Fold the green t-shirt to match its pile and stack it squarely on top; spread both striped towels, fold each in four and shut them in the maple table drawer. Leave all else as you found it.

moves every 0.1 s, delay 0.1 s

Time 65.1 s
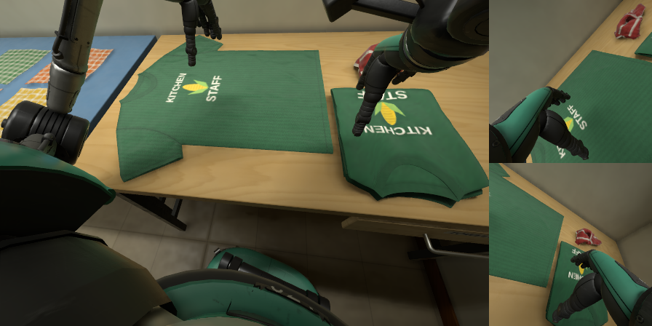C559 R549561315500600500538500593096t515488623i521606624m504606625r487607622l472604602e613523249 L475554361500600500462500407096t515512623i521394624m504394625r487393622l472396602e410559303 E523549

hold
E510496
E534485
E568471
E600457
E621449
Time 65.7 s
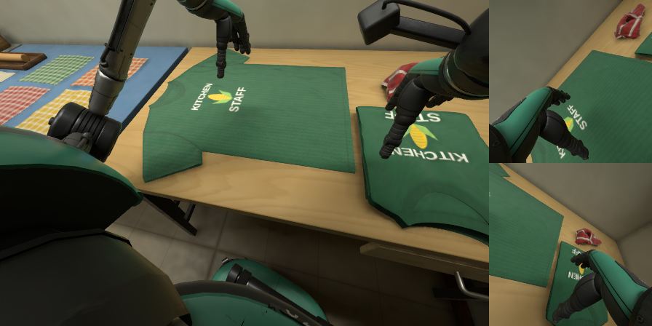C553 R562562305500600500553500585096t515488623i521606624m504606625r487607622l472604602e614525229 L497556363500600500447500415096t515512623i521394624m504394625r487393622l472396602e423561317 E533545

E625447
E611454
E580466
hold
hold
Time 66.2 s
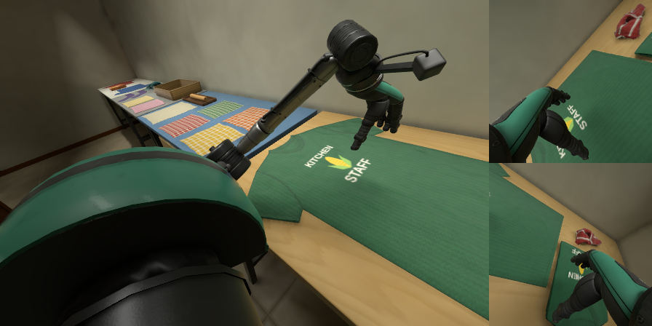C536 R592568260500600500590500544096t515488623i521606624m504606625r487607622l472604602e596531168 L566562344500600500410500456096t515512623i521394624m504394625r487393622l472396602e479567343 E564532

hold
hold
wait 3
E496500
E480501
E455503
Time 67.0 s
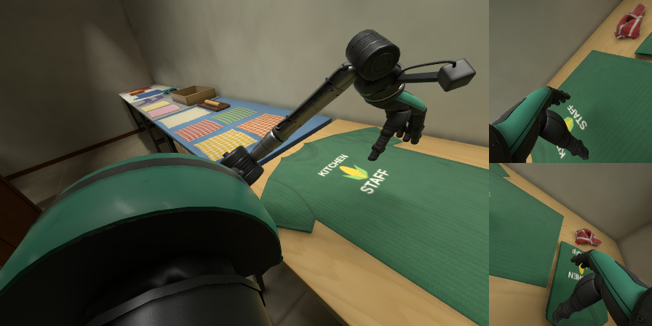C533 R593569254500600500592500538096t515488623i521606624m504606625r487607622l472604602e591531162 L573563339500600500408500462096t515512623i521394624m504394625r487393622l472396602e486568344 E568530

E425505
E397506
E372508
E352509
E338509
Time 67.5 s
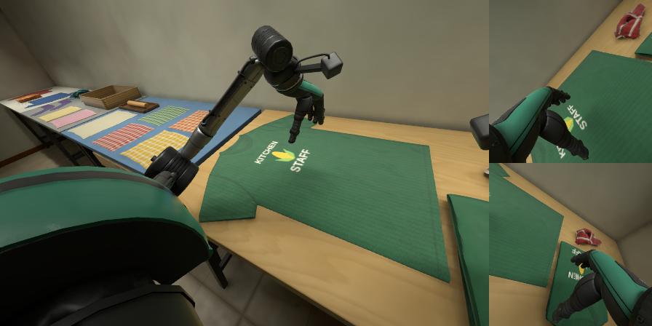C539 R576567288500600500569500572096t515488623i521606624m504606625r487607622l472604602e611530203 L524561359500600500431500428096t515512623i521394624m504394625r487393622l472396602e442566329 E545531

E332510
E333510
E342509
E358508
E379507
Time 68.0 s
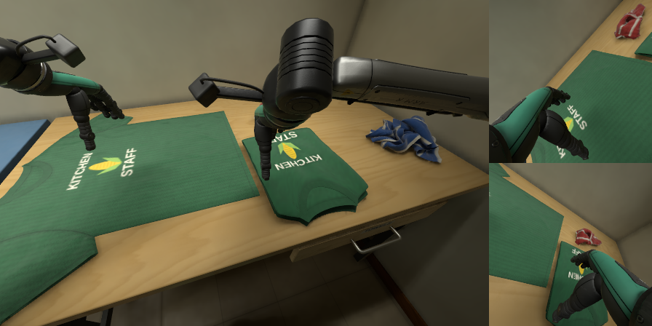C545 R504565324500600500489500599096t515488623i521606624m504606625r487607622l472604602e592527296 L417558329500600500511500401096t515512623i521394624m504394625r487393622l472396602e387563247 E494534

E406506
E437504
hold
hold
hold
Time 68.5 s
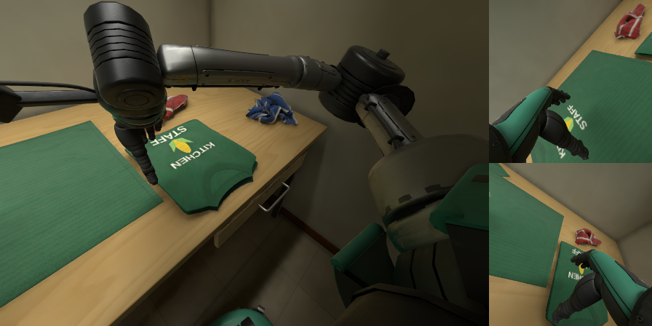C545 R459565314500600500444500583096t515488623i521606624m504606625r487607622l472604602e550527330 L380558278500600500556500417096t515512623i521394624m504394625r487393622l472396602e391563192 E466536

hold
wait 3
E505500
E525502
E555505
E589508
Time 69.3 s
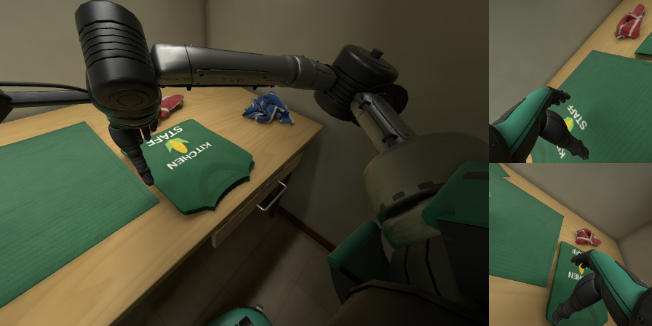C545 R460565314500600500445500584096t515488623i521606624m504606625r487607622l472604602e551527329 L380558279500600500555500416096t515512623i521394624m504394625r487393622l472396602e391563193 E467536

E618511
E637513
E645514
E641513
E624511
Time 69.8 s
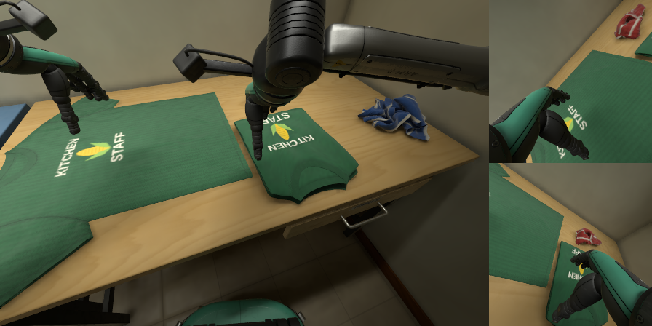C550 R515563324500600500501500600096t515488623i521606624m504606625r487607622l472604602e599525286 L429557340500600500499500400096t515512623i521394624m504394625r487393622l472396602e390562262 E501539

E596509
E560506
hold
hold
hold
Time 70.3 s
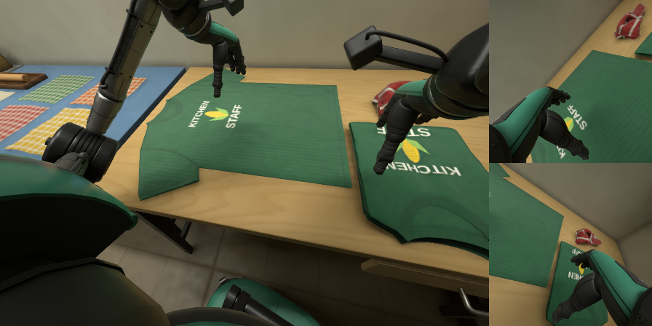C551 R558563308500600500548500588096t515488623i521606624m504606625r487607622l472604602e614525235 L489556362500600500452500412096t515512623i521394624m504394625r487393622l472396602e418561311 E529542

hold
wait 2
R500499500 L500499500
R500495499e499498499 L500495499e500496499
R499488499e498492498 L499488499e500489498
R499480499501500500500e496483496 L499479499501500500500e500481496
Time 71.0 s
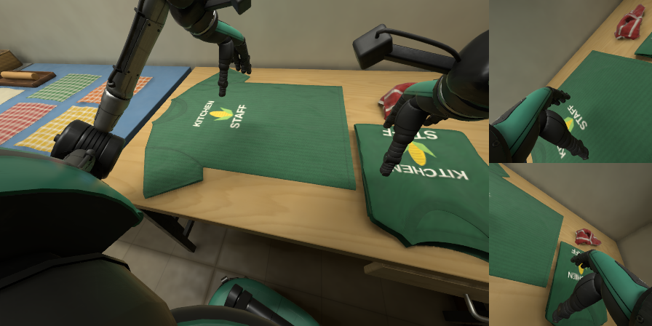C551 R559563307500600499549501587096t515488623i521606624m504606625r487607622l472604602e614526234 L491556362500600500451500413096t515512623i521394624m504394625r487393622l472396602e419562312 E530542

R499474499e496478495 L499474498e501476496
R499471499e495476495 L500472498e502474497
R500476499e496478496 L500476499e502477497
R501480500e496480496 L500480501e501479496
R501482501e496480496 L500481501e501480496
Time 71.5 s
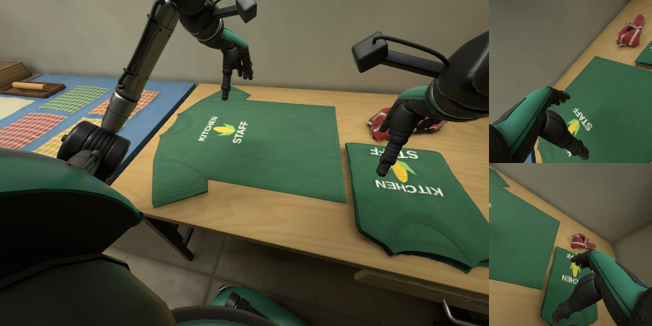C548 R562562312500600500549500587096t515488623i521606624m504606625r487607622l472604602e615528236 L494556367500600501451500413096t515512623i521394624m504394625r487393622l472396602e423563317 E530542

R500481501e496480496 L500481501e501480496
R500481500e497481497 L500482500e501480496
R500483500e497482497 L501483500e501481496
R500488500e497484497 L501488500e500483494
R501496500499500500500 L501496501499500500500
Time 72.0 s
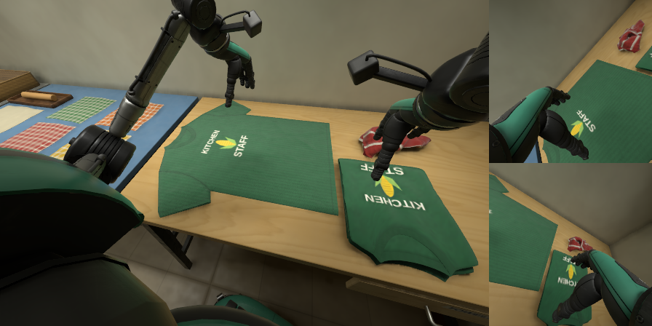C546 R564565316500600500549500587096t515488623i521606624m504606625r487607622l472604602e615530238 L496558371500600501451500413096t515512623i521394624m504394625r487393622l472396602e426564319 E530542

L500501501
hold
hold
hold
R499499499
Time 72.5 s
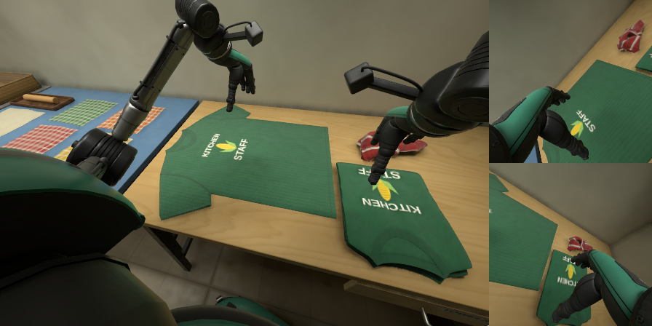C546 R565567317500600499549501587096t515488623i521606624m504606625r487607622l472604602e615530238 L497561372500600499451499413096t515512623i521394624m504394625r487393622l472396602e427565318 E530542

R498500499500500501500
R496503500499500503500
R493506499498499507500
R488508498497499511500e501504498
R482510498496499516500e502505497
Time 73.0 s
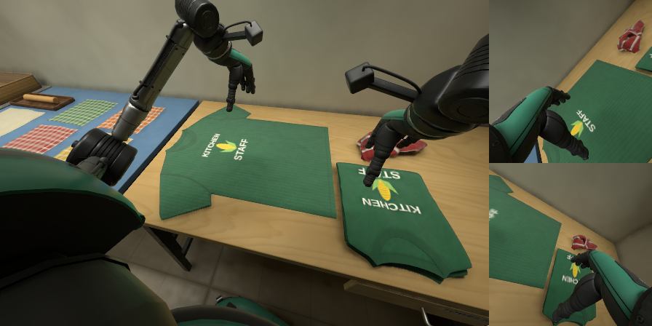C546 R562569316493600497548506587096t515488623i521606624m504606625r487607622l472604602e615532238 L497560372500600500450500413096t515512623i521394624m504394625r487393622l472396602e427564318 E530542

R475511498496500521500e502509497
R467510497495502527500e502513497
R461505498495504533500e502514496
R456499499495507538500e502516495
R454491499494510542500e501518495
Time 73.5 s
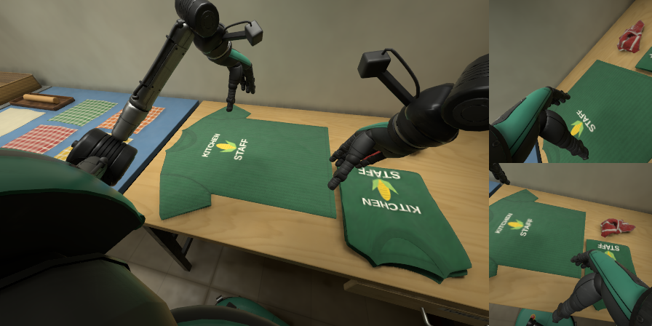C546 R544573315447584490541536584096t515488623i521606624m504606625r487607622l472604602e616537236 L497560372500600500450500413096t515512623i521394624m504394625r487393622l472396602e427564318 E530542

R455482501491513546500e501520494
R459473504488516549500e500521494
R468464509485519552500e500522493
R481459515482521556500e500523491
R497457522478523558500e499524490
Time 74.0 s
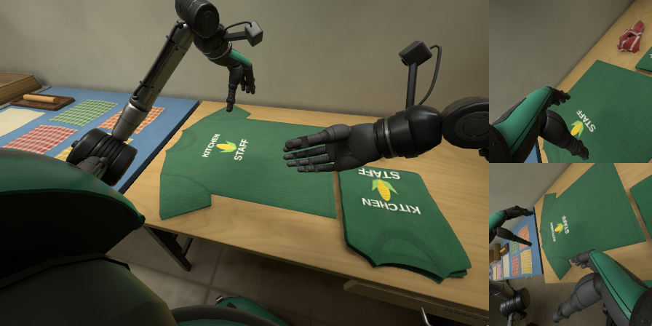C546 R522560317402521500516574565096t515488623i521606624m504606625r487607622l472604602e616547234 L497560372500600500450500413096t515512623i521394624m504394625r487393622l472396602e427565318 E530542

R515457528475525560500e498524488
R532463533472526562500e498524487
R547470535471526563500e497523488
R559474533471525564500e496521489
R564476528473523565500e496517491
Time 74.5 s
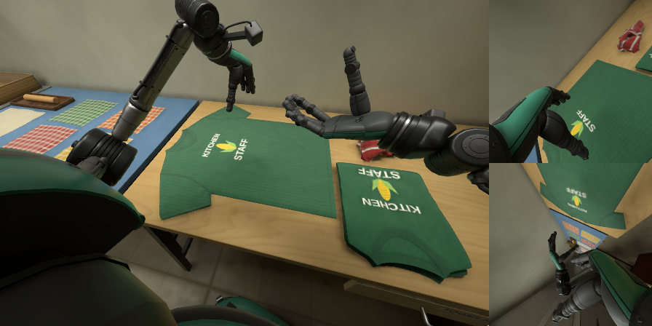C546 R537535337454435560439572532096t515488623i521606624m504606625r487607622l472604602e615559228 L497560372500600500450500413096t515512623i521394624m504394625r487393622l472396602e427565318 E530542

R564480520476520563500e496514494
R563489513477518560500e497512495
R567499508477519560500e498510494
R575511502477521559500e499508492
R581523494478523557500e500506488
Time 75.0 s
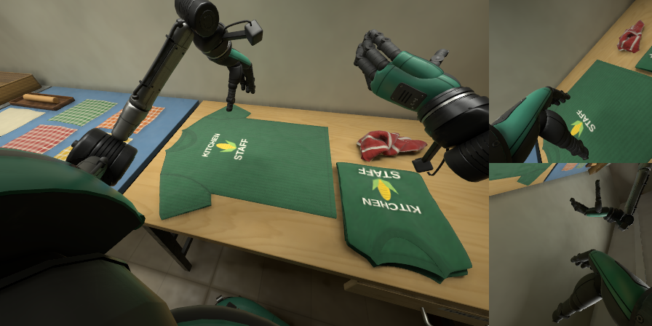C546 R576530347546474585411495546096t515488623i521606624m504606625r487607622l472604602e614565224 L497560372500600500450500413096t515512623i521394624m504394625r487393622l472396602e427564318 E530542

R581533485479526555500e502504486
R575536475481527552500
R565537467483527549500
R553534462485526545500
R540531460486525541500
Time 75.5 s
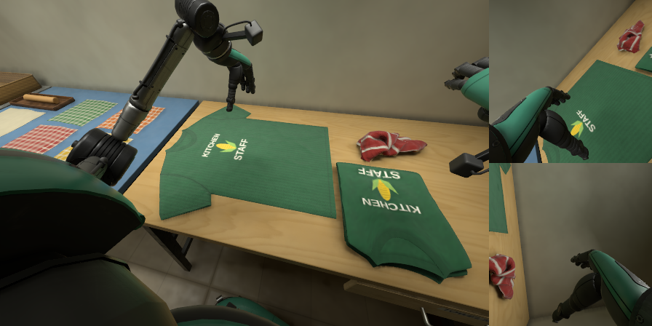C546 R616552334562560550471458586096t515488623i521606624m504606625r487607622l472604602e615567217 L497560372500600500450500413096t515512623i521394624m504394625r487393622l472396602e427564318 E530542

R529527459487523537500
R520522460488521533500
R514518462489519528500
R508513465490517524500
R505509469491514520500e500501494
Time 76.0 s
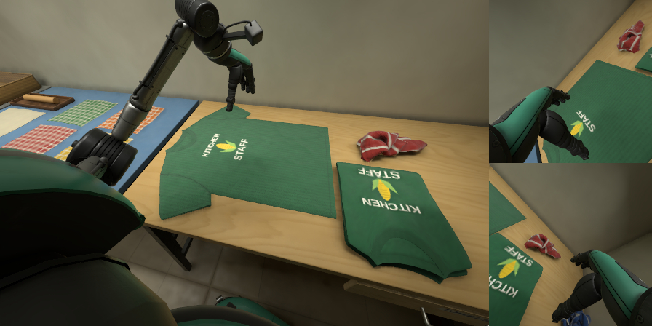C546 R627566312525596514528478593096t515488623i521606624m504606625r487607622l472604602e617566209 L497560372500600500450500413096t515512623i521394624m504394625r487393622l472396602e427564318 E530542

R503506474493512517500
R501504479494509513500
R500502484495507509500
R500501490497504506500
R500500496498502503500
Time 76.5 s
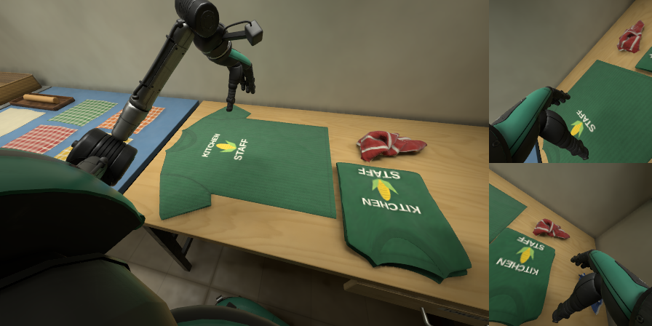C546 R627569300501600501548498588096t515488623i521606624m504606625r487607622l472604602e617566206 L497560372500600500450500413096t515512623i521394624m504394625r487393622l472396602e427564318 E530542

hold
hold
R500499500
hold
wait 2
B504507506
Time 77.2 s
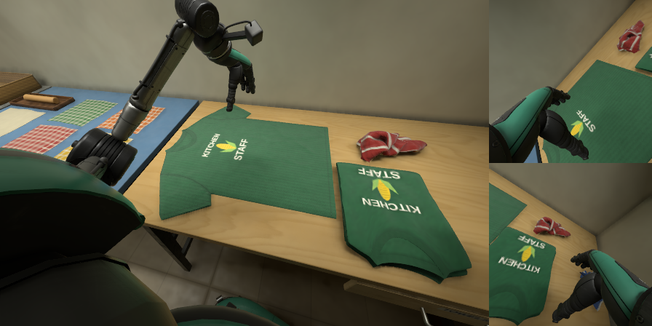C546 R627569299500600500549500587096t515488623i521606624m504606625r487607622l472604602e617566206 L497560372500600500450500413096t515512623i521394624m504394625r487393622l472396602e427564318 E530542

B511518517
B518531530
B523541539
B527549545
B528552548
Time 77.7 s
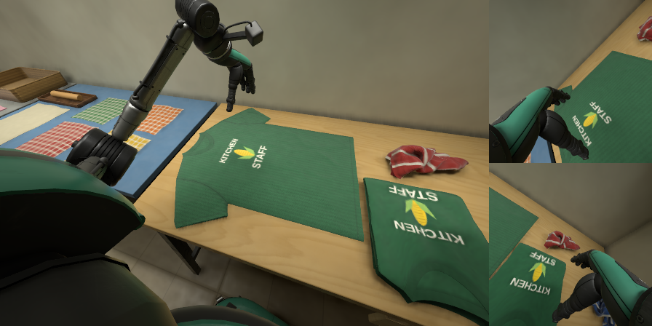C546 R627570299500600500549500587096t515488623i521606624m504606625r487607622l472604602e618566202 L497560372500600500451500413096t515512623i521394624m504394625r487393622l472396602e429564317 E530542

B527551548
B525546544
B521539537
B516528527
B509515515
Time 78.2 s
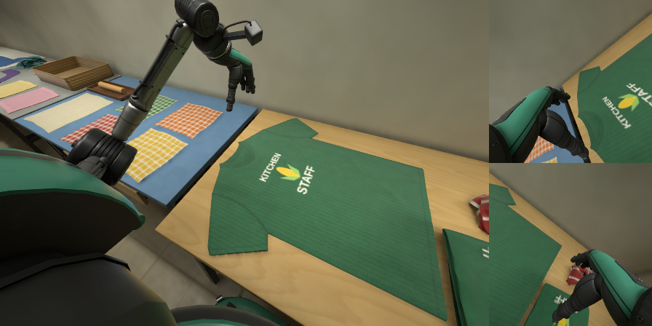C546 R627569299500600499549501587096t515488623i521606624m504606625r487607622l472604602e619566203 L497561372500600499451499413096t515512623i521394624m504394625r487393622l472396602e429564316 E530542

hold
hold
hold
hold
hold
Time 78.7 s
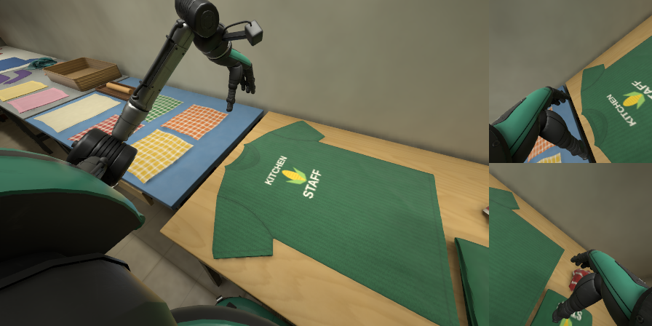C545 R627569300500600500549500587096t515488623i521606624m504606625r487607622l472604602e616566208 L497560372500600500450500413096t515512623i521394624m504394625r487393622l472396602e426565320 E530542

hold
hold
hold
hold
hold
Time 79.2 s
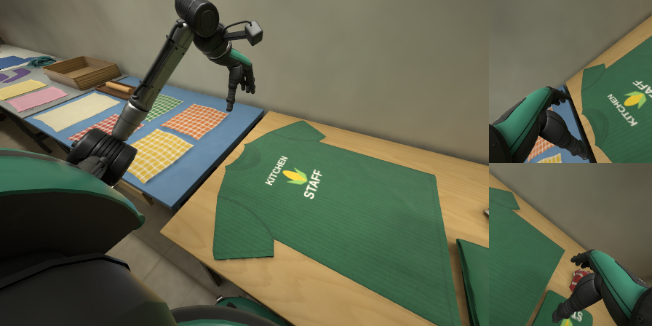C546 R627569299500600500549500587096t515488623i521606624m504606625r487607622l472604602e617566206 L497560372500600500450500413096t515512623i521394624m504394625r487393622l472396602e427564318 E530542

E492501
E468503
E436506
E410509
E401510
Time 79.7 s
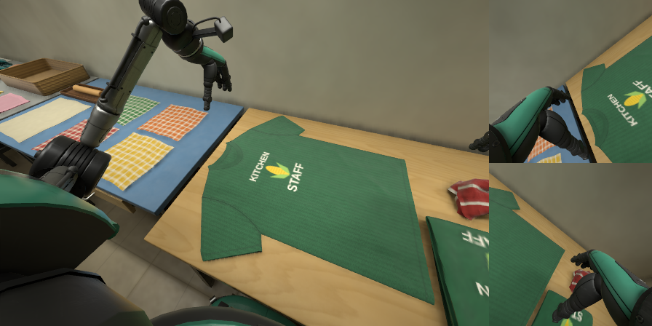C547 R615569318500600500534500594096t515488623i521606624m504606625r487607622l472604602e619566225 L475560369500600500465500406096t515512623i521394624m504394625r487393622l472396602e414564305 E521543

E413509
E443506
hold
hold
hold
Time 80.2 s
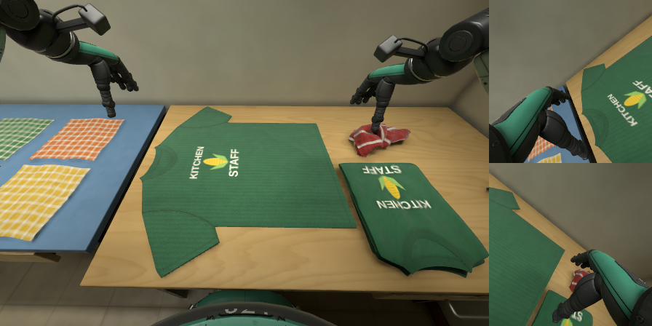C549 R577568352500600500499500600096t515488623i521606624m504606625r487607622l472604602e614565267 L427559351500600500500500400096t515512623i521394624m504394625r487393622l472396602e393563270 E500545

hold
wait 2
R500502506t500502501i500498501m500497500r500497500l500498501 L500503506t500498501i500502501m500503500r500503500l500502501
R500505513t500508501i500492501m500492500r500492500l500494503 L499508514t500492501i500508501m500508500r500508500l500506503
R500508521t500511501i500489501m500488500r500488500l500492504 L499514522t500489501i500511501m500512500r500512500l500508504
R501512528t500512500i500487500m500488500r500488500 L498518529t500488500i500513500m500512500r500512500
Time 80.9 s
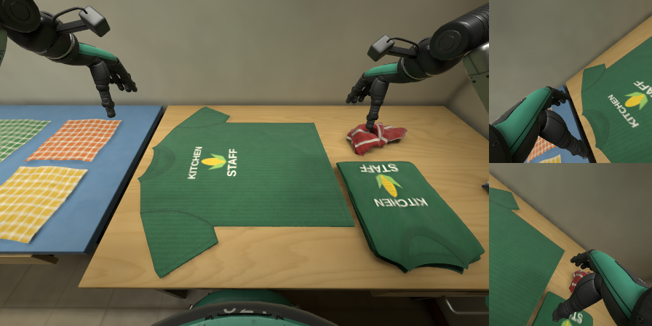C549 R576569356500600500498500600096t515491624i521602625m504603625r488603622l472602604e612565269 L427561354500600499500499400096t515509624i521398625m504397625r488397622l472398604e394563271 E500545

R500516533t500506500i500496500m500499500r500494500l501495502 L498523533t500494500i500504500m500501500r500506500l501505502
R500520535t500513501i500494501m500497500r500494500l501494503 L498527535t500487501i500506501m500503500r500506500l501506503
R500522534t500504500i500498500m500497500r500498500 L498530535t500497500i500502500m500502500r500502500
R501523532i500497500m500495500r500497500 L498531533t500498500i500503500m500505500r500503500
R501525530t500499500i500502500m500499500 L498531531t500501500i500498500m500501500
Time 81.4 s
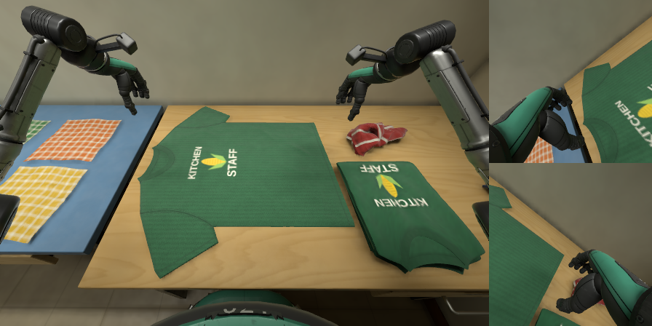C549 R576578372500600499498501600069t515507625i521589626m504593625r488590622l473592608e605566278 L425573371500600499500499400069t515493625i521411626m504407625r488410622l473408608e400565277 E500545

R500527528t500516499i500493500m500496500 L498532529t500483499i500506500m500505500
R500528526t500499500i500499500m500498500 L499533526t499500500i500501500m500502500r500501500
R501529524501501500500t500506500i500497500m500497500 L499534524t500493500i500504500m500504500
R501530521t500491500i500503500m500499500 L499535522t500509500i500498500m500501500
R500531519 L499535520m499500500
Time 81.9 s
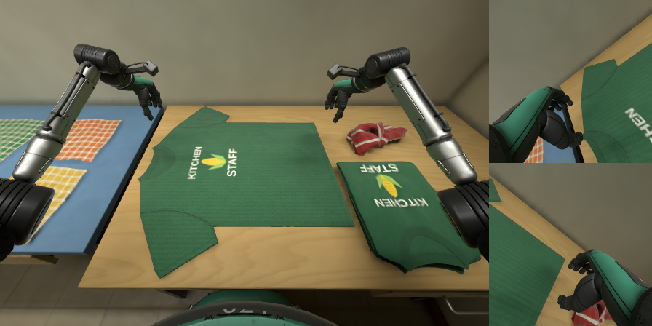C549 R576593387500600499499501600062t515511625i521587626m504588625r488589622l473591609e596567284 L424591386501600499500499400061t515488625i521413626m504412625r488411622l473409609e409567283 E500545

R500533517 L499535517m500499500
R500533516 L499536515
R500533513 L499537513
R500533511 L500537511
R501533508 L501534508
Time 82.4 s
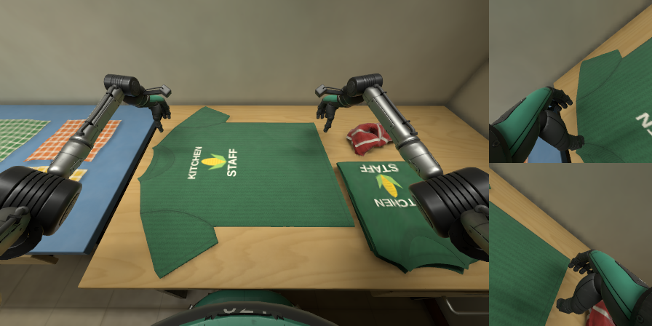C549 R576609396500600499499501600067t515506624i521588626m504588625r488589622l473591609e587568289 L424608395501600499500499400067t515494625i521412626m504412625r488411622l473409609e417568287 E500545

R500530506 L501530505
R500524503 L500524503
R500516502 L500517501
R500508501 L500508500
R500502500
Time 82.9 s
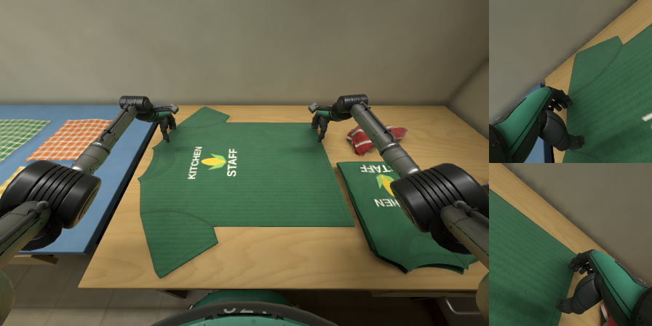C549 R576625399500600500499500600067t515506624i521588626m504588625r488589622l473591609e581569291 L424625398500600500501500400067t515494625i521412626m504412625r488411622l473409609e423568290 E500545

hold
hold
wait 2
R500501500 L500500500
R500502500 L500502500
R500502500 L500503500
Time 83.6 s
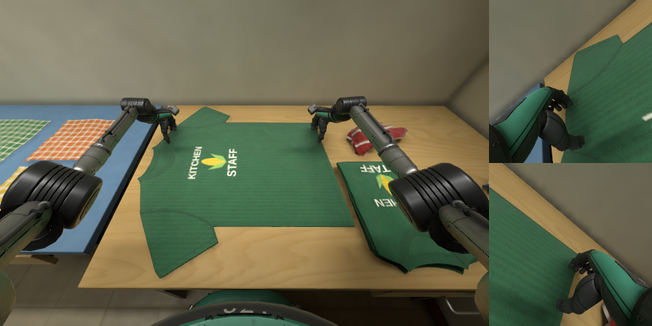C549 R576626399500600500499500600067t515506624i521588626m504588625r488589622l473591609e581569291 L424626398500600500501500400067t515494625i521412626m504412625r488411622l473409609e424568290 E500545

R500502500 L500503500
R500503500 L500502500
R499503499 L500503500
R499503499 L500503500
R500503500 L500503499
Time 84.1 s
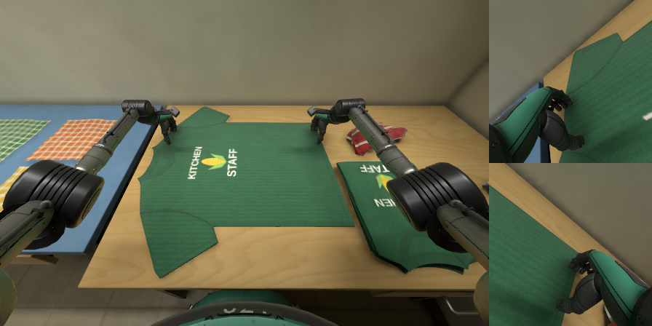C549 R576627399500600500499500600067t515506624i521588626m504588625r488589622l473591609e580569292 L424627398500600500501500400067t515494625i521412626m504412625r488411622l473409609e424568291 E500545

R500503500 L500503500
R500502500 L500503500
R500503500 L501502500
R500503500 L500503499
R500502500 L500504499
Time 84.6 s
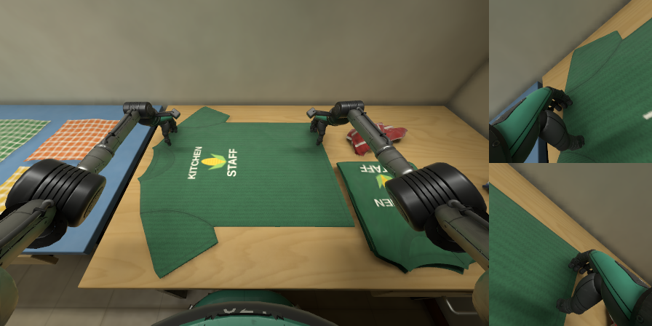C549 R576629399500600500499500600067t515506624i521588626m504588625r488589622l473591609e579569292 L424629398500600500501500400067t515494625i521412626m504412625r488411622l473409609e425568291 E500545

R500503500 L500504499i500500499
R500503500 L500504499
R500503500
R500503500 L500505499t500501500
R500503500i500500499
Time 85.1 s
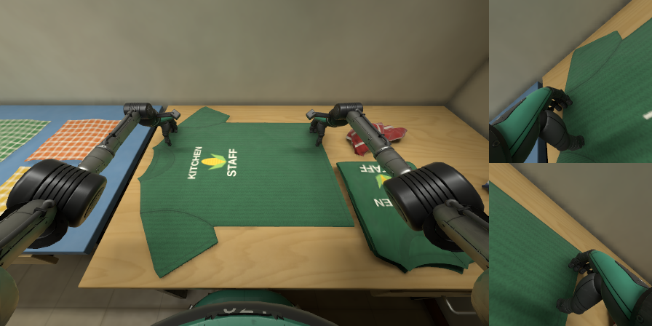C549 R576630400500600500499500600067t515506624i521588626m504588625r488589622l473591609e579569292 L424629399500600501501501400067t515494624i521412625m504412625r488411622l473409609e425568291 E500545

Rm500501500
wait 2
R500503500t500505500i500493500m500495500r500495500l500494501 L500504499t500496500i500507501m500505501r500505500l500506501
hold
R500504500r500495500l500495500 L500505499t500496500m500505500r500505500l500505500
Rt500505500i500494500m500495500r500495500l500497500 Lt500495500i500504500m500505500r500505500l500503500
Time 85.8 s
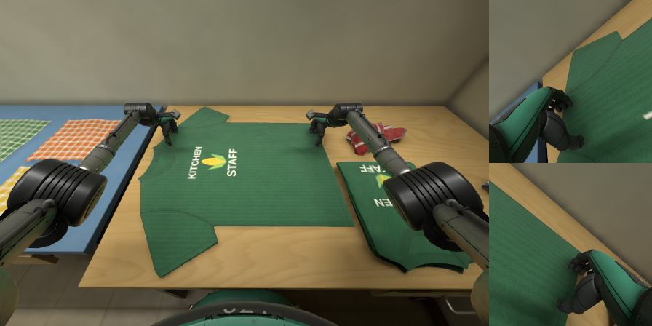C549 R576630400500600500499500600063t515507624i521584625m504585625r488585622l473586610e579569293 L424629399500600501501501400063t515493624i521416626m504415625r488415622l473414610e425568291 E500545

Rt500505500r500495500l500497500 Li500504500m500505500r500505500l500503500
Rt500505500i500495500m500495500r500495500l500496500 Lt500495500m500505500r500505500l500504500
Rt500505500i500495500m500496500r500495500l500496500 Lt500495500i500505500m500505500r500505500
Rt500505500m500496500r500495500l500497500 Li500505500m500505500r500505500l500503500
R500505500t500506500i500496500m500496500r500495500l500496500 Lt501495500m500505500r500505500l500504500
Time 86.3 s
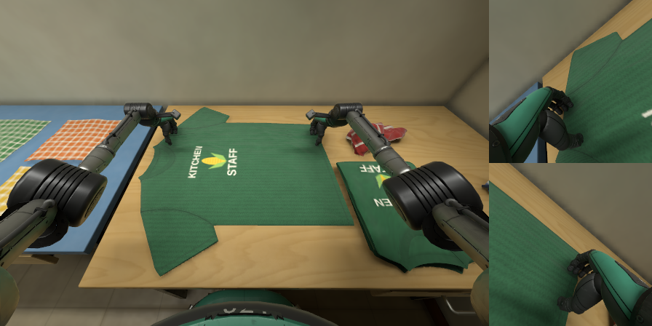C549 R576630400500600500499500600055t515509624i521578625m504580625r488579622l473581609e579569293 L424629399500600501501501400056t514490624i521419626m504420625r488421622l473419609e425568292 E500545

Ri500496500m500496500r500495500 Lt501495500i500505500m500505500r500505500
Rt500506500i500496500m500496500r500495500l500496500 Lt500495500i500506500m500505500r500505500l500504500
Rt500506500i500496500m500496501r500495500l500496500 Lt500495500i500506500m500505500r500505500l500504500
R501504500t500506500i500496500m500496501r500495500l500496500 Lt500495500i500506500m500505500r500505500l500504500
Rt500506500i500496500m500496500r500495500l500496500 Lt500495500i500507500m500505500r500505500l500504500
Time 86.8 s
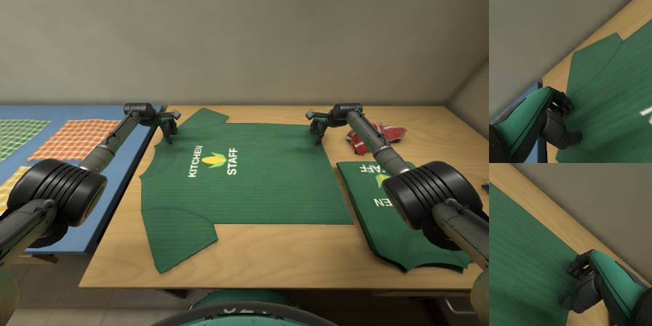C549 R576630400500600500499500600045t515513624i521573625m504573625r488570622l473574609e578569293 L424629399501600501501501400044t515485624i521425626m504428625r488430622l473425609e426568292 E500545

R501505500t500506500i500496500m500495500r500495500l500496500 L499505499t500494500i500507500m500505500r500505500l500504500
Rt500506500i500496500m500495500r500495500l500495500 Lt500494500i500507500m500505500r500505500l500505500
Rt500506500i500496500r500495500l500495500 L499505499t500494500i500507499m500505500r500505500l500505500
Rt500507500i500496500m500496500r500495500l500495500 Lt500494500i500508499m500505500r500505500l500505500
Rt500507500i500496500m500496500r500495500l500495500 Lt500493500m500505500r500505500l500505500
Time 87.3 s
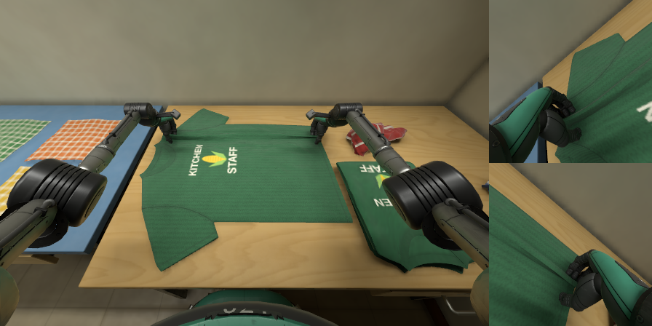C549 R576630400500600500499500600034t515518625i521567625m504567625r488563622l473567609e578569293 L424629399501600501501501400030t515479625i521434626m504435625r488438622l473432609e426568292 E500545

Rt500507500i500495500m500496500r500495500l500494500 Lt500493500i500505500m500505500r500505500l500505500
Rt500508499i500495500m500496500r500495500l500494500 Lt500492499i500505500m500505500r500505500l500506500
Rt500508499i500495500m500496500r500495500l500494500 Lt500492499i500505500m500505500r500505500l500506500
R500505500t500508500i500495500m500496501r500495500l500494500 Lt500492499i500505500m500505500r500505500l500506500
Rt500506500i500495500m500496500r500494500l500494500 Lt500494500i500505500m500505500r500505500l500506500
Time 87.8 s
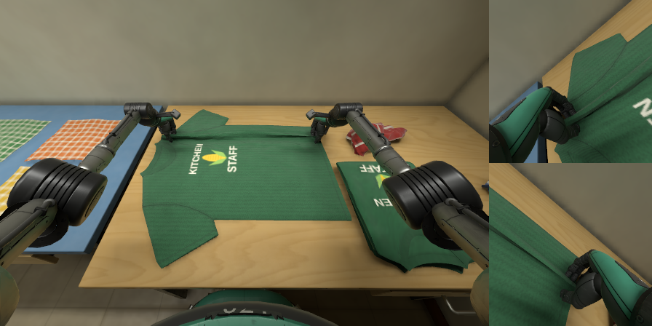C549 R576630400500600500499500600022t515524624i521561626m504561625r488555622l472559610e578569293 L424629399501600501501501400014t515472624i521442625m504443625r488445622l472441610e426568292 E500545

Rt500506500i500494500m500495500r500494500l500494500 Lt500495500i500505500m500505500r500505500l500506500
Rt500508500i500494500m500495500l500494500 Lt500495500i500506500m500505500r500505500l500506500
Ri500494499m500495500 Lt500493500i500506499m500505500
R501505500t500508499i500493499m500495500 L499506499t500493500i500506499m500505500
Rt500504499i500493499m500495500 Lt500495499i500502499m500501499
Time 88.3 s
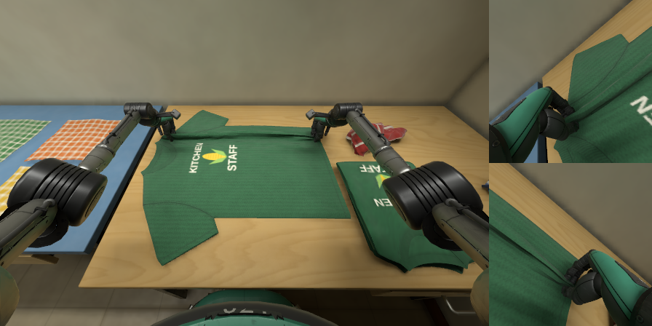C549 R576630400500600500499500600008t515531625i521554626m504554625r488548622l472550610e579569293 L424629399501600501501501400003t515467625i521449626m504449626r488453622l472450610e426568292 E500545

Rm500495500r500499500 Lt502477492i499512495m500506497
Rt500506499i499497499m500499500 L499506499t504462482i498520491m501511494
Rt502523493i499490496m500496497 Lt507452472i497525486m501515492
R501505499t505539484i498482492m500492495 Ll500501500
Rt507548474i497475487m501488493 L499505500t507453473
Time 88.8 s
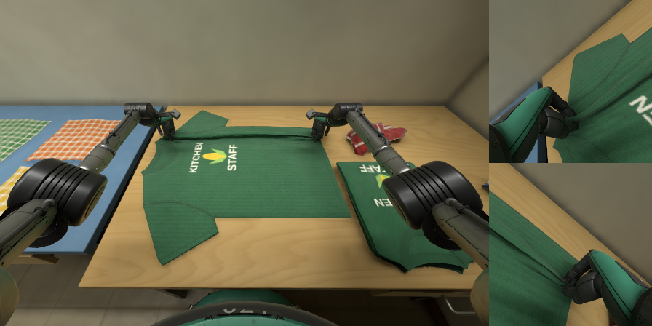C549 R576630400500600500499500600003t514532625i521550625m504551626r488547622l472549610e578569293 L424629399500600501501501400000t515465625i521451625m505451625r488453622l472450610e426568292 E500545

Rm501487493 Li497526486
hold
Rt507546474i497474486m502487493
hold
hold
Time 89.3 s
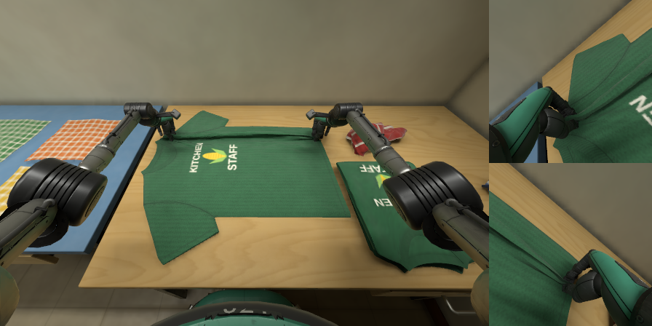C549 R576630400500600500499500600001t515535625i521550626m507551626r488547622l472549610e579569293 L424629399500600501501501400000t515464625i521450626m505451625r488453622l472451610e426568292 E500545

hold
hold
hold
hold
R501505500
L499506500
hold
hold
L499505500
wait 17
R501502500 L499502499499500501500
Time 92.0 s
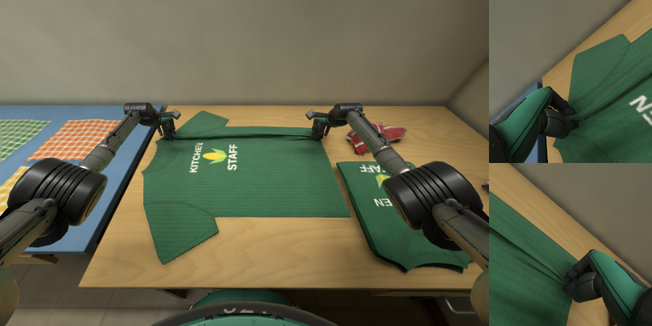C549 R576630400500600500499500600000t514535625i521550626m503550625r488547622l472549610e578569293 L424629399501600501501501400000t515464625i521450626m505451625r488453622l472451610e426568292 E500545

R501497500 L499497499
R501489500 L499490500
R501481499 L498483500
R501476498502500500500 L498476499502500500500
R500473498504500500500 L498473499503500500500
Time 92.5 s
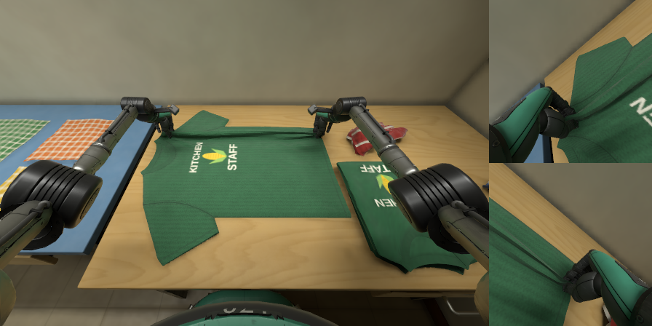C549 R576625399500600500499500600000t514535625i521550626m502551626r488547622l472549610e581569291 L424624398500600500501500400000t515464625i521449626m505451626r488453622l472451610e424568290 E500545

R500472499504500500500 L499473499504500500500
R501472499504500500500 L498473499504500500500
R500474499504500500500 L498474499504500500500
R500474499505500500500 L499473500505500500500
R500473499505500500500 L499473499505500500500
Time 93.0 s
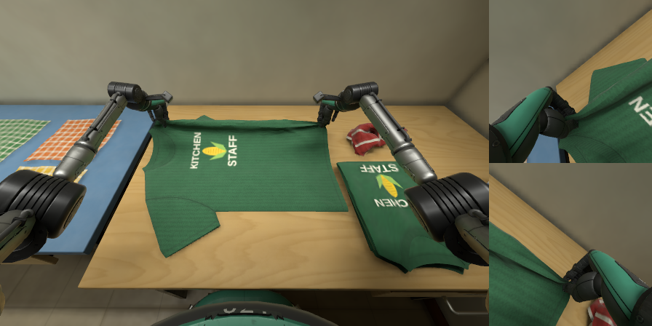C549 R576610399500600508499492600000t514536625i521551626m502550625r488547622l472549610e587571288 L423610398499600508501508400000t515464625i521449626m505451626r488453622l472451610e417570286 E500545

R500473499504500500500 L499472499504500500500
R499475499504500500500t507545474 L499474499504501500500
R499479499503500500500 L499478500504500500500
R500484499502500500500 L500484500
R500489499502500500500 L500488500502500500500
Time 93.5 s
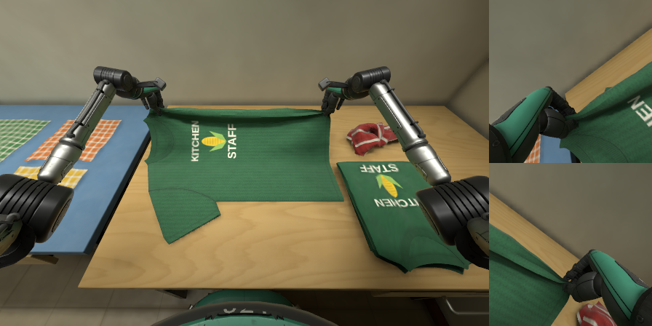C549 R576597399500599516500484599000t515536625i521551626m502550625r488547622l472549610e591570286 L423597398499599516501516401000t515464625i521449626m505451626r488453622l472451610e413569284 E500545

R500494500
hold
hold
hold
hold
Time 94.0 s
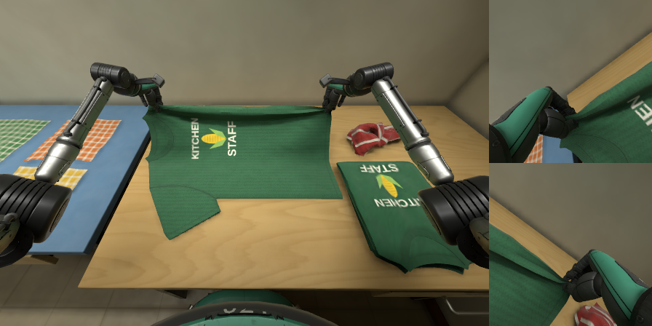C549 R575595399500599517500483599000t515536625i521551626m502550625r488547622l472549610e591570286 L423595398499599517501517401000t515464625i521449626m505451626r488453622l472451610e413569284 E500545

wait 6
R500495500501500500500 L499494500
R499489500502500500500 L499489500502500500500
R499482500503500500500 L498482501503500500500
R499477500504500500500 L498478501504500500500
R498471501505500500500 L498471501505500499500
R498468502505500500500 L497469501505500499500
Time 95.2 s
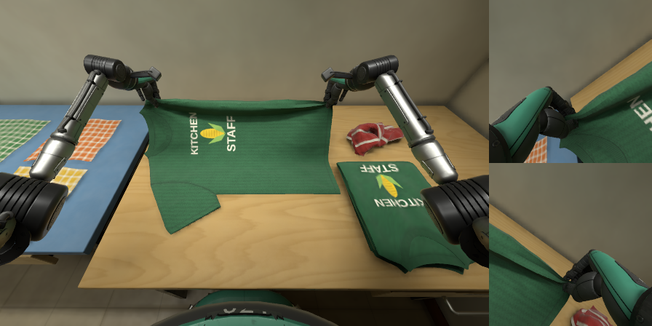C549 R575588400500598521499479598000t515536625i521551626m502550625r488547622l472549610e592569286 L422588399499598521501521402000t515464625i521449626m505451626r488453622l472451610e412568284 E500545

R498467502505500500500 L497467502506500500500
R498467502506500500500e504491503 L497467503506500500500
R498466502506500500500e504490503 L498467503506500500500
R498467502506500500500 L498468503505500500500
R498467503506500500500 L498468503505500500500
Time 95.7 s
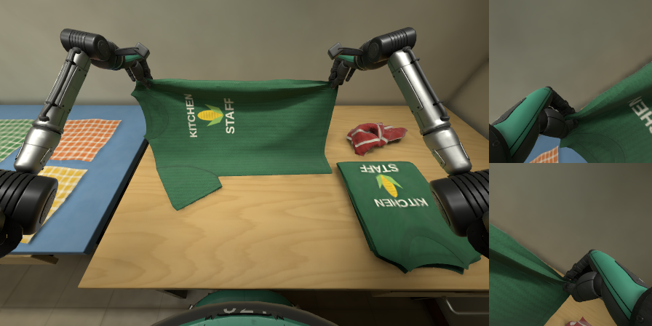C549 R574571401500595531500469595000t515536625i522551626m502551626r488547622l472549610e594565287 L421571401500595531501531405000t515463625i521449626m505451626r488453622l472451610e410564285 E500545

R499468503505500500500 L499468503506501500500
R499467503505500500500 L499467503506501500500e496489503
R500467503506500500500 L499467503506500500500
R500467503506500500500 L499467503506500499500
R500467503506500500500 L500467503507500499500
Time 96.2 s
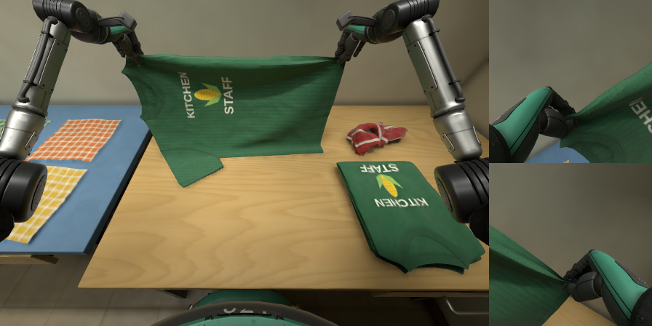C549 R573553403500591541500459591000t514536625i522551626m502551626r488547622l472549610e593560290 L420553403500591540500540409000t515463625i522449626m505451626r488453622l472451610e409559287 E500545

R500468503507500500500 L500468503507500500500
R500468503507500500500 L500468504507500500500
R500468504507500500500 L500468504507500500500
R501467504507500500500 L500467504507500500500
R501467504507500500500 L500467504507500500500
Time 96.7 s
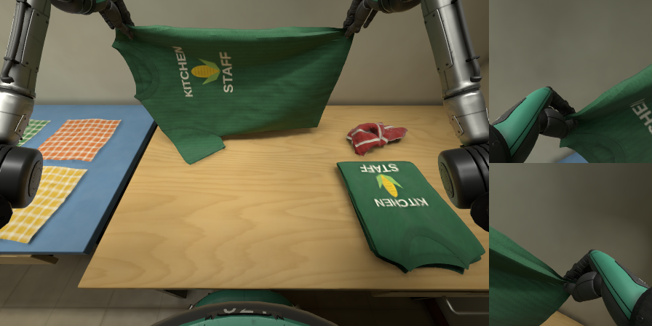C549 R573536406500586552500448586000t514537625i522551626m502551626r488547622l472549610e592555293 L420536405500586552500552414000t515463625i522449626m505451626r488453622l472451610e410554290 E500545

R500467504507500500500 L500468504507500500500
R500467504507500500500 L500468505507500500500
R500468504507500500500 L499468505507500500500
R500468505507500500500 L500467505507500500500
R500468505507500500500 L500468505507500500500
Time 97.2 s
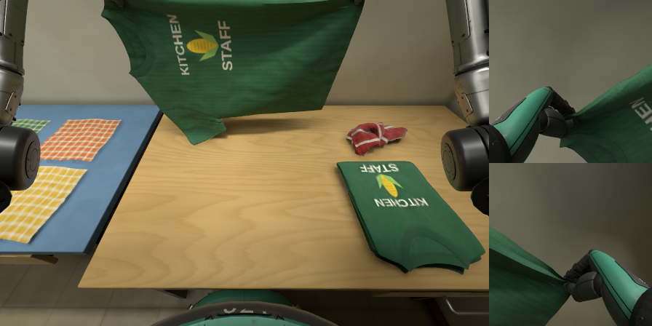C549 R573518409499579562500438579000t514537624i522552626m502551626r488547622l472549610e590548296 L420518408500578562500562422000t516463625i522449626m505451626r488453622l472451610e412547293 E500545

R500471504507500500500 L500471505506500500500
R501475504506500500500 L500475504505500500500
R501481503504500500500m503486492 L500481503504500500500
R500486502503500500500 L500486502503499500500
R500493501
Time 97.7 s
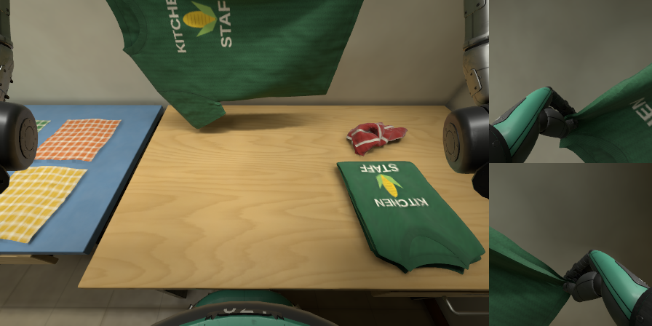C549 R573504412499572570500430572000t514537624i522552626m502551626r488547622l472549610e587541298 L420504411500572569500569428000t516463625i522449626m505451626r488453622l472451610e415540295 E500545

L500498500501500500500
hold
hold
R500500499 L500499499
hold
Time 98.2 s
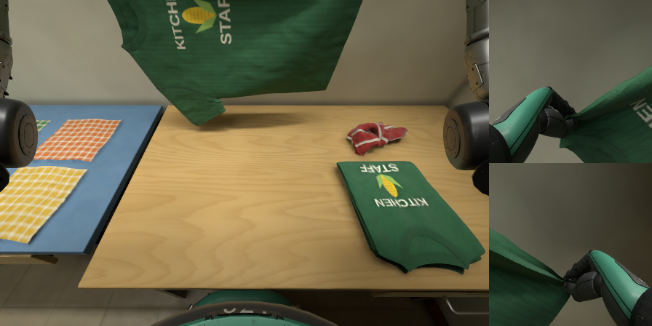C549 R573502412499571571500429571000t515537624i522552626m503551626r488547622l472549610e586540299 L420502412500571571500571429000t516463625i522449626m505451626r488453622l472451610e415539296 E500545

hold
hold
hold
hold
L499499499
hold
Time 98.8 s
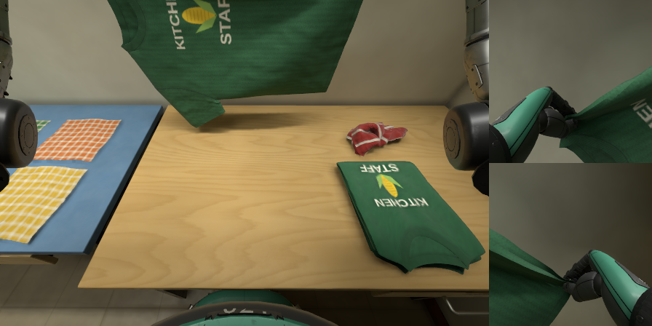C549 R573502412499571571500429571000t515537624i522552626m503551626r488547622l472549610e586541299 L420502412500571571500571429000t516463625i522449626m505451626r488453622l472451610e415539296 E500545

hold
hold
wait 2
E500494
E500475
E500452
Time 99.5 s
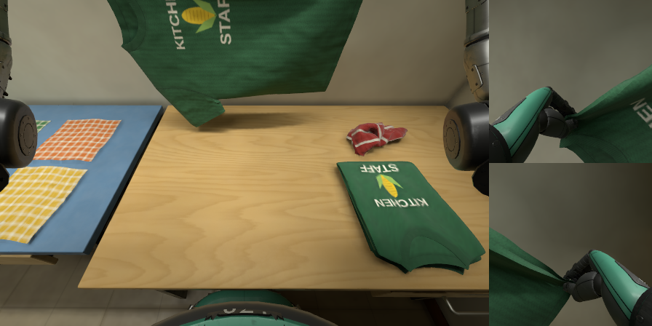C549 R573502412499571571500429571000t515537624i522552626m503551626r488547622l472549610e586541298 L420502412500571571500571429000t516463625i522448626m505451626r488453622l472451610e415539296 E500545

E500439
E500448
hold
hold
hold
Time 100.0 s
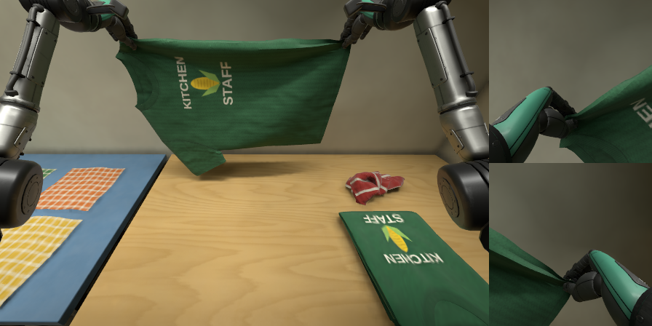C535 R574507410500571571500429571000t515537624i522552626m503551626r488547622l472549610e587545296 L421507410500571571500571429000t516463625i522448626m505451626r488453622l472451610e415544294 E500531

hold
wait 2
L500499499
R500501496 L500501495
R500504492499500499500 L500503491499500500500
R501506486498500499500e511507494 L500507486498500500500
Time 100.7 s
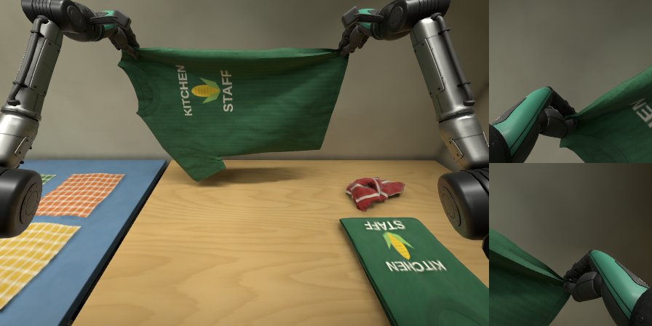C534 R574508408500571570500430571000t515537624i522552626m503551626r488547622l472549610e587546295 L421508408500571570500570429000t516463625i522448626m505451626r488453622l472451610e415545293 E500530

R500508482498500500500 L500508482498500501500
R500512479497500500500 L500512478497500501500
R500514477496500500500 L499514476496500500500
R500515476496500500500 L500515477496500500500
R501516477496500500500 L500516477496500500500
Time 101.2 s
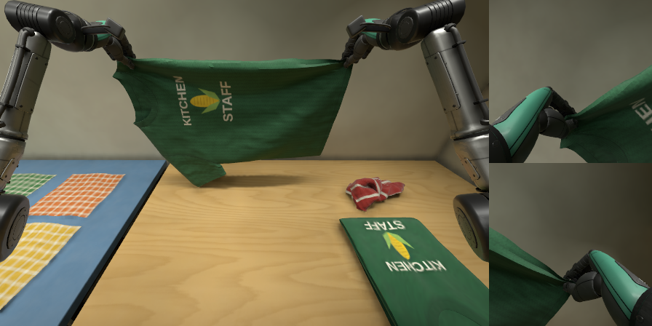C534 R574514398500574567500433574000t515537624i522552626m503551626r488547622l472549610e593553291 L421514398500575567500567425000t516463625i522448626m505451626r488453622l472451610e409553289 E500530

R501517478496500500500 L499516477496500500500e484513485
R500517477496500500500 L499516477496500500500
R500517477496500500500 L500517477496500500500
R501517478496500500500 L500518477496500500500
R501518478496500500500 L500518478496500500500
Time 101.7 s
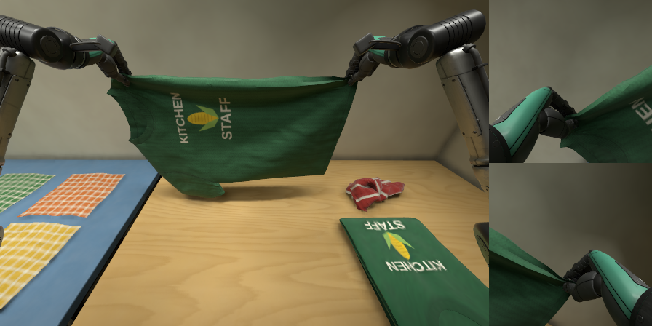C534 R574523387501578562500438578000t515537624i522552626m503551626r488547622l472549610e600561285 L421523387499578562500562422000t516463625i522449626m505451626r488453622l472451610e402560281 E500530

R500518478496500500500 L500518478496500499500
R500518479496500500500 L500518478496501499500
R501519479496500500500 L499518478496500500500
R501519479496500500500 L499519479496500500500
R500519479496500500500e512507482 L500519479496500500500
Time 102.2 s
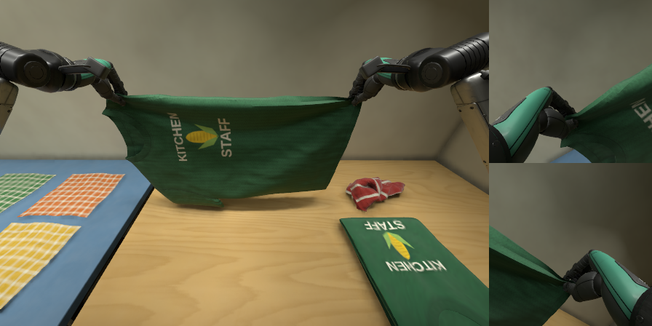C534 R574534374501583556500444583000t514537624i522552626m503551626r488547622l472549610e606567276 L421534374500582557500557418000t516463625i522449626m505451626r488453622l472451610e396567272 E500530

R500520479496500500500 L499519479496500500500
R500521479496500500500 L500520479496500500500
R500521480496500500500 L500521480496500500500
R501521481496500500500 L499521481496500500500
R501521481496500500500 L499521481496501500500
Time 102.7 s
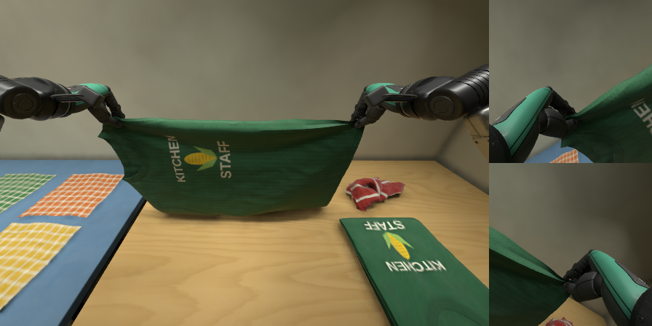C534 R574545364501586551500449586000t514537624i522552626m503551626r488547622l472549610e612571266 L421545364500586551501551414000t516463625i522449626m505451626r488453622l472451610e391572262 E500530

R500522481496500500500 L500522481496500500500
R500523481496500500500 L500522481496500501500
R500523481496500500500 L500522482496500501500
R500520483497500500500 L500521484497500500500
R500518486497500500500 L500518486497500500500
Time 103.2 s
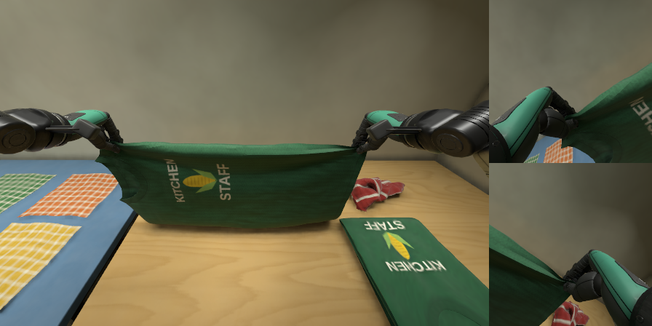C534 R574558353500589545500455589000t514537624i522552626m503551626r488547622l472549610e616575255 L421558352500589545500545411000t516463625i522449626m505451626r488453622l472451610e388576250 E500530

R500514490 L500514489
R500510493498500500500 L499510493498500500500
R501505497
hold
L500500500
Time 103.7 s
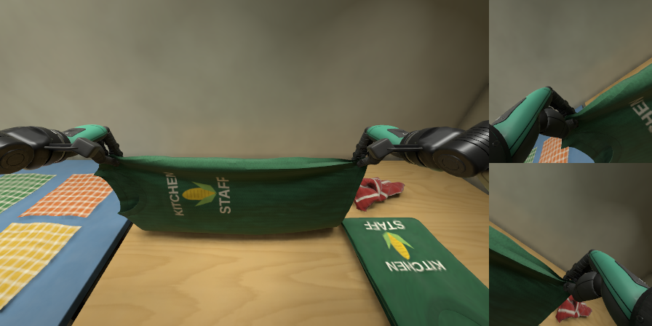C534 R574564349500590543500457590000t514537624i522552626m503551626r488547622l472549610e617577249 L421564348500590543500543410000t516463625i522449626m505451626r488453622l472451610e388579244 E500530

hold
hold
hold
hold
R500500501 L500499501
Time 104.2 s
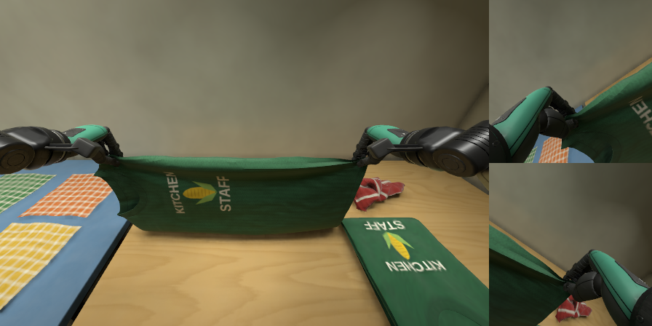C534 R574564349500591542500458591000t514537624i522552626m503551626r488547622l472549610e617577249 L421564348500591542500542409000t516463625i522449626m505451626r488453622l472451610e388579244 E500530

R500500502 L500499503 B498500500
R500499504 L500499505 B495500500
R500499505 L500499505 B493500500
R500498506 L499499505 B492500500
R500499509 L499499508 B491500500
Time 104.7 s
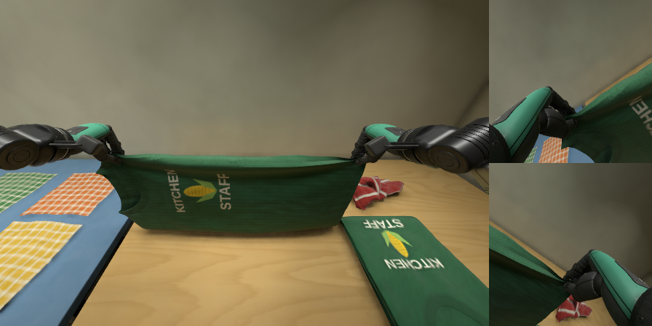C534 R574564350500591542500458591000t514537624i522552626m503551626r488547622l472549610e617577250 L421564350500591542500542409000t516463625i522449626m505451626r488453622l472451610e388578245 E500530

R500500511 L500500511 B489500500
R500500512 L500500513 B488500500
R500499513 L500499513 B487500500
R500498514 L500499513 B486500500
R500499515 L500500514 B485500500
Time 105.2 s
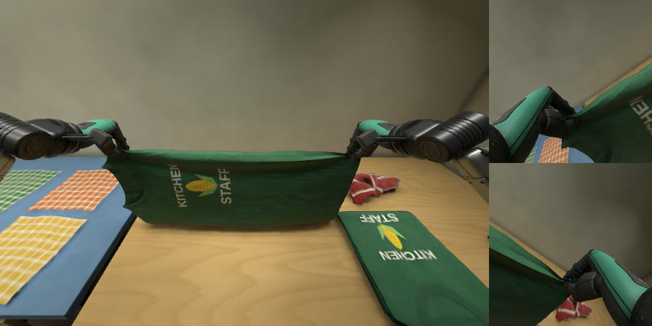C534 R574564357501591542500458591000t514537624i522552626m503551626r488547622l472549610e615577256 L421564357500591542500542409000t516463625i522449626m505451626r488453622l472451610e389578251 E500530

R500499515 L500499515 B484500500
R500499515 L499499516 B484500500
R500499516 L500499516 B484500500
R500500516 L500500516 B484500500
R500500516 L500500516 B483500500
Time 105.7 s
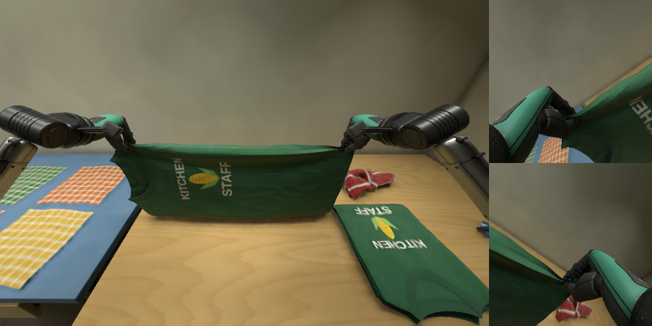C534 R574564365500591542500458591000t514537624i522552626m503551626r488547622l472549610e611577262 L421564365500591542500542409000t516463625i522449626m505451626r488453622l472451610e392577257 E500530

R500499516 L500499516 B484500500
R500498515 L500499515 B485500499
R500500514 L499499514 B485500499
R501500514 L500500514 B486500500
R500499512 L500499512 B487500501
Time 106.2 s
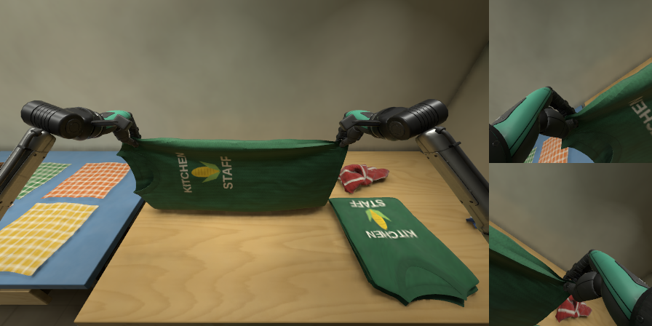C534 R574564374500591542500458591000t514537624i522552626m503551626r488547622l472549610e607576269 L421564374500591542500542409000t516463625i522449626m505451626r488453622l472451610e395576265 E500530

R500499511 L500500511 B489500500
R500500510 L500500510 B490500500
R500500508 L499500508 B492500500
R500500507 L499500507 B493500500
R500499505 L500499505 B495500500
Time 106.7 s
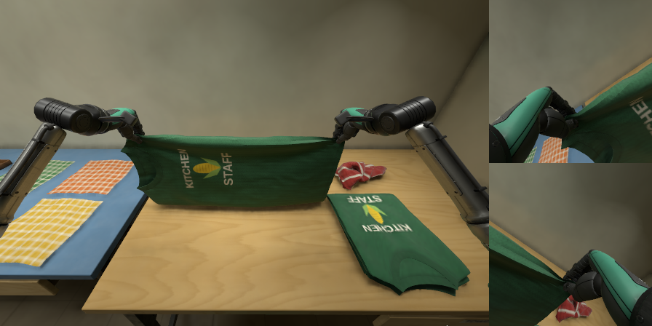C534 R574564380500591542500458591000t514537624i522552626m503551626r488547622l472549610e604576272 L420564380500591542500542409000t516463625i522449626m505451626r488453622l472451610e398575269 E500530

B497500500
R500499501 L500499501
R500500501
hold
hold
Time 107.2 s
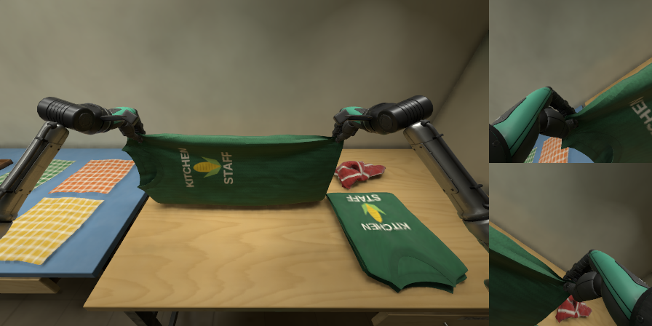C534 R574564381501591542500458591000t514537624i522552626m503551626r488547622l472549610e604575273 L421564381500591543500543409000t516463625i522449626m505451626r488453622l472451610e399575269 E500530

hold
hold
hold
L500500500 E500502
E500516
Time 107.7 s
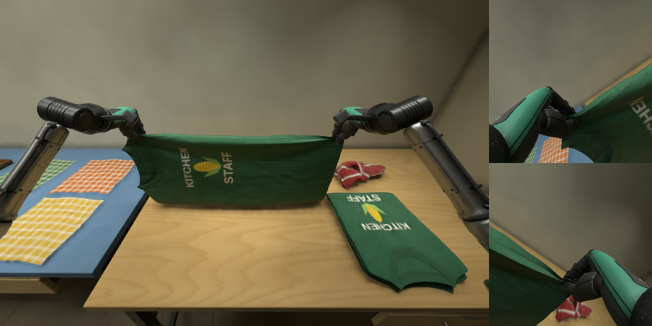C534 R574564381500591542500458591000t514537624i522552626m503551626r488547622l472549610e604575273 L421564381500590543500543410000t516463625i522449626m505451626r488453622l472451610e399575269 E500530

E500539
E500558
E500558
E500539
hold
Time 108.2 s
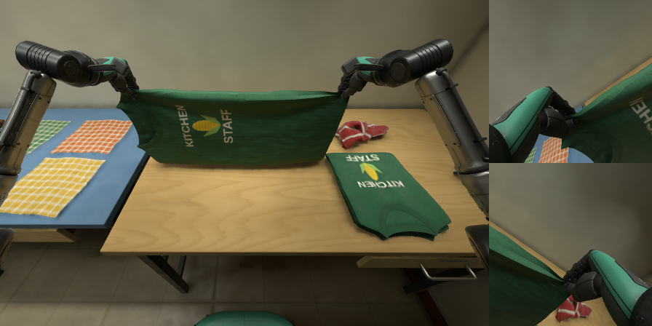C547 R573560383500591542500458591000t514537624i522552626m503551626r488547622l472549610e604571275 L420559382499590543501543410000t516463625i522449626m505451626r488453622l472451610e399571271 E500543

hold
hold
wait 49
R500502497 L500502497
R500506493 L500505493
R500510489 L500509489
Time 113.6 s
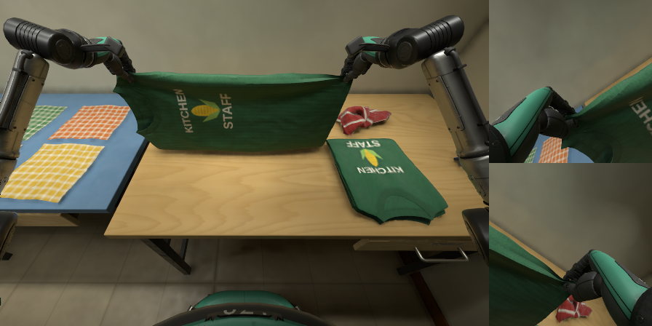C549 R573559383500591542500458591000t514537624i522552626m503551626r488547622l472549610e604570275 L420559382499590543501543410000t516463625i522449626m505451626r488453622l472451610e398570271 E500545

R500512486499500500500 L500513486
R501515483 L500516483499500500500
R500518481 L499518481
R500519480 L500519480499500500500
R500519480499500500500 L500518480499500500500
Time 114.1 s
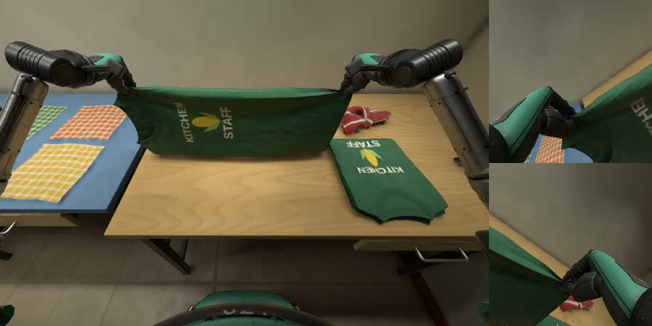C549 R573566377500591542500458591000t514537624i522552626m503551626r488547622l472549610e608574267 L420565376499591542501542409000t516463625i522449626m505451626r488453622l472451610e395574262 E500545

R501518481 L500519481
R500519481499500500500 L499519481499500500500
R500520480498500500500 L499519481
R500520480 L500519481498500500500
R501519481 L500519481
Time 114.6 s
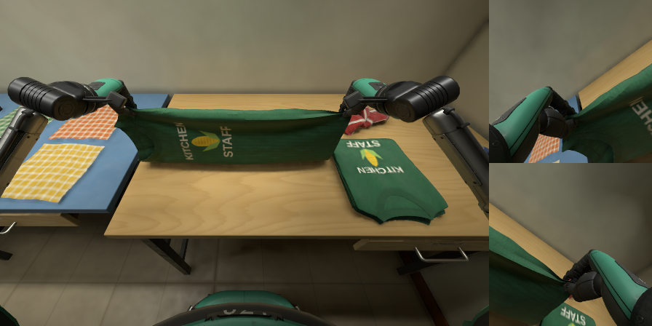C549 R573577365500592540500460592000t514537624i522552626m503551626r488547622l472549610e612577255 L420577364500591541501541409000t516463625i522449626m505451626r488453622l472451610e392577250 E500545

R501519481499500500500 L500519480
R500519481 L500519480
R500519481499500500500 L500519481499500500500
R500519481 L500520481
R500520481499500500500 L499520481498501500500
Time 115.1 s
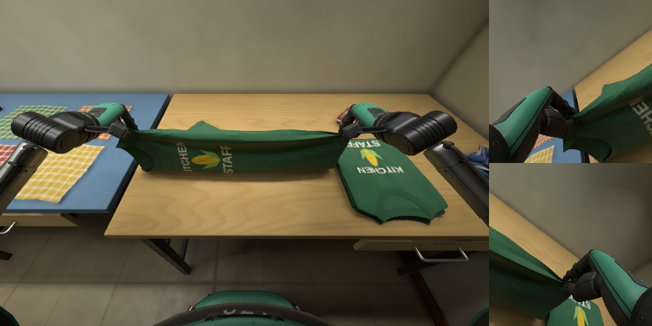C549 R573588355500592539500461592000t514537624i522552626m503551626r488547622l472549610e615579243 L420587354500592540501540408000t516463625i522449626m505451626r488453622l472451610e390580237 E500545

R500519481 L500519481
R500519481499500500500 L500519481
R500520481e501499477 L500520481
R500520481 L499520481
R501520481 L499520481
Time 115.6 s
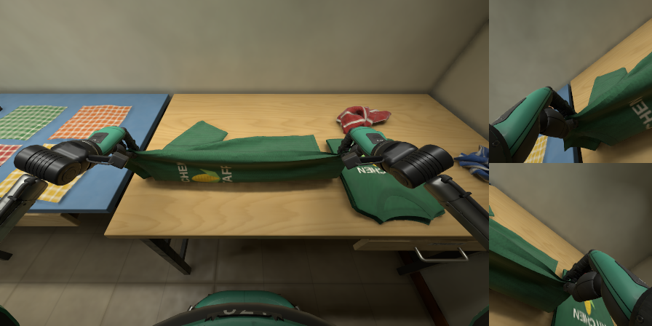C549 R573598344500592538500462592000t514537624i522552626m503551626r488547622l472549610e615579231 L420598343500592538500538408000t516463625i522449626m505451626r488453622l472451610e392582224 E500545

R500520481501500500500 L499520481501500501500
R500520481 L500520481
R500521481501500500500 L500520481501500500500
R500520481 L500521481501500500500
R500520481501500499500 L500521481501500500500
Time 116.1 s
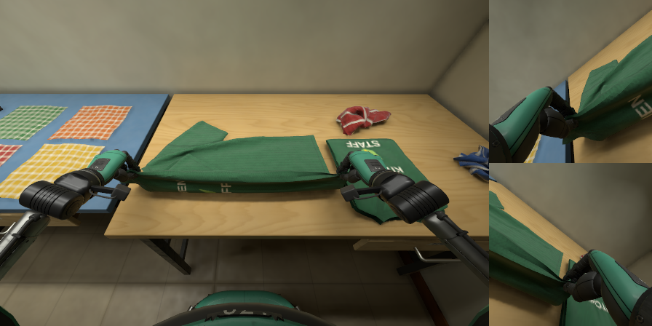C549 R573609334499592540499460592000t514537624i522552626m503551626r488547622l472549610e612581217 L420609333500592540500540408000t516463625i522449626m505451626r488453622l472451610e397584210 E500545

R500520481 L500520481501500500500
R500520481501500500500 L500520481501500500500
R500519481502500500500 L500519480501500500500
R501519481 L500518480501500500500
R501516482 L500516481
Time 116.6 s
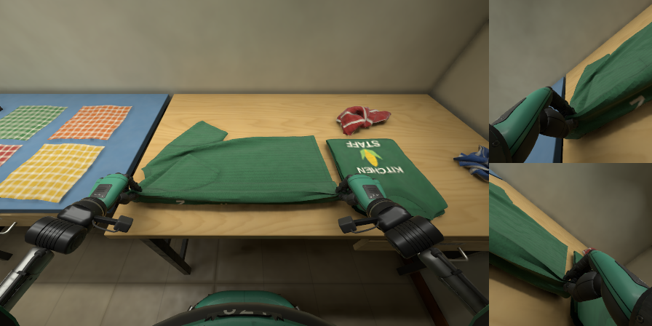C549 R573620324500591542499458591000t514537624i522552626m503551626r488547622l472549610e605582203 L421620323500591542500542409000t516463625i522449626m505451626r488453622l472451610e404583197 E500545

R500513484 L499514483
R500510487 L499510488
R500507491 L500507492
R500503496 L500504496
R500501499 L500501498
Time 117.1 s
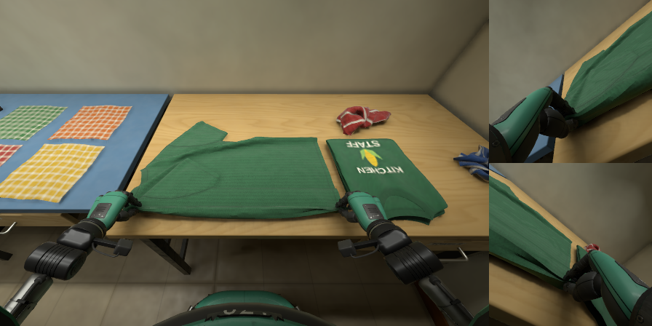C549 R573627316500591542499458591000t514537624i522552626m503551626r488547622l472549610e600581194 L421627315500590543501543410000t516463625i522449626m505451626r488453622l472451610e408581190 E500545

hold
hold
hold
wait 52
R500500498 L500500498
R500500496 L500500496
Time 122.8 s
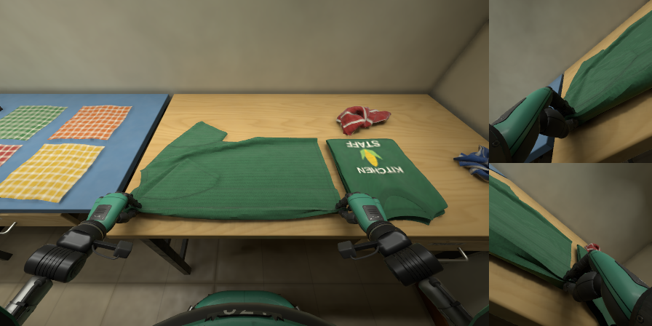C549 R573627316500591542499458591000t514537624i522552626m503551626r488547622l472549610e600581194 L421627315500590543501543410000t516463625i522449626m505451626r488453622l472451610e408581189 E500545

R500500493 L499500494
R500501491 L499501492
R500502489 L499502489
R500502488 L499502488
R500501489 L499501489
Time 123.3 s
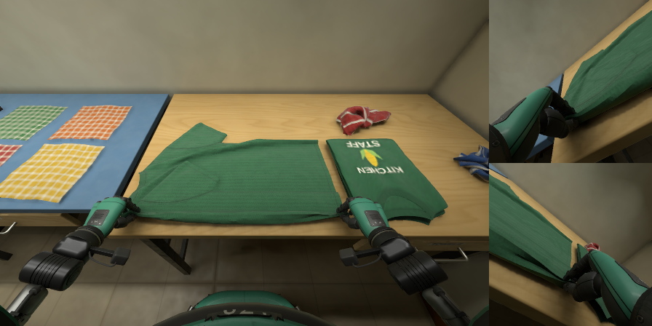C549 R573628312500591542499458591000t514537624i522552626m503552626r488547622l472549610e598579190 L420628311500590543501543410000t516463625i522449626m505451626r488453622l472451610e409579186 E500545

R501501490 L499501490499500500500
R500501493 L500501492
R500501495 L500501495
hold
hold
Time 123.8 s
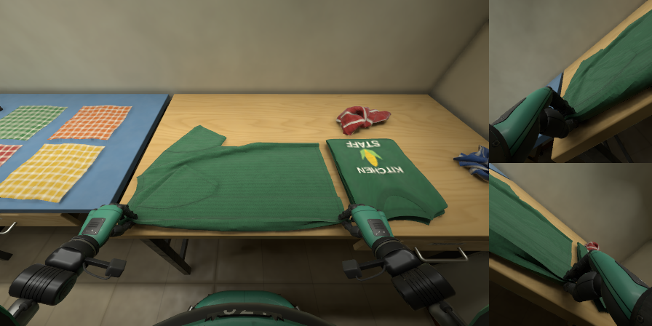C549 R573628307500591542499458591000t514537624i522552626m503552626r488547622l472549610e596576185 L420628306500591542501542409000t516463625i522449626m505451626r488453622l472451610e410576182 E500545

hold
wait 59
R500499500 L500499500
R500498500500501501500t506536481i497479490m502491494r499504500l499504500 Lt504463480i497521489m500508494r499496500l499496500
R500498500t503513494i499499498m501506498r499511500l498514501 L500498499t501487494i499501498m499492499r499486501l498485501
R500498500501500500500t501488500i499518500m500518499r499525500l499526500 Lt500512499i499482499m499477501r499476500l499477501
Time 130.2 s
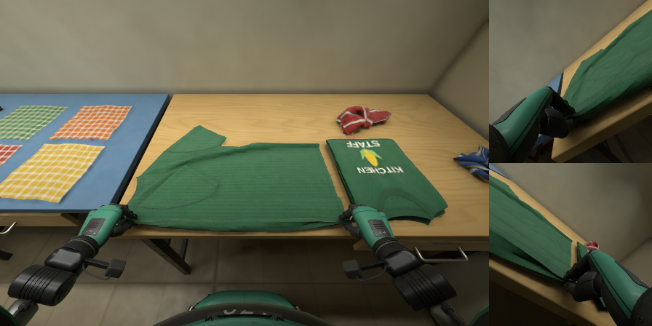C549 R573628307499591542500458591000t514537624i522552626m504553626r487549622l472551610e595576185 L420628306500591542501542409000t516462624i522448626m505449626r487451622l472449610e410576182 E500545

R500497500t501480500i499522499m500522500r500521501l501523500 L500497500t499520500i499478499m500482500r499477500l501478500
Rt501476501i499522498m500519499r501512499l502514499e505497501 Lt500525501i499477498m500483499r501485499
R500498500t500487500i500511499m500509499r501508499l502506499 L500497501t499514501i500489500m500492499r501492499l502492499
R500498500t500496500i500503500m500501500 Lt500504500i500498500l501496499
Rt500501501 L500498500
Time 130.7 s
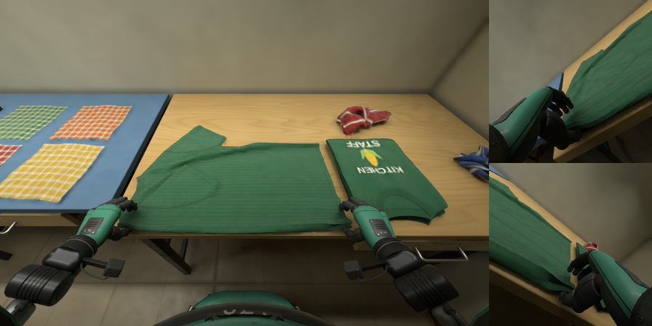C549 R573627307500590543500457590045t515517624i521577625m504577625r487573621l472577609e596575185 L420627306500591542501542409044t515483624i521423625m504425625r487425621l472424610e410575182 E500545

Lt500498500
Rt500501500i500499500
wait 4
L500501500
hold
hold
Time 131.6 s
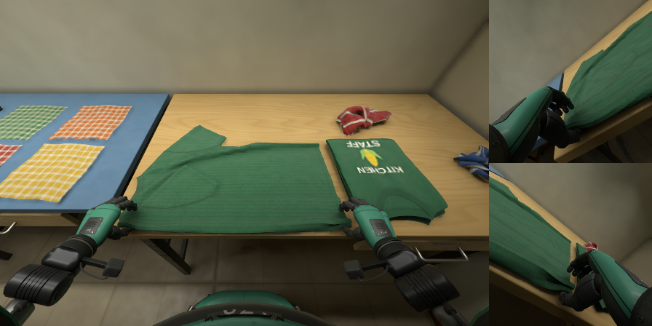C549 R573627307500590543500457590042t515518624i521575625m504575626r487575621l473578609e597575185 L420626306500591542501542409042t515481624i521425625m504425625r487424621l472422609e410575182 E500545

hold
R500495497 L500494497
R500489493499500500500 L500489494
R500484490 L501483490
R500483491 L500480490
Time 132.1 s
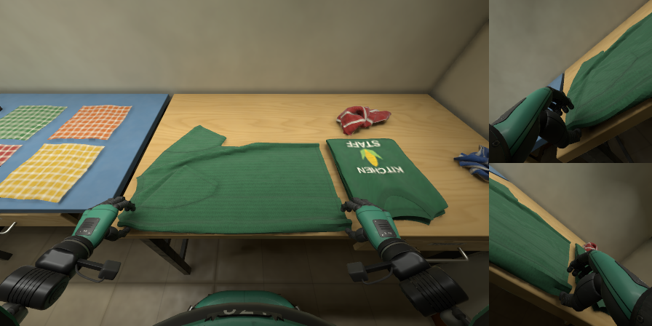C549 R573623305500591542500458591042t515518624i521575625m504575626r487575621l473578609e597573184 L420623304500591542501542409042t515481624i521425625m504425625r487424621l472422609e410573181 E500545

R500489495 L500487494
L500496498
hold
hold
R500498505t500499500i500501500m500501500r500501500l500501500 L500495506t500503500i500498500m500498500r500498500l500497500
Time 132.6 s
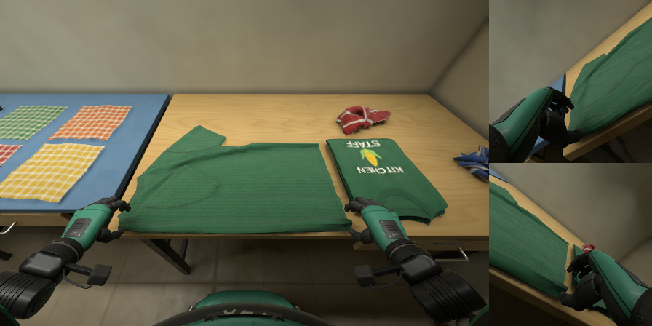C549 R574620303500591542500458591042t515518624i521575625m504575626r487575621l473578609e598569181 L420619302500591542501542409042t515481624i521425625m504425625r487424621l472422609e410569177 E500545

R500497506 L500492510499500500500e488502511
L500494508m500498500l500498500e489500509
L500498504t500501500e496501504
Le500501501
hold
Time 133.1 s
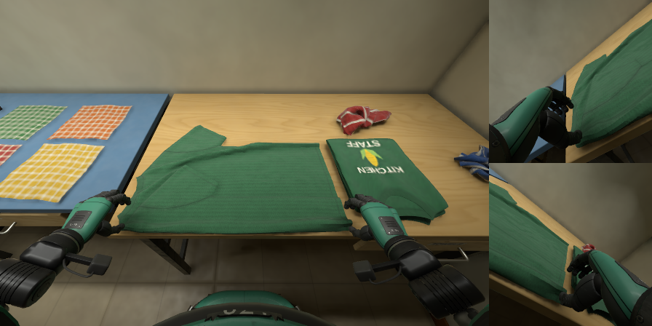C549 R574619305500591542500458591044t515517624i521576625m504576626r487576621l473578609e599570183 L420617305500591541501541409047t515484624i521423625m504422625r487422621l472420609e406570180 E500545

B501499500
B506493500
B514483499
B524471499
B532462499
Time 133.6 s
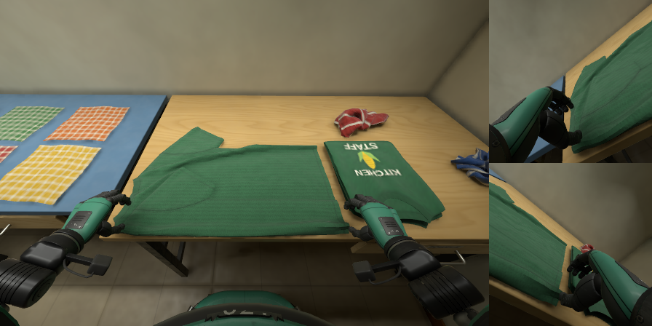C549 R574618305500591542500458591044t515517624i521576625m504576626r487576621l473579609e599570183 L421617306501591541501541409047t515484624i521423625m504422625r487422621l472420609e407570181 E500545

L505499503 B536457499
B535458498
B531463498
B524471499
B515482499
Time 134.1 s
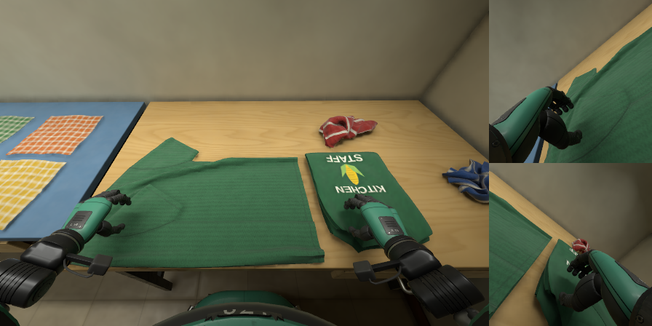C549 R573619305499591542500458591044t516517624i521576625m504576626r487576621l473579609e597570181 L420617305500591541501541409047t515484624i521423625m504422625r487422621l472420609e404570178 E500545

hold
Rt498501500
hold
hold
hold
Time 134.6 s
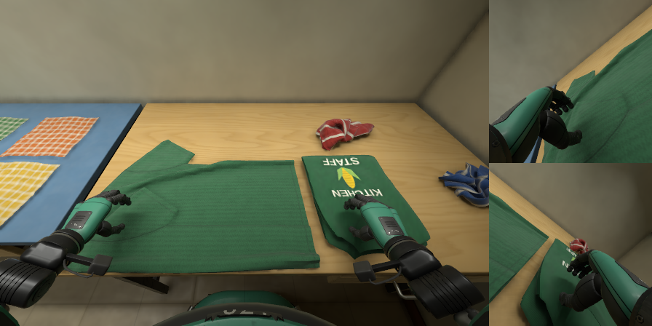C549 R574619305500591542500458591044t515517624i521576625m504576626r487576621l473579609e600570183 L421617305500591541501541409047t515484624i521423625m504422625r487422621l472420609e407570181 E500545

Rt501500500
hold
hold
hold
hold
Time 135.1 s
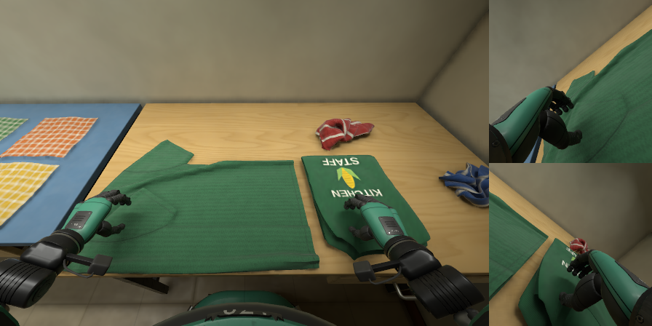C549 R574619305500591542500458591043t515518624i521576625m504576626r487576621l473579609e599570183 L420617305500591541501541409047t515484624i521423625m504422625r487422621l472420609e406570181 E500545

hold
E511503
E530508
E548512
E548512
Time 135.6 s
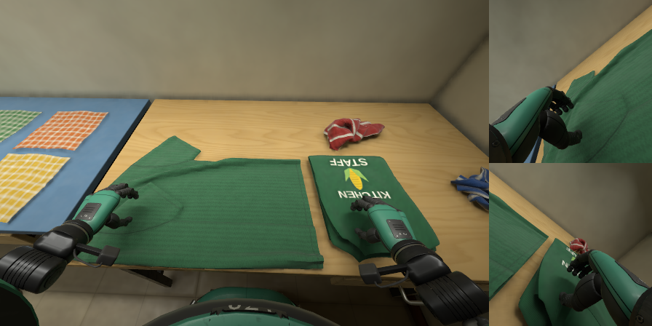C550 R578619300502591542506458591043t515518624i521576625m504576626r487576621l473579609e596570177 L425617310503591541495541409047t515484624i521423625m504422625r487422621l472420609e403569187 E504546

hold
hold
hold
hold
hold
hold
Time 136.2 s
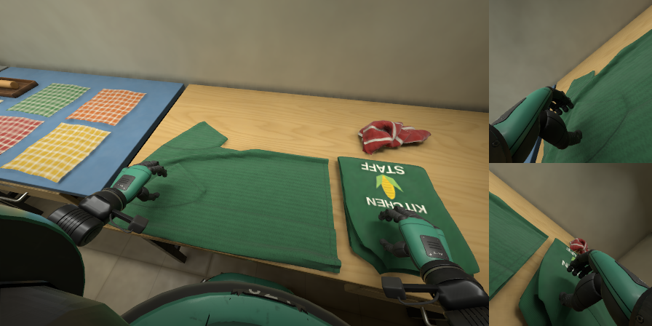C552 R587618289508591541519458589043t515518624i521576625m504576626r487576621l473579609e587569165 L437616321508591540482541411047t515484624i521423625m504422625r487422621l472420609e398569202 E512548

hold
R500498500502500499500t500498500i500502500m500502500r500502500l500502500 L500498501501500500500
R500495500505500499500 L501497502
R501492501508500499500 L501495505503500499500
R501490503509499498500 L502493508504500499500
R501489507508499498500 L503492513
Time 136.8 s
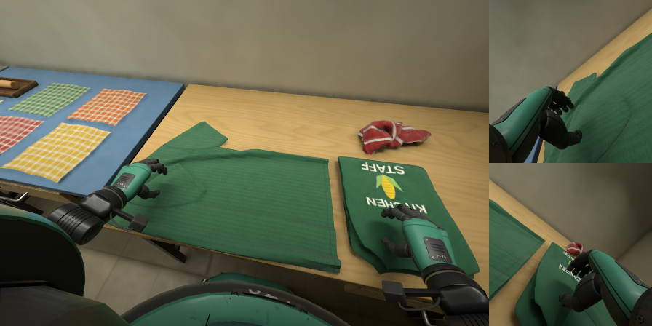C552 R588616290509587549518450585047t515516624i521578625m504578626r487578621l472580609e583570163 L438614323509590543482544412047t515484624i521423625m504422625r487422621l472420609e399570202 E512548

R502488512506500498500 L504490518501499500500
R501487520501500500500 L505489525499499500500
R499486529496500501500 L507489531496500501500
R497486537493500502500 L509490536495500501500
R495487540492500502500 L510490540495500501500
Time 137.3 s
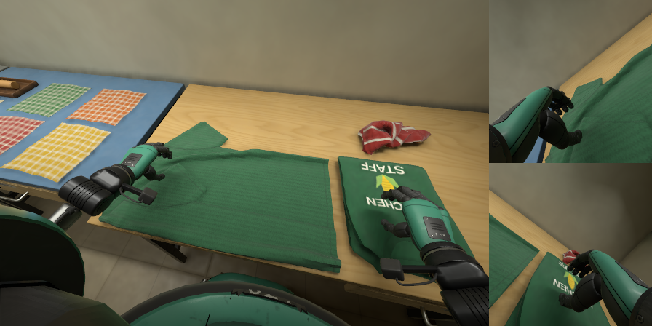C552 R588609301510585551517448584047t515516624i521578625m504578626r487578621l472580609e587576169 L441609335508591541482542411047t515484624i521423625m504422625r487422621l472420609e396576215 E512548

R494490540492500502500e541514557 L510491541495500501500
R493492538492500501500e533511558 L509493540495500501500
R493495535492499501500e522510556 L509496539494500501500
R491497533492499502500 L509498538494500501500
R488500532491500502500 L509501538494499501500
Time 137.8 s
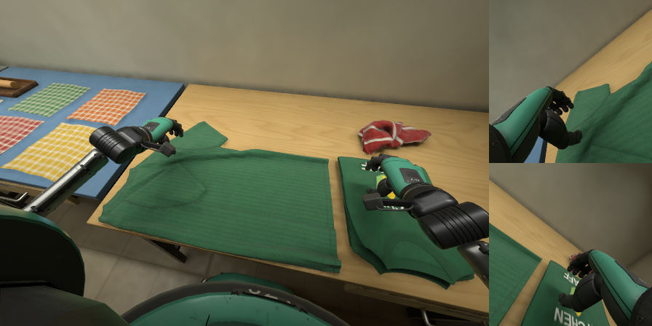C552 R584605319508592538518461590047t515516624i521578625m504578626r487578621l472580609e605583199 L445606354506595532481532407047t515484624i521423625m504422625r487422621l472420609e391578245 E512548

R486501532491500502500 L509503539494500501500
R484503532492500502500 L509505539493500501500
R483504531492500503500 L510507539493500501500
R484505529492500502500 L511508538493500501500
R485506528492500502500 L511509537493500501500
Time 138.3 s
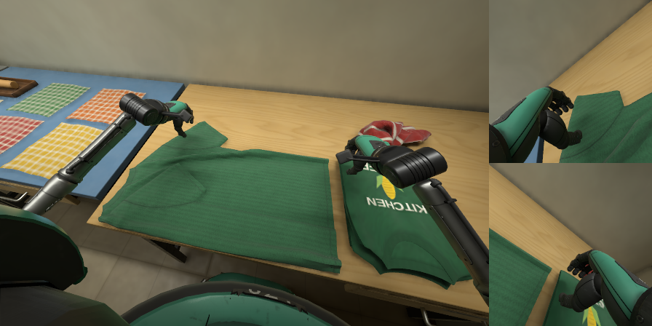C552 R575608336504598521519479596047t515516624i521578625m504578626r487578621l472580609e603590226 L449609377503598518481518403047t515484624i521423625m504422625r487422621l472420609e399580270 E512548

R487507526492500502500 L511510535494501501500
R489508524492500502500 L510512533494501501500
R491510521493499502500 L510514530494500501500
R494512518494499502500 L510517527495500501500
R498514515495500501500 L509521522496500501500
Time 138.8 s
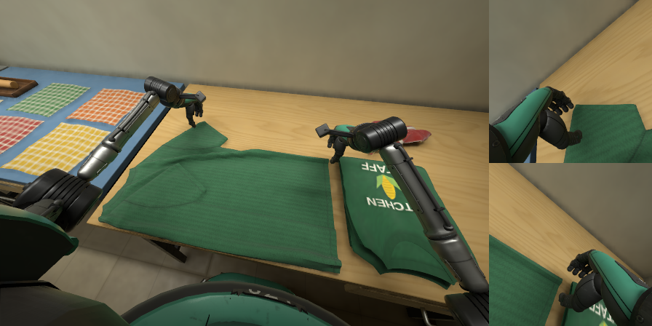C552 R569613349501600505519494598047t515516624i521578625m504578626r487578621l472580609e594591245 L453615394501600505481505402047t515484624i521423625m504422625r487422621l472420609e415578289 E512548

R499516511496500501500 L508523517497500501500
R499514508 L506520512498501500500
R500509505499500500500 L504515508
R500504502 L502508504500500500500
R500501500
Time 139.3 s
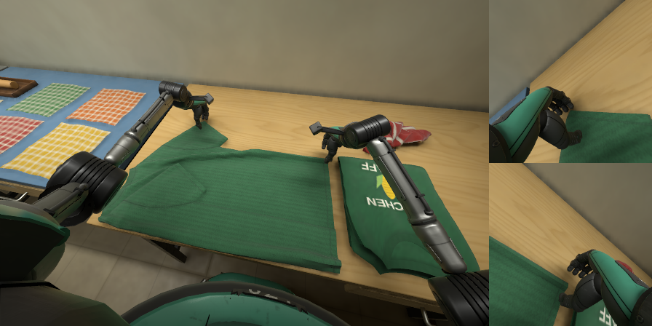C552 R569620354500600499519501598047t515516624i521578625m504578626r487578621l472580609e591591251 L456624402500600500480500402047t515484624i521423625m504422625r487422621l472420609e426576297 E512548

hold
hold
R500502499 L500500499
R500504499 L500501498
R500506500 L499502498
R500508500 L499503497
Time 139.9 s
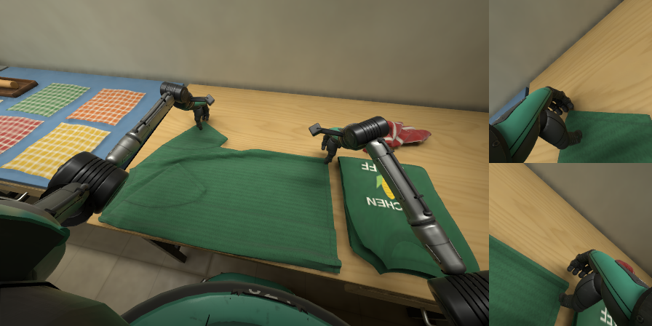C552 R569620353500600500519500598047t515516624i521578625m504578626r487578621l472580609e590591251 L456625402500600500481500402047t515484624i521423625m504422625r487422621l472420609e426576297 E512548

R500510499 L499504497
R500511499501501500500 L499504496
R500511499 L500503497
R500510499 L500503497
R500507499 L500502498
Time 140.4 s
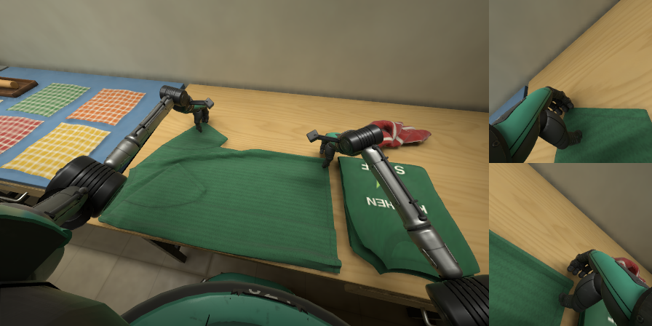C552 R569626353500600500520500598047t515516624i521578625m504578626r487578621l472580609e590592249 L455627400500600500481500402047t515484624i521423625m504422625r487422621l472420609e426577296 E512548

R500504499 L499501498
R500502500
hold
L500500500
hold
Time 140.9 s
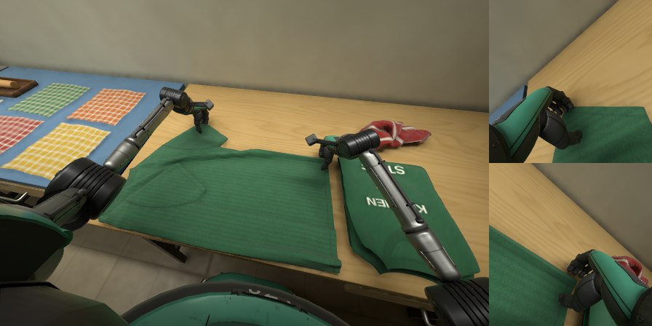C552 R568629353500600501520499598047t515516624i521578625m504578626r487578621l472580609e589593248 L455628400500600500481500402047t515484624i521423625m504422625r487422621l472420609e425578295 E512548

hold
R501501500 L500501500
R500502500 L500502500
R500503499 L500503500
R500503499 L500504500
R500503500 L500504499
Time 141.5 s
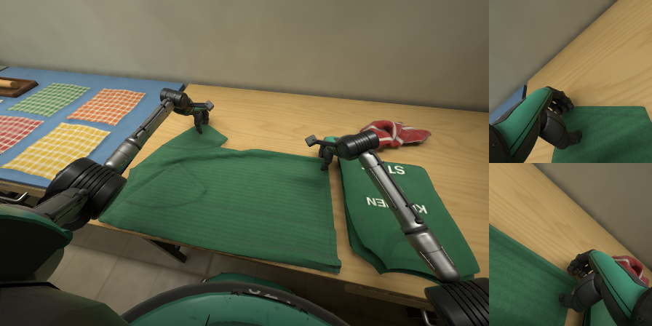C552 R569629353500600501520499598047t515516624i521578625m504578626r487578621l472580609e589593248 L455628400500600500481500402046t515484624i521423625m504423625r487422621l472420609e425578295 E512548

R500504500 L500504499
L500505500i500499500
R500504500 Li500499501
Lm500499501
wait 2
Li501498500
Rt500502500i500498500m500497499r500498500l500498500 Lt501497500i501503500m500502500r500502500l500503500
Rt500505500i500495500m500494499r500495500l500495500 Lt500495500i500505500m500505500r500505500l500505500
Rm500495500 Ll500505500
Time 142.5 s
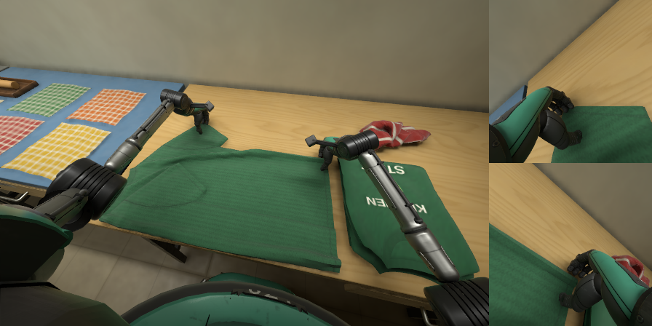C552 R569630353500600500520500598046t515517624i521578625m504577625r487578621l472580609e589593249 L455629400500600501481501402046t515484624i521423625m504423625r487422621l472420609e426578296 E512548

Ri500495500m500496500r500495500l500495500 Lt500495500i500506500m500505500r500504500l500505500
Ri500496500m500496500r500495500l500495500 Lt500496500i500506500m500505500r500504500l500505500
Rt500504500i500496500m500495500l500495500 Lt500496500i500506500m500505500r500504500l500505500
Rt500505500i500496500r500496500l500495500 Lt500495500i500506500m500505500r500504500l500505500
Ri500496500m500496500r500496500l500495500 Lt500495500i500506500m500505500r500504500l500505500
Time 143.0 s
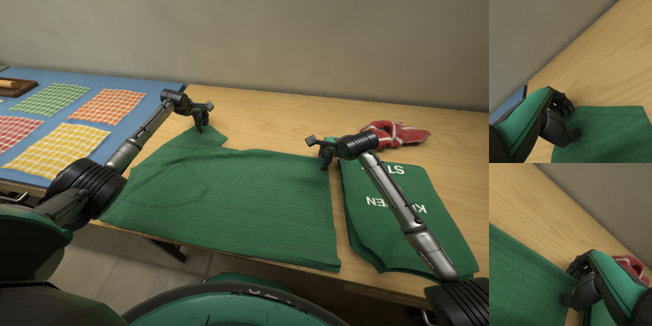C552 R569630353500600500520500598037t515518624i521570625m504570625r487570621l472572609e589593249 L455628400500600501481501402034t515480624i521431626m504431625r487430621l472429609e426578296 E512548

Rt500506500i500496500m500495500r500496500l500495500 Lt500494500i500506500m500505500r500504500l500505500
Rt500506500i500496500r500496500l500495500 Lt500494500i500507500m500505500r500504500l500505500
R501503501t500506500i500496500m500495500r500496500l500494500 Lt501494500i500507500m500505500r500504500l500505500
Rt500507500i500496500m500495500r500496500l500494500 Lt501493500i500507500m500505500r500504500l500505500
Rt500507500i500495500m500495500r500496500l500494500 Lt500493499i500507499m500505500r500504500l500505500
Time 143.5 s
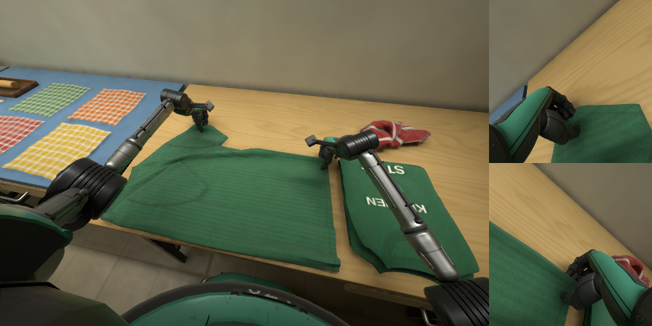C552 R569629353500600500520500598027t515521625i521564625m504563625r487564621l472564609e589593249 L455628400501600501481501402021t515474625i521439626m504438625r487436621l472437609e426578296 E512548

R500504501t500507500i500495500m500495500r500495500l500494500 Lt500493499i500507499m500505500r500504500l501505500
Rt500508499i500495500m500495500r500495500l500494500 L499505499t500493500i500507500m500505500r500504500l501505500
Rt500509499i500495500m500495500r500495500l501494500 Lm500505500r500504500l500505500
Rt501503499i500495500m500495500r500495500l501494500 L500505500t500494500i500506499m500505500r500504500l500505500
Ri500495500m500495500r500495500l501494500 Lt500492499m500505500r500504500l500505500
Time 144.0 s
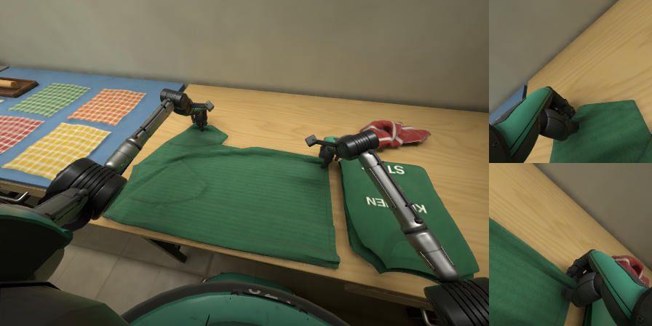C552 R569629353500600500520500598013t514528625i521557625m504555625r487557621l472555610e589593249 L455628400500600501481501402005t515467625i521448626m504446625r487442621l472444609e426578296 E512548

Ri500494500m500495500r500495500 Lt500491499m500505500r500505500l500505500
Ri500494499m500495499r500495500 Lt501496499i500503499m500505500r500505500
Ri500494499m500495500r500495500 Lt502479493i499511496m500505498r500508500
Rt502517496i499491497m500496498r500496500 Lt505463483i497520491m501509495r500506500
Rt504533488i498485493m501493496 Lt507452472i496526486m501512492
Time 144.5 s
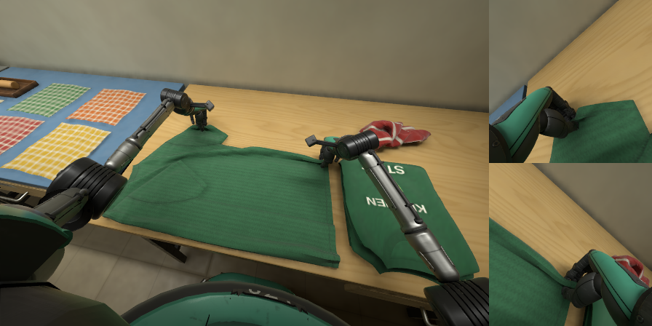C552 R569630353500600501520499598006t515528624i521550625m504549625r487550622l473549610e589593249 L455628400500600500481500402001t514466626i521450626m504451626r487448621l472450609e426578296 E512548

Rt506544478i498479488m501489493
Rt506543478i497478488m501488493
R500504501m501486492 L500505500500500500500m500512493
Rt506542477
Rt506543477i497476487 Lt507453473m500513493
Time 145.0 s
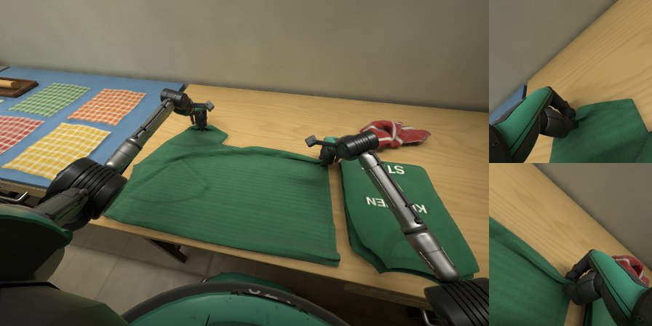C552 R569630353500600501520499598000t515534624i521548625m505549626r487547622l473549610e589593249 L456628400500600501481501402000t515464625i522451625m505451625r487453621l472451609e426578296 E512548

Rt506543476
Rt505543476m502488493
Lt507453473
hold
L500506500
hold
L500505500
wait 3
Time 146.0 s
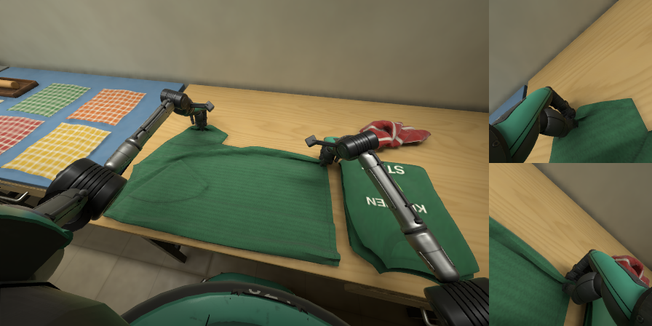C552 R569630354500600501520499598000t516534624i521548625m503546625r487547622l473549610e589593249 L455628400500600501481501402000t515463625i522450626m506450626r487453621l472451609e425578296 E512548

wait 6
R500502501 L500503502
R501500501 L500502503
R501498502499499500500 L500500505499500500500
R501496503 L500498507
R501496504 L500497509
R500497504 L500497511
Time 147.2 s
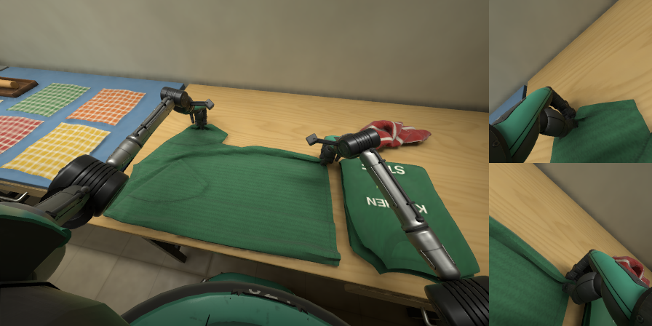C552 R569629354500600500519500598000t516535624i521548625m504546625r487547622l473549610e589592249 L455628401500600500481500402000t515463625i522450626m506450626r487453621l472451609e427577297 E512548

R500498504 L500499512
R501499504 L501499512
R501499505 L501499512
R501499505 L501499511
L500500509
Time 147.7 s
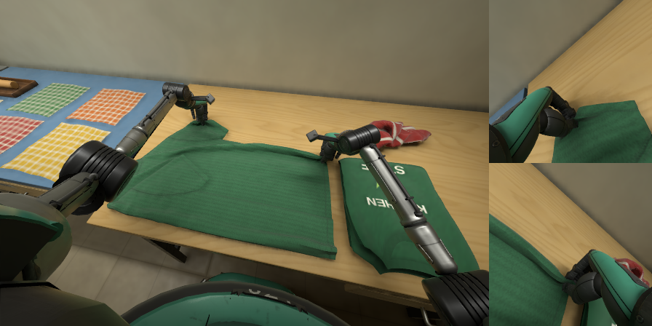C552 R569628356500600500519500598000t516535624i521548625m504546625r487547622l473549610e589591251 L455627408500600500481500402000t515463625i522450626m506450626r487453621l472451609e433572302 E512548

R500500502 L501500506
R500500501 L500499503
L500499501
hold
hold
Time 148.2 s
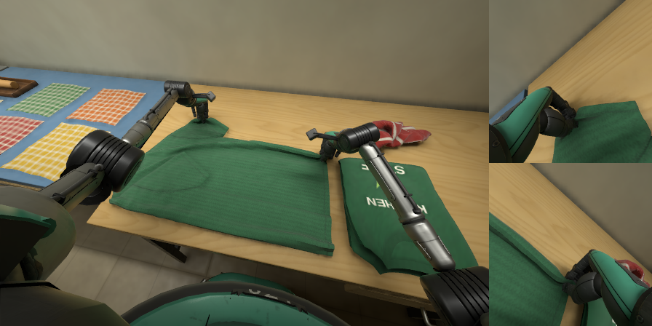C552 R569628357500600500519500598000t516535624i521548625m504546625r487547622l473549610e588591252 L456627411500600500481500402000t515463625i522450626m506450626r487453621l472451609e436569305 E512548

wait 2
R500498499 L499495499
R500497499501500500500 L499490498
R500495498502500500500 L498484496501500500500
R499493497502500499500 L498479493502500500500
R499491496502500499500 L498475490503500500500
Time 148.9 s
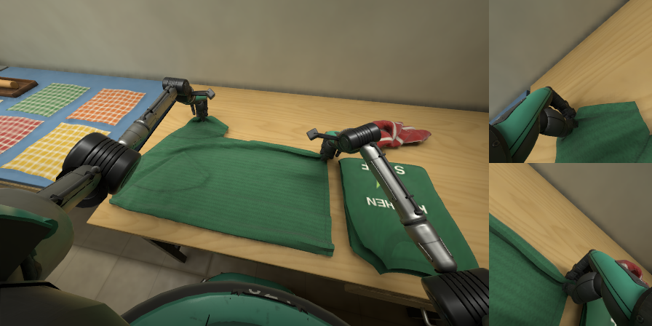C552 R569627357500600501519499598000t516535624i521549625m504546625r487547622l473549610e589591251 L455623410500600501481501402000t515463625i522450626m506450626r487453621l472451609e433570303 E512548

R499491495503500500500 L498473488503500499500
R499491495503500500500 L497473487503500499500
R499492495503500499500 L497474486502500499500
R499492494502500499500 L497476485502500499500
R499492494503500499500 L497479485502500499500
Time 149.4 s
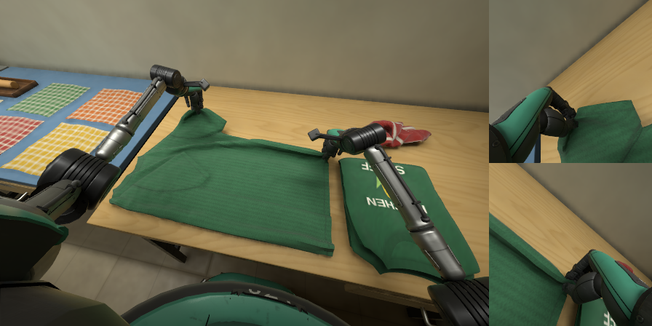C552 R569622355501600506519493598000t516535624i521549625m504546625r487547622l473549610e590592248 L454609404501600506481506402000t515463625i522450626m506450626r487453621l472451609e423574297 E512548

R499493494503501500500 L496481484503500500500
R499495494503501500500 L496482483503500500500
R499494493503500499500 L496483481503500499500
R498494493503500499500 L496484479502500499500
R498495492502500500500 L496485477502500499500e479499484
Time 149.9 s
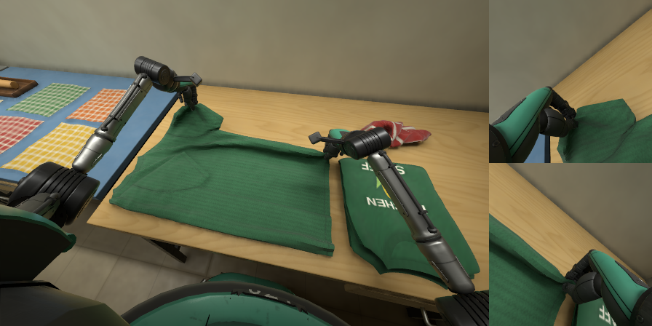C552 R568618351502599512519488597000t516535624i521549625m504546625r487547622l473549610e592593244 L452599394502599512481512403000t515463625i522450626m506450626r487453621l472451609e413576290 E512548

R499495491503500500500 L495485476503500499500
R498495491503500499500 L494486474
R498495491503500499500 L494488473502500499500
R498497490503500499500 L494490472503501499500
R498497490503500499500 L494492472503501500500
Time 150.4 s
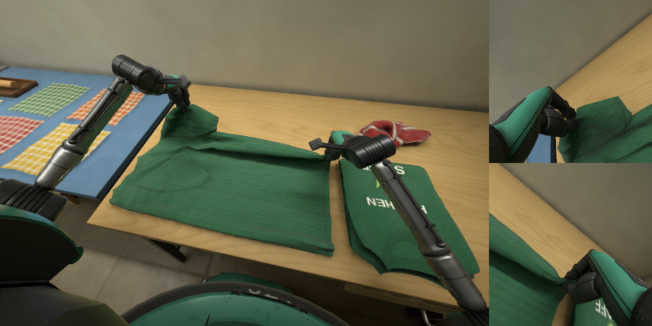C552 R567616347503598517519482597000t516535624i521549625m504546625r487547622l473549610e593594239 L450592381503598517482517403000t515463625i522450626m506450626r487453621l472451609e402576280 E512548

R498498491503499500500 L494494473503500500500
R498499491503500500500 L494498473502500499500
R498501491502500499500 L495501473502500499500
R498501490503500499500 L495503472503500499500
R498502490503500499500 L494506471503500500500
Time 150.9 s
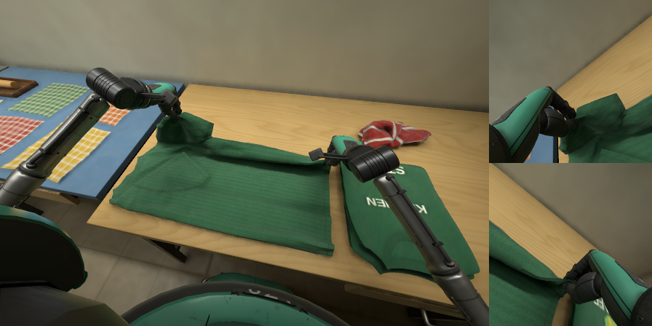C552 R566615342504597523519477595000t516535624i521549625m504546625r487547622l473549610e594595233 L447590366504597523481523405000t515463625i522450626m506450626r487453621l472451609e392574266 E512548

R498502490503500499500 L493508471502500500500
R498502491503500499500 L494509472502500499500
R498503491503500500500 L494511472503500499500
R499504491503500500500 L495513474503500500500
R499503492503500499500 L495513476502500500500
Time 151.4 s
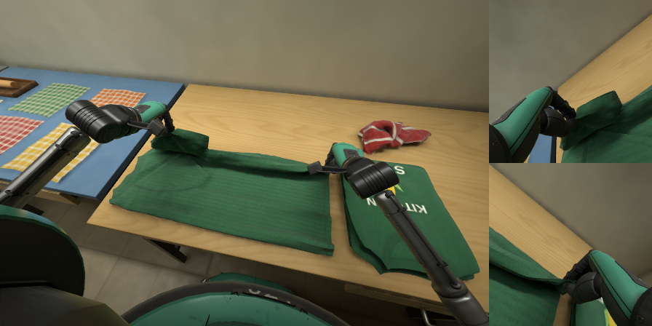C552 R565616337506596528519471594000t516536624i521549625m504546625r487547622l473549610e595595226 L444594351506596528482529406000t515463625i522450626m506450626r487453621l472451609e389575247 E512548

R499504493503500499500 L496513479502500500500
R498505494503500499500 L496515482503500500500
R499506494503500499500e502498490 L496518483503500500500
R499506494503500500500 L496520484503500500500
R499507494503500500500 L497522484502500499500
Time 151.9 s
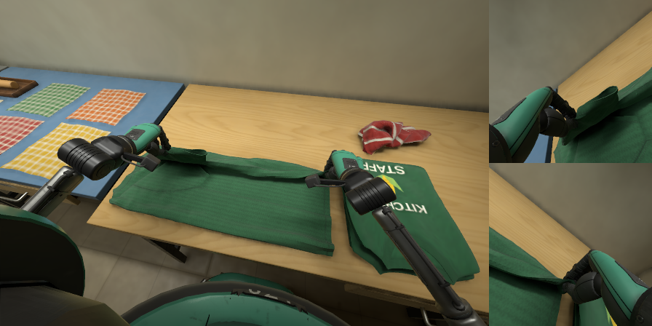C552 R565618334507594533518466592000t516536624i521549625m504546625r487547622l473549610e595595220 L442601341506594533482534408000t515463625i522450626m506450626r487453621l472451609e392579229 E512548

R499508495503500499500 L498524485502501499500
R499508496503500499500 L497527487503500499500
R500509497 L497529489503500500500
R500509497502500500500 L498527490503500500500
R499507497503500499500 L499524492
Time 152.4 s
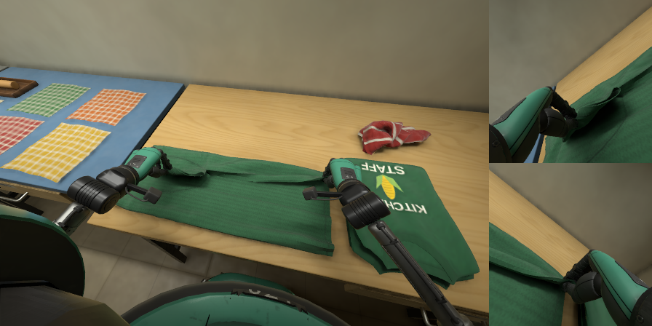C552 R564623332508592538518461590000t516536624i521550625m504546625r487547622l473549610e594596215 L440615333507592539482539410000t515463625i522450626m506450626r487453621l472451609e399580215 E512548

R499506498 L499519495501500499500
R500504499501500500500 L499513497
L500507499501500500500
hold
L500499500
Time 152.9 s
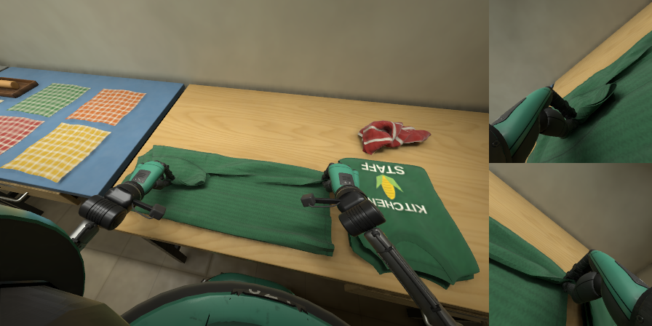C552 R564626331508591541518458589000t516536624i521550625m504546625r487547622l473549610e593596212 L440624331508591541483542411000t515463625i522450626m506450626r487453621l472451609e403581210 E512548

R500500500
hold
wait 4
L500500501
R500500501 L501500503
L501501506
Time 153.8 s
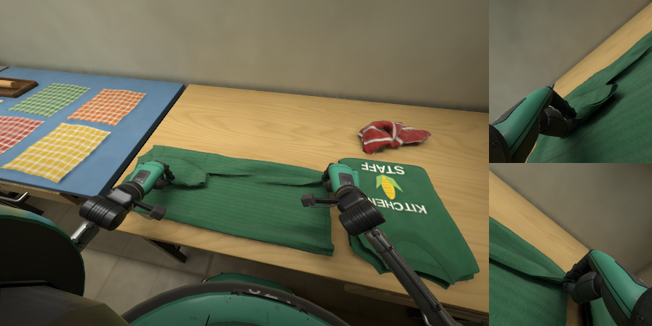C552 R564626331508591541518458589000t516536624i521550625m504546625r487547622l473549610e593596212 L440624331508591541483542411000t515463625i522450626m506450626r487453621l472451609e403581210 E512548

R500501502 L501501508
L501501508
R501500502 L501500507
R501500501501500500500 L501500505
L501500504500501499500
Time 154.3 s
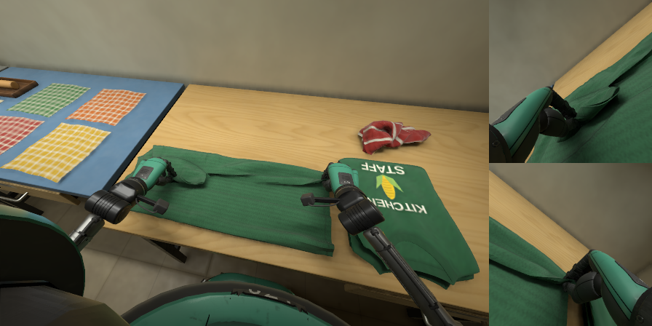C552 R564626332508591541518458589000t516536624i521550625m504546625r487547622l473549610e593596213 L440624335508591541483542411000t515463625i522450626m506450626r487453621l472451609e403583214 E512548

R500500500
L500500501500500500500
hold
hold
hold
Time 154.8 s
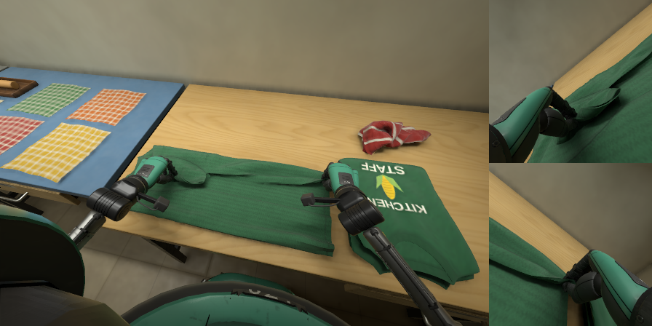C552 R564626332508590542518457589000t516536624i521550625m504546625r487547622l473549610e593596212 L441625336508591541482542411000t515463625i522450626m506450626r487453621l472451609e402584215 E512548

hold
R500499500t505540478l499500500 L500499500t507455474
R500498500t503529487i498485493m501498497r499507501l498505501 L500498500t504467484i497515493m499505496r499493501l499494501
R500497500t500504498i500508501m500516502r499518502l498518501 L500498500t501496496i499492500m498489499r499483501l498485501
R500497500t498484501i499521500m500528502r500521500l500522501 L500498500t500517500i498478501m499479500r499475500l499477501
Rt498479501i499522500m500523500r500520499l501518499 L500498500t500522500i496476500m499482500r501482500l501479499
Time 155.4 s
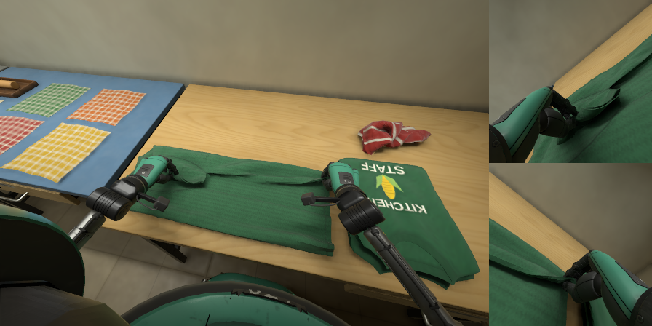C552 R564626332508590542518457589000t516539623i522554626m504554626r486558623l471559611e593596213 L441624336508591541482542411000t515460623i524446626m504444625r486442622l470441610e402584215 E512548

R500498500i499520499m501515499r501511499l501511499 L500498500t500522501i497480499m500484500r502490499
R500498500t500492500i500508499m500505499r501507499l501507499 L500497500t500508500i499493499m500493500r501495500l502494499
R500498500t500499500r501503500 Lm500497500
R500498500i500499500 Li500502500
Lt500499500
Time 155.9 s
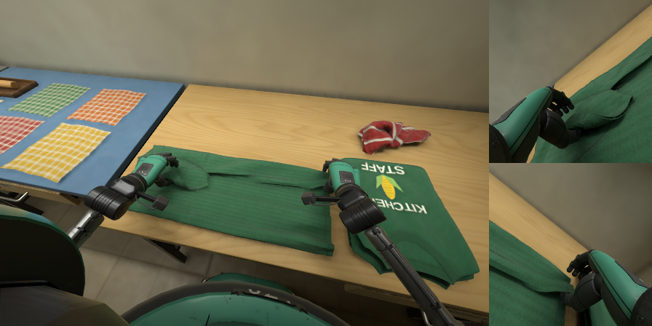C552 R564625332508590542518457589041t515519624i521575625m504575625r488575622l473576610e593596213 L441623336508591541482542411041t515481624i521425625m504425626r487426622l473423609e402583216 E512548

hold
hold
hold
hold
hold
R499495497 L499494497
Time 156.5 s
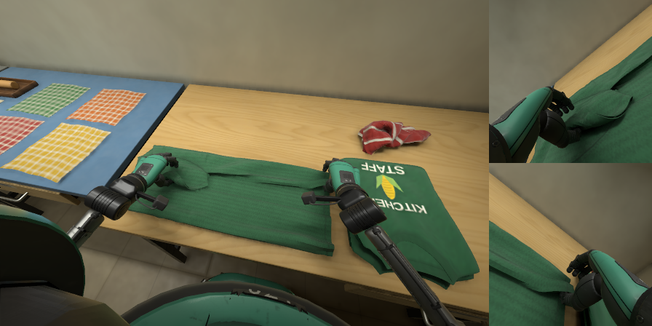C552 R564624332508590542518457589040t515519624i521574625m504575625r488575622l473576610e593596213 L441623336508591541482542411040t515481624i521426625m504425626r487426622l473423609e402583215 E512548

R499489495 L499488495
R499482492 L498482494
R499478491499500500500 L497478495
R501474493497500500500 L495476498
R504472497496500500500e514493511 L494476501
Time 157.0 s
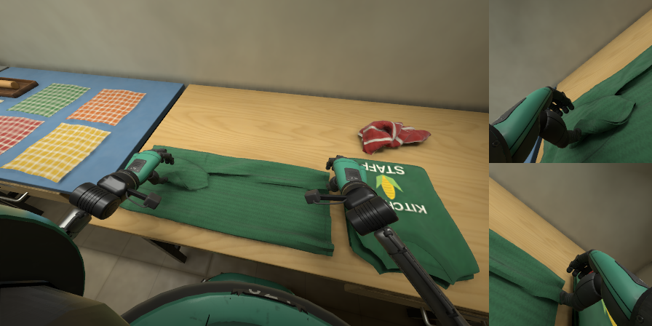C552 R564618329508591541518458589040t515519624i521574625m504575625r488575622l473576610e595595212 L440616334508591541483542411040t515481624i521426625m504425626r487426622l473423609e400580214 E512548

R510472499495500501500 L491476507
R516473499494500501500 L489477511501500500500
R523474499494500501500 L485478516
R528476499494499501500 L483480519
R531480500495500501500 L483484522
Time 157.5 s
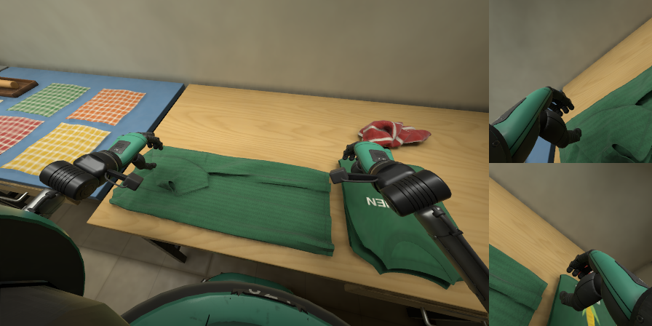C552 R571603327507594533518466592040t515519624i521574625m504575625r488575622l473576610e603590217 L434603338508590542482543411040t515481624i521426625m504425626r487426622l473423609e393574218 E512548

R530483501496500501500 L484487522
R524488502496500501500 L487491519
R517492502 L490494514e492492513
R509495501499500500500 L494497508e495495507
Le499499502
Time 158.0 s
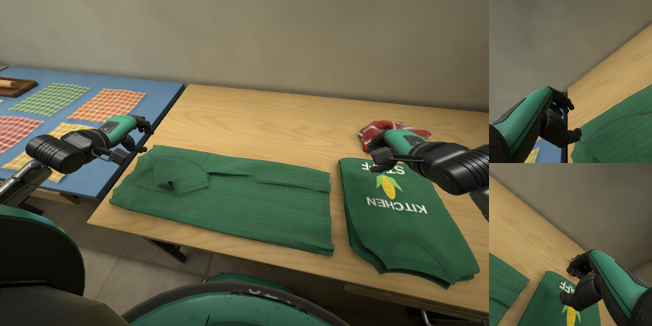C552 R585595328505596526518474595040t515519624i521574625m504575625r488575622l473576610e611582218 L426597348508591542482542411040t515481624i521426625m504425626r487426622l473423609e386569228 E512548

hold
hold
R500501500
L501500499t500497500i500503500m500503500r500504500l500501500
L503501497t500492500i500508500m500509500r500509500l500507500
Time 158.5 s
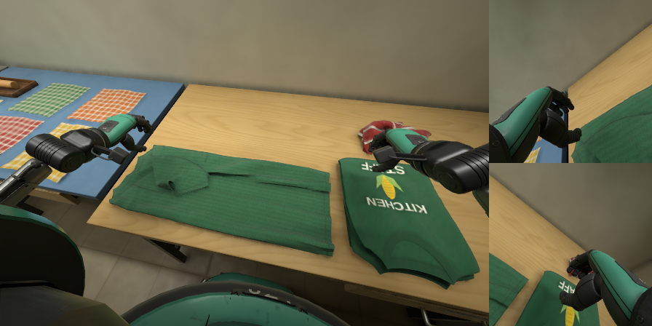C552 R585595328505597525518474595040t515519624i521574625m504575625r488575622l473576610e611582218 L426597348508590542482543411040t515481624i521426625m504426626r487426622l473423609e386569228 E512548

L505502494499499500500t500488500i500512500m500513500r500513500l500511500
L508503490498499500500t500489500i500512500m500513500r500513500l500511500
L511505487498500501500t500489500i500506500m500506500r500506499l500511500
L513507485497500501500t500497500i500506500m500505500r500504499l500506500
L514509483497500500500t500497500l500504500
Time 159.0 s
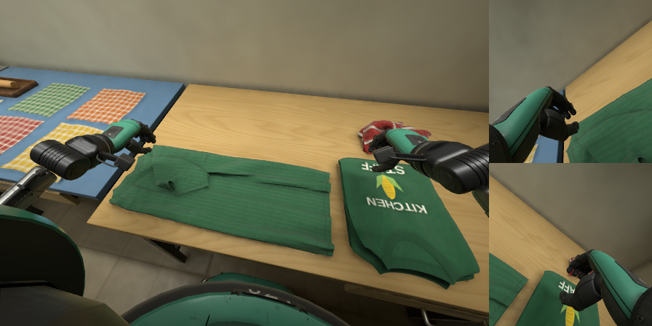C552 R585595328505597525518474595040t515519624i521574625m504575625r488575622l473576610e611582218 L430599343507592540483540410011t515466624i521440626m504440626r487441622l472438610e388571226 E512548

L514510483497500500500t500497499i500504499m500503499
L514511483497500501500t501487496i500507497m500505498
L514512484497500501500t500498499i500501499m500501499
L513513485496500501500t500494498i500503499m500502499
L513514486496500501500t501490496i500506498m500502499e502501495
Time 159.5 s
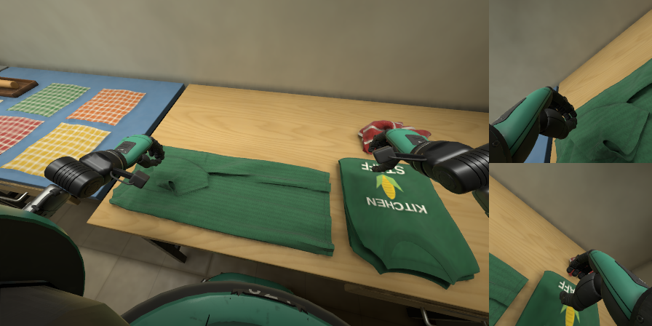C552 R585595328505597525518474595040t515519624i521574625m504575625r488575622l473576610e611582219 L438605335506594534483535408000t516459623i521446624m504445624r487442621l472440610e391574220 E512548

L512515486495500501500t501488496m500503499e502501496
L511514488495500501500t501494498i500504499m500501500
L509513490496500500500t500508503i500497502m500496502
L506511492497500500500t500508503i500497501
L504508495m500497501
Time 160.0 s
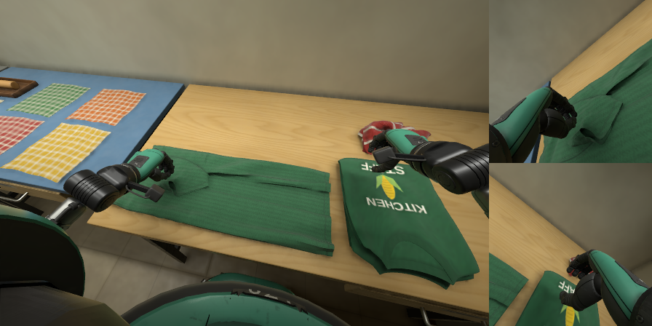C552 R585595328505597525518474595040t515519624i521574625m504575625r488575622l473576610e611582218 L444613328505596527482527405000t515459623i521445625m504445625r487442621l472440610e394576218 E512548

L502504498499500500500
hold
hold
L500500499
L500501499
L500503499
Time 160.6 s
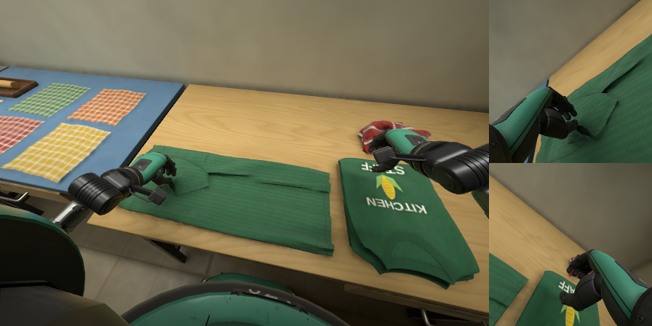C552 R585595328505597525518474595040t515519624i521574625m504575625r488575622l473576610e611582218 L444615327505597526482526405005t515463624i521443625m504443625r487442621l472440610e394577218 E512548

L500505498
L500505498499501500500
L500505498
L499505498
L499505497
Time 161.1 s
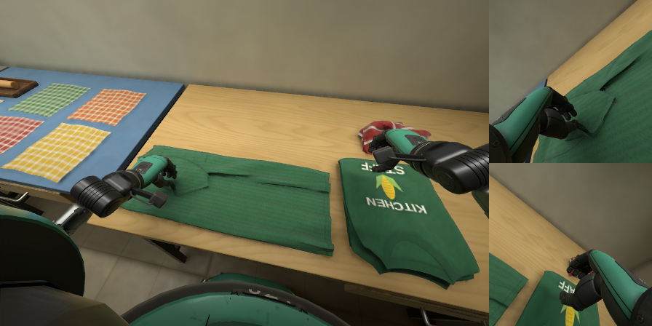C552 R585595328505597525518474595040t515519624i521574625m504575625r488575622l473576610e611582218 L444617326505597525482525405005t515463624i521443625m504443625r487442621l472440610e394576217 E512548

L500505497
L500505498
L500505498
L499505498
L499506498
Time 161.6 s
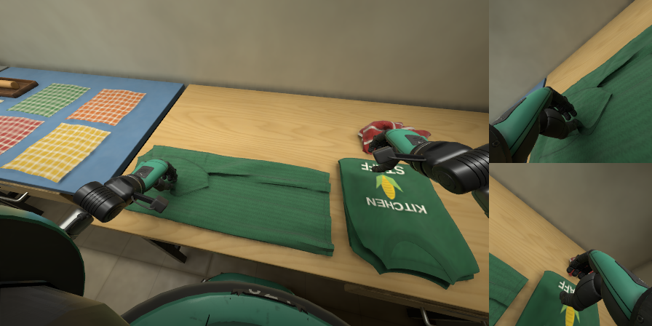C552 R585595328505597525518474595040t515519624i521574625m504575625r488575622l473576610e611582218 L444620325505597525482525405005t515463624i521443625m504443625r487442621l472440610e395576215 E512548

L500505498
L500505498
L500505498
L500505498
L500505498
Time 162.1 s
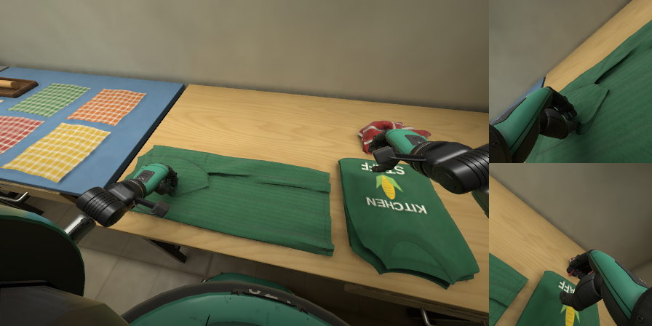C552 R585595328505597525518474595040t515519624i521574625m504575625r488575622l473576610e611582218 L444623324505597525482525405005t515463624i521443625m504443625r487442621l472440610e397577214 E512548

L499505498
L499505497
L500506497500501501500
L500506498
L500505498500500500500
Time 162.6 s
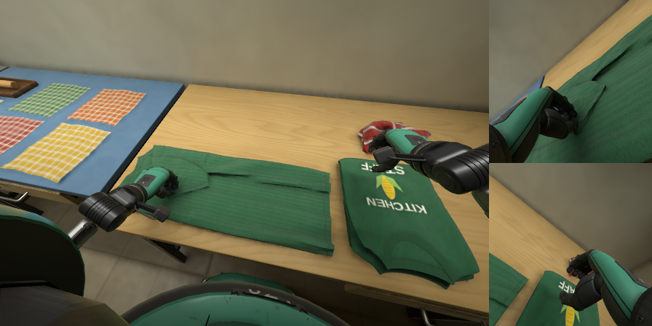C552 R585595328505597525518474595040t515519624i521574625m504575625r488575622l473576610e611582218 L444626322505597525481525405005t515463624i521443625m504443625r487442621l472440610e397577212 E512548

L500504498
L499503498
L499502499
hold
hold
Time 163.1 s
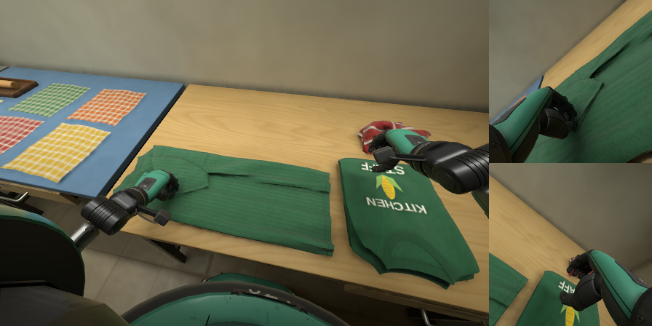C552 R585595328505597525518474595040t515519624i521574625m504575625r488575622l473576610e611582219 L444628322505597525481526405004t515462624i521443625m504443625r487442621l472440610e398577211 E512548

L500496500t500507500i500496500m500496500r500496500l500497500
L499489501t500514500i500490500m500489500r500491500l501493500
L499482503t500521500i500485500m500484500r500490500l499487500
L499476504i500485500m500486500r500489500l500487500
L498472507499500500500t500508500r500490500l500490500
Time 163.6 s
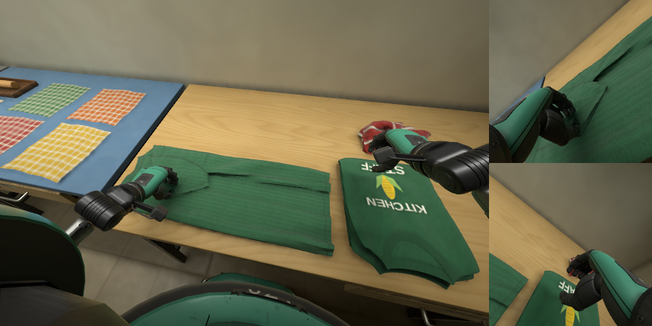C552 R585595328505597525518474595040t515519624i521574625m504575625r488575622l473576610e611582218 L443622322505597525481525405032t515478624i521432625m504430625r487433621l472431610e397576212 E512548

L497470510498500500500i500496500l501494499e485492519
L497469514498500500500t500499500e484492525
L497470518497499501500
L497471521497499501500
L497473523498500500500
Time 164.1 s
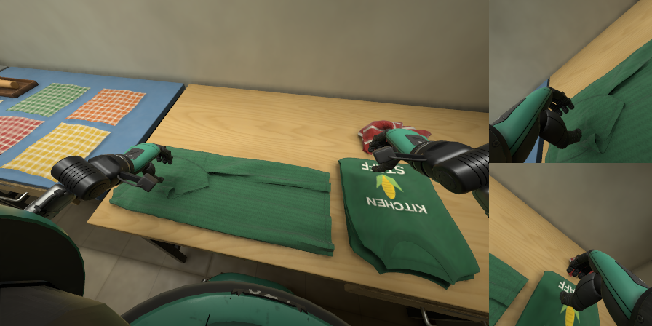C552 R585595328505597526518474595040t515519624i521574625m504575625r488575622l473576610e611582219 L442608328504598521481522404042t515482624i521425625m504425625r487425621l473422609e389572223 E512548

L498476523498500500500
L498480522498500500500
L498485518
L498490513499500501500
L499494507
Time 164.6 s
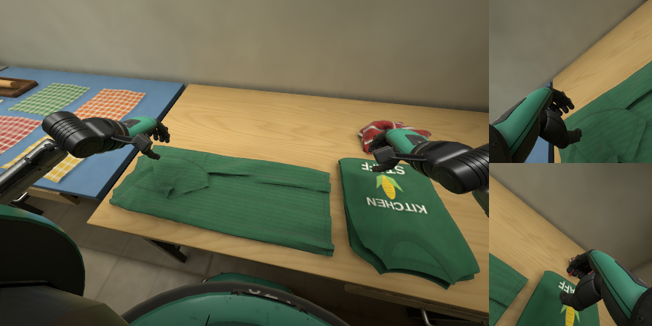C552 R585595328505597525518474595040t515519624i521574625m504575625r488575622l473576610e611582218 L440596340504598517481518403042t515481624i521425625m504425625r487425621l473422609e384568239 E512548

L500498502500500500500
hold
hold
hold
B498497504
B495491511
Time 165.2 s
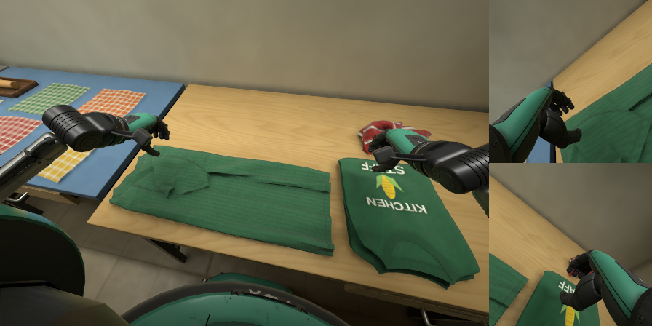C552 R585595328505597525518474595040t515519624i521574625m504575625r488575622l473576610e611582218 L440595341503599517481517403042t515481624i521425625m504425625r487425621l473422609e383567242 E512548

B492484520
B489478528
B486472535
B484467541
B482462547
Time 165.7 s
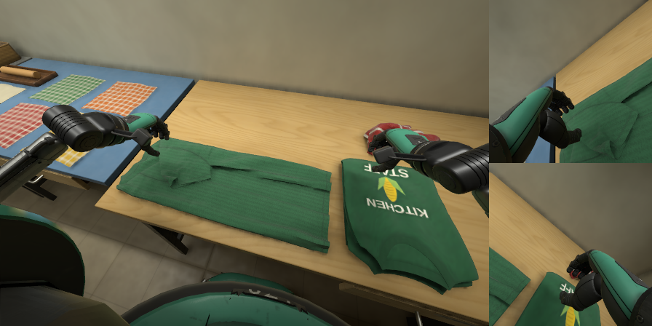C552 R585595328505597525518474595040t515519624i521574625m504575625r488575622l473576610e612582218 L440595341503599517481517403042t515481624i521425625m504425625r487425621l473422609e383567242 E512548

L501499500 B480459551
B479457555
B479455557
B478454558
B478454557
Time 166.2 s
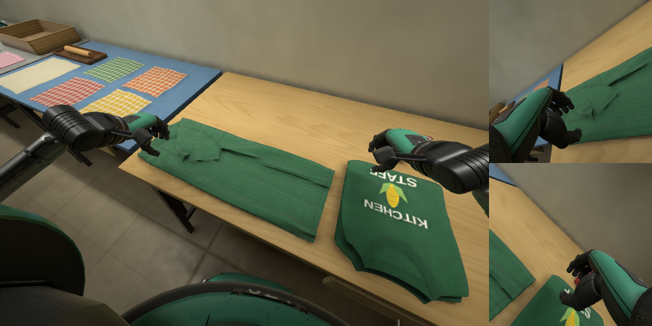C552 R585595328505597526518474595040t515519624i521574625m504575625r488575622l473576610e612582219 L440595341503598517481517403042t515481624i521425625m504425625r487425621l473422609e383567242 E512548

R501500500 B479456555
B480458552
B481461549
B483465544
B486470538
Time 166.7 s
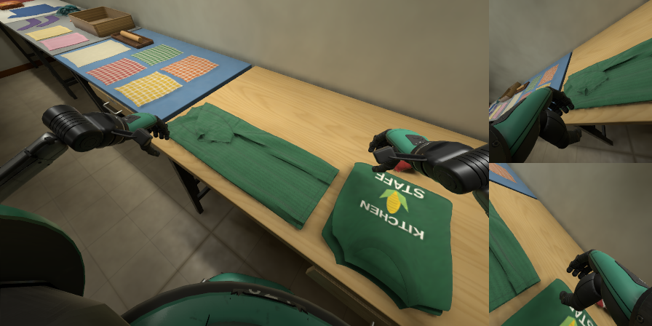C552 R585595328505597526518474595040t515519624i521574625m504575625r488575622l473576610e611582219 L440595341503598517481517403042t515481624i521425625m504425625r487425621l473422609e383567242 E512548

B488476531
B490482523
B494488515
B497494507
hold
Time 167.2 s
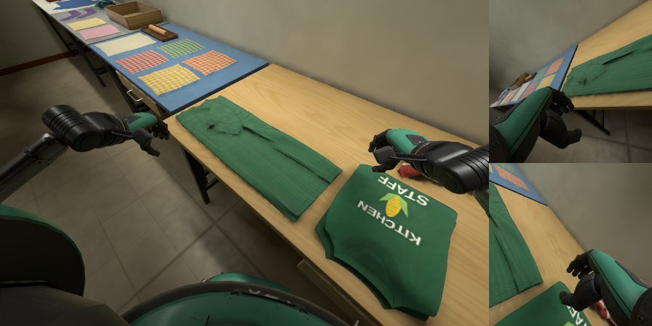C552 R585595328505597526518474595040t515519624i521574625m504575625r488575622l473576610e611582219 L440595341503598517481517403042t515481624i521425625m504425625r487425621l473422609e383567243 E512548

B499500501
B499499503
B499497504
B498495505
B497495506
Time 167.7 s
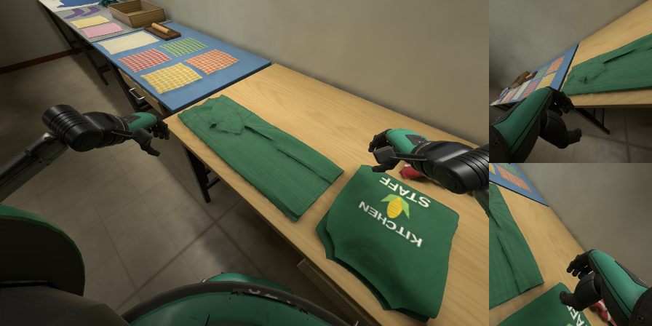C552 R585595328505597525518474595040t515519624i521574625m504575625r488575622l473576610e612582218 L440595341503599517481517403042t515481624i521425625m504425625r487425621l473422609e384567242 E512548

B497494507
B497494508
B496493509
B496493509
B496492510
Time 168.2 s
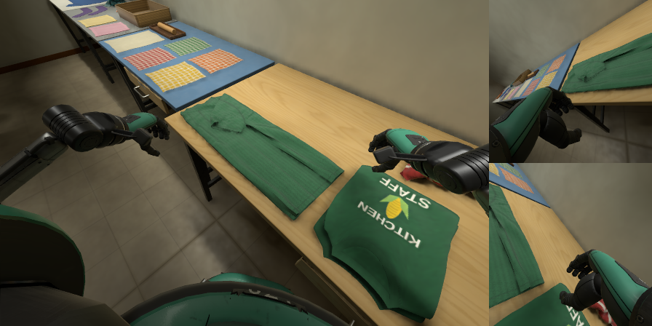C552 R585595328505597525518474595040t515519624i521574625m504575625r488575622l473576610e612582218 L440595341503599517481517403042t515481624i521425625m504425625r487425621l473422609e383567242 E512548

B496491511
B495491512
B495491512
B495491512
B495490512
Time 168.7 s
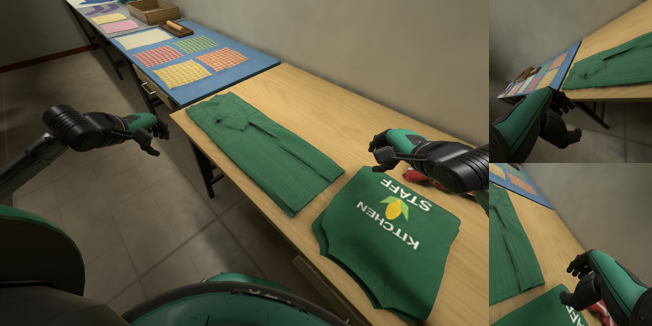C552 R585595328505597525518474595040t515519624i521574625m504575625r488575622l473576610e611582218 L440595341503599517481517403042t515481624i521425625m504425625r487425621l473422609e383567242 E512548

B495490512
B495491512
B495491512
B495491512
B495491511
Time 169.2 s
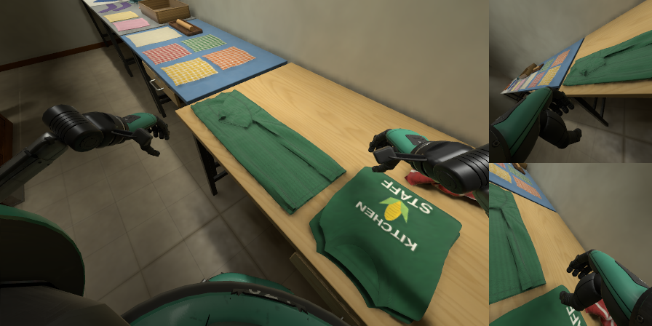C552 R585595328505597525518474595040t515519624i521574625m504575625r488575622l473576610e611582218 L440595341503599517481517403042t515481624i521425625m504425625r487425621l473422609e383567242 E512548

B496492510
B496492510
B496493509
B497493508
B497494507
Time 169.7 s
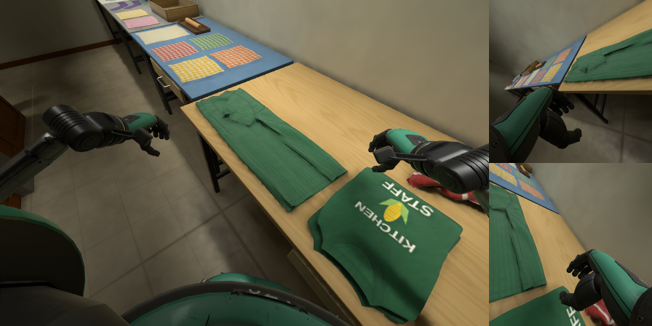C552 R585595328505597525518474595040t515519624i521574625m504575625r488575622l473576610e611582218 L440595341503599517481517403042t515481624i521425625m504425625r487425621l473422609e383567242 E512548

B497495507
B498496506
B499497504
B499498503
B499499502
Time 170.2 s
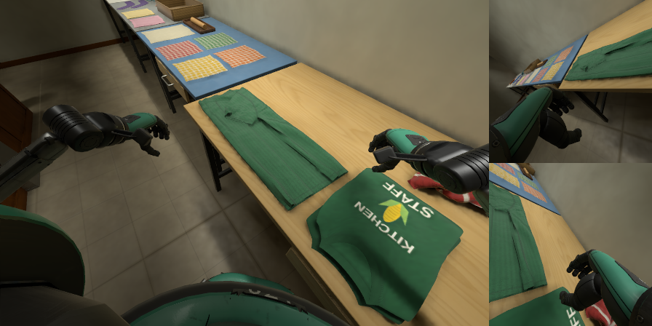C552 R585595328505597526518474595040t515519624i521574625m504575625r488575622l473576610e611582219 L440595341503598517481517403042t515481624i521425625m504425625r487425621l473422609e383567242 E512548

hold
hold
B499499501
hold
B499499501
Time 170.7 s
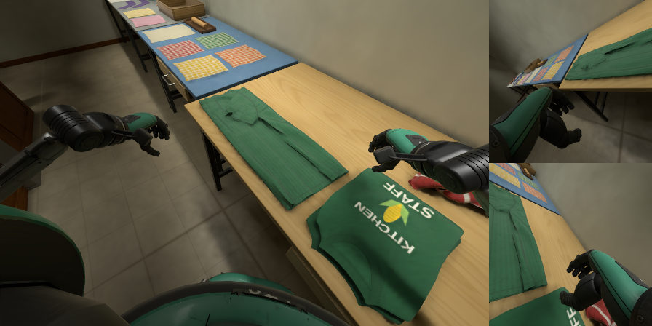C552 R585595328505597525518474595040t515519624i521574625m504575625r488575622l473576610e612582218 L440595341503599517481517403042t515481624i521425625m504425625r487425621l473422609e383567242 E512548

B500498502
B499498503
B499498503
B499498502
B499497503
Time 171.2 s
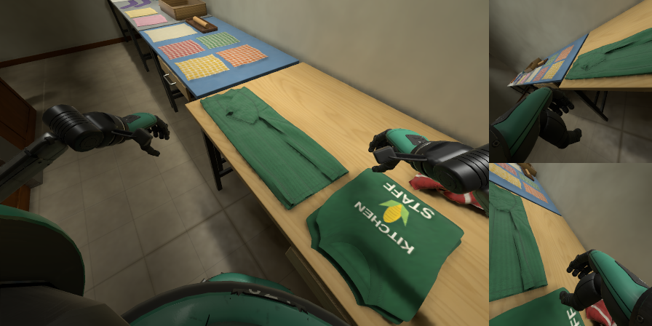C552 R585595328505597525518474595040t515519624i521574625m504575625r488575622l473576610e611582218 L440595341503599517481517403042t515481624i521425625m504425625r487425621l473422609e383567242 E512548

B498497504
B498497504
B498497504
B498496505
B498496505
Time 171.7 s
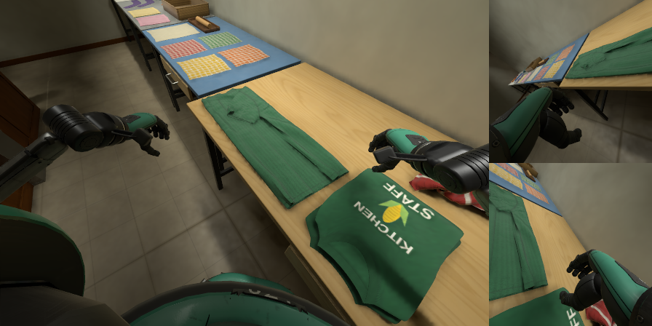C552 R585595328505597525518474595040t515519624i521574625m504575625r488575622l473576610e612582218 L440595341503599517481517403042t515481624i521425625m504425625r487425621l473422609e383567242 E512548

B498496505
B498496505
B498496506
B498495506
B505504493
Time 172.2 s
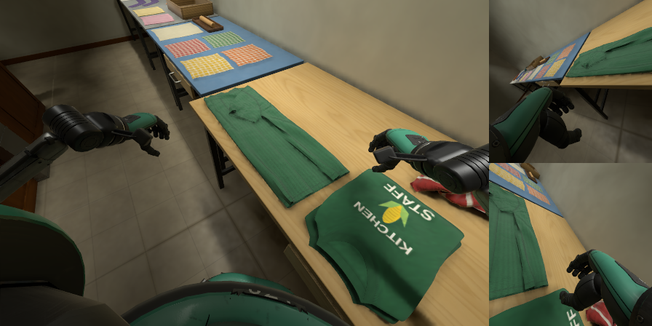C552 R585595328505597526518474595040t515519624i521574625m504575625r488575622l473576610e612582219 L440595341503598517481517403042t515481624i521425625m504425625r487425621l473422609e383567242 E512548

B509507487
hold
hold
hold
hold
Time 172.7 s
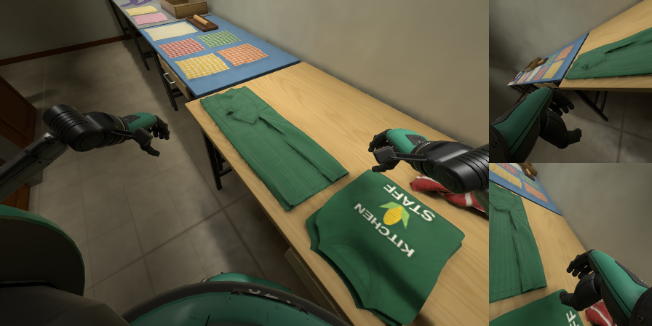C552 R585595327506597525518474595040t515519624i521574625m504575625r488575622l473576610e612582217 L440596340503599516481517403042t515481624i521425625m504425625r487425621l473422609e384566241 E512548

hold
hold
hold
hold
hold
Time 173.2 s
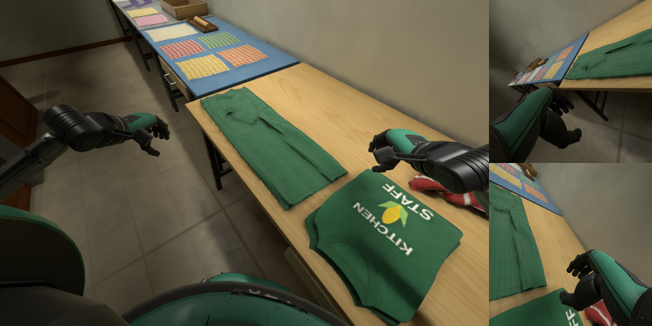C552 R585595328505597525518474595040t515519624i521574625m504575625r488575622l473576610e611582218 L440595341503599517481517403042t515481624i521425625m504425625r487425621l473422609e383567242 E512548

hold
hold
hold
hold
hold
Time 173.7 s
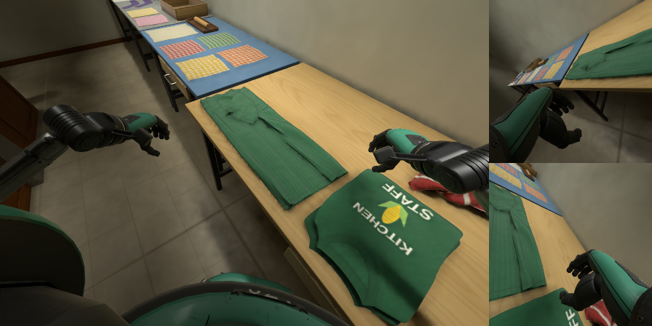C552 R585595328505597525518474595040t515519624i521574625m504575625r488575622l473576610e611582218 L440595341503599517481517403042t515481624i521425625m504425625r487425621l473422609e383567242 E512548

hold
B500501499
B501503497
B503504495
B503504494
B502503496
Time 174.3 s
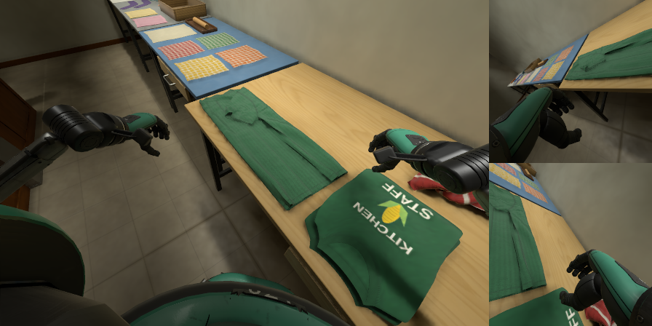C552 R585595328505597526518474595040t515519624i521574625m504575625r488575622l473576610e611582219 L440595341503598517481517403042t515481624i521425625m504425625r487425621l473422609e383567243 E512548

B499498503 E492501
E468503
E436505
E412506
E407507
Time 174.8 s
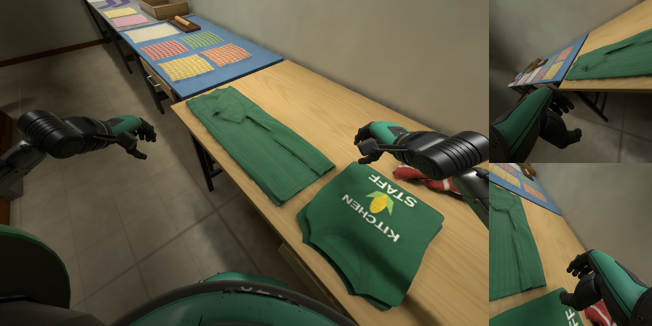C553 R574595336502597526508474596040t515519624i521574625m504575625r488575622l473576610e611582231 L428595334501598517492517402042t515481624i521425625m504425625r487425621l473422609e382567230 E506548

E426506
hold
hold
hold
hold
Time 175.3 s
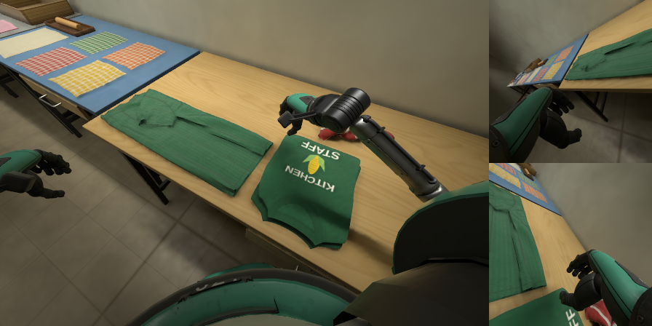C554 R534594355493597525474474593040t515519624i521574625m504575625r488575622l473576610e606581269 L398594302495599517526517405042t515481624i521425625m504425625r487425621l473422609e391566188 E485550

hold
hold
hold
R500500501500498500500t500503500i500499500m500499500r500499500l500499500 L507499501t500499500r500502500l500502500
R499500502499496499500t501507499i500496499m500498499 L514500503t500492499i500504499m500502499
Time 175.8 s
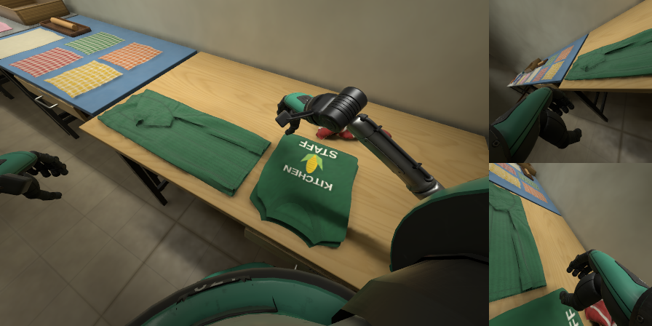C554 R533594355493597525473474593040t515519624i521574625m504575625r488575622l473576610e605581269 L397594302495599517527517405042t515481624i521425625m504425625r487425621l473422609e391566188 E485550

R497500503498494499500t500503500i500498500m500499500 L523500506499500500500t500498500i500502500m500502500
R496500503498492498500t500498500i500500501 L531500508498500499500t500493499i500503500m500502500
R496500504498489498500i500502501 L537500509498499499500t501486497i499507499m500504499
R496501505498488498500i500501500 L540500508498499499500t500503500i500499500m500501500
R495502505498488498500 L540501508498499499500t499507501m500499500
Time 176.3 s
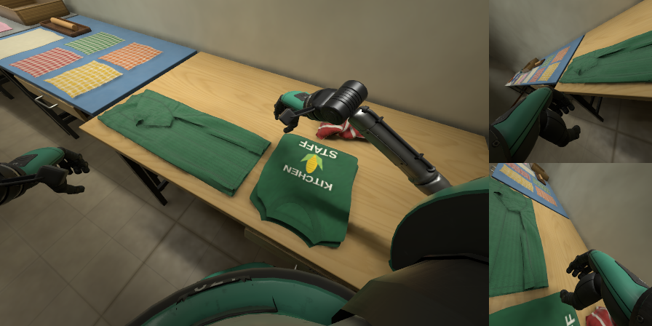C554 R531594357493597521461478589037t515521624i521573626m504574625r488574622l473576610e607578272 L411595305496599514527515405029t516473623i521430625m504427625r487427621l473424609e386563196 E485550

R495503505497488498500 L541503508498499499500t499510502m500498501
R495503505497487498500 L541503509498499499500
R495503505498487498500 L540503509498500499500
R495504505498488498500 L539503508498500499500
R495505505497488498500 L538504508498500499500
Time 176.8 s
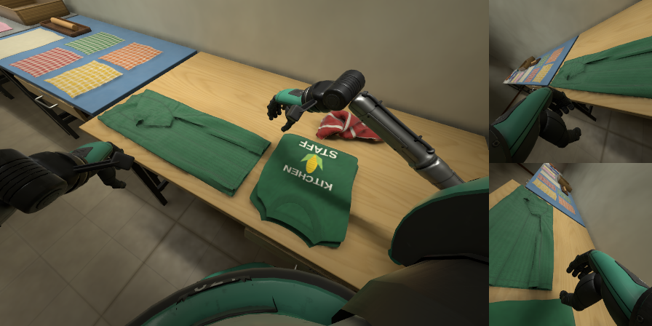C554 R528596359493599515440484578038t515520624i521573625m504574625r488574622l473576610e607575278 L432596309497599510529511405038t515479624i521427625m504427625r487427621l473424609e391576216 E485550

R495505504497488498500 L538504508498500499500
R495506504497488498500 L537504508498499499500
R494506504498488498500 L536505507497499499500
R494507504498487498500 L535505507
R495507504497487498500 L534505507498500499500
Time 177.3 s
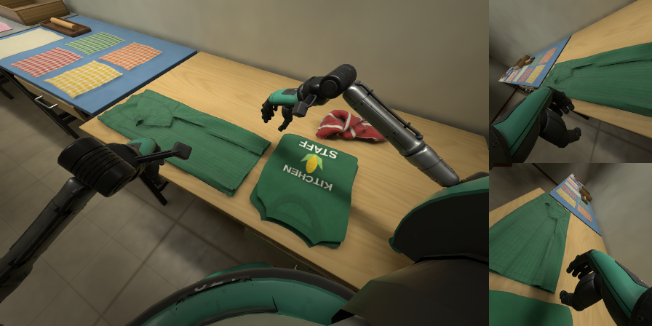C554 R526599361495599509423490564038t515520624i521573625m504574625r488574622l473576610e603574284 L452598314498600506531506405038t515479624i521427625m504427625r487427621l473424609e404588233 E485550

R495507504497488498500 L533506507498499499500
R494508503498488497500 L533507506498499499500
R495508503498488497500 L532508506498499499500
R495508504498488498500 L531507507498499499500e523503518
R494509504497489498500 L531508506498500499500e522502517
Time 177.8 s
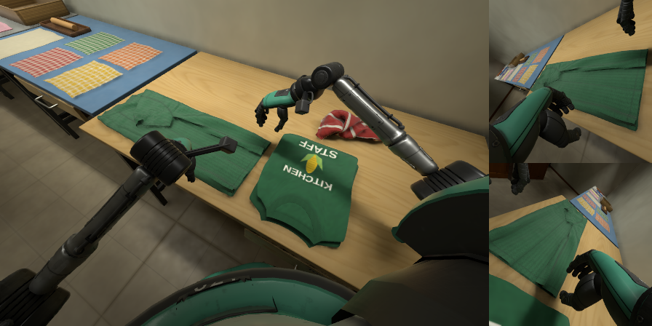C554 R523604363498600503410497544038t515520624i521573625m504574625r488574622l473576610e598574290 L470602317499600502532503405038t515479624i521427625m504427625r487427621l473424609e418592245 E485550

R494511504498492499500 L532511506e523502513
R494514503499496499500 L533515506e524503509
R494517502 L532521506e522503506
R495521502 L528527504500500500500
R497522502 L519527503
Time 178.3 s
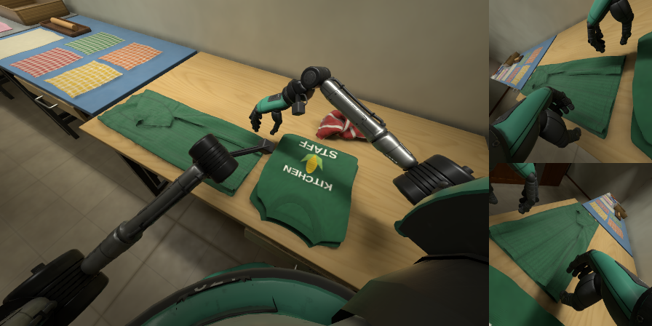C554 R520611365500600500406500533038t515520624i521573625m504574625r488574622l473576610e592576293 L487609321499600500532500405038t515479624i521427625m504427625r487427621l473424609e430594252 E485550

R499521501 L510525502
R499518500 L503521500
R499515500 L501515499
R500508500 L500507500
hold
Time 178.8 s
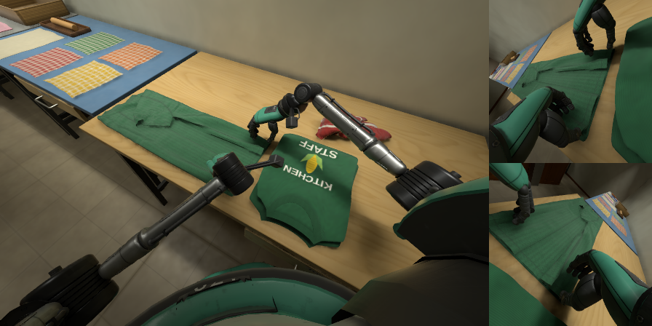C554 R519621365500600500406500533038t515520624i521573625m504574625r488574622l473576610e590579292 L493621322499600500532500405038t515479624i521427625m504427625r487427621l473424609e434596250 E485550

R500500500
hold
L500500499
R500500500 L500501500
R500502500 L499503500
R500505500 L499504500
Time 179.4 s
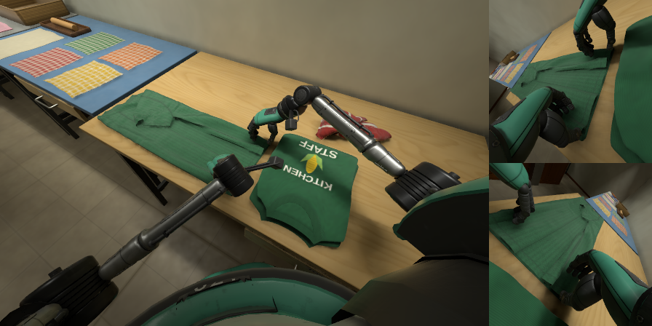C554 R519622365500600500406500533038t515520624i521573625m504574625r488574622l473576610e590579292 L493622322500600500532500405038t515479624i521427625m504427625r487427621l473424609e434596249 E485550

R499507501500499500500 L500506500
R499508501 L500506500
R499507501 L499506500500500499500
R500506500 L499505500
R500504500 L500504500
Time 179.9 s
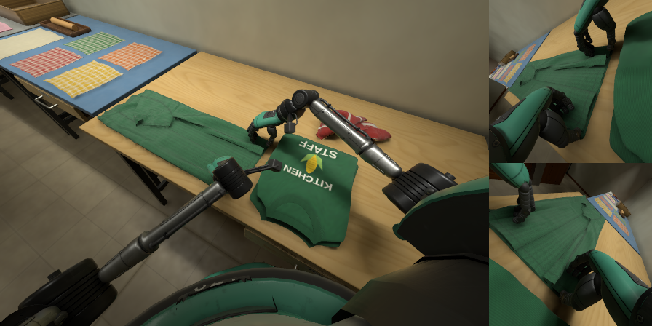C554 R518626366500600500405500532038t515520624i521573625m504574625r488574622l473576610e588580292 L493625322500600500532500405038t515479624i521427625m504427625r487427621l473424609e433597248 E485550

hold
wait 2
Lr500499501
R500502500 L500502500
R500503500
R499503499 L500503500
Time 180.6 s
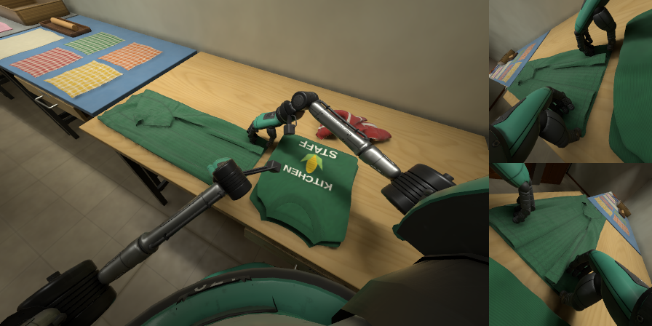C554 R519627366500600500405500532038t515520624i521573625m504574625r488574622l473576610e588581292 L493627322500600500532500405038t515480624i521427625m504427625r487426622l473424609e433597248 E485550

R500503500
R500504500 L500502500
L500502500t501500500
R500503500500500500500m501500500 L500503500r501500500
Rr499500500
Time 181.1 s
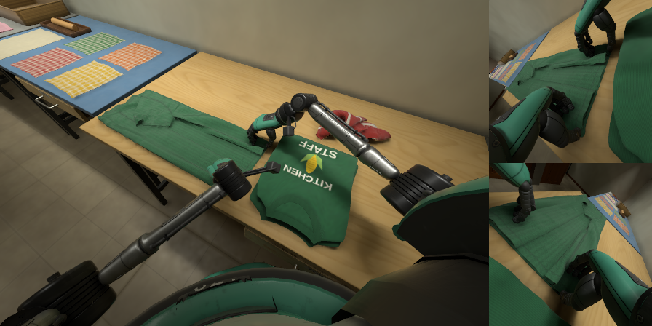C554 R518628366500600500405500532038t515520624i521573625m504573625r488574622l473576610e588581292 L493627323500600500532500405038t515479624i521427625m504427625r487426622l473424609e433597248 E485550

Rt500501500
hold
Lr500501499
Li500501501
Rt500504500i500496500m500496500r500495500l500497500 Lt500496500i500504500m500505500r499505500l500506500
R501504500 Li500504500
Rt500504500i500495500m500496500r500495500l500496500 L500503500t500496500i500505500m500505500l500505500
R501504499t500504500i500495500m500496500r500495500l500496500 Lt500496500i500504500m500505500r500505500l500505500
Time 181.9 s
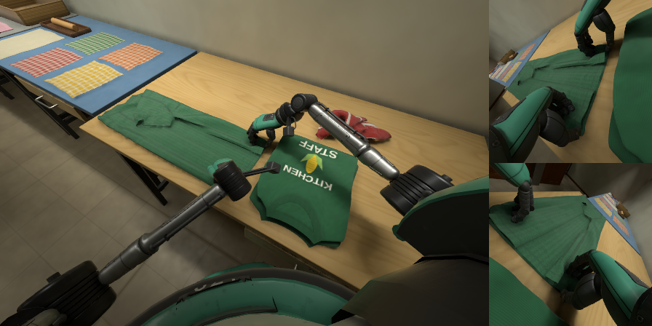C554 R518628366499600501405499532031t515524624i521570625m504570625r487569622l473573610e588581291 L493627323500600500532500405032t515477624i521430625m504430625r487430622l473429609e433597248 E485550

Ri500495500m500496500r500495500l500496500 Lt500496500i500505500m500505500r500505500l500505500
Rt500504500i500495500m500496500r500495500l500495500 Lt500496500i500505500m500505500r500505500l500505500
Rt500504500i500495500m500496500r500494500l500495500 Lt500495500i500505500m500505500r500506500l500504500
Rt500504500i500494500m500496500r500494500l500494500 L500504499t500495500i500505500m500505500r500506500l500504500
Rt500504500i500494500m500496500r500494500l500494500 Lt500495500i500506500m500505500r500506500l500504500
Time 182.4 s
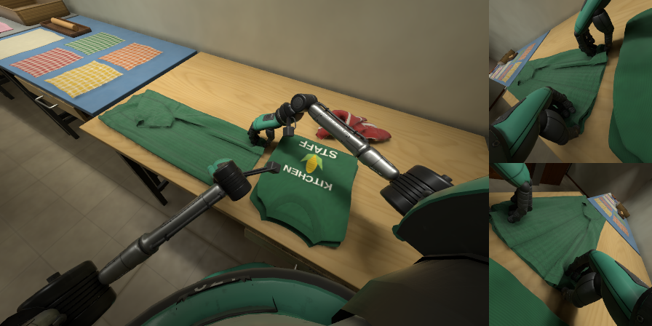C554 R518628366499600501405499532022t515528624i521565626m504564625r487562622l472566610e588581291 L493627323501600501532500405023t515474625i521436626m504436625r487437622l472436609e433597248 E485550

Rt500504500i500494499m500496500r500494500l500494500 L500503499t500494500i500506500m500505500r500506500l500504500
Rt500505500i500493499m500496500r500494500l500494500 Lt501494500i500507500m500505500r500506500l500504500
Rt500505500i500493499m500496500r501494500l500494500 Lt500493500i500507500m500506500r500506499l500504500
Rt500505500m500496500r501494499l500494499 L500504500t500493499i500508499m500506499r500507499l500504500
Rt500506500i499494500m500496501r500493499l500494499 Lt500492499i500509498m500506499r500506499l500504500
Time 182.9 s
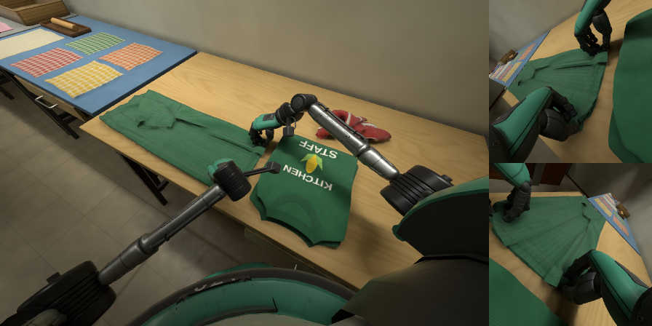C554 R518628366499600501405499532011t515532625i522558626m504559625r487554622l472556610e588581291 L493627323501600501532500405011t515468625i522443627m504443626r487446622l472442609e433597248 E485550

Rt500507499i499499499m500495500l500494500 Lt500492499i499509498m500506499r500505500l500505500
Rt500504499i499500499m500495500r500495500l500495500 L500503500m500505500r501504500l500505500
Rt500503499m500494499 Lt501499499i499506498m500505500l501505500
R502504500m500494500 Lm501506500
Rt501511497i500496499m500498499r501502499l500503500 Lt502488497i499506498m501503499
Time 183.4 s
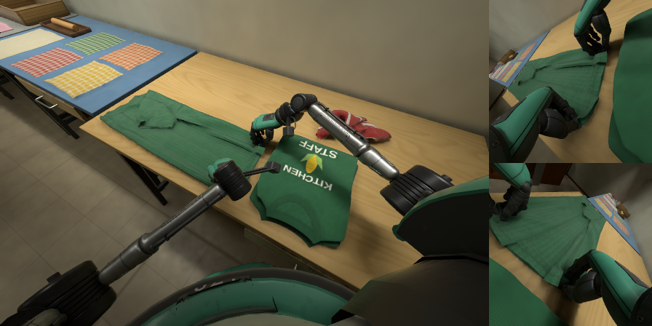C554 R518628366499600501405499532008t515533625i521558625m504554626r487548623l472549609e588581292 L493627323501600501532500405000t514465625i521450625m503449626r488452622l472450609e433597248 E485550

Rt503529489i499488495m500494496r500502499 L500504499t504471489i499513494m501506496l500501500
Rt505542478i499480491m501490493 Lt506457478i498521489m501509493
Rt506544474i499478489m501487493 L500503499t507455474i496524487m501511493
Rt507543475 Li494522488m500512493
Li496524487
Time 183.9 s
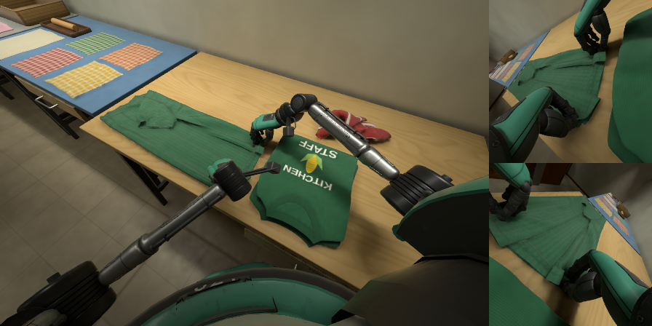C554 R518628366499600501405499532003t515538624i520556625m505554625r487552622l472552609e588581292 L493627322501600500532500405000t514460624i522450625m507449625r488453622l472451609e433597248 E485550

Rl500499500
R502505500r501498499 L500504500
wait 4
R501504501
L499503501
hold
hold
L500504500
hold
hold
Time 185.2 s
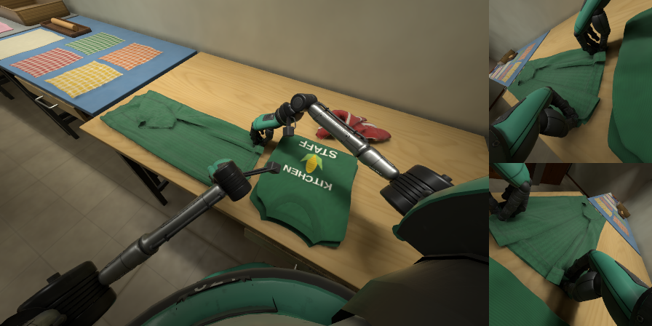C554 R518628366500600501405499532003t515538624i520556625m505555626r487552622l472551609e588581292 L493627323501600501532500405000t514460624i522450625m508449625r488453622l472451609e433597248 E485550

hold
R502501500 L499500501
R502498501 L499497501
R501492501 L499492501499499501500
R500486501 L498486501
R499482501 L498482502500500501500
R499480502500501501500 L497480502501500502500
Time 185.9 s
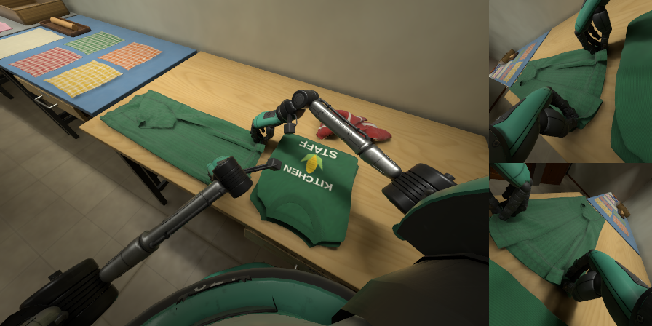C554 R518625366500600500405500532002t515538624i520556625m505555626r487552622l472551609e589580292 L492624322500600499533499406000t514460624i522450625m508449625r488453622l472451609e434597249 E485550

R498479503501501503500 L496479502502500503500
R497480503502500503500 L496480503502500503500
R495481503502500503500 L495481504502500503500
R493481504502500503500i499477489 L493481504501500504500
R491481505502500504500 L492481505502500504500
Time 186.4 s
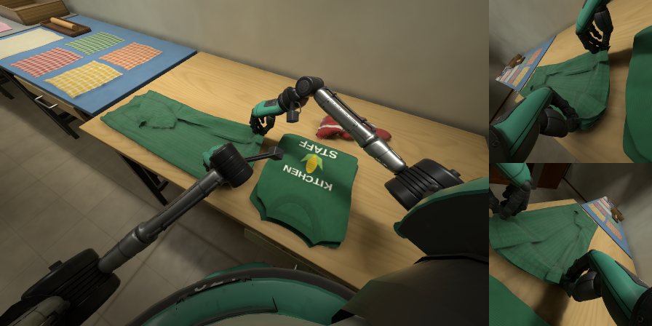C554 R516615367496600503406495533002t515538624i520556625m505555626r487552622l472551609e589578293 L490614324495600502533504406000t514460624i522450625m508449625r488453622l472451609e434595253 E485550

R491481505502500504500 L492481506502500503500e495492510
R491484505501500503500r500497500 L491484505502500503500
R491486505501500502500 L492486505501500503500
R493490504501500502500 L494490504501500502500
R495493503501500502500 L496493503501500502500
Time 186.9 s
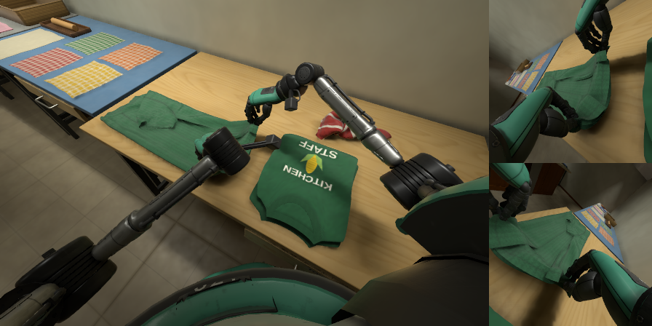C554 R511606370490599505406489532002t515539624i521557625m505555626r487551623l472551609e587577296 L485605327489599505532509406000t514460624i522450625m508449625r488453622l472451609e432591257 E485550

R497496501 L497496501
hold
hold
hold
hold
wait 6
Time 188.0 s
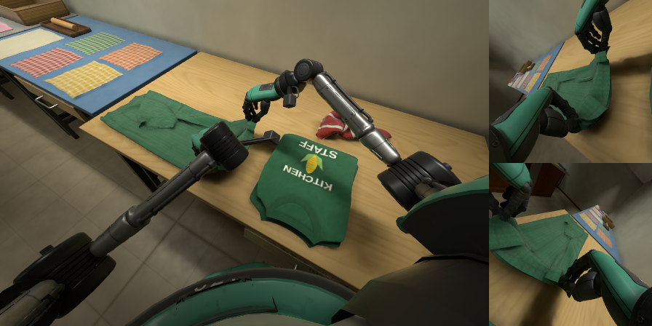C554 R510604371488599506406487532002t515539624i521557625m505555626r487551623l472551609e586577296 L484603328487599506532510406000t514460624i522450625m508449625r488453622l472451609e432590258 E485550

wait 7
R499497501 L498497501
R496494503501501501500 L496494502501500501500
R493490505 L493491503502500502500
R491487505501502502500 L491488504502500503500
R490485507501502502500 L488485505502500503500
R489483508501502502500 L487483505502500503500
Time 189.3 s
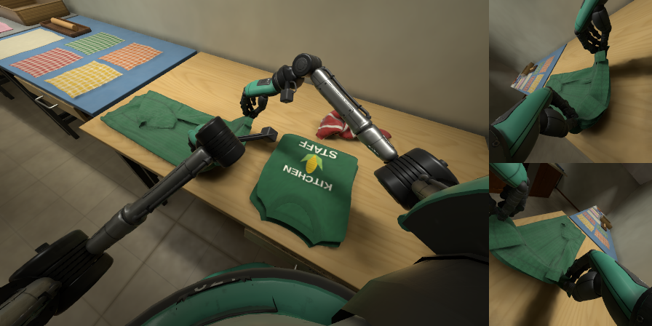C554 R507600373486599507407485534002t515539624i521557625m505555626r487551623l472551609e584576298 L481599329485598508532513406000t514460624i522450625m508449625r488453622l472451609e431589259 E485550

R488482508501502502500 L486482506502500504500
R487481508501503503500 L487482506502500504500
R488482509501503503500m500485492 L487483506502500504500
R488482508502502503500 L487483506503500504500
R489484507502502502500 L488484505502500504500
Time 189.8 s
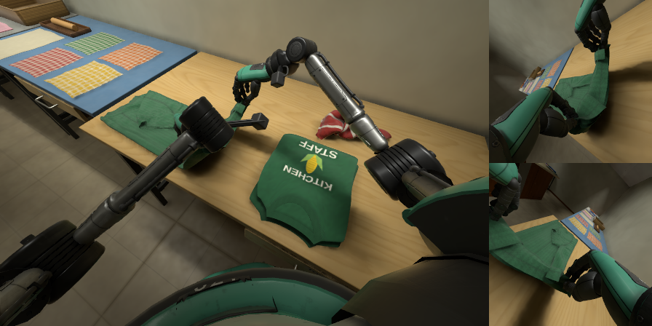C554 R501591377482598510409480537002t515539624i521557625m503555626r487551623l472551609e579574302 L474590332478597512531518407000t514460624i522450625m508449625r488453622l472451609e427586262 E485550

R490486506501502502500 L489486504502500503500
R493489505 L492490503502500502500
R496492503501501501500 L495493502
R498496502 L498495501
L499498500500500501500
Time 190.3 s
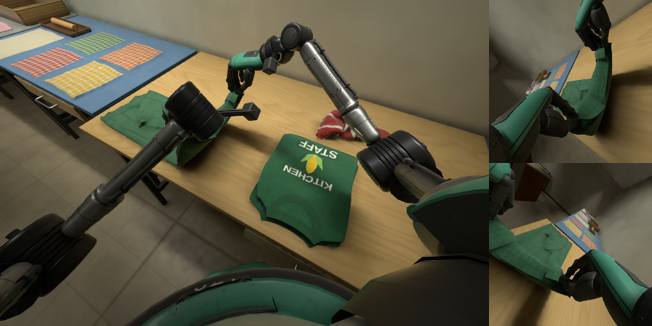C554 R496584381479597512411476539002t515539624i521557625m500555626r487551623l472551609e575572305 L468583335474595515530523407000t514460624i522450625m508449625r488453622l472451609e425583264 E485550

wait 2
R500499499
hold
B501502499
B505505499
B511511500
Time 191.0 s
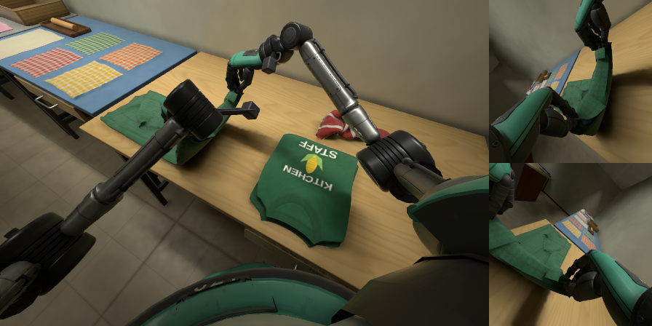C554 R496584381479597512411476539002t515539624i521557625m500555626r487551623l472551609e575572305 L468583335473595515530523407000t514460624i522450625m508449625r488453622l472451609e424583264 E485550

B517516500
B522522500
B527526500
B531531500
B534534500
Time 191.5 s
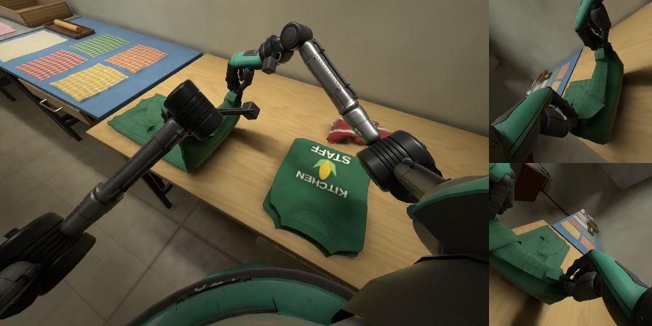C554 R496584381479597512411476539002t515539624i521557625m501555626r487551623l472551609e575572305 L468583335473595515530523407000t514460624i522450625m508449625r488453622l472451609e424583264 E485550

B536536500
B538537499
B540539499
B540539500
B539538500
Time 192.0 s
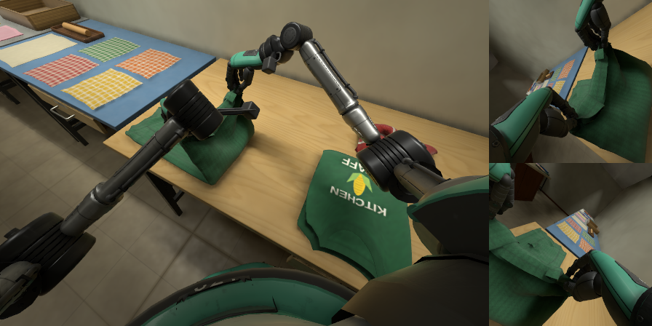C554 R496584381479597512411476539002t515539624i521557625m501555626r487551623l472551609e575572305 L468583335473595515530523407000t514460624i522450625m508449625r488453622l472451609e424583264 E485550

B537536500
B534534500
B531530500
B527526499
B522522499
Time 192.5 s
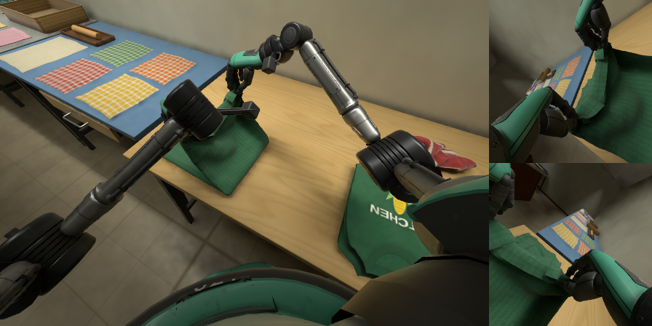C554 R496584381479597512411476539002t515539624i521557625m501555626r487551623l472551609e575572305 L468583335473595515530523407000t514460624i522450625m508449625r488453622l472451609e425583264 E485550

B517517500
B512512500
B506506500
R502499499
hold
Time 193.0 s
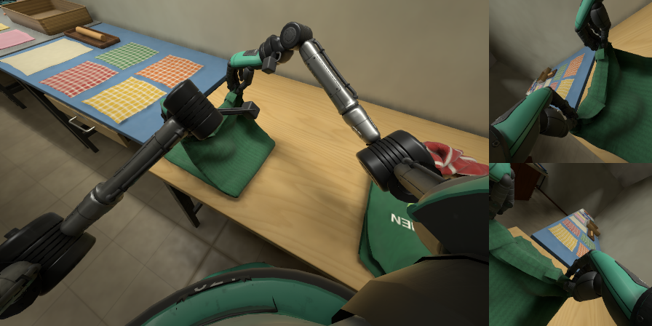C554 R496584381479597512411476539002t515539624i521557625m501555626r487551623l472551609e576572305 L468583335473595515530523407000t514460624i522450625m508449625r488453622l472451609e425583264 E485550

hold
hold
hold
hold
hold
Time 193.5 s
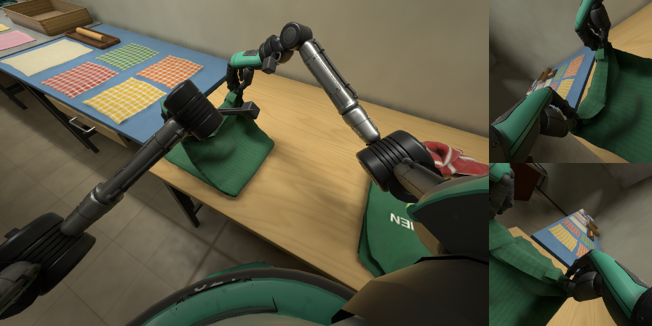C554 R496584381479597512411476539002t515539624i521557625m501555626r487551623l472551609e575572305 L468583335473595515530523407000t514460624i522450625m508449625r488453622l472451609e425583264 E485550

hold
R500502500500500501500 L500502500
R499506500501500502500 L499506500501499501500
R497511501501501502500 L498511500502497501500
R497513501502501503500 L498514501502497501500
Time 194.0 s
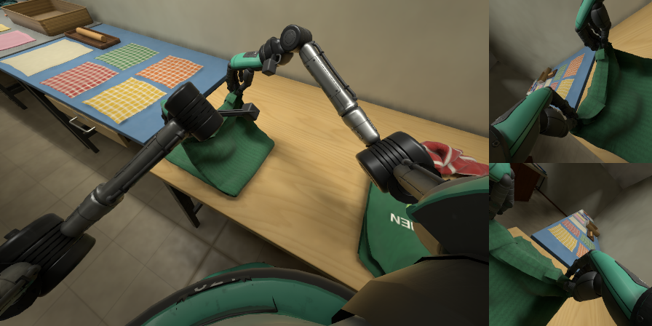C554 R495585381478597513412474539002t515539624i521557625m501555626r487551623l472551609e575573305 L468584335472595515530524408000t514460624i522450625m508449625r488453622l472451609e424583264 E485550

R496517501502501504500 L498517501502497501500
R496519501502501505500 L498519501503496501500
R496520501502501505500t507541475 L497519501503495502500
R496520501502501505500 L497520501503496502500
R496520502502502505500 L497520501503496502500
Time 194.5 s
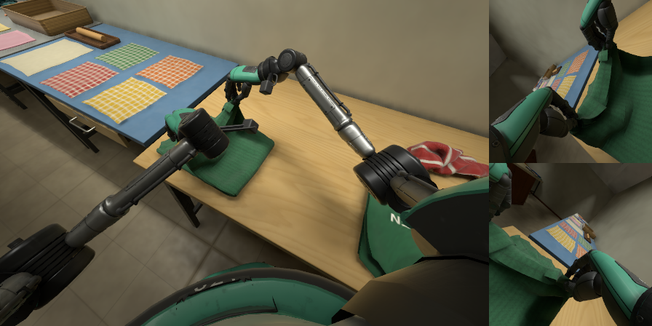C554 R493594382471594516414467540002t515539624i521557625m501555626r487551623l472551609e575578301 L466593335469594517536528411000t514460624i522450625m508449625r488453622l472451609e424586260 E485550

R496520502502502505500 L498519500503496502500
R496518501502501504500i498475488 L498518500502496501500
R497515501502501504500 L498515501502497501500i496525487
R498511501 L498511501502497501500
R498508500501500502500l500499500 L499508500e499500500
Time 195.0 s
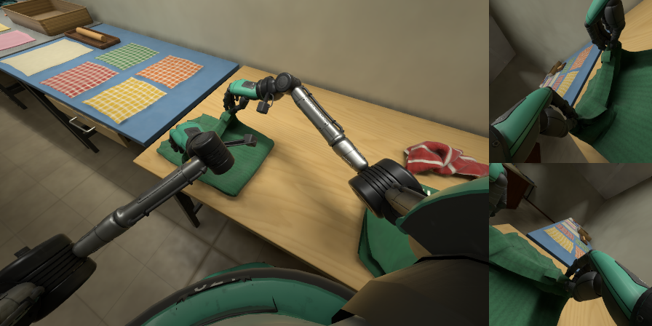C554 R491604383463591520419458540002t515539624i522558626m501555626r487551623l472551609e573584296 L465603336465592519541533415000t514460624i522450625m508449625r488453622l472451609e425589257 E485550

L500504500t507457474i496525486m497513493
hold
R500499500
hold
hold
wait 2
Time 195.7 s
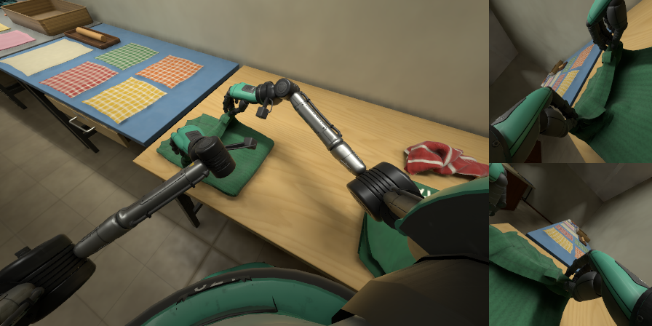C554 R490606383462590521419456540002t515540624i522558626m501555626r487551623l472550609e573585295 L465606336465591520542534416000t514460624i522450626m506449625r488453622l472451609e424589257 E485550

hold
B502502500
B509509500
B519519500
B526526499
B528528499
B525525500
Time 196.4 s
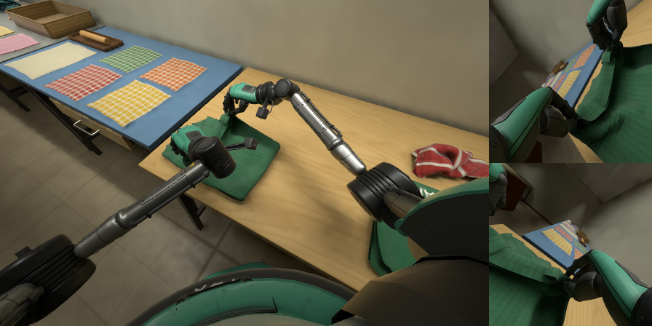C554 R490606383462590521420456540002t515540624i522558626m501555626r487551623l472550609e572585296 L464605336464591520542535416000t514460624i522450626m506449625r488453622l472451609e424589257 E485550

B517517500
B507507500
hold
hold
hold
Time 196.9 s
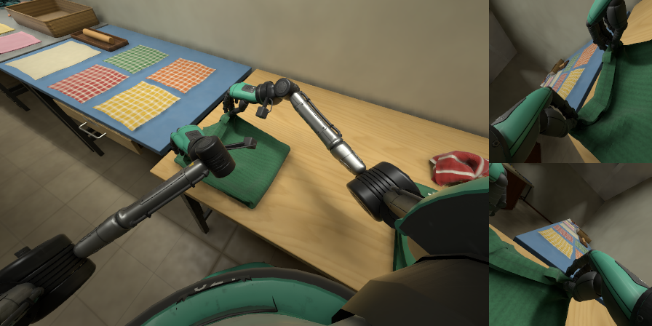C554 R490606383462590521419457540002t515540624i522558626m501555626r487551623l472550609e573584295 L465606336465592520542534416000t514460624i522450626m506449625r488453622l472451609e425589256 E485550

L497501501
hold
hold
hold
hold
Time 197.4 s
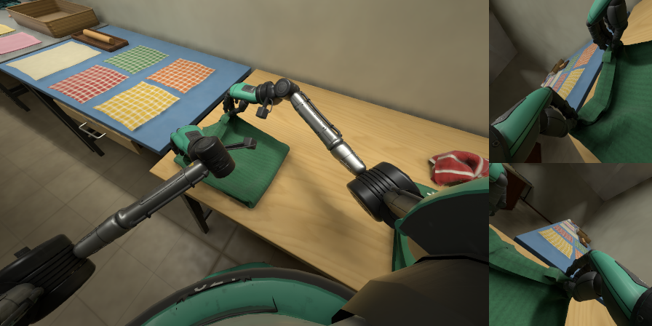C554 R490606383462590521419457540002t515540624i522558626m501555626r487551623l472550609e573585295 L465606336465592520542534416000t514460624i522450626m506449625r488453622l472451609e425589256 E485550

hold
hold
hold
R500502500 L500502500
R499504500 L500504500
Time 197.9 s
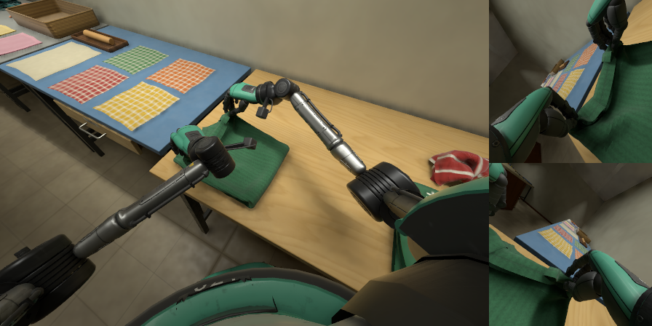C554 R490606383462590521419456540002t515540624i522558626m501555626r487551623l472550609e573585295 L465606336465592520542534416000t514460624i522450626m506449625r488453622l472451609e424589256 E485550

R498508500 L499508501
R498511501 L498510501
R497513501 L498513501
R497514501 L498514502
R497515501 L499515502
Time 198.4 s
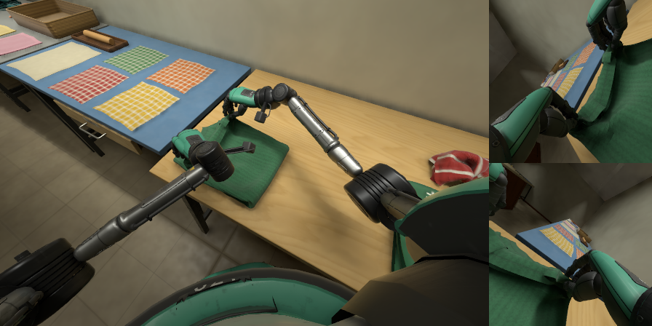C554 R489611383462590521419457540002t515540624i522558626m501555626r487551623l472550609e571585295 L464610337465592519542534416000t514460624i522450626m506449625r488453622l472451609e424590255 E485550

R497515502 L499515501
R497514502 L498514501
R497512501 L498511501
R498509500 L499509501
R499506500 L500506501
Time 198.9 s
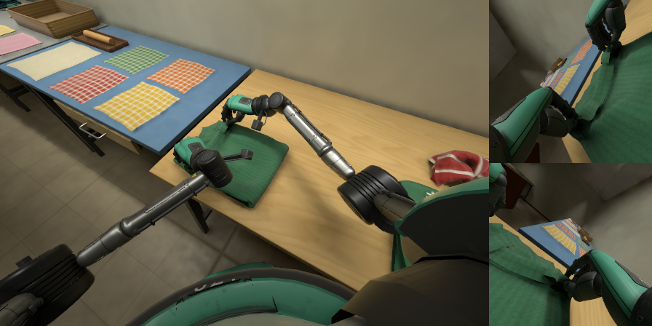C554 R488619384462590521419456540002t515540624i522558626m501555626r487551623l472550609e568587294 L463618338465592519542534416000t514460624i522450626m506449625r488453622l472451609e424591253 E485550

hold
R500501500
L500500500
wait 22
Rt506541476
Rt505533483i498481492m504490495r500503500l499505501 Lt506465481i497519491m498508496r499495501l498495502
R501499499t501504498i499504500m502507500r497521502l496521503 L501499499t503495498i499493501m499487502r498480503l495480504
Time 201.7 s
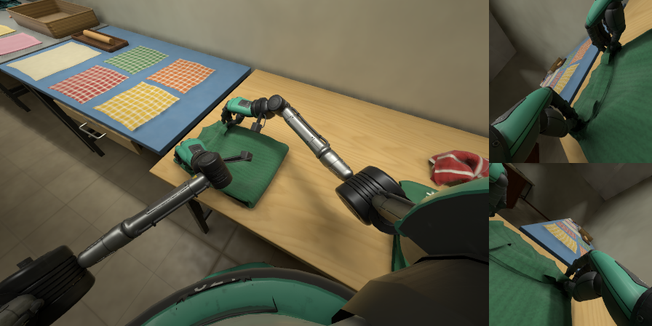C554 R487620384462590521419456540002t515540624i522558626m501555626r487551623l472550609e567587294 L463620338465592520542534416000t513460624i522450626m506449625r488453622l472451609e425591253 E485550

Rt500470502i499528501m502526501r500532501l499537500 Lt501530502i500468503m498465502r498463502l499468502
R501499499t499460501i498534500m501536499r500532499l501535497 L501499499t502541500i500462500m500460500r499462499l502467498
R501499500t499459500i498531498m502531498r502520498l502520497 L501499499t501542499i499469498r502475497l503476496
R502499500t500481498i499514498m501516498r502512498l503511497 Lt500520498i499482497m500487498r502487497l502489497
Ri500504499r501507498 L501500499t501506499l501492497
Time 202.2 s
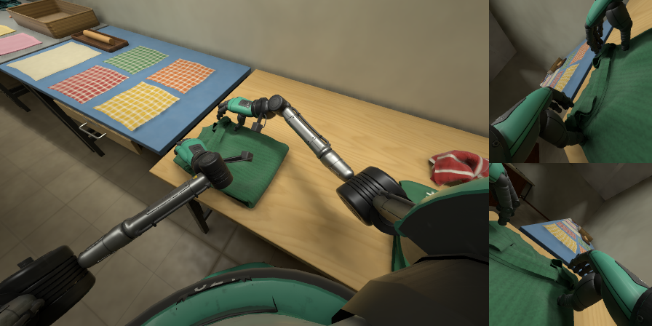C554 R488620384462590521419456540069t515506625i521589626m504589626r486586623l471590609e568587294 L463619338465591520542534416067t515495625i521415627m504411626r486412623l471413610e425591253 E485550

R501499499 L502499499t502500501r500497500
R501499499 Lt500499500i500499500
R501499499r500501500 Ll500497499
R501499499 L501499499
R501499499
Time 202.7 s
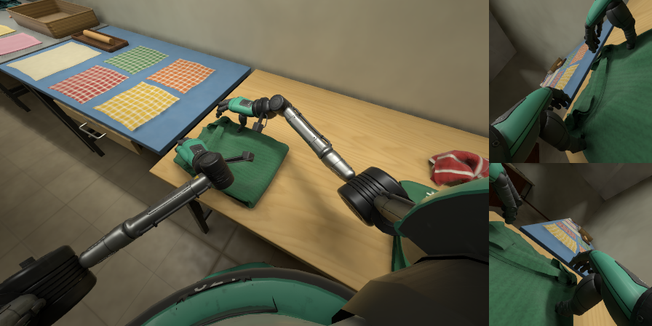C554 R488620384462590521419456540079t515500624i521594625m504594625r487593621l473593608e569587294 L464619337465591520542534416079t516500625i521406626m504407625r487406622l472408608e425592253 E485550

L501499499
R501499499
L501499499
R501499499
hold
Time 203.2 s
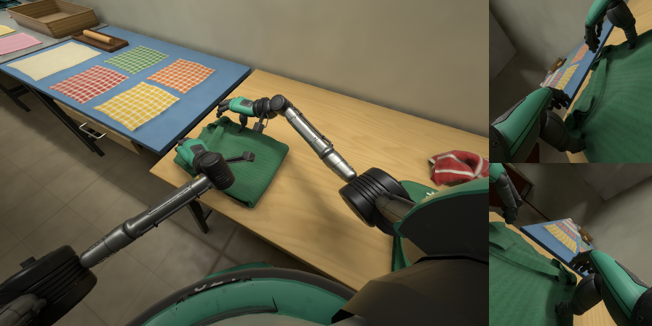C554 R489620383462590521419456540079t515500624i521594625m504594625r487594622l473593608e569587294 L464619337465591520542534416078t515500624i521406626m504407625r487406622l472405607e425592253 E485550

L501500500
R500500500
hold
hold
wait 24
R499499500 L499499502
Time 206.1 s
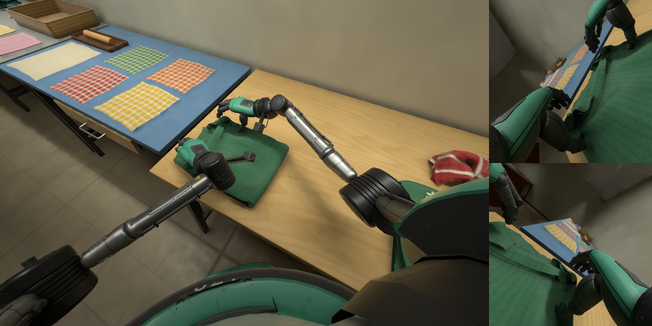C554 R489619383462590521419456540079t515500624i521594625m504594625r487594622l473593608e569587293 L465619337465591520542534416078t515500624i521406626m504407625r487406622l472405607e426592253 E485550

R497499500 L499499505
R494499500 L499499508
R492499501500500501500t500501500 L498499510e501495508
R491498502 L497498512
R490498502 L496498513
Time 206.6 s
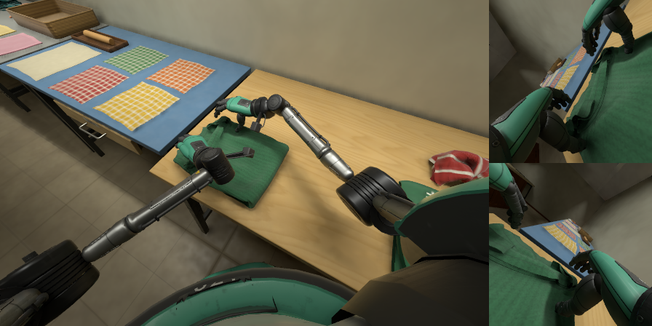C554 R486619384461590521420456540079t515500624i521594625m504594625r487594622l473593608e568587294 L464618341465591520542534416078t515500624i521406626m504407625r487406622l472405607e426591255 E485550

R489497503 L494498512
R489497504 L492498511
R489496505 L491497510
R488496505 L490496509
R488495505 L489496509500500501500
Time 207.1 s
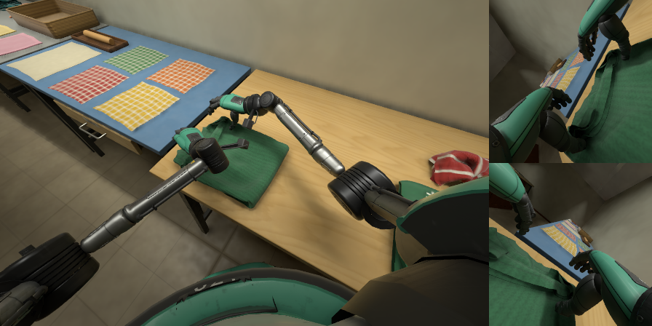C554 R480618386461590521420456540078t515501624i521594625m504594625r487594622l473593608e563586296 L460617347465592520542534416078t515500624i521406626m504407625r487406622l472405607e426589257 E485550

R488496505 L489496509
R487495506 L489496509
R488496507 L488496508
R488497507 L487498507
R488499506 L487499507
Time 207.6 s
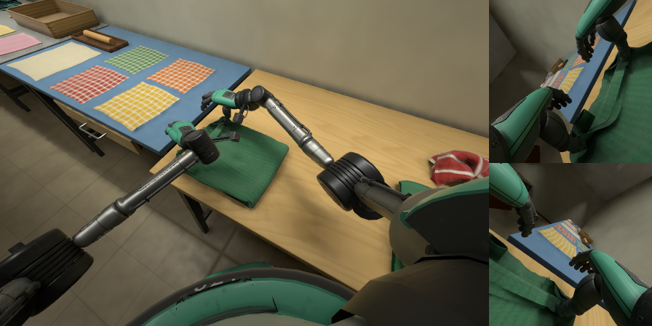C554 R474616389461590521420456540078t515501624i521594625m504594625r487594622l473593608e557583300 L454615352464591519542535416078t515500624i521406626m504407625r487406622l472405607e424587258 E485550

R488500506 L488500507
R489500507 L488500507
R488501507 L488501507
R488502507 L488502506
R489502506 L489503506
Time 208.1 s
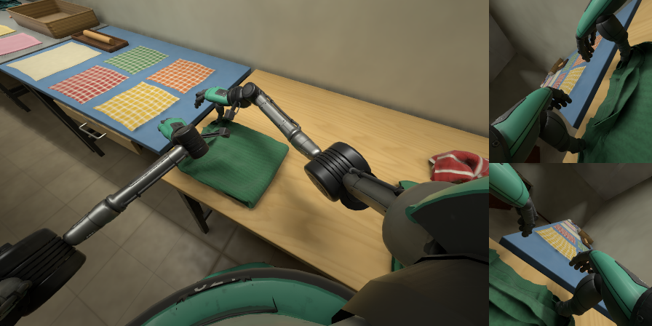C554 R467616392461590521420456540078t515501624i521594625m504594625r487594622l473593608e549579303 L447616355464591519542535416078t515500624i521406626m504407625r487406622l472405607e421586258 E485550

R492501506 L490503505
R494502504 L493502504
R495501503 L495501502
hold
L499500500
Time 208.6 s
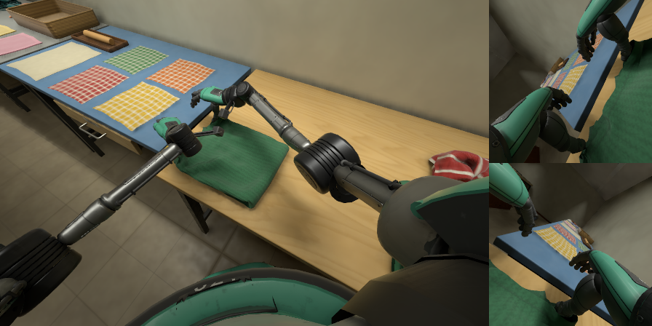C554 R463617395461590521420456540078t515501624i521594625m504594625r487594622l473593608e543575305 L443617358464591519542535416078t515500624i521406626m504407625r487406622l472405607e420585258 E485550

hold
hold
R501494499t500505500i500496500m500497500r500497500l500497501 L501494499t500496500i500502500m500503500r500502500l500502501e497497503
R502488499t500510500i500491500m500492500r500491500l500492502 L501488499t500491500i500508500m500508500r500508500l500508502
R505483498t500507500i500488500m500488500r500488500l499495501 L501482497t500488500i500511500m500512500r500512500l500511502
R507480495t500506500i500494500m500490500r500495500l499497500 L503479495500499500500t500495500i500511500m500506500r500511500l500507501
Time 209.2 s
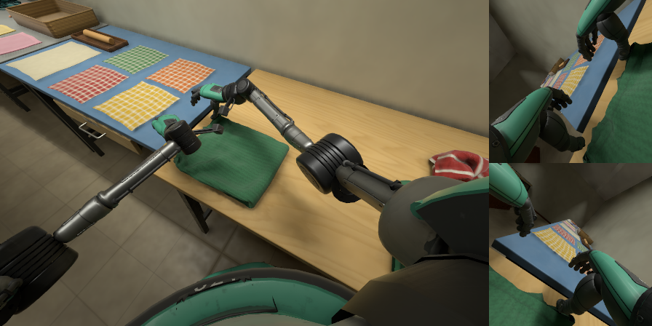C554 R464614395461590521420456540066t515507624i521587625m504589625r488588622l473586610e545575305 L443614357464591520542535416068t515494624i521411626m504412625r487411622l472411609e419584259 E485550

R511481492501497500500t500505500i500495500m500495500r500495500l499501499 L507480492501498500500t500496500i500504500m500505500r500505500l500504500
R515484491502495500500t500506500m500499500r500494500l499498498 L510483490502497500500t500497500m500501500r500502500
R519486490503494499500t501518498i499490499m500497499r500497500l499500498 L514487486503496501500t500483498i500506499m500505499
R521489488503494499500t500502500i500499500m500499500l499503498 L519489483503495501500t500499500i500501500m500501500
R525490485503494499500t499497500l500502499 L524491480503496501500t500489499i500508500m500505500
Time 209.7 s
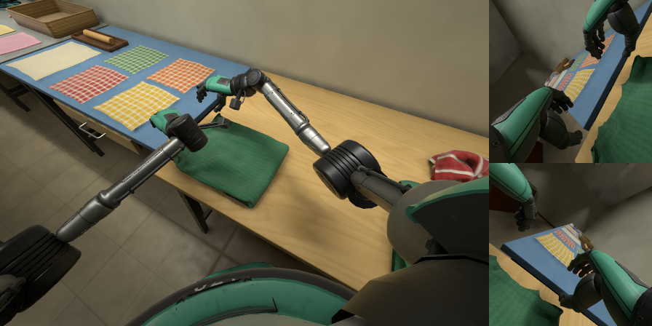C554 R470605391461589522417455534049t516516624i521579625m504581625r488579622l473581610e554578304 L447605353463590521545537419051t515485624i521419625m504419625r487419622l472417609e419584259 E485550

R528492483503494500500t499492501 L528492477503496501500t500507501i500498500m500499500e513504503
R528494484503494500500 L528494476502496501500m500499500
R526497485502495500500 L526496478502496501500
R521499488501496499500 L522499483
R515500491501497499500 L516500488501498501500
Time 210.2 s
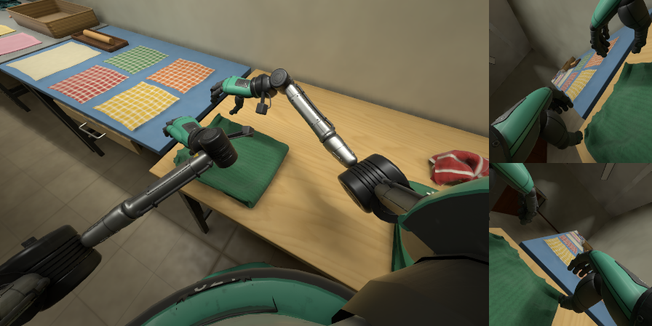C554 R486602382459588523414454522052t515513624i521580625m504581625r487580622l473583609e568583299 L462602340459589523551543425052t515486625i521420625m504420625r487419622l472417609e426587260 E485550

R507499496 L508500494
R502500499 L502500498
hold
hold
B499499500
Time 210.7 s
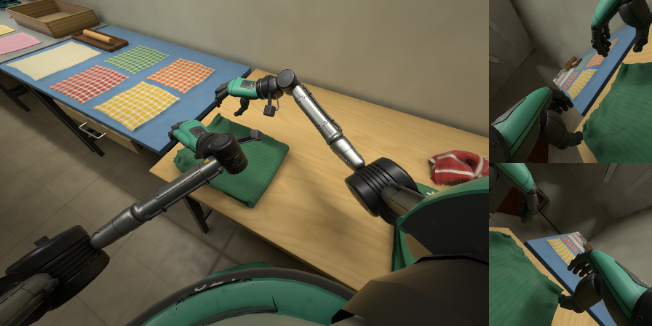C554 R489602381459588523413455520052t515513624i521580625m504581625r487580622l473583609e572583297 L465602338459588523552543426052t515487625i521420625m504420625r487419622l472417609e430588260 E485550

B494494500
B487488500
L503498498500500500500 B480482500
B475477500
B470472500
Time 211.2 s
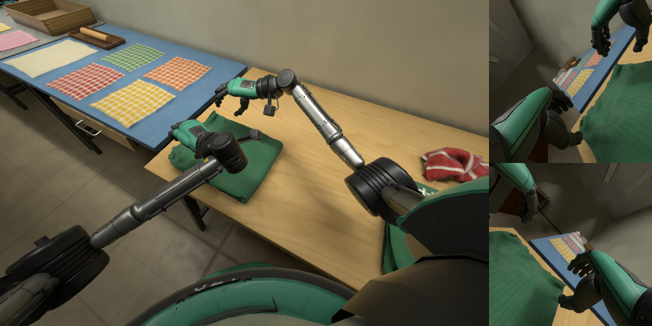C554 R489602381459589522413455520052t515513624i521580625m504581625r487580622l473583609e571583298 L465602338459588522552543426052t515487625i521420625m504420625r487419622l472417609e429588261 E485550

L501500499 B467469500
B464467499
B463466499
B463466500
B465467500
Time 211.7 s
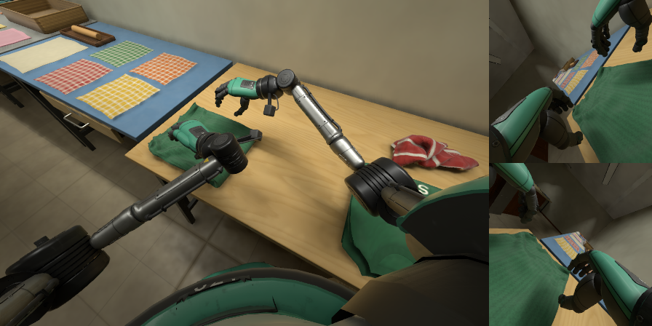C554 R489602381459588522413455520052t515513624i521580625m504581625r487580622l473583609e572583297 L465602338459588522552543426052t515487625i521420625m504420625r487419622l472417609e430588260 E485550

B468470500
B472474500
B477478500
B483484500
B489490500
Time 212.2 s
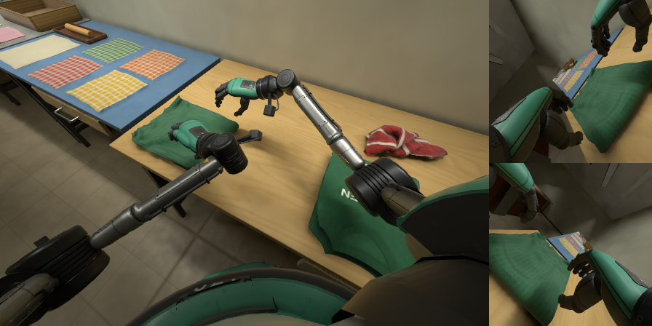C554 R488601381459588523413454520052t515513624i521580625m504581625r487580622l473583609e570583298 L465601338459588523552543426052t515487625i521420625m504420625r487419622l472417609e428588261 E485550

hold
hold
hold
R500503501t500496500i500505500m500504500r500505500l500504500 L499503501t500504500i500496500m500496500r500496500l500497500 B499500500
R503506501 L502506500
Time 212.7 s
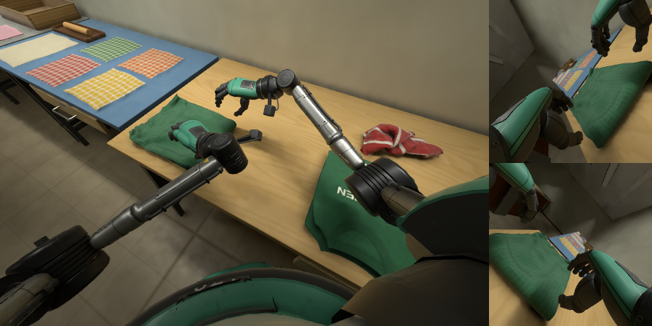C554 R489602381459588522413455520052t515513624i521580625m504581625r487581622l473583609e572583297 L465602338459588522552543426052t515487625i521420625m504420625r487419622l472417609e430588260 E485550

R504509501 L503510499l500496500
R503513503r500501500 L501513500
R502518505 L500517503
R502520505 L500520503
R503520503 L501520502
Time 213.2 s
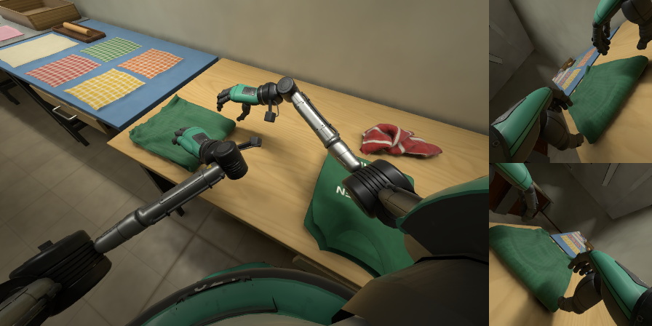C554 R490609382459588522413455520060t515510624i521585625m504584625r487585622l473587609e570584297 L466609339459588522552543426060t515490625i521416625m504416625r487415622l472413609e430589259 E485550

R503519502 L501520501
R501520501 L501519501500501500500
R500520501 L500519501
R499518501 L499518501
R499516501 L499515502e500500500
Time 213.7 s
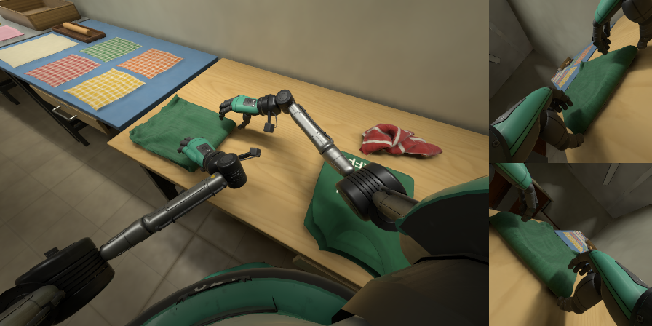C554 R491619384459588522413455520060t515510624i521585625m504584625r487585622l473587609e567586296 L466619340459588522551543426060t515490625i521416625m504416625r487415622l472413609e432592256 E485550

R499512500 L499511502
R500508500 L499507501
L499504500
hold
Lt500501500
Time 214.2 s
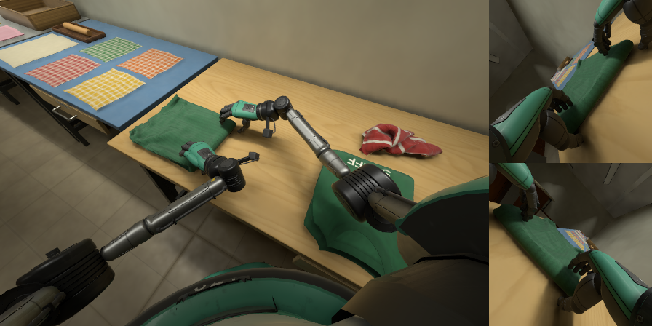C554 R490625384459588523413455520060t515510624i521585625m504584625r487585622l473587609e565586295 L466624340459588523551543426059t515490624i521416625m504416625r487415622l472413609e432592256 E485550

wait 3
R499500500
L499501501
R497500501 L498501502t500502500
R496500502500499500500 L497501503
R496500502 L496501504
R496500502 L495502505
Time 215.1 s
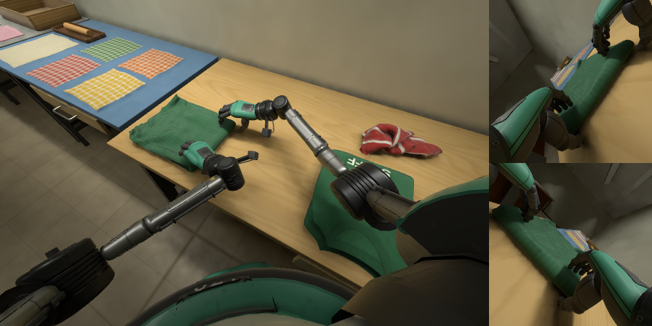C554 R489625384459588522413455520060t515510624i521585625m504584625r487585622l473587609e564586296 L465624341459589523551543426061t514492624i521416625m504416625r487415622l472413609e432592256 E485550

R495500502 L496502505t501500500
R495500502 L496502504
R496500502 L496502504t502499500
hold
L498502502500500501500
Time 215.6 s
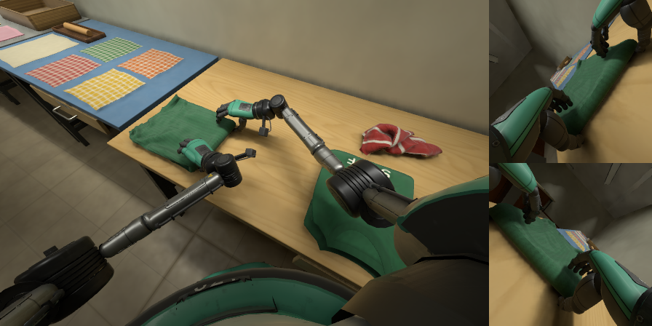C554 R487625385459588522413455519060t515510624i521585625m504584625r487585622l473587609e562585297 L463624343459589522551542426061t514491624i521416625m504416625r487415622l472413609e431591257 E485550

R499500500
Lt503500500
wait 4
R500500501 Lt503500501
hold
hold
hold
R500500501t500503500i500497500m500498500r500498500l500497500 Lt502498500i500503500m500502500r500502500l500502500
Rt500506500i500495500m500495500r500495500l500494500 Lt501496500i500505500m500505500r500505500l500505500
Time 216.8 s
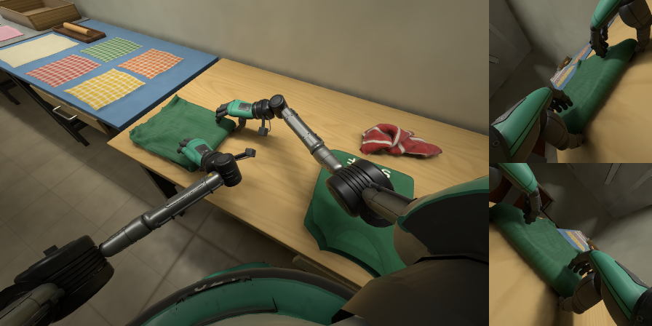C554 R487625385459588522413455519060t515510624i521585625m504584625r487585622l473587609e562585298 L463624344459588522551542425060t514491625i521416625m504416625r487415622l472413609e431591257 E485550

Ri500495500r500495500 Li500505500
Rt500505500i500495500m500495500r500495500l500495500 Lt500496500i500505500m500505500r500505500l500504500
Rt500504500i500495500m500495500r500495500l500494500 Lt500496500i500505500m500505500r500505500l500504500
Ri500495500m500495500r500495500l500494500 Lt500496500i500505500m500505500r500505500l500504500
Rt500504500i500495500m500495500r500495500l500495500 Lt500496500i500504500m500505500r500505500l500504500
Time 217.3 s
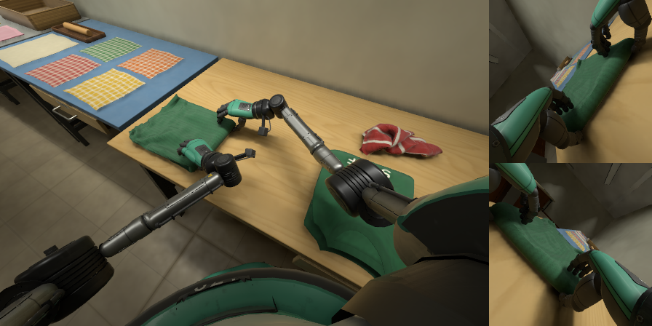C554 R487625385459588522413455519045t515517624i521577625m504577625r487578622l473577609e562585297 L463625343459588522551543425046t515485624i521424625m504423625r487422622l472420609e432591257 E485550

Rt500504500i500495500m500495500r500495500l500495500 Lt500496500i500504500m500505500r500505500l500504500
Rt500504500i500495500m500495500r500495500l500495500 Lt500496500i500504500m500505500r500506500l500504500
Rt500504500i500496500m500495500r500495500l500495500 Lt500495500i500504500m500505500r500506500l500504500
Rt500504500i500496500m500495500r500495500l500495500 Lt500495500i500504500m500505500r500506500l500505500
Rt500504500i500495500m500495500r500495500l500495500 Lt500495500i500504500m500505500r500506500l500505500
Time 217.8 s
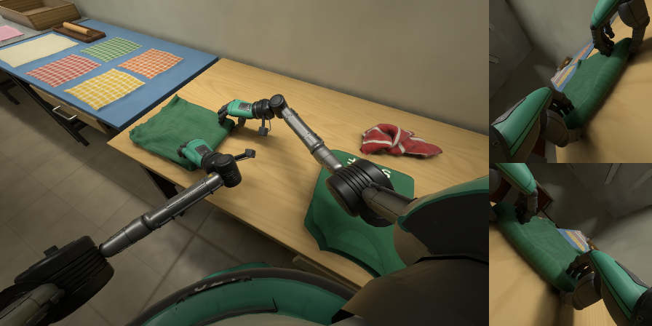C554 R487625385459588522413455519032t515522624i521570625m504569625r488570622l473570609e562585297 L463625343459588522551543426034t515479625i521430625m504431625r487431622l472426609e432591257 E485550

Rt500504500m500495500r500495500l500495500 Lt500495500i500504500m500505500r500506500l500505500
Rt500505500i500495500m500495500r500495500l500495500 Lt500495500i500504500m500505500r500506500l501506500
Rt500505500i500495500m500495500r500495500l500495500 Lt500495500i500504500m500505500r500506500l501506500
Rt500505500i500495500m500495500r500495500l500495500 Lt500494500i500505500m500505500r500506500l500506500
Rt500505500i500495500m500494500r500495500l500495500 Lt500494500i500505500m500505500r500506500l500505500
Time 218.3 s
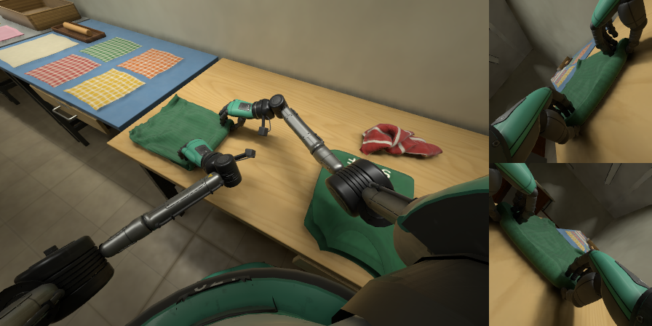C554 R487625385459588522413455519019t515528625i521563625m504562626r488562622l473562609e562585297 L463625344459588522551543426020t515472625i521436625m504438625r487440622l473435609e432591257 E485550

Rt500505500i500495500m500494500r500495500l500495500 Lt500494500i500505500m500505500r500506500l500505500
Rt500506500i500494500m500494500r500495500l500495500 Lt500494500i500505500m500506500r500506500l500506500
Rt500506500i500494500m500494500r500495500l500495500 Lt500493500i500506500m500506500r500506499l500506500
Rt499507500i500494500m500493499r500495500l500495500 Lt500492499i500506499m500506499r500506499l500506500
Rt499508499i500493499m500492498r500494500l500495500 Lt500491499i500507499m500507499l500506500
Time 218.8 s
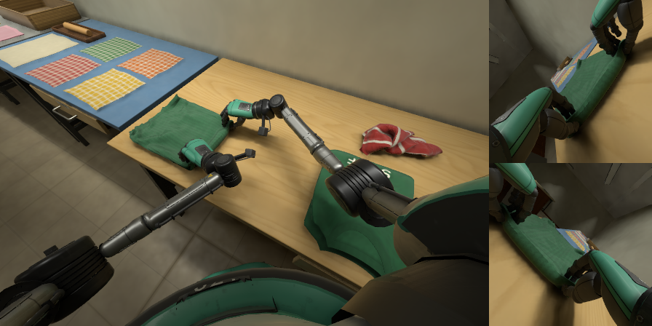C554 R487625385459588522413455519008t516533625i521556626m504555627r487554622l472554609e562585297 L463625344459588522551543426009t515467626i521441626m504444627r487449622l472444610e432591257 E485550

Rt499509499i500492498m500492498r500494500l500496500 Lt500495499i500508499m500508499r500503500l500506500
Rt500506498m500495498r500495500
Rt501522493i498488496m501493496 Lt501487497i500507498m500505497
Rt504538482i497480491m502488493 Lt503468489i499515494m501509495
Rt506549472i497473486m502484491 Lt505454477i498522489m501514492
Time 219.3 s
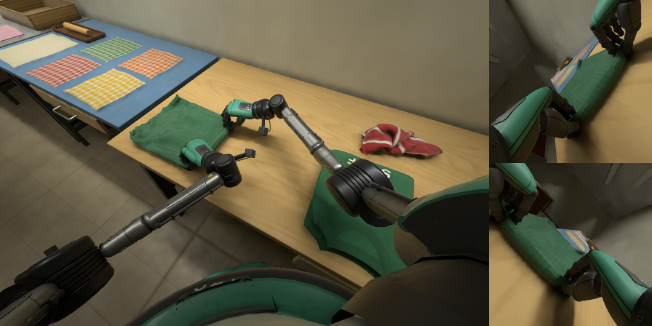C554 R487625385459588522413455519003t515535626i521553626m504552627r487548622l472549609e562585297 L463625344459588522551543426006t515466626i521445627m504447627r487452622l472451610e432591257 E485550

Lt507450471i497526486m502517490
hold
hold
Ri497472486 Li497527487
R500500500 L499501500
R500501500t506547472m502483491
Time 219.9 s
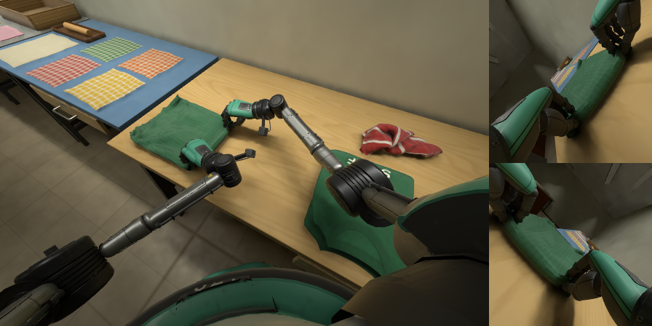C554 R487625385459588522413455519002t515536625i521554626m503553627r487548622l472549609e562585297 L463625344459588522551543425002t515463625i522444626m501446627r487451623l472451610e432591257 E485550

hold
R500501500 L500501500i498528486
hold
R500501500t506548472 L500501500
R499502500 L499502500
hold
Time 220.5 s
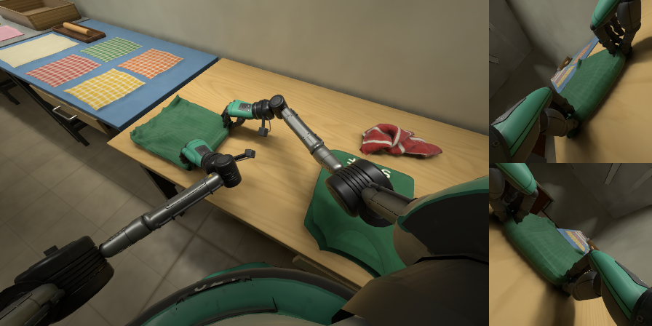C554 R487625385459588522413455519002t515536625i522553627m503553627r487548622l472549609e561585298 L463625344459588523551543425002t514463625i521444627m501447627r487451623l472451610e431591257 E485550

R500502500
L500502500
R500502501i496471485
R499503501
L499502500
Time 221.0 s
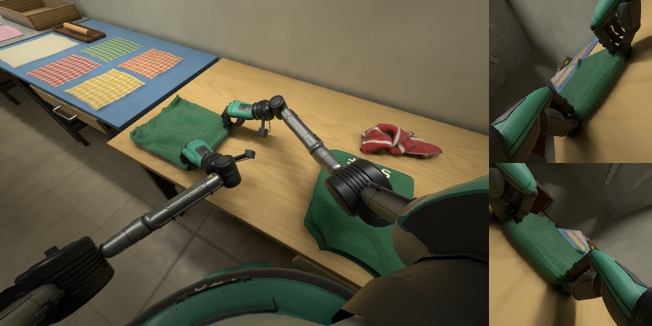C554 R487626386459588522413455519002t515537625i522554627m503553627r487548622l472549609e561585298 L463626344458588523551543426002t514462625i521444627m501447627r487451623l472451610e431591257 E485550

hold
R500503500 L499503501
R500504500
hold
R499504501 L499503500
hold
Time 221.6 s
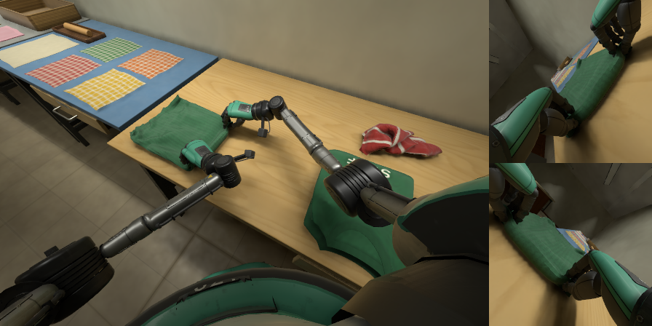C554 R486626386459588522413454519002t515537625i522554627m503553627r487548622l472549609e561585298 L463626344458588523551543426002t514462625i521444627m501446627r487451623l472451610e431591257 E485550

R500505500 L499504501
R500505500
Lm504518491
L499503500
hold
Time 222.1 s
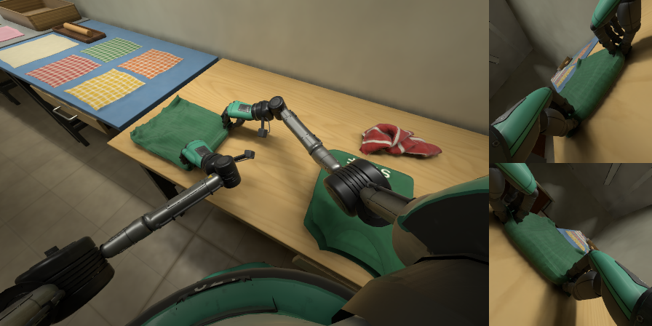C554 R486626386459588523413454519002t515537625i522554627m503553627r487548622l472549609e560585298 L463626344458588523551543426002t515462625i521444627m503446628r487451623l472451610e432591257 E485550

hold
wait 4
R499502501 L499500501
R499498501 L499496501
R499493501 L498491501
R498488502 L497486502
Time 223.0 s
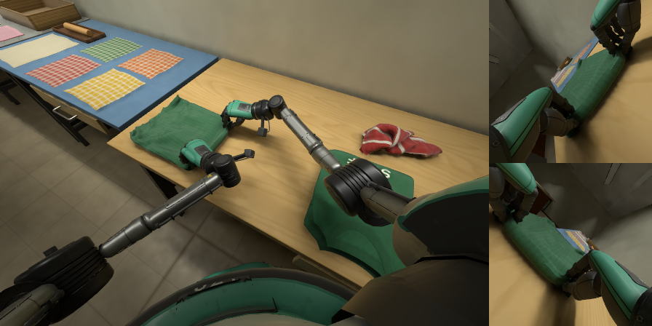C554 R486625386459588522413455519002t515537625i522554627m503553627r487548622l472549609e561585298 L462625344458588522551543425002t515462625i521444627m504446628r487451623l472451610e431591257 E485550

R497483502 L497481502500499500500m502518490
R497480502500501501500 L496479502
R496479502 L496478502
R495480503501500502500 L494479503501500501500t507452472e494493506
R493480504 L494480504501500502500e493492507
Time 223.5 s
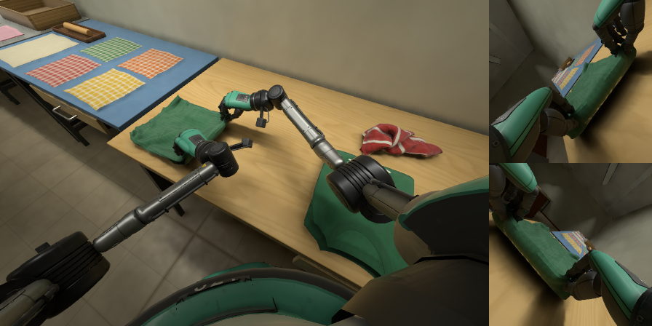C554 R484616387458588523414454520002t515537625i522554627m503553627r487548622l472549609e562584299 L460615345458588522551543426002t514462625i521444627m501446628r487451623l472451610e430590258 E485550

R492480504501500502500 L492480504501500502500
R492480504501500502500 L491480504501499502500m504518490
R491481505501500502500 L491481505501499502500
R491482505501500502500 L492483505501500502500
R492485504501500501500 L492485504
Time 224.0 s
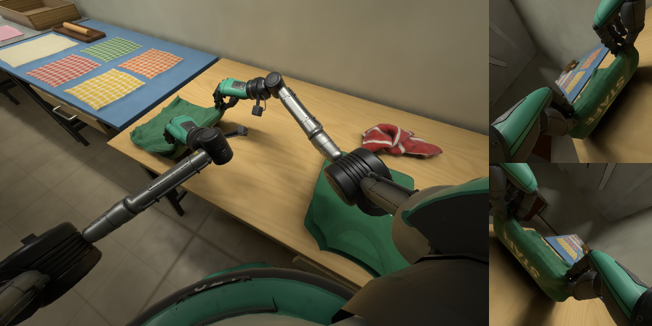C554 R480605389455586524415450519002t515537625i522554627m503553627r487548622l472549609e560581302 L456604348455586524550546427002t515462625i521444627m504446628r487451623l472451610e426586261 E485550

R494489504501500501500 L493488503501500501500
R495492503 L495492502
R498496501
hold
L500500500
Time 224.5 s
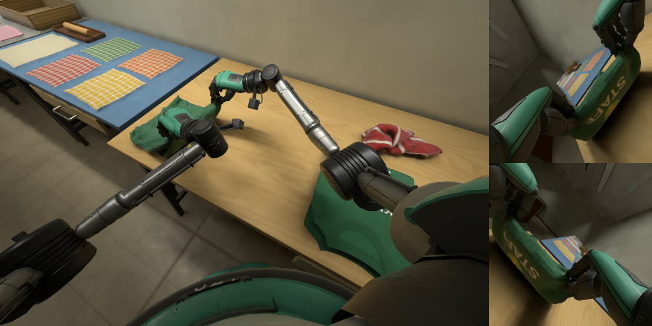C554 R477601391454585525416449518002t515537625i522554627m503553627r487548622l472549609e558579303 L453600349454585525549548427002t515462625i521444627m504446628r487451623l472451610e425585262 E485550

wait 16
R498495501 L498495501500500501500
R495491503501500501500 L495490502
R492485505 L492485503501500501500
R490481506501500501500 L491481504501500501500
R489476507501500501500m502482490 L489476505501500501500
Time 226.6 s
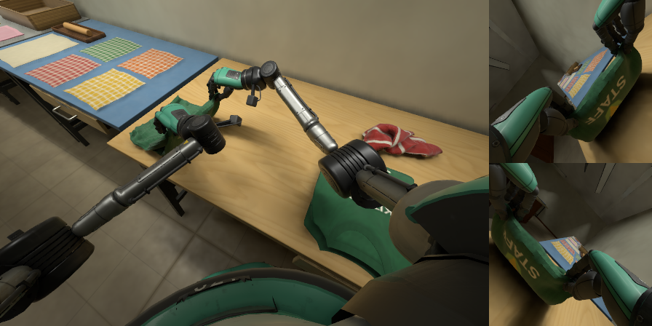C554 R475598392453584525417448518002t515537625i522554627m503553627r487548622l472549609e556577305 L451596350453585525549549427002t515462625i521444627m504446628r487451623l472451610e423583263 E485550

R488474507501500502500 L488473506501500502500e491488507
R487471507 L488471506501500502500
R488471507501500502500 L488471505501500502500
R489470506502500502500 L489471505501500502500
R490470506502500502500 L490471505501500502500
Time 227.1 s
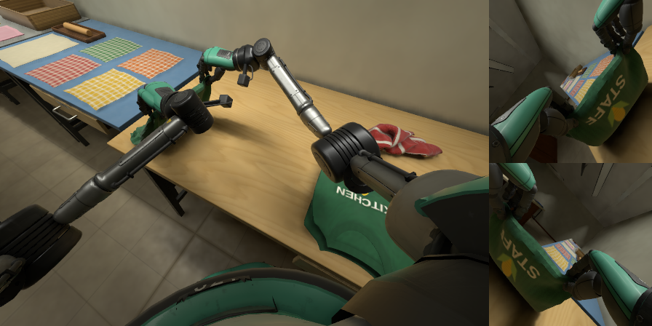C554 R469584396450583526418445517001t515537625i522554627m503553627r487548622l472549609e551570309 L445582353450583527547551428002t515462625i521444627m504446628r487451623l472451610e420578266 E485550

R492470505 L492470504502500502500
R492469504501501502500 L492469504502500502500
R492467504502501502500 L492467504501500503500e495484509
R493465504502500503500 L492465503501500503500e495482510
R493464504 L493463503501500502500e497483510
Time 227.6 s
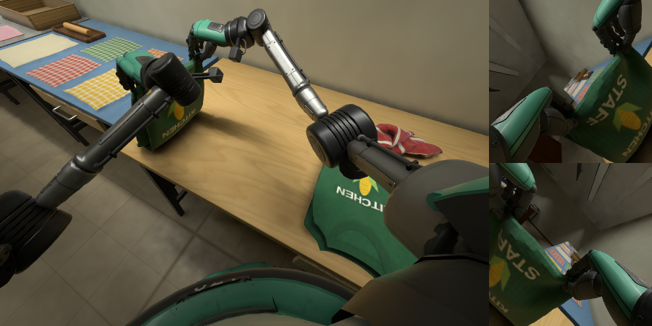C554 R463567399448580529420442516001t515537625i522554627m503553627r487548622l472549609e547563313 L440566356447580529544555429002t515462625i521444627m504446628r487451623l472451610e418572270 E485550

R493463504501500502500 L493463504502500502500e499484510
R493462503502500503500 L493463504502500502500e499483510
R495465503502500503500 L494465502501500503500
R496468502502500502500 L495468501501500503500
R496471501502500502500 L496471502502500502500
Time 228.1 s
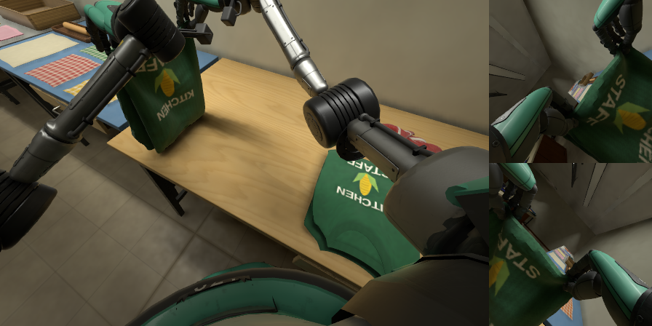C554 R460547401444577531423438514001t515537625i522554627m503553628r487548622l472549609e543552316 L436546358444577530542558430002t515462625i521444627m504446628r487451623l472451610e417562275 E485550

R497477500501501502500 L498477501502500502500
R500482500501503502500 L499482499501502502500
R505486495501507501500e514508501 L500486497501506501500
R510488489500510501500 L501487494501510500500
R515490481500511501500 L502489490500511500500
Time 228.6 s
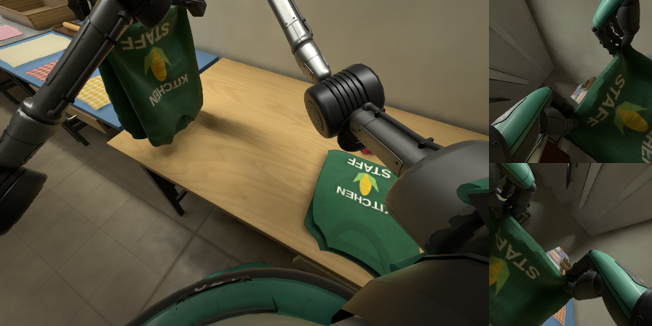C554 R459536401443575535426435517001t515537625i522554627m503553628r487548622l472549609e544549317 L435535358443574534537561430002t515462625i521444627m504446628r487451623l472451610e416558277 E485550

R520490476500511500500 L503490488500511500500
R522492473500511500500 L503492488500511501500
R523494471500511500500 L503493488500512500500
R522497472500512500500 L504496488500512500500e486503489
R521498474500512500500 L504497488500511500500
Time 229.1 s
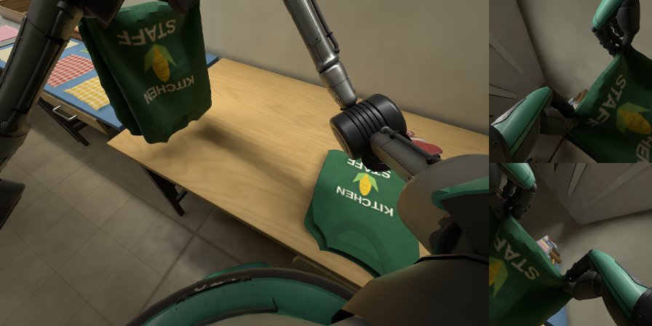C554 R470531389451574546431435531001t515537625i522554627m503553628r487548622l472549609e560561314 L437530353451574546521561424002t516461625i521444627m504446628r487451623l472451610e409560272 E485550

R519499475499511500500 L504498490500511500500
R518499476499511500500 L504499491500511500500
R517500476500512500500 L504500491500511500500
R516500476500512500500 L505499491500512500500
R516500476499512499500 L505499491500512500500
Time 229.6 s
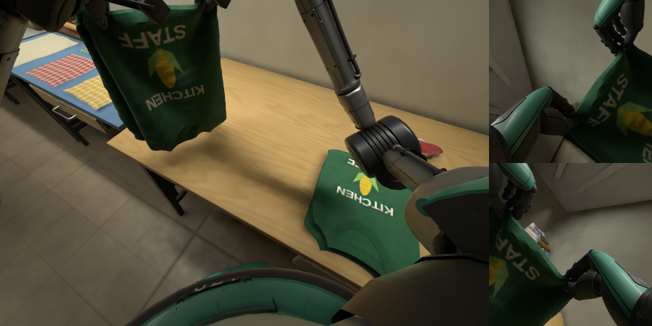C554 R479531377460574555439434544001t515537625i522554627m503553628r487548622l472549609e568568309 L439530348460574554506561421002t516461625i521444627m504446628r487451623l472451610e403562266 E485550

R516500475499511499500 L505500492500511500500
R515500474500511499500 L506500492500511500500
R515500475500512500500 L506500492500511500500
R513500477500511500500 L506499493500510500500
R511499479499509500500 L505500494499509500500
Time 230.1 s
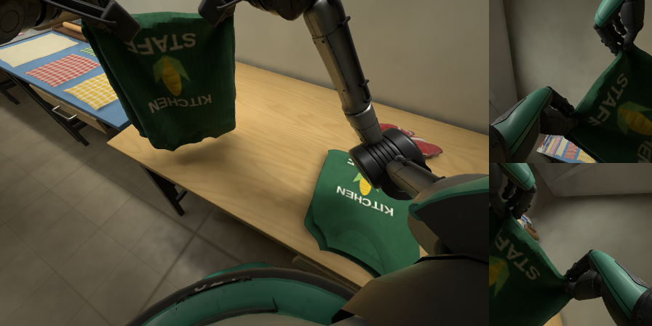C554 R489531362474574563451434557001t514537625i522554627m503553628r487548622l472549609e571572306 L444530344474574562487561422002t517461625i521443627m504446628r487451623l472451610e399565259 E485550

R508500484499507499500 L504499495500507500500
R505500489500505499500 L502499497500504499500
R503500495 L501500499500502500500
L500500500500501500500
hold
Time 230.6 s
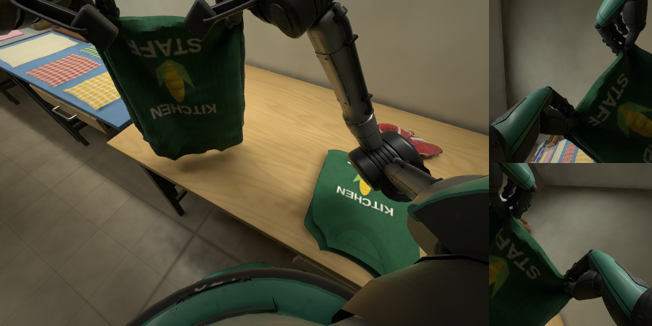C554 R493531355482574565458434562001t514537625i522554627m503553628r487548623l472549609e571573306 L446530342481574565479561424002t517461625i521443627m504446628r487451623l472451610e397565256 E485550

R500499500
hold
L500499499
hold
hold
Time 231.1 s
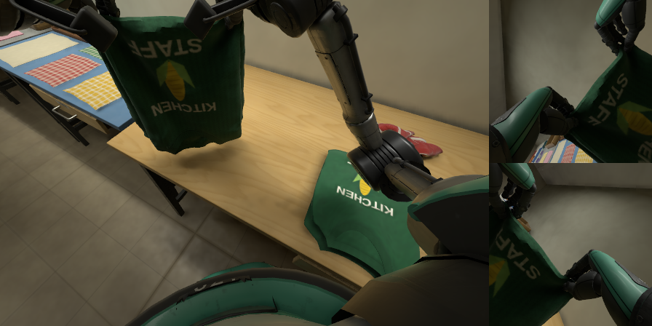C554 R493531355482574565457435562001t514537625i522554627m503553628r487548623l472549609e571573306 L446530342482574565479561424002t517461625i521443627m504446628r487451623l472451610e397566256 E485550

hold
hold
E503497
E519484
E543465
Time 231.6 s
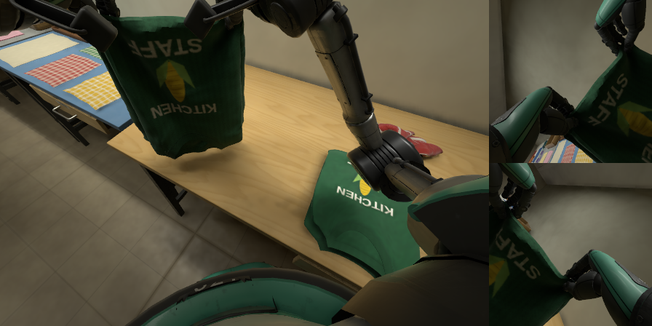C554 R493531355482574565457435562001t514537625i522554627m503553628r487548623l472549609e571573306 L446530342482574565479561424002t517461625i521443627m504446628r487451623l472451610e397566256 E485550

E560452
E555456
hold
hold
hold
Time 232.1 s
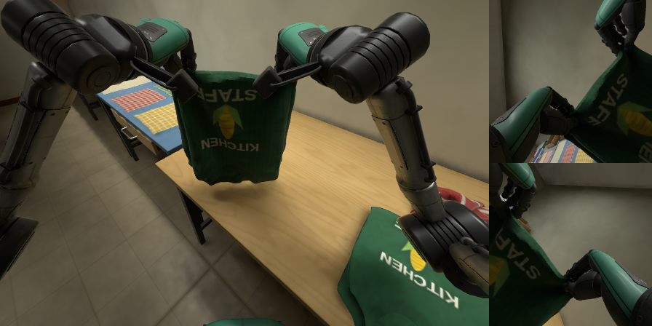C544 R521534352497574567473434570001t514537625i522554627m503553628r487548623l472549609e586576286 L472533350497574567462561430002t517461625i521443627m504446628r487451623l472451610e405569277 E498540

hold
hold
hold
hold
hold
hold
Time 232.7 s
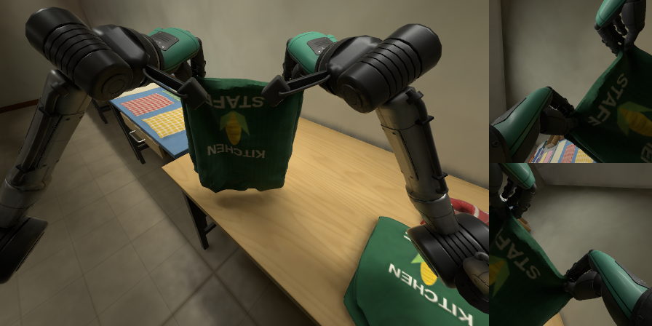C542 R525535351499574567475434571001t514537625i522554627m503553628r487548623l472549609e588577283 L476533350499574567460561432002t517461625i521443627m504446628r487451623l472451610e407569280 E500538

hold
hold
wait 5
R500494499 L500494500
R500489499499500500500 L500489500
R500486500 L500487499
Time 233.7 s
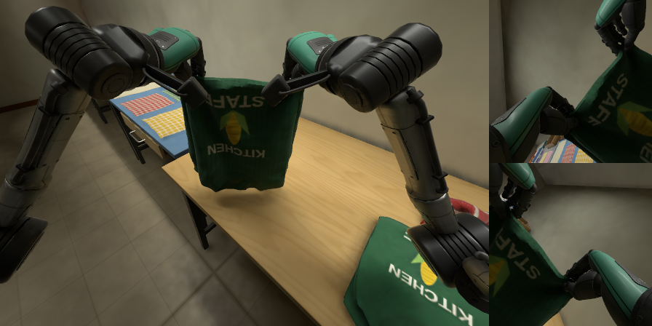C542 R525534351499574567475435571001t514537625i522554627m503553628r487548623l472549609e587576284 L476533350499574567460561432002t517461625i521443627m504446628r487451623l472451610e407569281 E500538

R500488500 L500488499
R500492499 L500492500
L500496500
hold
hold
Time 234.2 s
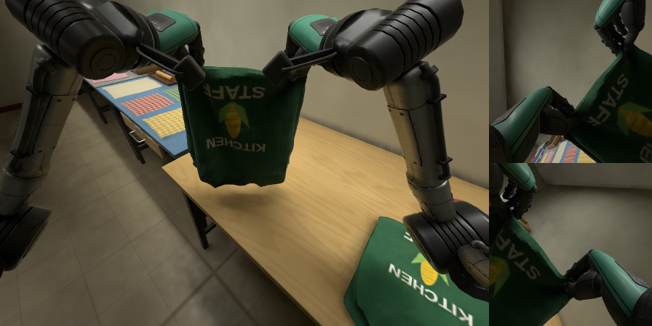C542 R525529351499574567475435572001t514537625i522554627m503553628r487548623l472549609e586573287 L476528350499574567460561432002t517461625i521443627m504446628r487451623l472451610e409566283 E500538

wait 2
B500499499
B496499493
B489498483
B481497471
L501497494500500500500 B474496459
B468495449
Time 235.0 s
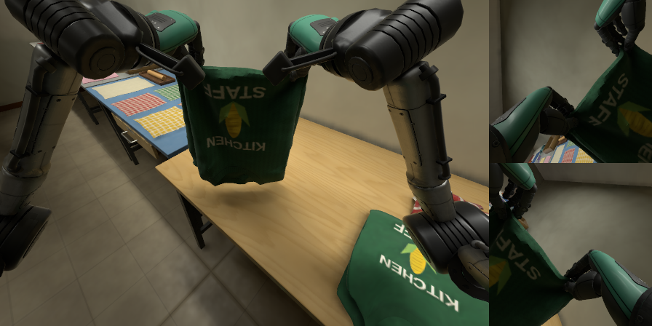C543 R525530351499575566475436572001t514537625i522554627m503553628r487548623l472549609e586573286 L476529350499574567460561432002t517461625i521443627m504446628r487451623l472451610e409566282 E500538

B462494440
B458494433
B455494428
B452494424
B450494422
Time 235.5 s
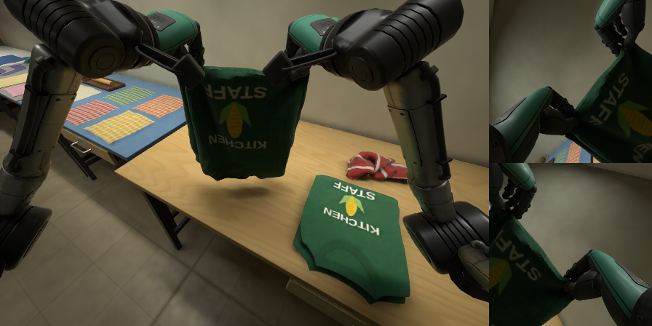C542 R525529351499574567475435572001t514537625i522553627m503553628r487548623l472549609e585573286 L476528350499575567460561431001t517461625i521443627m504446628r487451622l472451610e409566283 E500538

B450494421
B452494423
B454495427
B457495432
B462495439
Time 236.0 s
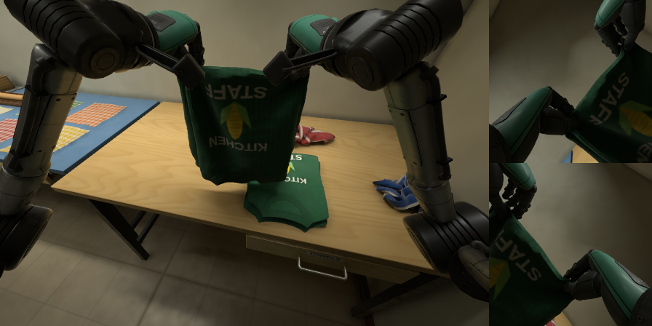C542 R525529351499574567475435572001t514537625i522553627m503553628r487549623l472549609e585573287 L476528350499574567460561432001t518460625i521443627m504446628r487451622l472451610e408566284 E500538

B468495448
B474496458
B480496469
B488497480
B495499492
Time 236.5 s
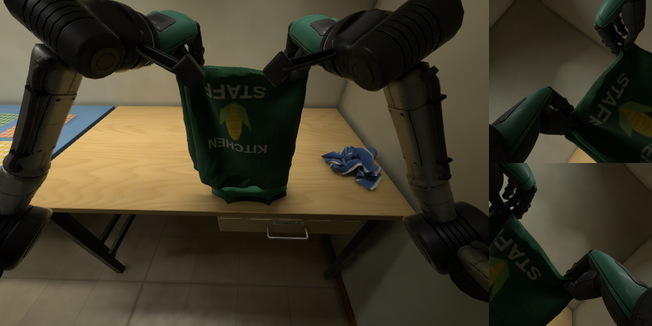C542 R525529351499574567475435572001t513537625i522553627m503553628r487549623l472549609e585573287 L476528350499574567460561432001t518460625i521442627m504446628r487452622l472451610e408566284 E500538

hold
hold
hold
hold
hold
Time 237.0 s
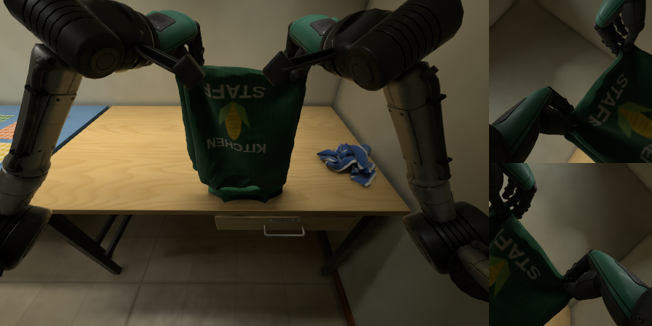C542 R525529351499574567475435572001t513537625i522553627m503553628r487549623l472549609e586573286 L476528350499575567460561431001t518460625i521442627m504446628r487452622l472451610e409566283 E500538

hold
hold
hold
hold
hold
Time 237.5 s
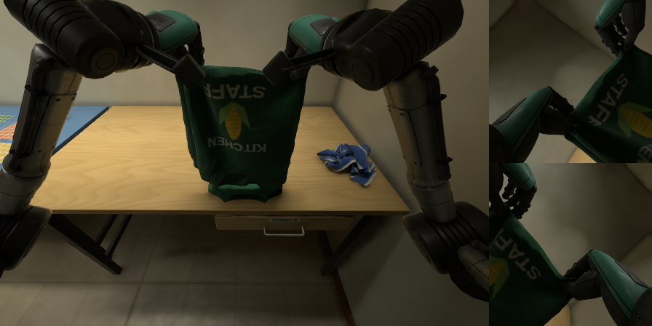C542 R525529351499574567475435572001t513537625i522553627m503553628r487549623l472549609e586573287 L476528350499574567460561432001t518460625i521442627m504446628r487452622l472451610e409566283 E500538

hold
hold
hold
hold
hold
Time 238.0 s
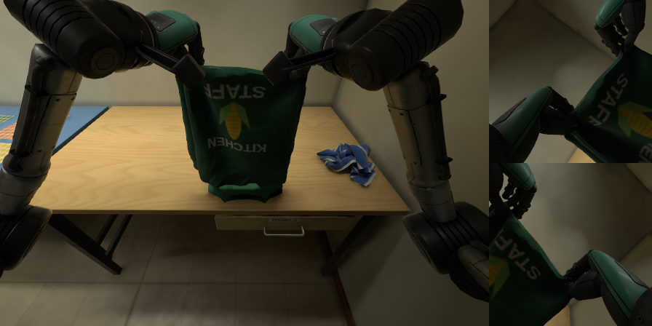C542 R525529351499574567475435572001t513537625i522553627m503553628r487549623l472549609e586573287 L476528350499574567460561432001t518460625i521442627m504446628r487452622l472451610e409566283 E500538

hold
hold
hold
hold
hold
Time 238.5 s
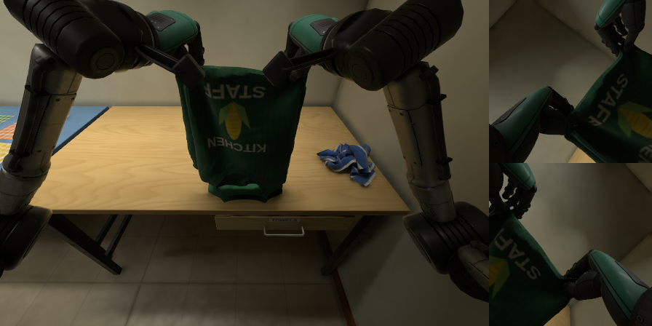C542 R525529351499574567475435572001t513537625i522553627m503553628r487549623l472549609e586573287 L476528350499574567460561432001t518460625i521442627m504446628r487452622l472451610e409566283 E500538

hold
hold
hold
hold
hold
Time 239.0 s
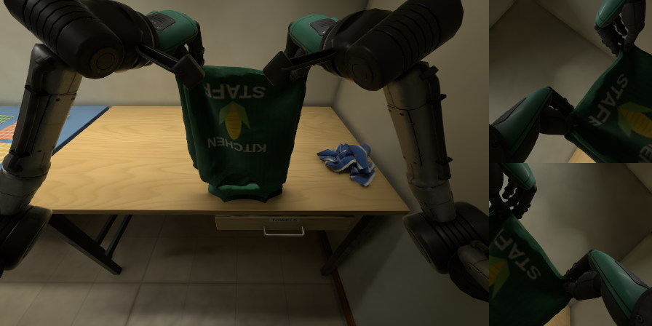C542 R525529351499574567475435572001t513537625i522553627m503553628r487549623l472549609e586573287 L476528350499574567460561432001t518460625i521442627m504446628r487452622l472451610e409566283 E500538

hold
hold
hold
hold
hold
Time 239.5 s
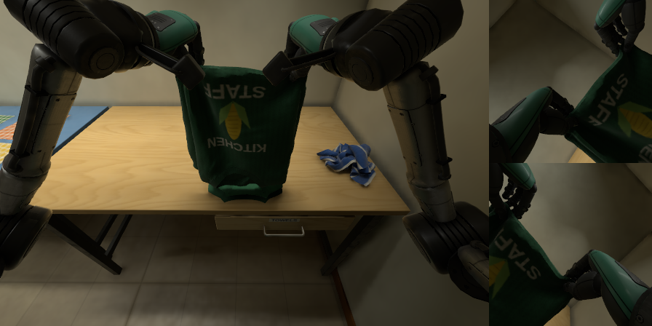C542 R525529351499574567475435572001t513537625i522553627m503553628r487549623l472549609e586573287 L476528350499574567460561432001t518460625i521442627m504446628r487452622l472451610e409566283 E500538

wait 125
R501503499 L501503499
R503506497 L503506498
R505510497499501500500 L505510497499500500500
R507513497 L507513497
R507516498498500500500 L506517498498501500500
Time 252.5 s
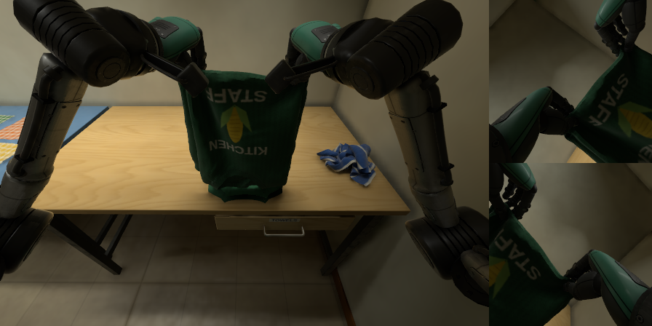C542 R526532350499575566475435572001t513537625i522553627m503553628r487549623l472549609e587575285 L478531350499575566460561431001t518460625i521442627m504446628r487452622l472451610e409568283 E500538

R505519499498500500500 L505519500498501500500
R503519501497501500500 L503519502497500500500
R501519504496501500500 L501519505496500500500
R500518509496500500500 L500519509496500500500
R500518513495500500500 L499518512496500500500
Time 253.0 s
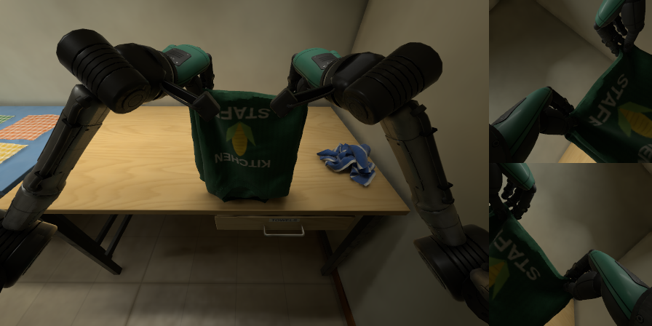C542 R529542350500578563476439575001t513537625i522553627m503553628r487549623l472549609e590580280 L480541350500578563460557429001t518460625i521442627m504446628r487452622l472451610e409572280 E500538

R500517514495500500500 L500517514495500500500
R500516513495500500500 L500516514495500500500
R500516513495500500500 L500516514495500500500
R500515514496500500500 L500516514495500500500
R500515515496500500500 L500515514496500500500
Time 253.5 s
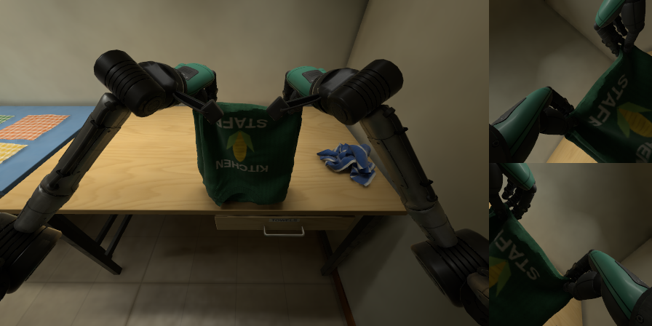C542 R528552357500583555476446581001t513537625i522553626m503553628r487549623l472549609e589581279 L480551357500583556460551424001t518460625i521442627m504446628r487452622l472451610e410574279 E500538

R500515515495500500500 L500514514496500500500
R500514516495500500500 L500514515495500500500
R501514516495500500500 L500514516495500500500
R501514516496500500500 L500514516495500500500
R500514516496500500500 L500515516495500500500
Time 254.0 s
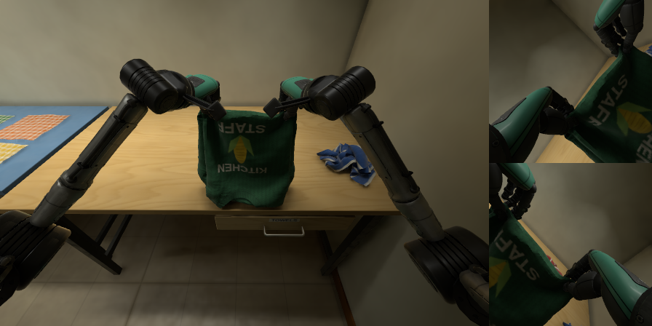C542 R528560365500588548476454585001t514537625i522553626m503553628r487549623l472549609e587581280 L480559365500588548460544420001t518460625i521442627m504446628r487452622l472451610e413575281 E500538

R500514516495500500500 L499514516496500500500
R500514516495501500500 L499514516496500500500
R500514516496500500500 L500514516495500500500
R500514516496500500500 L500514516495500500500
R501515515495500500500 L500514516495500500500
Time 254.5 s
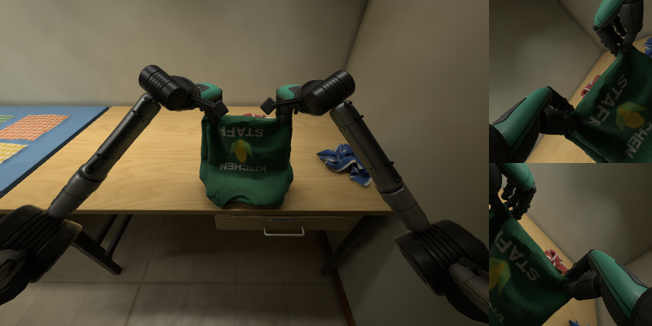C542 R528567373500591541476461589001t514537625i522553626m503553628r487549623l472549609e584581282 L480566373500591541460537416001t518460625i521442627m504446628r487452622l472451610e417574284 E500538

R501515515495500500500 L500515515495500500500
R500514515495500500500 L500515515495500500500
R500514516495500500500 L500515515495500500500
R500514516495500500500 L500514515495500500500
R500514516495500500500 L500514515495500500500
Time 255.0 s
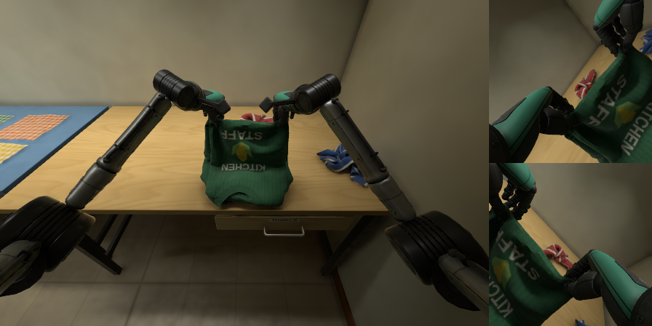C542 R528577382500595531476470592001t514537625i522553626m503553627r487549623l472549609e579579286 L480576382500595530460528413001t518460625i521443627m504446628r487452622l472451610e422573287 E500538

R501515515495500500500 L500515515495500500500
R500515515495500500500 L500515516495500500500
R500514515495500500500 L499515516495500500500
R500514515495500500500 L500514515495500500500
R501513514495501500500 L500513514496500500500
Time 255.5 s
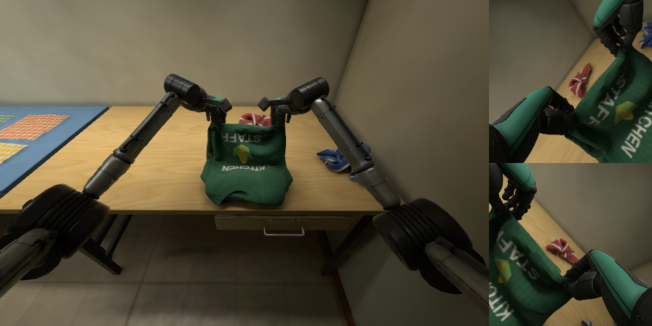C542 R528585391500598521475479595001t514537625i522553626m503553627r487549623l472549609e574575290 L480584391500598521460519411001t518460625i521443627m504446628r487452622l472451610e428569291 E500538

R500511512496500500500 L500511512496500500500
R500508509497500500500 L500508508497500500500
R500505506 L500505505
L500503502499500500500
R500500500500500500500
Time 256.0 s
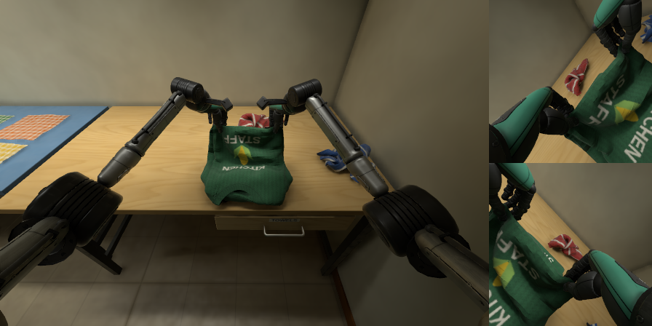C542 R528591396500599514476486596001t514537625i522553626m503553627r487548623l472549609e570571293 L480590396500599515459513410001t518460625i521443627m504446628r487452622l472451610e433566294 E500538

hold
L500499500
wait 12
R500499499
hold
R500499498 L500499498 B502500500
R500499497 L500499497 B503500500
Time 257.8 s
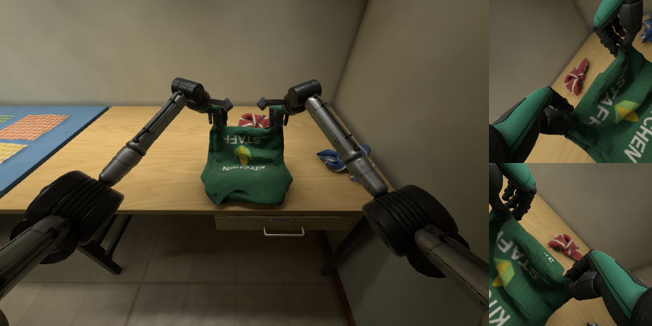C542 R528591396499599514476486596001t514537625i522553626m503553627r487548623l472549609e570571293 L480590396500599514459513410001t518460625i521443627m504446628r487452622l472451610e434566294 E500538

R500500496 L499500496 B504500500
R501501495 L499501495 B505500500
R501500493 L500500493 B507500500
R500499492 L500499492 B508500500
R500500491 L500499491 B509500500
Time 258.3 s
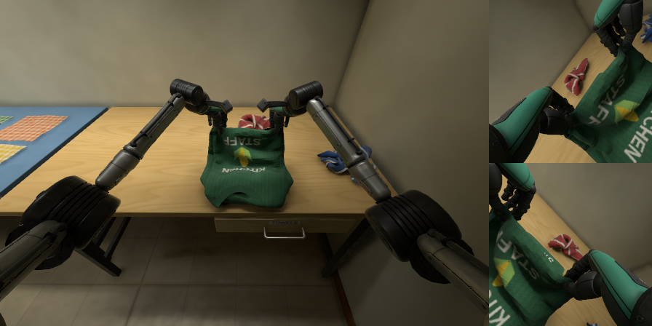C542 R528591393499599515476486596001t514537625i522553626m503553627r487548623l472549609e571573292 L480590394500599514459513410001t518460625i521443627m504446628r487452622l472451610e432568293 E500538

R500500490 L500500490 B510500500
R500499489 L500500489 B511500500
R500499488 L500500488 B511500500
R500500487 L500500487 B512500500
R500500485 L500499486e489504494 B514500499
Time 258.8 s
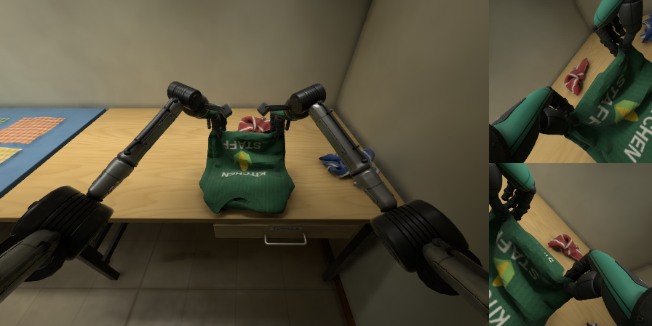C542 R528591387499599515476486596001t514537625i522553626m503553627r487548623l472549609e574576289 L480590387500599514459513409001t518460625i521443627m504446628r487452622l472451610e428571290 E500538

R501500485e510504494 L500499485 B515500499
R501500486 L500500486 B515500500
R500500484 L500500485 B515500500
R500500483 L500499483500500500500 B516500500
R500499483 L500499482 B516500500
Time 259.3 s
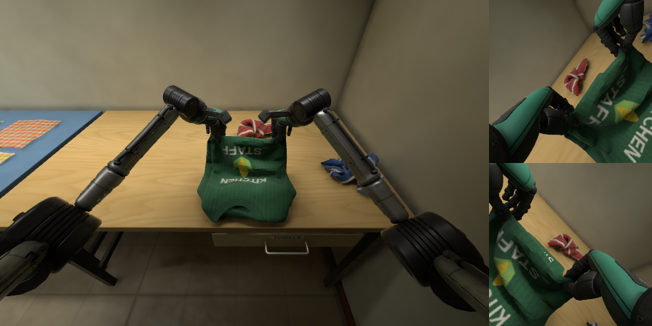C542 R528591379499599515476486596001t514537625i522553626m503553627r487548623l472549609e578580284 L480590379500599514459513410001t518460625i521443627m504446628r487452622l472451610e423574286 E500538

R501500483 L499500483 B517500500
R500500483 L500500484 B517500500
R500500483 L500500483 B517500500
R501500482 L500499483 B517500500
R500499482 L500499482 B517500499
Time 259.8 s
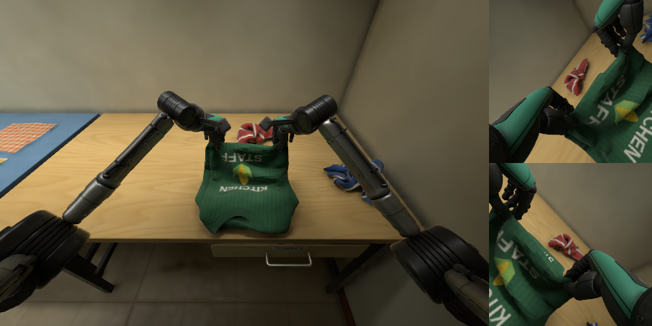C542 R529591370499599515476486596001t514537625i522553626m503553627r487548623l472549609e582583280 L480590370500599514459513410001t518460625i521443627m504446628r487452622l472451610e419577281 E500538

R500500483 L500499483 B517500499
R501500483 L500500483 B517500500
R501499483 L500500484 B516500500
R500499484 L500500484 B515500500
R500499484 L500499484 B515500500
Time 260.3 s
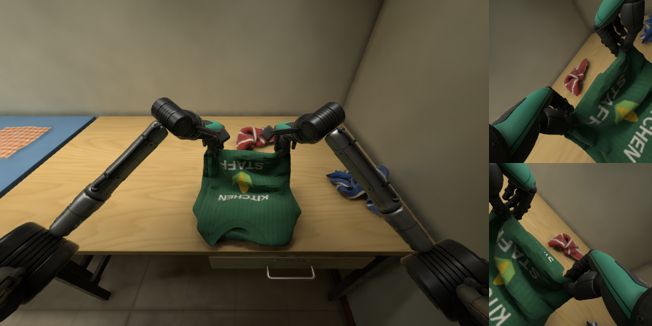C542 R529591361499599515476486596001t514537625i522553626m503553627r487548623l472549609e586586275 L480590361500599514459513410001t518460625i521443627m504446628r487452622l472451610e415580277 E500538

R500499485 L499499484 B515500500
R500500486 L499500486 B514500500
R500500487 L500500488 B513500500
R501500487 L500499488 B512500500
R501500488 L500499488 B511500500
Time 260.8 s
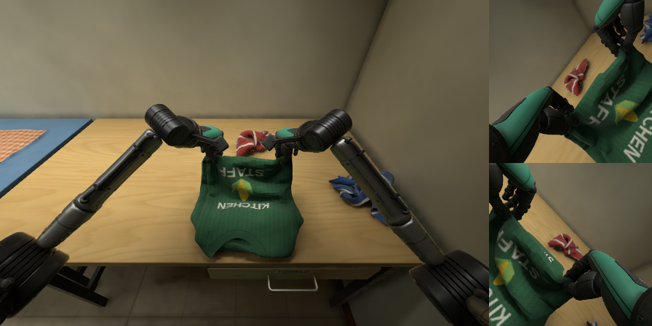C542 R529591353499599515476486596001t514537625i522553626m503553627r487548623l472549609e588588271 L480590353500599514459513410001t518460625i521443627m504446628r487452622l472451610e412581274 E500538

R500499489 L500499489 B510500500
R500500491 L500500490 B509500500
R500500492 L500500492 B508500500
R500499493 L500500493 B507500500
R500499494 L500499494 B506500499
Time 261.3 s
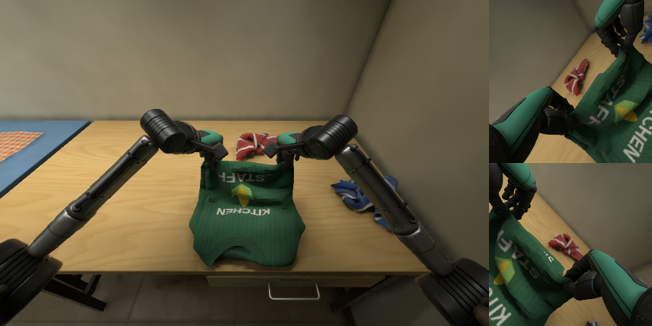C542 R529591348499599514476486596001t514537625i522553626m503553627r487548623l472549609e590589269 L480590348500599514459513410001t518460625i521443627m504446628r487452622l472451610e410582272 E500538

R500500495 L500499495 B504500499
R501500496 L500500496 B503500500
hold
R500499499
hold
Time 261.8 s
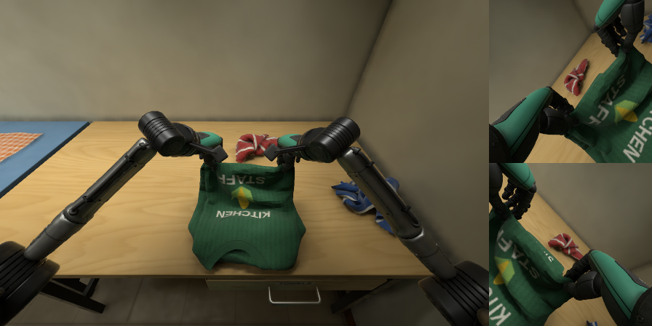C542 R529591346499599514475486596001t514537625i522553626m503553627r487548623l472549609e591589268 L480590347500599514459513410001t518460625i521443627m504446628r487452622l472451610e409582271 E500538

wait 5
E501502
E501516
E500539
E500556
E500553
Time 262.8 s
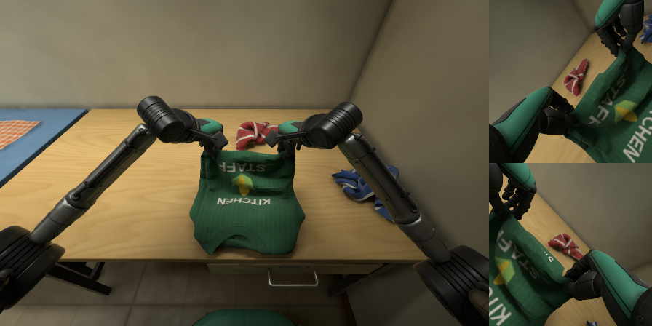C547 R529589347499599514476486596001t514537625i522553626m503553627r487548623l472549609e591588269 L480588347500599514459513410001t518460625i521443627m504446628r487452622l472451610e409581272 E500543

hold
hold
hold
hold
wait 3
R500501502499500500500 L500501502499500500500
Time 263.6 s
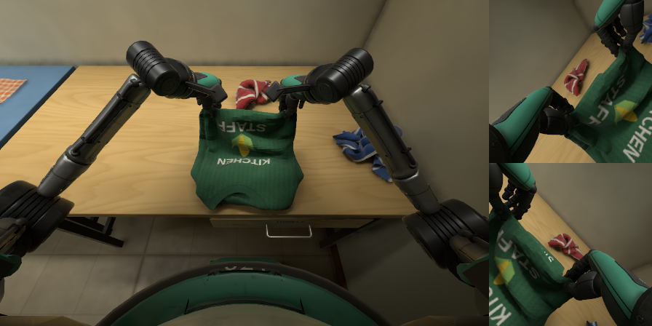C556 R529586349499599514475486596001t514537625i522553626m503553627r487548623l472549609e591585271 L480585349500599514459513410001t518460625i521443627m504446628r487452622l472451610e409578274 E500552

R500502505498500500500 L499502505498500500500
R500503509496500500500 L499503508497500500500
R500505512495500500500 L499504511495500500500
R499506514495500500500 L499506514494500500500
R499507515494500500500 L499507515494500500500
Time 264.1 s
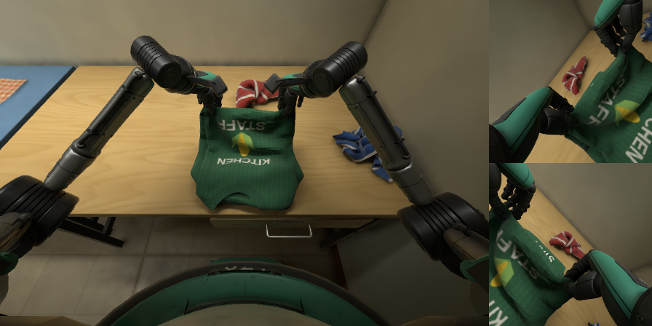C556 R529588353499600508475492597001t514537625i522553626m503553627r487548623l472549609e589584274 L480587353500600508459507409001t518460625i521443627m504446628r487452622l472451610e411577276 E500552

R499507516494500500500 L499507515494499500500
R499508515494500500500 L499508515494499500500
R500508515494500499500 L498508515494500500500
R499508515494500500500 L499508514494500500500
R499509514494500500500 L499508514494500500500
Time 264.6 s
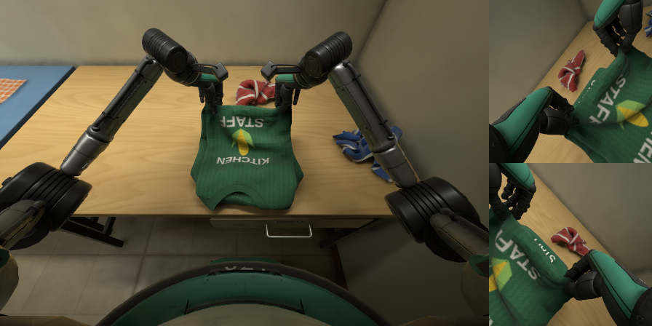C556 R528593361500600497475503597001t514537625i522553626m503553627r487548623l472549609e583581281 L479592361500600496460497409001t518460625i521443627m504446628r487452622l472451610e416575282 E500552

R500509514494500500500 L499510514494500500500
R501509514494500500500 L499510513494499500500
R500510513494500500500 L500510513494500500500
R500510513494500500500 L500509513494500500500
R500511513494500500500 L500510512494500500500
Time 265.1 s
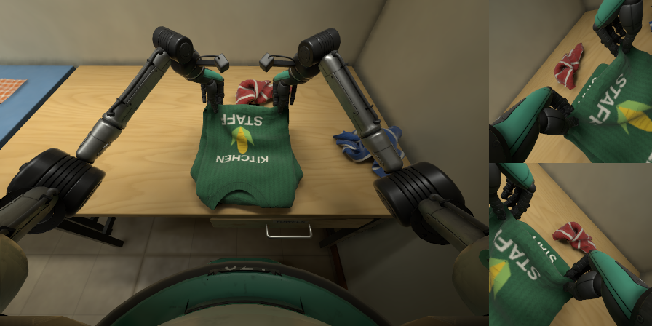C556 R528598368500599485475515596001t514537625i522553626m503553627r487548623l472549609e578578286 L479597368500599484460486410001t518460625i521443627m504446628r487452622l472451610e422573287 E500552

R500511512494500500500 L500511512494500500500
R500511512494500500500 L500512512494500500500
R500512512494500500500 L500512512495500500500
R500512512495500500500 L500512511495500500500
R500512511495500500500 L500513511494500500500
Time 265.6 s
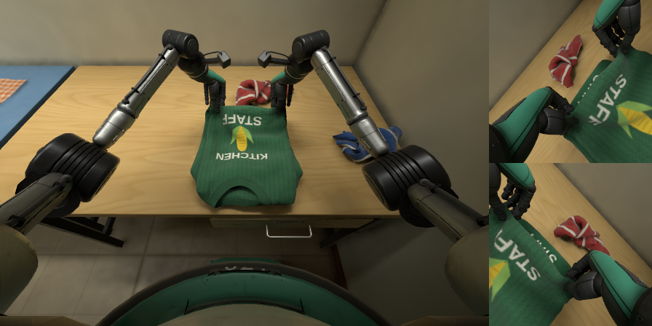C556 R527605375500596473475526593001t514537625i522553626m503553627r487548623l472549609e572573292 L479603374501596473460476412001t518460625i521443627m504446628r487452622l472451610e429569292 E500552

R500513511494500500500 L500513511494500500500
R501512510495500499500 L500512510495500501500
R500510509496500499500 L500511508496500501500
R500508506497500500500 L500508506497500500500
R500505503498500500500 L500505504498499500500
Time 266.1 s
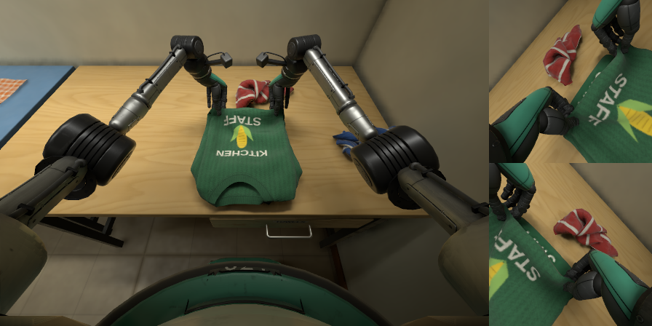C556 R528611380501593464475535590001t514537625i522553626m503553627r487548623l472549609e564567297 L479610379500593464460467415001t518460625i521443627m504446628r487452622l472451610e438563297 E500552

R500502501 L500502501
L499500500500500500500
hold
hold
hold
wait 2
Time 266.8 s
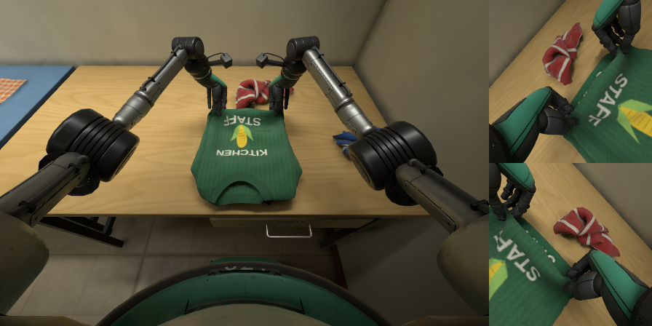C556 R528612380501593463475536590001t514537625i522553626m503553627r487548623l472549609e563565298 L479611380501593463460466415001t518460625i521443627m504446628r487452622l472451610e441561298 E500552

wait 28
R500500502 L500500502
R500500504501500500500 L500500504501500500500
R500500506502500500500 L501500506502500500500
R500500507503500500500 L500500507503500500500
R500501508503500500500 L500500508503500501500
R500502509503500500500 L500501509504500501500
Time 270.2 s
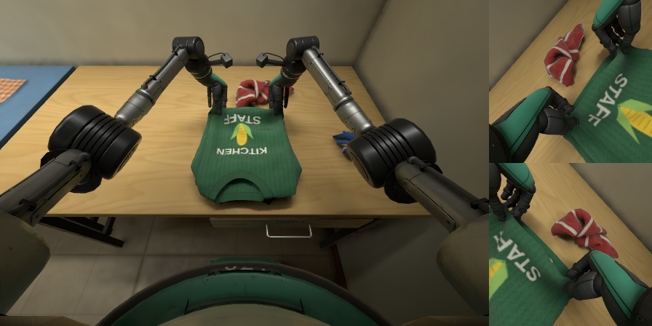C556 R528612383500594465475534591001t514537625i522553626m503553627r487548623l472549609e562564299 L479611382501594465460468414001t518460625i521443627m504446628r487452622l472451610e442560299 E500552

R500502509504500500500 L500503509504500500500
R501503509504500500500 L500503509503500500500
R501504508503500500500 L500503508503500500500
R500504507502500500500 L501504506
R500504505 L500505504502500500500
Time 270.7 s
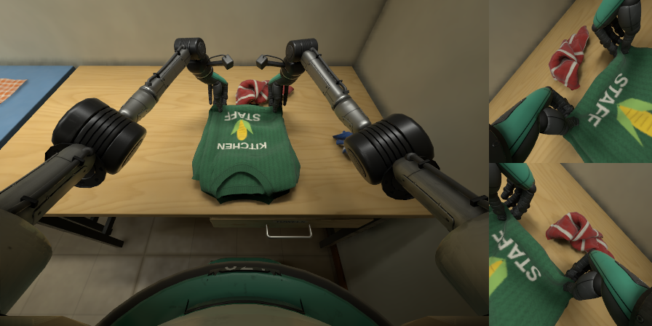C556 R528614388500596471475529593001t514537625i522553626m503553627r487548623l472549609e560562300 L479613387500596471460473412001t518460625i521443627m504446628r487452622l472451610e445557300 E500552

R500503503501500500500 L500503503
hold
hold
hold
hold
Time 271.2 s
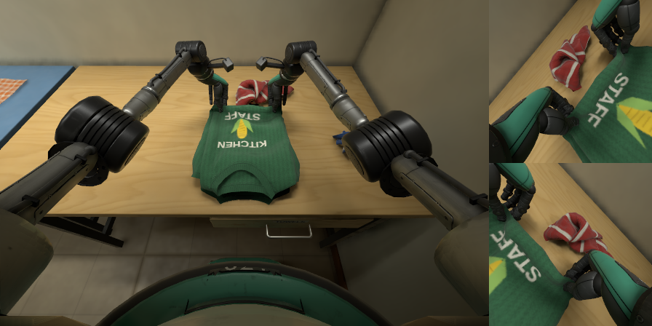C556 R528615389500596472475527593001t514537625i522553626m503553627r487548623l472549609e559562300 L479614389500596473460475412001t518460625i521443627m504446628r487452622l472451610e446557300 E500552

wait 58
R500500497 L499500498
R500501494 L499501495
R501502493 L499501494
R501500493501500499500 L498501494
L499500496
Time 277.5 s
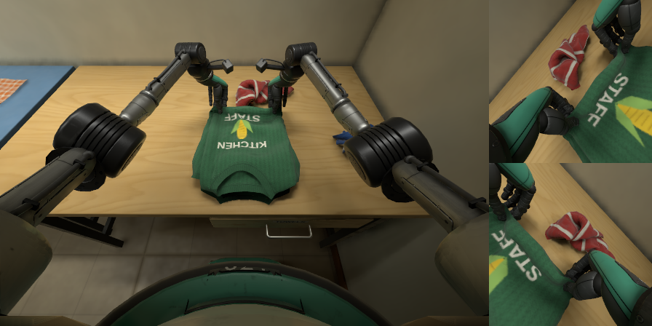C556 R528616387500596472475527593001t514537625i522553626m503553627r487548623l472549609e561564299 L479614387500596473460475412001t518460625i521443627m504446628r487452622l472451610e444560299 E500552

hold
hold
hold
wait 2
Rt507542477i497476488m502485492r500501500l499502501 Lt503460477i498526488m501515491r500499500l500498500
Rt503519492i499496498m501501497r500508500l498511502 Lt499483491i499508496m500500497r499488501l498490501
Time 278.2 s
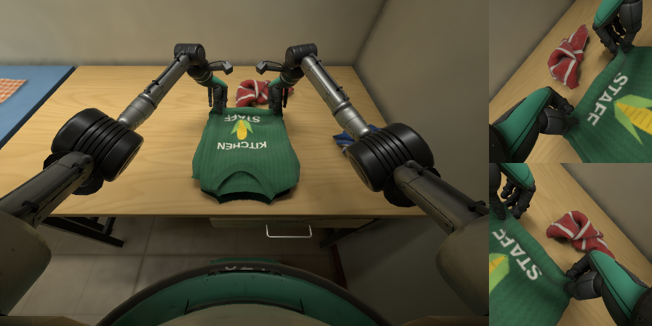C556 R528616386501596473475526593001t514537625i522553626m503553627r487548623l472549609e562566298 L478615386500596472460475412001t518460625i521443627m504446628r487452622l472451610e442561298 E500552

Rt502490499i499515499m501516499r499523500l499522501 Lt496513499i500487499m498486499r500477501l499478501
Rt501480499i499521499m502519499r499525499l501525500 Lt495523500i500483499m498483499r500477500l500477500
Rt501475500i499521498m502516498r501519499l502516499 Lt496526500i500482498m498481498r501486499
Rt500483500m501512499r501509499l502508499 Lt498517500m499488498r501491499l501492499
Rt500495500i500504499m501506499l501504499 Lt500505500i500497500m499495499l501495499
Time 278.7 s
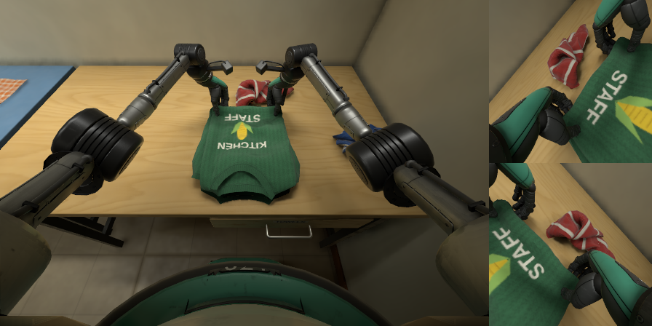C556 R528616386501596473475527593035t515522624i521573626m503571626r486573622l472575610e562566298 L478615386500596472460475412036t515478625i521427626m505429626r487428622l471427610e442561298 E500552

Ri500499500m500502500
Lt501498500
Li500501500
R500499500 L500499499t500499500l500499500
hold
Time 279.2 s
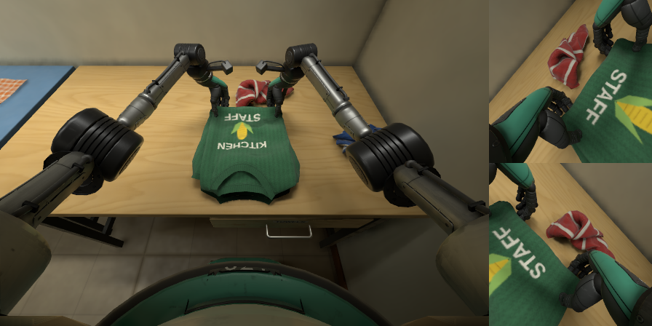C556 R528616386501596473475527593044t515517624i521576625m504576625r487576622l473579610e562566298 L478615386500596472460475412044t515483624i521424626m504424625r488423622l472422609e442561298 E500552

L500499500
R500498499 L500498500
hold
R500499500
R500499500 L500499500
R500498500
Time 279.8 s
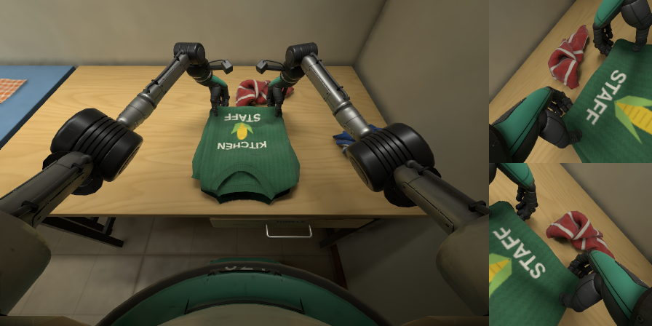C556 R528615386501596473475527593044t515517624i521576625m504576625r487576622l473579609e562566298 L478614386500596472460475412044t515483625i521424626m504424625r488423622l472421609e442561298 E500552

hold
hold
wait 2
R500494500502500501500 L500493500502500500500
R500487499504501501500 L500486499504500500500
R500480498506501500500 L500479498506500499500
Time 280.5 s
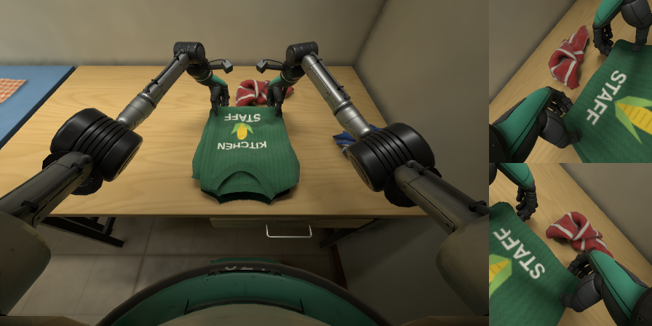C556 R528614386500597474475525593044t515517624i521576625m504576625r487576622l473579609e563566297 L478613386500596473460476412044t515482625i521424626m504424625r488423622l472421609e441561298 E500552

R500475498507500500500 L499475498508500499500
R501475497507500500500 L499476498508499500500
R502477497507502500500 L498480497507498500500
R506480495505503500500 L495484495506496500500
R510482492504503500500 L490487492504495501500
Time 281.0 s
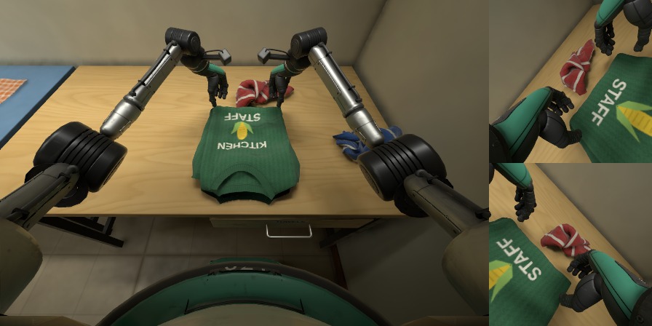C556 R528603386500599485476514596044t515517624i521576625m504576625r487576622l473579609e569570295 L478602386500599485461487409044t515482625i521424626m504424625r488423622l472421609e433566295 E500552

R515483488503504500500 L485489487503494501500e478506490
R518485484503504500500 L481489484503494500500
R522486480503503500500 L477491481503494500500
R527488477503503499500e528507483 L473492478502494500500
R531490474502504499500e531507480 L469493475502495500500
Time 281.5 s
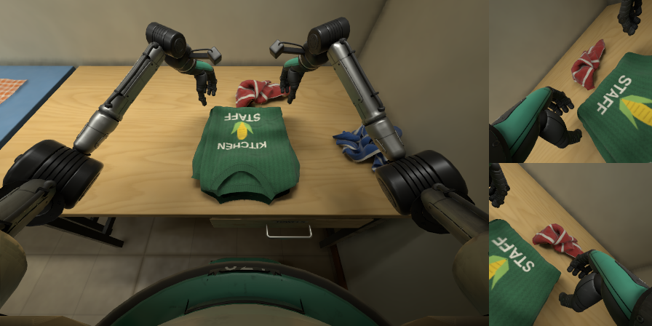C556 R537594379499600494483506598044t515517624i521576625m504576625r487576622l473579609e579574289 L470596379501600494472495404044t515482625i521424626m504424625r488423622l472421609e421570288 E500552

R533492473502504500500 L466494473503495501500
R532495473502503500500 L467497473503495501500
R530496475502503500500 L470498476502496500500
R524498480501502500500 L476499481501497500500
R517499486501501500500 L483499486500498500500
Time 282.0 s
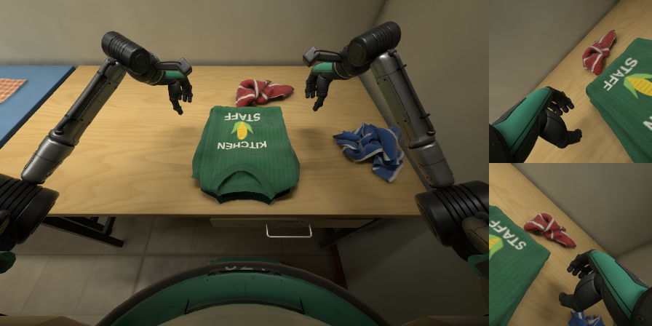C556 R553589366499600499490501599044t515517624i521576625m504576625r487576622l473579609e595578276 L453593365500600500481500402044t515482625i521424626m504424625r488423622l472421609e404573274 E500552

R509500493 L491500493500499500500
hold
L499500501
hold
R500500499t500497500i500503500m500503500r500504500l500503500 L500500499t500503500i500498500m500498500r500498499l500498500
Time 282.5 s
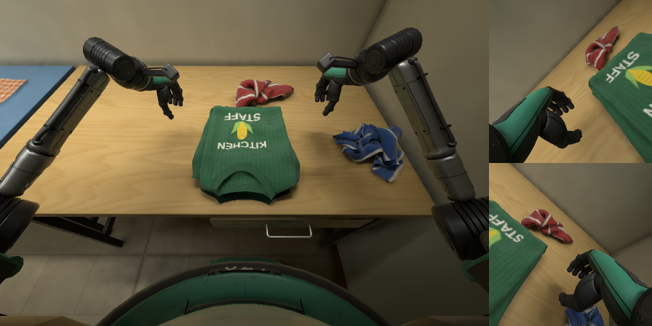C556 R558589362499600500491500600044t515517624i521576625m504576625r487576622l473579609e599579272 L448593361501600500483501402044t515482625i521424626m504424625r488423622l472421609e400573269 E500552

R500502495t500492500i500509500m500509500r500509500l500509500 L500501494500499500500t500508500i500492500m500492500r500492499l500492500
R500504489500501500500t500492500r500509500l500507500 L500503489500498500500t500509500i500491500m500491500r500491500l500491500
R500507482500502500500t500494500m500506500 L500506483500497500500
R500511477l500502500 L500508478500497500500
R500515474500502499500 L501512473500497500500
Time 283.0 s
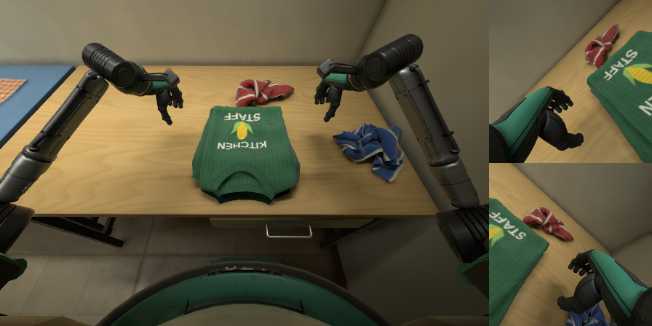C556 R558591358499600500492500600060t515509624i521584625m504585625r487585622l473586610e600580268 L448595357500600500485501401061t515491625i521415626m504415625r488415622l472412609e399574266 E500552

R500517473499502499500 L501514472500496500500
R499519473499502500500 L501516473499495500500e489500480
R499520475500502500500l500502499 L500517475499495501500
R499522478500502500500 L501518478499496501500
R498523480499502500500 L502519480500496500500
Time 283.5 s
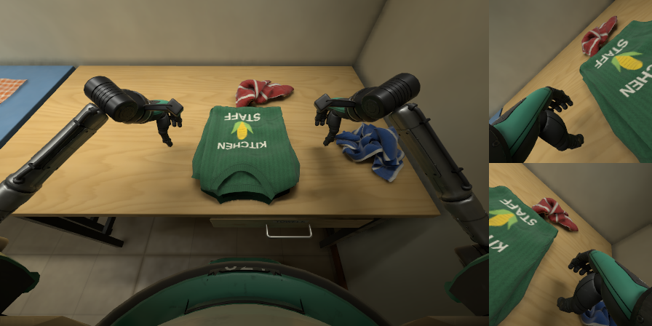C556 R558601344500600500496500600062t515508624i521585625m504585625r487586622l473588609e605583255 L449603343500600500493500400062t515492625i521415626m504414625r488414622l472412609e393575255 E500552

R498523482499502500500 L502520482500496500500
R498524485500502500500l499503499 L501521484500496500500
R497525487500502500500 L503522487499497500500
R496526489l499503499 L505522489499498500500
R495525491 L506522492
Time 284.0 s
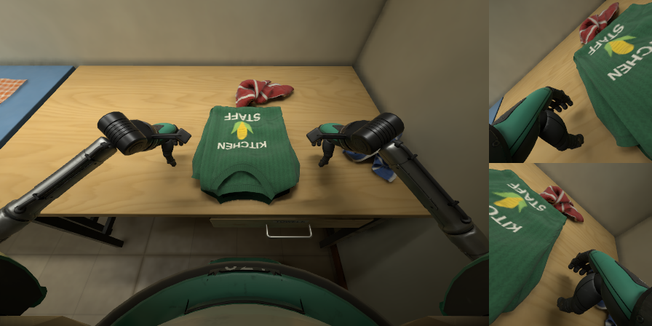C556 R557612335500600500499500600062t515508624i521585625m504585625r487586622l473587610e607586243 L450612334500600500500500400062t515492625i521415626m504414625r488414622l472412609e392577247 E500552

R494523494 L506520494
R495518496 L505516496
R496512498 L504511498
R498506499
L501501499
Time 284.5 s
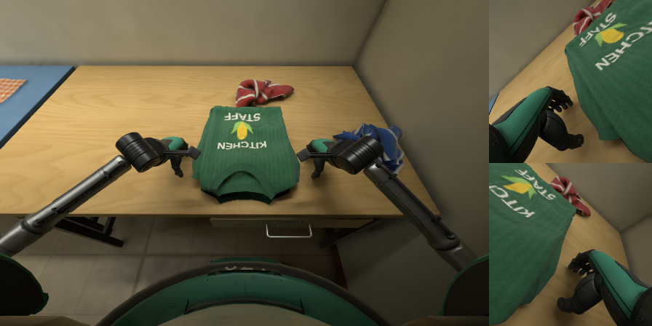C556 R554624331500600500499500600062t515508624i521585625m504585625r487586622l473587610e605588239 L453623331500600500501500400062t515492625i521415626m504414625r488414622l472412609e394580244 E500552

hold
hold
R498500500 L501500500
R496500500 L503500500
R494499500 L506499500
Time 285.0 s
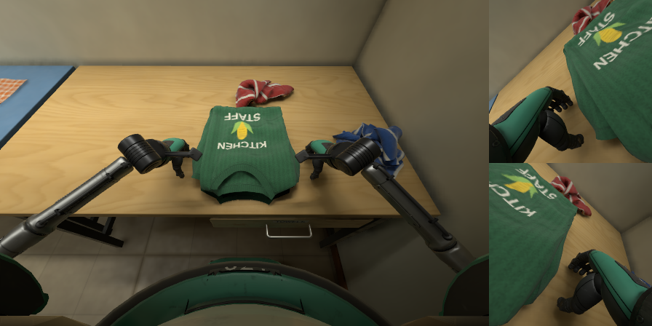C556 R554625331500600500500500600062t515508624i521585625m504585625r487586622l473587610e604588239 L453624331500600500501500400062t515492625i521415626m504414625r488414622l472412609e394581244 E500552

R492498500 L508498500
R491498501 L510498500
R490498501 L511498500
R489498500 L511498500
R489497500 L511498500
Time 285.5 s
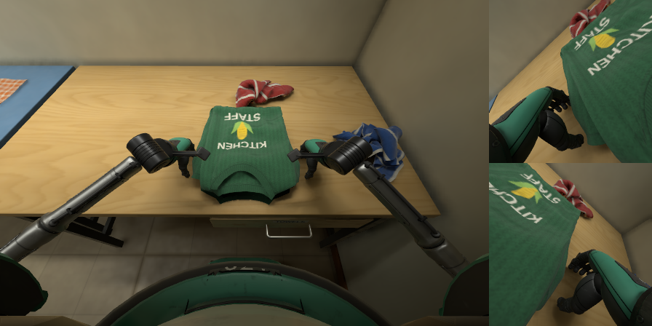C556 R550624331500600500500500600062t515508624i521585625m504585625r487586622l473587610e602590241 L458623331500600500501500400062t515492625i521415626m504414625r488414622l472412609e397583246 E500552

R489497500 L510498500
R489497500 L511497500
R489497500 L511497500501501500500
R490496500 L510497500
R490495500 L510496499500500500500
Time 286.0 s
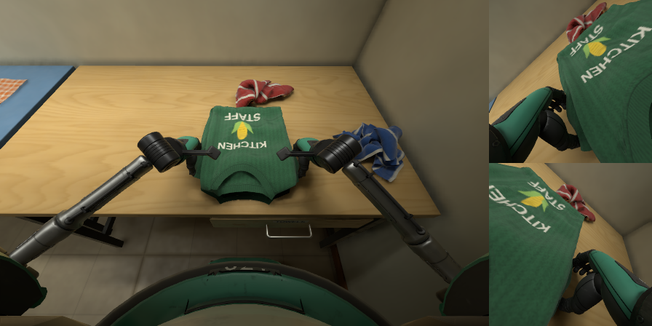C556 R543623331500600500500500600062t515508624i521585625m504585625r487586622l473587610e598592243 L464622331500600500501500400062t515492625i521415626m504414625r488414622l472412609e401586248 E500552

R490495500 L510496499
R491495500 L510496500
R492496500 L508496500
R494497500i501501500 L506497500
R496498499 L504498500
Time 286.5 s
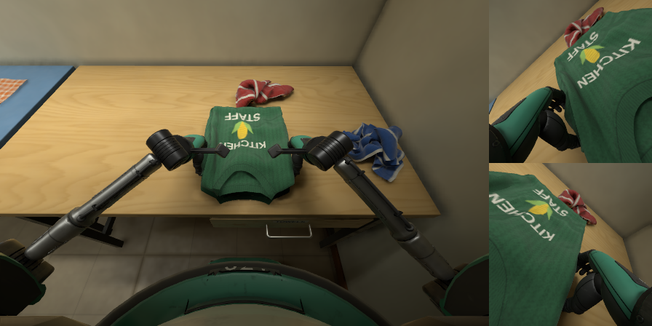C556 R539621331500600500500500600062t515508624i520585625m504585625r487586622l473587610e595594246 L469619331500600500501500400062t515492625i521415626m504414625r488414622l472412609e404588251 E500552

R497498499 L502499500
R499499500
hold
Ri500501501 Li500499499
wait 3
Ri500499500
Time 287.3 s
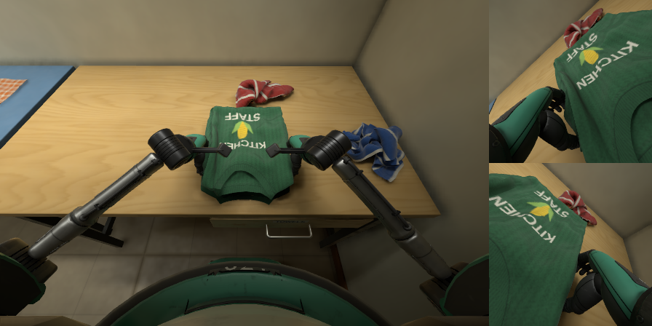C556 R538620331500600500500500600063t515508624i521586626m504585625r487586622l473587610e594594246 L469619331500600500501500400063t515492624i521414625m504414625r488414622l472412609e405588252 E500552

hold
R505499500 L495499500i500500501
R511499500501499500500 L489499500i500501501
R517498499 L483498500
R522497499e517489493 L478498500
R523494500 L476496500
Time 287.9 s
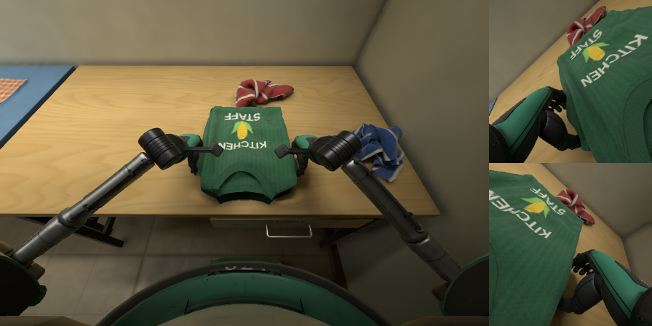C556 R543620331500600500499500600062t515508624i521585626m504585625r487586621l473587610e597593244 L464619331500600500501500400062t515492625i521415626m504414625r488414622l472412609e402587250 E500552

R522492501 L478494501e482485494
R519489504 L480491504
R517487507 L481488508
R515483510 L482485511
R514479514 L484482514
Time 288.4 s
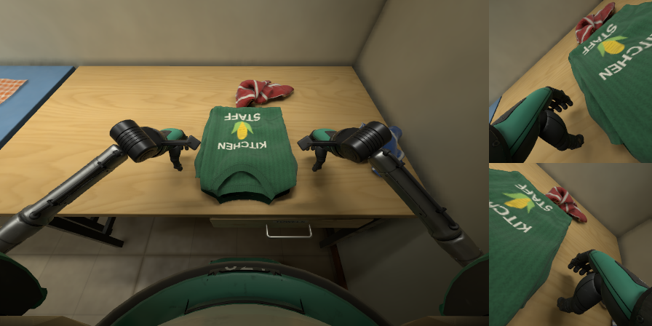C556 R554614334500600500499500600062t515508624i521585626m504585625r487586622l473587610e604587243 L453615333500600500501500400062t515492625i521415626m504414625r488414622l472412609e394580247 E500552

R512475517 L487478517
R510473519 L489476520
R507472520 L492476520
R505474519 L495478518
R503480515 L498482515
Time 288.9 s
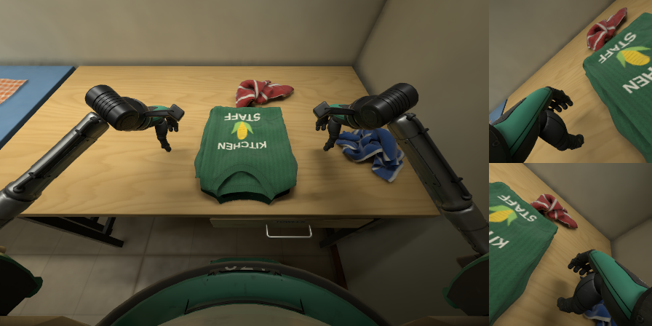C556 R559601343500600500499500600062t515508624i521585626m504585625r487586622l473587610e605584253 L447603342500600500501500400062t515492625i521415626m504414625r488414622l472412609e393576253 E500552

R501486510 L499487511
R500492505 L500493505
hold
hold
hold
R500503497500500502500t500507500i500497499m500495500r500494500l500498499 L500502497500500498500t500495500i500505500m500506500r500505500l500506500
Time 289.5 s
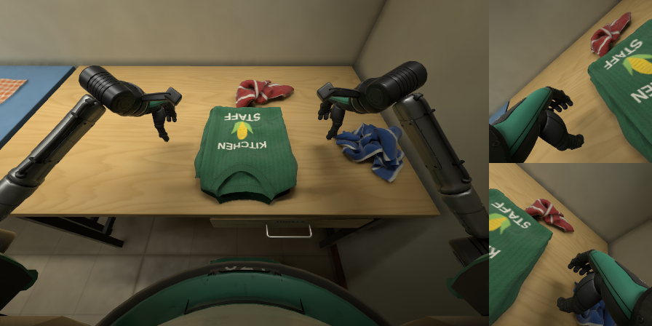C556 R560596347500600500499500600062t515508624i521585626m504585625r487586621l473587610e604583259 L446598346500600500501500400062t515492625i521415626m504414625r488414622l472412609e395576258 E500552

R500506493500500504500t500512500i500491499m500489500r500489500l500493499 L499506493500500495500t500489500i500510500m500511500r500511500l500512500
R501511489500500508500t500512500i500489499m500488500r500488500l500492499 L499510489500500492500t500489500i500511500m500512500r500512500l500511500
R501515486500500511500t500511500i500488500m500488500r500488500l499490500 L500513486500500489500t500489500i500512500m500512500r500512500l500511500
R499519484500500513500t500509500i500489500m500488500r500488500l499488500 L502515484500500487500t500490500i500513500m500512500r500512500l500511500
R498522483500500514500t500509500i500490500m500495500r500495500l500488500 L503518483500500485500t500490500i500506500m500505500r500506500l500505500
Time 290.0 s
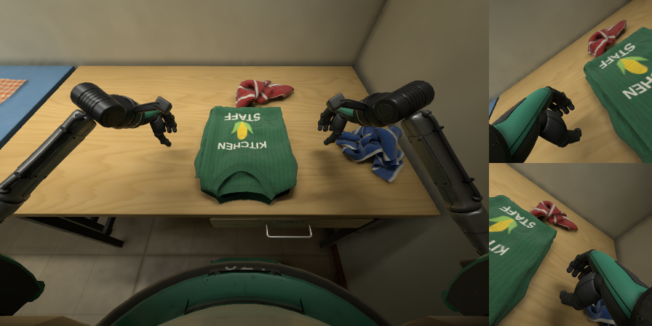C556 R559601342487599500499500600035t515522624i521572625m504571625r487571622l472576609e605585251 L447603341514599500501500400035t515479625i521429626m504429625r488428622l472427609e392576251 E500552

R498524483500500515500t500502500i500496500m500495500r500495500l500495500 L504519483500500485500t500496500i500505500m500505500r500505500l501505500
R497525484500500515500t500503500i500496500l500497500 L505519484500500485500t500496500
R495525486500500513500t500503499i500499500m500498500 L506519486500500487500t501493498i500506498m500503499
R493525488500500511500t501517495i499492498m500496498 L508519487500500489500t500498500i500501500m500501500l500501500
R490523490t500501500i500501500m500499500 L511517489
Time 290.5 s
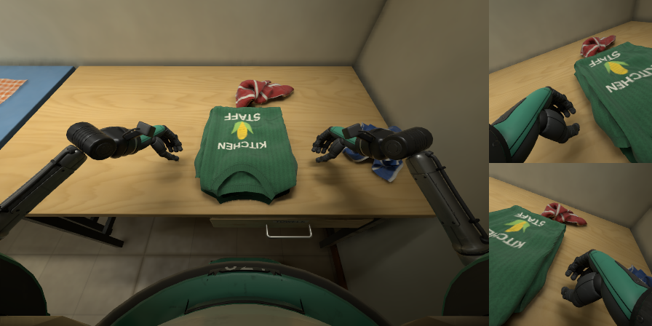C556 R556614334462592500499500600020t515529624i521564625m504564625r487564622l472567609e604589233 L451613333539592500501500400017t515469624i521438625m504436625r488435622l473434609e389576236 E500552

R488521492500500502500t501509498i500495499m500497499 L513515491500500498500
R489515494t499493502i500503501m500501501 L512511494
R492511496t500504499i500497500m500499500 L509508497
R495505498t499493502i500503501m500502501 L505504498
hold
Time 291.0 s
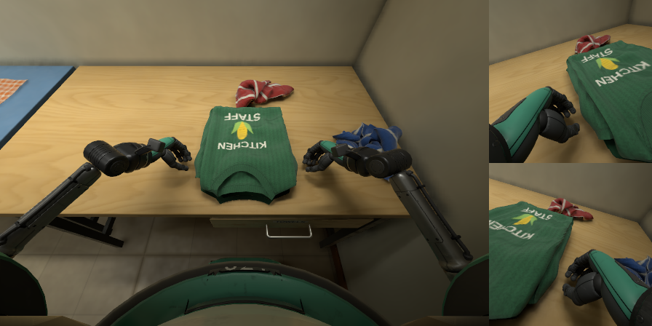C556 R551623330458591500499500600012t515535623i521561625m504562625r487564622l472567609e600591227 L457619329542591500501500400020t515471625i521436626m504436625r488435622l473434609e392580232 E500552

hold
hold
R499499500 L501499500
R497499500 L503499500
R495499500 L506499500
R493498500 L507499501
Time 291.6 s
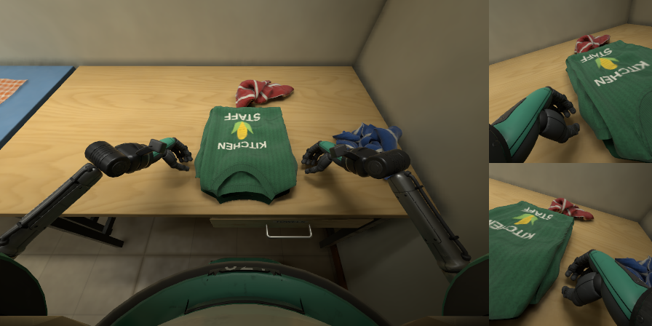C556 R550623330458591500499500600019t515530624i521564625m504564625r487564622l472567609e600592227 L457619329542591500501500400020t515471625i521436626m504436625r488435622l473434609e392580232 E500552

R492498500 L508499500
R491498501 L509499500
R490498500 L510498500
R490497500 L510498500
R490497500500501500500 L510499500
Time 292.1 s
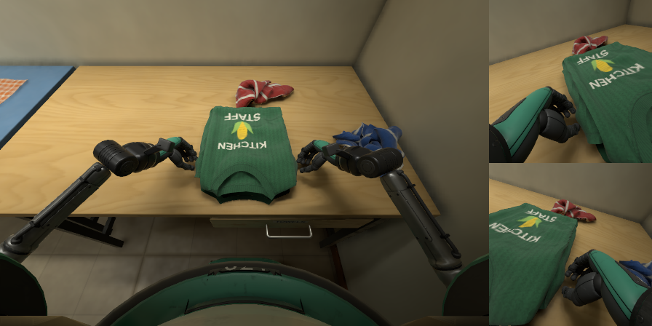C556 R546622330458591500499500600019t515530624i521564625m504564625r487564622l472567609e598593228 L462619330542591501501500400020t515471625i521436626m504436625r488435622l473434609e395583233 E500552

R490497500 L510499500
R490498500 L510499500
R491498500 L510499500
R491498500 L510499500
R490497500 L510499500
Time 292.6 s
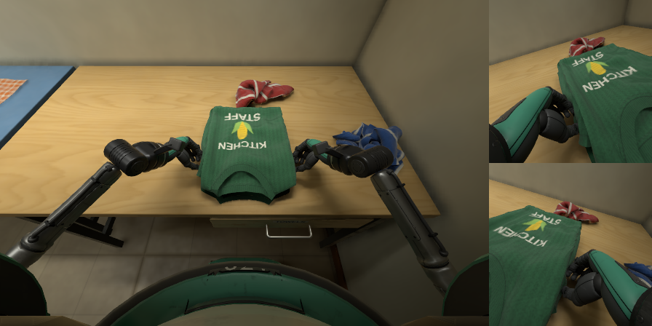C556 R541621330458591500500500600019t515530624i521564625m504564625r487564622l472567609e595595230 L467618330542591500501500400020t515471625i521436626m504436625r488435622l473434609e398586235 E500552

R490497500 L510499500
R490498500 L510499500
R491498500 L509499500t500499500
R492498500 L508499499
R494498500 L506499499i500500499
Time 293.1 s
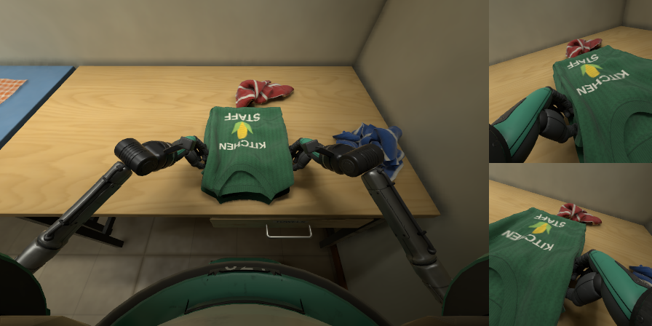C556 R535620330458591500500500600019t515530624i521564625m504564625r487564622l472567609e592596231 L472618330542591501501500400019t515470625i521436626m504436625r488435622l473434609e401588237 E500552

R496499500t501500500 L504500500
L502500500
hold
Lt501501499
hold
hold
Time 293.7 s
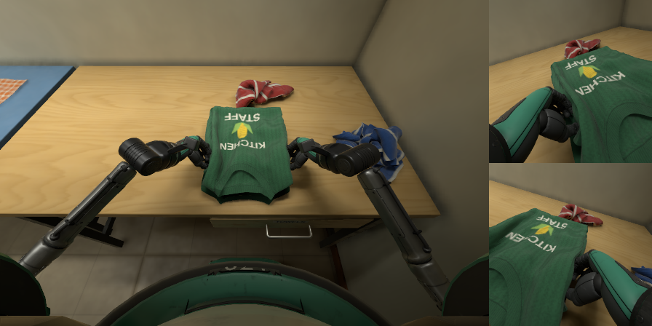C556 R534619330458591500500500600019t515530624i521564625m504564625r487564622l472567609e591597232 L474617330542591501501500400018t515469624i521436625m504436625r488435622l473434609e402589238 E500552

Li500501501
Lt501496499i500501500m500502499r500505500l500505500
Lt501489498i500505499m500504499
R501500500 L498500500t502483495i500508497m500505498r500505500
R505500500 L494500500t501488497i500506498l500502500
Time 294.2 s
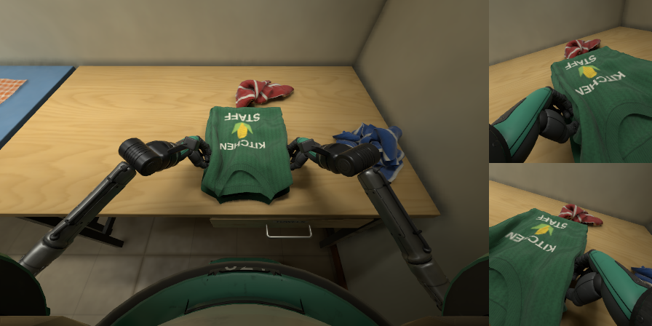C556 R534619330458591500500500600019t515530624i521564625m504564625r487564622l472567609e591597232 L474617330542591500501500400010t516464622i521439625m504439625r488439622l472438609e402589238 E500552

R510499499 L489499500t500497499i500502499r500502500l500502500
R516499499 L484499499t499504502i500499501m500500501r500502500
R520498500 L480499499499499500500t499506502i500498501l500502500e485487495
R522498500499499501500 L477498500t499506502i500498501
R521497500499499499500 L477498500500500501500r500502500l500502500
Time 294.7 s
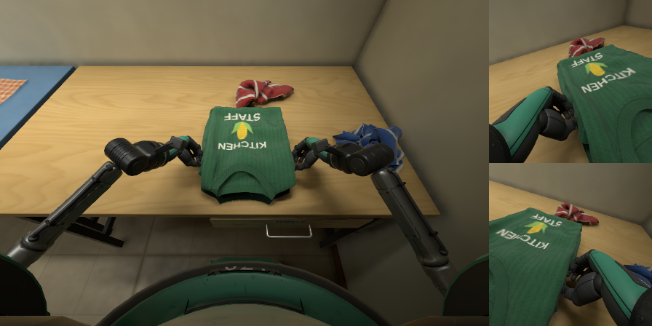C556 R541619330458591500499500600019t515530624i521564625m504564625r487564622l472567609e595595230 L466617329542591500501499400005t515461622i521441624m504441625r488443622l472441609e397586236 E500552

R518496501500500496500 L480497501500500504500t500508502i500496501m500496501r500494500l500495500
R516494502500500494500 L483495502500500507500r500493500l500493500
R512493503500500493500 L487494504500500507500l500493500
R507495503
Lm500499500
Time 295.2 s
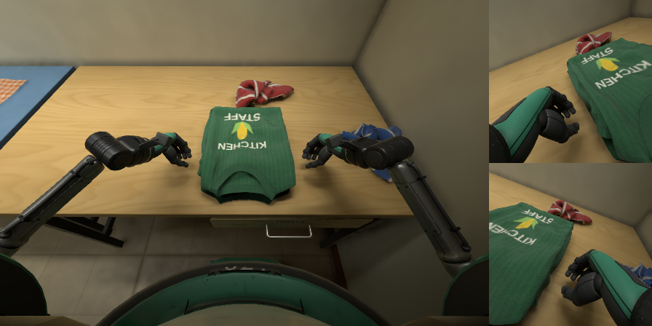C556 R550616331465594500499500600019t515530624i521564625m504564625r487564622l472567609e600592231 L457615330534594500501500400017t515469624i521437625m504437625r488436622l472435610e392580235 E500552

L500499500
R499500499
hold
hold
R500499500t500499500i500501500m500501500r500501500 L500499500t500501500i500499500l500499500
R501496501500500498500t500494500i500506500m500506500r500506500l500506500 L498495502500500502500t500506500i500494500m500494500r500494499l500494500
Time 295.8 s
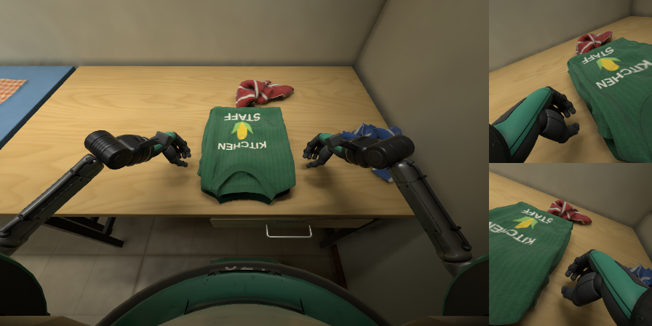C556 R550616331466594499499500600019t515530624i521564625m504564625r487564622l472567609e600591231 L457615330534594500501499400018t515470624i521437625m504436625r488436622l472434610e392580235 E500552

R503491502500500495500t500488500i500512500m500512500r500511500l500512500 L495490505500500505500t500512500i500488500m500488500r500490499l500489500
R504485503500500492500t500485500i500515500m500515500r500515500l500515500 L492484508500500508500t500516500i500485500m500485500r500486500l500487500
R504480504500500490500 L489480511500500510500t500512500m500489500r500488500l501489499
R505475506500500488500 L487475514500500512500i500494500
R506472508500500487500 L487473516500500513500l500497500
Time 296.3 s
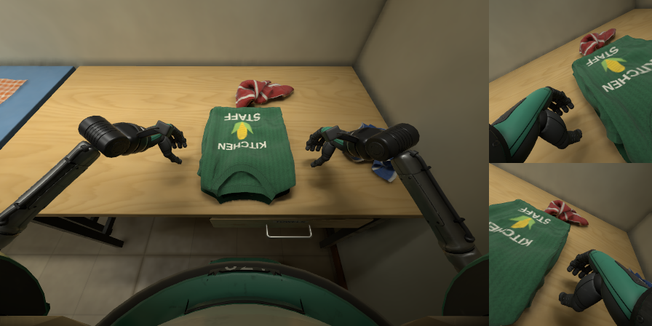C556 R552610332476597500499500600048t515516624i521579625m504579625r487579622l472581609e602590236 L453609333524597500501500400048t515485624i521422625m504422626r487422622l472420609e391578241 E500552

R507470510500500486500 L489472516500501514500
R507470510500501486500 L490473516501501514500
R507469511502503490500 L490474515503500509500
R507469511505505495500 L490474514505500504500
R507469511507507498500 L491475514507500502500
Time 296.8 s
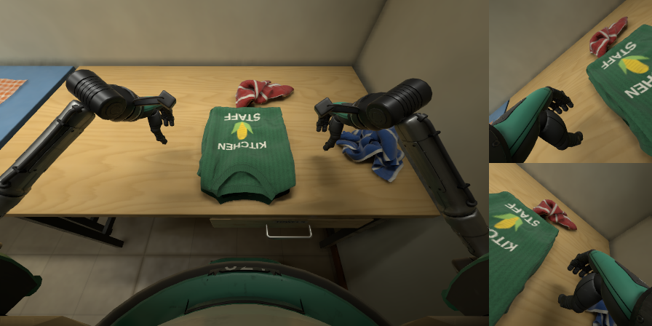C556 R556595338499600502501498600052t515514624i521580625m504580625r487581622l472583609e603586253 L446595342501600502501502400052t515487624i521420625m504420626r487419621l472417609e392575254 E500552

R507469512508508499500 L492476514508500501500
R507472513507507499500 L493479513507500500500
R506476513506506500500 L495482511506500499500
R504482510505504500500 L497487508505500500500
R503487507503503499500 L498491505504500500500
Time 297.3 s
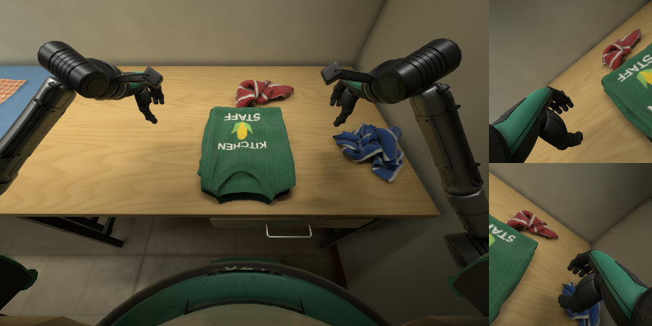C556 R560579345502599514514486598052t515514624i521580625m504580625r487581622l472583609e602583261 L441583349500599514501514401052t515487624i521420625m504420626r487419621l472417609e392572257 E500552

R501493503 L499495503
R500497501501501500500
hold
hold
E498500
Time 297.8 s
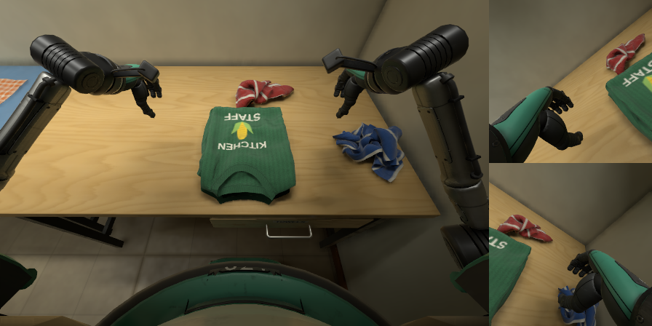C556 R561576347503598517517483597052t515514624i521580625m504580625r487581622l472583609e601582263 L441581351500598517501517402052t515487624i521420625m504420626r487419621l472417609e392572258 E500552

E482499
E453498
E419496
E393495
E383494
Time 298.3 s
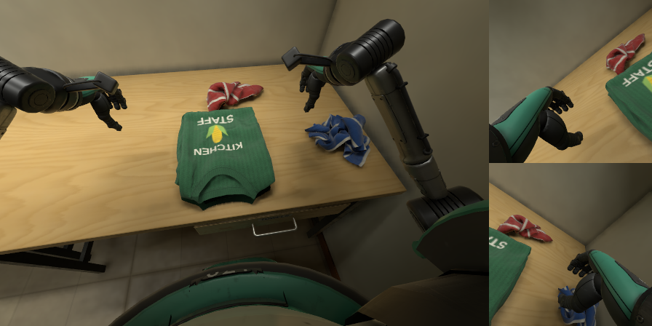C556 R535576357499598518496482598052t515514624i521580625m504580625r487581622l472583609e592582284 L417581335496598517522517404052t515487624i521420625m504420626r487419621l472417609e389572233 E488551

E391494
E418496
hold
hold
hold
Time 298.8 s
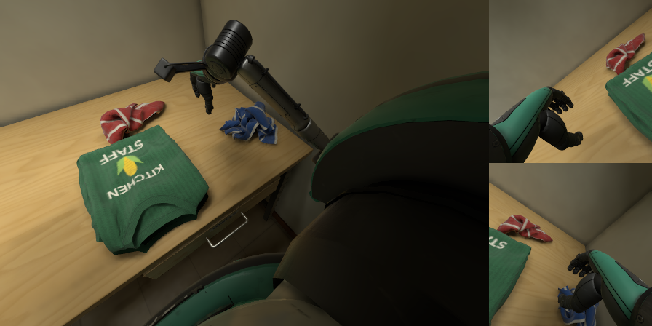C553 R475577358492598515452482586052t515514624i521580625m504580625r487581622l472583609e560583318 L380582285489598514562517424052t515487624i521420625m504420626r487419621l472417609e400573182 E461550

hold
hold
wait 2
R505501501t500506500i500496500m500495500r500495500l500496500
R511502501501499501500t500507500i500495500
R518504502502499502500i500495500m500495500r500495500l500495500
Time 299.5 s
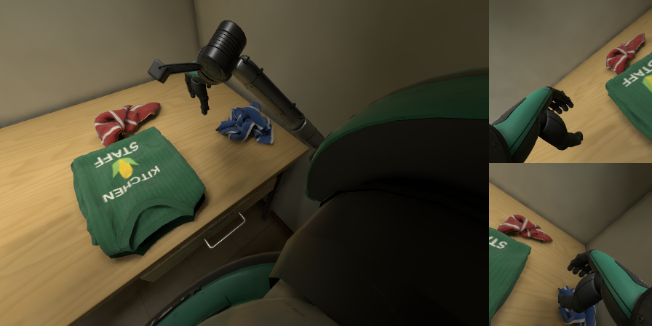C553 R475577358491598515451482585050t515515624i521580625m504579625r487580622l472582609e559583319 L379582284489598513564517425052t515487624i521420625m504420626r487419621l472417609e401573180 E460550

R523506503503500502500t500501500i500499500m500499500r500497500l500496500
R528508503504500502500t500509498i500495499m500497499
R530510503504499502500t500501500i500498500m500498500
R531511504504499502500t500507499i500495500m500497500r500499500
R530512505504500502500t500496501i500500501m500500501
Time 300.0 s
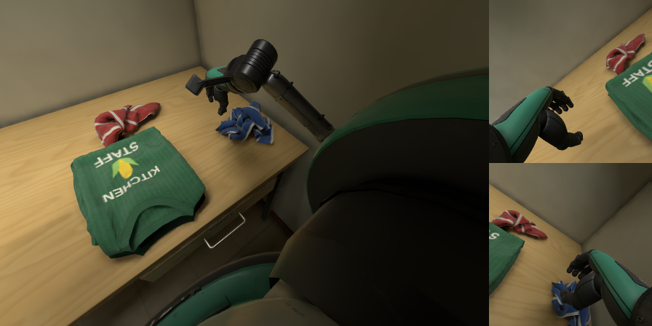C553 R487580359487597521450476583034t515524623i521573625m504574625r487574622l472576609e576584310 L379582284489598513563517425052t515487624i521420625m504420626r487419621l472417609e401573180 E460550

R529514505504500502500
R528515504503500502500
R528515504504500502500
R528516504504499502500
R527516504504499502500
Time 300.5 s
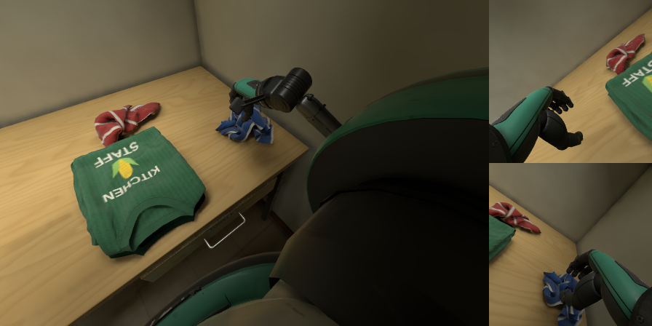C553 R502588362483595527451468581037t515521624i521572626m504573626r487574622l472576609e590585291 L379582284489598513563517425052t515487624i521420625m504420626r487419621l472417609e401573180 E460550

R526517505504500502500
R525518505504500502500
R524518505504500502500
R524518505504500502500
R524519505503500502500
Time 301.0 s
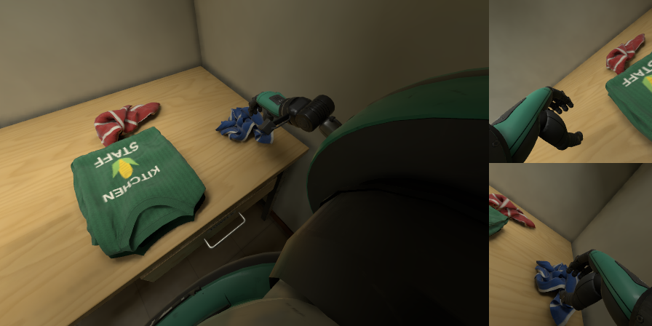C553 R516597365478591534451460577037t515521624i521572626m504573626r487574622l472576609e596584272 L379582284489598513563517425052t515487624i521420625m504420626r487419621l472417609e401573180 E460550

R524521506503500502500
R525523507503500502500
R524524507503500501500
R521525506502500501500
R516526504502500502500
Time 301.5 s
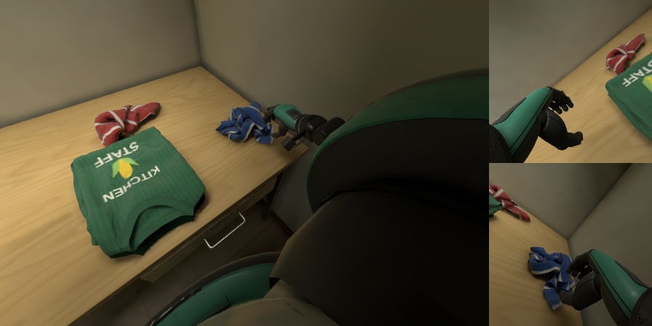C553 R529608369475589539453453575037t515521624i521572626m504573626r487574622l472576609e601579263 L379582284489598513563517425052t515487624i521420625m504420626r487419621l472417609e401573180 E460550

R511526503503500502500
R506525502
R502523501
R500518501
R499513501
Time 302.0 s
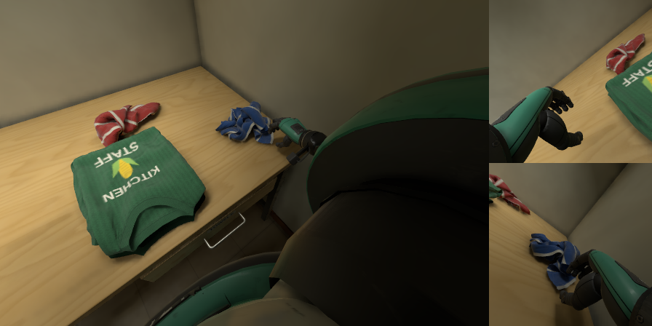C553 R534622371473587542454450573037t515521624i521572626m504573626r487574622l472576609e602577263 L379582284489598513563517425052t515487624i521420625m504420626r487419621l472417609e401573180 E460550

R499506500
hold
R500500500
hold
hold
R499499501
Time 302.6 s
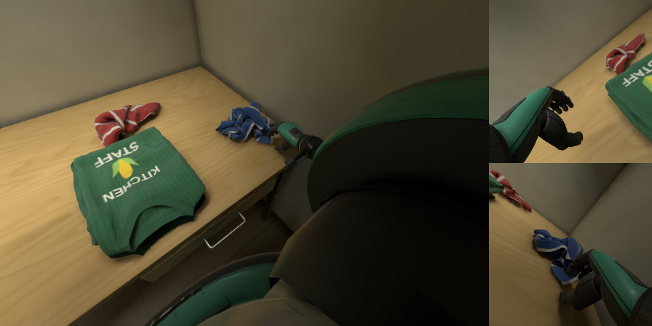C553 R534626371473587542454450573037t515521624i521572626m504573626r487574622l472576609e602578263 L379582284489598513563517425052t515487624i521420625m504420626r487419621l472417609e401573180 E460550

R499499502
R498500503
R498500504
R497500504
R497500505
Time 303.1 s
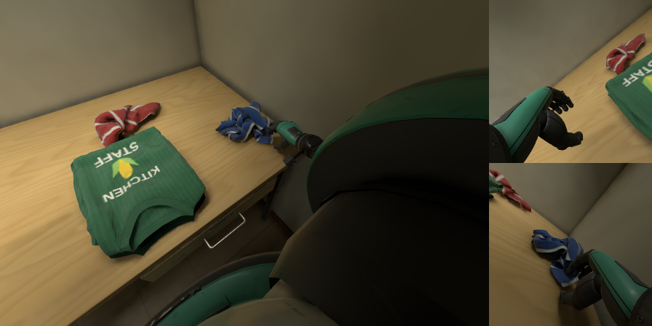C553 R533625372473587542454450573037t515521624i521572626m504573626r487574622l472576609e601579265 L379582284489598513563517425052t515487624i521420625m504420626r487419621l472417609e401573180 E460550

R497500505
R497500505
R497500505
R497500504
R498501504
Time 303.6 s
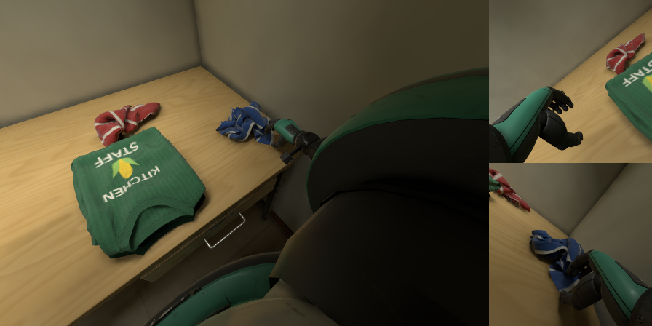C553 R532626375473587542454450573037t515521624i521572626m504573626r487574622l472576609e600581267 L379582284489598513563517425052t515487624i521420625m504420626r487419621l472417609e401573180 E460550

R499501503
R499501502
hold
Rt499500500
hold
Rt499499500
hold
R500500501499500499500
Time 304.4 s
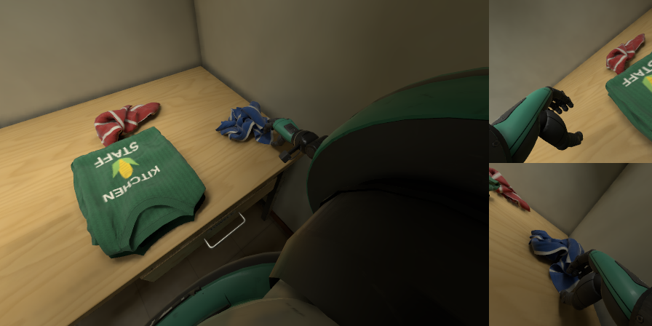C553 R531626376473587542454450573037t515521624i521572626m504573626r487574622l472576609e599581268 L379582284489598513564517425052t515487624i521420625m504420626r487419621l472417609e401573181 E460550

R500501500497500498500
R500501500495500497500
R501501499493500496500
R501501499492500495500t500497501
R501501499492500494500
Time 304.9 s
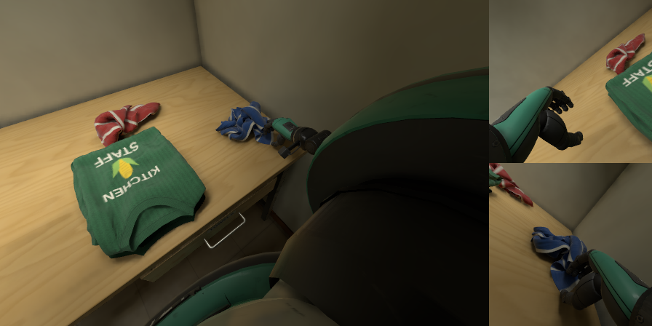C553 R531626376478591534451459577036t515522624i521572626m504573626r487574622l472576609e599581270 L379582284489598513564517425052t515487624i521420625m504420626r487419621l472417609e401573180 E460550

R501501499491500494500t500496501
R501502499491500494500t500496500
R501502499491500495500t500496500
R501502498491500495500
R500502499492500495500
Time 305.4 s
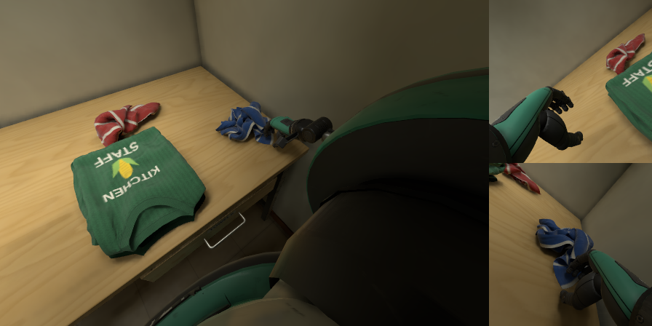C553 R532627375488597519448478582037t515521624i521572626m504573626r487574622l472576609e600579277 L379582284489598513563517425052t515487624i521420625m504420626r487419621l472417609e401573180 E460550

R500502499493500496500t500497500
R501502499495500497500
R501501500497500498500
R500500500
hold
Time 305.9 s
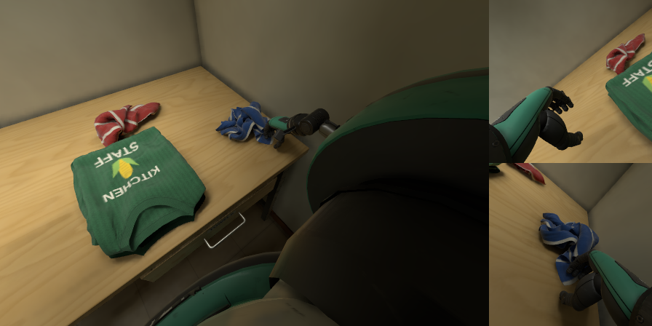C553 R533628374494599509447489584038t515520624i521572626m504573626r487574622l472576609e601577283 L379582284489598513564517425052t515487624i521420625m504420626r487419621l472417609e401573180 E460550

R500500500500500500500
hold
Rt500499501
R500501500t500500501
R500502500
R500503500
Rt501501500
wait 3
Rt500506500i500495500m500495500r500496500l500496500
Rt500507500i500493500m500494500r500495500l500495500
Rm500494499r500495500l500495500
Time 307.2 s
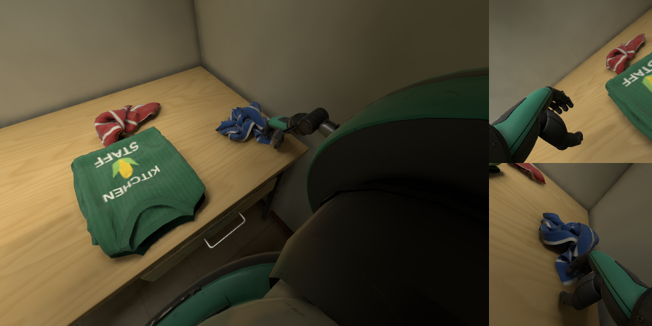C553 R532628374495599509447490584038t515519625i521572626m504573626r487573622l472575609e601577284 L379582284489598513563517425052t515487624i521420625m504420626r487419621l472417609e401573181 E460550

Rt500508499i500493499m500494499r500495500l500495500
Rt500507499i500493499m500494499r500495500l500495500
R500503501t500507499i500494500m500495500r500495500l500495500
Ri500496500m500496500r500495500l500494500
Rt500505500i500496500m500496500r500495500l501494500
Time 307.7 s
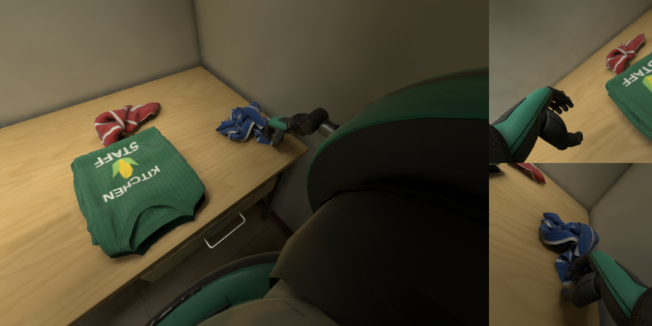C553 R533628374495599509447490584020t515527624i521561625m504563625r487565622l472567609e601577283 L379582284489598513563517425052t515487624i521420625m504420626r487419621l472417609e401573181 E460550

Ri500495500m500496500r500495500l501494500
Rt500505500i500495500m500496500r500495500l500494500
Rt500505500i500495500m500496500r500495500l500495500
Rt500506500i500495500m500496500r500494500l500494500
Rt500506500m500496500r500494500
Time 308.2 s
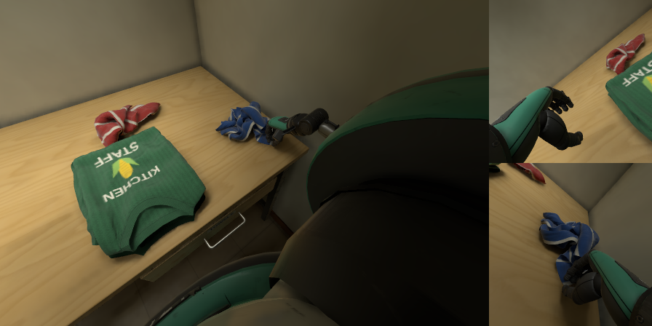C553 R532628374495599509447490584007t515533625i521554626m504557625r487557622l472557609e601577283 L379582284489598513563517425052t515487624i521420625m504420626r487419621l472417609e401573181 E460550

Rt500506500m500495501
R500503500t500506499m500496500
Rt501503499i500499499m500500499
Rt502515495i499490497m500497498r500496500l500496500
R500503501t504529486i498482492m500493496
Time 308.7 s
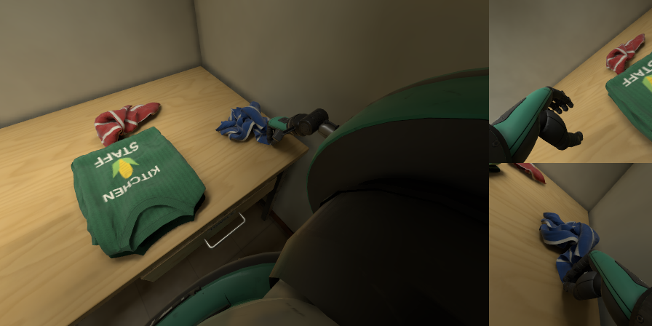C553 R532629374495599509447489584000t514539624i521551626m504551625r487551622l473553609e600577283 L379582284489598513563517425052t515487624i521420625m504420626r487419621l472417609e401573181 E460550

Rt506540476i497475488m501489495
Rt507539476i497475487m501490495
R500502500t508536477
R500503500m500490494
Rt508535477i496476486m501489494
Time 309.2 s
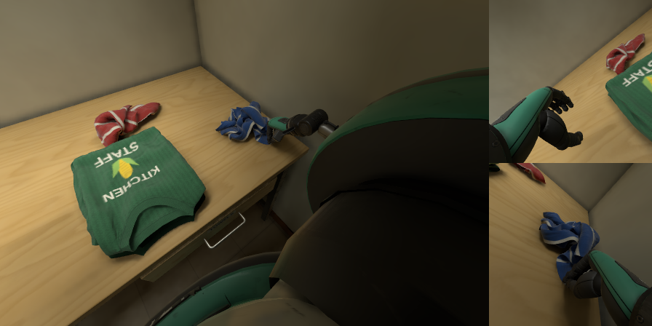C553 R532629374494599509447489584000t513547622i522548625m504550625r487547622l473549609e600577283 L379582284489598513563517425052t515487624i521420625m504420626r487419621l472417609e401573180 E460550

hold
hold
hold
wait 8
R500499499
R499495498
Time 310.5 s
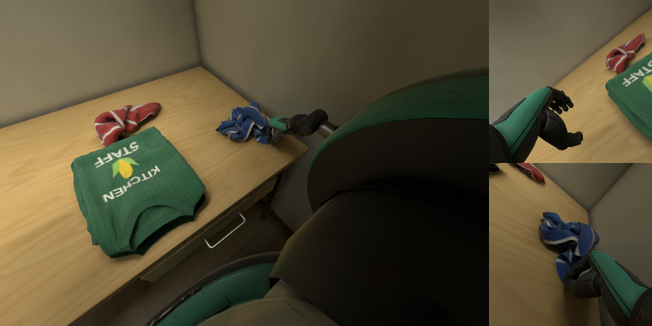C553 R532629374494599510447489584000t514547622i522548625m507550625r487547622l473549609e600577283 L379582284489598513563517425052t515487624i521420625m504420626r487419621l472417609e401573181 E460550

R498487498
R498481498m498488493
R497476498
R495474499t507534478i496476487
R494473500501500501500t505518491i498490495m502493497r500504500l500504500
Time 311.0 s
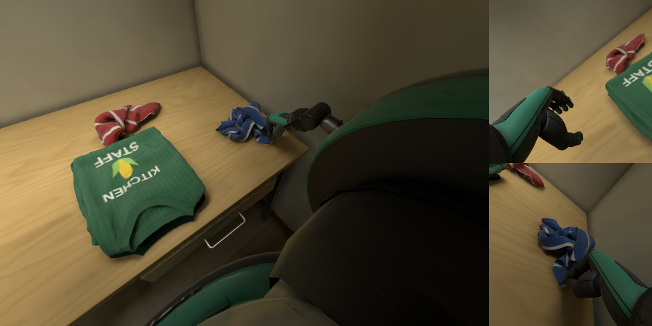C553 R531622373495599509447489584000t513550621i522546624m503550625r487547622l473549609e601576283 L379582284489598513563517425052t515487624i521420625m504420626r487419621l472417609e401573180 E460550

R494473500502500502500t504508496i500495498m502496498
R493473500502500502500t502503498i500498499m502497499
R492474501502500501500t501502498i499498499m501497499l500501500
R492477502502500501500t500499499i499500500m500498499
R493480502t500495501i500502501m500499500
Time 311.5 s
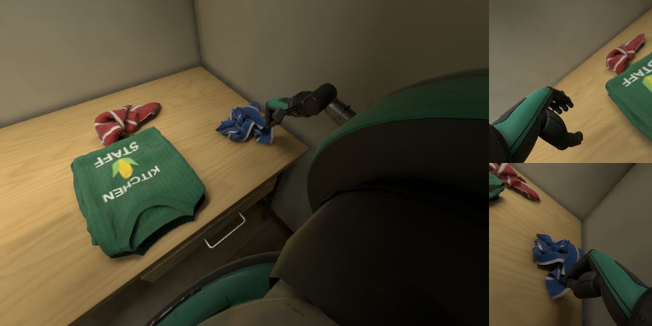C553 R528607373492599512447486584000t513549621i523547625m503551625r487551622l473553609e601575286 L379582284489598513563517425052t515487624i521420625m504420626r487419621l472417609e401573180 E460550

R494485502501500501500i501502501
R496489502t500496501
R498494501t499497500
Rt499497500m500501500
Ri501502500
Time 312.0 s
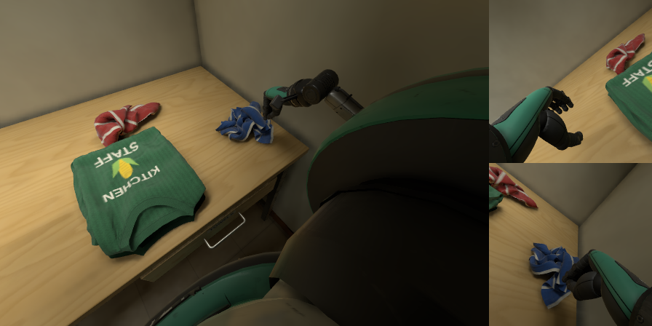C553 R525600374491599514448484584000t513547621i524549625m503550625r487551622l473553609e601574289 L379582284489598513563517425052t515487624i521420625m504420626r487419621l472417609e401573180 E460550

Rt499497501
Rt499496501i501503501m499501501
R500500500500502500500t498490502i502509502m499507502r500506500l499505501
R500500499499505500500t498479502i502520504m499517502r500512500l499511501
R501500499499508500500t499474502i502522503m499520502r500522500l500520500
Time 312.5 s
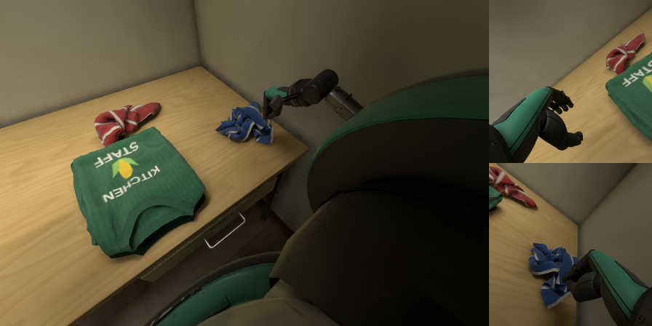C553 R525600374491599514449484584000t512544621i524550626m502552626r487552622l472554610e601574289 L379582284489598513563517425052t515487624i521420625m504420626r487419621l472417609e401573180 E460550

R501500499498511500500t500480501i500522502m500518500l501517499
R501501499497514500500t501489501i500515499m501510499e497502505
R501502499497516500500t502497500i499511498r500504500l500506499
R502503499497517499500t502500501i498507498m501501499
R502503500497517499500i498502498
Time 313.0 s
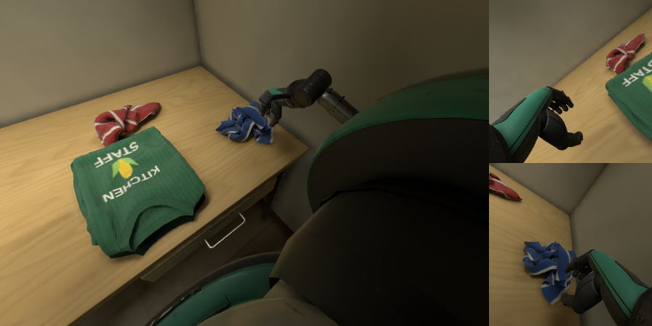C553 R526601374494599512468487594041t512518623i524573628m503574626r487574622l473575609e599576291 L379582284489598513564517425052t515487624i521420625m504420626r487419621l472417609e401573180 E460550

R501503501497517500500t501501501i498499499
R501504501498517500500i499498499
R502505501497516500500
R502505501497516500500t501500500
R501505501497516499500t501501500i499499499m501500499
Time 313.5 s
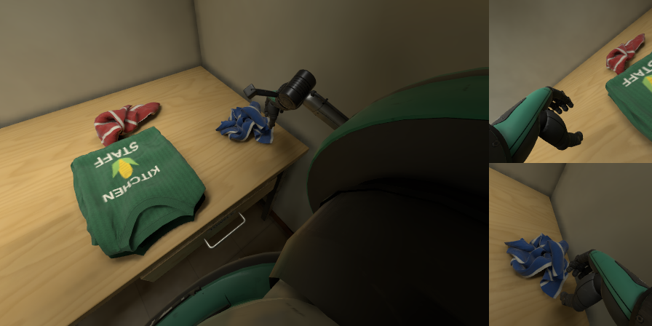C553 R526603374497600508496492600041t514519624i522575626m503574626r487574622l472577609e594578295 L379581284489598513563517425052t515487624i521420625m504420626r487419621l472417609e401573180 E460550

R501506501497516499500
R501506501497517500500e489502513
R501507501497517500500
R502507502497516499500
R502508502497516500500
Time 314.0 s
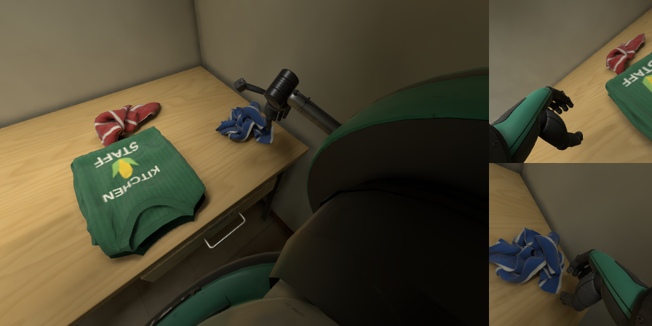C553 R528606374500600503530497595039t514520624i521574625m504574625r487574622l472577609e588580302 L379581284489598513563517425052t515487624i521420625m504420626r487419621l472417609e401573180 E460550

R502510503498517500500
R503513504500517500500
R503516504500517500500
R502518504500516500500
R501520504500513500500
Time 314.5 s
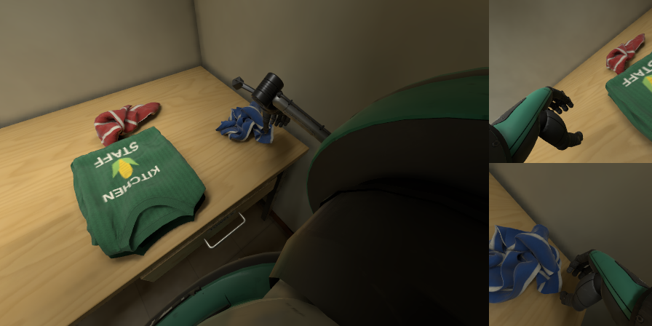C553 R529613376500600500559500581039t514520624i521574625m504574625r487574622l472577609e580585304 L379582284489598513564517425052t515487624i521420625m504420626r487419621l472417609e401573180 E460550

R499522503500510500500
R499522502
R499521501
R500516501500500500500
R500512500e501500499
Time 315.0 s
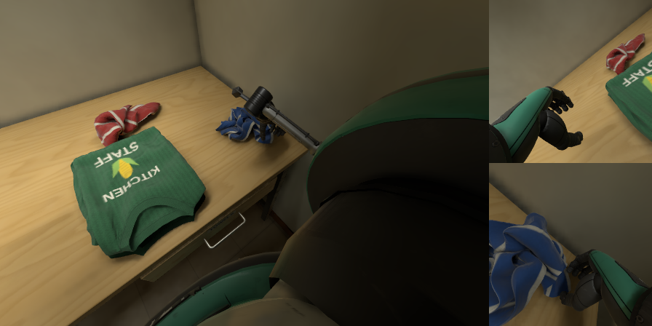C553 R529623377500600500570500571039t514520624i521574625m504574625r487574622l472577609e575589303 L379582284489598513564517425052t515487624i521420625m504420626r487419621l472417609e401573180 E460550

R500506500
R500502500
hold
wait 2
R500501500
R500502500
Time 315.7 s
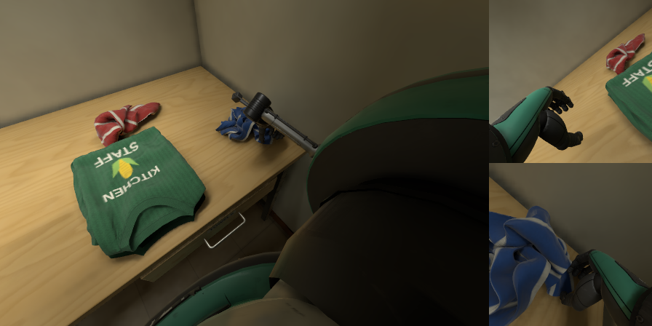C553 R529627378500600500570500571039t514520624i521574625m504574625r487574622l472577609e575589303 L379582284489598513564517425052t515487624i521420625m504420626r487419621l472417609e401573180 E460550

R500503500
R500503500
R500503500
R500503500
R500504499
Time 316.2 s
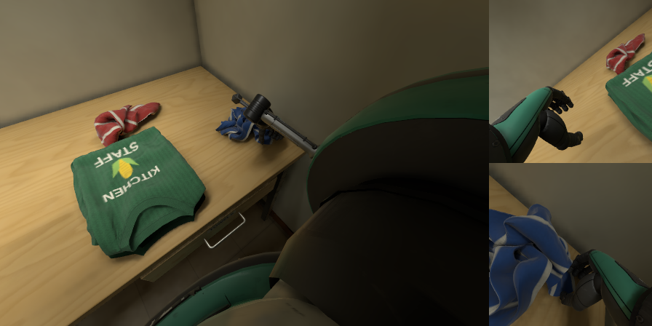C553 R529629378500600500570500571039t514520624i521574625m504574625r487574622l472577609e575589303 L379582284489598513563517425052t515487624i521420625m504420626r487419621l472417609e401573180 E460550

Rm500500501
Rt501500500
hold
Ri500501501
hold
Rt500502501i500498501m500498501r500497500l500496500
Rt500504500i500494500m500495500r500494500l500494500
R500504500t500505500i500493500l500494500
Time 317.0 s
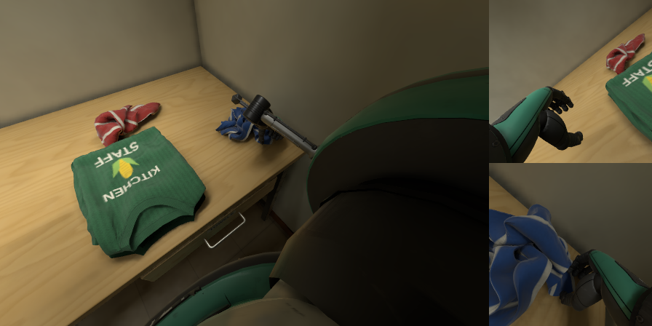C553 R529629378501600501570499571039t515520624i521573626m504574625r487574622l472576609e575589303 L379582284489598513564517425052t515487624i521420625m504420626r487419621l472417609e401573181 E460550

Rt500505500i500492499m500495500r500494500l500494500
Rt500504500i500493499m500495500r500494500l500495500
Rt500504500i500493499m500495500r500494500l500495500
Rt500505500i500495500m500495500r500494500l500495500
R500503499t500505500i500496500m500496500r500494500l500495500
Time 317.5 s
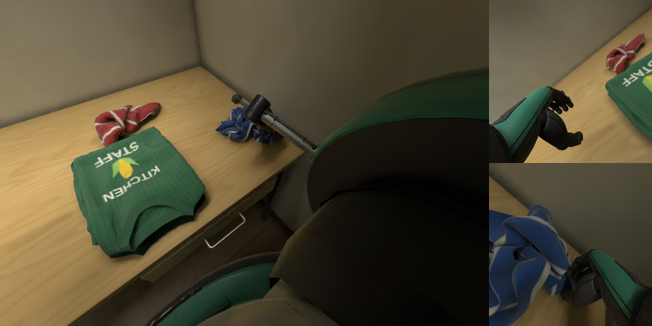C553 R529629378500600501570499571024t515526625i521564625m504566625r487564622l472567609e575589303 L379582284489598513564517425052t515487624i521420625m504420626r487419621l472417609e401573181 E460550

Rt500506500i500496500m500496500r500494500l500495500
Rt500506500i500495500m500496500r500494500l501495500
Rt500506499i500495500m500496500r500494500l501495500
Rt500507499i500495500m500496500r500494500l500495500
R500504499t500506500i500494500m500496501r500494499l500495500
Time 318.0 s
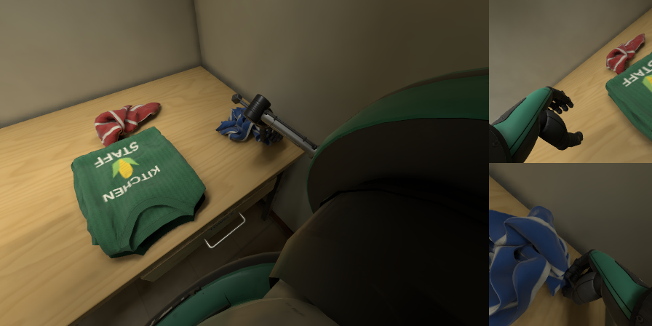C553 R529629378500600501570500571012t515532625i521559626m504559625r487555622l473559609e575589303 L379582284489598513564517425052t515487624i521420625m504420626r487419621l472417609e401573181 E460550

R500504499i500494500m500496500r500494499l500495500
Rt500505500i500494499m500495500l500495500
Rt500507499i500496499m500495500l500495500
Rt500508499i500498499m500495500l500496500
R500504499t500503499m500495500
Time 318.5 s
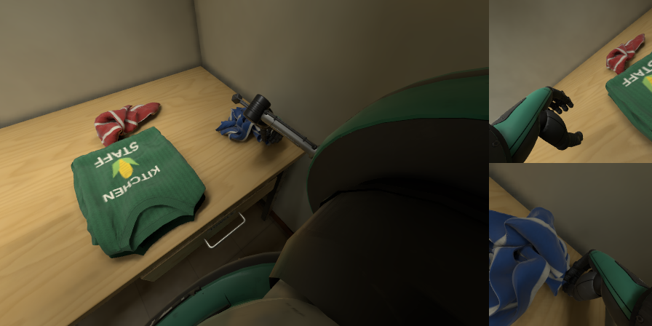C553 R529629378500600501570499571003t515536625i521554626m504553625r487547621l472551609e575589303 L379582284489598513563517425052t515487624i521420625m504420626r487419621l472417609e401573181 E460550

Rm500494500
Rt502520493i499488496m500496498
Rt504536483i498480491m501493495
R500503499t507547473i498474487m501490493
Rm501489493
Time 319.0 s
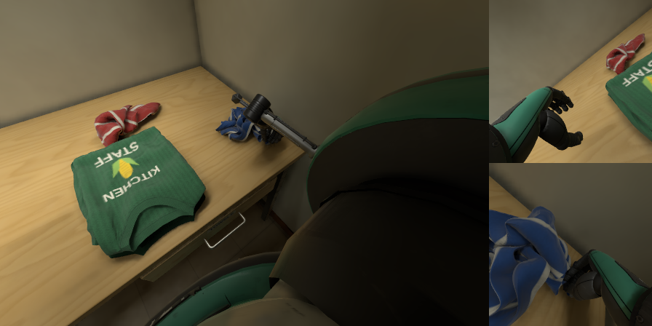C553 R529629378500600501570500571000t514538625i522554626m504550626r487547621l472549609e575589303 L379582284489598513564517425052t515487624i521420625m504420626r487419621l472417609e401573181 E460550

hold
R501504500i497474487m501487492
Ri497473487
hold
hold
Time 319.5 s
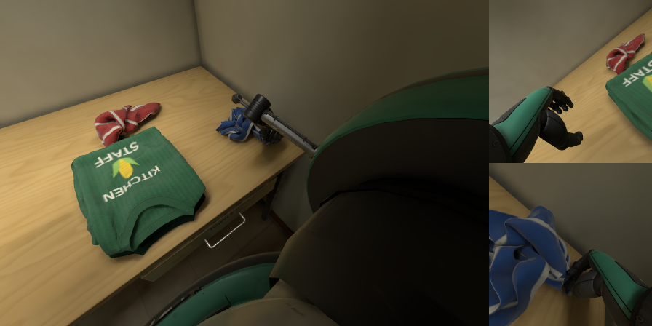C553 R529629378500600501570500571000t514542624i522554626m507552626r487547621l472549609e575589303 L379581284489598513564517425052t515487624i521420625m504420626r487419621l472417609e401573181 E460550

R500503500
hold
Rm497486492
hold
hold
Ri496473486
R501504500
hold
hold
R500503500
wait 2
R500498500
R499491500
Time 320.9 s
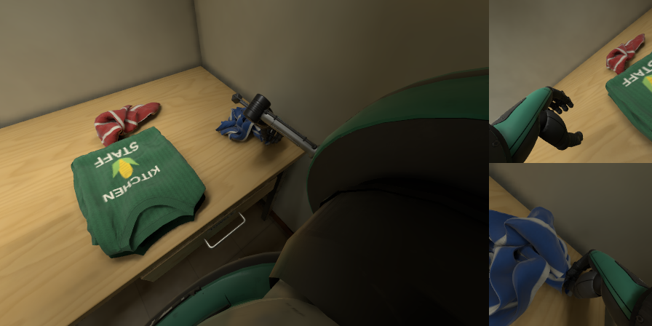C553 R529628378500600501570500571000t514542624i522554627m507552626r487547621l472549609e575589303 L379582284489598513563517425052t515487624i521420625m504420626r487419621l472417609e401573181 E460550

R498481502
R496472502
R494466502502496499500
R492463502504492497500
R491462502505490496500
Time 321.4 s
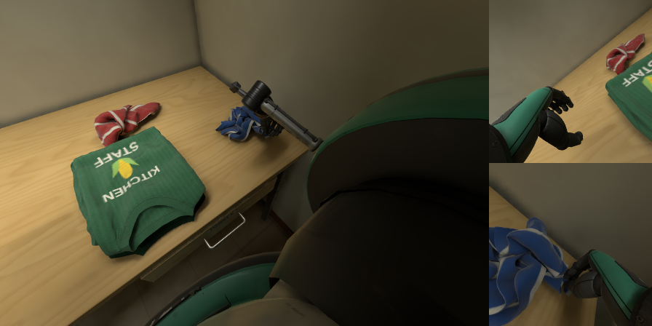C553 R527619378500600501570499572000t514542624i522554626m507553626r487547621l472549609e574588306 L379581284489598513563517425052t515487624i521420625m504420626r487419621l472417609e401573180 E460550

R489462502505490496500e504487513
R488462502505489497500e503487514
R487463501505489497500e500488514
R486463501505490497500
R486462501506490497500
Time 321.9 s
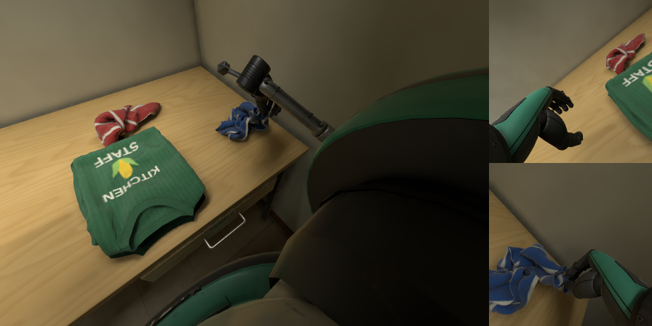C553 R521597380506599512553487584000t514542624i522553626m507553626r487547621l472549609e575581313 L379582284489598513564517425052t515487624i521420625m504420626r487419621l472417609e401573180 E460550

R486463501506489497500
R487463501505489497500
R487463500506490497500
R487463500507491498500
R487463500507491499500e496487512
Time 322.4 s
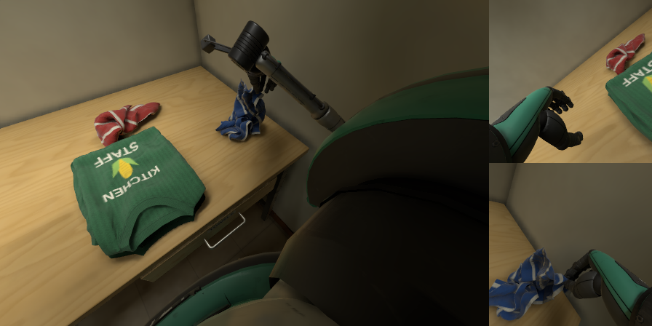C553 R514577381508597524535475590000t514542624i522553626m507553626r487547621l472549609e572575320 L379581284489598513563517425052t515487624i521420625m504420626r487419621l472417609e401573180 E460550

R488463500508491499500
R489463500509492500500
R488463499509492500500
R488463499509492500500
R488463500509492500500
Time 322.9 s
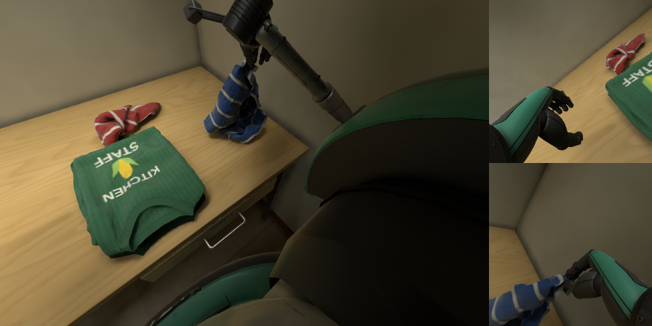C553 R508559381505593537521462590000t514542624i522553626m507553626r487547621l472549609e569569326 L379582284489598513563517425052t515487624i521420625m504420626r487419621l472417609e401573180 E460550

R488463500509492500500
R488463499508491500500
R488463499508491500500e494487509
R488463499509492500500e494486509
R488463499509492500500
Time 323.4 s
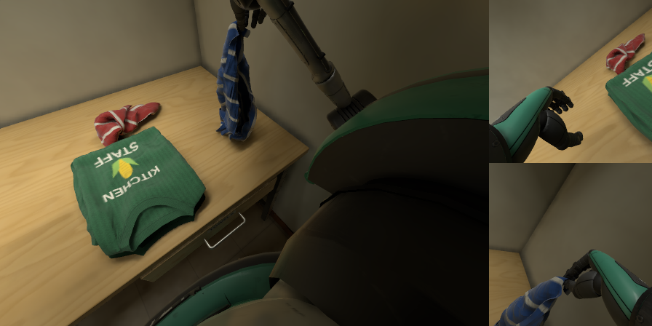C553 R500536381498585553506447585000t514542624i522553626m507553626r487547621l472549609e565563331 L379582284489598513564517425052t515487624i521420625m504420626r487419621l472417609e401573180 E460550

R488463499509492500500
R488464499509491500500
R488464499509491500500
R488463499509492500500
R488464498509492500500
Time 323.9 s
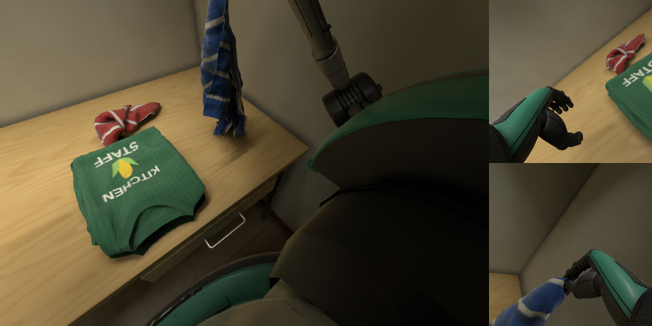C553 R493516381489575565493434575000t514542624i522553626m507553626r487547621l472549609e560557335 L379581284489598513563517425052t515487624i521420625m504420626r487419621l472417609e401573180 E460550

R489467498508492500500
R491472499507493500500
R493478499506495500500
R495485499504497500500
R498492500
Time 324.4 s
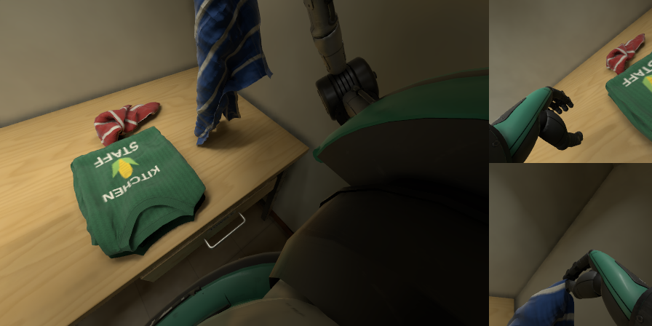C553 R487499381481566573484425564000t514542624i522552626m507553626r487547621l472549609e555552338 L379581284489598513563517425052t515487624i521420625m504420626r487419621l472417609e401573180 E460550

Re503498500
hold
hold
hold
hold
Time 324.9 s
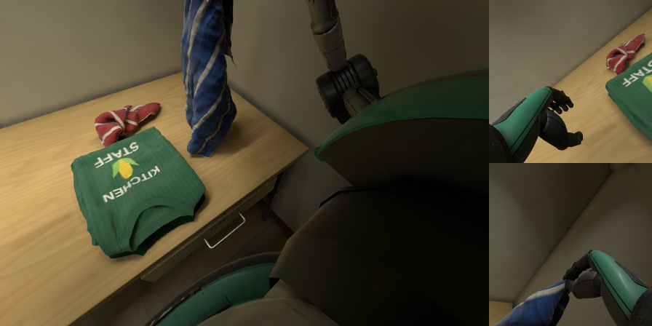C553 R487498381480565574483424562000t514542624i522552626m507553626r487547621l472549609e555551338 L379582284489598513563517425052t515487624i521420625m504420626r487419621l472417609e401573180 E460550

hold
hold
E502488
E508463
E515436
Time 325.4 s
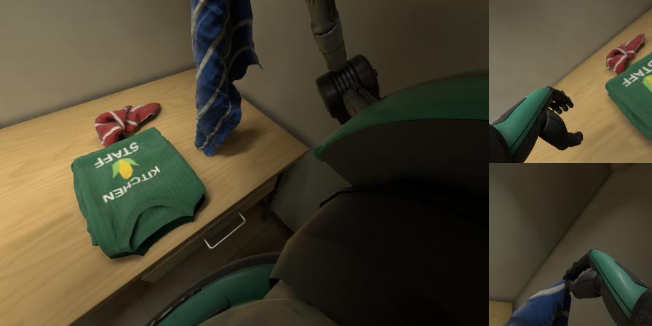C553 R487498381480565574483424562000t514542624i522552626m507553626r487547621l472549609e555551338 L379582284489598513563517425052t515487624i521420625m504420626r487419621l472417609e401573180 E460550

E519424
E517434
hold
hold
hold
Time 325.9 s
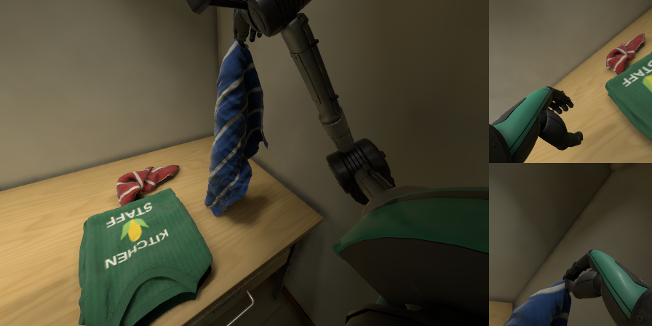C535 R500504379487565575489424564000t514542624i522552626m507553626r487547621l472549609e564557330 L384588291490598514557517420052t515487624i521420625m504420626r487419621l472417609e397579186 E465531

hold
hold
hold
hold
hold
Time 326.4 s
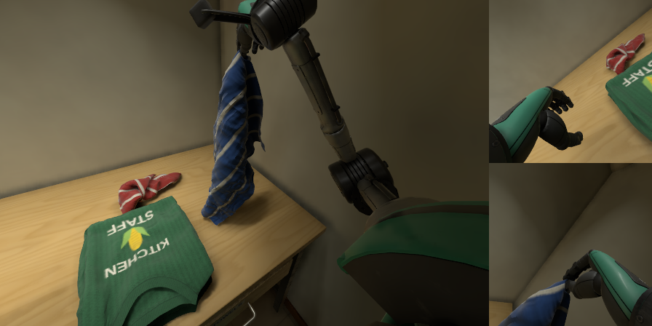C533 R501505378487565575489424564000t514542624i522552626m507553626r487547621l472549609e564557329 L384588291490598514556517419052t515487624i521420625m504420626r487419621l472417609e397579186 E465530

hold
hold
hold
hold
hold
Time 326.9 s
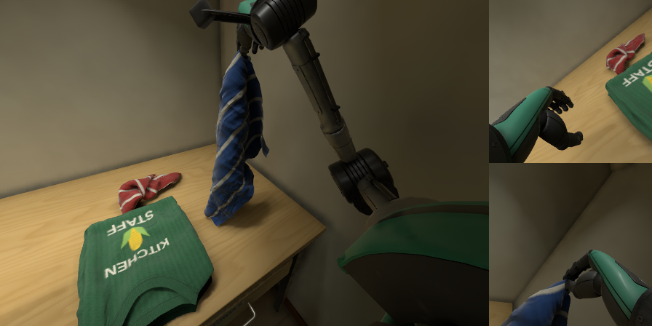C533 R501505378487565575489424564000t514542624i522552626m507553626r487547621l472549609e564557329 L384588291490598514556517419052t515487624i521420625m504420626r487419621l472417609e397579186 E465530

hold
hold
hold
hold
hold
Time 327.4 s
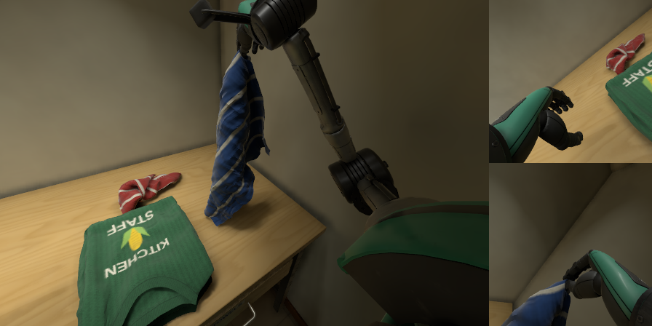C533 R501505378487565575489424564000t514542624i522552626m507553626r487547621l472549609e564557329 L384588291490598514556517419052t515487624i521420625m504420626r487419621l472417609e397579186 E465530

hold
hold
hold
R499495499501499500500 L499496497502501501500t500504500i500495500m500495500r500496500l500495500
R497489499501498500500 L499492495504502502500t500510500i500490500m500490500r500490500l500491499
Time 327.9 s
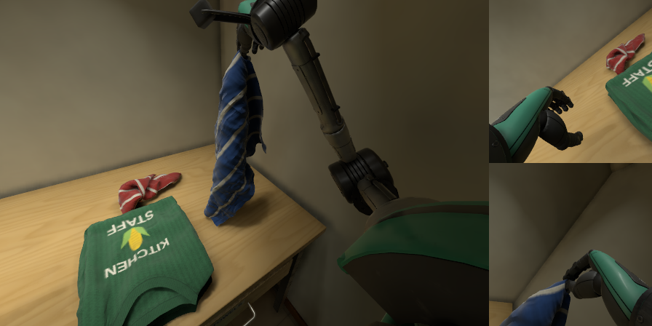C533 R501505378487565575489424564000t514542624i522552626m507553626r487547621l472549609e564557329 L384588291490598514556517419052t515487624i521420625m504420626r487419621l472417609e397579186 E465530

R495481498502498500500 L498488491506503504500m500490500l500492498
R493476497503497501500 L496484489508505505500i500494500
R490473495503497501500 L495481487510506506500r500498500
R487472493504496501500 L496480486512506507500l500497499
R486475492504496501500 L497480486512507507500
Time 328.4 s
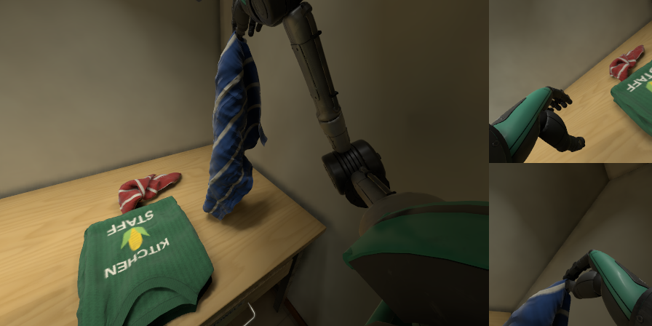C533 R497495377483562577487421560000t514542624i522552626m507553626r487547621l472549609e559553331 L383581287484595527549532419072t515497624i521409626m504409626r487409621l473411609e397576175 E465530

R485482492504496501500 L498482487512507507500
R483489491503494501500 L499483489511506505500
R482494490501491500500 L499485490509505504500
R479496488500489500500 L499486490508504503500
R477496486500488500500 L499487490507504503500
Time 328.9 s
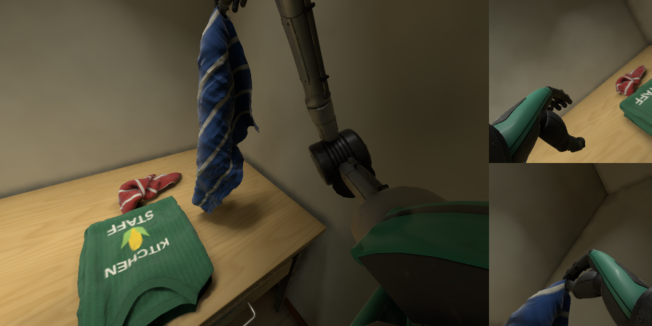C533 R488486373474558578482418555000t514542624i522552626m507553626r487547621l472549609e551549333 L381571282479585549535553423073t515497624i521409626m504409626r487409621l472407608e404575160 E465530

R474497484501488500500e489499500 L498487490507504503500
R472497482501488501500e489498500 L499487491507504503500
R469497480500488501500 L500488492507504502500
R467498479500488500500 L500490492507504502500
R464499477500488500500 L500491492507504503500
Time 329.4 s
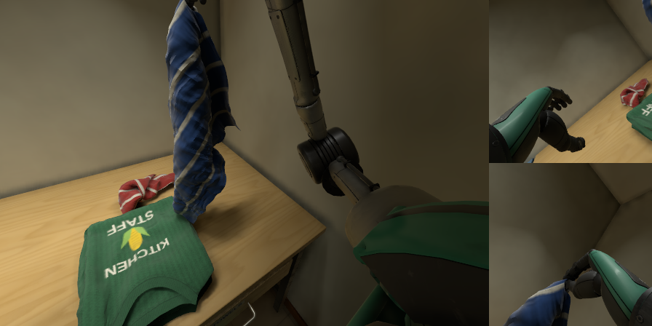C533 R473484363458557570471418549000t514542624i522552626m507553627r487547621l472549609e545548333 L381564277478576561526565428073t515497624i521409626m504409626r487409621l472407608e411578155 E465530

R463499476500488500500 L501491493508504503500
R465498477500489500500 L501493494507503502500
R468499479500491500500 L501495495506503501500
R475499483500493500500 L501496497504502501500e504497493
R483499488500495501500 L501498498503501501500
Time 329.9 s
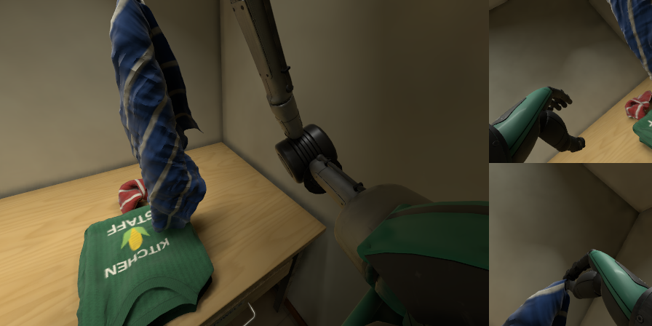C533 R454484351445558561461418542000t513542624i522552626m507553627r487547621l472549609e533547332 L381559274480566572518575436073t515497624i521409626m504409626r487409621l472407608e417580150 E465530

R492500494500497501500 L501498499
hold
hold
hold
hold
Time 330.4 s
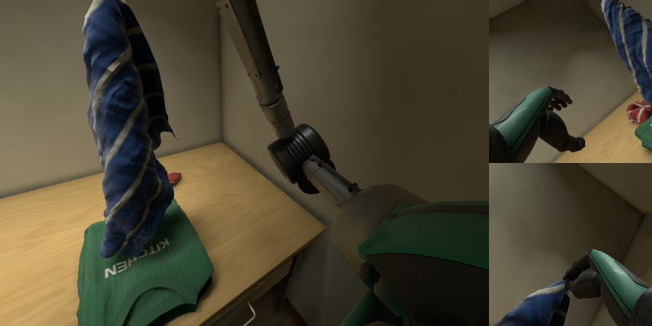C533 R449484348442557558460418540000t513542624i522552626m507553627r487547621l472549609e530547331 L382559274480564574517577438073t515497624i521409626m504409626r487409621l472407608e418579149 E465530

hold
hold
B500503500
B500508500
B499513500
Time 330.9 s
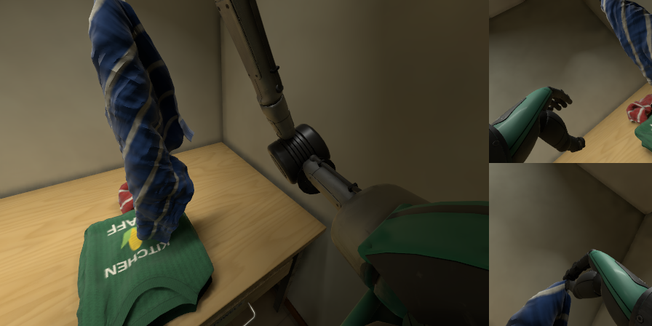C533 R449484348442557558460418540000t513542624i522552626m507553627r487547621l472549609e530547331 L382559273480564574517577438073t515497624i521409626m504409626r487409621l472407608e418579149 E465530

B499519500
B498524500
B498529500
B498534500
B498539499
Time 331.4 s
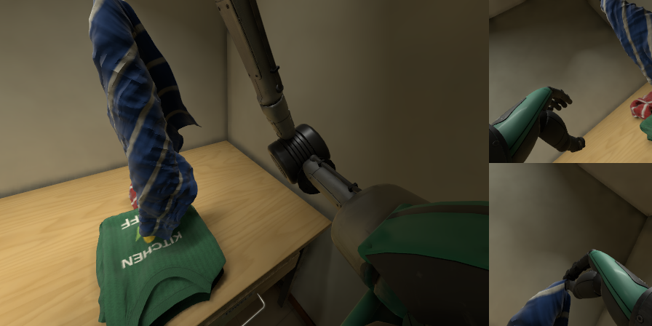C533 R449484348442557558460418540000t513542624i522552626m507553627r487547621l472549609e530547331 L382559274480564574517577438073t515497624i521409626m504409626r487409621l472407608e418579149 E465530

B498542499
B498546500
B497549500
B497552499
B497553499
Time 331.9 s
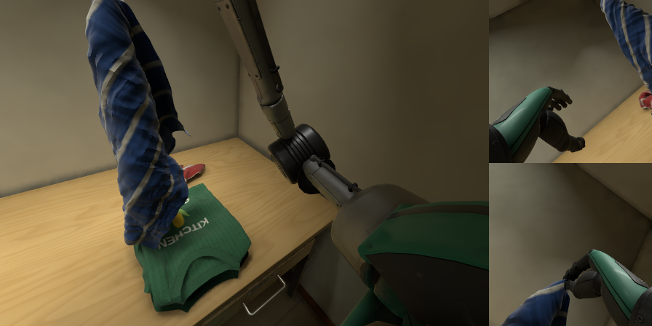C533 R449484348442557558460418540000t513542624i522552626m507553627r487547621l472549609e530547331 L382559273480564574517577438073t515497624i521409626m504409626r487409621l472407608e418579149 E465530

B497555500
B497557500
B497557500
B497557499
B497556499
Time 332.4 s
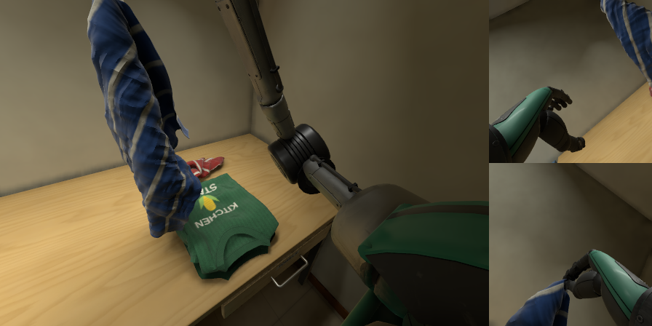C533 R449484348442557558460418540000t513542624i522552626m507553627r487547621l472549609e530547331 L382559274480564574517577438073t515497624i521409626m504409626r487409621l472407608e418579149 E465530

B497556500
B497554500
B497551500
B497548500
B497546500
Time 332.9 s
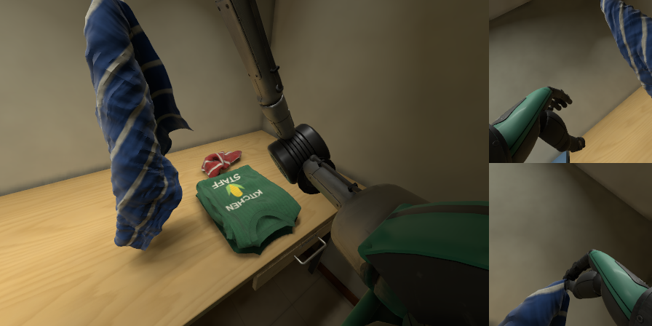C533 R449484348442557558460418540000t513542624i522552626m507553627r487547621l472549609e531547331 L382559274480564574517577438073t515497624i521409626m504409626r487409621l472407608e419579149 E465530

B498542499
B498538499
B498533500
B498529500
B499524500
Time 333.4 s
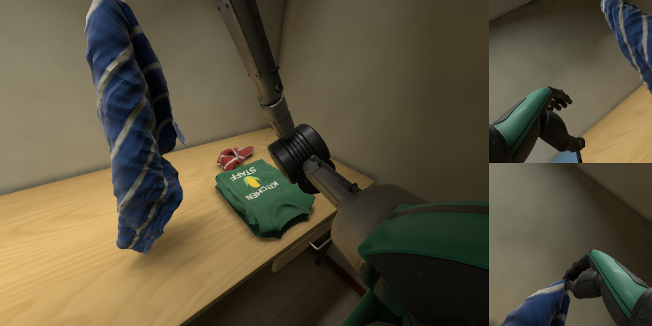C533 R449484348442557558459418540000t513542624i522552626m507553627r487547621l472549609e531547331 L382559274480564574517577438073t515497624i521409626m504409626r487409621l472407608e419579149 E465530

B499518500
B499513500
R502500502 B500507500
hold
hold
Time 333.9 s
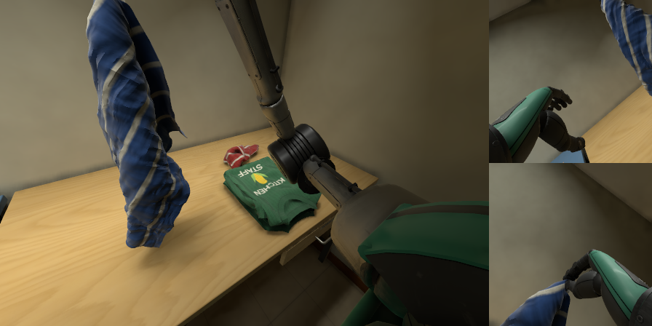C533 R449484348442557558460418540000t513542624i522552626m507553627r487547621l472549609e530547331 L382559274480564574517577438073t515497624i521409626m504409626r487409621l472407608e418579149 E465530

hold
hold
hold
hold
hold
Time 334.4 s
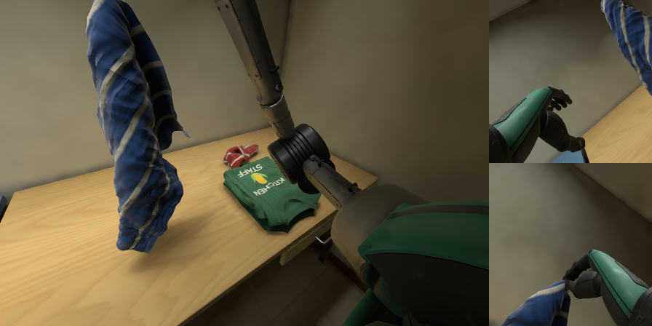C533 R449484348442557558460418540000t513542624i522552626m507553627r487547621l472549609e530547331 L382559274480564574517577438073t515497624i521409626m504409626r487409621l472407608e418579149 E465530

hold
hold
hold
hold
E508499
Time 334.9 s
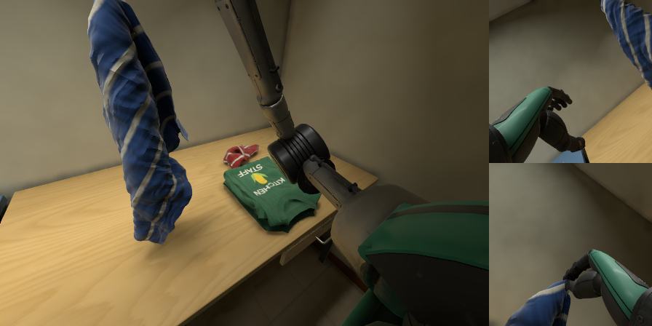C533 R449484348442557558460418540000t513542624i522552626m507553627r487547621l472549609e530547331 L382559274480564574517577438073t515497624i521409626m504409626r487409621l472407608e418579149 E465530

E532495
E564490
E591485
E600483
E587485
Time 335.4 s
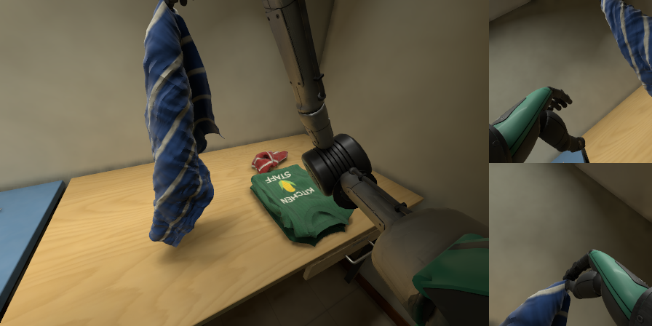C532 R475484356455557569469418548000t513542624i522552626m507553627r487547621l472549609e551547323 L394559298496564576504577436073t515497624i521409626m504409626r487409621l472407608e403580168 E477528

E556491
hold
hold
hold
hold
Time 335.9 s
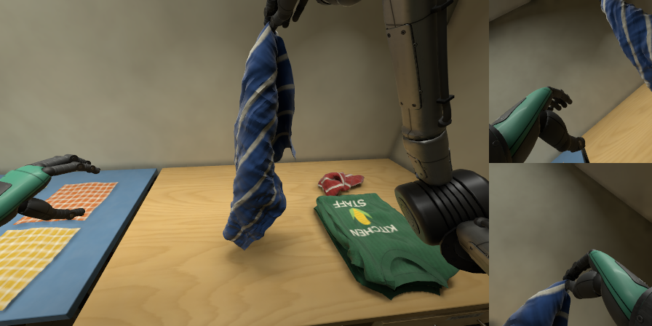C529 R515485358478557579485418555000t513542624i522552626m507553627r487547621l472549609e577548303 L420560327519564574484577438073t515497624i521409626m504409626r487409621l472407608e390581201 E495525

hold
hold
hold
hold
hold
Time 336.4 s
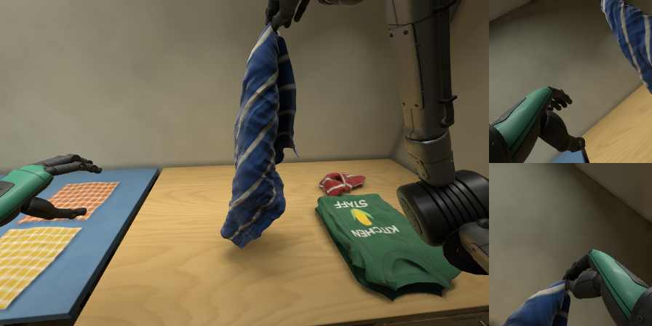C529 R515485358478557579485418555000t513542624i522552626m507553627r487547621l472549609e578548303 L420560327519564574484577438073t515497624i521409626m504409626r487409621l472407608e390581201 E495525

hold
hold
hold
hold
hold
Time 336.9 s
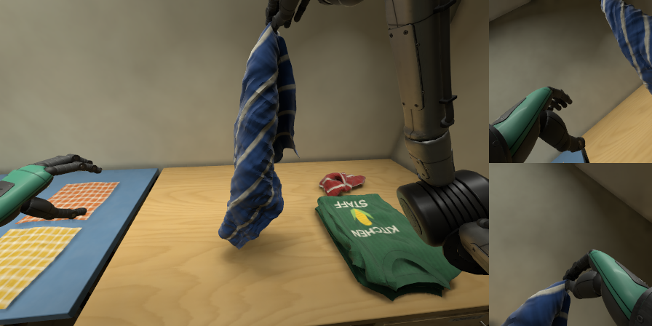C529 R515485358478557579485418555000t513542624i522552626m507553627r487547621l472549609e578548303 L420560327519564574484577438073t515497624i521409626m504409626r487409621l472407608e390581201 E495525

hold
hold
hold
hold
hold
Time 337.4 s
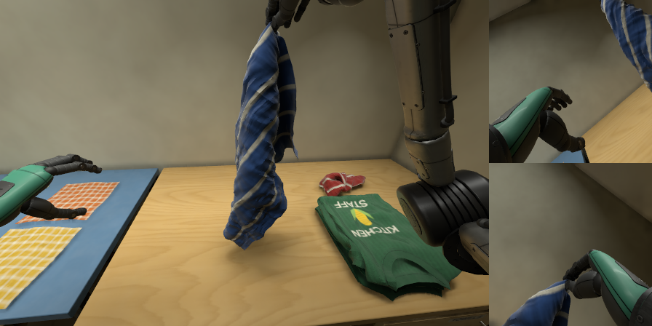C529 R515485358478557579485418555000t513542624i522552626m507553627r487547621l472549609e578548303 L420560327519564574484577438073t515497624i521409626m504409626r487409621l472407608e390581201 E495525

hold
hold
hold
hold
hold
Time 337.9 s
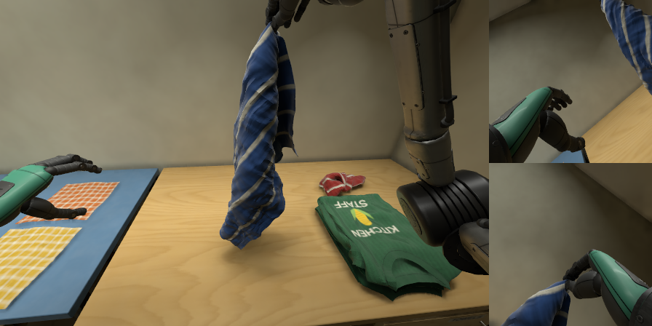C529 R515485358478557579485418555000t513542624i522552626m507553627r487547621l472549609e578548303 L420560327519564574484577438073t515497624i521409626m504409626r487409621l472407608e390581201 E495525

hold
hold
hold
hold
hold
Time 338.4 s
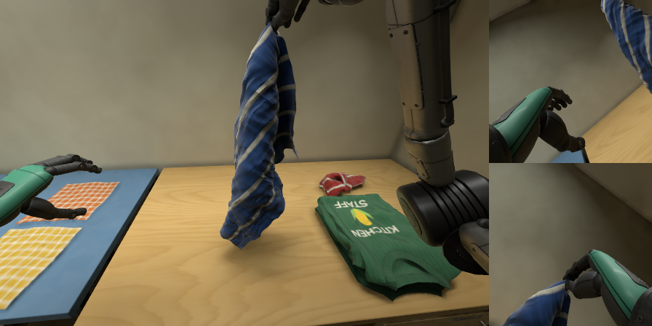C529 R515485358478557579485418555000t513542624i522552626m507553627r487547621l472549609e578548303 L420560327519564574484577438073t515497624i521409626m504409626r487409621l472407608e390581201 E495525

R500500499500498500500
R499500499500496500500
R498500499500493500500
R498501498500491499500
R498501497499489499500
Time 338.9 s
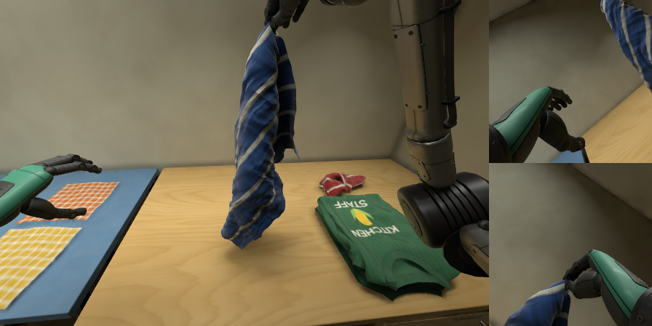C529 R515486358474557578482418554000t513542624i522552626m507553627r487547621l472549609e578549303 L420560327519564574484577438073t515497624i521409626m504409626r487409621l472407608e390581201 E495525

R497501497499487499500
R496501498500486500500
R496501498500487500500
R497501498499487499500
R497501497499487499500
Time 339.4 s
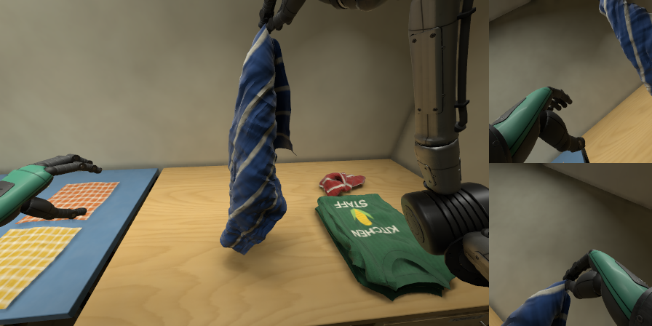C529 R512486356458558569469419549000t513542624i522551626m507553627r487547621l472549609e580552302 L420560327519564574484577438073t515497624i521409626m504409626r487409621l472407608e390581201 E495525

R496502497500486499500
R496502498500486499500
R496501498499487500500
R496501498499487500500
R495501498499487499500
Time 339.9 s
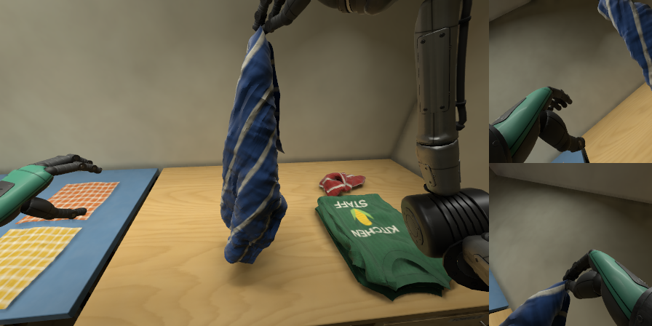C529 R510487354443560556456420541000t513542624i522551625m507553627r487547621l472549609e580554301 L420560327519564574484577438073t515497624i521409626m504409626r487409621l472407608e390581201 E495525

R496501498499487499500
R496501498500487499500
R496501498500486499500
R496501498499486499500
R496501498499487500500
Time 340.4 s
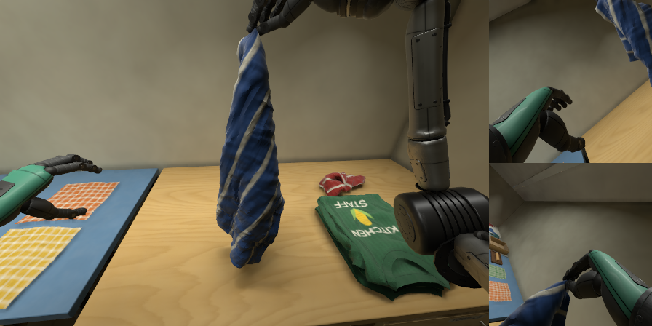C529 R507488353432561540446421529000t513542624i522551625m507553627r487547621l472549609e577554302 L420560327519564574484577438073t515497624i521409626m504409626r487409621l472407608e390581201 E495525

R495501498499487500500
R495501498499487499500
R495501498500487499500
R496501499500487499500
R496502499499487499500
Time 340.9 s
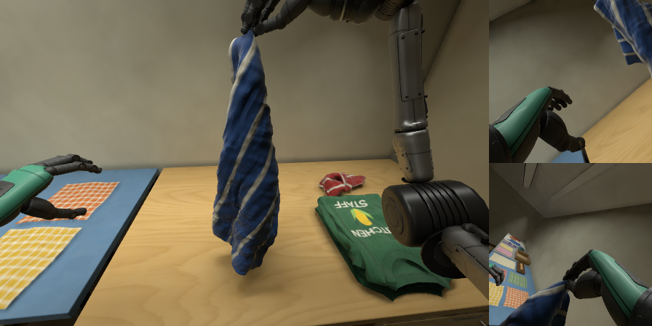C529 R504489351425563522439422516000t512542624i522550625m507553627r487547621l472549609e572551304 L420560327519564574484577438073t515497624i521409626m504409626r487409621l472407608e390581201 E495525

R495501498499487499500
R495501498499488499500i497477488
R496501499500490499500
R497501499500493499500
R498500499500495500500
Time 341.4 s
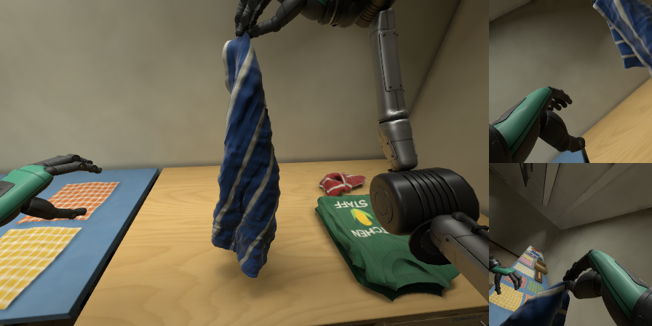C529 R502490350423564504436423503000t512542624i522550625m507553627r487547621l472549609e567547305 L420560327519564574484577438073t515497624i521409626m504409626r487409621l472407608e390581201 E495525

R500499499500497500500
R500500500
R500500500
hold
hold
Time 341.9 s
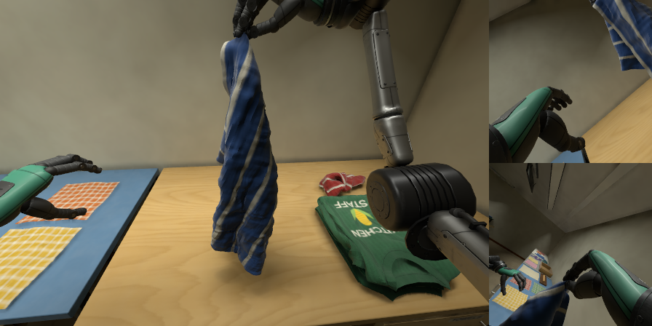C529 R501490349423564500436423500000t512542624i521550625m507553627r487547621l472549609e565545306 L420560327519564574484577438073t515497624i521409626m504409626r487409621l472407608e390581201 E495525

hold
hold
hold
hold
hold
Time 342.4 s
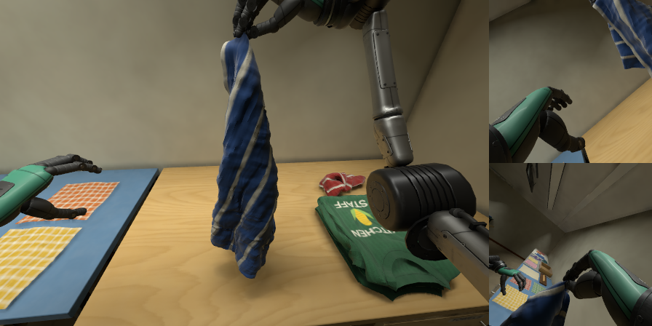C529 R501490349423564500436423500000t512542624i521550625m507553627r487547621l472549609e565545306 L420560327519564574484577438073t515497624i521409626m504409626r487409621l472407608e390581201 E495525

hold
hold
hold
hold
hold
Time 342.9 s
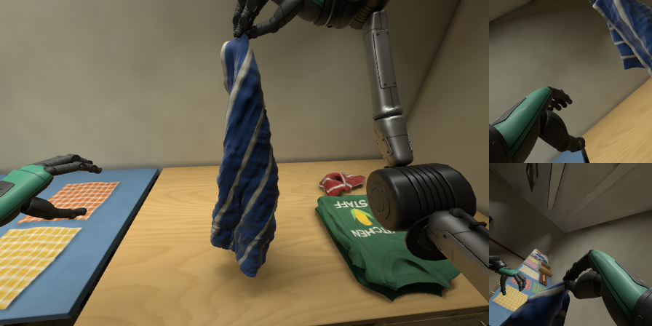C529 R501490349423564500436423500000t512542624i521550625m507553627r487547621l472549609e565545306 L420560327519564574484577438073t515497624i521409626m504409626r487409621l472407608e390581201 E495525

hold
hold
hold
hold
hold
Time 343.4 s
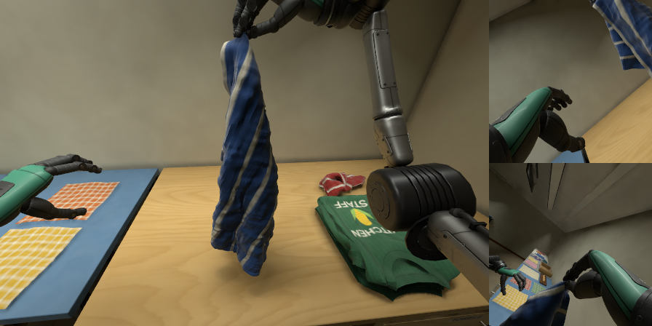C529 R501490349423564500436423500000t512542624i521550625m507553627r487547621l472549609e565545306 L420560327519564574484577438073t515497624i521409626m504409626r487409621l472407608e390581201 E495525

hold
hold
hold
hold
hold
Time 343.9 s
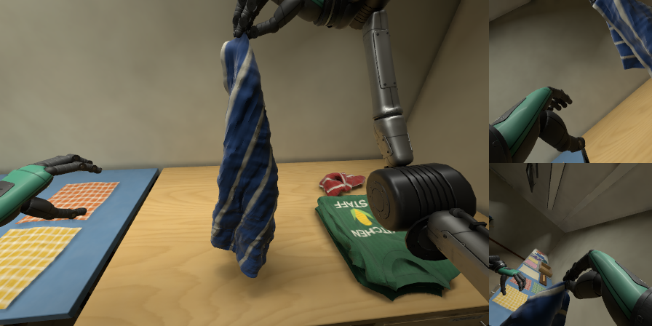C529 R501490349423564500436423500000t512542624i521550625m507553627r487547621l472549609e565545306 L420560327519564574484577438073t515497624i521409626m504409626r487409621l472407608e390581201 E495525

hold
hold
hold
hold
hold
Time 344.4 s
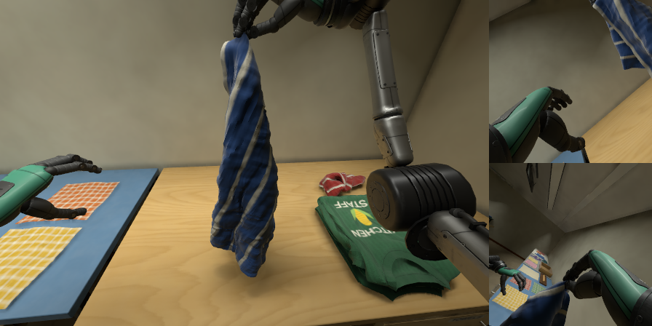C529 R501490349423564500436423500000t512542624i521550625m507553627r487547621l472549609e565545306 L420560327519564574484577438073t515497624i521409626m504409626r487409621l472407608e390581201 E495525

hold
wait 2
L502502503500502500500
L504505507501503500500
L506508513502505499500
L509510517502507499500
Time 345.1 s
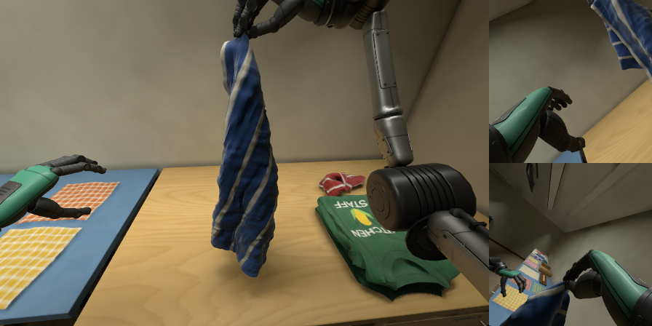C529 R501490349423564500436423500000t512542624i521550625m507553627r487547621l472549609e565545306 L421562329522564574482577439073t515497624i521409626m504409626r487409621l472407608e389580202 E495525

L511513520502509499500
L511515522502510498500e484478522
L509516523502509498500e496502526
L509516523502509499500
L512516523503510498500
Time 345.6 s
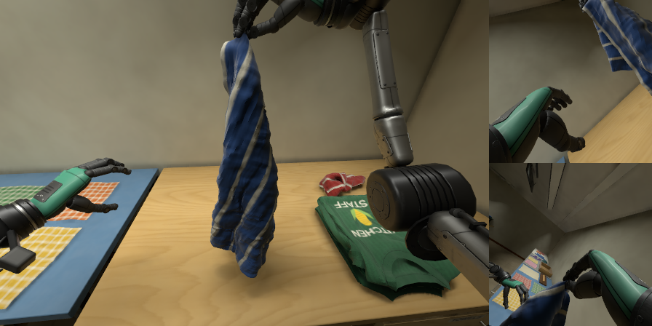C529 R501490349423564500436423500000t512542624i521550625m507553627r487547621l472549609e565545306 L427569341535560571475580445073t515497624i521409626m504409626r487409621l472407608e382572212 E495525

L514515524503510498500
L514515524503510499500
L513515523502510499500
L512516523502510498500
L512516524502510498500
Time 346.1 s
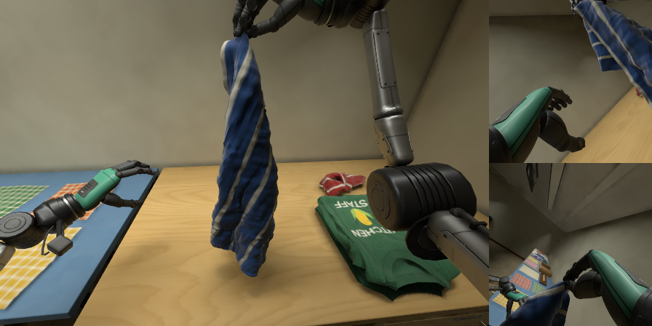C529 R501490349423564500436423500000t512542624i521550625m507553627r487547621l472549609e565545306 L434577354550556566467583455073t515497624i521409626m504409626r487409621l472407608e394591230 E495525

L512516524503510499500
L512516523503509499500
L511514521502508498500
L509512518501507499500
L507509513501506499500
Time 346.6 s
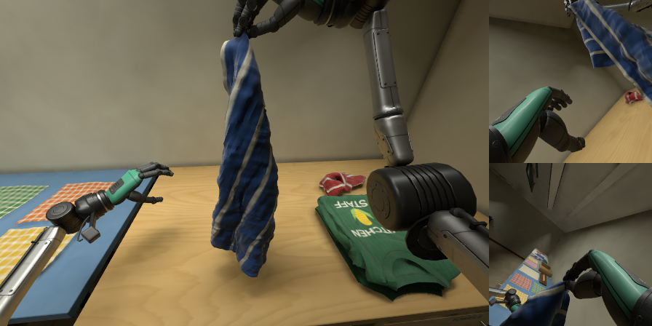C529 R501490349423564500436423500000t512542624i521550625m507553627r487547621l472549609e565545306 L441585366563551558463586465073t515497624i521409626m504409626r487409621l472407608e406596248 E495525

L505506509501504500500
hold
L501500501500500500500
hold
hold
L500500500498500500500t500497500i500502500m500503500r500503500l500503501
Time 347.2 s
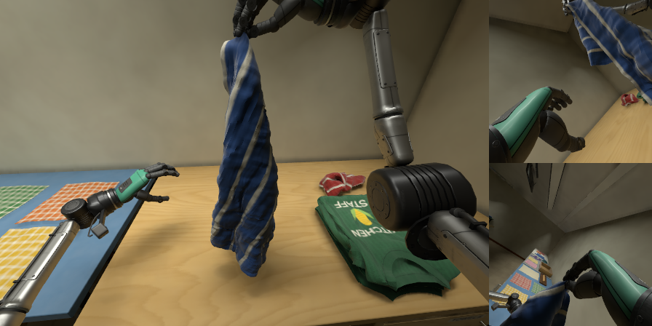C529 R501490349423564500436423500000t512542624i522550625m507553627r487547621l472549609e565545306 L443588369566550556462587468073t515497624i521409626m504409626r487409621l472407608e410595255 E495525

L501500500495501499500t500491500i500508500m500508500r500509500l500508501
L502499501492501499500t500488500i500511500m500512500r500512500l500511501
L503498501490501499500t500499500i500501500m500503500r500505500l500504500
L505498501488502499500t500488499i500505499m500503499r500504500l500504500
L506499501486502498500t500499500i500503500m500503500r500502500l500502500e490488505
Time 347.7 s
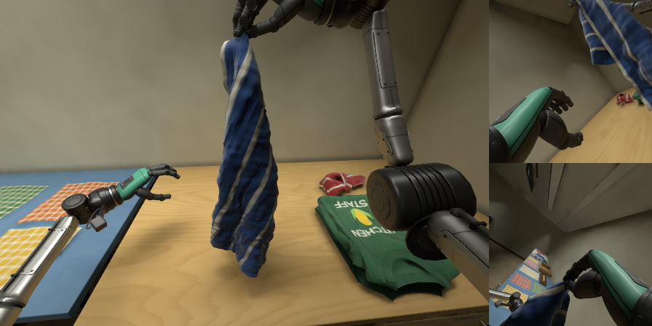C529 R501490349423564500436423500000t512542624i522550625m507553627r487547621l472549609e565545306 L444588369568556548462582457057t515489624i521416626m504418626r487419622l473417609e408593256 E495525

L507500501485502498500t500496500i500505500m500505500r500503500l500503500
L508500500485502498500t501491499i500506500m500504500
L509501500485502498500t502474494i500513498m500506498
L510501501485502498500t500501500i500501500m500501500
L511501501485502498500m500499500
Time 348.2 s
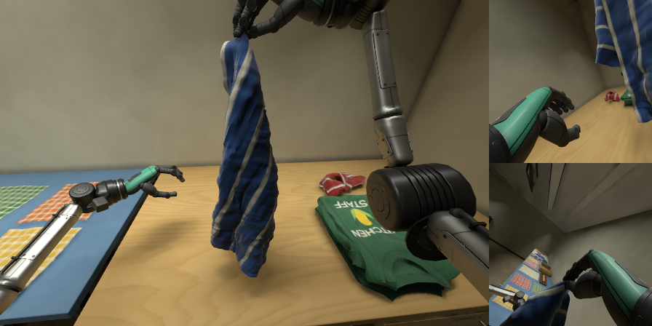C529 R501490349423564500436423500000t512542624i522550625m507553627r487547621l472549609e565545306 L449589369572564528463569437028t516469622i521429624m504425624r487422622l472420609e404587260 E495525

L510501500485502499500i500493501m500497501
L511501499486502499500
L512501499486502498500
L512502500485502498500
L513503500485502498500
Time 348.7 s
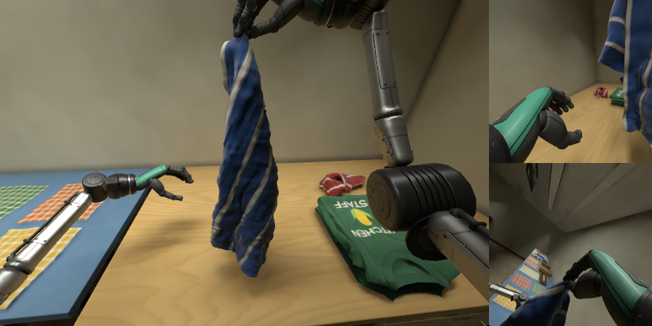C529 R501490349423564500436423500000t512542624i522550625m507553627r487547621l472549609e565545306 L455590368575566506462550422046t515483624i521422625m504422625r487422622l472420609e404583265 E495525

L514503499485502498500
L514503499485502498500
L513503499486502499500
L514503498486502498500
L515504497486504497500
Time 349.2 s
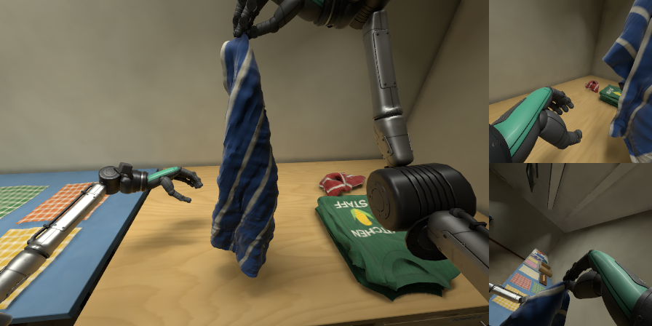C529 R501490349423564500436423500000t512542624i522550625m507553627r487547621l472549609e565545306 L462592367577563487460531413046t515484624i521422625m504422625r487422622l472420609e407579271 E495525

L515505496487505496500
L517506495488506495500
L519508492488507495500
L520509490488508495500
L521509488488508494500e513498508
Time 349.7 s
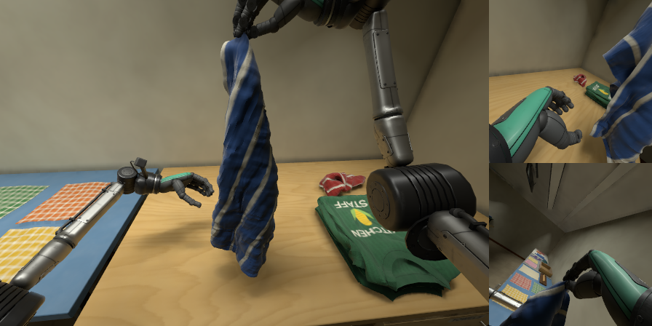C529 R501490349423564500436423500000t512542624i522550625m507553627r487547621l472549609e565545306 L472595363578550463452511413046t515484624i521422625m504422625r487422622l472420609e414577277 E495525

L520508488490507495500e512500506
L517508489491505496500e512502505
L513506492493504497500e511502504
L510504494495503497500e508501503
L505502497
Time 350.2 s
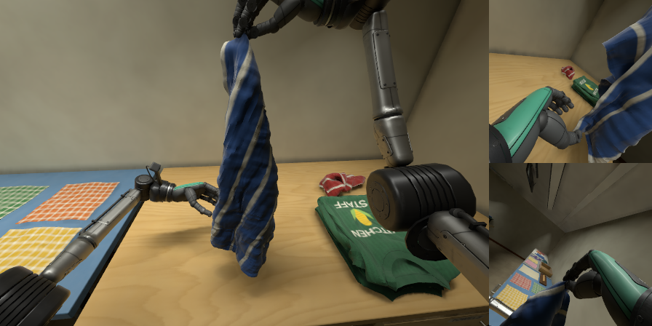C529 R501490349423564500436423500000t512542624i522550625m507553627r487547621l472549609e565545306 L480598358577536448444501417046t515484624i521422625m504422625r487422622l472420609e421578280 E495525

hold
hold
hold
L501501498t500498500i500503500m500503500r500503500l500503500
L503502496t500493500m500502500
L505504494t500498500i500502500r500502500l500502500
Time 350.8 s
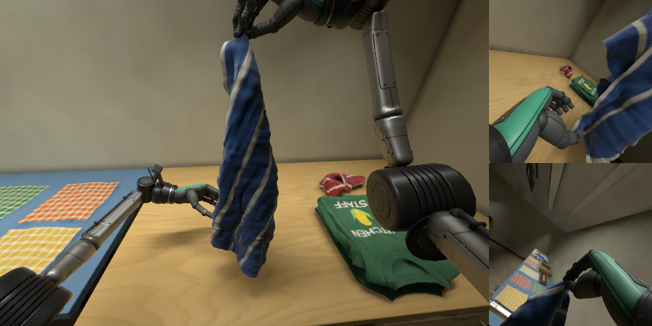C529 R501490349423564500436423500000t512542624i522550625m507553627r487547621l472549609e565545306 L482599356577534446443500418044t515483624i521424625m504424625r487423622l472421609e422578280 E495525

L507505492t500493499i500504499m500502499
L509506490t500502500i500501500m500501500
L510506489500501501500i500499500
L511505490
L510504492500500500500i500499500
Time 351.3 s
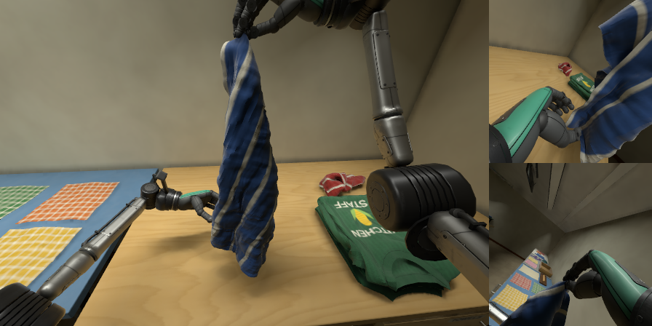C529 R501490349423564500436423500000t512542624i522550625m507553627r487547621l472549609e565545306 L486602352577535446442500418040t515480624i521426625m504425625r487424622l472422609e420582277 E495525

L508503494
L506502497
hold
L501500499
hold
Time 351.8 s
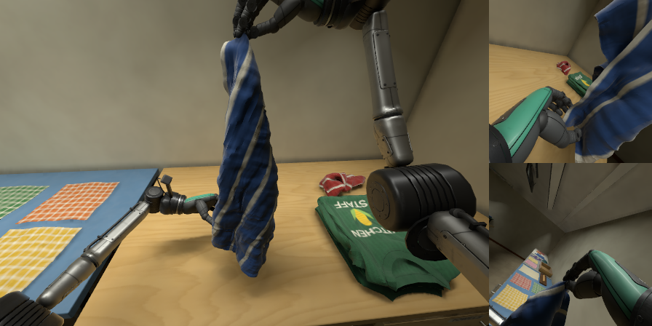C529 R501490349423564500436423500000t512542624i522550625m507553627r487547621l472549609e565545306 L490604350577535446442500418041t515481624i521425625m504425625r487424622l472422609e420585275 E495525

hold
L500500500
hold
Lt500498500i500502500m500503500r500503500l500503500
Lt500495500i500504500m500505500r500505500l500505500
Li500504500m500505500r500505500l500505500
Lt500496500i500504500m500505500r500505500l500505500
Lt500497500i500504500m500505500r500505500l500505500
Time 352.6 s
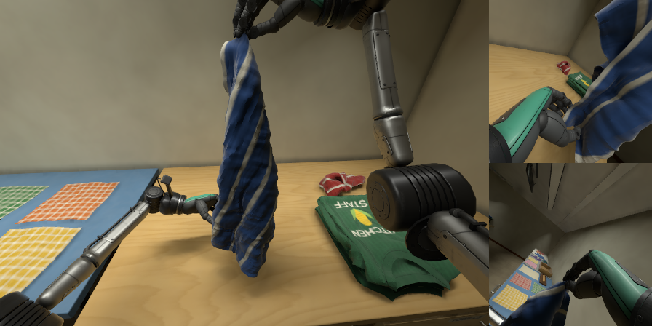C529 R501490349423564500436423500000t512542624i522550625m507553627r487547621l472549609e565545306 L490604350577535446443500418034t515477624i521428625m504429625r487429622l472427609e420585275 E495525

Lt500497500i500504500m500505500r500505500l500505500
Lt500496500i500504500m500505500r500505500l500505500
Lt500496500i500504500m500505500r500505500l500505500
Lt500496500i500504500m500505500r500505500l500505500
Lt500496500i500504500m500505500r500505500l500505500
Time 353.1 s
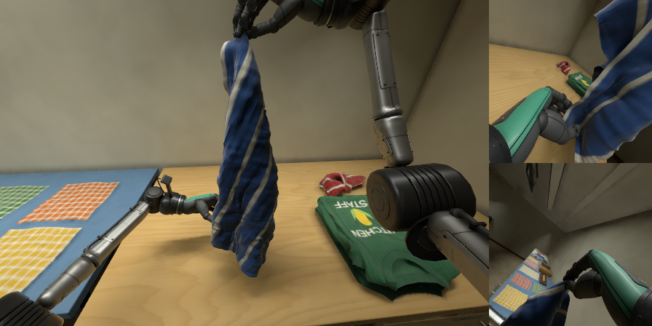C529 R501490349423564500436423500000t512542624i522550625m507553627r487547621l472549609e565545306 L490604350577535446443500418023t515473624i521434625m504436625r487435622l472433609e420585275 E495525

Lt500496500i500504500m500505500r500505500l500505500
Lt500496500i500505500m500505500r500505500l500505500
Lt499496500i500505500m500505500r500505500l500505500
Lt499496500i500505500m500505500r500505500l501506500
Lt500496500i500505500m500505500r500505500l501506500
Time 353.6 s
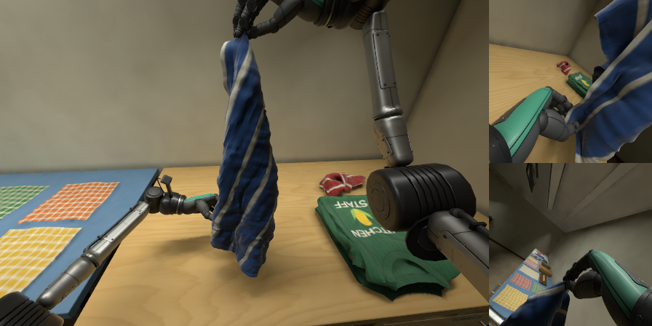C529 R501490349423564500436423500000t512542624i522550625m507553627r487547621l472549609e565545306 L490604350577535446443500418009t515467624i521441625m504445625r487444622l472442609e420585275 E495525

Lt500495500i500505500m500505500r500505500l500506500
Lt500495500i500505500m500505500r500505500l500505500
Lt500495500i500505500m500504500r500505500
Lt500494500i500506499
Lt500493499i500506498
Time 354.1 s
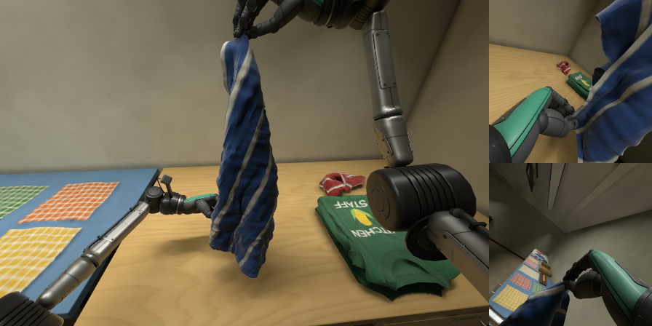C529 R501490349423564500436423500000t512542624i522550625m507553627r487547621l472549609e565545306 L490604350577535446443500418000t515462625i521447626m504451626r487452622l472450609e420585275 E495525

Li500504499
Lt502480492i498512495m501507496
Lt504465482i497521491m501511494
Lt506455472i497527486m501514492
hold
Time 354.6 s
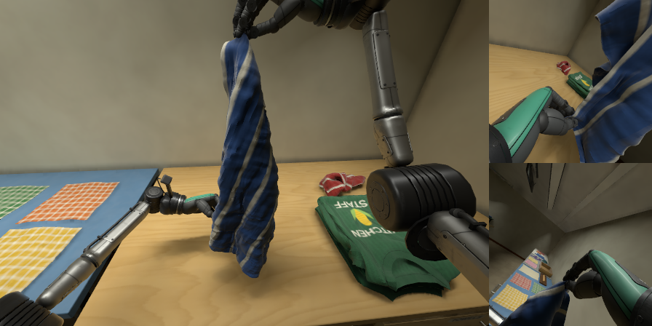C529 R501490349423564500436423500000t512542624i522550625m507553627r487547621l472549609e565545306 L490604350577535446443500418000t515460625i521448626m505453625r487453622l472451609e420585275 E495525

hold
hold
hold
Li497528486
hold
Lt506456473
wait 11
R501499500500501500500 L497496501
R502499500500502500500 L493492502501498501500
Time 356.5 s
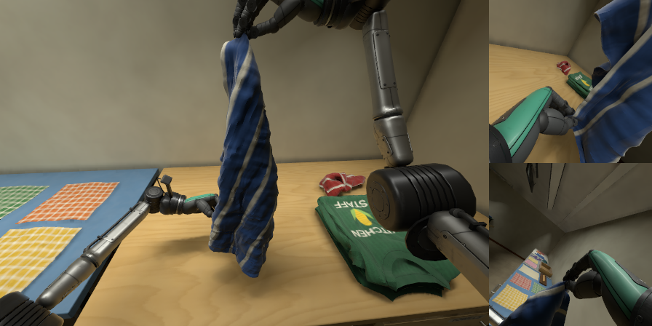C529 R501490349423564500436423500000t512542624i522550625m507553627r487547621l472549609e565545306 L490604350577535446443500418000t515459625i521448626m505454625r487453622l472451609e420585275 E495525

R503500500500504500500 L488487504502497502500
R504500501500505500500 L485484505503497503500
R505499502500506500500 L481479506504496503500
R506499503500507500500 L479477507505495504500
R507499503500507500500 L479476507505495504500
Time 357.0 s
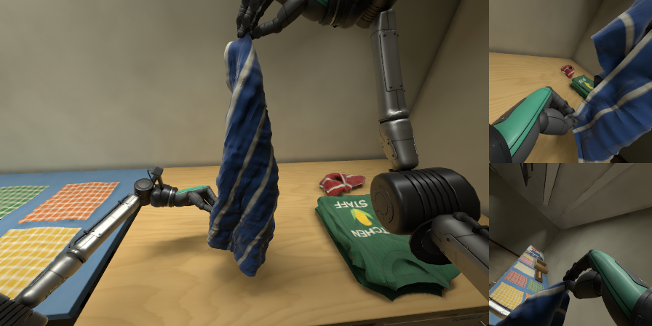C529 R503490351424564506436423505000t512542624i522550625m507553627r487547621l472549609e568547305 L483597352578540452447501415000t515459625i521448626m505454625r487453622l472451609e415582273 E495525

R508500504500507500500 L479475506505495504500
R509501504499509499500m498484491 L478475505505494505500
R510501505499510498500 L478474504507493507500e478486493
R512503506499511498500 L479473504508493508500
R513505507499512498500t509543474i497476487 L479472503508493508500
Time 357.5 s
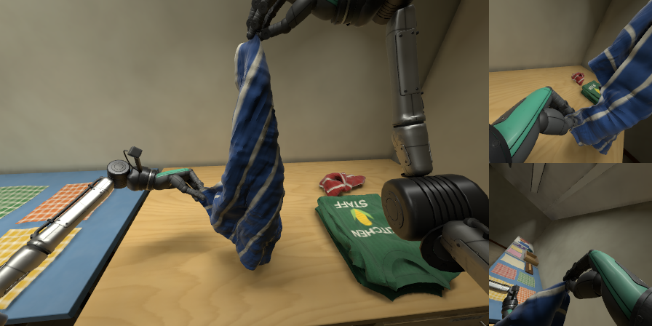C529 R507491353426566517436425516000t512542624i521551626m505553627r487547621l472549609e572549304 L471584356578552465456506410000t515459625i521448626m505455625r487453622l472451609e405577270 E495525

R514508509499512498500 L479472503508492508500
R515509510499512498500 L479471503508492508500
R515511511498512497500 L479471502508492508500
R516512511498512497500 L479472502508492508500
R516513511499512497500 L479473502508492508500
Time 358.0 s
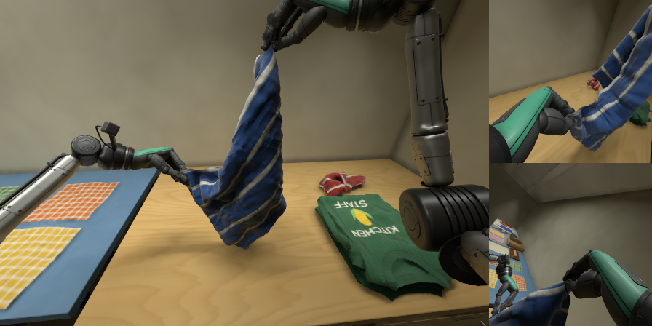C529 R515496359435569531438428532000t512542624i522551626m504553627r487547621l472549609e580552302 L459570358572567485468514406000t515459625i521448626m505455625r487453622l472451609e395569266 E495525

R515515512499512497500 L480474502508492508500
R514515512499512498500 L481475503509492508500
R514516512499512498500 L481477504508492508500
R512516511499512497500 L482479504508492508500
R511517511498512497500 L482481504508492508500
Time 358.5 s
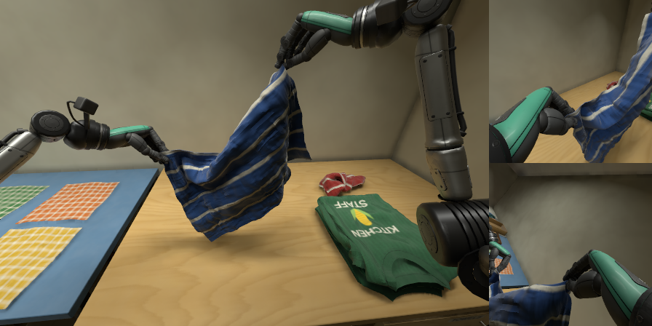C529 R524504366446573543444431546000t512542624i522551626m504553627r487547621l472549609e586557299 L448557361562578507480524405000t515459625i521448626m505455625r487453622l472451609e389562262 E495525

R510517511497513497500 L483483505507492508500e492487494
R509519511496513497500 L483485506506492508500
R508521511495513497500 L483485506506492508500
R508524511495513498500 L484486507506492508500
R508527512496514498500 L485487508507492508500
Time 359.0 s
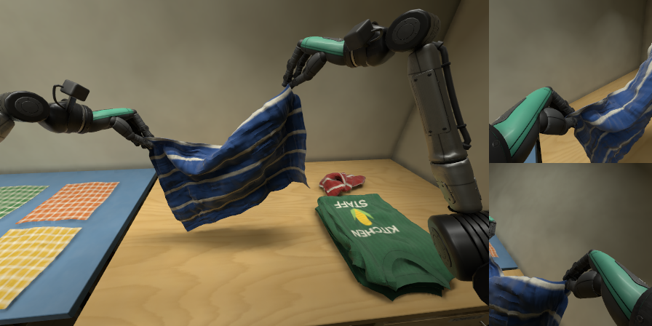C529 R530514373462578549453438563000t512542624i522552626m504553627r487547621l472549609e590560296 L438548364547584525490534407000t515459625i521448626m505455625r487453622l472451609e386556260 E495525

R507528512496514497500 L485488508507492508500
R506530511495513497500 L485489508506492508500
R506531511495513497500 L486490508506492507500
R505529511496512497500 L487492508505492507500
R504526509496510498500 L489494508504493506500
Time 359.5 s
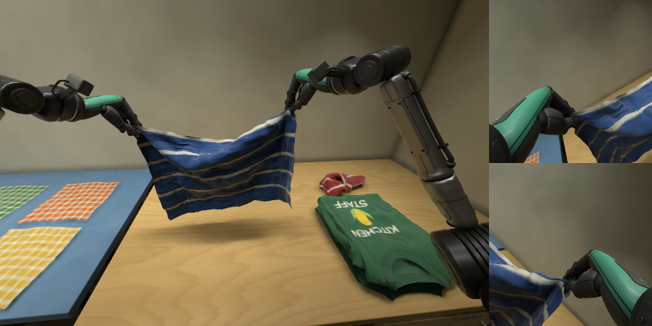C529 R534529378476583550467445576000t512543624i522552626m504553626r487547621l472549609e591565293 L430543369532586540497543410000t515458625i521448626m505455625r487453622l472451609e385553260 E495525

R503520507497508498500 L492496506504495505500
R502513505498506499500 L495497504503497504500
R501506502
hold
R500500499
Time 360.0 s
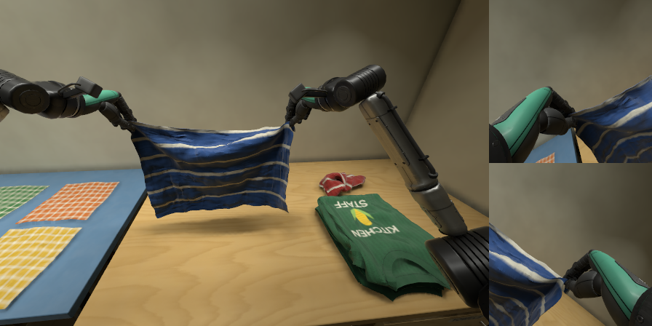C529 R536540382487587548477450584000t512543624i522552626m504553626r487547621l472549609e591567293 L425540373519586548501549413000t515458625i521448626m505455625r487453622l472451609e386553260 E495525

hold
L500499500
hold
hold
hold
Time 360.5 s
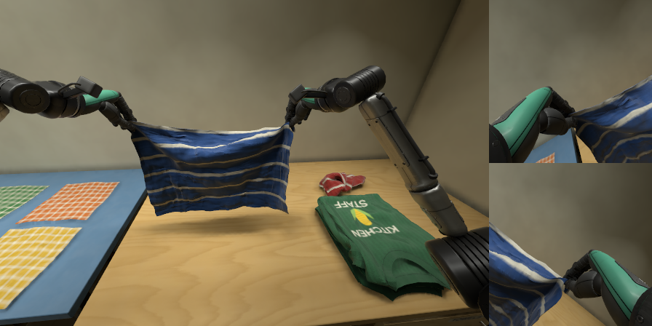C529 R536540382487587548477450584000t512543624i522552626m504553626r487547621l472549609e591567293 L425540373519586548501549413000t515458625i521448626m505455625r487453622l472451609e386553260 E495525

hold
hold
hold
hold
hold
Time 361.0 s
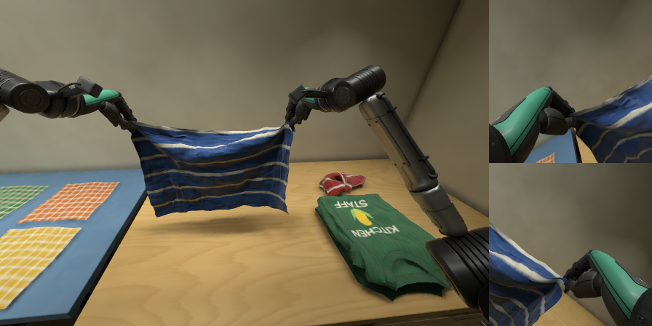C529 R536540382487587548477450584000t512543624i522552626m504553626r487547621l472549609e591567293 L425540373519586548501549413000t515458625i521448626m505455625r487453622l472451609e386553260 E495525

hold
hold
hold
hold
hold
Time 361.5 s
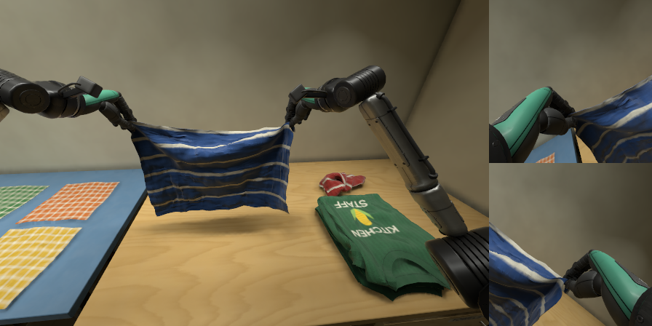C529 R536540382487587548477450584000t512543624i522552626m504553626r487547621l472549609e591567293 L425540373519586548501549413000t515458625i521448626m505455625r487453622l472451609e386553260 E495525

hold
hold
hold
hold
hold
hold
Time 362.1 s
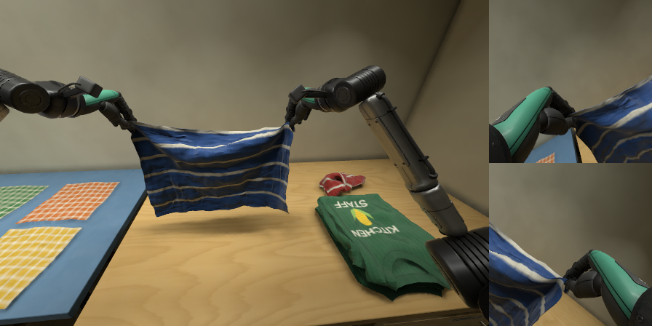C529 R536540382487587548477450584000t512543624i522552626m504553626r487547621l472549609e591567293 L425540373519586548501549413000t515458625i521448626m505455625r487453622l472451609e386553260 E495525

hold
hold
hold
hold
L499500499
R501500500
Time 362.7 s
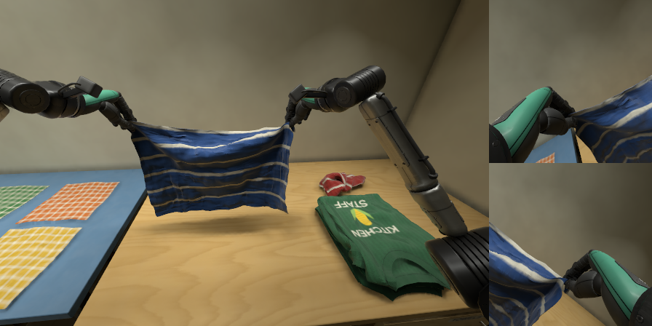C529 R536540382487587548477450584000t512543624i522552626m504553626r487547621l472549609e591567293 L425540373519586548501549413000t515458625i521447626m505455625r487453622l472451609e386553260 E495525

R502500500 L498500499
R503500500 L497499499
R503499500 L497499499
R503499500 L496499500
R503499500 L496500500
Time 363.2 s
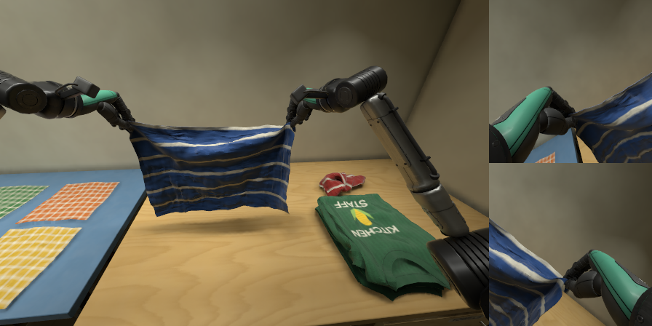C529 R537540382487587548477450584000t512543624i522552626m504553626r487547621l472549609e591567292 L424540372519586548501549413000t515458625i521447626m505455625r487453622l472451609e385553260 E495525

L497500499
R502499500 L498499499
L498499499
hold
hold
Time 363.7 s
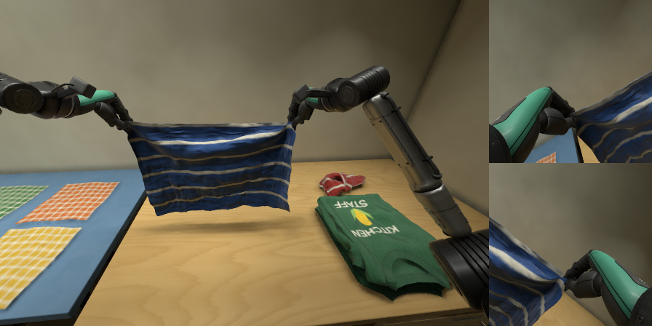C529 R538540383487587548477450584000t512543624i522552626m504553626r487547621l472549609e592567292 L423540372519586548501549413000t515458625i521447626m505455625r487453622l472451609e385553259 E495525

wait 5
R501501496 L500501496
R501503491 L500502491
R501504485499500499500 L501503485
R500505480 L501505480499500501500
R501507475 L501506475
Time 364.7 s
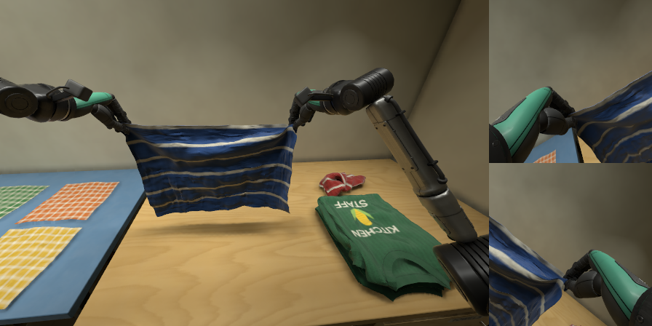C529 R538541380487587548477450584000t512543624i522552626m504553626r487547621l472549609e593569290 L423541370519585548501549413000t515458625i521447626m505455625r487453622l472451609e383553256 E495525

R501509473499501500500e514506487 L501507472499500501500
R501509472498501500500 L501508472
R501508471498500499500 L501508472498500500500
R501508472 L501507472498501501500
R501509472498500500500 L501507472
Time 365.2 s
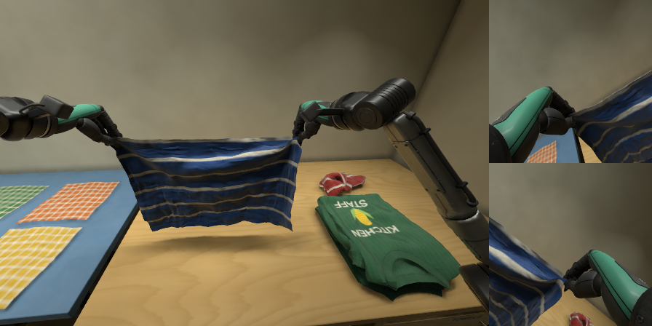C529 R538546365488588546477452585000t512543624i522552626m504553626r487547621l472549609e600572284 L423546355518587547501547412000t515458625i521447626m505455625r487453622l472451609e377550242 E495525

R501509472498500500500 L501508472498500501500
R501508472498500499500 L501508472
R501509472 L501508472
R501509473 L501508472499501501500
R501508475498500499500 L501507475498501501500
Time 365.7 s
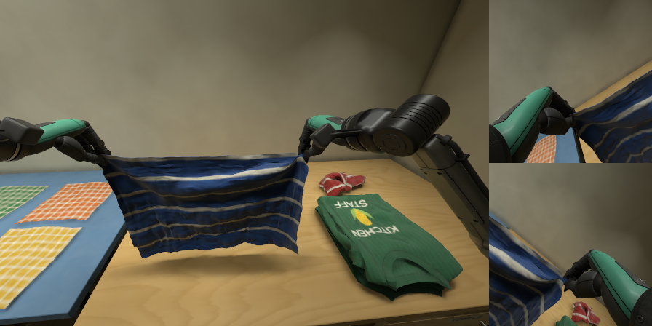C529 R539550350488589544477454586000t512543624i522552626m504553626r487547621l472549609e606575276 L424550340517588545500546411000t515458625i521447626m505455625r487453622l472451609e374540224 E495525

R501506478 L501506478
R500505484 L500505484
R500504489499500500500 L500503489499500500500
L500501495
hold
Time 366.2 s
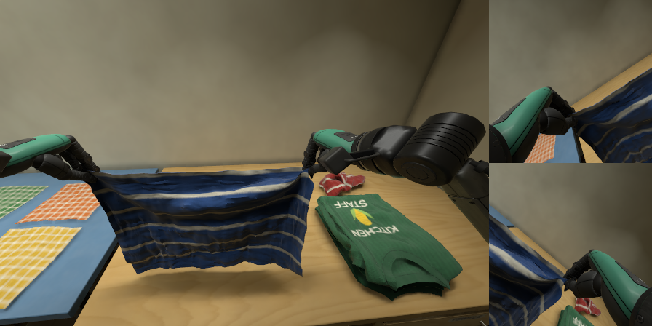C529 R539554339489590543477456587000t512543624i522552626m504553626r487547621l472549609e610576270 L424553329516589543499544410000t515458625i521447626m505455625r487453622l472451609e376530212 E495525

hold
R500500500
hold
hold
hold
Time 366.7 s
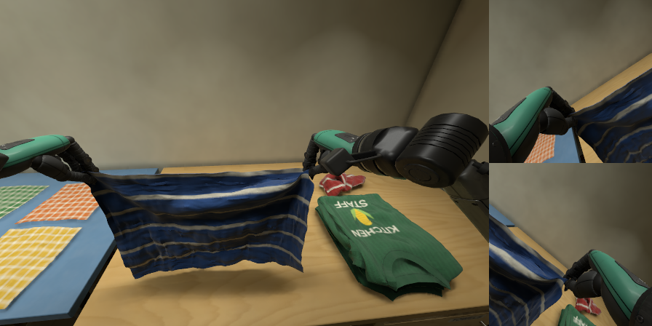C529 R539554339489590543477456587000t512543624i522552626m504553626r487547621l472549609e610576270 L424553329516589543499544410000t515458625i521447626m505455625r487453622l472451609e376530211 E495525

hold
hold
hold
L500500500
R500501504 L499502504
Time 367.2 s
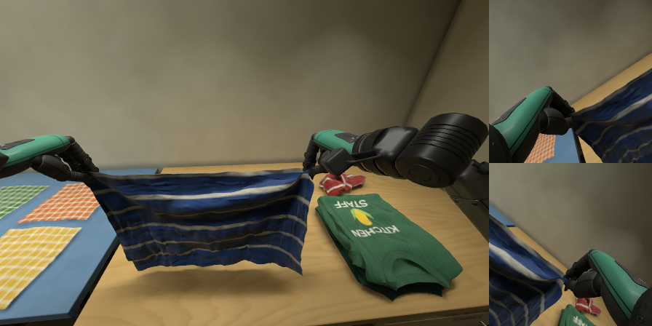C529 R539554339489590543477456587000t512543624i522552626m504553626r487547621l472549609e610576270 L424553329516589543499544410000t515458625i521447626m505455625r487453622l472451609e376530211 E495525

R500503509499500500500 L499504509499500500500
R499507515498500500500 L498507515498501501500
R498510520498500499500 L498509520498501501500
R498512524498500499500 L497512524497500500500
R498513526497500499500 L497515526497500500500
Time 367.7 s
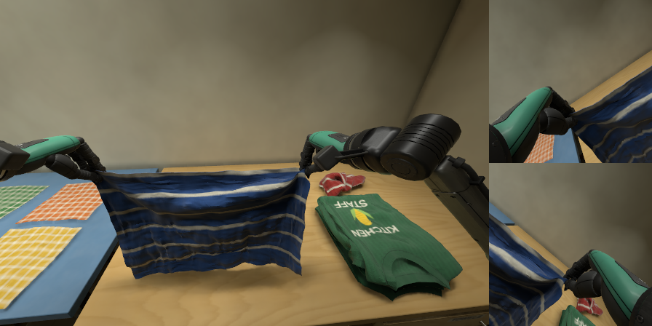C529 R539557345489591540476458588000t512543624i522552626m504553626r487547621l472549609e608577272 L424556335516590541498542409000t515458625i522447626m505455625r487453622l472451609e374536219 E495525

R498515527497500500500 L497516526497500501500
R498516527498500500500 L498516526497500501500e504521529
R498517525497500499500 L498516525497501501500e506517528
R498517525496500499500 L498517525496501501500e507518526
R498519524495500499500 L498520524495500501500e509519527
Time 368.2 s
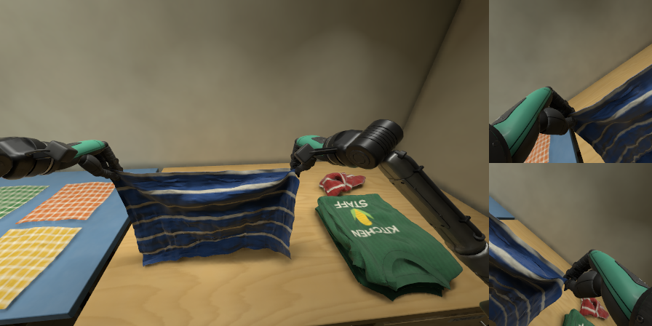C529 R537566359491593535476464590000t513543624i522552626m504553627r487547621l472549609e603578277 L422565349516592535496536407000t515458625i522447626m505455625r487453622l472451609e376549235 E495525

R499519524495500499500 L498520524495500500500
R498521524495501498500 L497521523495501500500
R498520523496501498500 L497520523496501501500
R498520523496500499500 L498521522495500501500
R499520523496500499500 L498520522495500501500
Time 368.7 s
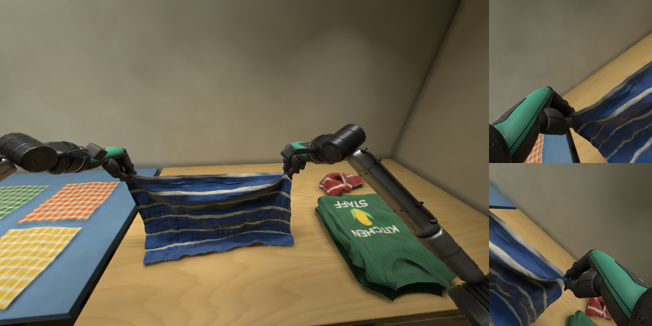C529 R536577371493596526475473593000t513543624i522552626m504553627r487547621l472549609e596579282 L421576361516595525495526404000t515458625i522447626m505455625r487453622l472451609e381558249 E495525

R499521523496500499500 L498520523496500501500
R498520523496500499500 L498521523496500501500
R498521523496500499500 L498521523496500500500
R498520523496500499500 L498521522496501500500
R499521522496500499500 L498521522496501501500
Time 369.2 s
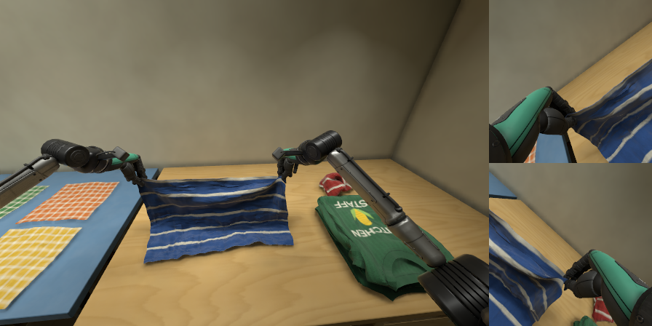C529 R535588384495598517474482595000t513543624i522553626m504553627r487547621l472549609e588578288 L420588373515597516494518402000t515458625i522447626m505455625r487453622l472451609e389562261 E495525

R499520522496500499500 L498520522496500501500
R499519520496501499500 L499519520496500501500
R498516517497501499500 L498516517497500501500
R499512513498500499500 L499512513498500500500
R500508509 L499508508499500500500
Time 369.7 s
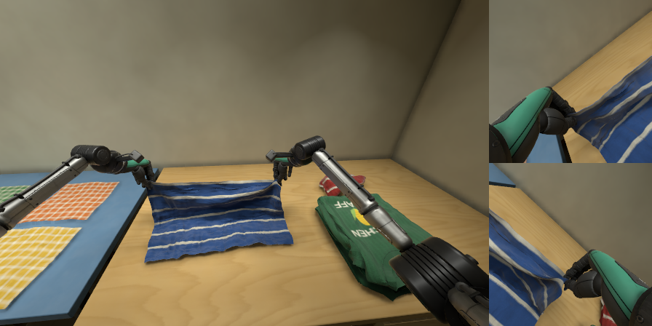C529 R534599394497600509474490596000t513543624i522553626m504553627r487547621l472549609e579575294 L419598384514599509492510401000t515458624i522447626m505455625r487453622l472451609e399564273 E495525

R500503504 L500504503
L500501501500500501500
hold
hold
hold
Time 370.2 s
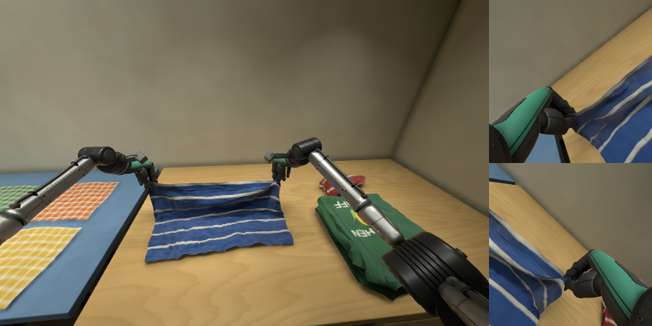C529 R534601397497600509474491596000t513543624i522553626m504553627r487547621l472549609e577575295 L419601387514599507492509401000t515458624i522447626m505455625r487453622l472451609e402564276 E495525

L499499499
hold
R501500499
R501500497 L500499498 B502500500
R501500496 L500499495 B504500500
R501500495 L500500494 B506500500
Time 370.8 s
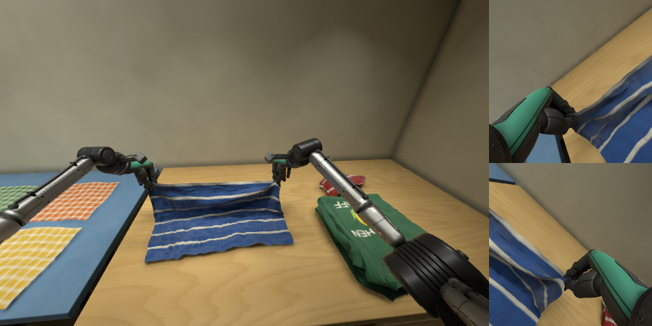C529 R534601396497600509474491596000t513543624i522553626m504553627r487547621l472549609e577575295 L419600386514599508492509401000t515458624i522447626m505455625r487453622l472451609e402564275 E495525

R501500493 L500501493 B508500500
R501499491 L501500492 B509500500
R501500490 L501500490 B510500500
R502500488 L501499488 B512500500
R502499487 L501499486 B513500500
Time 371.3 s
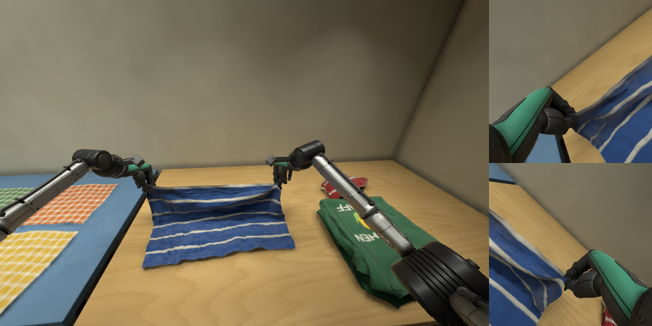C529 R534601391497600509474491596000t513543624i522553626m504553627r487547621l472549609e580577292 L419601381514599508492509401000t515458624i522447626m505455625r487453622l472451609e398565271 E495525

R501500487 L500500487 B514500500
R502500486 L501500486 B515500500
R502500484 L501499484e488497487 B515500500
R502500484 L501500484 B516500500
R502500483 L501500483 B516500500
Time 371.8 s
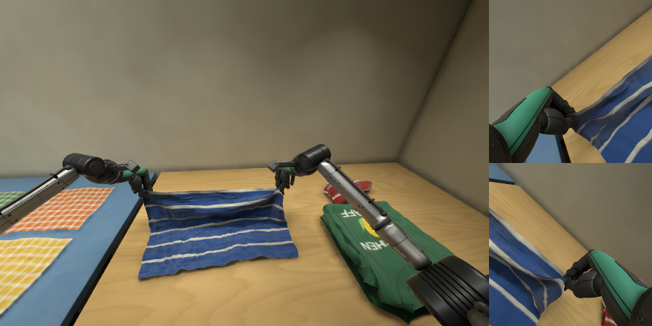C529 R535601384497600509474491596000t513543624i522553626m504553627r487547621l472549609e585580288 L420601374514599508492509401000t515458624i522447626m505455625r487453622l472451609e392565264 E495525

R502500484 L501500483 B517500500
R502500484e512501492 L501499484 B516500500
R502500484 L501499484 B516500500
R502500484 L501499484 B516500500
R502499484 L501499484 B516500500
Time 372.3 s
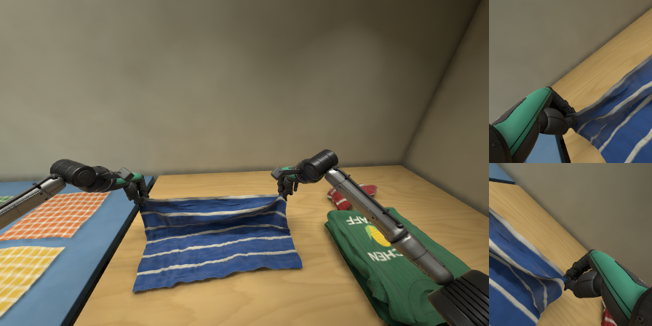C529 R536601375497600509474491596000t513543624i522553626m504553627r487547621l472549609e591582282 L421601365514599507492509401000t515458624i522447626m505455625r487453622l472451609e387565256 E495525

R501499485 L501499486 B515500500
R501500486 L501500487 B513500500
R502500488 L501499487 B512500500
R502500488 L501499488 B511500500
R501499489 L500500489 B510500500
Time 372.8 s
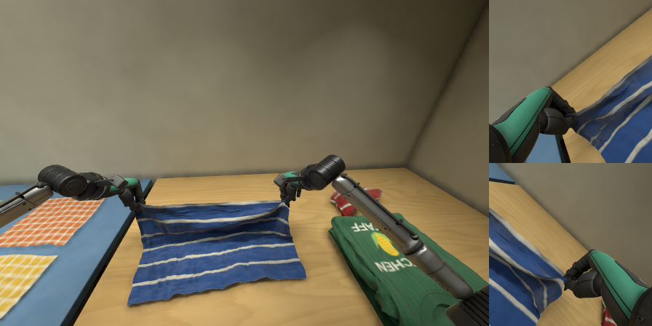C529 R537601367497600509474491596000t513543624i522553626m504553627r487547621l472549609e596584278 L422601357514599507492509401000t515458624i522447626m505455625r487453622l472451609e384563250 E495525

R501499492 L501500491 B509500500
R501500493 L500499493 B508500500
R501500494 L500499495 B506500500
R501499496 L500499496 B503500500
L500499497 B501500500
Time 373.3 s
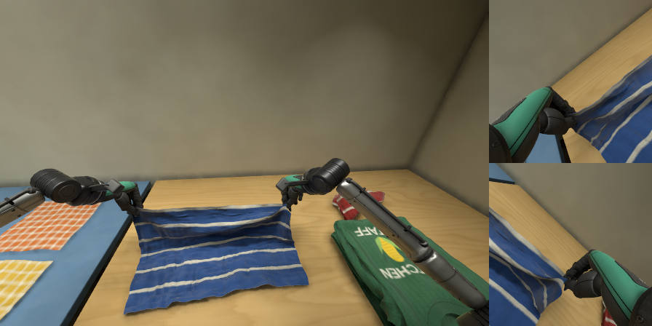C529 R537601363497600509474491596000t513543624i522553626m504553627r487547621l472549609e598584276 L422601353514599507492508401000t515458624i522447626m505455625r487453622l472451609e382562247 E495525

R500499498
hold
hold
hold
E502508
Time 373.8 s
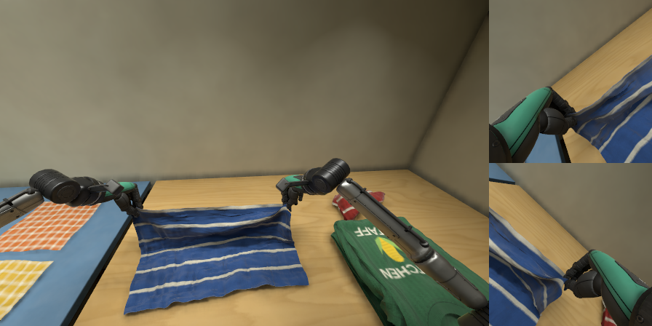C529 R537601363497600509474491596000t513543624i522553626m504553627r487547621l472549609e598584276 L422601353514599507492508401000t515458624i522447626m505455625r487453622l472451609e381562247 E495525

E507531
E513560
E518581
E518580
E513558
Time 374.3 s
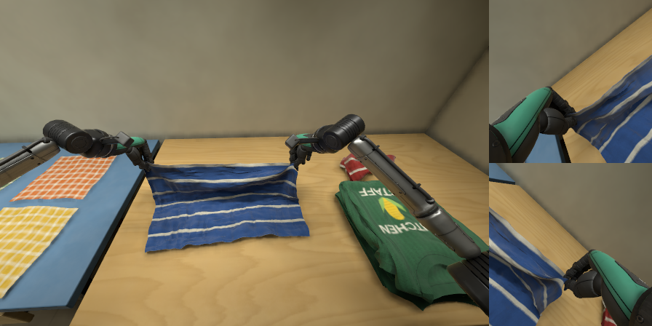C543 R544596363498600509479491597000t513543624i522553626m504553627r487547621l472549609e600579273 L428596359514599506487508401000t515458624i522447626m505455625r487453622l472451609e383557255 E498539

hold
hold
hold
hold
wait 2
R500502502 L500502502
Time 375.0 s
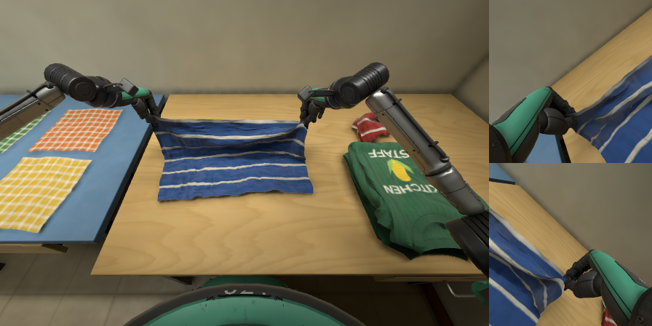C552 R548593364498600509482491598000t513543624i522553626m504553627r487547621l472549609e602576272 L432593363515599506484508402000t515458624i522447626m505455625r487453622l472451609e383554260 E500548

R500504505 L500505505
R501508509499500500500 L501508509499500500500
R501511512498500500500 L501511512498500500500
R500513514 L501514514
R501515516499500499500 L500516515498500501500
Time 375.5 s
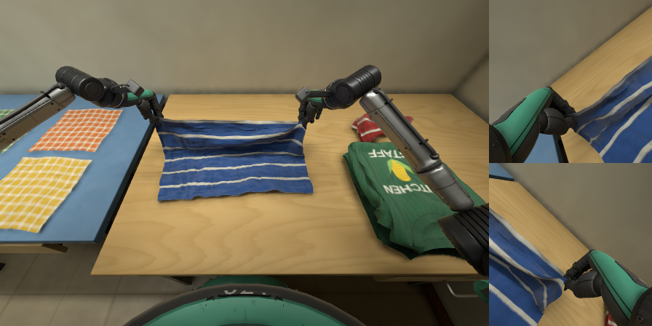C552 R548597368498600507482493598000t513543624i522553626m504553627r487547621l472549609e600577273 L433597367515599504484507401000t515458624i522447626m505455625r487453622l472451609e386556263 E500548

R501516516498500499500 L500516516
R501515516 L500515516499500500500
R500515517499500500500 L501515516498500500500
R501516516498500499500 L501516516
R500515516 L500516517499500501500
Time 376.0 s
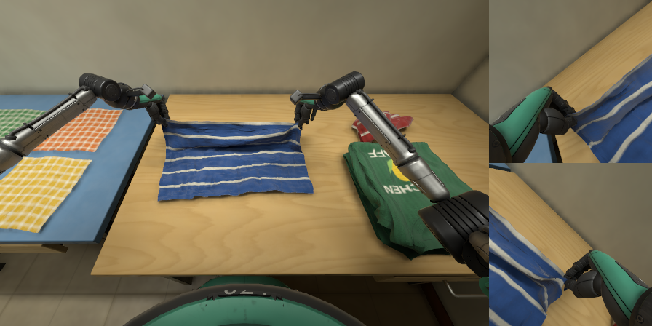C552 R548606377499600503482497598000t513543624i522553626m504553627r487547621l472549609e594577278 L433606376514599501484503401000t515458624i522447626m505455625r487453622l472451609e392560271 E500548

R500515516499501499500 L500516517498500501500
R500515517498501500500 L500515516
R500516517498500500500 L500516516498501500500
R500516516498500499500 L500516516498501500500
R501516516497500499500 L500516516497500501500
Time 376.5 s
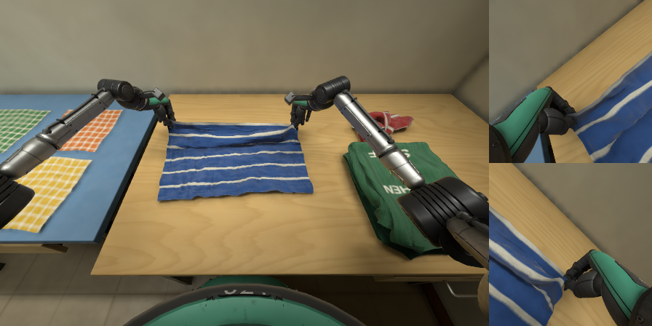C552 R548615385500600499482501598000t513544624i522553626m504554627r487547621l472549609e587576284 L433614385514599497483499402000t515458624i522447626m505454625r487453622l472451609e402563279 E500548

R501515517497500499500 L500516517497500501500
R500515517497500499500 L500516516497500501500
R500514515497500499500 L500514514497500501500
R500512512498500500500 L500512513497500501500
R500509509499500500500 L500509510
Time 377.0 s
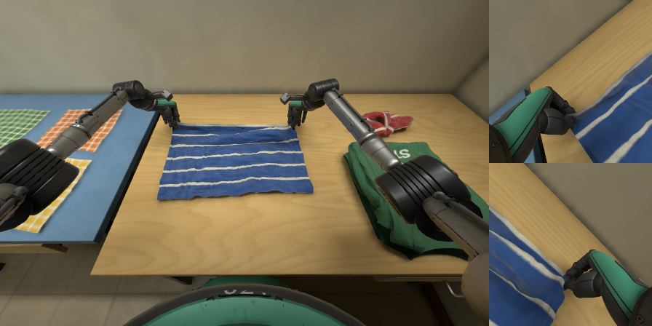C552 R548623394501600493482507598000t513544624i522553626m504554627r487547621l472549609e576571292 L433623393513599491482493402000t515458624i522447626m505454625r487453622l472451609e416562290 E500548

R500506507499500499500 L500506506499500501500
L499503502
hold
hold
hold
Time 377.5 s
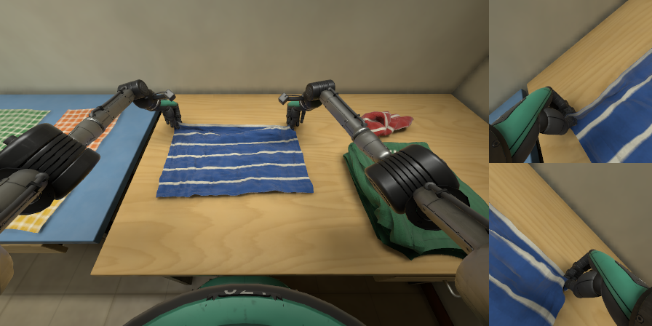C552 R548625396502600491482509598000t513544624i522553626m504554627r487547621l472549609e571568295 L433625396512599489482492402000t515458624i522447626m505454625r487453622l472451609e424559295 E500548

R501500500
L500500500
hold
Rt508540475 Lt506458474m501511493r500499500
Rt506526486i498485493m500493495r500508502l498507501 L500499500t504472485i498516493m500501497r499492501l498493501
Rt503496498i499508499m499512499r499518502l498519502 Lt501502498i499494499m499484501r499479502l498483502
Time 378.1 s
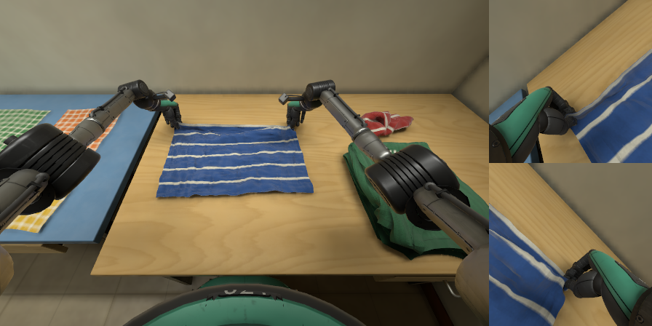C552 R548625396502600492482509598000t513544624i522553626m504554627r487547621l472549609e572568295 L433625396512599489482492402000t515458624i522447626m504455625r487453622l472451609e425559295 E500548

R500500501t502474501i500523499m500525500r499525501l499526501 Lt500525501i500480500m500470501r498469501l499476501
Rt502470501i498524499m500522499r500522499l502522499 Lt500530501i500476498m500471501r500477500l502477499
R499499500t501474501i498520499r501513499 Lt500526501i500480499r502490498
Rt500490500i499507500r501507499l502507499 Lt500510499i500491499r502497498l502492498
Rt500498500m500501500 Lt500502500i500498500
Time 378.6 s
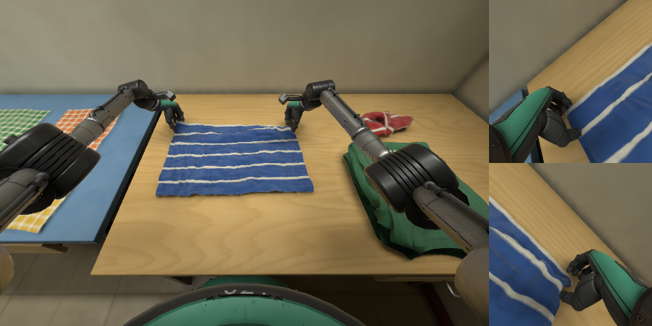C552 R548625396502600492482509598044t515517624i522577625m504577625r487575622l472577610e571568295 L433625396512599489482492402044t515483625i521424625m504424625r487423623l472423610e425559295 E500548

Lt500499500i500501500
Rt500501500i500499500
hold
L500500501
hold
R500500501
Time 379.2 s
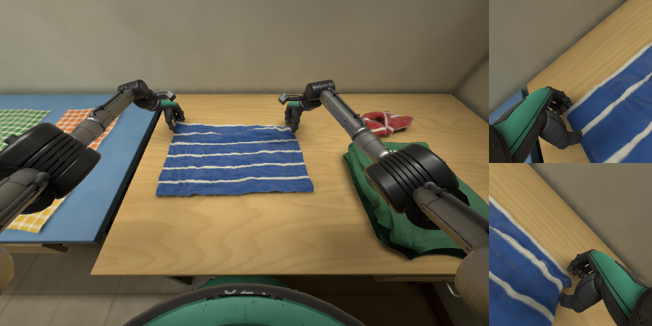C552 R548625396502600492482509598047t515516624i521578625m504578625r487578622l473580610e571568295 L433625396512599489482492402047t515484624i521422625m504422625r488422621l473420609e425559296 E500548

hold
R500499501 L499499501
hold
R500499501 L501499501
hold
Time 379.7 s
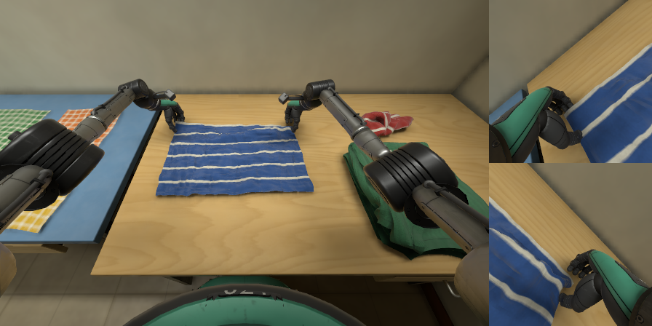C552 R549625397502600492482509598047t515516624i521578625m504578625r487578622l473580610e571567295 L433625396512599489482492402047t515484624i521422625m504422625r488422621l473420609e427558296 E500548

hold
hold
L500500500
R500500500
hold
hold
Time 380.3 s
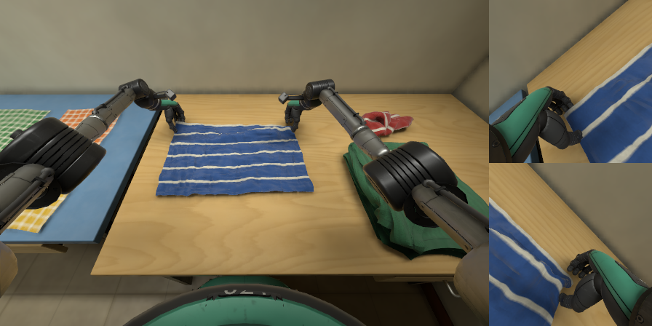C552 R548625397502600492482509598047t515516624i521578625m504578625r487578622l473580610e570567296 L433625397512599489482492402047t515484624i521422625m504422625r488422621l473420609e427557297 E500548

hold
R500494499501501501500 L499494500501500500500
R501488499502501501500 L498487500502499501500
R502482498503501501500 L498481499504498503500
R503477498505502501500 L499477498505497503500
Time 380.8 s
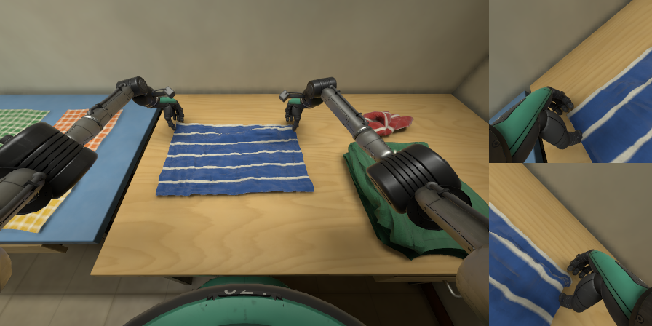C552 R549622397501600493483507598047t515516624i521578625m504578625r487578622l473580610e572568295 L432622397511599492483493402047t515484624i521422625m504422625r488422621l473420609e424558295 E500548

R503476496505502501500 L498476496505497503500
R504477495504503500500 L498476495504496503500e475497488
R505479491502504500500 L497479491503496503500e476495488
R506481487500504500500 L497481487501496502500
R507482482500504500500 L496483481500496501500
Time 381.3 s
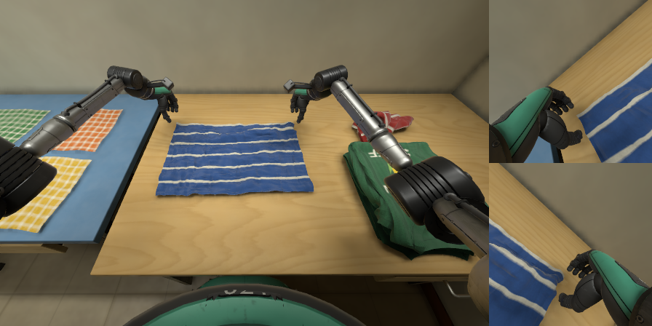C552 R551610394500600500488500599047t515516624i521578625m504578625r487578622l473580610e580571291 L431610394505600500490500400047t515484624i521422625m504422625r488422621l473420609e409559288 E500548

R508485476500504500500 L496485475500496502500
R509487470500504501500e525506482 L496486469500496502500
R509489466499504501500 L496488466500497502500
R509492466499503500500 L496491466500497501500
R508495468499503500500 L496495468499497501500
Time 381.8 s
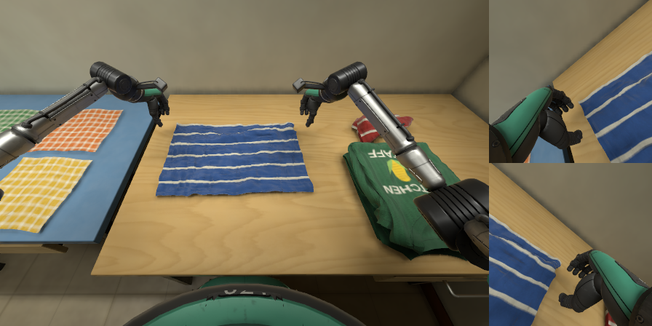C552 R555603380499600501496499600047t515516624i521578625m504578625r487578622l473580610e592574282 L429603379501600501498501400047t515484624i521422625m504422625r488422621l473420609e396558277 E500548

R507498475 L497497474499498501500
R505500482499502500500 L498499482
R503500491 L499500491499499500500
hold
R500500500
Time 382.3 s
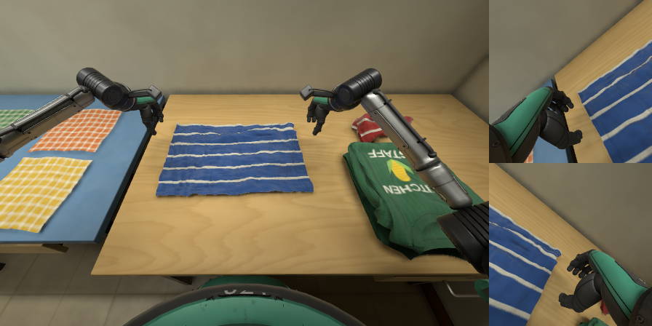C552 R558602370500600500500500600047t515516624i521578625m504578625r487578622l473580610e599576274 L428602368500600500501500400047t515484624i521422625m504422625r488422621l473420609e389556268 E500548

hold
Rt500498500i500502500m500502500r500503500l500503500 L500500499t500502500i500497500m500498500r500497500l500497500
R498502499500499500500 L502502497
R496506498t500498500i500502500m500502500 L504506495t500502500i500498500m500498500
R493511497500499500500 L506511493500499500500
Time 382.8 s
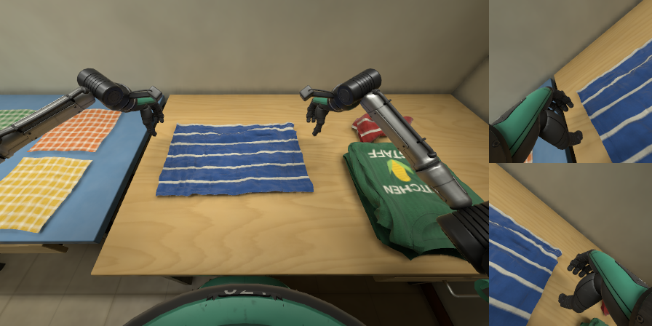C552 R557603370500600500499500600050t515514624i521579625m504580625r487580622l473583610e599576274 L428603368500600500501500400051t515486624i521420625m504420625r488420621l473417609e389556268 E500548

R491514497500499500500 L508515491
R490517497500499500500 L510518490501499500500
R490520496500498500500 L510520490501498500500
R491522496500498500500 L509522490500498500500
R492522497500498500500 L507522491
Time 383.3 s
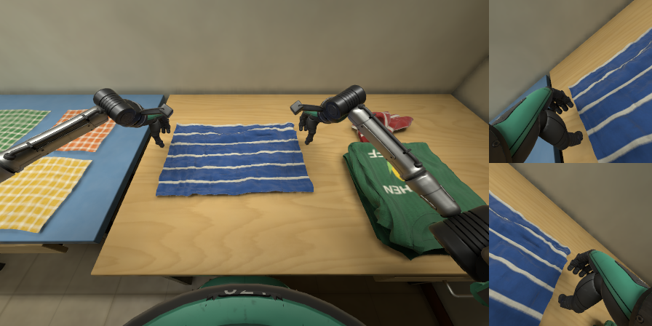C552 R553612368500600500496500600051t515514624i521580625m504580625r487581622l473583610e598579272 L433612363500600500504500400052t515486624i521420625m504420625r488419621l473417609e388559266 E500548

R494523497 L506522493500499500500
R495523497500499500500 L505522495e502505500
R496522498 L503520496
R497520499 L501517497
R498514499 L501513498
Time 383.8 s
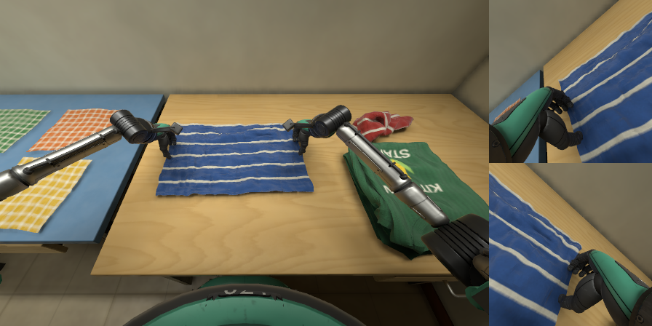C552 R550624366500600500494500600051t515514624i521580625m504580625r487581622l473583610e596583270 L436623360500600500505500400052t515486624i521420625m504420625r488419621l473417609e389562264 E500548

R499509499 L500509499
R500505500 L500504500
hold
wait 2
R500500499 L500501499
R500502499 L500502499
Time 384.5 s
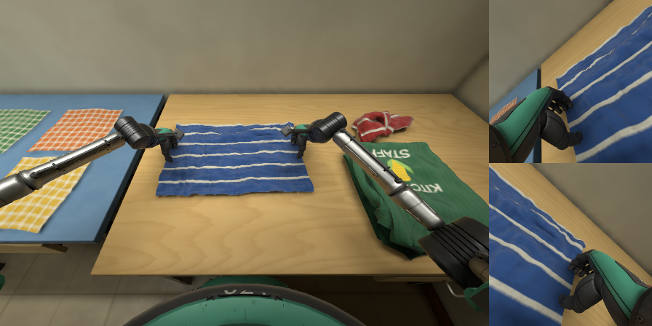C552 R549628366500600500494500600051t515514624i521580625m504580625r487581622l473583610e595584269 L436627359500600500505500400052t515486624i521420625m504420625r488419621l473417609e390564264 E500548

R500503500 L500503500
R500503500 L500503500
R500503500 L500503500
R500503500 L500503500
R500503500 L500503500
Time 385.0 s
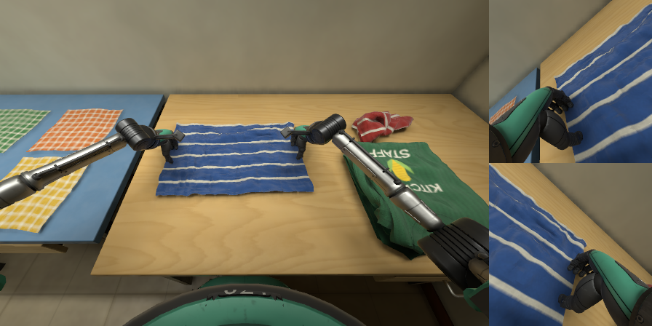C552 R549629366500600500494500600051t515514624i521580625m504580625r487581622l473583610e595585269 L436628359500600500505500400052t515486624i521420625m504420625r488419621l473417609e390565264 E500548

R500504500 L500504500
hold
hold
Rt500505500i500495500m500496500r500495500l500497500 Lt500495500i500505500m500505500r500505500l500506500
L500504500
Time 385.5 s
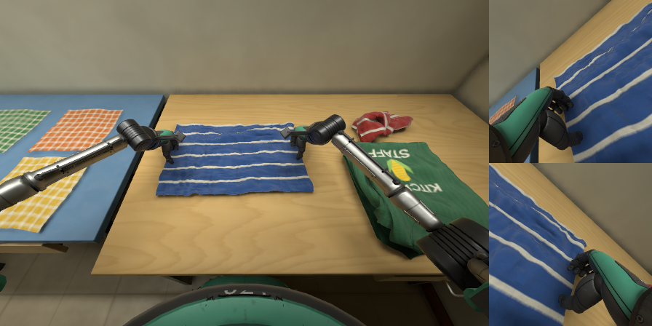C552 R549630367500600500494500600051t515513624i521580625m504580625r487581622l473583610e594585269 L436629360500600500505500400052t515486624i521420625m504420625r488419621l473417609e391565265 E500548

Ri500495500m500496500r500495500l500497500 Li500505500r500505500l500506500
Rt500505500i500495500m500496500r500495500l500497500 Lt500495500i500505500m500505500r500505500l500506500
Ri500495500m500496500r500495500l500497500 Li500505500r500505500l500506500
Rt500505500i500495500m500496500r500495500l500497500 Lt501495500i500505500m500504500r500505500l500506500
R500504500i500495500m500496500r500495500l500497500 Lt501495500i500505500m500504500r500505500l500505500
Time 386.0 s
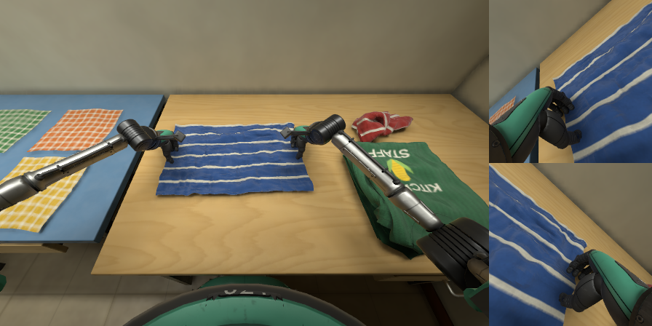C552 R549630367500600500494500600041t515517624i521573625m504573625r487572622l473578610e594585269 L436629360500600500505500400041t514483624i521427625m504427625r488428621l473428609e391565265 E500548

Rt500505500i500495500m500496500r500495500l500497500 Lt501495500i500505500m500504500r500505500l500505500
Rt501505500i500495500m500496501r500495500l500497500 Lt501495500i500505500m500504500r500505500l500505500
Rt501505500i500495500m500496501r500495500l500497500 L499504500t501494500i500505500m500504500r500504500l500505500
Rt501506500i500494500m500496500r500495500l500496500 Lt501494500i500505500m500504500r500505500l500505500
Ri500494500m500495500r500495500 Lt500494500i500505500m500504500r500504500l500505500
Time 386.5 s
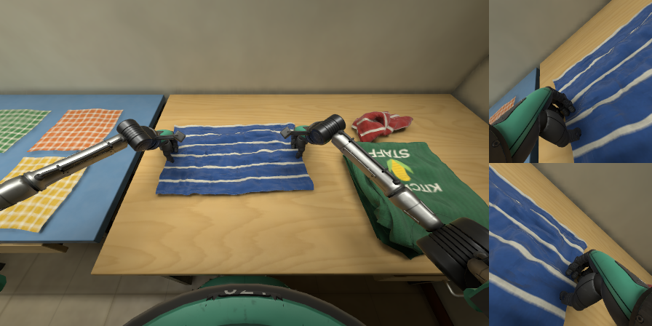C552 R549629367500600500494500600031t515520624i521566626m504567625r487564622l473573610e594585269 L436629360500600500505500400031t515479625i521433626m504433625r488435621l472436609e391565265 E500548

Rt500506500i500494500m500495500r500495500l500496500 Lt500493500i500506500m500504501r500505500l500504500
Rt500506500i500494500m500495500r500495500l500495500 Lt500493500i500506500m500504501r500505500l500505500
Rt500506500i500494500m500495500r500494500l500495500 L499504500t500493500i500506500m500505500r500505500l500505500
Rt500507500i500493500m500495500r500494500l500495500 Lt500493500i500507500m500506500r500505500l500505500
R500504500t500507499i500493499m500495500r500494500l500494500 Lt500493500i500507500m500506500r500505500l500505500
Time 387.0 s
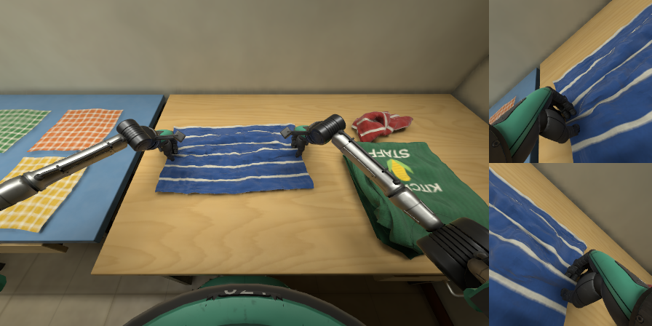C552 R549629367500600500494500600019t515525625i521559626m504560625r487557622l473567610e594585269 L436629360500600501505500400018t515472625i521440626m504439626r488442621l472442609e391565265 E500548

Rt500507500i500492499m500495500r500494500l500494500 Lt500492499i500507499m500505499r500505500l500505500
Rt500508500i500492499m500495500r500494500l500494500 Lt501492500i500508499m500506500r500505500l500505500
Rt501502500m500495500r500495500l500494500 Lt501492499i500508498m500505499r500505500l501504500
Rt501501499i499495498m500495500l500494500 Lt501492499m500505500r500505500
Rm500495500l500494500 Lt501495499m500506499
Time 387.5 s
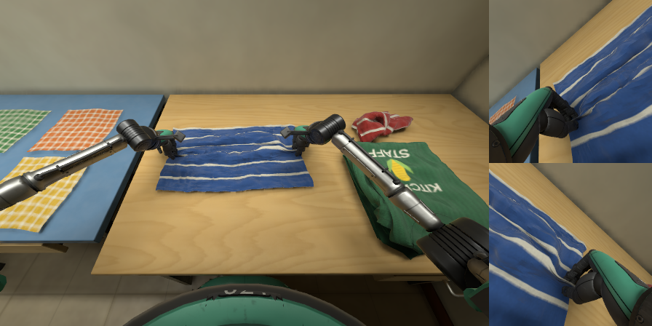C552 R549629367500600500494500600005t514530625i521548625m504552625r487548622l472557610e594585269 L436629360500600501505501400001t514465625i522449626m504448626r488450622l472450609e390565265 E500548

Rt501512497i499496498m500499499l500493499 Li499502500m500506500
Rt503529490i499489495m501496497 Lt503479493i498511496m500504498
Rt505543480i498482490m501493494 L499504499t505463483i497519491m501508495
Rt506546476i498479488m501491494 Lt508452472i497527485m501511492
hold
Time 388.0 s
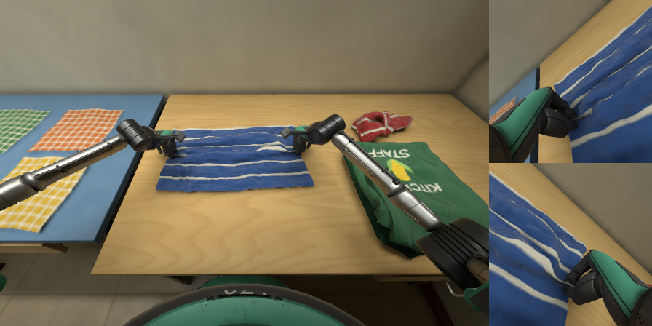C552 R549630366500600500494500600000t515533624i520546624m505549624r487547622l472549609e594585269 L436629360500600500505500400000t514464625i521450625m504450626r488453622l473451609e391565265 E500548

Li496526486
R500504500t506543476m498489495
L500504500
hold
Rt506544475
Rm497489494
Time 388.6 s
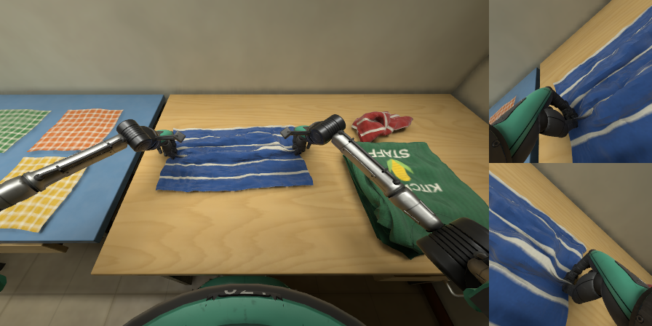C552 R549630367500600500494500600000t516535624i521546624m508550625r487547622l472549609e594585269 L436629360500600500505500400000t515463625i522450626m507450625r488453622l473451609e390565265 E500548

R500505500
Rm498488494
Rm501488494
Rm502488494
R501504500t506544475
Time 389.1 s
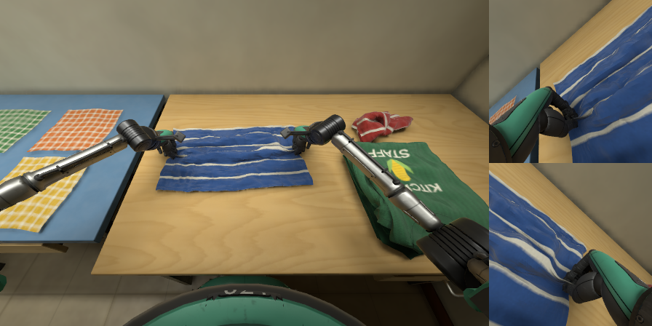C552 R549630367500600500494500600000t516536624i521547625m502548624r487547622l472549609e594585269 L436629360500600501505501400000t515463625i522450626m507450625r488453622l473451609e391565265 E500548

hold
hold
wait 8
R500501500 L499500501
R501496500 L499495501
R501489500 L499488502500499501500
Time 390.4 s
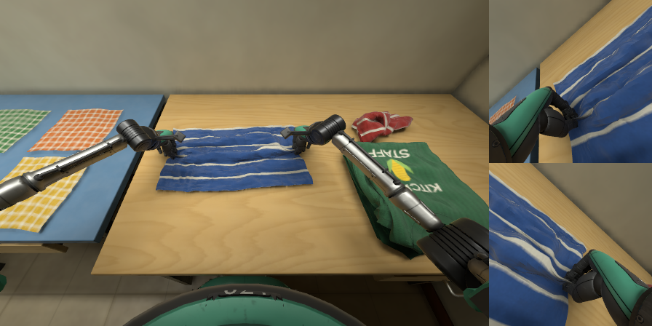C552 R549629366500600500494500600000t516537624i521548625m504549625r487547622l472549609e595585269 L436629360500600500505500400000t515462625i522450626m507450625r488453622l473451609e390565265 E500548

R501483499 L499481501
R501477499 L499476501
R502474499 L499474501
R502474498501501500500 L499474501501500500500
R501474498503501500500 L499474501502501500500
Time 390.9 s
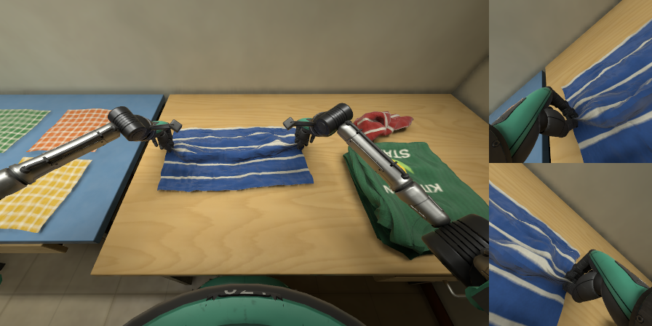C552 R550620366500600500494500600000t516537624i521549625m504549625r487547622l472549609e596583270 L435619360499600500506500400000t515462625i522450626m507450625r488453622l473451609e389562265 E500548

R500473498504501500500 L500473502503501500500
R500473498504501500500 L500473501504501500500
R501474498503501500500 L499473501504501500500
R501474498503501500500 L499473501504501500500
R500474498504501500500 L500474501504501500500
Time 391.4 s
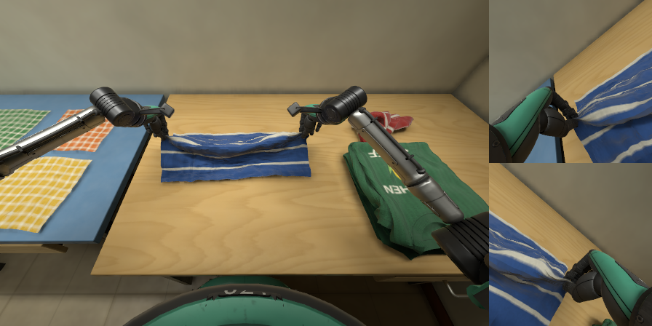C552 R550606365500600506496494600000t516538624i521549625m504549626r487547622l472549609e599580270 L435605361499600506504506400000t515462625i522450626m507450625r488453622l473451609e386558263 E500548

R500474498504501500500 L500474501503501500500
R500473497504501500500 L500474501503501500500
R500473497504501500500 L500474501504501500500e496489499
R501477497503501500500 L500476501504501500500
R500480498502501500500 L500479501503501500500
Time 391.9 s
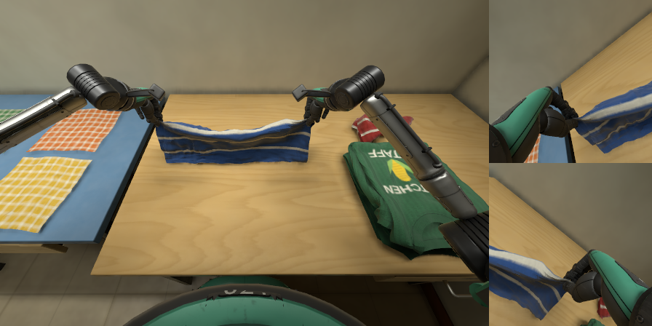C552 R550591364500599514498486599000t516538624i521549625m504549625r487547622l472549609e600578271 L435591362499599513503513401000t515462625i522450626m507450625r488453622l473451609e384553262 E500548

R500484498502500500500 L500485501
R500489499502500500500 L500489501501500500500
R500495500 L500494500
R500498500
hold
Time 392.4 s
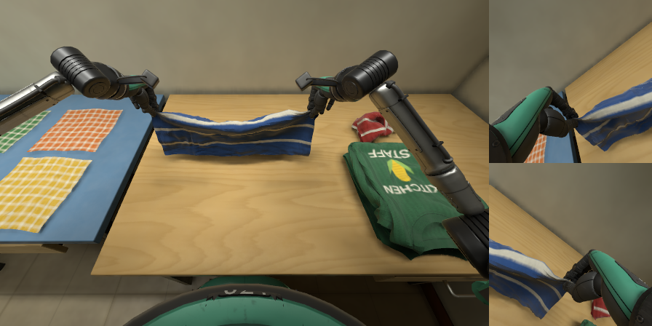C552 R550584364500599517499483599000t516538624i521549625m504549625r487547622l472549609e601577272 L435583362499599517502517401000t515462625i522450626m507450625r488453622l473451609e384551262 E500548

hold
hold
hold
hold
hold
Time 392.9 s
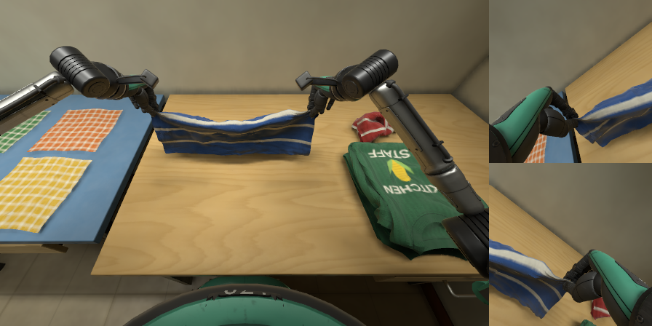C552 R550584364500599517499483599000t516538624i521549625m504549625r487547622l472549609e601576272 L435583362499599517502517401000t515462625i522450626m507450625r488453622l473451609e384551262 E500548

hold
hold
hold
hold
hold
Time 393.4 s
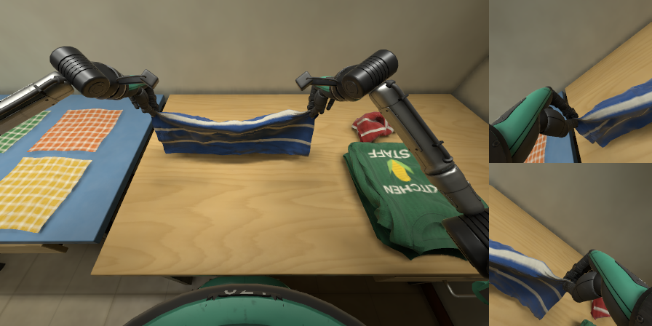C552 R550584364500599517499483599000t516538624i521549625m504549625r487547622l472549609e601576272 L435583362499599517502517401000t515462625i522450626m507450625r488453622l473451609e384551262 E500548

hold
hold
hold
hold
hold
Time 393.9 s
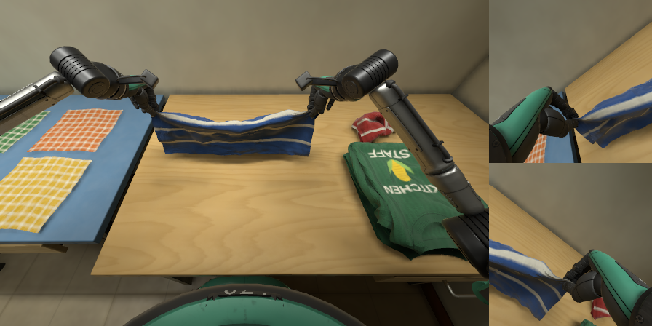C552 R550584364500599517499483599000t516538624i521549625m504549625r487547622l472549609e601576272 L435583362499599517502517401000t515462625i522450626m507450625r488453622l473451609e384551262 E500548

hold
hold
hold
R501499499 L499499500
R502499499 L498499500
R503499500 L497498499501500500500
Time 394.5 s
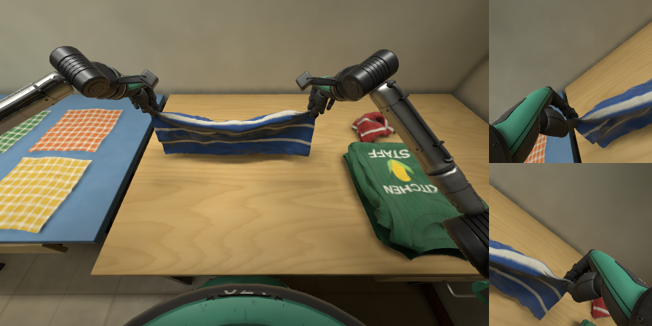C552 R551584363500599517499483599000t516538624i521549625m504549625r487547622l472549609e601576272 L434583362499599517502517401000t515462625i522450626m507450625r488453622l473451609e384551262 E500548

R504498500500500501500 L496498499
R504498499 L496499499
R504498499 L496499499500501500500
R504498499501500500500 L497498499
L497498500
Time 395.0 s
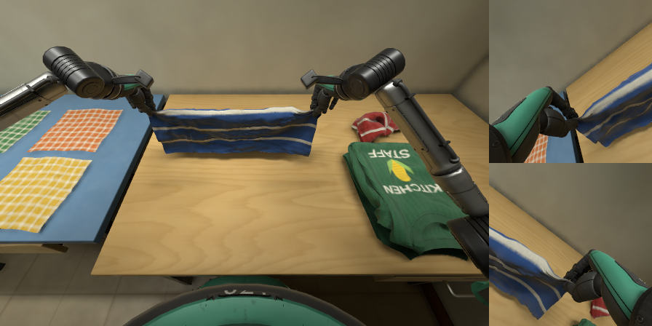C552 R553583363499599517499483599000t516538624i522549625m504549625r487547622l472549609e602576271 L432583362500598517501517402000t515462625i522450626m507450625r488453622l473451609e383550261 E500548

R502499500
R500500500 L500500500
hold
hold
hold
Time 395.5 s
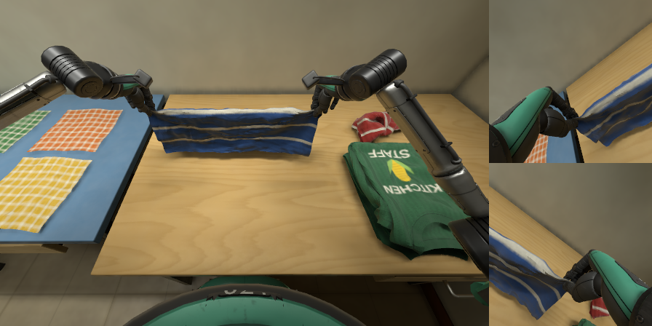C552 R553583363499598518499482598000t516538624i522549625m504549625r487547622l472549609e602576271 L432583362499598517501517402000t515462625i522450626m507450625r488453622l473451609e383550261 E500548

L500499499
hold
hold
hold
R500499496 L500500496
R500499491 L500499492
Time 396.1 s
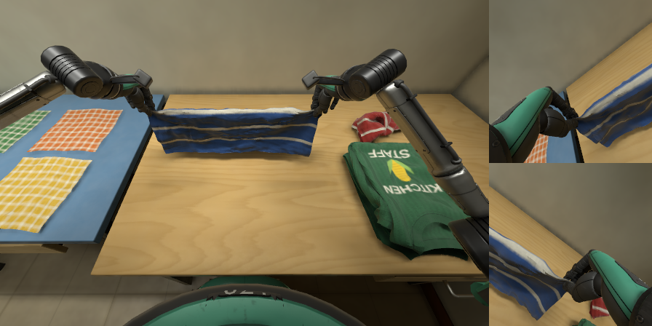C552 R553583363499598518499482598000t516538624i522549625m504549625r487547622l472549609e602576271 L432582362499598517501517402000t515462625i522450626m507450625r488453622l473451609e383550260 E500548

R500499485 L500499486
R500499481 L500499481
R501499477 L500499477
R500498474 L500498474
R500499473 L500499473
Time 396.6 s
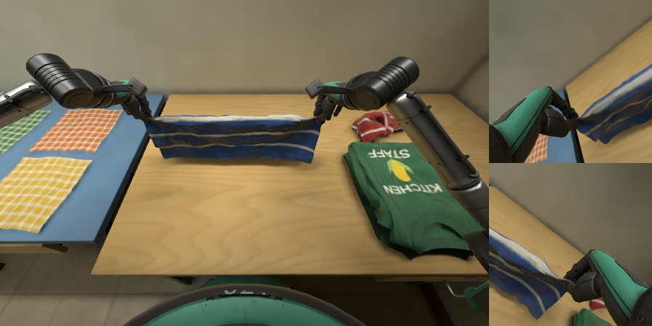C552 R553583354499598518499482598000t516538624i522549625m504549625r487547622l472549609e606577266 L433582352499598518501518402000t515462625i522450626m507450625r488453622l473451609e379547254 E500548

R500499473 L500499473
R500499474 L500499473
R500498474 L500499474
R500499476 L500499476
R501499480 L500499479
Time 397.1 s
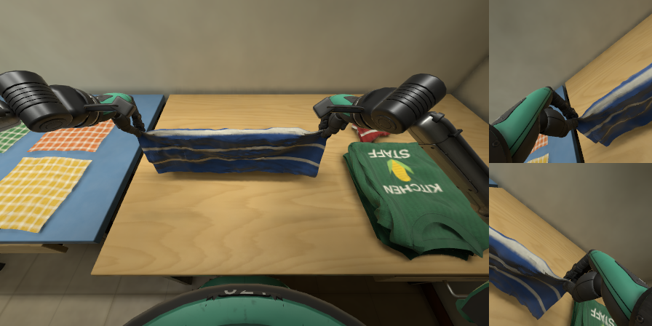C552 R553582339499598518499482598000t516538624i522549625m504549625r487547622l472549609e612576257 L433582338499598518501518402000t515462625i522450626m507450625r488453622l473451609e375539243 E500548

R500499485 L500499485
R500499489 L500500490
L500500495
R500500499
hold
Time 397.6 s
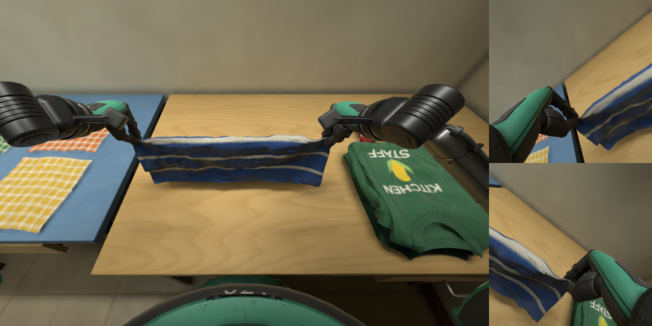C552 R553582333499598518499482598000t516538624i522549625m504549625r487547622l472549609e615575252 L433582332499598517501517402000t515462625i522450626m507450625r488453622l473451609e374534237 E500548

hold
hold
hold
hold
B494500500
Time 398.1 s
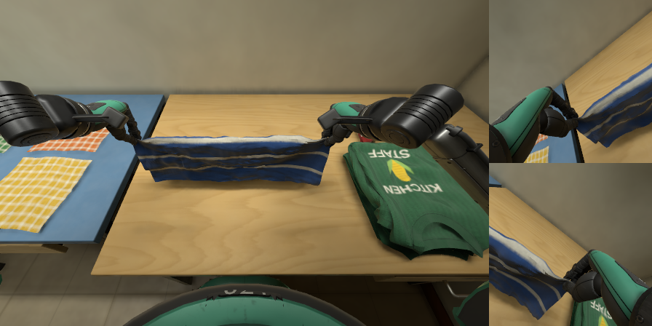C552 R553582333499598518499482598000t516538624i522549625m504549625r487547622l472549609e615575252 L433582332499598517501517402000t515462625i522450626m507450625r488453622l473451609e374534237 E500548

B484500500
B473500500
B463500500
B453500500
B445500500
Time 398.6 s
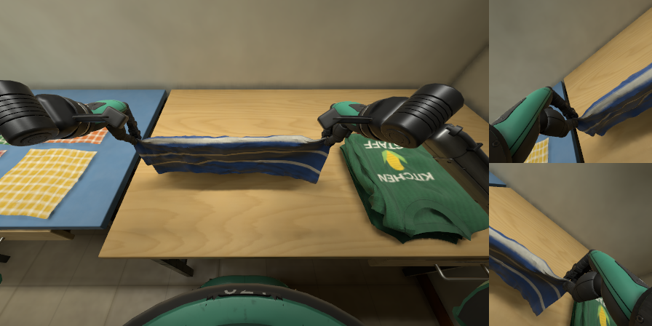C552 R553582333499599517499483599000t516538624i522549625m504549625r487547622l472549609e614575254 L433582332500599517501517401000t515462625i522450626m507450625r488453622l473451609e374534239 E500548

B440500500
B436500499
B434500499
B433500500
B435500500
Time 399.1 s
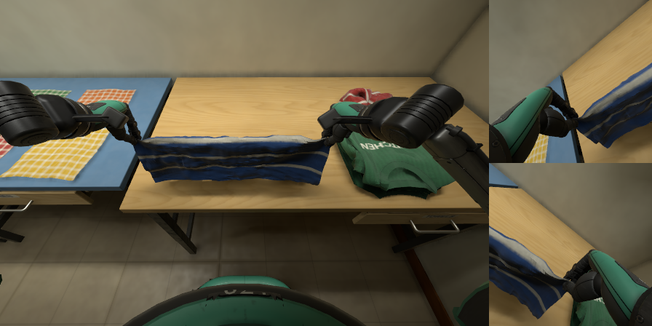C552 R553582333499598517499483598000t516538624i522549625m504549625r487547622l472549609e615575252 L433582332500599517501517401000t515462625i522450626m507450625r488453622l473451609e374534237 E500548

B439501500
B445501500
B452500500
B461499500
B471500500
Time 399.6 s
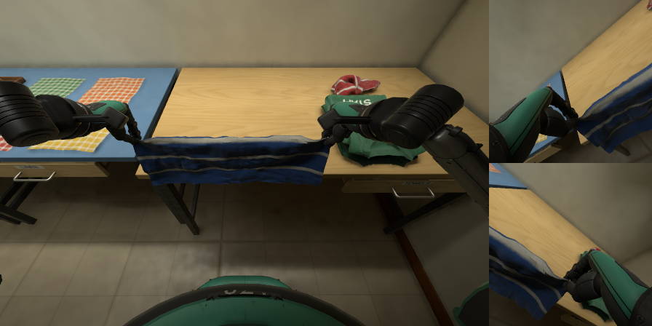C552 R553582334499598518499482598000t516538624i522549625m504549625r487547622l472549609e615575255 L433581332500598518501518402000t515462625i522450626m507450625r488453622l473451609e374534240 E500548

B481500500
hold
hold
hold
hold
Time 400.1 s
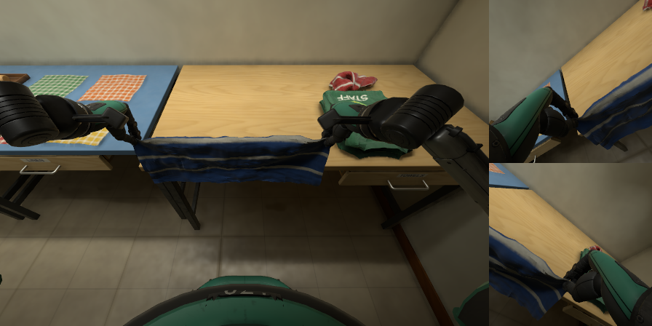C552 R553582333499598518499482598000t516538624i522549625m504549625r487547622l472549609e615575252 L433582332500598517501517402000t515462625i522450626m507450625r488453622l473451609e374534237 E500548

L500499498
hold
hold
hold
hold
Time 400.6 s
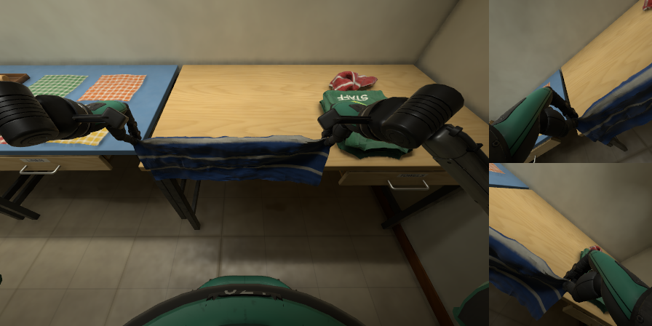C552 R553582333499598518499482598000t516538624i522549625m504549625r487547622l472549609e615575253 L433582332500598517501517402000t515462625i522450626m507450625r488453622l473451609e374534237 E500548

hold
hold
hold
hold
R500503500 L500503500
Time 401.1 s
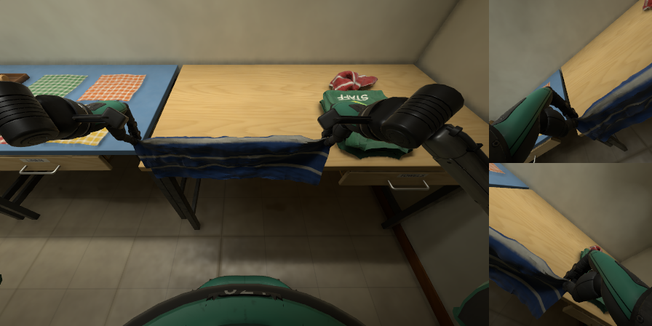C552 R553582333499598518499482598000t516538624i522549625m504549625r487547622l472549609e615575253 L433582332499598517501517402000t515462625i522450626m507450625r488453622l473451609e374534237 E500548

R500507500 L500507500
R500512501 L500511501
R500515501 L500515501
R500518501 L500519501
R500521501 L500521501
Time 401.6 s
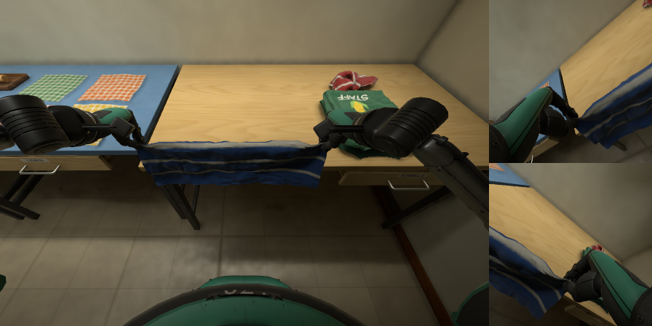C552 R553588334499598517499483598000t516538624i522549625m504549625r487547622l472549609e615576250 L433587332500599517501517402000t515462625i522450626m507450625r488453622l473451609e374535238 E500548

R500522500 L499522501
R500522500 L499522500
R500522501 L500522501
R500522501 L500522501
R500519501 L500520501
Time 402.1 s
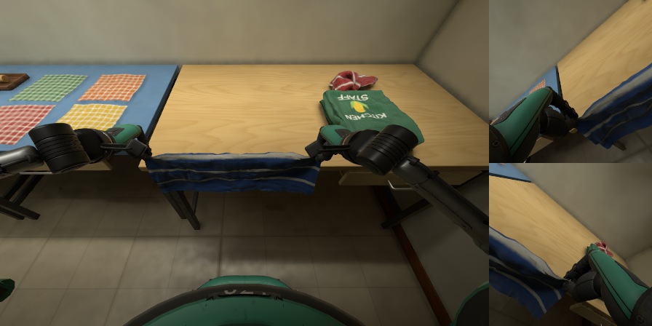C552 R553600334499598517499483598000t516538624i522549625m504549625r487547622l472549609e614578245 L433599333500599517501517401000t515462625i522450626m507450625r488453622l473451609e375539239 E500548

R500517501 L500517501
R500513500 L500512500
R500509500 L499508500
L499504500
R500501500
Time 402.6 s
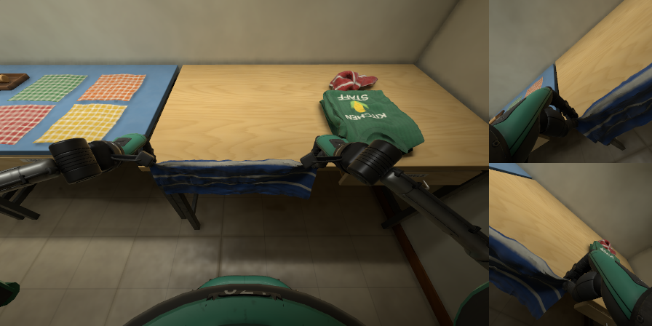C552 R553607334499598517499483598000t516538624i522549625m504549625r487547622l472549609e614579243 L433607333500598517501517402000t515462625i522450626m507450625r488453622l473451609e375542241 E500548

hold
hold
hold
hold
hold
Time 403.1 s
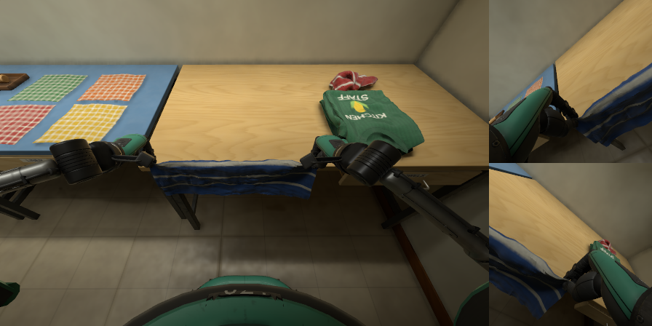C552 R553607334499598517499482598000t516538624i522549625m504549625r487547622l472549609e613580243 L433607333500598517501517402000t515462625i522450626m507450625r488453622l473451609e375542241 E500548

hold
R500500503499500500500 L500500503
R500501507 L500501507499500500500
R500503513498500500500 L500503513498500500500
R501504517 L500504517498500500500
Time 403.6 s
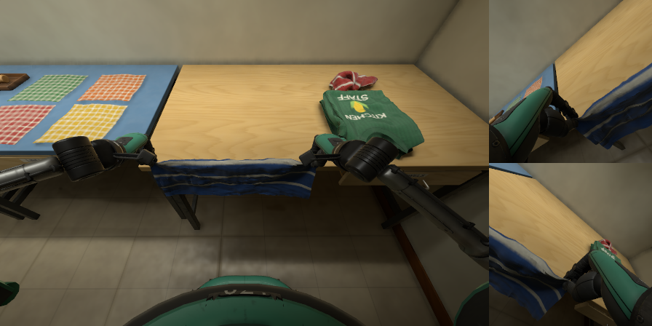C552 R552608336499599516499484599000t516538624i522549625m504549625r487547622l472549609e613580244 L433607335500599516501516401000t515462625i522450626m507450625r488453622l473451609e375543242 E500548

R500504521498500500500 L500505521497500500500
R500505523497500500500 L500505523497500500500
R500505523497500499500 L500505524497500500500
R501505523497500500500 L500505523497500500500
R501506523497501500500 L500505523497500500500
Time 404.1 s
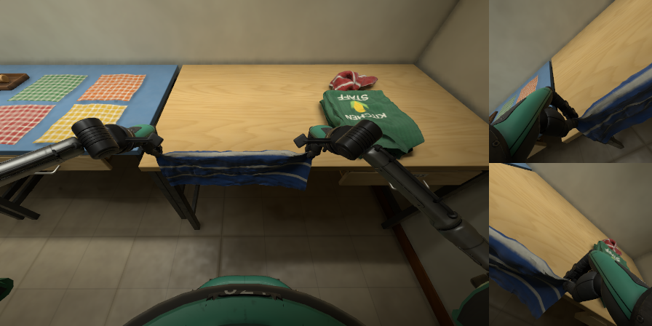C552 R553611348500599511499489599000t516538624i522550625m504549625r487547622l472549609e607583253 L433610347500599510501510401000t515462625i522450626m507450625r488453622l473451609e379552250 E500548

R500506524496501500500 L500506523497500500500
R500505524496500500500 L499505524496500500500
R500504524496500500500 L499505524495500500500e513507522
R500504524495500500500 L500505524495500500500
R501505524495500500500 L500505524496500500500
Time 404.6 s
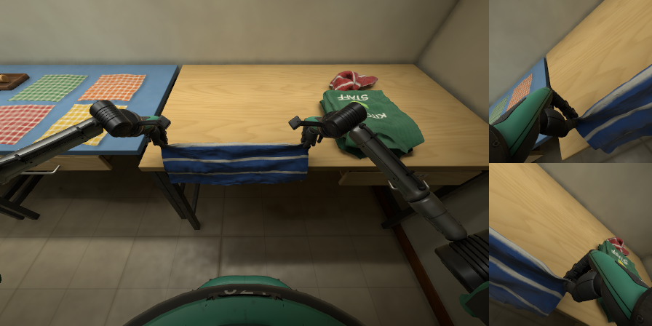C552 R552614360500600502499498600000t516538624i522550625m504549626r487547622l472549609e599584264 L432613359500600502501502400000t515462625i522450626m507450625r488453622l473451609e385558261 E500548

R501505524495500500500 L500505524495500500500
R500505524496500500500 L500505524495500500500
R500505524496500500500 L500505524495500500500
R500506524495500500500 L500506523496500500500
R501506523495500500500 L500506523496500500500
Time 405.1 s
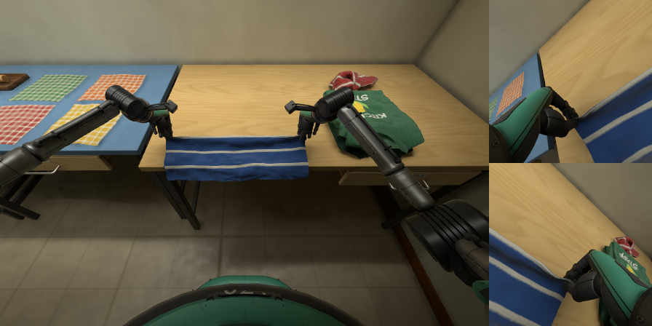C552 R552617373500600492499508600000t516539624i522550626m504549626r487547622l472549609e591582276 L432616372501600493501493400000t515462625i522450626m507450625r488453622l473451609e395561273 E500548

R501507523496500500500 L500507523495500501500
R500508523496500500500 L500508523495499501500
R500508523496500500500 L500509523495500500500
R500508523495500500500 L500509522495500500500
R500509522495500500500 L499509522496500500500
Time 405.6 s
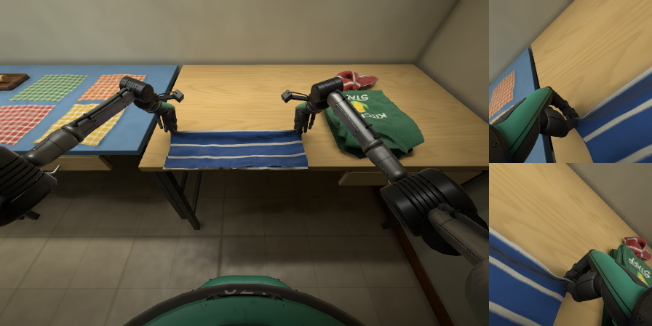C552 R552622385500599483499517599000t517539624i522550626m504549626r487547622l472549609e580575288 L432621384501599483500483401000t515462625i522450626m507450625r488453622l473451609e408562286 E500548

R500509520496500500500t505540476 L499509520496500500500
R501508517497500499500 L499509517496500501500
R501506513498501499500 L500506514498499501500
R501505508499501500500 L500504508499499501500e547479517
R501503504499500500500 L499503501e532485511
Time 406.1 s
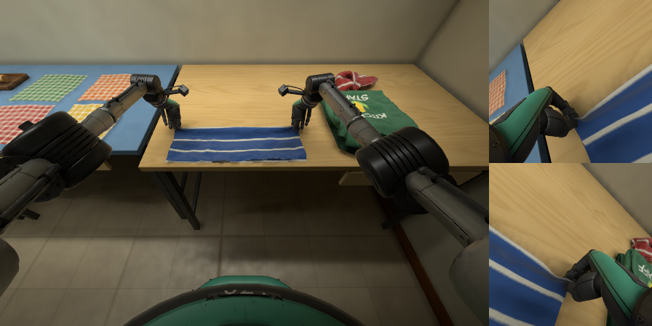C552 R552626394500597476499524597000t517539624i522550626m504549626r487547622l472549609e565562299 L432625394501597477501477403000t515462625i522450626m507450625r488453622l473451609e430555298 E500548

Re495494503 Le513494504
Re502503499
R500500499 Le501501501
Le511492504
Re501499500
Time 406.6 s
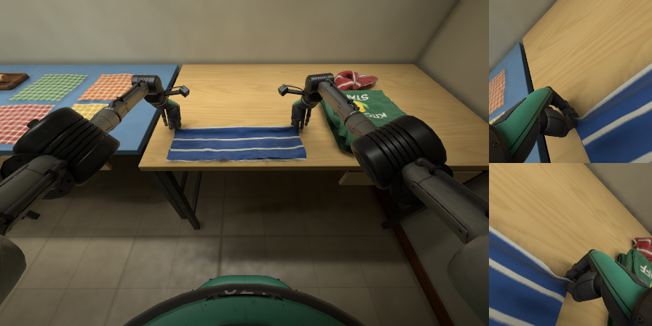C552 R552626395500597475499525597000t517539624i522550626m504549626r487547622l472549609e562558301 L432625394500597476501476403000t515462625i522450626m507450625r488453622l473451609e434555299 E500548

Le507495503
Le490509498
Re500500500
Le494505498
Re501504499
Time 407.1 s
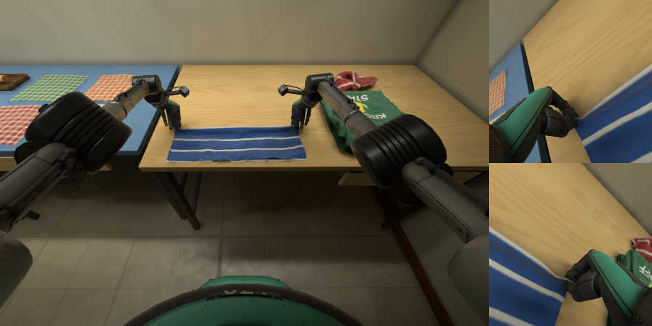C552 R552626395500597475499525597000t517539624i522550626m504549626r487547622l472549609e562557301 L432625394501597477501477403000t515462625i522450626m507450625r488453622l473451609e441549302 E500548

Le494505499
Le490508498
Le483510496
Re501499500
Le493505499
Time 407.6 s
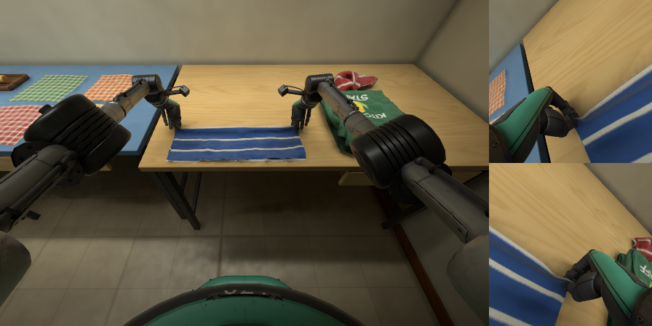C552 R552626395500597475499525597000t517539624i522550626m504549626r487547622l472549609e561558301 L432626394500597476501476403000t515462625i522450626m507450625r488453622l473451609e440551301 E500548

Le490507498
Re500500500
Le493504499
Re501504499
Le493504499
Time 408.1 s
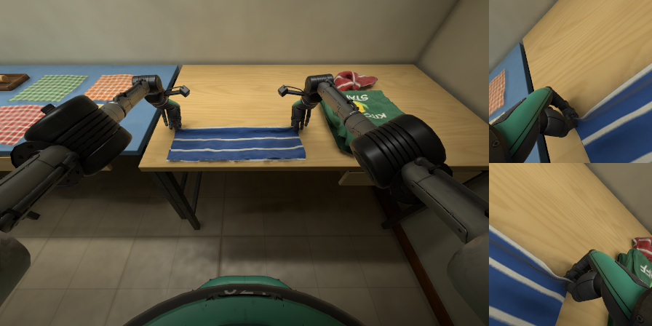C552 R552627395500597475499525597000t517539624i522551626m504549626r487547622l472549609e561558301 L432626394500597476501476403000t515462625i522450626m507450625r488453622l473451609e440551301 E500548

Le489507498
Le483509496
Re501500500
hold
hold
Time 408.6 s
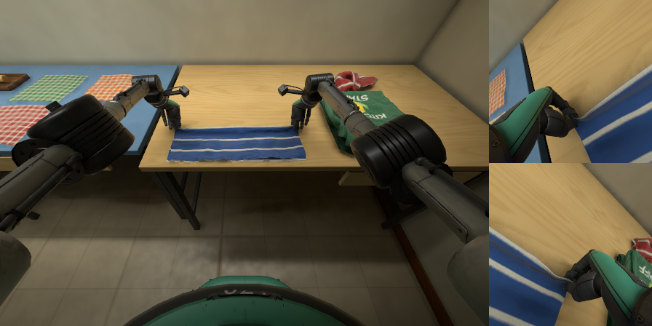C552 R552626395500597475499525597000t517539624i522550626m504549626r487547622l472549609e562557301 L432625394500597476501476403000t515462625i522450626m507450625r488453622l473451609e442550302 E500548

hold
hold
hold
hold
Lt507455474
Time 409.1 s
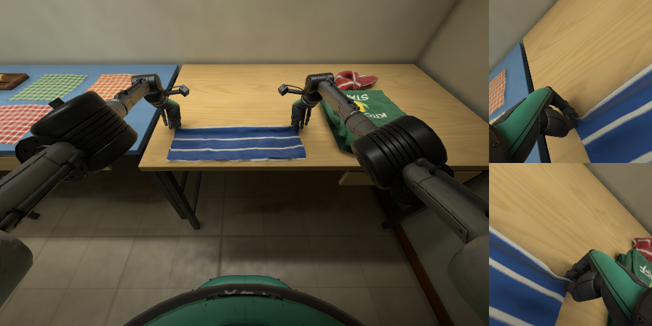C552 R552626395500597475499525597000t517539624i522551626m504549626r487547622l472549609e562558301 L432625394500597476501476403000t515462625i522450626m507450625r488453622l473451609e443549302 E500548

Rt503529485i497483492m501495496r500506500l499505501 L500499501t505466483i497517492m498506496r499494501l498495501e481508497
Rt500504497i499504499m500512500r499514501l498515502 Lt502493495i499494500m497490499r499486501l497483502e473511495
Rt498483501i500521500m500521500r499525500l500526501 L499500498t500516500i500480501m497479501r499477500l499476501
Rt498477501i498523499m500519500r500520500 Lt500521500i499477500m498478500r500477499
Rt499476502i498522499m500517500r502510499 Lt500523501i499479498m499483500r501485499
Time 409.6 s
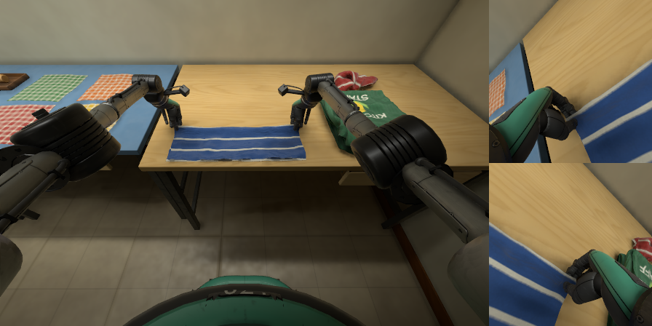C552 R552626395500597475499525597015t516533623i522562626m504564625r486565623l470568611e562558301 L432625394500597476501476403015t515466624i522438626m505435625r487436622l471432611e435553300 E500548

Rt500490500i499509499m500508499r501507499l502506499 Lt500511500i499490499m500493500r501493500l502493498
Rt500498500i500502500m500504500l501503499 Lt500503500i499497499
Rr500504500 Li500501500r500499500l501497499
Lt500499500m500501500
hold
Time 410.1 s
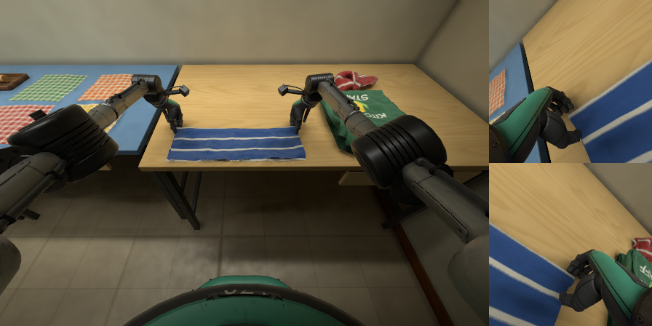C552 R552626395500597475499525597043t515518624i521576625m504575625r487576622l472578609e562558301 L432625394500597476501476403043t515482624i521424625m504424626r488425622l473422609e434553300 E500548

R500499499 L500499500
R500498499
L500498499
hold
R500499499 L499499499
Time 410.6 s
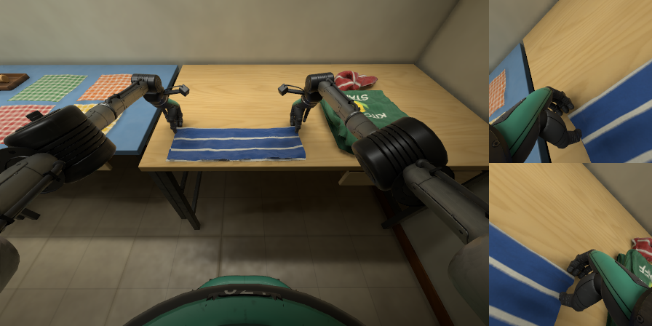C552 R552626395500597475499525597042t515518624i521576625m504575625r488576622l472578609e563558301 L432625393500597476501476403042t515482624i521425625m504425625r487424622l473422609e433553300 E500548

hold
R501499499 L500498500
R500499499
R500499499
hold
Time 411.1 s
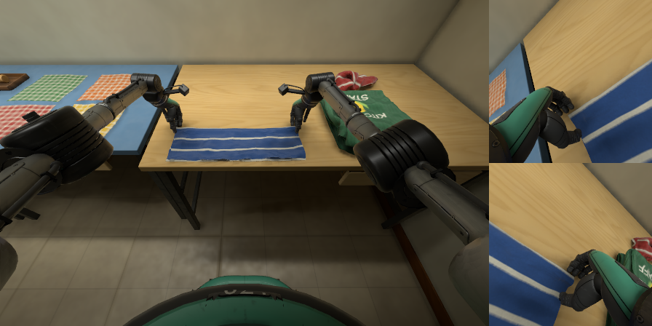C552 R552625394500597475499525597042t515518624i521576625m504575625r488576622l472578609e563559300 L432625393500597476501476403042t515482624i521425625m504425625r487424622l473422609e431553299 E500548

R500499500
hold
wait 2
R500493500502500500500 L500493499501500500500t500505500i500495500m500494500r500494500l500495500
R500486499505500500500 L500485499504500500500t500508500i500492500m500492500r500492500l500493500
R501479496507500500500 L499478497507500500500t500507500l500493500e459506486
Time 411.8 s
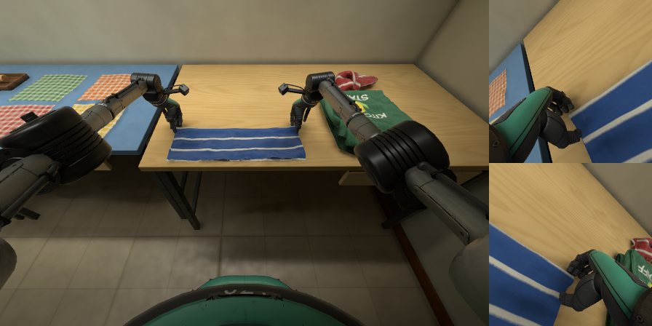C552 R552624395500597476499524597042t515518624i521576625m504575625r488576622l472578609e565560299 L432624393500597477501477403044t515482624i521424625m504424625r487423622l473421609e429553298 E500548

R500474494509499500500 L500473496508500499500e462505482
R500473494509499500500 L500474494508504499500e468501485
R501475493508500500500 L501478494506508499500
R501477492507500501500 L502483493503511499500
R501478490506500501500 L503485492502514499500
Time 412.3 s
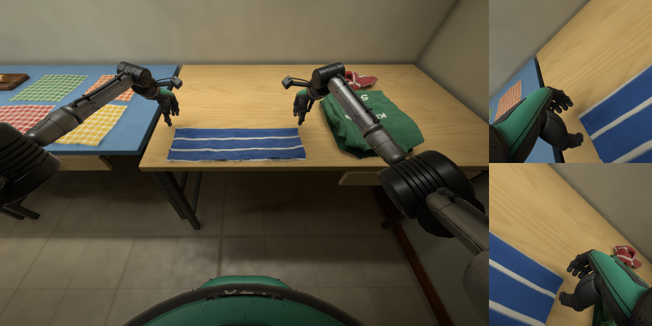C552 R552613393501600490498510600042t515518624i521576625m504575625r488576622l472578609e578570292 L432613392500599489497489401057t515489624i521417625m504417625r487417622l473414609e411555291 E500548

R502478489505500500500 L504486490501515499500
R503479487505500500500 L504487489501515499500
R504481486505500500500 L505488487501514499500
R505482485505500500500 L506489485501514499500
R505483483505500500500 L508489484501515499500
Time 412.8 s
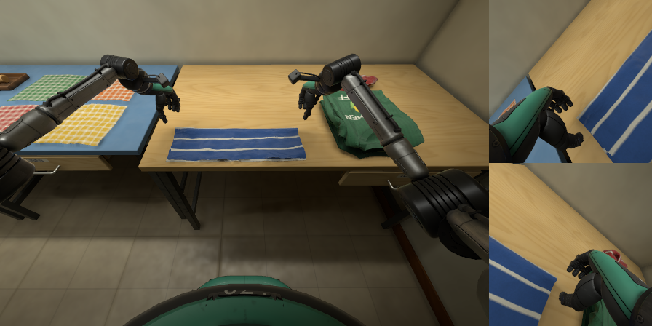C552 R554600387500600503499497600042t515518624i521576625m504575625r488576622l472578609e587574286 L434604386499600493469493405057t515489624i521417625m504417625r487417622l473414609e404554286 E500548

R506484481505500500500 L508489483501515498500
R507485479505500500500 L509491481501514498500
R507486478505500500500 L510493480501514499500
R507488477505500500500 L511493478501515499500
R508490475505500500500 L512494477501515499500
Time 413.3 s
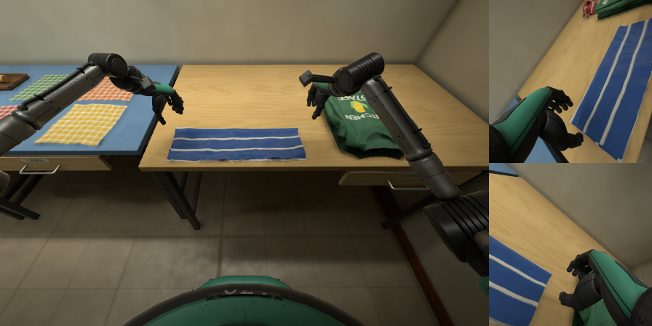C552 R557593378500599512499488599042t515518624i521576625m504575625r488576622l472578609e596576277 L439600378499600496447496415057t515489624i521417625m504417625r487417622l473414609e398554280 E500548

R509492473505500500500e523500475 L513495476501514499500
R509493472505500500500 L513496475501514499500e489498489
R509495474504500501500 L512498475501513499500
R508497477504499501500 L511498478501511499500
R506499482503500500500 L508499483500508499500
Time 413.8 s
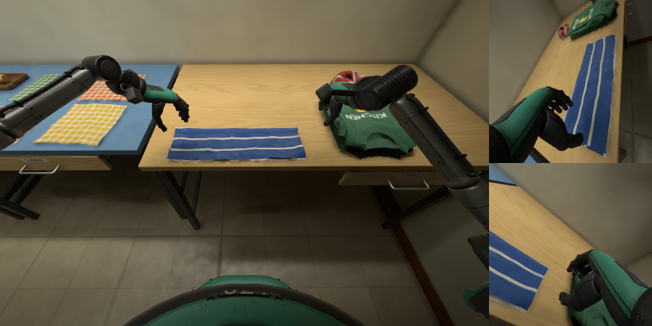C552 R562587363500597523499477597042t515518624i521576625m504575625r488576622l472578609e608576263 L446597364500600499425499434057t515489624i521417625m504417625r487417622l473414609e392554274 E500548

R504500487 L506499489500506499500
R502500494500500500500 L503500494
hold
hold
hold
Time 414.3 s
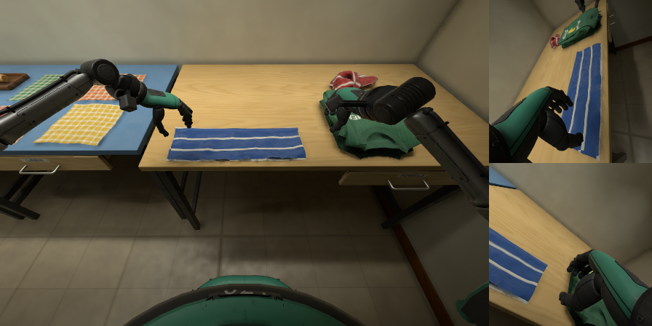C552 R564587358500597526499474597042t515518624i521576625m504575625r488576622l472578609e612576257 L449597358501600500419500441057t515489624i521417625m504417625r487417622l473414609e390554272 E500548

B500499500
B504493500
B512482500
B520470500
B527459500
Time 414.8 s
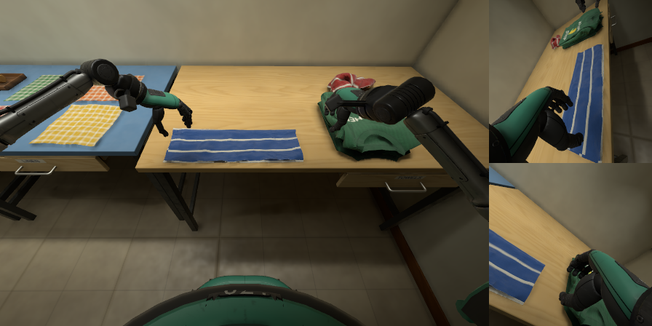C552 R564586358500596526498474596042t515518624i521576625m504575625r488576622l472578609e612576257 L449597359501600500419501441057t515489624i521417625m504417625r487417622l473414609e391554272 E500548

B531453500
B532450501
B531453501
B527458500
B521467500
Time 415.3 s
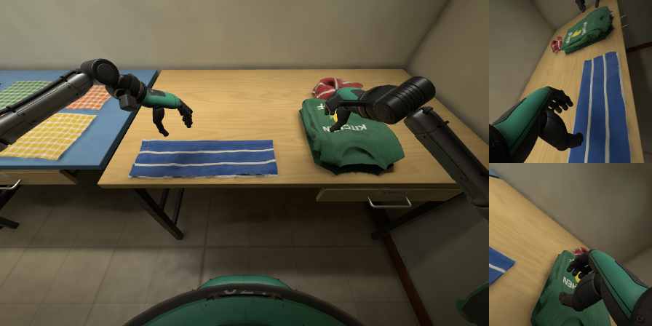C552 R564587358499597526499474597042t515518624i521576625m504575625r488576622l472578609e611576256 L449597358500600499419500441057t515489624i521417625m504417625r487417622l473414609e390554271 E500548

B514479500
R497498497 B506492500
hold
hold
hold
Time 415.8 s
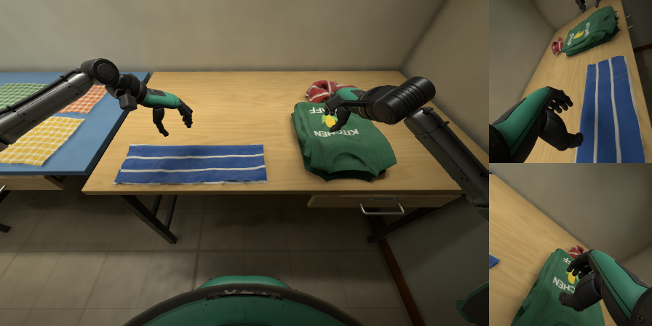C552 R564587358499597526499474597042t515518624i521576625m504575625r488576622l472578609e612576257 L449597359501600499419500441057t515489624i521417625m504417625r487417622l473414609e391554272 E500548

hold
hold
hold
hold
hold
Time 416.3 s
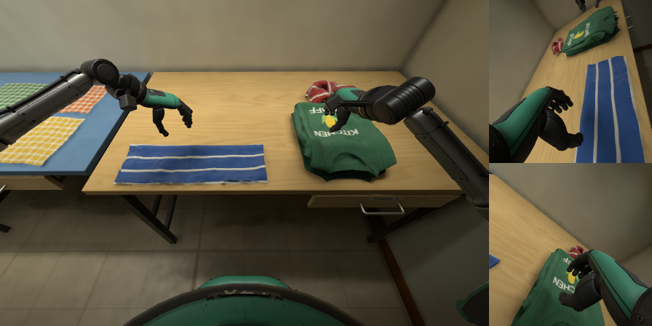C552 R564587358499597526499474597042t515518624i521576625m504575625r488576622l472578609e612576256 L449597358501600499419500441057t515489624i521417625m504417625r487417622l473414609e390554272 E500548

hold
L502501499500502500500
L504503497500505500500
L505506495500508500500
L505509493500510500500
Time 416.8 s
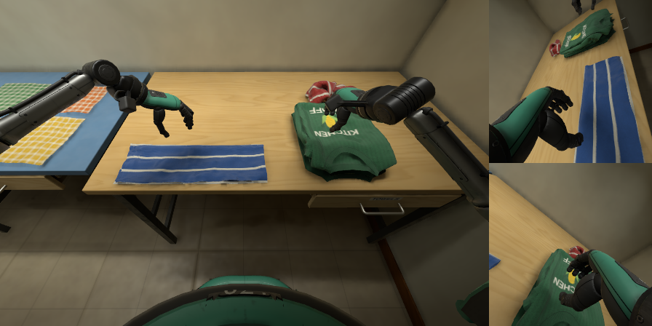C552 R564587358500597526499474597042t515518624i521576625m504575625r488576622l472578609e612576257 L450598358501600500416500445057t515489624i521417625m504417625r487417622l473414609e391555272 E500548

L507512492500512500500
L508514492500514500500
L507515493500515500500
L507516494500515500500
L506518494500515500500
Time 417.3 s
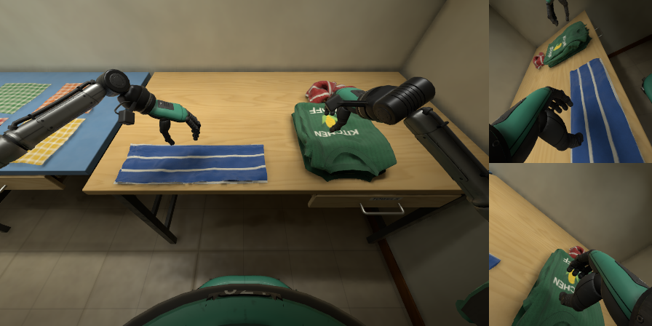C552 R564587358500597526499474597042t515518624i521576625m504575625r488576622l472578609e612576257 L453605354501600500405501468057t515489624i521417625m504417625r487417622l473414609e393558273 E500548

L505519494500515500500
L504520494500514501500
L505520495500514501500
L504521496500511500500
L503522497500507500500
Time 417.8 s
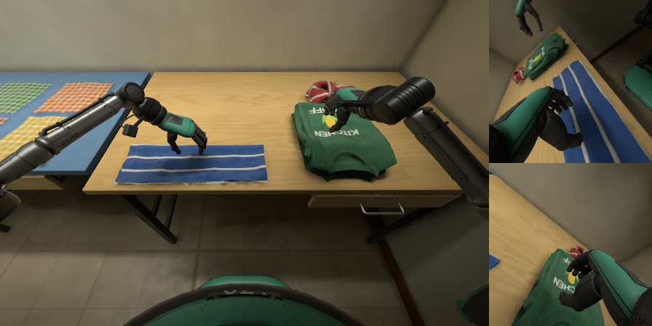C552 R564587358500597526499474597042t515518624i521576625m504575625r488576622l472578609e612576257 L456615351500600500400500494057t515489624i521417625m504417625r487417622l473414609e398562277 E500548

L502521498500504500500
L501519498
L500516499
L501511499
L501505500
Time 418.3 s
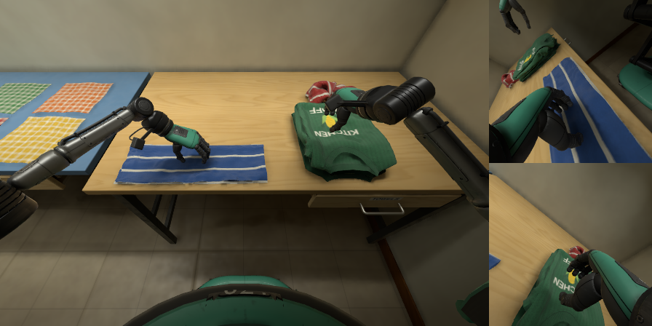C552 R564587358500597526499474597042t515518624i521576625m504575625r488576622l472578609e612576257 L457626350500600500400500499057t515489624i521417625m504417625r487417622l473414609e402566277 E500548

hold
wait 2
L499500499
L500502499
L500503500
L500503500
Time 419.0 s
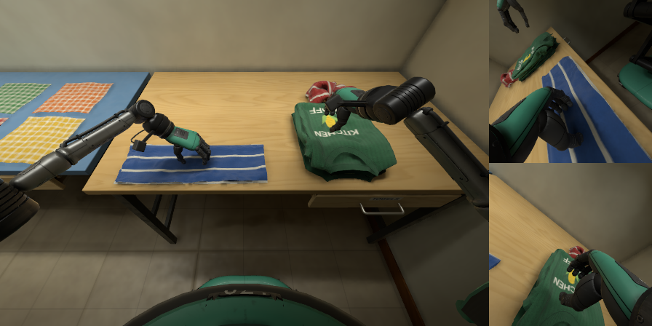C552 R564587358500597526499474597042t515518624i521576625m504575625r488576622l472578609e612576257 L457627350500600500400500499057t515489624i521417625m504417625r487417622l473414609e402567277 E500548

L500503500
L500503500
L500503499
L500503499
L500503500
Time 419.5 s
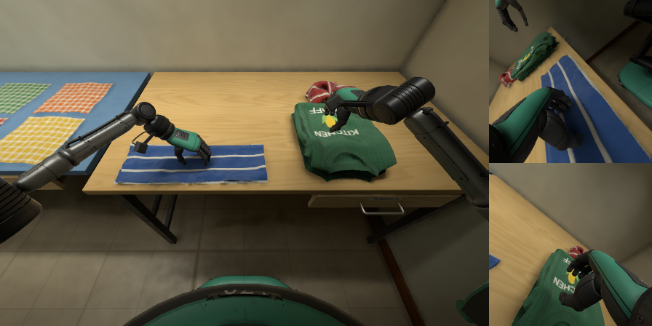C552 R564587358500597526499474597042t515518624i521576625m504575625r488576622l472578609e612576257 L457629350500600500400500499057t515489624i521417625m504417625r487417622l473414609e402567277 E500548

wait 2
L499503499t500494500i500506500m500505500r500505500l500505500
hold
Lt500494500r500505500l500505500
L499504500t500495500i500505500m500504500r500505500l500505500
Lm500504500r500505500l500505500
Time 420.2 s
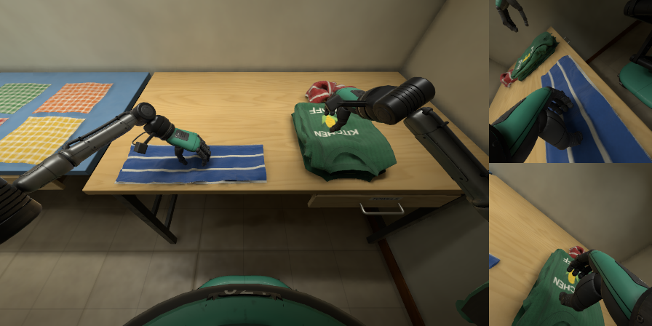C552 R564587358500597526499474597042t515518624i521576625m504575625r488576622l472578609e612576257 L457629350501600500400501499050t515486624i521422625m504421625r487421622l473420609e402568277 E500548

Lt500496500i500505500m500504500r500505500l500505500
Lt500495500m500504500r500505500l500505500
L499503499i500504500m500504500r500505500l500505500
Lt500495500i500504500m500504500r500505500l500505500
Lt501495500i500504500m500504500r500505500l500505500
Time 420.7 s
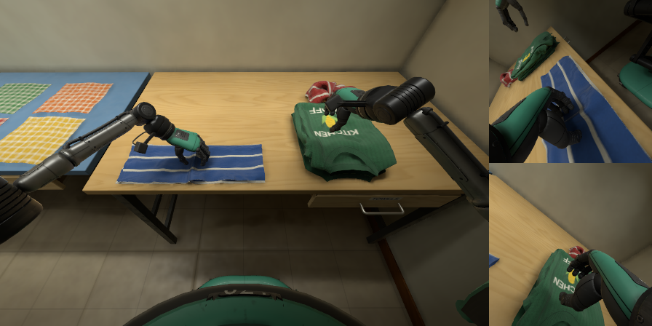C552 R564587358500597526499474597042t515518624i521576625m504575625r488576622l472578609e612576257 L457629350500600500400500499042t514483624i521426625m504426625r487429622l472427609e402568277 E500548

Lt501495500i500504500m500504500r500505500l500505500
L500504500t501494500i500504501m500504501r500505500l500505500
Lt500494500m500504501r500505500l500505500
L499504499t500494500i500505500m500505500r500505500l500505500
Lt500494500i500506500m500506500r500505500l500505500
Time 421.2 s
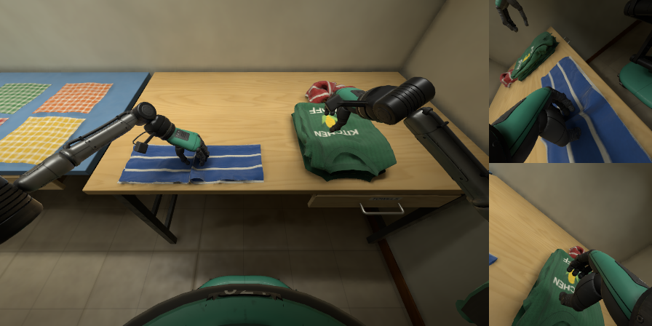C552 R564587358500597526499474597042t515518624i521576625m504575625r488576622l472578609e612576257 L457628351501600500400501499031t515477625i521431626m504432626r487437622l472435609e403568278 E500548

L498504500t500494500i500507500m500506500r500505500l500505500
Lt500493500i500506500m500505500r500505500l500505500
Lt500493500i500507500m500506500r500505500l500505500
Lt500493500i500507500m500506500r500505500l500505500
L499503499t500492499i500507499m500506499r500506500l500505500
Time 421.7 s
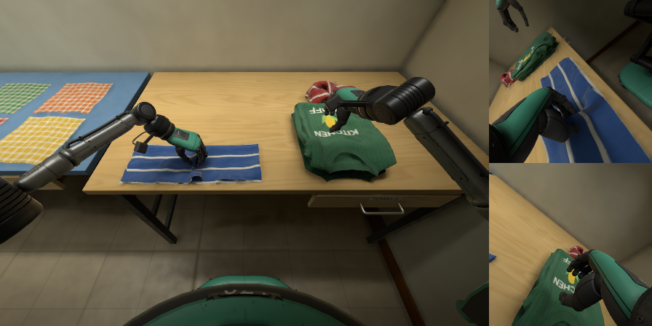C552 R564587358500597526499474597042t515518624i521576625m504575625r488576622l472578609e612576257 L457628351501600500400501499016t515470625i521438626m504439626r487444622l472443609e402568278 E500548

Lt500491499i500507499m500507499r500506500l500505500
L498504499t500495499i500503499m500506499r500506500l501505500
Lm500506500
Lm500506500
Lm500506500
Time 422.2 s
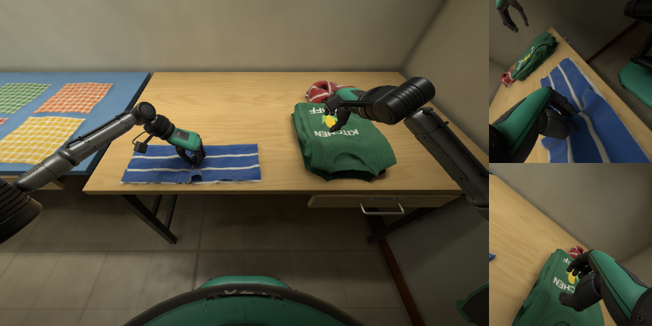C552 R564587358500597526499474597042t515518624i521576625m504575625r488576622l472578609e612576257 L457628350501600500400501499009t515468626i521442626m504446626r487452623l472450609e402568277 E500548

Lt501487497i499507498m500503498r500500499l500499500
Lt503470489i499515495m500507496
Lt506457478i498521490m501511493
Lt507454473i498523488m501513492r500501500l500501500
L500503500
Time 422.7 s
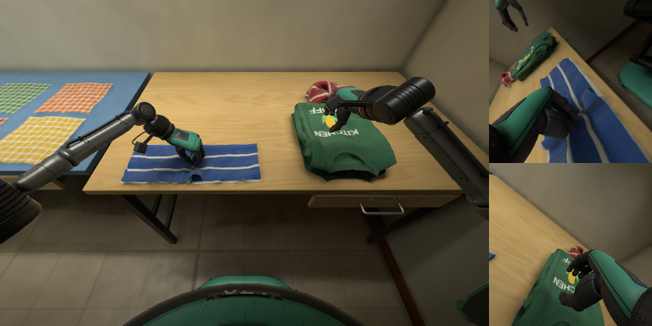C552 R564587358500597526499474597042t515518624i521576625m504575625r488576622l472578609e612576257 L457628350500600500400500499001t515464625i522447625m504448626r487452622l473450609e402567277 E500548

Lt506456474i496521489
hold
hold
L500504499
hold
L500503499
hold
hold
hold
hold
hold
hold
L500504499
hold
hold
L500503499
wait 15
L500500499
L501495499
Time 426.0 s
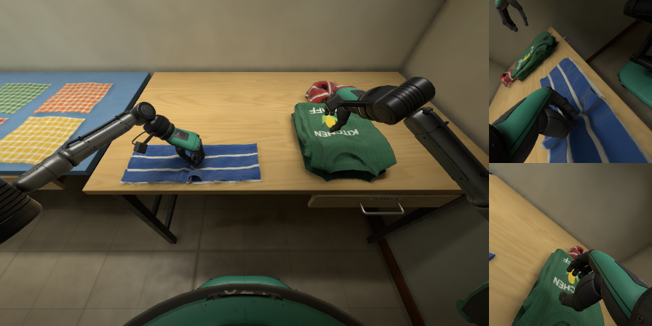C552 R564587358500597526499474597042t515518624i521576625m504575625r488576622l472578609e612576257 L457628350500600500400500499000t516462624i522447625m507447626r487452622l473451609e402567277 E500548

L501487500
L500480500
L500476500
L501473500
L501472501
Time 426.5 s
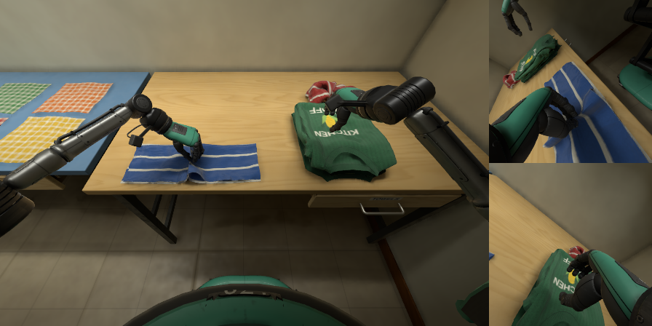C552 R564587358500597526499474597042t515518624i521576625m504575625r488576622l472578609e612576257 L457621350500600500400500499000t516462624i522447625m507447626r487453622l473451609e401565277 E500548

L500472500
L500472500500499498500
L500472500500500497500
L499473500500500497500
L499472501500500497500
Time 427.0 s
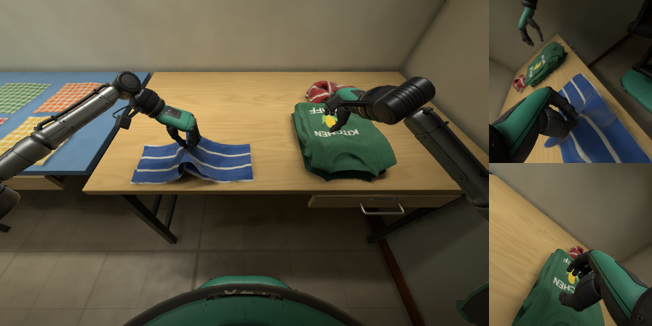C552 R564587358500597526499474597042t515518624i521576625m504575625r488576622l472578609e612576257 L457608350502600500400502498000t516462624i522447625m507447626r487453622l473451609e398561277 E500548

L499473501499500497500e497489503
L500472501499500497500
L500472501500500498500
L500473501500500498500
L500473501500500497500
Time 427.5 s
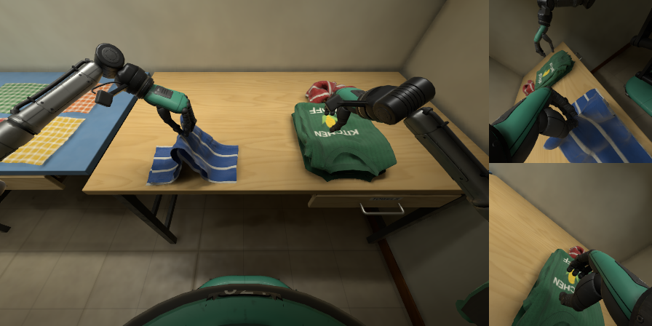C552 R564587358500597526499474597042t515518624i521576625m504575625r488576622l472578609e612576257 L457591351507600500400507498000t516462624i522447625m507447626r487453622l473451609e397556278 E500548

L500472501500500497500
L499472501500500497500
L499472502500500497500
L500473501500500497500
L500473502500500497500
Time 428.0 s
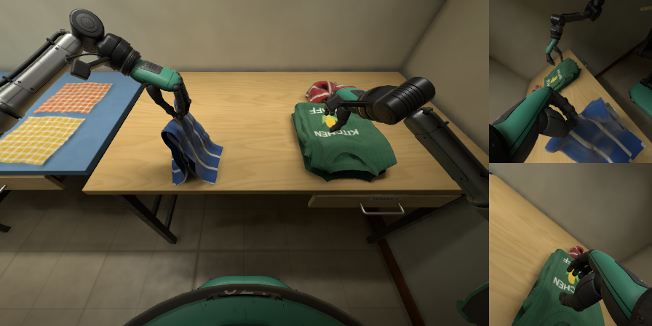C552 R564587358500597526499474597042t515518624i521576625m504575625r488576622l472578609e612576257 L457576351512599500401512499000t516462624i522447625m507447626r487453622l473451609e397553280 E500548

L499475502
L499479501500500498500
L500484501500500498500
L500489501
L500494500
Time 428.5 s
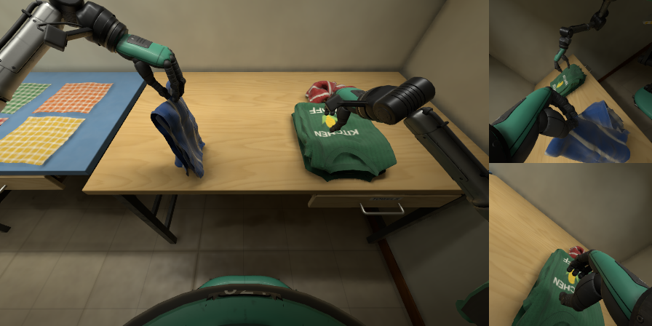C552 R564587358500597526499474597042t515518624i521576625m504575625r488576622l472578609e612576257 L457564352517599500401517499000t516462624i522447625m507447626r487453622l473451609e398549282 E500548

hold
hold
hold
hold
hold
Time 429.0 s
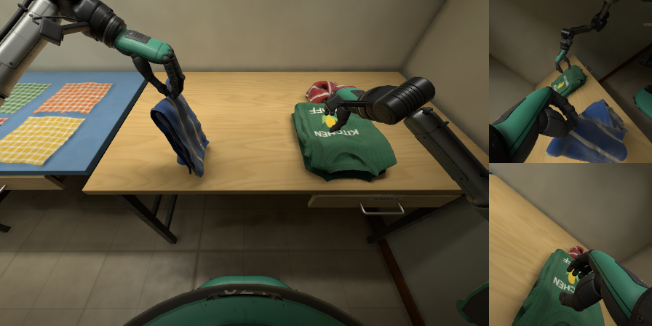C552 R564587358500597526499474597042t515518624i521576625m504575625r488576622l472578609e612576257 L457563352517599500401517499000t516462624i522447625m507447626r487453622l473451609e398549283 E500548

hold
hold
hold
L500499500
hold
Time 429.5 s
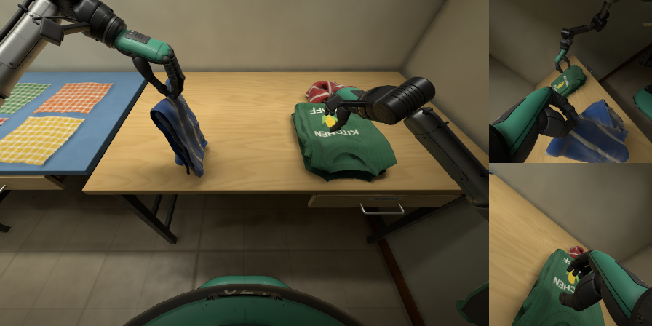C552 R564587358500597526499474597042t515518624i521576625m504575625r488576622l472578609e612576257 L457563352517599500401517499000t516462624i522447625m507447626r487453622l473451609e398549283 E500548

hold
hold
hold
hold
hold
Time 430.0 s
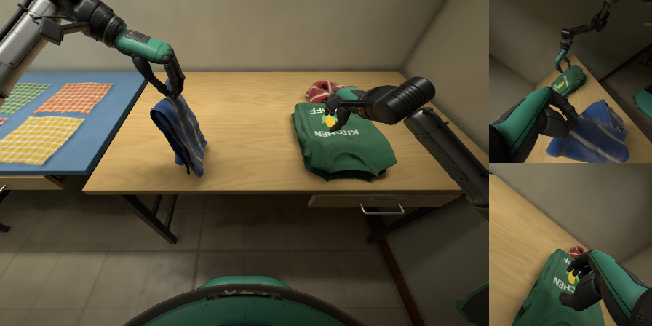C552 R564587358500597526499474597042t515518624i521576625m504575625r488576622l472578609e612576257 L457563352517599500401517499000t516462624i522447625m507447626r487453622l473451609e398549283 E500548

hold
B499498500
B496494500
B493489500
L502498498500500500500 B490485500
B486480500
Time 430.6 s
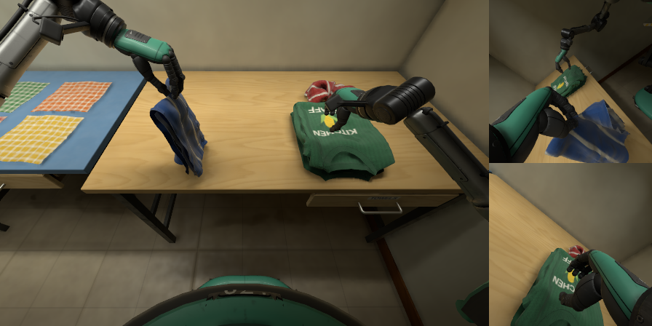C552 R564587358500597526499474597042t515518624i521576625m504575625r488576622l472578609e613576256 L457563352517599500401517499000t516462624i522447625m507447626r487453622l473451609e399549282 E500548

B483475500
B481471500
B479468500
B476465500
B474462500
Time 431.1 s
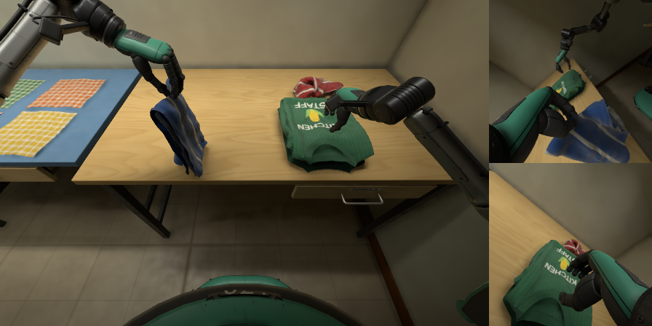C552 R564587358500597526499474597042t515518624i521576625m504575625r488576622l472578609e612576257 L457563352517599500401517499000t516462624i522447625m507447626r487453622l473451609e398549283 E500548

B473460501
B472458501
B470456500
B469455500
B469455500
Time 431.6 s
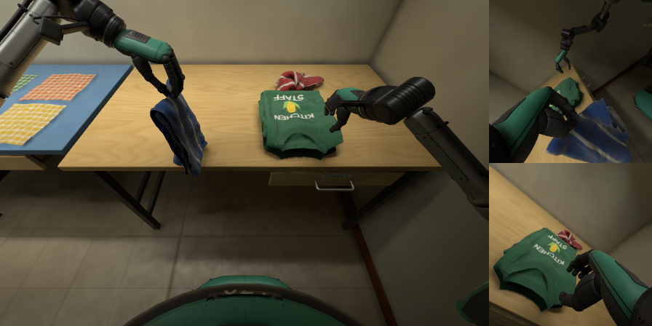C552 R564587358500597526499474597042t515518624i521576625m504575625r488576622l472578609e612576257 L457563352517599500401517499000t516462624i522447625m507447626r487453622l473451609e398549282 E500548

B470456500
B470456500
B471457500
B472458500
B474461500
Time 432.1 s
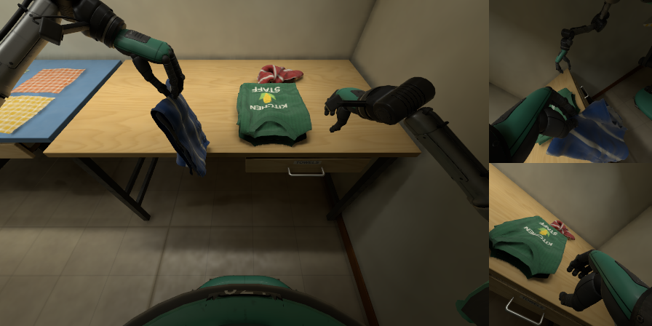C552 R564587358500597526499474597042t515518624i521576625m504575625r488576622l472578609e614576255 L457563352517599500401517499000t516462624i522447625m507447626r487453622l473451609e400549281 E500548

B475464501
B477467500
B480470500
B483474500
B485478500
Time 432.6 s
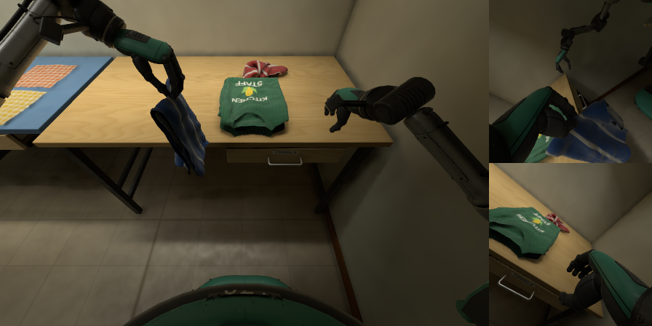C552 R564587358499597526499474597042t515518624i521576625m504575625r488576622l472578609e612576257 L457563352517599500401517499000t516462624i522447625m507447626r487453622l473451609e398549283 E500548

L499501501 B488483500
B492488500
B495492500
hold
hold
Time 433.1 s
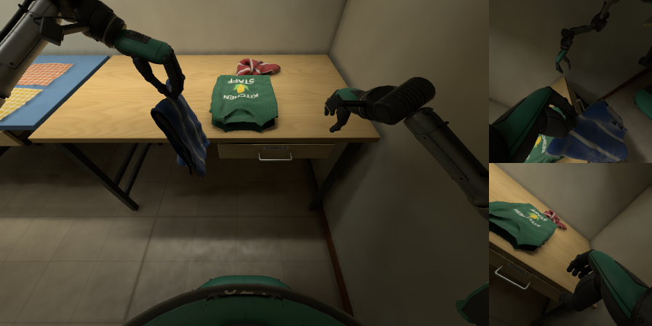C552 R564587358499597526499474597042t515518624i521576625m504575625r488576622l472578609e612576257 L457563352517599500401517499000t516462624i522447625m507447626r487453622l473451609e398549283 E500548

hold
hold
hold
hold
hold
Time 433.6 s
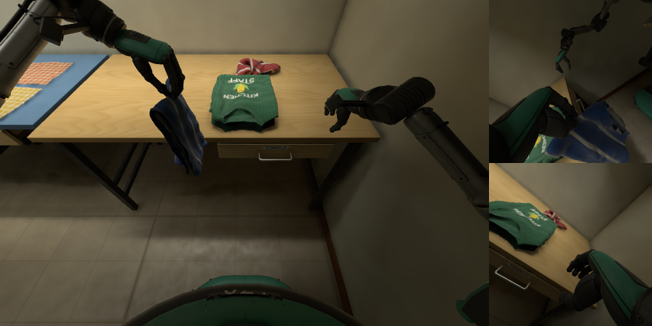C552 R564587358500597526499474597042t515518624i521576625m504575625r488576622l472578609e612576257 L457563352517599500401517499000t516462624i522447625m507447626r487453622l473451609e398549283 E500548

hold
hold
hold
hold
hold
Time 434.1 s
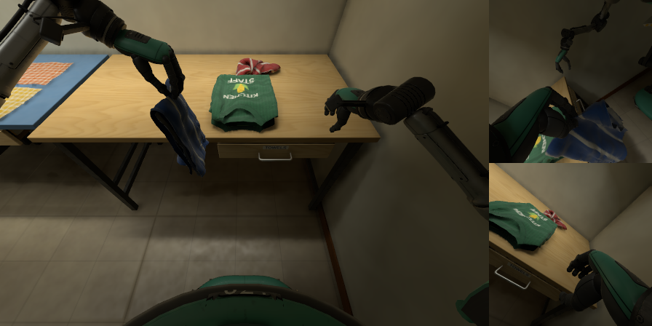C552 R564587358500597526499474597042t515518624i521576625m504575625r488576622l472578609e612576257 L457563352517599500401517499000t516462624i522447625m507447626r487453622l473451609e398549283 E500548

R496504496502500500500
R492509493503500500500
R488515490505500500500
R484520487507500500500
R481526487509500500500
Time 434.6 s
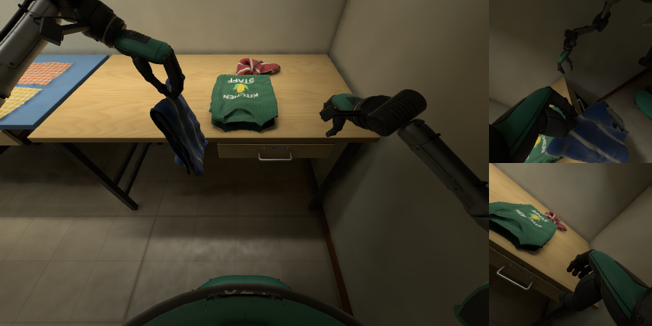C552 R561591355500595530499470595042t515518624i521576625m504575625r488576622l472578609e612578253 L457563352517599500401517499000t516462624i522447625m507447626r487453622l473451609e398549283 E500548

R479529488510500500500
R478530489510500500500
R479531492510501500500
R481531494510501500500
R482531496510500500500
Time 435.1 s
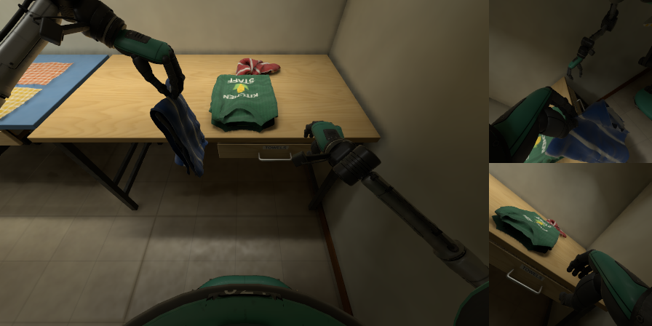C552 R550606350499589546499454589042t515518624i521576625m504575625r488576622l472578609e605588241 L457563352517599500401517499000t516462624i522447625m507447626r487453622l473451609e398549283 E500548

R482531498509500500500e477517483
R483531500509500500500e475517486
R484530504508500499500e472517490
R485531509507500499500e469516494
R485530513507500500500e467514500
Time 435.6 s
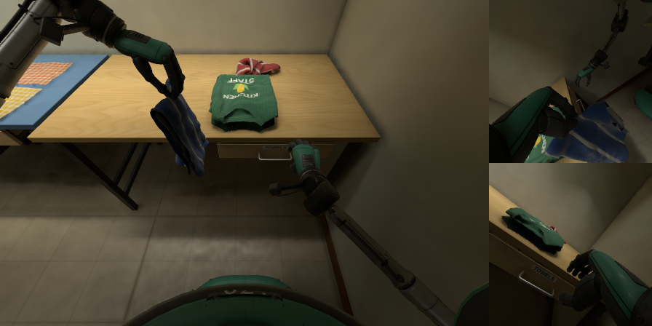C552 R540622350499580560499440580042t515518624i521576625m504575625r488576622l472578609e592598233 L457563352517599500401517499000t516462624i522447625m507447626r487453622l473451609e398549283 E500548

R486530516507500500500e467513504
R488527517506500500500
R490524517505500500500
R493518514504500500500
R495512510503500500500
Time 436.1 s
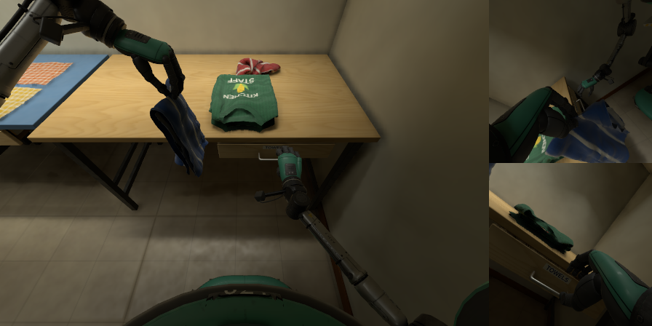C552 R533638358499573569499431573042t515518624i521576625m504575625r488576622l472578609e575604235 L457563352517599500401517499000t516462624i522447625m507447626r487453622l473451609e398549283 E500548

R498505505
hold
hold
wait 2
E494500
E479500
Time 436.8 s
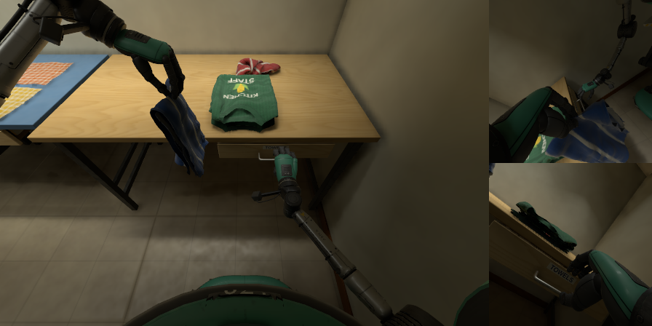C552 R531641361499571571499429571042t515518624i521576625m504575625r488576622l472578609e572605237 L457563352517599500401517498000t516462624i522447625m507447626r487453622l473451609e398549283 E500548

E466500
E467500
hold
hold
hold
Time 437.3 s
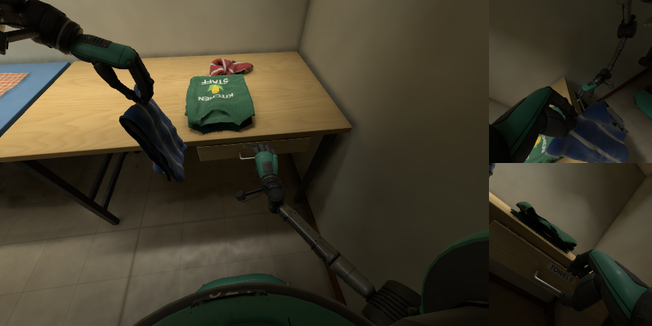C552 R514641364490571570490429570042t515518624i521576625m504575625r488576622l472578609e571605247 L441563345517599502403517485000t516462624i522447625m507447626r487453622l473451609e392549268 E492548

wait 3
R500500500t500501500r500499500l500499500
R500502502t500505500i500496500m500495500r500495500l500495500
R500505505r500495500
R500509508t500505500i500495500m500495500r500495500l500495500
R500512510t500501500i499500500m500499500
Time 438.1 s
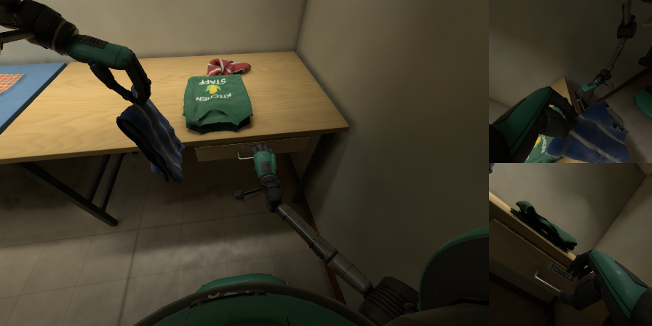C552 R513642365489571570489429570035t515522624i521573625m504572625r488572622l472574609e570605248 L440563345517599502403517485000t516462624i522447625m507447626r487453622l473451609e392549268 E492548

R499514512t500510498i500495499m500497499
R499516513t500501500i500498500m500499500
R500515513t500507499i500496500m500498500
R501513511t501515496i500492498m500495499
R500510508t500497500i500501500m500501500
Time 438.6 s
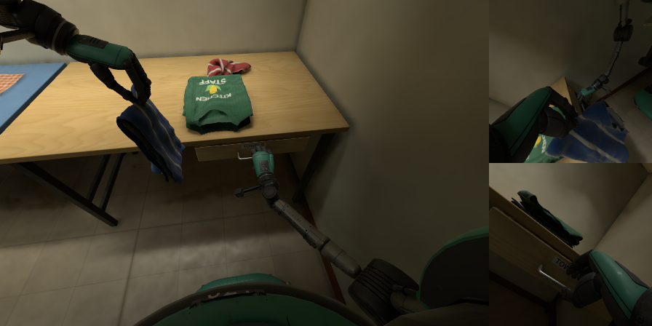C552 R513650371489571570489429570026t515527624i521568625m504569625r488569622l472572609e567604256 L440563345517599502403517485000t516462624i522447625m507447626r487453622l473451609e392549267 E492548

R500507506i500503501
Rt499489503m500503501
hold
hold
hold
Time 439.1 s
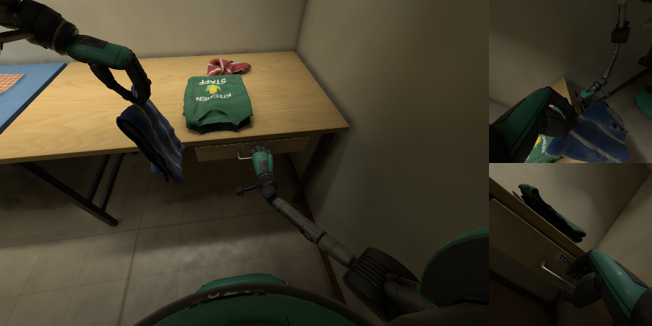C552 R513653374489571570489429570029t515525625i521569626m504569625r488569622l472572609e566603260 L440563345517599502403517485000t516462624i522447625m507447626r487453622l473451609e392549267 E492548

R500500500
R500501501
R499502503
R499503503
R499504503
R500504504
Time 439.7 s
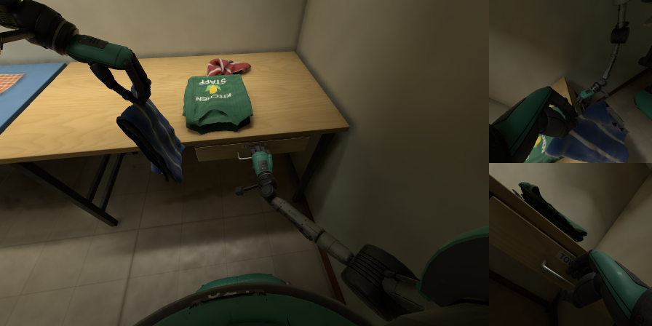C552 R513654375489571570489429570029t515525625i521569626m504569625r488569622l472572609e565602261 L440563345517599502403517485000t516462624i522447625m507447626r487453622l473451609e392549267 E492548

R500504504
R499504504
R499503504
R499504504
R500504503
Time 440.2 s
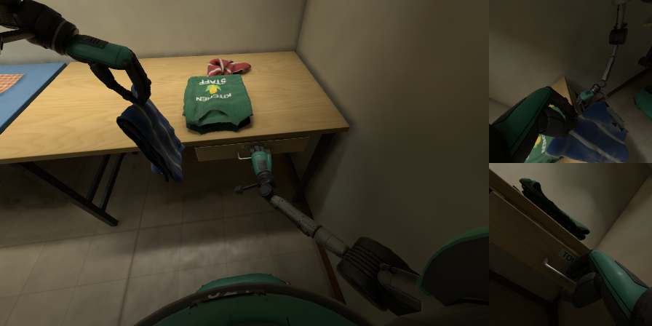C552 R512657377489571570489429570029t515525625i521569626m504569625r488569622l472572609e564602265 L440563345517599502403517485000t516462624i522447625m507447626r487453622l473451609e392549267 E492548

R500503504
R499504504
R499504504
R499503503
R500502502
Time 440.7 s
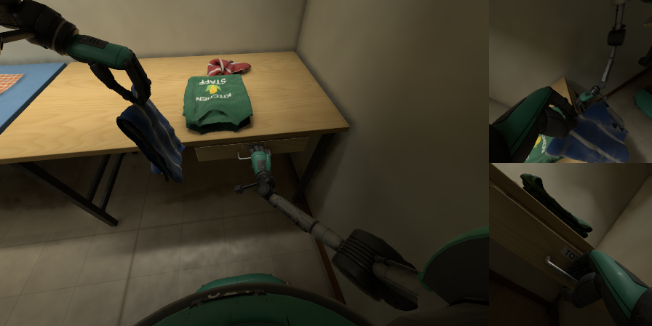C552 R512659379489571570489429570029t515525625i521569626m504569625r488569622l472572609e562600268 L440563345517599502403517485000t516462624i522447625m507447626r487453622l473451609e392549267 E492548

R500501501
R500500501
hold
hold
Rt500505500i500496500m500497500r500497500l500497500
Rt500507500i500494500m500495500r500495500l500495500
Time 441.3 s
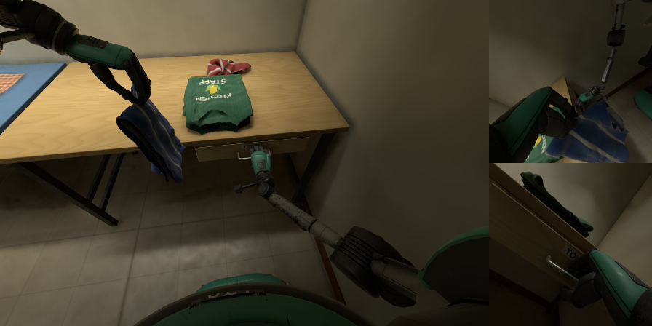C552 R512659380489571570489429570029t515525625i521569626m504569625r488569622l472572609e561600269 L440563345517599502403517485000t516462624i522447625m507447626r487453622l473451609e392549267 E492548

Rt500507500i500494500m500495500r500495500l500495500
Rt500506500i500494500m500495500r500495500l500495500
Rt500506500i500494500m500495500r500495500l500495500
Rt500505500i500494500m500495500r500495500l500495500
Rt500506500i500494500m500495500r500495500l500495500
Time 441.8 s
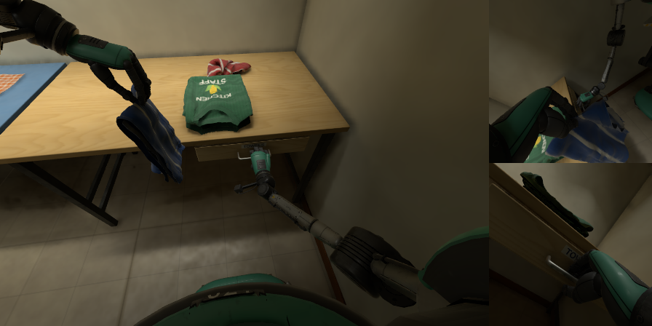C552 R512659380489571570489429570012t515534625i521560626m504562626r488562622l472564609e561600269 L440563345517599502403517485000t516462624i522447625m507447626r487453622l473451609e392549267 E492548

Rt500506500i500494500m500495500r500495500l500495500
Rt500506500i500493500m500494500r500495500l501495500
Rt500504499m500494499r500495500l501500500
Rt500502499i500497499m500499499r500494500l501498500
Rt501511495i499492496m500499498r500493500
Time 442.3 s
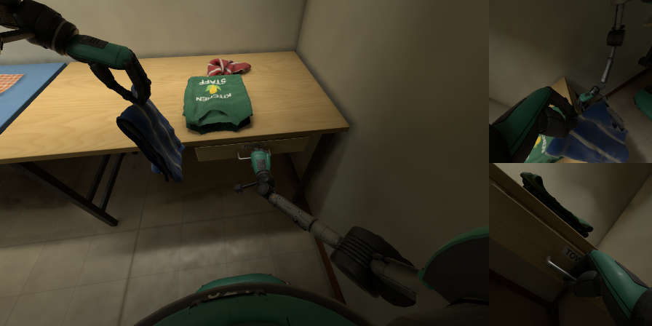C552 R512659380489571570489429570000t515542625i521554627m504553625r488555622l472559610e561600270 L440563345517599502403517485000t516462624i522447625m507447626r487453622l473451609e392549267 E492548

Rt503526487i498483492m500495497l500498499
Rt506538476i498476488m501491495l501496499
Rt507538475i500475487m501491495r501494497
Rt508537477i502474487r501495497l501497499
Rt507535477m500492496l500496499
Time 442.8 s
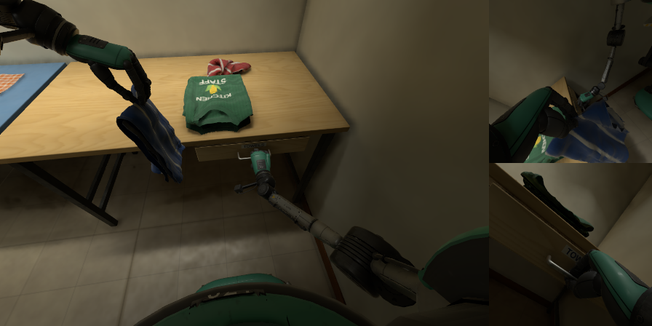C552 R512660380490571570489430570000t514547622i520553626m505552623r487548622l472559610e561600269 L440563345517599502403517485000t516462624i522447625m507447626r487453622l473451609e392549267 E492548

hold
Rt507535477
Rm501492496l501496499
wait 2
R500498497r501496498
R500498495
R501498492
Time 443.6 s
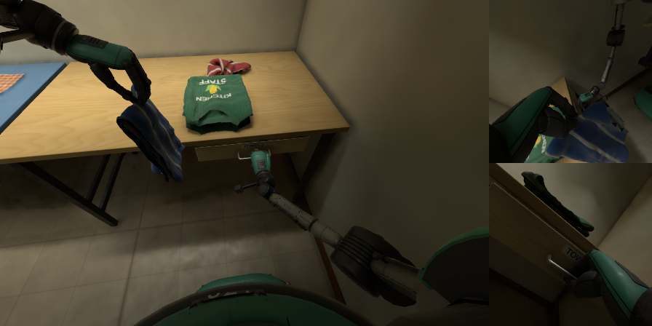C552 R512660380489571570489430570000t514548622i521553626m504551623r488547621l472559610e561600269 L440563345517599502403517485000t516462624i522447625m507447626r487453622l473451609e392549267 E492548

R501498488
R502498483
R502498479501501501500
R503498477
R503498478
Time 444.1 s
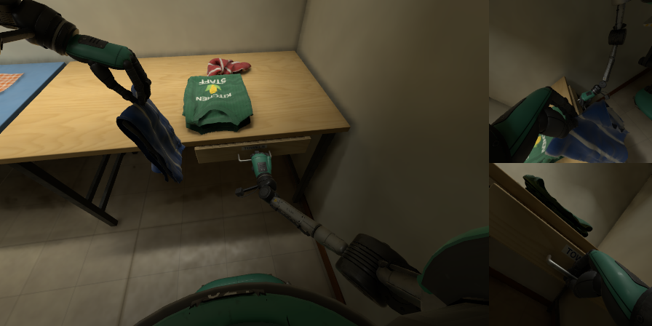C552 R513660376489571569489430570000t514548622i521553626m504551623r488548621l472560610e564601265 L440563344517599502403517485000t516462624i522447625m507447626r487453622l473451609e392549267 E492548

R503498478
R503498478
R503498478
R503498478
R503498478
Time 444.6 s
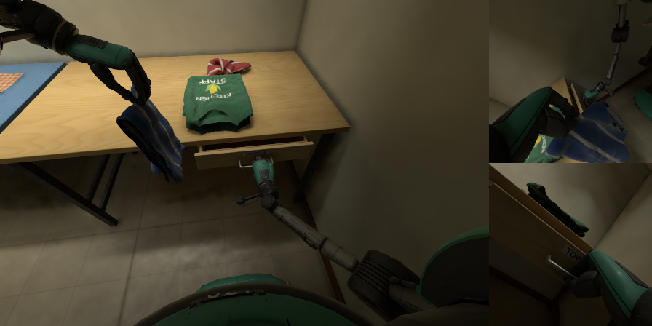C552 R514660367489571570489430570000t514548622i521553626m504551623r488548621l472560610e568603258 L440563345517599502403517485000t516462624i522447625m507447626r487453622l473451609e392549267 E492548

R503498477
R503498477
R503498478
R502498478
R503498478
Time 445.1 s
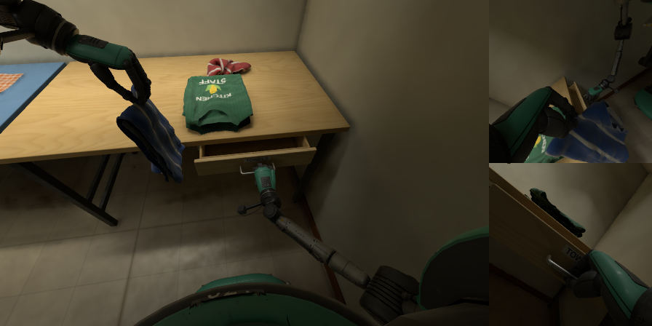C552 R515660359489571570489430570000t514548622i521553626m504551623r488548621l472560610e572604251 L440563345517599502403517485000t516462624i522447625m507447626r487453622l473451609e392549267 E492548

R503498478
R503498477
R503498477
R502498477
R502498478
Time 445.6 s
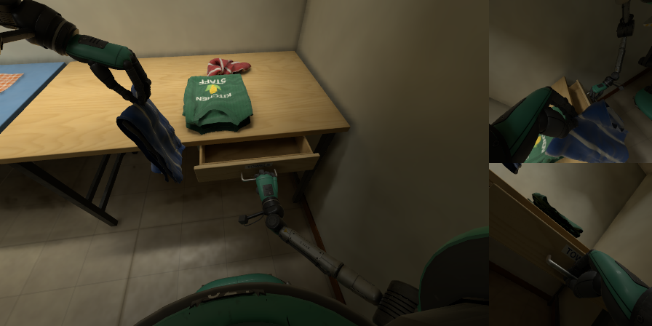C552 R516660351489571570489430570000t514548622i521553626m504551623r488548621l472560610e576604245 L440563345517599502403517485000t516462624i522447625m507447626r487453622l473451609e392549267 E492548

R502498478501501501500
R502498478
R502498479
R502498482
R501498485
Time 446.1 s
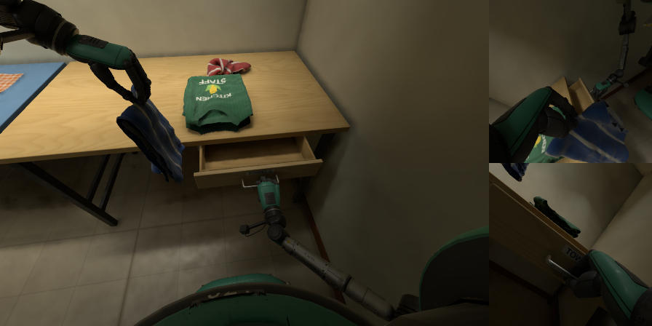C552 R518660343489571570489429570000t514548622i521553626m504551623r488548621l472560610e579603240 L440563345517599502403517485000t516462624i522447625m507447626r487453622l473451609e392549267 E492548

R501498488
hold
hold
hold
L500499498
L500501498e502507501
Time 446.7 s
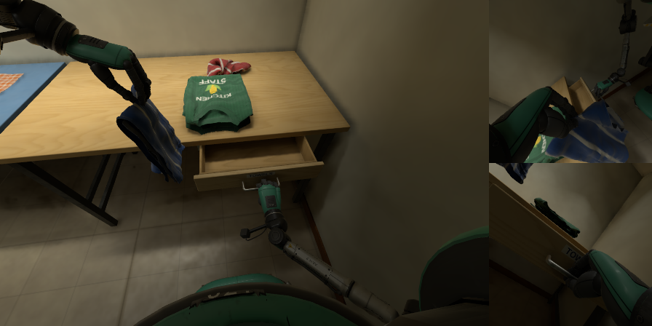C552 R518660341489571570489429570000t514548622i521553626m504551623r488548621l472560610e580603238 L440563345517599502403517485000t516462624i522447625m507447626r487453622l473451609e392549267 E492548

Re502505493 L501504498e503514503
R500497493e503508492 L501507498e503517503
Re504509491 L500510498e503519503
Re504511491 L500512498e502521503
Re505513490 L501514498e502523504
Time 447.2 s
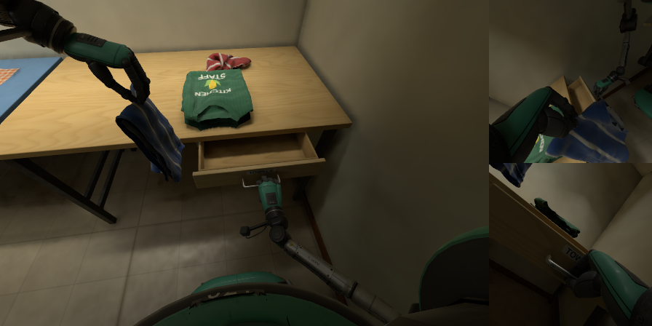C553 R518655340489571570489429570000t514548622i521553626m504551623r488548621l472560610e581601236 L440564343517599502403517485000t516462624i522447625m507447626r487453622l473451609e393551267 E492548

Re505515490 L501515498500500500500e502525505
R501496493e505516490 L500516498e501527505
Re505517490 L500518498e500528504
Re505518491 L500519498e500528504
Re504518491 L500520498e500529504
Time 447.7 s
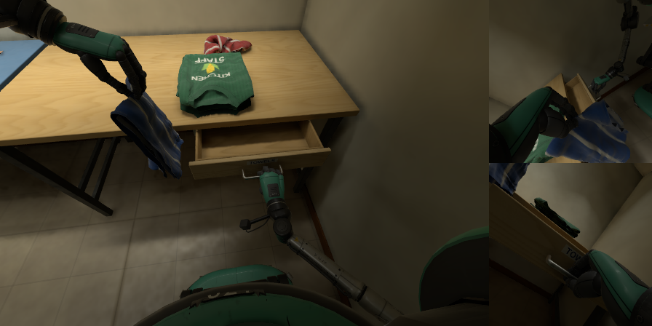C555 R519644336489571570489429570000t514548622i521553626m504551623r488548621l472560610e584598228 L441563339517599502403517485000t516462624i522447625m507447626r487453622l473451609e395554264 E492548

Re504518492 L501520498500500500500e500529504
Re504518492 L501520498e500529505
Re504518493 L500519498e500529505
R501497494e504518494 L500518497e499528505
Re504518495 L501517497e499528506
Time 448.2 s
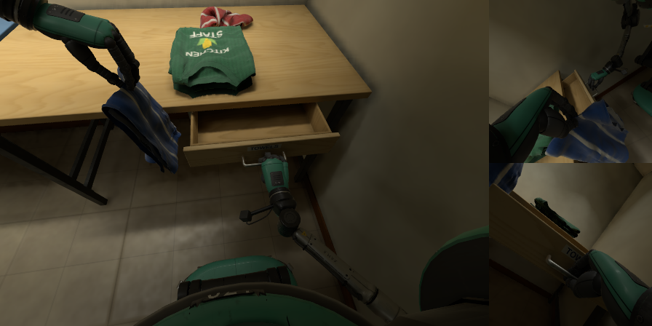C558 R519632330489571570489429570000t514548622i521553626m504551623r488548621l472560610e587596221 L442561334517599502403517485000t516462624i522447625m507447626r487453622l473451609e395558262 E492548

Re504518495 L501516498e499527507
R501497494e504515496 L501514498e500524506
Re503512496 L500512498e500520505
R501498494e502510497 L500509498e500517504
Re502508497 L501507498e501514504
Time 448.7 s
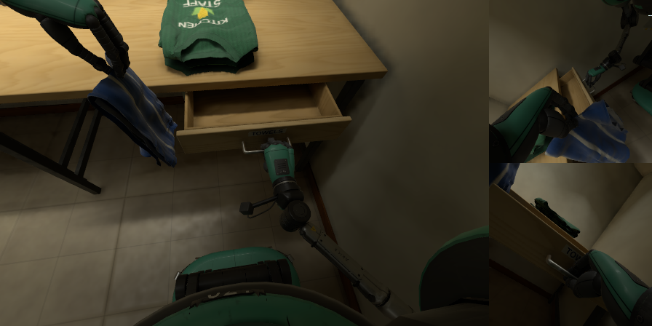C562 R520618324489571570489429570000t514548622i521553626m504551623r488548621l472560610e590592214 L443557328517599502403517485000t516462624i522447625m507447626r487453622l473451609e396557258 E492548

L501505498e501511503
R501499494 Le501507502
hold
R501498494
hold
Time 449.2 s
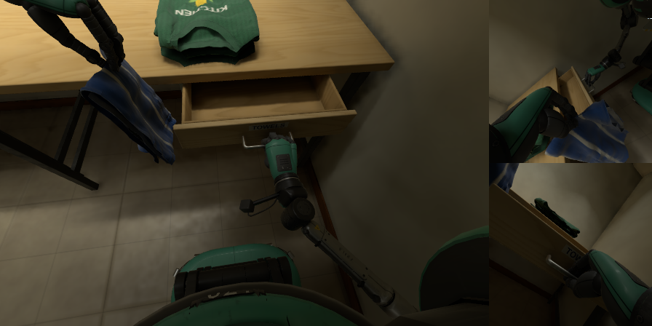C563 R521614322489570570489429570000t514548622i521553626m504551623r488548621l472560610e591591213 L443555326517599502403517485000t516462624i522447625m507447626r487453622l473451609e396559258 E492548

hold
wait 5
R501498492
R501498490
R502498489
R502498488
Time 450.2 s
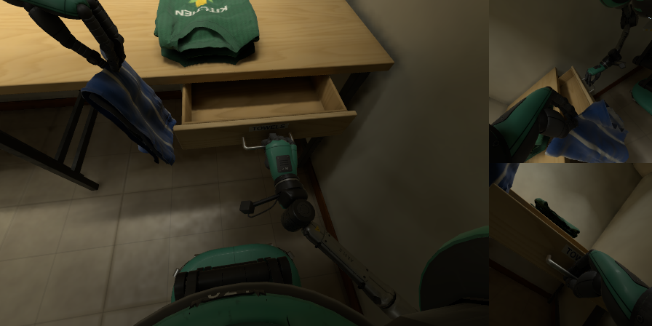C563 R521614322489570570489429570000t514548622i521553626m504551623r488548621l472560610e591591212 L443555326517599502403517485000t516462624i522447625m507447626r487453622l473451609e396559258 E492548

R502498488
R502498489
R502498489
R502498488
R502498488
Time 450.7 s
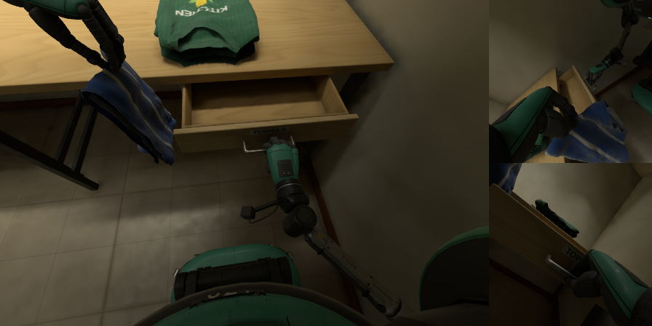C563 R521614319489570570489429570000t514548622i521553626m504551623r488548621l472560610e592589210 L443555326517599502403517485000t516462624i522447625m507447626r487453622l473451609e396559258 E492548

R501498488
R501498489
R502498489
R502498488
R502498488
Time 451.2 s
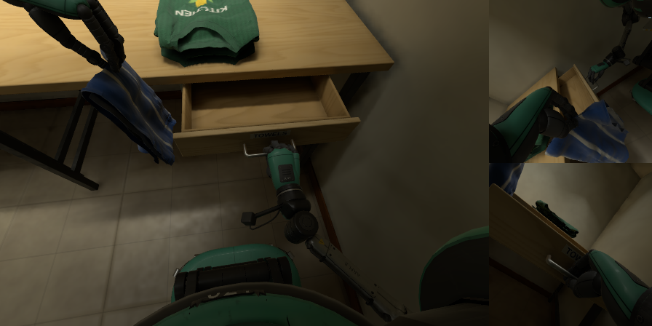C563 R522614316489571570489429570000t514548622i521553626m504551623r488548621l472560610e593588208 L443555326517599502403517485000t516462624i522447625m507447626r487453622l473451609e396559258 E492548

R502498488
R502498488
R501498488
R501498489
R502498489
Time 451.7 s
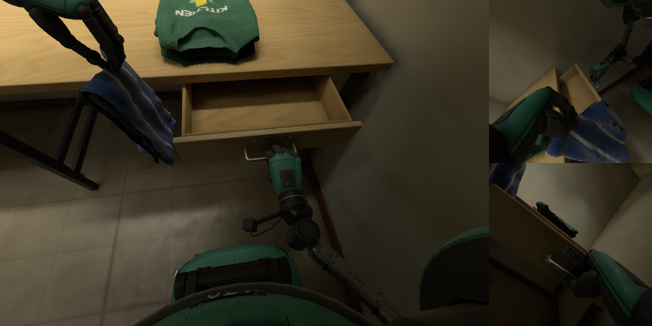C563 R522614312489571570489429570000t514548622i521553626m504551623r488548621l472560610e594586205 L443555326517599502403517485000t516462624i522447625m507447626r487453622l473451609e396559258 E492548

R502498488
R502498488
R501498488
R501498489
R502498488500502501500
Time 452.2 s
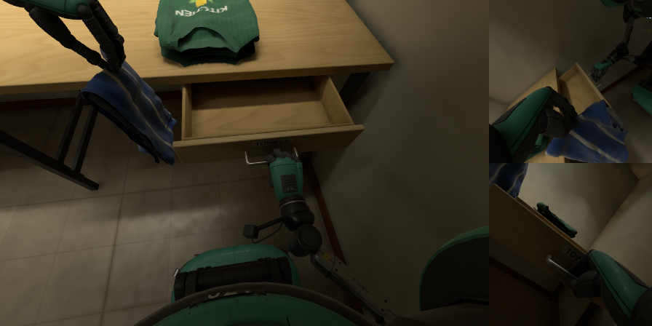C563 R523614309489570570489429570000t514548622i521553626m504551623r488548621l472560610e595584204 L443555326517599502403517485000t516462624i522447625m507447626r487453622l473451609e396559258 E492548

R502498488
R501498488
R501498489
R502498488 L501498498
R502498488
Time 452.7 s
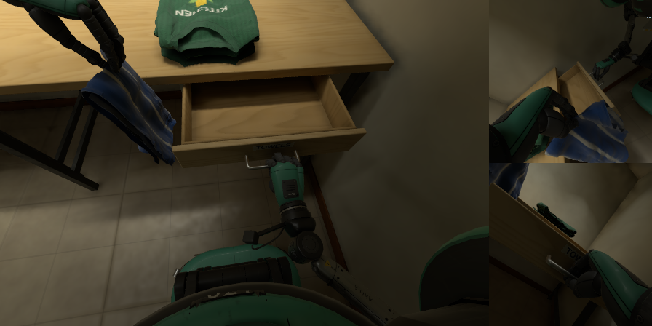C563 R523614307489571570490429570000t514548622i521553626m504551623r488548621l472560610e596583202 L443555326517599502403517485000t516462624i522447625m507447626r487453622l473451609e396559258 E492548

R501498488
R501498488
R502498488
R502498488
R501498489
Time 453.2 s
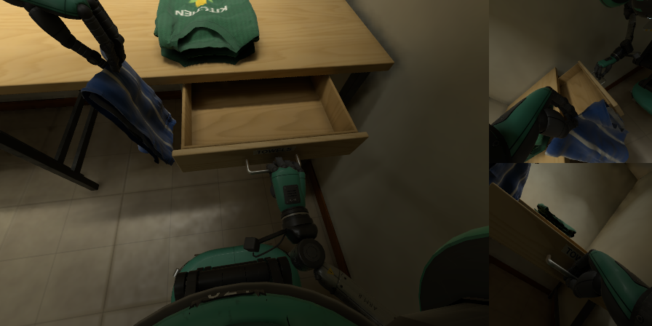C563 R524614303489571570489429570000t514548622i521553626m504551623r488548621l472560610e597581200 L443555326517599502403517485000t516462624i522447625m507447626r487453622l473451609e396559258 E492548

R501498489
R502498488
R502498488
R501498488
R501498488
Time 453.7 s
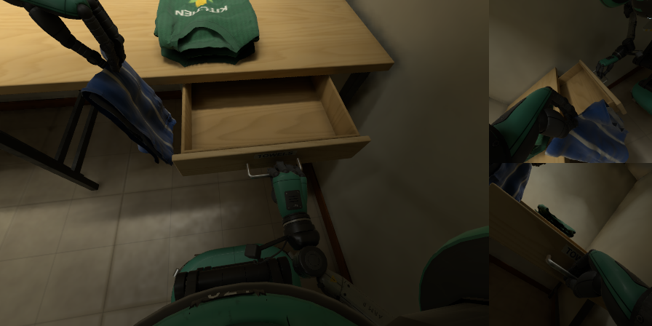C563 R524614300489571570490429570000t514548622i521553626m504551623r488548621l472560610e599579199 L443555326517599502403517485000t516462624i522447625m507447626r487453622l473451609e396559258 E492548

R502498488
R501498488
R501498488
R501498488
R501498488
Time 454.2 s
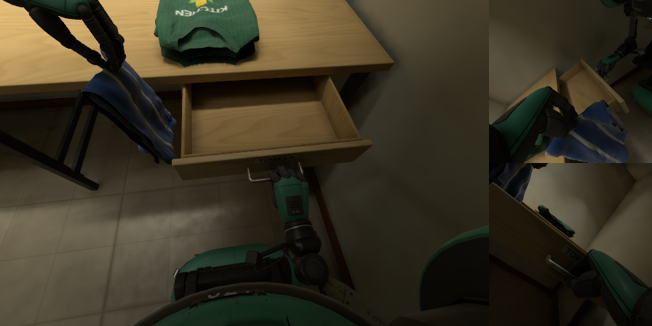C563 R525614297489571570490429570000t514548622i521553626m504551623r488548621l472560610e600577198 L443555326517599502403517485000t516462624i522447625m507447626r487453622l473451609e396559258 E492548

R501498489
R501498490
hold
Rl500495499
hold
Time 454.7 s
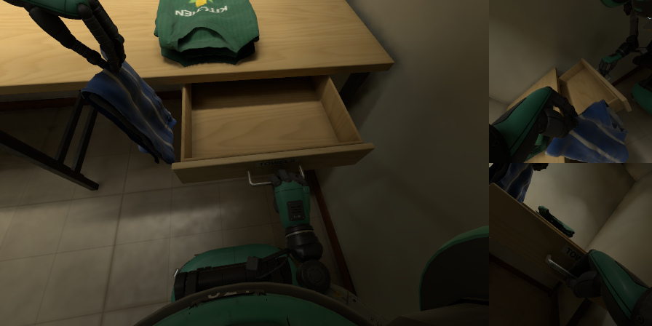C563 R525614295489571570490429570000t514548622i521553626m504551623r488548621l472560610e601576197 L443555326517599502403517485000t516462624i522447625m507447626r487453622l473451609e396559258 E492548

hold
R501498494501501500500l501494499 L503498498
L508498499
L513499501501500501500
L517499502
Rl500494498 L520499503500500501500
L522499503500500502500
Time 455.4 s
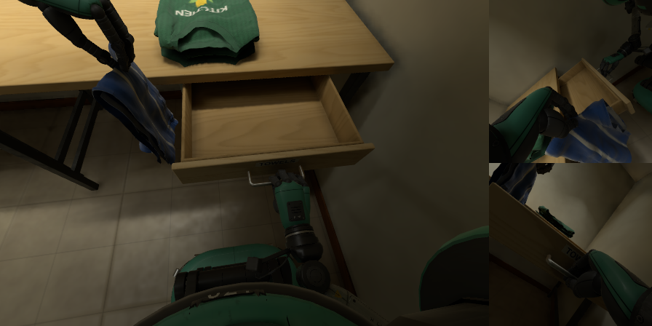C563 R525614295490571570489429570000t514548622i521553626m504551623r488548621l472560610e601576197 L448555327516599502402516485000t516462624i522447625m507447626r487453622l473451609e398559260 E492548

L523500503
L523500503501500501500
L523500502501500501500
Rl501494498 L522501502500500502500
L522501502
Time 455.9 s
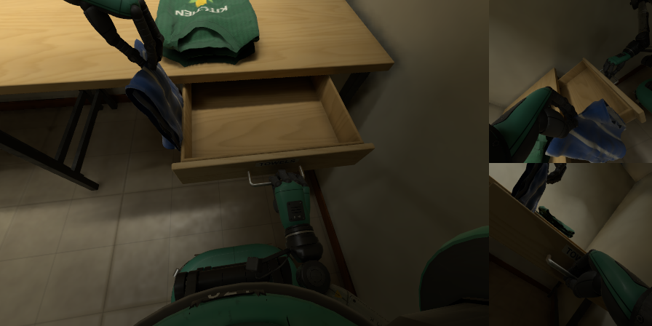C563 R525614295489571570489429570000t514548622i521553626m504551623r488548621l472560610e601576197 L460556330513599502402513485000t516462624i522447625m507447626r487453622l473451609e403559266 E492548

L522501502500500501500
L521501502501500502500
Rl501495499 L521502501
L521503501500500502500
L521505501500500503500
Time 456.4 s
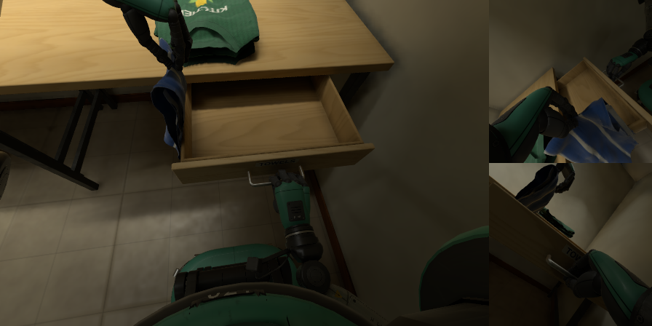C563 R525614295489571570489429570000t514548622i521553626m504551623r488548621l472560610e601576197 L471558332510599502402510485000t516462624i522447625m507447626r487453622l473451609e409559270 E492548

L520507501500500503500
L520508501500500503500
L520510501
L520511501500500502500
L519513501500500503500
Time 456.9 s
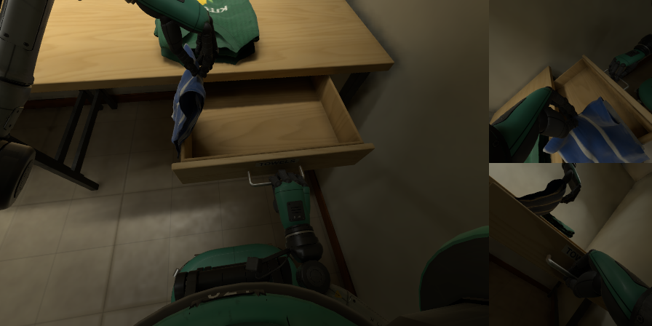C563 R525614295489571570489429570000t514548622i521553626m504551623r488548621l472560610e601576197 L482563334505600501401505485000t516462624i522447625m507447626r487453622l473451609e415559274 E492548

L519512501500500503500
L519513500500500503500
L519513500500500503500
L518513501500499503500
L518513501500499503500
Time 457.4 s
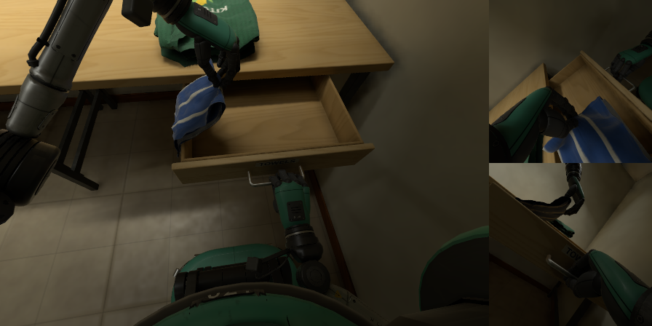C563 R525614295490571570489429570000t514548622i521553626m504551623r488548621l472560610e601576197 L492570335499600500401499485000t516462624i522447625m507447626r487453622l473451609e421560277 E492548

L518513501501500503500
L518513501501500503500
L517514500500500503500
L516514500500500502500
L516514501500500502500
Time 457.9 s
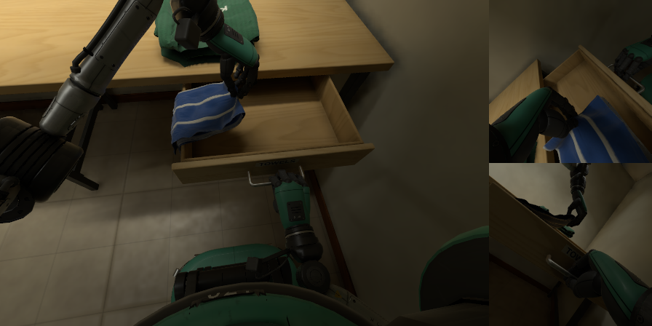C563 R525614295490571570489429570000t514548622i521553626m504551623r488548621l472560610e601576197 L501578337493600499401493485000t516462624i522447625m507446626r487453622l473451609e428561279 E492548

L516515501500500503500
L516515500500500503500
Rl500494498 L516515500500500503500
L516515501500500503500
L517514501500500503500
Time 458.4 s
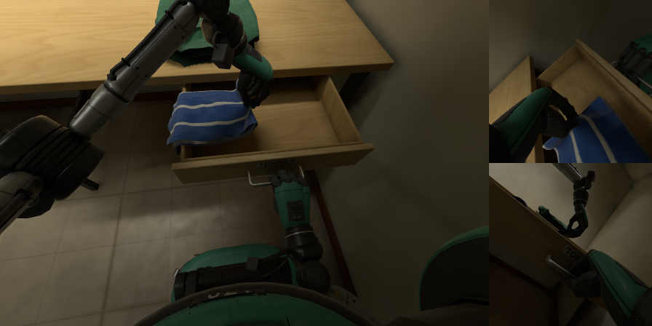C563 R525614295490571570489429570000t514548622i521553626m504551623r488548621l472560610e601576197 L509587338488599498402488485000t516462624i522447625m507446626r487453622l473451609e435562281 E492548

L517514501500500503500
L517514500501500502500
L516514500501500502500
Rl501495499 L516514500500500503500
L517514501500500503500e516492504
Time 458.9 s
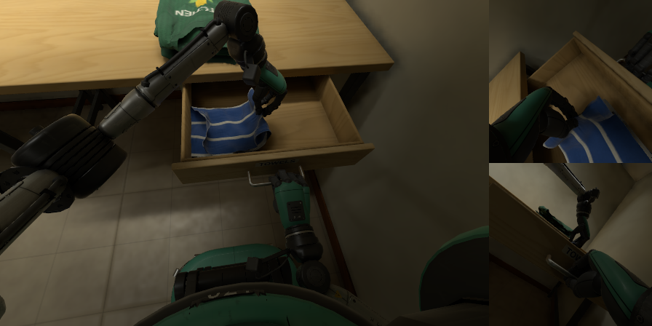C563 R525614295489571570489429570000t514548622i521553626m504551623r488548621l472560610e601576197 L518596339483599498403483485000t516462624i522447625m507446626r487453622l473451609e444562282 E492548

L518513501500500503500e514488505
L518511501e514487506
L519511501500500502500e517488505
L520509501e519488504
L520508501e520488502
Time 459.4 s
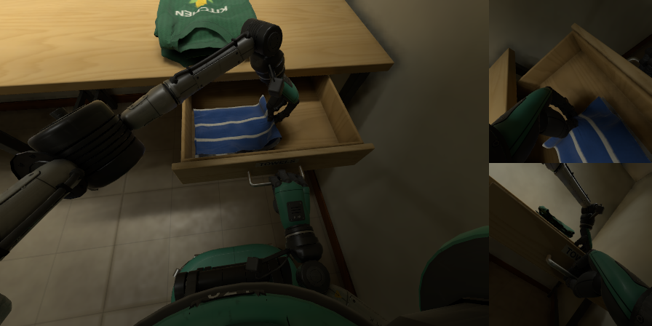C563 R525614295490571570489429570000t514548622i521553626m504551623r488548621l472560610e601576197 L527604341478597497404478485000t516462624i522447625m507446626r487453622l473451609e453556285 E492548

L518506501501500501500e520487501
L516505501e520488501
L513503500e516493501
L509501500e510494501
L505500499500500500500e506496500
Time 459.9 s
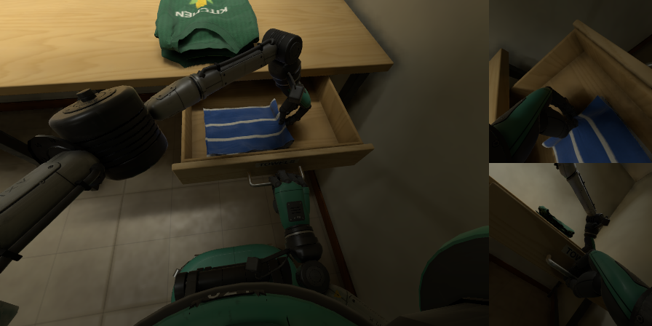C563 R525614295489571570489429570000t514548622i521553626m504551623r488548621l472560610e601576197 L536608342476597497404476485000t516462624i522447625m507446626r487453622l473451609e463550285 E492548

hold
hold
hold
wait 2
L500498498
hold
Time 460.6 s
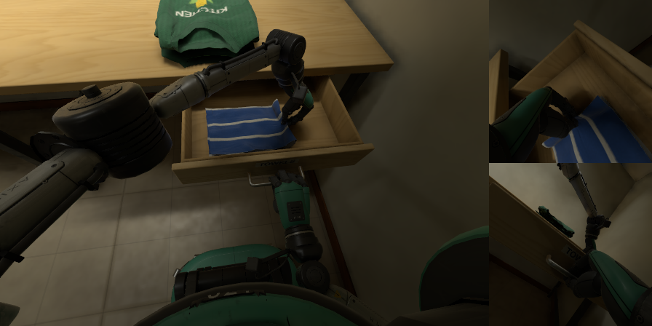C563 R525614295489571570489429570000t514548622i521553626m504551623r488548621l472560610e601576197 L537608342476597497404476485000t516462624i522447625m507446626r487453622l473451609e465549285 E492548

hold
hold
L501499499
L502500499
L503502499e504496501
L503503499e504495501
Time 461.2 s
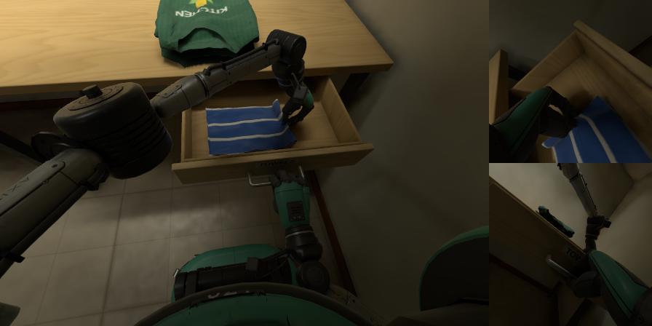C563 R525614295489571570489429570000t514548622i521553626m504551623r488548621l472560610e601576197 L537608342476597497404476485000t516462624i522447625m507446626r487453622l473451609e465549285 E492548

L503503499500501500500e505496500
L503503499e506498499
L502502499e504498499
L501501499e503498500
Le501498501
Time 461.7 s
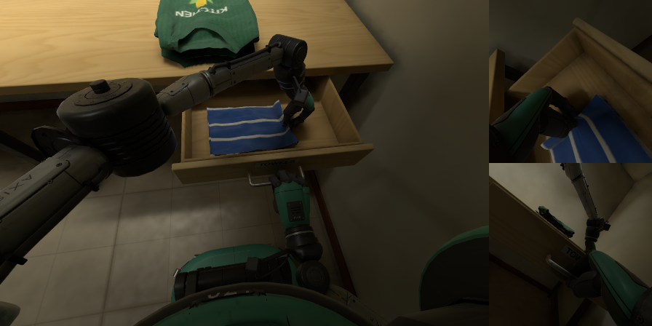C563 R525614295489571570489429570000t514548622i521553626m504551623r488548621l472560610e601576197 L538611343476597497404476486000t516462624i522447625m507446626r487453622l473451609e467547285 E492548

hold
hold
hold
R500499499500500500500
hold
hold
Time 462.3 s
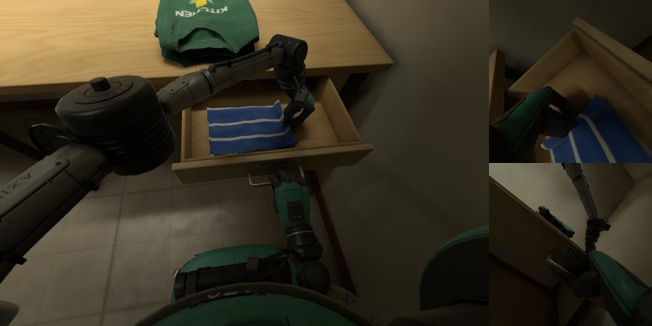C563 R525614295489571570489429570000t514548622i521553626m504551623r488548621l472560610e601576198 L539610343476597497404476486000t516462624i522447625m507446626r487453622l473451609e467547286 E492548

hold
R500499499500500500500
hold
R500499499
Rt506533477i498476487
R500500500500500500500i498476488m500493496l501496499
Rt506532477i499477488
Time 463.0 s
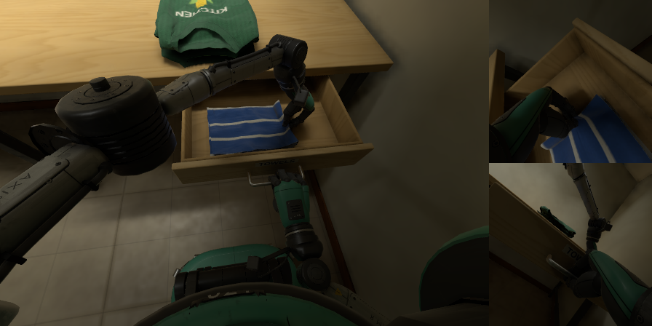C563 R525615296489571570488430570000t514549622i521553626m504551623r488547621l472559610e601576198 L539610343476597497404476486000t516462624i522447625m507446626r487453622l473451609e467547286 E492548

Rt506531477
Rm501494497r500498499
R500498499t505524483i501482492m500496498 Lt506458475
R501497496501502501500t501507494i503496499m499500500r500499500l500499500 Lt504468483i498514493m498510494r500495500l498495501
R501497494501503502500t499496498i504504502m499503501r500501500l500501500 Lt501492495i499497498m497496498r500489501l498487501
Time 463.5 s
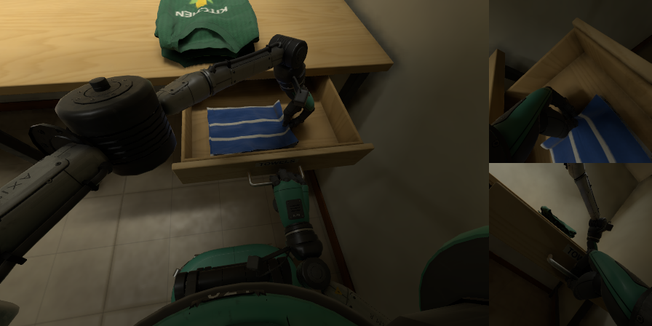C563 R525615296489571570487430570000t511548620i516553625m502550623r488546620l472558610e601576198 L539610343476597497404476486000t516462624i522447625m507446626r487453622l473451609e467547286 E492548

R501497494501503502500t499495498i505505502m498503501r500501500l500501500 Lt500513500i500484500m497486499r499480501l500477500
Rt498494500i502505502m498504501r500501499l500501500 L501499499t500518501i500482501m498485500r500481500
Ri501503500m499503500r501500499l500501499 Lt500520501i500483501m499485500r501487499
Rt500495502i500504499m500505500r501504499l500503499 Lt500509500i500493500m500493500r501493499l501495499
Rt502487503i499506497m501510501r501514499l501507499 Lt500502500i500499500m500498500
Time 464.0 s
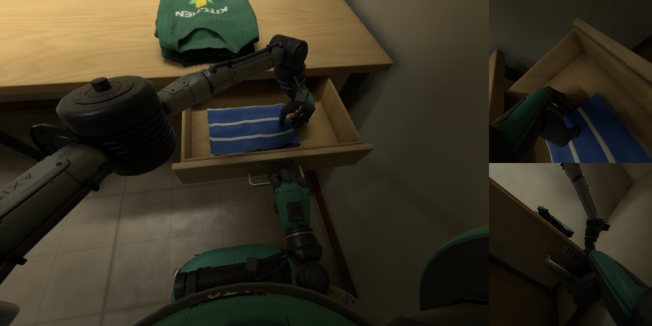C563 R525614295489570570490429570001t511542619i522561628m500556624r487552622l472563610e601576197 L539610343476597497404476486035t515478624i521428625m504428625r487430622l472428610e468547286 E492548

Rt503483504i499515497m500512501r501518499l500507499
Ri500510498m501511501r501516499l501509499
Rt502492502i500504500m501506501r500509500l500504500
Rr500503501l500501500
Rr499499501
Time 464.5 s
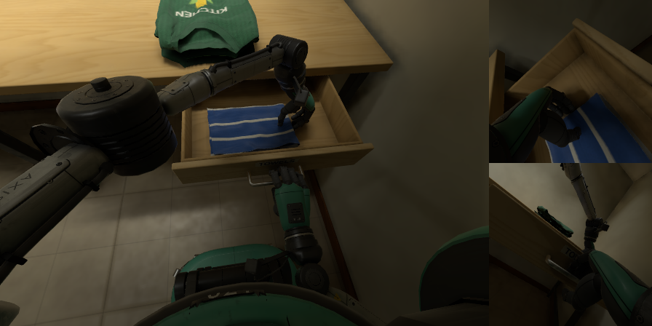C563 R525614294490570571491429570032t514524623i521572625m502570626r488571621l473573609e601576197 L539610343476597497404476486035t515478624i521428625m504428625r487428622l473426609e468547286 E492548

Ri500499500
L501499500
R500500501t501500501i500499500m501500500 L502498500
R500500502 L502498500
L502498500
R500499501t500501500m501499499 L502498500
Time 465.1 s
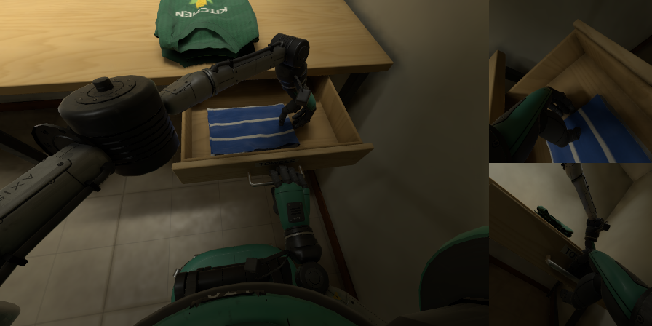C563 R525614295490570571491429570032t515524624i521570626m503571626r487570621l472572609e600576197 L539610343476597497404476486035t515478624i521428625m504428625r487428622l473426609e468547286 E492548

R500499501 L502498500
hold
R499500501 L501499500
R499500501499500500500 L501499500
hold
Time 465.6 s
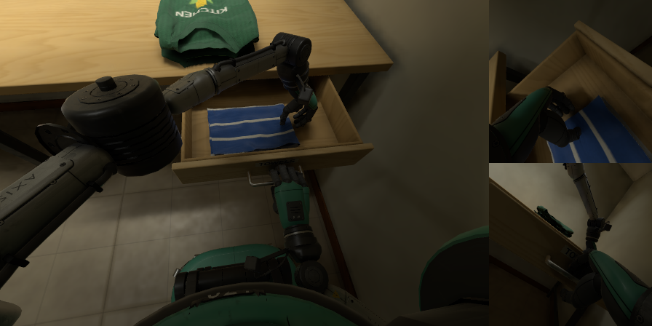C563 R525614295490570570491429570030t515524624i521570626m504569625r487570621l472572609e600576197 L540609343476597497404476486035t515478624i521428625m504428625r487428622l473426609e470546285 E492548

hold
hold
hold
L500500500
L500501501
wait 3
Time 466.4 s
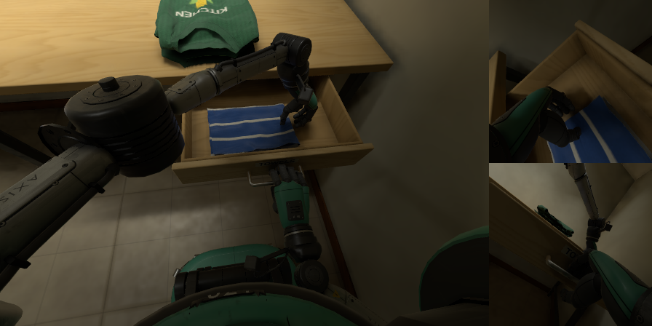C563 R525614295490571570491429570030t515524624i521570626m504569625r487570621l472572609e600576197 L540610343476597497404476486035t515478624i521428625m504428625r487428622l473426609e470546285 E492548

R500499499 L500497499
R501498498 L500495500
R501496497 L499492500500499499500
R501495496 L499490500500499498500
R500495495 L499488500500500497500
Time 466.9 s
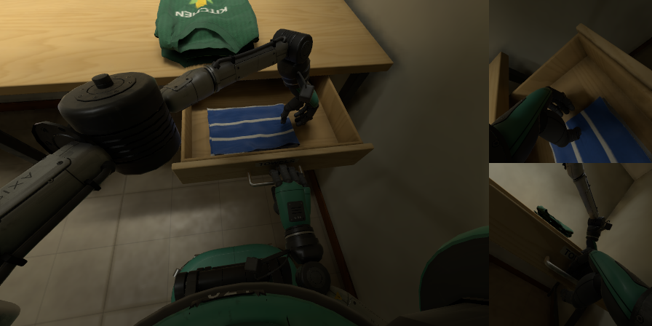C563 R525613295490571570491429570030t515524624i521570626m504569625r487570621l472572609e600576197 L540607343477597497404477485035t515478624i521428625m504428625r487428622l473426609e469546286 E492548

R500494495500499500500 L499486500500500497500
R501493495 L499486500500500498500
R501494495 L499486500500500498500e491492504
R501494494501500499500 L500486500500500497500e491491504
R501494494 L499486500500500497500e491492503
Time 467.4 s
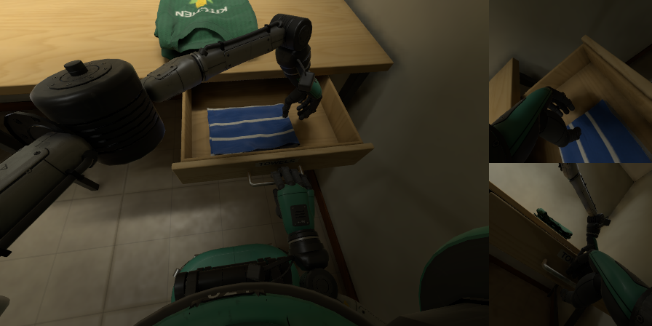C563 R525610292489571570490429570030t515524624i521570626m504569625r487570621l472572609e602573196 L540600343482598497403481485035t515478624i521428625m504428625r487428622l473426609e464543287 E492548

R500495495 L500488500500500497500e493494502
R500495496 L499490500
R501496497 L499492500500500499500
R501497498 L500494500500500499500
L500497500
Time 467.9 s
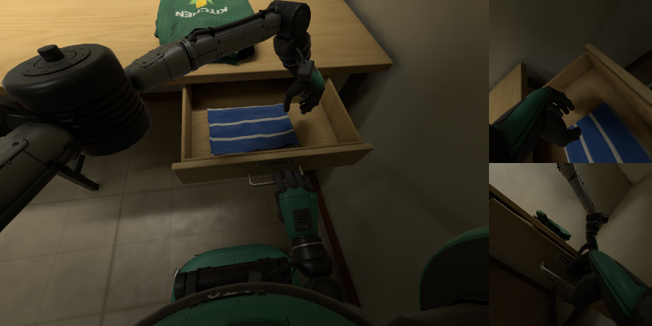C563 R526607290490570570489429570030t515524624i521570626m504569625r487570621l472572609e604571195 L540595343485599497402485485035t515478624i521428625m504428625r487428622l473426609e460540289 E492548

hold
hold
L500499500
R500495500e501497500 L500495500e501501498
R500489500e501492500 L500487500501500500500e504499494
R499482499e500486498 L500481499e508493489
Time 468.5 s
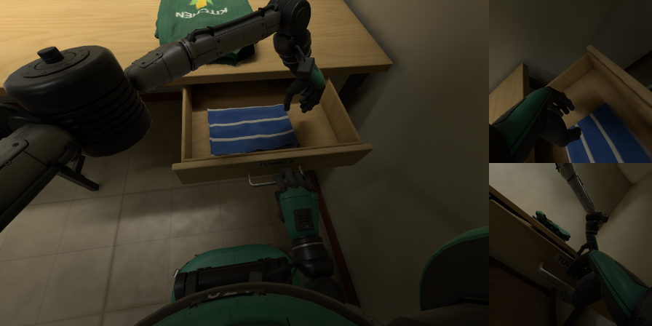C562 R526607290490570570490429569030t515524624i521570626m504570625r487570621l472572609e604571195 L540594344486599498402486485035t515478624i521428625m504428625r487428622l473426609e460541289 E492548

R499477499e499482497 L500476498e511486487
R500473499e499480495 L500473498e513482487
R500474500501500500500e499481495 L500475500e512480488
R500478500e499482495 L500479500e511479489
R500480500e498483496 L500481500e511478490
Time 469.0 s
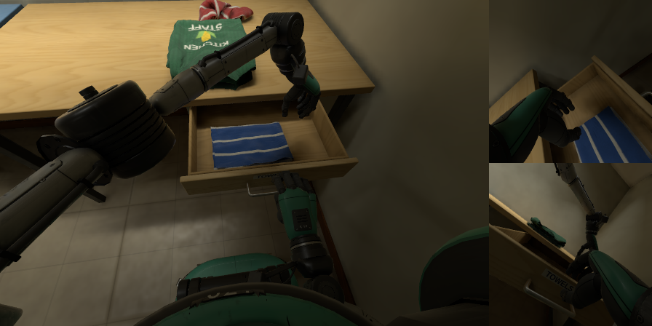C559 R525608296490569571490428569030t515524624i521570626m504570625r487570621l472572609e603576200 L539594350486599498402486485035t515478624i521428625m504428625r487428622l473426609e465548289 E492548

R500481500e498483496 L500481500e511478490
R500481500e498483496 L500481499e511477490
R500481500e498482496 L500481499e511474490
R500479500499500500500e498481495 L500479499e511470491
R500479500e497481495 L500475500501500500500e507469493
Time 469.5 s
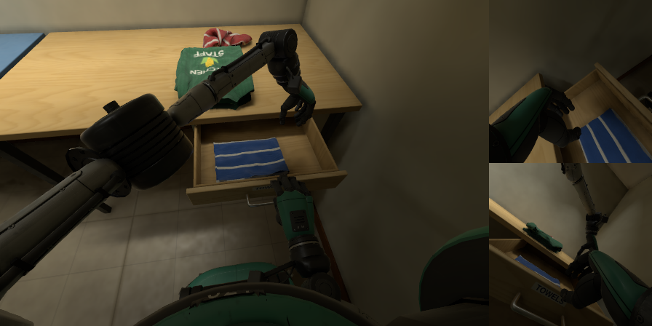C556 R524611302489570571489428569030t515524624i521570626m504570625r487570621l472572609e601581203 L538597355486599498402486485035t515478624i521428625m504428625r487428622l473426609e470548290 E492548

R500480499e497482495 L500471500502500500500e504471494
R500481499e497482495 L500470499502500501500e502473495
R500482500e497483495 L500471499502500501500e501474495
R500485500e496483495 L500474500502500500500e502476495
R500489500499500500500e495484495 L500482500e504478494
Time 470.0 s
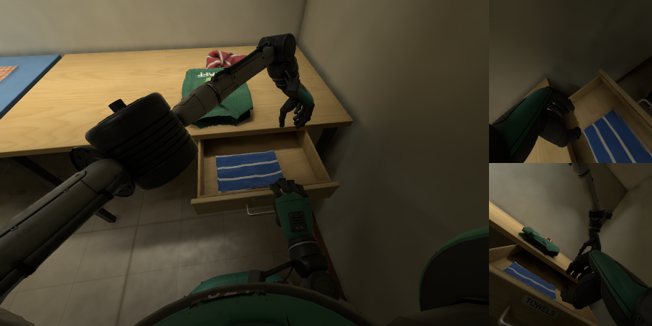C553 R523612307489570571489429569030t515524624i521570626m504570625r487570621l472572609e599583205 L537594360485599502402486484035t515478624i521428625m504428625r487428622l473426609e472545291 E492548

Re496491495 L500492499e503487496
Le501497499
hold
hold
hold
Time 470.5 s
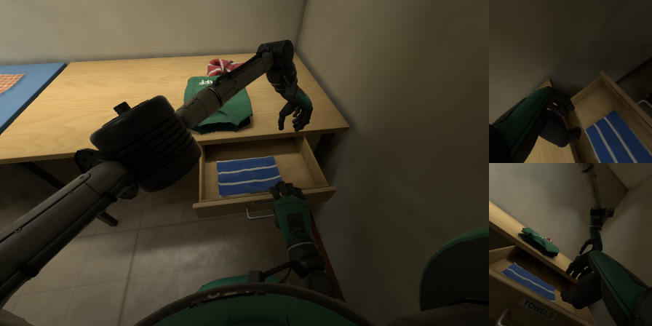C552 R523615308489571570489429570030t515524624i521570626m504570625r487570621l472572609e597584205 L537595361485599502402486484035t515478624i521428625m504428625r487428622l473426609e473544291 E492548

R501499502t500498500i500502500m500502500r500503500l500502500 L493497500501497499500t500502500i500498500m500498500r500498500l500497500
R502499505t500494500i500505500m500506500r500506500l500506500 L486496499502495498500t500503500i500497500m500497500r500497500l500496500e462513509
R503498510i500505500l500505500 L475496498502493497500i500497500r500497500e446512510
R504498513499500500500 L468496495501491495500
R505498516 L461496492501488494500
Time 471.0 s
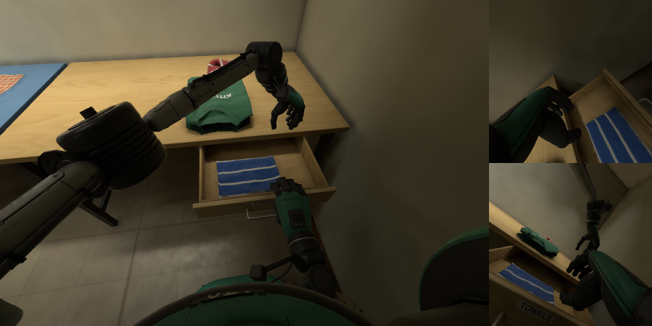C552 R524615311489571570489429570040t515519624i521574626m504575625r487575622l472577609e597584206 L530594360488599504404489476041t515481624i521425625m504425625r487425622l473422609e459548294 E492548

R506496518499500500500 L457493492502486494500
R507495519 L456493492502486494500
R507495519499500499500 L456494492502487494500
R507495519499500499500 L456494492502487494500
R506495520499500500500 L456495492502486494500
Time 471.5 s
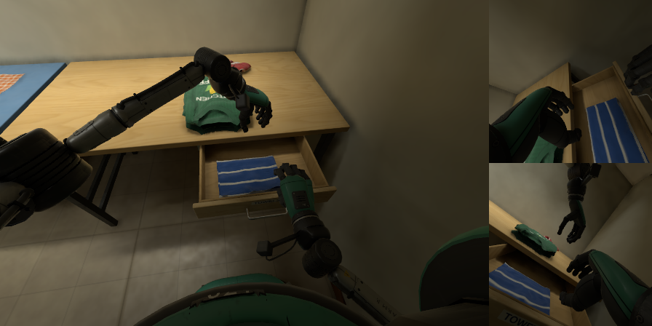C552 R527613321490572568489431571042t515518624i521575626m504575625r487576622l472577609e597588212 L507592356499600506412502452041t515481624i521425625m504425625r487424622l473422609e427556289 E492548

R506494520499500500500 L456496492502486493500
R506493519499500500500 L455496492502486494500
R506493520499500500500 L455496492502486494500e461501471
R505493520499500500500 L456496492502487494500
R505493520498500500500 L456497491502487495500
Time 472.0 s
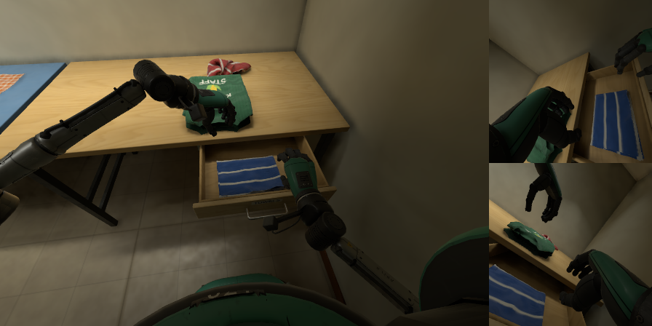C552 R531610332490574567489432573042t515518624i521575626m504575625r487576622l472577609e599590221 L483589351509599512429514431041t515481624i521425625m504425625r487424622l473422609e403560274 E492548

R505493520 L456498491503487496500
R505491520498500499500 L456497492504488497500
R505490520498500499500e508497526 L456497491505489498500
R504488521498500500500 L456498491504488498500
R504487521498500500500 L457498491504488498500
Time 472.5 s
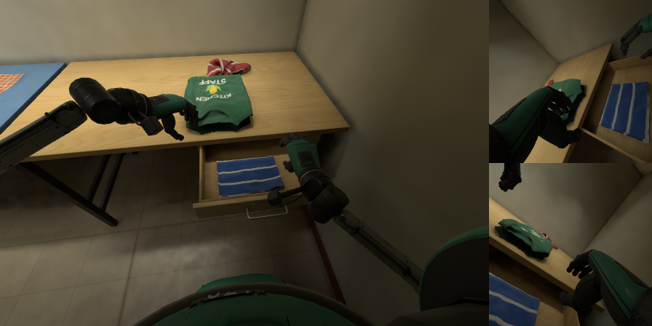C552 R533606343490576564488435575042t515518624i521575626m504575625r487576622l472577609e602591233 L460588347512597522448525418041t515481624i521425625m504425625r487424622l473422609e387559255 E492548

R504487521497500500500 L457498491505488498500
R504486521 L456498491505488498500
R504484521498500499500 L456498491504489498500
R504483521498500499500 L457498491504489498500
R503482521498500500500 L457498491505488498500
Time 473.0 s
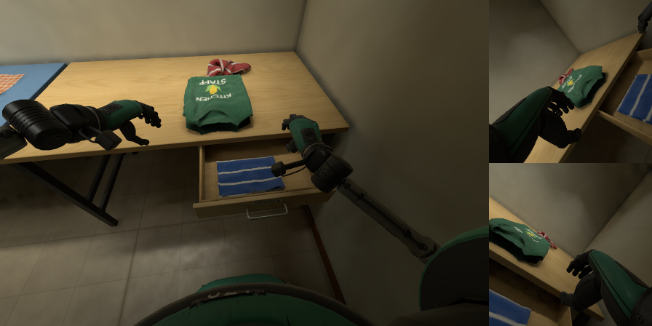C552 R535599355491579561488439578042t515518624i521575626m504575625r487576622l472577609e604589247 L436587342510594532468534411041t515481624i521425625m504425625r487424622l473422609e378551236 E492548

R503483521498500500500 L458499491505488499500
R503484519498500500500 L462499492504490499500
R502485517498500500500 L467500493503491498500
R502489513e502493517 L474499495503493499500
R501492509499500500500e502494511 L482499496502495500500
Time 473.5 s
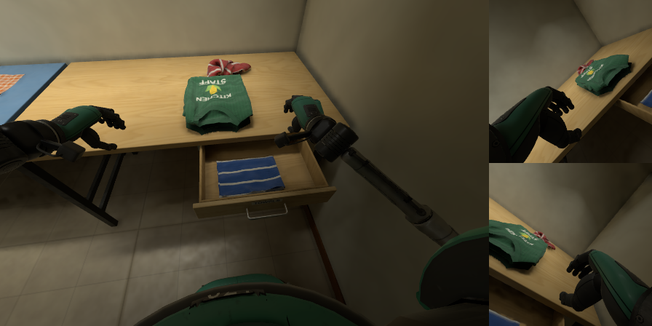C552 R536591365491581557488442580042t515518624i521575626m504575625r487576622l472577609e604586259 L416587338505591541487541410041t515481624i521425625m504425625r487424622l473422609e375538221 E492548

L491500498
L497499499500499500500
hold
R500499500
hold
B502505500
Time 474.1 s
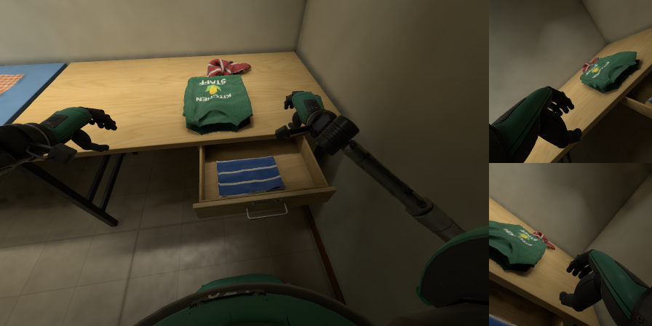C552 R536590367491582557488442581042t515518624i521575626m504575625r487576622l472577609e604584262 L412587337504591542490542410041t515481624i521425625m504425625r487424622l473422609e375535219 E492548

B505513500
B509523500
R496500501500500499500 B513532500
B517540500
B520547500
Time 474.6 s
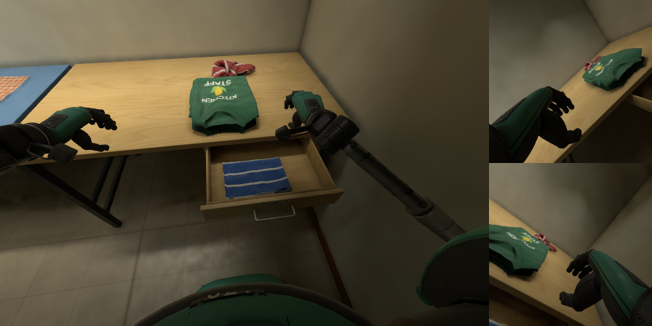C552 R536589367491582557488442581042t515518624i521575626m504575625r487576622l472577609e601584263 L412586337503591542490542410041t515481624i521425625m504425625r487424622l473422609e371535220 E492548

L499501501 B522552500
B523557500
B525561500
B526563500
R498499500 B526563500
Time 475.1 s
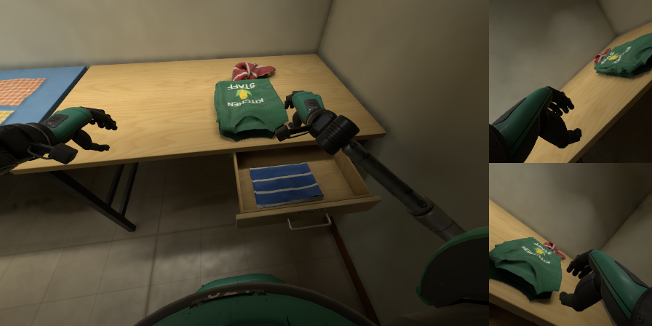C552 R536590367491582557488442581042t515518624i521575626m504575625r487576622l472577609e604584262 L412587337504591542490542410041t515481624i521425625m504425625r487424622l473422609e374535219 E492548

B525562500
B525560500
B523556500
B521551500
B518545500
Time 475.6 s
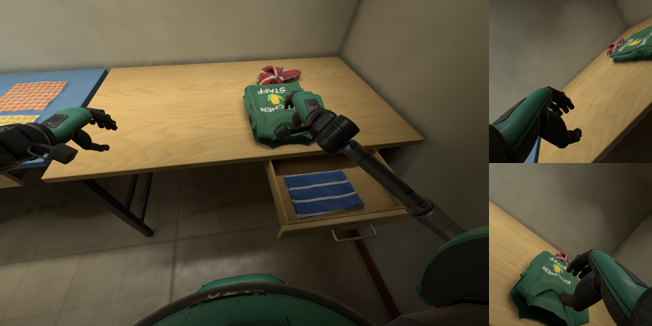C552 R537589367491582557487442581042t515518624i521575626m504575625r487576622l472577609e605584262 L412587337504591542490542410041t515481624i521425625m504425625r487424622l473422609e375535219 E492548

B515537500
B512529500
B509520500
B505511500
B502503500
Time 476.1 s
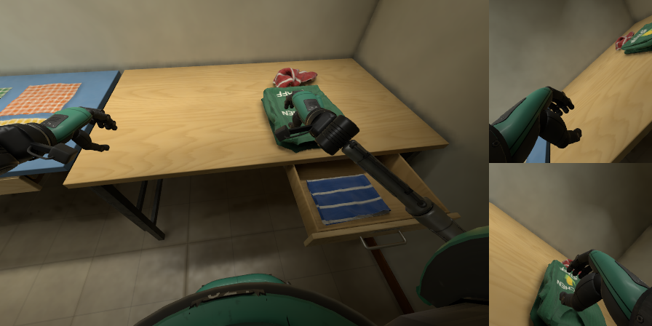C552 R537589367492582557487442581042t515518624i521575626m504575625r487576622l472577609e605584262 L412587337504591542490542410041t515481624i521425625m504425625r487424622l473422609e376535219 E492548

B504500498
B510500496
B517502494
B522502493
B527503491
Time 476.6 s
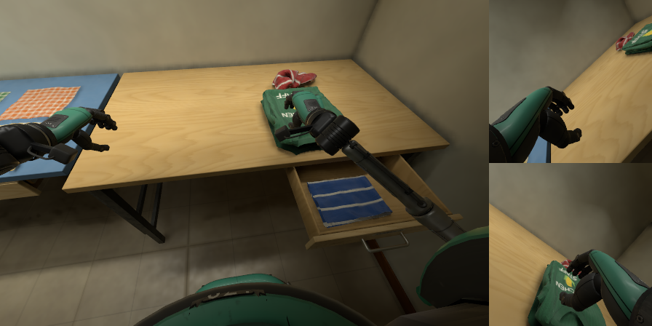C552 R536589367491581557488442581042t515518624i521575626m504575625r487576622l472577609e604585263 L412586338504590543490543410041t515481624i521425625m504425625r487424622l473422609e374535220 E492548

B531503489
B535503487
B538502486
B540503486
B542504485
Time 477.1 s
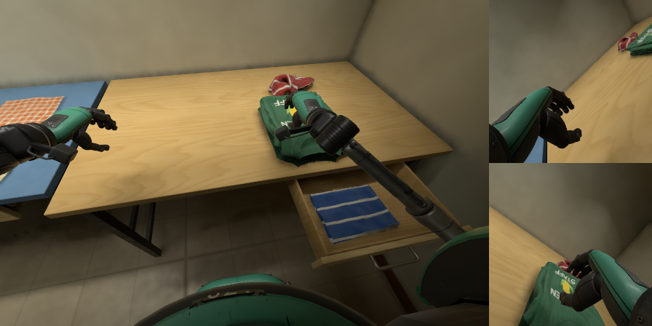C552 R536589367491582557488442581042t515518624i521575626m504575625r487576622l472577609e604584263 L412587338504590542490543410041t515481624i521425625m504425625r487424622l473422609e375535220 E492548

B544504484
B544503484
B544503485
B543503485
B541503485
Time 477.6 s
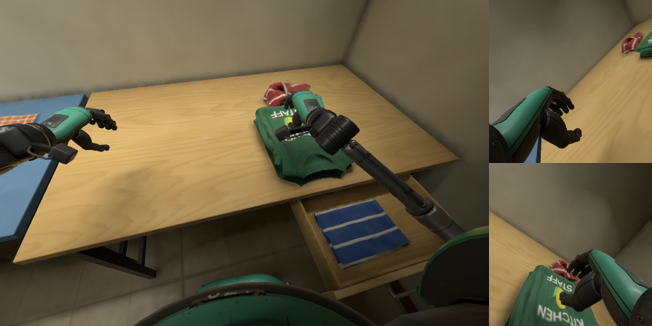C552 R537589367491582557487442581042t515518624i521575626m504575625r487576622l472577609e605584262 L412587337504591542490542410041t515481624i521425625m504425625r487424622l473422609e375535219 E492548

B538503486
B535503488
B531503489
B527503490
B522502492
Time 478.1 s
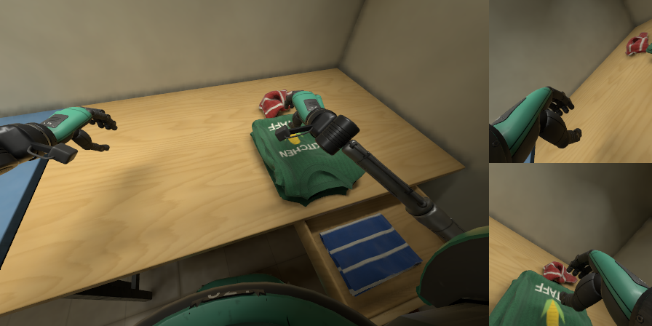C552 R537589367491582557487442581042t515518624i521575626m504575625r487576622l472577609e605584262 L412587337504591542490542410041t515481624i521425625m504425625r487424622l473422609e375535219 E492548

B517501494
B511501496
B506501498
hold
hold
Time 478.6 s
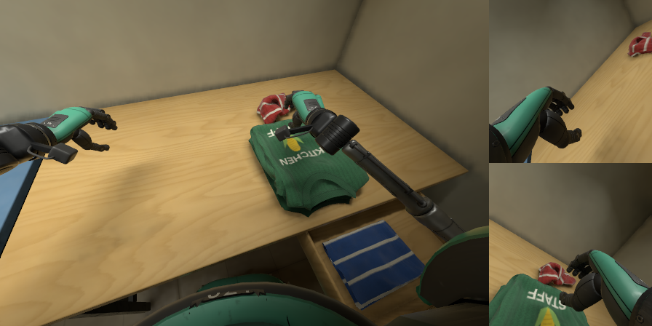C552 R537590367491582557488443581042t515518624i521575626m504575625r487576622l472577609e604584262 L412587337504591542490542410041t515481624i521425625m504425625r487424622l473422609e375535218 E492548

hold
hold
hold
E497498
E483488
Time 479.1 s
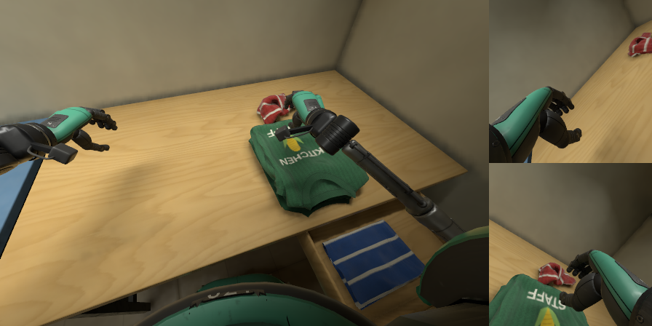C552 R537589367491582557488442581042t515518624i521575626m504575625r487576622l472577609e604584262 L412587337504591542490542410041t515481624i521425625m504425625r487424622l473422609e375535219 E492548

E462475
E450467
E457472
hold
hold
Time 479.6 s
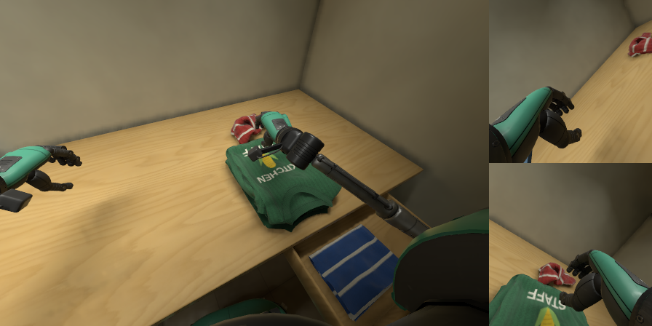C546 R513591369482582555474442578042t515518624i521575626m504575625r487576622l472577609e598587278 L396589319497591542505542410041t515481624i521425625m504425625r487424622l473422609e378537196 E482542

hold
hold
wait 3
R501500500 B500500501
R503500500500501500500 B500500503
R506499500 B500500505
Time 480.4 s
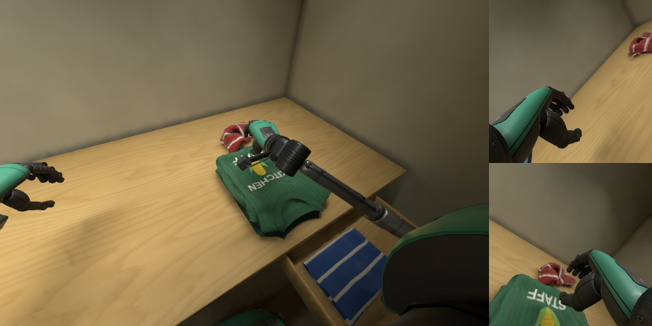C544 R508592369480582554471442577042t515518624i521575626m504575625r487576622l472577609e596587281 L392589315495591542509542410041t515481624i521425625m504425625r487424622l473422609e380538191 E480540

R509499499500502500500 B500500508
R511500499500502500500 B500500510
R513500499500502500500 B500500513
R515499499500503500500 B500500515
R516500498500504500500 B500500517
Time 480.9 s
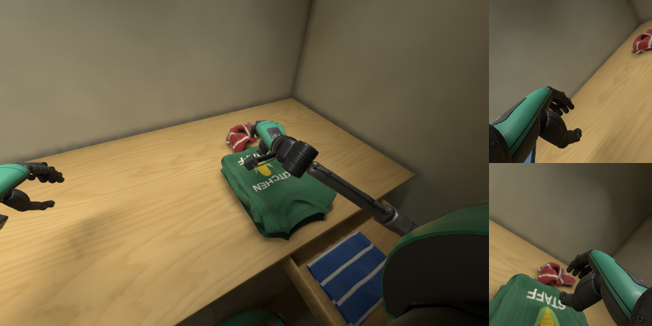C544 R513592369481582555474442577042t515518624i521575626m504575625r487576622l472577609e599586279 L392589315495591542509542410041t515481624i521425625m504425625r487424622l473422609e380538191 E480540

R518500498500504500500 B500500518
R520500498500504500500 B500500520
R521500497500504500500 B500500522
R522500497500505500500 B500500523
R522500496500505500500e513490489 B500500523
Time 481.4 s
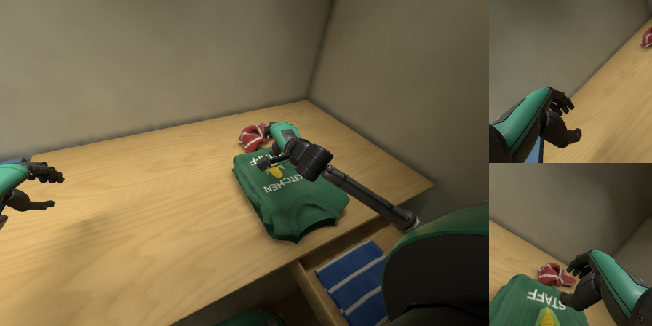C544 R525592368485582556480442579042t515518624i521575626m504575625r487576622l472577609e605583272 L392589315495591542509542410041t515481624i521425625m504425625r487424622l473422609e380538192 E480540

R523500496500505499500e514489489 B500500523
R523500496500504499500e512492487 B500500523
R523500495500504500500e510494485 B500500523
R522500495500505500500e508494485 B500500523
R521500494500505500500e507495485 B500500523
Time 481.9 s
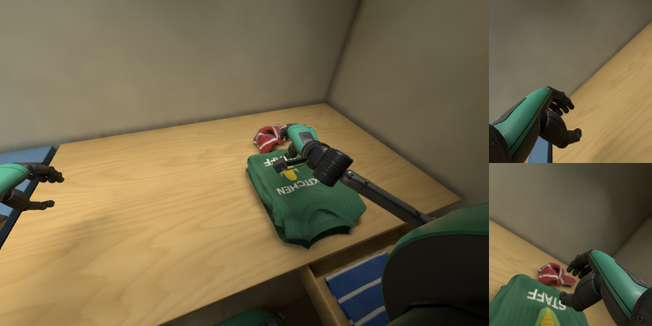C544 R537592366490582557487442580042t515518624i521575626m504575625r487576622l472577609e612579265 L392589315495591542509542410041t515481624i521425625m504425625r487424622l473422609e380538192 E480540

R520499494500504500500e505497484 B500500521
R519500495499504500500e504498485 B500500520
R517500495500504500500e503498487 B500500518
R515500495500504499500e503499487 B500500517
R514500496500503499500e502500488 B500500515
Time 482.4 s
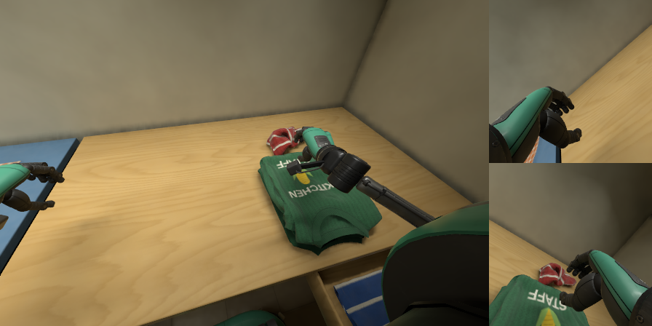C544 R547592363495582558493442581042t515518624i521575626m504575625r487576622l472577609e614577257 L392589315495591542509542410041t515481624i521425625m504425625r487424622l473422609e380538192 E480540

R512499496500502500500e501499490 B500500513
R509501496500502500500 B500500510
R507500498500502500500 B500500507
R505500499 B500500505
hold
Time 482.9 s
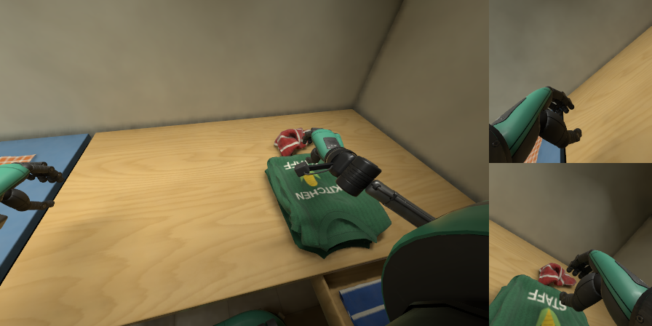C544 R553592361497582558496442582042t515518624i521575626m504575625r487576622l472577609e615577253 L392589315495591542509542410041t515481624i521425625m504425625r487424622l473422609e380538192 E480540

hold
R500500501
R502500506499500500500
R505499512497501500500
R509499520496502500500
R511500527495502500500
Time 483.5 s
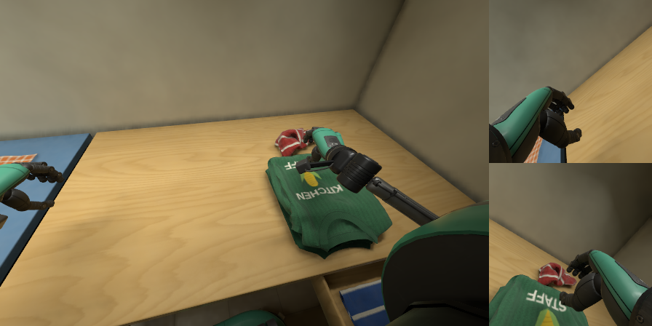C544 R554592364498583556497444583042t515518624i521575626m504575625r487576622l472577609e615576255 L392589315495591542509542410041t515481624i521425625m504425625r487424622l473422609e380538191 E480540

R513501532493503500500
R514500536492504501500e503480535
R515501537492503501500e501478535
R515501536493503500500
R515502535493503500500
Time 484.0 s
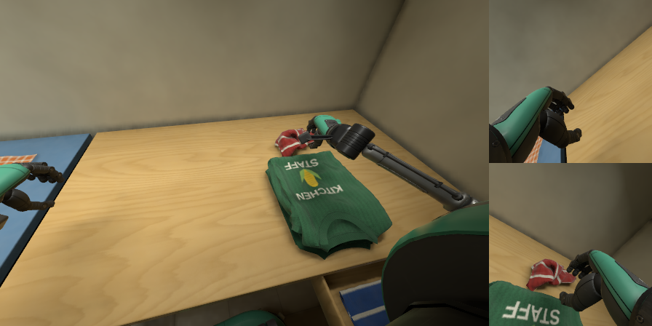C544 R561593381500589545502455589042t515518624i521575626m504575625r487576622l472577609e616567272 L392589315495591542509542410041t515481624i521425625m504425625r487424622l473422609e380538191 E480540

R515502535493504500500
R515503534492504500500
R514504534492503500500
R513507533491502501500
R513511533490502501500
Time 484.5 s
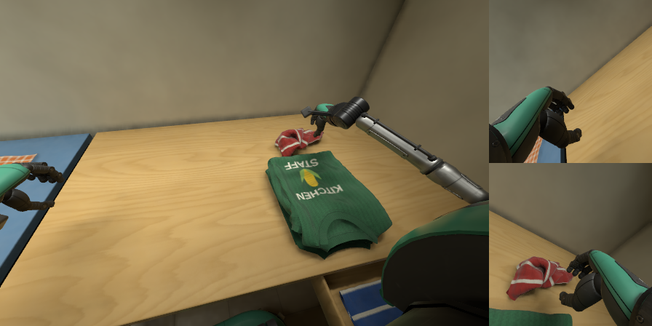C544 R570595399503595531508469595042t515518624i521575626m504575625r487576622l472577609e609566287 L392589315495591542509542410041t515481624i521425625m504425625r487424622l473422609e380538191 E480540

R513516532490502501500
R512520531490502501500
R510522528490502501500
R508521523492501501500
R505516517494501500500
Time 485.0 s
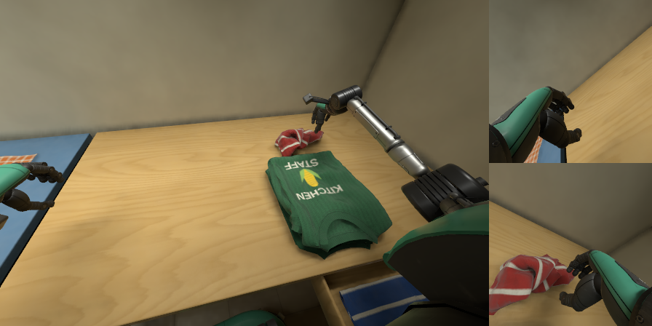C544 R577603415501599512513488598042t515518624i521575626m504575625r487576622l472577609e593567303 L392589315495591542509542410041t515481624i521425625m504425625r487424622l473422609e380538191 E480540

R503511512496501500500
R501507506
hold
hold
hold
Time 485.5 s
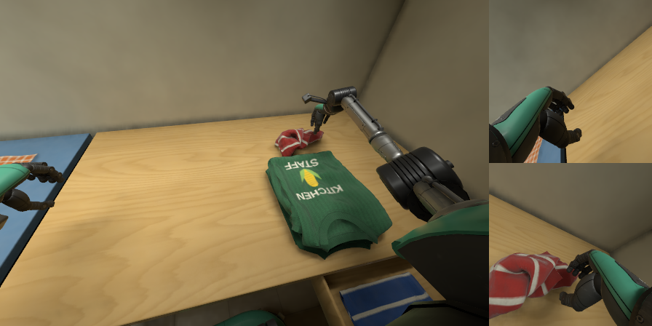C544 R579609420501600505514495599042t515518624i521575626m504575625r487576622l472577609e584565310 L392589315495591542509542410041t515481624i521425625m504425625r487424622l473422609e380538191 E480540

hold
hold
hold
R499500500
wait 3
E494497
E477490
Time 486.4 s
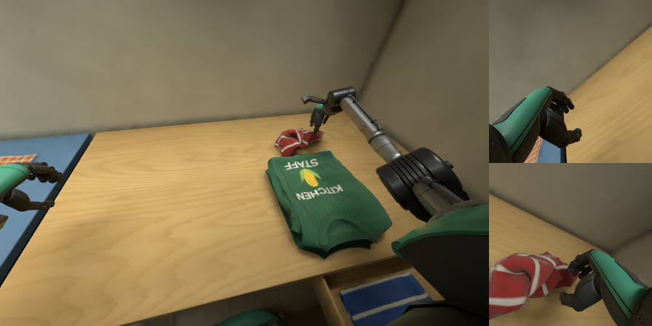C544 R579609420501600505514495599042t515518624i521575626m504575625r487576622l472577609e584565310 L392589315495591542509542410041t515481624i521425625m504425625r487424622l473422609e380538191 E480540

E461484
E458483
hold
hold
hold
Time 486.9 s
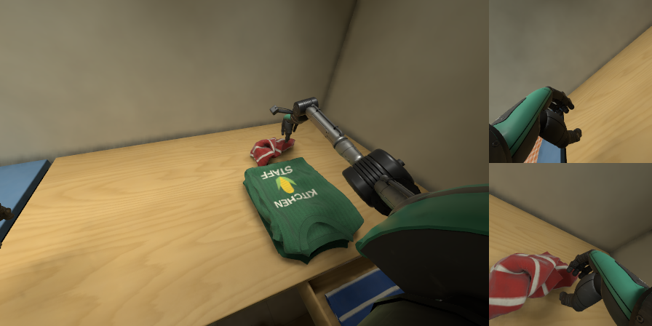C540 R548610429500600505498495600042t515518624i521575626m504575625r487576622l472577609e571566321 L380591296489591541523542412041t515481624i521425625m504425625r487424622l473422609e387539172 E471536

hold
hold
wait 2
R501499500500502501500
R502499500500504502500
R503500500500507503500
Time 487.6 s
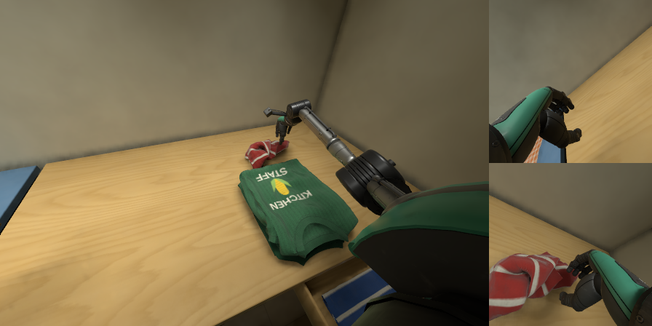C540 R545610430499600505499495600042t515518624i521575626m504575625r487576622l472577609e569567322 L379591294488591541524542413041t515481624i521425625m504425625r487424622l473422609e388539170 E470536

R503501501501510504500
R502502501501512505500
R502502501501514506500
R503502502501515506500
R503503502501514506500
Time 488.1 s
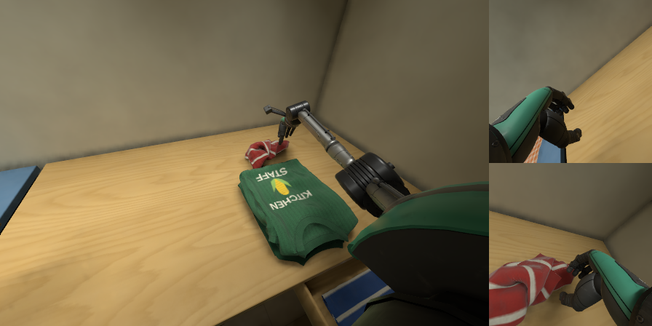C540 R546611431491599508520494598042t515518624i521575626m504575625r487576622l472577609e569568321 L379591294488591541524542413041t515481624i521425625m504425625r487424622l473422609e388539170 E470536

R502504502501514506500
R502505501501514506500
R501505501501514506500
R501505501501514506500
R500506502501514506500
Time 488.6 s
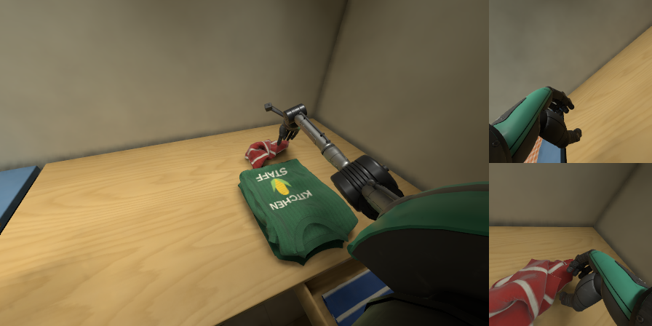C540 R547614432483598513546496589042t515518624i521575626m504575625r487576622l472577609e567569321 L379591294488591541524542413041t515481624i521425625m504425625r487424622l473422609e388539170 E470536

R500507502501514505500
R500507502501513505500
R500508501500510504500
R498511502500506502500
R498513502501504501500
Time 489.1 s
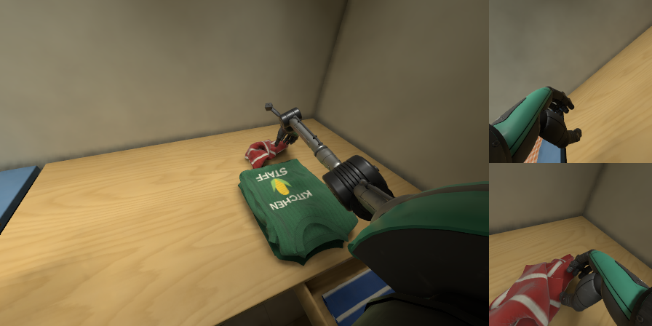C540 R547618433477596519564500576042t515518624i521575626m504575625r487576622l472577609e563570321 L379591294488591541524542413041t515481624i521425625m504425625r487424622l473422609e388539170 E470536

R497514502501503501500
R498514502
R498511502500501500500
R498507501500501500500
R499503501501501500500
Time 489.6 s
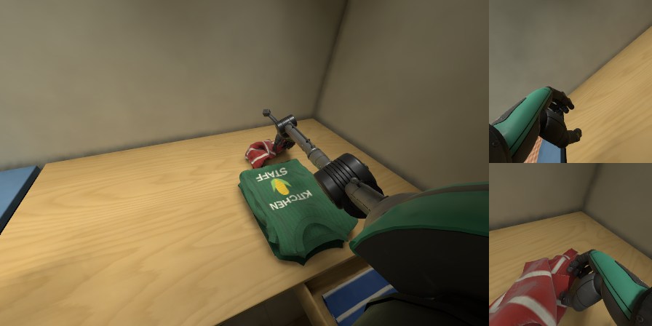C540 R545625434477595520568500574042t515518624i521575626m504575625r487576622l472577609e558570322 L379591294488591541524542413041t515481624i521425625m504425625r487424622l473422609e388539170 E470536

hold
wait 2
Rt500506500i500494500m500495500r500495500l500494500
hold
Ri500494500m500495500r500495500l500494500
Rt500504500i500494500m500495500r500495500l500495500
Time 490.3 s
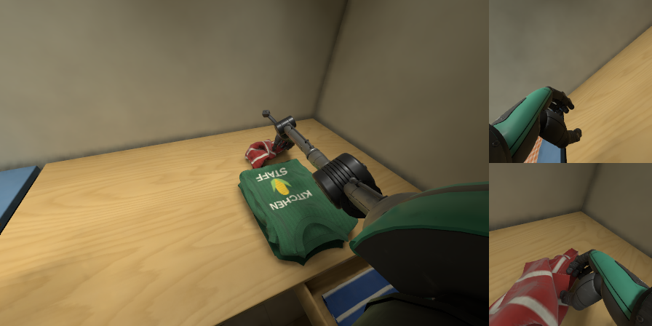C540 R545625434477595521568500573034t515522624i521571626m504572625r487572622l472573609e557570322 L379591294488591541524542413041t515481624i521425625m504425625r487424622l473422609e388539170 E470536

Rt500504500i500494500m500495500r500495500l500495500
Rt500504500i500493500m500495500r500495500l500495500
Rt500504500i500493499m500495500r500495500l500495500
Rt500504500i500493499m500495500r500495500l500495500
Rt500505500i500494500m500495500r500495500l500495500
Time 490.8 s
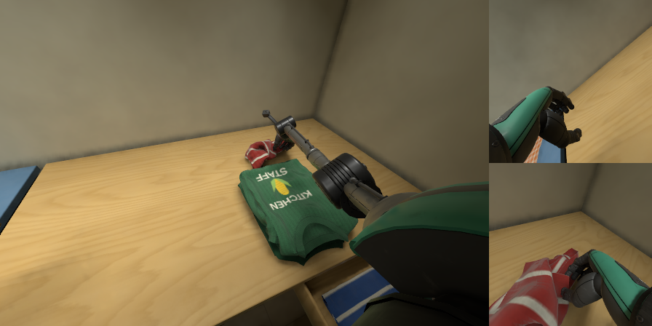C540 R545625434477595521568500573020t515528624i521561626m504565625r487565622l472565609e557570322 L379591294488591541524542413041t515481624i521425625m504425625r487424622l473422609e388539170 E470536

Rt500505500m500495500r500495500l500495500
Rt500505500i500495500m500495500r500495500l500495500
Rt500505500i500494500m500495500r500495500l500495500
Rt500505500i500494500m500495500r500495500l500495500
Rt500506500i500493499m500495500r500495500l500495500
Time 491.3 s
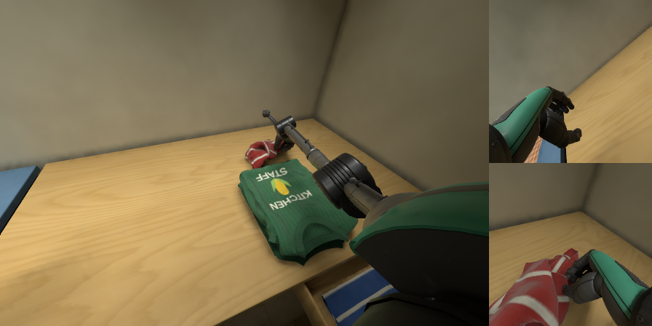C540 R545625434477595521568500573006t515534625i521554626m504557625r487557622l472558609e557570322 L379591294488591541524542413041t515481624i521425625m504425625r487424622l473422609e388539170 E470536

Rt500506500m500495500r500495500l500495500
Rt500507499m500495500r500494500l500495500
Rt500505499i499497499m500495500r500495500l500496500
Rt501513496i498493497m500498499
Rt503530488i497484493m501495497
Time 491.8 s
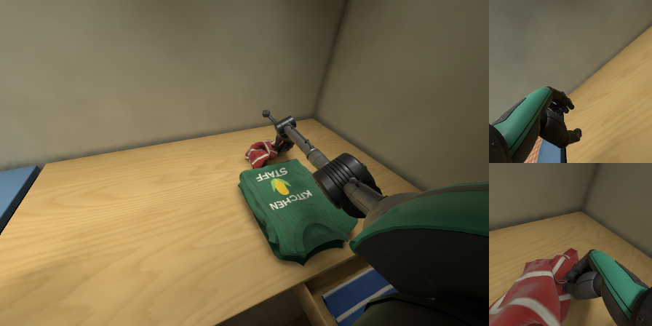C540 R545625434477595521568500573000t514536626i522550626m504549626r487549622l472550609e557570322 L379591294488591541524542413041t515481624i521425625m504425625r487424622l473422609e388539170 E470536

Rt506544477i497476488m501491494
Rt507547472i496474486m501491494
R499499499m501492495
hold
R499499499
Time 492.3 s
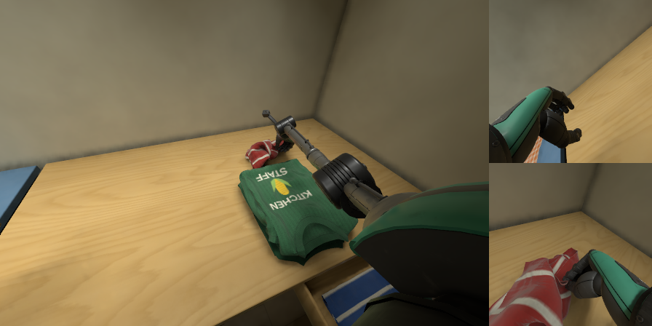C540 R545625434477595521568500573000t512542624i522550625m503547623r487547622l472549609e557570322 L379591294488591541524542413041t515481624i521425625m504425625r487424622l473422609e388539170 E470536

hold
R499499499
R498499499
hold
R498499500
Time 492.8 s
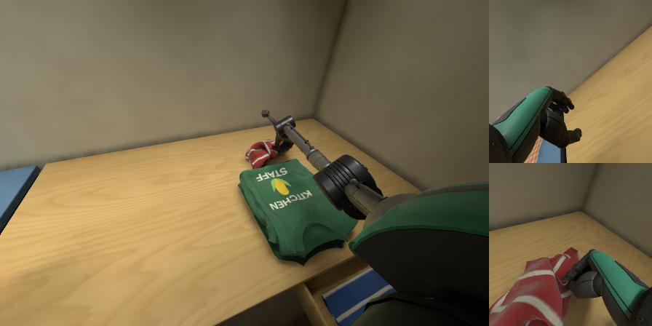C540 R544625434477595521568500573000t511543624i522550626m502547624r487547622l472549609e557571322 L379591294488591541524542413041t515481624i521425625m504425625r487424622l473422609e388539170 E470536

hold
R499499499
hold
hold
R500500500
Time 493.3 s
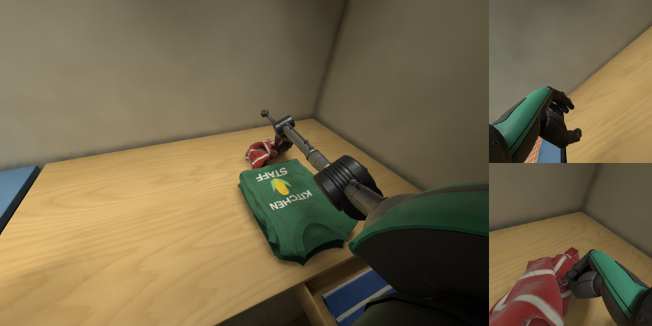C540 R544625434477595521568500573000t511543624i522550626m502547624r487547622l472549609e557571322 L379591294488591541524542413041t515481624i521425625m504425625r487424622l473422609e388539170 E470536

hold
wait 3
R499495500500499499500
R498489501500498498500
R498481501501496497500
R497475502501494496500
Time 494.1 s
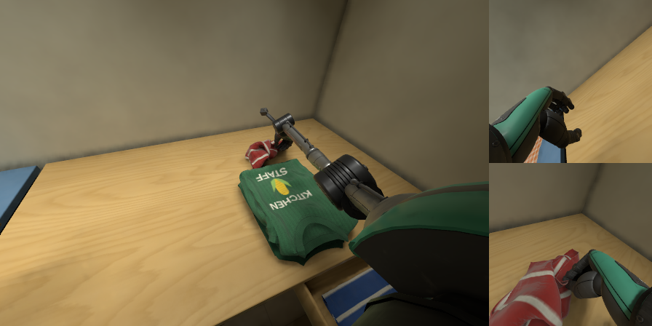C540 R543622434479595521566498575000t511543624i522550626m502548624r487547622l472549609e558570322 L379591294488591541524542413041t515481624i521425625m504425625r487424622l473422609e388539170 E470536

R496471502501492495500
R493468502502491495500t510541475
R493467501504491494500e513496500
R492467500506491492500
R491467499508491491500
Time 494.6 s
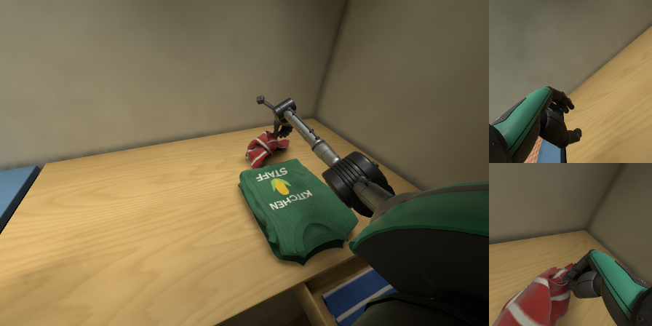C540 R541607435484596522555490583000t511544623i522550626m502548624r487547622l472549609e562568322 L379591294488591541524542413041t515481624i521425625m504425625r487424622l473422609e388539170 E470536

R490467499508491492500m503490495
R489468498508491492500
R489468498508492492500
R489468497508492491500
R488468497508491492500
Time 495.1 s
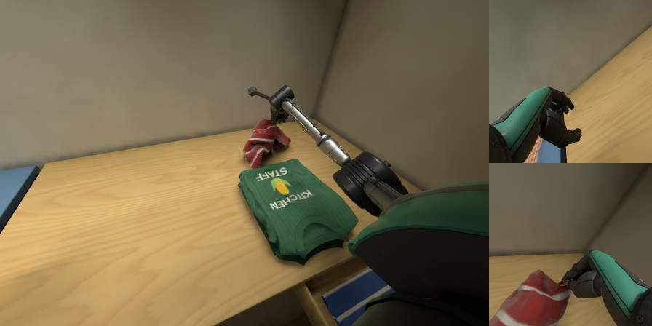C540 R535588434496593536536468588000t511544623i522550626m502548624r487547622l472549609e568568321 L379591294488591541524542413041t515481624i521425625m504425625r487424622l473422609e388539170 E470536

R489468496508491493500
R490468495508492494500
R490469495508493495500
R490469495508493496500e509493500
R489468495508493497500
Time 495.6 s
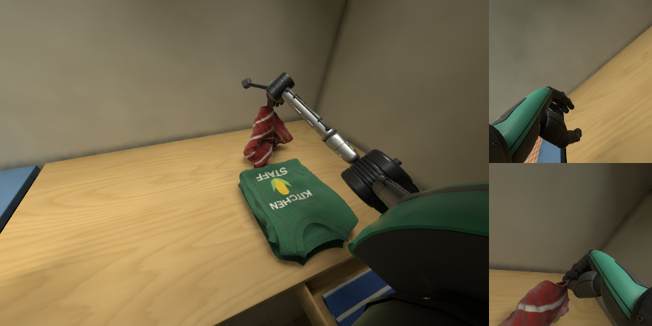C540 R529570433501587549518451586000t511544623i522550626m502548624r487547622l472549609e572566321 L379591294488591541524542413041t515481624i521425625m504425625r487424622l473422609e388539170 E470536

R489468495508493497500
R489469494508493497500
R489469494508493496500
R490472495507494497500
R491476496506495497500
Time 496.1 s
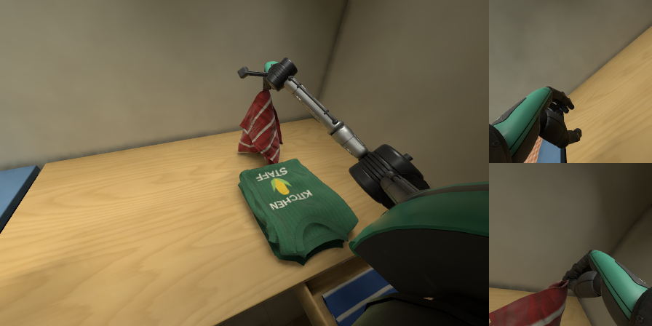C540 R523553430499579562503439579000t511544623i522550626m502548625r487547622l472549609e575563321 L379591294488591541524542413041t515481624i521425625m504425625r487424622l473422609e388539170 E470536

R493482497505496498500
R495487498504497499500
R498493499
hold
hold
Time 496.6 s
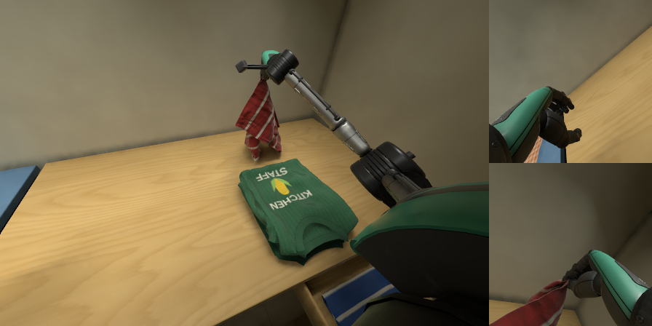C540 R520546429498575567498433575000t511544623i522550625m502548625r487547622l472549609e575561322 L379591294488591541524542413041t515481624i521425625m504425625r487424622l473422609e388539170 E470536

hold
hold
hold
hold
hold
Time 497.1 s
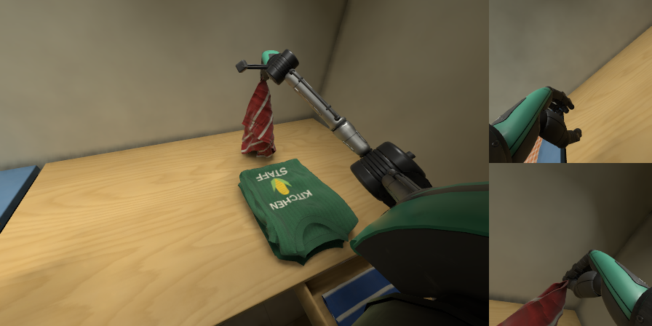C540 R520546429498575567498433575000t511544623i522550625m502548625r487547622l472549609e575561322 L379591294488591541524542413041t515481624i521425625m504425625r487424622l473422609e388539170 E470536

hold
hold
R500499499
hold
hold
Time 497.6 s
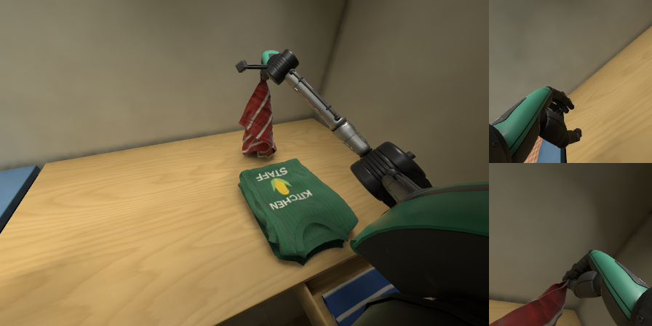C540 R520546429498575567498433575000t511544623i522550625m502548625r487547622l472549609e575561321 L379591294488591541524542413041t515481624i521425625m504425625r487424622l473422609e388539170 E470536

hold
hold
hold
hold
hold
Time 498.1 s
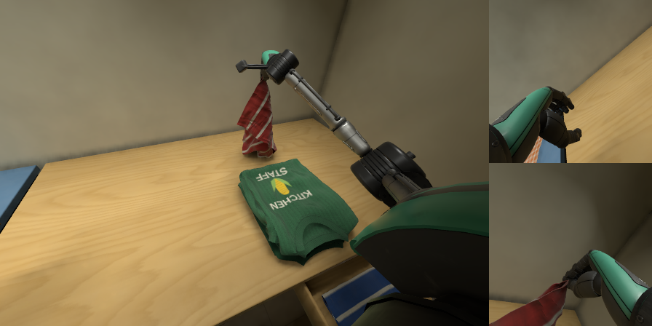C540 R520546429498575566498433575000t511544623i522550625m502548625r487547622l472549609e576561321 L379591294488591541524542413041t515481624i521425625m504425625r487424622l473422609e388539170 E470536

hold
hold
hold
hold
hold
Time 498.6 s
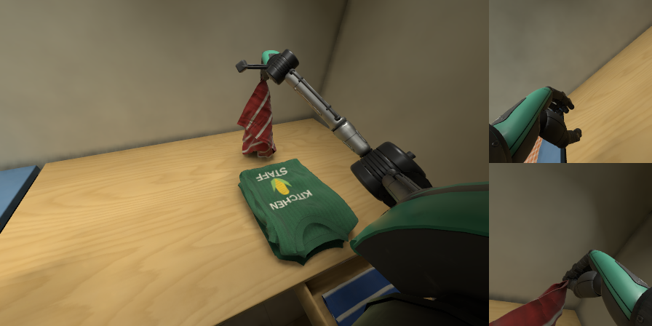C540 R520546429498575566498433575000t511544623i522550625m502548625r487547622l472549609e576561321 L379591294488591541524542413041t515481624i521425625m504425625r487424622l473422609e388539170 E470536

hold
hold
hold
hold
hold
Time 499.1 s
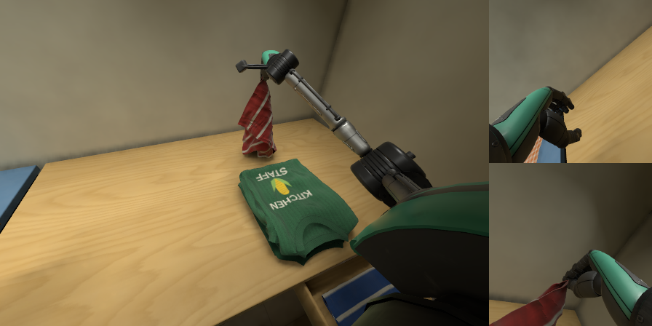C540 R520546429498575566498433575000t511544623i522550625m502548625r487547622l472549609e576561321 L379591294488591541524542413041t515481624i521425625m504425625r487424622l473422609e388539170 E470536

hold
hold
R499494499500499500500
R497488498501497500500
R494481496501495500500
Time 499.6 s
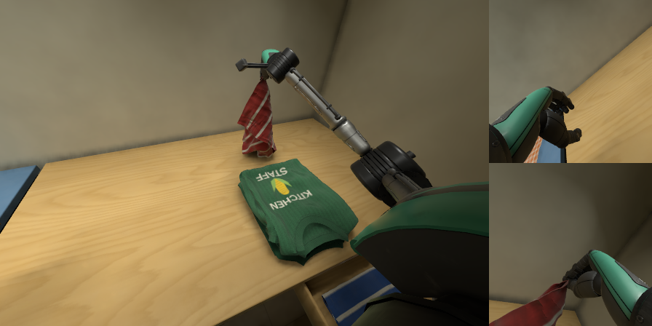C540 R520545429497575567497433575000t511544623i522550625m502548625r487547622l472549609e575561322 L379591294488591541524542413041t515481624i521425625m504425625r487424622l473422609e388539170 E470536

R492476495502494500500
R489471493502493500500e500489503
R487471492502492500500e500488504
R485474490502492501500
R484479489502492501500
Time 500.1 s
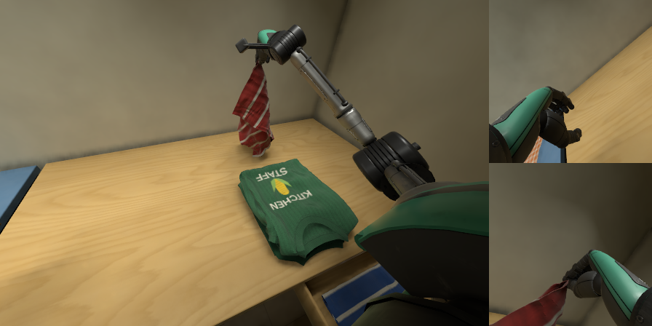C540 R514531426489572568488431571000t510545623i522549625m502548625r487547622l472549609e575556323 L379591294488591541524542413041t515481624i521425625m504425625r487424622l473422609e388539170 E470536

R482483489502491500500
R481488488502491500500
R480491486501492501500
R478492484500492501500
R476493483500492500500
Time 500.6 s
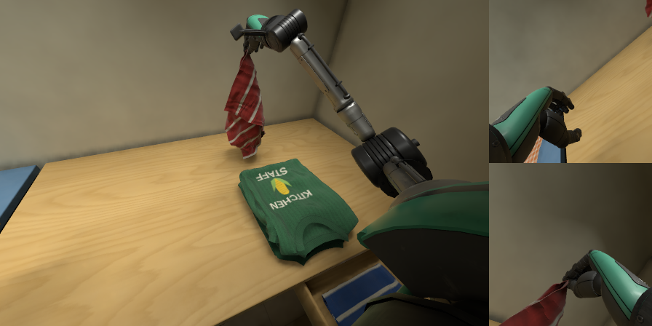C540 R503524419477570567478429567000t510545623i522549625m502549625r487547622l472549609e574555324 L379590294488591541524542413041t515481624i521425625m504425625r487424622l473422609e388539170 E470536

R474494482500492500500
R473494480501492500500
R473494479501492500500
R473495479500492501500e494499502
R473497479500492501500e493498502
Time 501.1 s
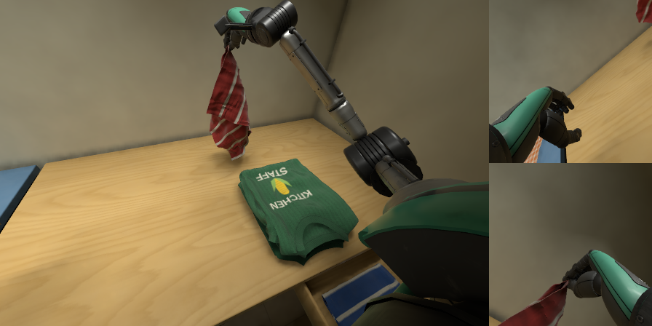C540 R489521408468570564468428562000t510545623i522549625m502549625r487547622l472549609e570555325 L379591294488591541524542413041t515481624i521425625m504425625r487424622l473422609e388539170 E470536

R473498479500492500500
R474498480500492500500
R474499480500492500500
R475499480500493500500
R476499480500494501500
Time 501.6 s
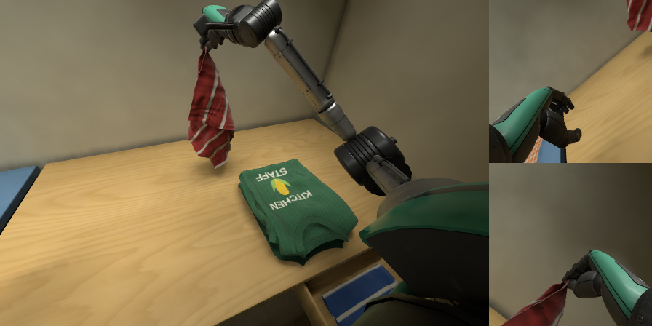C540 R474520397459570559460428557000t510545623i522549625m502549625r487547622l472549609e566556326 L379591294488591541524542413041t515481624i521425625m504425625r487424622l473422609e388539170 E470536

R477499480500494501500
R477500480500493500500
R476500479500493500500
R476500478500493500500
R477501479500493500500
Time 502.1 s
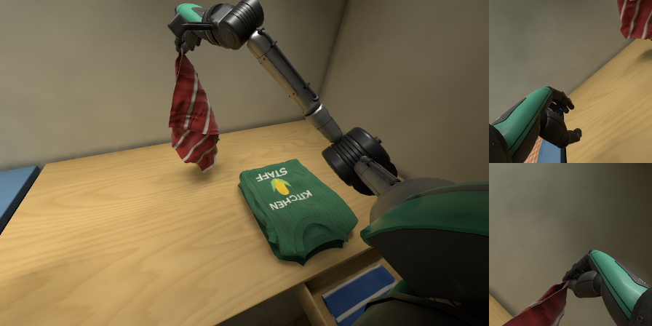C540 R462520387452570554454428552000t510545623i522549625m502549625r487547622l472549609e560557327 L379591294488591541524542413041t515481624i521425625m504425625r487424622l473422609e388539170 E470536

R477501479500493500500e491499502
R477501479500494500500
R479501480500495500500
R482500482500495501500
R487501486500496501500
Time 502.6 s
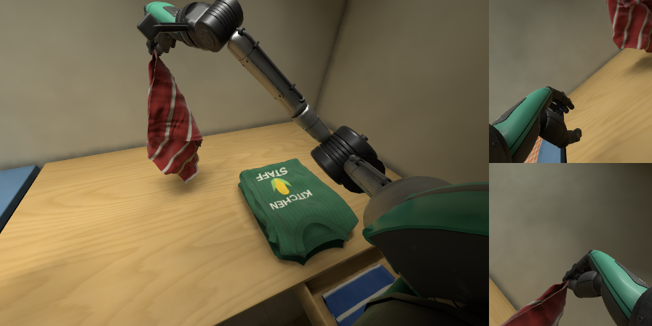C540 R449521374447570548448428546000t510545623i522549625m502549625r487547622l472549609e554557328 L379591294488591541524542413041t515481624i521425625m504425625r487424622l473422609e388539170 E470536

R492501491500497500500
R496500496
hold
hold
hold
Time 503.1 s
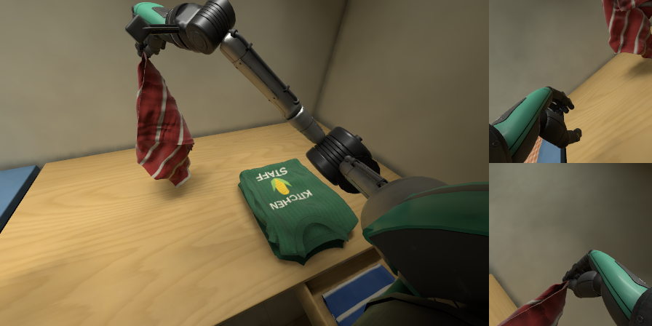C540 R445521371445570546446428544000t510545623i522549625m502549625r487547622l472549609e552557328 L379591294488591541524542413041t515481624i521425625m504425625r487424622l473422609e388539170 E470536

hold
hold
hold
B497504498
B493512494
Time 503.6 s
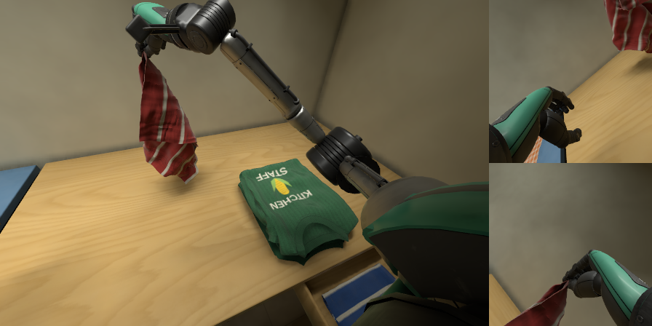C540 R445521371445570546446428544000t510545623i522549625m502549625r487547622l472549609e552557328 L379591294488591541524542413041t515481624i521425625m504425625r487424622l473422609e388539170 E470536

B489520489
B485527485
B481533482
B479538479
B478539478
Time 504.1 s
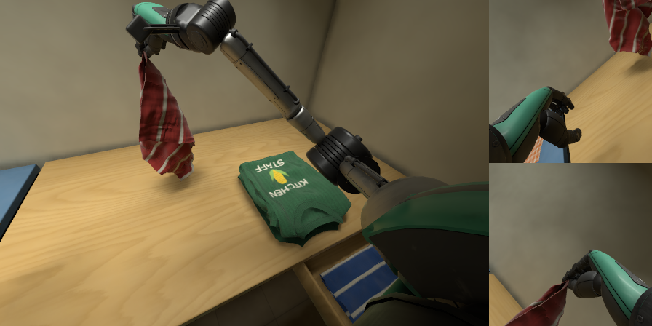C540 R445521371445570546446428544000t510545623i522549625m502549625r487547622l472549609e552557330 L379591294488591541524542413041t515481624i521425625m504425625r487424622l473422609e390539171 E470536

B478539478
B479537480
B482533482
B485527485
B488520488
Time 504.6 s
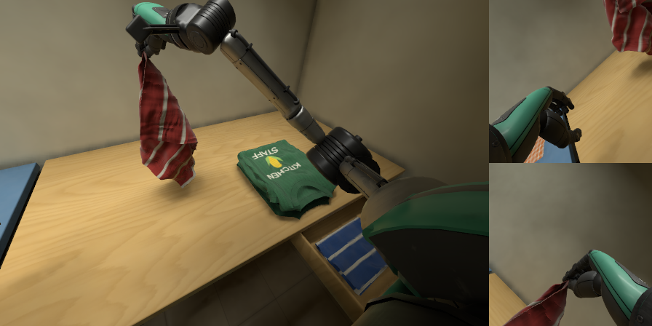C539 R445521371445570546446428544000t510545623i522549625m502549625r487547622l472549609e552557330 L380591294488590541524543413041t515481624i521425625m504425625r487424622l473422609e390539172 E470536

R502501503 B493512493
hold
hold
hold
hold
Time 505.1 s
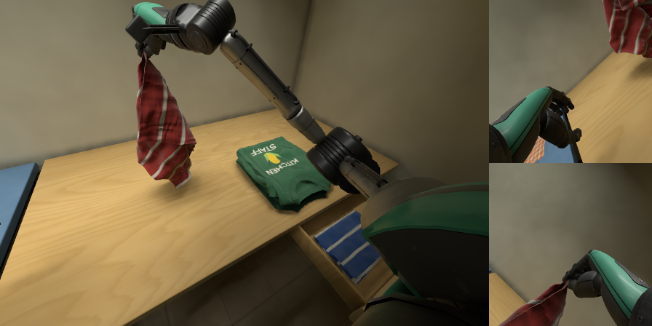C540 R445521371445570546446428544000t510545623i522549625m502549625r487547622l472549609e552557328 L379591294488591541524542413041t515481624i521425625m504425625r487424622l473422609e388539170 E470536

hold
hold
hold
hold
E509499
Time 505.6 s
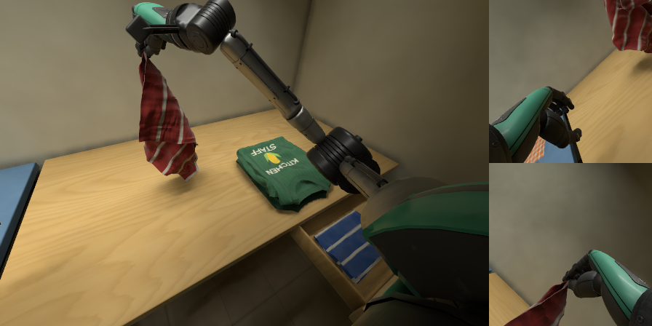C540 R446521371445570546446428544000t510545623i522549625m502549625r487547622l472549609e552557328 L379591294488591541524542413041t515481624i521425625m504425625r487424622l473422609e388539170 E470536

E532494
E564487
E590482
E600480
E587483
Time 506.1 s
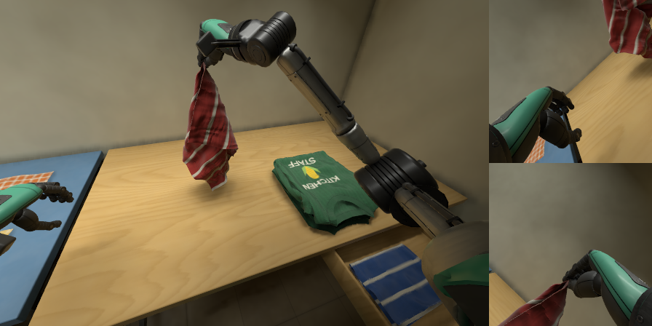C537 R485522380459570559460428557000t510545623i522549625m502549625r487547622l472549609e576558311 L401592324499591542500542409041t515481624i521425625m504425625r487424622l473422609e377540202 E485533

E557489
hold
hold
hold
hold
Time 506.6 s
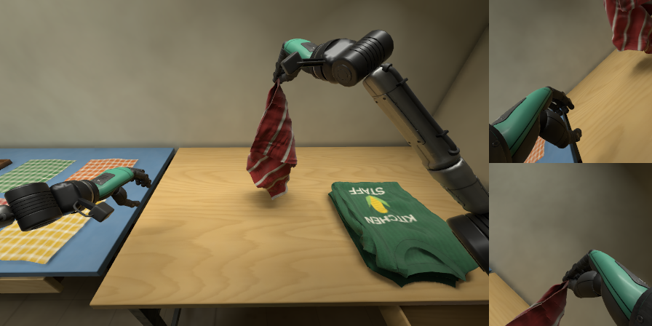C534 R524523380475570567476428565000t510545623i522549625m502549625r487547622l472549609e594559289 L428593346510591541477542412041t515481624i521425625m504425625r487424622l473422609e374541234 E500530

hold
hold
hold
hold
hold
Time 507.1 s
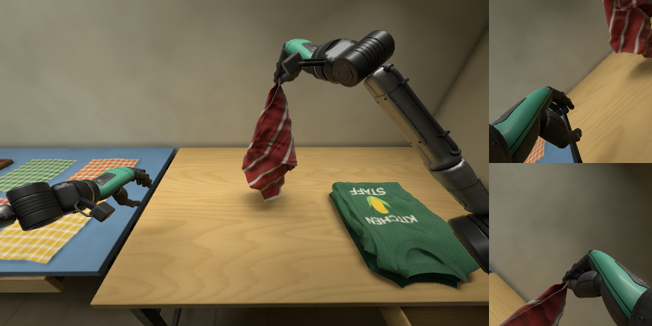C534 R524523380475570567476428565000t510545623i522549625m502549625r487547622l472549609e594559289 L429593346510591541477542412041t515481624i521425625m504425625r487424622l473422609e374541234 E500530

hold
hold
hold
hold
hold
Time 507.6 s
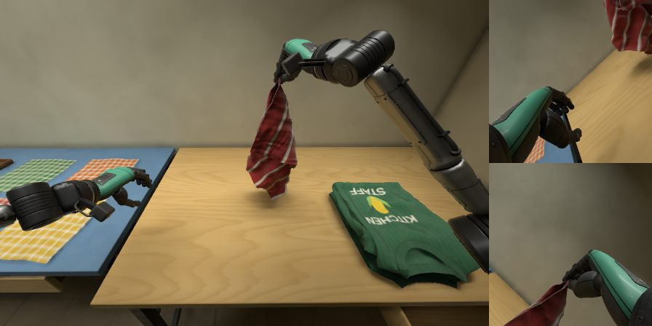C534 R524523380475570567476428565000t510545623i522549625m502549625r487547622l472549609e594559289 L429593346510591541477542412041t515481624i521425625m504425625r487424622l473422609e374541234 E500530

hold
hold
hold
hold
hold
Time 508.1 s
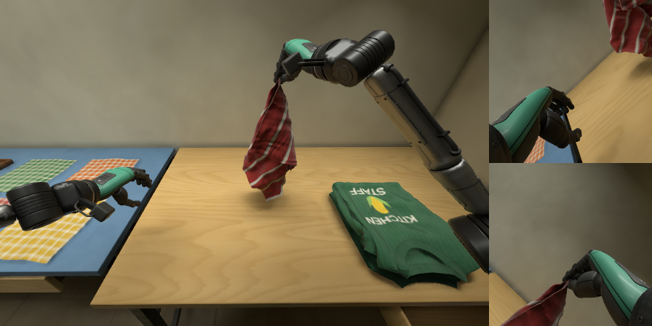C534 R524523380475570567476428565000t510545623i522549625m502549625r487547622l472549609e594559289 L429593346510591541477542412041t515481624i521425625m504425625r487424622l473422609e374541234 E500530

hold
hold
hold
hold
hold
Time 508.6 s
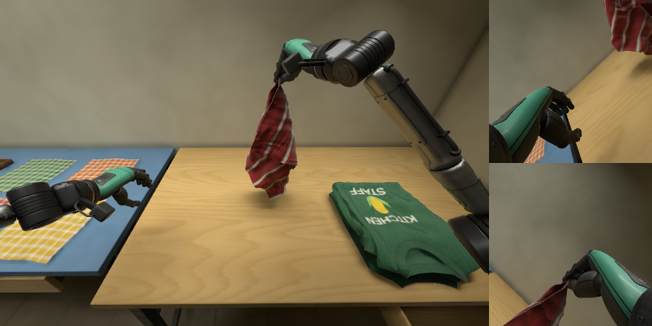C534 R524523380475570567476428565000t510545623i522549625m502549625r487547622l472549609e594559289 L429593346510591541477542412041t515481624i521425625m504425625r487424622l473422609e374541234 E500530

hold
hold
hold
hold
hold
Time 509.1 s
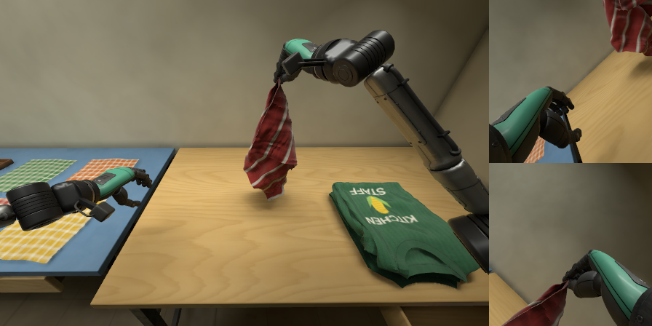C534 R524523380475570567476428565000t510545623i522549625m502549625r487547622l472549609e594559289 L429593346510591541477542412041t515481624i521425625m504425625r487424622l473422609e374541234 E500530

hold
hold
hold
hold
hold
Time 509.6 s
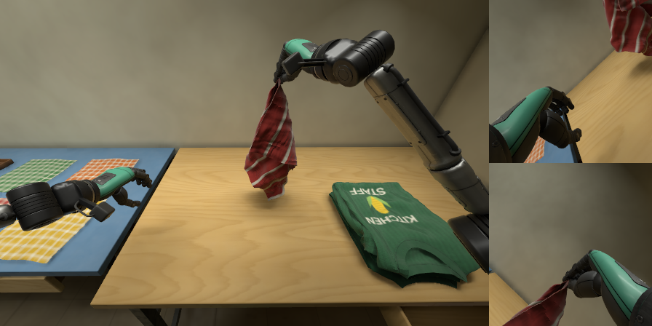C534 R524523380475570567476428565000t510545623i522549625m502549625r487547622l472549609e594559289 L429593346510591541477542412041t515481624i521425625m504425625r487424622l473422609e374541234 E500530

hold
hold
hold
hold
hold
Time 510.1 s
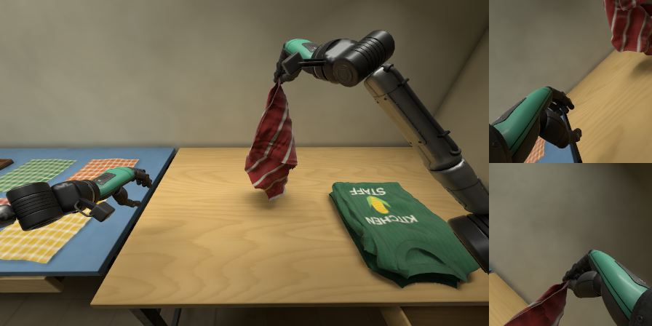C534 R524523380475570567476428565000t510545623i522549625m502549625r487547622l472549609e594559289 L429593346510591541477542412041t515481624i521425625m504425625r487424622l473422609e374541234 E500530

hold
hold
hold
hold
hold
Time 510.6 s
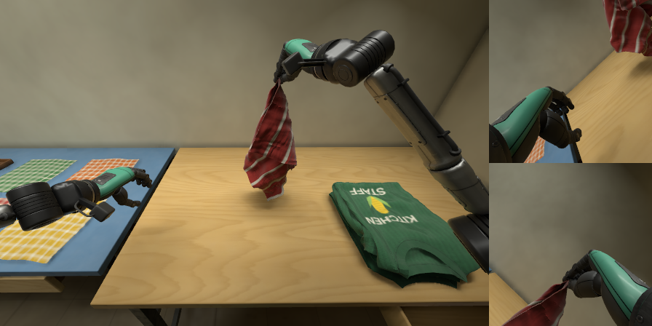C534 R524523380475570567476428565000t510545623i522549625m502549625r487547622l472549609e594559289 L429593346510591541477542412041t515481624i521425625m504425625r487424622l473422609e374541234 E500530

hold
hold
hold
hold
hold
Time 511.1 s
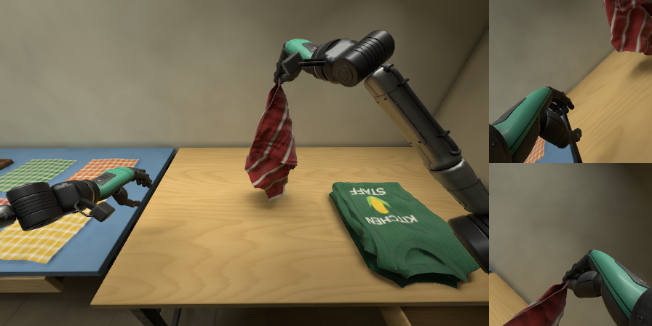C534 R524523380475570567476428565000t510545623i522549625m502549625r487547622l472549609e594559289 L429593346510591541477542412041t515481624i521425625m504425625r487424622l473422609e374541234 E500530

hold
hold
hold
hold
hold
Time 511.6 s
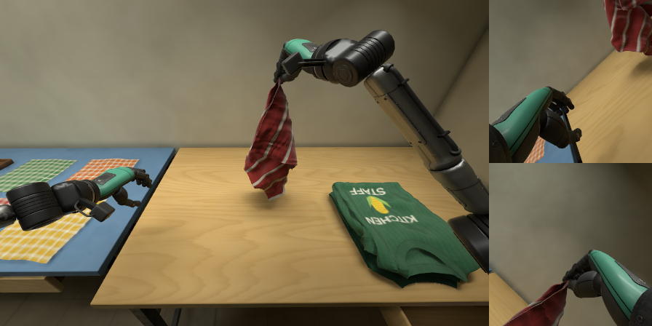C534 R524523380475570567476428565000t510545623i522549625m502549625r487547622l472549609e594559289 L429593346510591541477542412041t515481624i521425625m504425625r487424622l473422609e374541234 E500530

hold
hold
hold
hold
hold
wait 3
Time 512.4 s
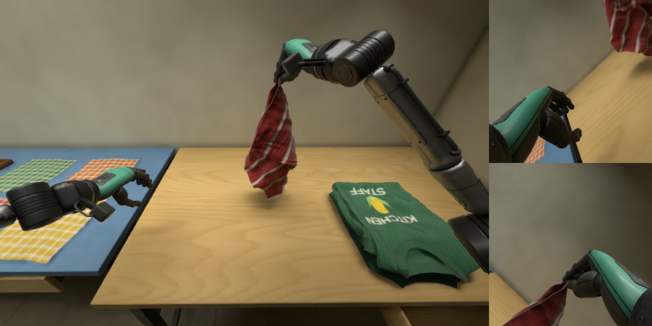C534 R524523380475570567476428565000t510545623i522549625m502549625r487547622l472549609e594559289 L429593346510591541477542412041t515481624i521425625m504425625r487424622l473422609e374541234 E500530

hold
hold
L503496501499500498500
L507492503498499496500
L511487505496498493500
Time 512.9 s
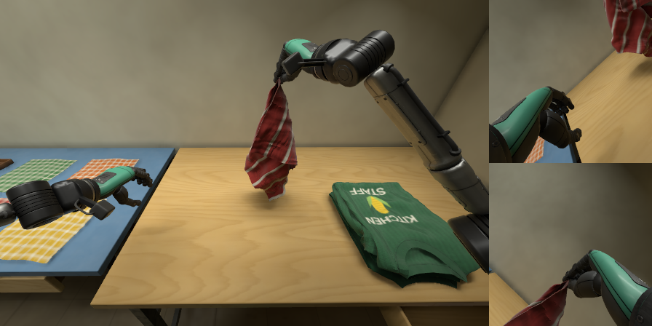C534 R524523380475570567476428565000t510545623i522549625m502549625r487547622l472549609e594559289 L430591347512591540478542412041t515481624i521425625m504425625r487424622l473422609e374541235 E500530

L515484506495498491500
L519480508494498490500
L522479509494497488500
L524479509494497487500
L524479508493497487500
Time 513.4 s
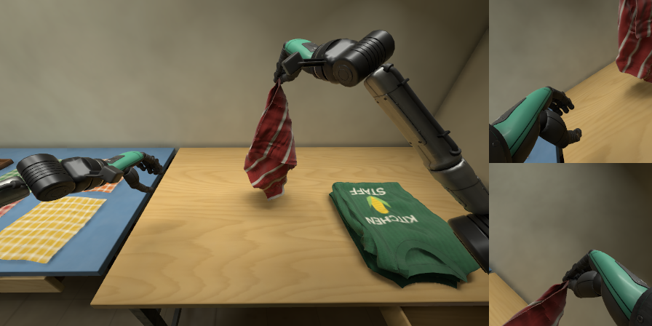C534 R524523380475570567476428565000t510545623i522549625m502549625r487547622l472549609e594559289 L440582350527591532489536407041t515481624i521425625m504425625r487424622l473422609e375547241 E500530

L524480508493497488500
L525482509493497488500
L525484509493497487500
L525485509494497487500
L526486508494497487500
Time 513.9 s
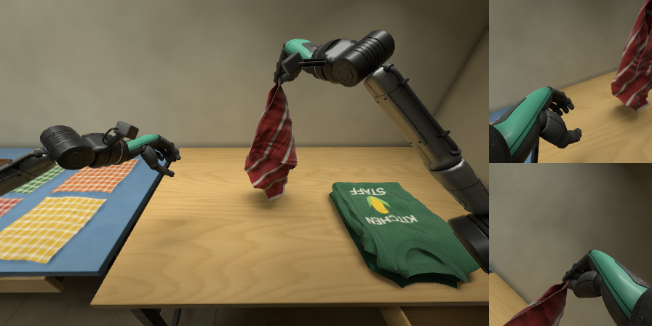C534 R524523380475570567476428565000t510545623i522549625m502549625r487547622l472549609e594559289 L454572355547586522502524403041t515481624i521425625m504425625r487424622l473422609e380556253 E500530

L526487508494498488500
L527489508495499488500
L528490508496499488500
L528491508497499488500
L528491508497499489500e514507517
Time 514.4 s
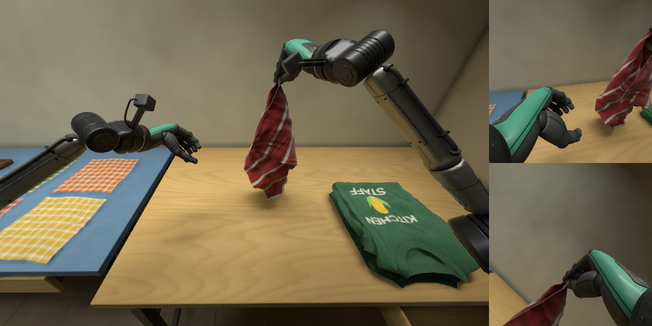C534 R524523380475570567476428565000t510545623i522549625m502549625r487547622l472549609e594559289 L469565359565575516509513401041t515481624i521425625m504425625r487424622l473422609e388562264 E500530

L529492507497500489500e515506516
L529492507497500489500
L530493507497499488500
L530495507497499489500
L528496506497499490500
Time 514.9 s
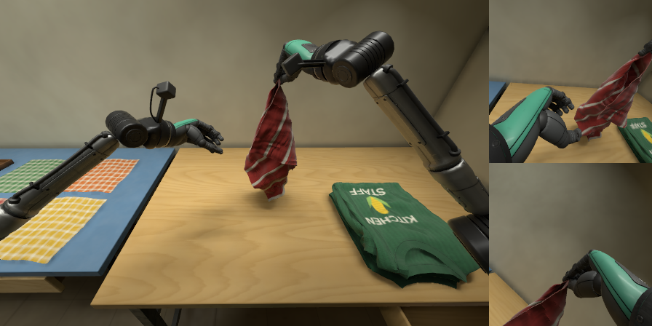C534 R524523380475570567476428565000t510545623i522549625m502549625r487547622l472549609e594559289 L485561363579560512512505401041t515481624i521425625m504425625r487424622l473422609e397567273 E500530

L525497506498499491500
L519498504499500493500
L513498502499500495500
hold
L501499500
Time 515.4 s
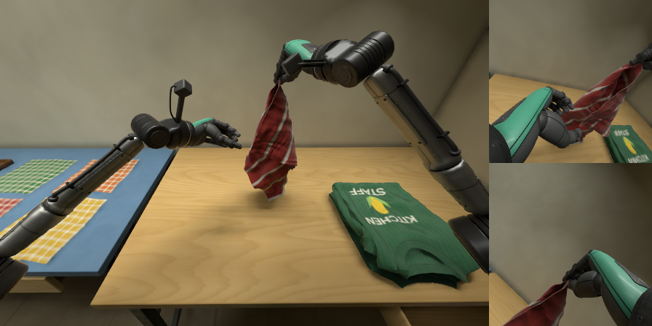C534 R524523380475570567476428565000t510545623i522549625m502549625r487547622l472549609e594559289 L496560366586550511512500401041t515481624i521425625m504425625r487424622l473422609e405571278 E500530

hold
L500500500
hold
hold
hold
L500500500
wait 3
L502501500
L504502500
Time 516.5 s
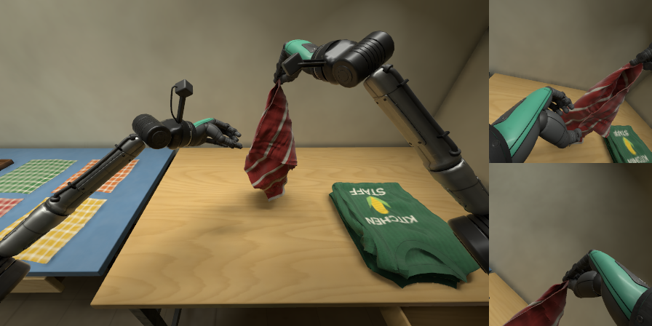C534 R524523380475570567476428565000t510545623i522549625m502549625r487547622l472549609e594559289 L496560366586550511513500401041t515481624i521425625m504425625r487424622l473422609e405571278 E500530

L507504501
L509505502
L511506502
L512507501
L513508501
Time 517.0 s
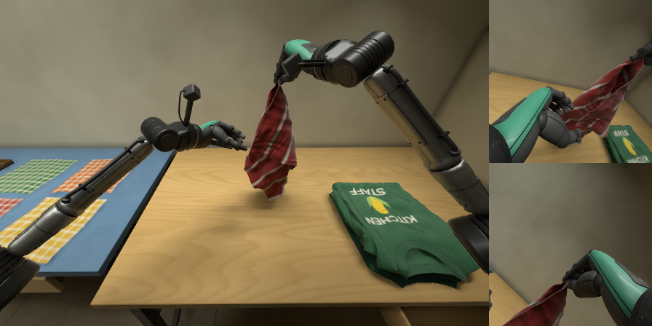C534 R524523380475570567476428565000t510545623i522549625m502549625r487547622l472549609e594559289 L500562367586550511513500401041t515481624i521425625m504425625r487424622l473422609e408573280 E500530

L513508502
L512507502
L512507502
L511507502
L510506501e505500503
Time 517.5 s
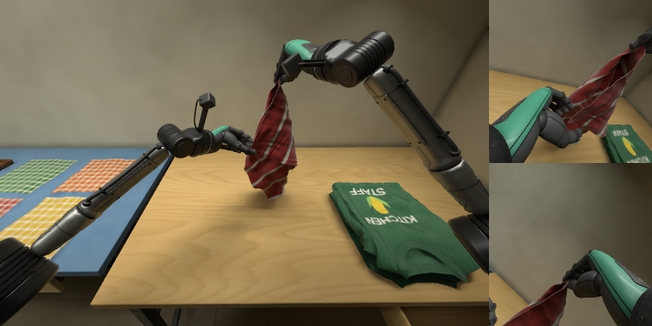C534 R524523380475570567476428565000t510545623i522549625m502549625r487547622l472549609e594559289 L507566368586550511512500401041t515481624i521425625m504425625r487424622l473422609e413575282 E500530

L507504501
L505502500
hold
hold
L500500500
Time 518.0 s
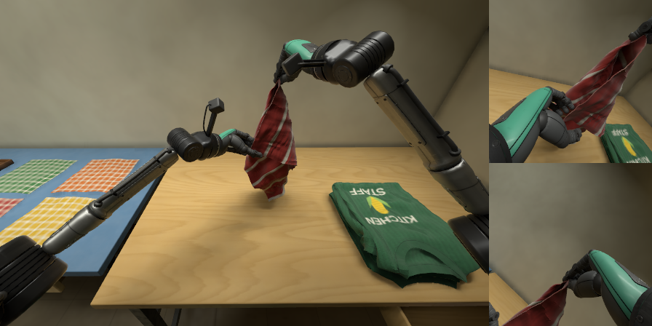C534 R524523380475570567476428565000t510545623i522549625m502549625r487547622l472549609e594559289 L511569368586550511513500401041t515481624i521425625m504425625r487424622l473422609e415575283 E500530

hold
Lt500497500i500503500m500503500r500503500l500503500
Lt500494500i500505500m500505500r500505500l500506500
Li500505500m500505500r500505500
Lt500496500i500505500m500505500r500505500l500505500
Lt500496500i500505500m500505500r500505500l500505500
Lt500496500i500505500m500505500r500505500l500505500
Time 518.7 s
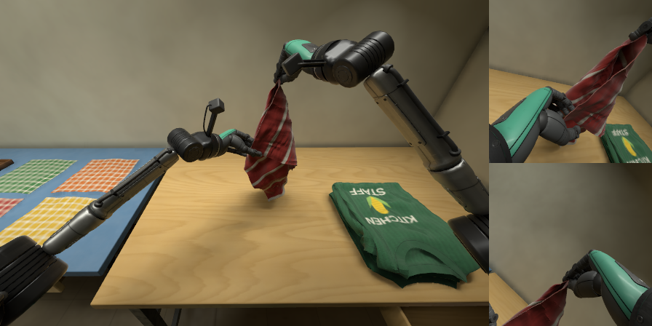C534 R524523380475570567476428565000t510545623i522549625m502549625r487547622l472549609e594559289 L511569368586550511513500401029t515475624i521431625m504431625r487431622l472429609e415575283 E500530

Lt500496500i500505500m500505500r500505500l500505500
Lt500496500i500505500m500505500r500505500l500505500
Lt500496500i500505500m500505500r500505500l500505500
Lt499496500i500505500m500505500r500506500l500505500
Lt499496500i500505500m500505500r500506500l500505500
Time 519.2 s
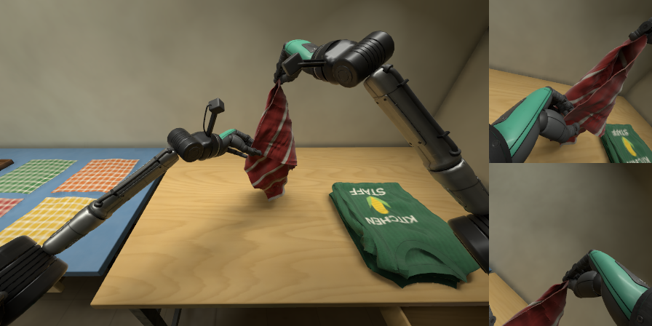C534 R524523380475570567476428565000t510545623i522549625m502549625r487547622l472549609e594559289 L511569368586550511513500401015t516469624i521439625m504439625r487439622l472437609e415575283 E500530

Lt500496500i500505500m500505500r500506500l500505500
Lt500495500i500506500m500505500r500506500l500505500
Lt500495500i500506500m500505500r500506500l500505500
Lt500495500i500505500m500505500l500505500
Lt500495500i500506499m500505500r500505500l501505500
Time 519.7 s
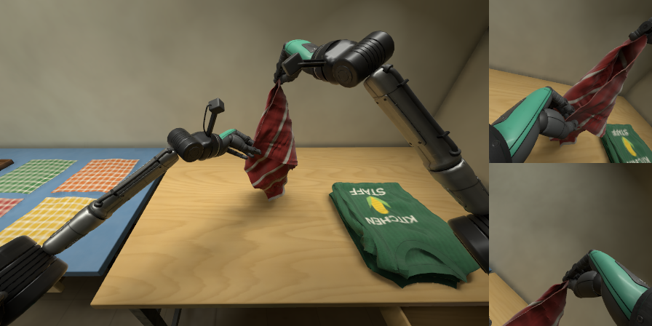C534 R524523380475570567476428565000t510545623i522549625m502549625r487547622l472549609e594559289 L511569368586550511513500401001t515463625i521447626m504447626r487448622l472445609e415575283 E500530

Lt500494500i500506499m500506500r500505500l501505500
Lt500492499
Lt501488496i499508497m500504497
Lt503470487i498517493m501509494l500501500
Lt506457476i496525488m501514492
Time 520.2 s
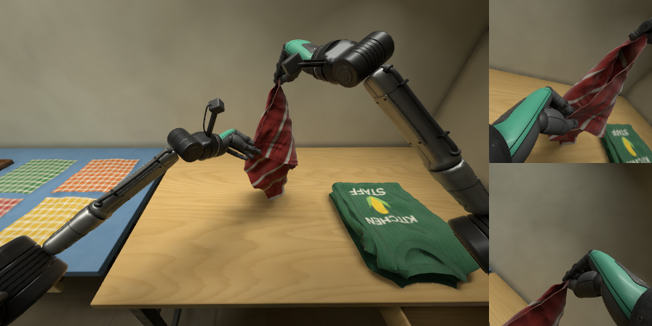C534 R524523380475570567476428565000t510545623i522549625m502549625r487547622l472549609e594559289 L511569368586550511513500401000t515462626i522449626m504449627r487453622l473451609e415575283 E500530

Lt506455472i497527485m501515491
Li499526486
Lt506456473
hold
hold
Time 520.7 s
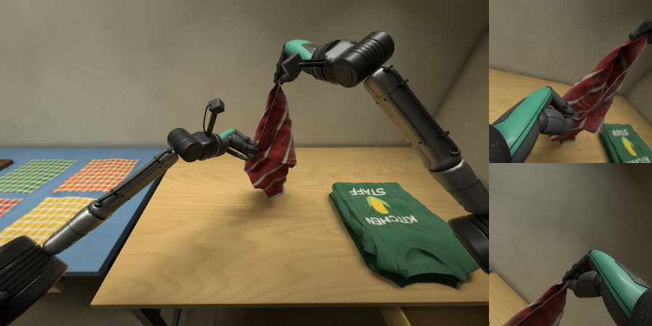C534 R524523380475570567476428565000t510545623i522549625m502549625r487547622l472549609e594559289 L511569368586550511513500401000t515458624i521450626m506449626r487453622l473451609e415575283 E500530

hold
hold
hold
hold
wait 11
L495496500501500501500
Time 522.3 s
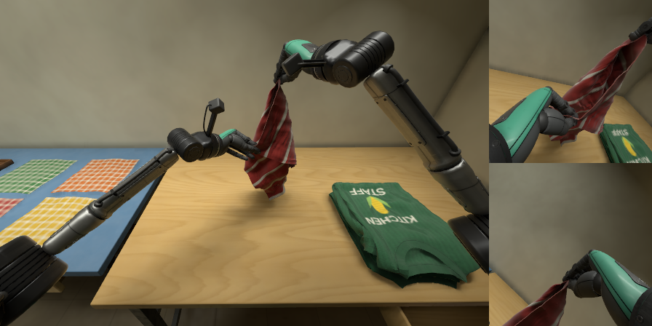C534 R524523380475570567476428565000t510545623i522549625m502549625r487547622l472549609e594559289 L511569368586550511513500401000t515458624i521450626m506449626r487453622l473451609e415575283 E500530

R500500499 L490493500502500503500
R500500498500499500500 L485488500503500506500
R500500498 L481484500504500508500
R500500498500499500500 L477480500505500509500
R500500498500499500500 L476478499506500510500
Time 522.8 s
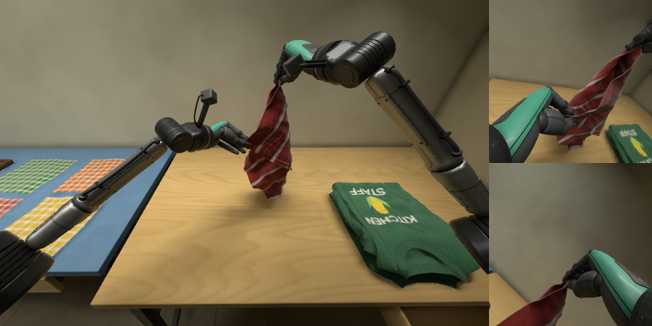C534 R524524379474570567475428565000t510545623i522549625m502549625r487547622l472549609e595560288 L503564369581557514512506401000t515458624i521450626m506449626r487453622l473451609e411572283 E500530

R500500498500499500500 L478476499506500511500
R500501498500498500500 L480475499506500511500
R501501498 L483474499508500511500
R501501498500499500500 L485473499509500510500
R500501498500498500500 L486472498510500510500
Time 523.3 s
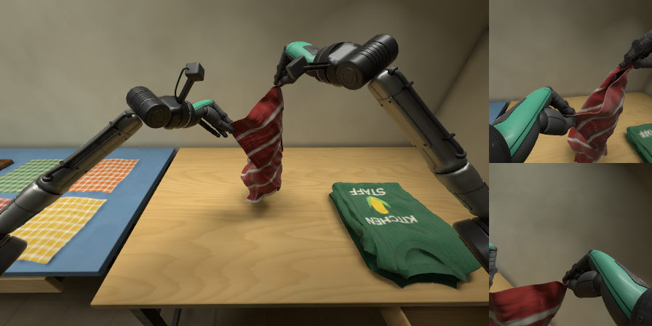C534 R524524378473570566474428565000t510545623i522549625m502549625r487547622l472549609e596560288 L492551369568570522510522403000t515457624i521450626m506449626r487453622l473451609e405563283 E500530

R500501498 L488471498510500510500
R500501499499499500500 L489471498510500511500e494482502
R500502499499498500500 L490470497510500511500
R500502499 L492469497510500510500
R501501498500499500500 L494468497510500510500
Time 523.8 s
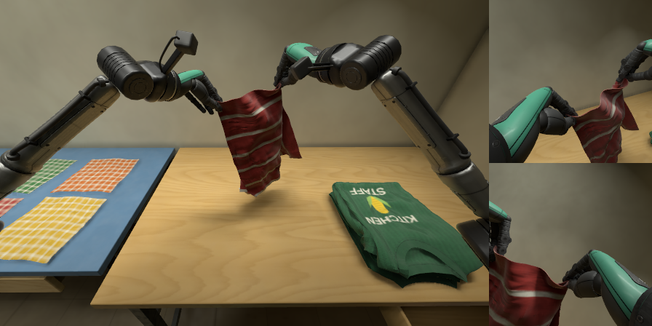C534 R524525378471570565471429564000t510545623i522549625m502549625r487547622l472549609e597560287 L485535368553577536503541409000t514456624i522449626m506449626r487453622l473451609e402554283 E500530

R500501498500499500500 L497469496510500510500t507461475
R500501498499499499500 L500469496510500509500
R500501498 L502469496511500509500
R500501499 L504468496512500508500
R500502499 L506468495512500508500
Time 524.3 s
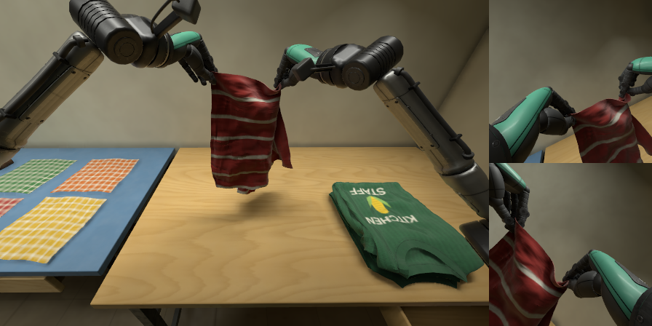C534 R524526377471571564470430565000t510545623i522549625m502549625r487547622l472549609e597560287 L484519367540576551494558418000t514456623i522449626m506449626r487453622l473451609e403547286 E500530

R500502498 L508469495511499508500e505483505
R501501498499500500500 L509471495510499507500
R501500498 L508474496509500506500
R500500499 L507480497507500504500
L505486497505500503500
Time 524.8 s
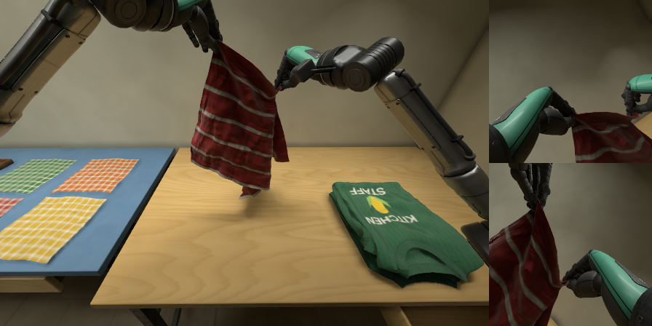C534 R524527376471572563470430565000t510545623i522549625m502549625r487547622l472549609e598560286 L487503365530570565487570430000t514456623i522449626m506449626r487453622l473451609e406539289 E500530

L502493498503500502500
R500500499
hold
hold
hold
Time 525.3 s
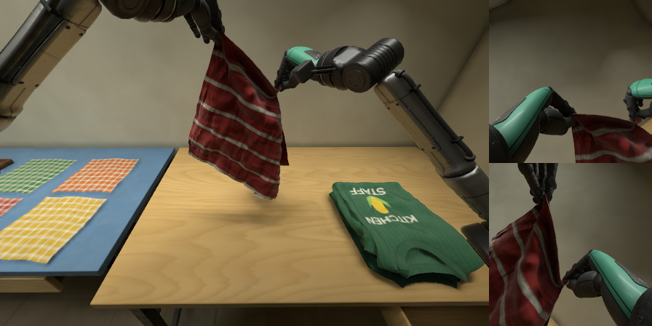C534 R524527376471572563470430565000t510545623i522549625m502549625r487547622l472549609e598560286 L488501365528568567485572433000t514455623i522449626m506449626r487453622l473451609e408537289 E500530

hold
hold
R501499500
hold
hold
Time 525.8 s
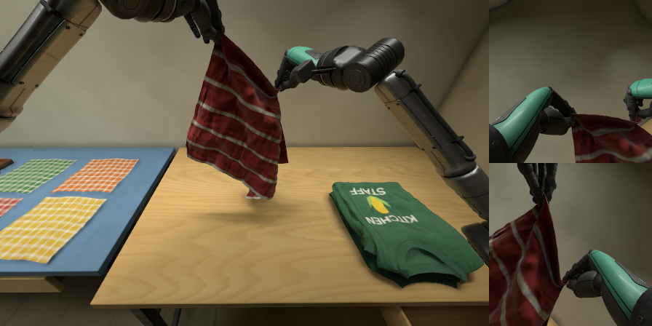C534 R524527376471572563470430565000t510545623i522549625m502549625r487547622l472549609e598560286 L488501365528568567485572433000t514455623i522449626m506449626r487453622l473451609e407537289 E500530

hold
hold
hold
hold
hold
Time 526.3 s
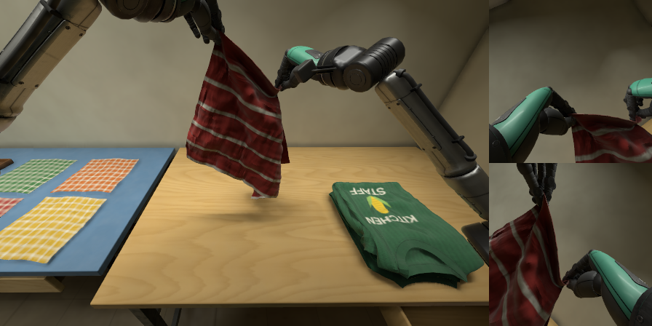C534 R525527376471572563470430565000t510545623i522549625m502549625r487547622l472549609e598560286 L488501365528568567485572433000t514455623i522449626m506449626r487453622l473451609e407537289 E500530

hold
hold
hold
hold
hold
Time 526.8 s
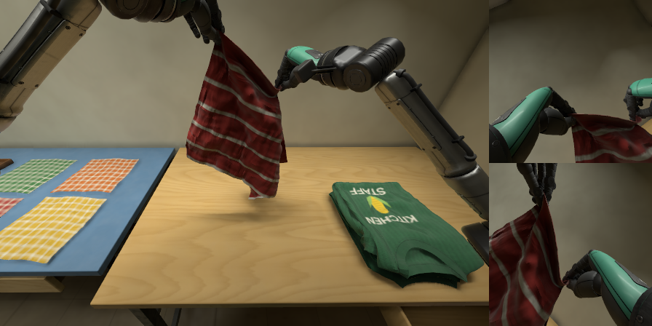C534 R525527376471572563470430565000t510545623i522549625m502549625r487547622l472549609e598560286 L488501365528568567485572433000t514455623i522449626m506449626r487453622l473451609e407537289 E500530

hold
hold
hold
hold
hold
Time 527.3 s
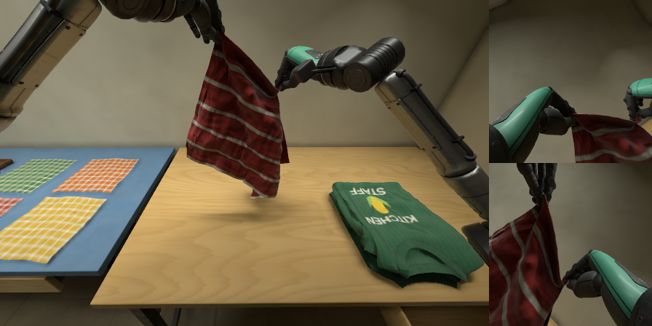C534 R524527376471572563470430565000t510545623i522549625m502549625r487547622l472549609e598560286 L488501365528568567485572433000t514455623i522449626m506449626r487453622l473451609e407537289 E500530

hold
hold
hold
hold
hold
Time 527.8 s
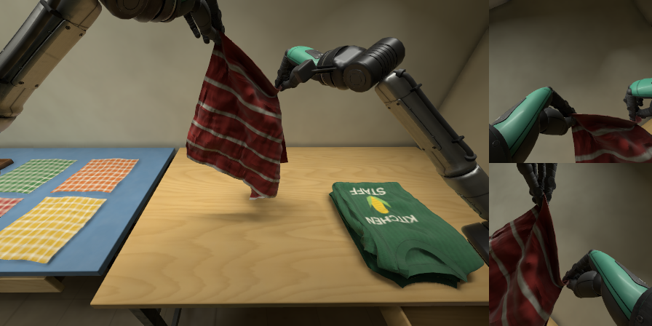C534 R524527376471572563470430565000t510545623i522549625m502549625r487547622l472549609e598560286 L488501365528568567485572433000t514455623i522449626m506449626r487453622l473451609e407537289 E500530

hold
hold
hold
R501500499 L500498500
Rt509531482i497482490m503493495r500504501l499504501 L500497499501500500500
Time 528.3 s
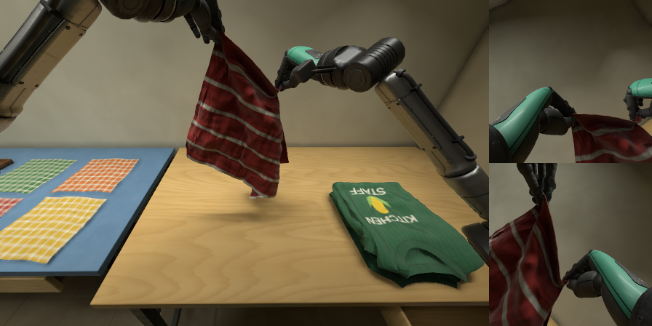C534 R525527376471572563470430565000t510545623i522549625m502549625r487547622l472549609e598560286 L488501365528568567485572433000t514455623i522449626m506449626r487453622l473451609e407537289 E500530

R501499498t506507495i499502498m502506499r500512501l498514502 L501495499
R501498498t505480501i499521500m500521501r498527502l499521501 L500494499502500501500
R502498498t506472502i500524501m500518501r500520500l500521499 L500493499
Rt507468503i499526500m501515500r501511499l501513499 L500494499502500501500
R501499498t502484501i499512500m501509500r502506498l501508499 L500495499
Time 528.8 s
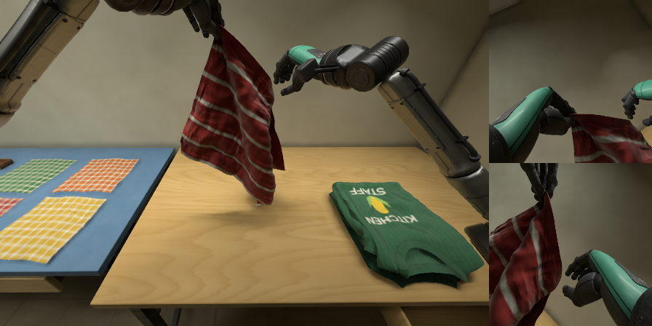C534 R525526375471572563470430565028t515526624i522569626m503568626r486571623l471571610e599560286 L488498365527567569484574434000t514455623i522449626m506449626r487453622l473451609e408536290 E500530

Rt500496500i500503500l501505499 L500496499501500501500
R500499499t499502500m500503500
Ri500498500
hold
hold
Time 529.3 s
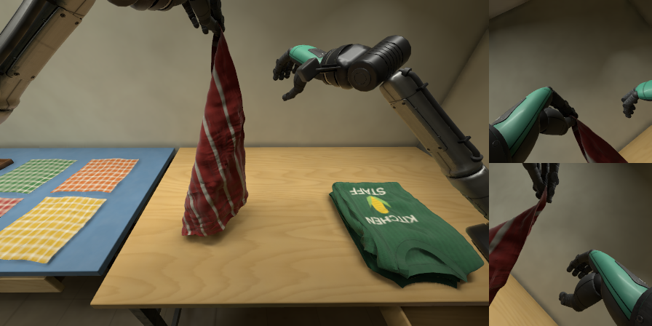C534 R526526375471572563470430565042t515518624i521576625m504575625r488575622l473578609e599560285 L488497364526567570483574435000t514455623i522449626m506449626r487453622l473451609e408535290 E500530

hold
hold
hold
hold
R505499498499500500500 L500497499
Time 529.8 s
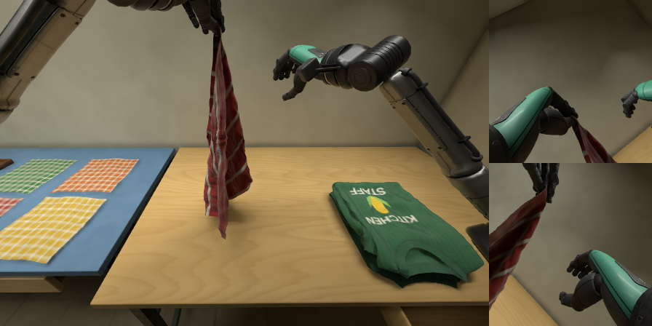C534 R526526375471572563470430565042t515518624i521575625m504575625r488575622l473578609e599560285 L488497364526567570484574435000t514455623i522449626m506449626r487453622l473451609e408535290 E500530

R511498496498501501500 L501494499501499501500
R518498493496502502500 L501490499501498502500
R523498491495502503500 L501488499501497503500
R525499489494502503500 L501488499502497503500
R523501489493503504500 L501489499502497503500
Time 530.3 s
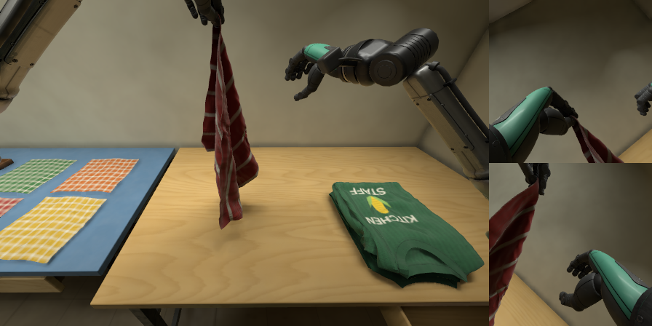C534 R534525372470575559474434570042t515518624i521575625m504575625r488575622l473578609e603559282 L488492364522566572483575436000t514455623i522449626m506449626r487453622l473451609e410533291 E500530

R520507489491503505500 L500490500502497502500
R518514490491502505500 L500491500502498502500
R516522490491502506500 L500493499501498502500
R515529490490503506500 L501494499501498501500
R513534491490503506500e514507479 L501494499501498501500
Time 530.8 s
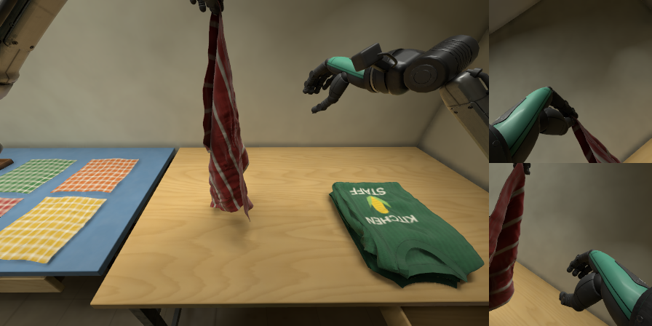C534 R544533365465580549483444581042t515518624i521575625m504575625r488575622l473578609e610561275 L488488364516565574483576437000t514455623i522449626m506449626r487453622l473451609e412529292 E500530

R510536493491502506500 L500495500501498502500
R507536496491502506500 L500495500
R504534498491502506500 L500495500501499501500
R502532500491502507500 L500496499501498501500
R501531501492502508500 L500496499
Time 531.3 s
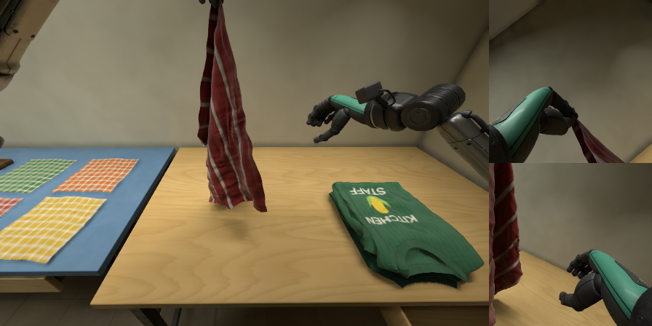C534 R548552362457583536493457590042t515518624i521575625m504575625r488575622l473578609e615566265 L488485364513564576483577438000t514455623i522449626m506449626r487453622l473451609e414527292 E500530

R501531501492502508500 L501496499500499502500
R500531500492502508500 L500497500
R499531500492502508500 L500497500500499501500
R498532501493502508500 L500497500501499501500
R497530501493502508500 L500497499501499501500
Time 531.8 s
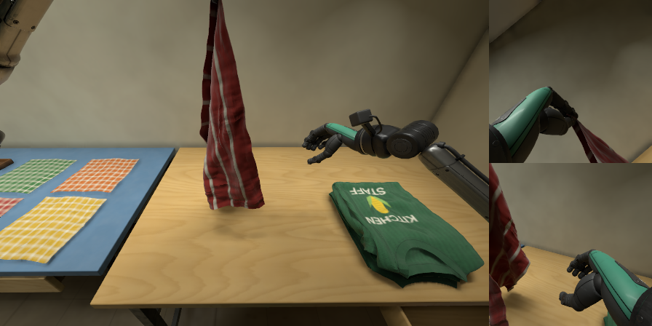C534 R547569362446580526502471596042t515518624i521575625m504575625r488575622l473578609e615571261 L489484364510564576482576438000t514455623i522449626m506449626r487453622l473451609e415525292 E500530

R496526500494502507500 L500498499500499501500
R497519500496501505500
R498513500497501503500
R499506500 L500499500
hold
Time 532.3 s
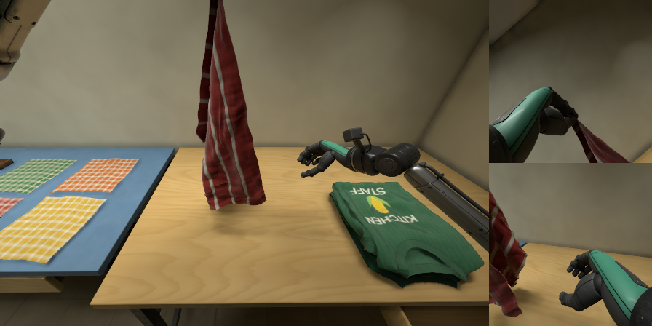C534 R546580362439576520507479598042t515518624i521575625m504575625r488575622l473578609e614576258 L488483364508564576482576438000t514455623i522449626m506449626r487453622l473451609e416524292 E500530

hold
hold
hold
hold
hold
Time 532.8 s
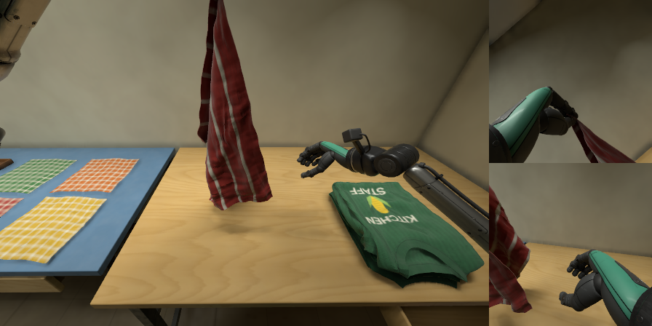C534 R546580362439576521507479598042t515518624i521575625m504575625r488575622l473578609e614576258 L489483364508564576482576438000t514455623i522449626m506449626r487453622l473451609e416524292 E500530

R500500500
hold
hold
hold
hold
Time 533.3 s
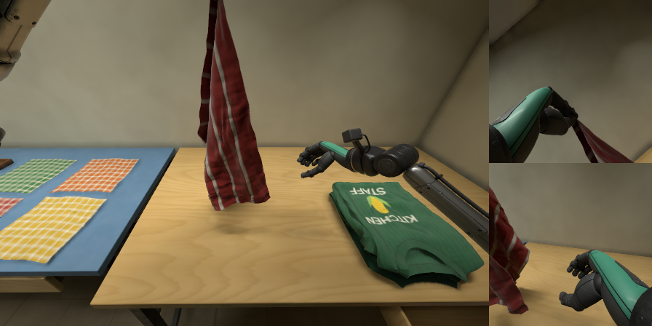C534 R546580363439576521507479598042t515518624i521575625m504575625r488575622l473578609e614576258 L489483364508564576482576438000t514455623i522449626m506449626r487453622l473451609e416524292 E500530

hold
hold
hold
hold
hold
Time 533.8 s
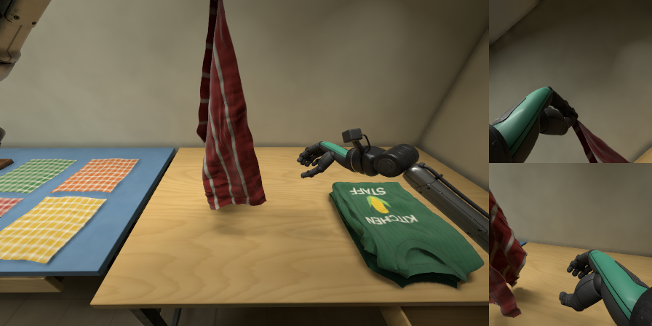C534 R546580363439576521507479598042t515518624i521575625m504575625r488575622l473578609e614576258 L489483364508564576482576438000t514455623i522449626m506449626r487453622l473451609e416524292 E500530

hold
hold
hold
hold
hold
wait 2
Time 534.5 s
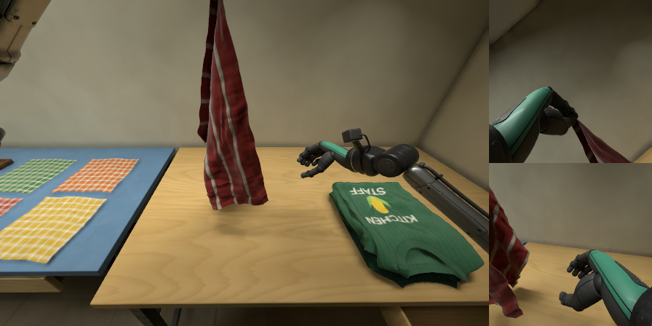C534 R546580363439576521507479598042t515518624i521575625m504575625r488575622l473578609e614576258 L489483364508564576482576438000t514455623i522449626m506449626r487453622l473451609e416524292 E500530

hold
hold
hold
hold
hold
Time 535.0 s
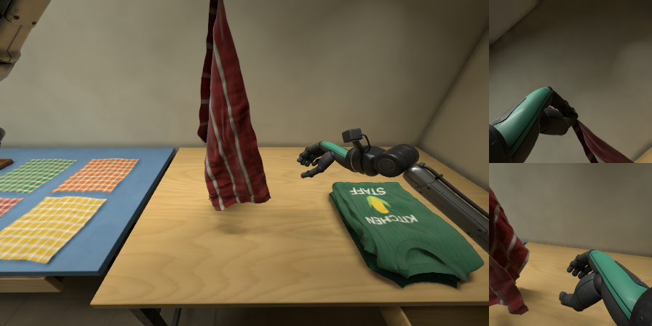C534 R546580363439576521507479598042t515518624i521575625m504575625r488575622l473578609e614576258 L489483364508564576482576438000t514455623i522449626m506449626r487453622l473451609e416524292 E500530

hold
hold
hold
hold
hold
hold
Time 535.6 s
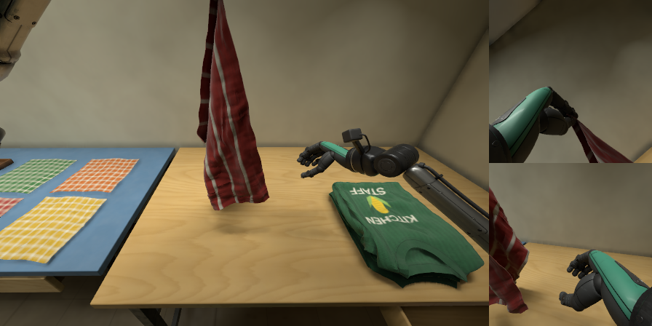C534 R546580363439576521507479598042t515518624i521575625m504575625r488575622l473578609e614576258 L489483364508564576482576438000t514455623i522449626m506449626r487453622l473451609e416524292 E500530

hold
hold
hold
hold
hold
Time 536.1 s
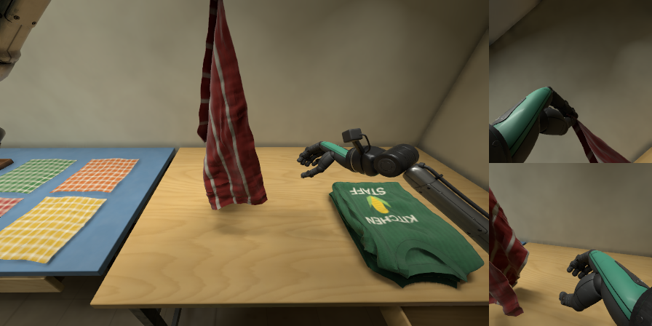C534 R546580363439576521507479598042t515518624i521575625m504575625r488575622l473578609e614576258 L489483364508564576482576438000t514455623i522449626m506449626r487453622l473451609e416524292 E500530

hold
hold
R499502498499499502500
R498504496498497504500
R497507494497496506500
R495509493497495509500
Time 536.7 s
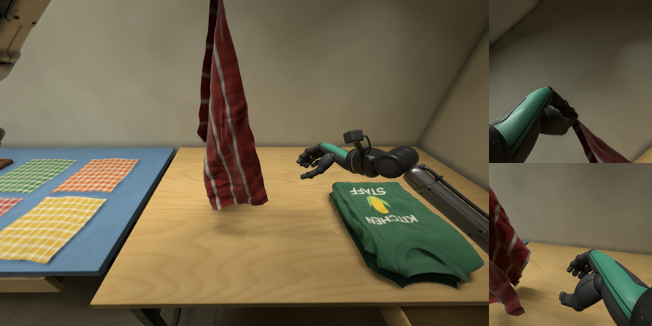C534 R545581362436575518506481598042t515518624i521575625m504575625r488575622l473578609e614576258 L489483364508564576482576438000t514455623i522449626m506449626r487453622l473451609e416524292 E500530

R493512491496494511500
R491513491495494512500
R490513491494493512500
R489512492494493512500
R488511492495493513500
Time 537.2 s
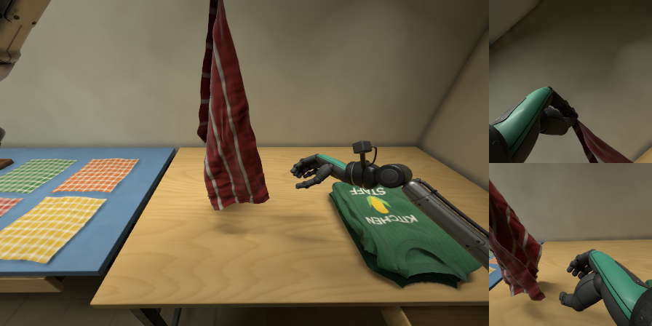C534 R540587357422562505498490599042t515518624i521575625m504575625r488575622l473578609e612580255 L489483364508564576482576438000t514455623i522449626m506449626r487453622l473451609e416524293 E500530

R487512493495493513500
R486511494495493512500
R485510494495493512500
R485510495495494511500
R484510496496495509500
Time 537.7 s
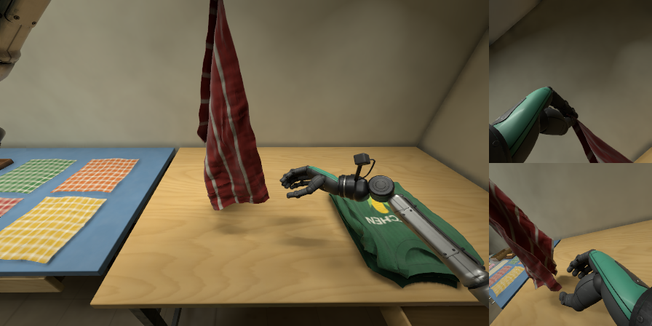C534 R533593352410542488486498599042t515518624i521575625m504575625r488575622l473578609e606588255 L489483364508564576482576438000t514455623i522449626m506449626r487453622l473451609e416524292 E500530

R482508496498497506500
R480507496499499503500
R479506496500500502500e495504500
R480506496e495503500
R482506497
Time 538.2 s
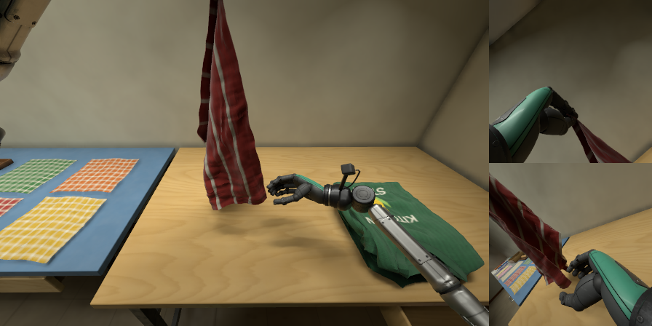C534 R523597350407531482481500598042t515518624i521575625m504575625r488575622l473578609e600593255 L489483364508564576482576438000t514455623i522449626m506449626r487453622l473451609e416524292 E500530

R484505497
R488504498
R492502498
R496501499
hold
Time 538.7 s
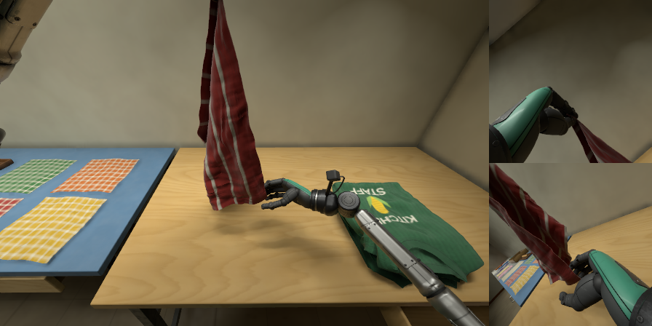C534 R515599349407531482482500598042t515518624i521575625m504575625r488575622l473578609e597595256 L489483364508564576482576438000t514455623i522449626m506449626r487453622l473451609e416525292 E500530

hold
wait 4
Rt500505500i500495500m500495500r500495500l500494500
hold
Rt500505500i500495500m500495500r500495500l500494500
Rt500504500i500495500m500495500r500495500l500494500
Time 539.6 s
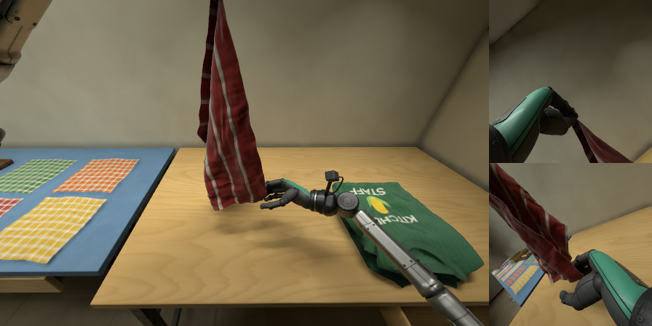C534 R515600349407531483482500598035t515522624i521572625m504572626r488572622l473573609e597595256 L489483364508564576482576438000t514455623i522449626m506449626r487453622l473451609e416524293 E500530

Rt500504500i500495500m500495500r500495500l500495500
Rt500504500i500495500m500495500r500495500l500495500
Rt500504500i500495500m500494500r500495500l500495500
Rt500504500i500495500m500494500r500495500l500495500
Rt500505500i500495500m500494500r500495500l500496500
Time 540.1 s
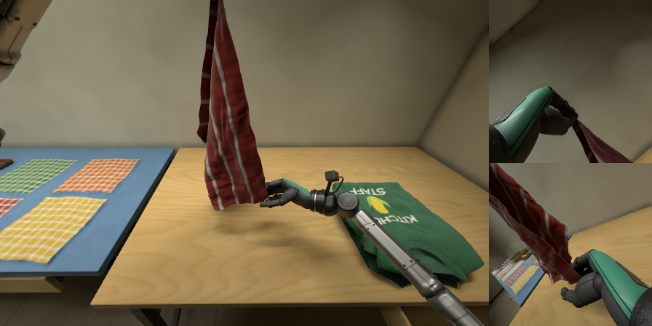C534 R515600349407531483482500598022t515527624i521564625m504564626r488565622l473566609e597595256 L489483364508564576482576438000t514455623i522449626m506449626r487453622l473451609e416524293 E500530

Rt500505500i500495500m500494500r500495500l500496500
Rt500505500i500495500m500494500r500495500l500496500
Rt500505500i500495500m500494500r500495500l500496500
Rt500505500i500495500m500494500r500495500l500496500
Rt500505500i500494500m500494500r500495500l500496500
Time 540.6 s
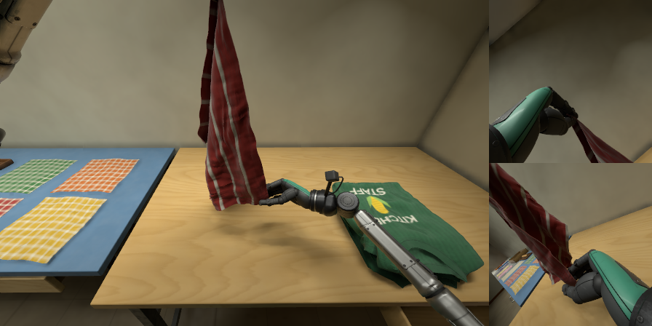C534 R515600349407531483482500598007t515534624i521557626m504555626r488557622l473559609e597595256 L489483364508564576482576438000t514455623i522449626m506449626r487453622l473451609e416524293 E500530

Rt500505500i500494500m500494500r500495500l500496500
Rt500505500i500494499m500495499r500495500l500495500
Rt500506499i500494498r500495500l500495500
Rt500508499l500495500
Rt500510497i499494498m501497499
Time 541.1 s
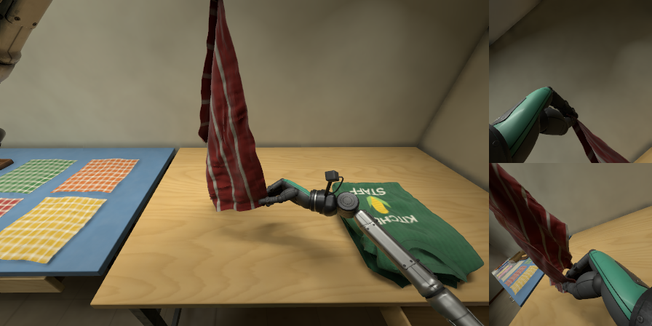C534 R515600349407531483482500598000t515538625i521552626m503548626r488549622l472552609e597595256 L489483364508564576482576438000t514455623i522449626m506449626r487453622l473451609e416524293 E500530

Rt502526489i498485494m501492496
Rt505540477i497476488m502488493
Rt507545472i497473486m502487492
R500500501
Rt506540475
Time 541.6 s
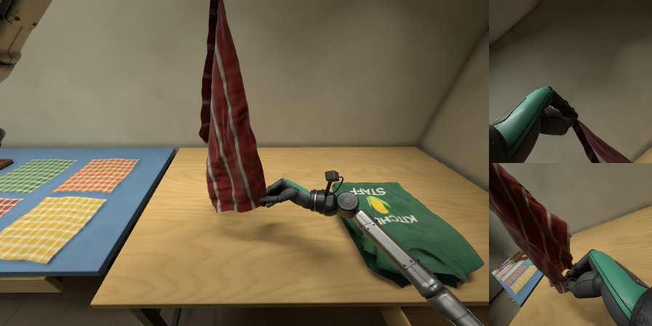C534 R515600349407531483482500598000t515544624i521551626m503547625r488547622l473549609e597595256 L489483364508564576482576438000t514455623i522449626m506449626r487453622l473451609e416524293 E500530

R500500501
R500500501500501500500
R500500502
hold
R500500501
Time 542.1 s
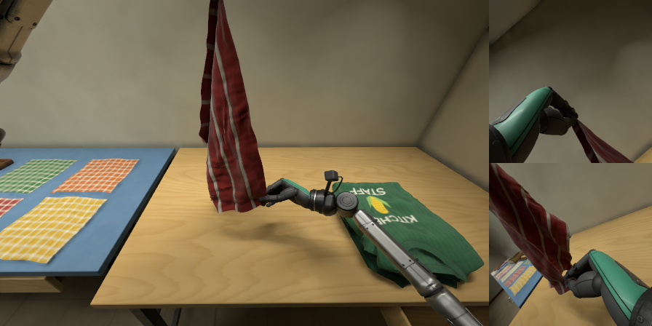C534 R515600350406531483482500598000t515544624i522552626m504547625r488547622l473549609e597595256 L489483364508564576482576438000t514455623i522449626m506449626r487453622l473451609e416524293 E500530

R500500502
hold
R500500501
R500500501
R500500501
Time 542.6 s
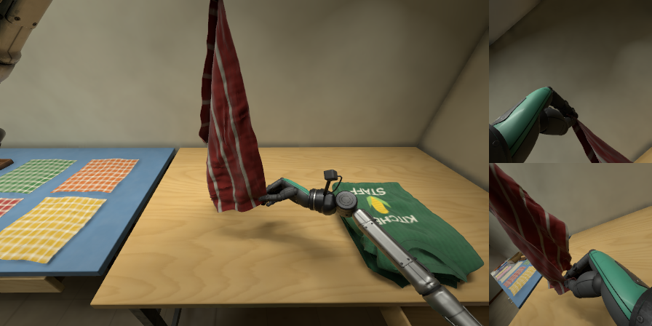C534 R515600350406531483482500598000t515544624i522552626m504547625r488547622l473549609e596595257 L489483364508564576482576438000t514455623i522449626m506449626r487453622l473451609e416524292 E500530

hold
hold
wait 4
R505498499500501499500 L496501498500499500500
R511496499501502496500 L490503497499499500500
R517492498503504493500 L484506495498500499500e485502493
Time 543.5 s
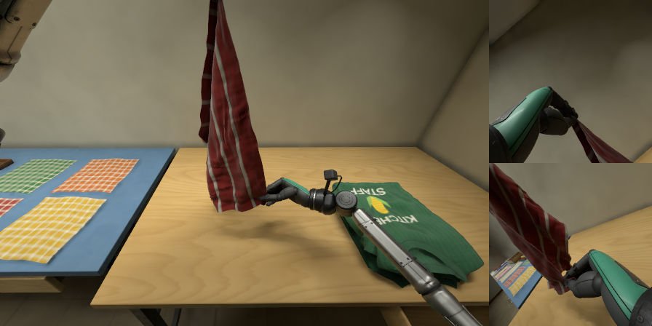C534 R516600351407532484483500599000t516544624i522552626m504547625r488547622l473549609e597594257 L488484364508564576482576438000t514455623i522449626m506449626r487453622l473451609e415525292 E500530

R521489497504504491500 L480509494497500499500e481506491
R526487497505505489500 L476511493496499499500e480508490
R528484498505506488500 L474514493495499499500
R528483498505506487500 L473516494495499499500
R527482498505506487500 L474516494495499499500
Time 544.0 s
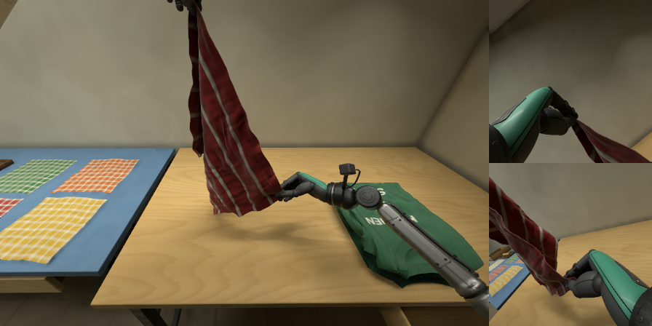C534 R528595350413549495491495599000t516544624i522552626m504546625r488547622l473549609e608587253 L477490361508568572484573433000t514455623i522449626m506449626r487453622l473451609e406528288 E500530

R525480498506506487500 L475517495495500499500
R524479499507505487500 L475519496495500499500
R523479500507504487500 L475520497495500498500
R522477501508504487500 L476520497495500498500
R521476502508505487500 L477521498496500498500
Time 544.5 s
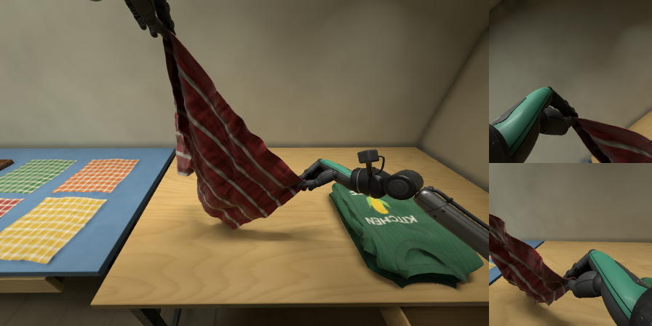C534 R542585350427568510499484599000t516545624i522552626m504546625r488547622l473549609e618575249 L463500358510574566487567427000t514455623i522449626m506449626r487453622l473451609e396535280 E500530

R519474502508505488500 L478523498496500498500
R517473502507504488500 L481524498495500498500
R515472502507504487500 L483525498495499498500
R513472502507504487500 L485526498495500498500e486506480
R510472502507503487500 L487527498495500498500e486505479
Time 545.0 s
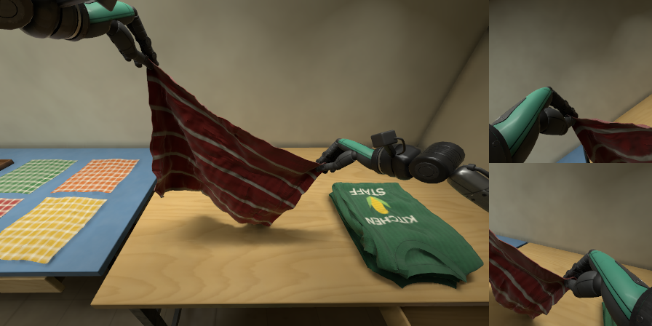C534 R553572352447580526501470595000t516545623i522552626m504546625r488547622l473549609e623566248 L452513357513579560489561422000t514455623i522449626m506449626r487453622l473451609e387541270 E500530

R509471502507501487500 L488529497495500498500
R508469502507501487500 L490530497495500498500
R507468501507501487500 L491531497495500497500
R506467501507501488500 L492531498495501497500
R505469502506501489500 L493529498496501498500
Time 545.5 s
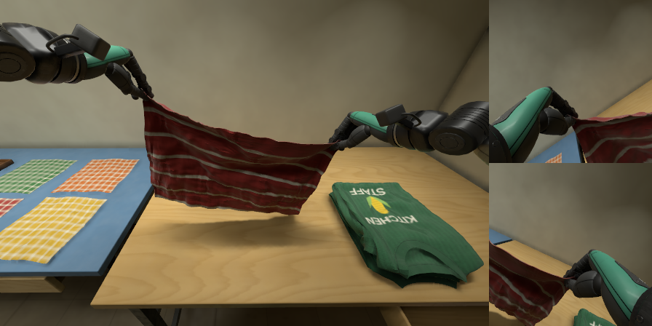C534 R559556354468586539496458591000t516545623i522552626m504546625r488547622l473549609e624561252 L447529355517583553492555417000t514455623i522449626m506449626r487453622l473451609e381544259 E500530

R503473502505501490500 L495526498496500499500
R501480501504501492500 L497520498497500499500
R501485501503501495500 L499514499498500499500
R500492500502500498500 L499507500
R500497500501500499500 L500502500
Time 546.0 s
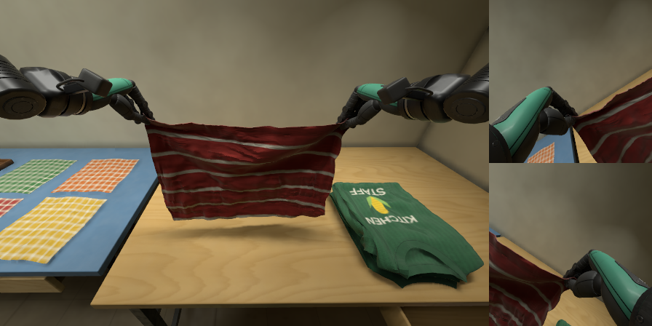C534 R561543355483587547490451587000t516545623i522552626m504546625r488547622l473549609e622558259 L444541354520586548493550414000t514455623i522449626m506449626r487453622l473451609e378545252 E500530

hold
hold
hold
hold
hold
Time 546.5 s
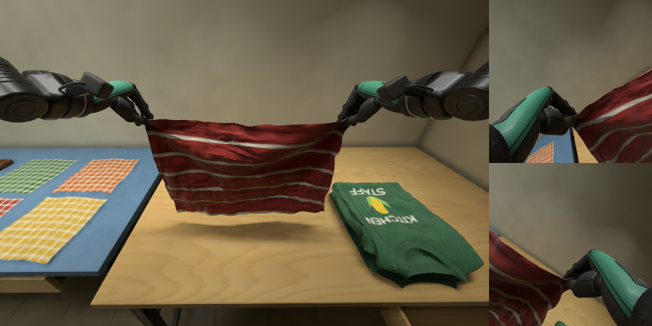C534 R561542355484586548489451586000t516545623i522552626m504546625r488547622l473549609e622558259 L444542354520586547493550413000t514455623i522449626m506449626r487453622l473451609e378545252 E500530

hold
hold
hold
hold
hold
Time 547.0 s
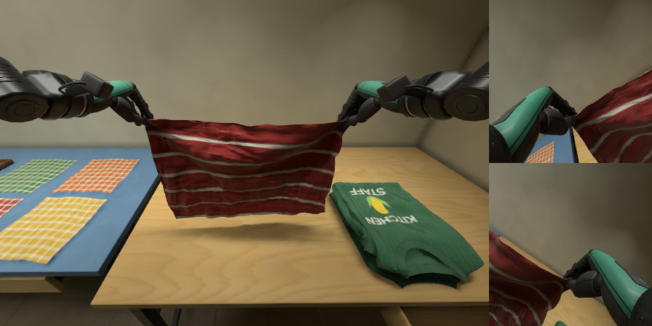C534 R561542355483586548490451586000t516545623i522552626m504546625r488547622l473549609e622558259 L444542354520586547493550413000t514455623i522449626m506449626r487453622l473451609e378545252 E500530

hold
hold
hold
hold
hold
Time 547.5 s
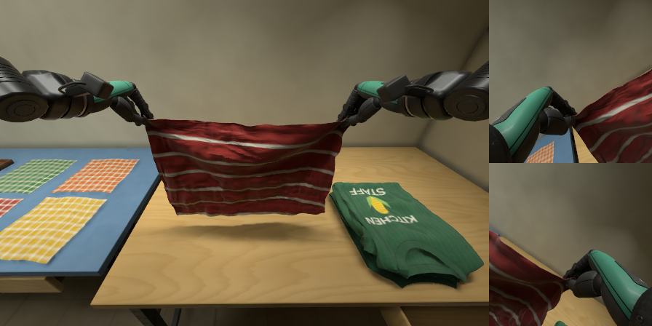C534 R561542355483586548490451586000t516545623i522552626m504546625r488547622l473549609e622558259 L444542354520586547493550413000t514455623i522449626m506449626r487453622l473451609e378545252 E500530

hold
hold
hold
hold
hold
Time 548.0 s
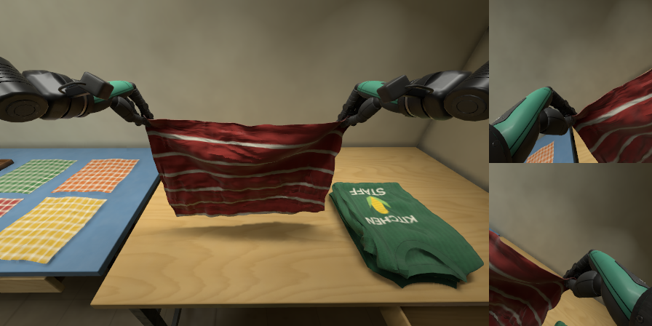C534 R561542355483586548490451586000t516545623i522552626m504546625r488547622l473549609e622558259 L444542354520586547493550413000t514455623i522449626m506449626r487453622l473451609e378545252 E500530

hold
hold
hold
hold
hold
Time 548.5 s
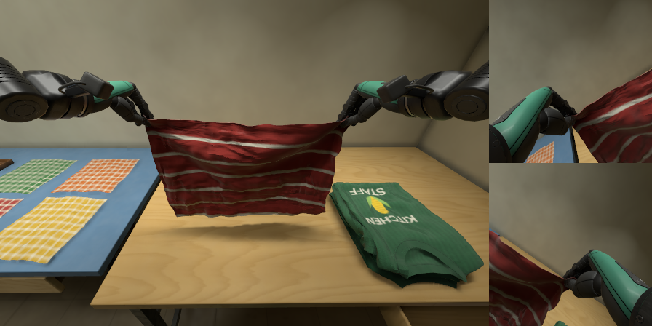C534 R561542355483586548490451586000t516545623i522552626m504546625r488547622l473549609e622558259 L444542354520586547493550413000t514455623i522449626m506449626r487453622l473451609e378545252 E500530

hold
hold
hold
hold
hold
hold
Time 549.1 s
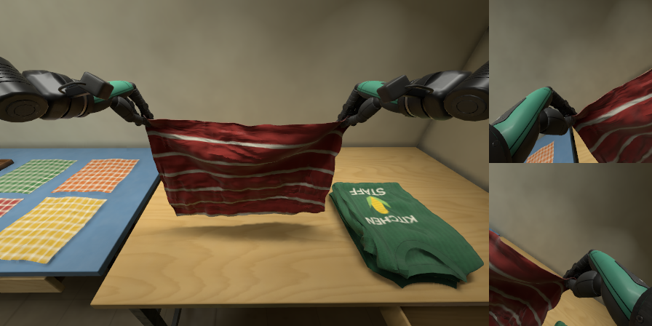C534 R561542355483586548490451586000t516545623i522552626m504546625r488547622l473549609e622558259 L444542354520586547493550413000t514455623i522449626m506449626r487453622l473451609e378545252 E500530

hold
hold
hold
R501500500
L499500500
R502500499 L498500500
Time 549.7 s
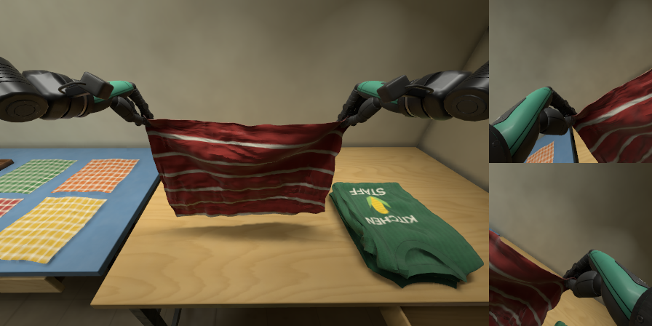C534 R561542355483586548489451586000t516545623i522552626m504546625r488547622l473549609e622558259 L444542354520586547493550413000t514455623i522449626m506449626r487453622l473451609e378545252 E500530

R502499499 L498499500
R502499500 L497499500
R503499500 L497499500
L497500500500501500500
R502500500 L497500500
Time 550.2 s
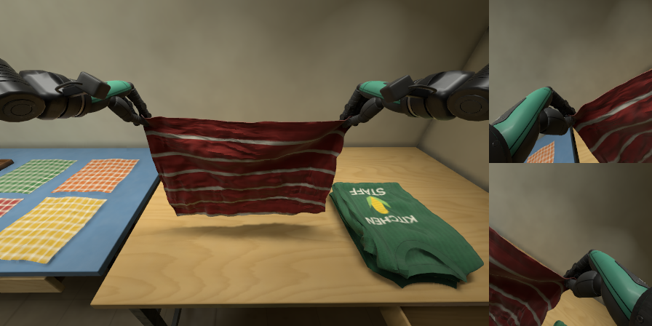C534 R562542355484586548490451586000t516545623i522552626m504546625r488547622l473549609e622558258 L443542354520586547493550413000t514455623i522449626m506449626r487453622l473451609e378545252 E500530

R503500500 L497500500
R503499499 L497499500
R503499499 L497499500
hold
R502500500 L498500500
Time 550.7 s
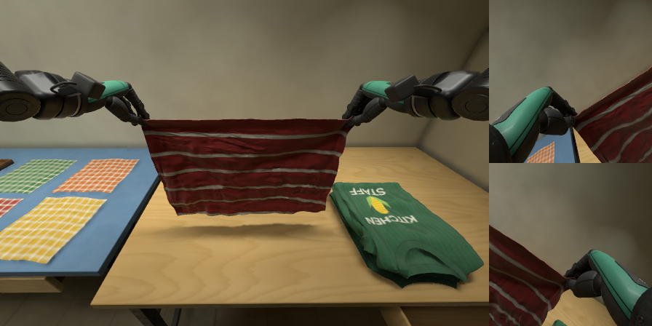C534 R563542355483586548489451586000t516545623i522552626m504546625r488547622l473549609e623557257 L442542354520586547492550414000t514455623i522449626m506449626r487453622l473451609e378544250 E500530

R500500500 L500500500
hold
hold
hold
hold
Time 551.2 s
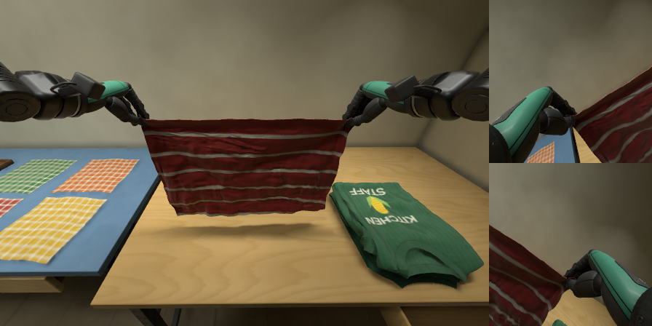C534 R563542355484586548490451586000t516545623i522552626m504546625r488547622l473549609e623557257 L442542355520586547492550414000t514455623i522449626m506449626r487453622l473451609e378545250 E500530

hold
hold
hold
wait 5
B497500500
B489500500
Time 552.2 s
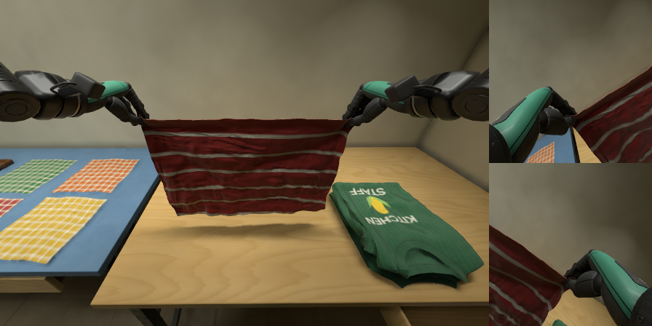C534 R563542355484586548490451586000t516545623i522552626m504546625r488547622l473549609e623557257 L442542355520586547492550414000t514455623i522449626m506449626r487453622l473451609e378545250 E500530

B476500500
R500497495 B464500500
B453499499
B445499499
B439499499
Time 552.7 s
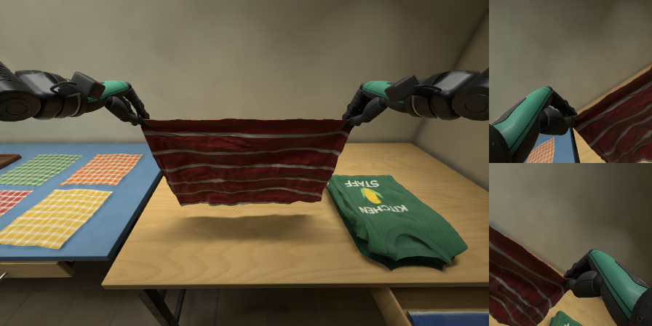C535 R563543355484587547489451586000t516545623i522552626m504546625r488547622l473549609e623557256 L442542354520586547492549413000t514455623i522449626m506449626r487453622l473451609e378544250 E500530

B437500500
B436500500
B438500499
B443499499
B451499500
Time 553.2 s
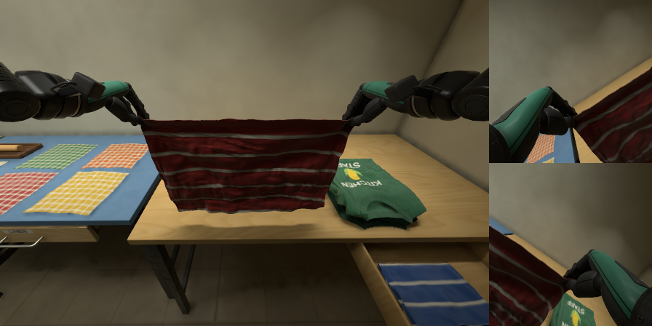C534 R563542355484586548490450586000t516545623i522552626m504546625r488547622l473549609e623557257 L442542355520586547492550414000t514455623i522449626m506449626r487453622l473451609e378545251 E500530

B460499500
B471500499
B483500500
hold
hold
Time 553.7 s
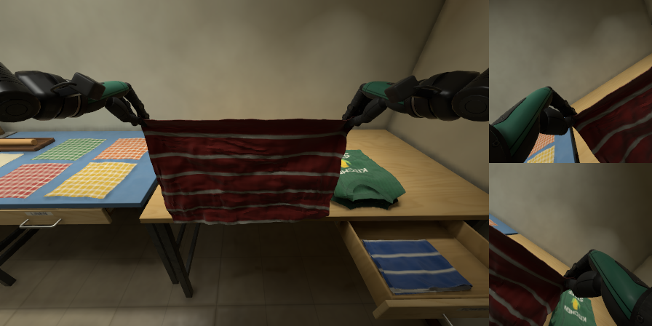C534 R563542355484586548490450586000t516545623i522552626m504546625r488547622l473549609e623557258 L442542355520586548492550414000t514455623i522449626m506449626r487453622l473451609e377545252 E500530

hold
hold
hold
hold
hold
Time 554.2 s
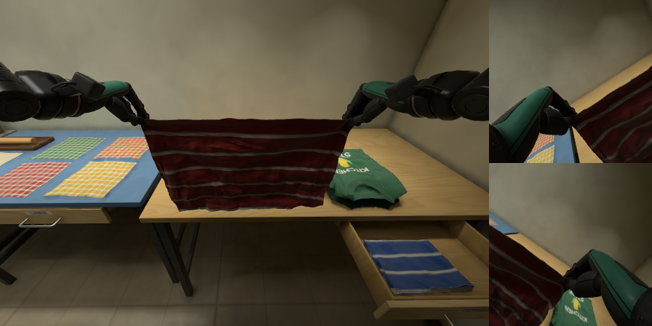C534 R563542355484586547490451586000t516545623i522552626m504546625r488547622l473549609e623557257 L442542354520586547492550413000t514455623i522449626m506449626r487453622l473451609e377545250 E500530

hold
hold
hold
hold
L500499499
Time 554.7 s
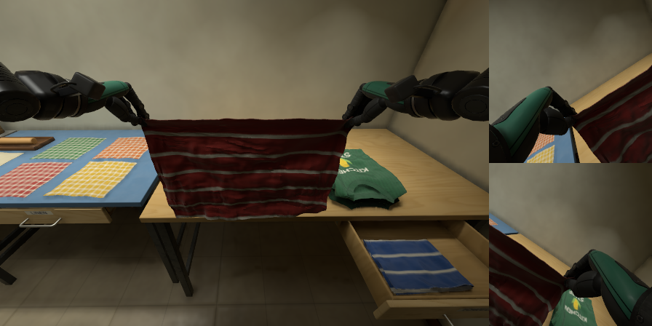C534 R563542355484586547490451586000t516545623i522552626m504546625r488547622l473549609e623557257 L442542354520586547492550414000t514455623i522449626m506449626r487453622l473451609e378545250 E500530

hold
hold
hold
hold
hold
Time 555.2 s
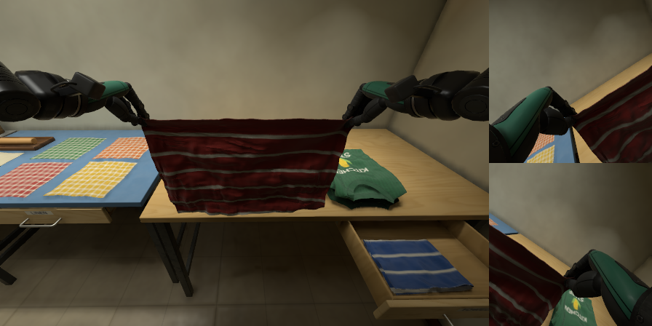C534 R563542355484586548490451586000t516545623i522552626m504546625r488547622l473549609e623557257 L442542354520586547492550414000t514455623i522449626m506449626r487453622l473451609e378545250 E500530

hold
hold
hold
hold
hold
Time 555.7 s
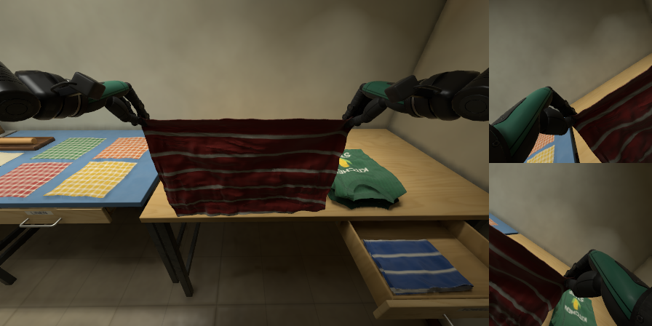C534 R563542355484586548490451586000t516545623i522552626m504546625r488547622l473549609e623557257 L442542355520586547492550414000t514455623i522449626m506449626r487453622l473451609e378545250 E500530

hold
hold
hold
hold
hold
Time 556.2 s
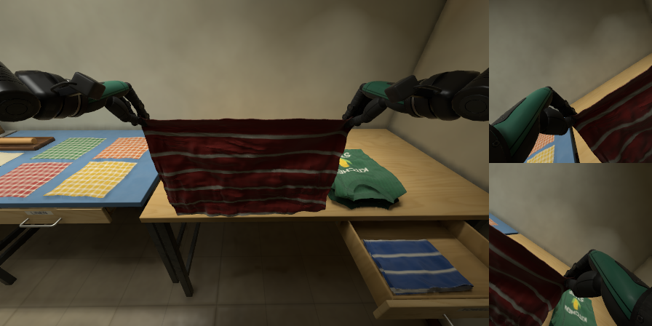C534 R563542355484586548490451586000t516545623i522552626m504546625r488547622l473549609e623557257 L442542355520586547492550414000t514455623i522449626m506449626r487453622l473451609e378545251 E500530

hold
hold
hold
hold
hold
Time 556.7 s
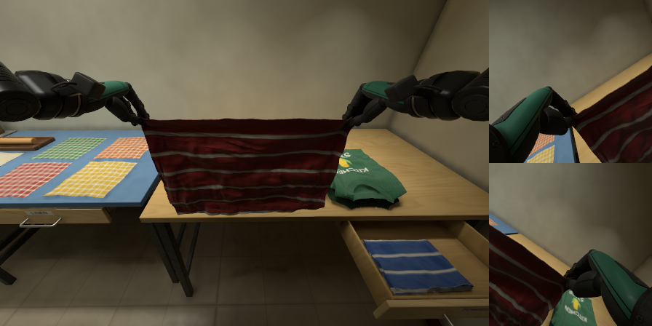C534 R563542355484586548490451586000t516545623i522552626m504546625r488547622l473549609e623557257 L442542355520586547492550414000t514455623i522449626m506449626r487453622l473451609e378545251 E500530

hold
hold
hold
hold
hold
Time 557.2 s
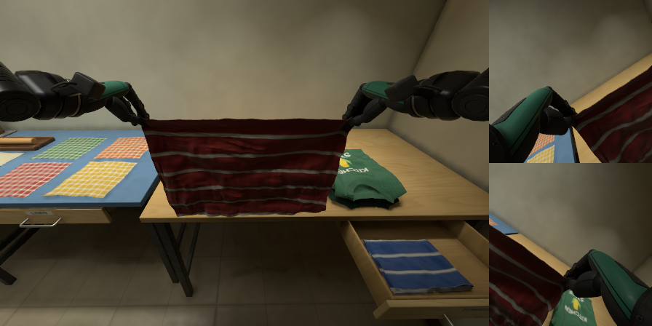C534 R563542355484586548490451586000t516545623i522552626m504546625r488547622l473549609e623557257 L442542355520586547492550414000t514455623i522449626m506449626r487453622l473451609e378545251 E500530

hold
hold
hold
hold
R497504498 L497504497
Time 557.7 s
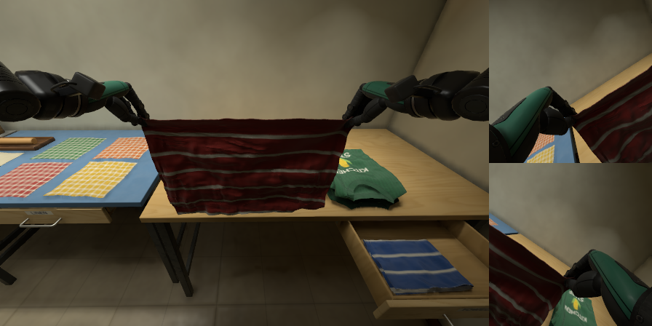C534 R563542355484586548490451586000t516545623i522552626m504546625r488547622l473549609e623557257 L442542355520586547492550414000t514455623i522449626m506449626r487453622l473451609e378545250 E500530

R494509496499500500500 L494508495499500500500
R491514493498499499500 L491514492498500500500
R489519492498499499500 L489519489497500500500
R488525492497499499500 L489525489496500501500
R489528493496499499500 L490528491496500501500
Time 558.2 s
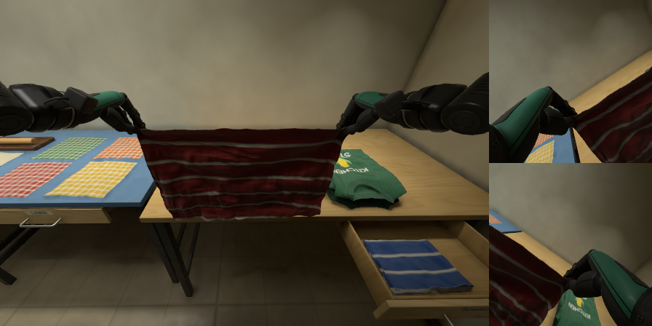C534 R561547353484587546489452587000t516545623i522552626m504546625r488547622l473549609e623558255 L439547352520587546492548413000t514455623i522449626m506449626r487453622l473451609e376542244 E500530

R493530496496499499500 L494531495496500501500
R496532499496499499500 L497532499495500501500
R499534501495499499500 L499533501495500501500
R500535502495499499500 L500534502495501501500
R500534503495499499500 L500535502494501501500
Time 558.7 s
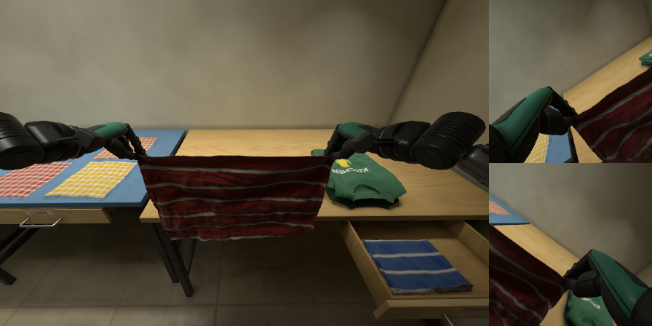C534 R557565350485591538486460590000t516546623i522553626m504546625r488547622l473549609e623562253 L435565349519591538491540409000t514454623i522449626m506449626r487453622l473451609e375542239 E500530

R500534503494499499500 L500534503494501501500
R500531504495500499500 L500531504495500501500
R500529506495500499500 L500530506495500501500
R500526512495500499500 L500526511495501501500
R500524518495499499500 L500524518495501501500
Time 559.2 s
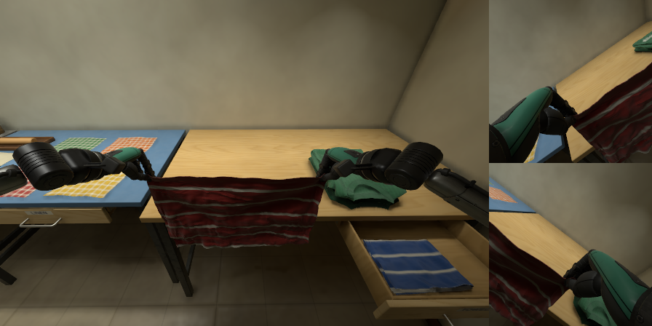C534 R556583352486595529485469594000t516546623i522553626m504546625r488547622l473549609e621567253 L435583350518594529489531405000t514454623i522448626m506449626r487453622l473451609e376547243 E500530

R500522525495499499500 L499523525495500501500
R500521530495500499500 L500522530495500501500
R499520531495500499500 L500520531495500501500e515515529
R499519530496500499500 L500519530496501501500
R500518529496499499500 L499518529496501501500
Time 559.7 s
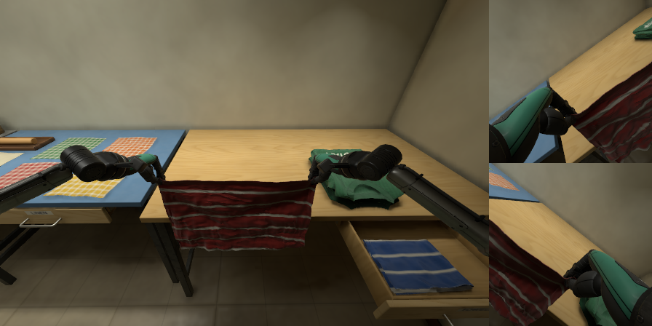C534 R556596365487597519483479596000t516546623i522553626m504546625r488547622l473549609e612574263 L435595363517597519487521403000t514454623i522448626m506449626r487453622l473451609e382557256 E500530

R500517528496499499500 L500519527496500501500
R500517529496500499500 L500518528496500501500
R500517529496500499500 L500517528496500501500
R499515526497500499500 L499516526496500501500
R500512523498500499500 L499513523497500501500
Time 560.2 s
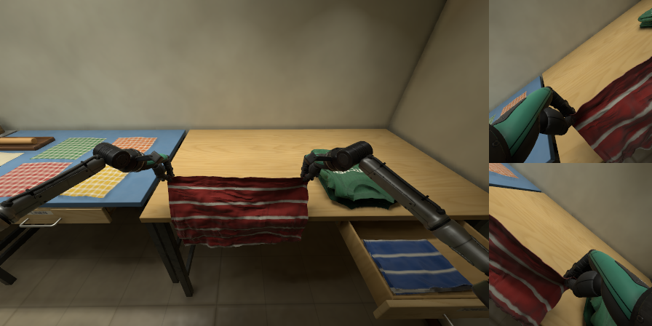C534 R556606381489599511482488598000t516546623i522553627m504546625r488547622l473549609e600575276 L435605379516598510486513402000t514454623i522448626m506449626r487453622l473451609e393563271 E500530

R500509517498500499500 L500509517498500501500
R500505511 L500505511
R500502505 L499503505
R500500502500500500500 L500500502500500500500
hold
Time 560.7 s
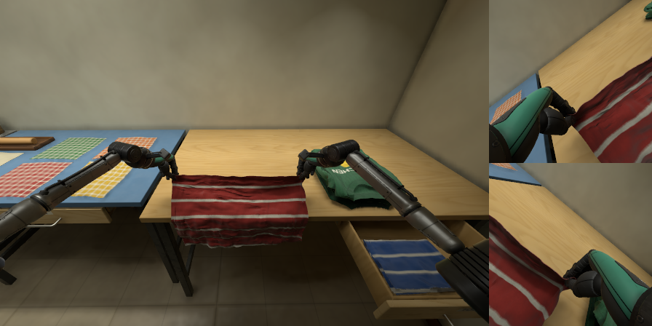C534 R556611389490599507482491598000t516546623i522553627m504546625r488547622l473549609e593574282 L435610387515599507485509401000t514454623i522448626m506449626r487453622l473451609e400564278 E500530

hold
hold
hold
L499499499
hold
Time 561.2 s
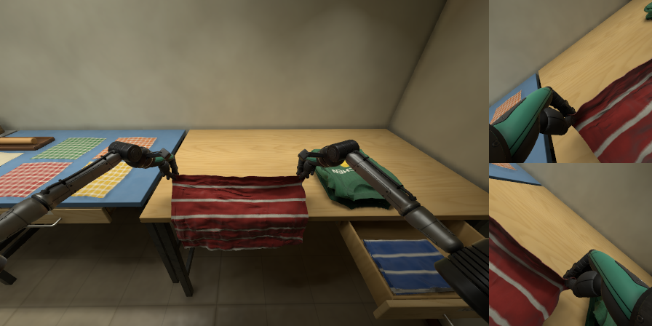C534 R556611389490599507482491598000t516546623i522553627m504546625r488547622l473549609e593574282 L435610387515599506485509401000t514454623i522448626m506449626r487453622l473451609e401564279 E500530

hold
hold
hold
hold
B501500500
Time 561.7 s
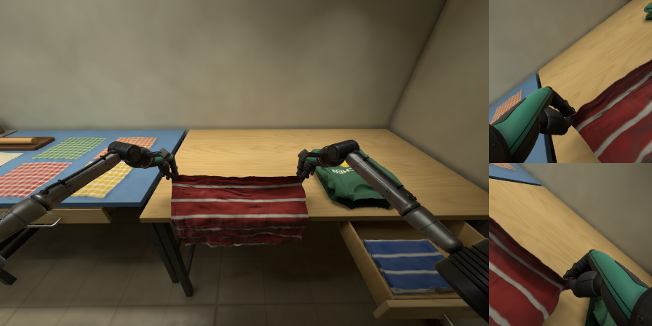C534 R556611389490599507482491598000t516546623i522553627m504546625r488547622l473549609e593574282 L435610387515599507485509401000t514454623i522448626m506449626r487453622l473451609e400564279 E500530

B505500500
B511500500
B516501500
B521501500
R500501501 B526501501
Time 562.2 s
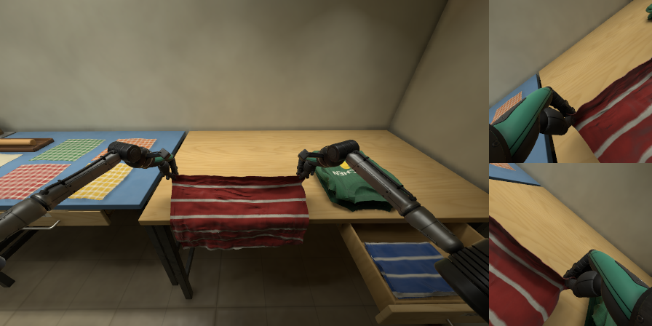C534 R556610389490599507482491598000t516546623i522553627m504546625r488547622l473549609e593574283 L435610387515599507485509402000t514454623i522448626m506449626r487453622l473451609e400564279 E500530

B529500501
B532501500
B535501500
B537501501
B538501501
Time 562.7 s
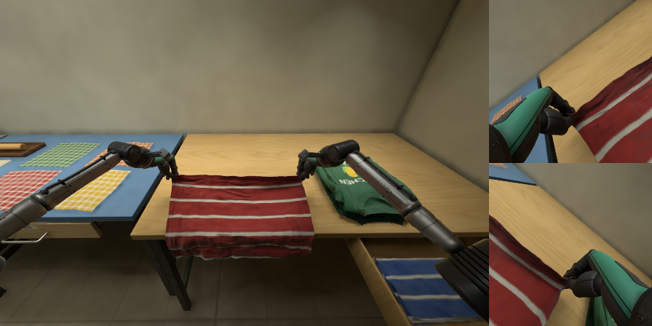C534 R556611389490599507482491598000t516546623i522553627m504546625r488547622l473549609e593574283 L435610387515599507485509401000t514454623i522448626m506449626r487453622l473451609e400564279 E500530

B538501500
B537501500
L500499499 B536501501
B534501501
B532501500
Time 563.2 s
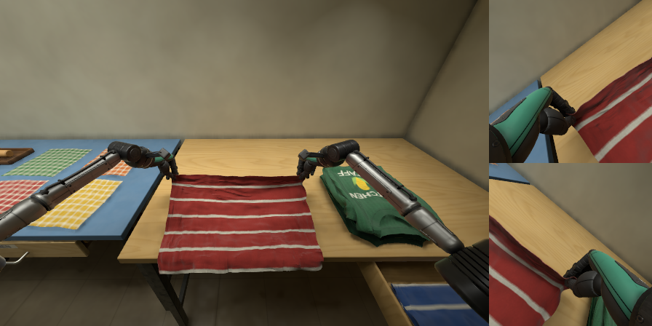C534 R556611389490599507482491598000t516546623i522553627m504546625r488547622l473549609e593574282 L435610387515599506485509401000t514454623i522448626m506449626r487453622l473451609e400564278 E500530

B528501500
B524500500
B519500500
B515500500
B509501500
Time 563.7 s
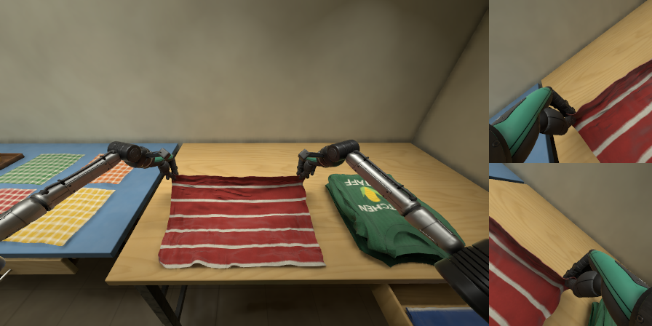C534 R556611389490599507482491598000t516546623i522553627m504546625r488547622l473549609e593574282 L435610387515599506485509401000t514454623i522448626m506449626r487453622l473451609e400564278 E500530

hold
hold
hold
hold
hold
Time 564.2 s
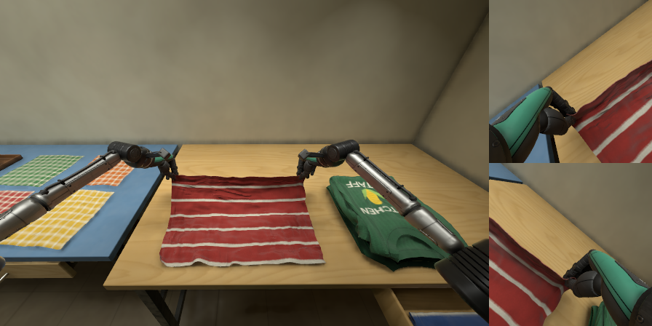C534 R556611389490599507482491598000t516546623i522553627m504546625r488547622l473549609e593574283 L435610387515599507485509401000t514454623i522448626m506449626r487453622l473451609e400564279 E500530

hold
hold
hold
E500501
E500514
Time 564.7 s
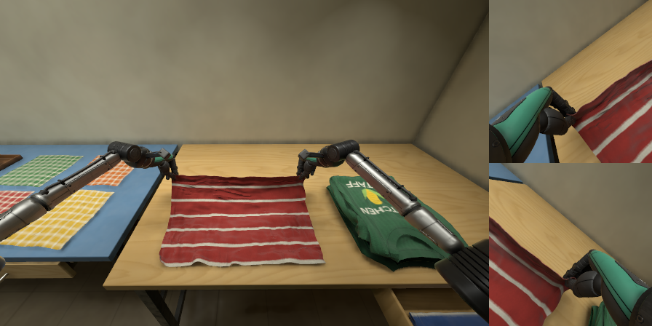C534 R556611389490599507482491598000t516546623i522553627m504546625r488547622l473549609e593574282 L435610387515599506485509401000t514454623i522448626m506449626r487453622l473451609e400564278 E500530

E500537
E500555
E500554
hold
hold
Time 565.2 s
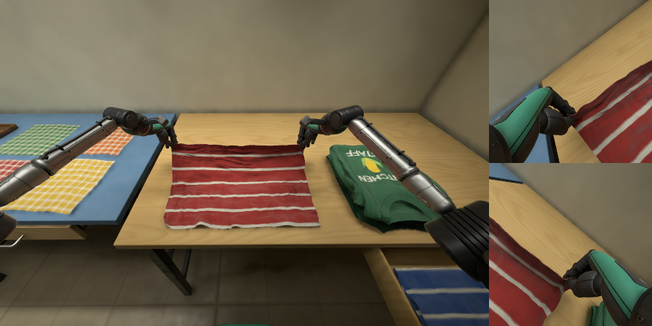C545 R555607390490599507482491598000t516546623i522553627m504546625r488547622l473549609e593571284 L434606388515599507486509401000t514454623i522448626m506449626r487453622l473451609e400560280 E500540

hold
hold
hold
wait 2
R500502502 L500502502
R500504504 L500504504
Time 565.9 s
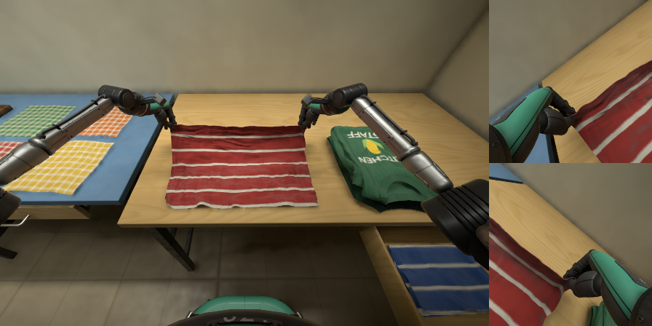C548 R555606391490599507481491598000t516546623i522553627m504546625r488547622l473549609e593569285 L434605389515599507486509401000t514454623i522448626m506449626r487453622l473451609e400559280 E500544

R500507506 L500507507
R500509508 L500510509
R500512510 L500512510
R500513511 L500514511
R499514511 L500515512
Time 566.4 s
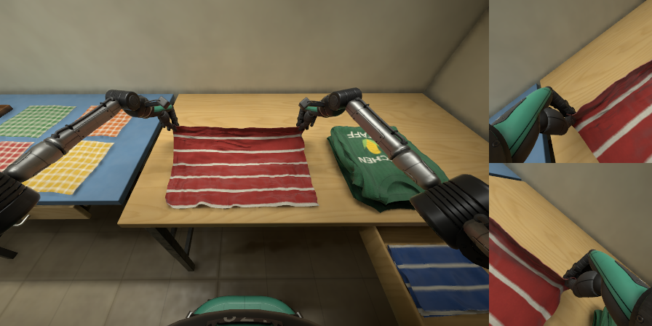C548 R555611395490599507481492598000t516546623i522553627m504546625r488547622l473549609e589569287 L434610393515599506486509401000t514454623i522448626m506449626r487453622l473451609e405560283 E500544

R499515510 L500516511500500501500
R500516509 L500516509
R500515509 L500516508
R500516509 L500517508499500500500
R500517508499500500500 L500517508
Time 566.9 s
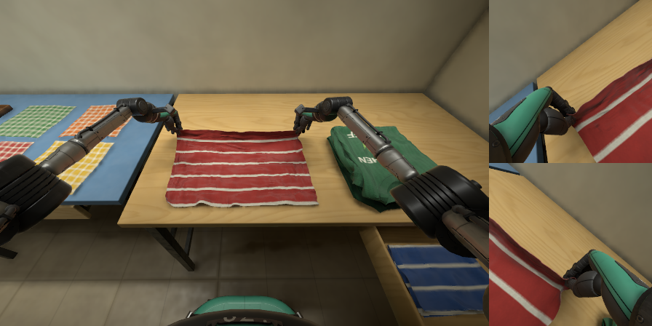C548 R555620401490599507481491598000t516546623i522553627m504546625r488547622l473549609e582569291 L434619399515599506485508401000t514454623i522448626m506449626r487453622l473451609e414562289 E500544

R500515507 L500516507
R500513506 L500513506500500501500
R500510504500500499500 L500510504
R500507502 L500507502
hold
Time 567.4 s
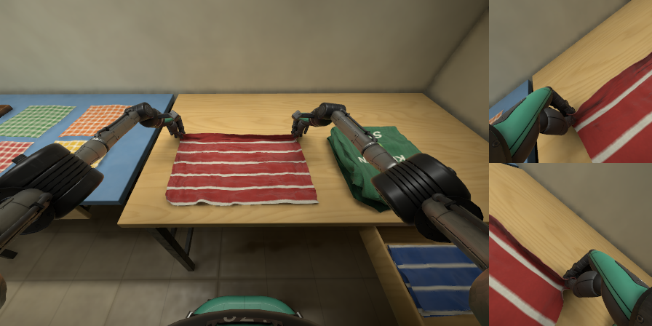C548 R555627404490599505481493598000t516546623i522553627m504546625r488547622l473549609e573566295 L434627402515599505485507401000t514454623i522448626m506449626r487453622l473451609e425561294 E500544

L500501500
L500500500499500500500
hold
hold
hold
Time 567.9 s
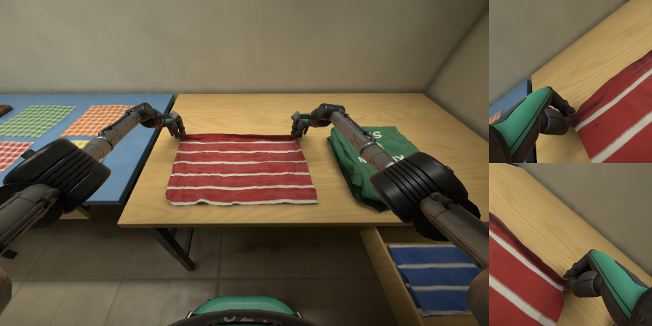C548 R555628404490599506481493598000t516546623i522553627m504546625r488547622l473549609e572566296 L434627402515599505485507401000t514454623i522448626m506449626r487453622l473451609e429560296 E500544

hold
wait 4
Rt505536477i496473487m501489494 Lt506465478i496526486m499514492r500499500
R500499500t503520489i498488495m500500498r499508501l498508502 L500499500501500500500t504479488i498514493m499504495r499491501l498493501
Rt500492499i499506499m500516501r499521502l497517502 L500498500t501508500i499492499m499487500r498475503l497481502
R500498501501501500500t499473502i499520500m499525501r499525501l499523501 L499498500t500529502i500480500m498479499r499476500l499476500
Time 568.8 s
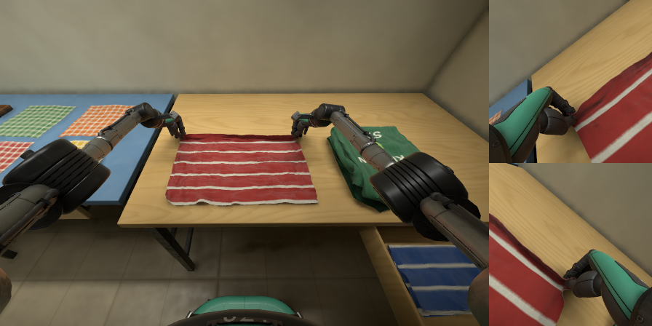C548 R555628404490599506481493598000t516546623i522553627m505547625r488549622l472551609e572565296 L434627402515599505485507401000t515453622i522448626m506448626r487451622l472450609e428560295 E500544

R500497501t499468502i499522498m500523500r500521499l501518499 L500498500501500500500t501533503i499478500m499482499r501484499
R501498500501500501500t500474501i499519498m500516499r501511498 L500497500t501526502i499481499m499485499r502492498
R500497500t500490500i499507499m500508499r501505499l502508499 L500498500501499499500t500509500i499492499m499493500r501494499l502493499
R500497501501500500500t500499500m500504500l501505499 L500497501t500501500m500497500
Rr500501500 L500498501501500500500t500498500i500501500
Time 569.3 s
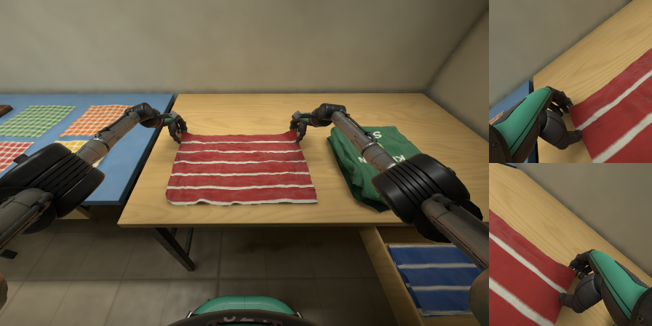C548 R555627404490599507482491598044t515516624i521577625m504574625r487575622l472574610e573566295 L434626403515599506485509401045t515484624i521424625m504425625r487427622l471426610e425561294 E500544

R500499500501500500500t500502500 L500497501
R500499500 L500498500501500500500
hold
R500498500
hold
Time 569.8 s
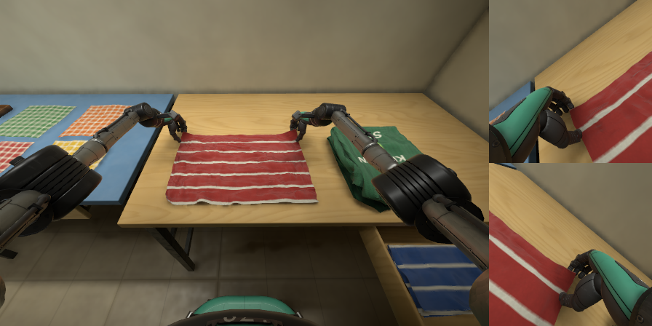C548 R555626405490599508482490598044t515517624i521577625m504576625r488577622l473579609e573566295 L434625403515599508486510402044t515483624i521424625m504423625r487423622l473422609e424562294 E500544

hold
hold
R500495500 L500495500
R500490499 L500490500
R500485499 L500484499
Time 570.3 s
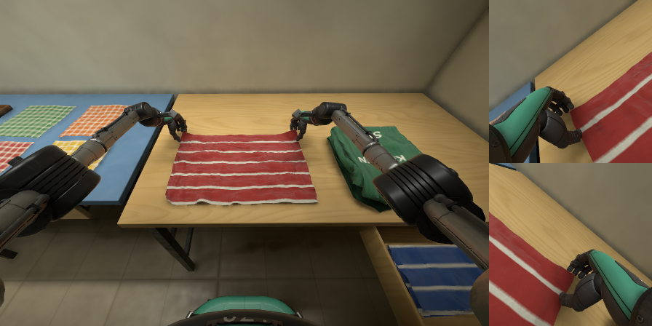C548 R555624405490599508482490598044t515517624i521577625m504576625r488577622l473579609e574566295 L434624403515599508486510402044t515483624i521424625m504423625r487423622l473422609e424562294 E500544

R500482498 L500480499
R499478496500501499500 L501478497499499501500
R498478492499503499500 L504477493499498503500
R495480485498504498500 L507479486498497504500e474494489
R493482479497504498500 L508482479497496504500
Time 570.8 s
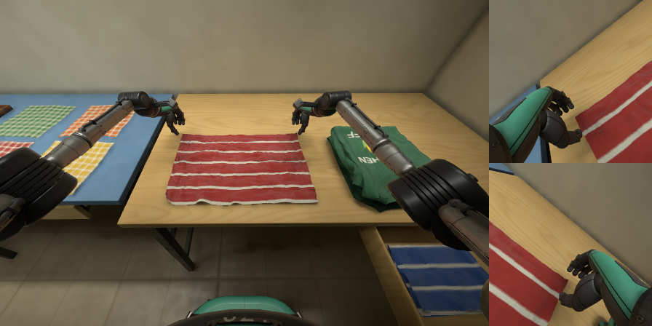C548 R554614402491599508485491598044t515517624i521577625m504576625r488577622l473579609e580567293 L435613401512599507488509401044t515483624i521424625m504424625r487423622l473422609e416560291 E500544

R493489476497504498500 L508488476498496504500
R493495476497503498500e516505489 L508495476498496503500
R494499476498503498500e515505489 L509499477498497502500
R495500477498503498500 L508500477498498502500
R495501476498503499500 L508501476498498502500
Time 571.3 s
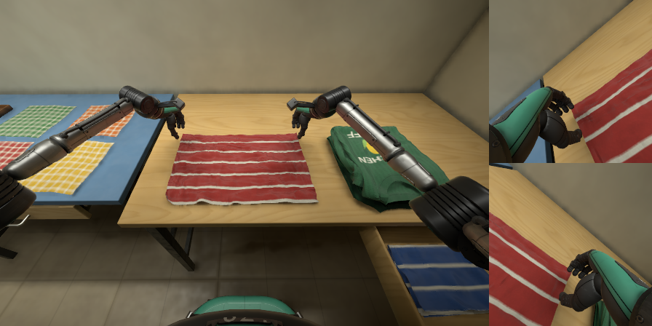C548 R551610390496600504491495600044t515517624i521577625m504576625r488577622l473579609e589570287 L439610388505600504494504400044t515483624i521424625m504424625r487423622l473422609e404559284 E500544

R494503475498502499500 L508501475498497502500
R495503475498502499500 L508503474498497502500
R495504474498503499500 L508504474498497502500
R496505476498503498500 L507505476
R497506479 L506505479499498501500
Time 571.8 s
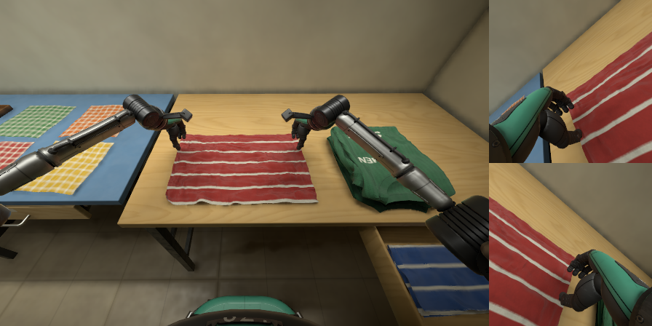C548 R549612377498600502496498600044t515517624i521577625m504576625r488577622l473579609e595574280 L443611376502600502499502400044t515483624i521424625m504424625r487423622l473422609e398560277 E500544

R497505484499501499500 L505505484499498501500
R498504488 L504504489499499501500
R499502494499501500500 L501502494
hold
L500500500
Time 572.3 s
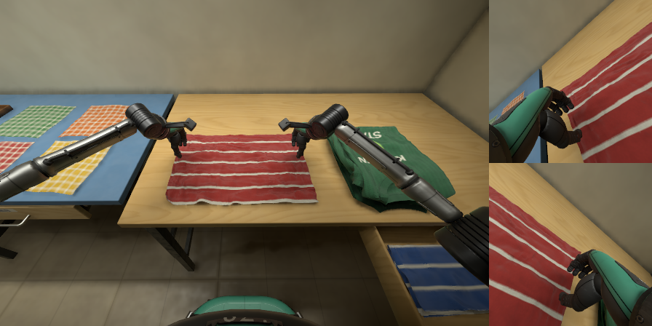C548 R548614370500600500499500600044t515517624i521577625m504576625r488577622l473579609e598576276 L445613368500600501501501400044t515483624i521424625m504424625r487423622l473422609e395561274 E500544

hold
hold
hold
R500502499 L500502500
R500505499 L500505499
R501509499 L501509499
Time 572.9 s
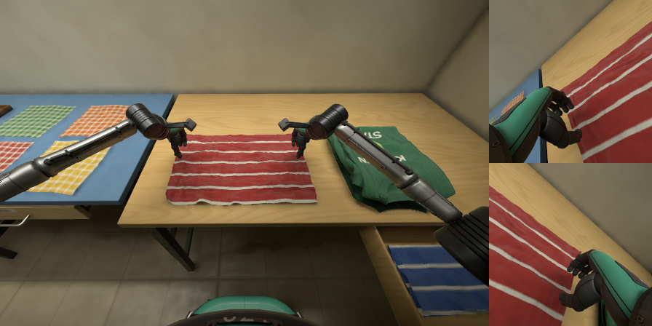C548 R548615369500600500499500600044t515517624i521577625m504576625r488577622l473579609e598576276 L445614368500600500501500400044t515483624i521424625m504424625r487423622l473422609e395561274 E500544

R501512499 L501511499
R502514499 L500513499e501501500
R502516499 L500515498
R502516500 L500516498
R502516499 L501517498
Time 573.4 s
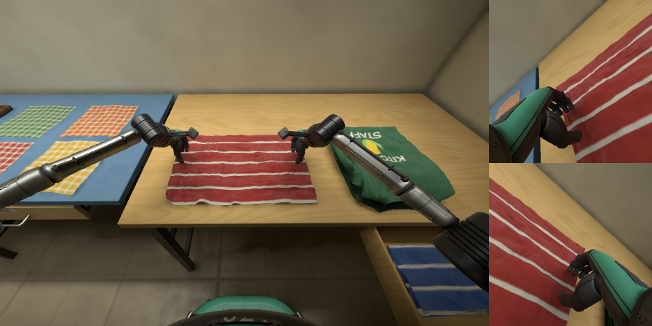C548 R549622369500600500499500600044t515517624i521577625m504576625r488577622l473579609e598578275 L445621367500600500501500400044t515483624i521424625m504424625r487423622l473422609e396563274 E500544

R502515499 L501515499
R502513499 L501512499
R501509500 L500509499
R500506499 L500506499
R500504499 L500503499
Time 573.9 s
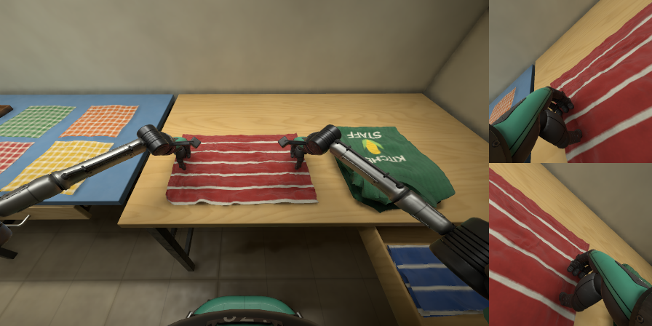C548 R549629369500600500499500600044t515517624i521577625m504576625r488577622l473579609e597580273 L446628367500600500501500400044t515483624i521424625m504424625r487423622l473422609e397565273 E500544

Re503498501
hold
hold
hold
hold
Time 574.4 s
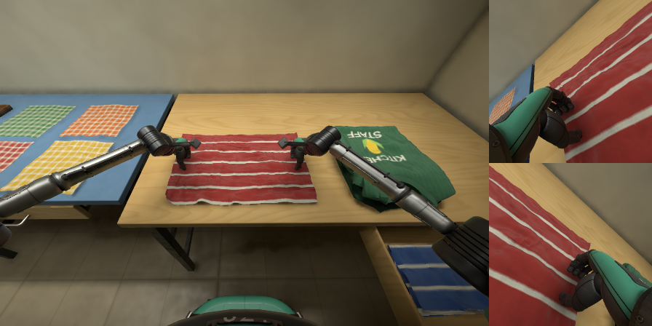C548 R549629369500600500499500600044t515517624i521577625m504576625r488577622l473579609e598579273 L446628367500600500501500400044t515483624i521424625m504424625r487423622l473422609e397566273 E500544

R500499500
L500500500
R499499500 L500500500499500500500
hold
R500499500
hold
R500500500 L500500500
R500502500 L500502500
R500503500 L500503500
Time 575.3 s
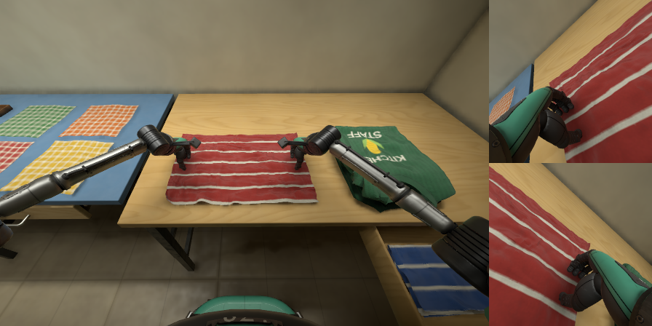C548 R549629369500600500499500600044t515517624i521577625m504576625r488577622l473579609e597579273 L446629367500600499501499400044t515483624i521424625m504424625r487423622l473422609e397566273 E500544

R500504500 L500503500
R500504499 L500503500
R500503499 L500503499
R500503499 L500503499
R500504500 L500504500
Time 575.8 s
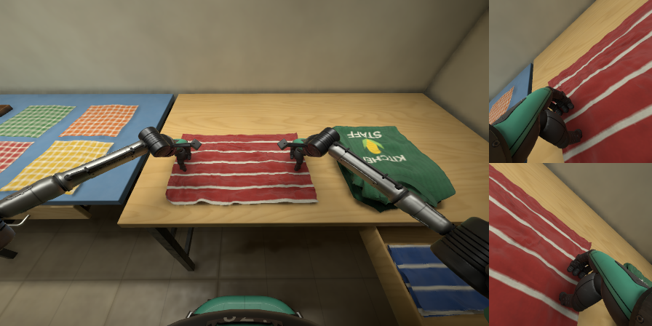C548 R549631369500600500499500600044t515518624i521577625m504576625r488577622l473579609e597580273 L446630367500600499501499400044t515483624i521424625m504423625r487423622l473422609e398566273 E500544

hold
hold
Rt500502500i500498500m500497500r500497500l500497500 L500504500t500497500i500502500m500502500r500503500l500503500
Rt500504500i500495500m500495500r500495500l500495500 Lt500495500i500504500m500505500r500505500l500505500
Rr500495500l500494500 Lr500505500l500505500
Rt500504500i500495500m500495500r500494500l500495500 Lt500495500i500504500m500504500r500505500l500505500
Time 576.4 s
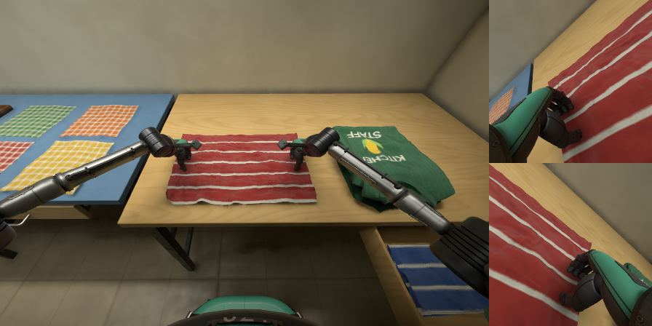C548 R549631369500600500499500600042t515518624i521575625m504574625r488574622l473576609e597580274 L446630367500600500501500400042t515482624i521425625m504425625r487426622l473424609e398567274 E500544

Rt500504500i500495500m500496500r500494500l500495500 Lt500495500i500504500m500504500r500505500l500505500
R501505500t500505500i500495500m500496500r500494500l500495500 Li500504500m500504500r500505500l500505500
Ri500495500m500496500r500494500l500495500 Lt500495500i500504500m500504500r500505500l500505500
R501504500t500506500i500495500m500496500r500494500l500495500 Lt500494500i500504500m500504500r500505500l500505500
Ri500495500m500496500r500494500l500495500 Lt500494500i500504500m500504500r500506500l500505500
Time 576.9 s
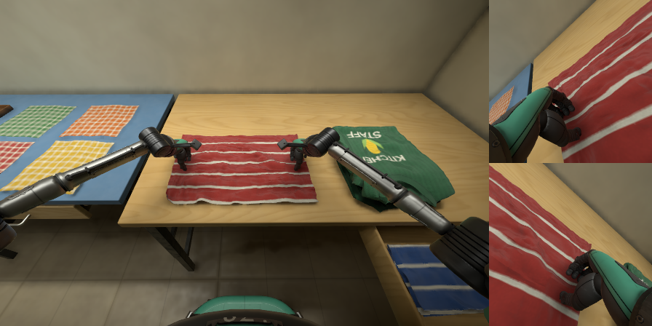C548 R549631369499600500499500600033t515520624i521567625m504568625r488565622l473568609e597580274 L446630367500600499501499400033t515479625i521431625m504432625r487434622l473432609e398567274 E500544

Rt500506500i500495500m500495500r500494500l500495500 Lt500493499i500504500m500504500r500506500l500505500
Rt500507500i500495500m500495500r500494500l500495500 Lt500493499i500504500m500504500r500506500l500505500
Rt500507500i500495500m500495500r500494500l500495500 Lt500493499i500505500m500504500r500506500l500505500
Rt500508500i500494500m500495500r500494500l500495500 Li500505500m500505500r500506500l500505500
Rt501504499i500494499m500495500r500494499l500495500 Lt500495500i500505500m500505500r500506500l500505500
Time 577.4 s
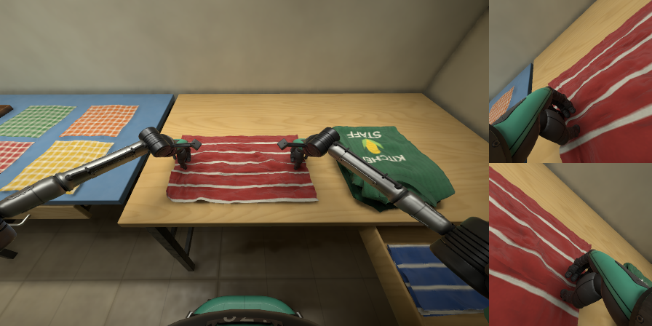C548 R549631369499600500499500600021t514524625i521561626m504561625r488556622l473560609e597580274 L446630367500600500501500400021t515473624i521435626m504438625r487442622l472440609e398567274 E500544

Ri500493499m500495500r500494499l500495500 Lt500495500i500506500m500505500r500507499l500505500
Ri500493499m500495500r500494500l500495500 Lt500495500i500507499m500505500r500507499l500505500
R500504500m500495500l500495500 Lt500495500i500507499m500505500r501506499l500505500
Ri500495500m500495500r500498500l500495500 Lt500495500i500506500m500505500l500505500
Ri500496499m500495500 Lt500494500i500505500m500505500
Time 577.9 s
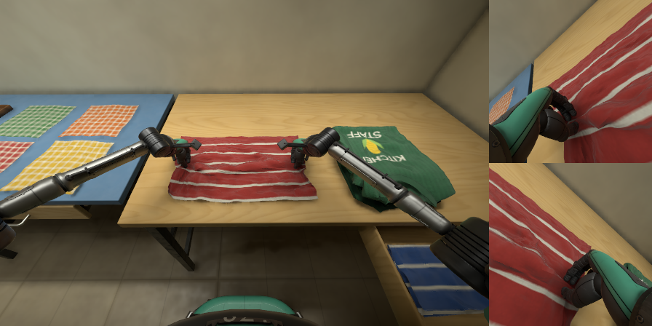C548 R549631369500600500499500600009t515528624i521552625m504553625r487547622l473552609e597580273 L446630367500600500501500400008t515467625i521442625m504445625r487451622l472448609e398567274 E500544

Ri500495499m500495500 Lt500493500m500505500
R500504500t501510498i500495498m500499499 Li500501499m500506499
Rt503526492i499489495m501495497 Lt501487496i499508498m500504498
Rt505540482i498481490m501492495 L499505499t503471487i499516494m500509495
R500504500t505541478i497479488m501490494 L499504500t506458477i498524489m501513493
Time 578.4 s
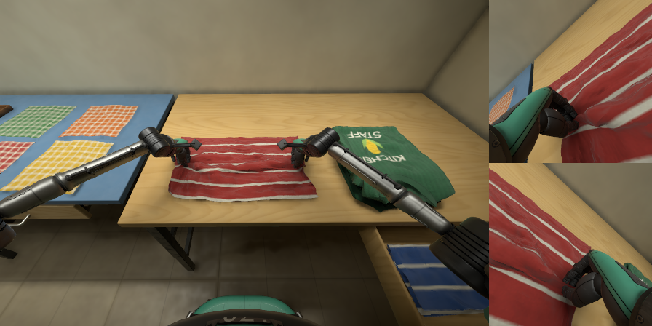C548 R549631369500600500499500600000t515532623i521547624m504548624r487547622l473549609e597580274 L446630367500600500501500400002t515464626i521446626m504449626r488453621l472451609e398567274 E500544

Rt505541478i497477487 Lt506456474i497524488m501514493
R501505500m502489494
L500504500m501513493
Rt505541478i497476487m501487494 Li498523487
R501504501
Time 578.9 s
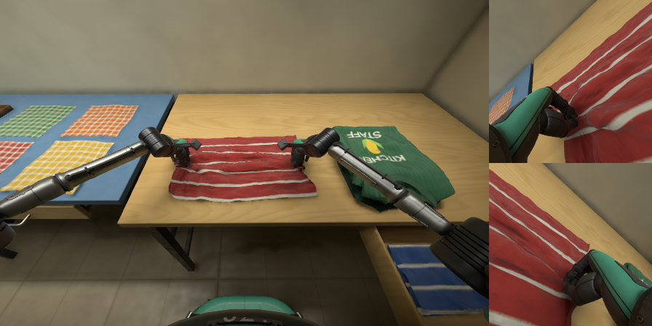C548 R549631369499600500499500600000t516534623i521548625m503548624r487547622l473549609e597580274 L446630367500600500501500400000t516462625i521449626m507450626r488454621l472451609e398567274 E500544

Rt505542478
R500505500t505542477m502487493 L499505500
R500505500
Rt505542477i497475486
hold
R500504500
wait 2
R500505500 L499504500
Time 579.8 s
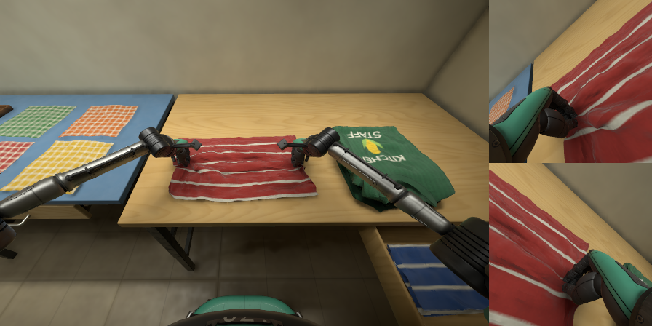C548 R549631369500600500499500600000t516535624i521548625m504548625r487547622l473549609e597580274 L446630367500600500501500400000t515461624i520449625m504450625r488453621l472451609e398567274 E500544

hold
hold
R500504500 L499505500
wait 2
R500502500 L499503500
R500500500 L499500500
R500496500 L499496500
R500492500500499499500 L499492500
R501488500 L499488499
R501486499500500500500 L500486499
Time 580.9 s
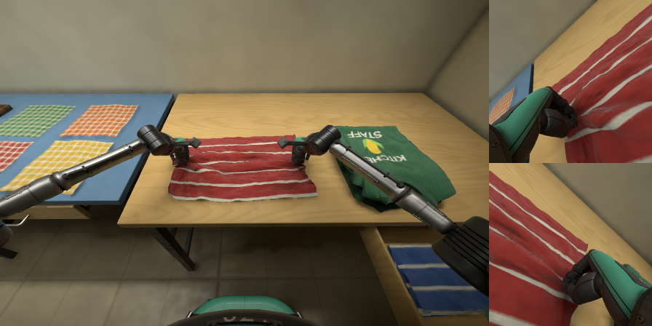C548 R549628368501600500498500600000t516535624i521549625m504548626r487547622l473549609e597579273 L446628366500600499501499400000t515461624i520449625m504449626r488453621l472451609e397566273 E500544

R500485499 L500485499
R500485499 L500486500
R500486500 L500486500
R500487500 L500486500
R500488499 L500487499500499500500
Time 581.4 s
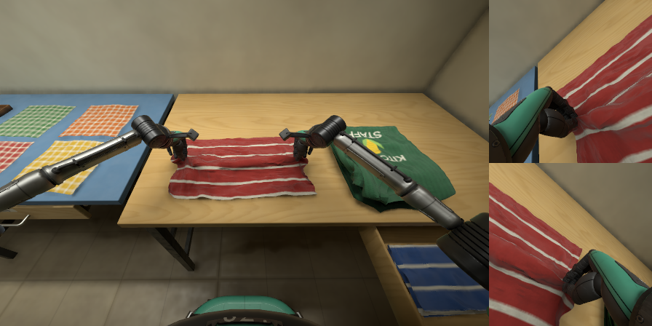C548 R549621368500600500498500600000t516535624i521549625m504548626r487547622l473549609e599577274 L446621366500600499501499400000t515461624i520449625m503449626r488453621l472451609e396564273 E500544

R500489499 L500489499
R500491500 L500492500
R500494500 L500495500
R500497500 L500497500
hold
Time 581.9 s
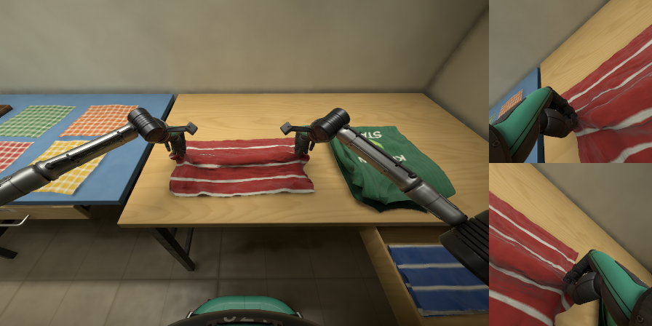C548 R549616368500600500498500600000t516535624i521549625m504548626r487547622l473549609e599576275 L446616366500600499502499400000t515461624i520449625m503449626r488453621l472451609e395562273 E500544

hold
hold
hold
hold
hold
R500501499
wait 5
R500494500 L500495499
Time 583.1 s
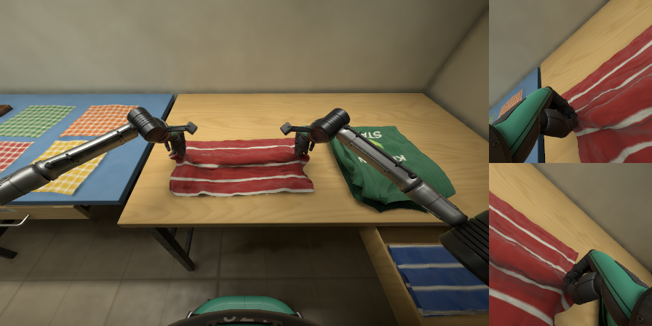C548 R549616368500600500498500600000t516535624i521549625m504548626r487547622l473549609e599576275 L446616366500600499502499400000t515461624i520449625m503449626r488453621l472451609e395562273 E500544

R500488499 L500489499
R500481497 L500481498
R500476495 L500476496
R500472493 L500472493501501500500
R500470491 L500470491e492487497
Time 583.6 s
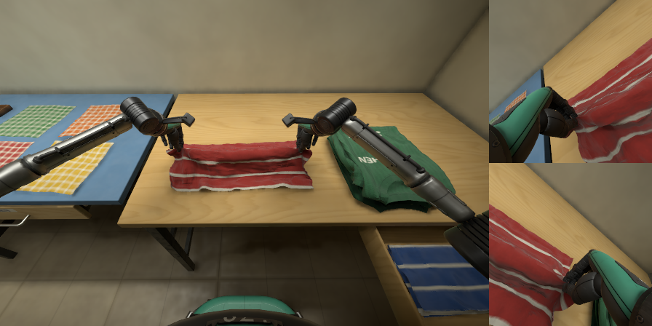C548 R549608367500600500498500600000t516535624i521549625m504548626r487547622l473549609e600574275 L446607365500600500502500400000t515461624i520449625m503449626r488453621l472451609e394560273 E500544

R500470488 L500470489e492486497
R500472486 L500472487
R501473483499500500500 L501473483
R500473479e511489497 L500473479
R500475475 L500475475
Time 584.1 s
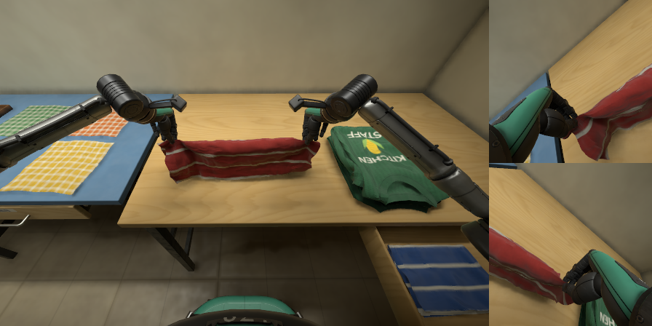C548 R549593359500600500498500600000t516535624i521549625m504548626r487547622l473549609e604570275 L446592358500600501501501400000t515461624i520449625m503449626r488453621l472451609e389554270 E500544

R500479473 L500479472
R500485472 L500485471499500500500
R501490471498500500500 L500489472498500500500
R500493470497500500500 L500492471497500500500
R500494470497500500500 L501494470497500500500
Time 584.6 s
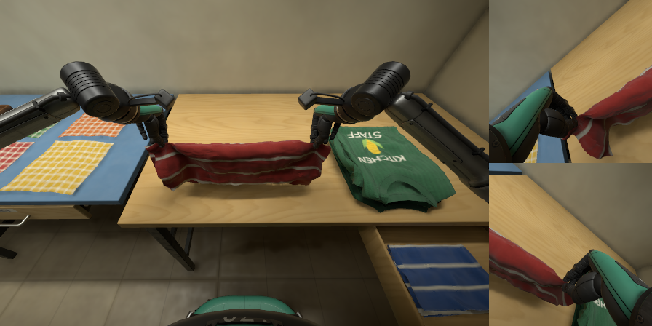C548 R550584344500600499499501600000t516535624i521549625m504548626r487547622l473549609e611567270 L446583343500600499501499400000t515461624i520449625m503449626r488453621l472451609e383549263 E500544

R501496471497499500500 L500496471497500500500
R501497474497499500500 L500498474
R500498480 L500499480498500500500
R500499486 L500499486
R500500493 L500499493
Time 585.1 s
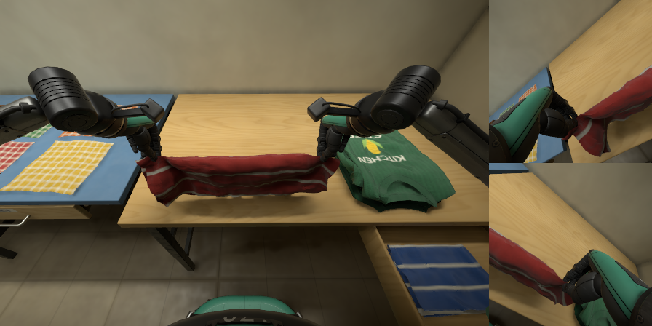C548 R550582331500600495498505600000t516535624i521549625m504548626r487547622l473549609e616565265 L446582329500600496501496400000t515461624i520449625m503449626r488453621l472451609e379545255 E500544

hold
R500500500499500500500
hold
hold
R500499500
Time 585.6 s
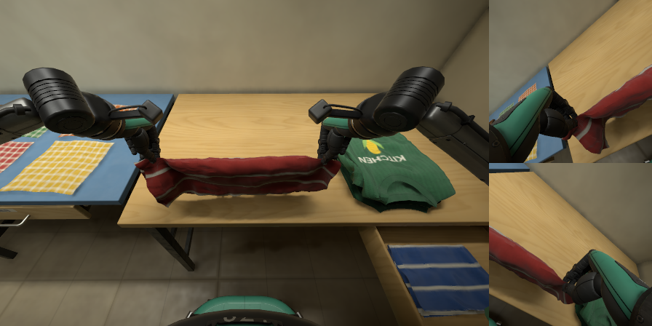C548 R550582330500600494498506600000t516535624i521549625m504548626r487547622l473549609e616564263 L446582328500600495501495400000t515461624i520449625m503449626r488453621l472451609e379545254 E500544

hold
B494500500
B481500500
B465500501
B453500501
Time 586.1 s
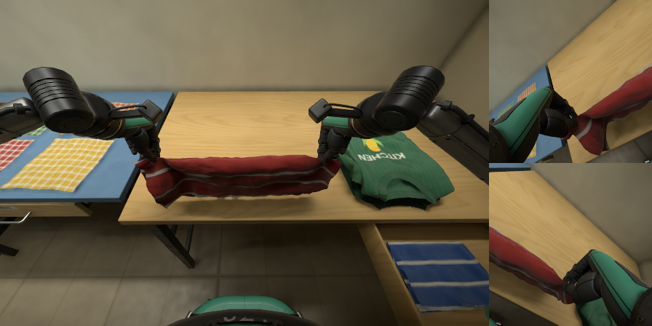C549 R550583329500600493498507600000t516535624i521549625m504548626r487547622l473549609e616564263 L446582327500600494501494400000t515461624i520449625m503449626r488453621l472451609e379544253 E500544

B447500501
B448500501
B456500501
B470500500
B487500500
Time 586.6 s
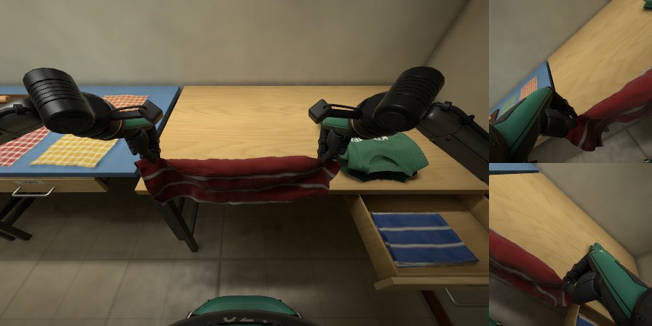C548 R550581330500600495498505600000t516535624i521549625m504548626r487547622l473549609e616564267 L446581328500600496501496400000t515461624i520449625m503449626r488453621l472451609e379545257 E500544

hold
hold
hold
hold
hold
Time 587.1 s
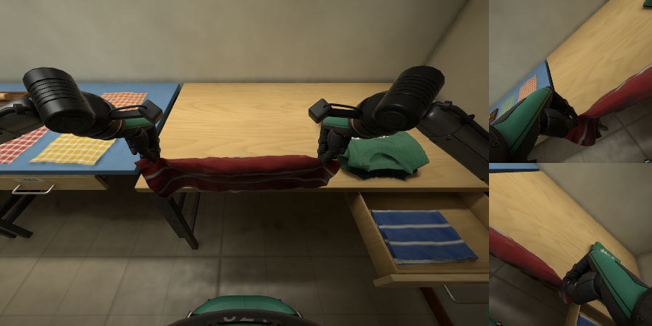C548 R550582330500600494498506600000t516535624i521549625m504548626r487547622l473549609e616564263 L446582328500600495501495400000t515461624i520449625m503449626r488453621l472451609e379544253 E500544

hold
hold
L500501502
hold
hold
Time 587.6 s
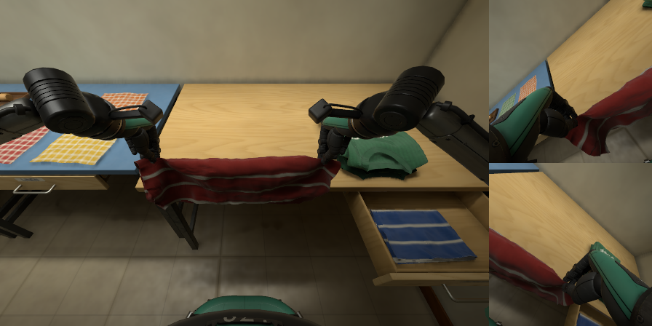C548 R550582330500600494498506600000t516535624i521549625m504548626r487547622l473549609e616564263 L446582328500600495501495400000t515461624i520449625m503449626r488453621l472451609e379545254 E500544

hold
E500502
E500509
E500517
E500518
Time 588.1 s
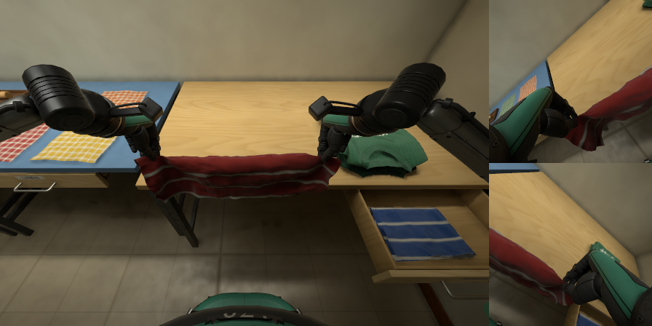C549 R550582330500600494498506600000t516535624i521549625m504548626r487547622l473549609e616564264 L446581328500600495501495400000t515461624i520449625m503449626r488453621l472451609e379544254 E500545

hold
hold
hold
hold
hold
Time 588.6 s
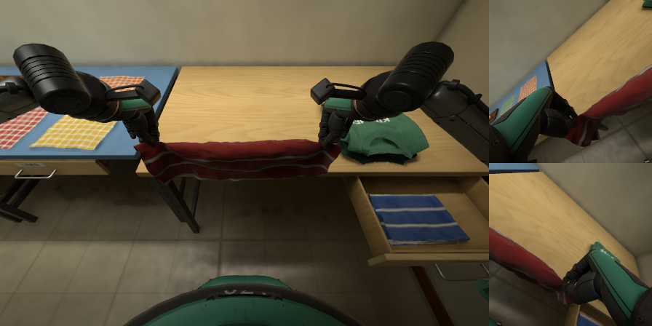C552 R550581331500600494498506600000t516535624i521549625m504548626r487547622l473549609e616563265 L446580329500600495502495400000t515461624i520449625m503449626r488453621l472451609e379543255 E500548

hold
hold
hold
hold
hold
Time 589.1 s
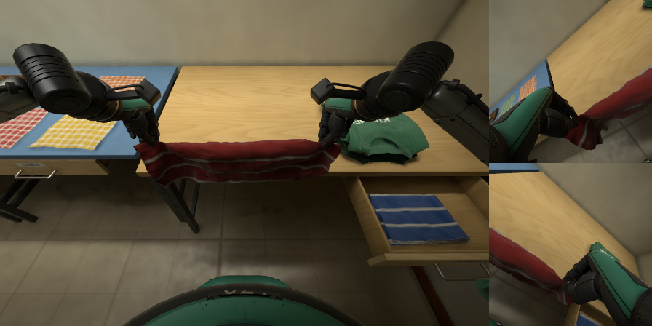C552 R550581331500600494498506600000t516535624i521549625m504548626r487547622l473549609e616563265 L446580329500600495502495400000t515461624i520449625m503449626r488453621l472451609e379543255 E500548

hold
R500502497499500500500 L500502497499500500500
R501505494497500500500 L500504494497500500500
R501509490496501500500 L499508492495500500500
R501513489495501500500 L499512491494500500500
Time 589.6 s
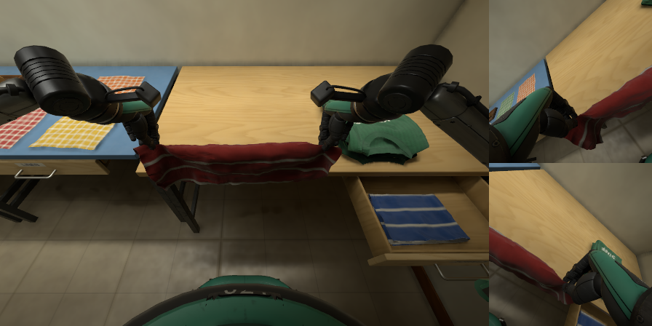C552 R550582329500600491498509600000t516535624i521549625m504548626r487547622l473549609e616563264 L446582327500600492502492400000t515461624i520449625m503449626r488453621l472451609e379543254 E500548

R501517491494500500500 L499516493494500500500
R501519495495500500500 L500519496495501500500
R500521498497501500500 L500520498497501500500
R500521500 L500521499498500500500
R500523500499500500500 L499523500
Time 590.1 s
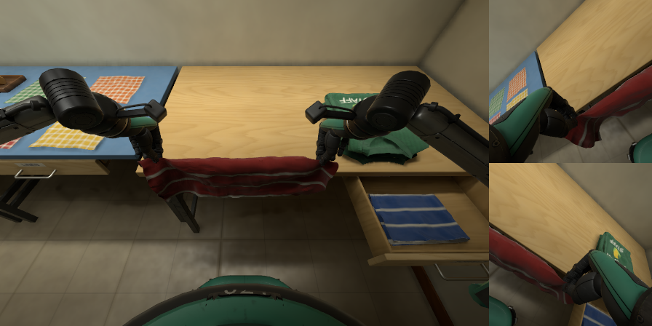C552 R550592325500599484499516599000t516535624i521549625m504548626r487547622l473549609e617565261 L446591324500599484501484401000t515461624i520449625m503449626r488453621l472451609e379545254 E500548

R500523500 L500524500
R500522500 L500522500
R501520500 L500520500500500500500
R501515500 L500516500
R500510500 L500511500
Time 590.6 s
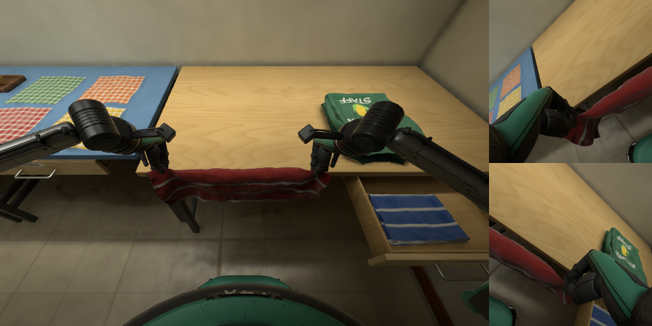C552 R550604325500599483499517599000t516535624i521549625m504548626r487547622l473549609e617567258 L446603324500599483501483401000t515461624i520448625m503449626r488453621l472451609e379548253 E500548

R500505500
hold
hold
L500500500
hold
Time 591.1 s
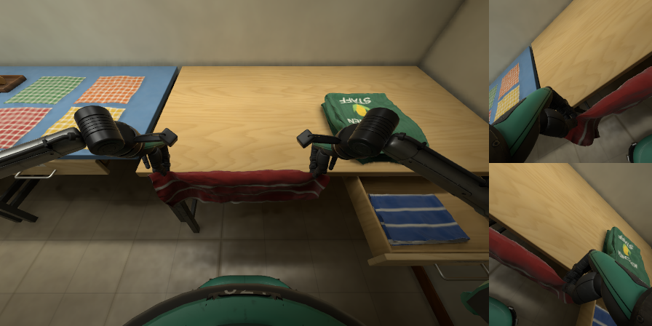C552 R550606325500599483499517599000t516535624i521549625m504548626r487547622l473549609e617568257 L446605324500599483501483401000t515461624i520448625m503449626r488453621l472451609e379549253 E500548

hold
hold
hold
hold
hold
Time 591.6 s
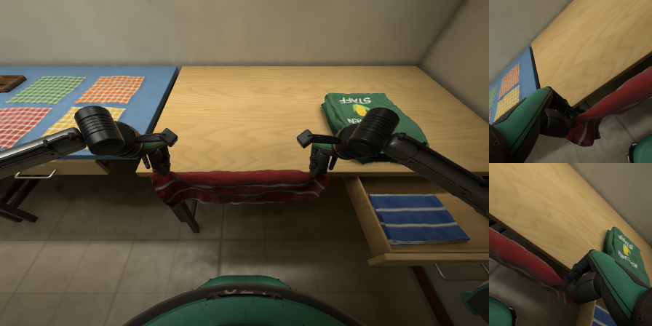C552 R550606325500599483499517599000t516535624i521549625m504548626r487547622l473549609e617568257 L446605324500599483501483401000t515461624i520448625m503449626r488453621l472451609e379549253 E500548

hold
hold
R500500500
R500501503499500500500 L500501502499500500500
R500503506 L500503506
R500505510 L500506510
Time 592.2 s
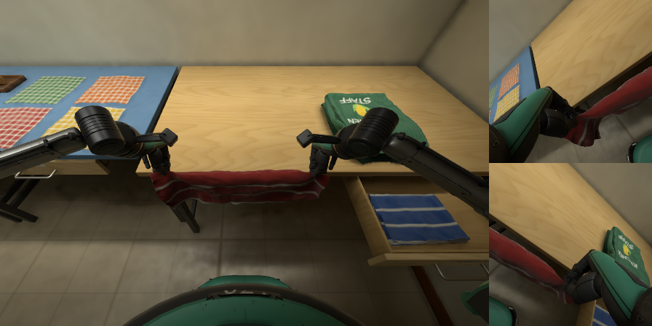C552 R551606326500598483499517598000t516535624i521549625m504548626r487547622l473549609e617568258 L446606325500598483501483402000t515461624i520448625m503449626r488453621l472451609e380550254 E500548

R500507513 L499508513499500500500
R500509516499500500500 L500509516
R500510518 L500509518499500500500
R500509519499500500500 L500510519
R500508520499500500500 L500509520499500500500
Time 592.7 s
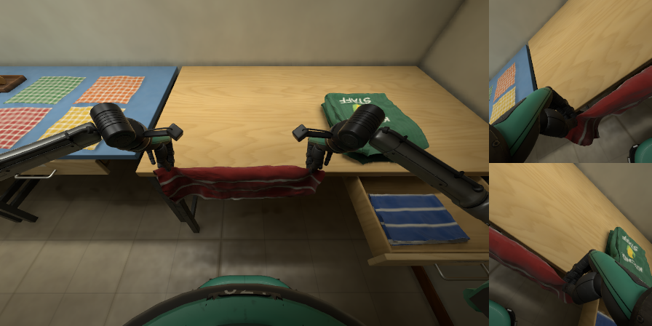C552 R550610333500598481499519598000t516535624i521549625m504548626r487547622l473549609e613571261 L446610332500598481501481402000t515461624i520448625m503449626r488453621l472451609e383554259 E500548

R500508520499500500500 L500508520
R500508520499500500500 L500508520499500501500
R500508519 L500507520e509503513
R500506520 L500506520
R500506520 L499506520
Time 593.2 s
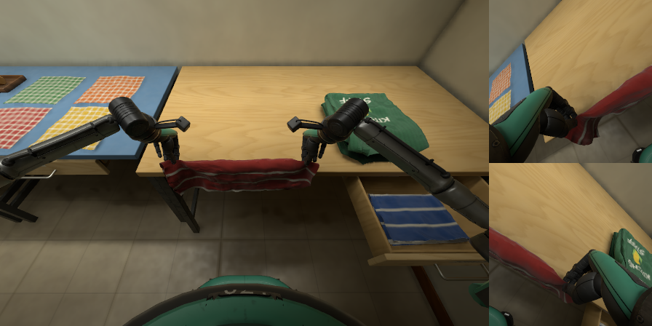C552 R550615344500598478499522598000t516535624i521549625m504548626r487547622l473549609e607574267 L446615343500598479501479402000t515461624i520448626m503449626r488453621l472451609e388558266 E500548

R500506520 L500507519
R500505520 L500506520
R500505521 L500505521
R500505521 L500504521
R500504521 L500504521
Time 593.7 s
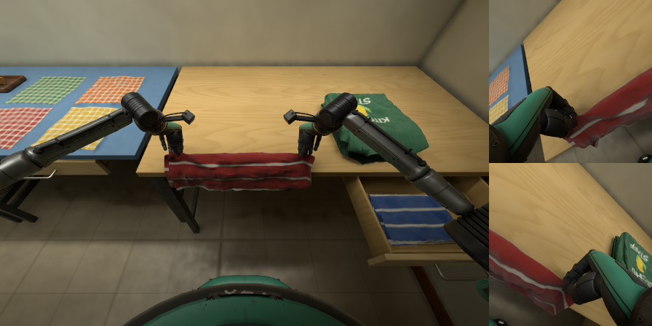C552 R550619355500598478499522598000t516535624i521549625m504548626r487547622l473549609e601575273 L445618354500598479501479402000t515461624i520448626m503449626r488453621l472451609e394560272 E500548

R500504521 L500505520
R500504521 L500505520
R500504521 L500504521
R500503521501500500500 L500503521
R500503521502500500500 L500503521502500500500
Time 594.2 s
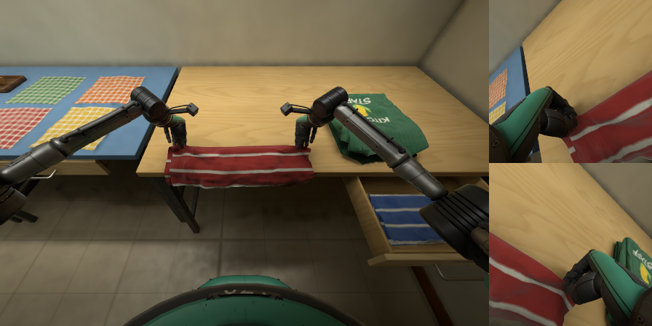C552 R550621367500598478499522598000t516535624i521549625m504548626r487547622l473549609e594575280 L445621365500598479501479402000t515460624i520448626m503449626r488453621l472451609e401562279 E500548

R500504520 L500503521
R500503520502500500500 L500503520502500500500
R500503520502500500500 L500503520502500500500
R500502521503500500500 L500503521502500500500
R500503521 L500503521502500500500
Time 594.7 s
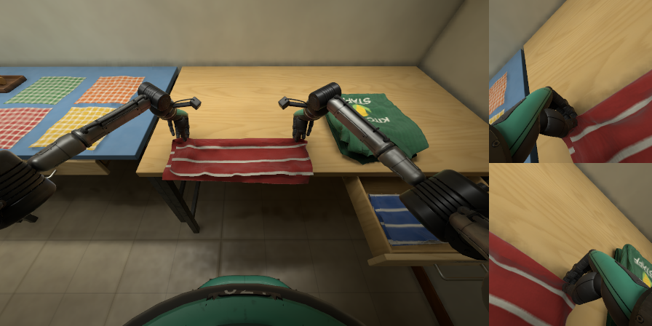C552 R550623378500598481499519598000t516535624i521549625m504548626r487547622l473549609e586573286 L445623377500598481501481402000t515461624i520448626m503449626r488453621l472451609e409563285 E500548

R500503521502500500500 L500503520503500500500
R500503521503500500500 L500503520503500500500
R500502521504500500500 L500503521503500500500
R500502520504500499500 L500503520504500501500
R500503518504500500500 L500503518504499501500
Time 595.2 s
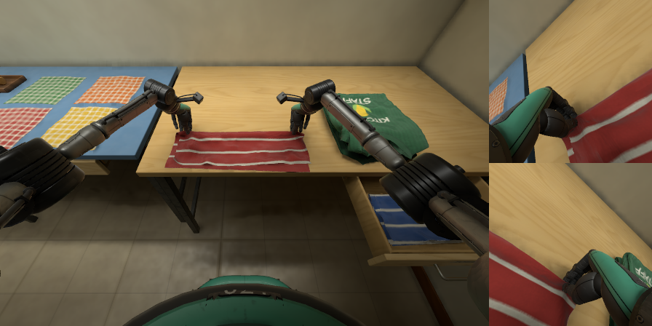C552 R550625390500599485499515599000t516535624i521549625m504548626r487547622l473549609e578570292 L445625389501599485501485401000t515461624i520448626m503449626r488453621l472451609e419562291 E500548

R500502516504500500500 L500502515504500500500
R500501512 L500502511503500500500
R500501508502500500500 L500501508
L500500504501500500500
hold
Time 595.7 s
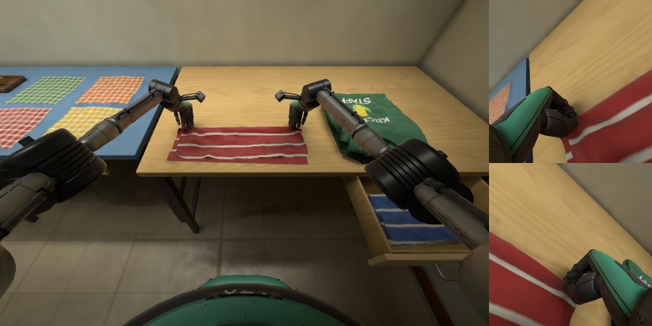C552 R550626397500600490499510600000t516535624i521549625m504548626r487547622l473549609e571566296 L445626396500600490501490401000t515461624i520448626m503449626r488453621l472451609e427561295 E500548

hold
hold
R500499500t504538480i497478489m501489494r500502500l499502500
R500498501501500500500t502521491i499494496m500501497r500509501l499506500
R500497501t499500499i500512501m500515499r499516501l499517501
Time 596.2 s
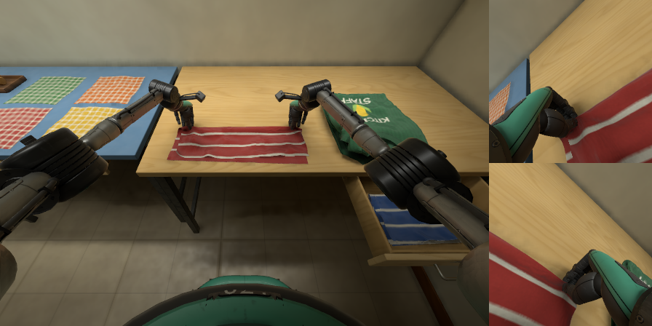C552 R550626398500600491499509600000t516535624i521548625m503548626r487548622l472550609e571566296 L445626397500600491501491400000t515461624i520448625m503449626r488453621l472451609e427561295 E500548

R500497500502500500500t499491501i500517501m501520502r500520501l500518500
R500497500t498487502i500520500m501518501r500513500l500512500
R501498500502501500500i500511499m500509500r501506499l501506499 L500499500
R500497501t500496500i500503499m500502499
R500498501501500500500m500499500
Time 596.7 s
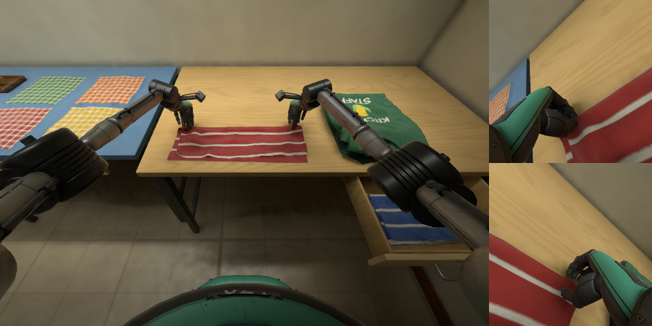C552 R550625398500600494499506600027t515526625i521569625m504569625r487568622l472568609e572567295 L445626397500600491501491400000t515461624i520448625m503449626r488453621l472451609e427561295 E500548

Rt500501500l500501500
hold
hold
R500498499
R500495498501500499500
R500492498502500499500
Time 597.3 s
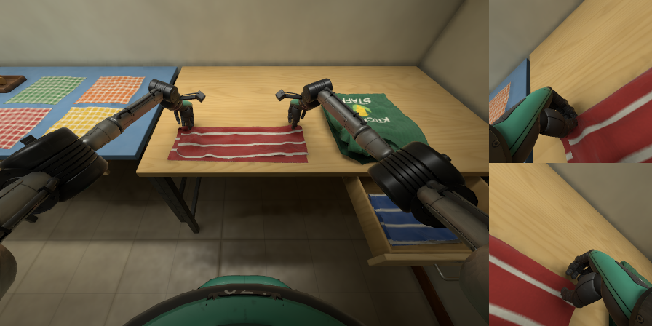C552 R550624398500600495499505600026t515526624i521568625m504568625r488568622l473570609e573567295 L445626397500600491501491400000t515461624i520448625m503449626r488453621l472451609e427561295 E500548

R500490497502500500500
R500488497502500500500e512501497
R500489497502500500500e512500497
R500491498502500500500
R500493499
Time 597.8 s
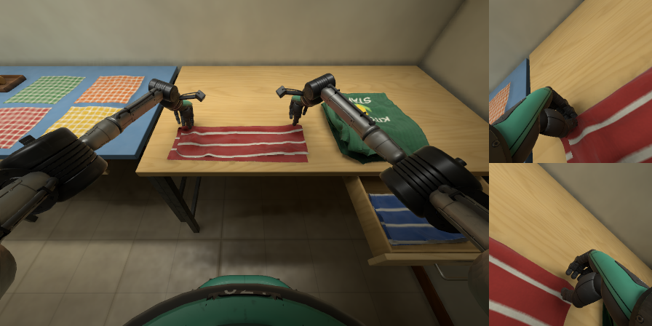C552 R550619397501600499499501600026t515526624i521568625m504568625r488568622l473570609e578568293 L445626396500600491501491400000t515461624i520448625m503449626r488453621l472451609e426561295 E500548

hold
hold
hold
R499500499
R499500498499500500500
R499502497497500500500
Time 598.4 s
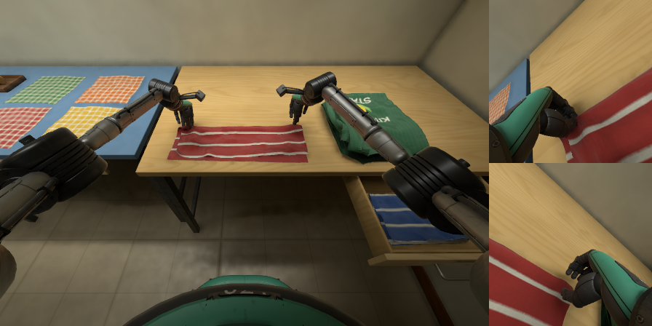C552 R549618397501600499499501600026t515526624i521568625m504568625r488568622l473570609e579568293 L445626397500600491501491400000t515461624i520448625m503449626r488453621l472451609e426561295 E500548

R498502496496499501500
R498503495496499501500
R498503494495500500500
R498503494495500500500
R498503494495500500500
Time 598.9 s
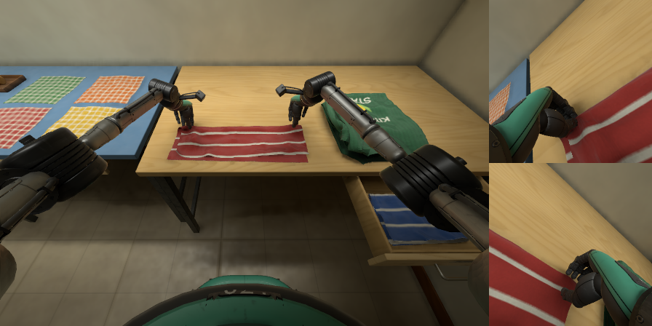C552 R549619394500600493499507600026t515526624i521568625m504568625r488568622l473570609e578567294 L445626397500600491501491400000t515461624i520448625m503449626r488453621l472451609e426561295 E500548

R498505495496500500500
R499506496497500500500
R500507497
R500507497
R499507497
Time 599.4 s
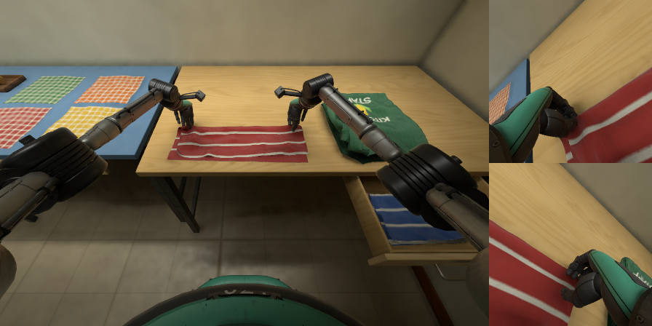C552 R548622392500599486499514599026t515526624i521568625m504568625r488568622l473570609e576567294 L445626397500600491501491400000t515461624i520448625m503449626r488453621l472451609e426561295 E500548

R500506498
R500506497
R500505496
R500503494
R500501493
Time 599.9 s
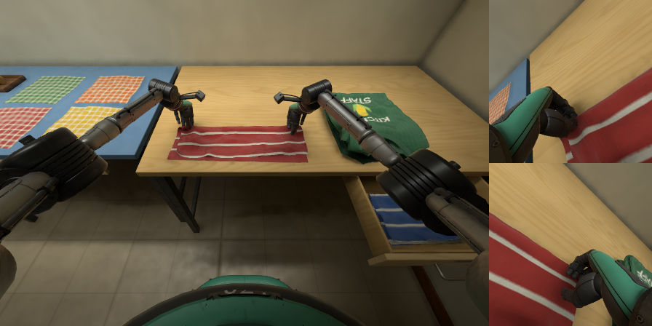C552 R548626390500599486499514599026t515526624i521568625m504568625r488568622l473570609e577569293 L445626397500600491501491400000t515461624i520448625m503449626r488453621l472451609e426561295 E500548

R500500492
R500499492
R500500492
R500500492
R500500492
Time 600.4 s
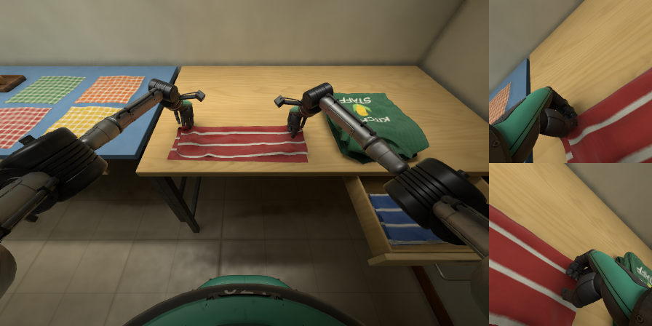C552 R548626386500599486499514599026t515526624i521568625m504568625r488568622l473570609e581571290 L445626397500600491501491400000t515461624i520448625m503449626r488453621l472451609e426561295 E500548

R500500494
R500499496
R500500497
R499500498
hold
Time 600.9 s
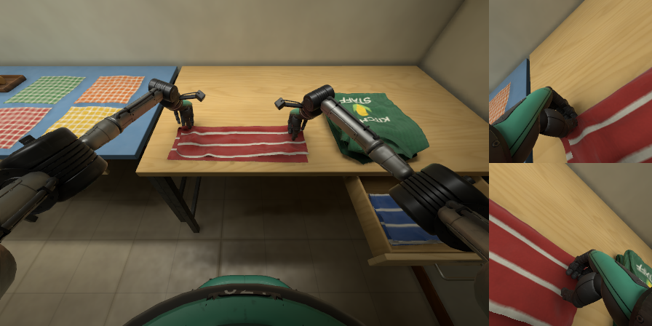C552 R548626383500599486499514599026t515526624i521568625m504568625r488568622l473570609e583573288 L445626397500600491501491400000t515461624i520448625m503449626r488453621l472451609e426561295 E500548

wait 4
R500500500
hold
R500501499
hold
hold
R500500500
R500501500
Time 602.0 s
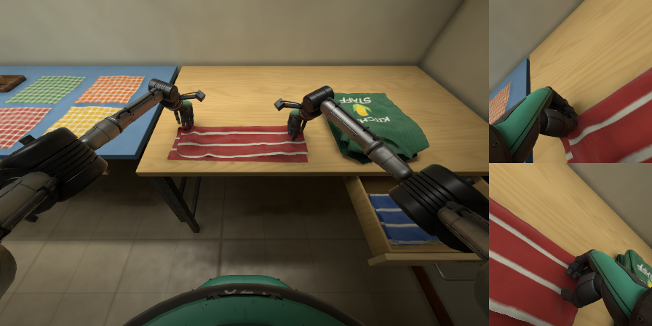C552 R548626383500599486498514599026t515526624i521568625m504568625r488568622l473570609e583573288 L445626397500600491501491400000t515461624i520448625m503449626r488453621l472451609e426561295 E500548

hold
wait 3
R500500499
R500501499
hold
hold
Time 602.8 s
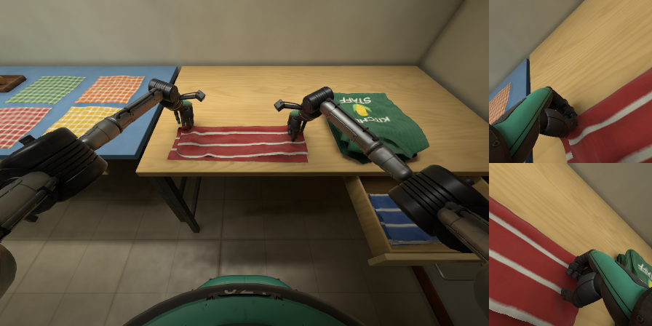C552 R548627383500599486498514599026t515526624i521568625m504568625r488568622l473570609e583573288 L445626397500600491501491400000t515461624i520448625m503449626r488453621l472451609e426561295 E500548

R500500500
R500501500
hold
hold
R500500500
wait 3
R500500499
R500500498
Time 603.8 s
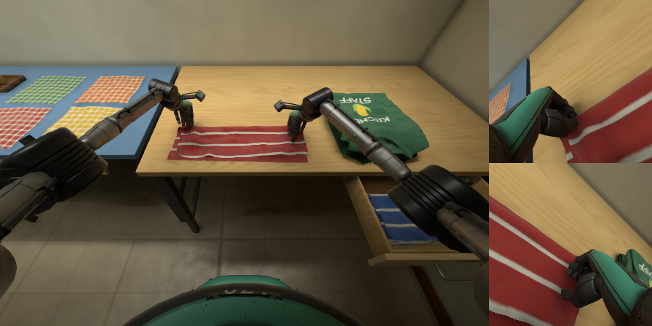C552 R548628383500599486498514599026t515526624i521568625m504568625r488568622l473570609e583573288 L445626397500600491501491400000t515461624i520448625m503449626r488453621l472451609e426561295 E500548

R500501497
R500501495
R501500494
R501500495
R500501495
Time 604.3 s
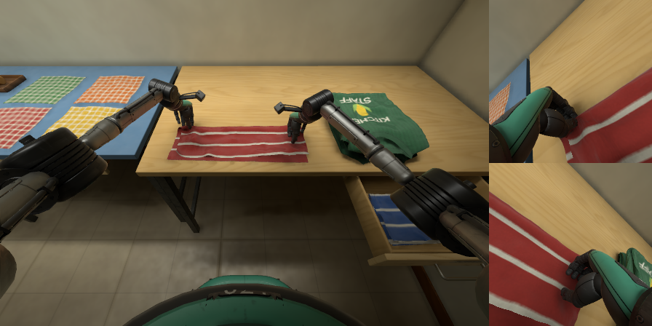C552 R548628381500599486498514599026t515526624i521568625m504568625r488568622l473570609e584574286 L445626397500600491501491400000t515461624i520448625m503449626r488453621l472451609e426561295 E500548

R500501496
R500500498
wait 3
R500500500
R500501499
hold
R500501499
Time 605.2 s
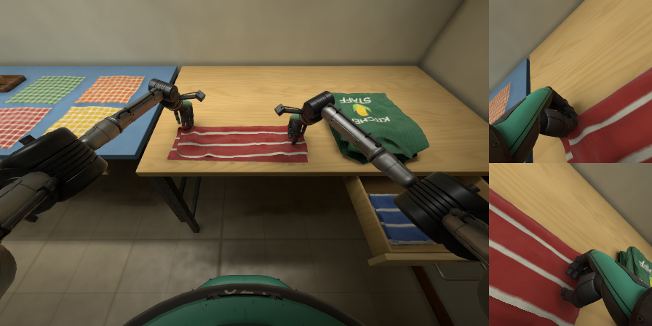C552 R548629380500599486498514599026t515526624i521568625m504568625r488568622l473570609e585575285 L445626397500600491501491400000t515461624i520448625m503449626r488453621l472451609e426561295 E500548

R500502500
Ri500500501
R500501499i500500501
R500501499
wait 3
R500501498
R500501496499501500500
R500501495
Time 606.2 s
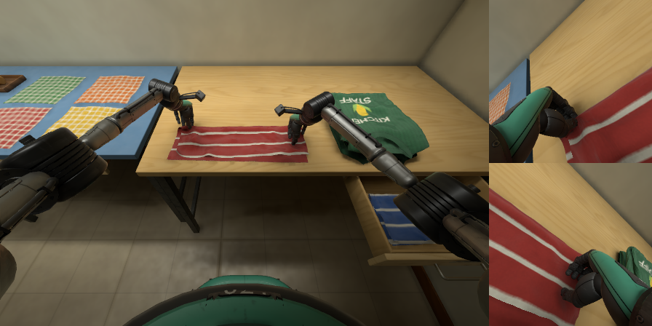C552 R548629380500599487498513599026t515526624i521567626m504567625r488568622l473570609e586575285 L445626397500600491501491400000t515461624i520448625m503449626r488453621l472451609e426561295 E500548

R500501494
R500500494
R500500495
R500501496i500500499
hold
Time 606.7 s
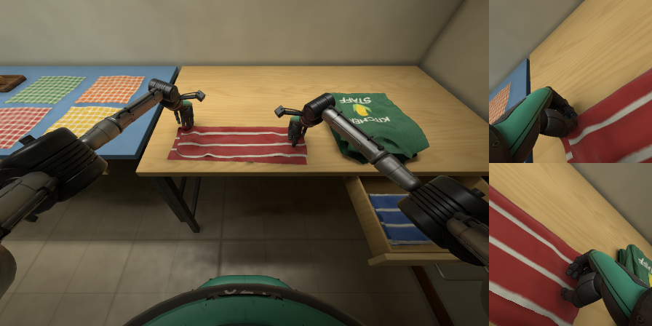C552 R548628377500599486499514599026t515526625i521568626m504567625r488568622l473570609e587576284 L445625397500600491501491400000t515461624i520448625m503449626r488453621l472451609e426561295 E500548

R500500499499500499500
R500500499
R500500500500500500500
hold
hold
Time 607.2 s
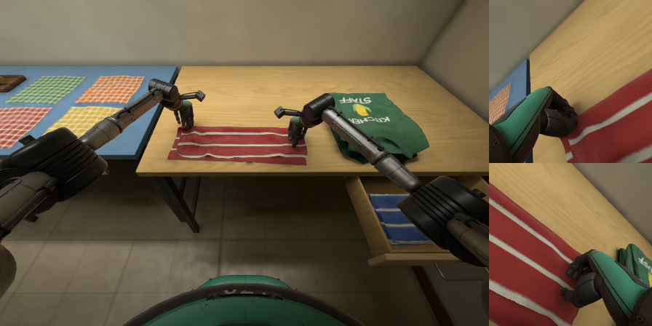C552 R548629376500599486499514599026t515526625i521568625m504567625r488568622l473570609e587576284 L445626397500600491501491400000t515461624i520448625m503449626r488453621l472451609e426561295 E500548

R500497499 Lt506463480i499520490m501510494r499497501l500498501
R500494499501500500500i500499501 L500499501t503484492i500503497m501496498r499491501l498488502
R500490500502500500500i500500501 L500498501501500500500t501512500i501480502m501481500r499475501l499477501
R500487500503500500500 L500498500502500500500t500523500i501478500m500477500r499471501l500478500
R500484499504500500500 L500498500t499528502i500477499m501481500r501480499l502483498
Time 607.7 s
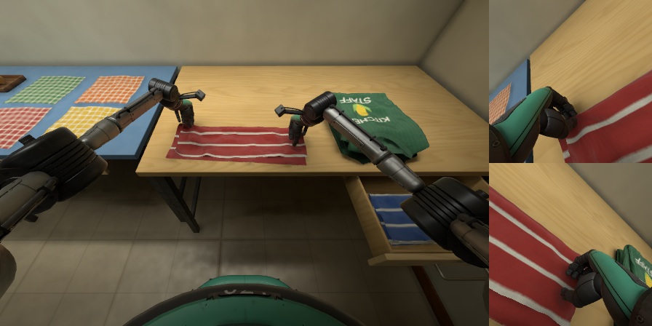C552 R548626376500599488499512599026t515526625i521567626m504567625r488568622l473570609e588576283 L445625397500600492501492400009t516462623i521439626m504438625r487437623l470435611e426561295 E500548

R501483499504500500500 L500498500502500500500t499516501i500489499l501490498
R501483499503500500500 L501497501i500497500l501495499
R500486499502500500500 L500498500501500500500t500499500i500501500m500499500
R500489500502499500500 L500498501501500500500t500499500e497496500
R500492500
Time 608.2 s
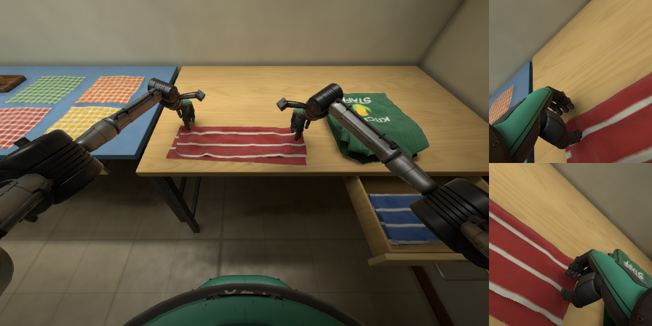C552 R548618376500600494499506600026t515526624i521567626m504567625r488568622l473570609e591575282 L445624397500600494501494400044t515483624i521424625m504424625r488423621l472422609e425561294 E500548

R499496500501500501500
hold
R500500499500500500500
hold
R500499500 L500499499
R501495498501500500500 L500495499501501500500
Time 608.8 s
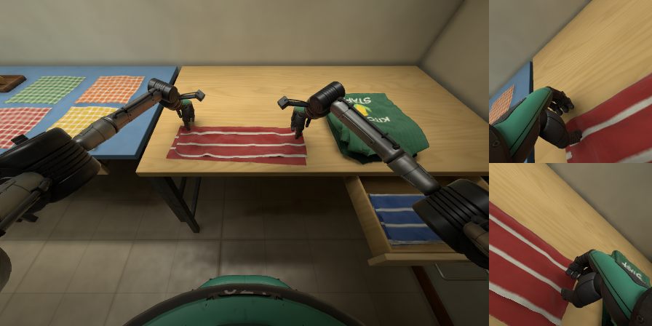C552 R548616376500600495499505600026t515526625i521567626m504567625r488568622l473570609e592575282 L445624397500600495501495400044t515483624i521424625m504424625r488423621l472422609e424560295 E500548

R503489496502500500500 L500490499
R505482494504500500500 L501484498502503500500
R506477492505500500500 L502480497503505500500
R507476491506500499500 L502481496503506500500
R508478492506500499500 L503484496503508499500
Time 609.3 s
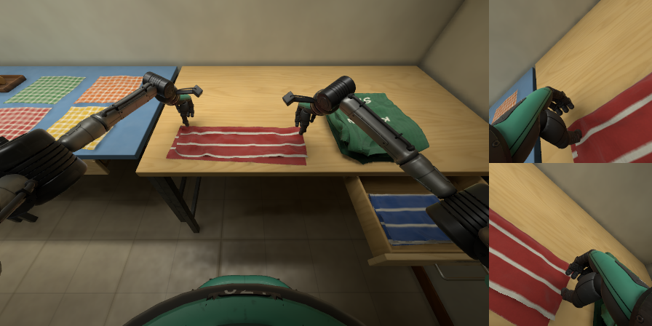C552 R550608374500600501499499600026t515526624i521567626m504567625r488568622l473570609e596574279 L445617397499600498495498400044t515483624i521424625m504424625r488423621l472422609e419559293 E500548

R509482493505500500500 L506488495501511499500
R509485493504500500500 L508491495500514500500
R509487494504500500500 L510492495500515500500
R509488495504500500500 L513493493500515500500
R509490495504500500500e513494491 L515494492500515500500
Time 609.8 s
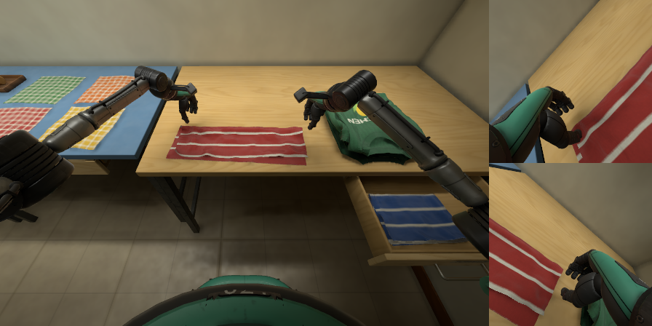C552 R555599371500599511499489599026t515526624i521567626m504567625r488568622l473570609e603572274 L450612394500600500473500404044t515483624i521424625m504424625r488423621l472422609e415559291 E500548

R509490495504500500500 L516494492500515500500
R509491495504500500500 L517495492500515500500
R509492495504500500500 L519496492500515500500
R509493495504500500500 L520497491500515500500
R508492495504500500500 L520497491500515499500
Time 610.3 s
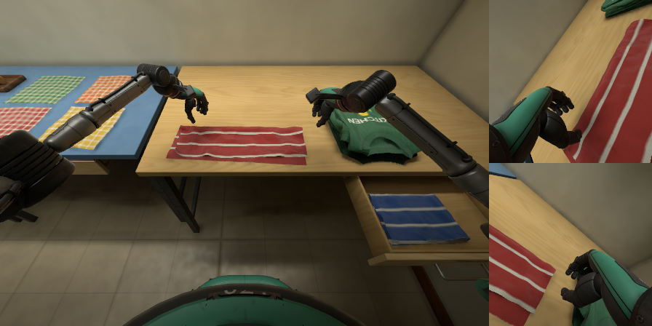C552 R560594368500598518499482598026t515526625i521567626m504567625r488568622l473570609e609570269 L459609390499600501447500415044t515483624i521424625m504424625r488423621l472422609e415559291 E500548

R508492495504500500500 L519497491499515500500
R509493496504500500500 L518498492499515500500
R508493496505500500500 L519499492500515500500
R508493495505500500500 L517500492500515500500
R507493495504500500500 L518501492500515500500
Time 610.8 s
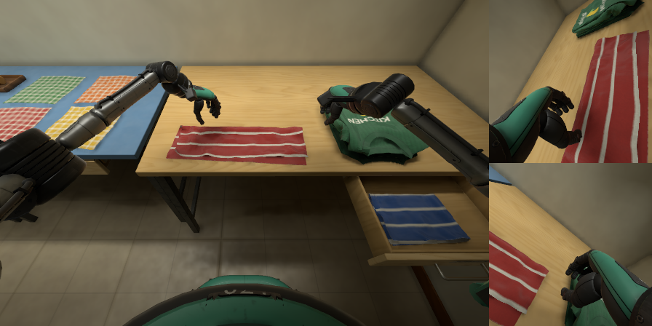C552 R564590366500596527499473596026t515526624i521567626m504567625r488568622l473570609e614567263 L469608385500600500425500434044t515483624i521424625m504424625r488423621l472422609e419559293 E500548

R507493495504500500500 L518501493500515500500
R508493496504500500500 L518502492500515500500
R508494496504500500500 L518502492500514500500
R507493496505500500500 L519503492499514500500
R506493495505500500500 L519503492499515500500
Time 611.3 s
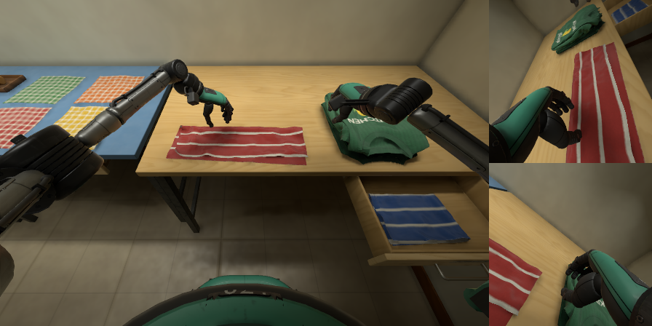C552 R568587364500594534499466594026t515526624i521567626m504567625r488568622l473570609e619564258 L479609381500600501410500457044t515483624i521424625m504424625r488423621l472422609e425560295 E500548

R507494495504500500500 L519504492500515500500
R507494496504500501500 L519505492500515500500
R506495496504500500500 L519506492500515500500
R506495496505500500500 L520506492500515500500
R506496497504500500500 L518506493500513500500
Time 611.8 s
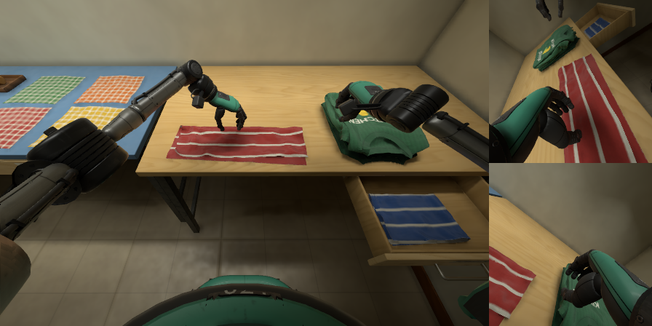C552 R572583363500591542499458591026t515526624i521567626m504567625r488568622l473570609e622561252 L490612377500600500401500484044t515483624i521424625m504424625r488423621l472422609e436559298 E500548

R505497497503500500500 L516505494500511500500
R504497498503500500500 L512504495500509500500
R502498498 L508503496500506500500
L504501498500503500500
hold
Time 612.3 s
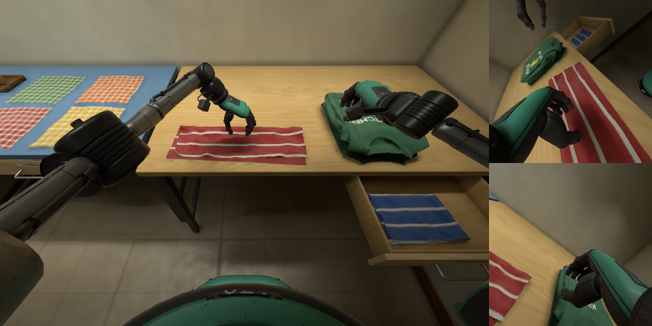C552 R574582361500589547499453589026t515526624i521567626m504567625r488568622l473570609e625558249 L496614375500600501400500501044t515483624i521424625m504424625r488423621l472422609e446556300 E500548

hold
hold
R500503500e499505499 L500503500
R500510500e496520499 L500512500499500500500e503516499
R500519500e494536499 L500520499e503534499
R500524500e492544499 L500525500e500542499
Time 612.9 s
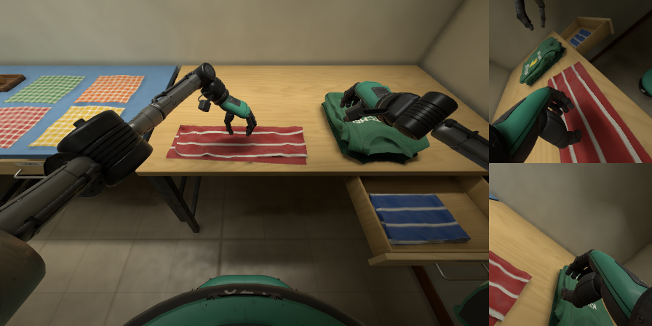C552 R574582361500588547499453588026t515526624i521567626m504567625r488568622l473570609e624560248 L497615374500600500400500502044t515483624i521424625m504424625r488423621l472422609e448557300 E500548

R500518501e491543499 L499518502e499539499
R500511500e490537499 L499510501e502529498
R500501499e490525499 L500501500e504515498
Re494511499 L501497499501500500500e503503499
hold
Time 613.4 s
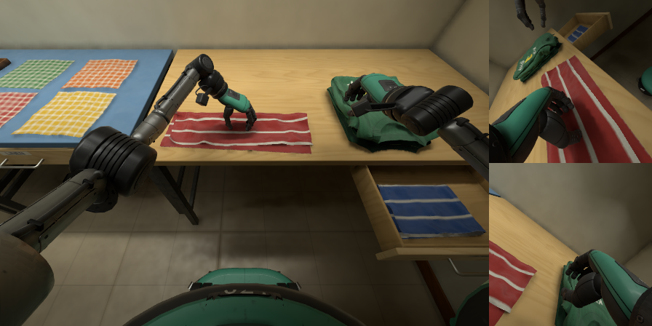C555 R574580357500589546499454589026t515526624i521567626m504567625r488568622l473570609e619570243 L496613371500600500400500501044t515483624i521424625m504424625r488423621l472422609e449564295 E500548

hold
hold
L499507500499501500500
L499512499499503500500
L499509499
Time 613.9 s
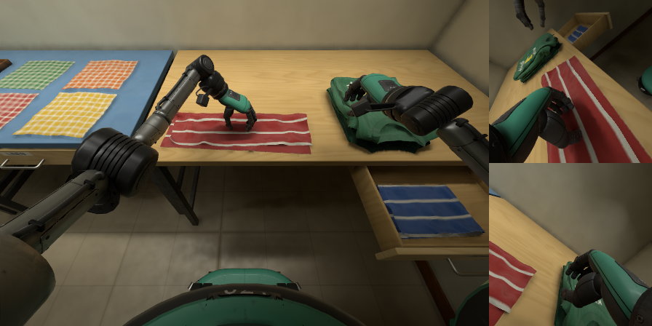C554 R574581358500589546499454589026t515526625i521567626m504567625r488568622l473570609e619571244 L496614371500600500400500502044t515483624i521424625m504424625r488423621l472422609e449564295 E500548

hold
hold
hold
L500501500
L500503500
L500504499
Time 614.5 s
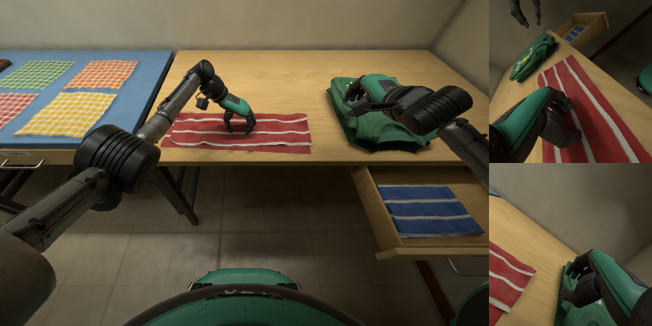C554 R574581358500589546499454589026t515526624i521567626m504567625r488568622l473570609e619571244 L496617371500600500400500504044t515483624i521424625m504424625r488423621l472422609e450563296 E500548

L500504499
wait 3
Lt501499500
Li500499501m500499501
Lt501498500
hold
Li500498500
Lt500497500i500503500m500502500r500502500l500503500
Lt500495500i500506500m500505500r500505500l500505500
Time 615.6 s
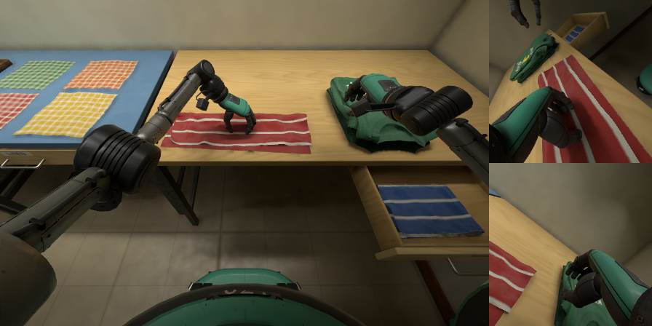C554 R574581358500589547499453589026t515526624i521567626m504567625r488568622l473570609e619571244 L496617371501600500400501504043t515483624i521425626m504424625r488423621l472422609e450563296 E500548

hold
Lt500495500i500506500m500505500r500505500l500505500
Lt500495500i500507500m500505500r500504500l500505500
Lt500495500i500507500m500505500r500504500l500505500
Lt500495500i500508499m500505500r500504500l500505500
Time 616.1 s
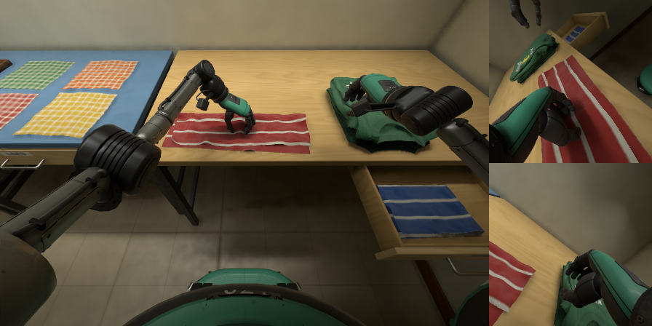C554 R574581358500589547499453589026t515526624i521567626m504567625r488568622l473570609e619571244 L497617371501600500400501504032t515478625i521431626m504431625r488430621l472430609e450563296 E500548

Lt500494500i500508499m500505500r500504500l500505500
Lt500494500i500508499m500505500r500504500l500505500
Lt500493500i500507500m500505500r500504500l501506500
Lt500492499i500506500m500505500r500504500l501506500
L500504500t500497499i500506500m500505500r500504500l500506500
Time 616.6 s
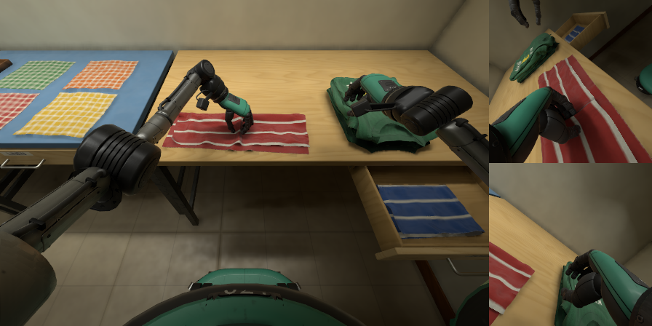C554 R574581358500589547499453588026t515526624i521567626m504567625r488568622l473570609e619571244 L496617371500600500400500504020t515474625i521440626m504439626r488437621l472438609e450563296 E500548

Li500507499m500505500r500504500l500505500
Li500508499m500506499r500504500l500505500
L498504499i500503499m500506499r500504500l500505500
Lm500505500r500504500l500505500
Lm500504501r500504500l500506500
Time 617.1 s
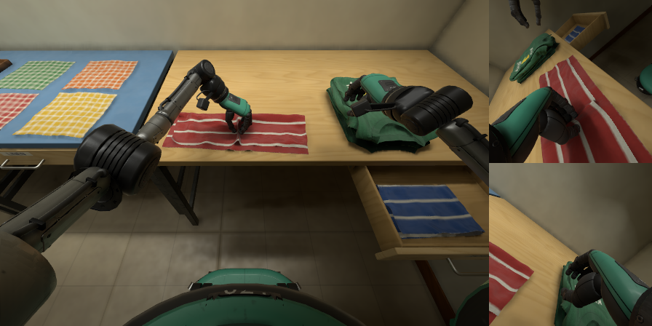C554 R574581358500589546499454589026t515526624i521567626m504567625r488568622l473570609e619571244 L496617371500600500400500504011t515473624i521446626m504447625r488443621l472446609e450563296 E500548

Lm500505500r500505500
Lm500505500r500505500
L498504500t502482495i499508497m500504498r500507500
Lt504466487i498516493m501507495
L499504499t506457478i498522489m501509493
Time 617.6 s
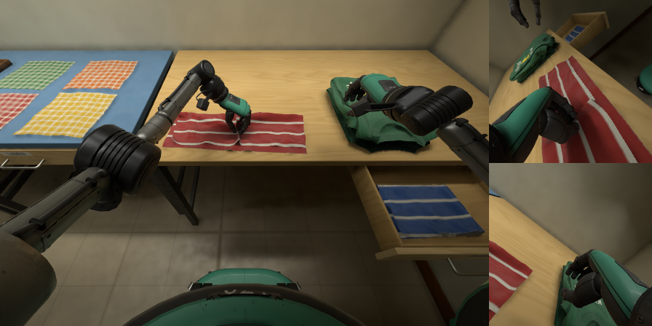C554 R574581358500589547499453589026t515526625i521567626m504567625r488568622l473570609e619571244 L496617371500600500400500504000t515466623i521449624m504453624r488451622l472451609e450563296 E500548

Lt505463480
Lt506463479i501521489m501511494
L499504499t505463479i499523489m502511495
Lt505463479i498524489
Lt505462478i498525488m502510495
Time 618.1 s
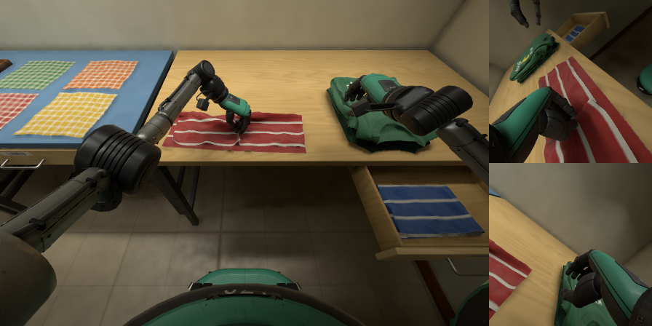C554 R574581358500589547499453589026t515526624i521567626m504567625r488568622l473570609e619571244 L496617371500600500400500504000t516462623i521449625m504455623r488453621l472451609e450563296 E500548

Lt505461478
Li497524488
Lt505460477m501510494
Lt505459477i497525487
hold
L498504500
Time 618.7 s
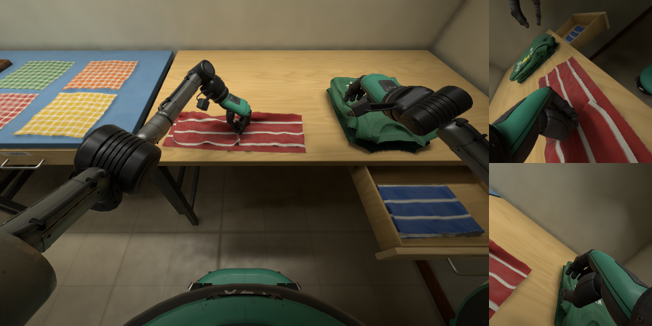C554 R574581358500589547499453589026t515526624i521567626m504567625r488568622l473570609e619571244 L497617371500600500400500504000t516463624i522451625m505455624r488453621l472451609e450563296 E500548

hold
hold
Lt505458476
hold
hold
Li496526486
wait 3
L498503499
L498500499
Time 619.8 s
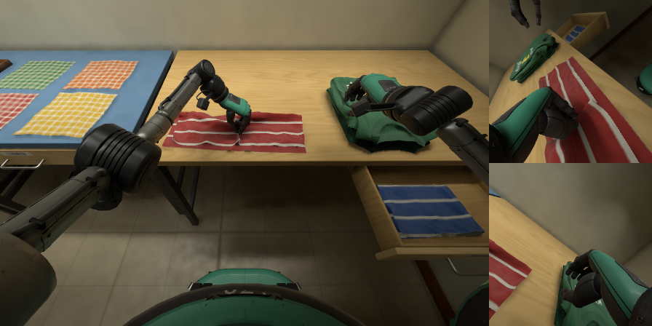C554 R574581358500589547499453589026t515526624i521567626m504567625r488568622l473570609e619571244 L496617371500600500400500504000t517463624i522450626m505454625r488453621l472451609e451563296 E500548

L499497499
L499493500
L499489500
L500487499
L500488499
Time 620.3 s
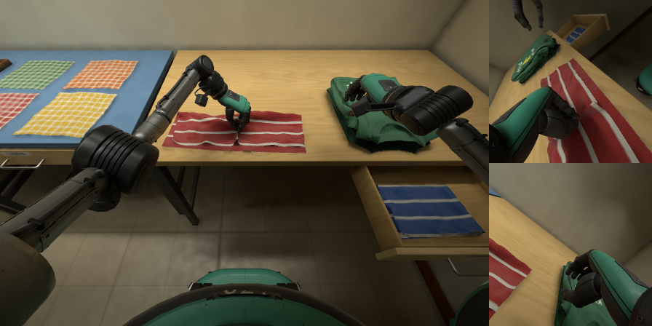C554 R574581358500589546499454589026t515526624i521567626m504567625r488568622l473570609e619571244 L496613371500600500400500504000t517462624i522450626m505454625r488453621l472451609e449563296 E500548

L500490500500500501500
L500492500
L500494500
hold
hold
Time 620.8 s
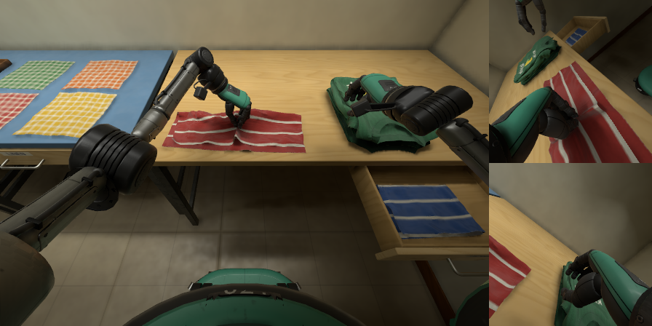C554 R574581358500589546499454589026t515526625i521567626m504567625r488568622l473570609e619571244 L496609370499600500400499504000t517462624i522450626m505454625r488453621l472451609e449563296 E500548

hold
hold
L500500498
L500500497500501499500
L500500495
L500500494501502500500
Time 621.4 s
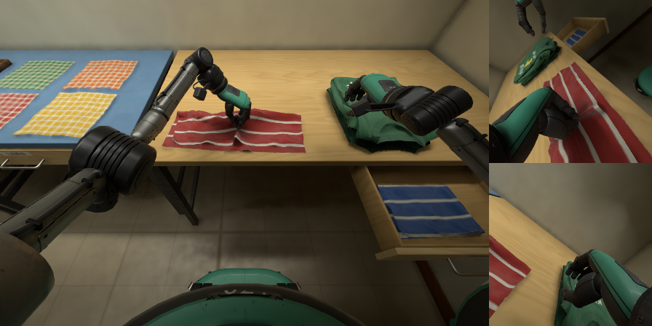C554 R574581358500589546499454589026t515526624i521567626m504567625r488568622l473570609e619571244 L496609370500600500400500505000t517462624i522450626m505454625r488453621l472451609e448564296 E500548

L500501494500502500500
L500501494500502499500
L500502495500502499500
L500504495500502500500
L500506496
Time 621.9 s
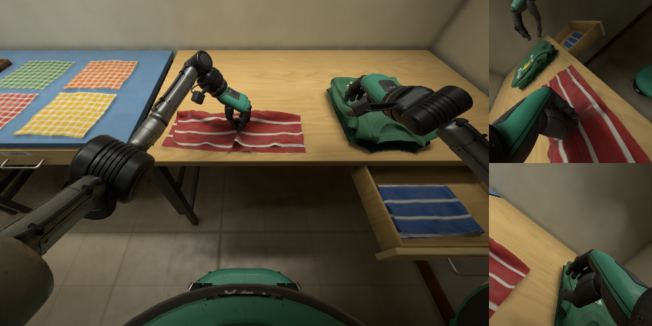C554 R574581358500589546499454589026t515526624i521567626m504567625r488568622l473570609e619571244 L496610367501600500400501508000t517462624i522450626m505454625r488453621l472451609e446567294 E500548

L500507497500501500500
L500507497500501500500
L500507498500501500500
L499506499500501500500
L500504499
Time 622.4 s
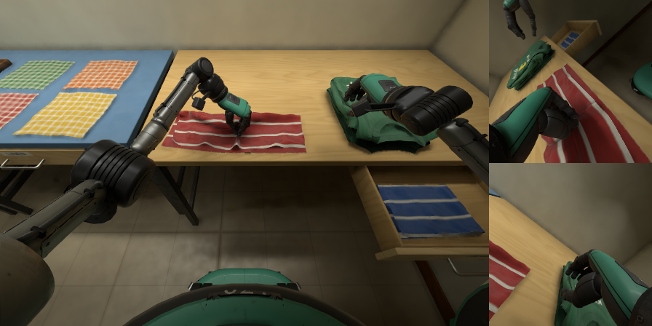C554 R574581358500589546499454589026t515526624i521567626m504567625r488568622l473570609e619571244 L496614365501600500401500510000t517462624i522450626m505454625r488453621l472451609e446569293 E500548

hold
hold
hold
L500498502
L500495504500499500500
L500491506
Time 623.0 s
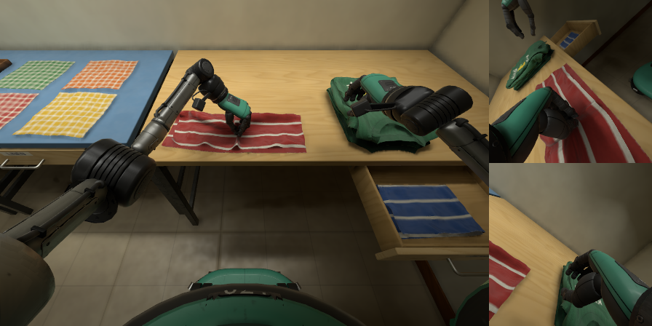C554 R574581358500589546499454589026t515526624i521567626m504567625r488568622l473570609e619571244 L496614366501600500401501511000t517462624i522450626m505454625r488453621l472451609e447568293 E500548

L500488507500498501500
L500485507500497501500
L500483506500497500500
L500482504500498500500
L500482503500499500500
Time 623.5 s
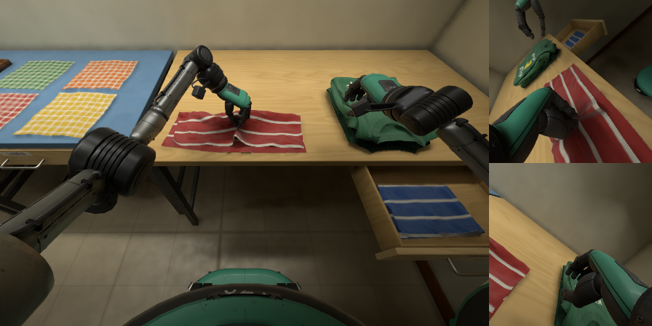C554 R574581358500589546499454589026t515526624i521567626m504567625r488568622l473570609e619571244 L496607369500600500400500506000t517462624i522450626m505454625r488453621l472451609e448564295 E500548

L500481502500499500500
L500481501
L500483501
L500485501500499500500
L500488500
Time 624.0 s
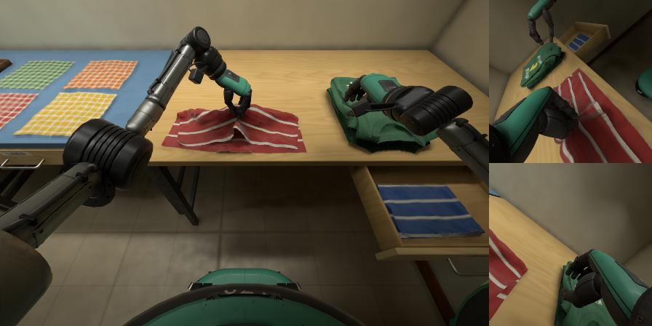C554 R574581358500589546499454589026t515526624i521567626m504567625r488568622l473570609e619571244 L496597370500600500400500505000t517462624i522450626m505454625r488453621l472451609e447561297 E500548

L499492500
L500496500
hold
hold
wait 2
L500502498
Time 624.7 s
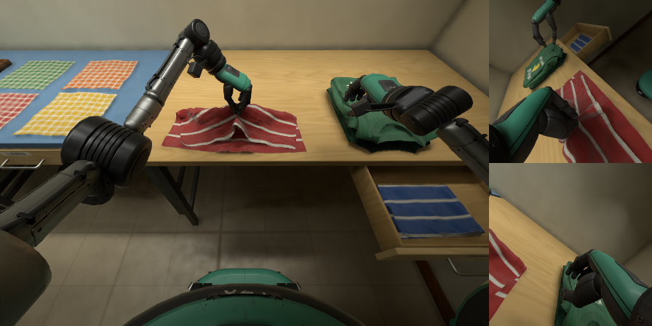C554 R574581358500589546499454589026t515526624i521567626m504567625r488568622l473570609e619571244 L496595370500600500400500504000t517462624i522450626m505454625r488453621l472451609e447560297 E500548

L500505496
L499509494
L500511493
L500515493
L500517493
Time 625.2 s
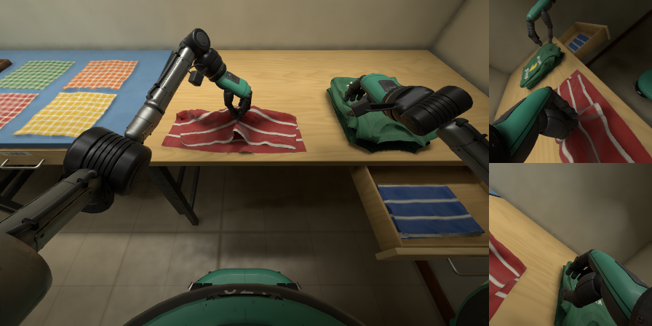C554 R574581358500589546499454589026t515526624i521567626m504567625r488568622l473570609e619571244 L496599368500600500400500504000t517462624i522450626m505454625r488453621l472451609e446564295 E500548

L500518494
L500518496
L500519498
L500519498
L500517498
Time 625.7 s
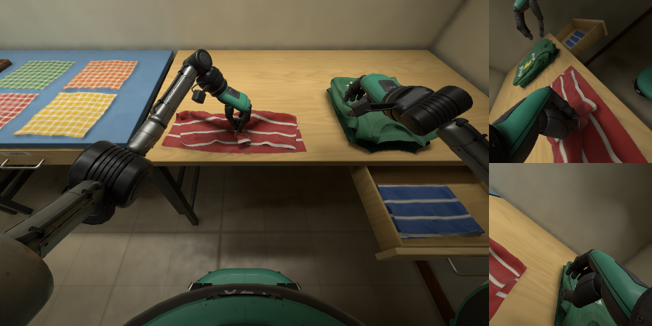C554 R574581358500589546499454589026t515526625i521567626m504567625r488568622l473570609e619571244 L496609365500600500400500504000t517462624i522450626m505454625r488453621l472451609e445569293 E500548

L500515499
L500512499
L500508500
L499504500
hold
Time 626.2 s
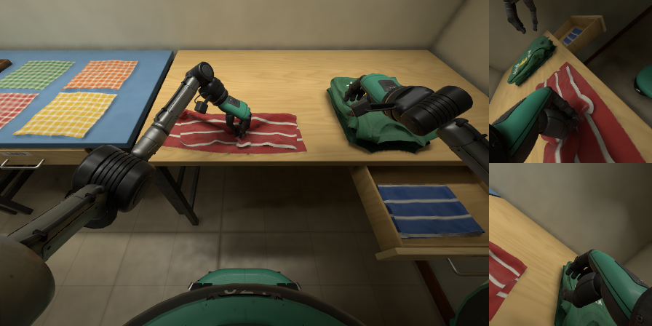C554 R574581358500589546499454589026t515526624i521567626m504567625r488568622l473570609e619571244 L496616365500600500400500504000t517462624i522450626m505454625r488453621l472451609e446571292 E500548

hold
L500500500
Lt504460477i496525486
L500499500t502472486i497514493m500501497r499493501l498493501
L500498500t499498498i499492500m499488500r499483502l498484501
L500497500t499519501i501479500m499471501r499471502l500473500
L500495500t499524501i503476499m500474501r500480500
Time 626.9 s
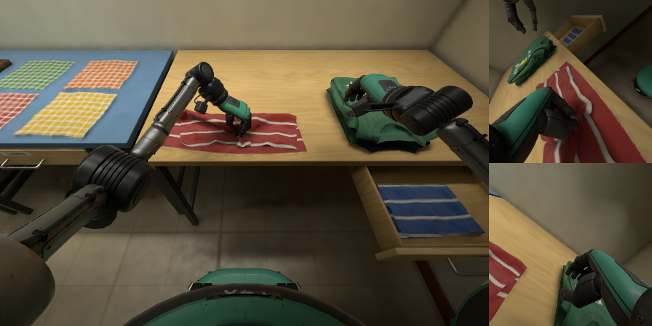C554 R574581358500589546499454589026t515526624i521567626m504567625r488568622l473570609e619571244 L496615365500600500400500504000t516460622i519445626m504447624r487442623l470441610e446571291 E500548

L500494500i502479499m501479500r501490498
L500494500t500509500i501491500m501493500r501495498l501494499
L500495500500499499500i500499500m500499500
L500496500
L500497500500500500500
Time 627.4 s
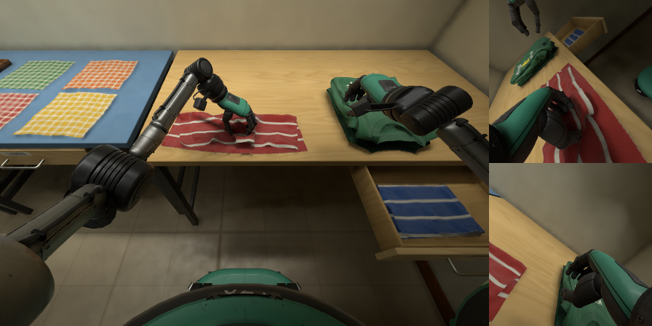C554 R574581358500589546499454589026t515526624i521567626m504567625r488568622l473570609e619571244 L496613365501600500400501504045t515483624i521423625m504423625r488424621l472421609e445571292 E500548

L500497500
hold
hold
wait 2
R498500500t500495500i500505500m500505500r500505500l500505500 L499494500500499500500
R495501500499500500500t500491500i500509500m500509500r500509500l500509500 L499486500500498500500
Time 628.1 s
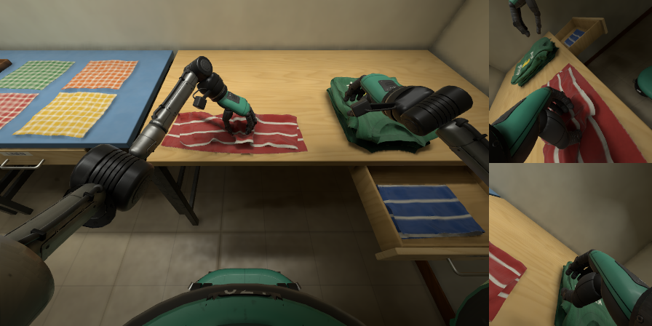C554 R574581358500589546499454589026t515526624i521567626m504567625r488568622l473570609e619571244 L496612365500600500400500504044t515483624i521424625m504424625r488423621l472421609e445571292 E500548

R492502501497500500500 L498479500500496500500
R490502502496500500500 L497475500500494500500
R488503502495500500500 L495479500500492500500
R485504502495500500500 L493485500500489500500
R484506502495500500500 L490491500500487500500e481506494
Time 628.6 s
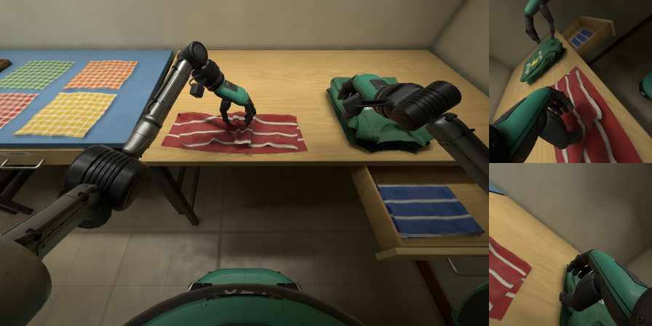C554 R569582358500591541499459591044t515518624i521576626m504576625r488577622l473579609e616573248 L495602365500600500400500495044t515483624i521424625m504424625r488423621l472421609e442571291 E500548

R484506502495500500500 L486493500500485500500e476505494
R484507503494500500500 L483495499500485500500e478507491
R484507503494500500500 L481496499500485500500
R485508502495500500500 L479497499500484500500
R485509502495500500500 L478497500500484500500
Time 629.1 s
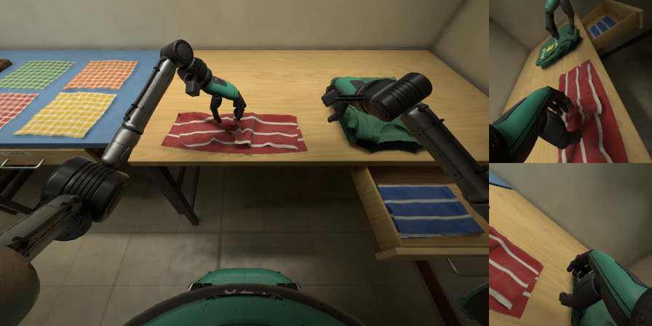C554 R561586359500595532499468595044t515518624i521576626m504576625r488577622l473579609e610576257 L487598365500600500405500469044t515483624i521424625m504424625r488423621l472421609e432575287 E500548

R485509503495500500500 L477497499500485500500
R485509503495500500500 L476498499500485500500
R486509503494500500500 L477498499500484500500
R487510502494500500500 L478499500500484500500
R488510502495500500500 L481499500500485500500
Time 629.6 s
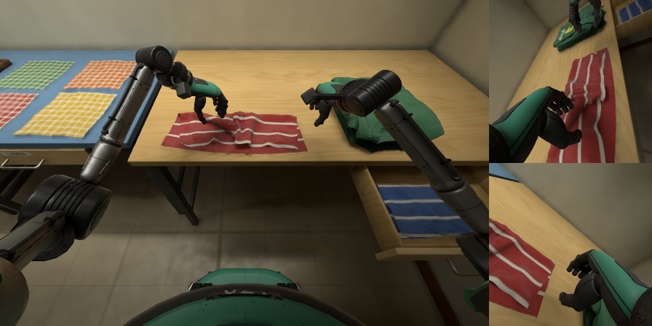C554 R553591360500598522499478598044t515518624i521576626m504576625r488577622l473579609e604579263 L475597364500600500419500442044t515483624i521424625m504424625r488423621l472421609e424579281 E500548

R488509502495500500500 L482500499500485500500
R489509502496500500500 L484500499500485500500
R489509502497500500500 L485502499500485501500
R490509502497500500500 L486503499500484501500
R491509502497500501500 L486505499500484500500
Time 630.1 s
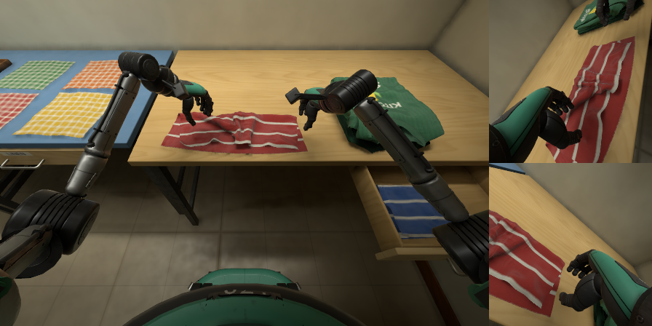C554 R547597361500599514499486599044t515518624i521576626m504576625r488577622l473579609e598581268 L466598364500600500438500421044t515483624i521424625m504424625r488423621l472421609e419582275 E500548

R491510501497500501500 L486506499500485500500
R490510501497500500500 L487507499500485500500
R491510502496500500500 L488508499500485500500
R492510502496500500500 L488510499500484500500
R493510501497500500500 L488511499500484500500
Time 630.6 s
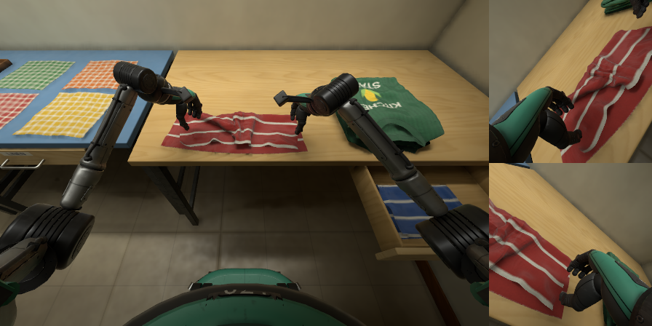C554 R541602362500600507499493600044t515518624i521576626m504576625r488577622l473579609e593582271 L458601364500600500464501407044t515483624i521424625m504424625r488423621l472421609e417585270 E500548

R493510501497500500500 L489511499500485500500
R494510501497500500500 L490510499500487501500
R495508501498500500500 L492509499500488501500
R497506501499500500500 L495508499500491500500
R498504501499500500500 L497505499500494500500
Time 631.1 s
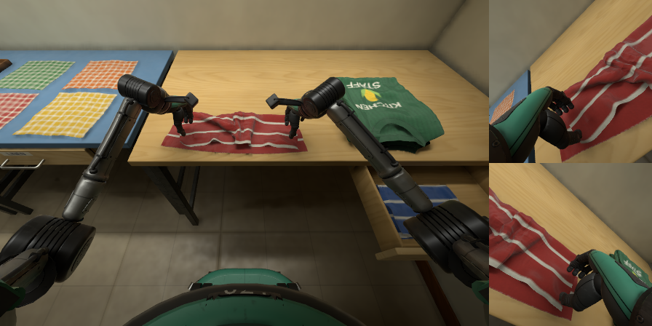C554 R538608362500600501499499600044t515518624i521576626m504576625r488577622l473579609e590583273 L453607363500600500490500400044t515483624i521424625m504424625r488423621l472421609e418589266 E500548

R499502500 L498502499
hold
hold
hold
R500502500 L500502500500499500500
R500505500 L500505500
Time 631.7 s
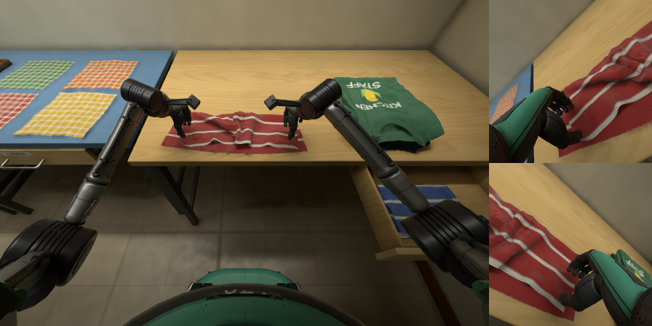C554 R538609362500600501499499600044t515518624i521576626m504576625r488577622l473579609e589583273 L452608363500600500495500400044t515483624i521424625m504424625r488423621l472421609e418589265 E500548

R500509499 L500509500500498500500
R500511499 L500511500501497500500
R500512500501500500500 L500511500
R500511500 L500511500501498500500
R500509499 L500510500
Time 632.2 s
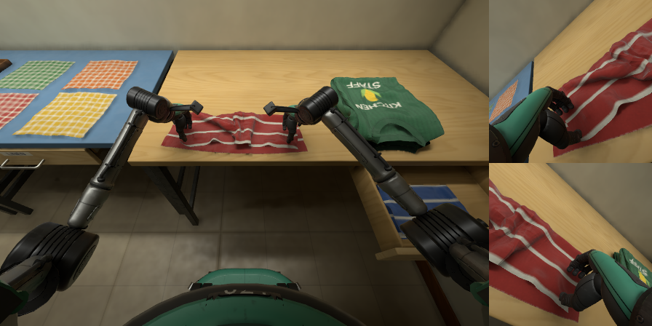C554 R537614362500600501499499600044t515518624i521576626m504576625r488577622l473579609e589585271 L452613363500600501499501400044t515483624i521424625m504424625r488423621l472421609e419591264 E500548

R500507500 L500507500500498500500
hold
R500501500
hold
hold
hold
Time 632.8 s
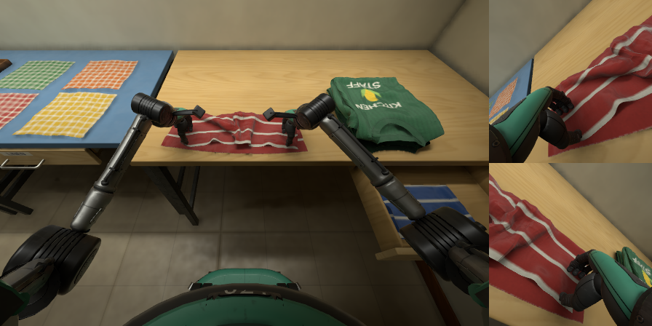C554 R537617362500600501499499600044t515518624i521576626m504576625r488577622l473579609e589586270 L452616363500600501502501400044t515483624i521424625m504424625r488423621l472421609e420591263 E500548

hold
L500500499
R500501500 L500501499
L500502500
R500502499 L500502500
R500502500 L500502500
R500502500 L500502500
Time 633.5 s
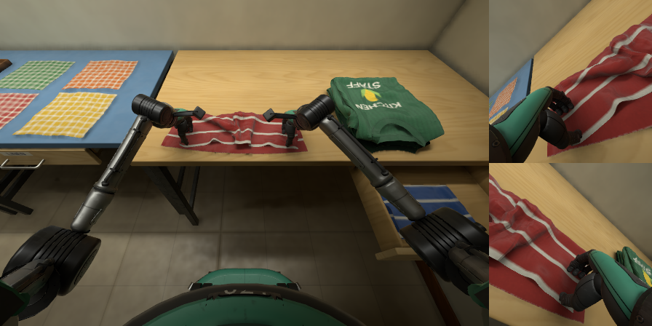C554 R538618362500600501499499600044t515518624i521576626m504576625r488577622l473579609e589586270 L452617363500600501502501400044t515483624i521424625m504424625r488423621l472421609e420592262 E500548

Lt500499500
hold
hold
R500501500
L500502500
R500502500
hold
hold
Lt500499501
Rt501499500
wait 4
R501502500 L499502500t501499499
R502502500 L498502500
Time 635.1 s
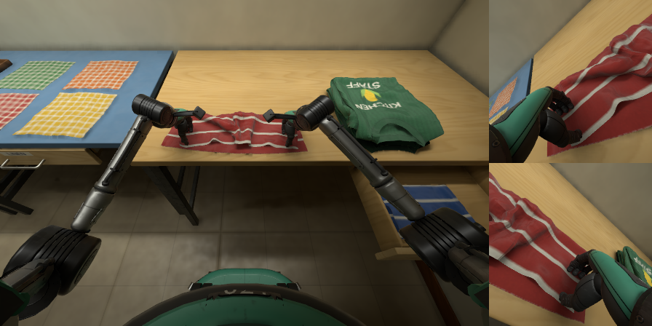C554 R538618362500600501499499600044t515518624i521576626m504576625r488577622l473579609e589586270 L452617363500600501502501400044t515483625i521424625m504424625r488423621l472421609e420592263 E500548

R503502500 L496502500
R504502500 L494502500
R505502500t499499500 L493502500t499499500
R507502500t498499500 L492501500
R507502500 L491502500501500501500t498500500
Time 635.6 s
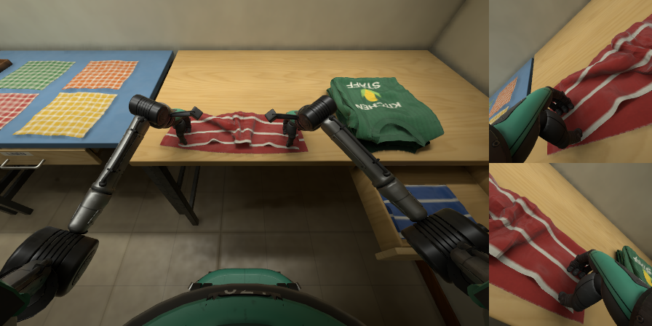C554 R539618362500600501499499600044t517518624i521576626m504576625r488577622l473579609e590586270 L450617363500600501502501400043t517482624i521424625m504424625r488423621l472421609e419592262 E500548

R507502500t497499500 L492502500
R507502500501499500500 L492502500t497501500
R506502500 L492502500
R506502500 L492502500
R506503500t496500501 L493502500t497502501
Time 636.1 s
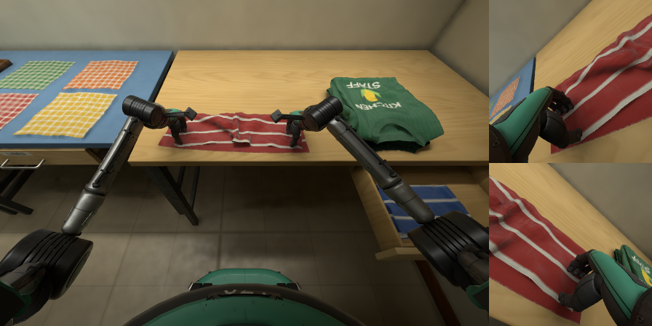C554 R542618362499600502498498600044t516517624i521576626m504576625r488577622l473579609e592585269 L446617363500600502502502400043t516481624i521424625m504424625r488423621l472421609e417591261 E500548

R505503500 L494502500t497502501
R504503500 L496502500t496502501
R504503501500500499500t495499500
Rt495499499
hold
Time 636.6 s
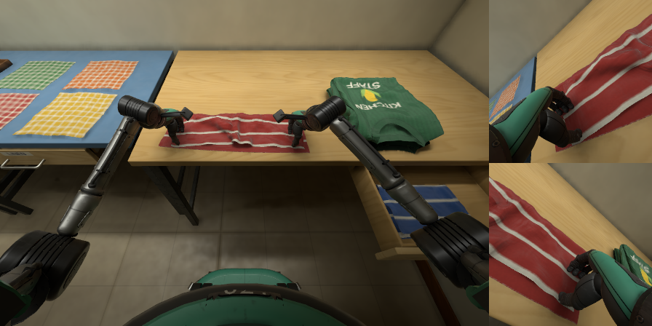C554 R543618362499600502498498600044t516518625i521576626m504576625r488577622l473579609e592585268 L444617363500600502502502400043t515482625i521424625m504424625r488423621l472421609e416591261 E500548

R501503500 Lt497502499
L498503500500501500500
Lt497503499
Rt497500500 L498502500
R502502499 L497501500
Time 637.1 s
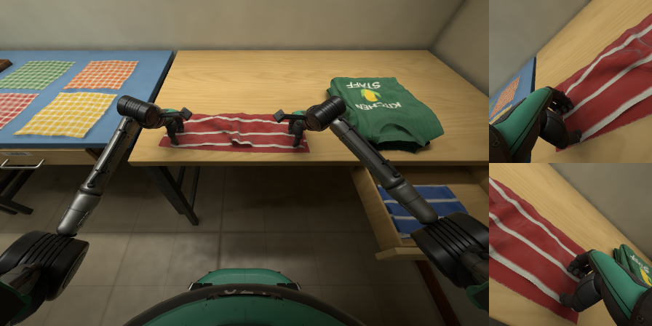C554 R543618362500600502498498600044t514517624i521576626m504576625r488577622l473579609e592585268 L443617363500600502501502400044t514483624i521424625m504424625r488423621l472421609e416591260 E500548

R503502498 L496501500
R504502498t498500500 L495502500t499501500
R504502498t498499500 L493502500
R504502498 L492501500t499500501
R504502498 L491502501t500497500i500501500m500501500r500505500l500505500
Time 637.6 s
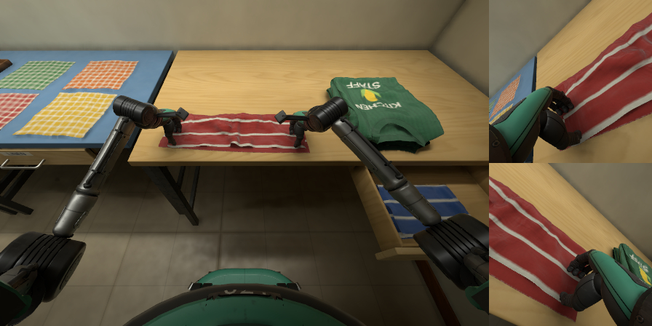C554 R545618362500600502498498600043t514519624i521576626m504576625r488577622l473579609e593585268 L441617363500600502501502400045t514484624i521424625m504424625r488423621l472421609e415591260 E500548

R504502498 L491502501t501491500i500504500m500502500r500506500l500506500
R504502497t499498500 L491502500t501487498i500506499m500504499
R504502497t499497500 L492502500t500490499r500503500l501503500
R504502497 L492501500t499495499i500503500m500503500r500504500l501504500
R504503497 L492501500t499500500l500504500
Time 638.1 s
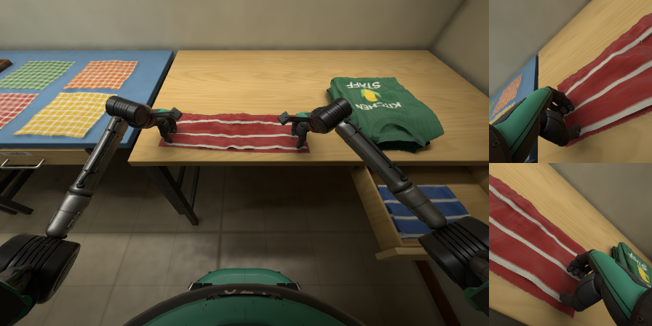C554 R546618361500600502498498600043t514519624i521576626m504576625r488577622l473579609e595585266 L437617363500600502501502400031t516474623i521429624m504427625r488429621l472427609e413590259 E500548

R504502498 L492501500t499502501m500502501r500503500
R503502498 L493501500r500502500l500503500
R503502498t498496501 L495502500m500502500r500502500
L497502500r500502500l500502500
Li500501500r500502500l500502500
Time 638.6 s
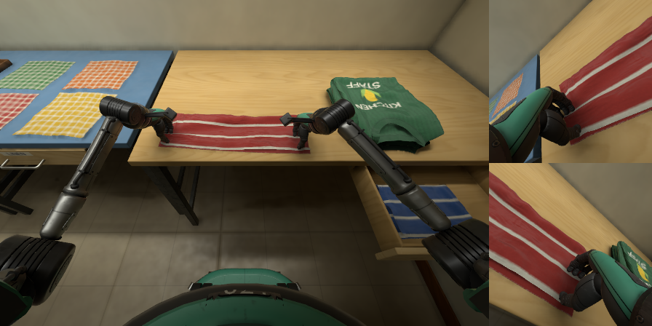C554 R547618360500600502498498600043t516518624i521576626m504576625r488577622l473579609e596585265 L434617363500600502501502400029t517474624i521430625m504430625r488434621l472432609e411589258 E500548

L498502500t498502500m500501500
Rt497496500
hold
hold
R502498499500500499500 L499497500
R502493499t496496500 L499492500
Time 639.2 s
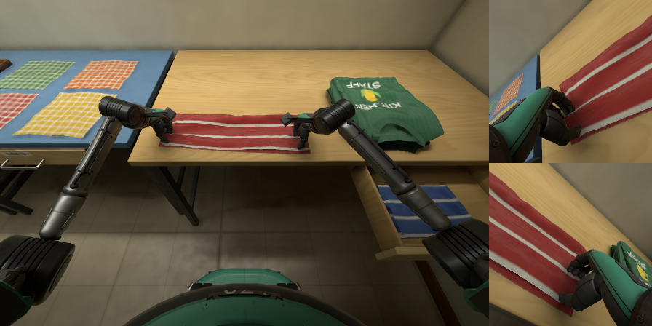C554 R547618359500600502499498600044t516518625i521576626m504576625r488577622l473579609e596585265 L434617363500600502501502400029t518475624i521431625m504430625r488435621l472434609e411589258 E500548

R501489500 L500489500
R500488500t501501500 L500488500t499503500i500496500m500497500r500492500l500491500
R500488500500501500500t502503500 L500487500499500500500t499507500i500493500m500493500r500488500l500488500
R500488500 L500488500l500489500
R499493500 L501493500
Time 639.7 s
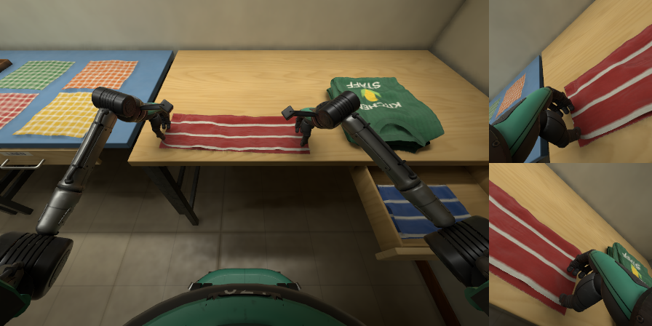C554 R548612359500600502499498600045t514516625i521576626m504576625r488577622l473579609e597584266 L433611363500600501501501400039t515480624i521426625m504426625r488427621l472424609e411588260 E500548

Rt501501500
hold
hold
R501494500t500503500i500496500m500497500r500497500l500497500 L502495500500502500500t500503500i500497500m500497500r500497500l500497500
R502488499501499500500t500506500i500494500m500495500r500495500l500495500 L505490501500505500500t500508500i500491500m500492500r500491500l500491500
R504481499502499500500m500495500r500495500l500495500 L508485502500508500500t500514500i500486500m500487500r500486500l500488499
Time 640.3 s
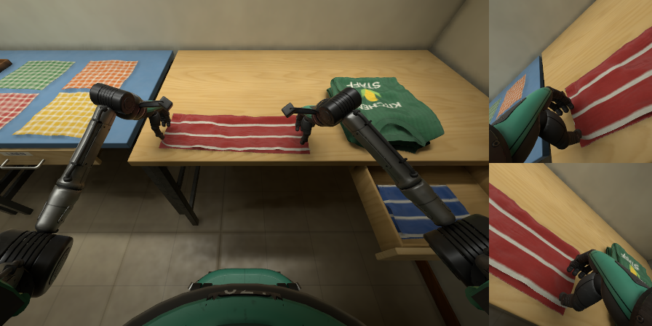C554 R548610359500600502499498600043t515518625i521576626m504576625r488576622l473578609e597583267 L434609363500600501500501400045t515483624i521424625m504423625r488423621l472421609e411587261 E500548

R505477499503500500500t500505499i500496499m500499500r500496500l500496500 L511482502499510499500t500516500i500484500m500484500r500484500l500487497
R506477499504500500500t501516497i500491498m500496499l500498500 L514484502499512499500m500489500
R507481498504500500500t500501500i500499500m500498500 L516488503499514500500l500495498
R508485498504500500500 L518492503500515500500
R508487498504500500500 L519494503500515500500
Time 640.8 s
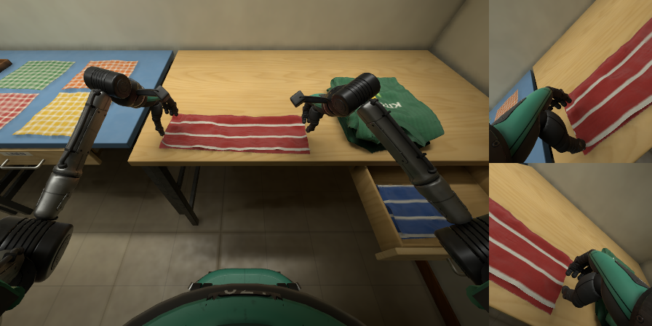C554 R551600359500600508499492600022t515531623i521566625m504570625r488570622l473572609e600581266 L440602364500600500480500402080t515501624i521406625m504406625r488405622l472405607e411584266 E500548

R508489498504500500500i500502500 L520496503500515500500
R508490498505500500500 L520496503500515499500
R508492498505500500500 L520497503500515499500
R508492499504500500500 L520496503500515500500
R509492499504500500500 L520497502500515500500
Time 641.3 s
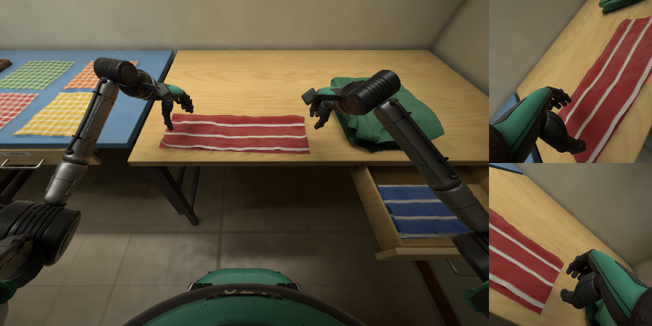C554 R555594358500599516499484599031t515524624i521570625m504570625r488570622l473572609e604579263 L451599366500600500453500412081t515501624i521405625m504405625r488404622l472404606e414582271 E500548

R509493498504500500500 L521498502500515500500
R508493498504500500500 L521498502500515499500
R508493498504500500500 L520499502500516499500
R508493498505500500500 L519499502500515500500
R508493498505500500500 L520499502501515500500
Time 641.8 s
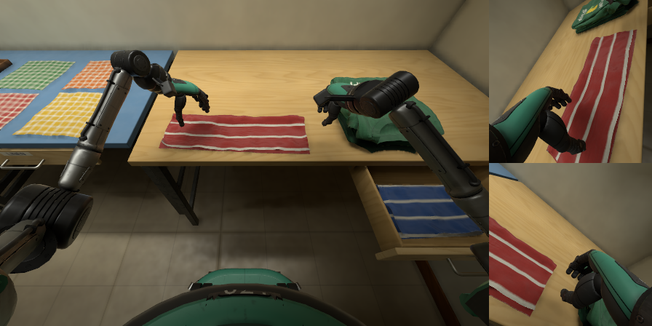C554 R559590358500597524499476597031t515524624i521570625m504570625r488570622l473572609e608578259 L462599367500600500430500429081t515501624i521405625m504405625r488404622l472404606e418579278 E500548

R508493498504500500500 L520500502501515500500
R508492498504500500500 L520501502500515499500
R508492498504500500500 L519502502500515499500
R508493498504500500500 L519504501500515499500
R507493497505500500500e509494490 L519505501500515499500
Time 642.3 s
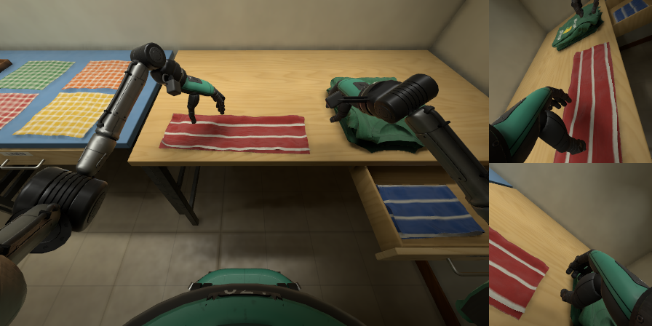C554 R564586357500595532499468595031t515524624i521570625m504570625r488570622l473572609e612576254 L472599369501600500412501452081t515501624i521405625m504405625r488404622l472404606e425575284 E500548

R507492497505500500500 L519505501500515499500
R508492497504500500500 L519506501500515500500
R507493497504500500500 L519507501501515500500
R507493497504500500500 L519508501501515499500
R507493498505500500500 L518508501500514499500
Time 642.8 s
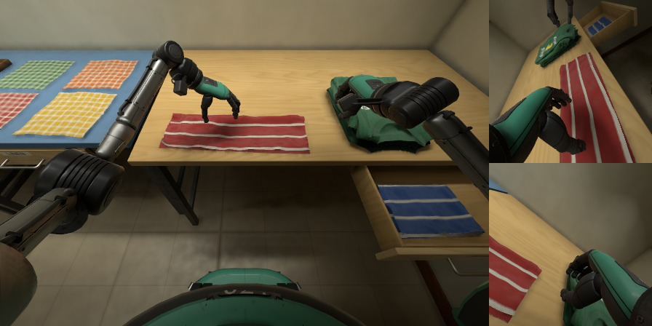C554 R567582356500592539499461592031t515524624i521570625m504570625r488570622l473572609e616574249 L482602370501600500403501476081t515501624i521405625m504405625r488404622l472404606e433571290 E500548

R507494498504500500500 L517508500500513499500
R505495497503500500500 L515508500500512500500
R504496498503500500500 L511506500500509500500
R503497499 L508503500501506500500
hold
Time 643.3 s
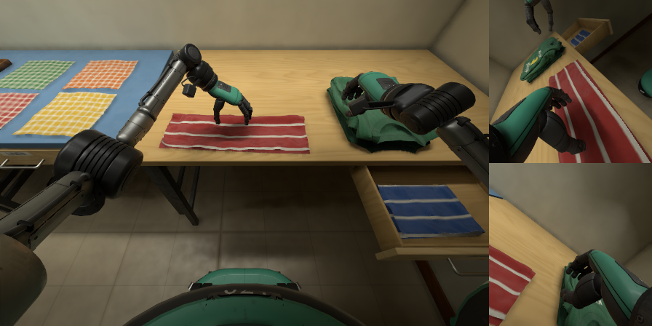C554 R571579355500589546499454589031t515524624i521570625m504570625r488570622l473572609e618572244 L491606370503600500400503501081t515501624i521405625m504405625r488404622l472404606e442564295 E500548

L501500500
hold
hold
L500503499
L501506499
L502510499499500500500
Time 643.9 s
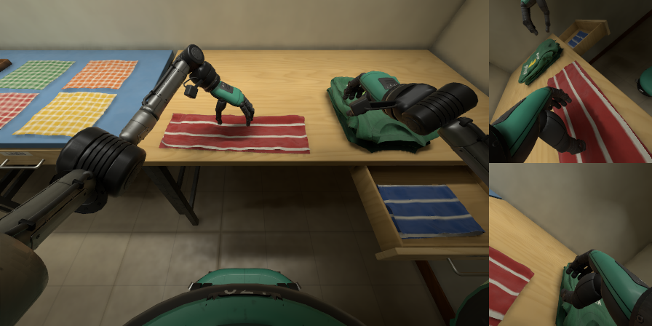C554 R571578355500589546499454589031t515524624i521570625m504570625r488570622l473572609e618572244 L492607370503600500400503504081t515501624i521405625m504405625r488404622l472404606e443564295 E500548

L503513498
L502514498
L502514498
L502511498
L501507499
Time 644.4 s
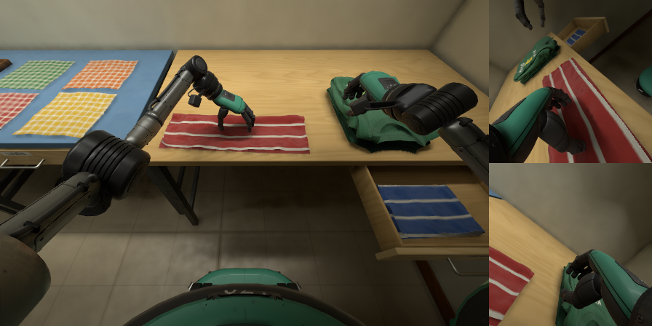C554 R571578355500589546499454589031t515524624i521570625m504570625r488570622l473572609e618572244 L493614369503600499400503504081t515501624i521405625m504405625r488404622l472404606e445566295 E500548

L500503499
hold
L500500500500499501500
hold
L500499500500500500500
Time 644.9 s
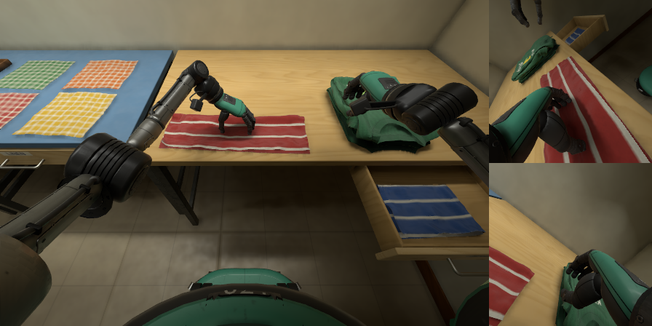C554 R571578355500589546499454589031t515524624i521570625m504570625r488570622l473572609e618572244 L494616369502600499400502503081t515501624i521405625m504405625r488404622l472404606e445566294 E500548

L500500500
L500502500
L500503500
L500504500
L500504499
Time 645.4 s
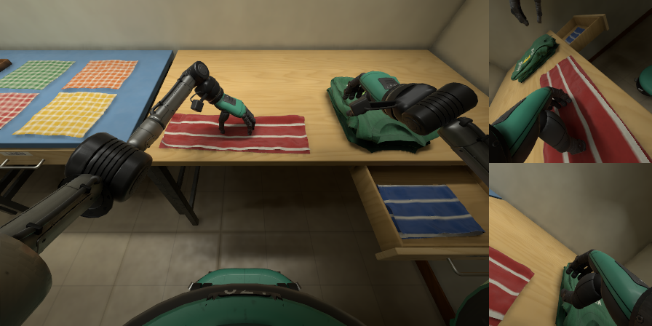C554 R571578355500589546499454589031t515524624i521570625m504570625r488570622l473572609e618572244 L494617369502600499400502503081t515501624i521405625m504405625r488404622l472404606e446566294 E500548

L500505499
R500500500
Lt501499501
Lt501498501
Lm500498500
Lm500498501
hold
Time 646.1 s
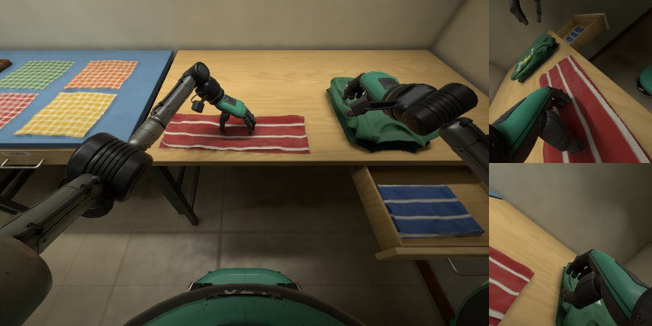C554 R571578355500589546499454589031t515524624i521570625m504570625r488570622l473572609e618572244 L494617369502600500400502503082t515502624i521405625m504406625r488404622l472404606e446566295 E500548

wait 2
Lt500495500i500507500m500504500r500505500l501512503
Lm500505500
Li500507500r500505500l500511502
Lt500493500i500506500m500505500r500505500l500506500
Li500506500m500505500r500505500l500504500
Lt500493500i500506500m500505500r500505500l500504500
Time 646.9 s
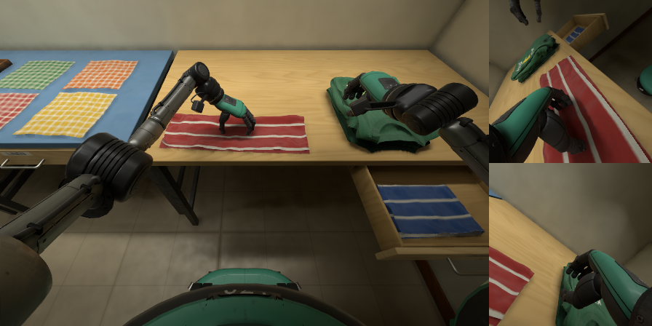C554 R571578355500589546499454589031t515524624i521570625m504570625r488570622l473572609e618572244 L494617369502600500400502503075t515501624i521414625m504408625r488410621l473418609e446566294 E500548

Lt501492500i500506500m500505500r500505500l500505500
Li500506500m500505500r500505500
Lt501492500m500505500r500505500l500504500
Lt501492501i500505501m500505501r500505500l500505500
Lm500505501r500505500l500505500
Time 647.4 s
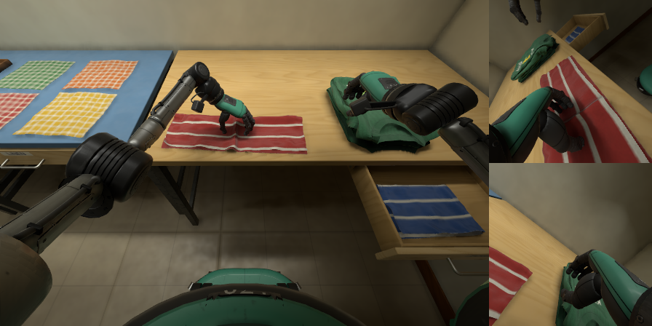C554 R571578355500589546499454589031t515524624i521570625m504570625r488570622l473572609e618572244 L494617369502600500400502503062t514495624i521421625m504415625r488418621l473424609e446566294 E500548

Lt501492500i500505500m500505500r500505500l500505500
L499506499t500494500i500507499m500505499r500505500l500505500
Lt500494500m500505500r500505500l500505500
Lt500493500i500505500m500505500r500505500l500505500
Li500504500m500504500r500505500l500505500
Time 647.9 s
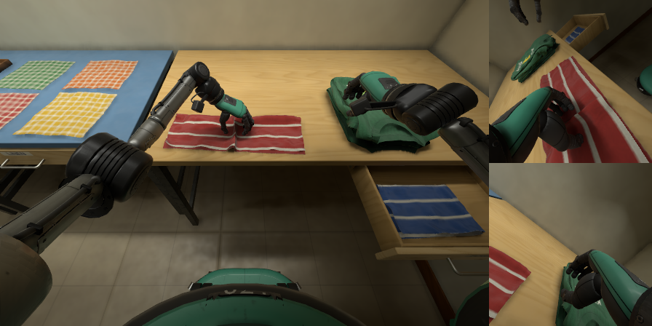C554 R571578355500589546499454589031t515524624i521570625m504570625r488570622l473572609e618572244 L494617369502600500400502503051t514491624i521428625m504421625r488426622l472432609e446566295 E500548

L499505500i500504500m500505500r500505500l500505500
Lt501493500i500505500m500505500r500505500l500505500
Lt501493500i500505500m500505500r500505500l500505500
Lt501493500i500505500m500505500r500505500l500505500
Lt501493500i500505500m500505500r500505500l500505500
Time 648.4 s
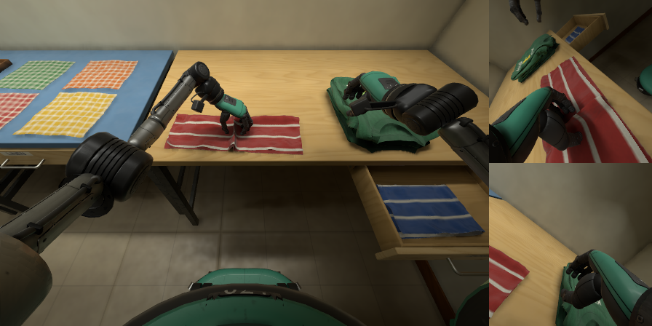C554 R571578355500589546499454589031t515524624i521570625m504570625r488570622l473572609e618572244 L494617370502600500400502503041t514486624i521433625m504427625r488434622l472440609e446566295 E500548

Lt501493500i500505500m500505500r500505500l500505500
Lt501493500i500505500m500505500r500505500l500506500
Lt500493500i500506500m500505500r500505500l500506500
L499505499t500492500i500506500m500505500r500505500
Lt500492500i500507499m500505500r500505500l501503500
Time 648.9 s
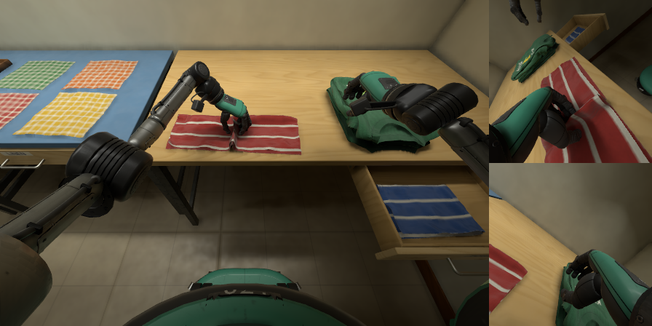C554 R571578355500589546499454589031t515524624i521570625m504570625r488570622l473572609e618572244 L494617370502600500400502503030t515481624i521438626m504434625r488442622l472448610e446566295 E500548

Lt501492500i500507499m500505500r500505500
Lt501491500i500507500m500505500r500505500
Lt501496500i500505500m500505500r500505500
L500505499i500507499m500505500r500505500
Li500507498m500505500
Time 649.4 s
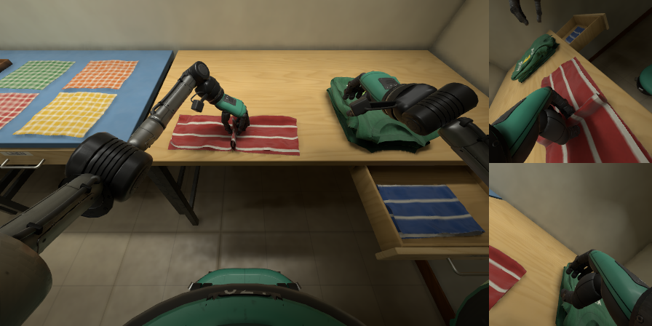C554 R571578355500589546499454589031t515524624i521570625m504570625r488570622l473572609e618572244 L494617369502600500400502503015t514475625i521447626m504442625r488449622l473451610e446566295 E500548

Lm500505500
Li500503499m500505500
Lm500505500
Lm500505500
Lt502485497i499504498m500501499
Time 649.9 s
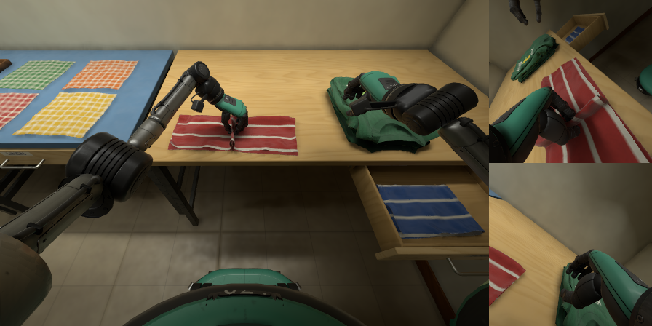C554 R571578355500589546499454589031t515524624i521570625m504570625r488570622l473572609e618572244 L494617369502600500400502503009t514475625i521453624m504450625r488453622l473451610e446566294 E500548

Lt504468490i498513494m500505496
Lt506456480i497519489m500508494
L500505499t507456477i497522487m501510494
Lt507456476
Lm503511495
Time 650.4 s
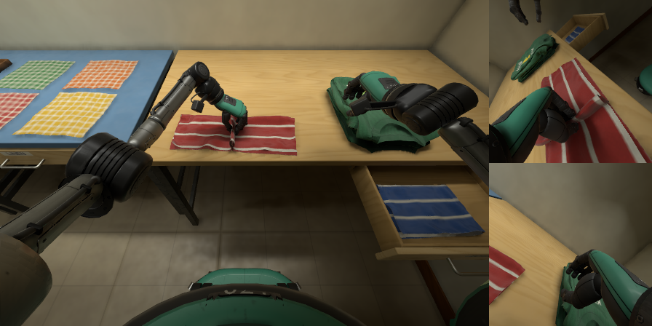C554 R571578355500589546499454589031t515524624i521570625m504570625r488570622l473572609e618572244 L494617369502600500400502503000t514468624i521454624m502452624r488452622l473451609e446566294 E500548

hold
Lm503511494
Lt507456477
L500506499m501511494
hold
L500505499
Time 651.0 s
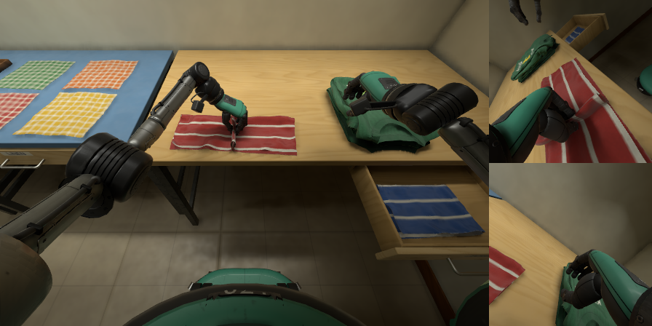C554 R571578355500589546499454589031t515524624i521570625m504570625r488570622l473572609e618572244 L494617369502600500400502503000t515467624i521453624m504452625r488452622l473451610e446566295 E500548

Lm500512493
hold
hold
hold
hold
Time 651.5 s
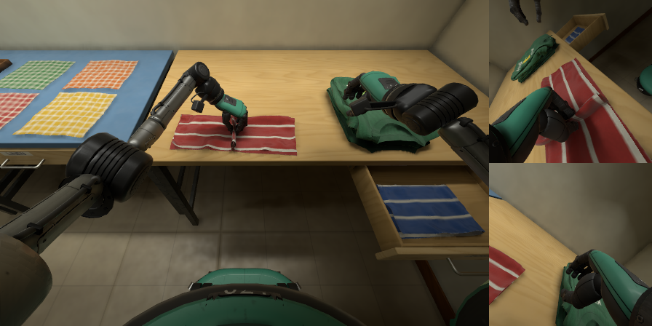C554 R571578355500589546499454589031t515524624i521570625m504570625r488570622l473572609e618572244 L494617369502600500400502503000t515467624i521453624m504452625r488452622l473451610e446566294 E500548

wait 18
L499500500
L499494500
L500485500
L500477500
L499471500
L499467500
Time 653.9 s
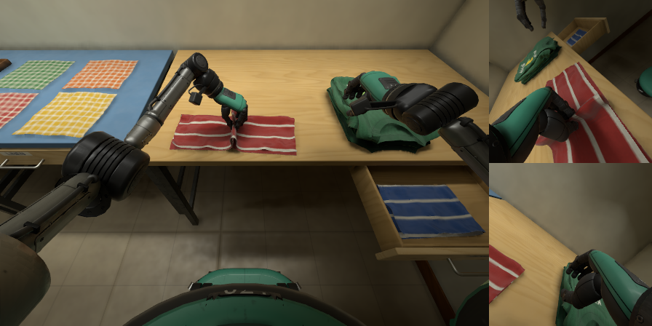C554 R571578355500589546499454589031t515524624i521570625m504570625r488570622l473572609e618572244 L494610369502600500400502503000t515467624i521453625m503452625r488452622l473451609e445566294 E500548

L500466500
L500467500
L499466500
L499465500
L498465498500499499500
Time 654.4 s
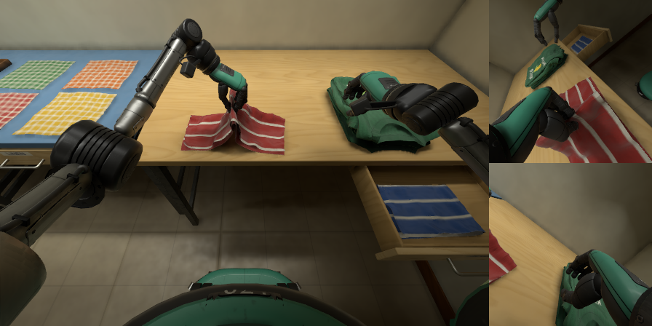C554 R571578355500589546499454589031t515524624i521570625m504570625r488570622l473572609e618572244 L493594369502600500400502503000t515467624i521453625m503452625r488452622l473451609e443561296 E500548

L498464497e489486504
L496464497500499499500e484481505
L495465497e485481504
L494468496500499498500e486484503
L494470495499499498500e488487502
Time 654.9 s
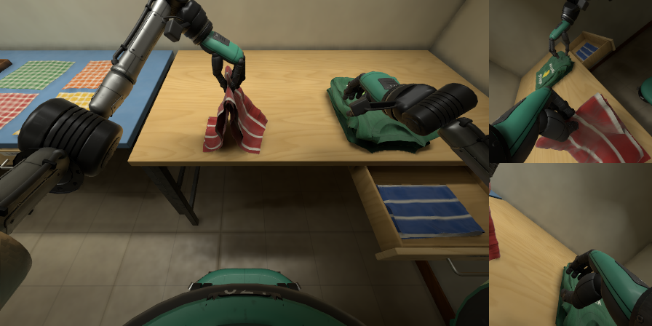C554 R571578355500589546499454589031t515524624i521570625m504570625r488570622l473572609e618572244 L492573368503600500400503502000t515467624i521453625m503452625r488452622l473451609e437553299 E500548

L492471494499499498500e490490501
L489474493500499498500
L483475492500499497500
L477477489500500496500
L472479488500500496500
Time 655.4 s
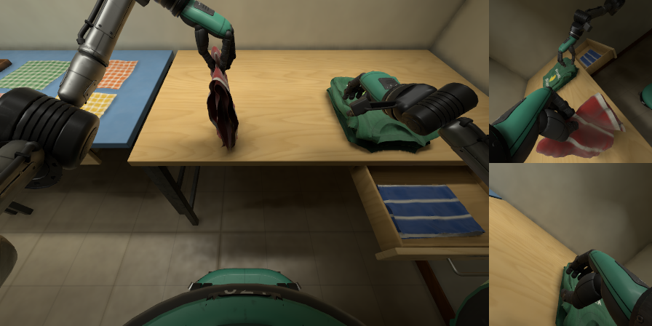C554 R571578355500589546499454589031t515524624i521570625m504570625r488570622l473572609e618572244 L485559364508600500400508500000t515467624i521453625m503452625r488452622l473451609e430549299 E500548

L470482487499499496500
L470488488499499496500
L471493487
L470496487500500498500
L470497487500500498500
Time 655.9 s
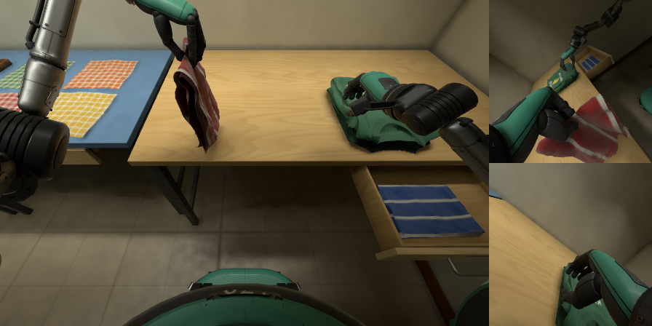C554 R571578355500589546499454589031t515524624i521570625m504570625r488570622l473572609e618572244 L470551357514599500401514499000t515467624i521453625m503452625r488452622l473451609e419552294 E500548

L472497489e477500488
L476498490499500499500e477496488
L481498492e483497490
L487499494500500499500
L494500497
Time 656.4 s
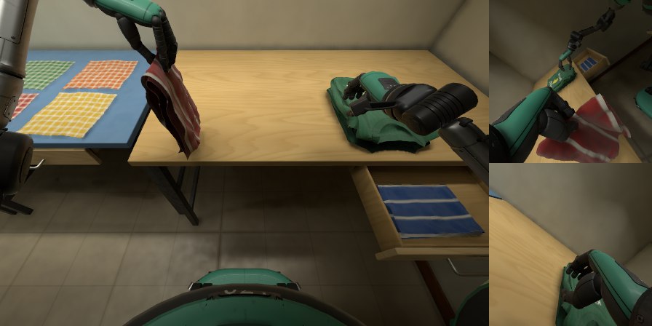C554 R571578355500589546499454589031t515524624i521570625m504570625r488570622l473572609e618572244 L457551351517599500401517499000t515467624i521453625m503452625r488452622l473451609e408553288 E500548

hold
L500500500
hold
hold
hold
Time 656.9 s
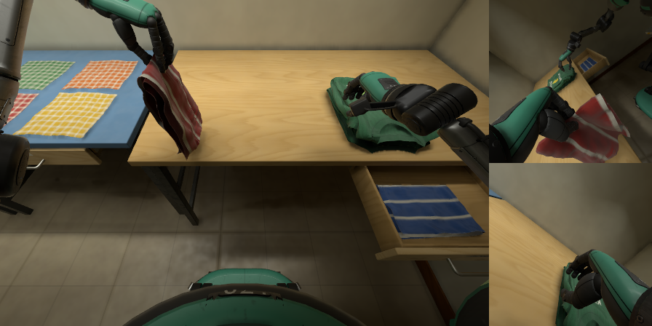C554 R571578355500589546499454589031t515524624i521570625m504570625r488570622l473572609e618572244 L456551351517598500402517499000t515467624i521453625m503452625r488452622l473451609e407553287 E500548

hold
hold
hold
hold
hold
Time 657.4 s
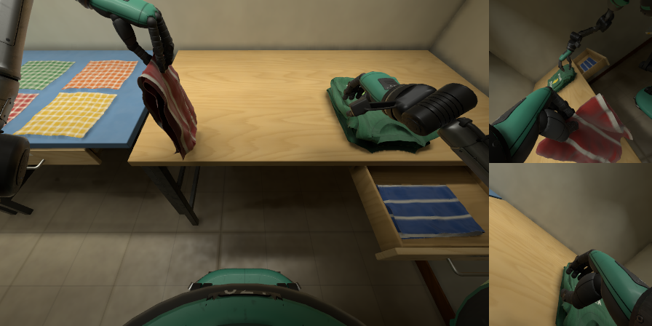C554 R571578355500589546499454589031t515524624i521570625m504570625r488570622l473572609e618572244 L456551351517599500402517499000t515467624i521453625m503452625r488452622l473451609e407553287 E500548

hold
hold
hold
hold
hold
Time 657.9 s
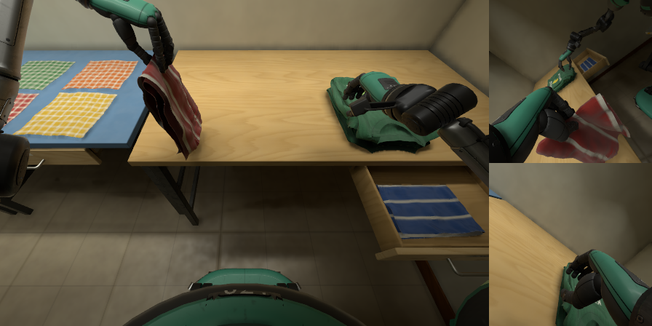C554 R571578355500589546499454589031t515524624i521570625m504570625r488570622l473572609e618572244 L456551351517599500402517499000t515467624i521453625m503452625r488452622l473451609e407553287 E500548

hold
hold
hold
hold
hold
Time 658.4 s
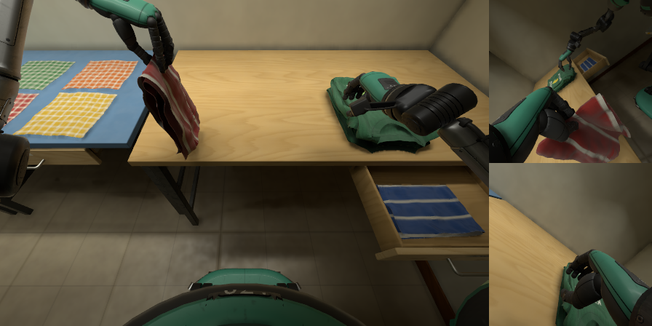C554 R571578355500589546499454589031t515524624i521570625m504570625r488570622l473572609e618572244 L456551351517599500402517499000t515467624i521453625m503452625r488452622l473451609e407553287 E500548

hold
R496503498501500500500t500501500i500499500m500499500r500499500l500499500
R492508495502500500500
R487513492502500500500
R483517490503500501500
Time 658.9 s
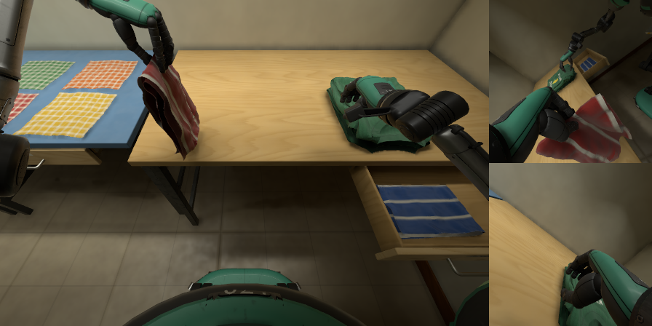C554 R570580354500588548498452588029t515525624i521569625m504569625r488570622l473572609e617573243 L456551351517599500402517499000t515467624i521453625m503452625r488452622l473451609e407553287 E500548

R480520487504500500500
R478522484504500500500
R477523482504500500500
R478523481504501500500
R478523480504500500500
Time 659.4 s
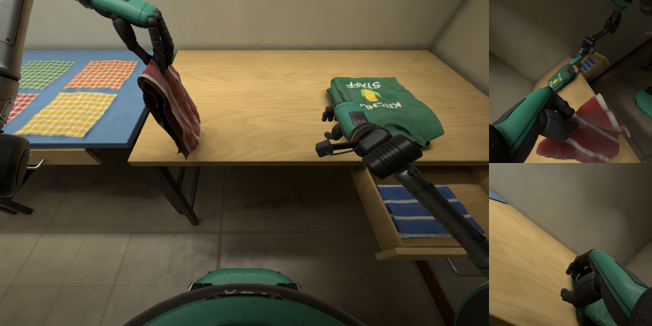C554 R558592346499584554499446584029t515525624i521569625m504569625r488569622l473572609e611583235 L456551351517599500402517499000t515467624i521453625m503452625r488452622l473451609e407553287 E500548

R479524479504500500500e483514474
R480523478505500500500e482512472
R480523476505500500500e480511469
R481522475504500500500
R482520474504500500500
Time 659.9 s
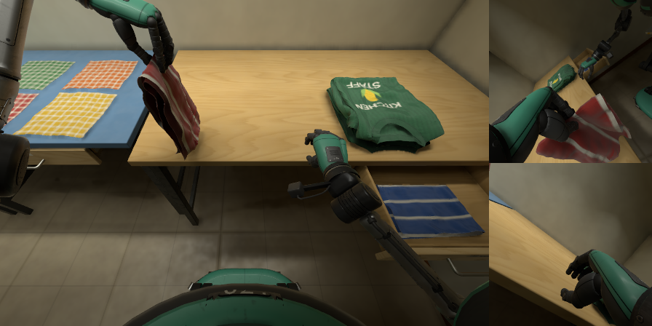C554 R547604334499579561499439579029t515525624i521569625m504569625r488569622l473572609e601591220 L456551351517599500402517499000t515467624i521453625m503452625r488452622l473451609e407553287 E500548

R484517473504500500500
R486515472504500500500
R487513470504500500500e482494465
R487512469504500500500e484490466
R488511467503500500500e486487466
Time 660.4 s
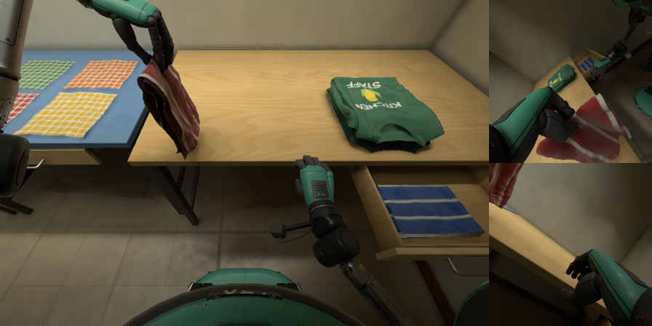C554 R539613319499575567499433575029t515525624i521569625m504569625r488569622l473572609e590591201 L456551351517598500402517499000t515467624i521453625m503452625r488452622l473451609e407553287 E500548

R489510466503500500500e490484469
R492508468503500500500
R493506472503500500500
R496505479
R498503485501500499500
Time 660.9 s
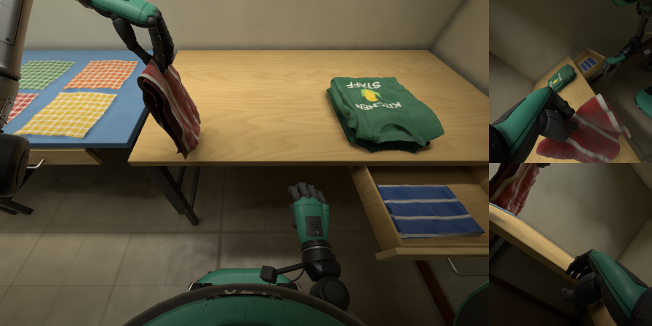C554 R534617302499571570500430571029t515525624i521569625m504569625r488569622l473572609e586583186 L456551351517598500402517499000t515467624i521453625m503452625r488452622l473451609e407553287 E500548

R499501492
hold
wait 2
B499499500
B496494500
B491488500
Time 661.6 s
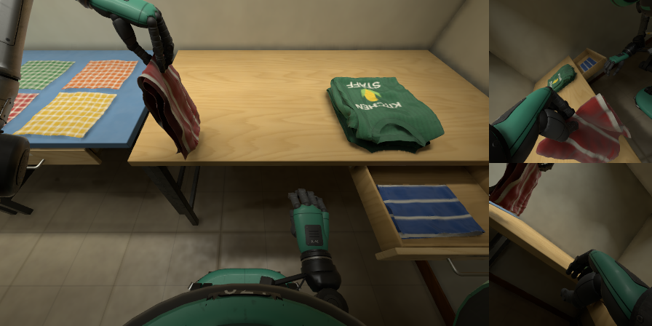C554 R534617299499571571499429571029t515525624i521569625m504569625r488569622l473572609e588581184 L456551351517598500402517499000t515467624i521453625m503452625r488452622l473451609e407553287 E500548

B486481500
R502499498501500501500 B482475500
B478470500
B475466501
B473463501
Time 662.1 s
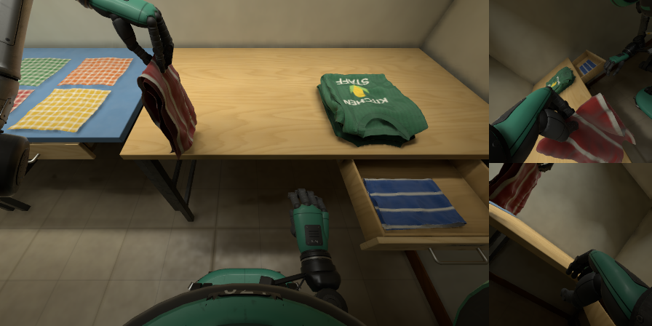C554 R534617299499570571499429570029t515525624i521569625m504569625r488569622l473572609e590581183 L456551351517598500402517499000t515467624i521453625m503452625r488452622l473451609e409553286 E500548

B472460500
B470459500
B469458500
B470458500
B471460500
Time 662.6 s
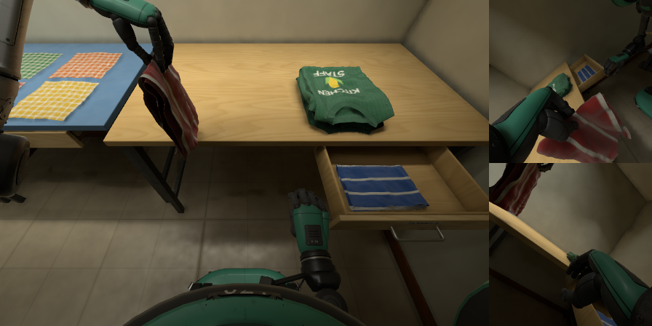C554 R533617299499570571499429570029t515525624i521569625m504569625r488569622l473572609e588581185 L456551351517599500402517499000t515467624i521453625m503452625r488452622l473451609e407553287 E500548

B473463501
B475466501
B478470500
B482475500
B486481500
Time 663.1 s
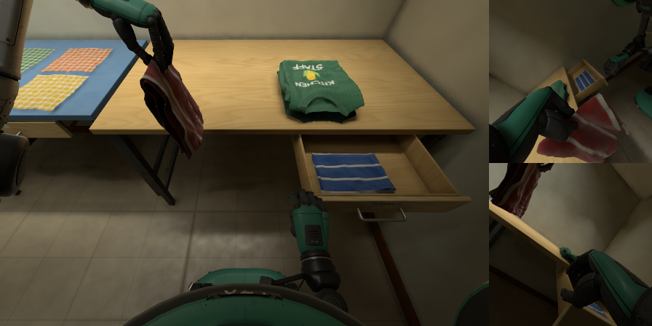C554 R533617299499570571499429570029t515525624i521569625m504569625r488569622l473572609e588581185 L456551351517599500401517499000t515467624i521453625m503452625r488452622l473451609e407553287 E500548

B490487500
B495493500
B499495500
B500490500
B500480500
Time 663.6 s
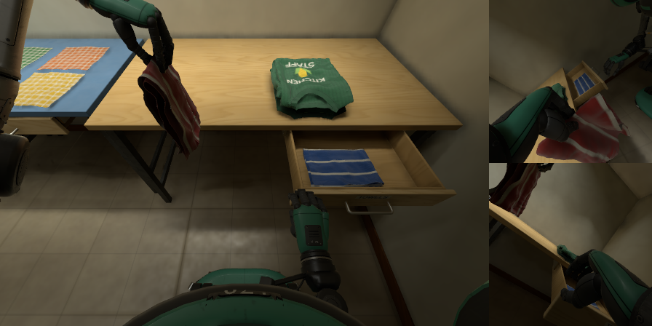C554 R533617299499570571499429570029t515525624i521569625m504569625r488569622l473572609e588581185 L456551351517599500401517499000t515467624i521453625m503452625r488452622l473451609e407553287 E500548

B500469500
B500460500
B500453500
B500448500
B500445500
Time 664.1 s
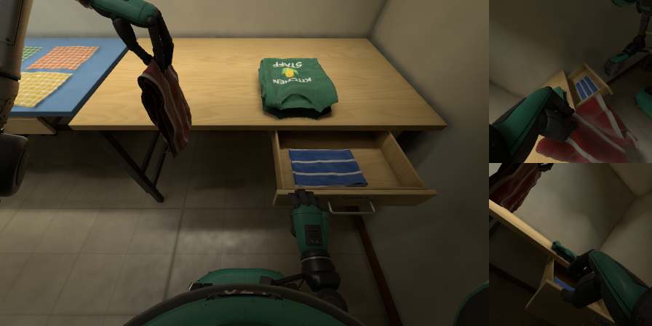C554 R533617299499570571499429570029t515525624i521569625m504569625r488569622l473572609e588581185 L456551351517598500402517499000t515467624i521453625m503452625r488452622l473451609e407553287 E500548

B500443500
B500444500
B500446500
B500451500
B500457500
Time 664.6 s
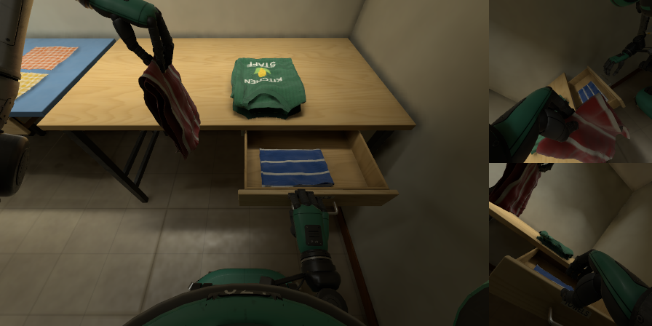C554 R533617299499570571499429570029t515525624i521569625m504569625r488569622l473572609e587581185 L456551351517599500401517499000t515467624i521453625m503452625r488452622l473451609e406553287 E500548

B500465500
B500474500
B500484500
hold
hold
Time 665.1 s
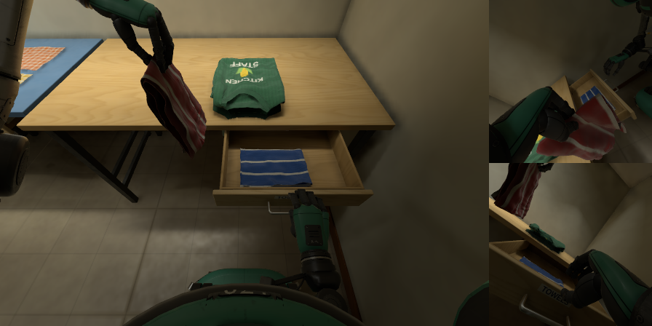C554 R533617299499570571500429570029t515525624i521569625m504569625r488569622l473572609e587581185 L456551351517599500401517499000t515467624i521453625m503452625r488452622l473451609e406553287 E500548

B500500500
hold
hold
E493493
E480480
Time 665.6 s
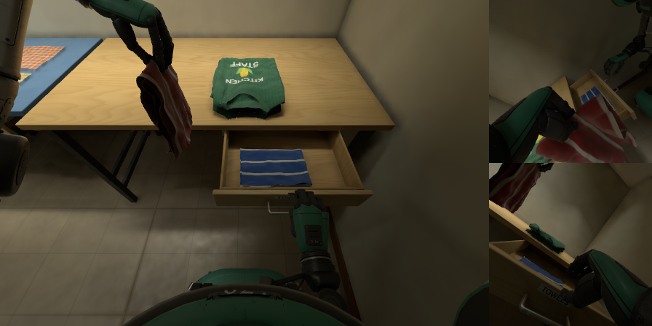C554 R533617299499570571499429570029t515525624i521569625m504569625r488569622l473572609e588581185 L456551351517599500402517499000t515467624i521453625m503452625r488452622l473451609e407553287 E500548

E473473
E477477
hold
hold
hold
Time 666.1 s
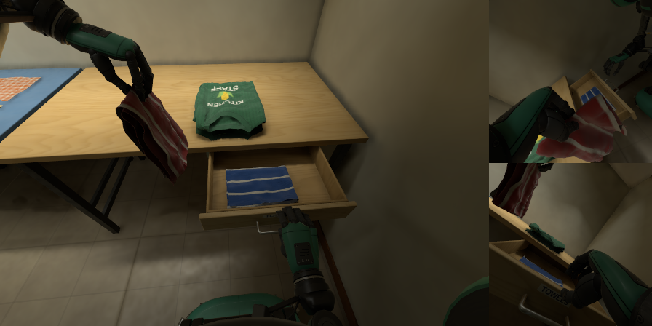C549 R527619301492570571492429570029t515525624i521569625m504569625r488569622l473572609e592582192 L445553344517598502402517489000t515467624i521453625m503452625r488452622l473451609e402555276 E494542

hold
hold
hold
hold
hold
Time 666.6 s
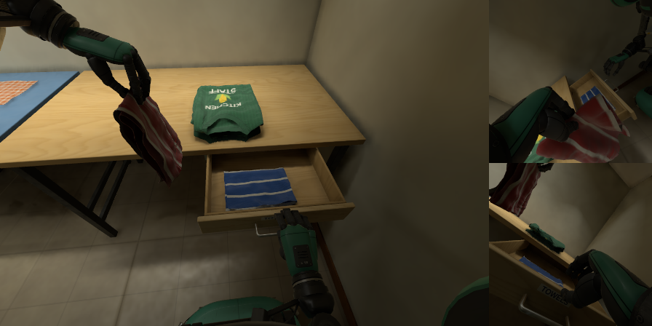C548 R526619301492570571492429570029t515525624i521569625m504569625r488569622l473572609e592583193 L444553344517598502402517488000t515467624i521453625m503452625r488452622l473451609e402555275 E494542

hold
hold
hold
hold
hold
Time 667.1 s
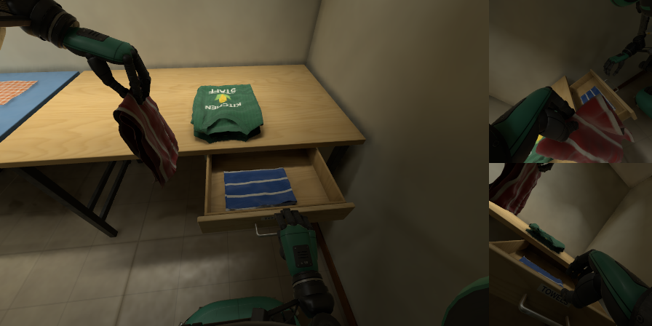C548 R526619301492570571492429570029t515525624i521569625m504569625r488569622l473572609e592583193 L444553344517599502402517488000t515467624i521453625m503452625r488452622l473451609e402555275 E494542

hold
hold
hold
hold
hold
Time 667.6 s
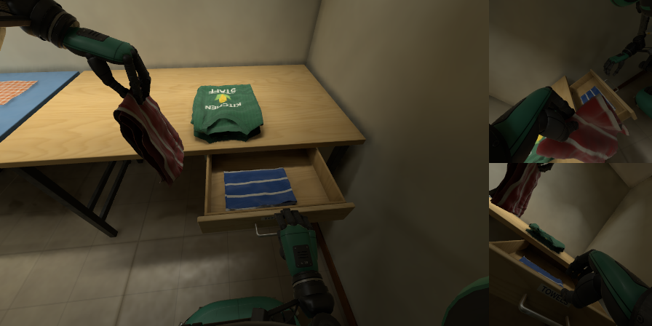C548 R526619301492570571492429570029t515525624i521569625m504569625r488569622l473572609e592583193 L444553344517599502402517488000t515467624i521453625m503452625r488452622l473451609e402555275 E494542

hold
hold
hold
hold
hold
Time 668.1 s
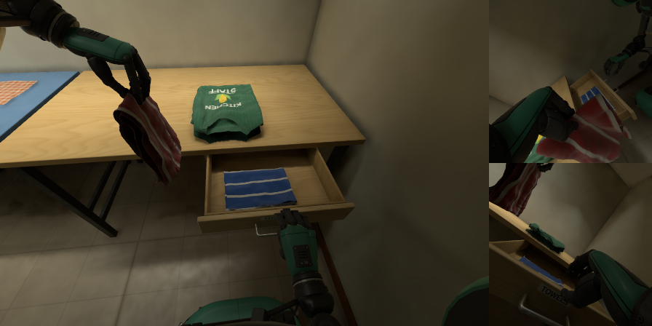C548 R526619301492570571492429570029t515525624i521569625m504569625r488569622l473572609e592583193 L444553344517599502402517488000t515467624i521453625m503452625r488452622l473451609e402555275 E494542

hold
hold
hold
hold
hold
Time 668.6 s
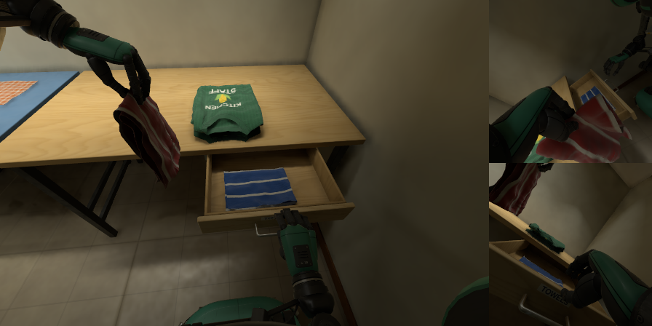C548 R526619301492570571492429570029t515525624i521569625m504569625r488569622l473572609e592583193 L444553344517599502402517488000t515467624i521453625m503452625r488452622l473451609e402555275 E494542

hold
hold
hold
hold
R500501500 L500501500
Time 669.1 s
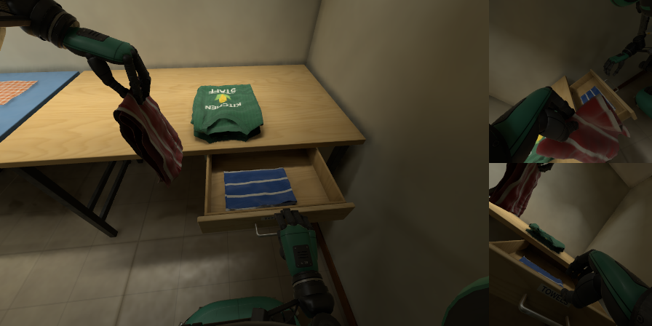C548 R526619301492570571492429570029t515525624i521569625m504569625r488569622l473572609e592583193 L444553344517599502402517488000t515467624i521453625m503452625r488452622l473451609e402555275 E494542

R500506500e504505504 L500506500e503509503
R500514500e506512507 L500515501e504521505
R500522500499500500500e507517508 L500523501499500500500e504529506
R500526501e507519510 L500527502e503532505
R500523500e506518508 L500524501e501529505
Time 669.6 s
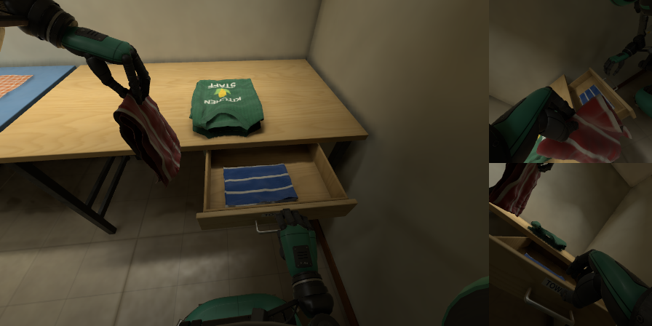C549 R526620299492571570492429570029t515525624i521569625m504569625r488569622l473572609e594582193 L444554342517599501402517488000t515467624i521453625m503452625r488452622l473451609e403557275 E494542

R500521499e505518507 L500521500e500528505
R500519499e505517507 L500518499e499526506
R500519500e505517507 L500518500e499526506
R500518501e505517507 L500518500e499526506
R500519501e506517508 L501518499e499526506
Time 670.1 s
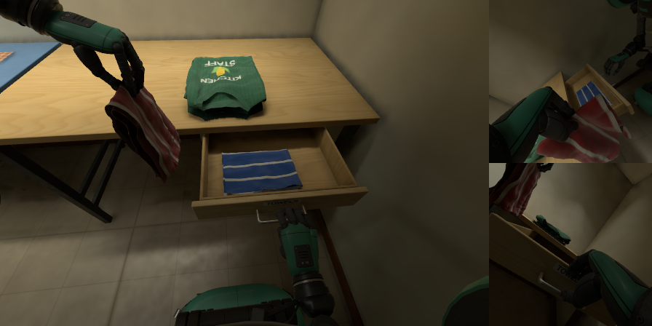C552 R527619293492571570492430570029t515525624i521569625m504569625r488569622l473572609e598579192 L445553337517599501402517488000t515467624i521453625m503452625r488452622l473451609e404561272 E494542

R500518500e506517509 L500517499e499526507
R500514500e507516509 L500513499e499524508
R500507500501500500500e508512508 L500506498e500518508
Re505506506 L500499498
L501497499
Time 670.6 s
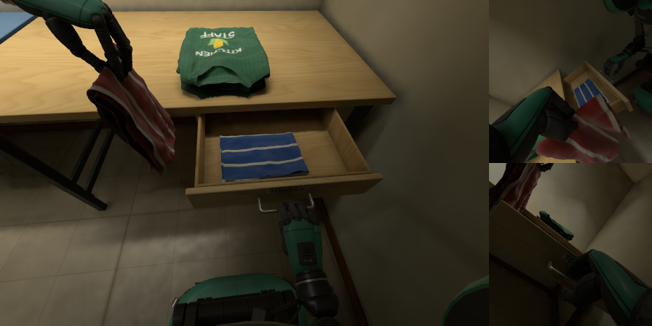C556 R528614287492571570492429570029t515525624i521569625m504569625r488569622l473572609e602573190 L446547330517599501402517488000t515467624i521453625m503452625r488452622l473451609e404559269 E494542

hold
L500501500500500500500
hold
hold
R500500500
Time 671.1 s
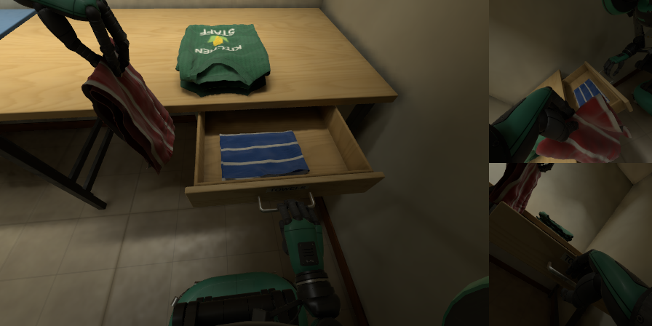C556 R528613287492570571492429570029t515525624i521569625m504569625r488569622l473572609e603573191 L446546330517599502402517489000t515467624i521453625m503452625r488452622l473451609e404558270 E494542

hold
hold
hold
hold
hold
hold
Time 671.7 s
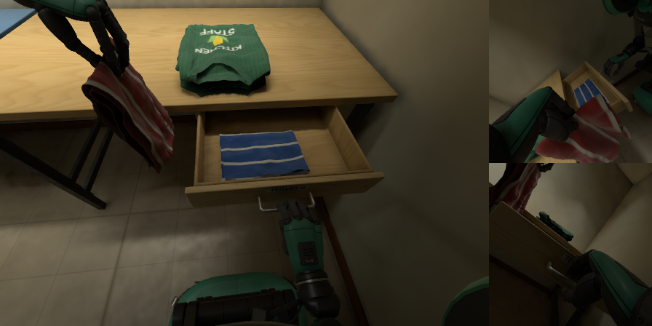C556 R528613287492570571492429570029t515525624i521569625m504569625r488569622l473572609e603573190 L446546330517599502402517488000t515467624i521453625m503452625r488452622l473451609e404558269 E494542

L501504499
L502508499e494502494
L504513500501500501500e490500491
L506517500e489500490
L508520500500500501500e491502490
L510522500e495505493
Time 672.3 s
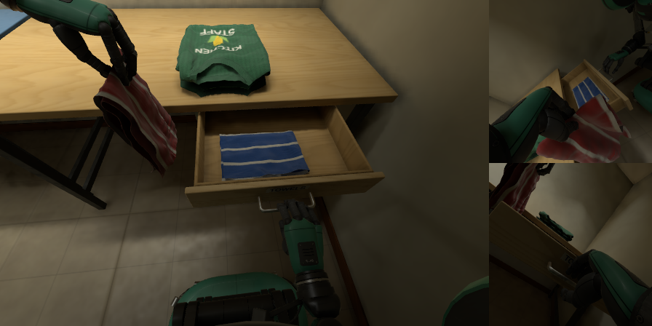C556 R528613287492570571492429570029t515525624i521569625m504569625r488569622l473572609e603573191 L447552330516599502402516489000t515467624i521453625m503452625r488452622l473451609e401559266 E494542

L511520501500500501500
L513517501
L514512501500500501500
L515509501500500501500
L517507501500500501500
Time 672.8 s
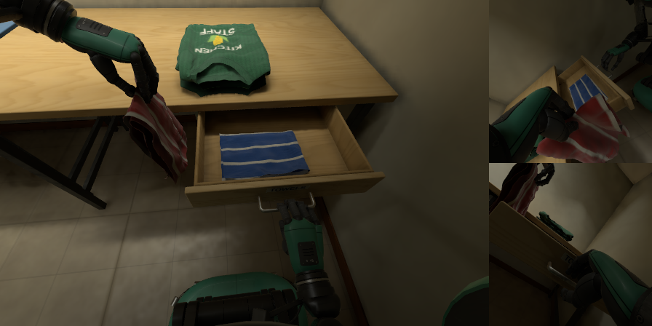C556 R528613287492570571492429570029t515525624i521569625m504569625r488569622l473572609e603573190 L454561330514599502402514489000t515467624i521453625m503452625r488452622l473451609e401562264 E494542

L519505502500500501500
L521504502500500501500
L522503502500500501500
L524503502500500501500
L525503503500500501500
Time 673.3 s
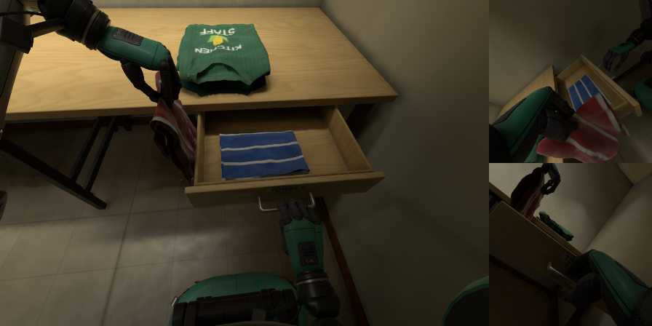C556 R528613287492570571492429570029t515525624i521569625m504569625r488569622l473572609e603573190 L463564331512599501401512489000t515467624i521453625m503452625r488452622l473451609e405564267 E494542

L525502503500500501500
L524503502500500502500
L523504502
L522505502500500501500
L521507502500500502500
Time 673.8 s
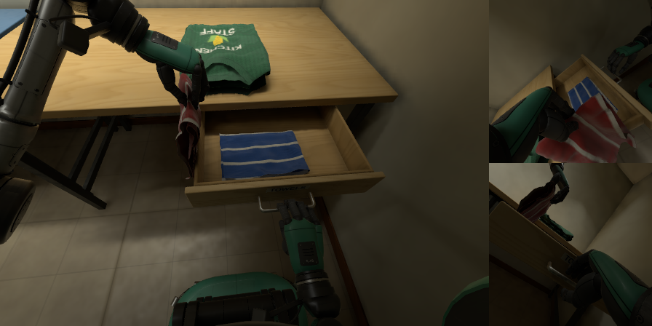C556 R528613287492570571492429570029t515525624i521569625m504569625r488569622l473572609e603573190 L477566333509600501401509489000t515467624i521453625m503452625r488452622l473451609e412564272 E494542

L520508502500500503500
L520509502500500503500
L520511502500500503500
L520512501500500503500
L519512501500500502500
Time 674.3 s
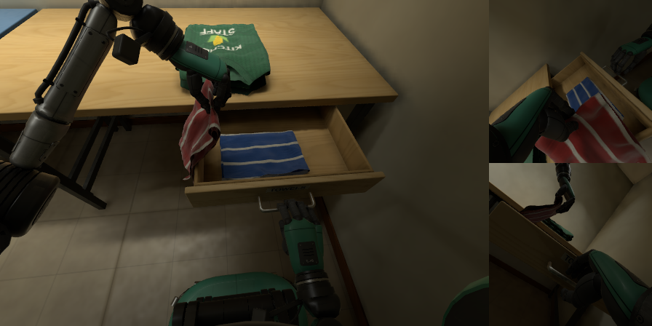C556 R528613287492570571492429570029t515525624i521569625m504569625r488569622l473572609e603573190 L488571334504600500401504489000t515467624i521453625m503452625r488452622l473451609e418564276 E494542

L519513502500500502500
L519514502500500503500
L519513502500499503500
L519513502500499503500
L518513501500500503500
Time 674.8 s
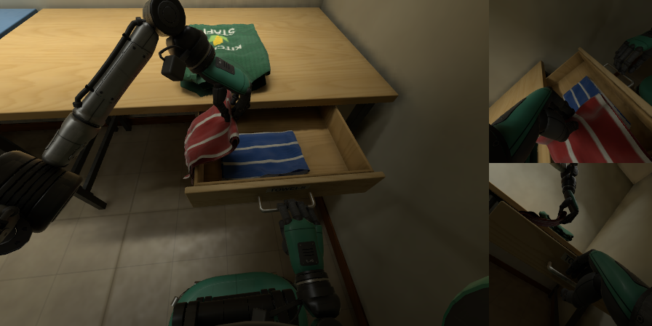C556 R528613287492570571492429570029t515525624i521569625m504569625r488569622l473572609e603573190 L497578335499600500401499489000t515467624i521453625m503452625r488452622l473451609e425565278 E494542

L518513501500500503500
L518514501500500503500
L517514502500500503500
L517515502500500503500
L517515502500500503500
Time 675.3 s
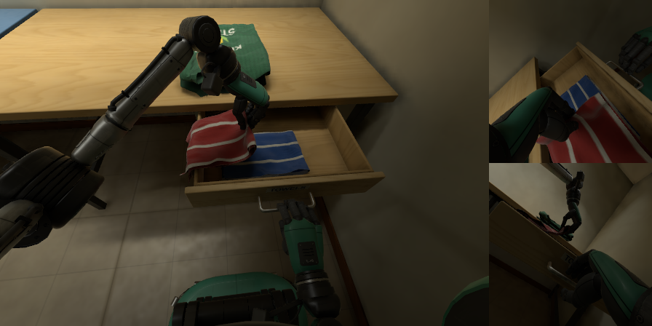C556 R528613287492570571492429570029t515525624i521569625m504569625r488569622l473572609e603573190 L507586336493600499401493489000t515466624i521453625m503452625r488452622l473451609e433565281 E494542

L517515501500500503500
L518514501500500503500
L518514501500500503500
L518514502500500503500
L518514502500500502500
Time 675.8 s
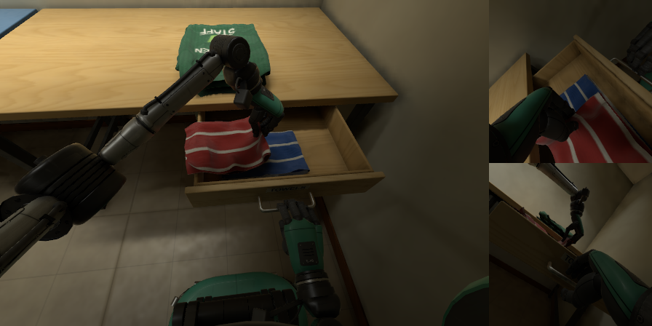C556 R528613287492570571492429570029t515525624i521569625m504569625r488569622l473572609e603573190 L516594337487599498402487489000t515466624i521452625m503452625r488452622l473451609e441565282 E494542

L518513501500500502500
L518513501501500503500e514492504
L518513502501500503500e514487506
L518513502500500503500e515486505
L519512501500500503500e518487505
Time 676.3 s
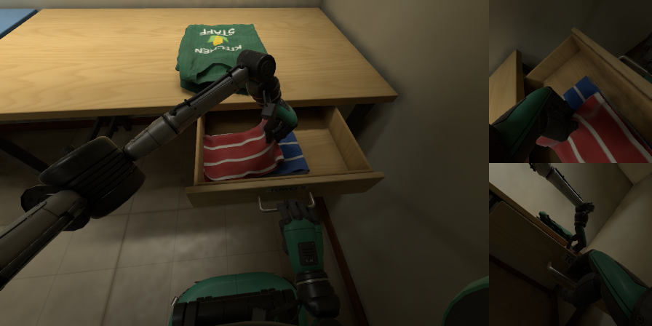C556 R528613287492570571492429570029t515525624i521569625m504569625r488569622l473572609e603573190 L526602339481598498402481489000t515466624i521452625m503452625r488452622l473451609e450562284 E494542

L520510501500500502500e520487504
L520509502500500501500e521487502
L518508502500500501500e521487501
L516507501500500501500e519489500
L513504501e515491500
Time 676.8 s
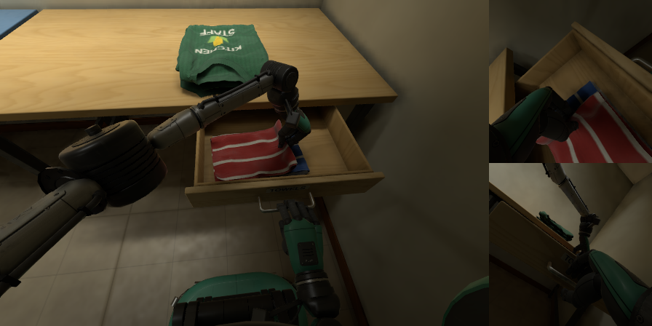C556 R528613287492570571492429570029t515525624i521569625m504569625r488569622l473572609e603573191 L536608340477597497403477489000t515466624i521452625m503452625r488452622l473451609e461554286 E494542

L509502501e511494500
hold
hold
hold
hold
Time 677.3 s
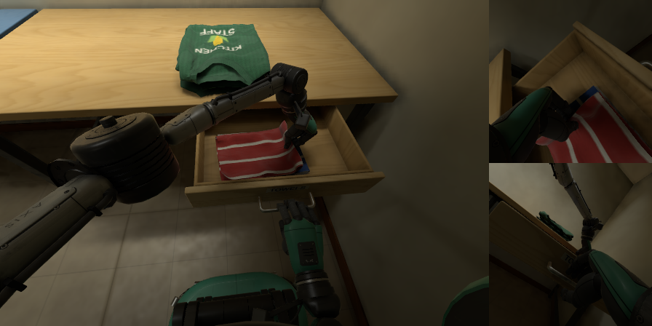C556 R528613287492570571492429570029t515525624i521569625m504569625r488569622l473572609e603573190 L540609340477597497403476489000t515466624i521452625m503452625r488452622l473451609e466551286 E494542

L501501500500500501500
L502502500
L503502499e503495501
L503503499e502494501
L503503500e504496500
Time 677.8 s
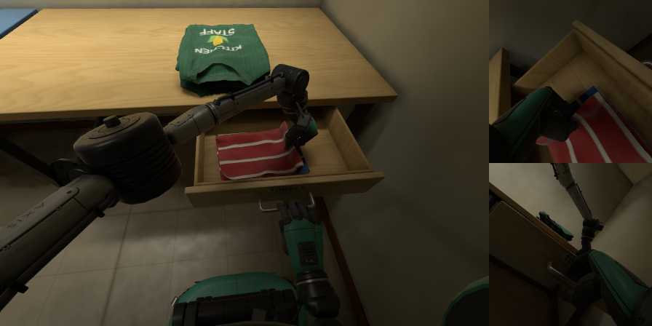C556 R528613287492570571492429570029t515525624i521569625m504569625r488569622l473572609e603573190 L540610340476597497404476489000t515466624i521452625m503452625r488452622l473451609e467551286 E494542

L503503500e505497499
L503502500e505497499
L502501500e503497500
Le501499500
L500500500
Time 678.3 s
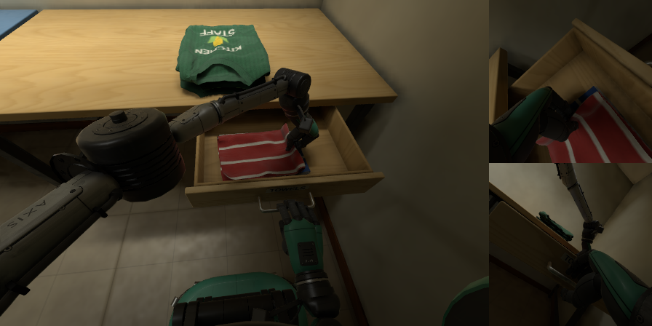C556 R528613287492570571492429570029t515525624i521569625m504569625r488569622l473572609e603573191 L542612340476597497404476489000t515466624i521452625m503452625r488452622l473451609e469549286 E494542

hold
hold
Lt506458478i497523487m502512493l500499500
Lt504469486i498512494m501502497r499494501l499494501
Lt501496498i500489501m500484501r499483501l497482502
Lt500516501i500473501m500471502r499474500l499475500
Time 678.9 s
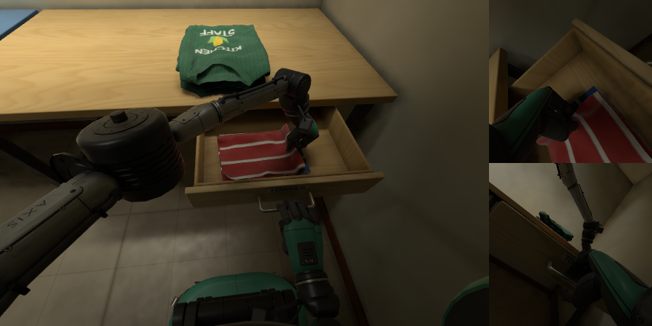C556 R528613287492570571492429570029t515525624i521569625m504569625r488569622l473572609e603573191 L542612340476597497404476489000t515465624i522451625m503449625r487448623l472448610e469549286 E494542

Lt500522501i498472500m501476500r500479499l501477499
Li499478499m501484499r501490498l501489499
Lt500509500i499492499m501495499r501493499l501492499
Lt500502500m500499500l501496499
Lt500499500i500501500
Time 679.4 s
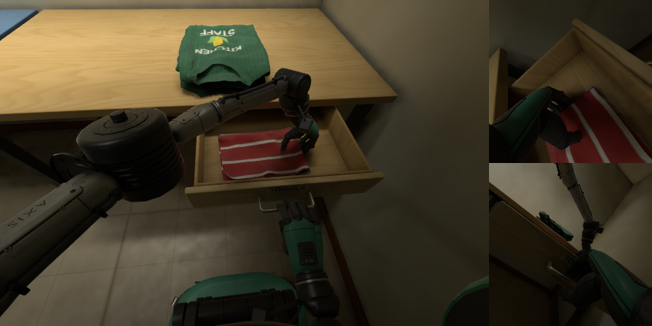C556 R528613287492570571492429570029t515525624i521569625m504569625r488569622l473572609e603573191 L542612340476597497404476489049t515485624i521421625m504422625r487424622l472422610e469549286 E494542

Lt500499500r500499500
hold
L501499500
L502498500
L502497500
L502498500
L502498500
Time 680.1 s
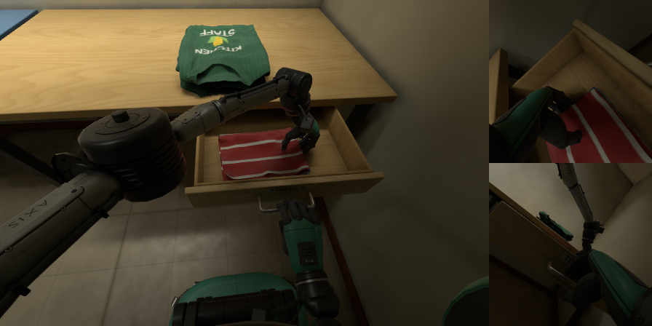C556 R528613287492570571492429570029t515525624i521569625m504569625r488569622l473572609e603573191 L543611341476597497404476489047t515484624i521422625m504422626r487422622l473420609e470549285 E494542

L502498500
L501497500
L501497500
L502498500
L502499499
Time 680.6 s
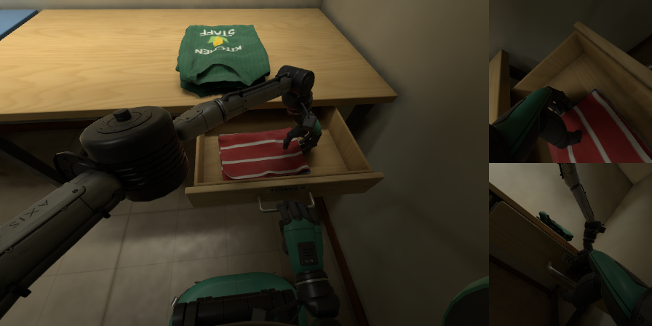C556 R528613287492570571492429570029t515525624i521569625m504569625r488569622l473572609e603573191 L543610341476597497404476489047t515484624i521422625m504422626r487422622l473420609e471548285 E494542

L501499499
L500499500
hold
hold
L500497500
L500495500500500499500
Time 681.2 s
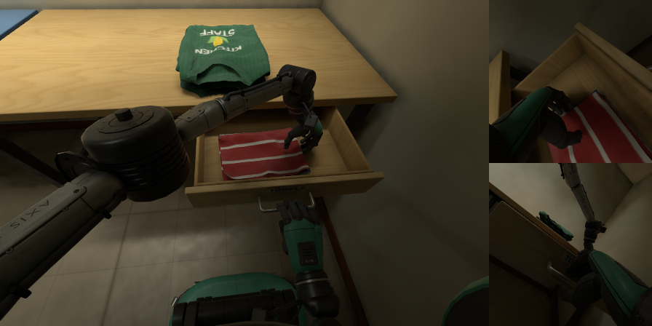C556 R528613287492570571492429570029t515525624i521569625m504569625r488569622l473572609e603573191 L544610341476597497404476489047t515484624i521422625m504422626r487422622l473420609e472548285 E494542

L500492500
L500490500500500498500
L499487500500500498500
L499486500500500497500e489493505
L500485500500500497500e490491506
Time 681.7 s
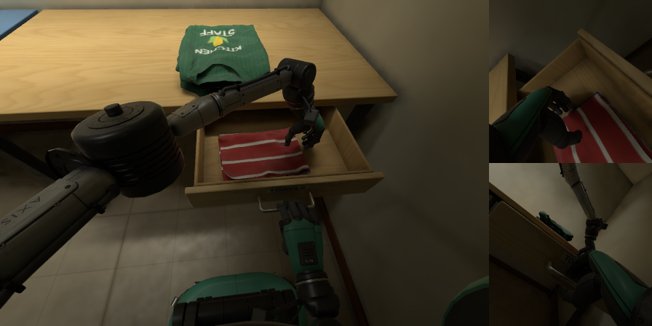C556 R528613287492570571492429570029t515525624i521569625m504569625r488569622l473572609e603573191 L544606341478598497403478489047t515484624i521422625m504422626r487422622l473420609e469547286 E494542

L500486500500500497500e491492505
L500486500500500497500
L499486500
L499487500500500498500
L499489500500500498500
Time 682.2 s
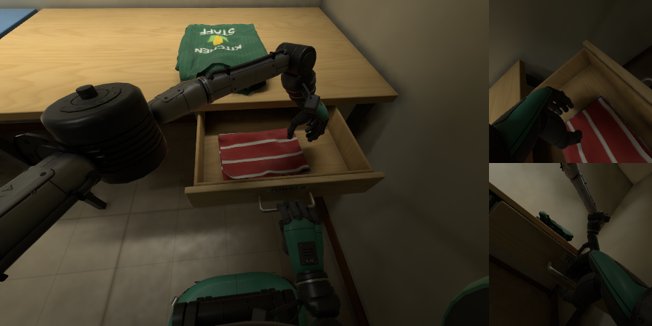C556 R528613287492570571492429570029t515525624i521569625m504569625r488569622l473572609e603573190 L544598340483599498402483489047t515484624i521422625m504422626r487422622l473420609e464543288 E494542

L499492500500500498500
L500494500
hold
hold
hold
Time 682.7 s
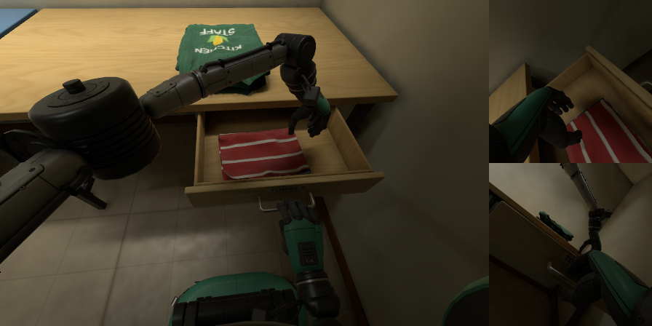C556 R528613287492570571492429570029t515525624i521569625m504569625r488569622l473572609e603573190 L544594341486599498402486489047t515484624i521422625m504422626r487422622l473420609e462542289 E494542

L497494500501499499500
R501499500 L493488499501498498500e483492504
R501499500 L487482498501496497500e473486505
R501499500 L483478498500495495500e467487505
R502499500 L478474498500494494500e462490503
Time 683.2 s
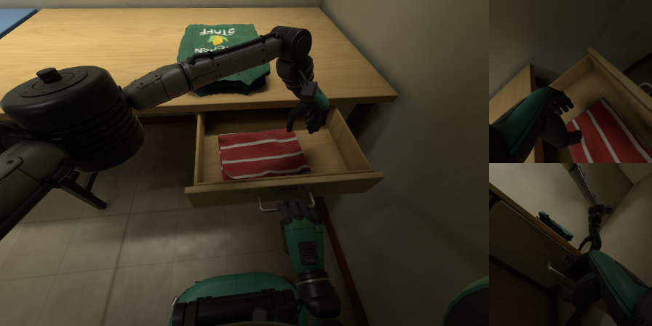C556 R528613287492570571492429570029t515525624i521569625m504569625r488569622l473572609e603573190 L541590340488599499402488485047t515484624i521422625m504422626r487422622l473420609e455539290 E494542

L474473497501493494500
R502499501 L472474497501493494500
R502499501 L471478497501492495500
R502499501 L470481497501491496500
R502499500 L469483497501491496500
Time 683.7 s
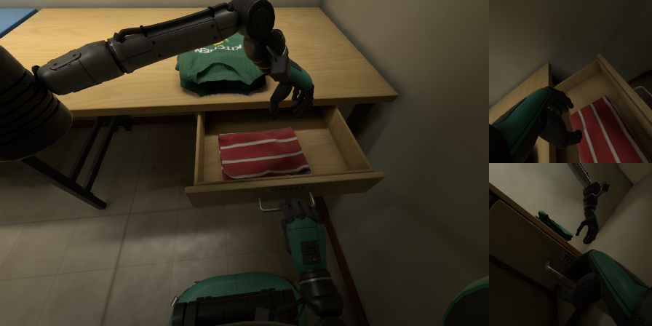C556 R529612287492570571492429570029t515525624i521569625m504569625r488569622l473572609e604572191 L528576339499600500404499473047t515484624i521422625m504422626r487422622l473420609e434534290 E494542

R503499500 L467484497501490497500
R503499501 L466485497501490497500
R502500501 L465486496501490497500
R502500501 L463487496501489497500
R502500502 L462488497501489498500
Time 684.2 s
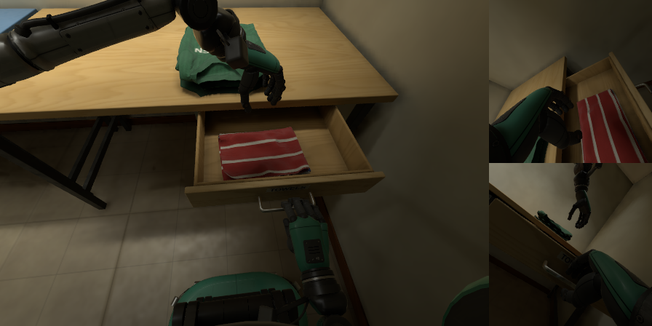C556 R530612287492570571492429570029t515525624i521569625m504569625r488569622l473572609e605571191 L510568337505600504411506455047t515484624i521422625m504422626r487422622l473420609e414533282 E494542

R502499502 L462490497501490498500
L463493496501490497500
R501500501 L462494496501490497500
R501500501 L462496496501490498500
R501500502 L463498496502489498500
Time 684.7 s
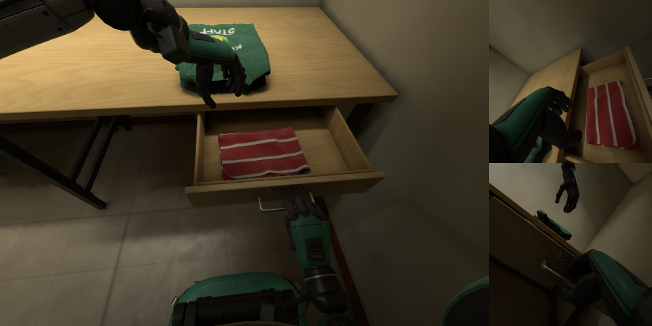C556 R531612288492570571492429570029t515525624i521569625m504569625r488569622l473572609e605571192 L490563335510599508422513439047t515484624i521422625m504422626r487422622l473420609e397533270 E494542

L464499496502489498500e476497471
R500500501 L464500495502490499500
R499501501 L463500495502490499500
R499502502 L463501496501489499500
R500501502 L463500496501489499500
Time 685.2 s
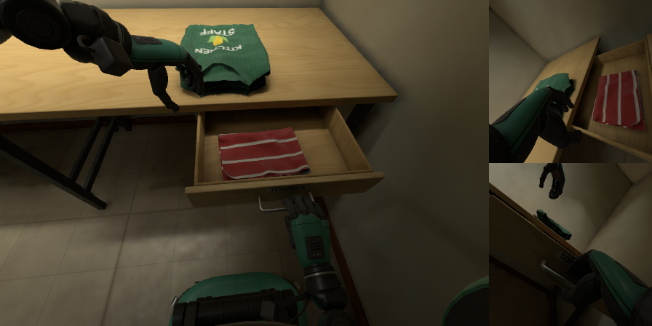C556 R531613289492570571492429570029t515525624i521569625m504569625r488569622l473572609e605572192 L470563332511598514436518425047t515484624i521422625m504422626r487422622l473420609e385533254 E494542

R500501502 L463500496502490499500
R500502502 L463500495502490499500
R499503502 L463500495502489499500
R500503503 L463500496502489499500
R500503503 L464500496502490499500
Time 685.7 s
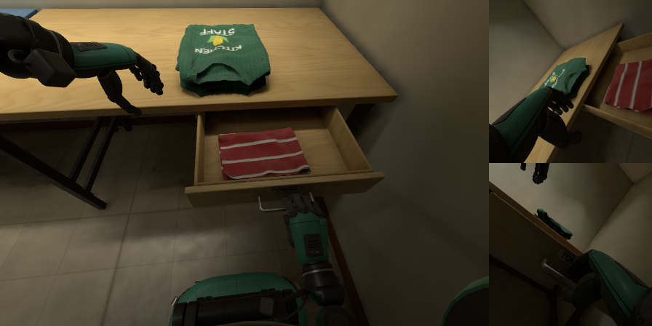C556 R531614291492570571492429570029t515525624i521569625m504569625r488569622l473572609e604573192 L450563330510598520453522415047t515484624i521422625m504422626r487422622l473420609e377533237 E494542

R500502502 L467500496501491499500
R500502502 L471500496501492499500
L478500497501494499500
R500501501 L485500498501496500500
L492500499
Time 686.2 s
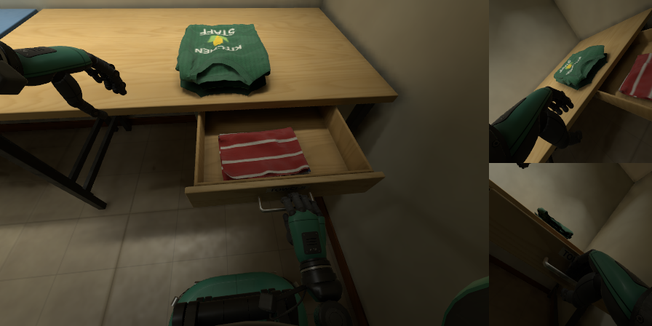C556 R531615292492570571492429570029t515525624i521569625m504569625r488569622l473572609e604574193 L434563328509597524468526409047t515484624i521422625m504422626r487422622l473420609e375531223 E494542

L498499500500499500500
hold
L500500500
Rt500503500i500497500m500497500r500497500l500497500 L500500500
Rt500505500i500495500m500495500r500495500l500495500
Rt500505500i500495500m500495500r500495500
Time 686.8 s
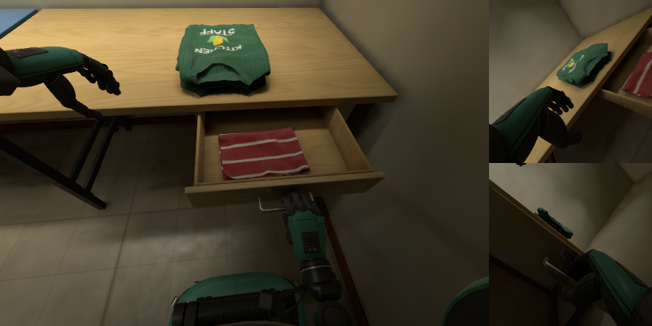C556 R531615292492570571492429570029t515525624i521569625m504569625r488569622l473572609e604574193 L432563328508597525470526408047t515484624i521422625m504422626r487422622l473420609e375531222 E494542

Rt500505500i500495500m500495500r500495500l500495500
Rt500504500i500495500m500495500r500495500l500495500
Rt500504500i500495500m500495500r500495500l500495500
Rt500504500i500495500m500495500r500495500l500495500
Rt500505500i500495500m500495500r500495500l500495500
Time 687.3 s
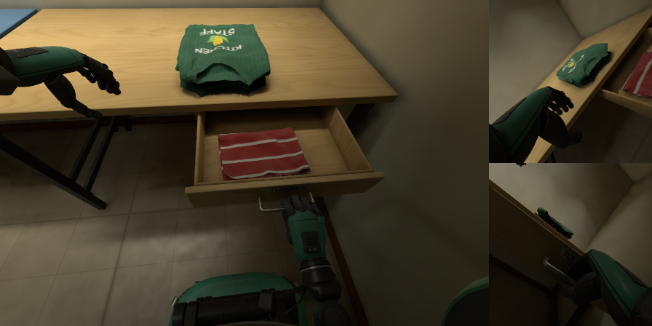C556 R531615292492570571492429570012t515533624i521560625m504560625r488561622l473563609e604574193 L432563328508597525469526408047t515484624i521422625m504422626r487422622l473420609e375531222 E494542

Rt500505500i500495500m500495500r500500499l500495500
Rt500505500i500494500m500499500r500501499l500495500
Rt500505500i500499500l500495500
Rt500505500i500500499
Rt501515494i499489495m500494497r500499500l500499500
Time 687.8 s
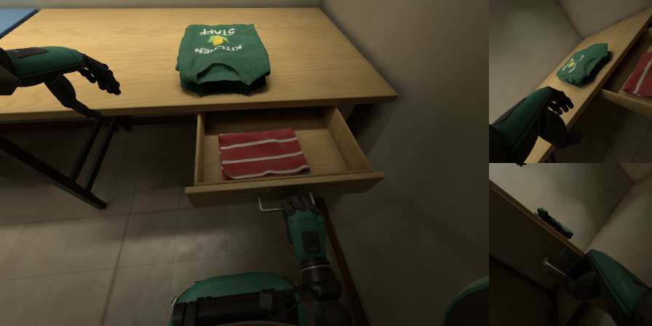C556 R531615292492570571492429570002t515539625i521556627m504556626r488560621l473556609e604574193 L432563328508597525469526408047t515484624i521422625m504422626r487422622l473420609e375531222 E494542

Rt504530484i498480491m500489495r500497499l500497499
Rt506539475i498474488m501485493r500494498l501496499
Rm501487494
Rm501489495
Rm500491495l501495498
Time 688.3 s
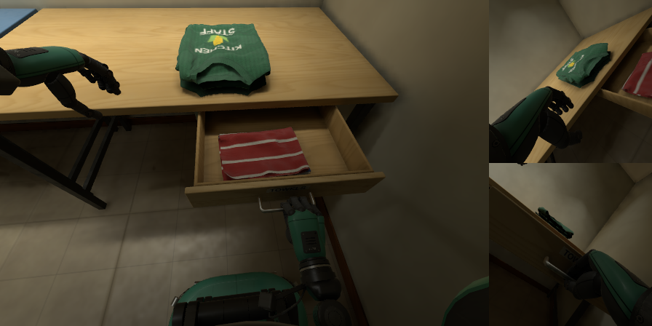C556 R531616292492570571491429570000t515543623i521554625m505552625r487558621l473556610e603574193 L432563328508597524469526408047t515484624i521422625m504422626r487422622l473420609e375531222 E494542

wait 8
Rt505536478r501495498
hold
hold
R500498499t506537476m500490494r500496499l500497499
R500498502
R499498506
R499498510
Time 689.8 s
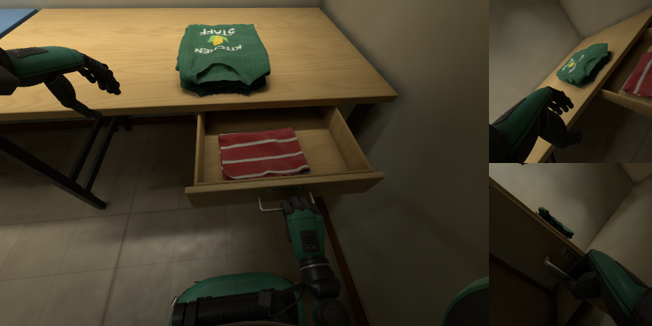C556 R531616293493570571491429570000t515543623i520552625m503550624r487556621l472556609e603575193 L432563328508597525469526408047t515484624i521422625m504422626r487422622l473420609e375531222 E494542

R499497515r501497499l501498500
R499495519t507537477i499479489l501497499
R499493522r500498500l501498500
R499493524
R499493525
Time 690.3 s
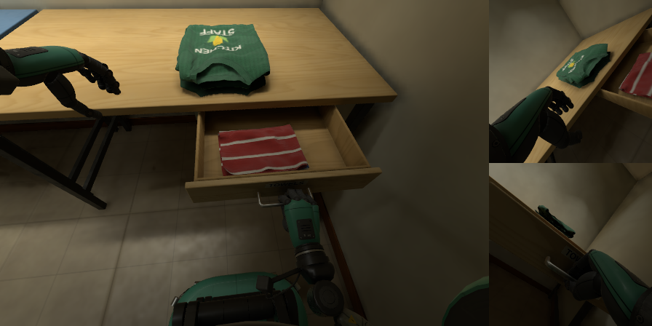C556 R530617300492571570491429570000t514543623i520549624m504547622r488553620l473554609e600579196 L432563328508597525469526408047t515484624i521422625m504422626r487422622l473420609e375531222 E494542

R499493525r500498500l500498499
R499493524
R499493524
R499493524m501495497r500498499
R499493524
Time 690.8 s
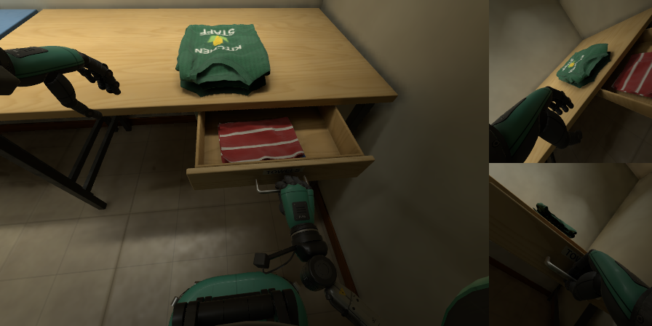C556 R529617309491571570492429570000t514543623i520549624m504547622r488550620l472554609e597585200 L432563328508597525469526408047t515484624i521422625m504422626r487422622l473420609e375531222 E494542

R499493524500501501500
R499493524
R499493524
R499493524
R499493524
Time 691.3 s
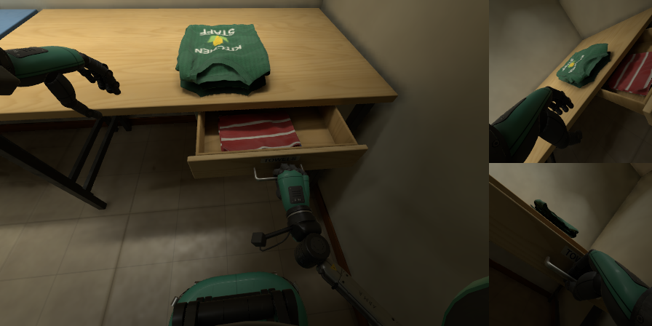C556 R528617319491571570492429570000t514543623i520549624m504547622r488549619l473554609e593590206 L432563328508597525469526408047t515484624i521422625m504422626r487422622l473420609e375531222 E494542

R499493523500500500500
R499493523
R499492524
R499492524
R499492524
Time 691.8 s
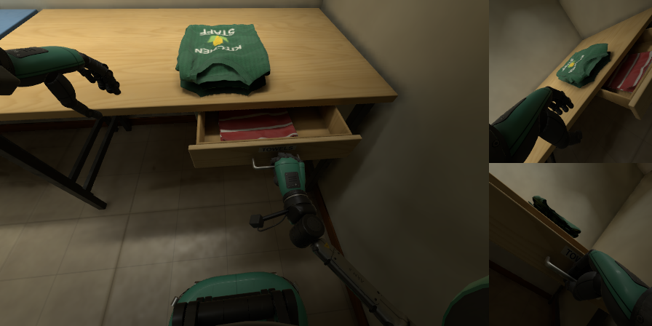C556 R527617328491571570492430571000t514543623i520549624m504547622r488549619l473554609e590594213 L432563328508597525469526408047t515484624i521422625m504422626r487422622l473420609e375531222 E494542

R499492524
R499492524
R499492524
R499492524
R499492523
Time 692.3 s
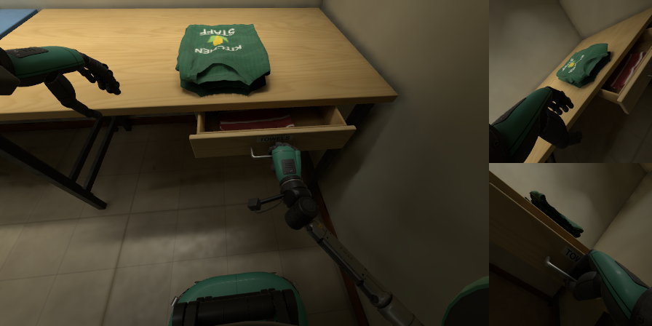C556 R526617338491571570492429570000t514543623i520549624m504547622r488549619l473554609e587597221 L432563328508597525469526408047t515484624i521422625m504422626r487422622l473420609e375531222 E494542

R499492523500501501500l500499500
R499492523
R499492522
R499492518
R500492514
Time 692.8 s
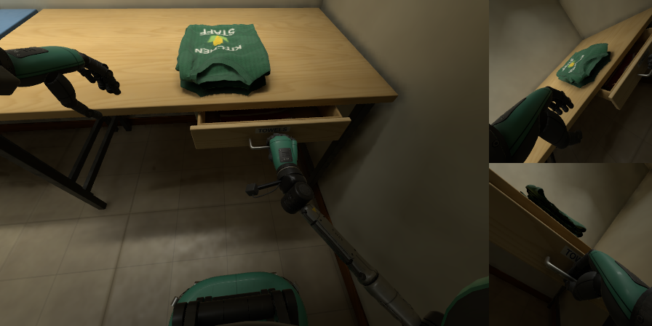C556 R525617346491571570493430571000t514543623i520549624m504547622r488549619l472554609e584599228 L432563328508597525469526408047t515484624i521422625m504422626r487422622l473420609e375531222 E494542

R500492511
hold
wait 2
R501492507
R500492508
R500492509
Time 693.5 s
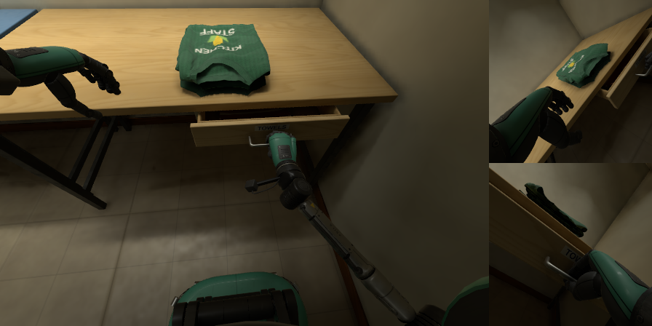C556 R524617348491571570493430571000t514543623i520549624m504547622r488549619l472554609e583600231 L432563328508597525469526408047t515484624i521422625m504422626r487422622l473420609e375531222 E494542

R500492510
R500492511
R500492512
R500492512
R500492512
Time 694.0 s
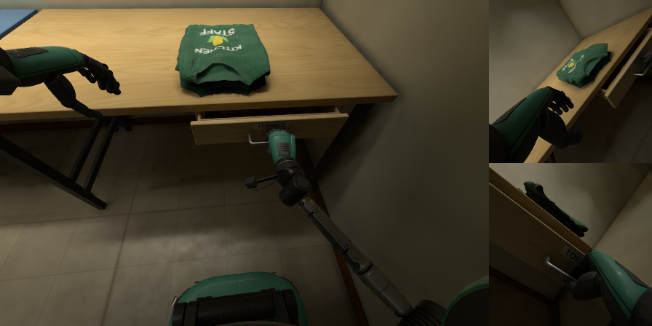C556 R524617351491571570493430571000t514543623i520549624m504547622r488549619l472554609e582600233 L432563328508597525469526408047t515484624i521422625m504422626r487422622l473420609e375531222 E494542

R500492512
R500492512
R500492512
R500492511
R500492511
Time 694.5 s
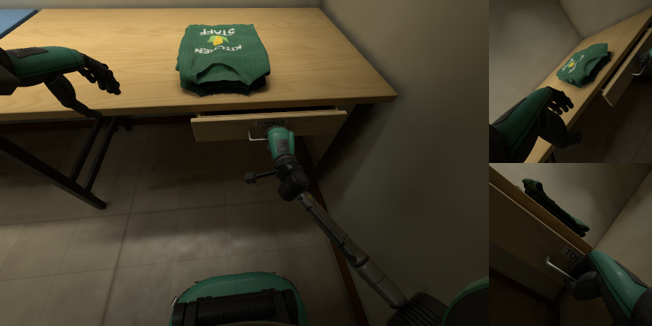C556 R524617354491571570493430571000t514543623i520549624m504547622r488549619l472554609e581600235 L432563328508597525469526408047t515484624i521422625m504422626r487422622l473420609e375531222 E494542

R500492512501500500500
R500492512
R500492512
R500491512
R500491512
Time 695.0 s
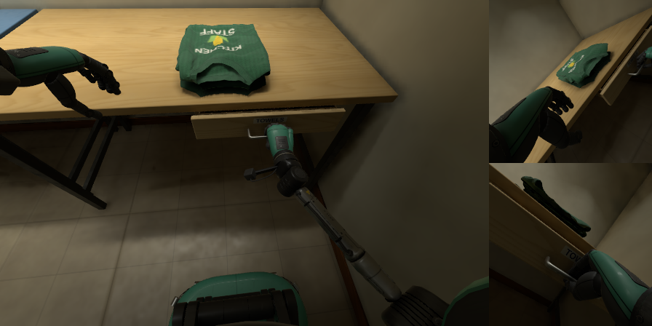C556 R523617357491571570493429570000t514543622i520549624m504547622r488549619l472554609e580600238 L432563328508597525469526408047t515484624i521422625m504422626r487422622l473420609e375531222 E494542

R500492512
R500492512500500499500
R500491512
R500491512
R500492512
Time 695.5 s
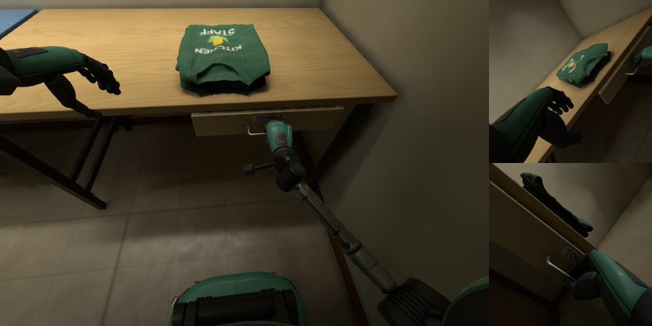C556 R523617360492571570492430571000t514543623i520549624m504547622r488549619l472554609e580600241 L432563328508597525469526408047t515484624i521422625m504422626r487422622l473420609e375531222 E494542

R500491511
R500491511
R500491512
R500491514
R500490514l500499500e501497514
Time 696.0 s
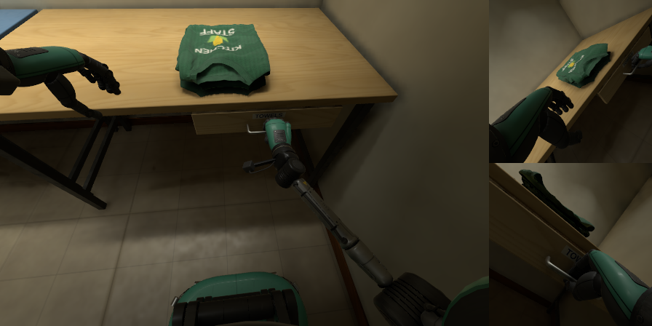C556 R523617363492571570492430571000t514543623i520549624m504547622r488549619l473553609e578600243 L432563328508597525469526408047t515484624i521422625m504422626r487422622l473420609e375531222 E494542

R499498496500500500500e502500498
Re502500495
Rl500499500
hold
R500496500
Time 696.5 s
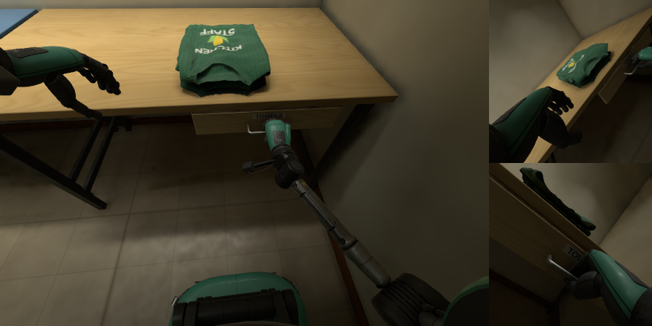C556 R523619363492571570492430570000t514546622i520550625m504548622r488549619l473552609e578600242 L432563328508597525469526408047t515484624i521422625m504422626r487422622l473420609e375531222 E494542

Rt507534478i499479489l500499500
Rt506530481i499482491m500496498r500501501l500501500
R500496499t503512492i501497497m499506501r500508502l499508501
R500495498t501487500i502513501m498517503r500513502l499516501
R500495497t500476502i501518502r500517501l498517501
R501496496t500475503i502518502m499517503r500513501l500512500
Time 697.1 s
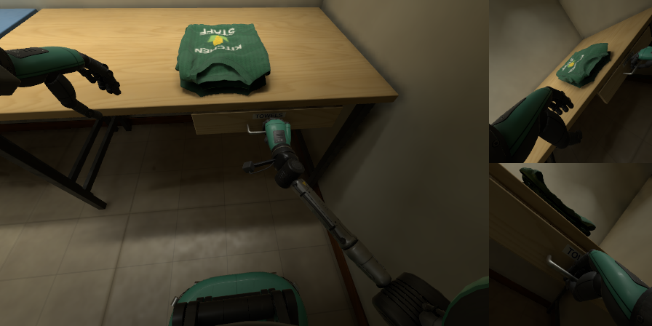C556 R523618363492571570492429570000t514544621i522553624m503553623r488556621l472559610e578600242 L432563328508597524469526408047t515484624i521422625m504422626r487422622l473420609e375531222 E494542

R501499496t500484502i500511501m499517503r500509501l501507499
R501499497t500496501i500506500m500515502
R501499498i499504499m501513501
R501499499t500502500i499501499m502512501
R500499499t501502500m503510501
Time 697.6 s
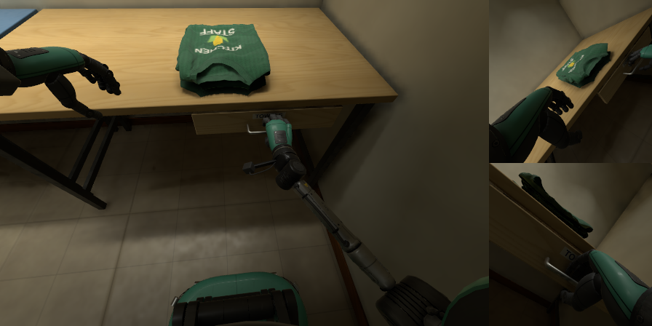C556 R523616361492571570492430571033t514521624i522571626m503568624r488570622l473572609e579600241 L432563328508597525469526408047t515484624i521422625m504422626r487422622l473420609e375531222 E494542

R500500499500500500500i499499500
Rm502508502
R500501501t500501501i500498500m501506502
hold
Rt500501500i500499500m500505502
R500500499m500505502
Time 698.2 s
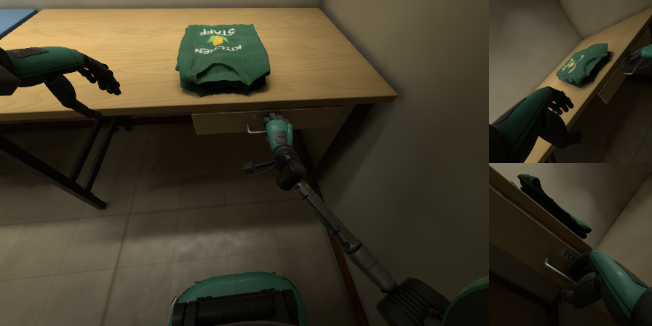C556 R523616360492570570493429570032t515524625i521569625m505571625r488570622l473572609e579600241 L432563328508597525469526408047t515484624i521422625m504422626r487422622l473420609e375531222 E494542

R500498497m500504502
R500495493m500503501
R501492488499500499500m499501500
R502488483m499496499
R502485481m499495498
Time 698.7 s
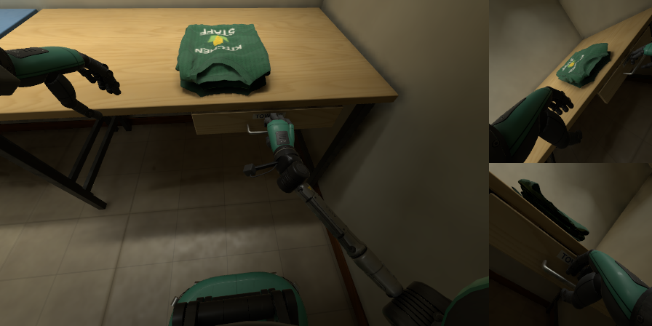C556 R523612356492571570492429570033t515524624i521569625m505575627r488570622l473572609e581600239 L432563328508597525469526408047t515484624i521422625m504422626r487422622l473420609e375531222 E494542

R503485479
R503485479500500499500
R504484479m500499500
R505485479e515494488
R506485478
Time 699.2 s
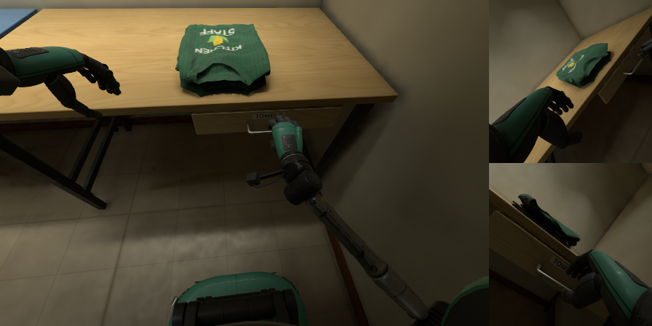C556 R525604345493571570491430571030t515524624i521569625m504570625r488570622l473572609e587598232 L432563328509597525469526408047t515484624i521422625m504422626r487422622l473420609e375531222 E494542

R507486478
R508486479
R508486479
R508487479
R508489481
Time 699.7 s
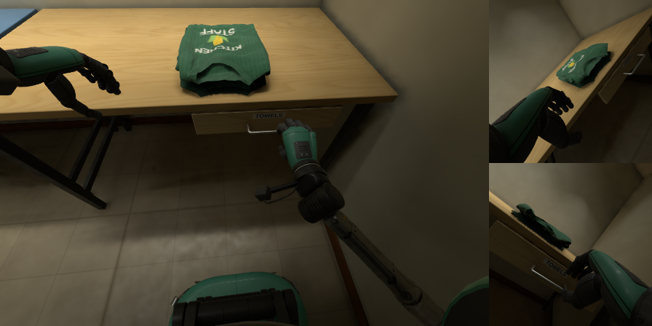C556 R529596334492571570491430571030t515525624i521569625m504569625r488570622l473572609e595594224 L432563328509597525469526408047t515484624i521422625m504422626r487422622l473420609e375531222 E494542

R507491484
R505494488e510492492
R504497493
R502498498
hold
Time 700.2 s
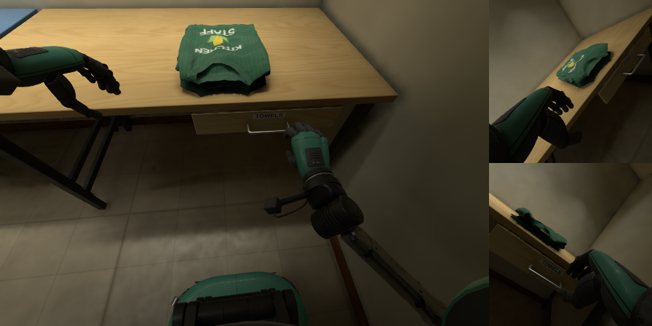C556 R532593327492571570491430571030t515525624i521569625m504569625r488570622l473572609e600590218 L432563328508597525469526408047t515484624i521422625m504422626r487422622l473420609e375531222 E494542

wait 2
E503495
E512477
E522457
E525450
E519462
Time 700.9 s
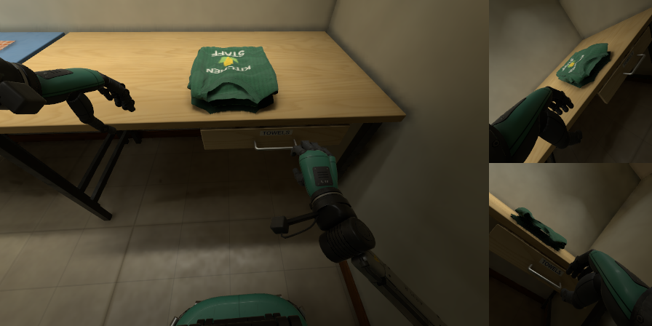C550 R538595324496571570495430571030t515525624i521569625m504569625r488570622l473572609e599592212 L437565330510597524464526410047t515484624i521422625m504422626r487422622l473420609e375533228 E497536

hold
hold
hold
hold
hold
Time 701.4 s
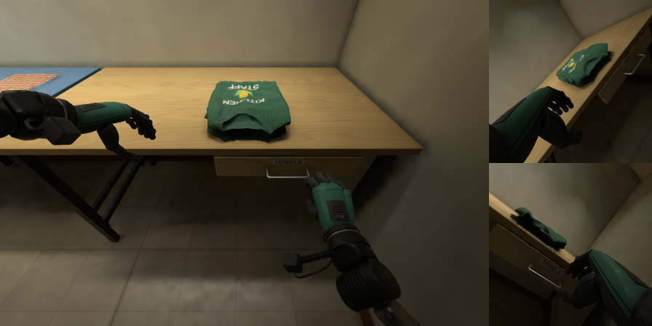C544 R542597321500571570499430571030t515525624i521569625m504569625r488570622l473572609e598594206 L442567332511597524460526412047t515484624i521422625m504422626r487422622l473420609e375535233 E500530

hold
hold
hold
hold
hold
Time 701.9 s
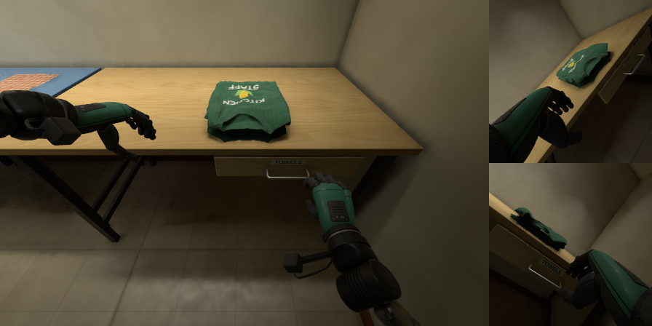C544 R542597321500571570499430571030t515525624i521569625m504569625r488570622l473572609e598594206 L442567332511597524460526412047t515484624i521422625m504422626r487422622l473420609e375535233 E500530

done
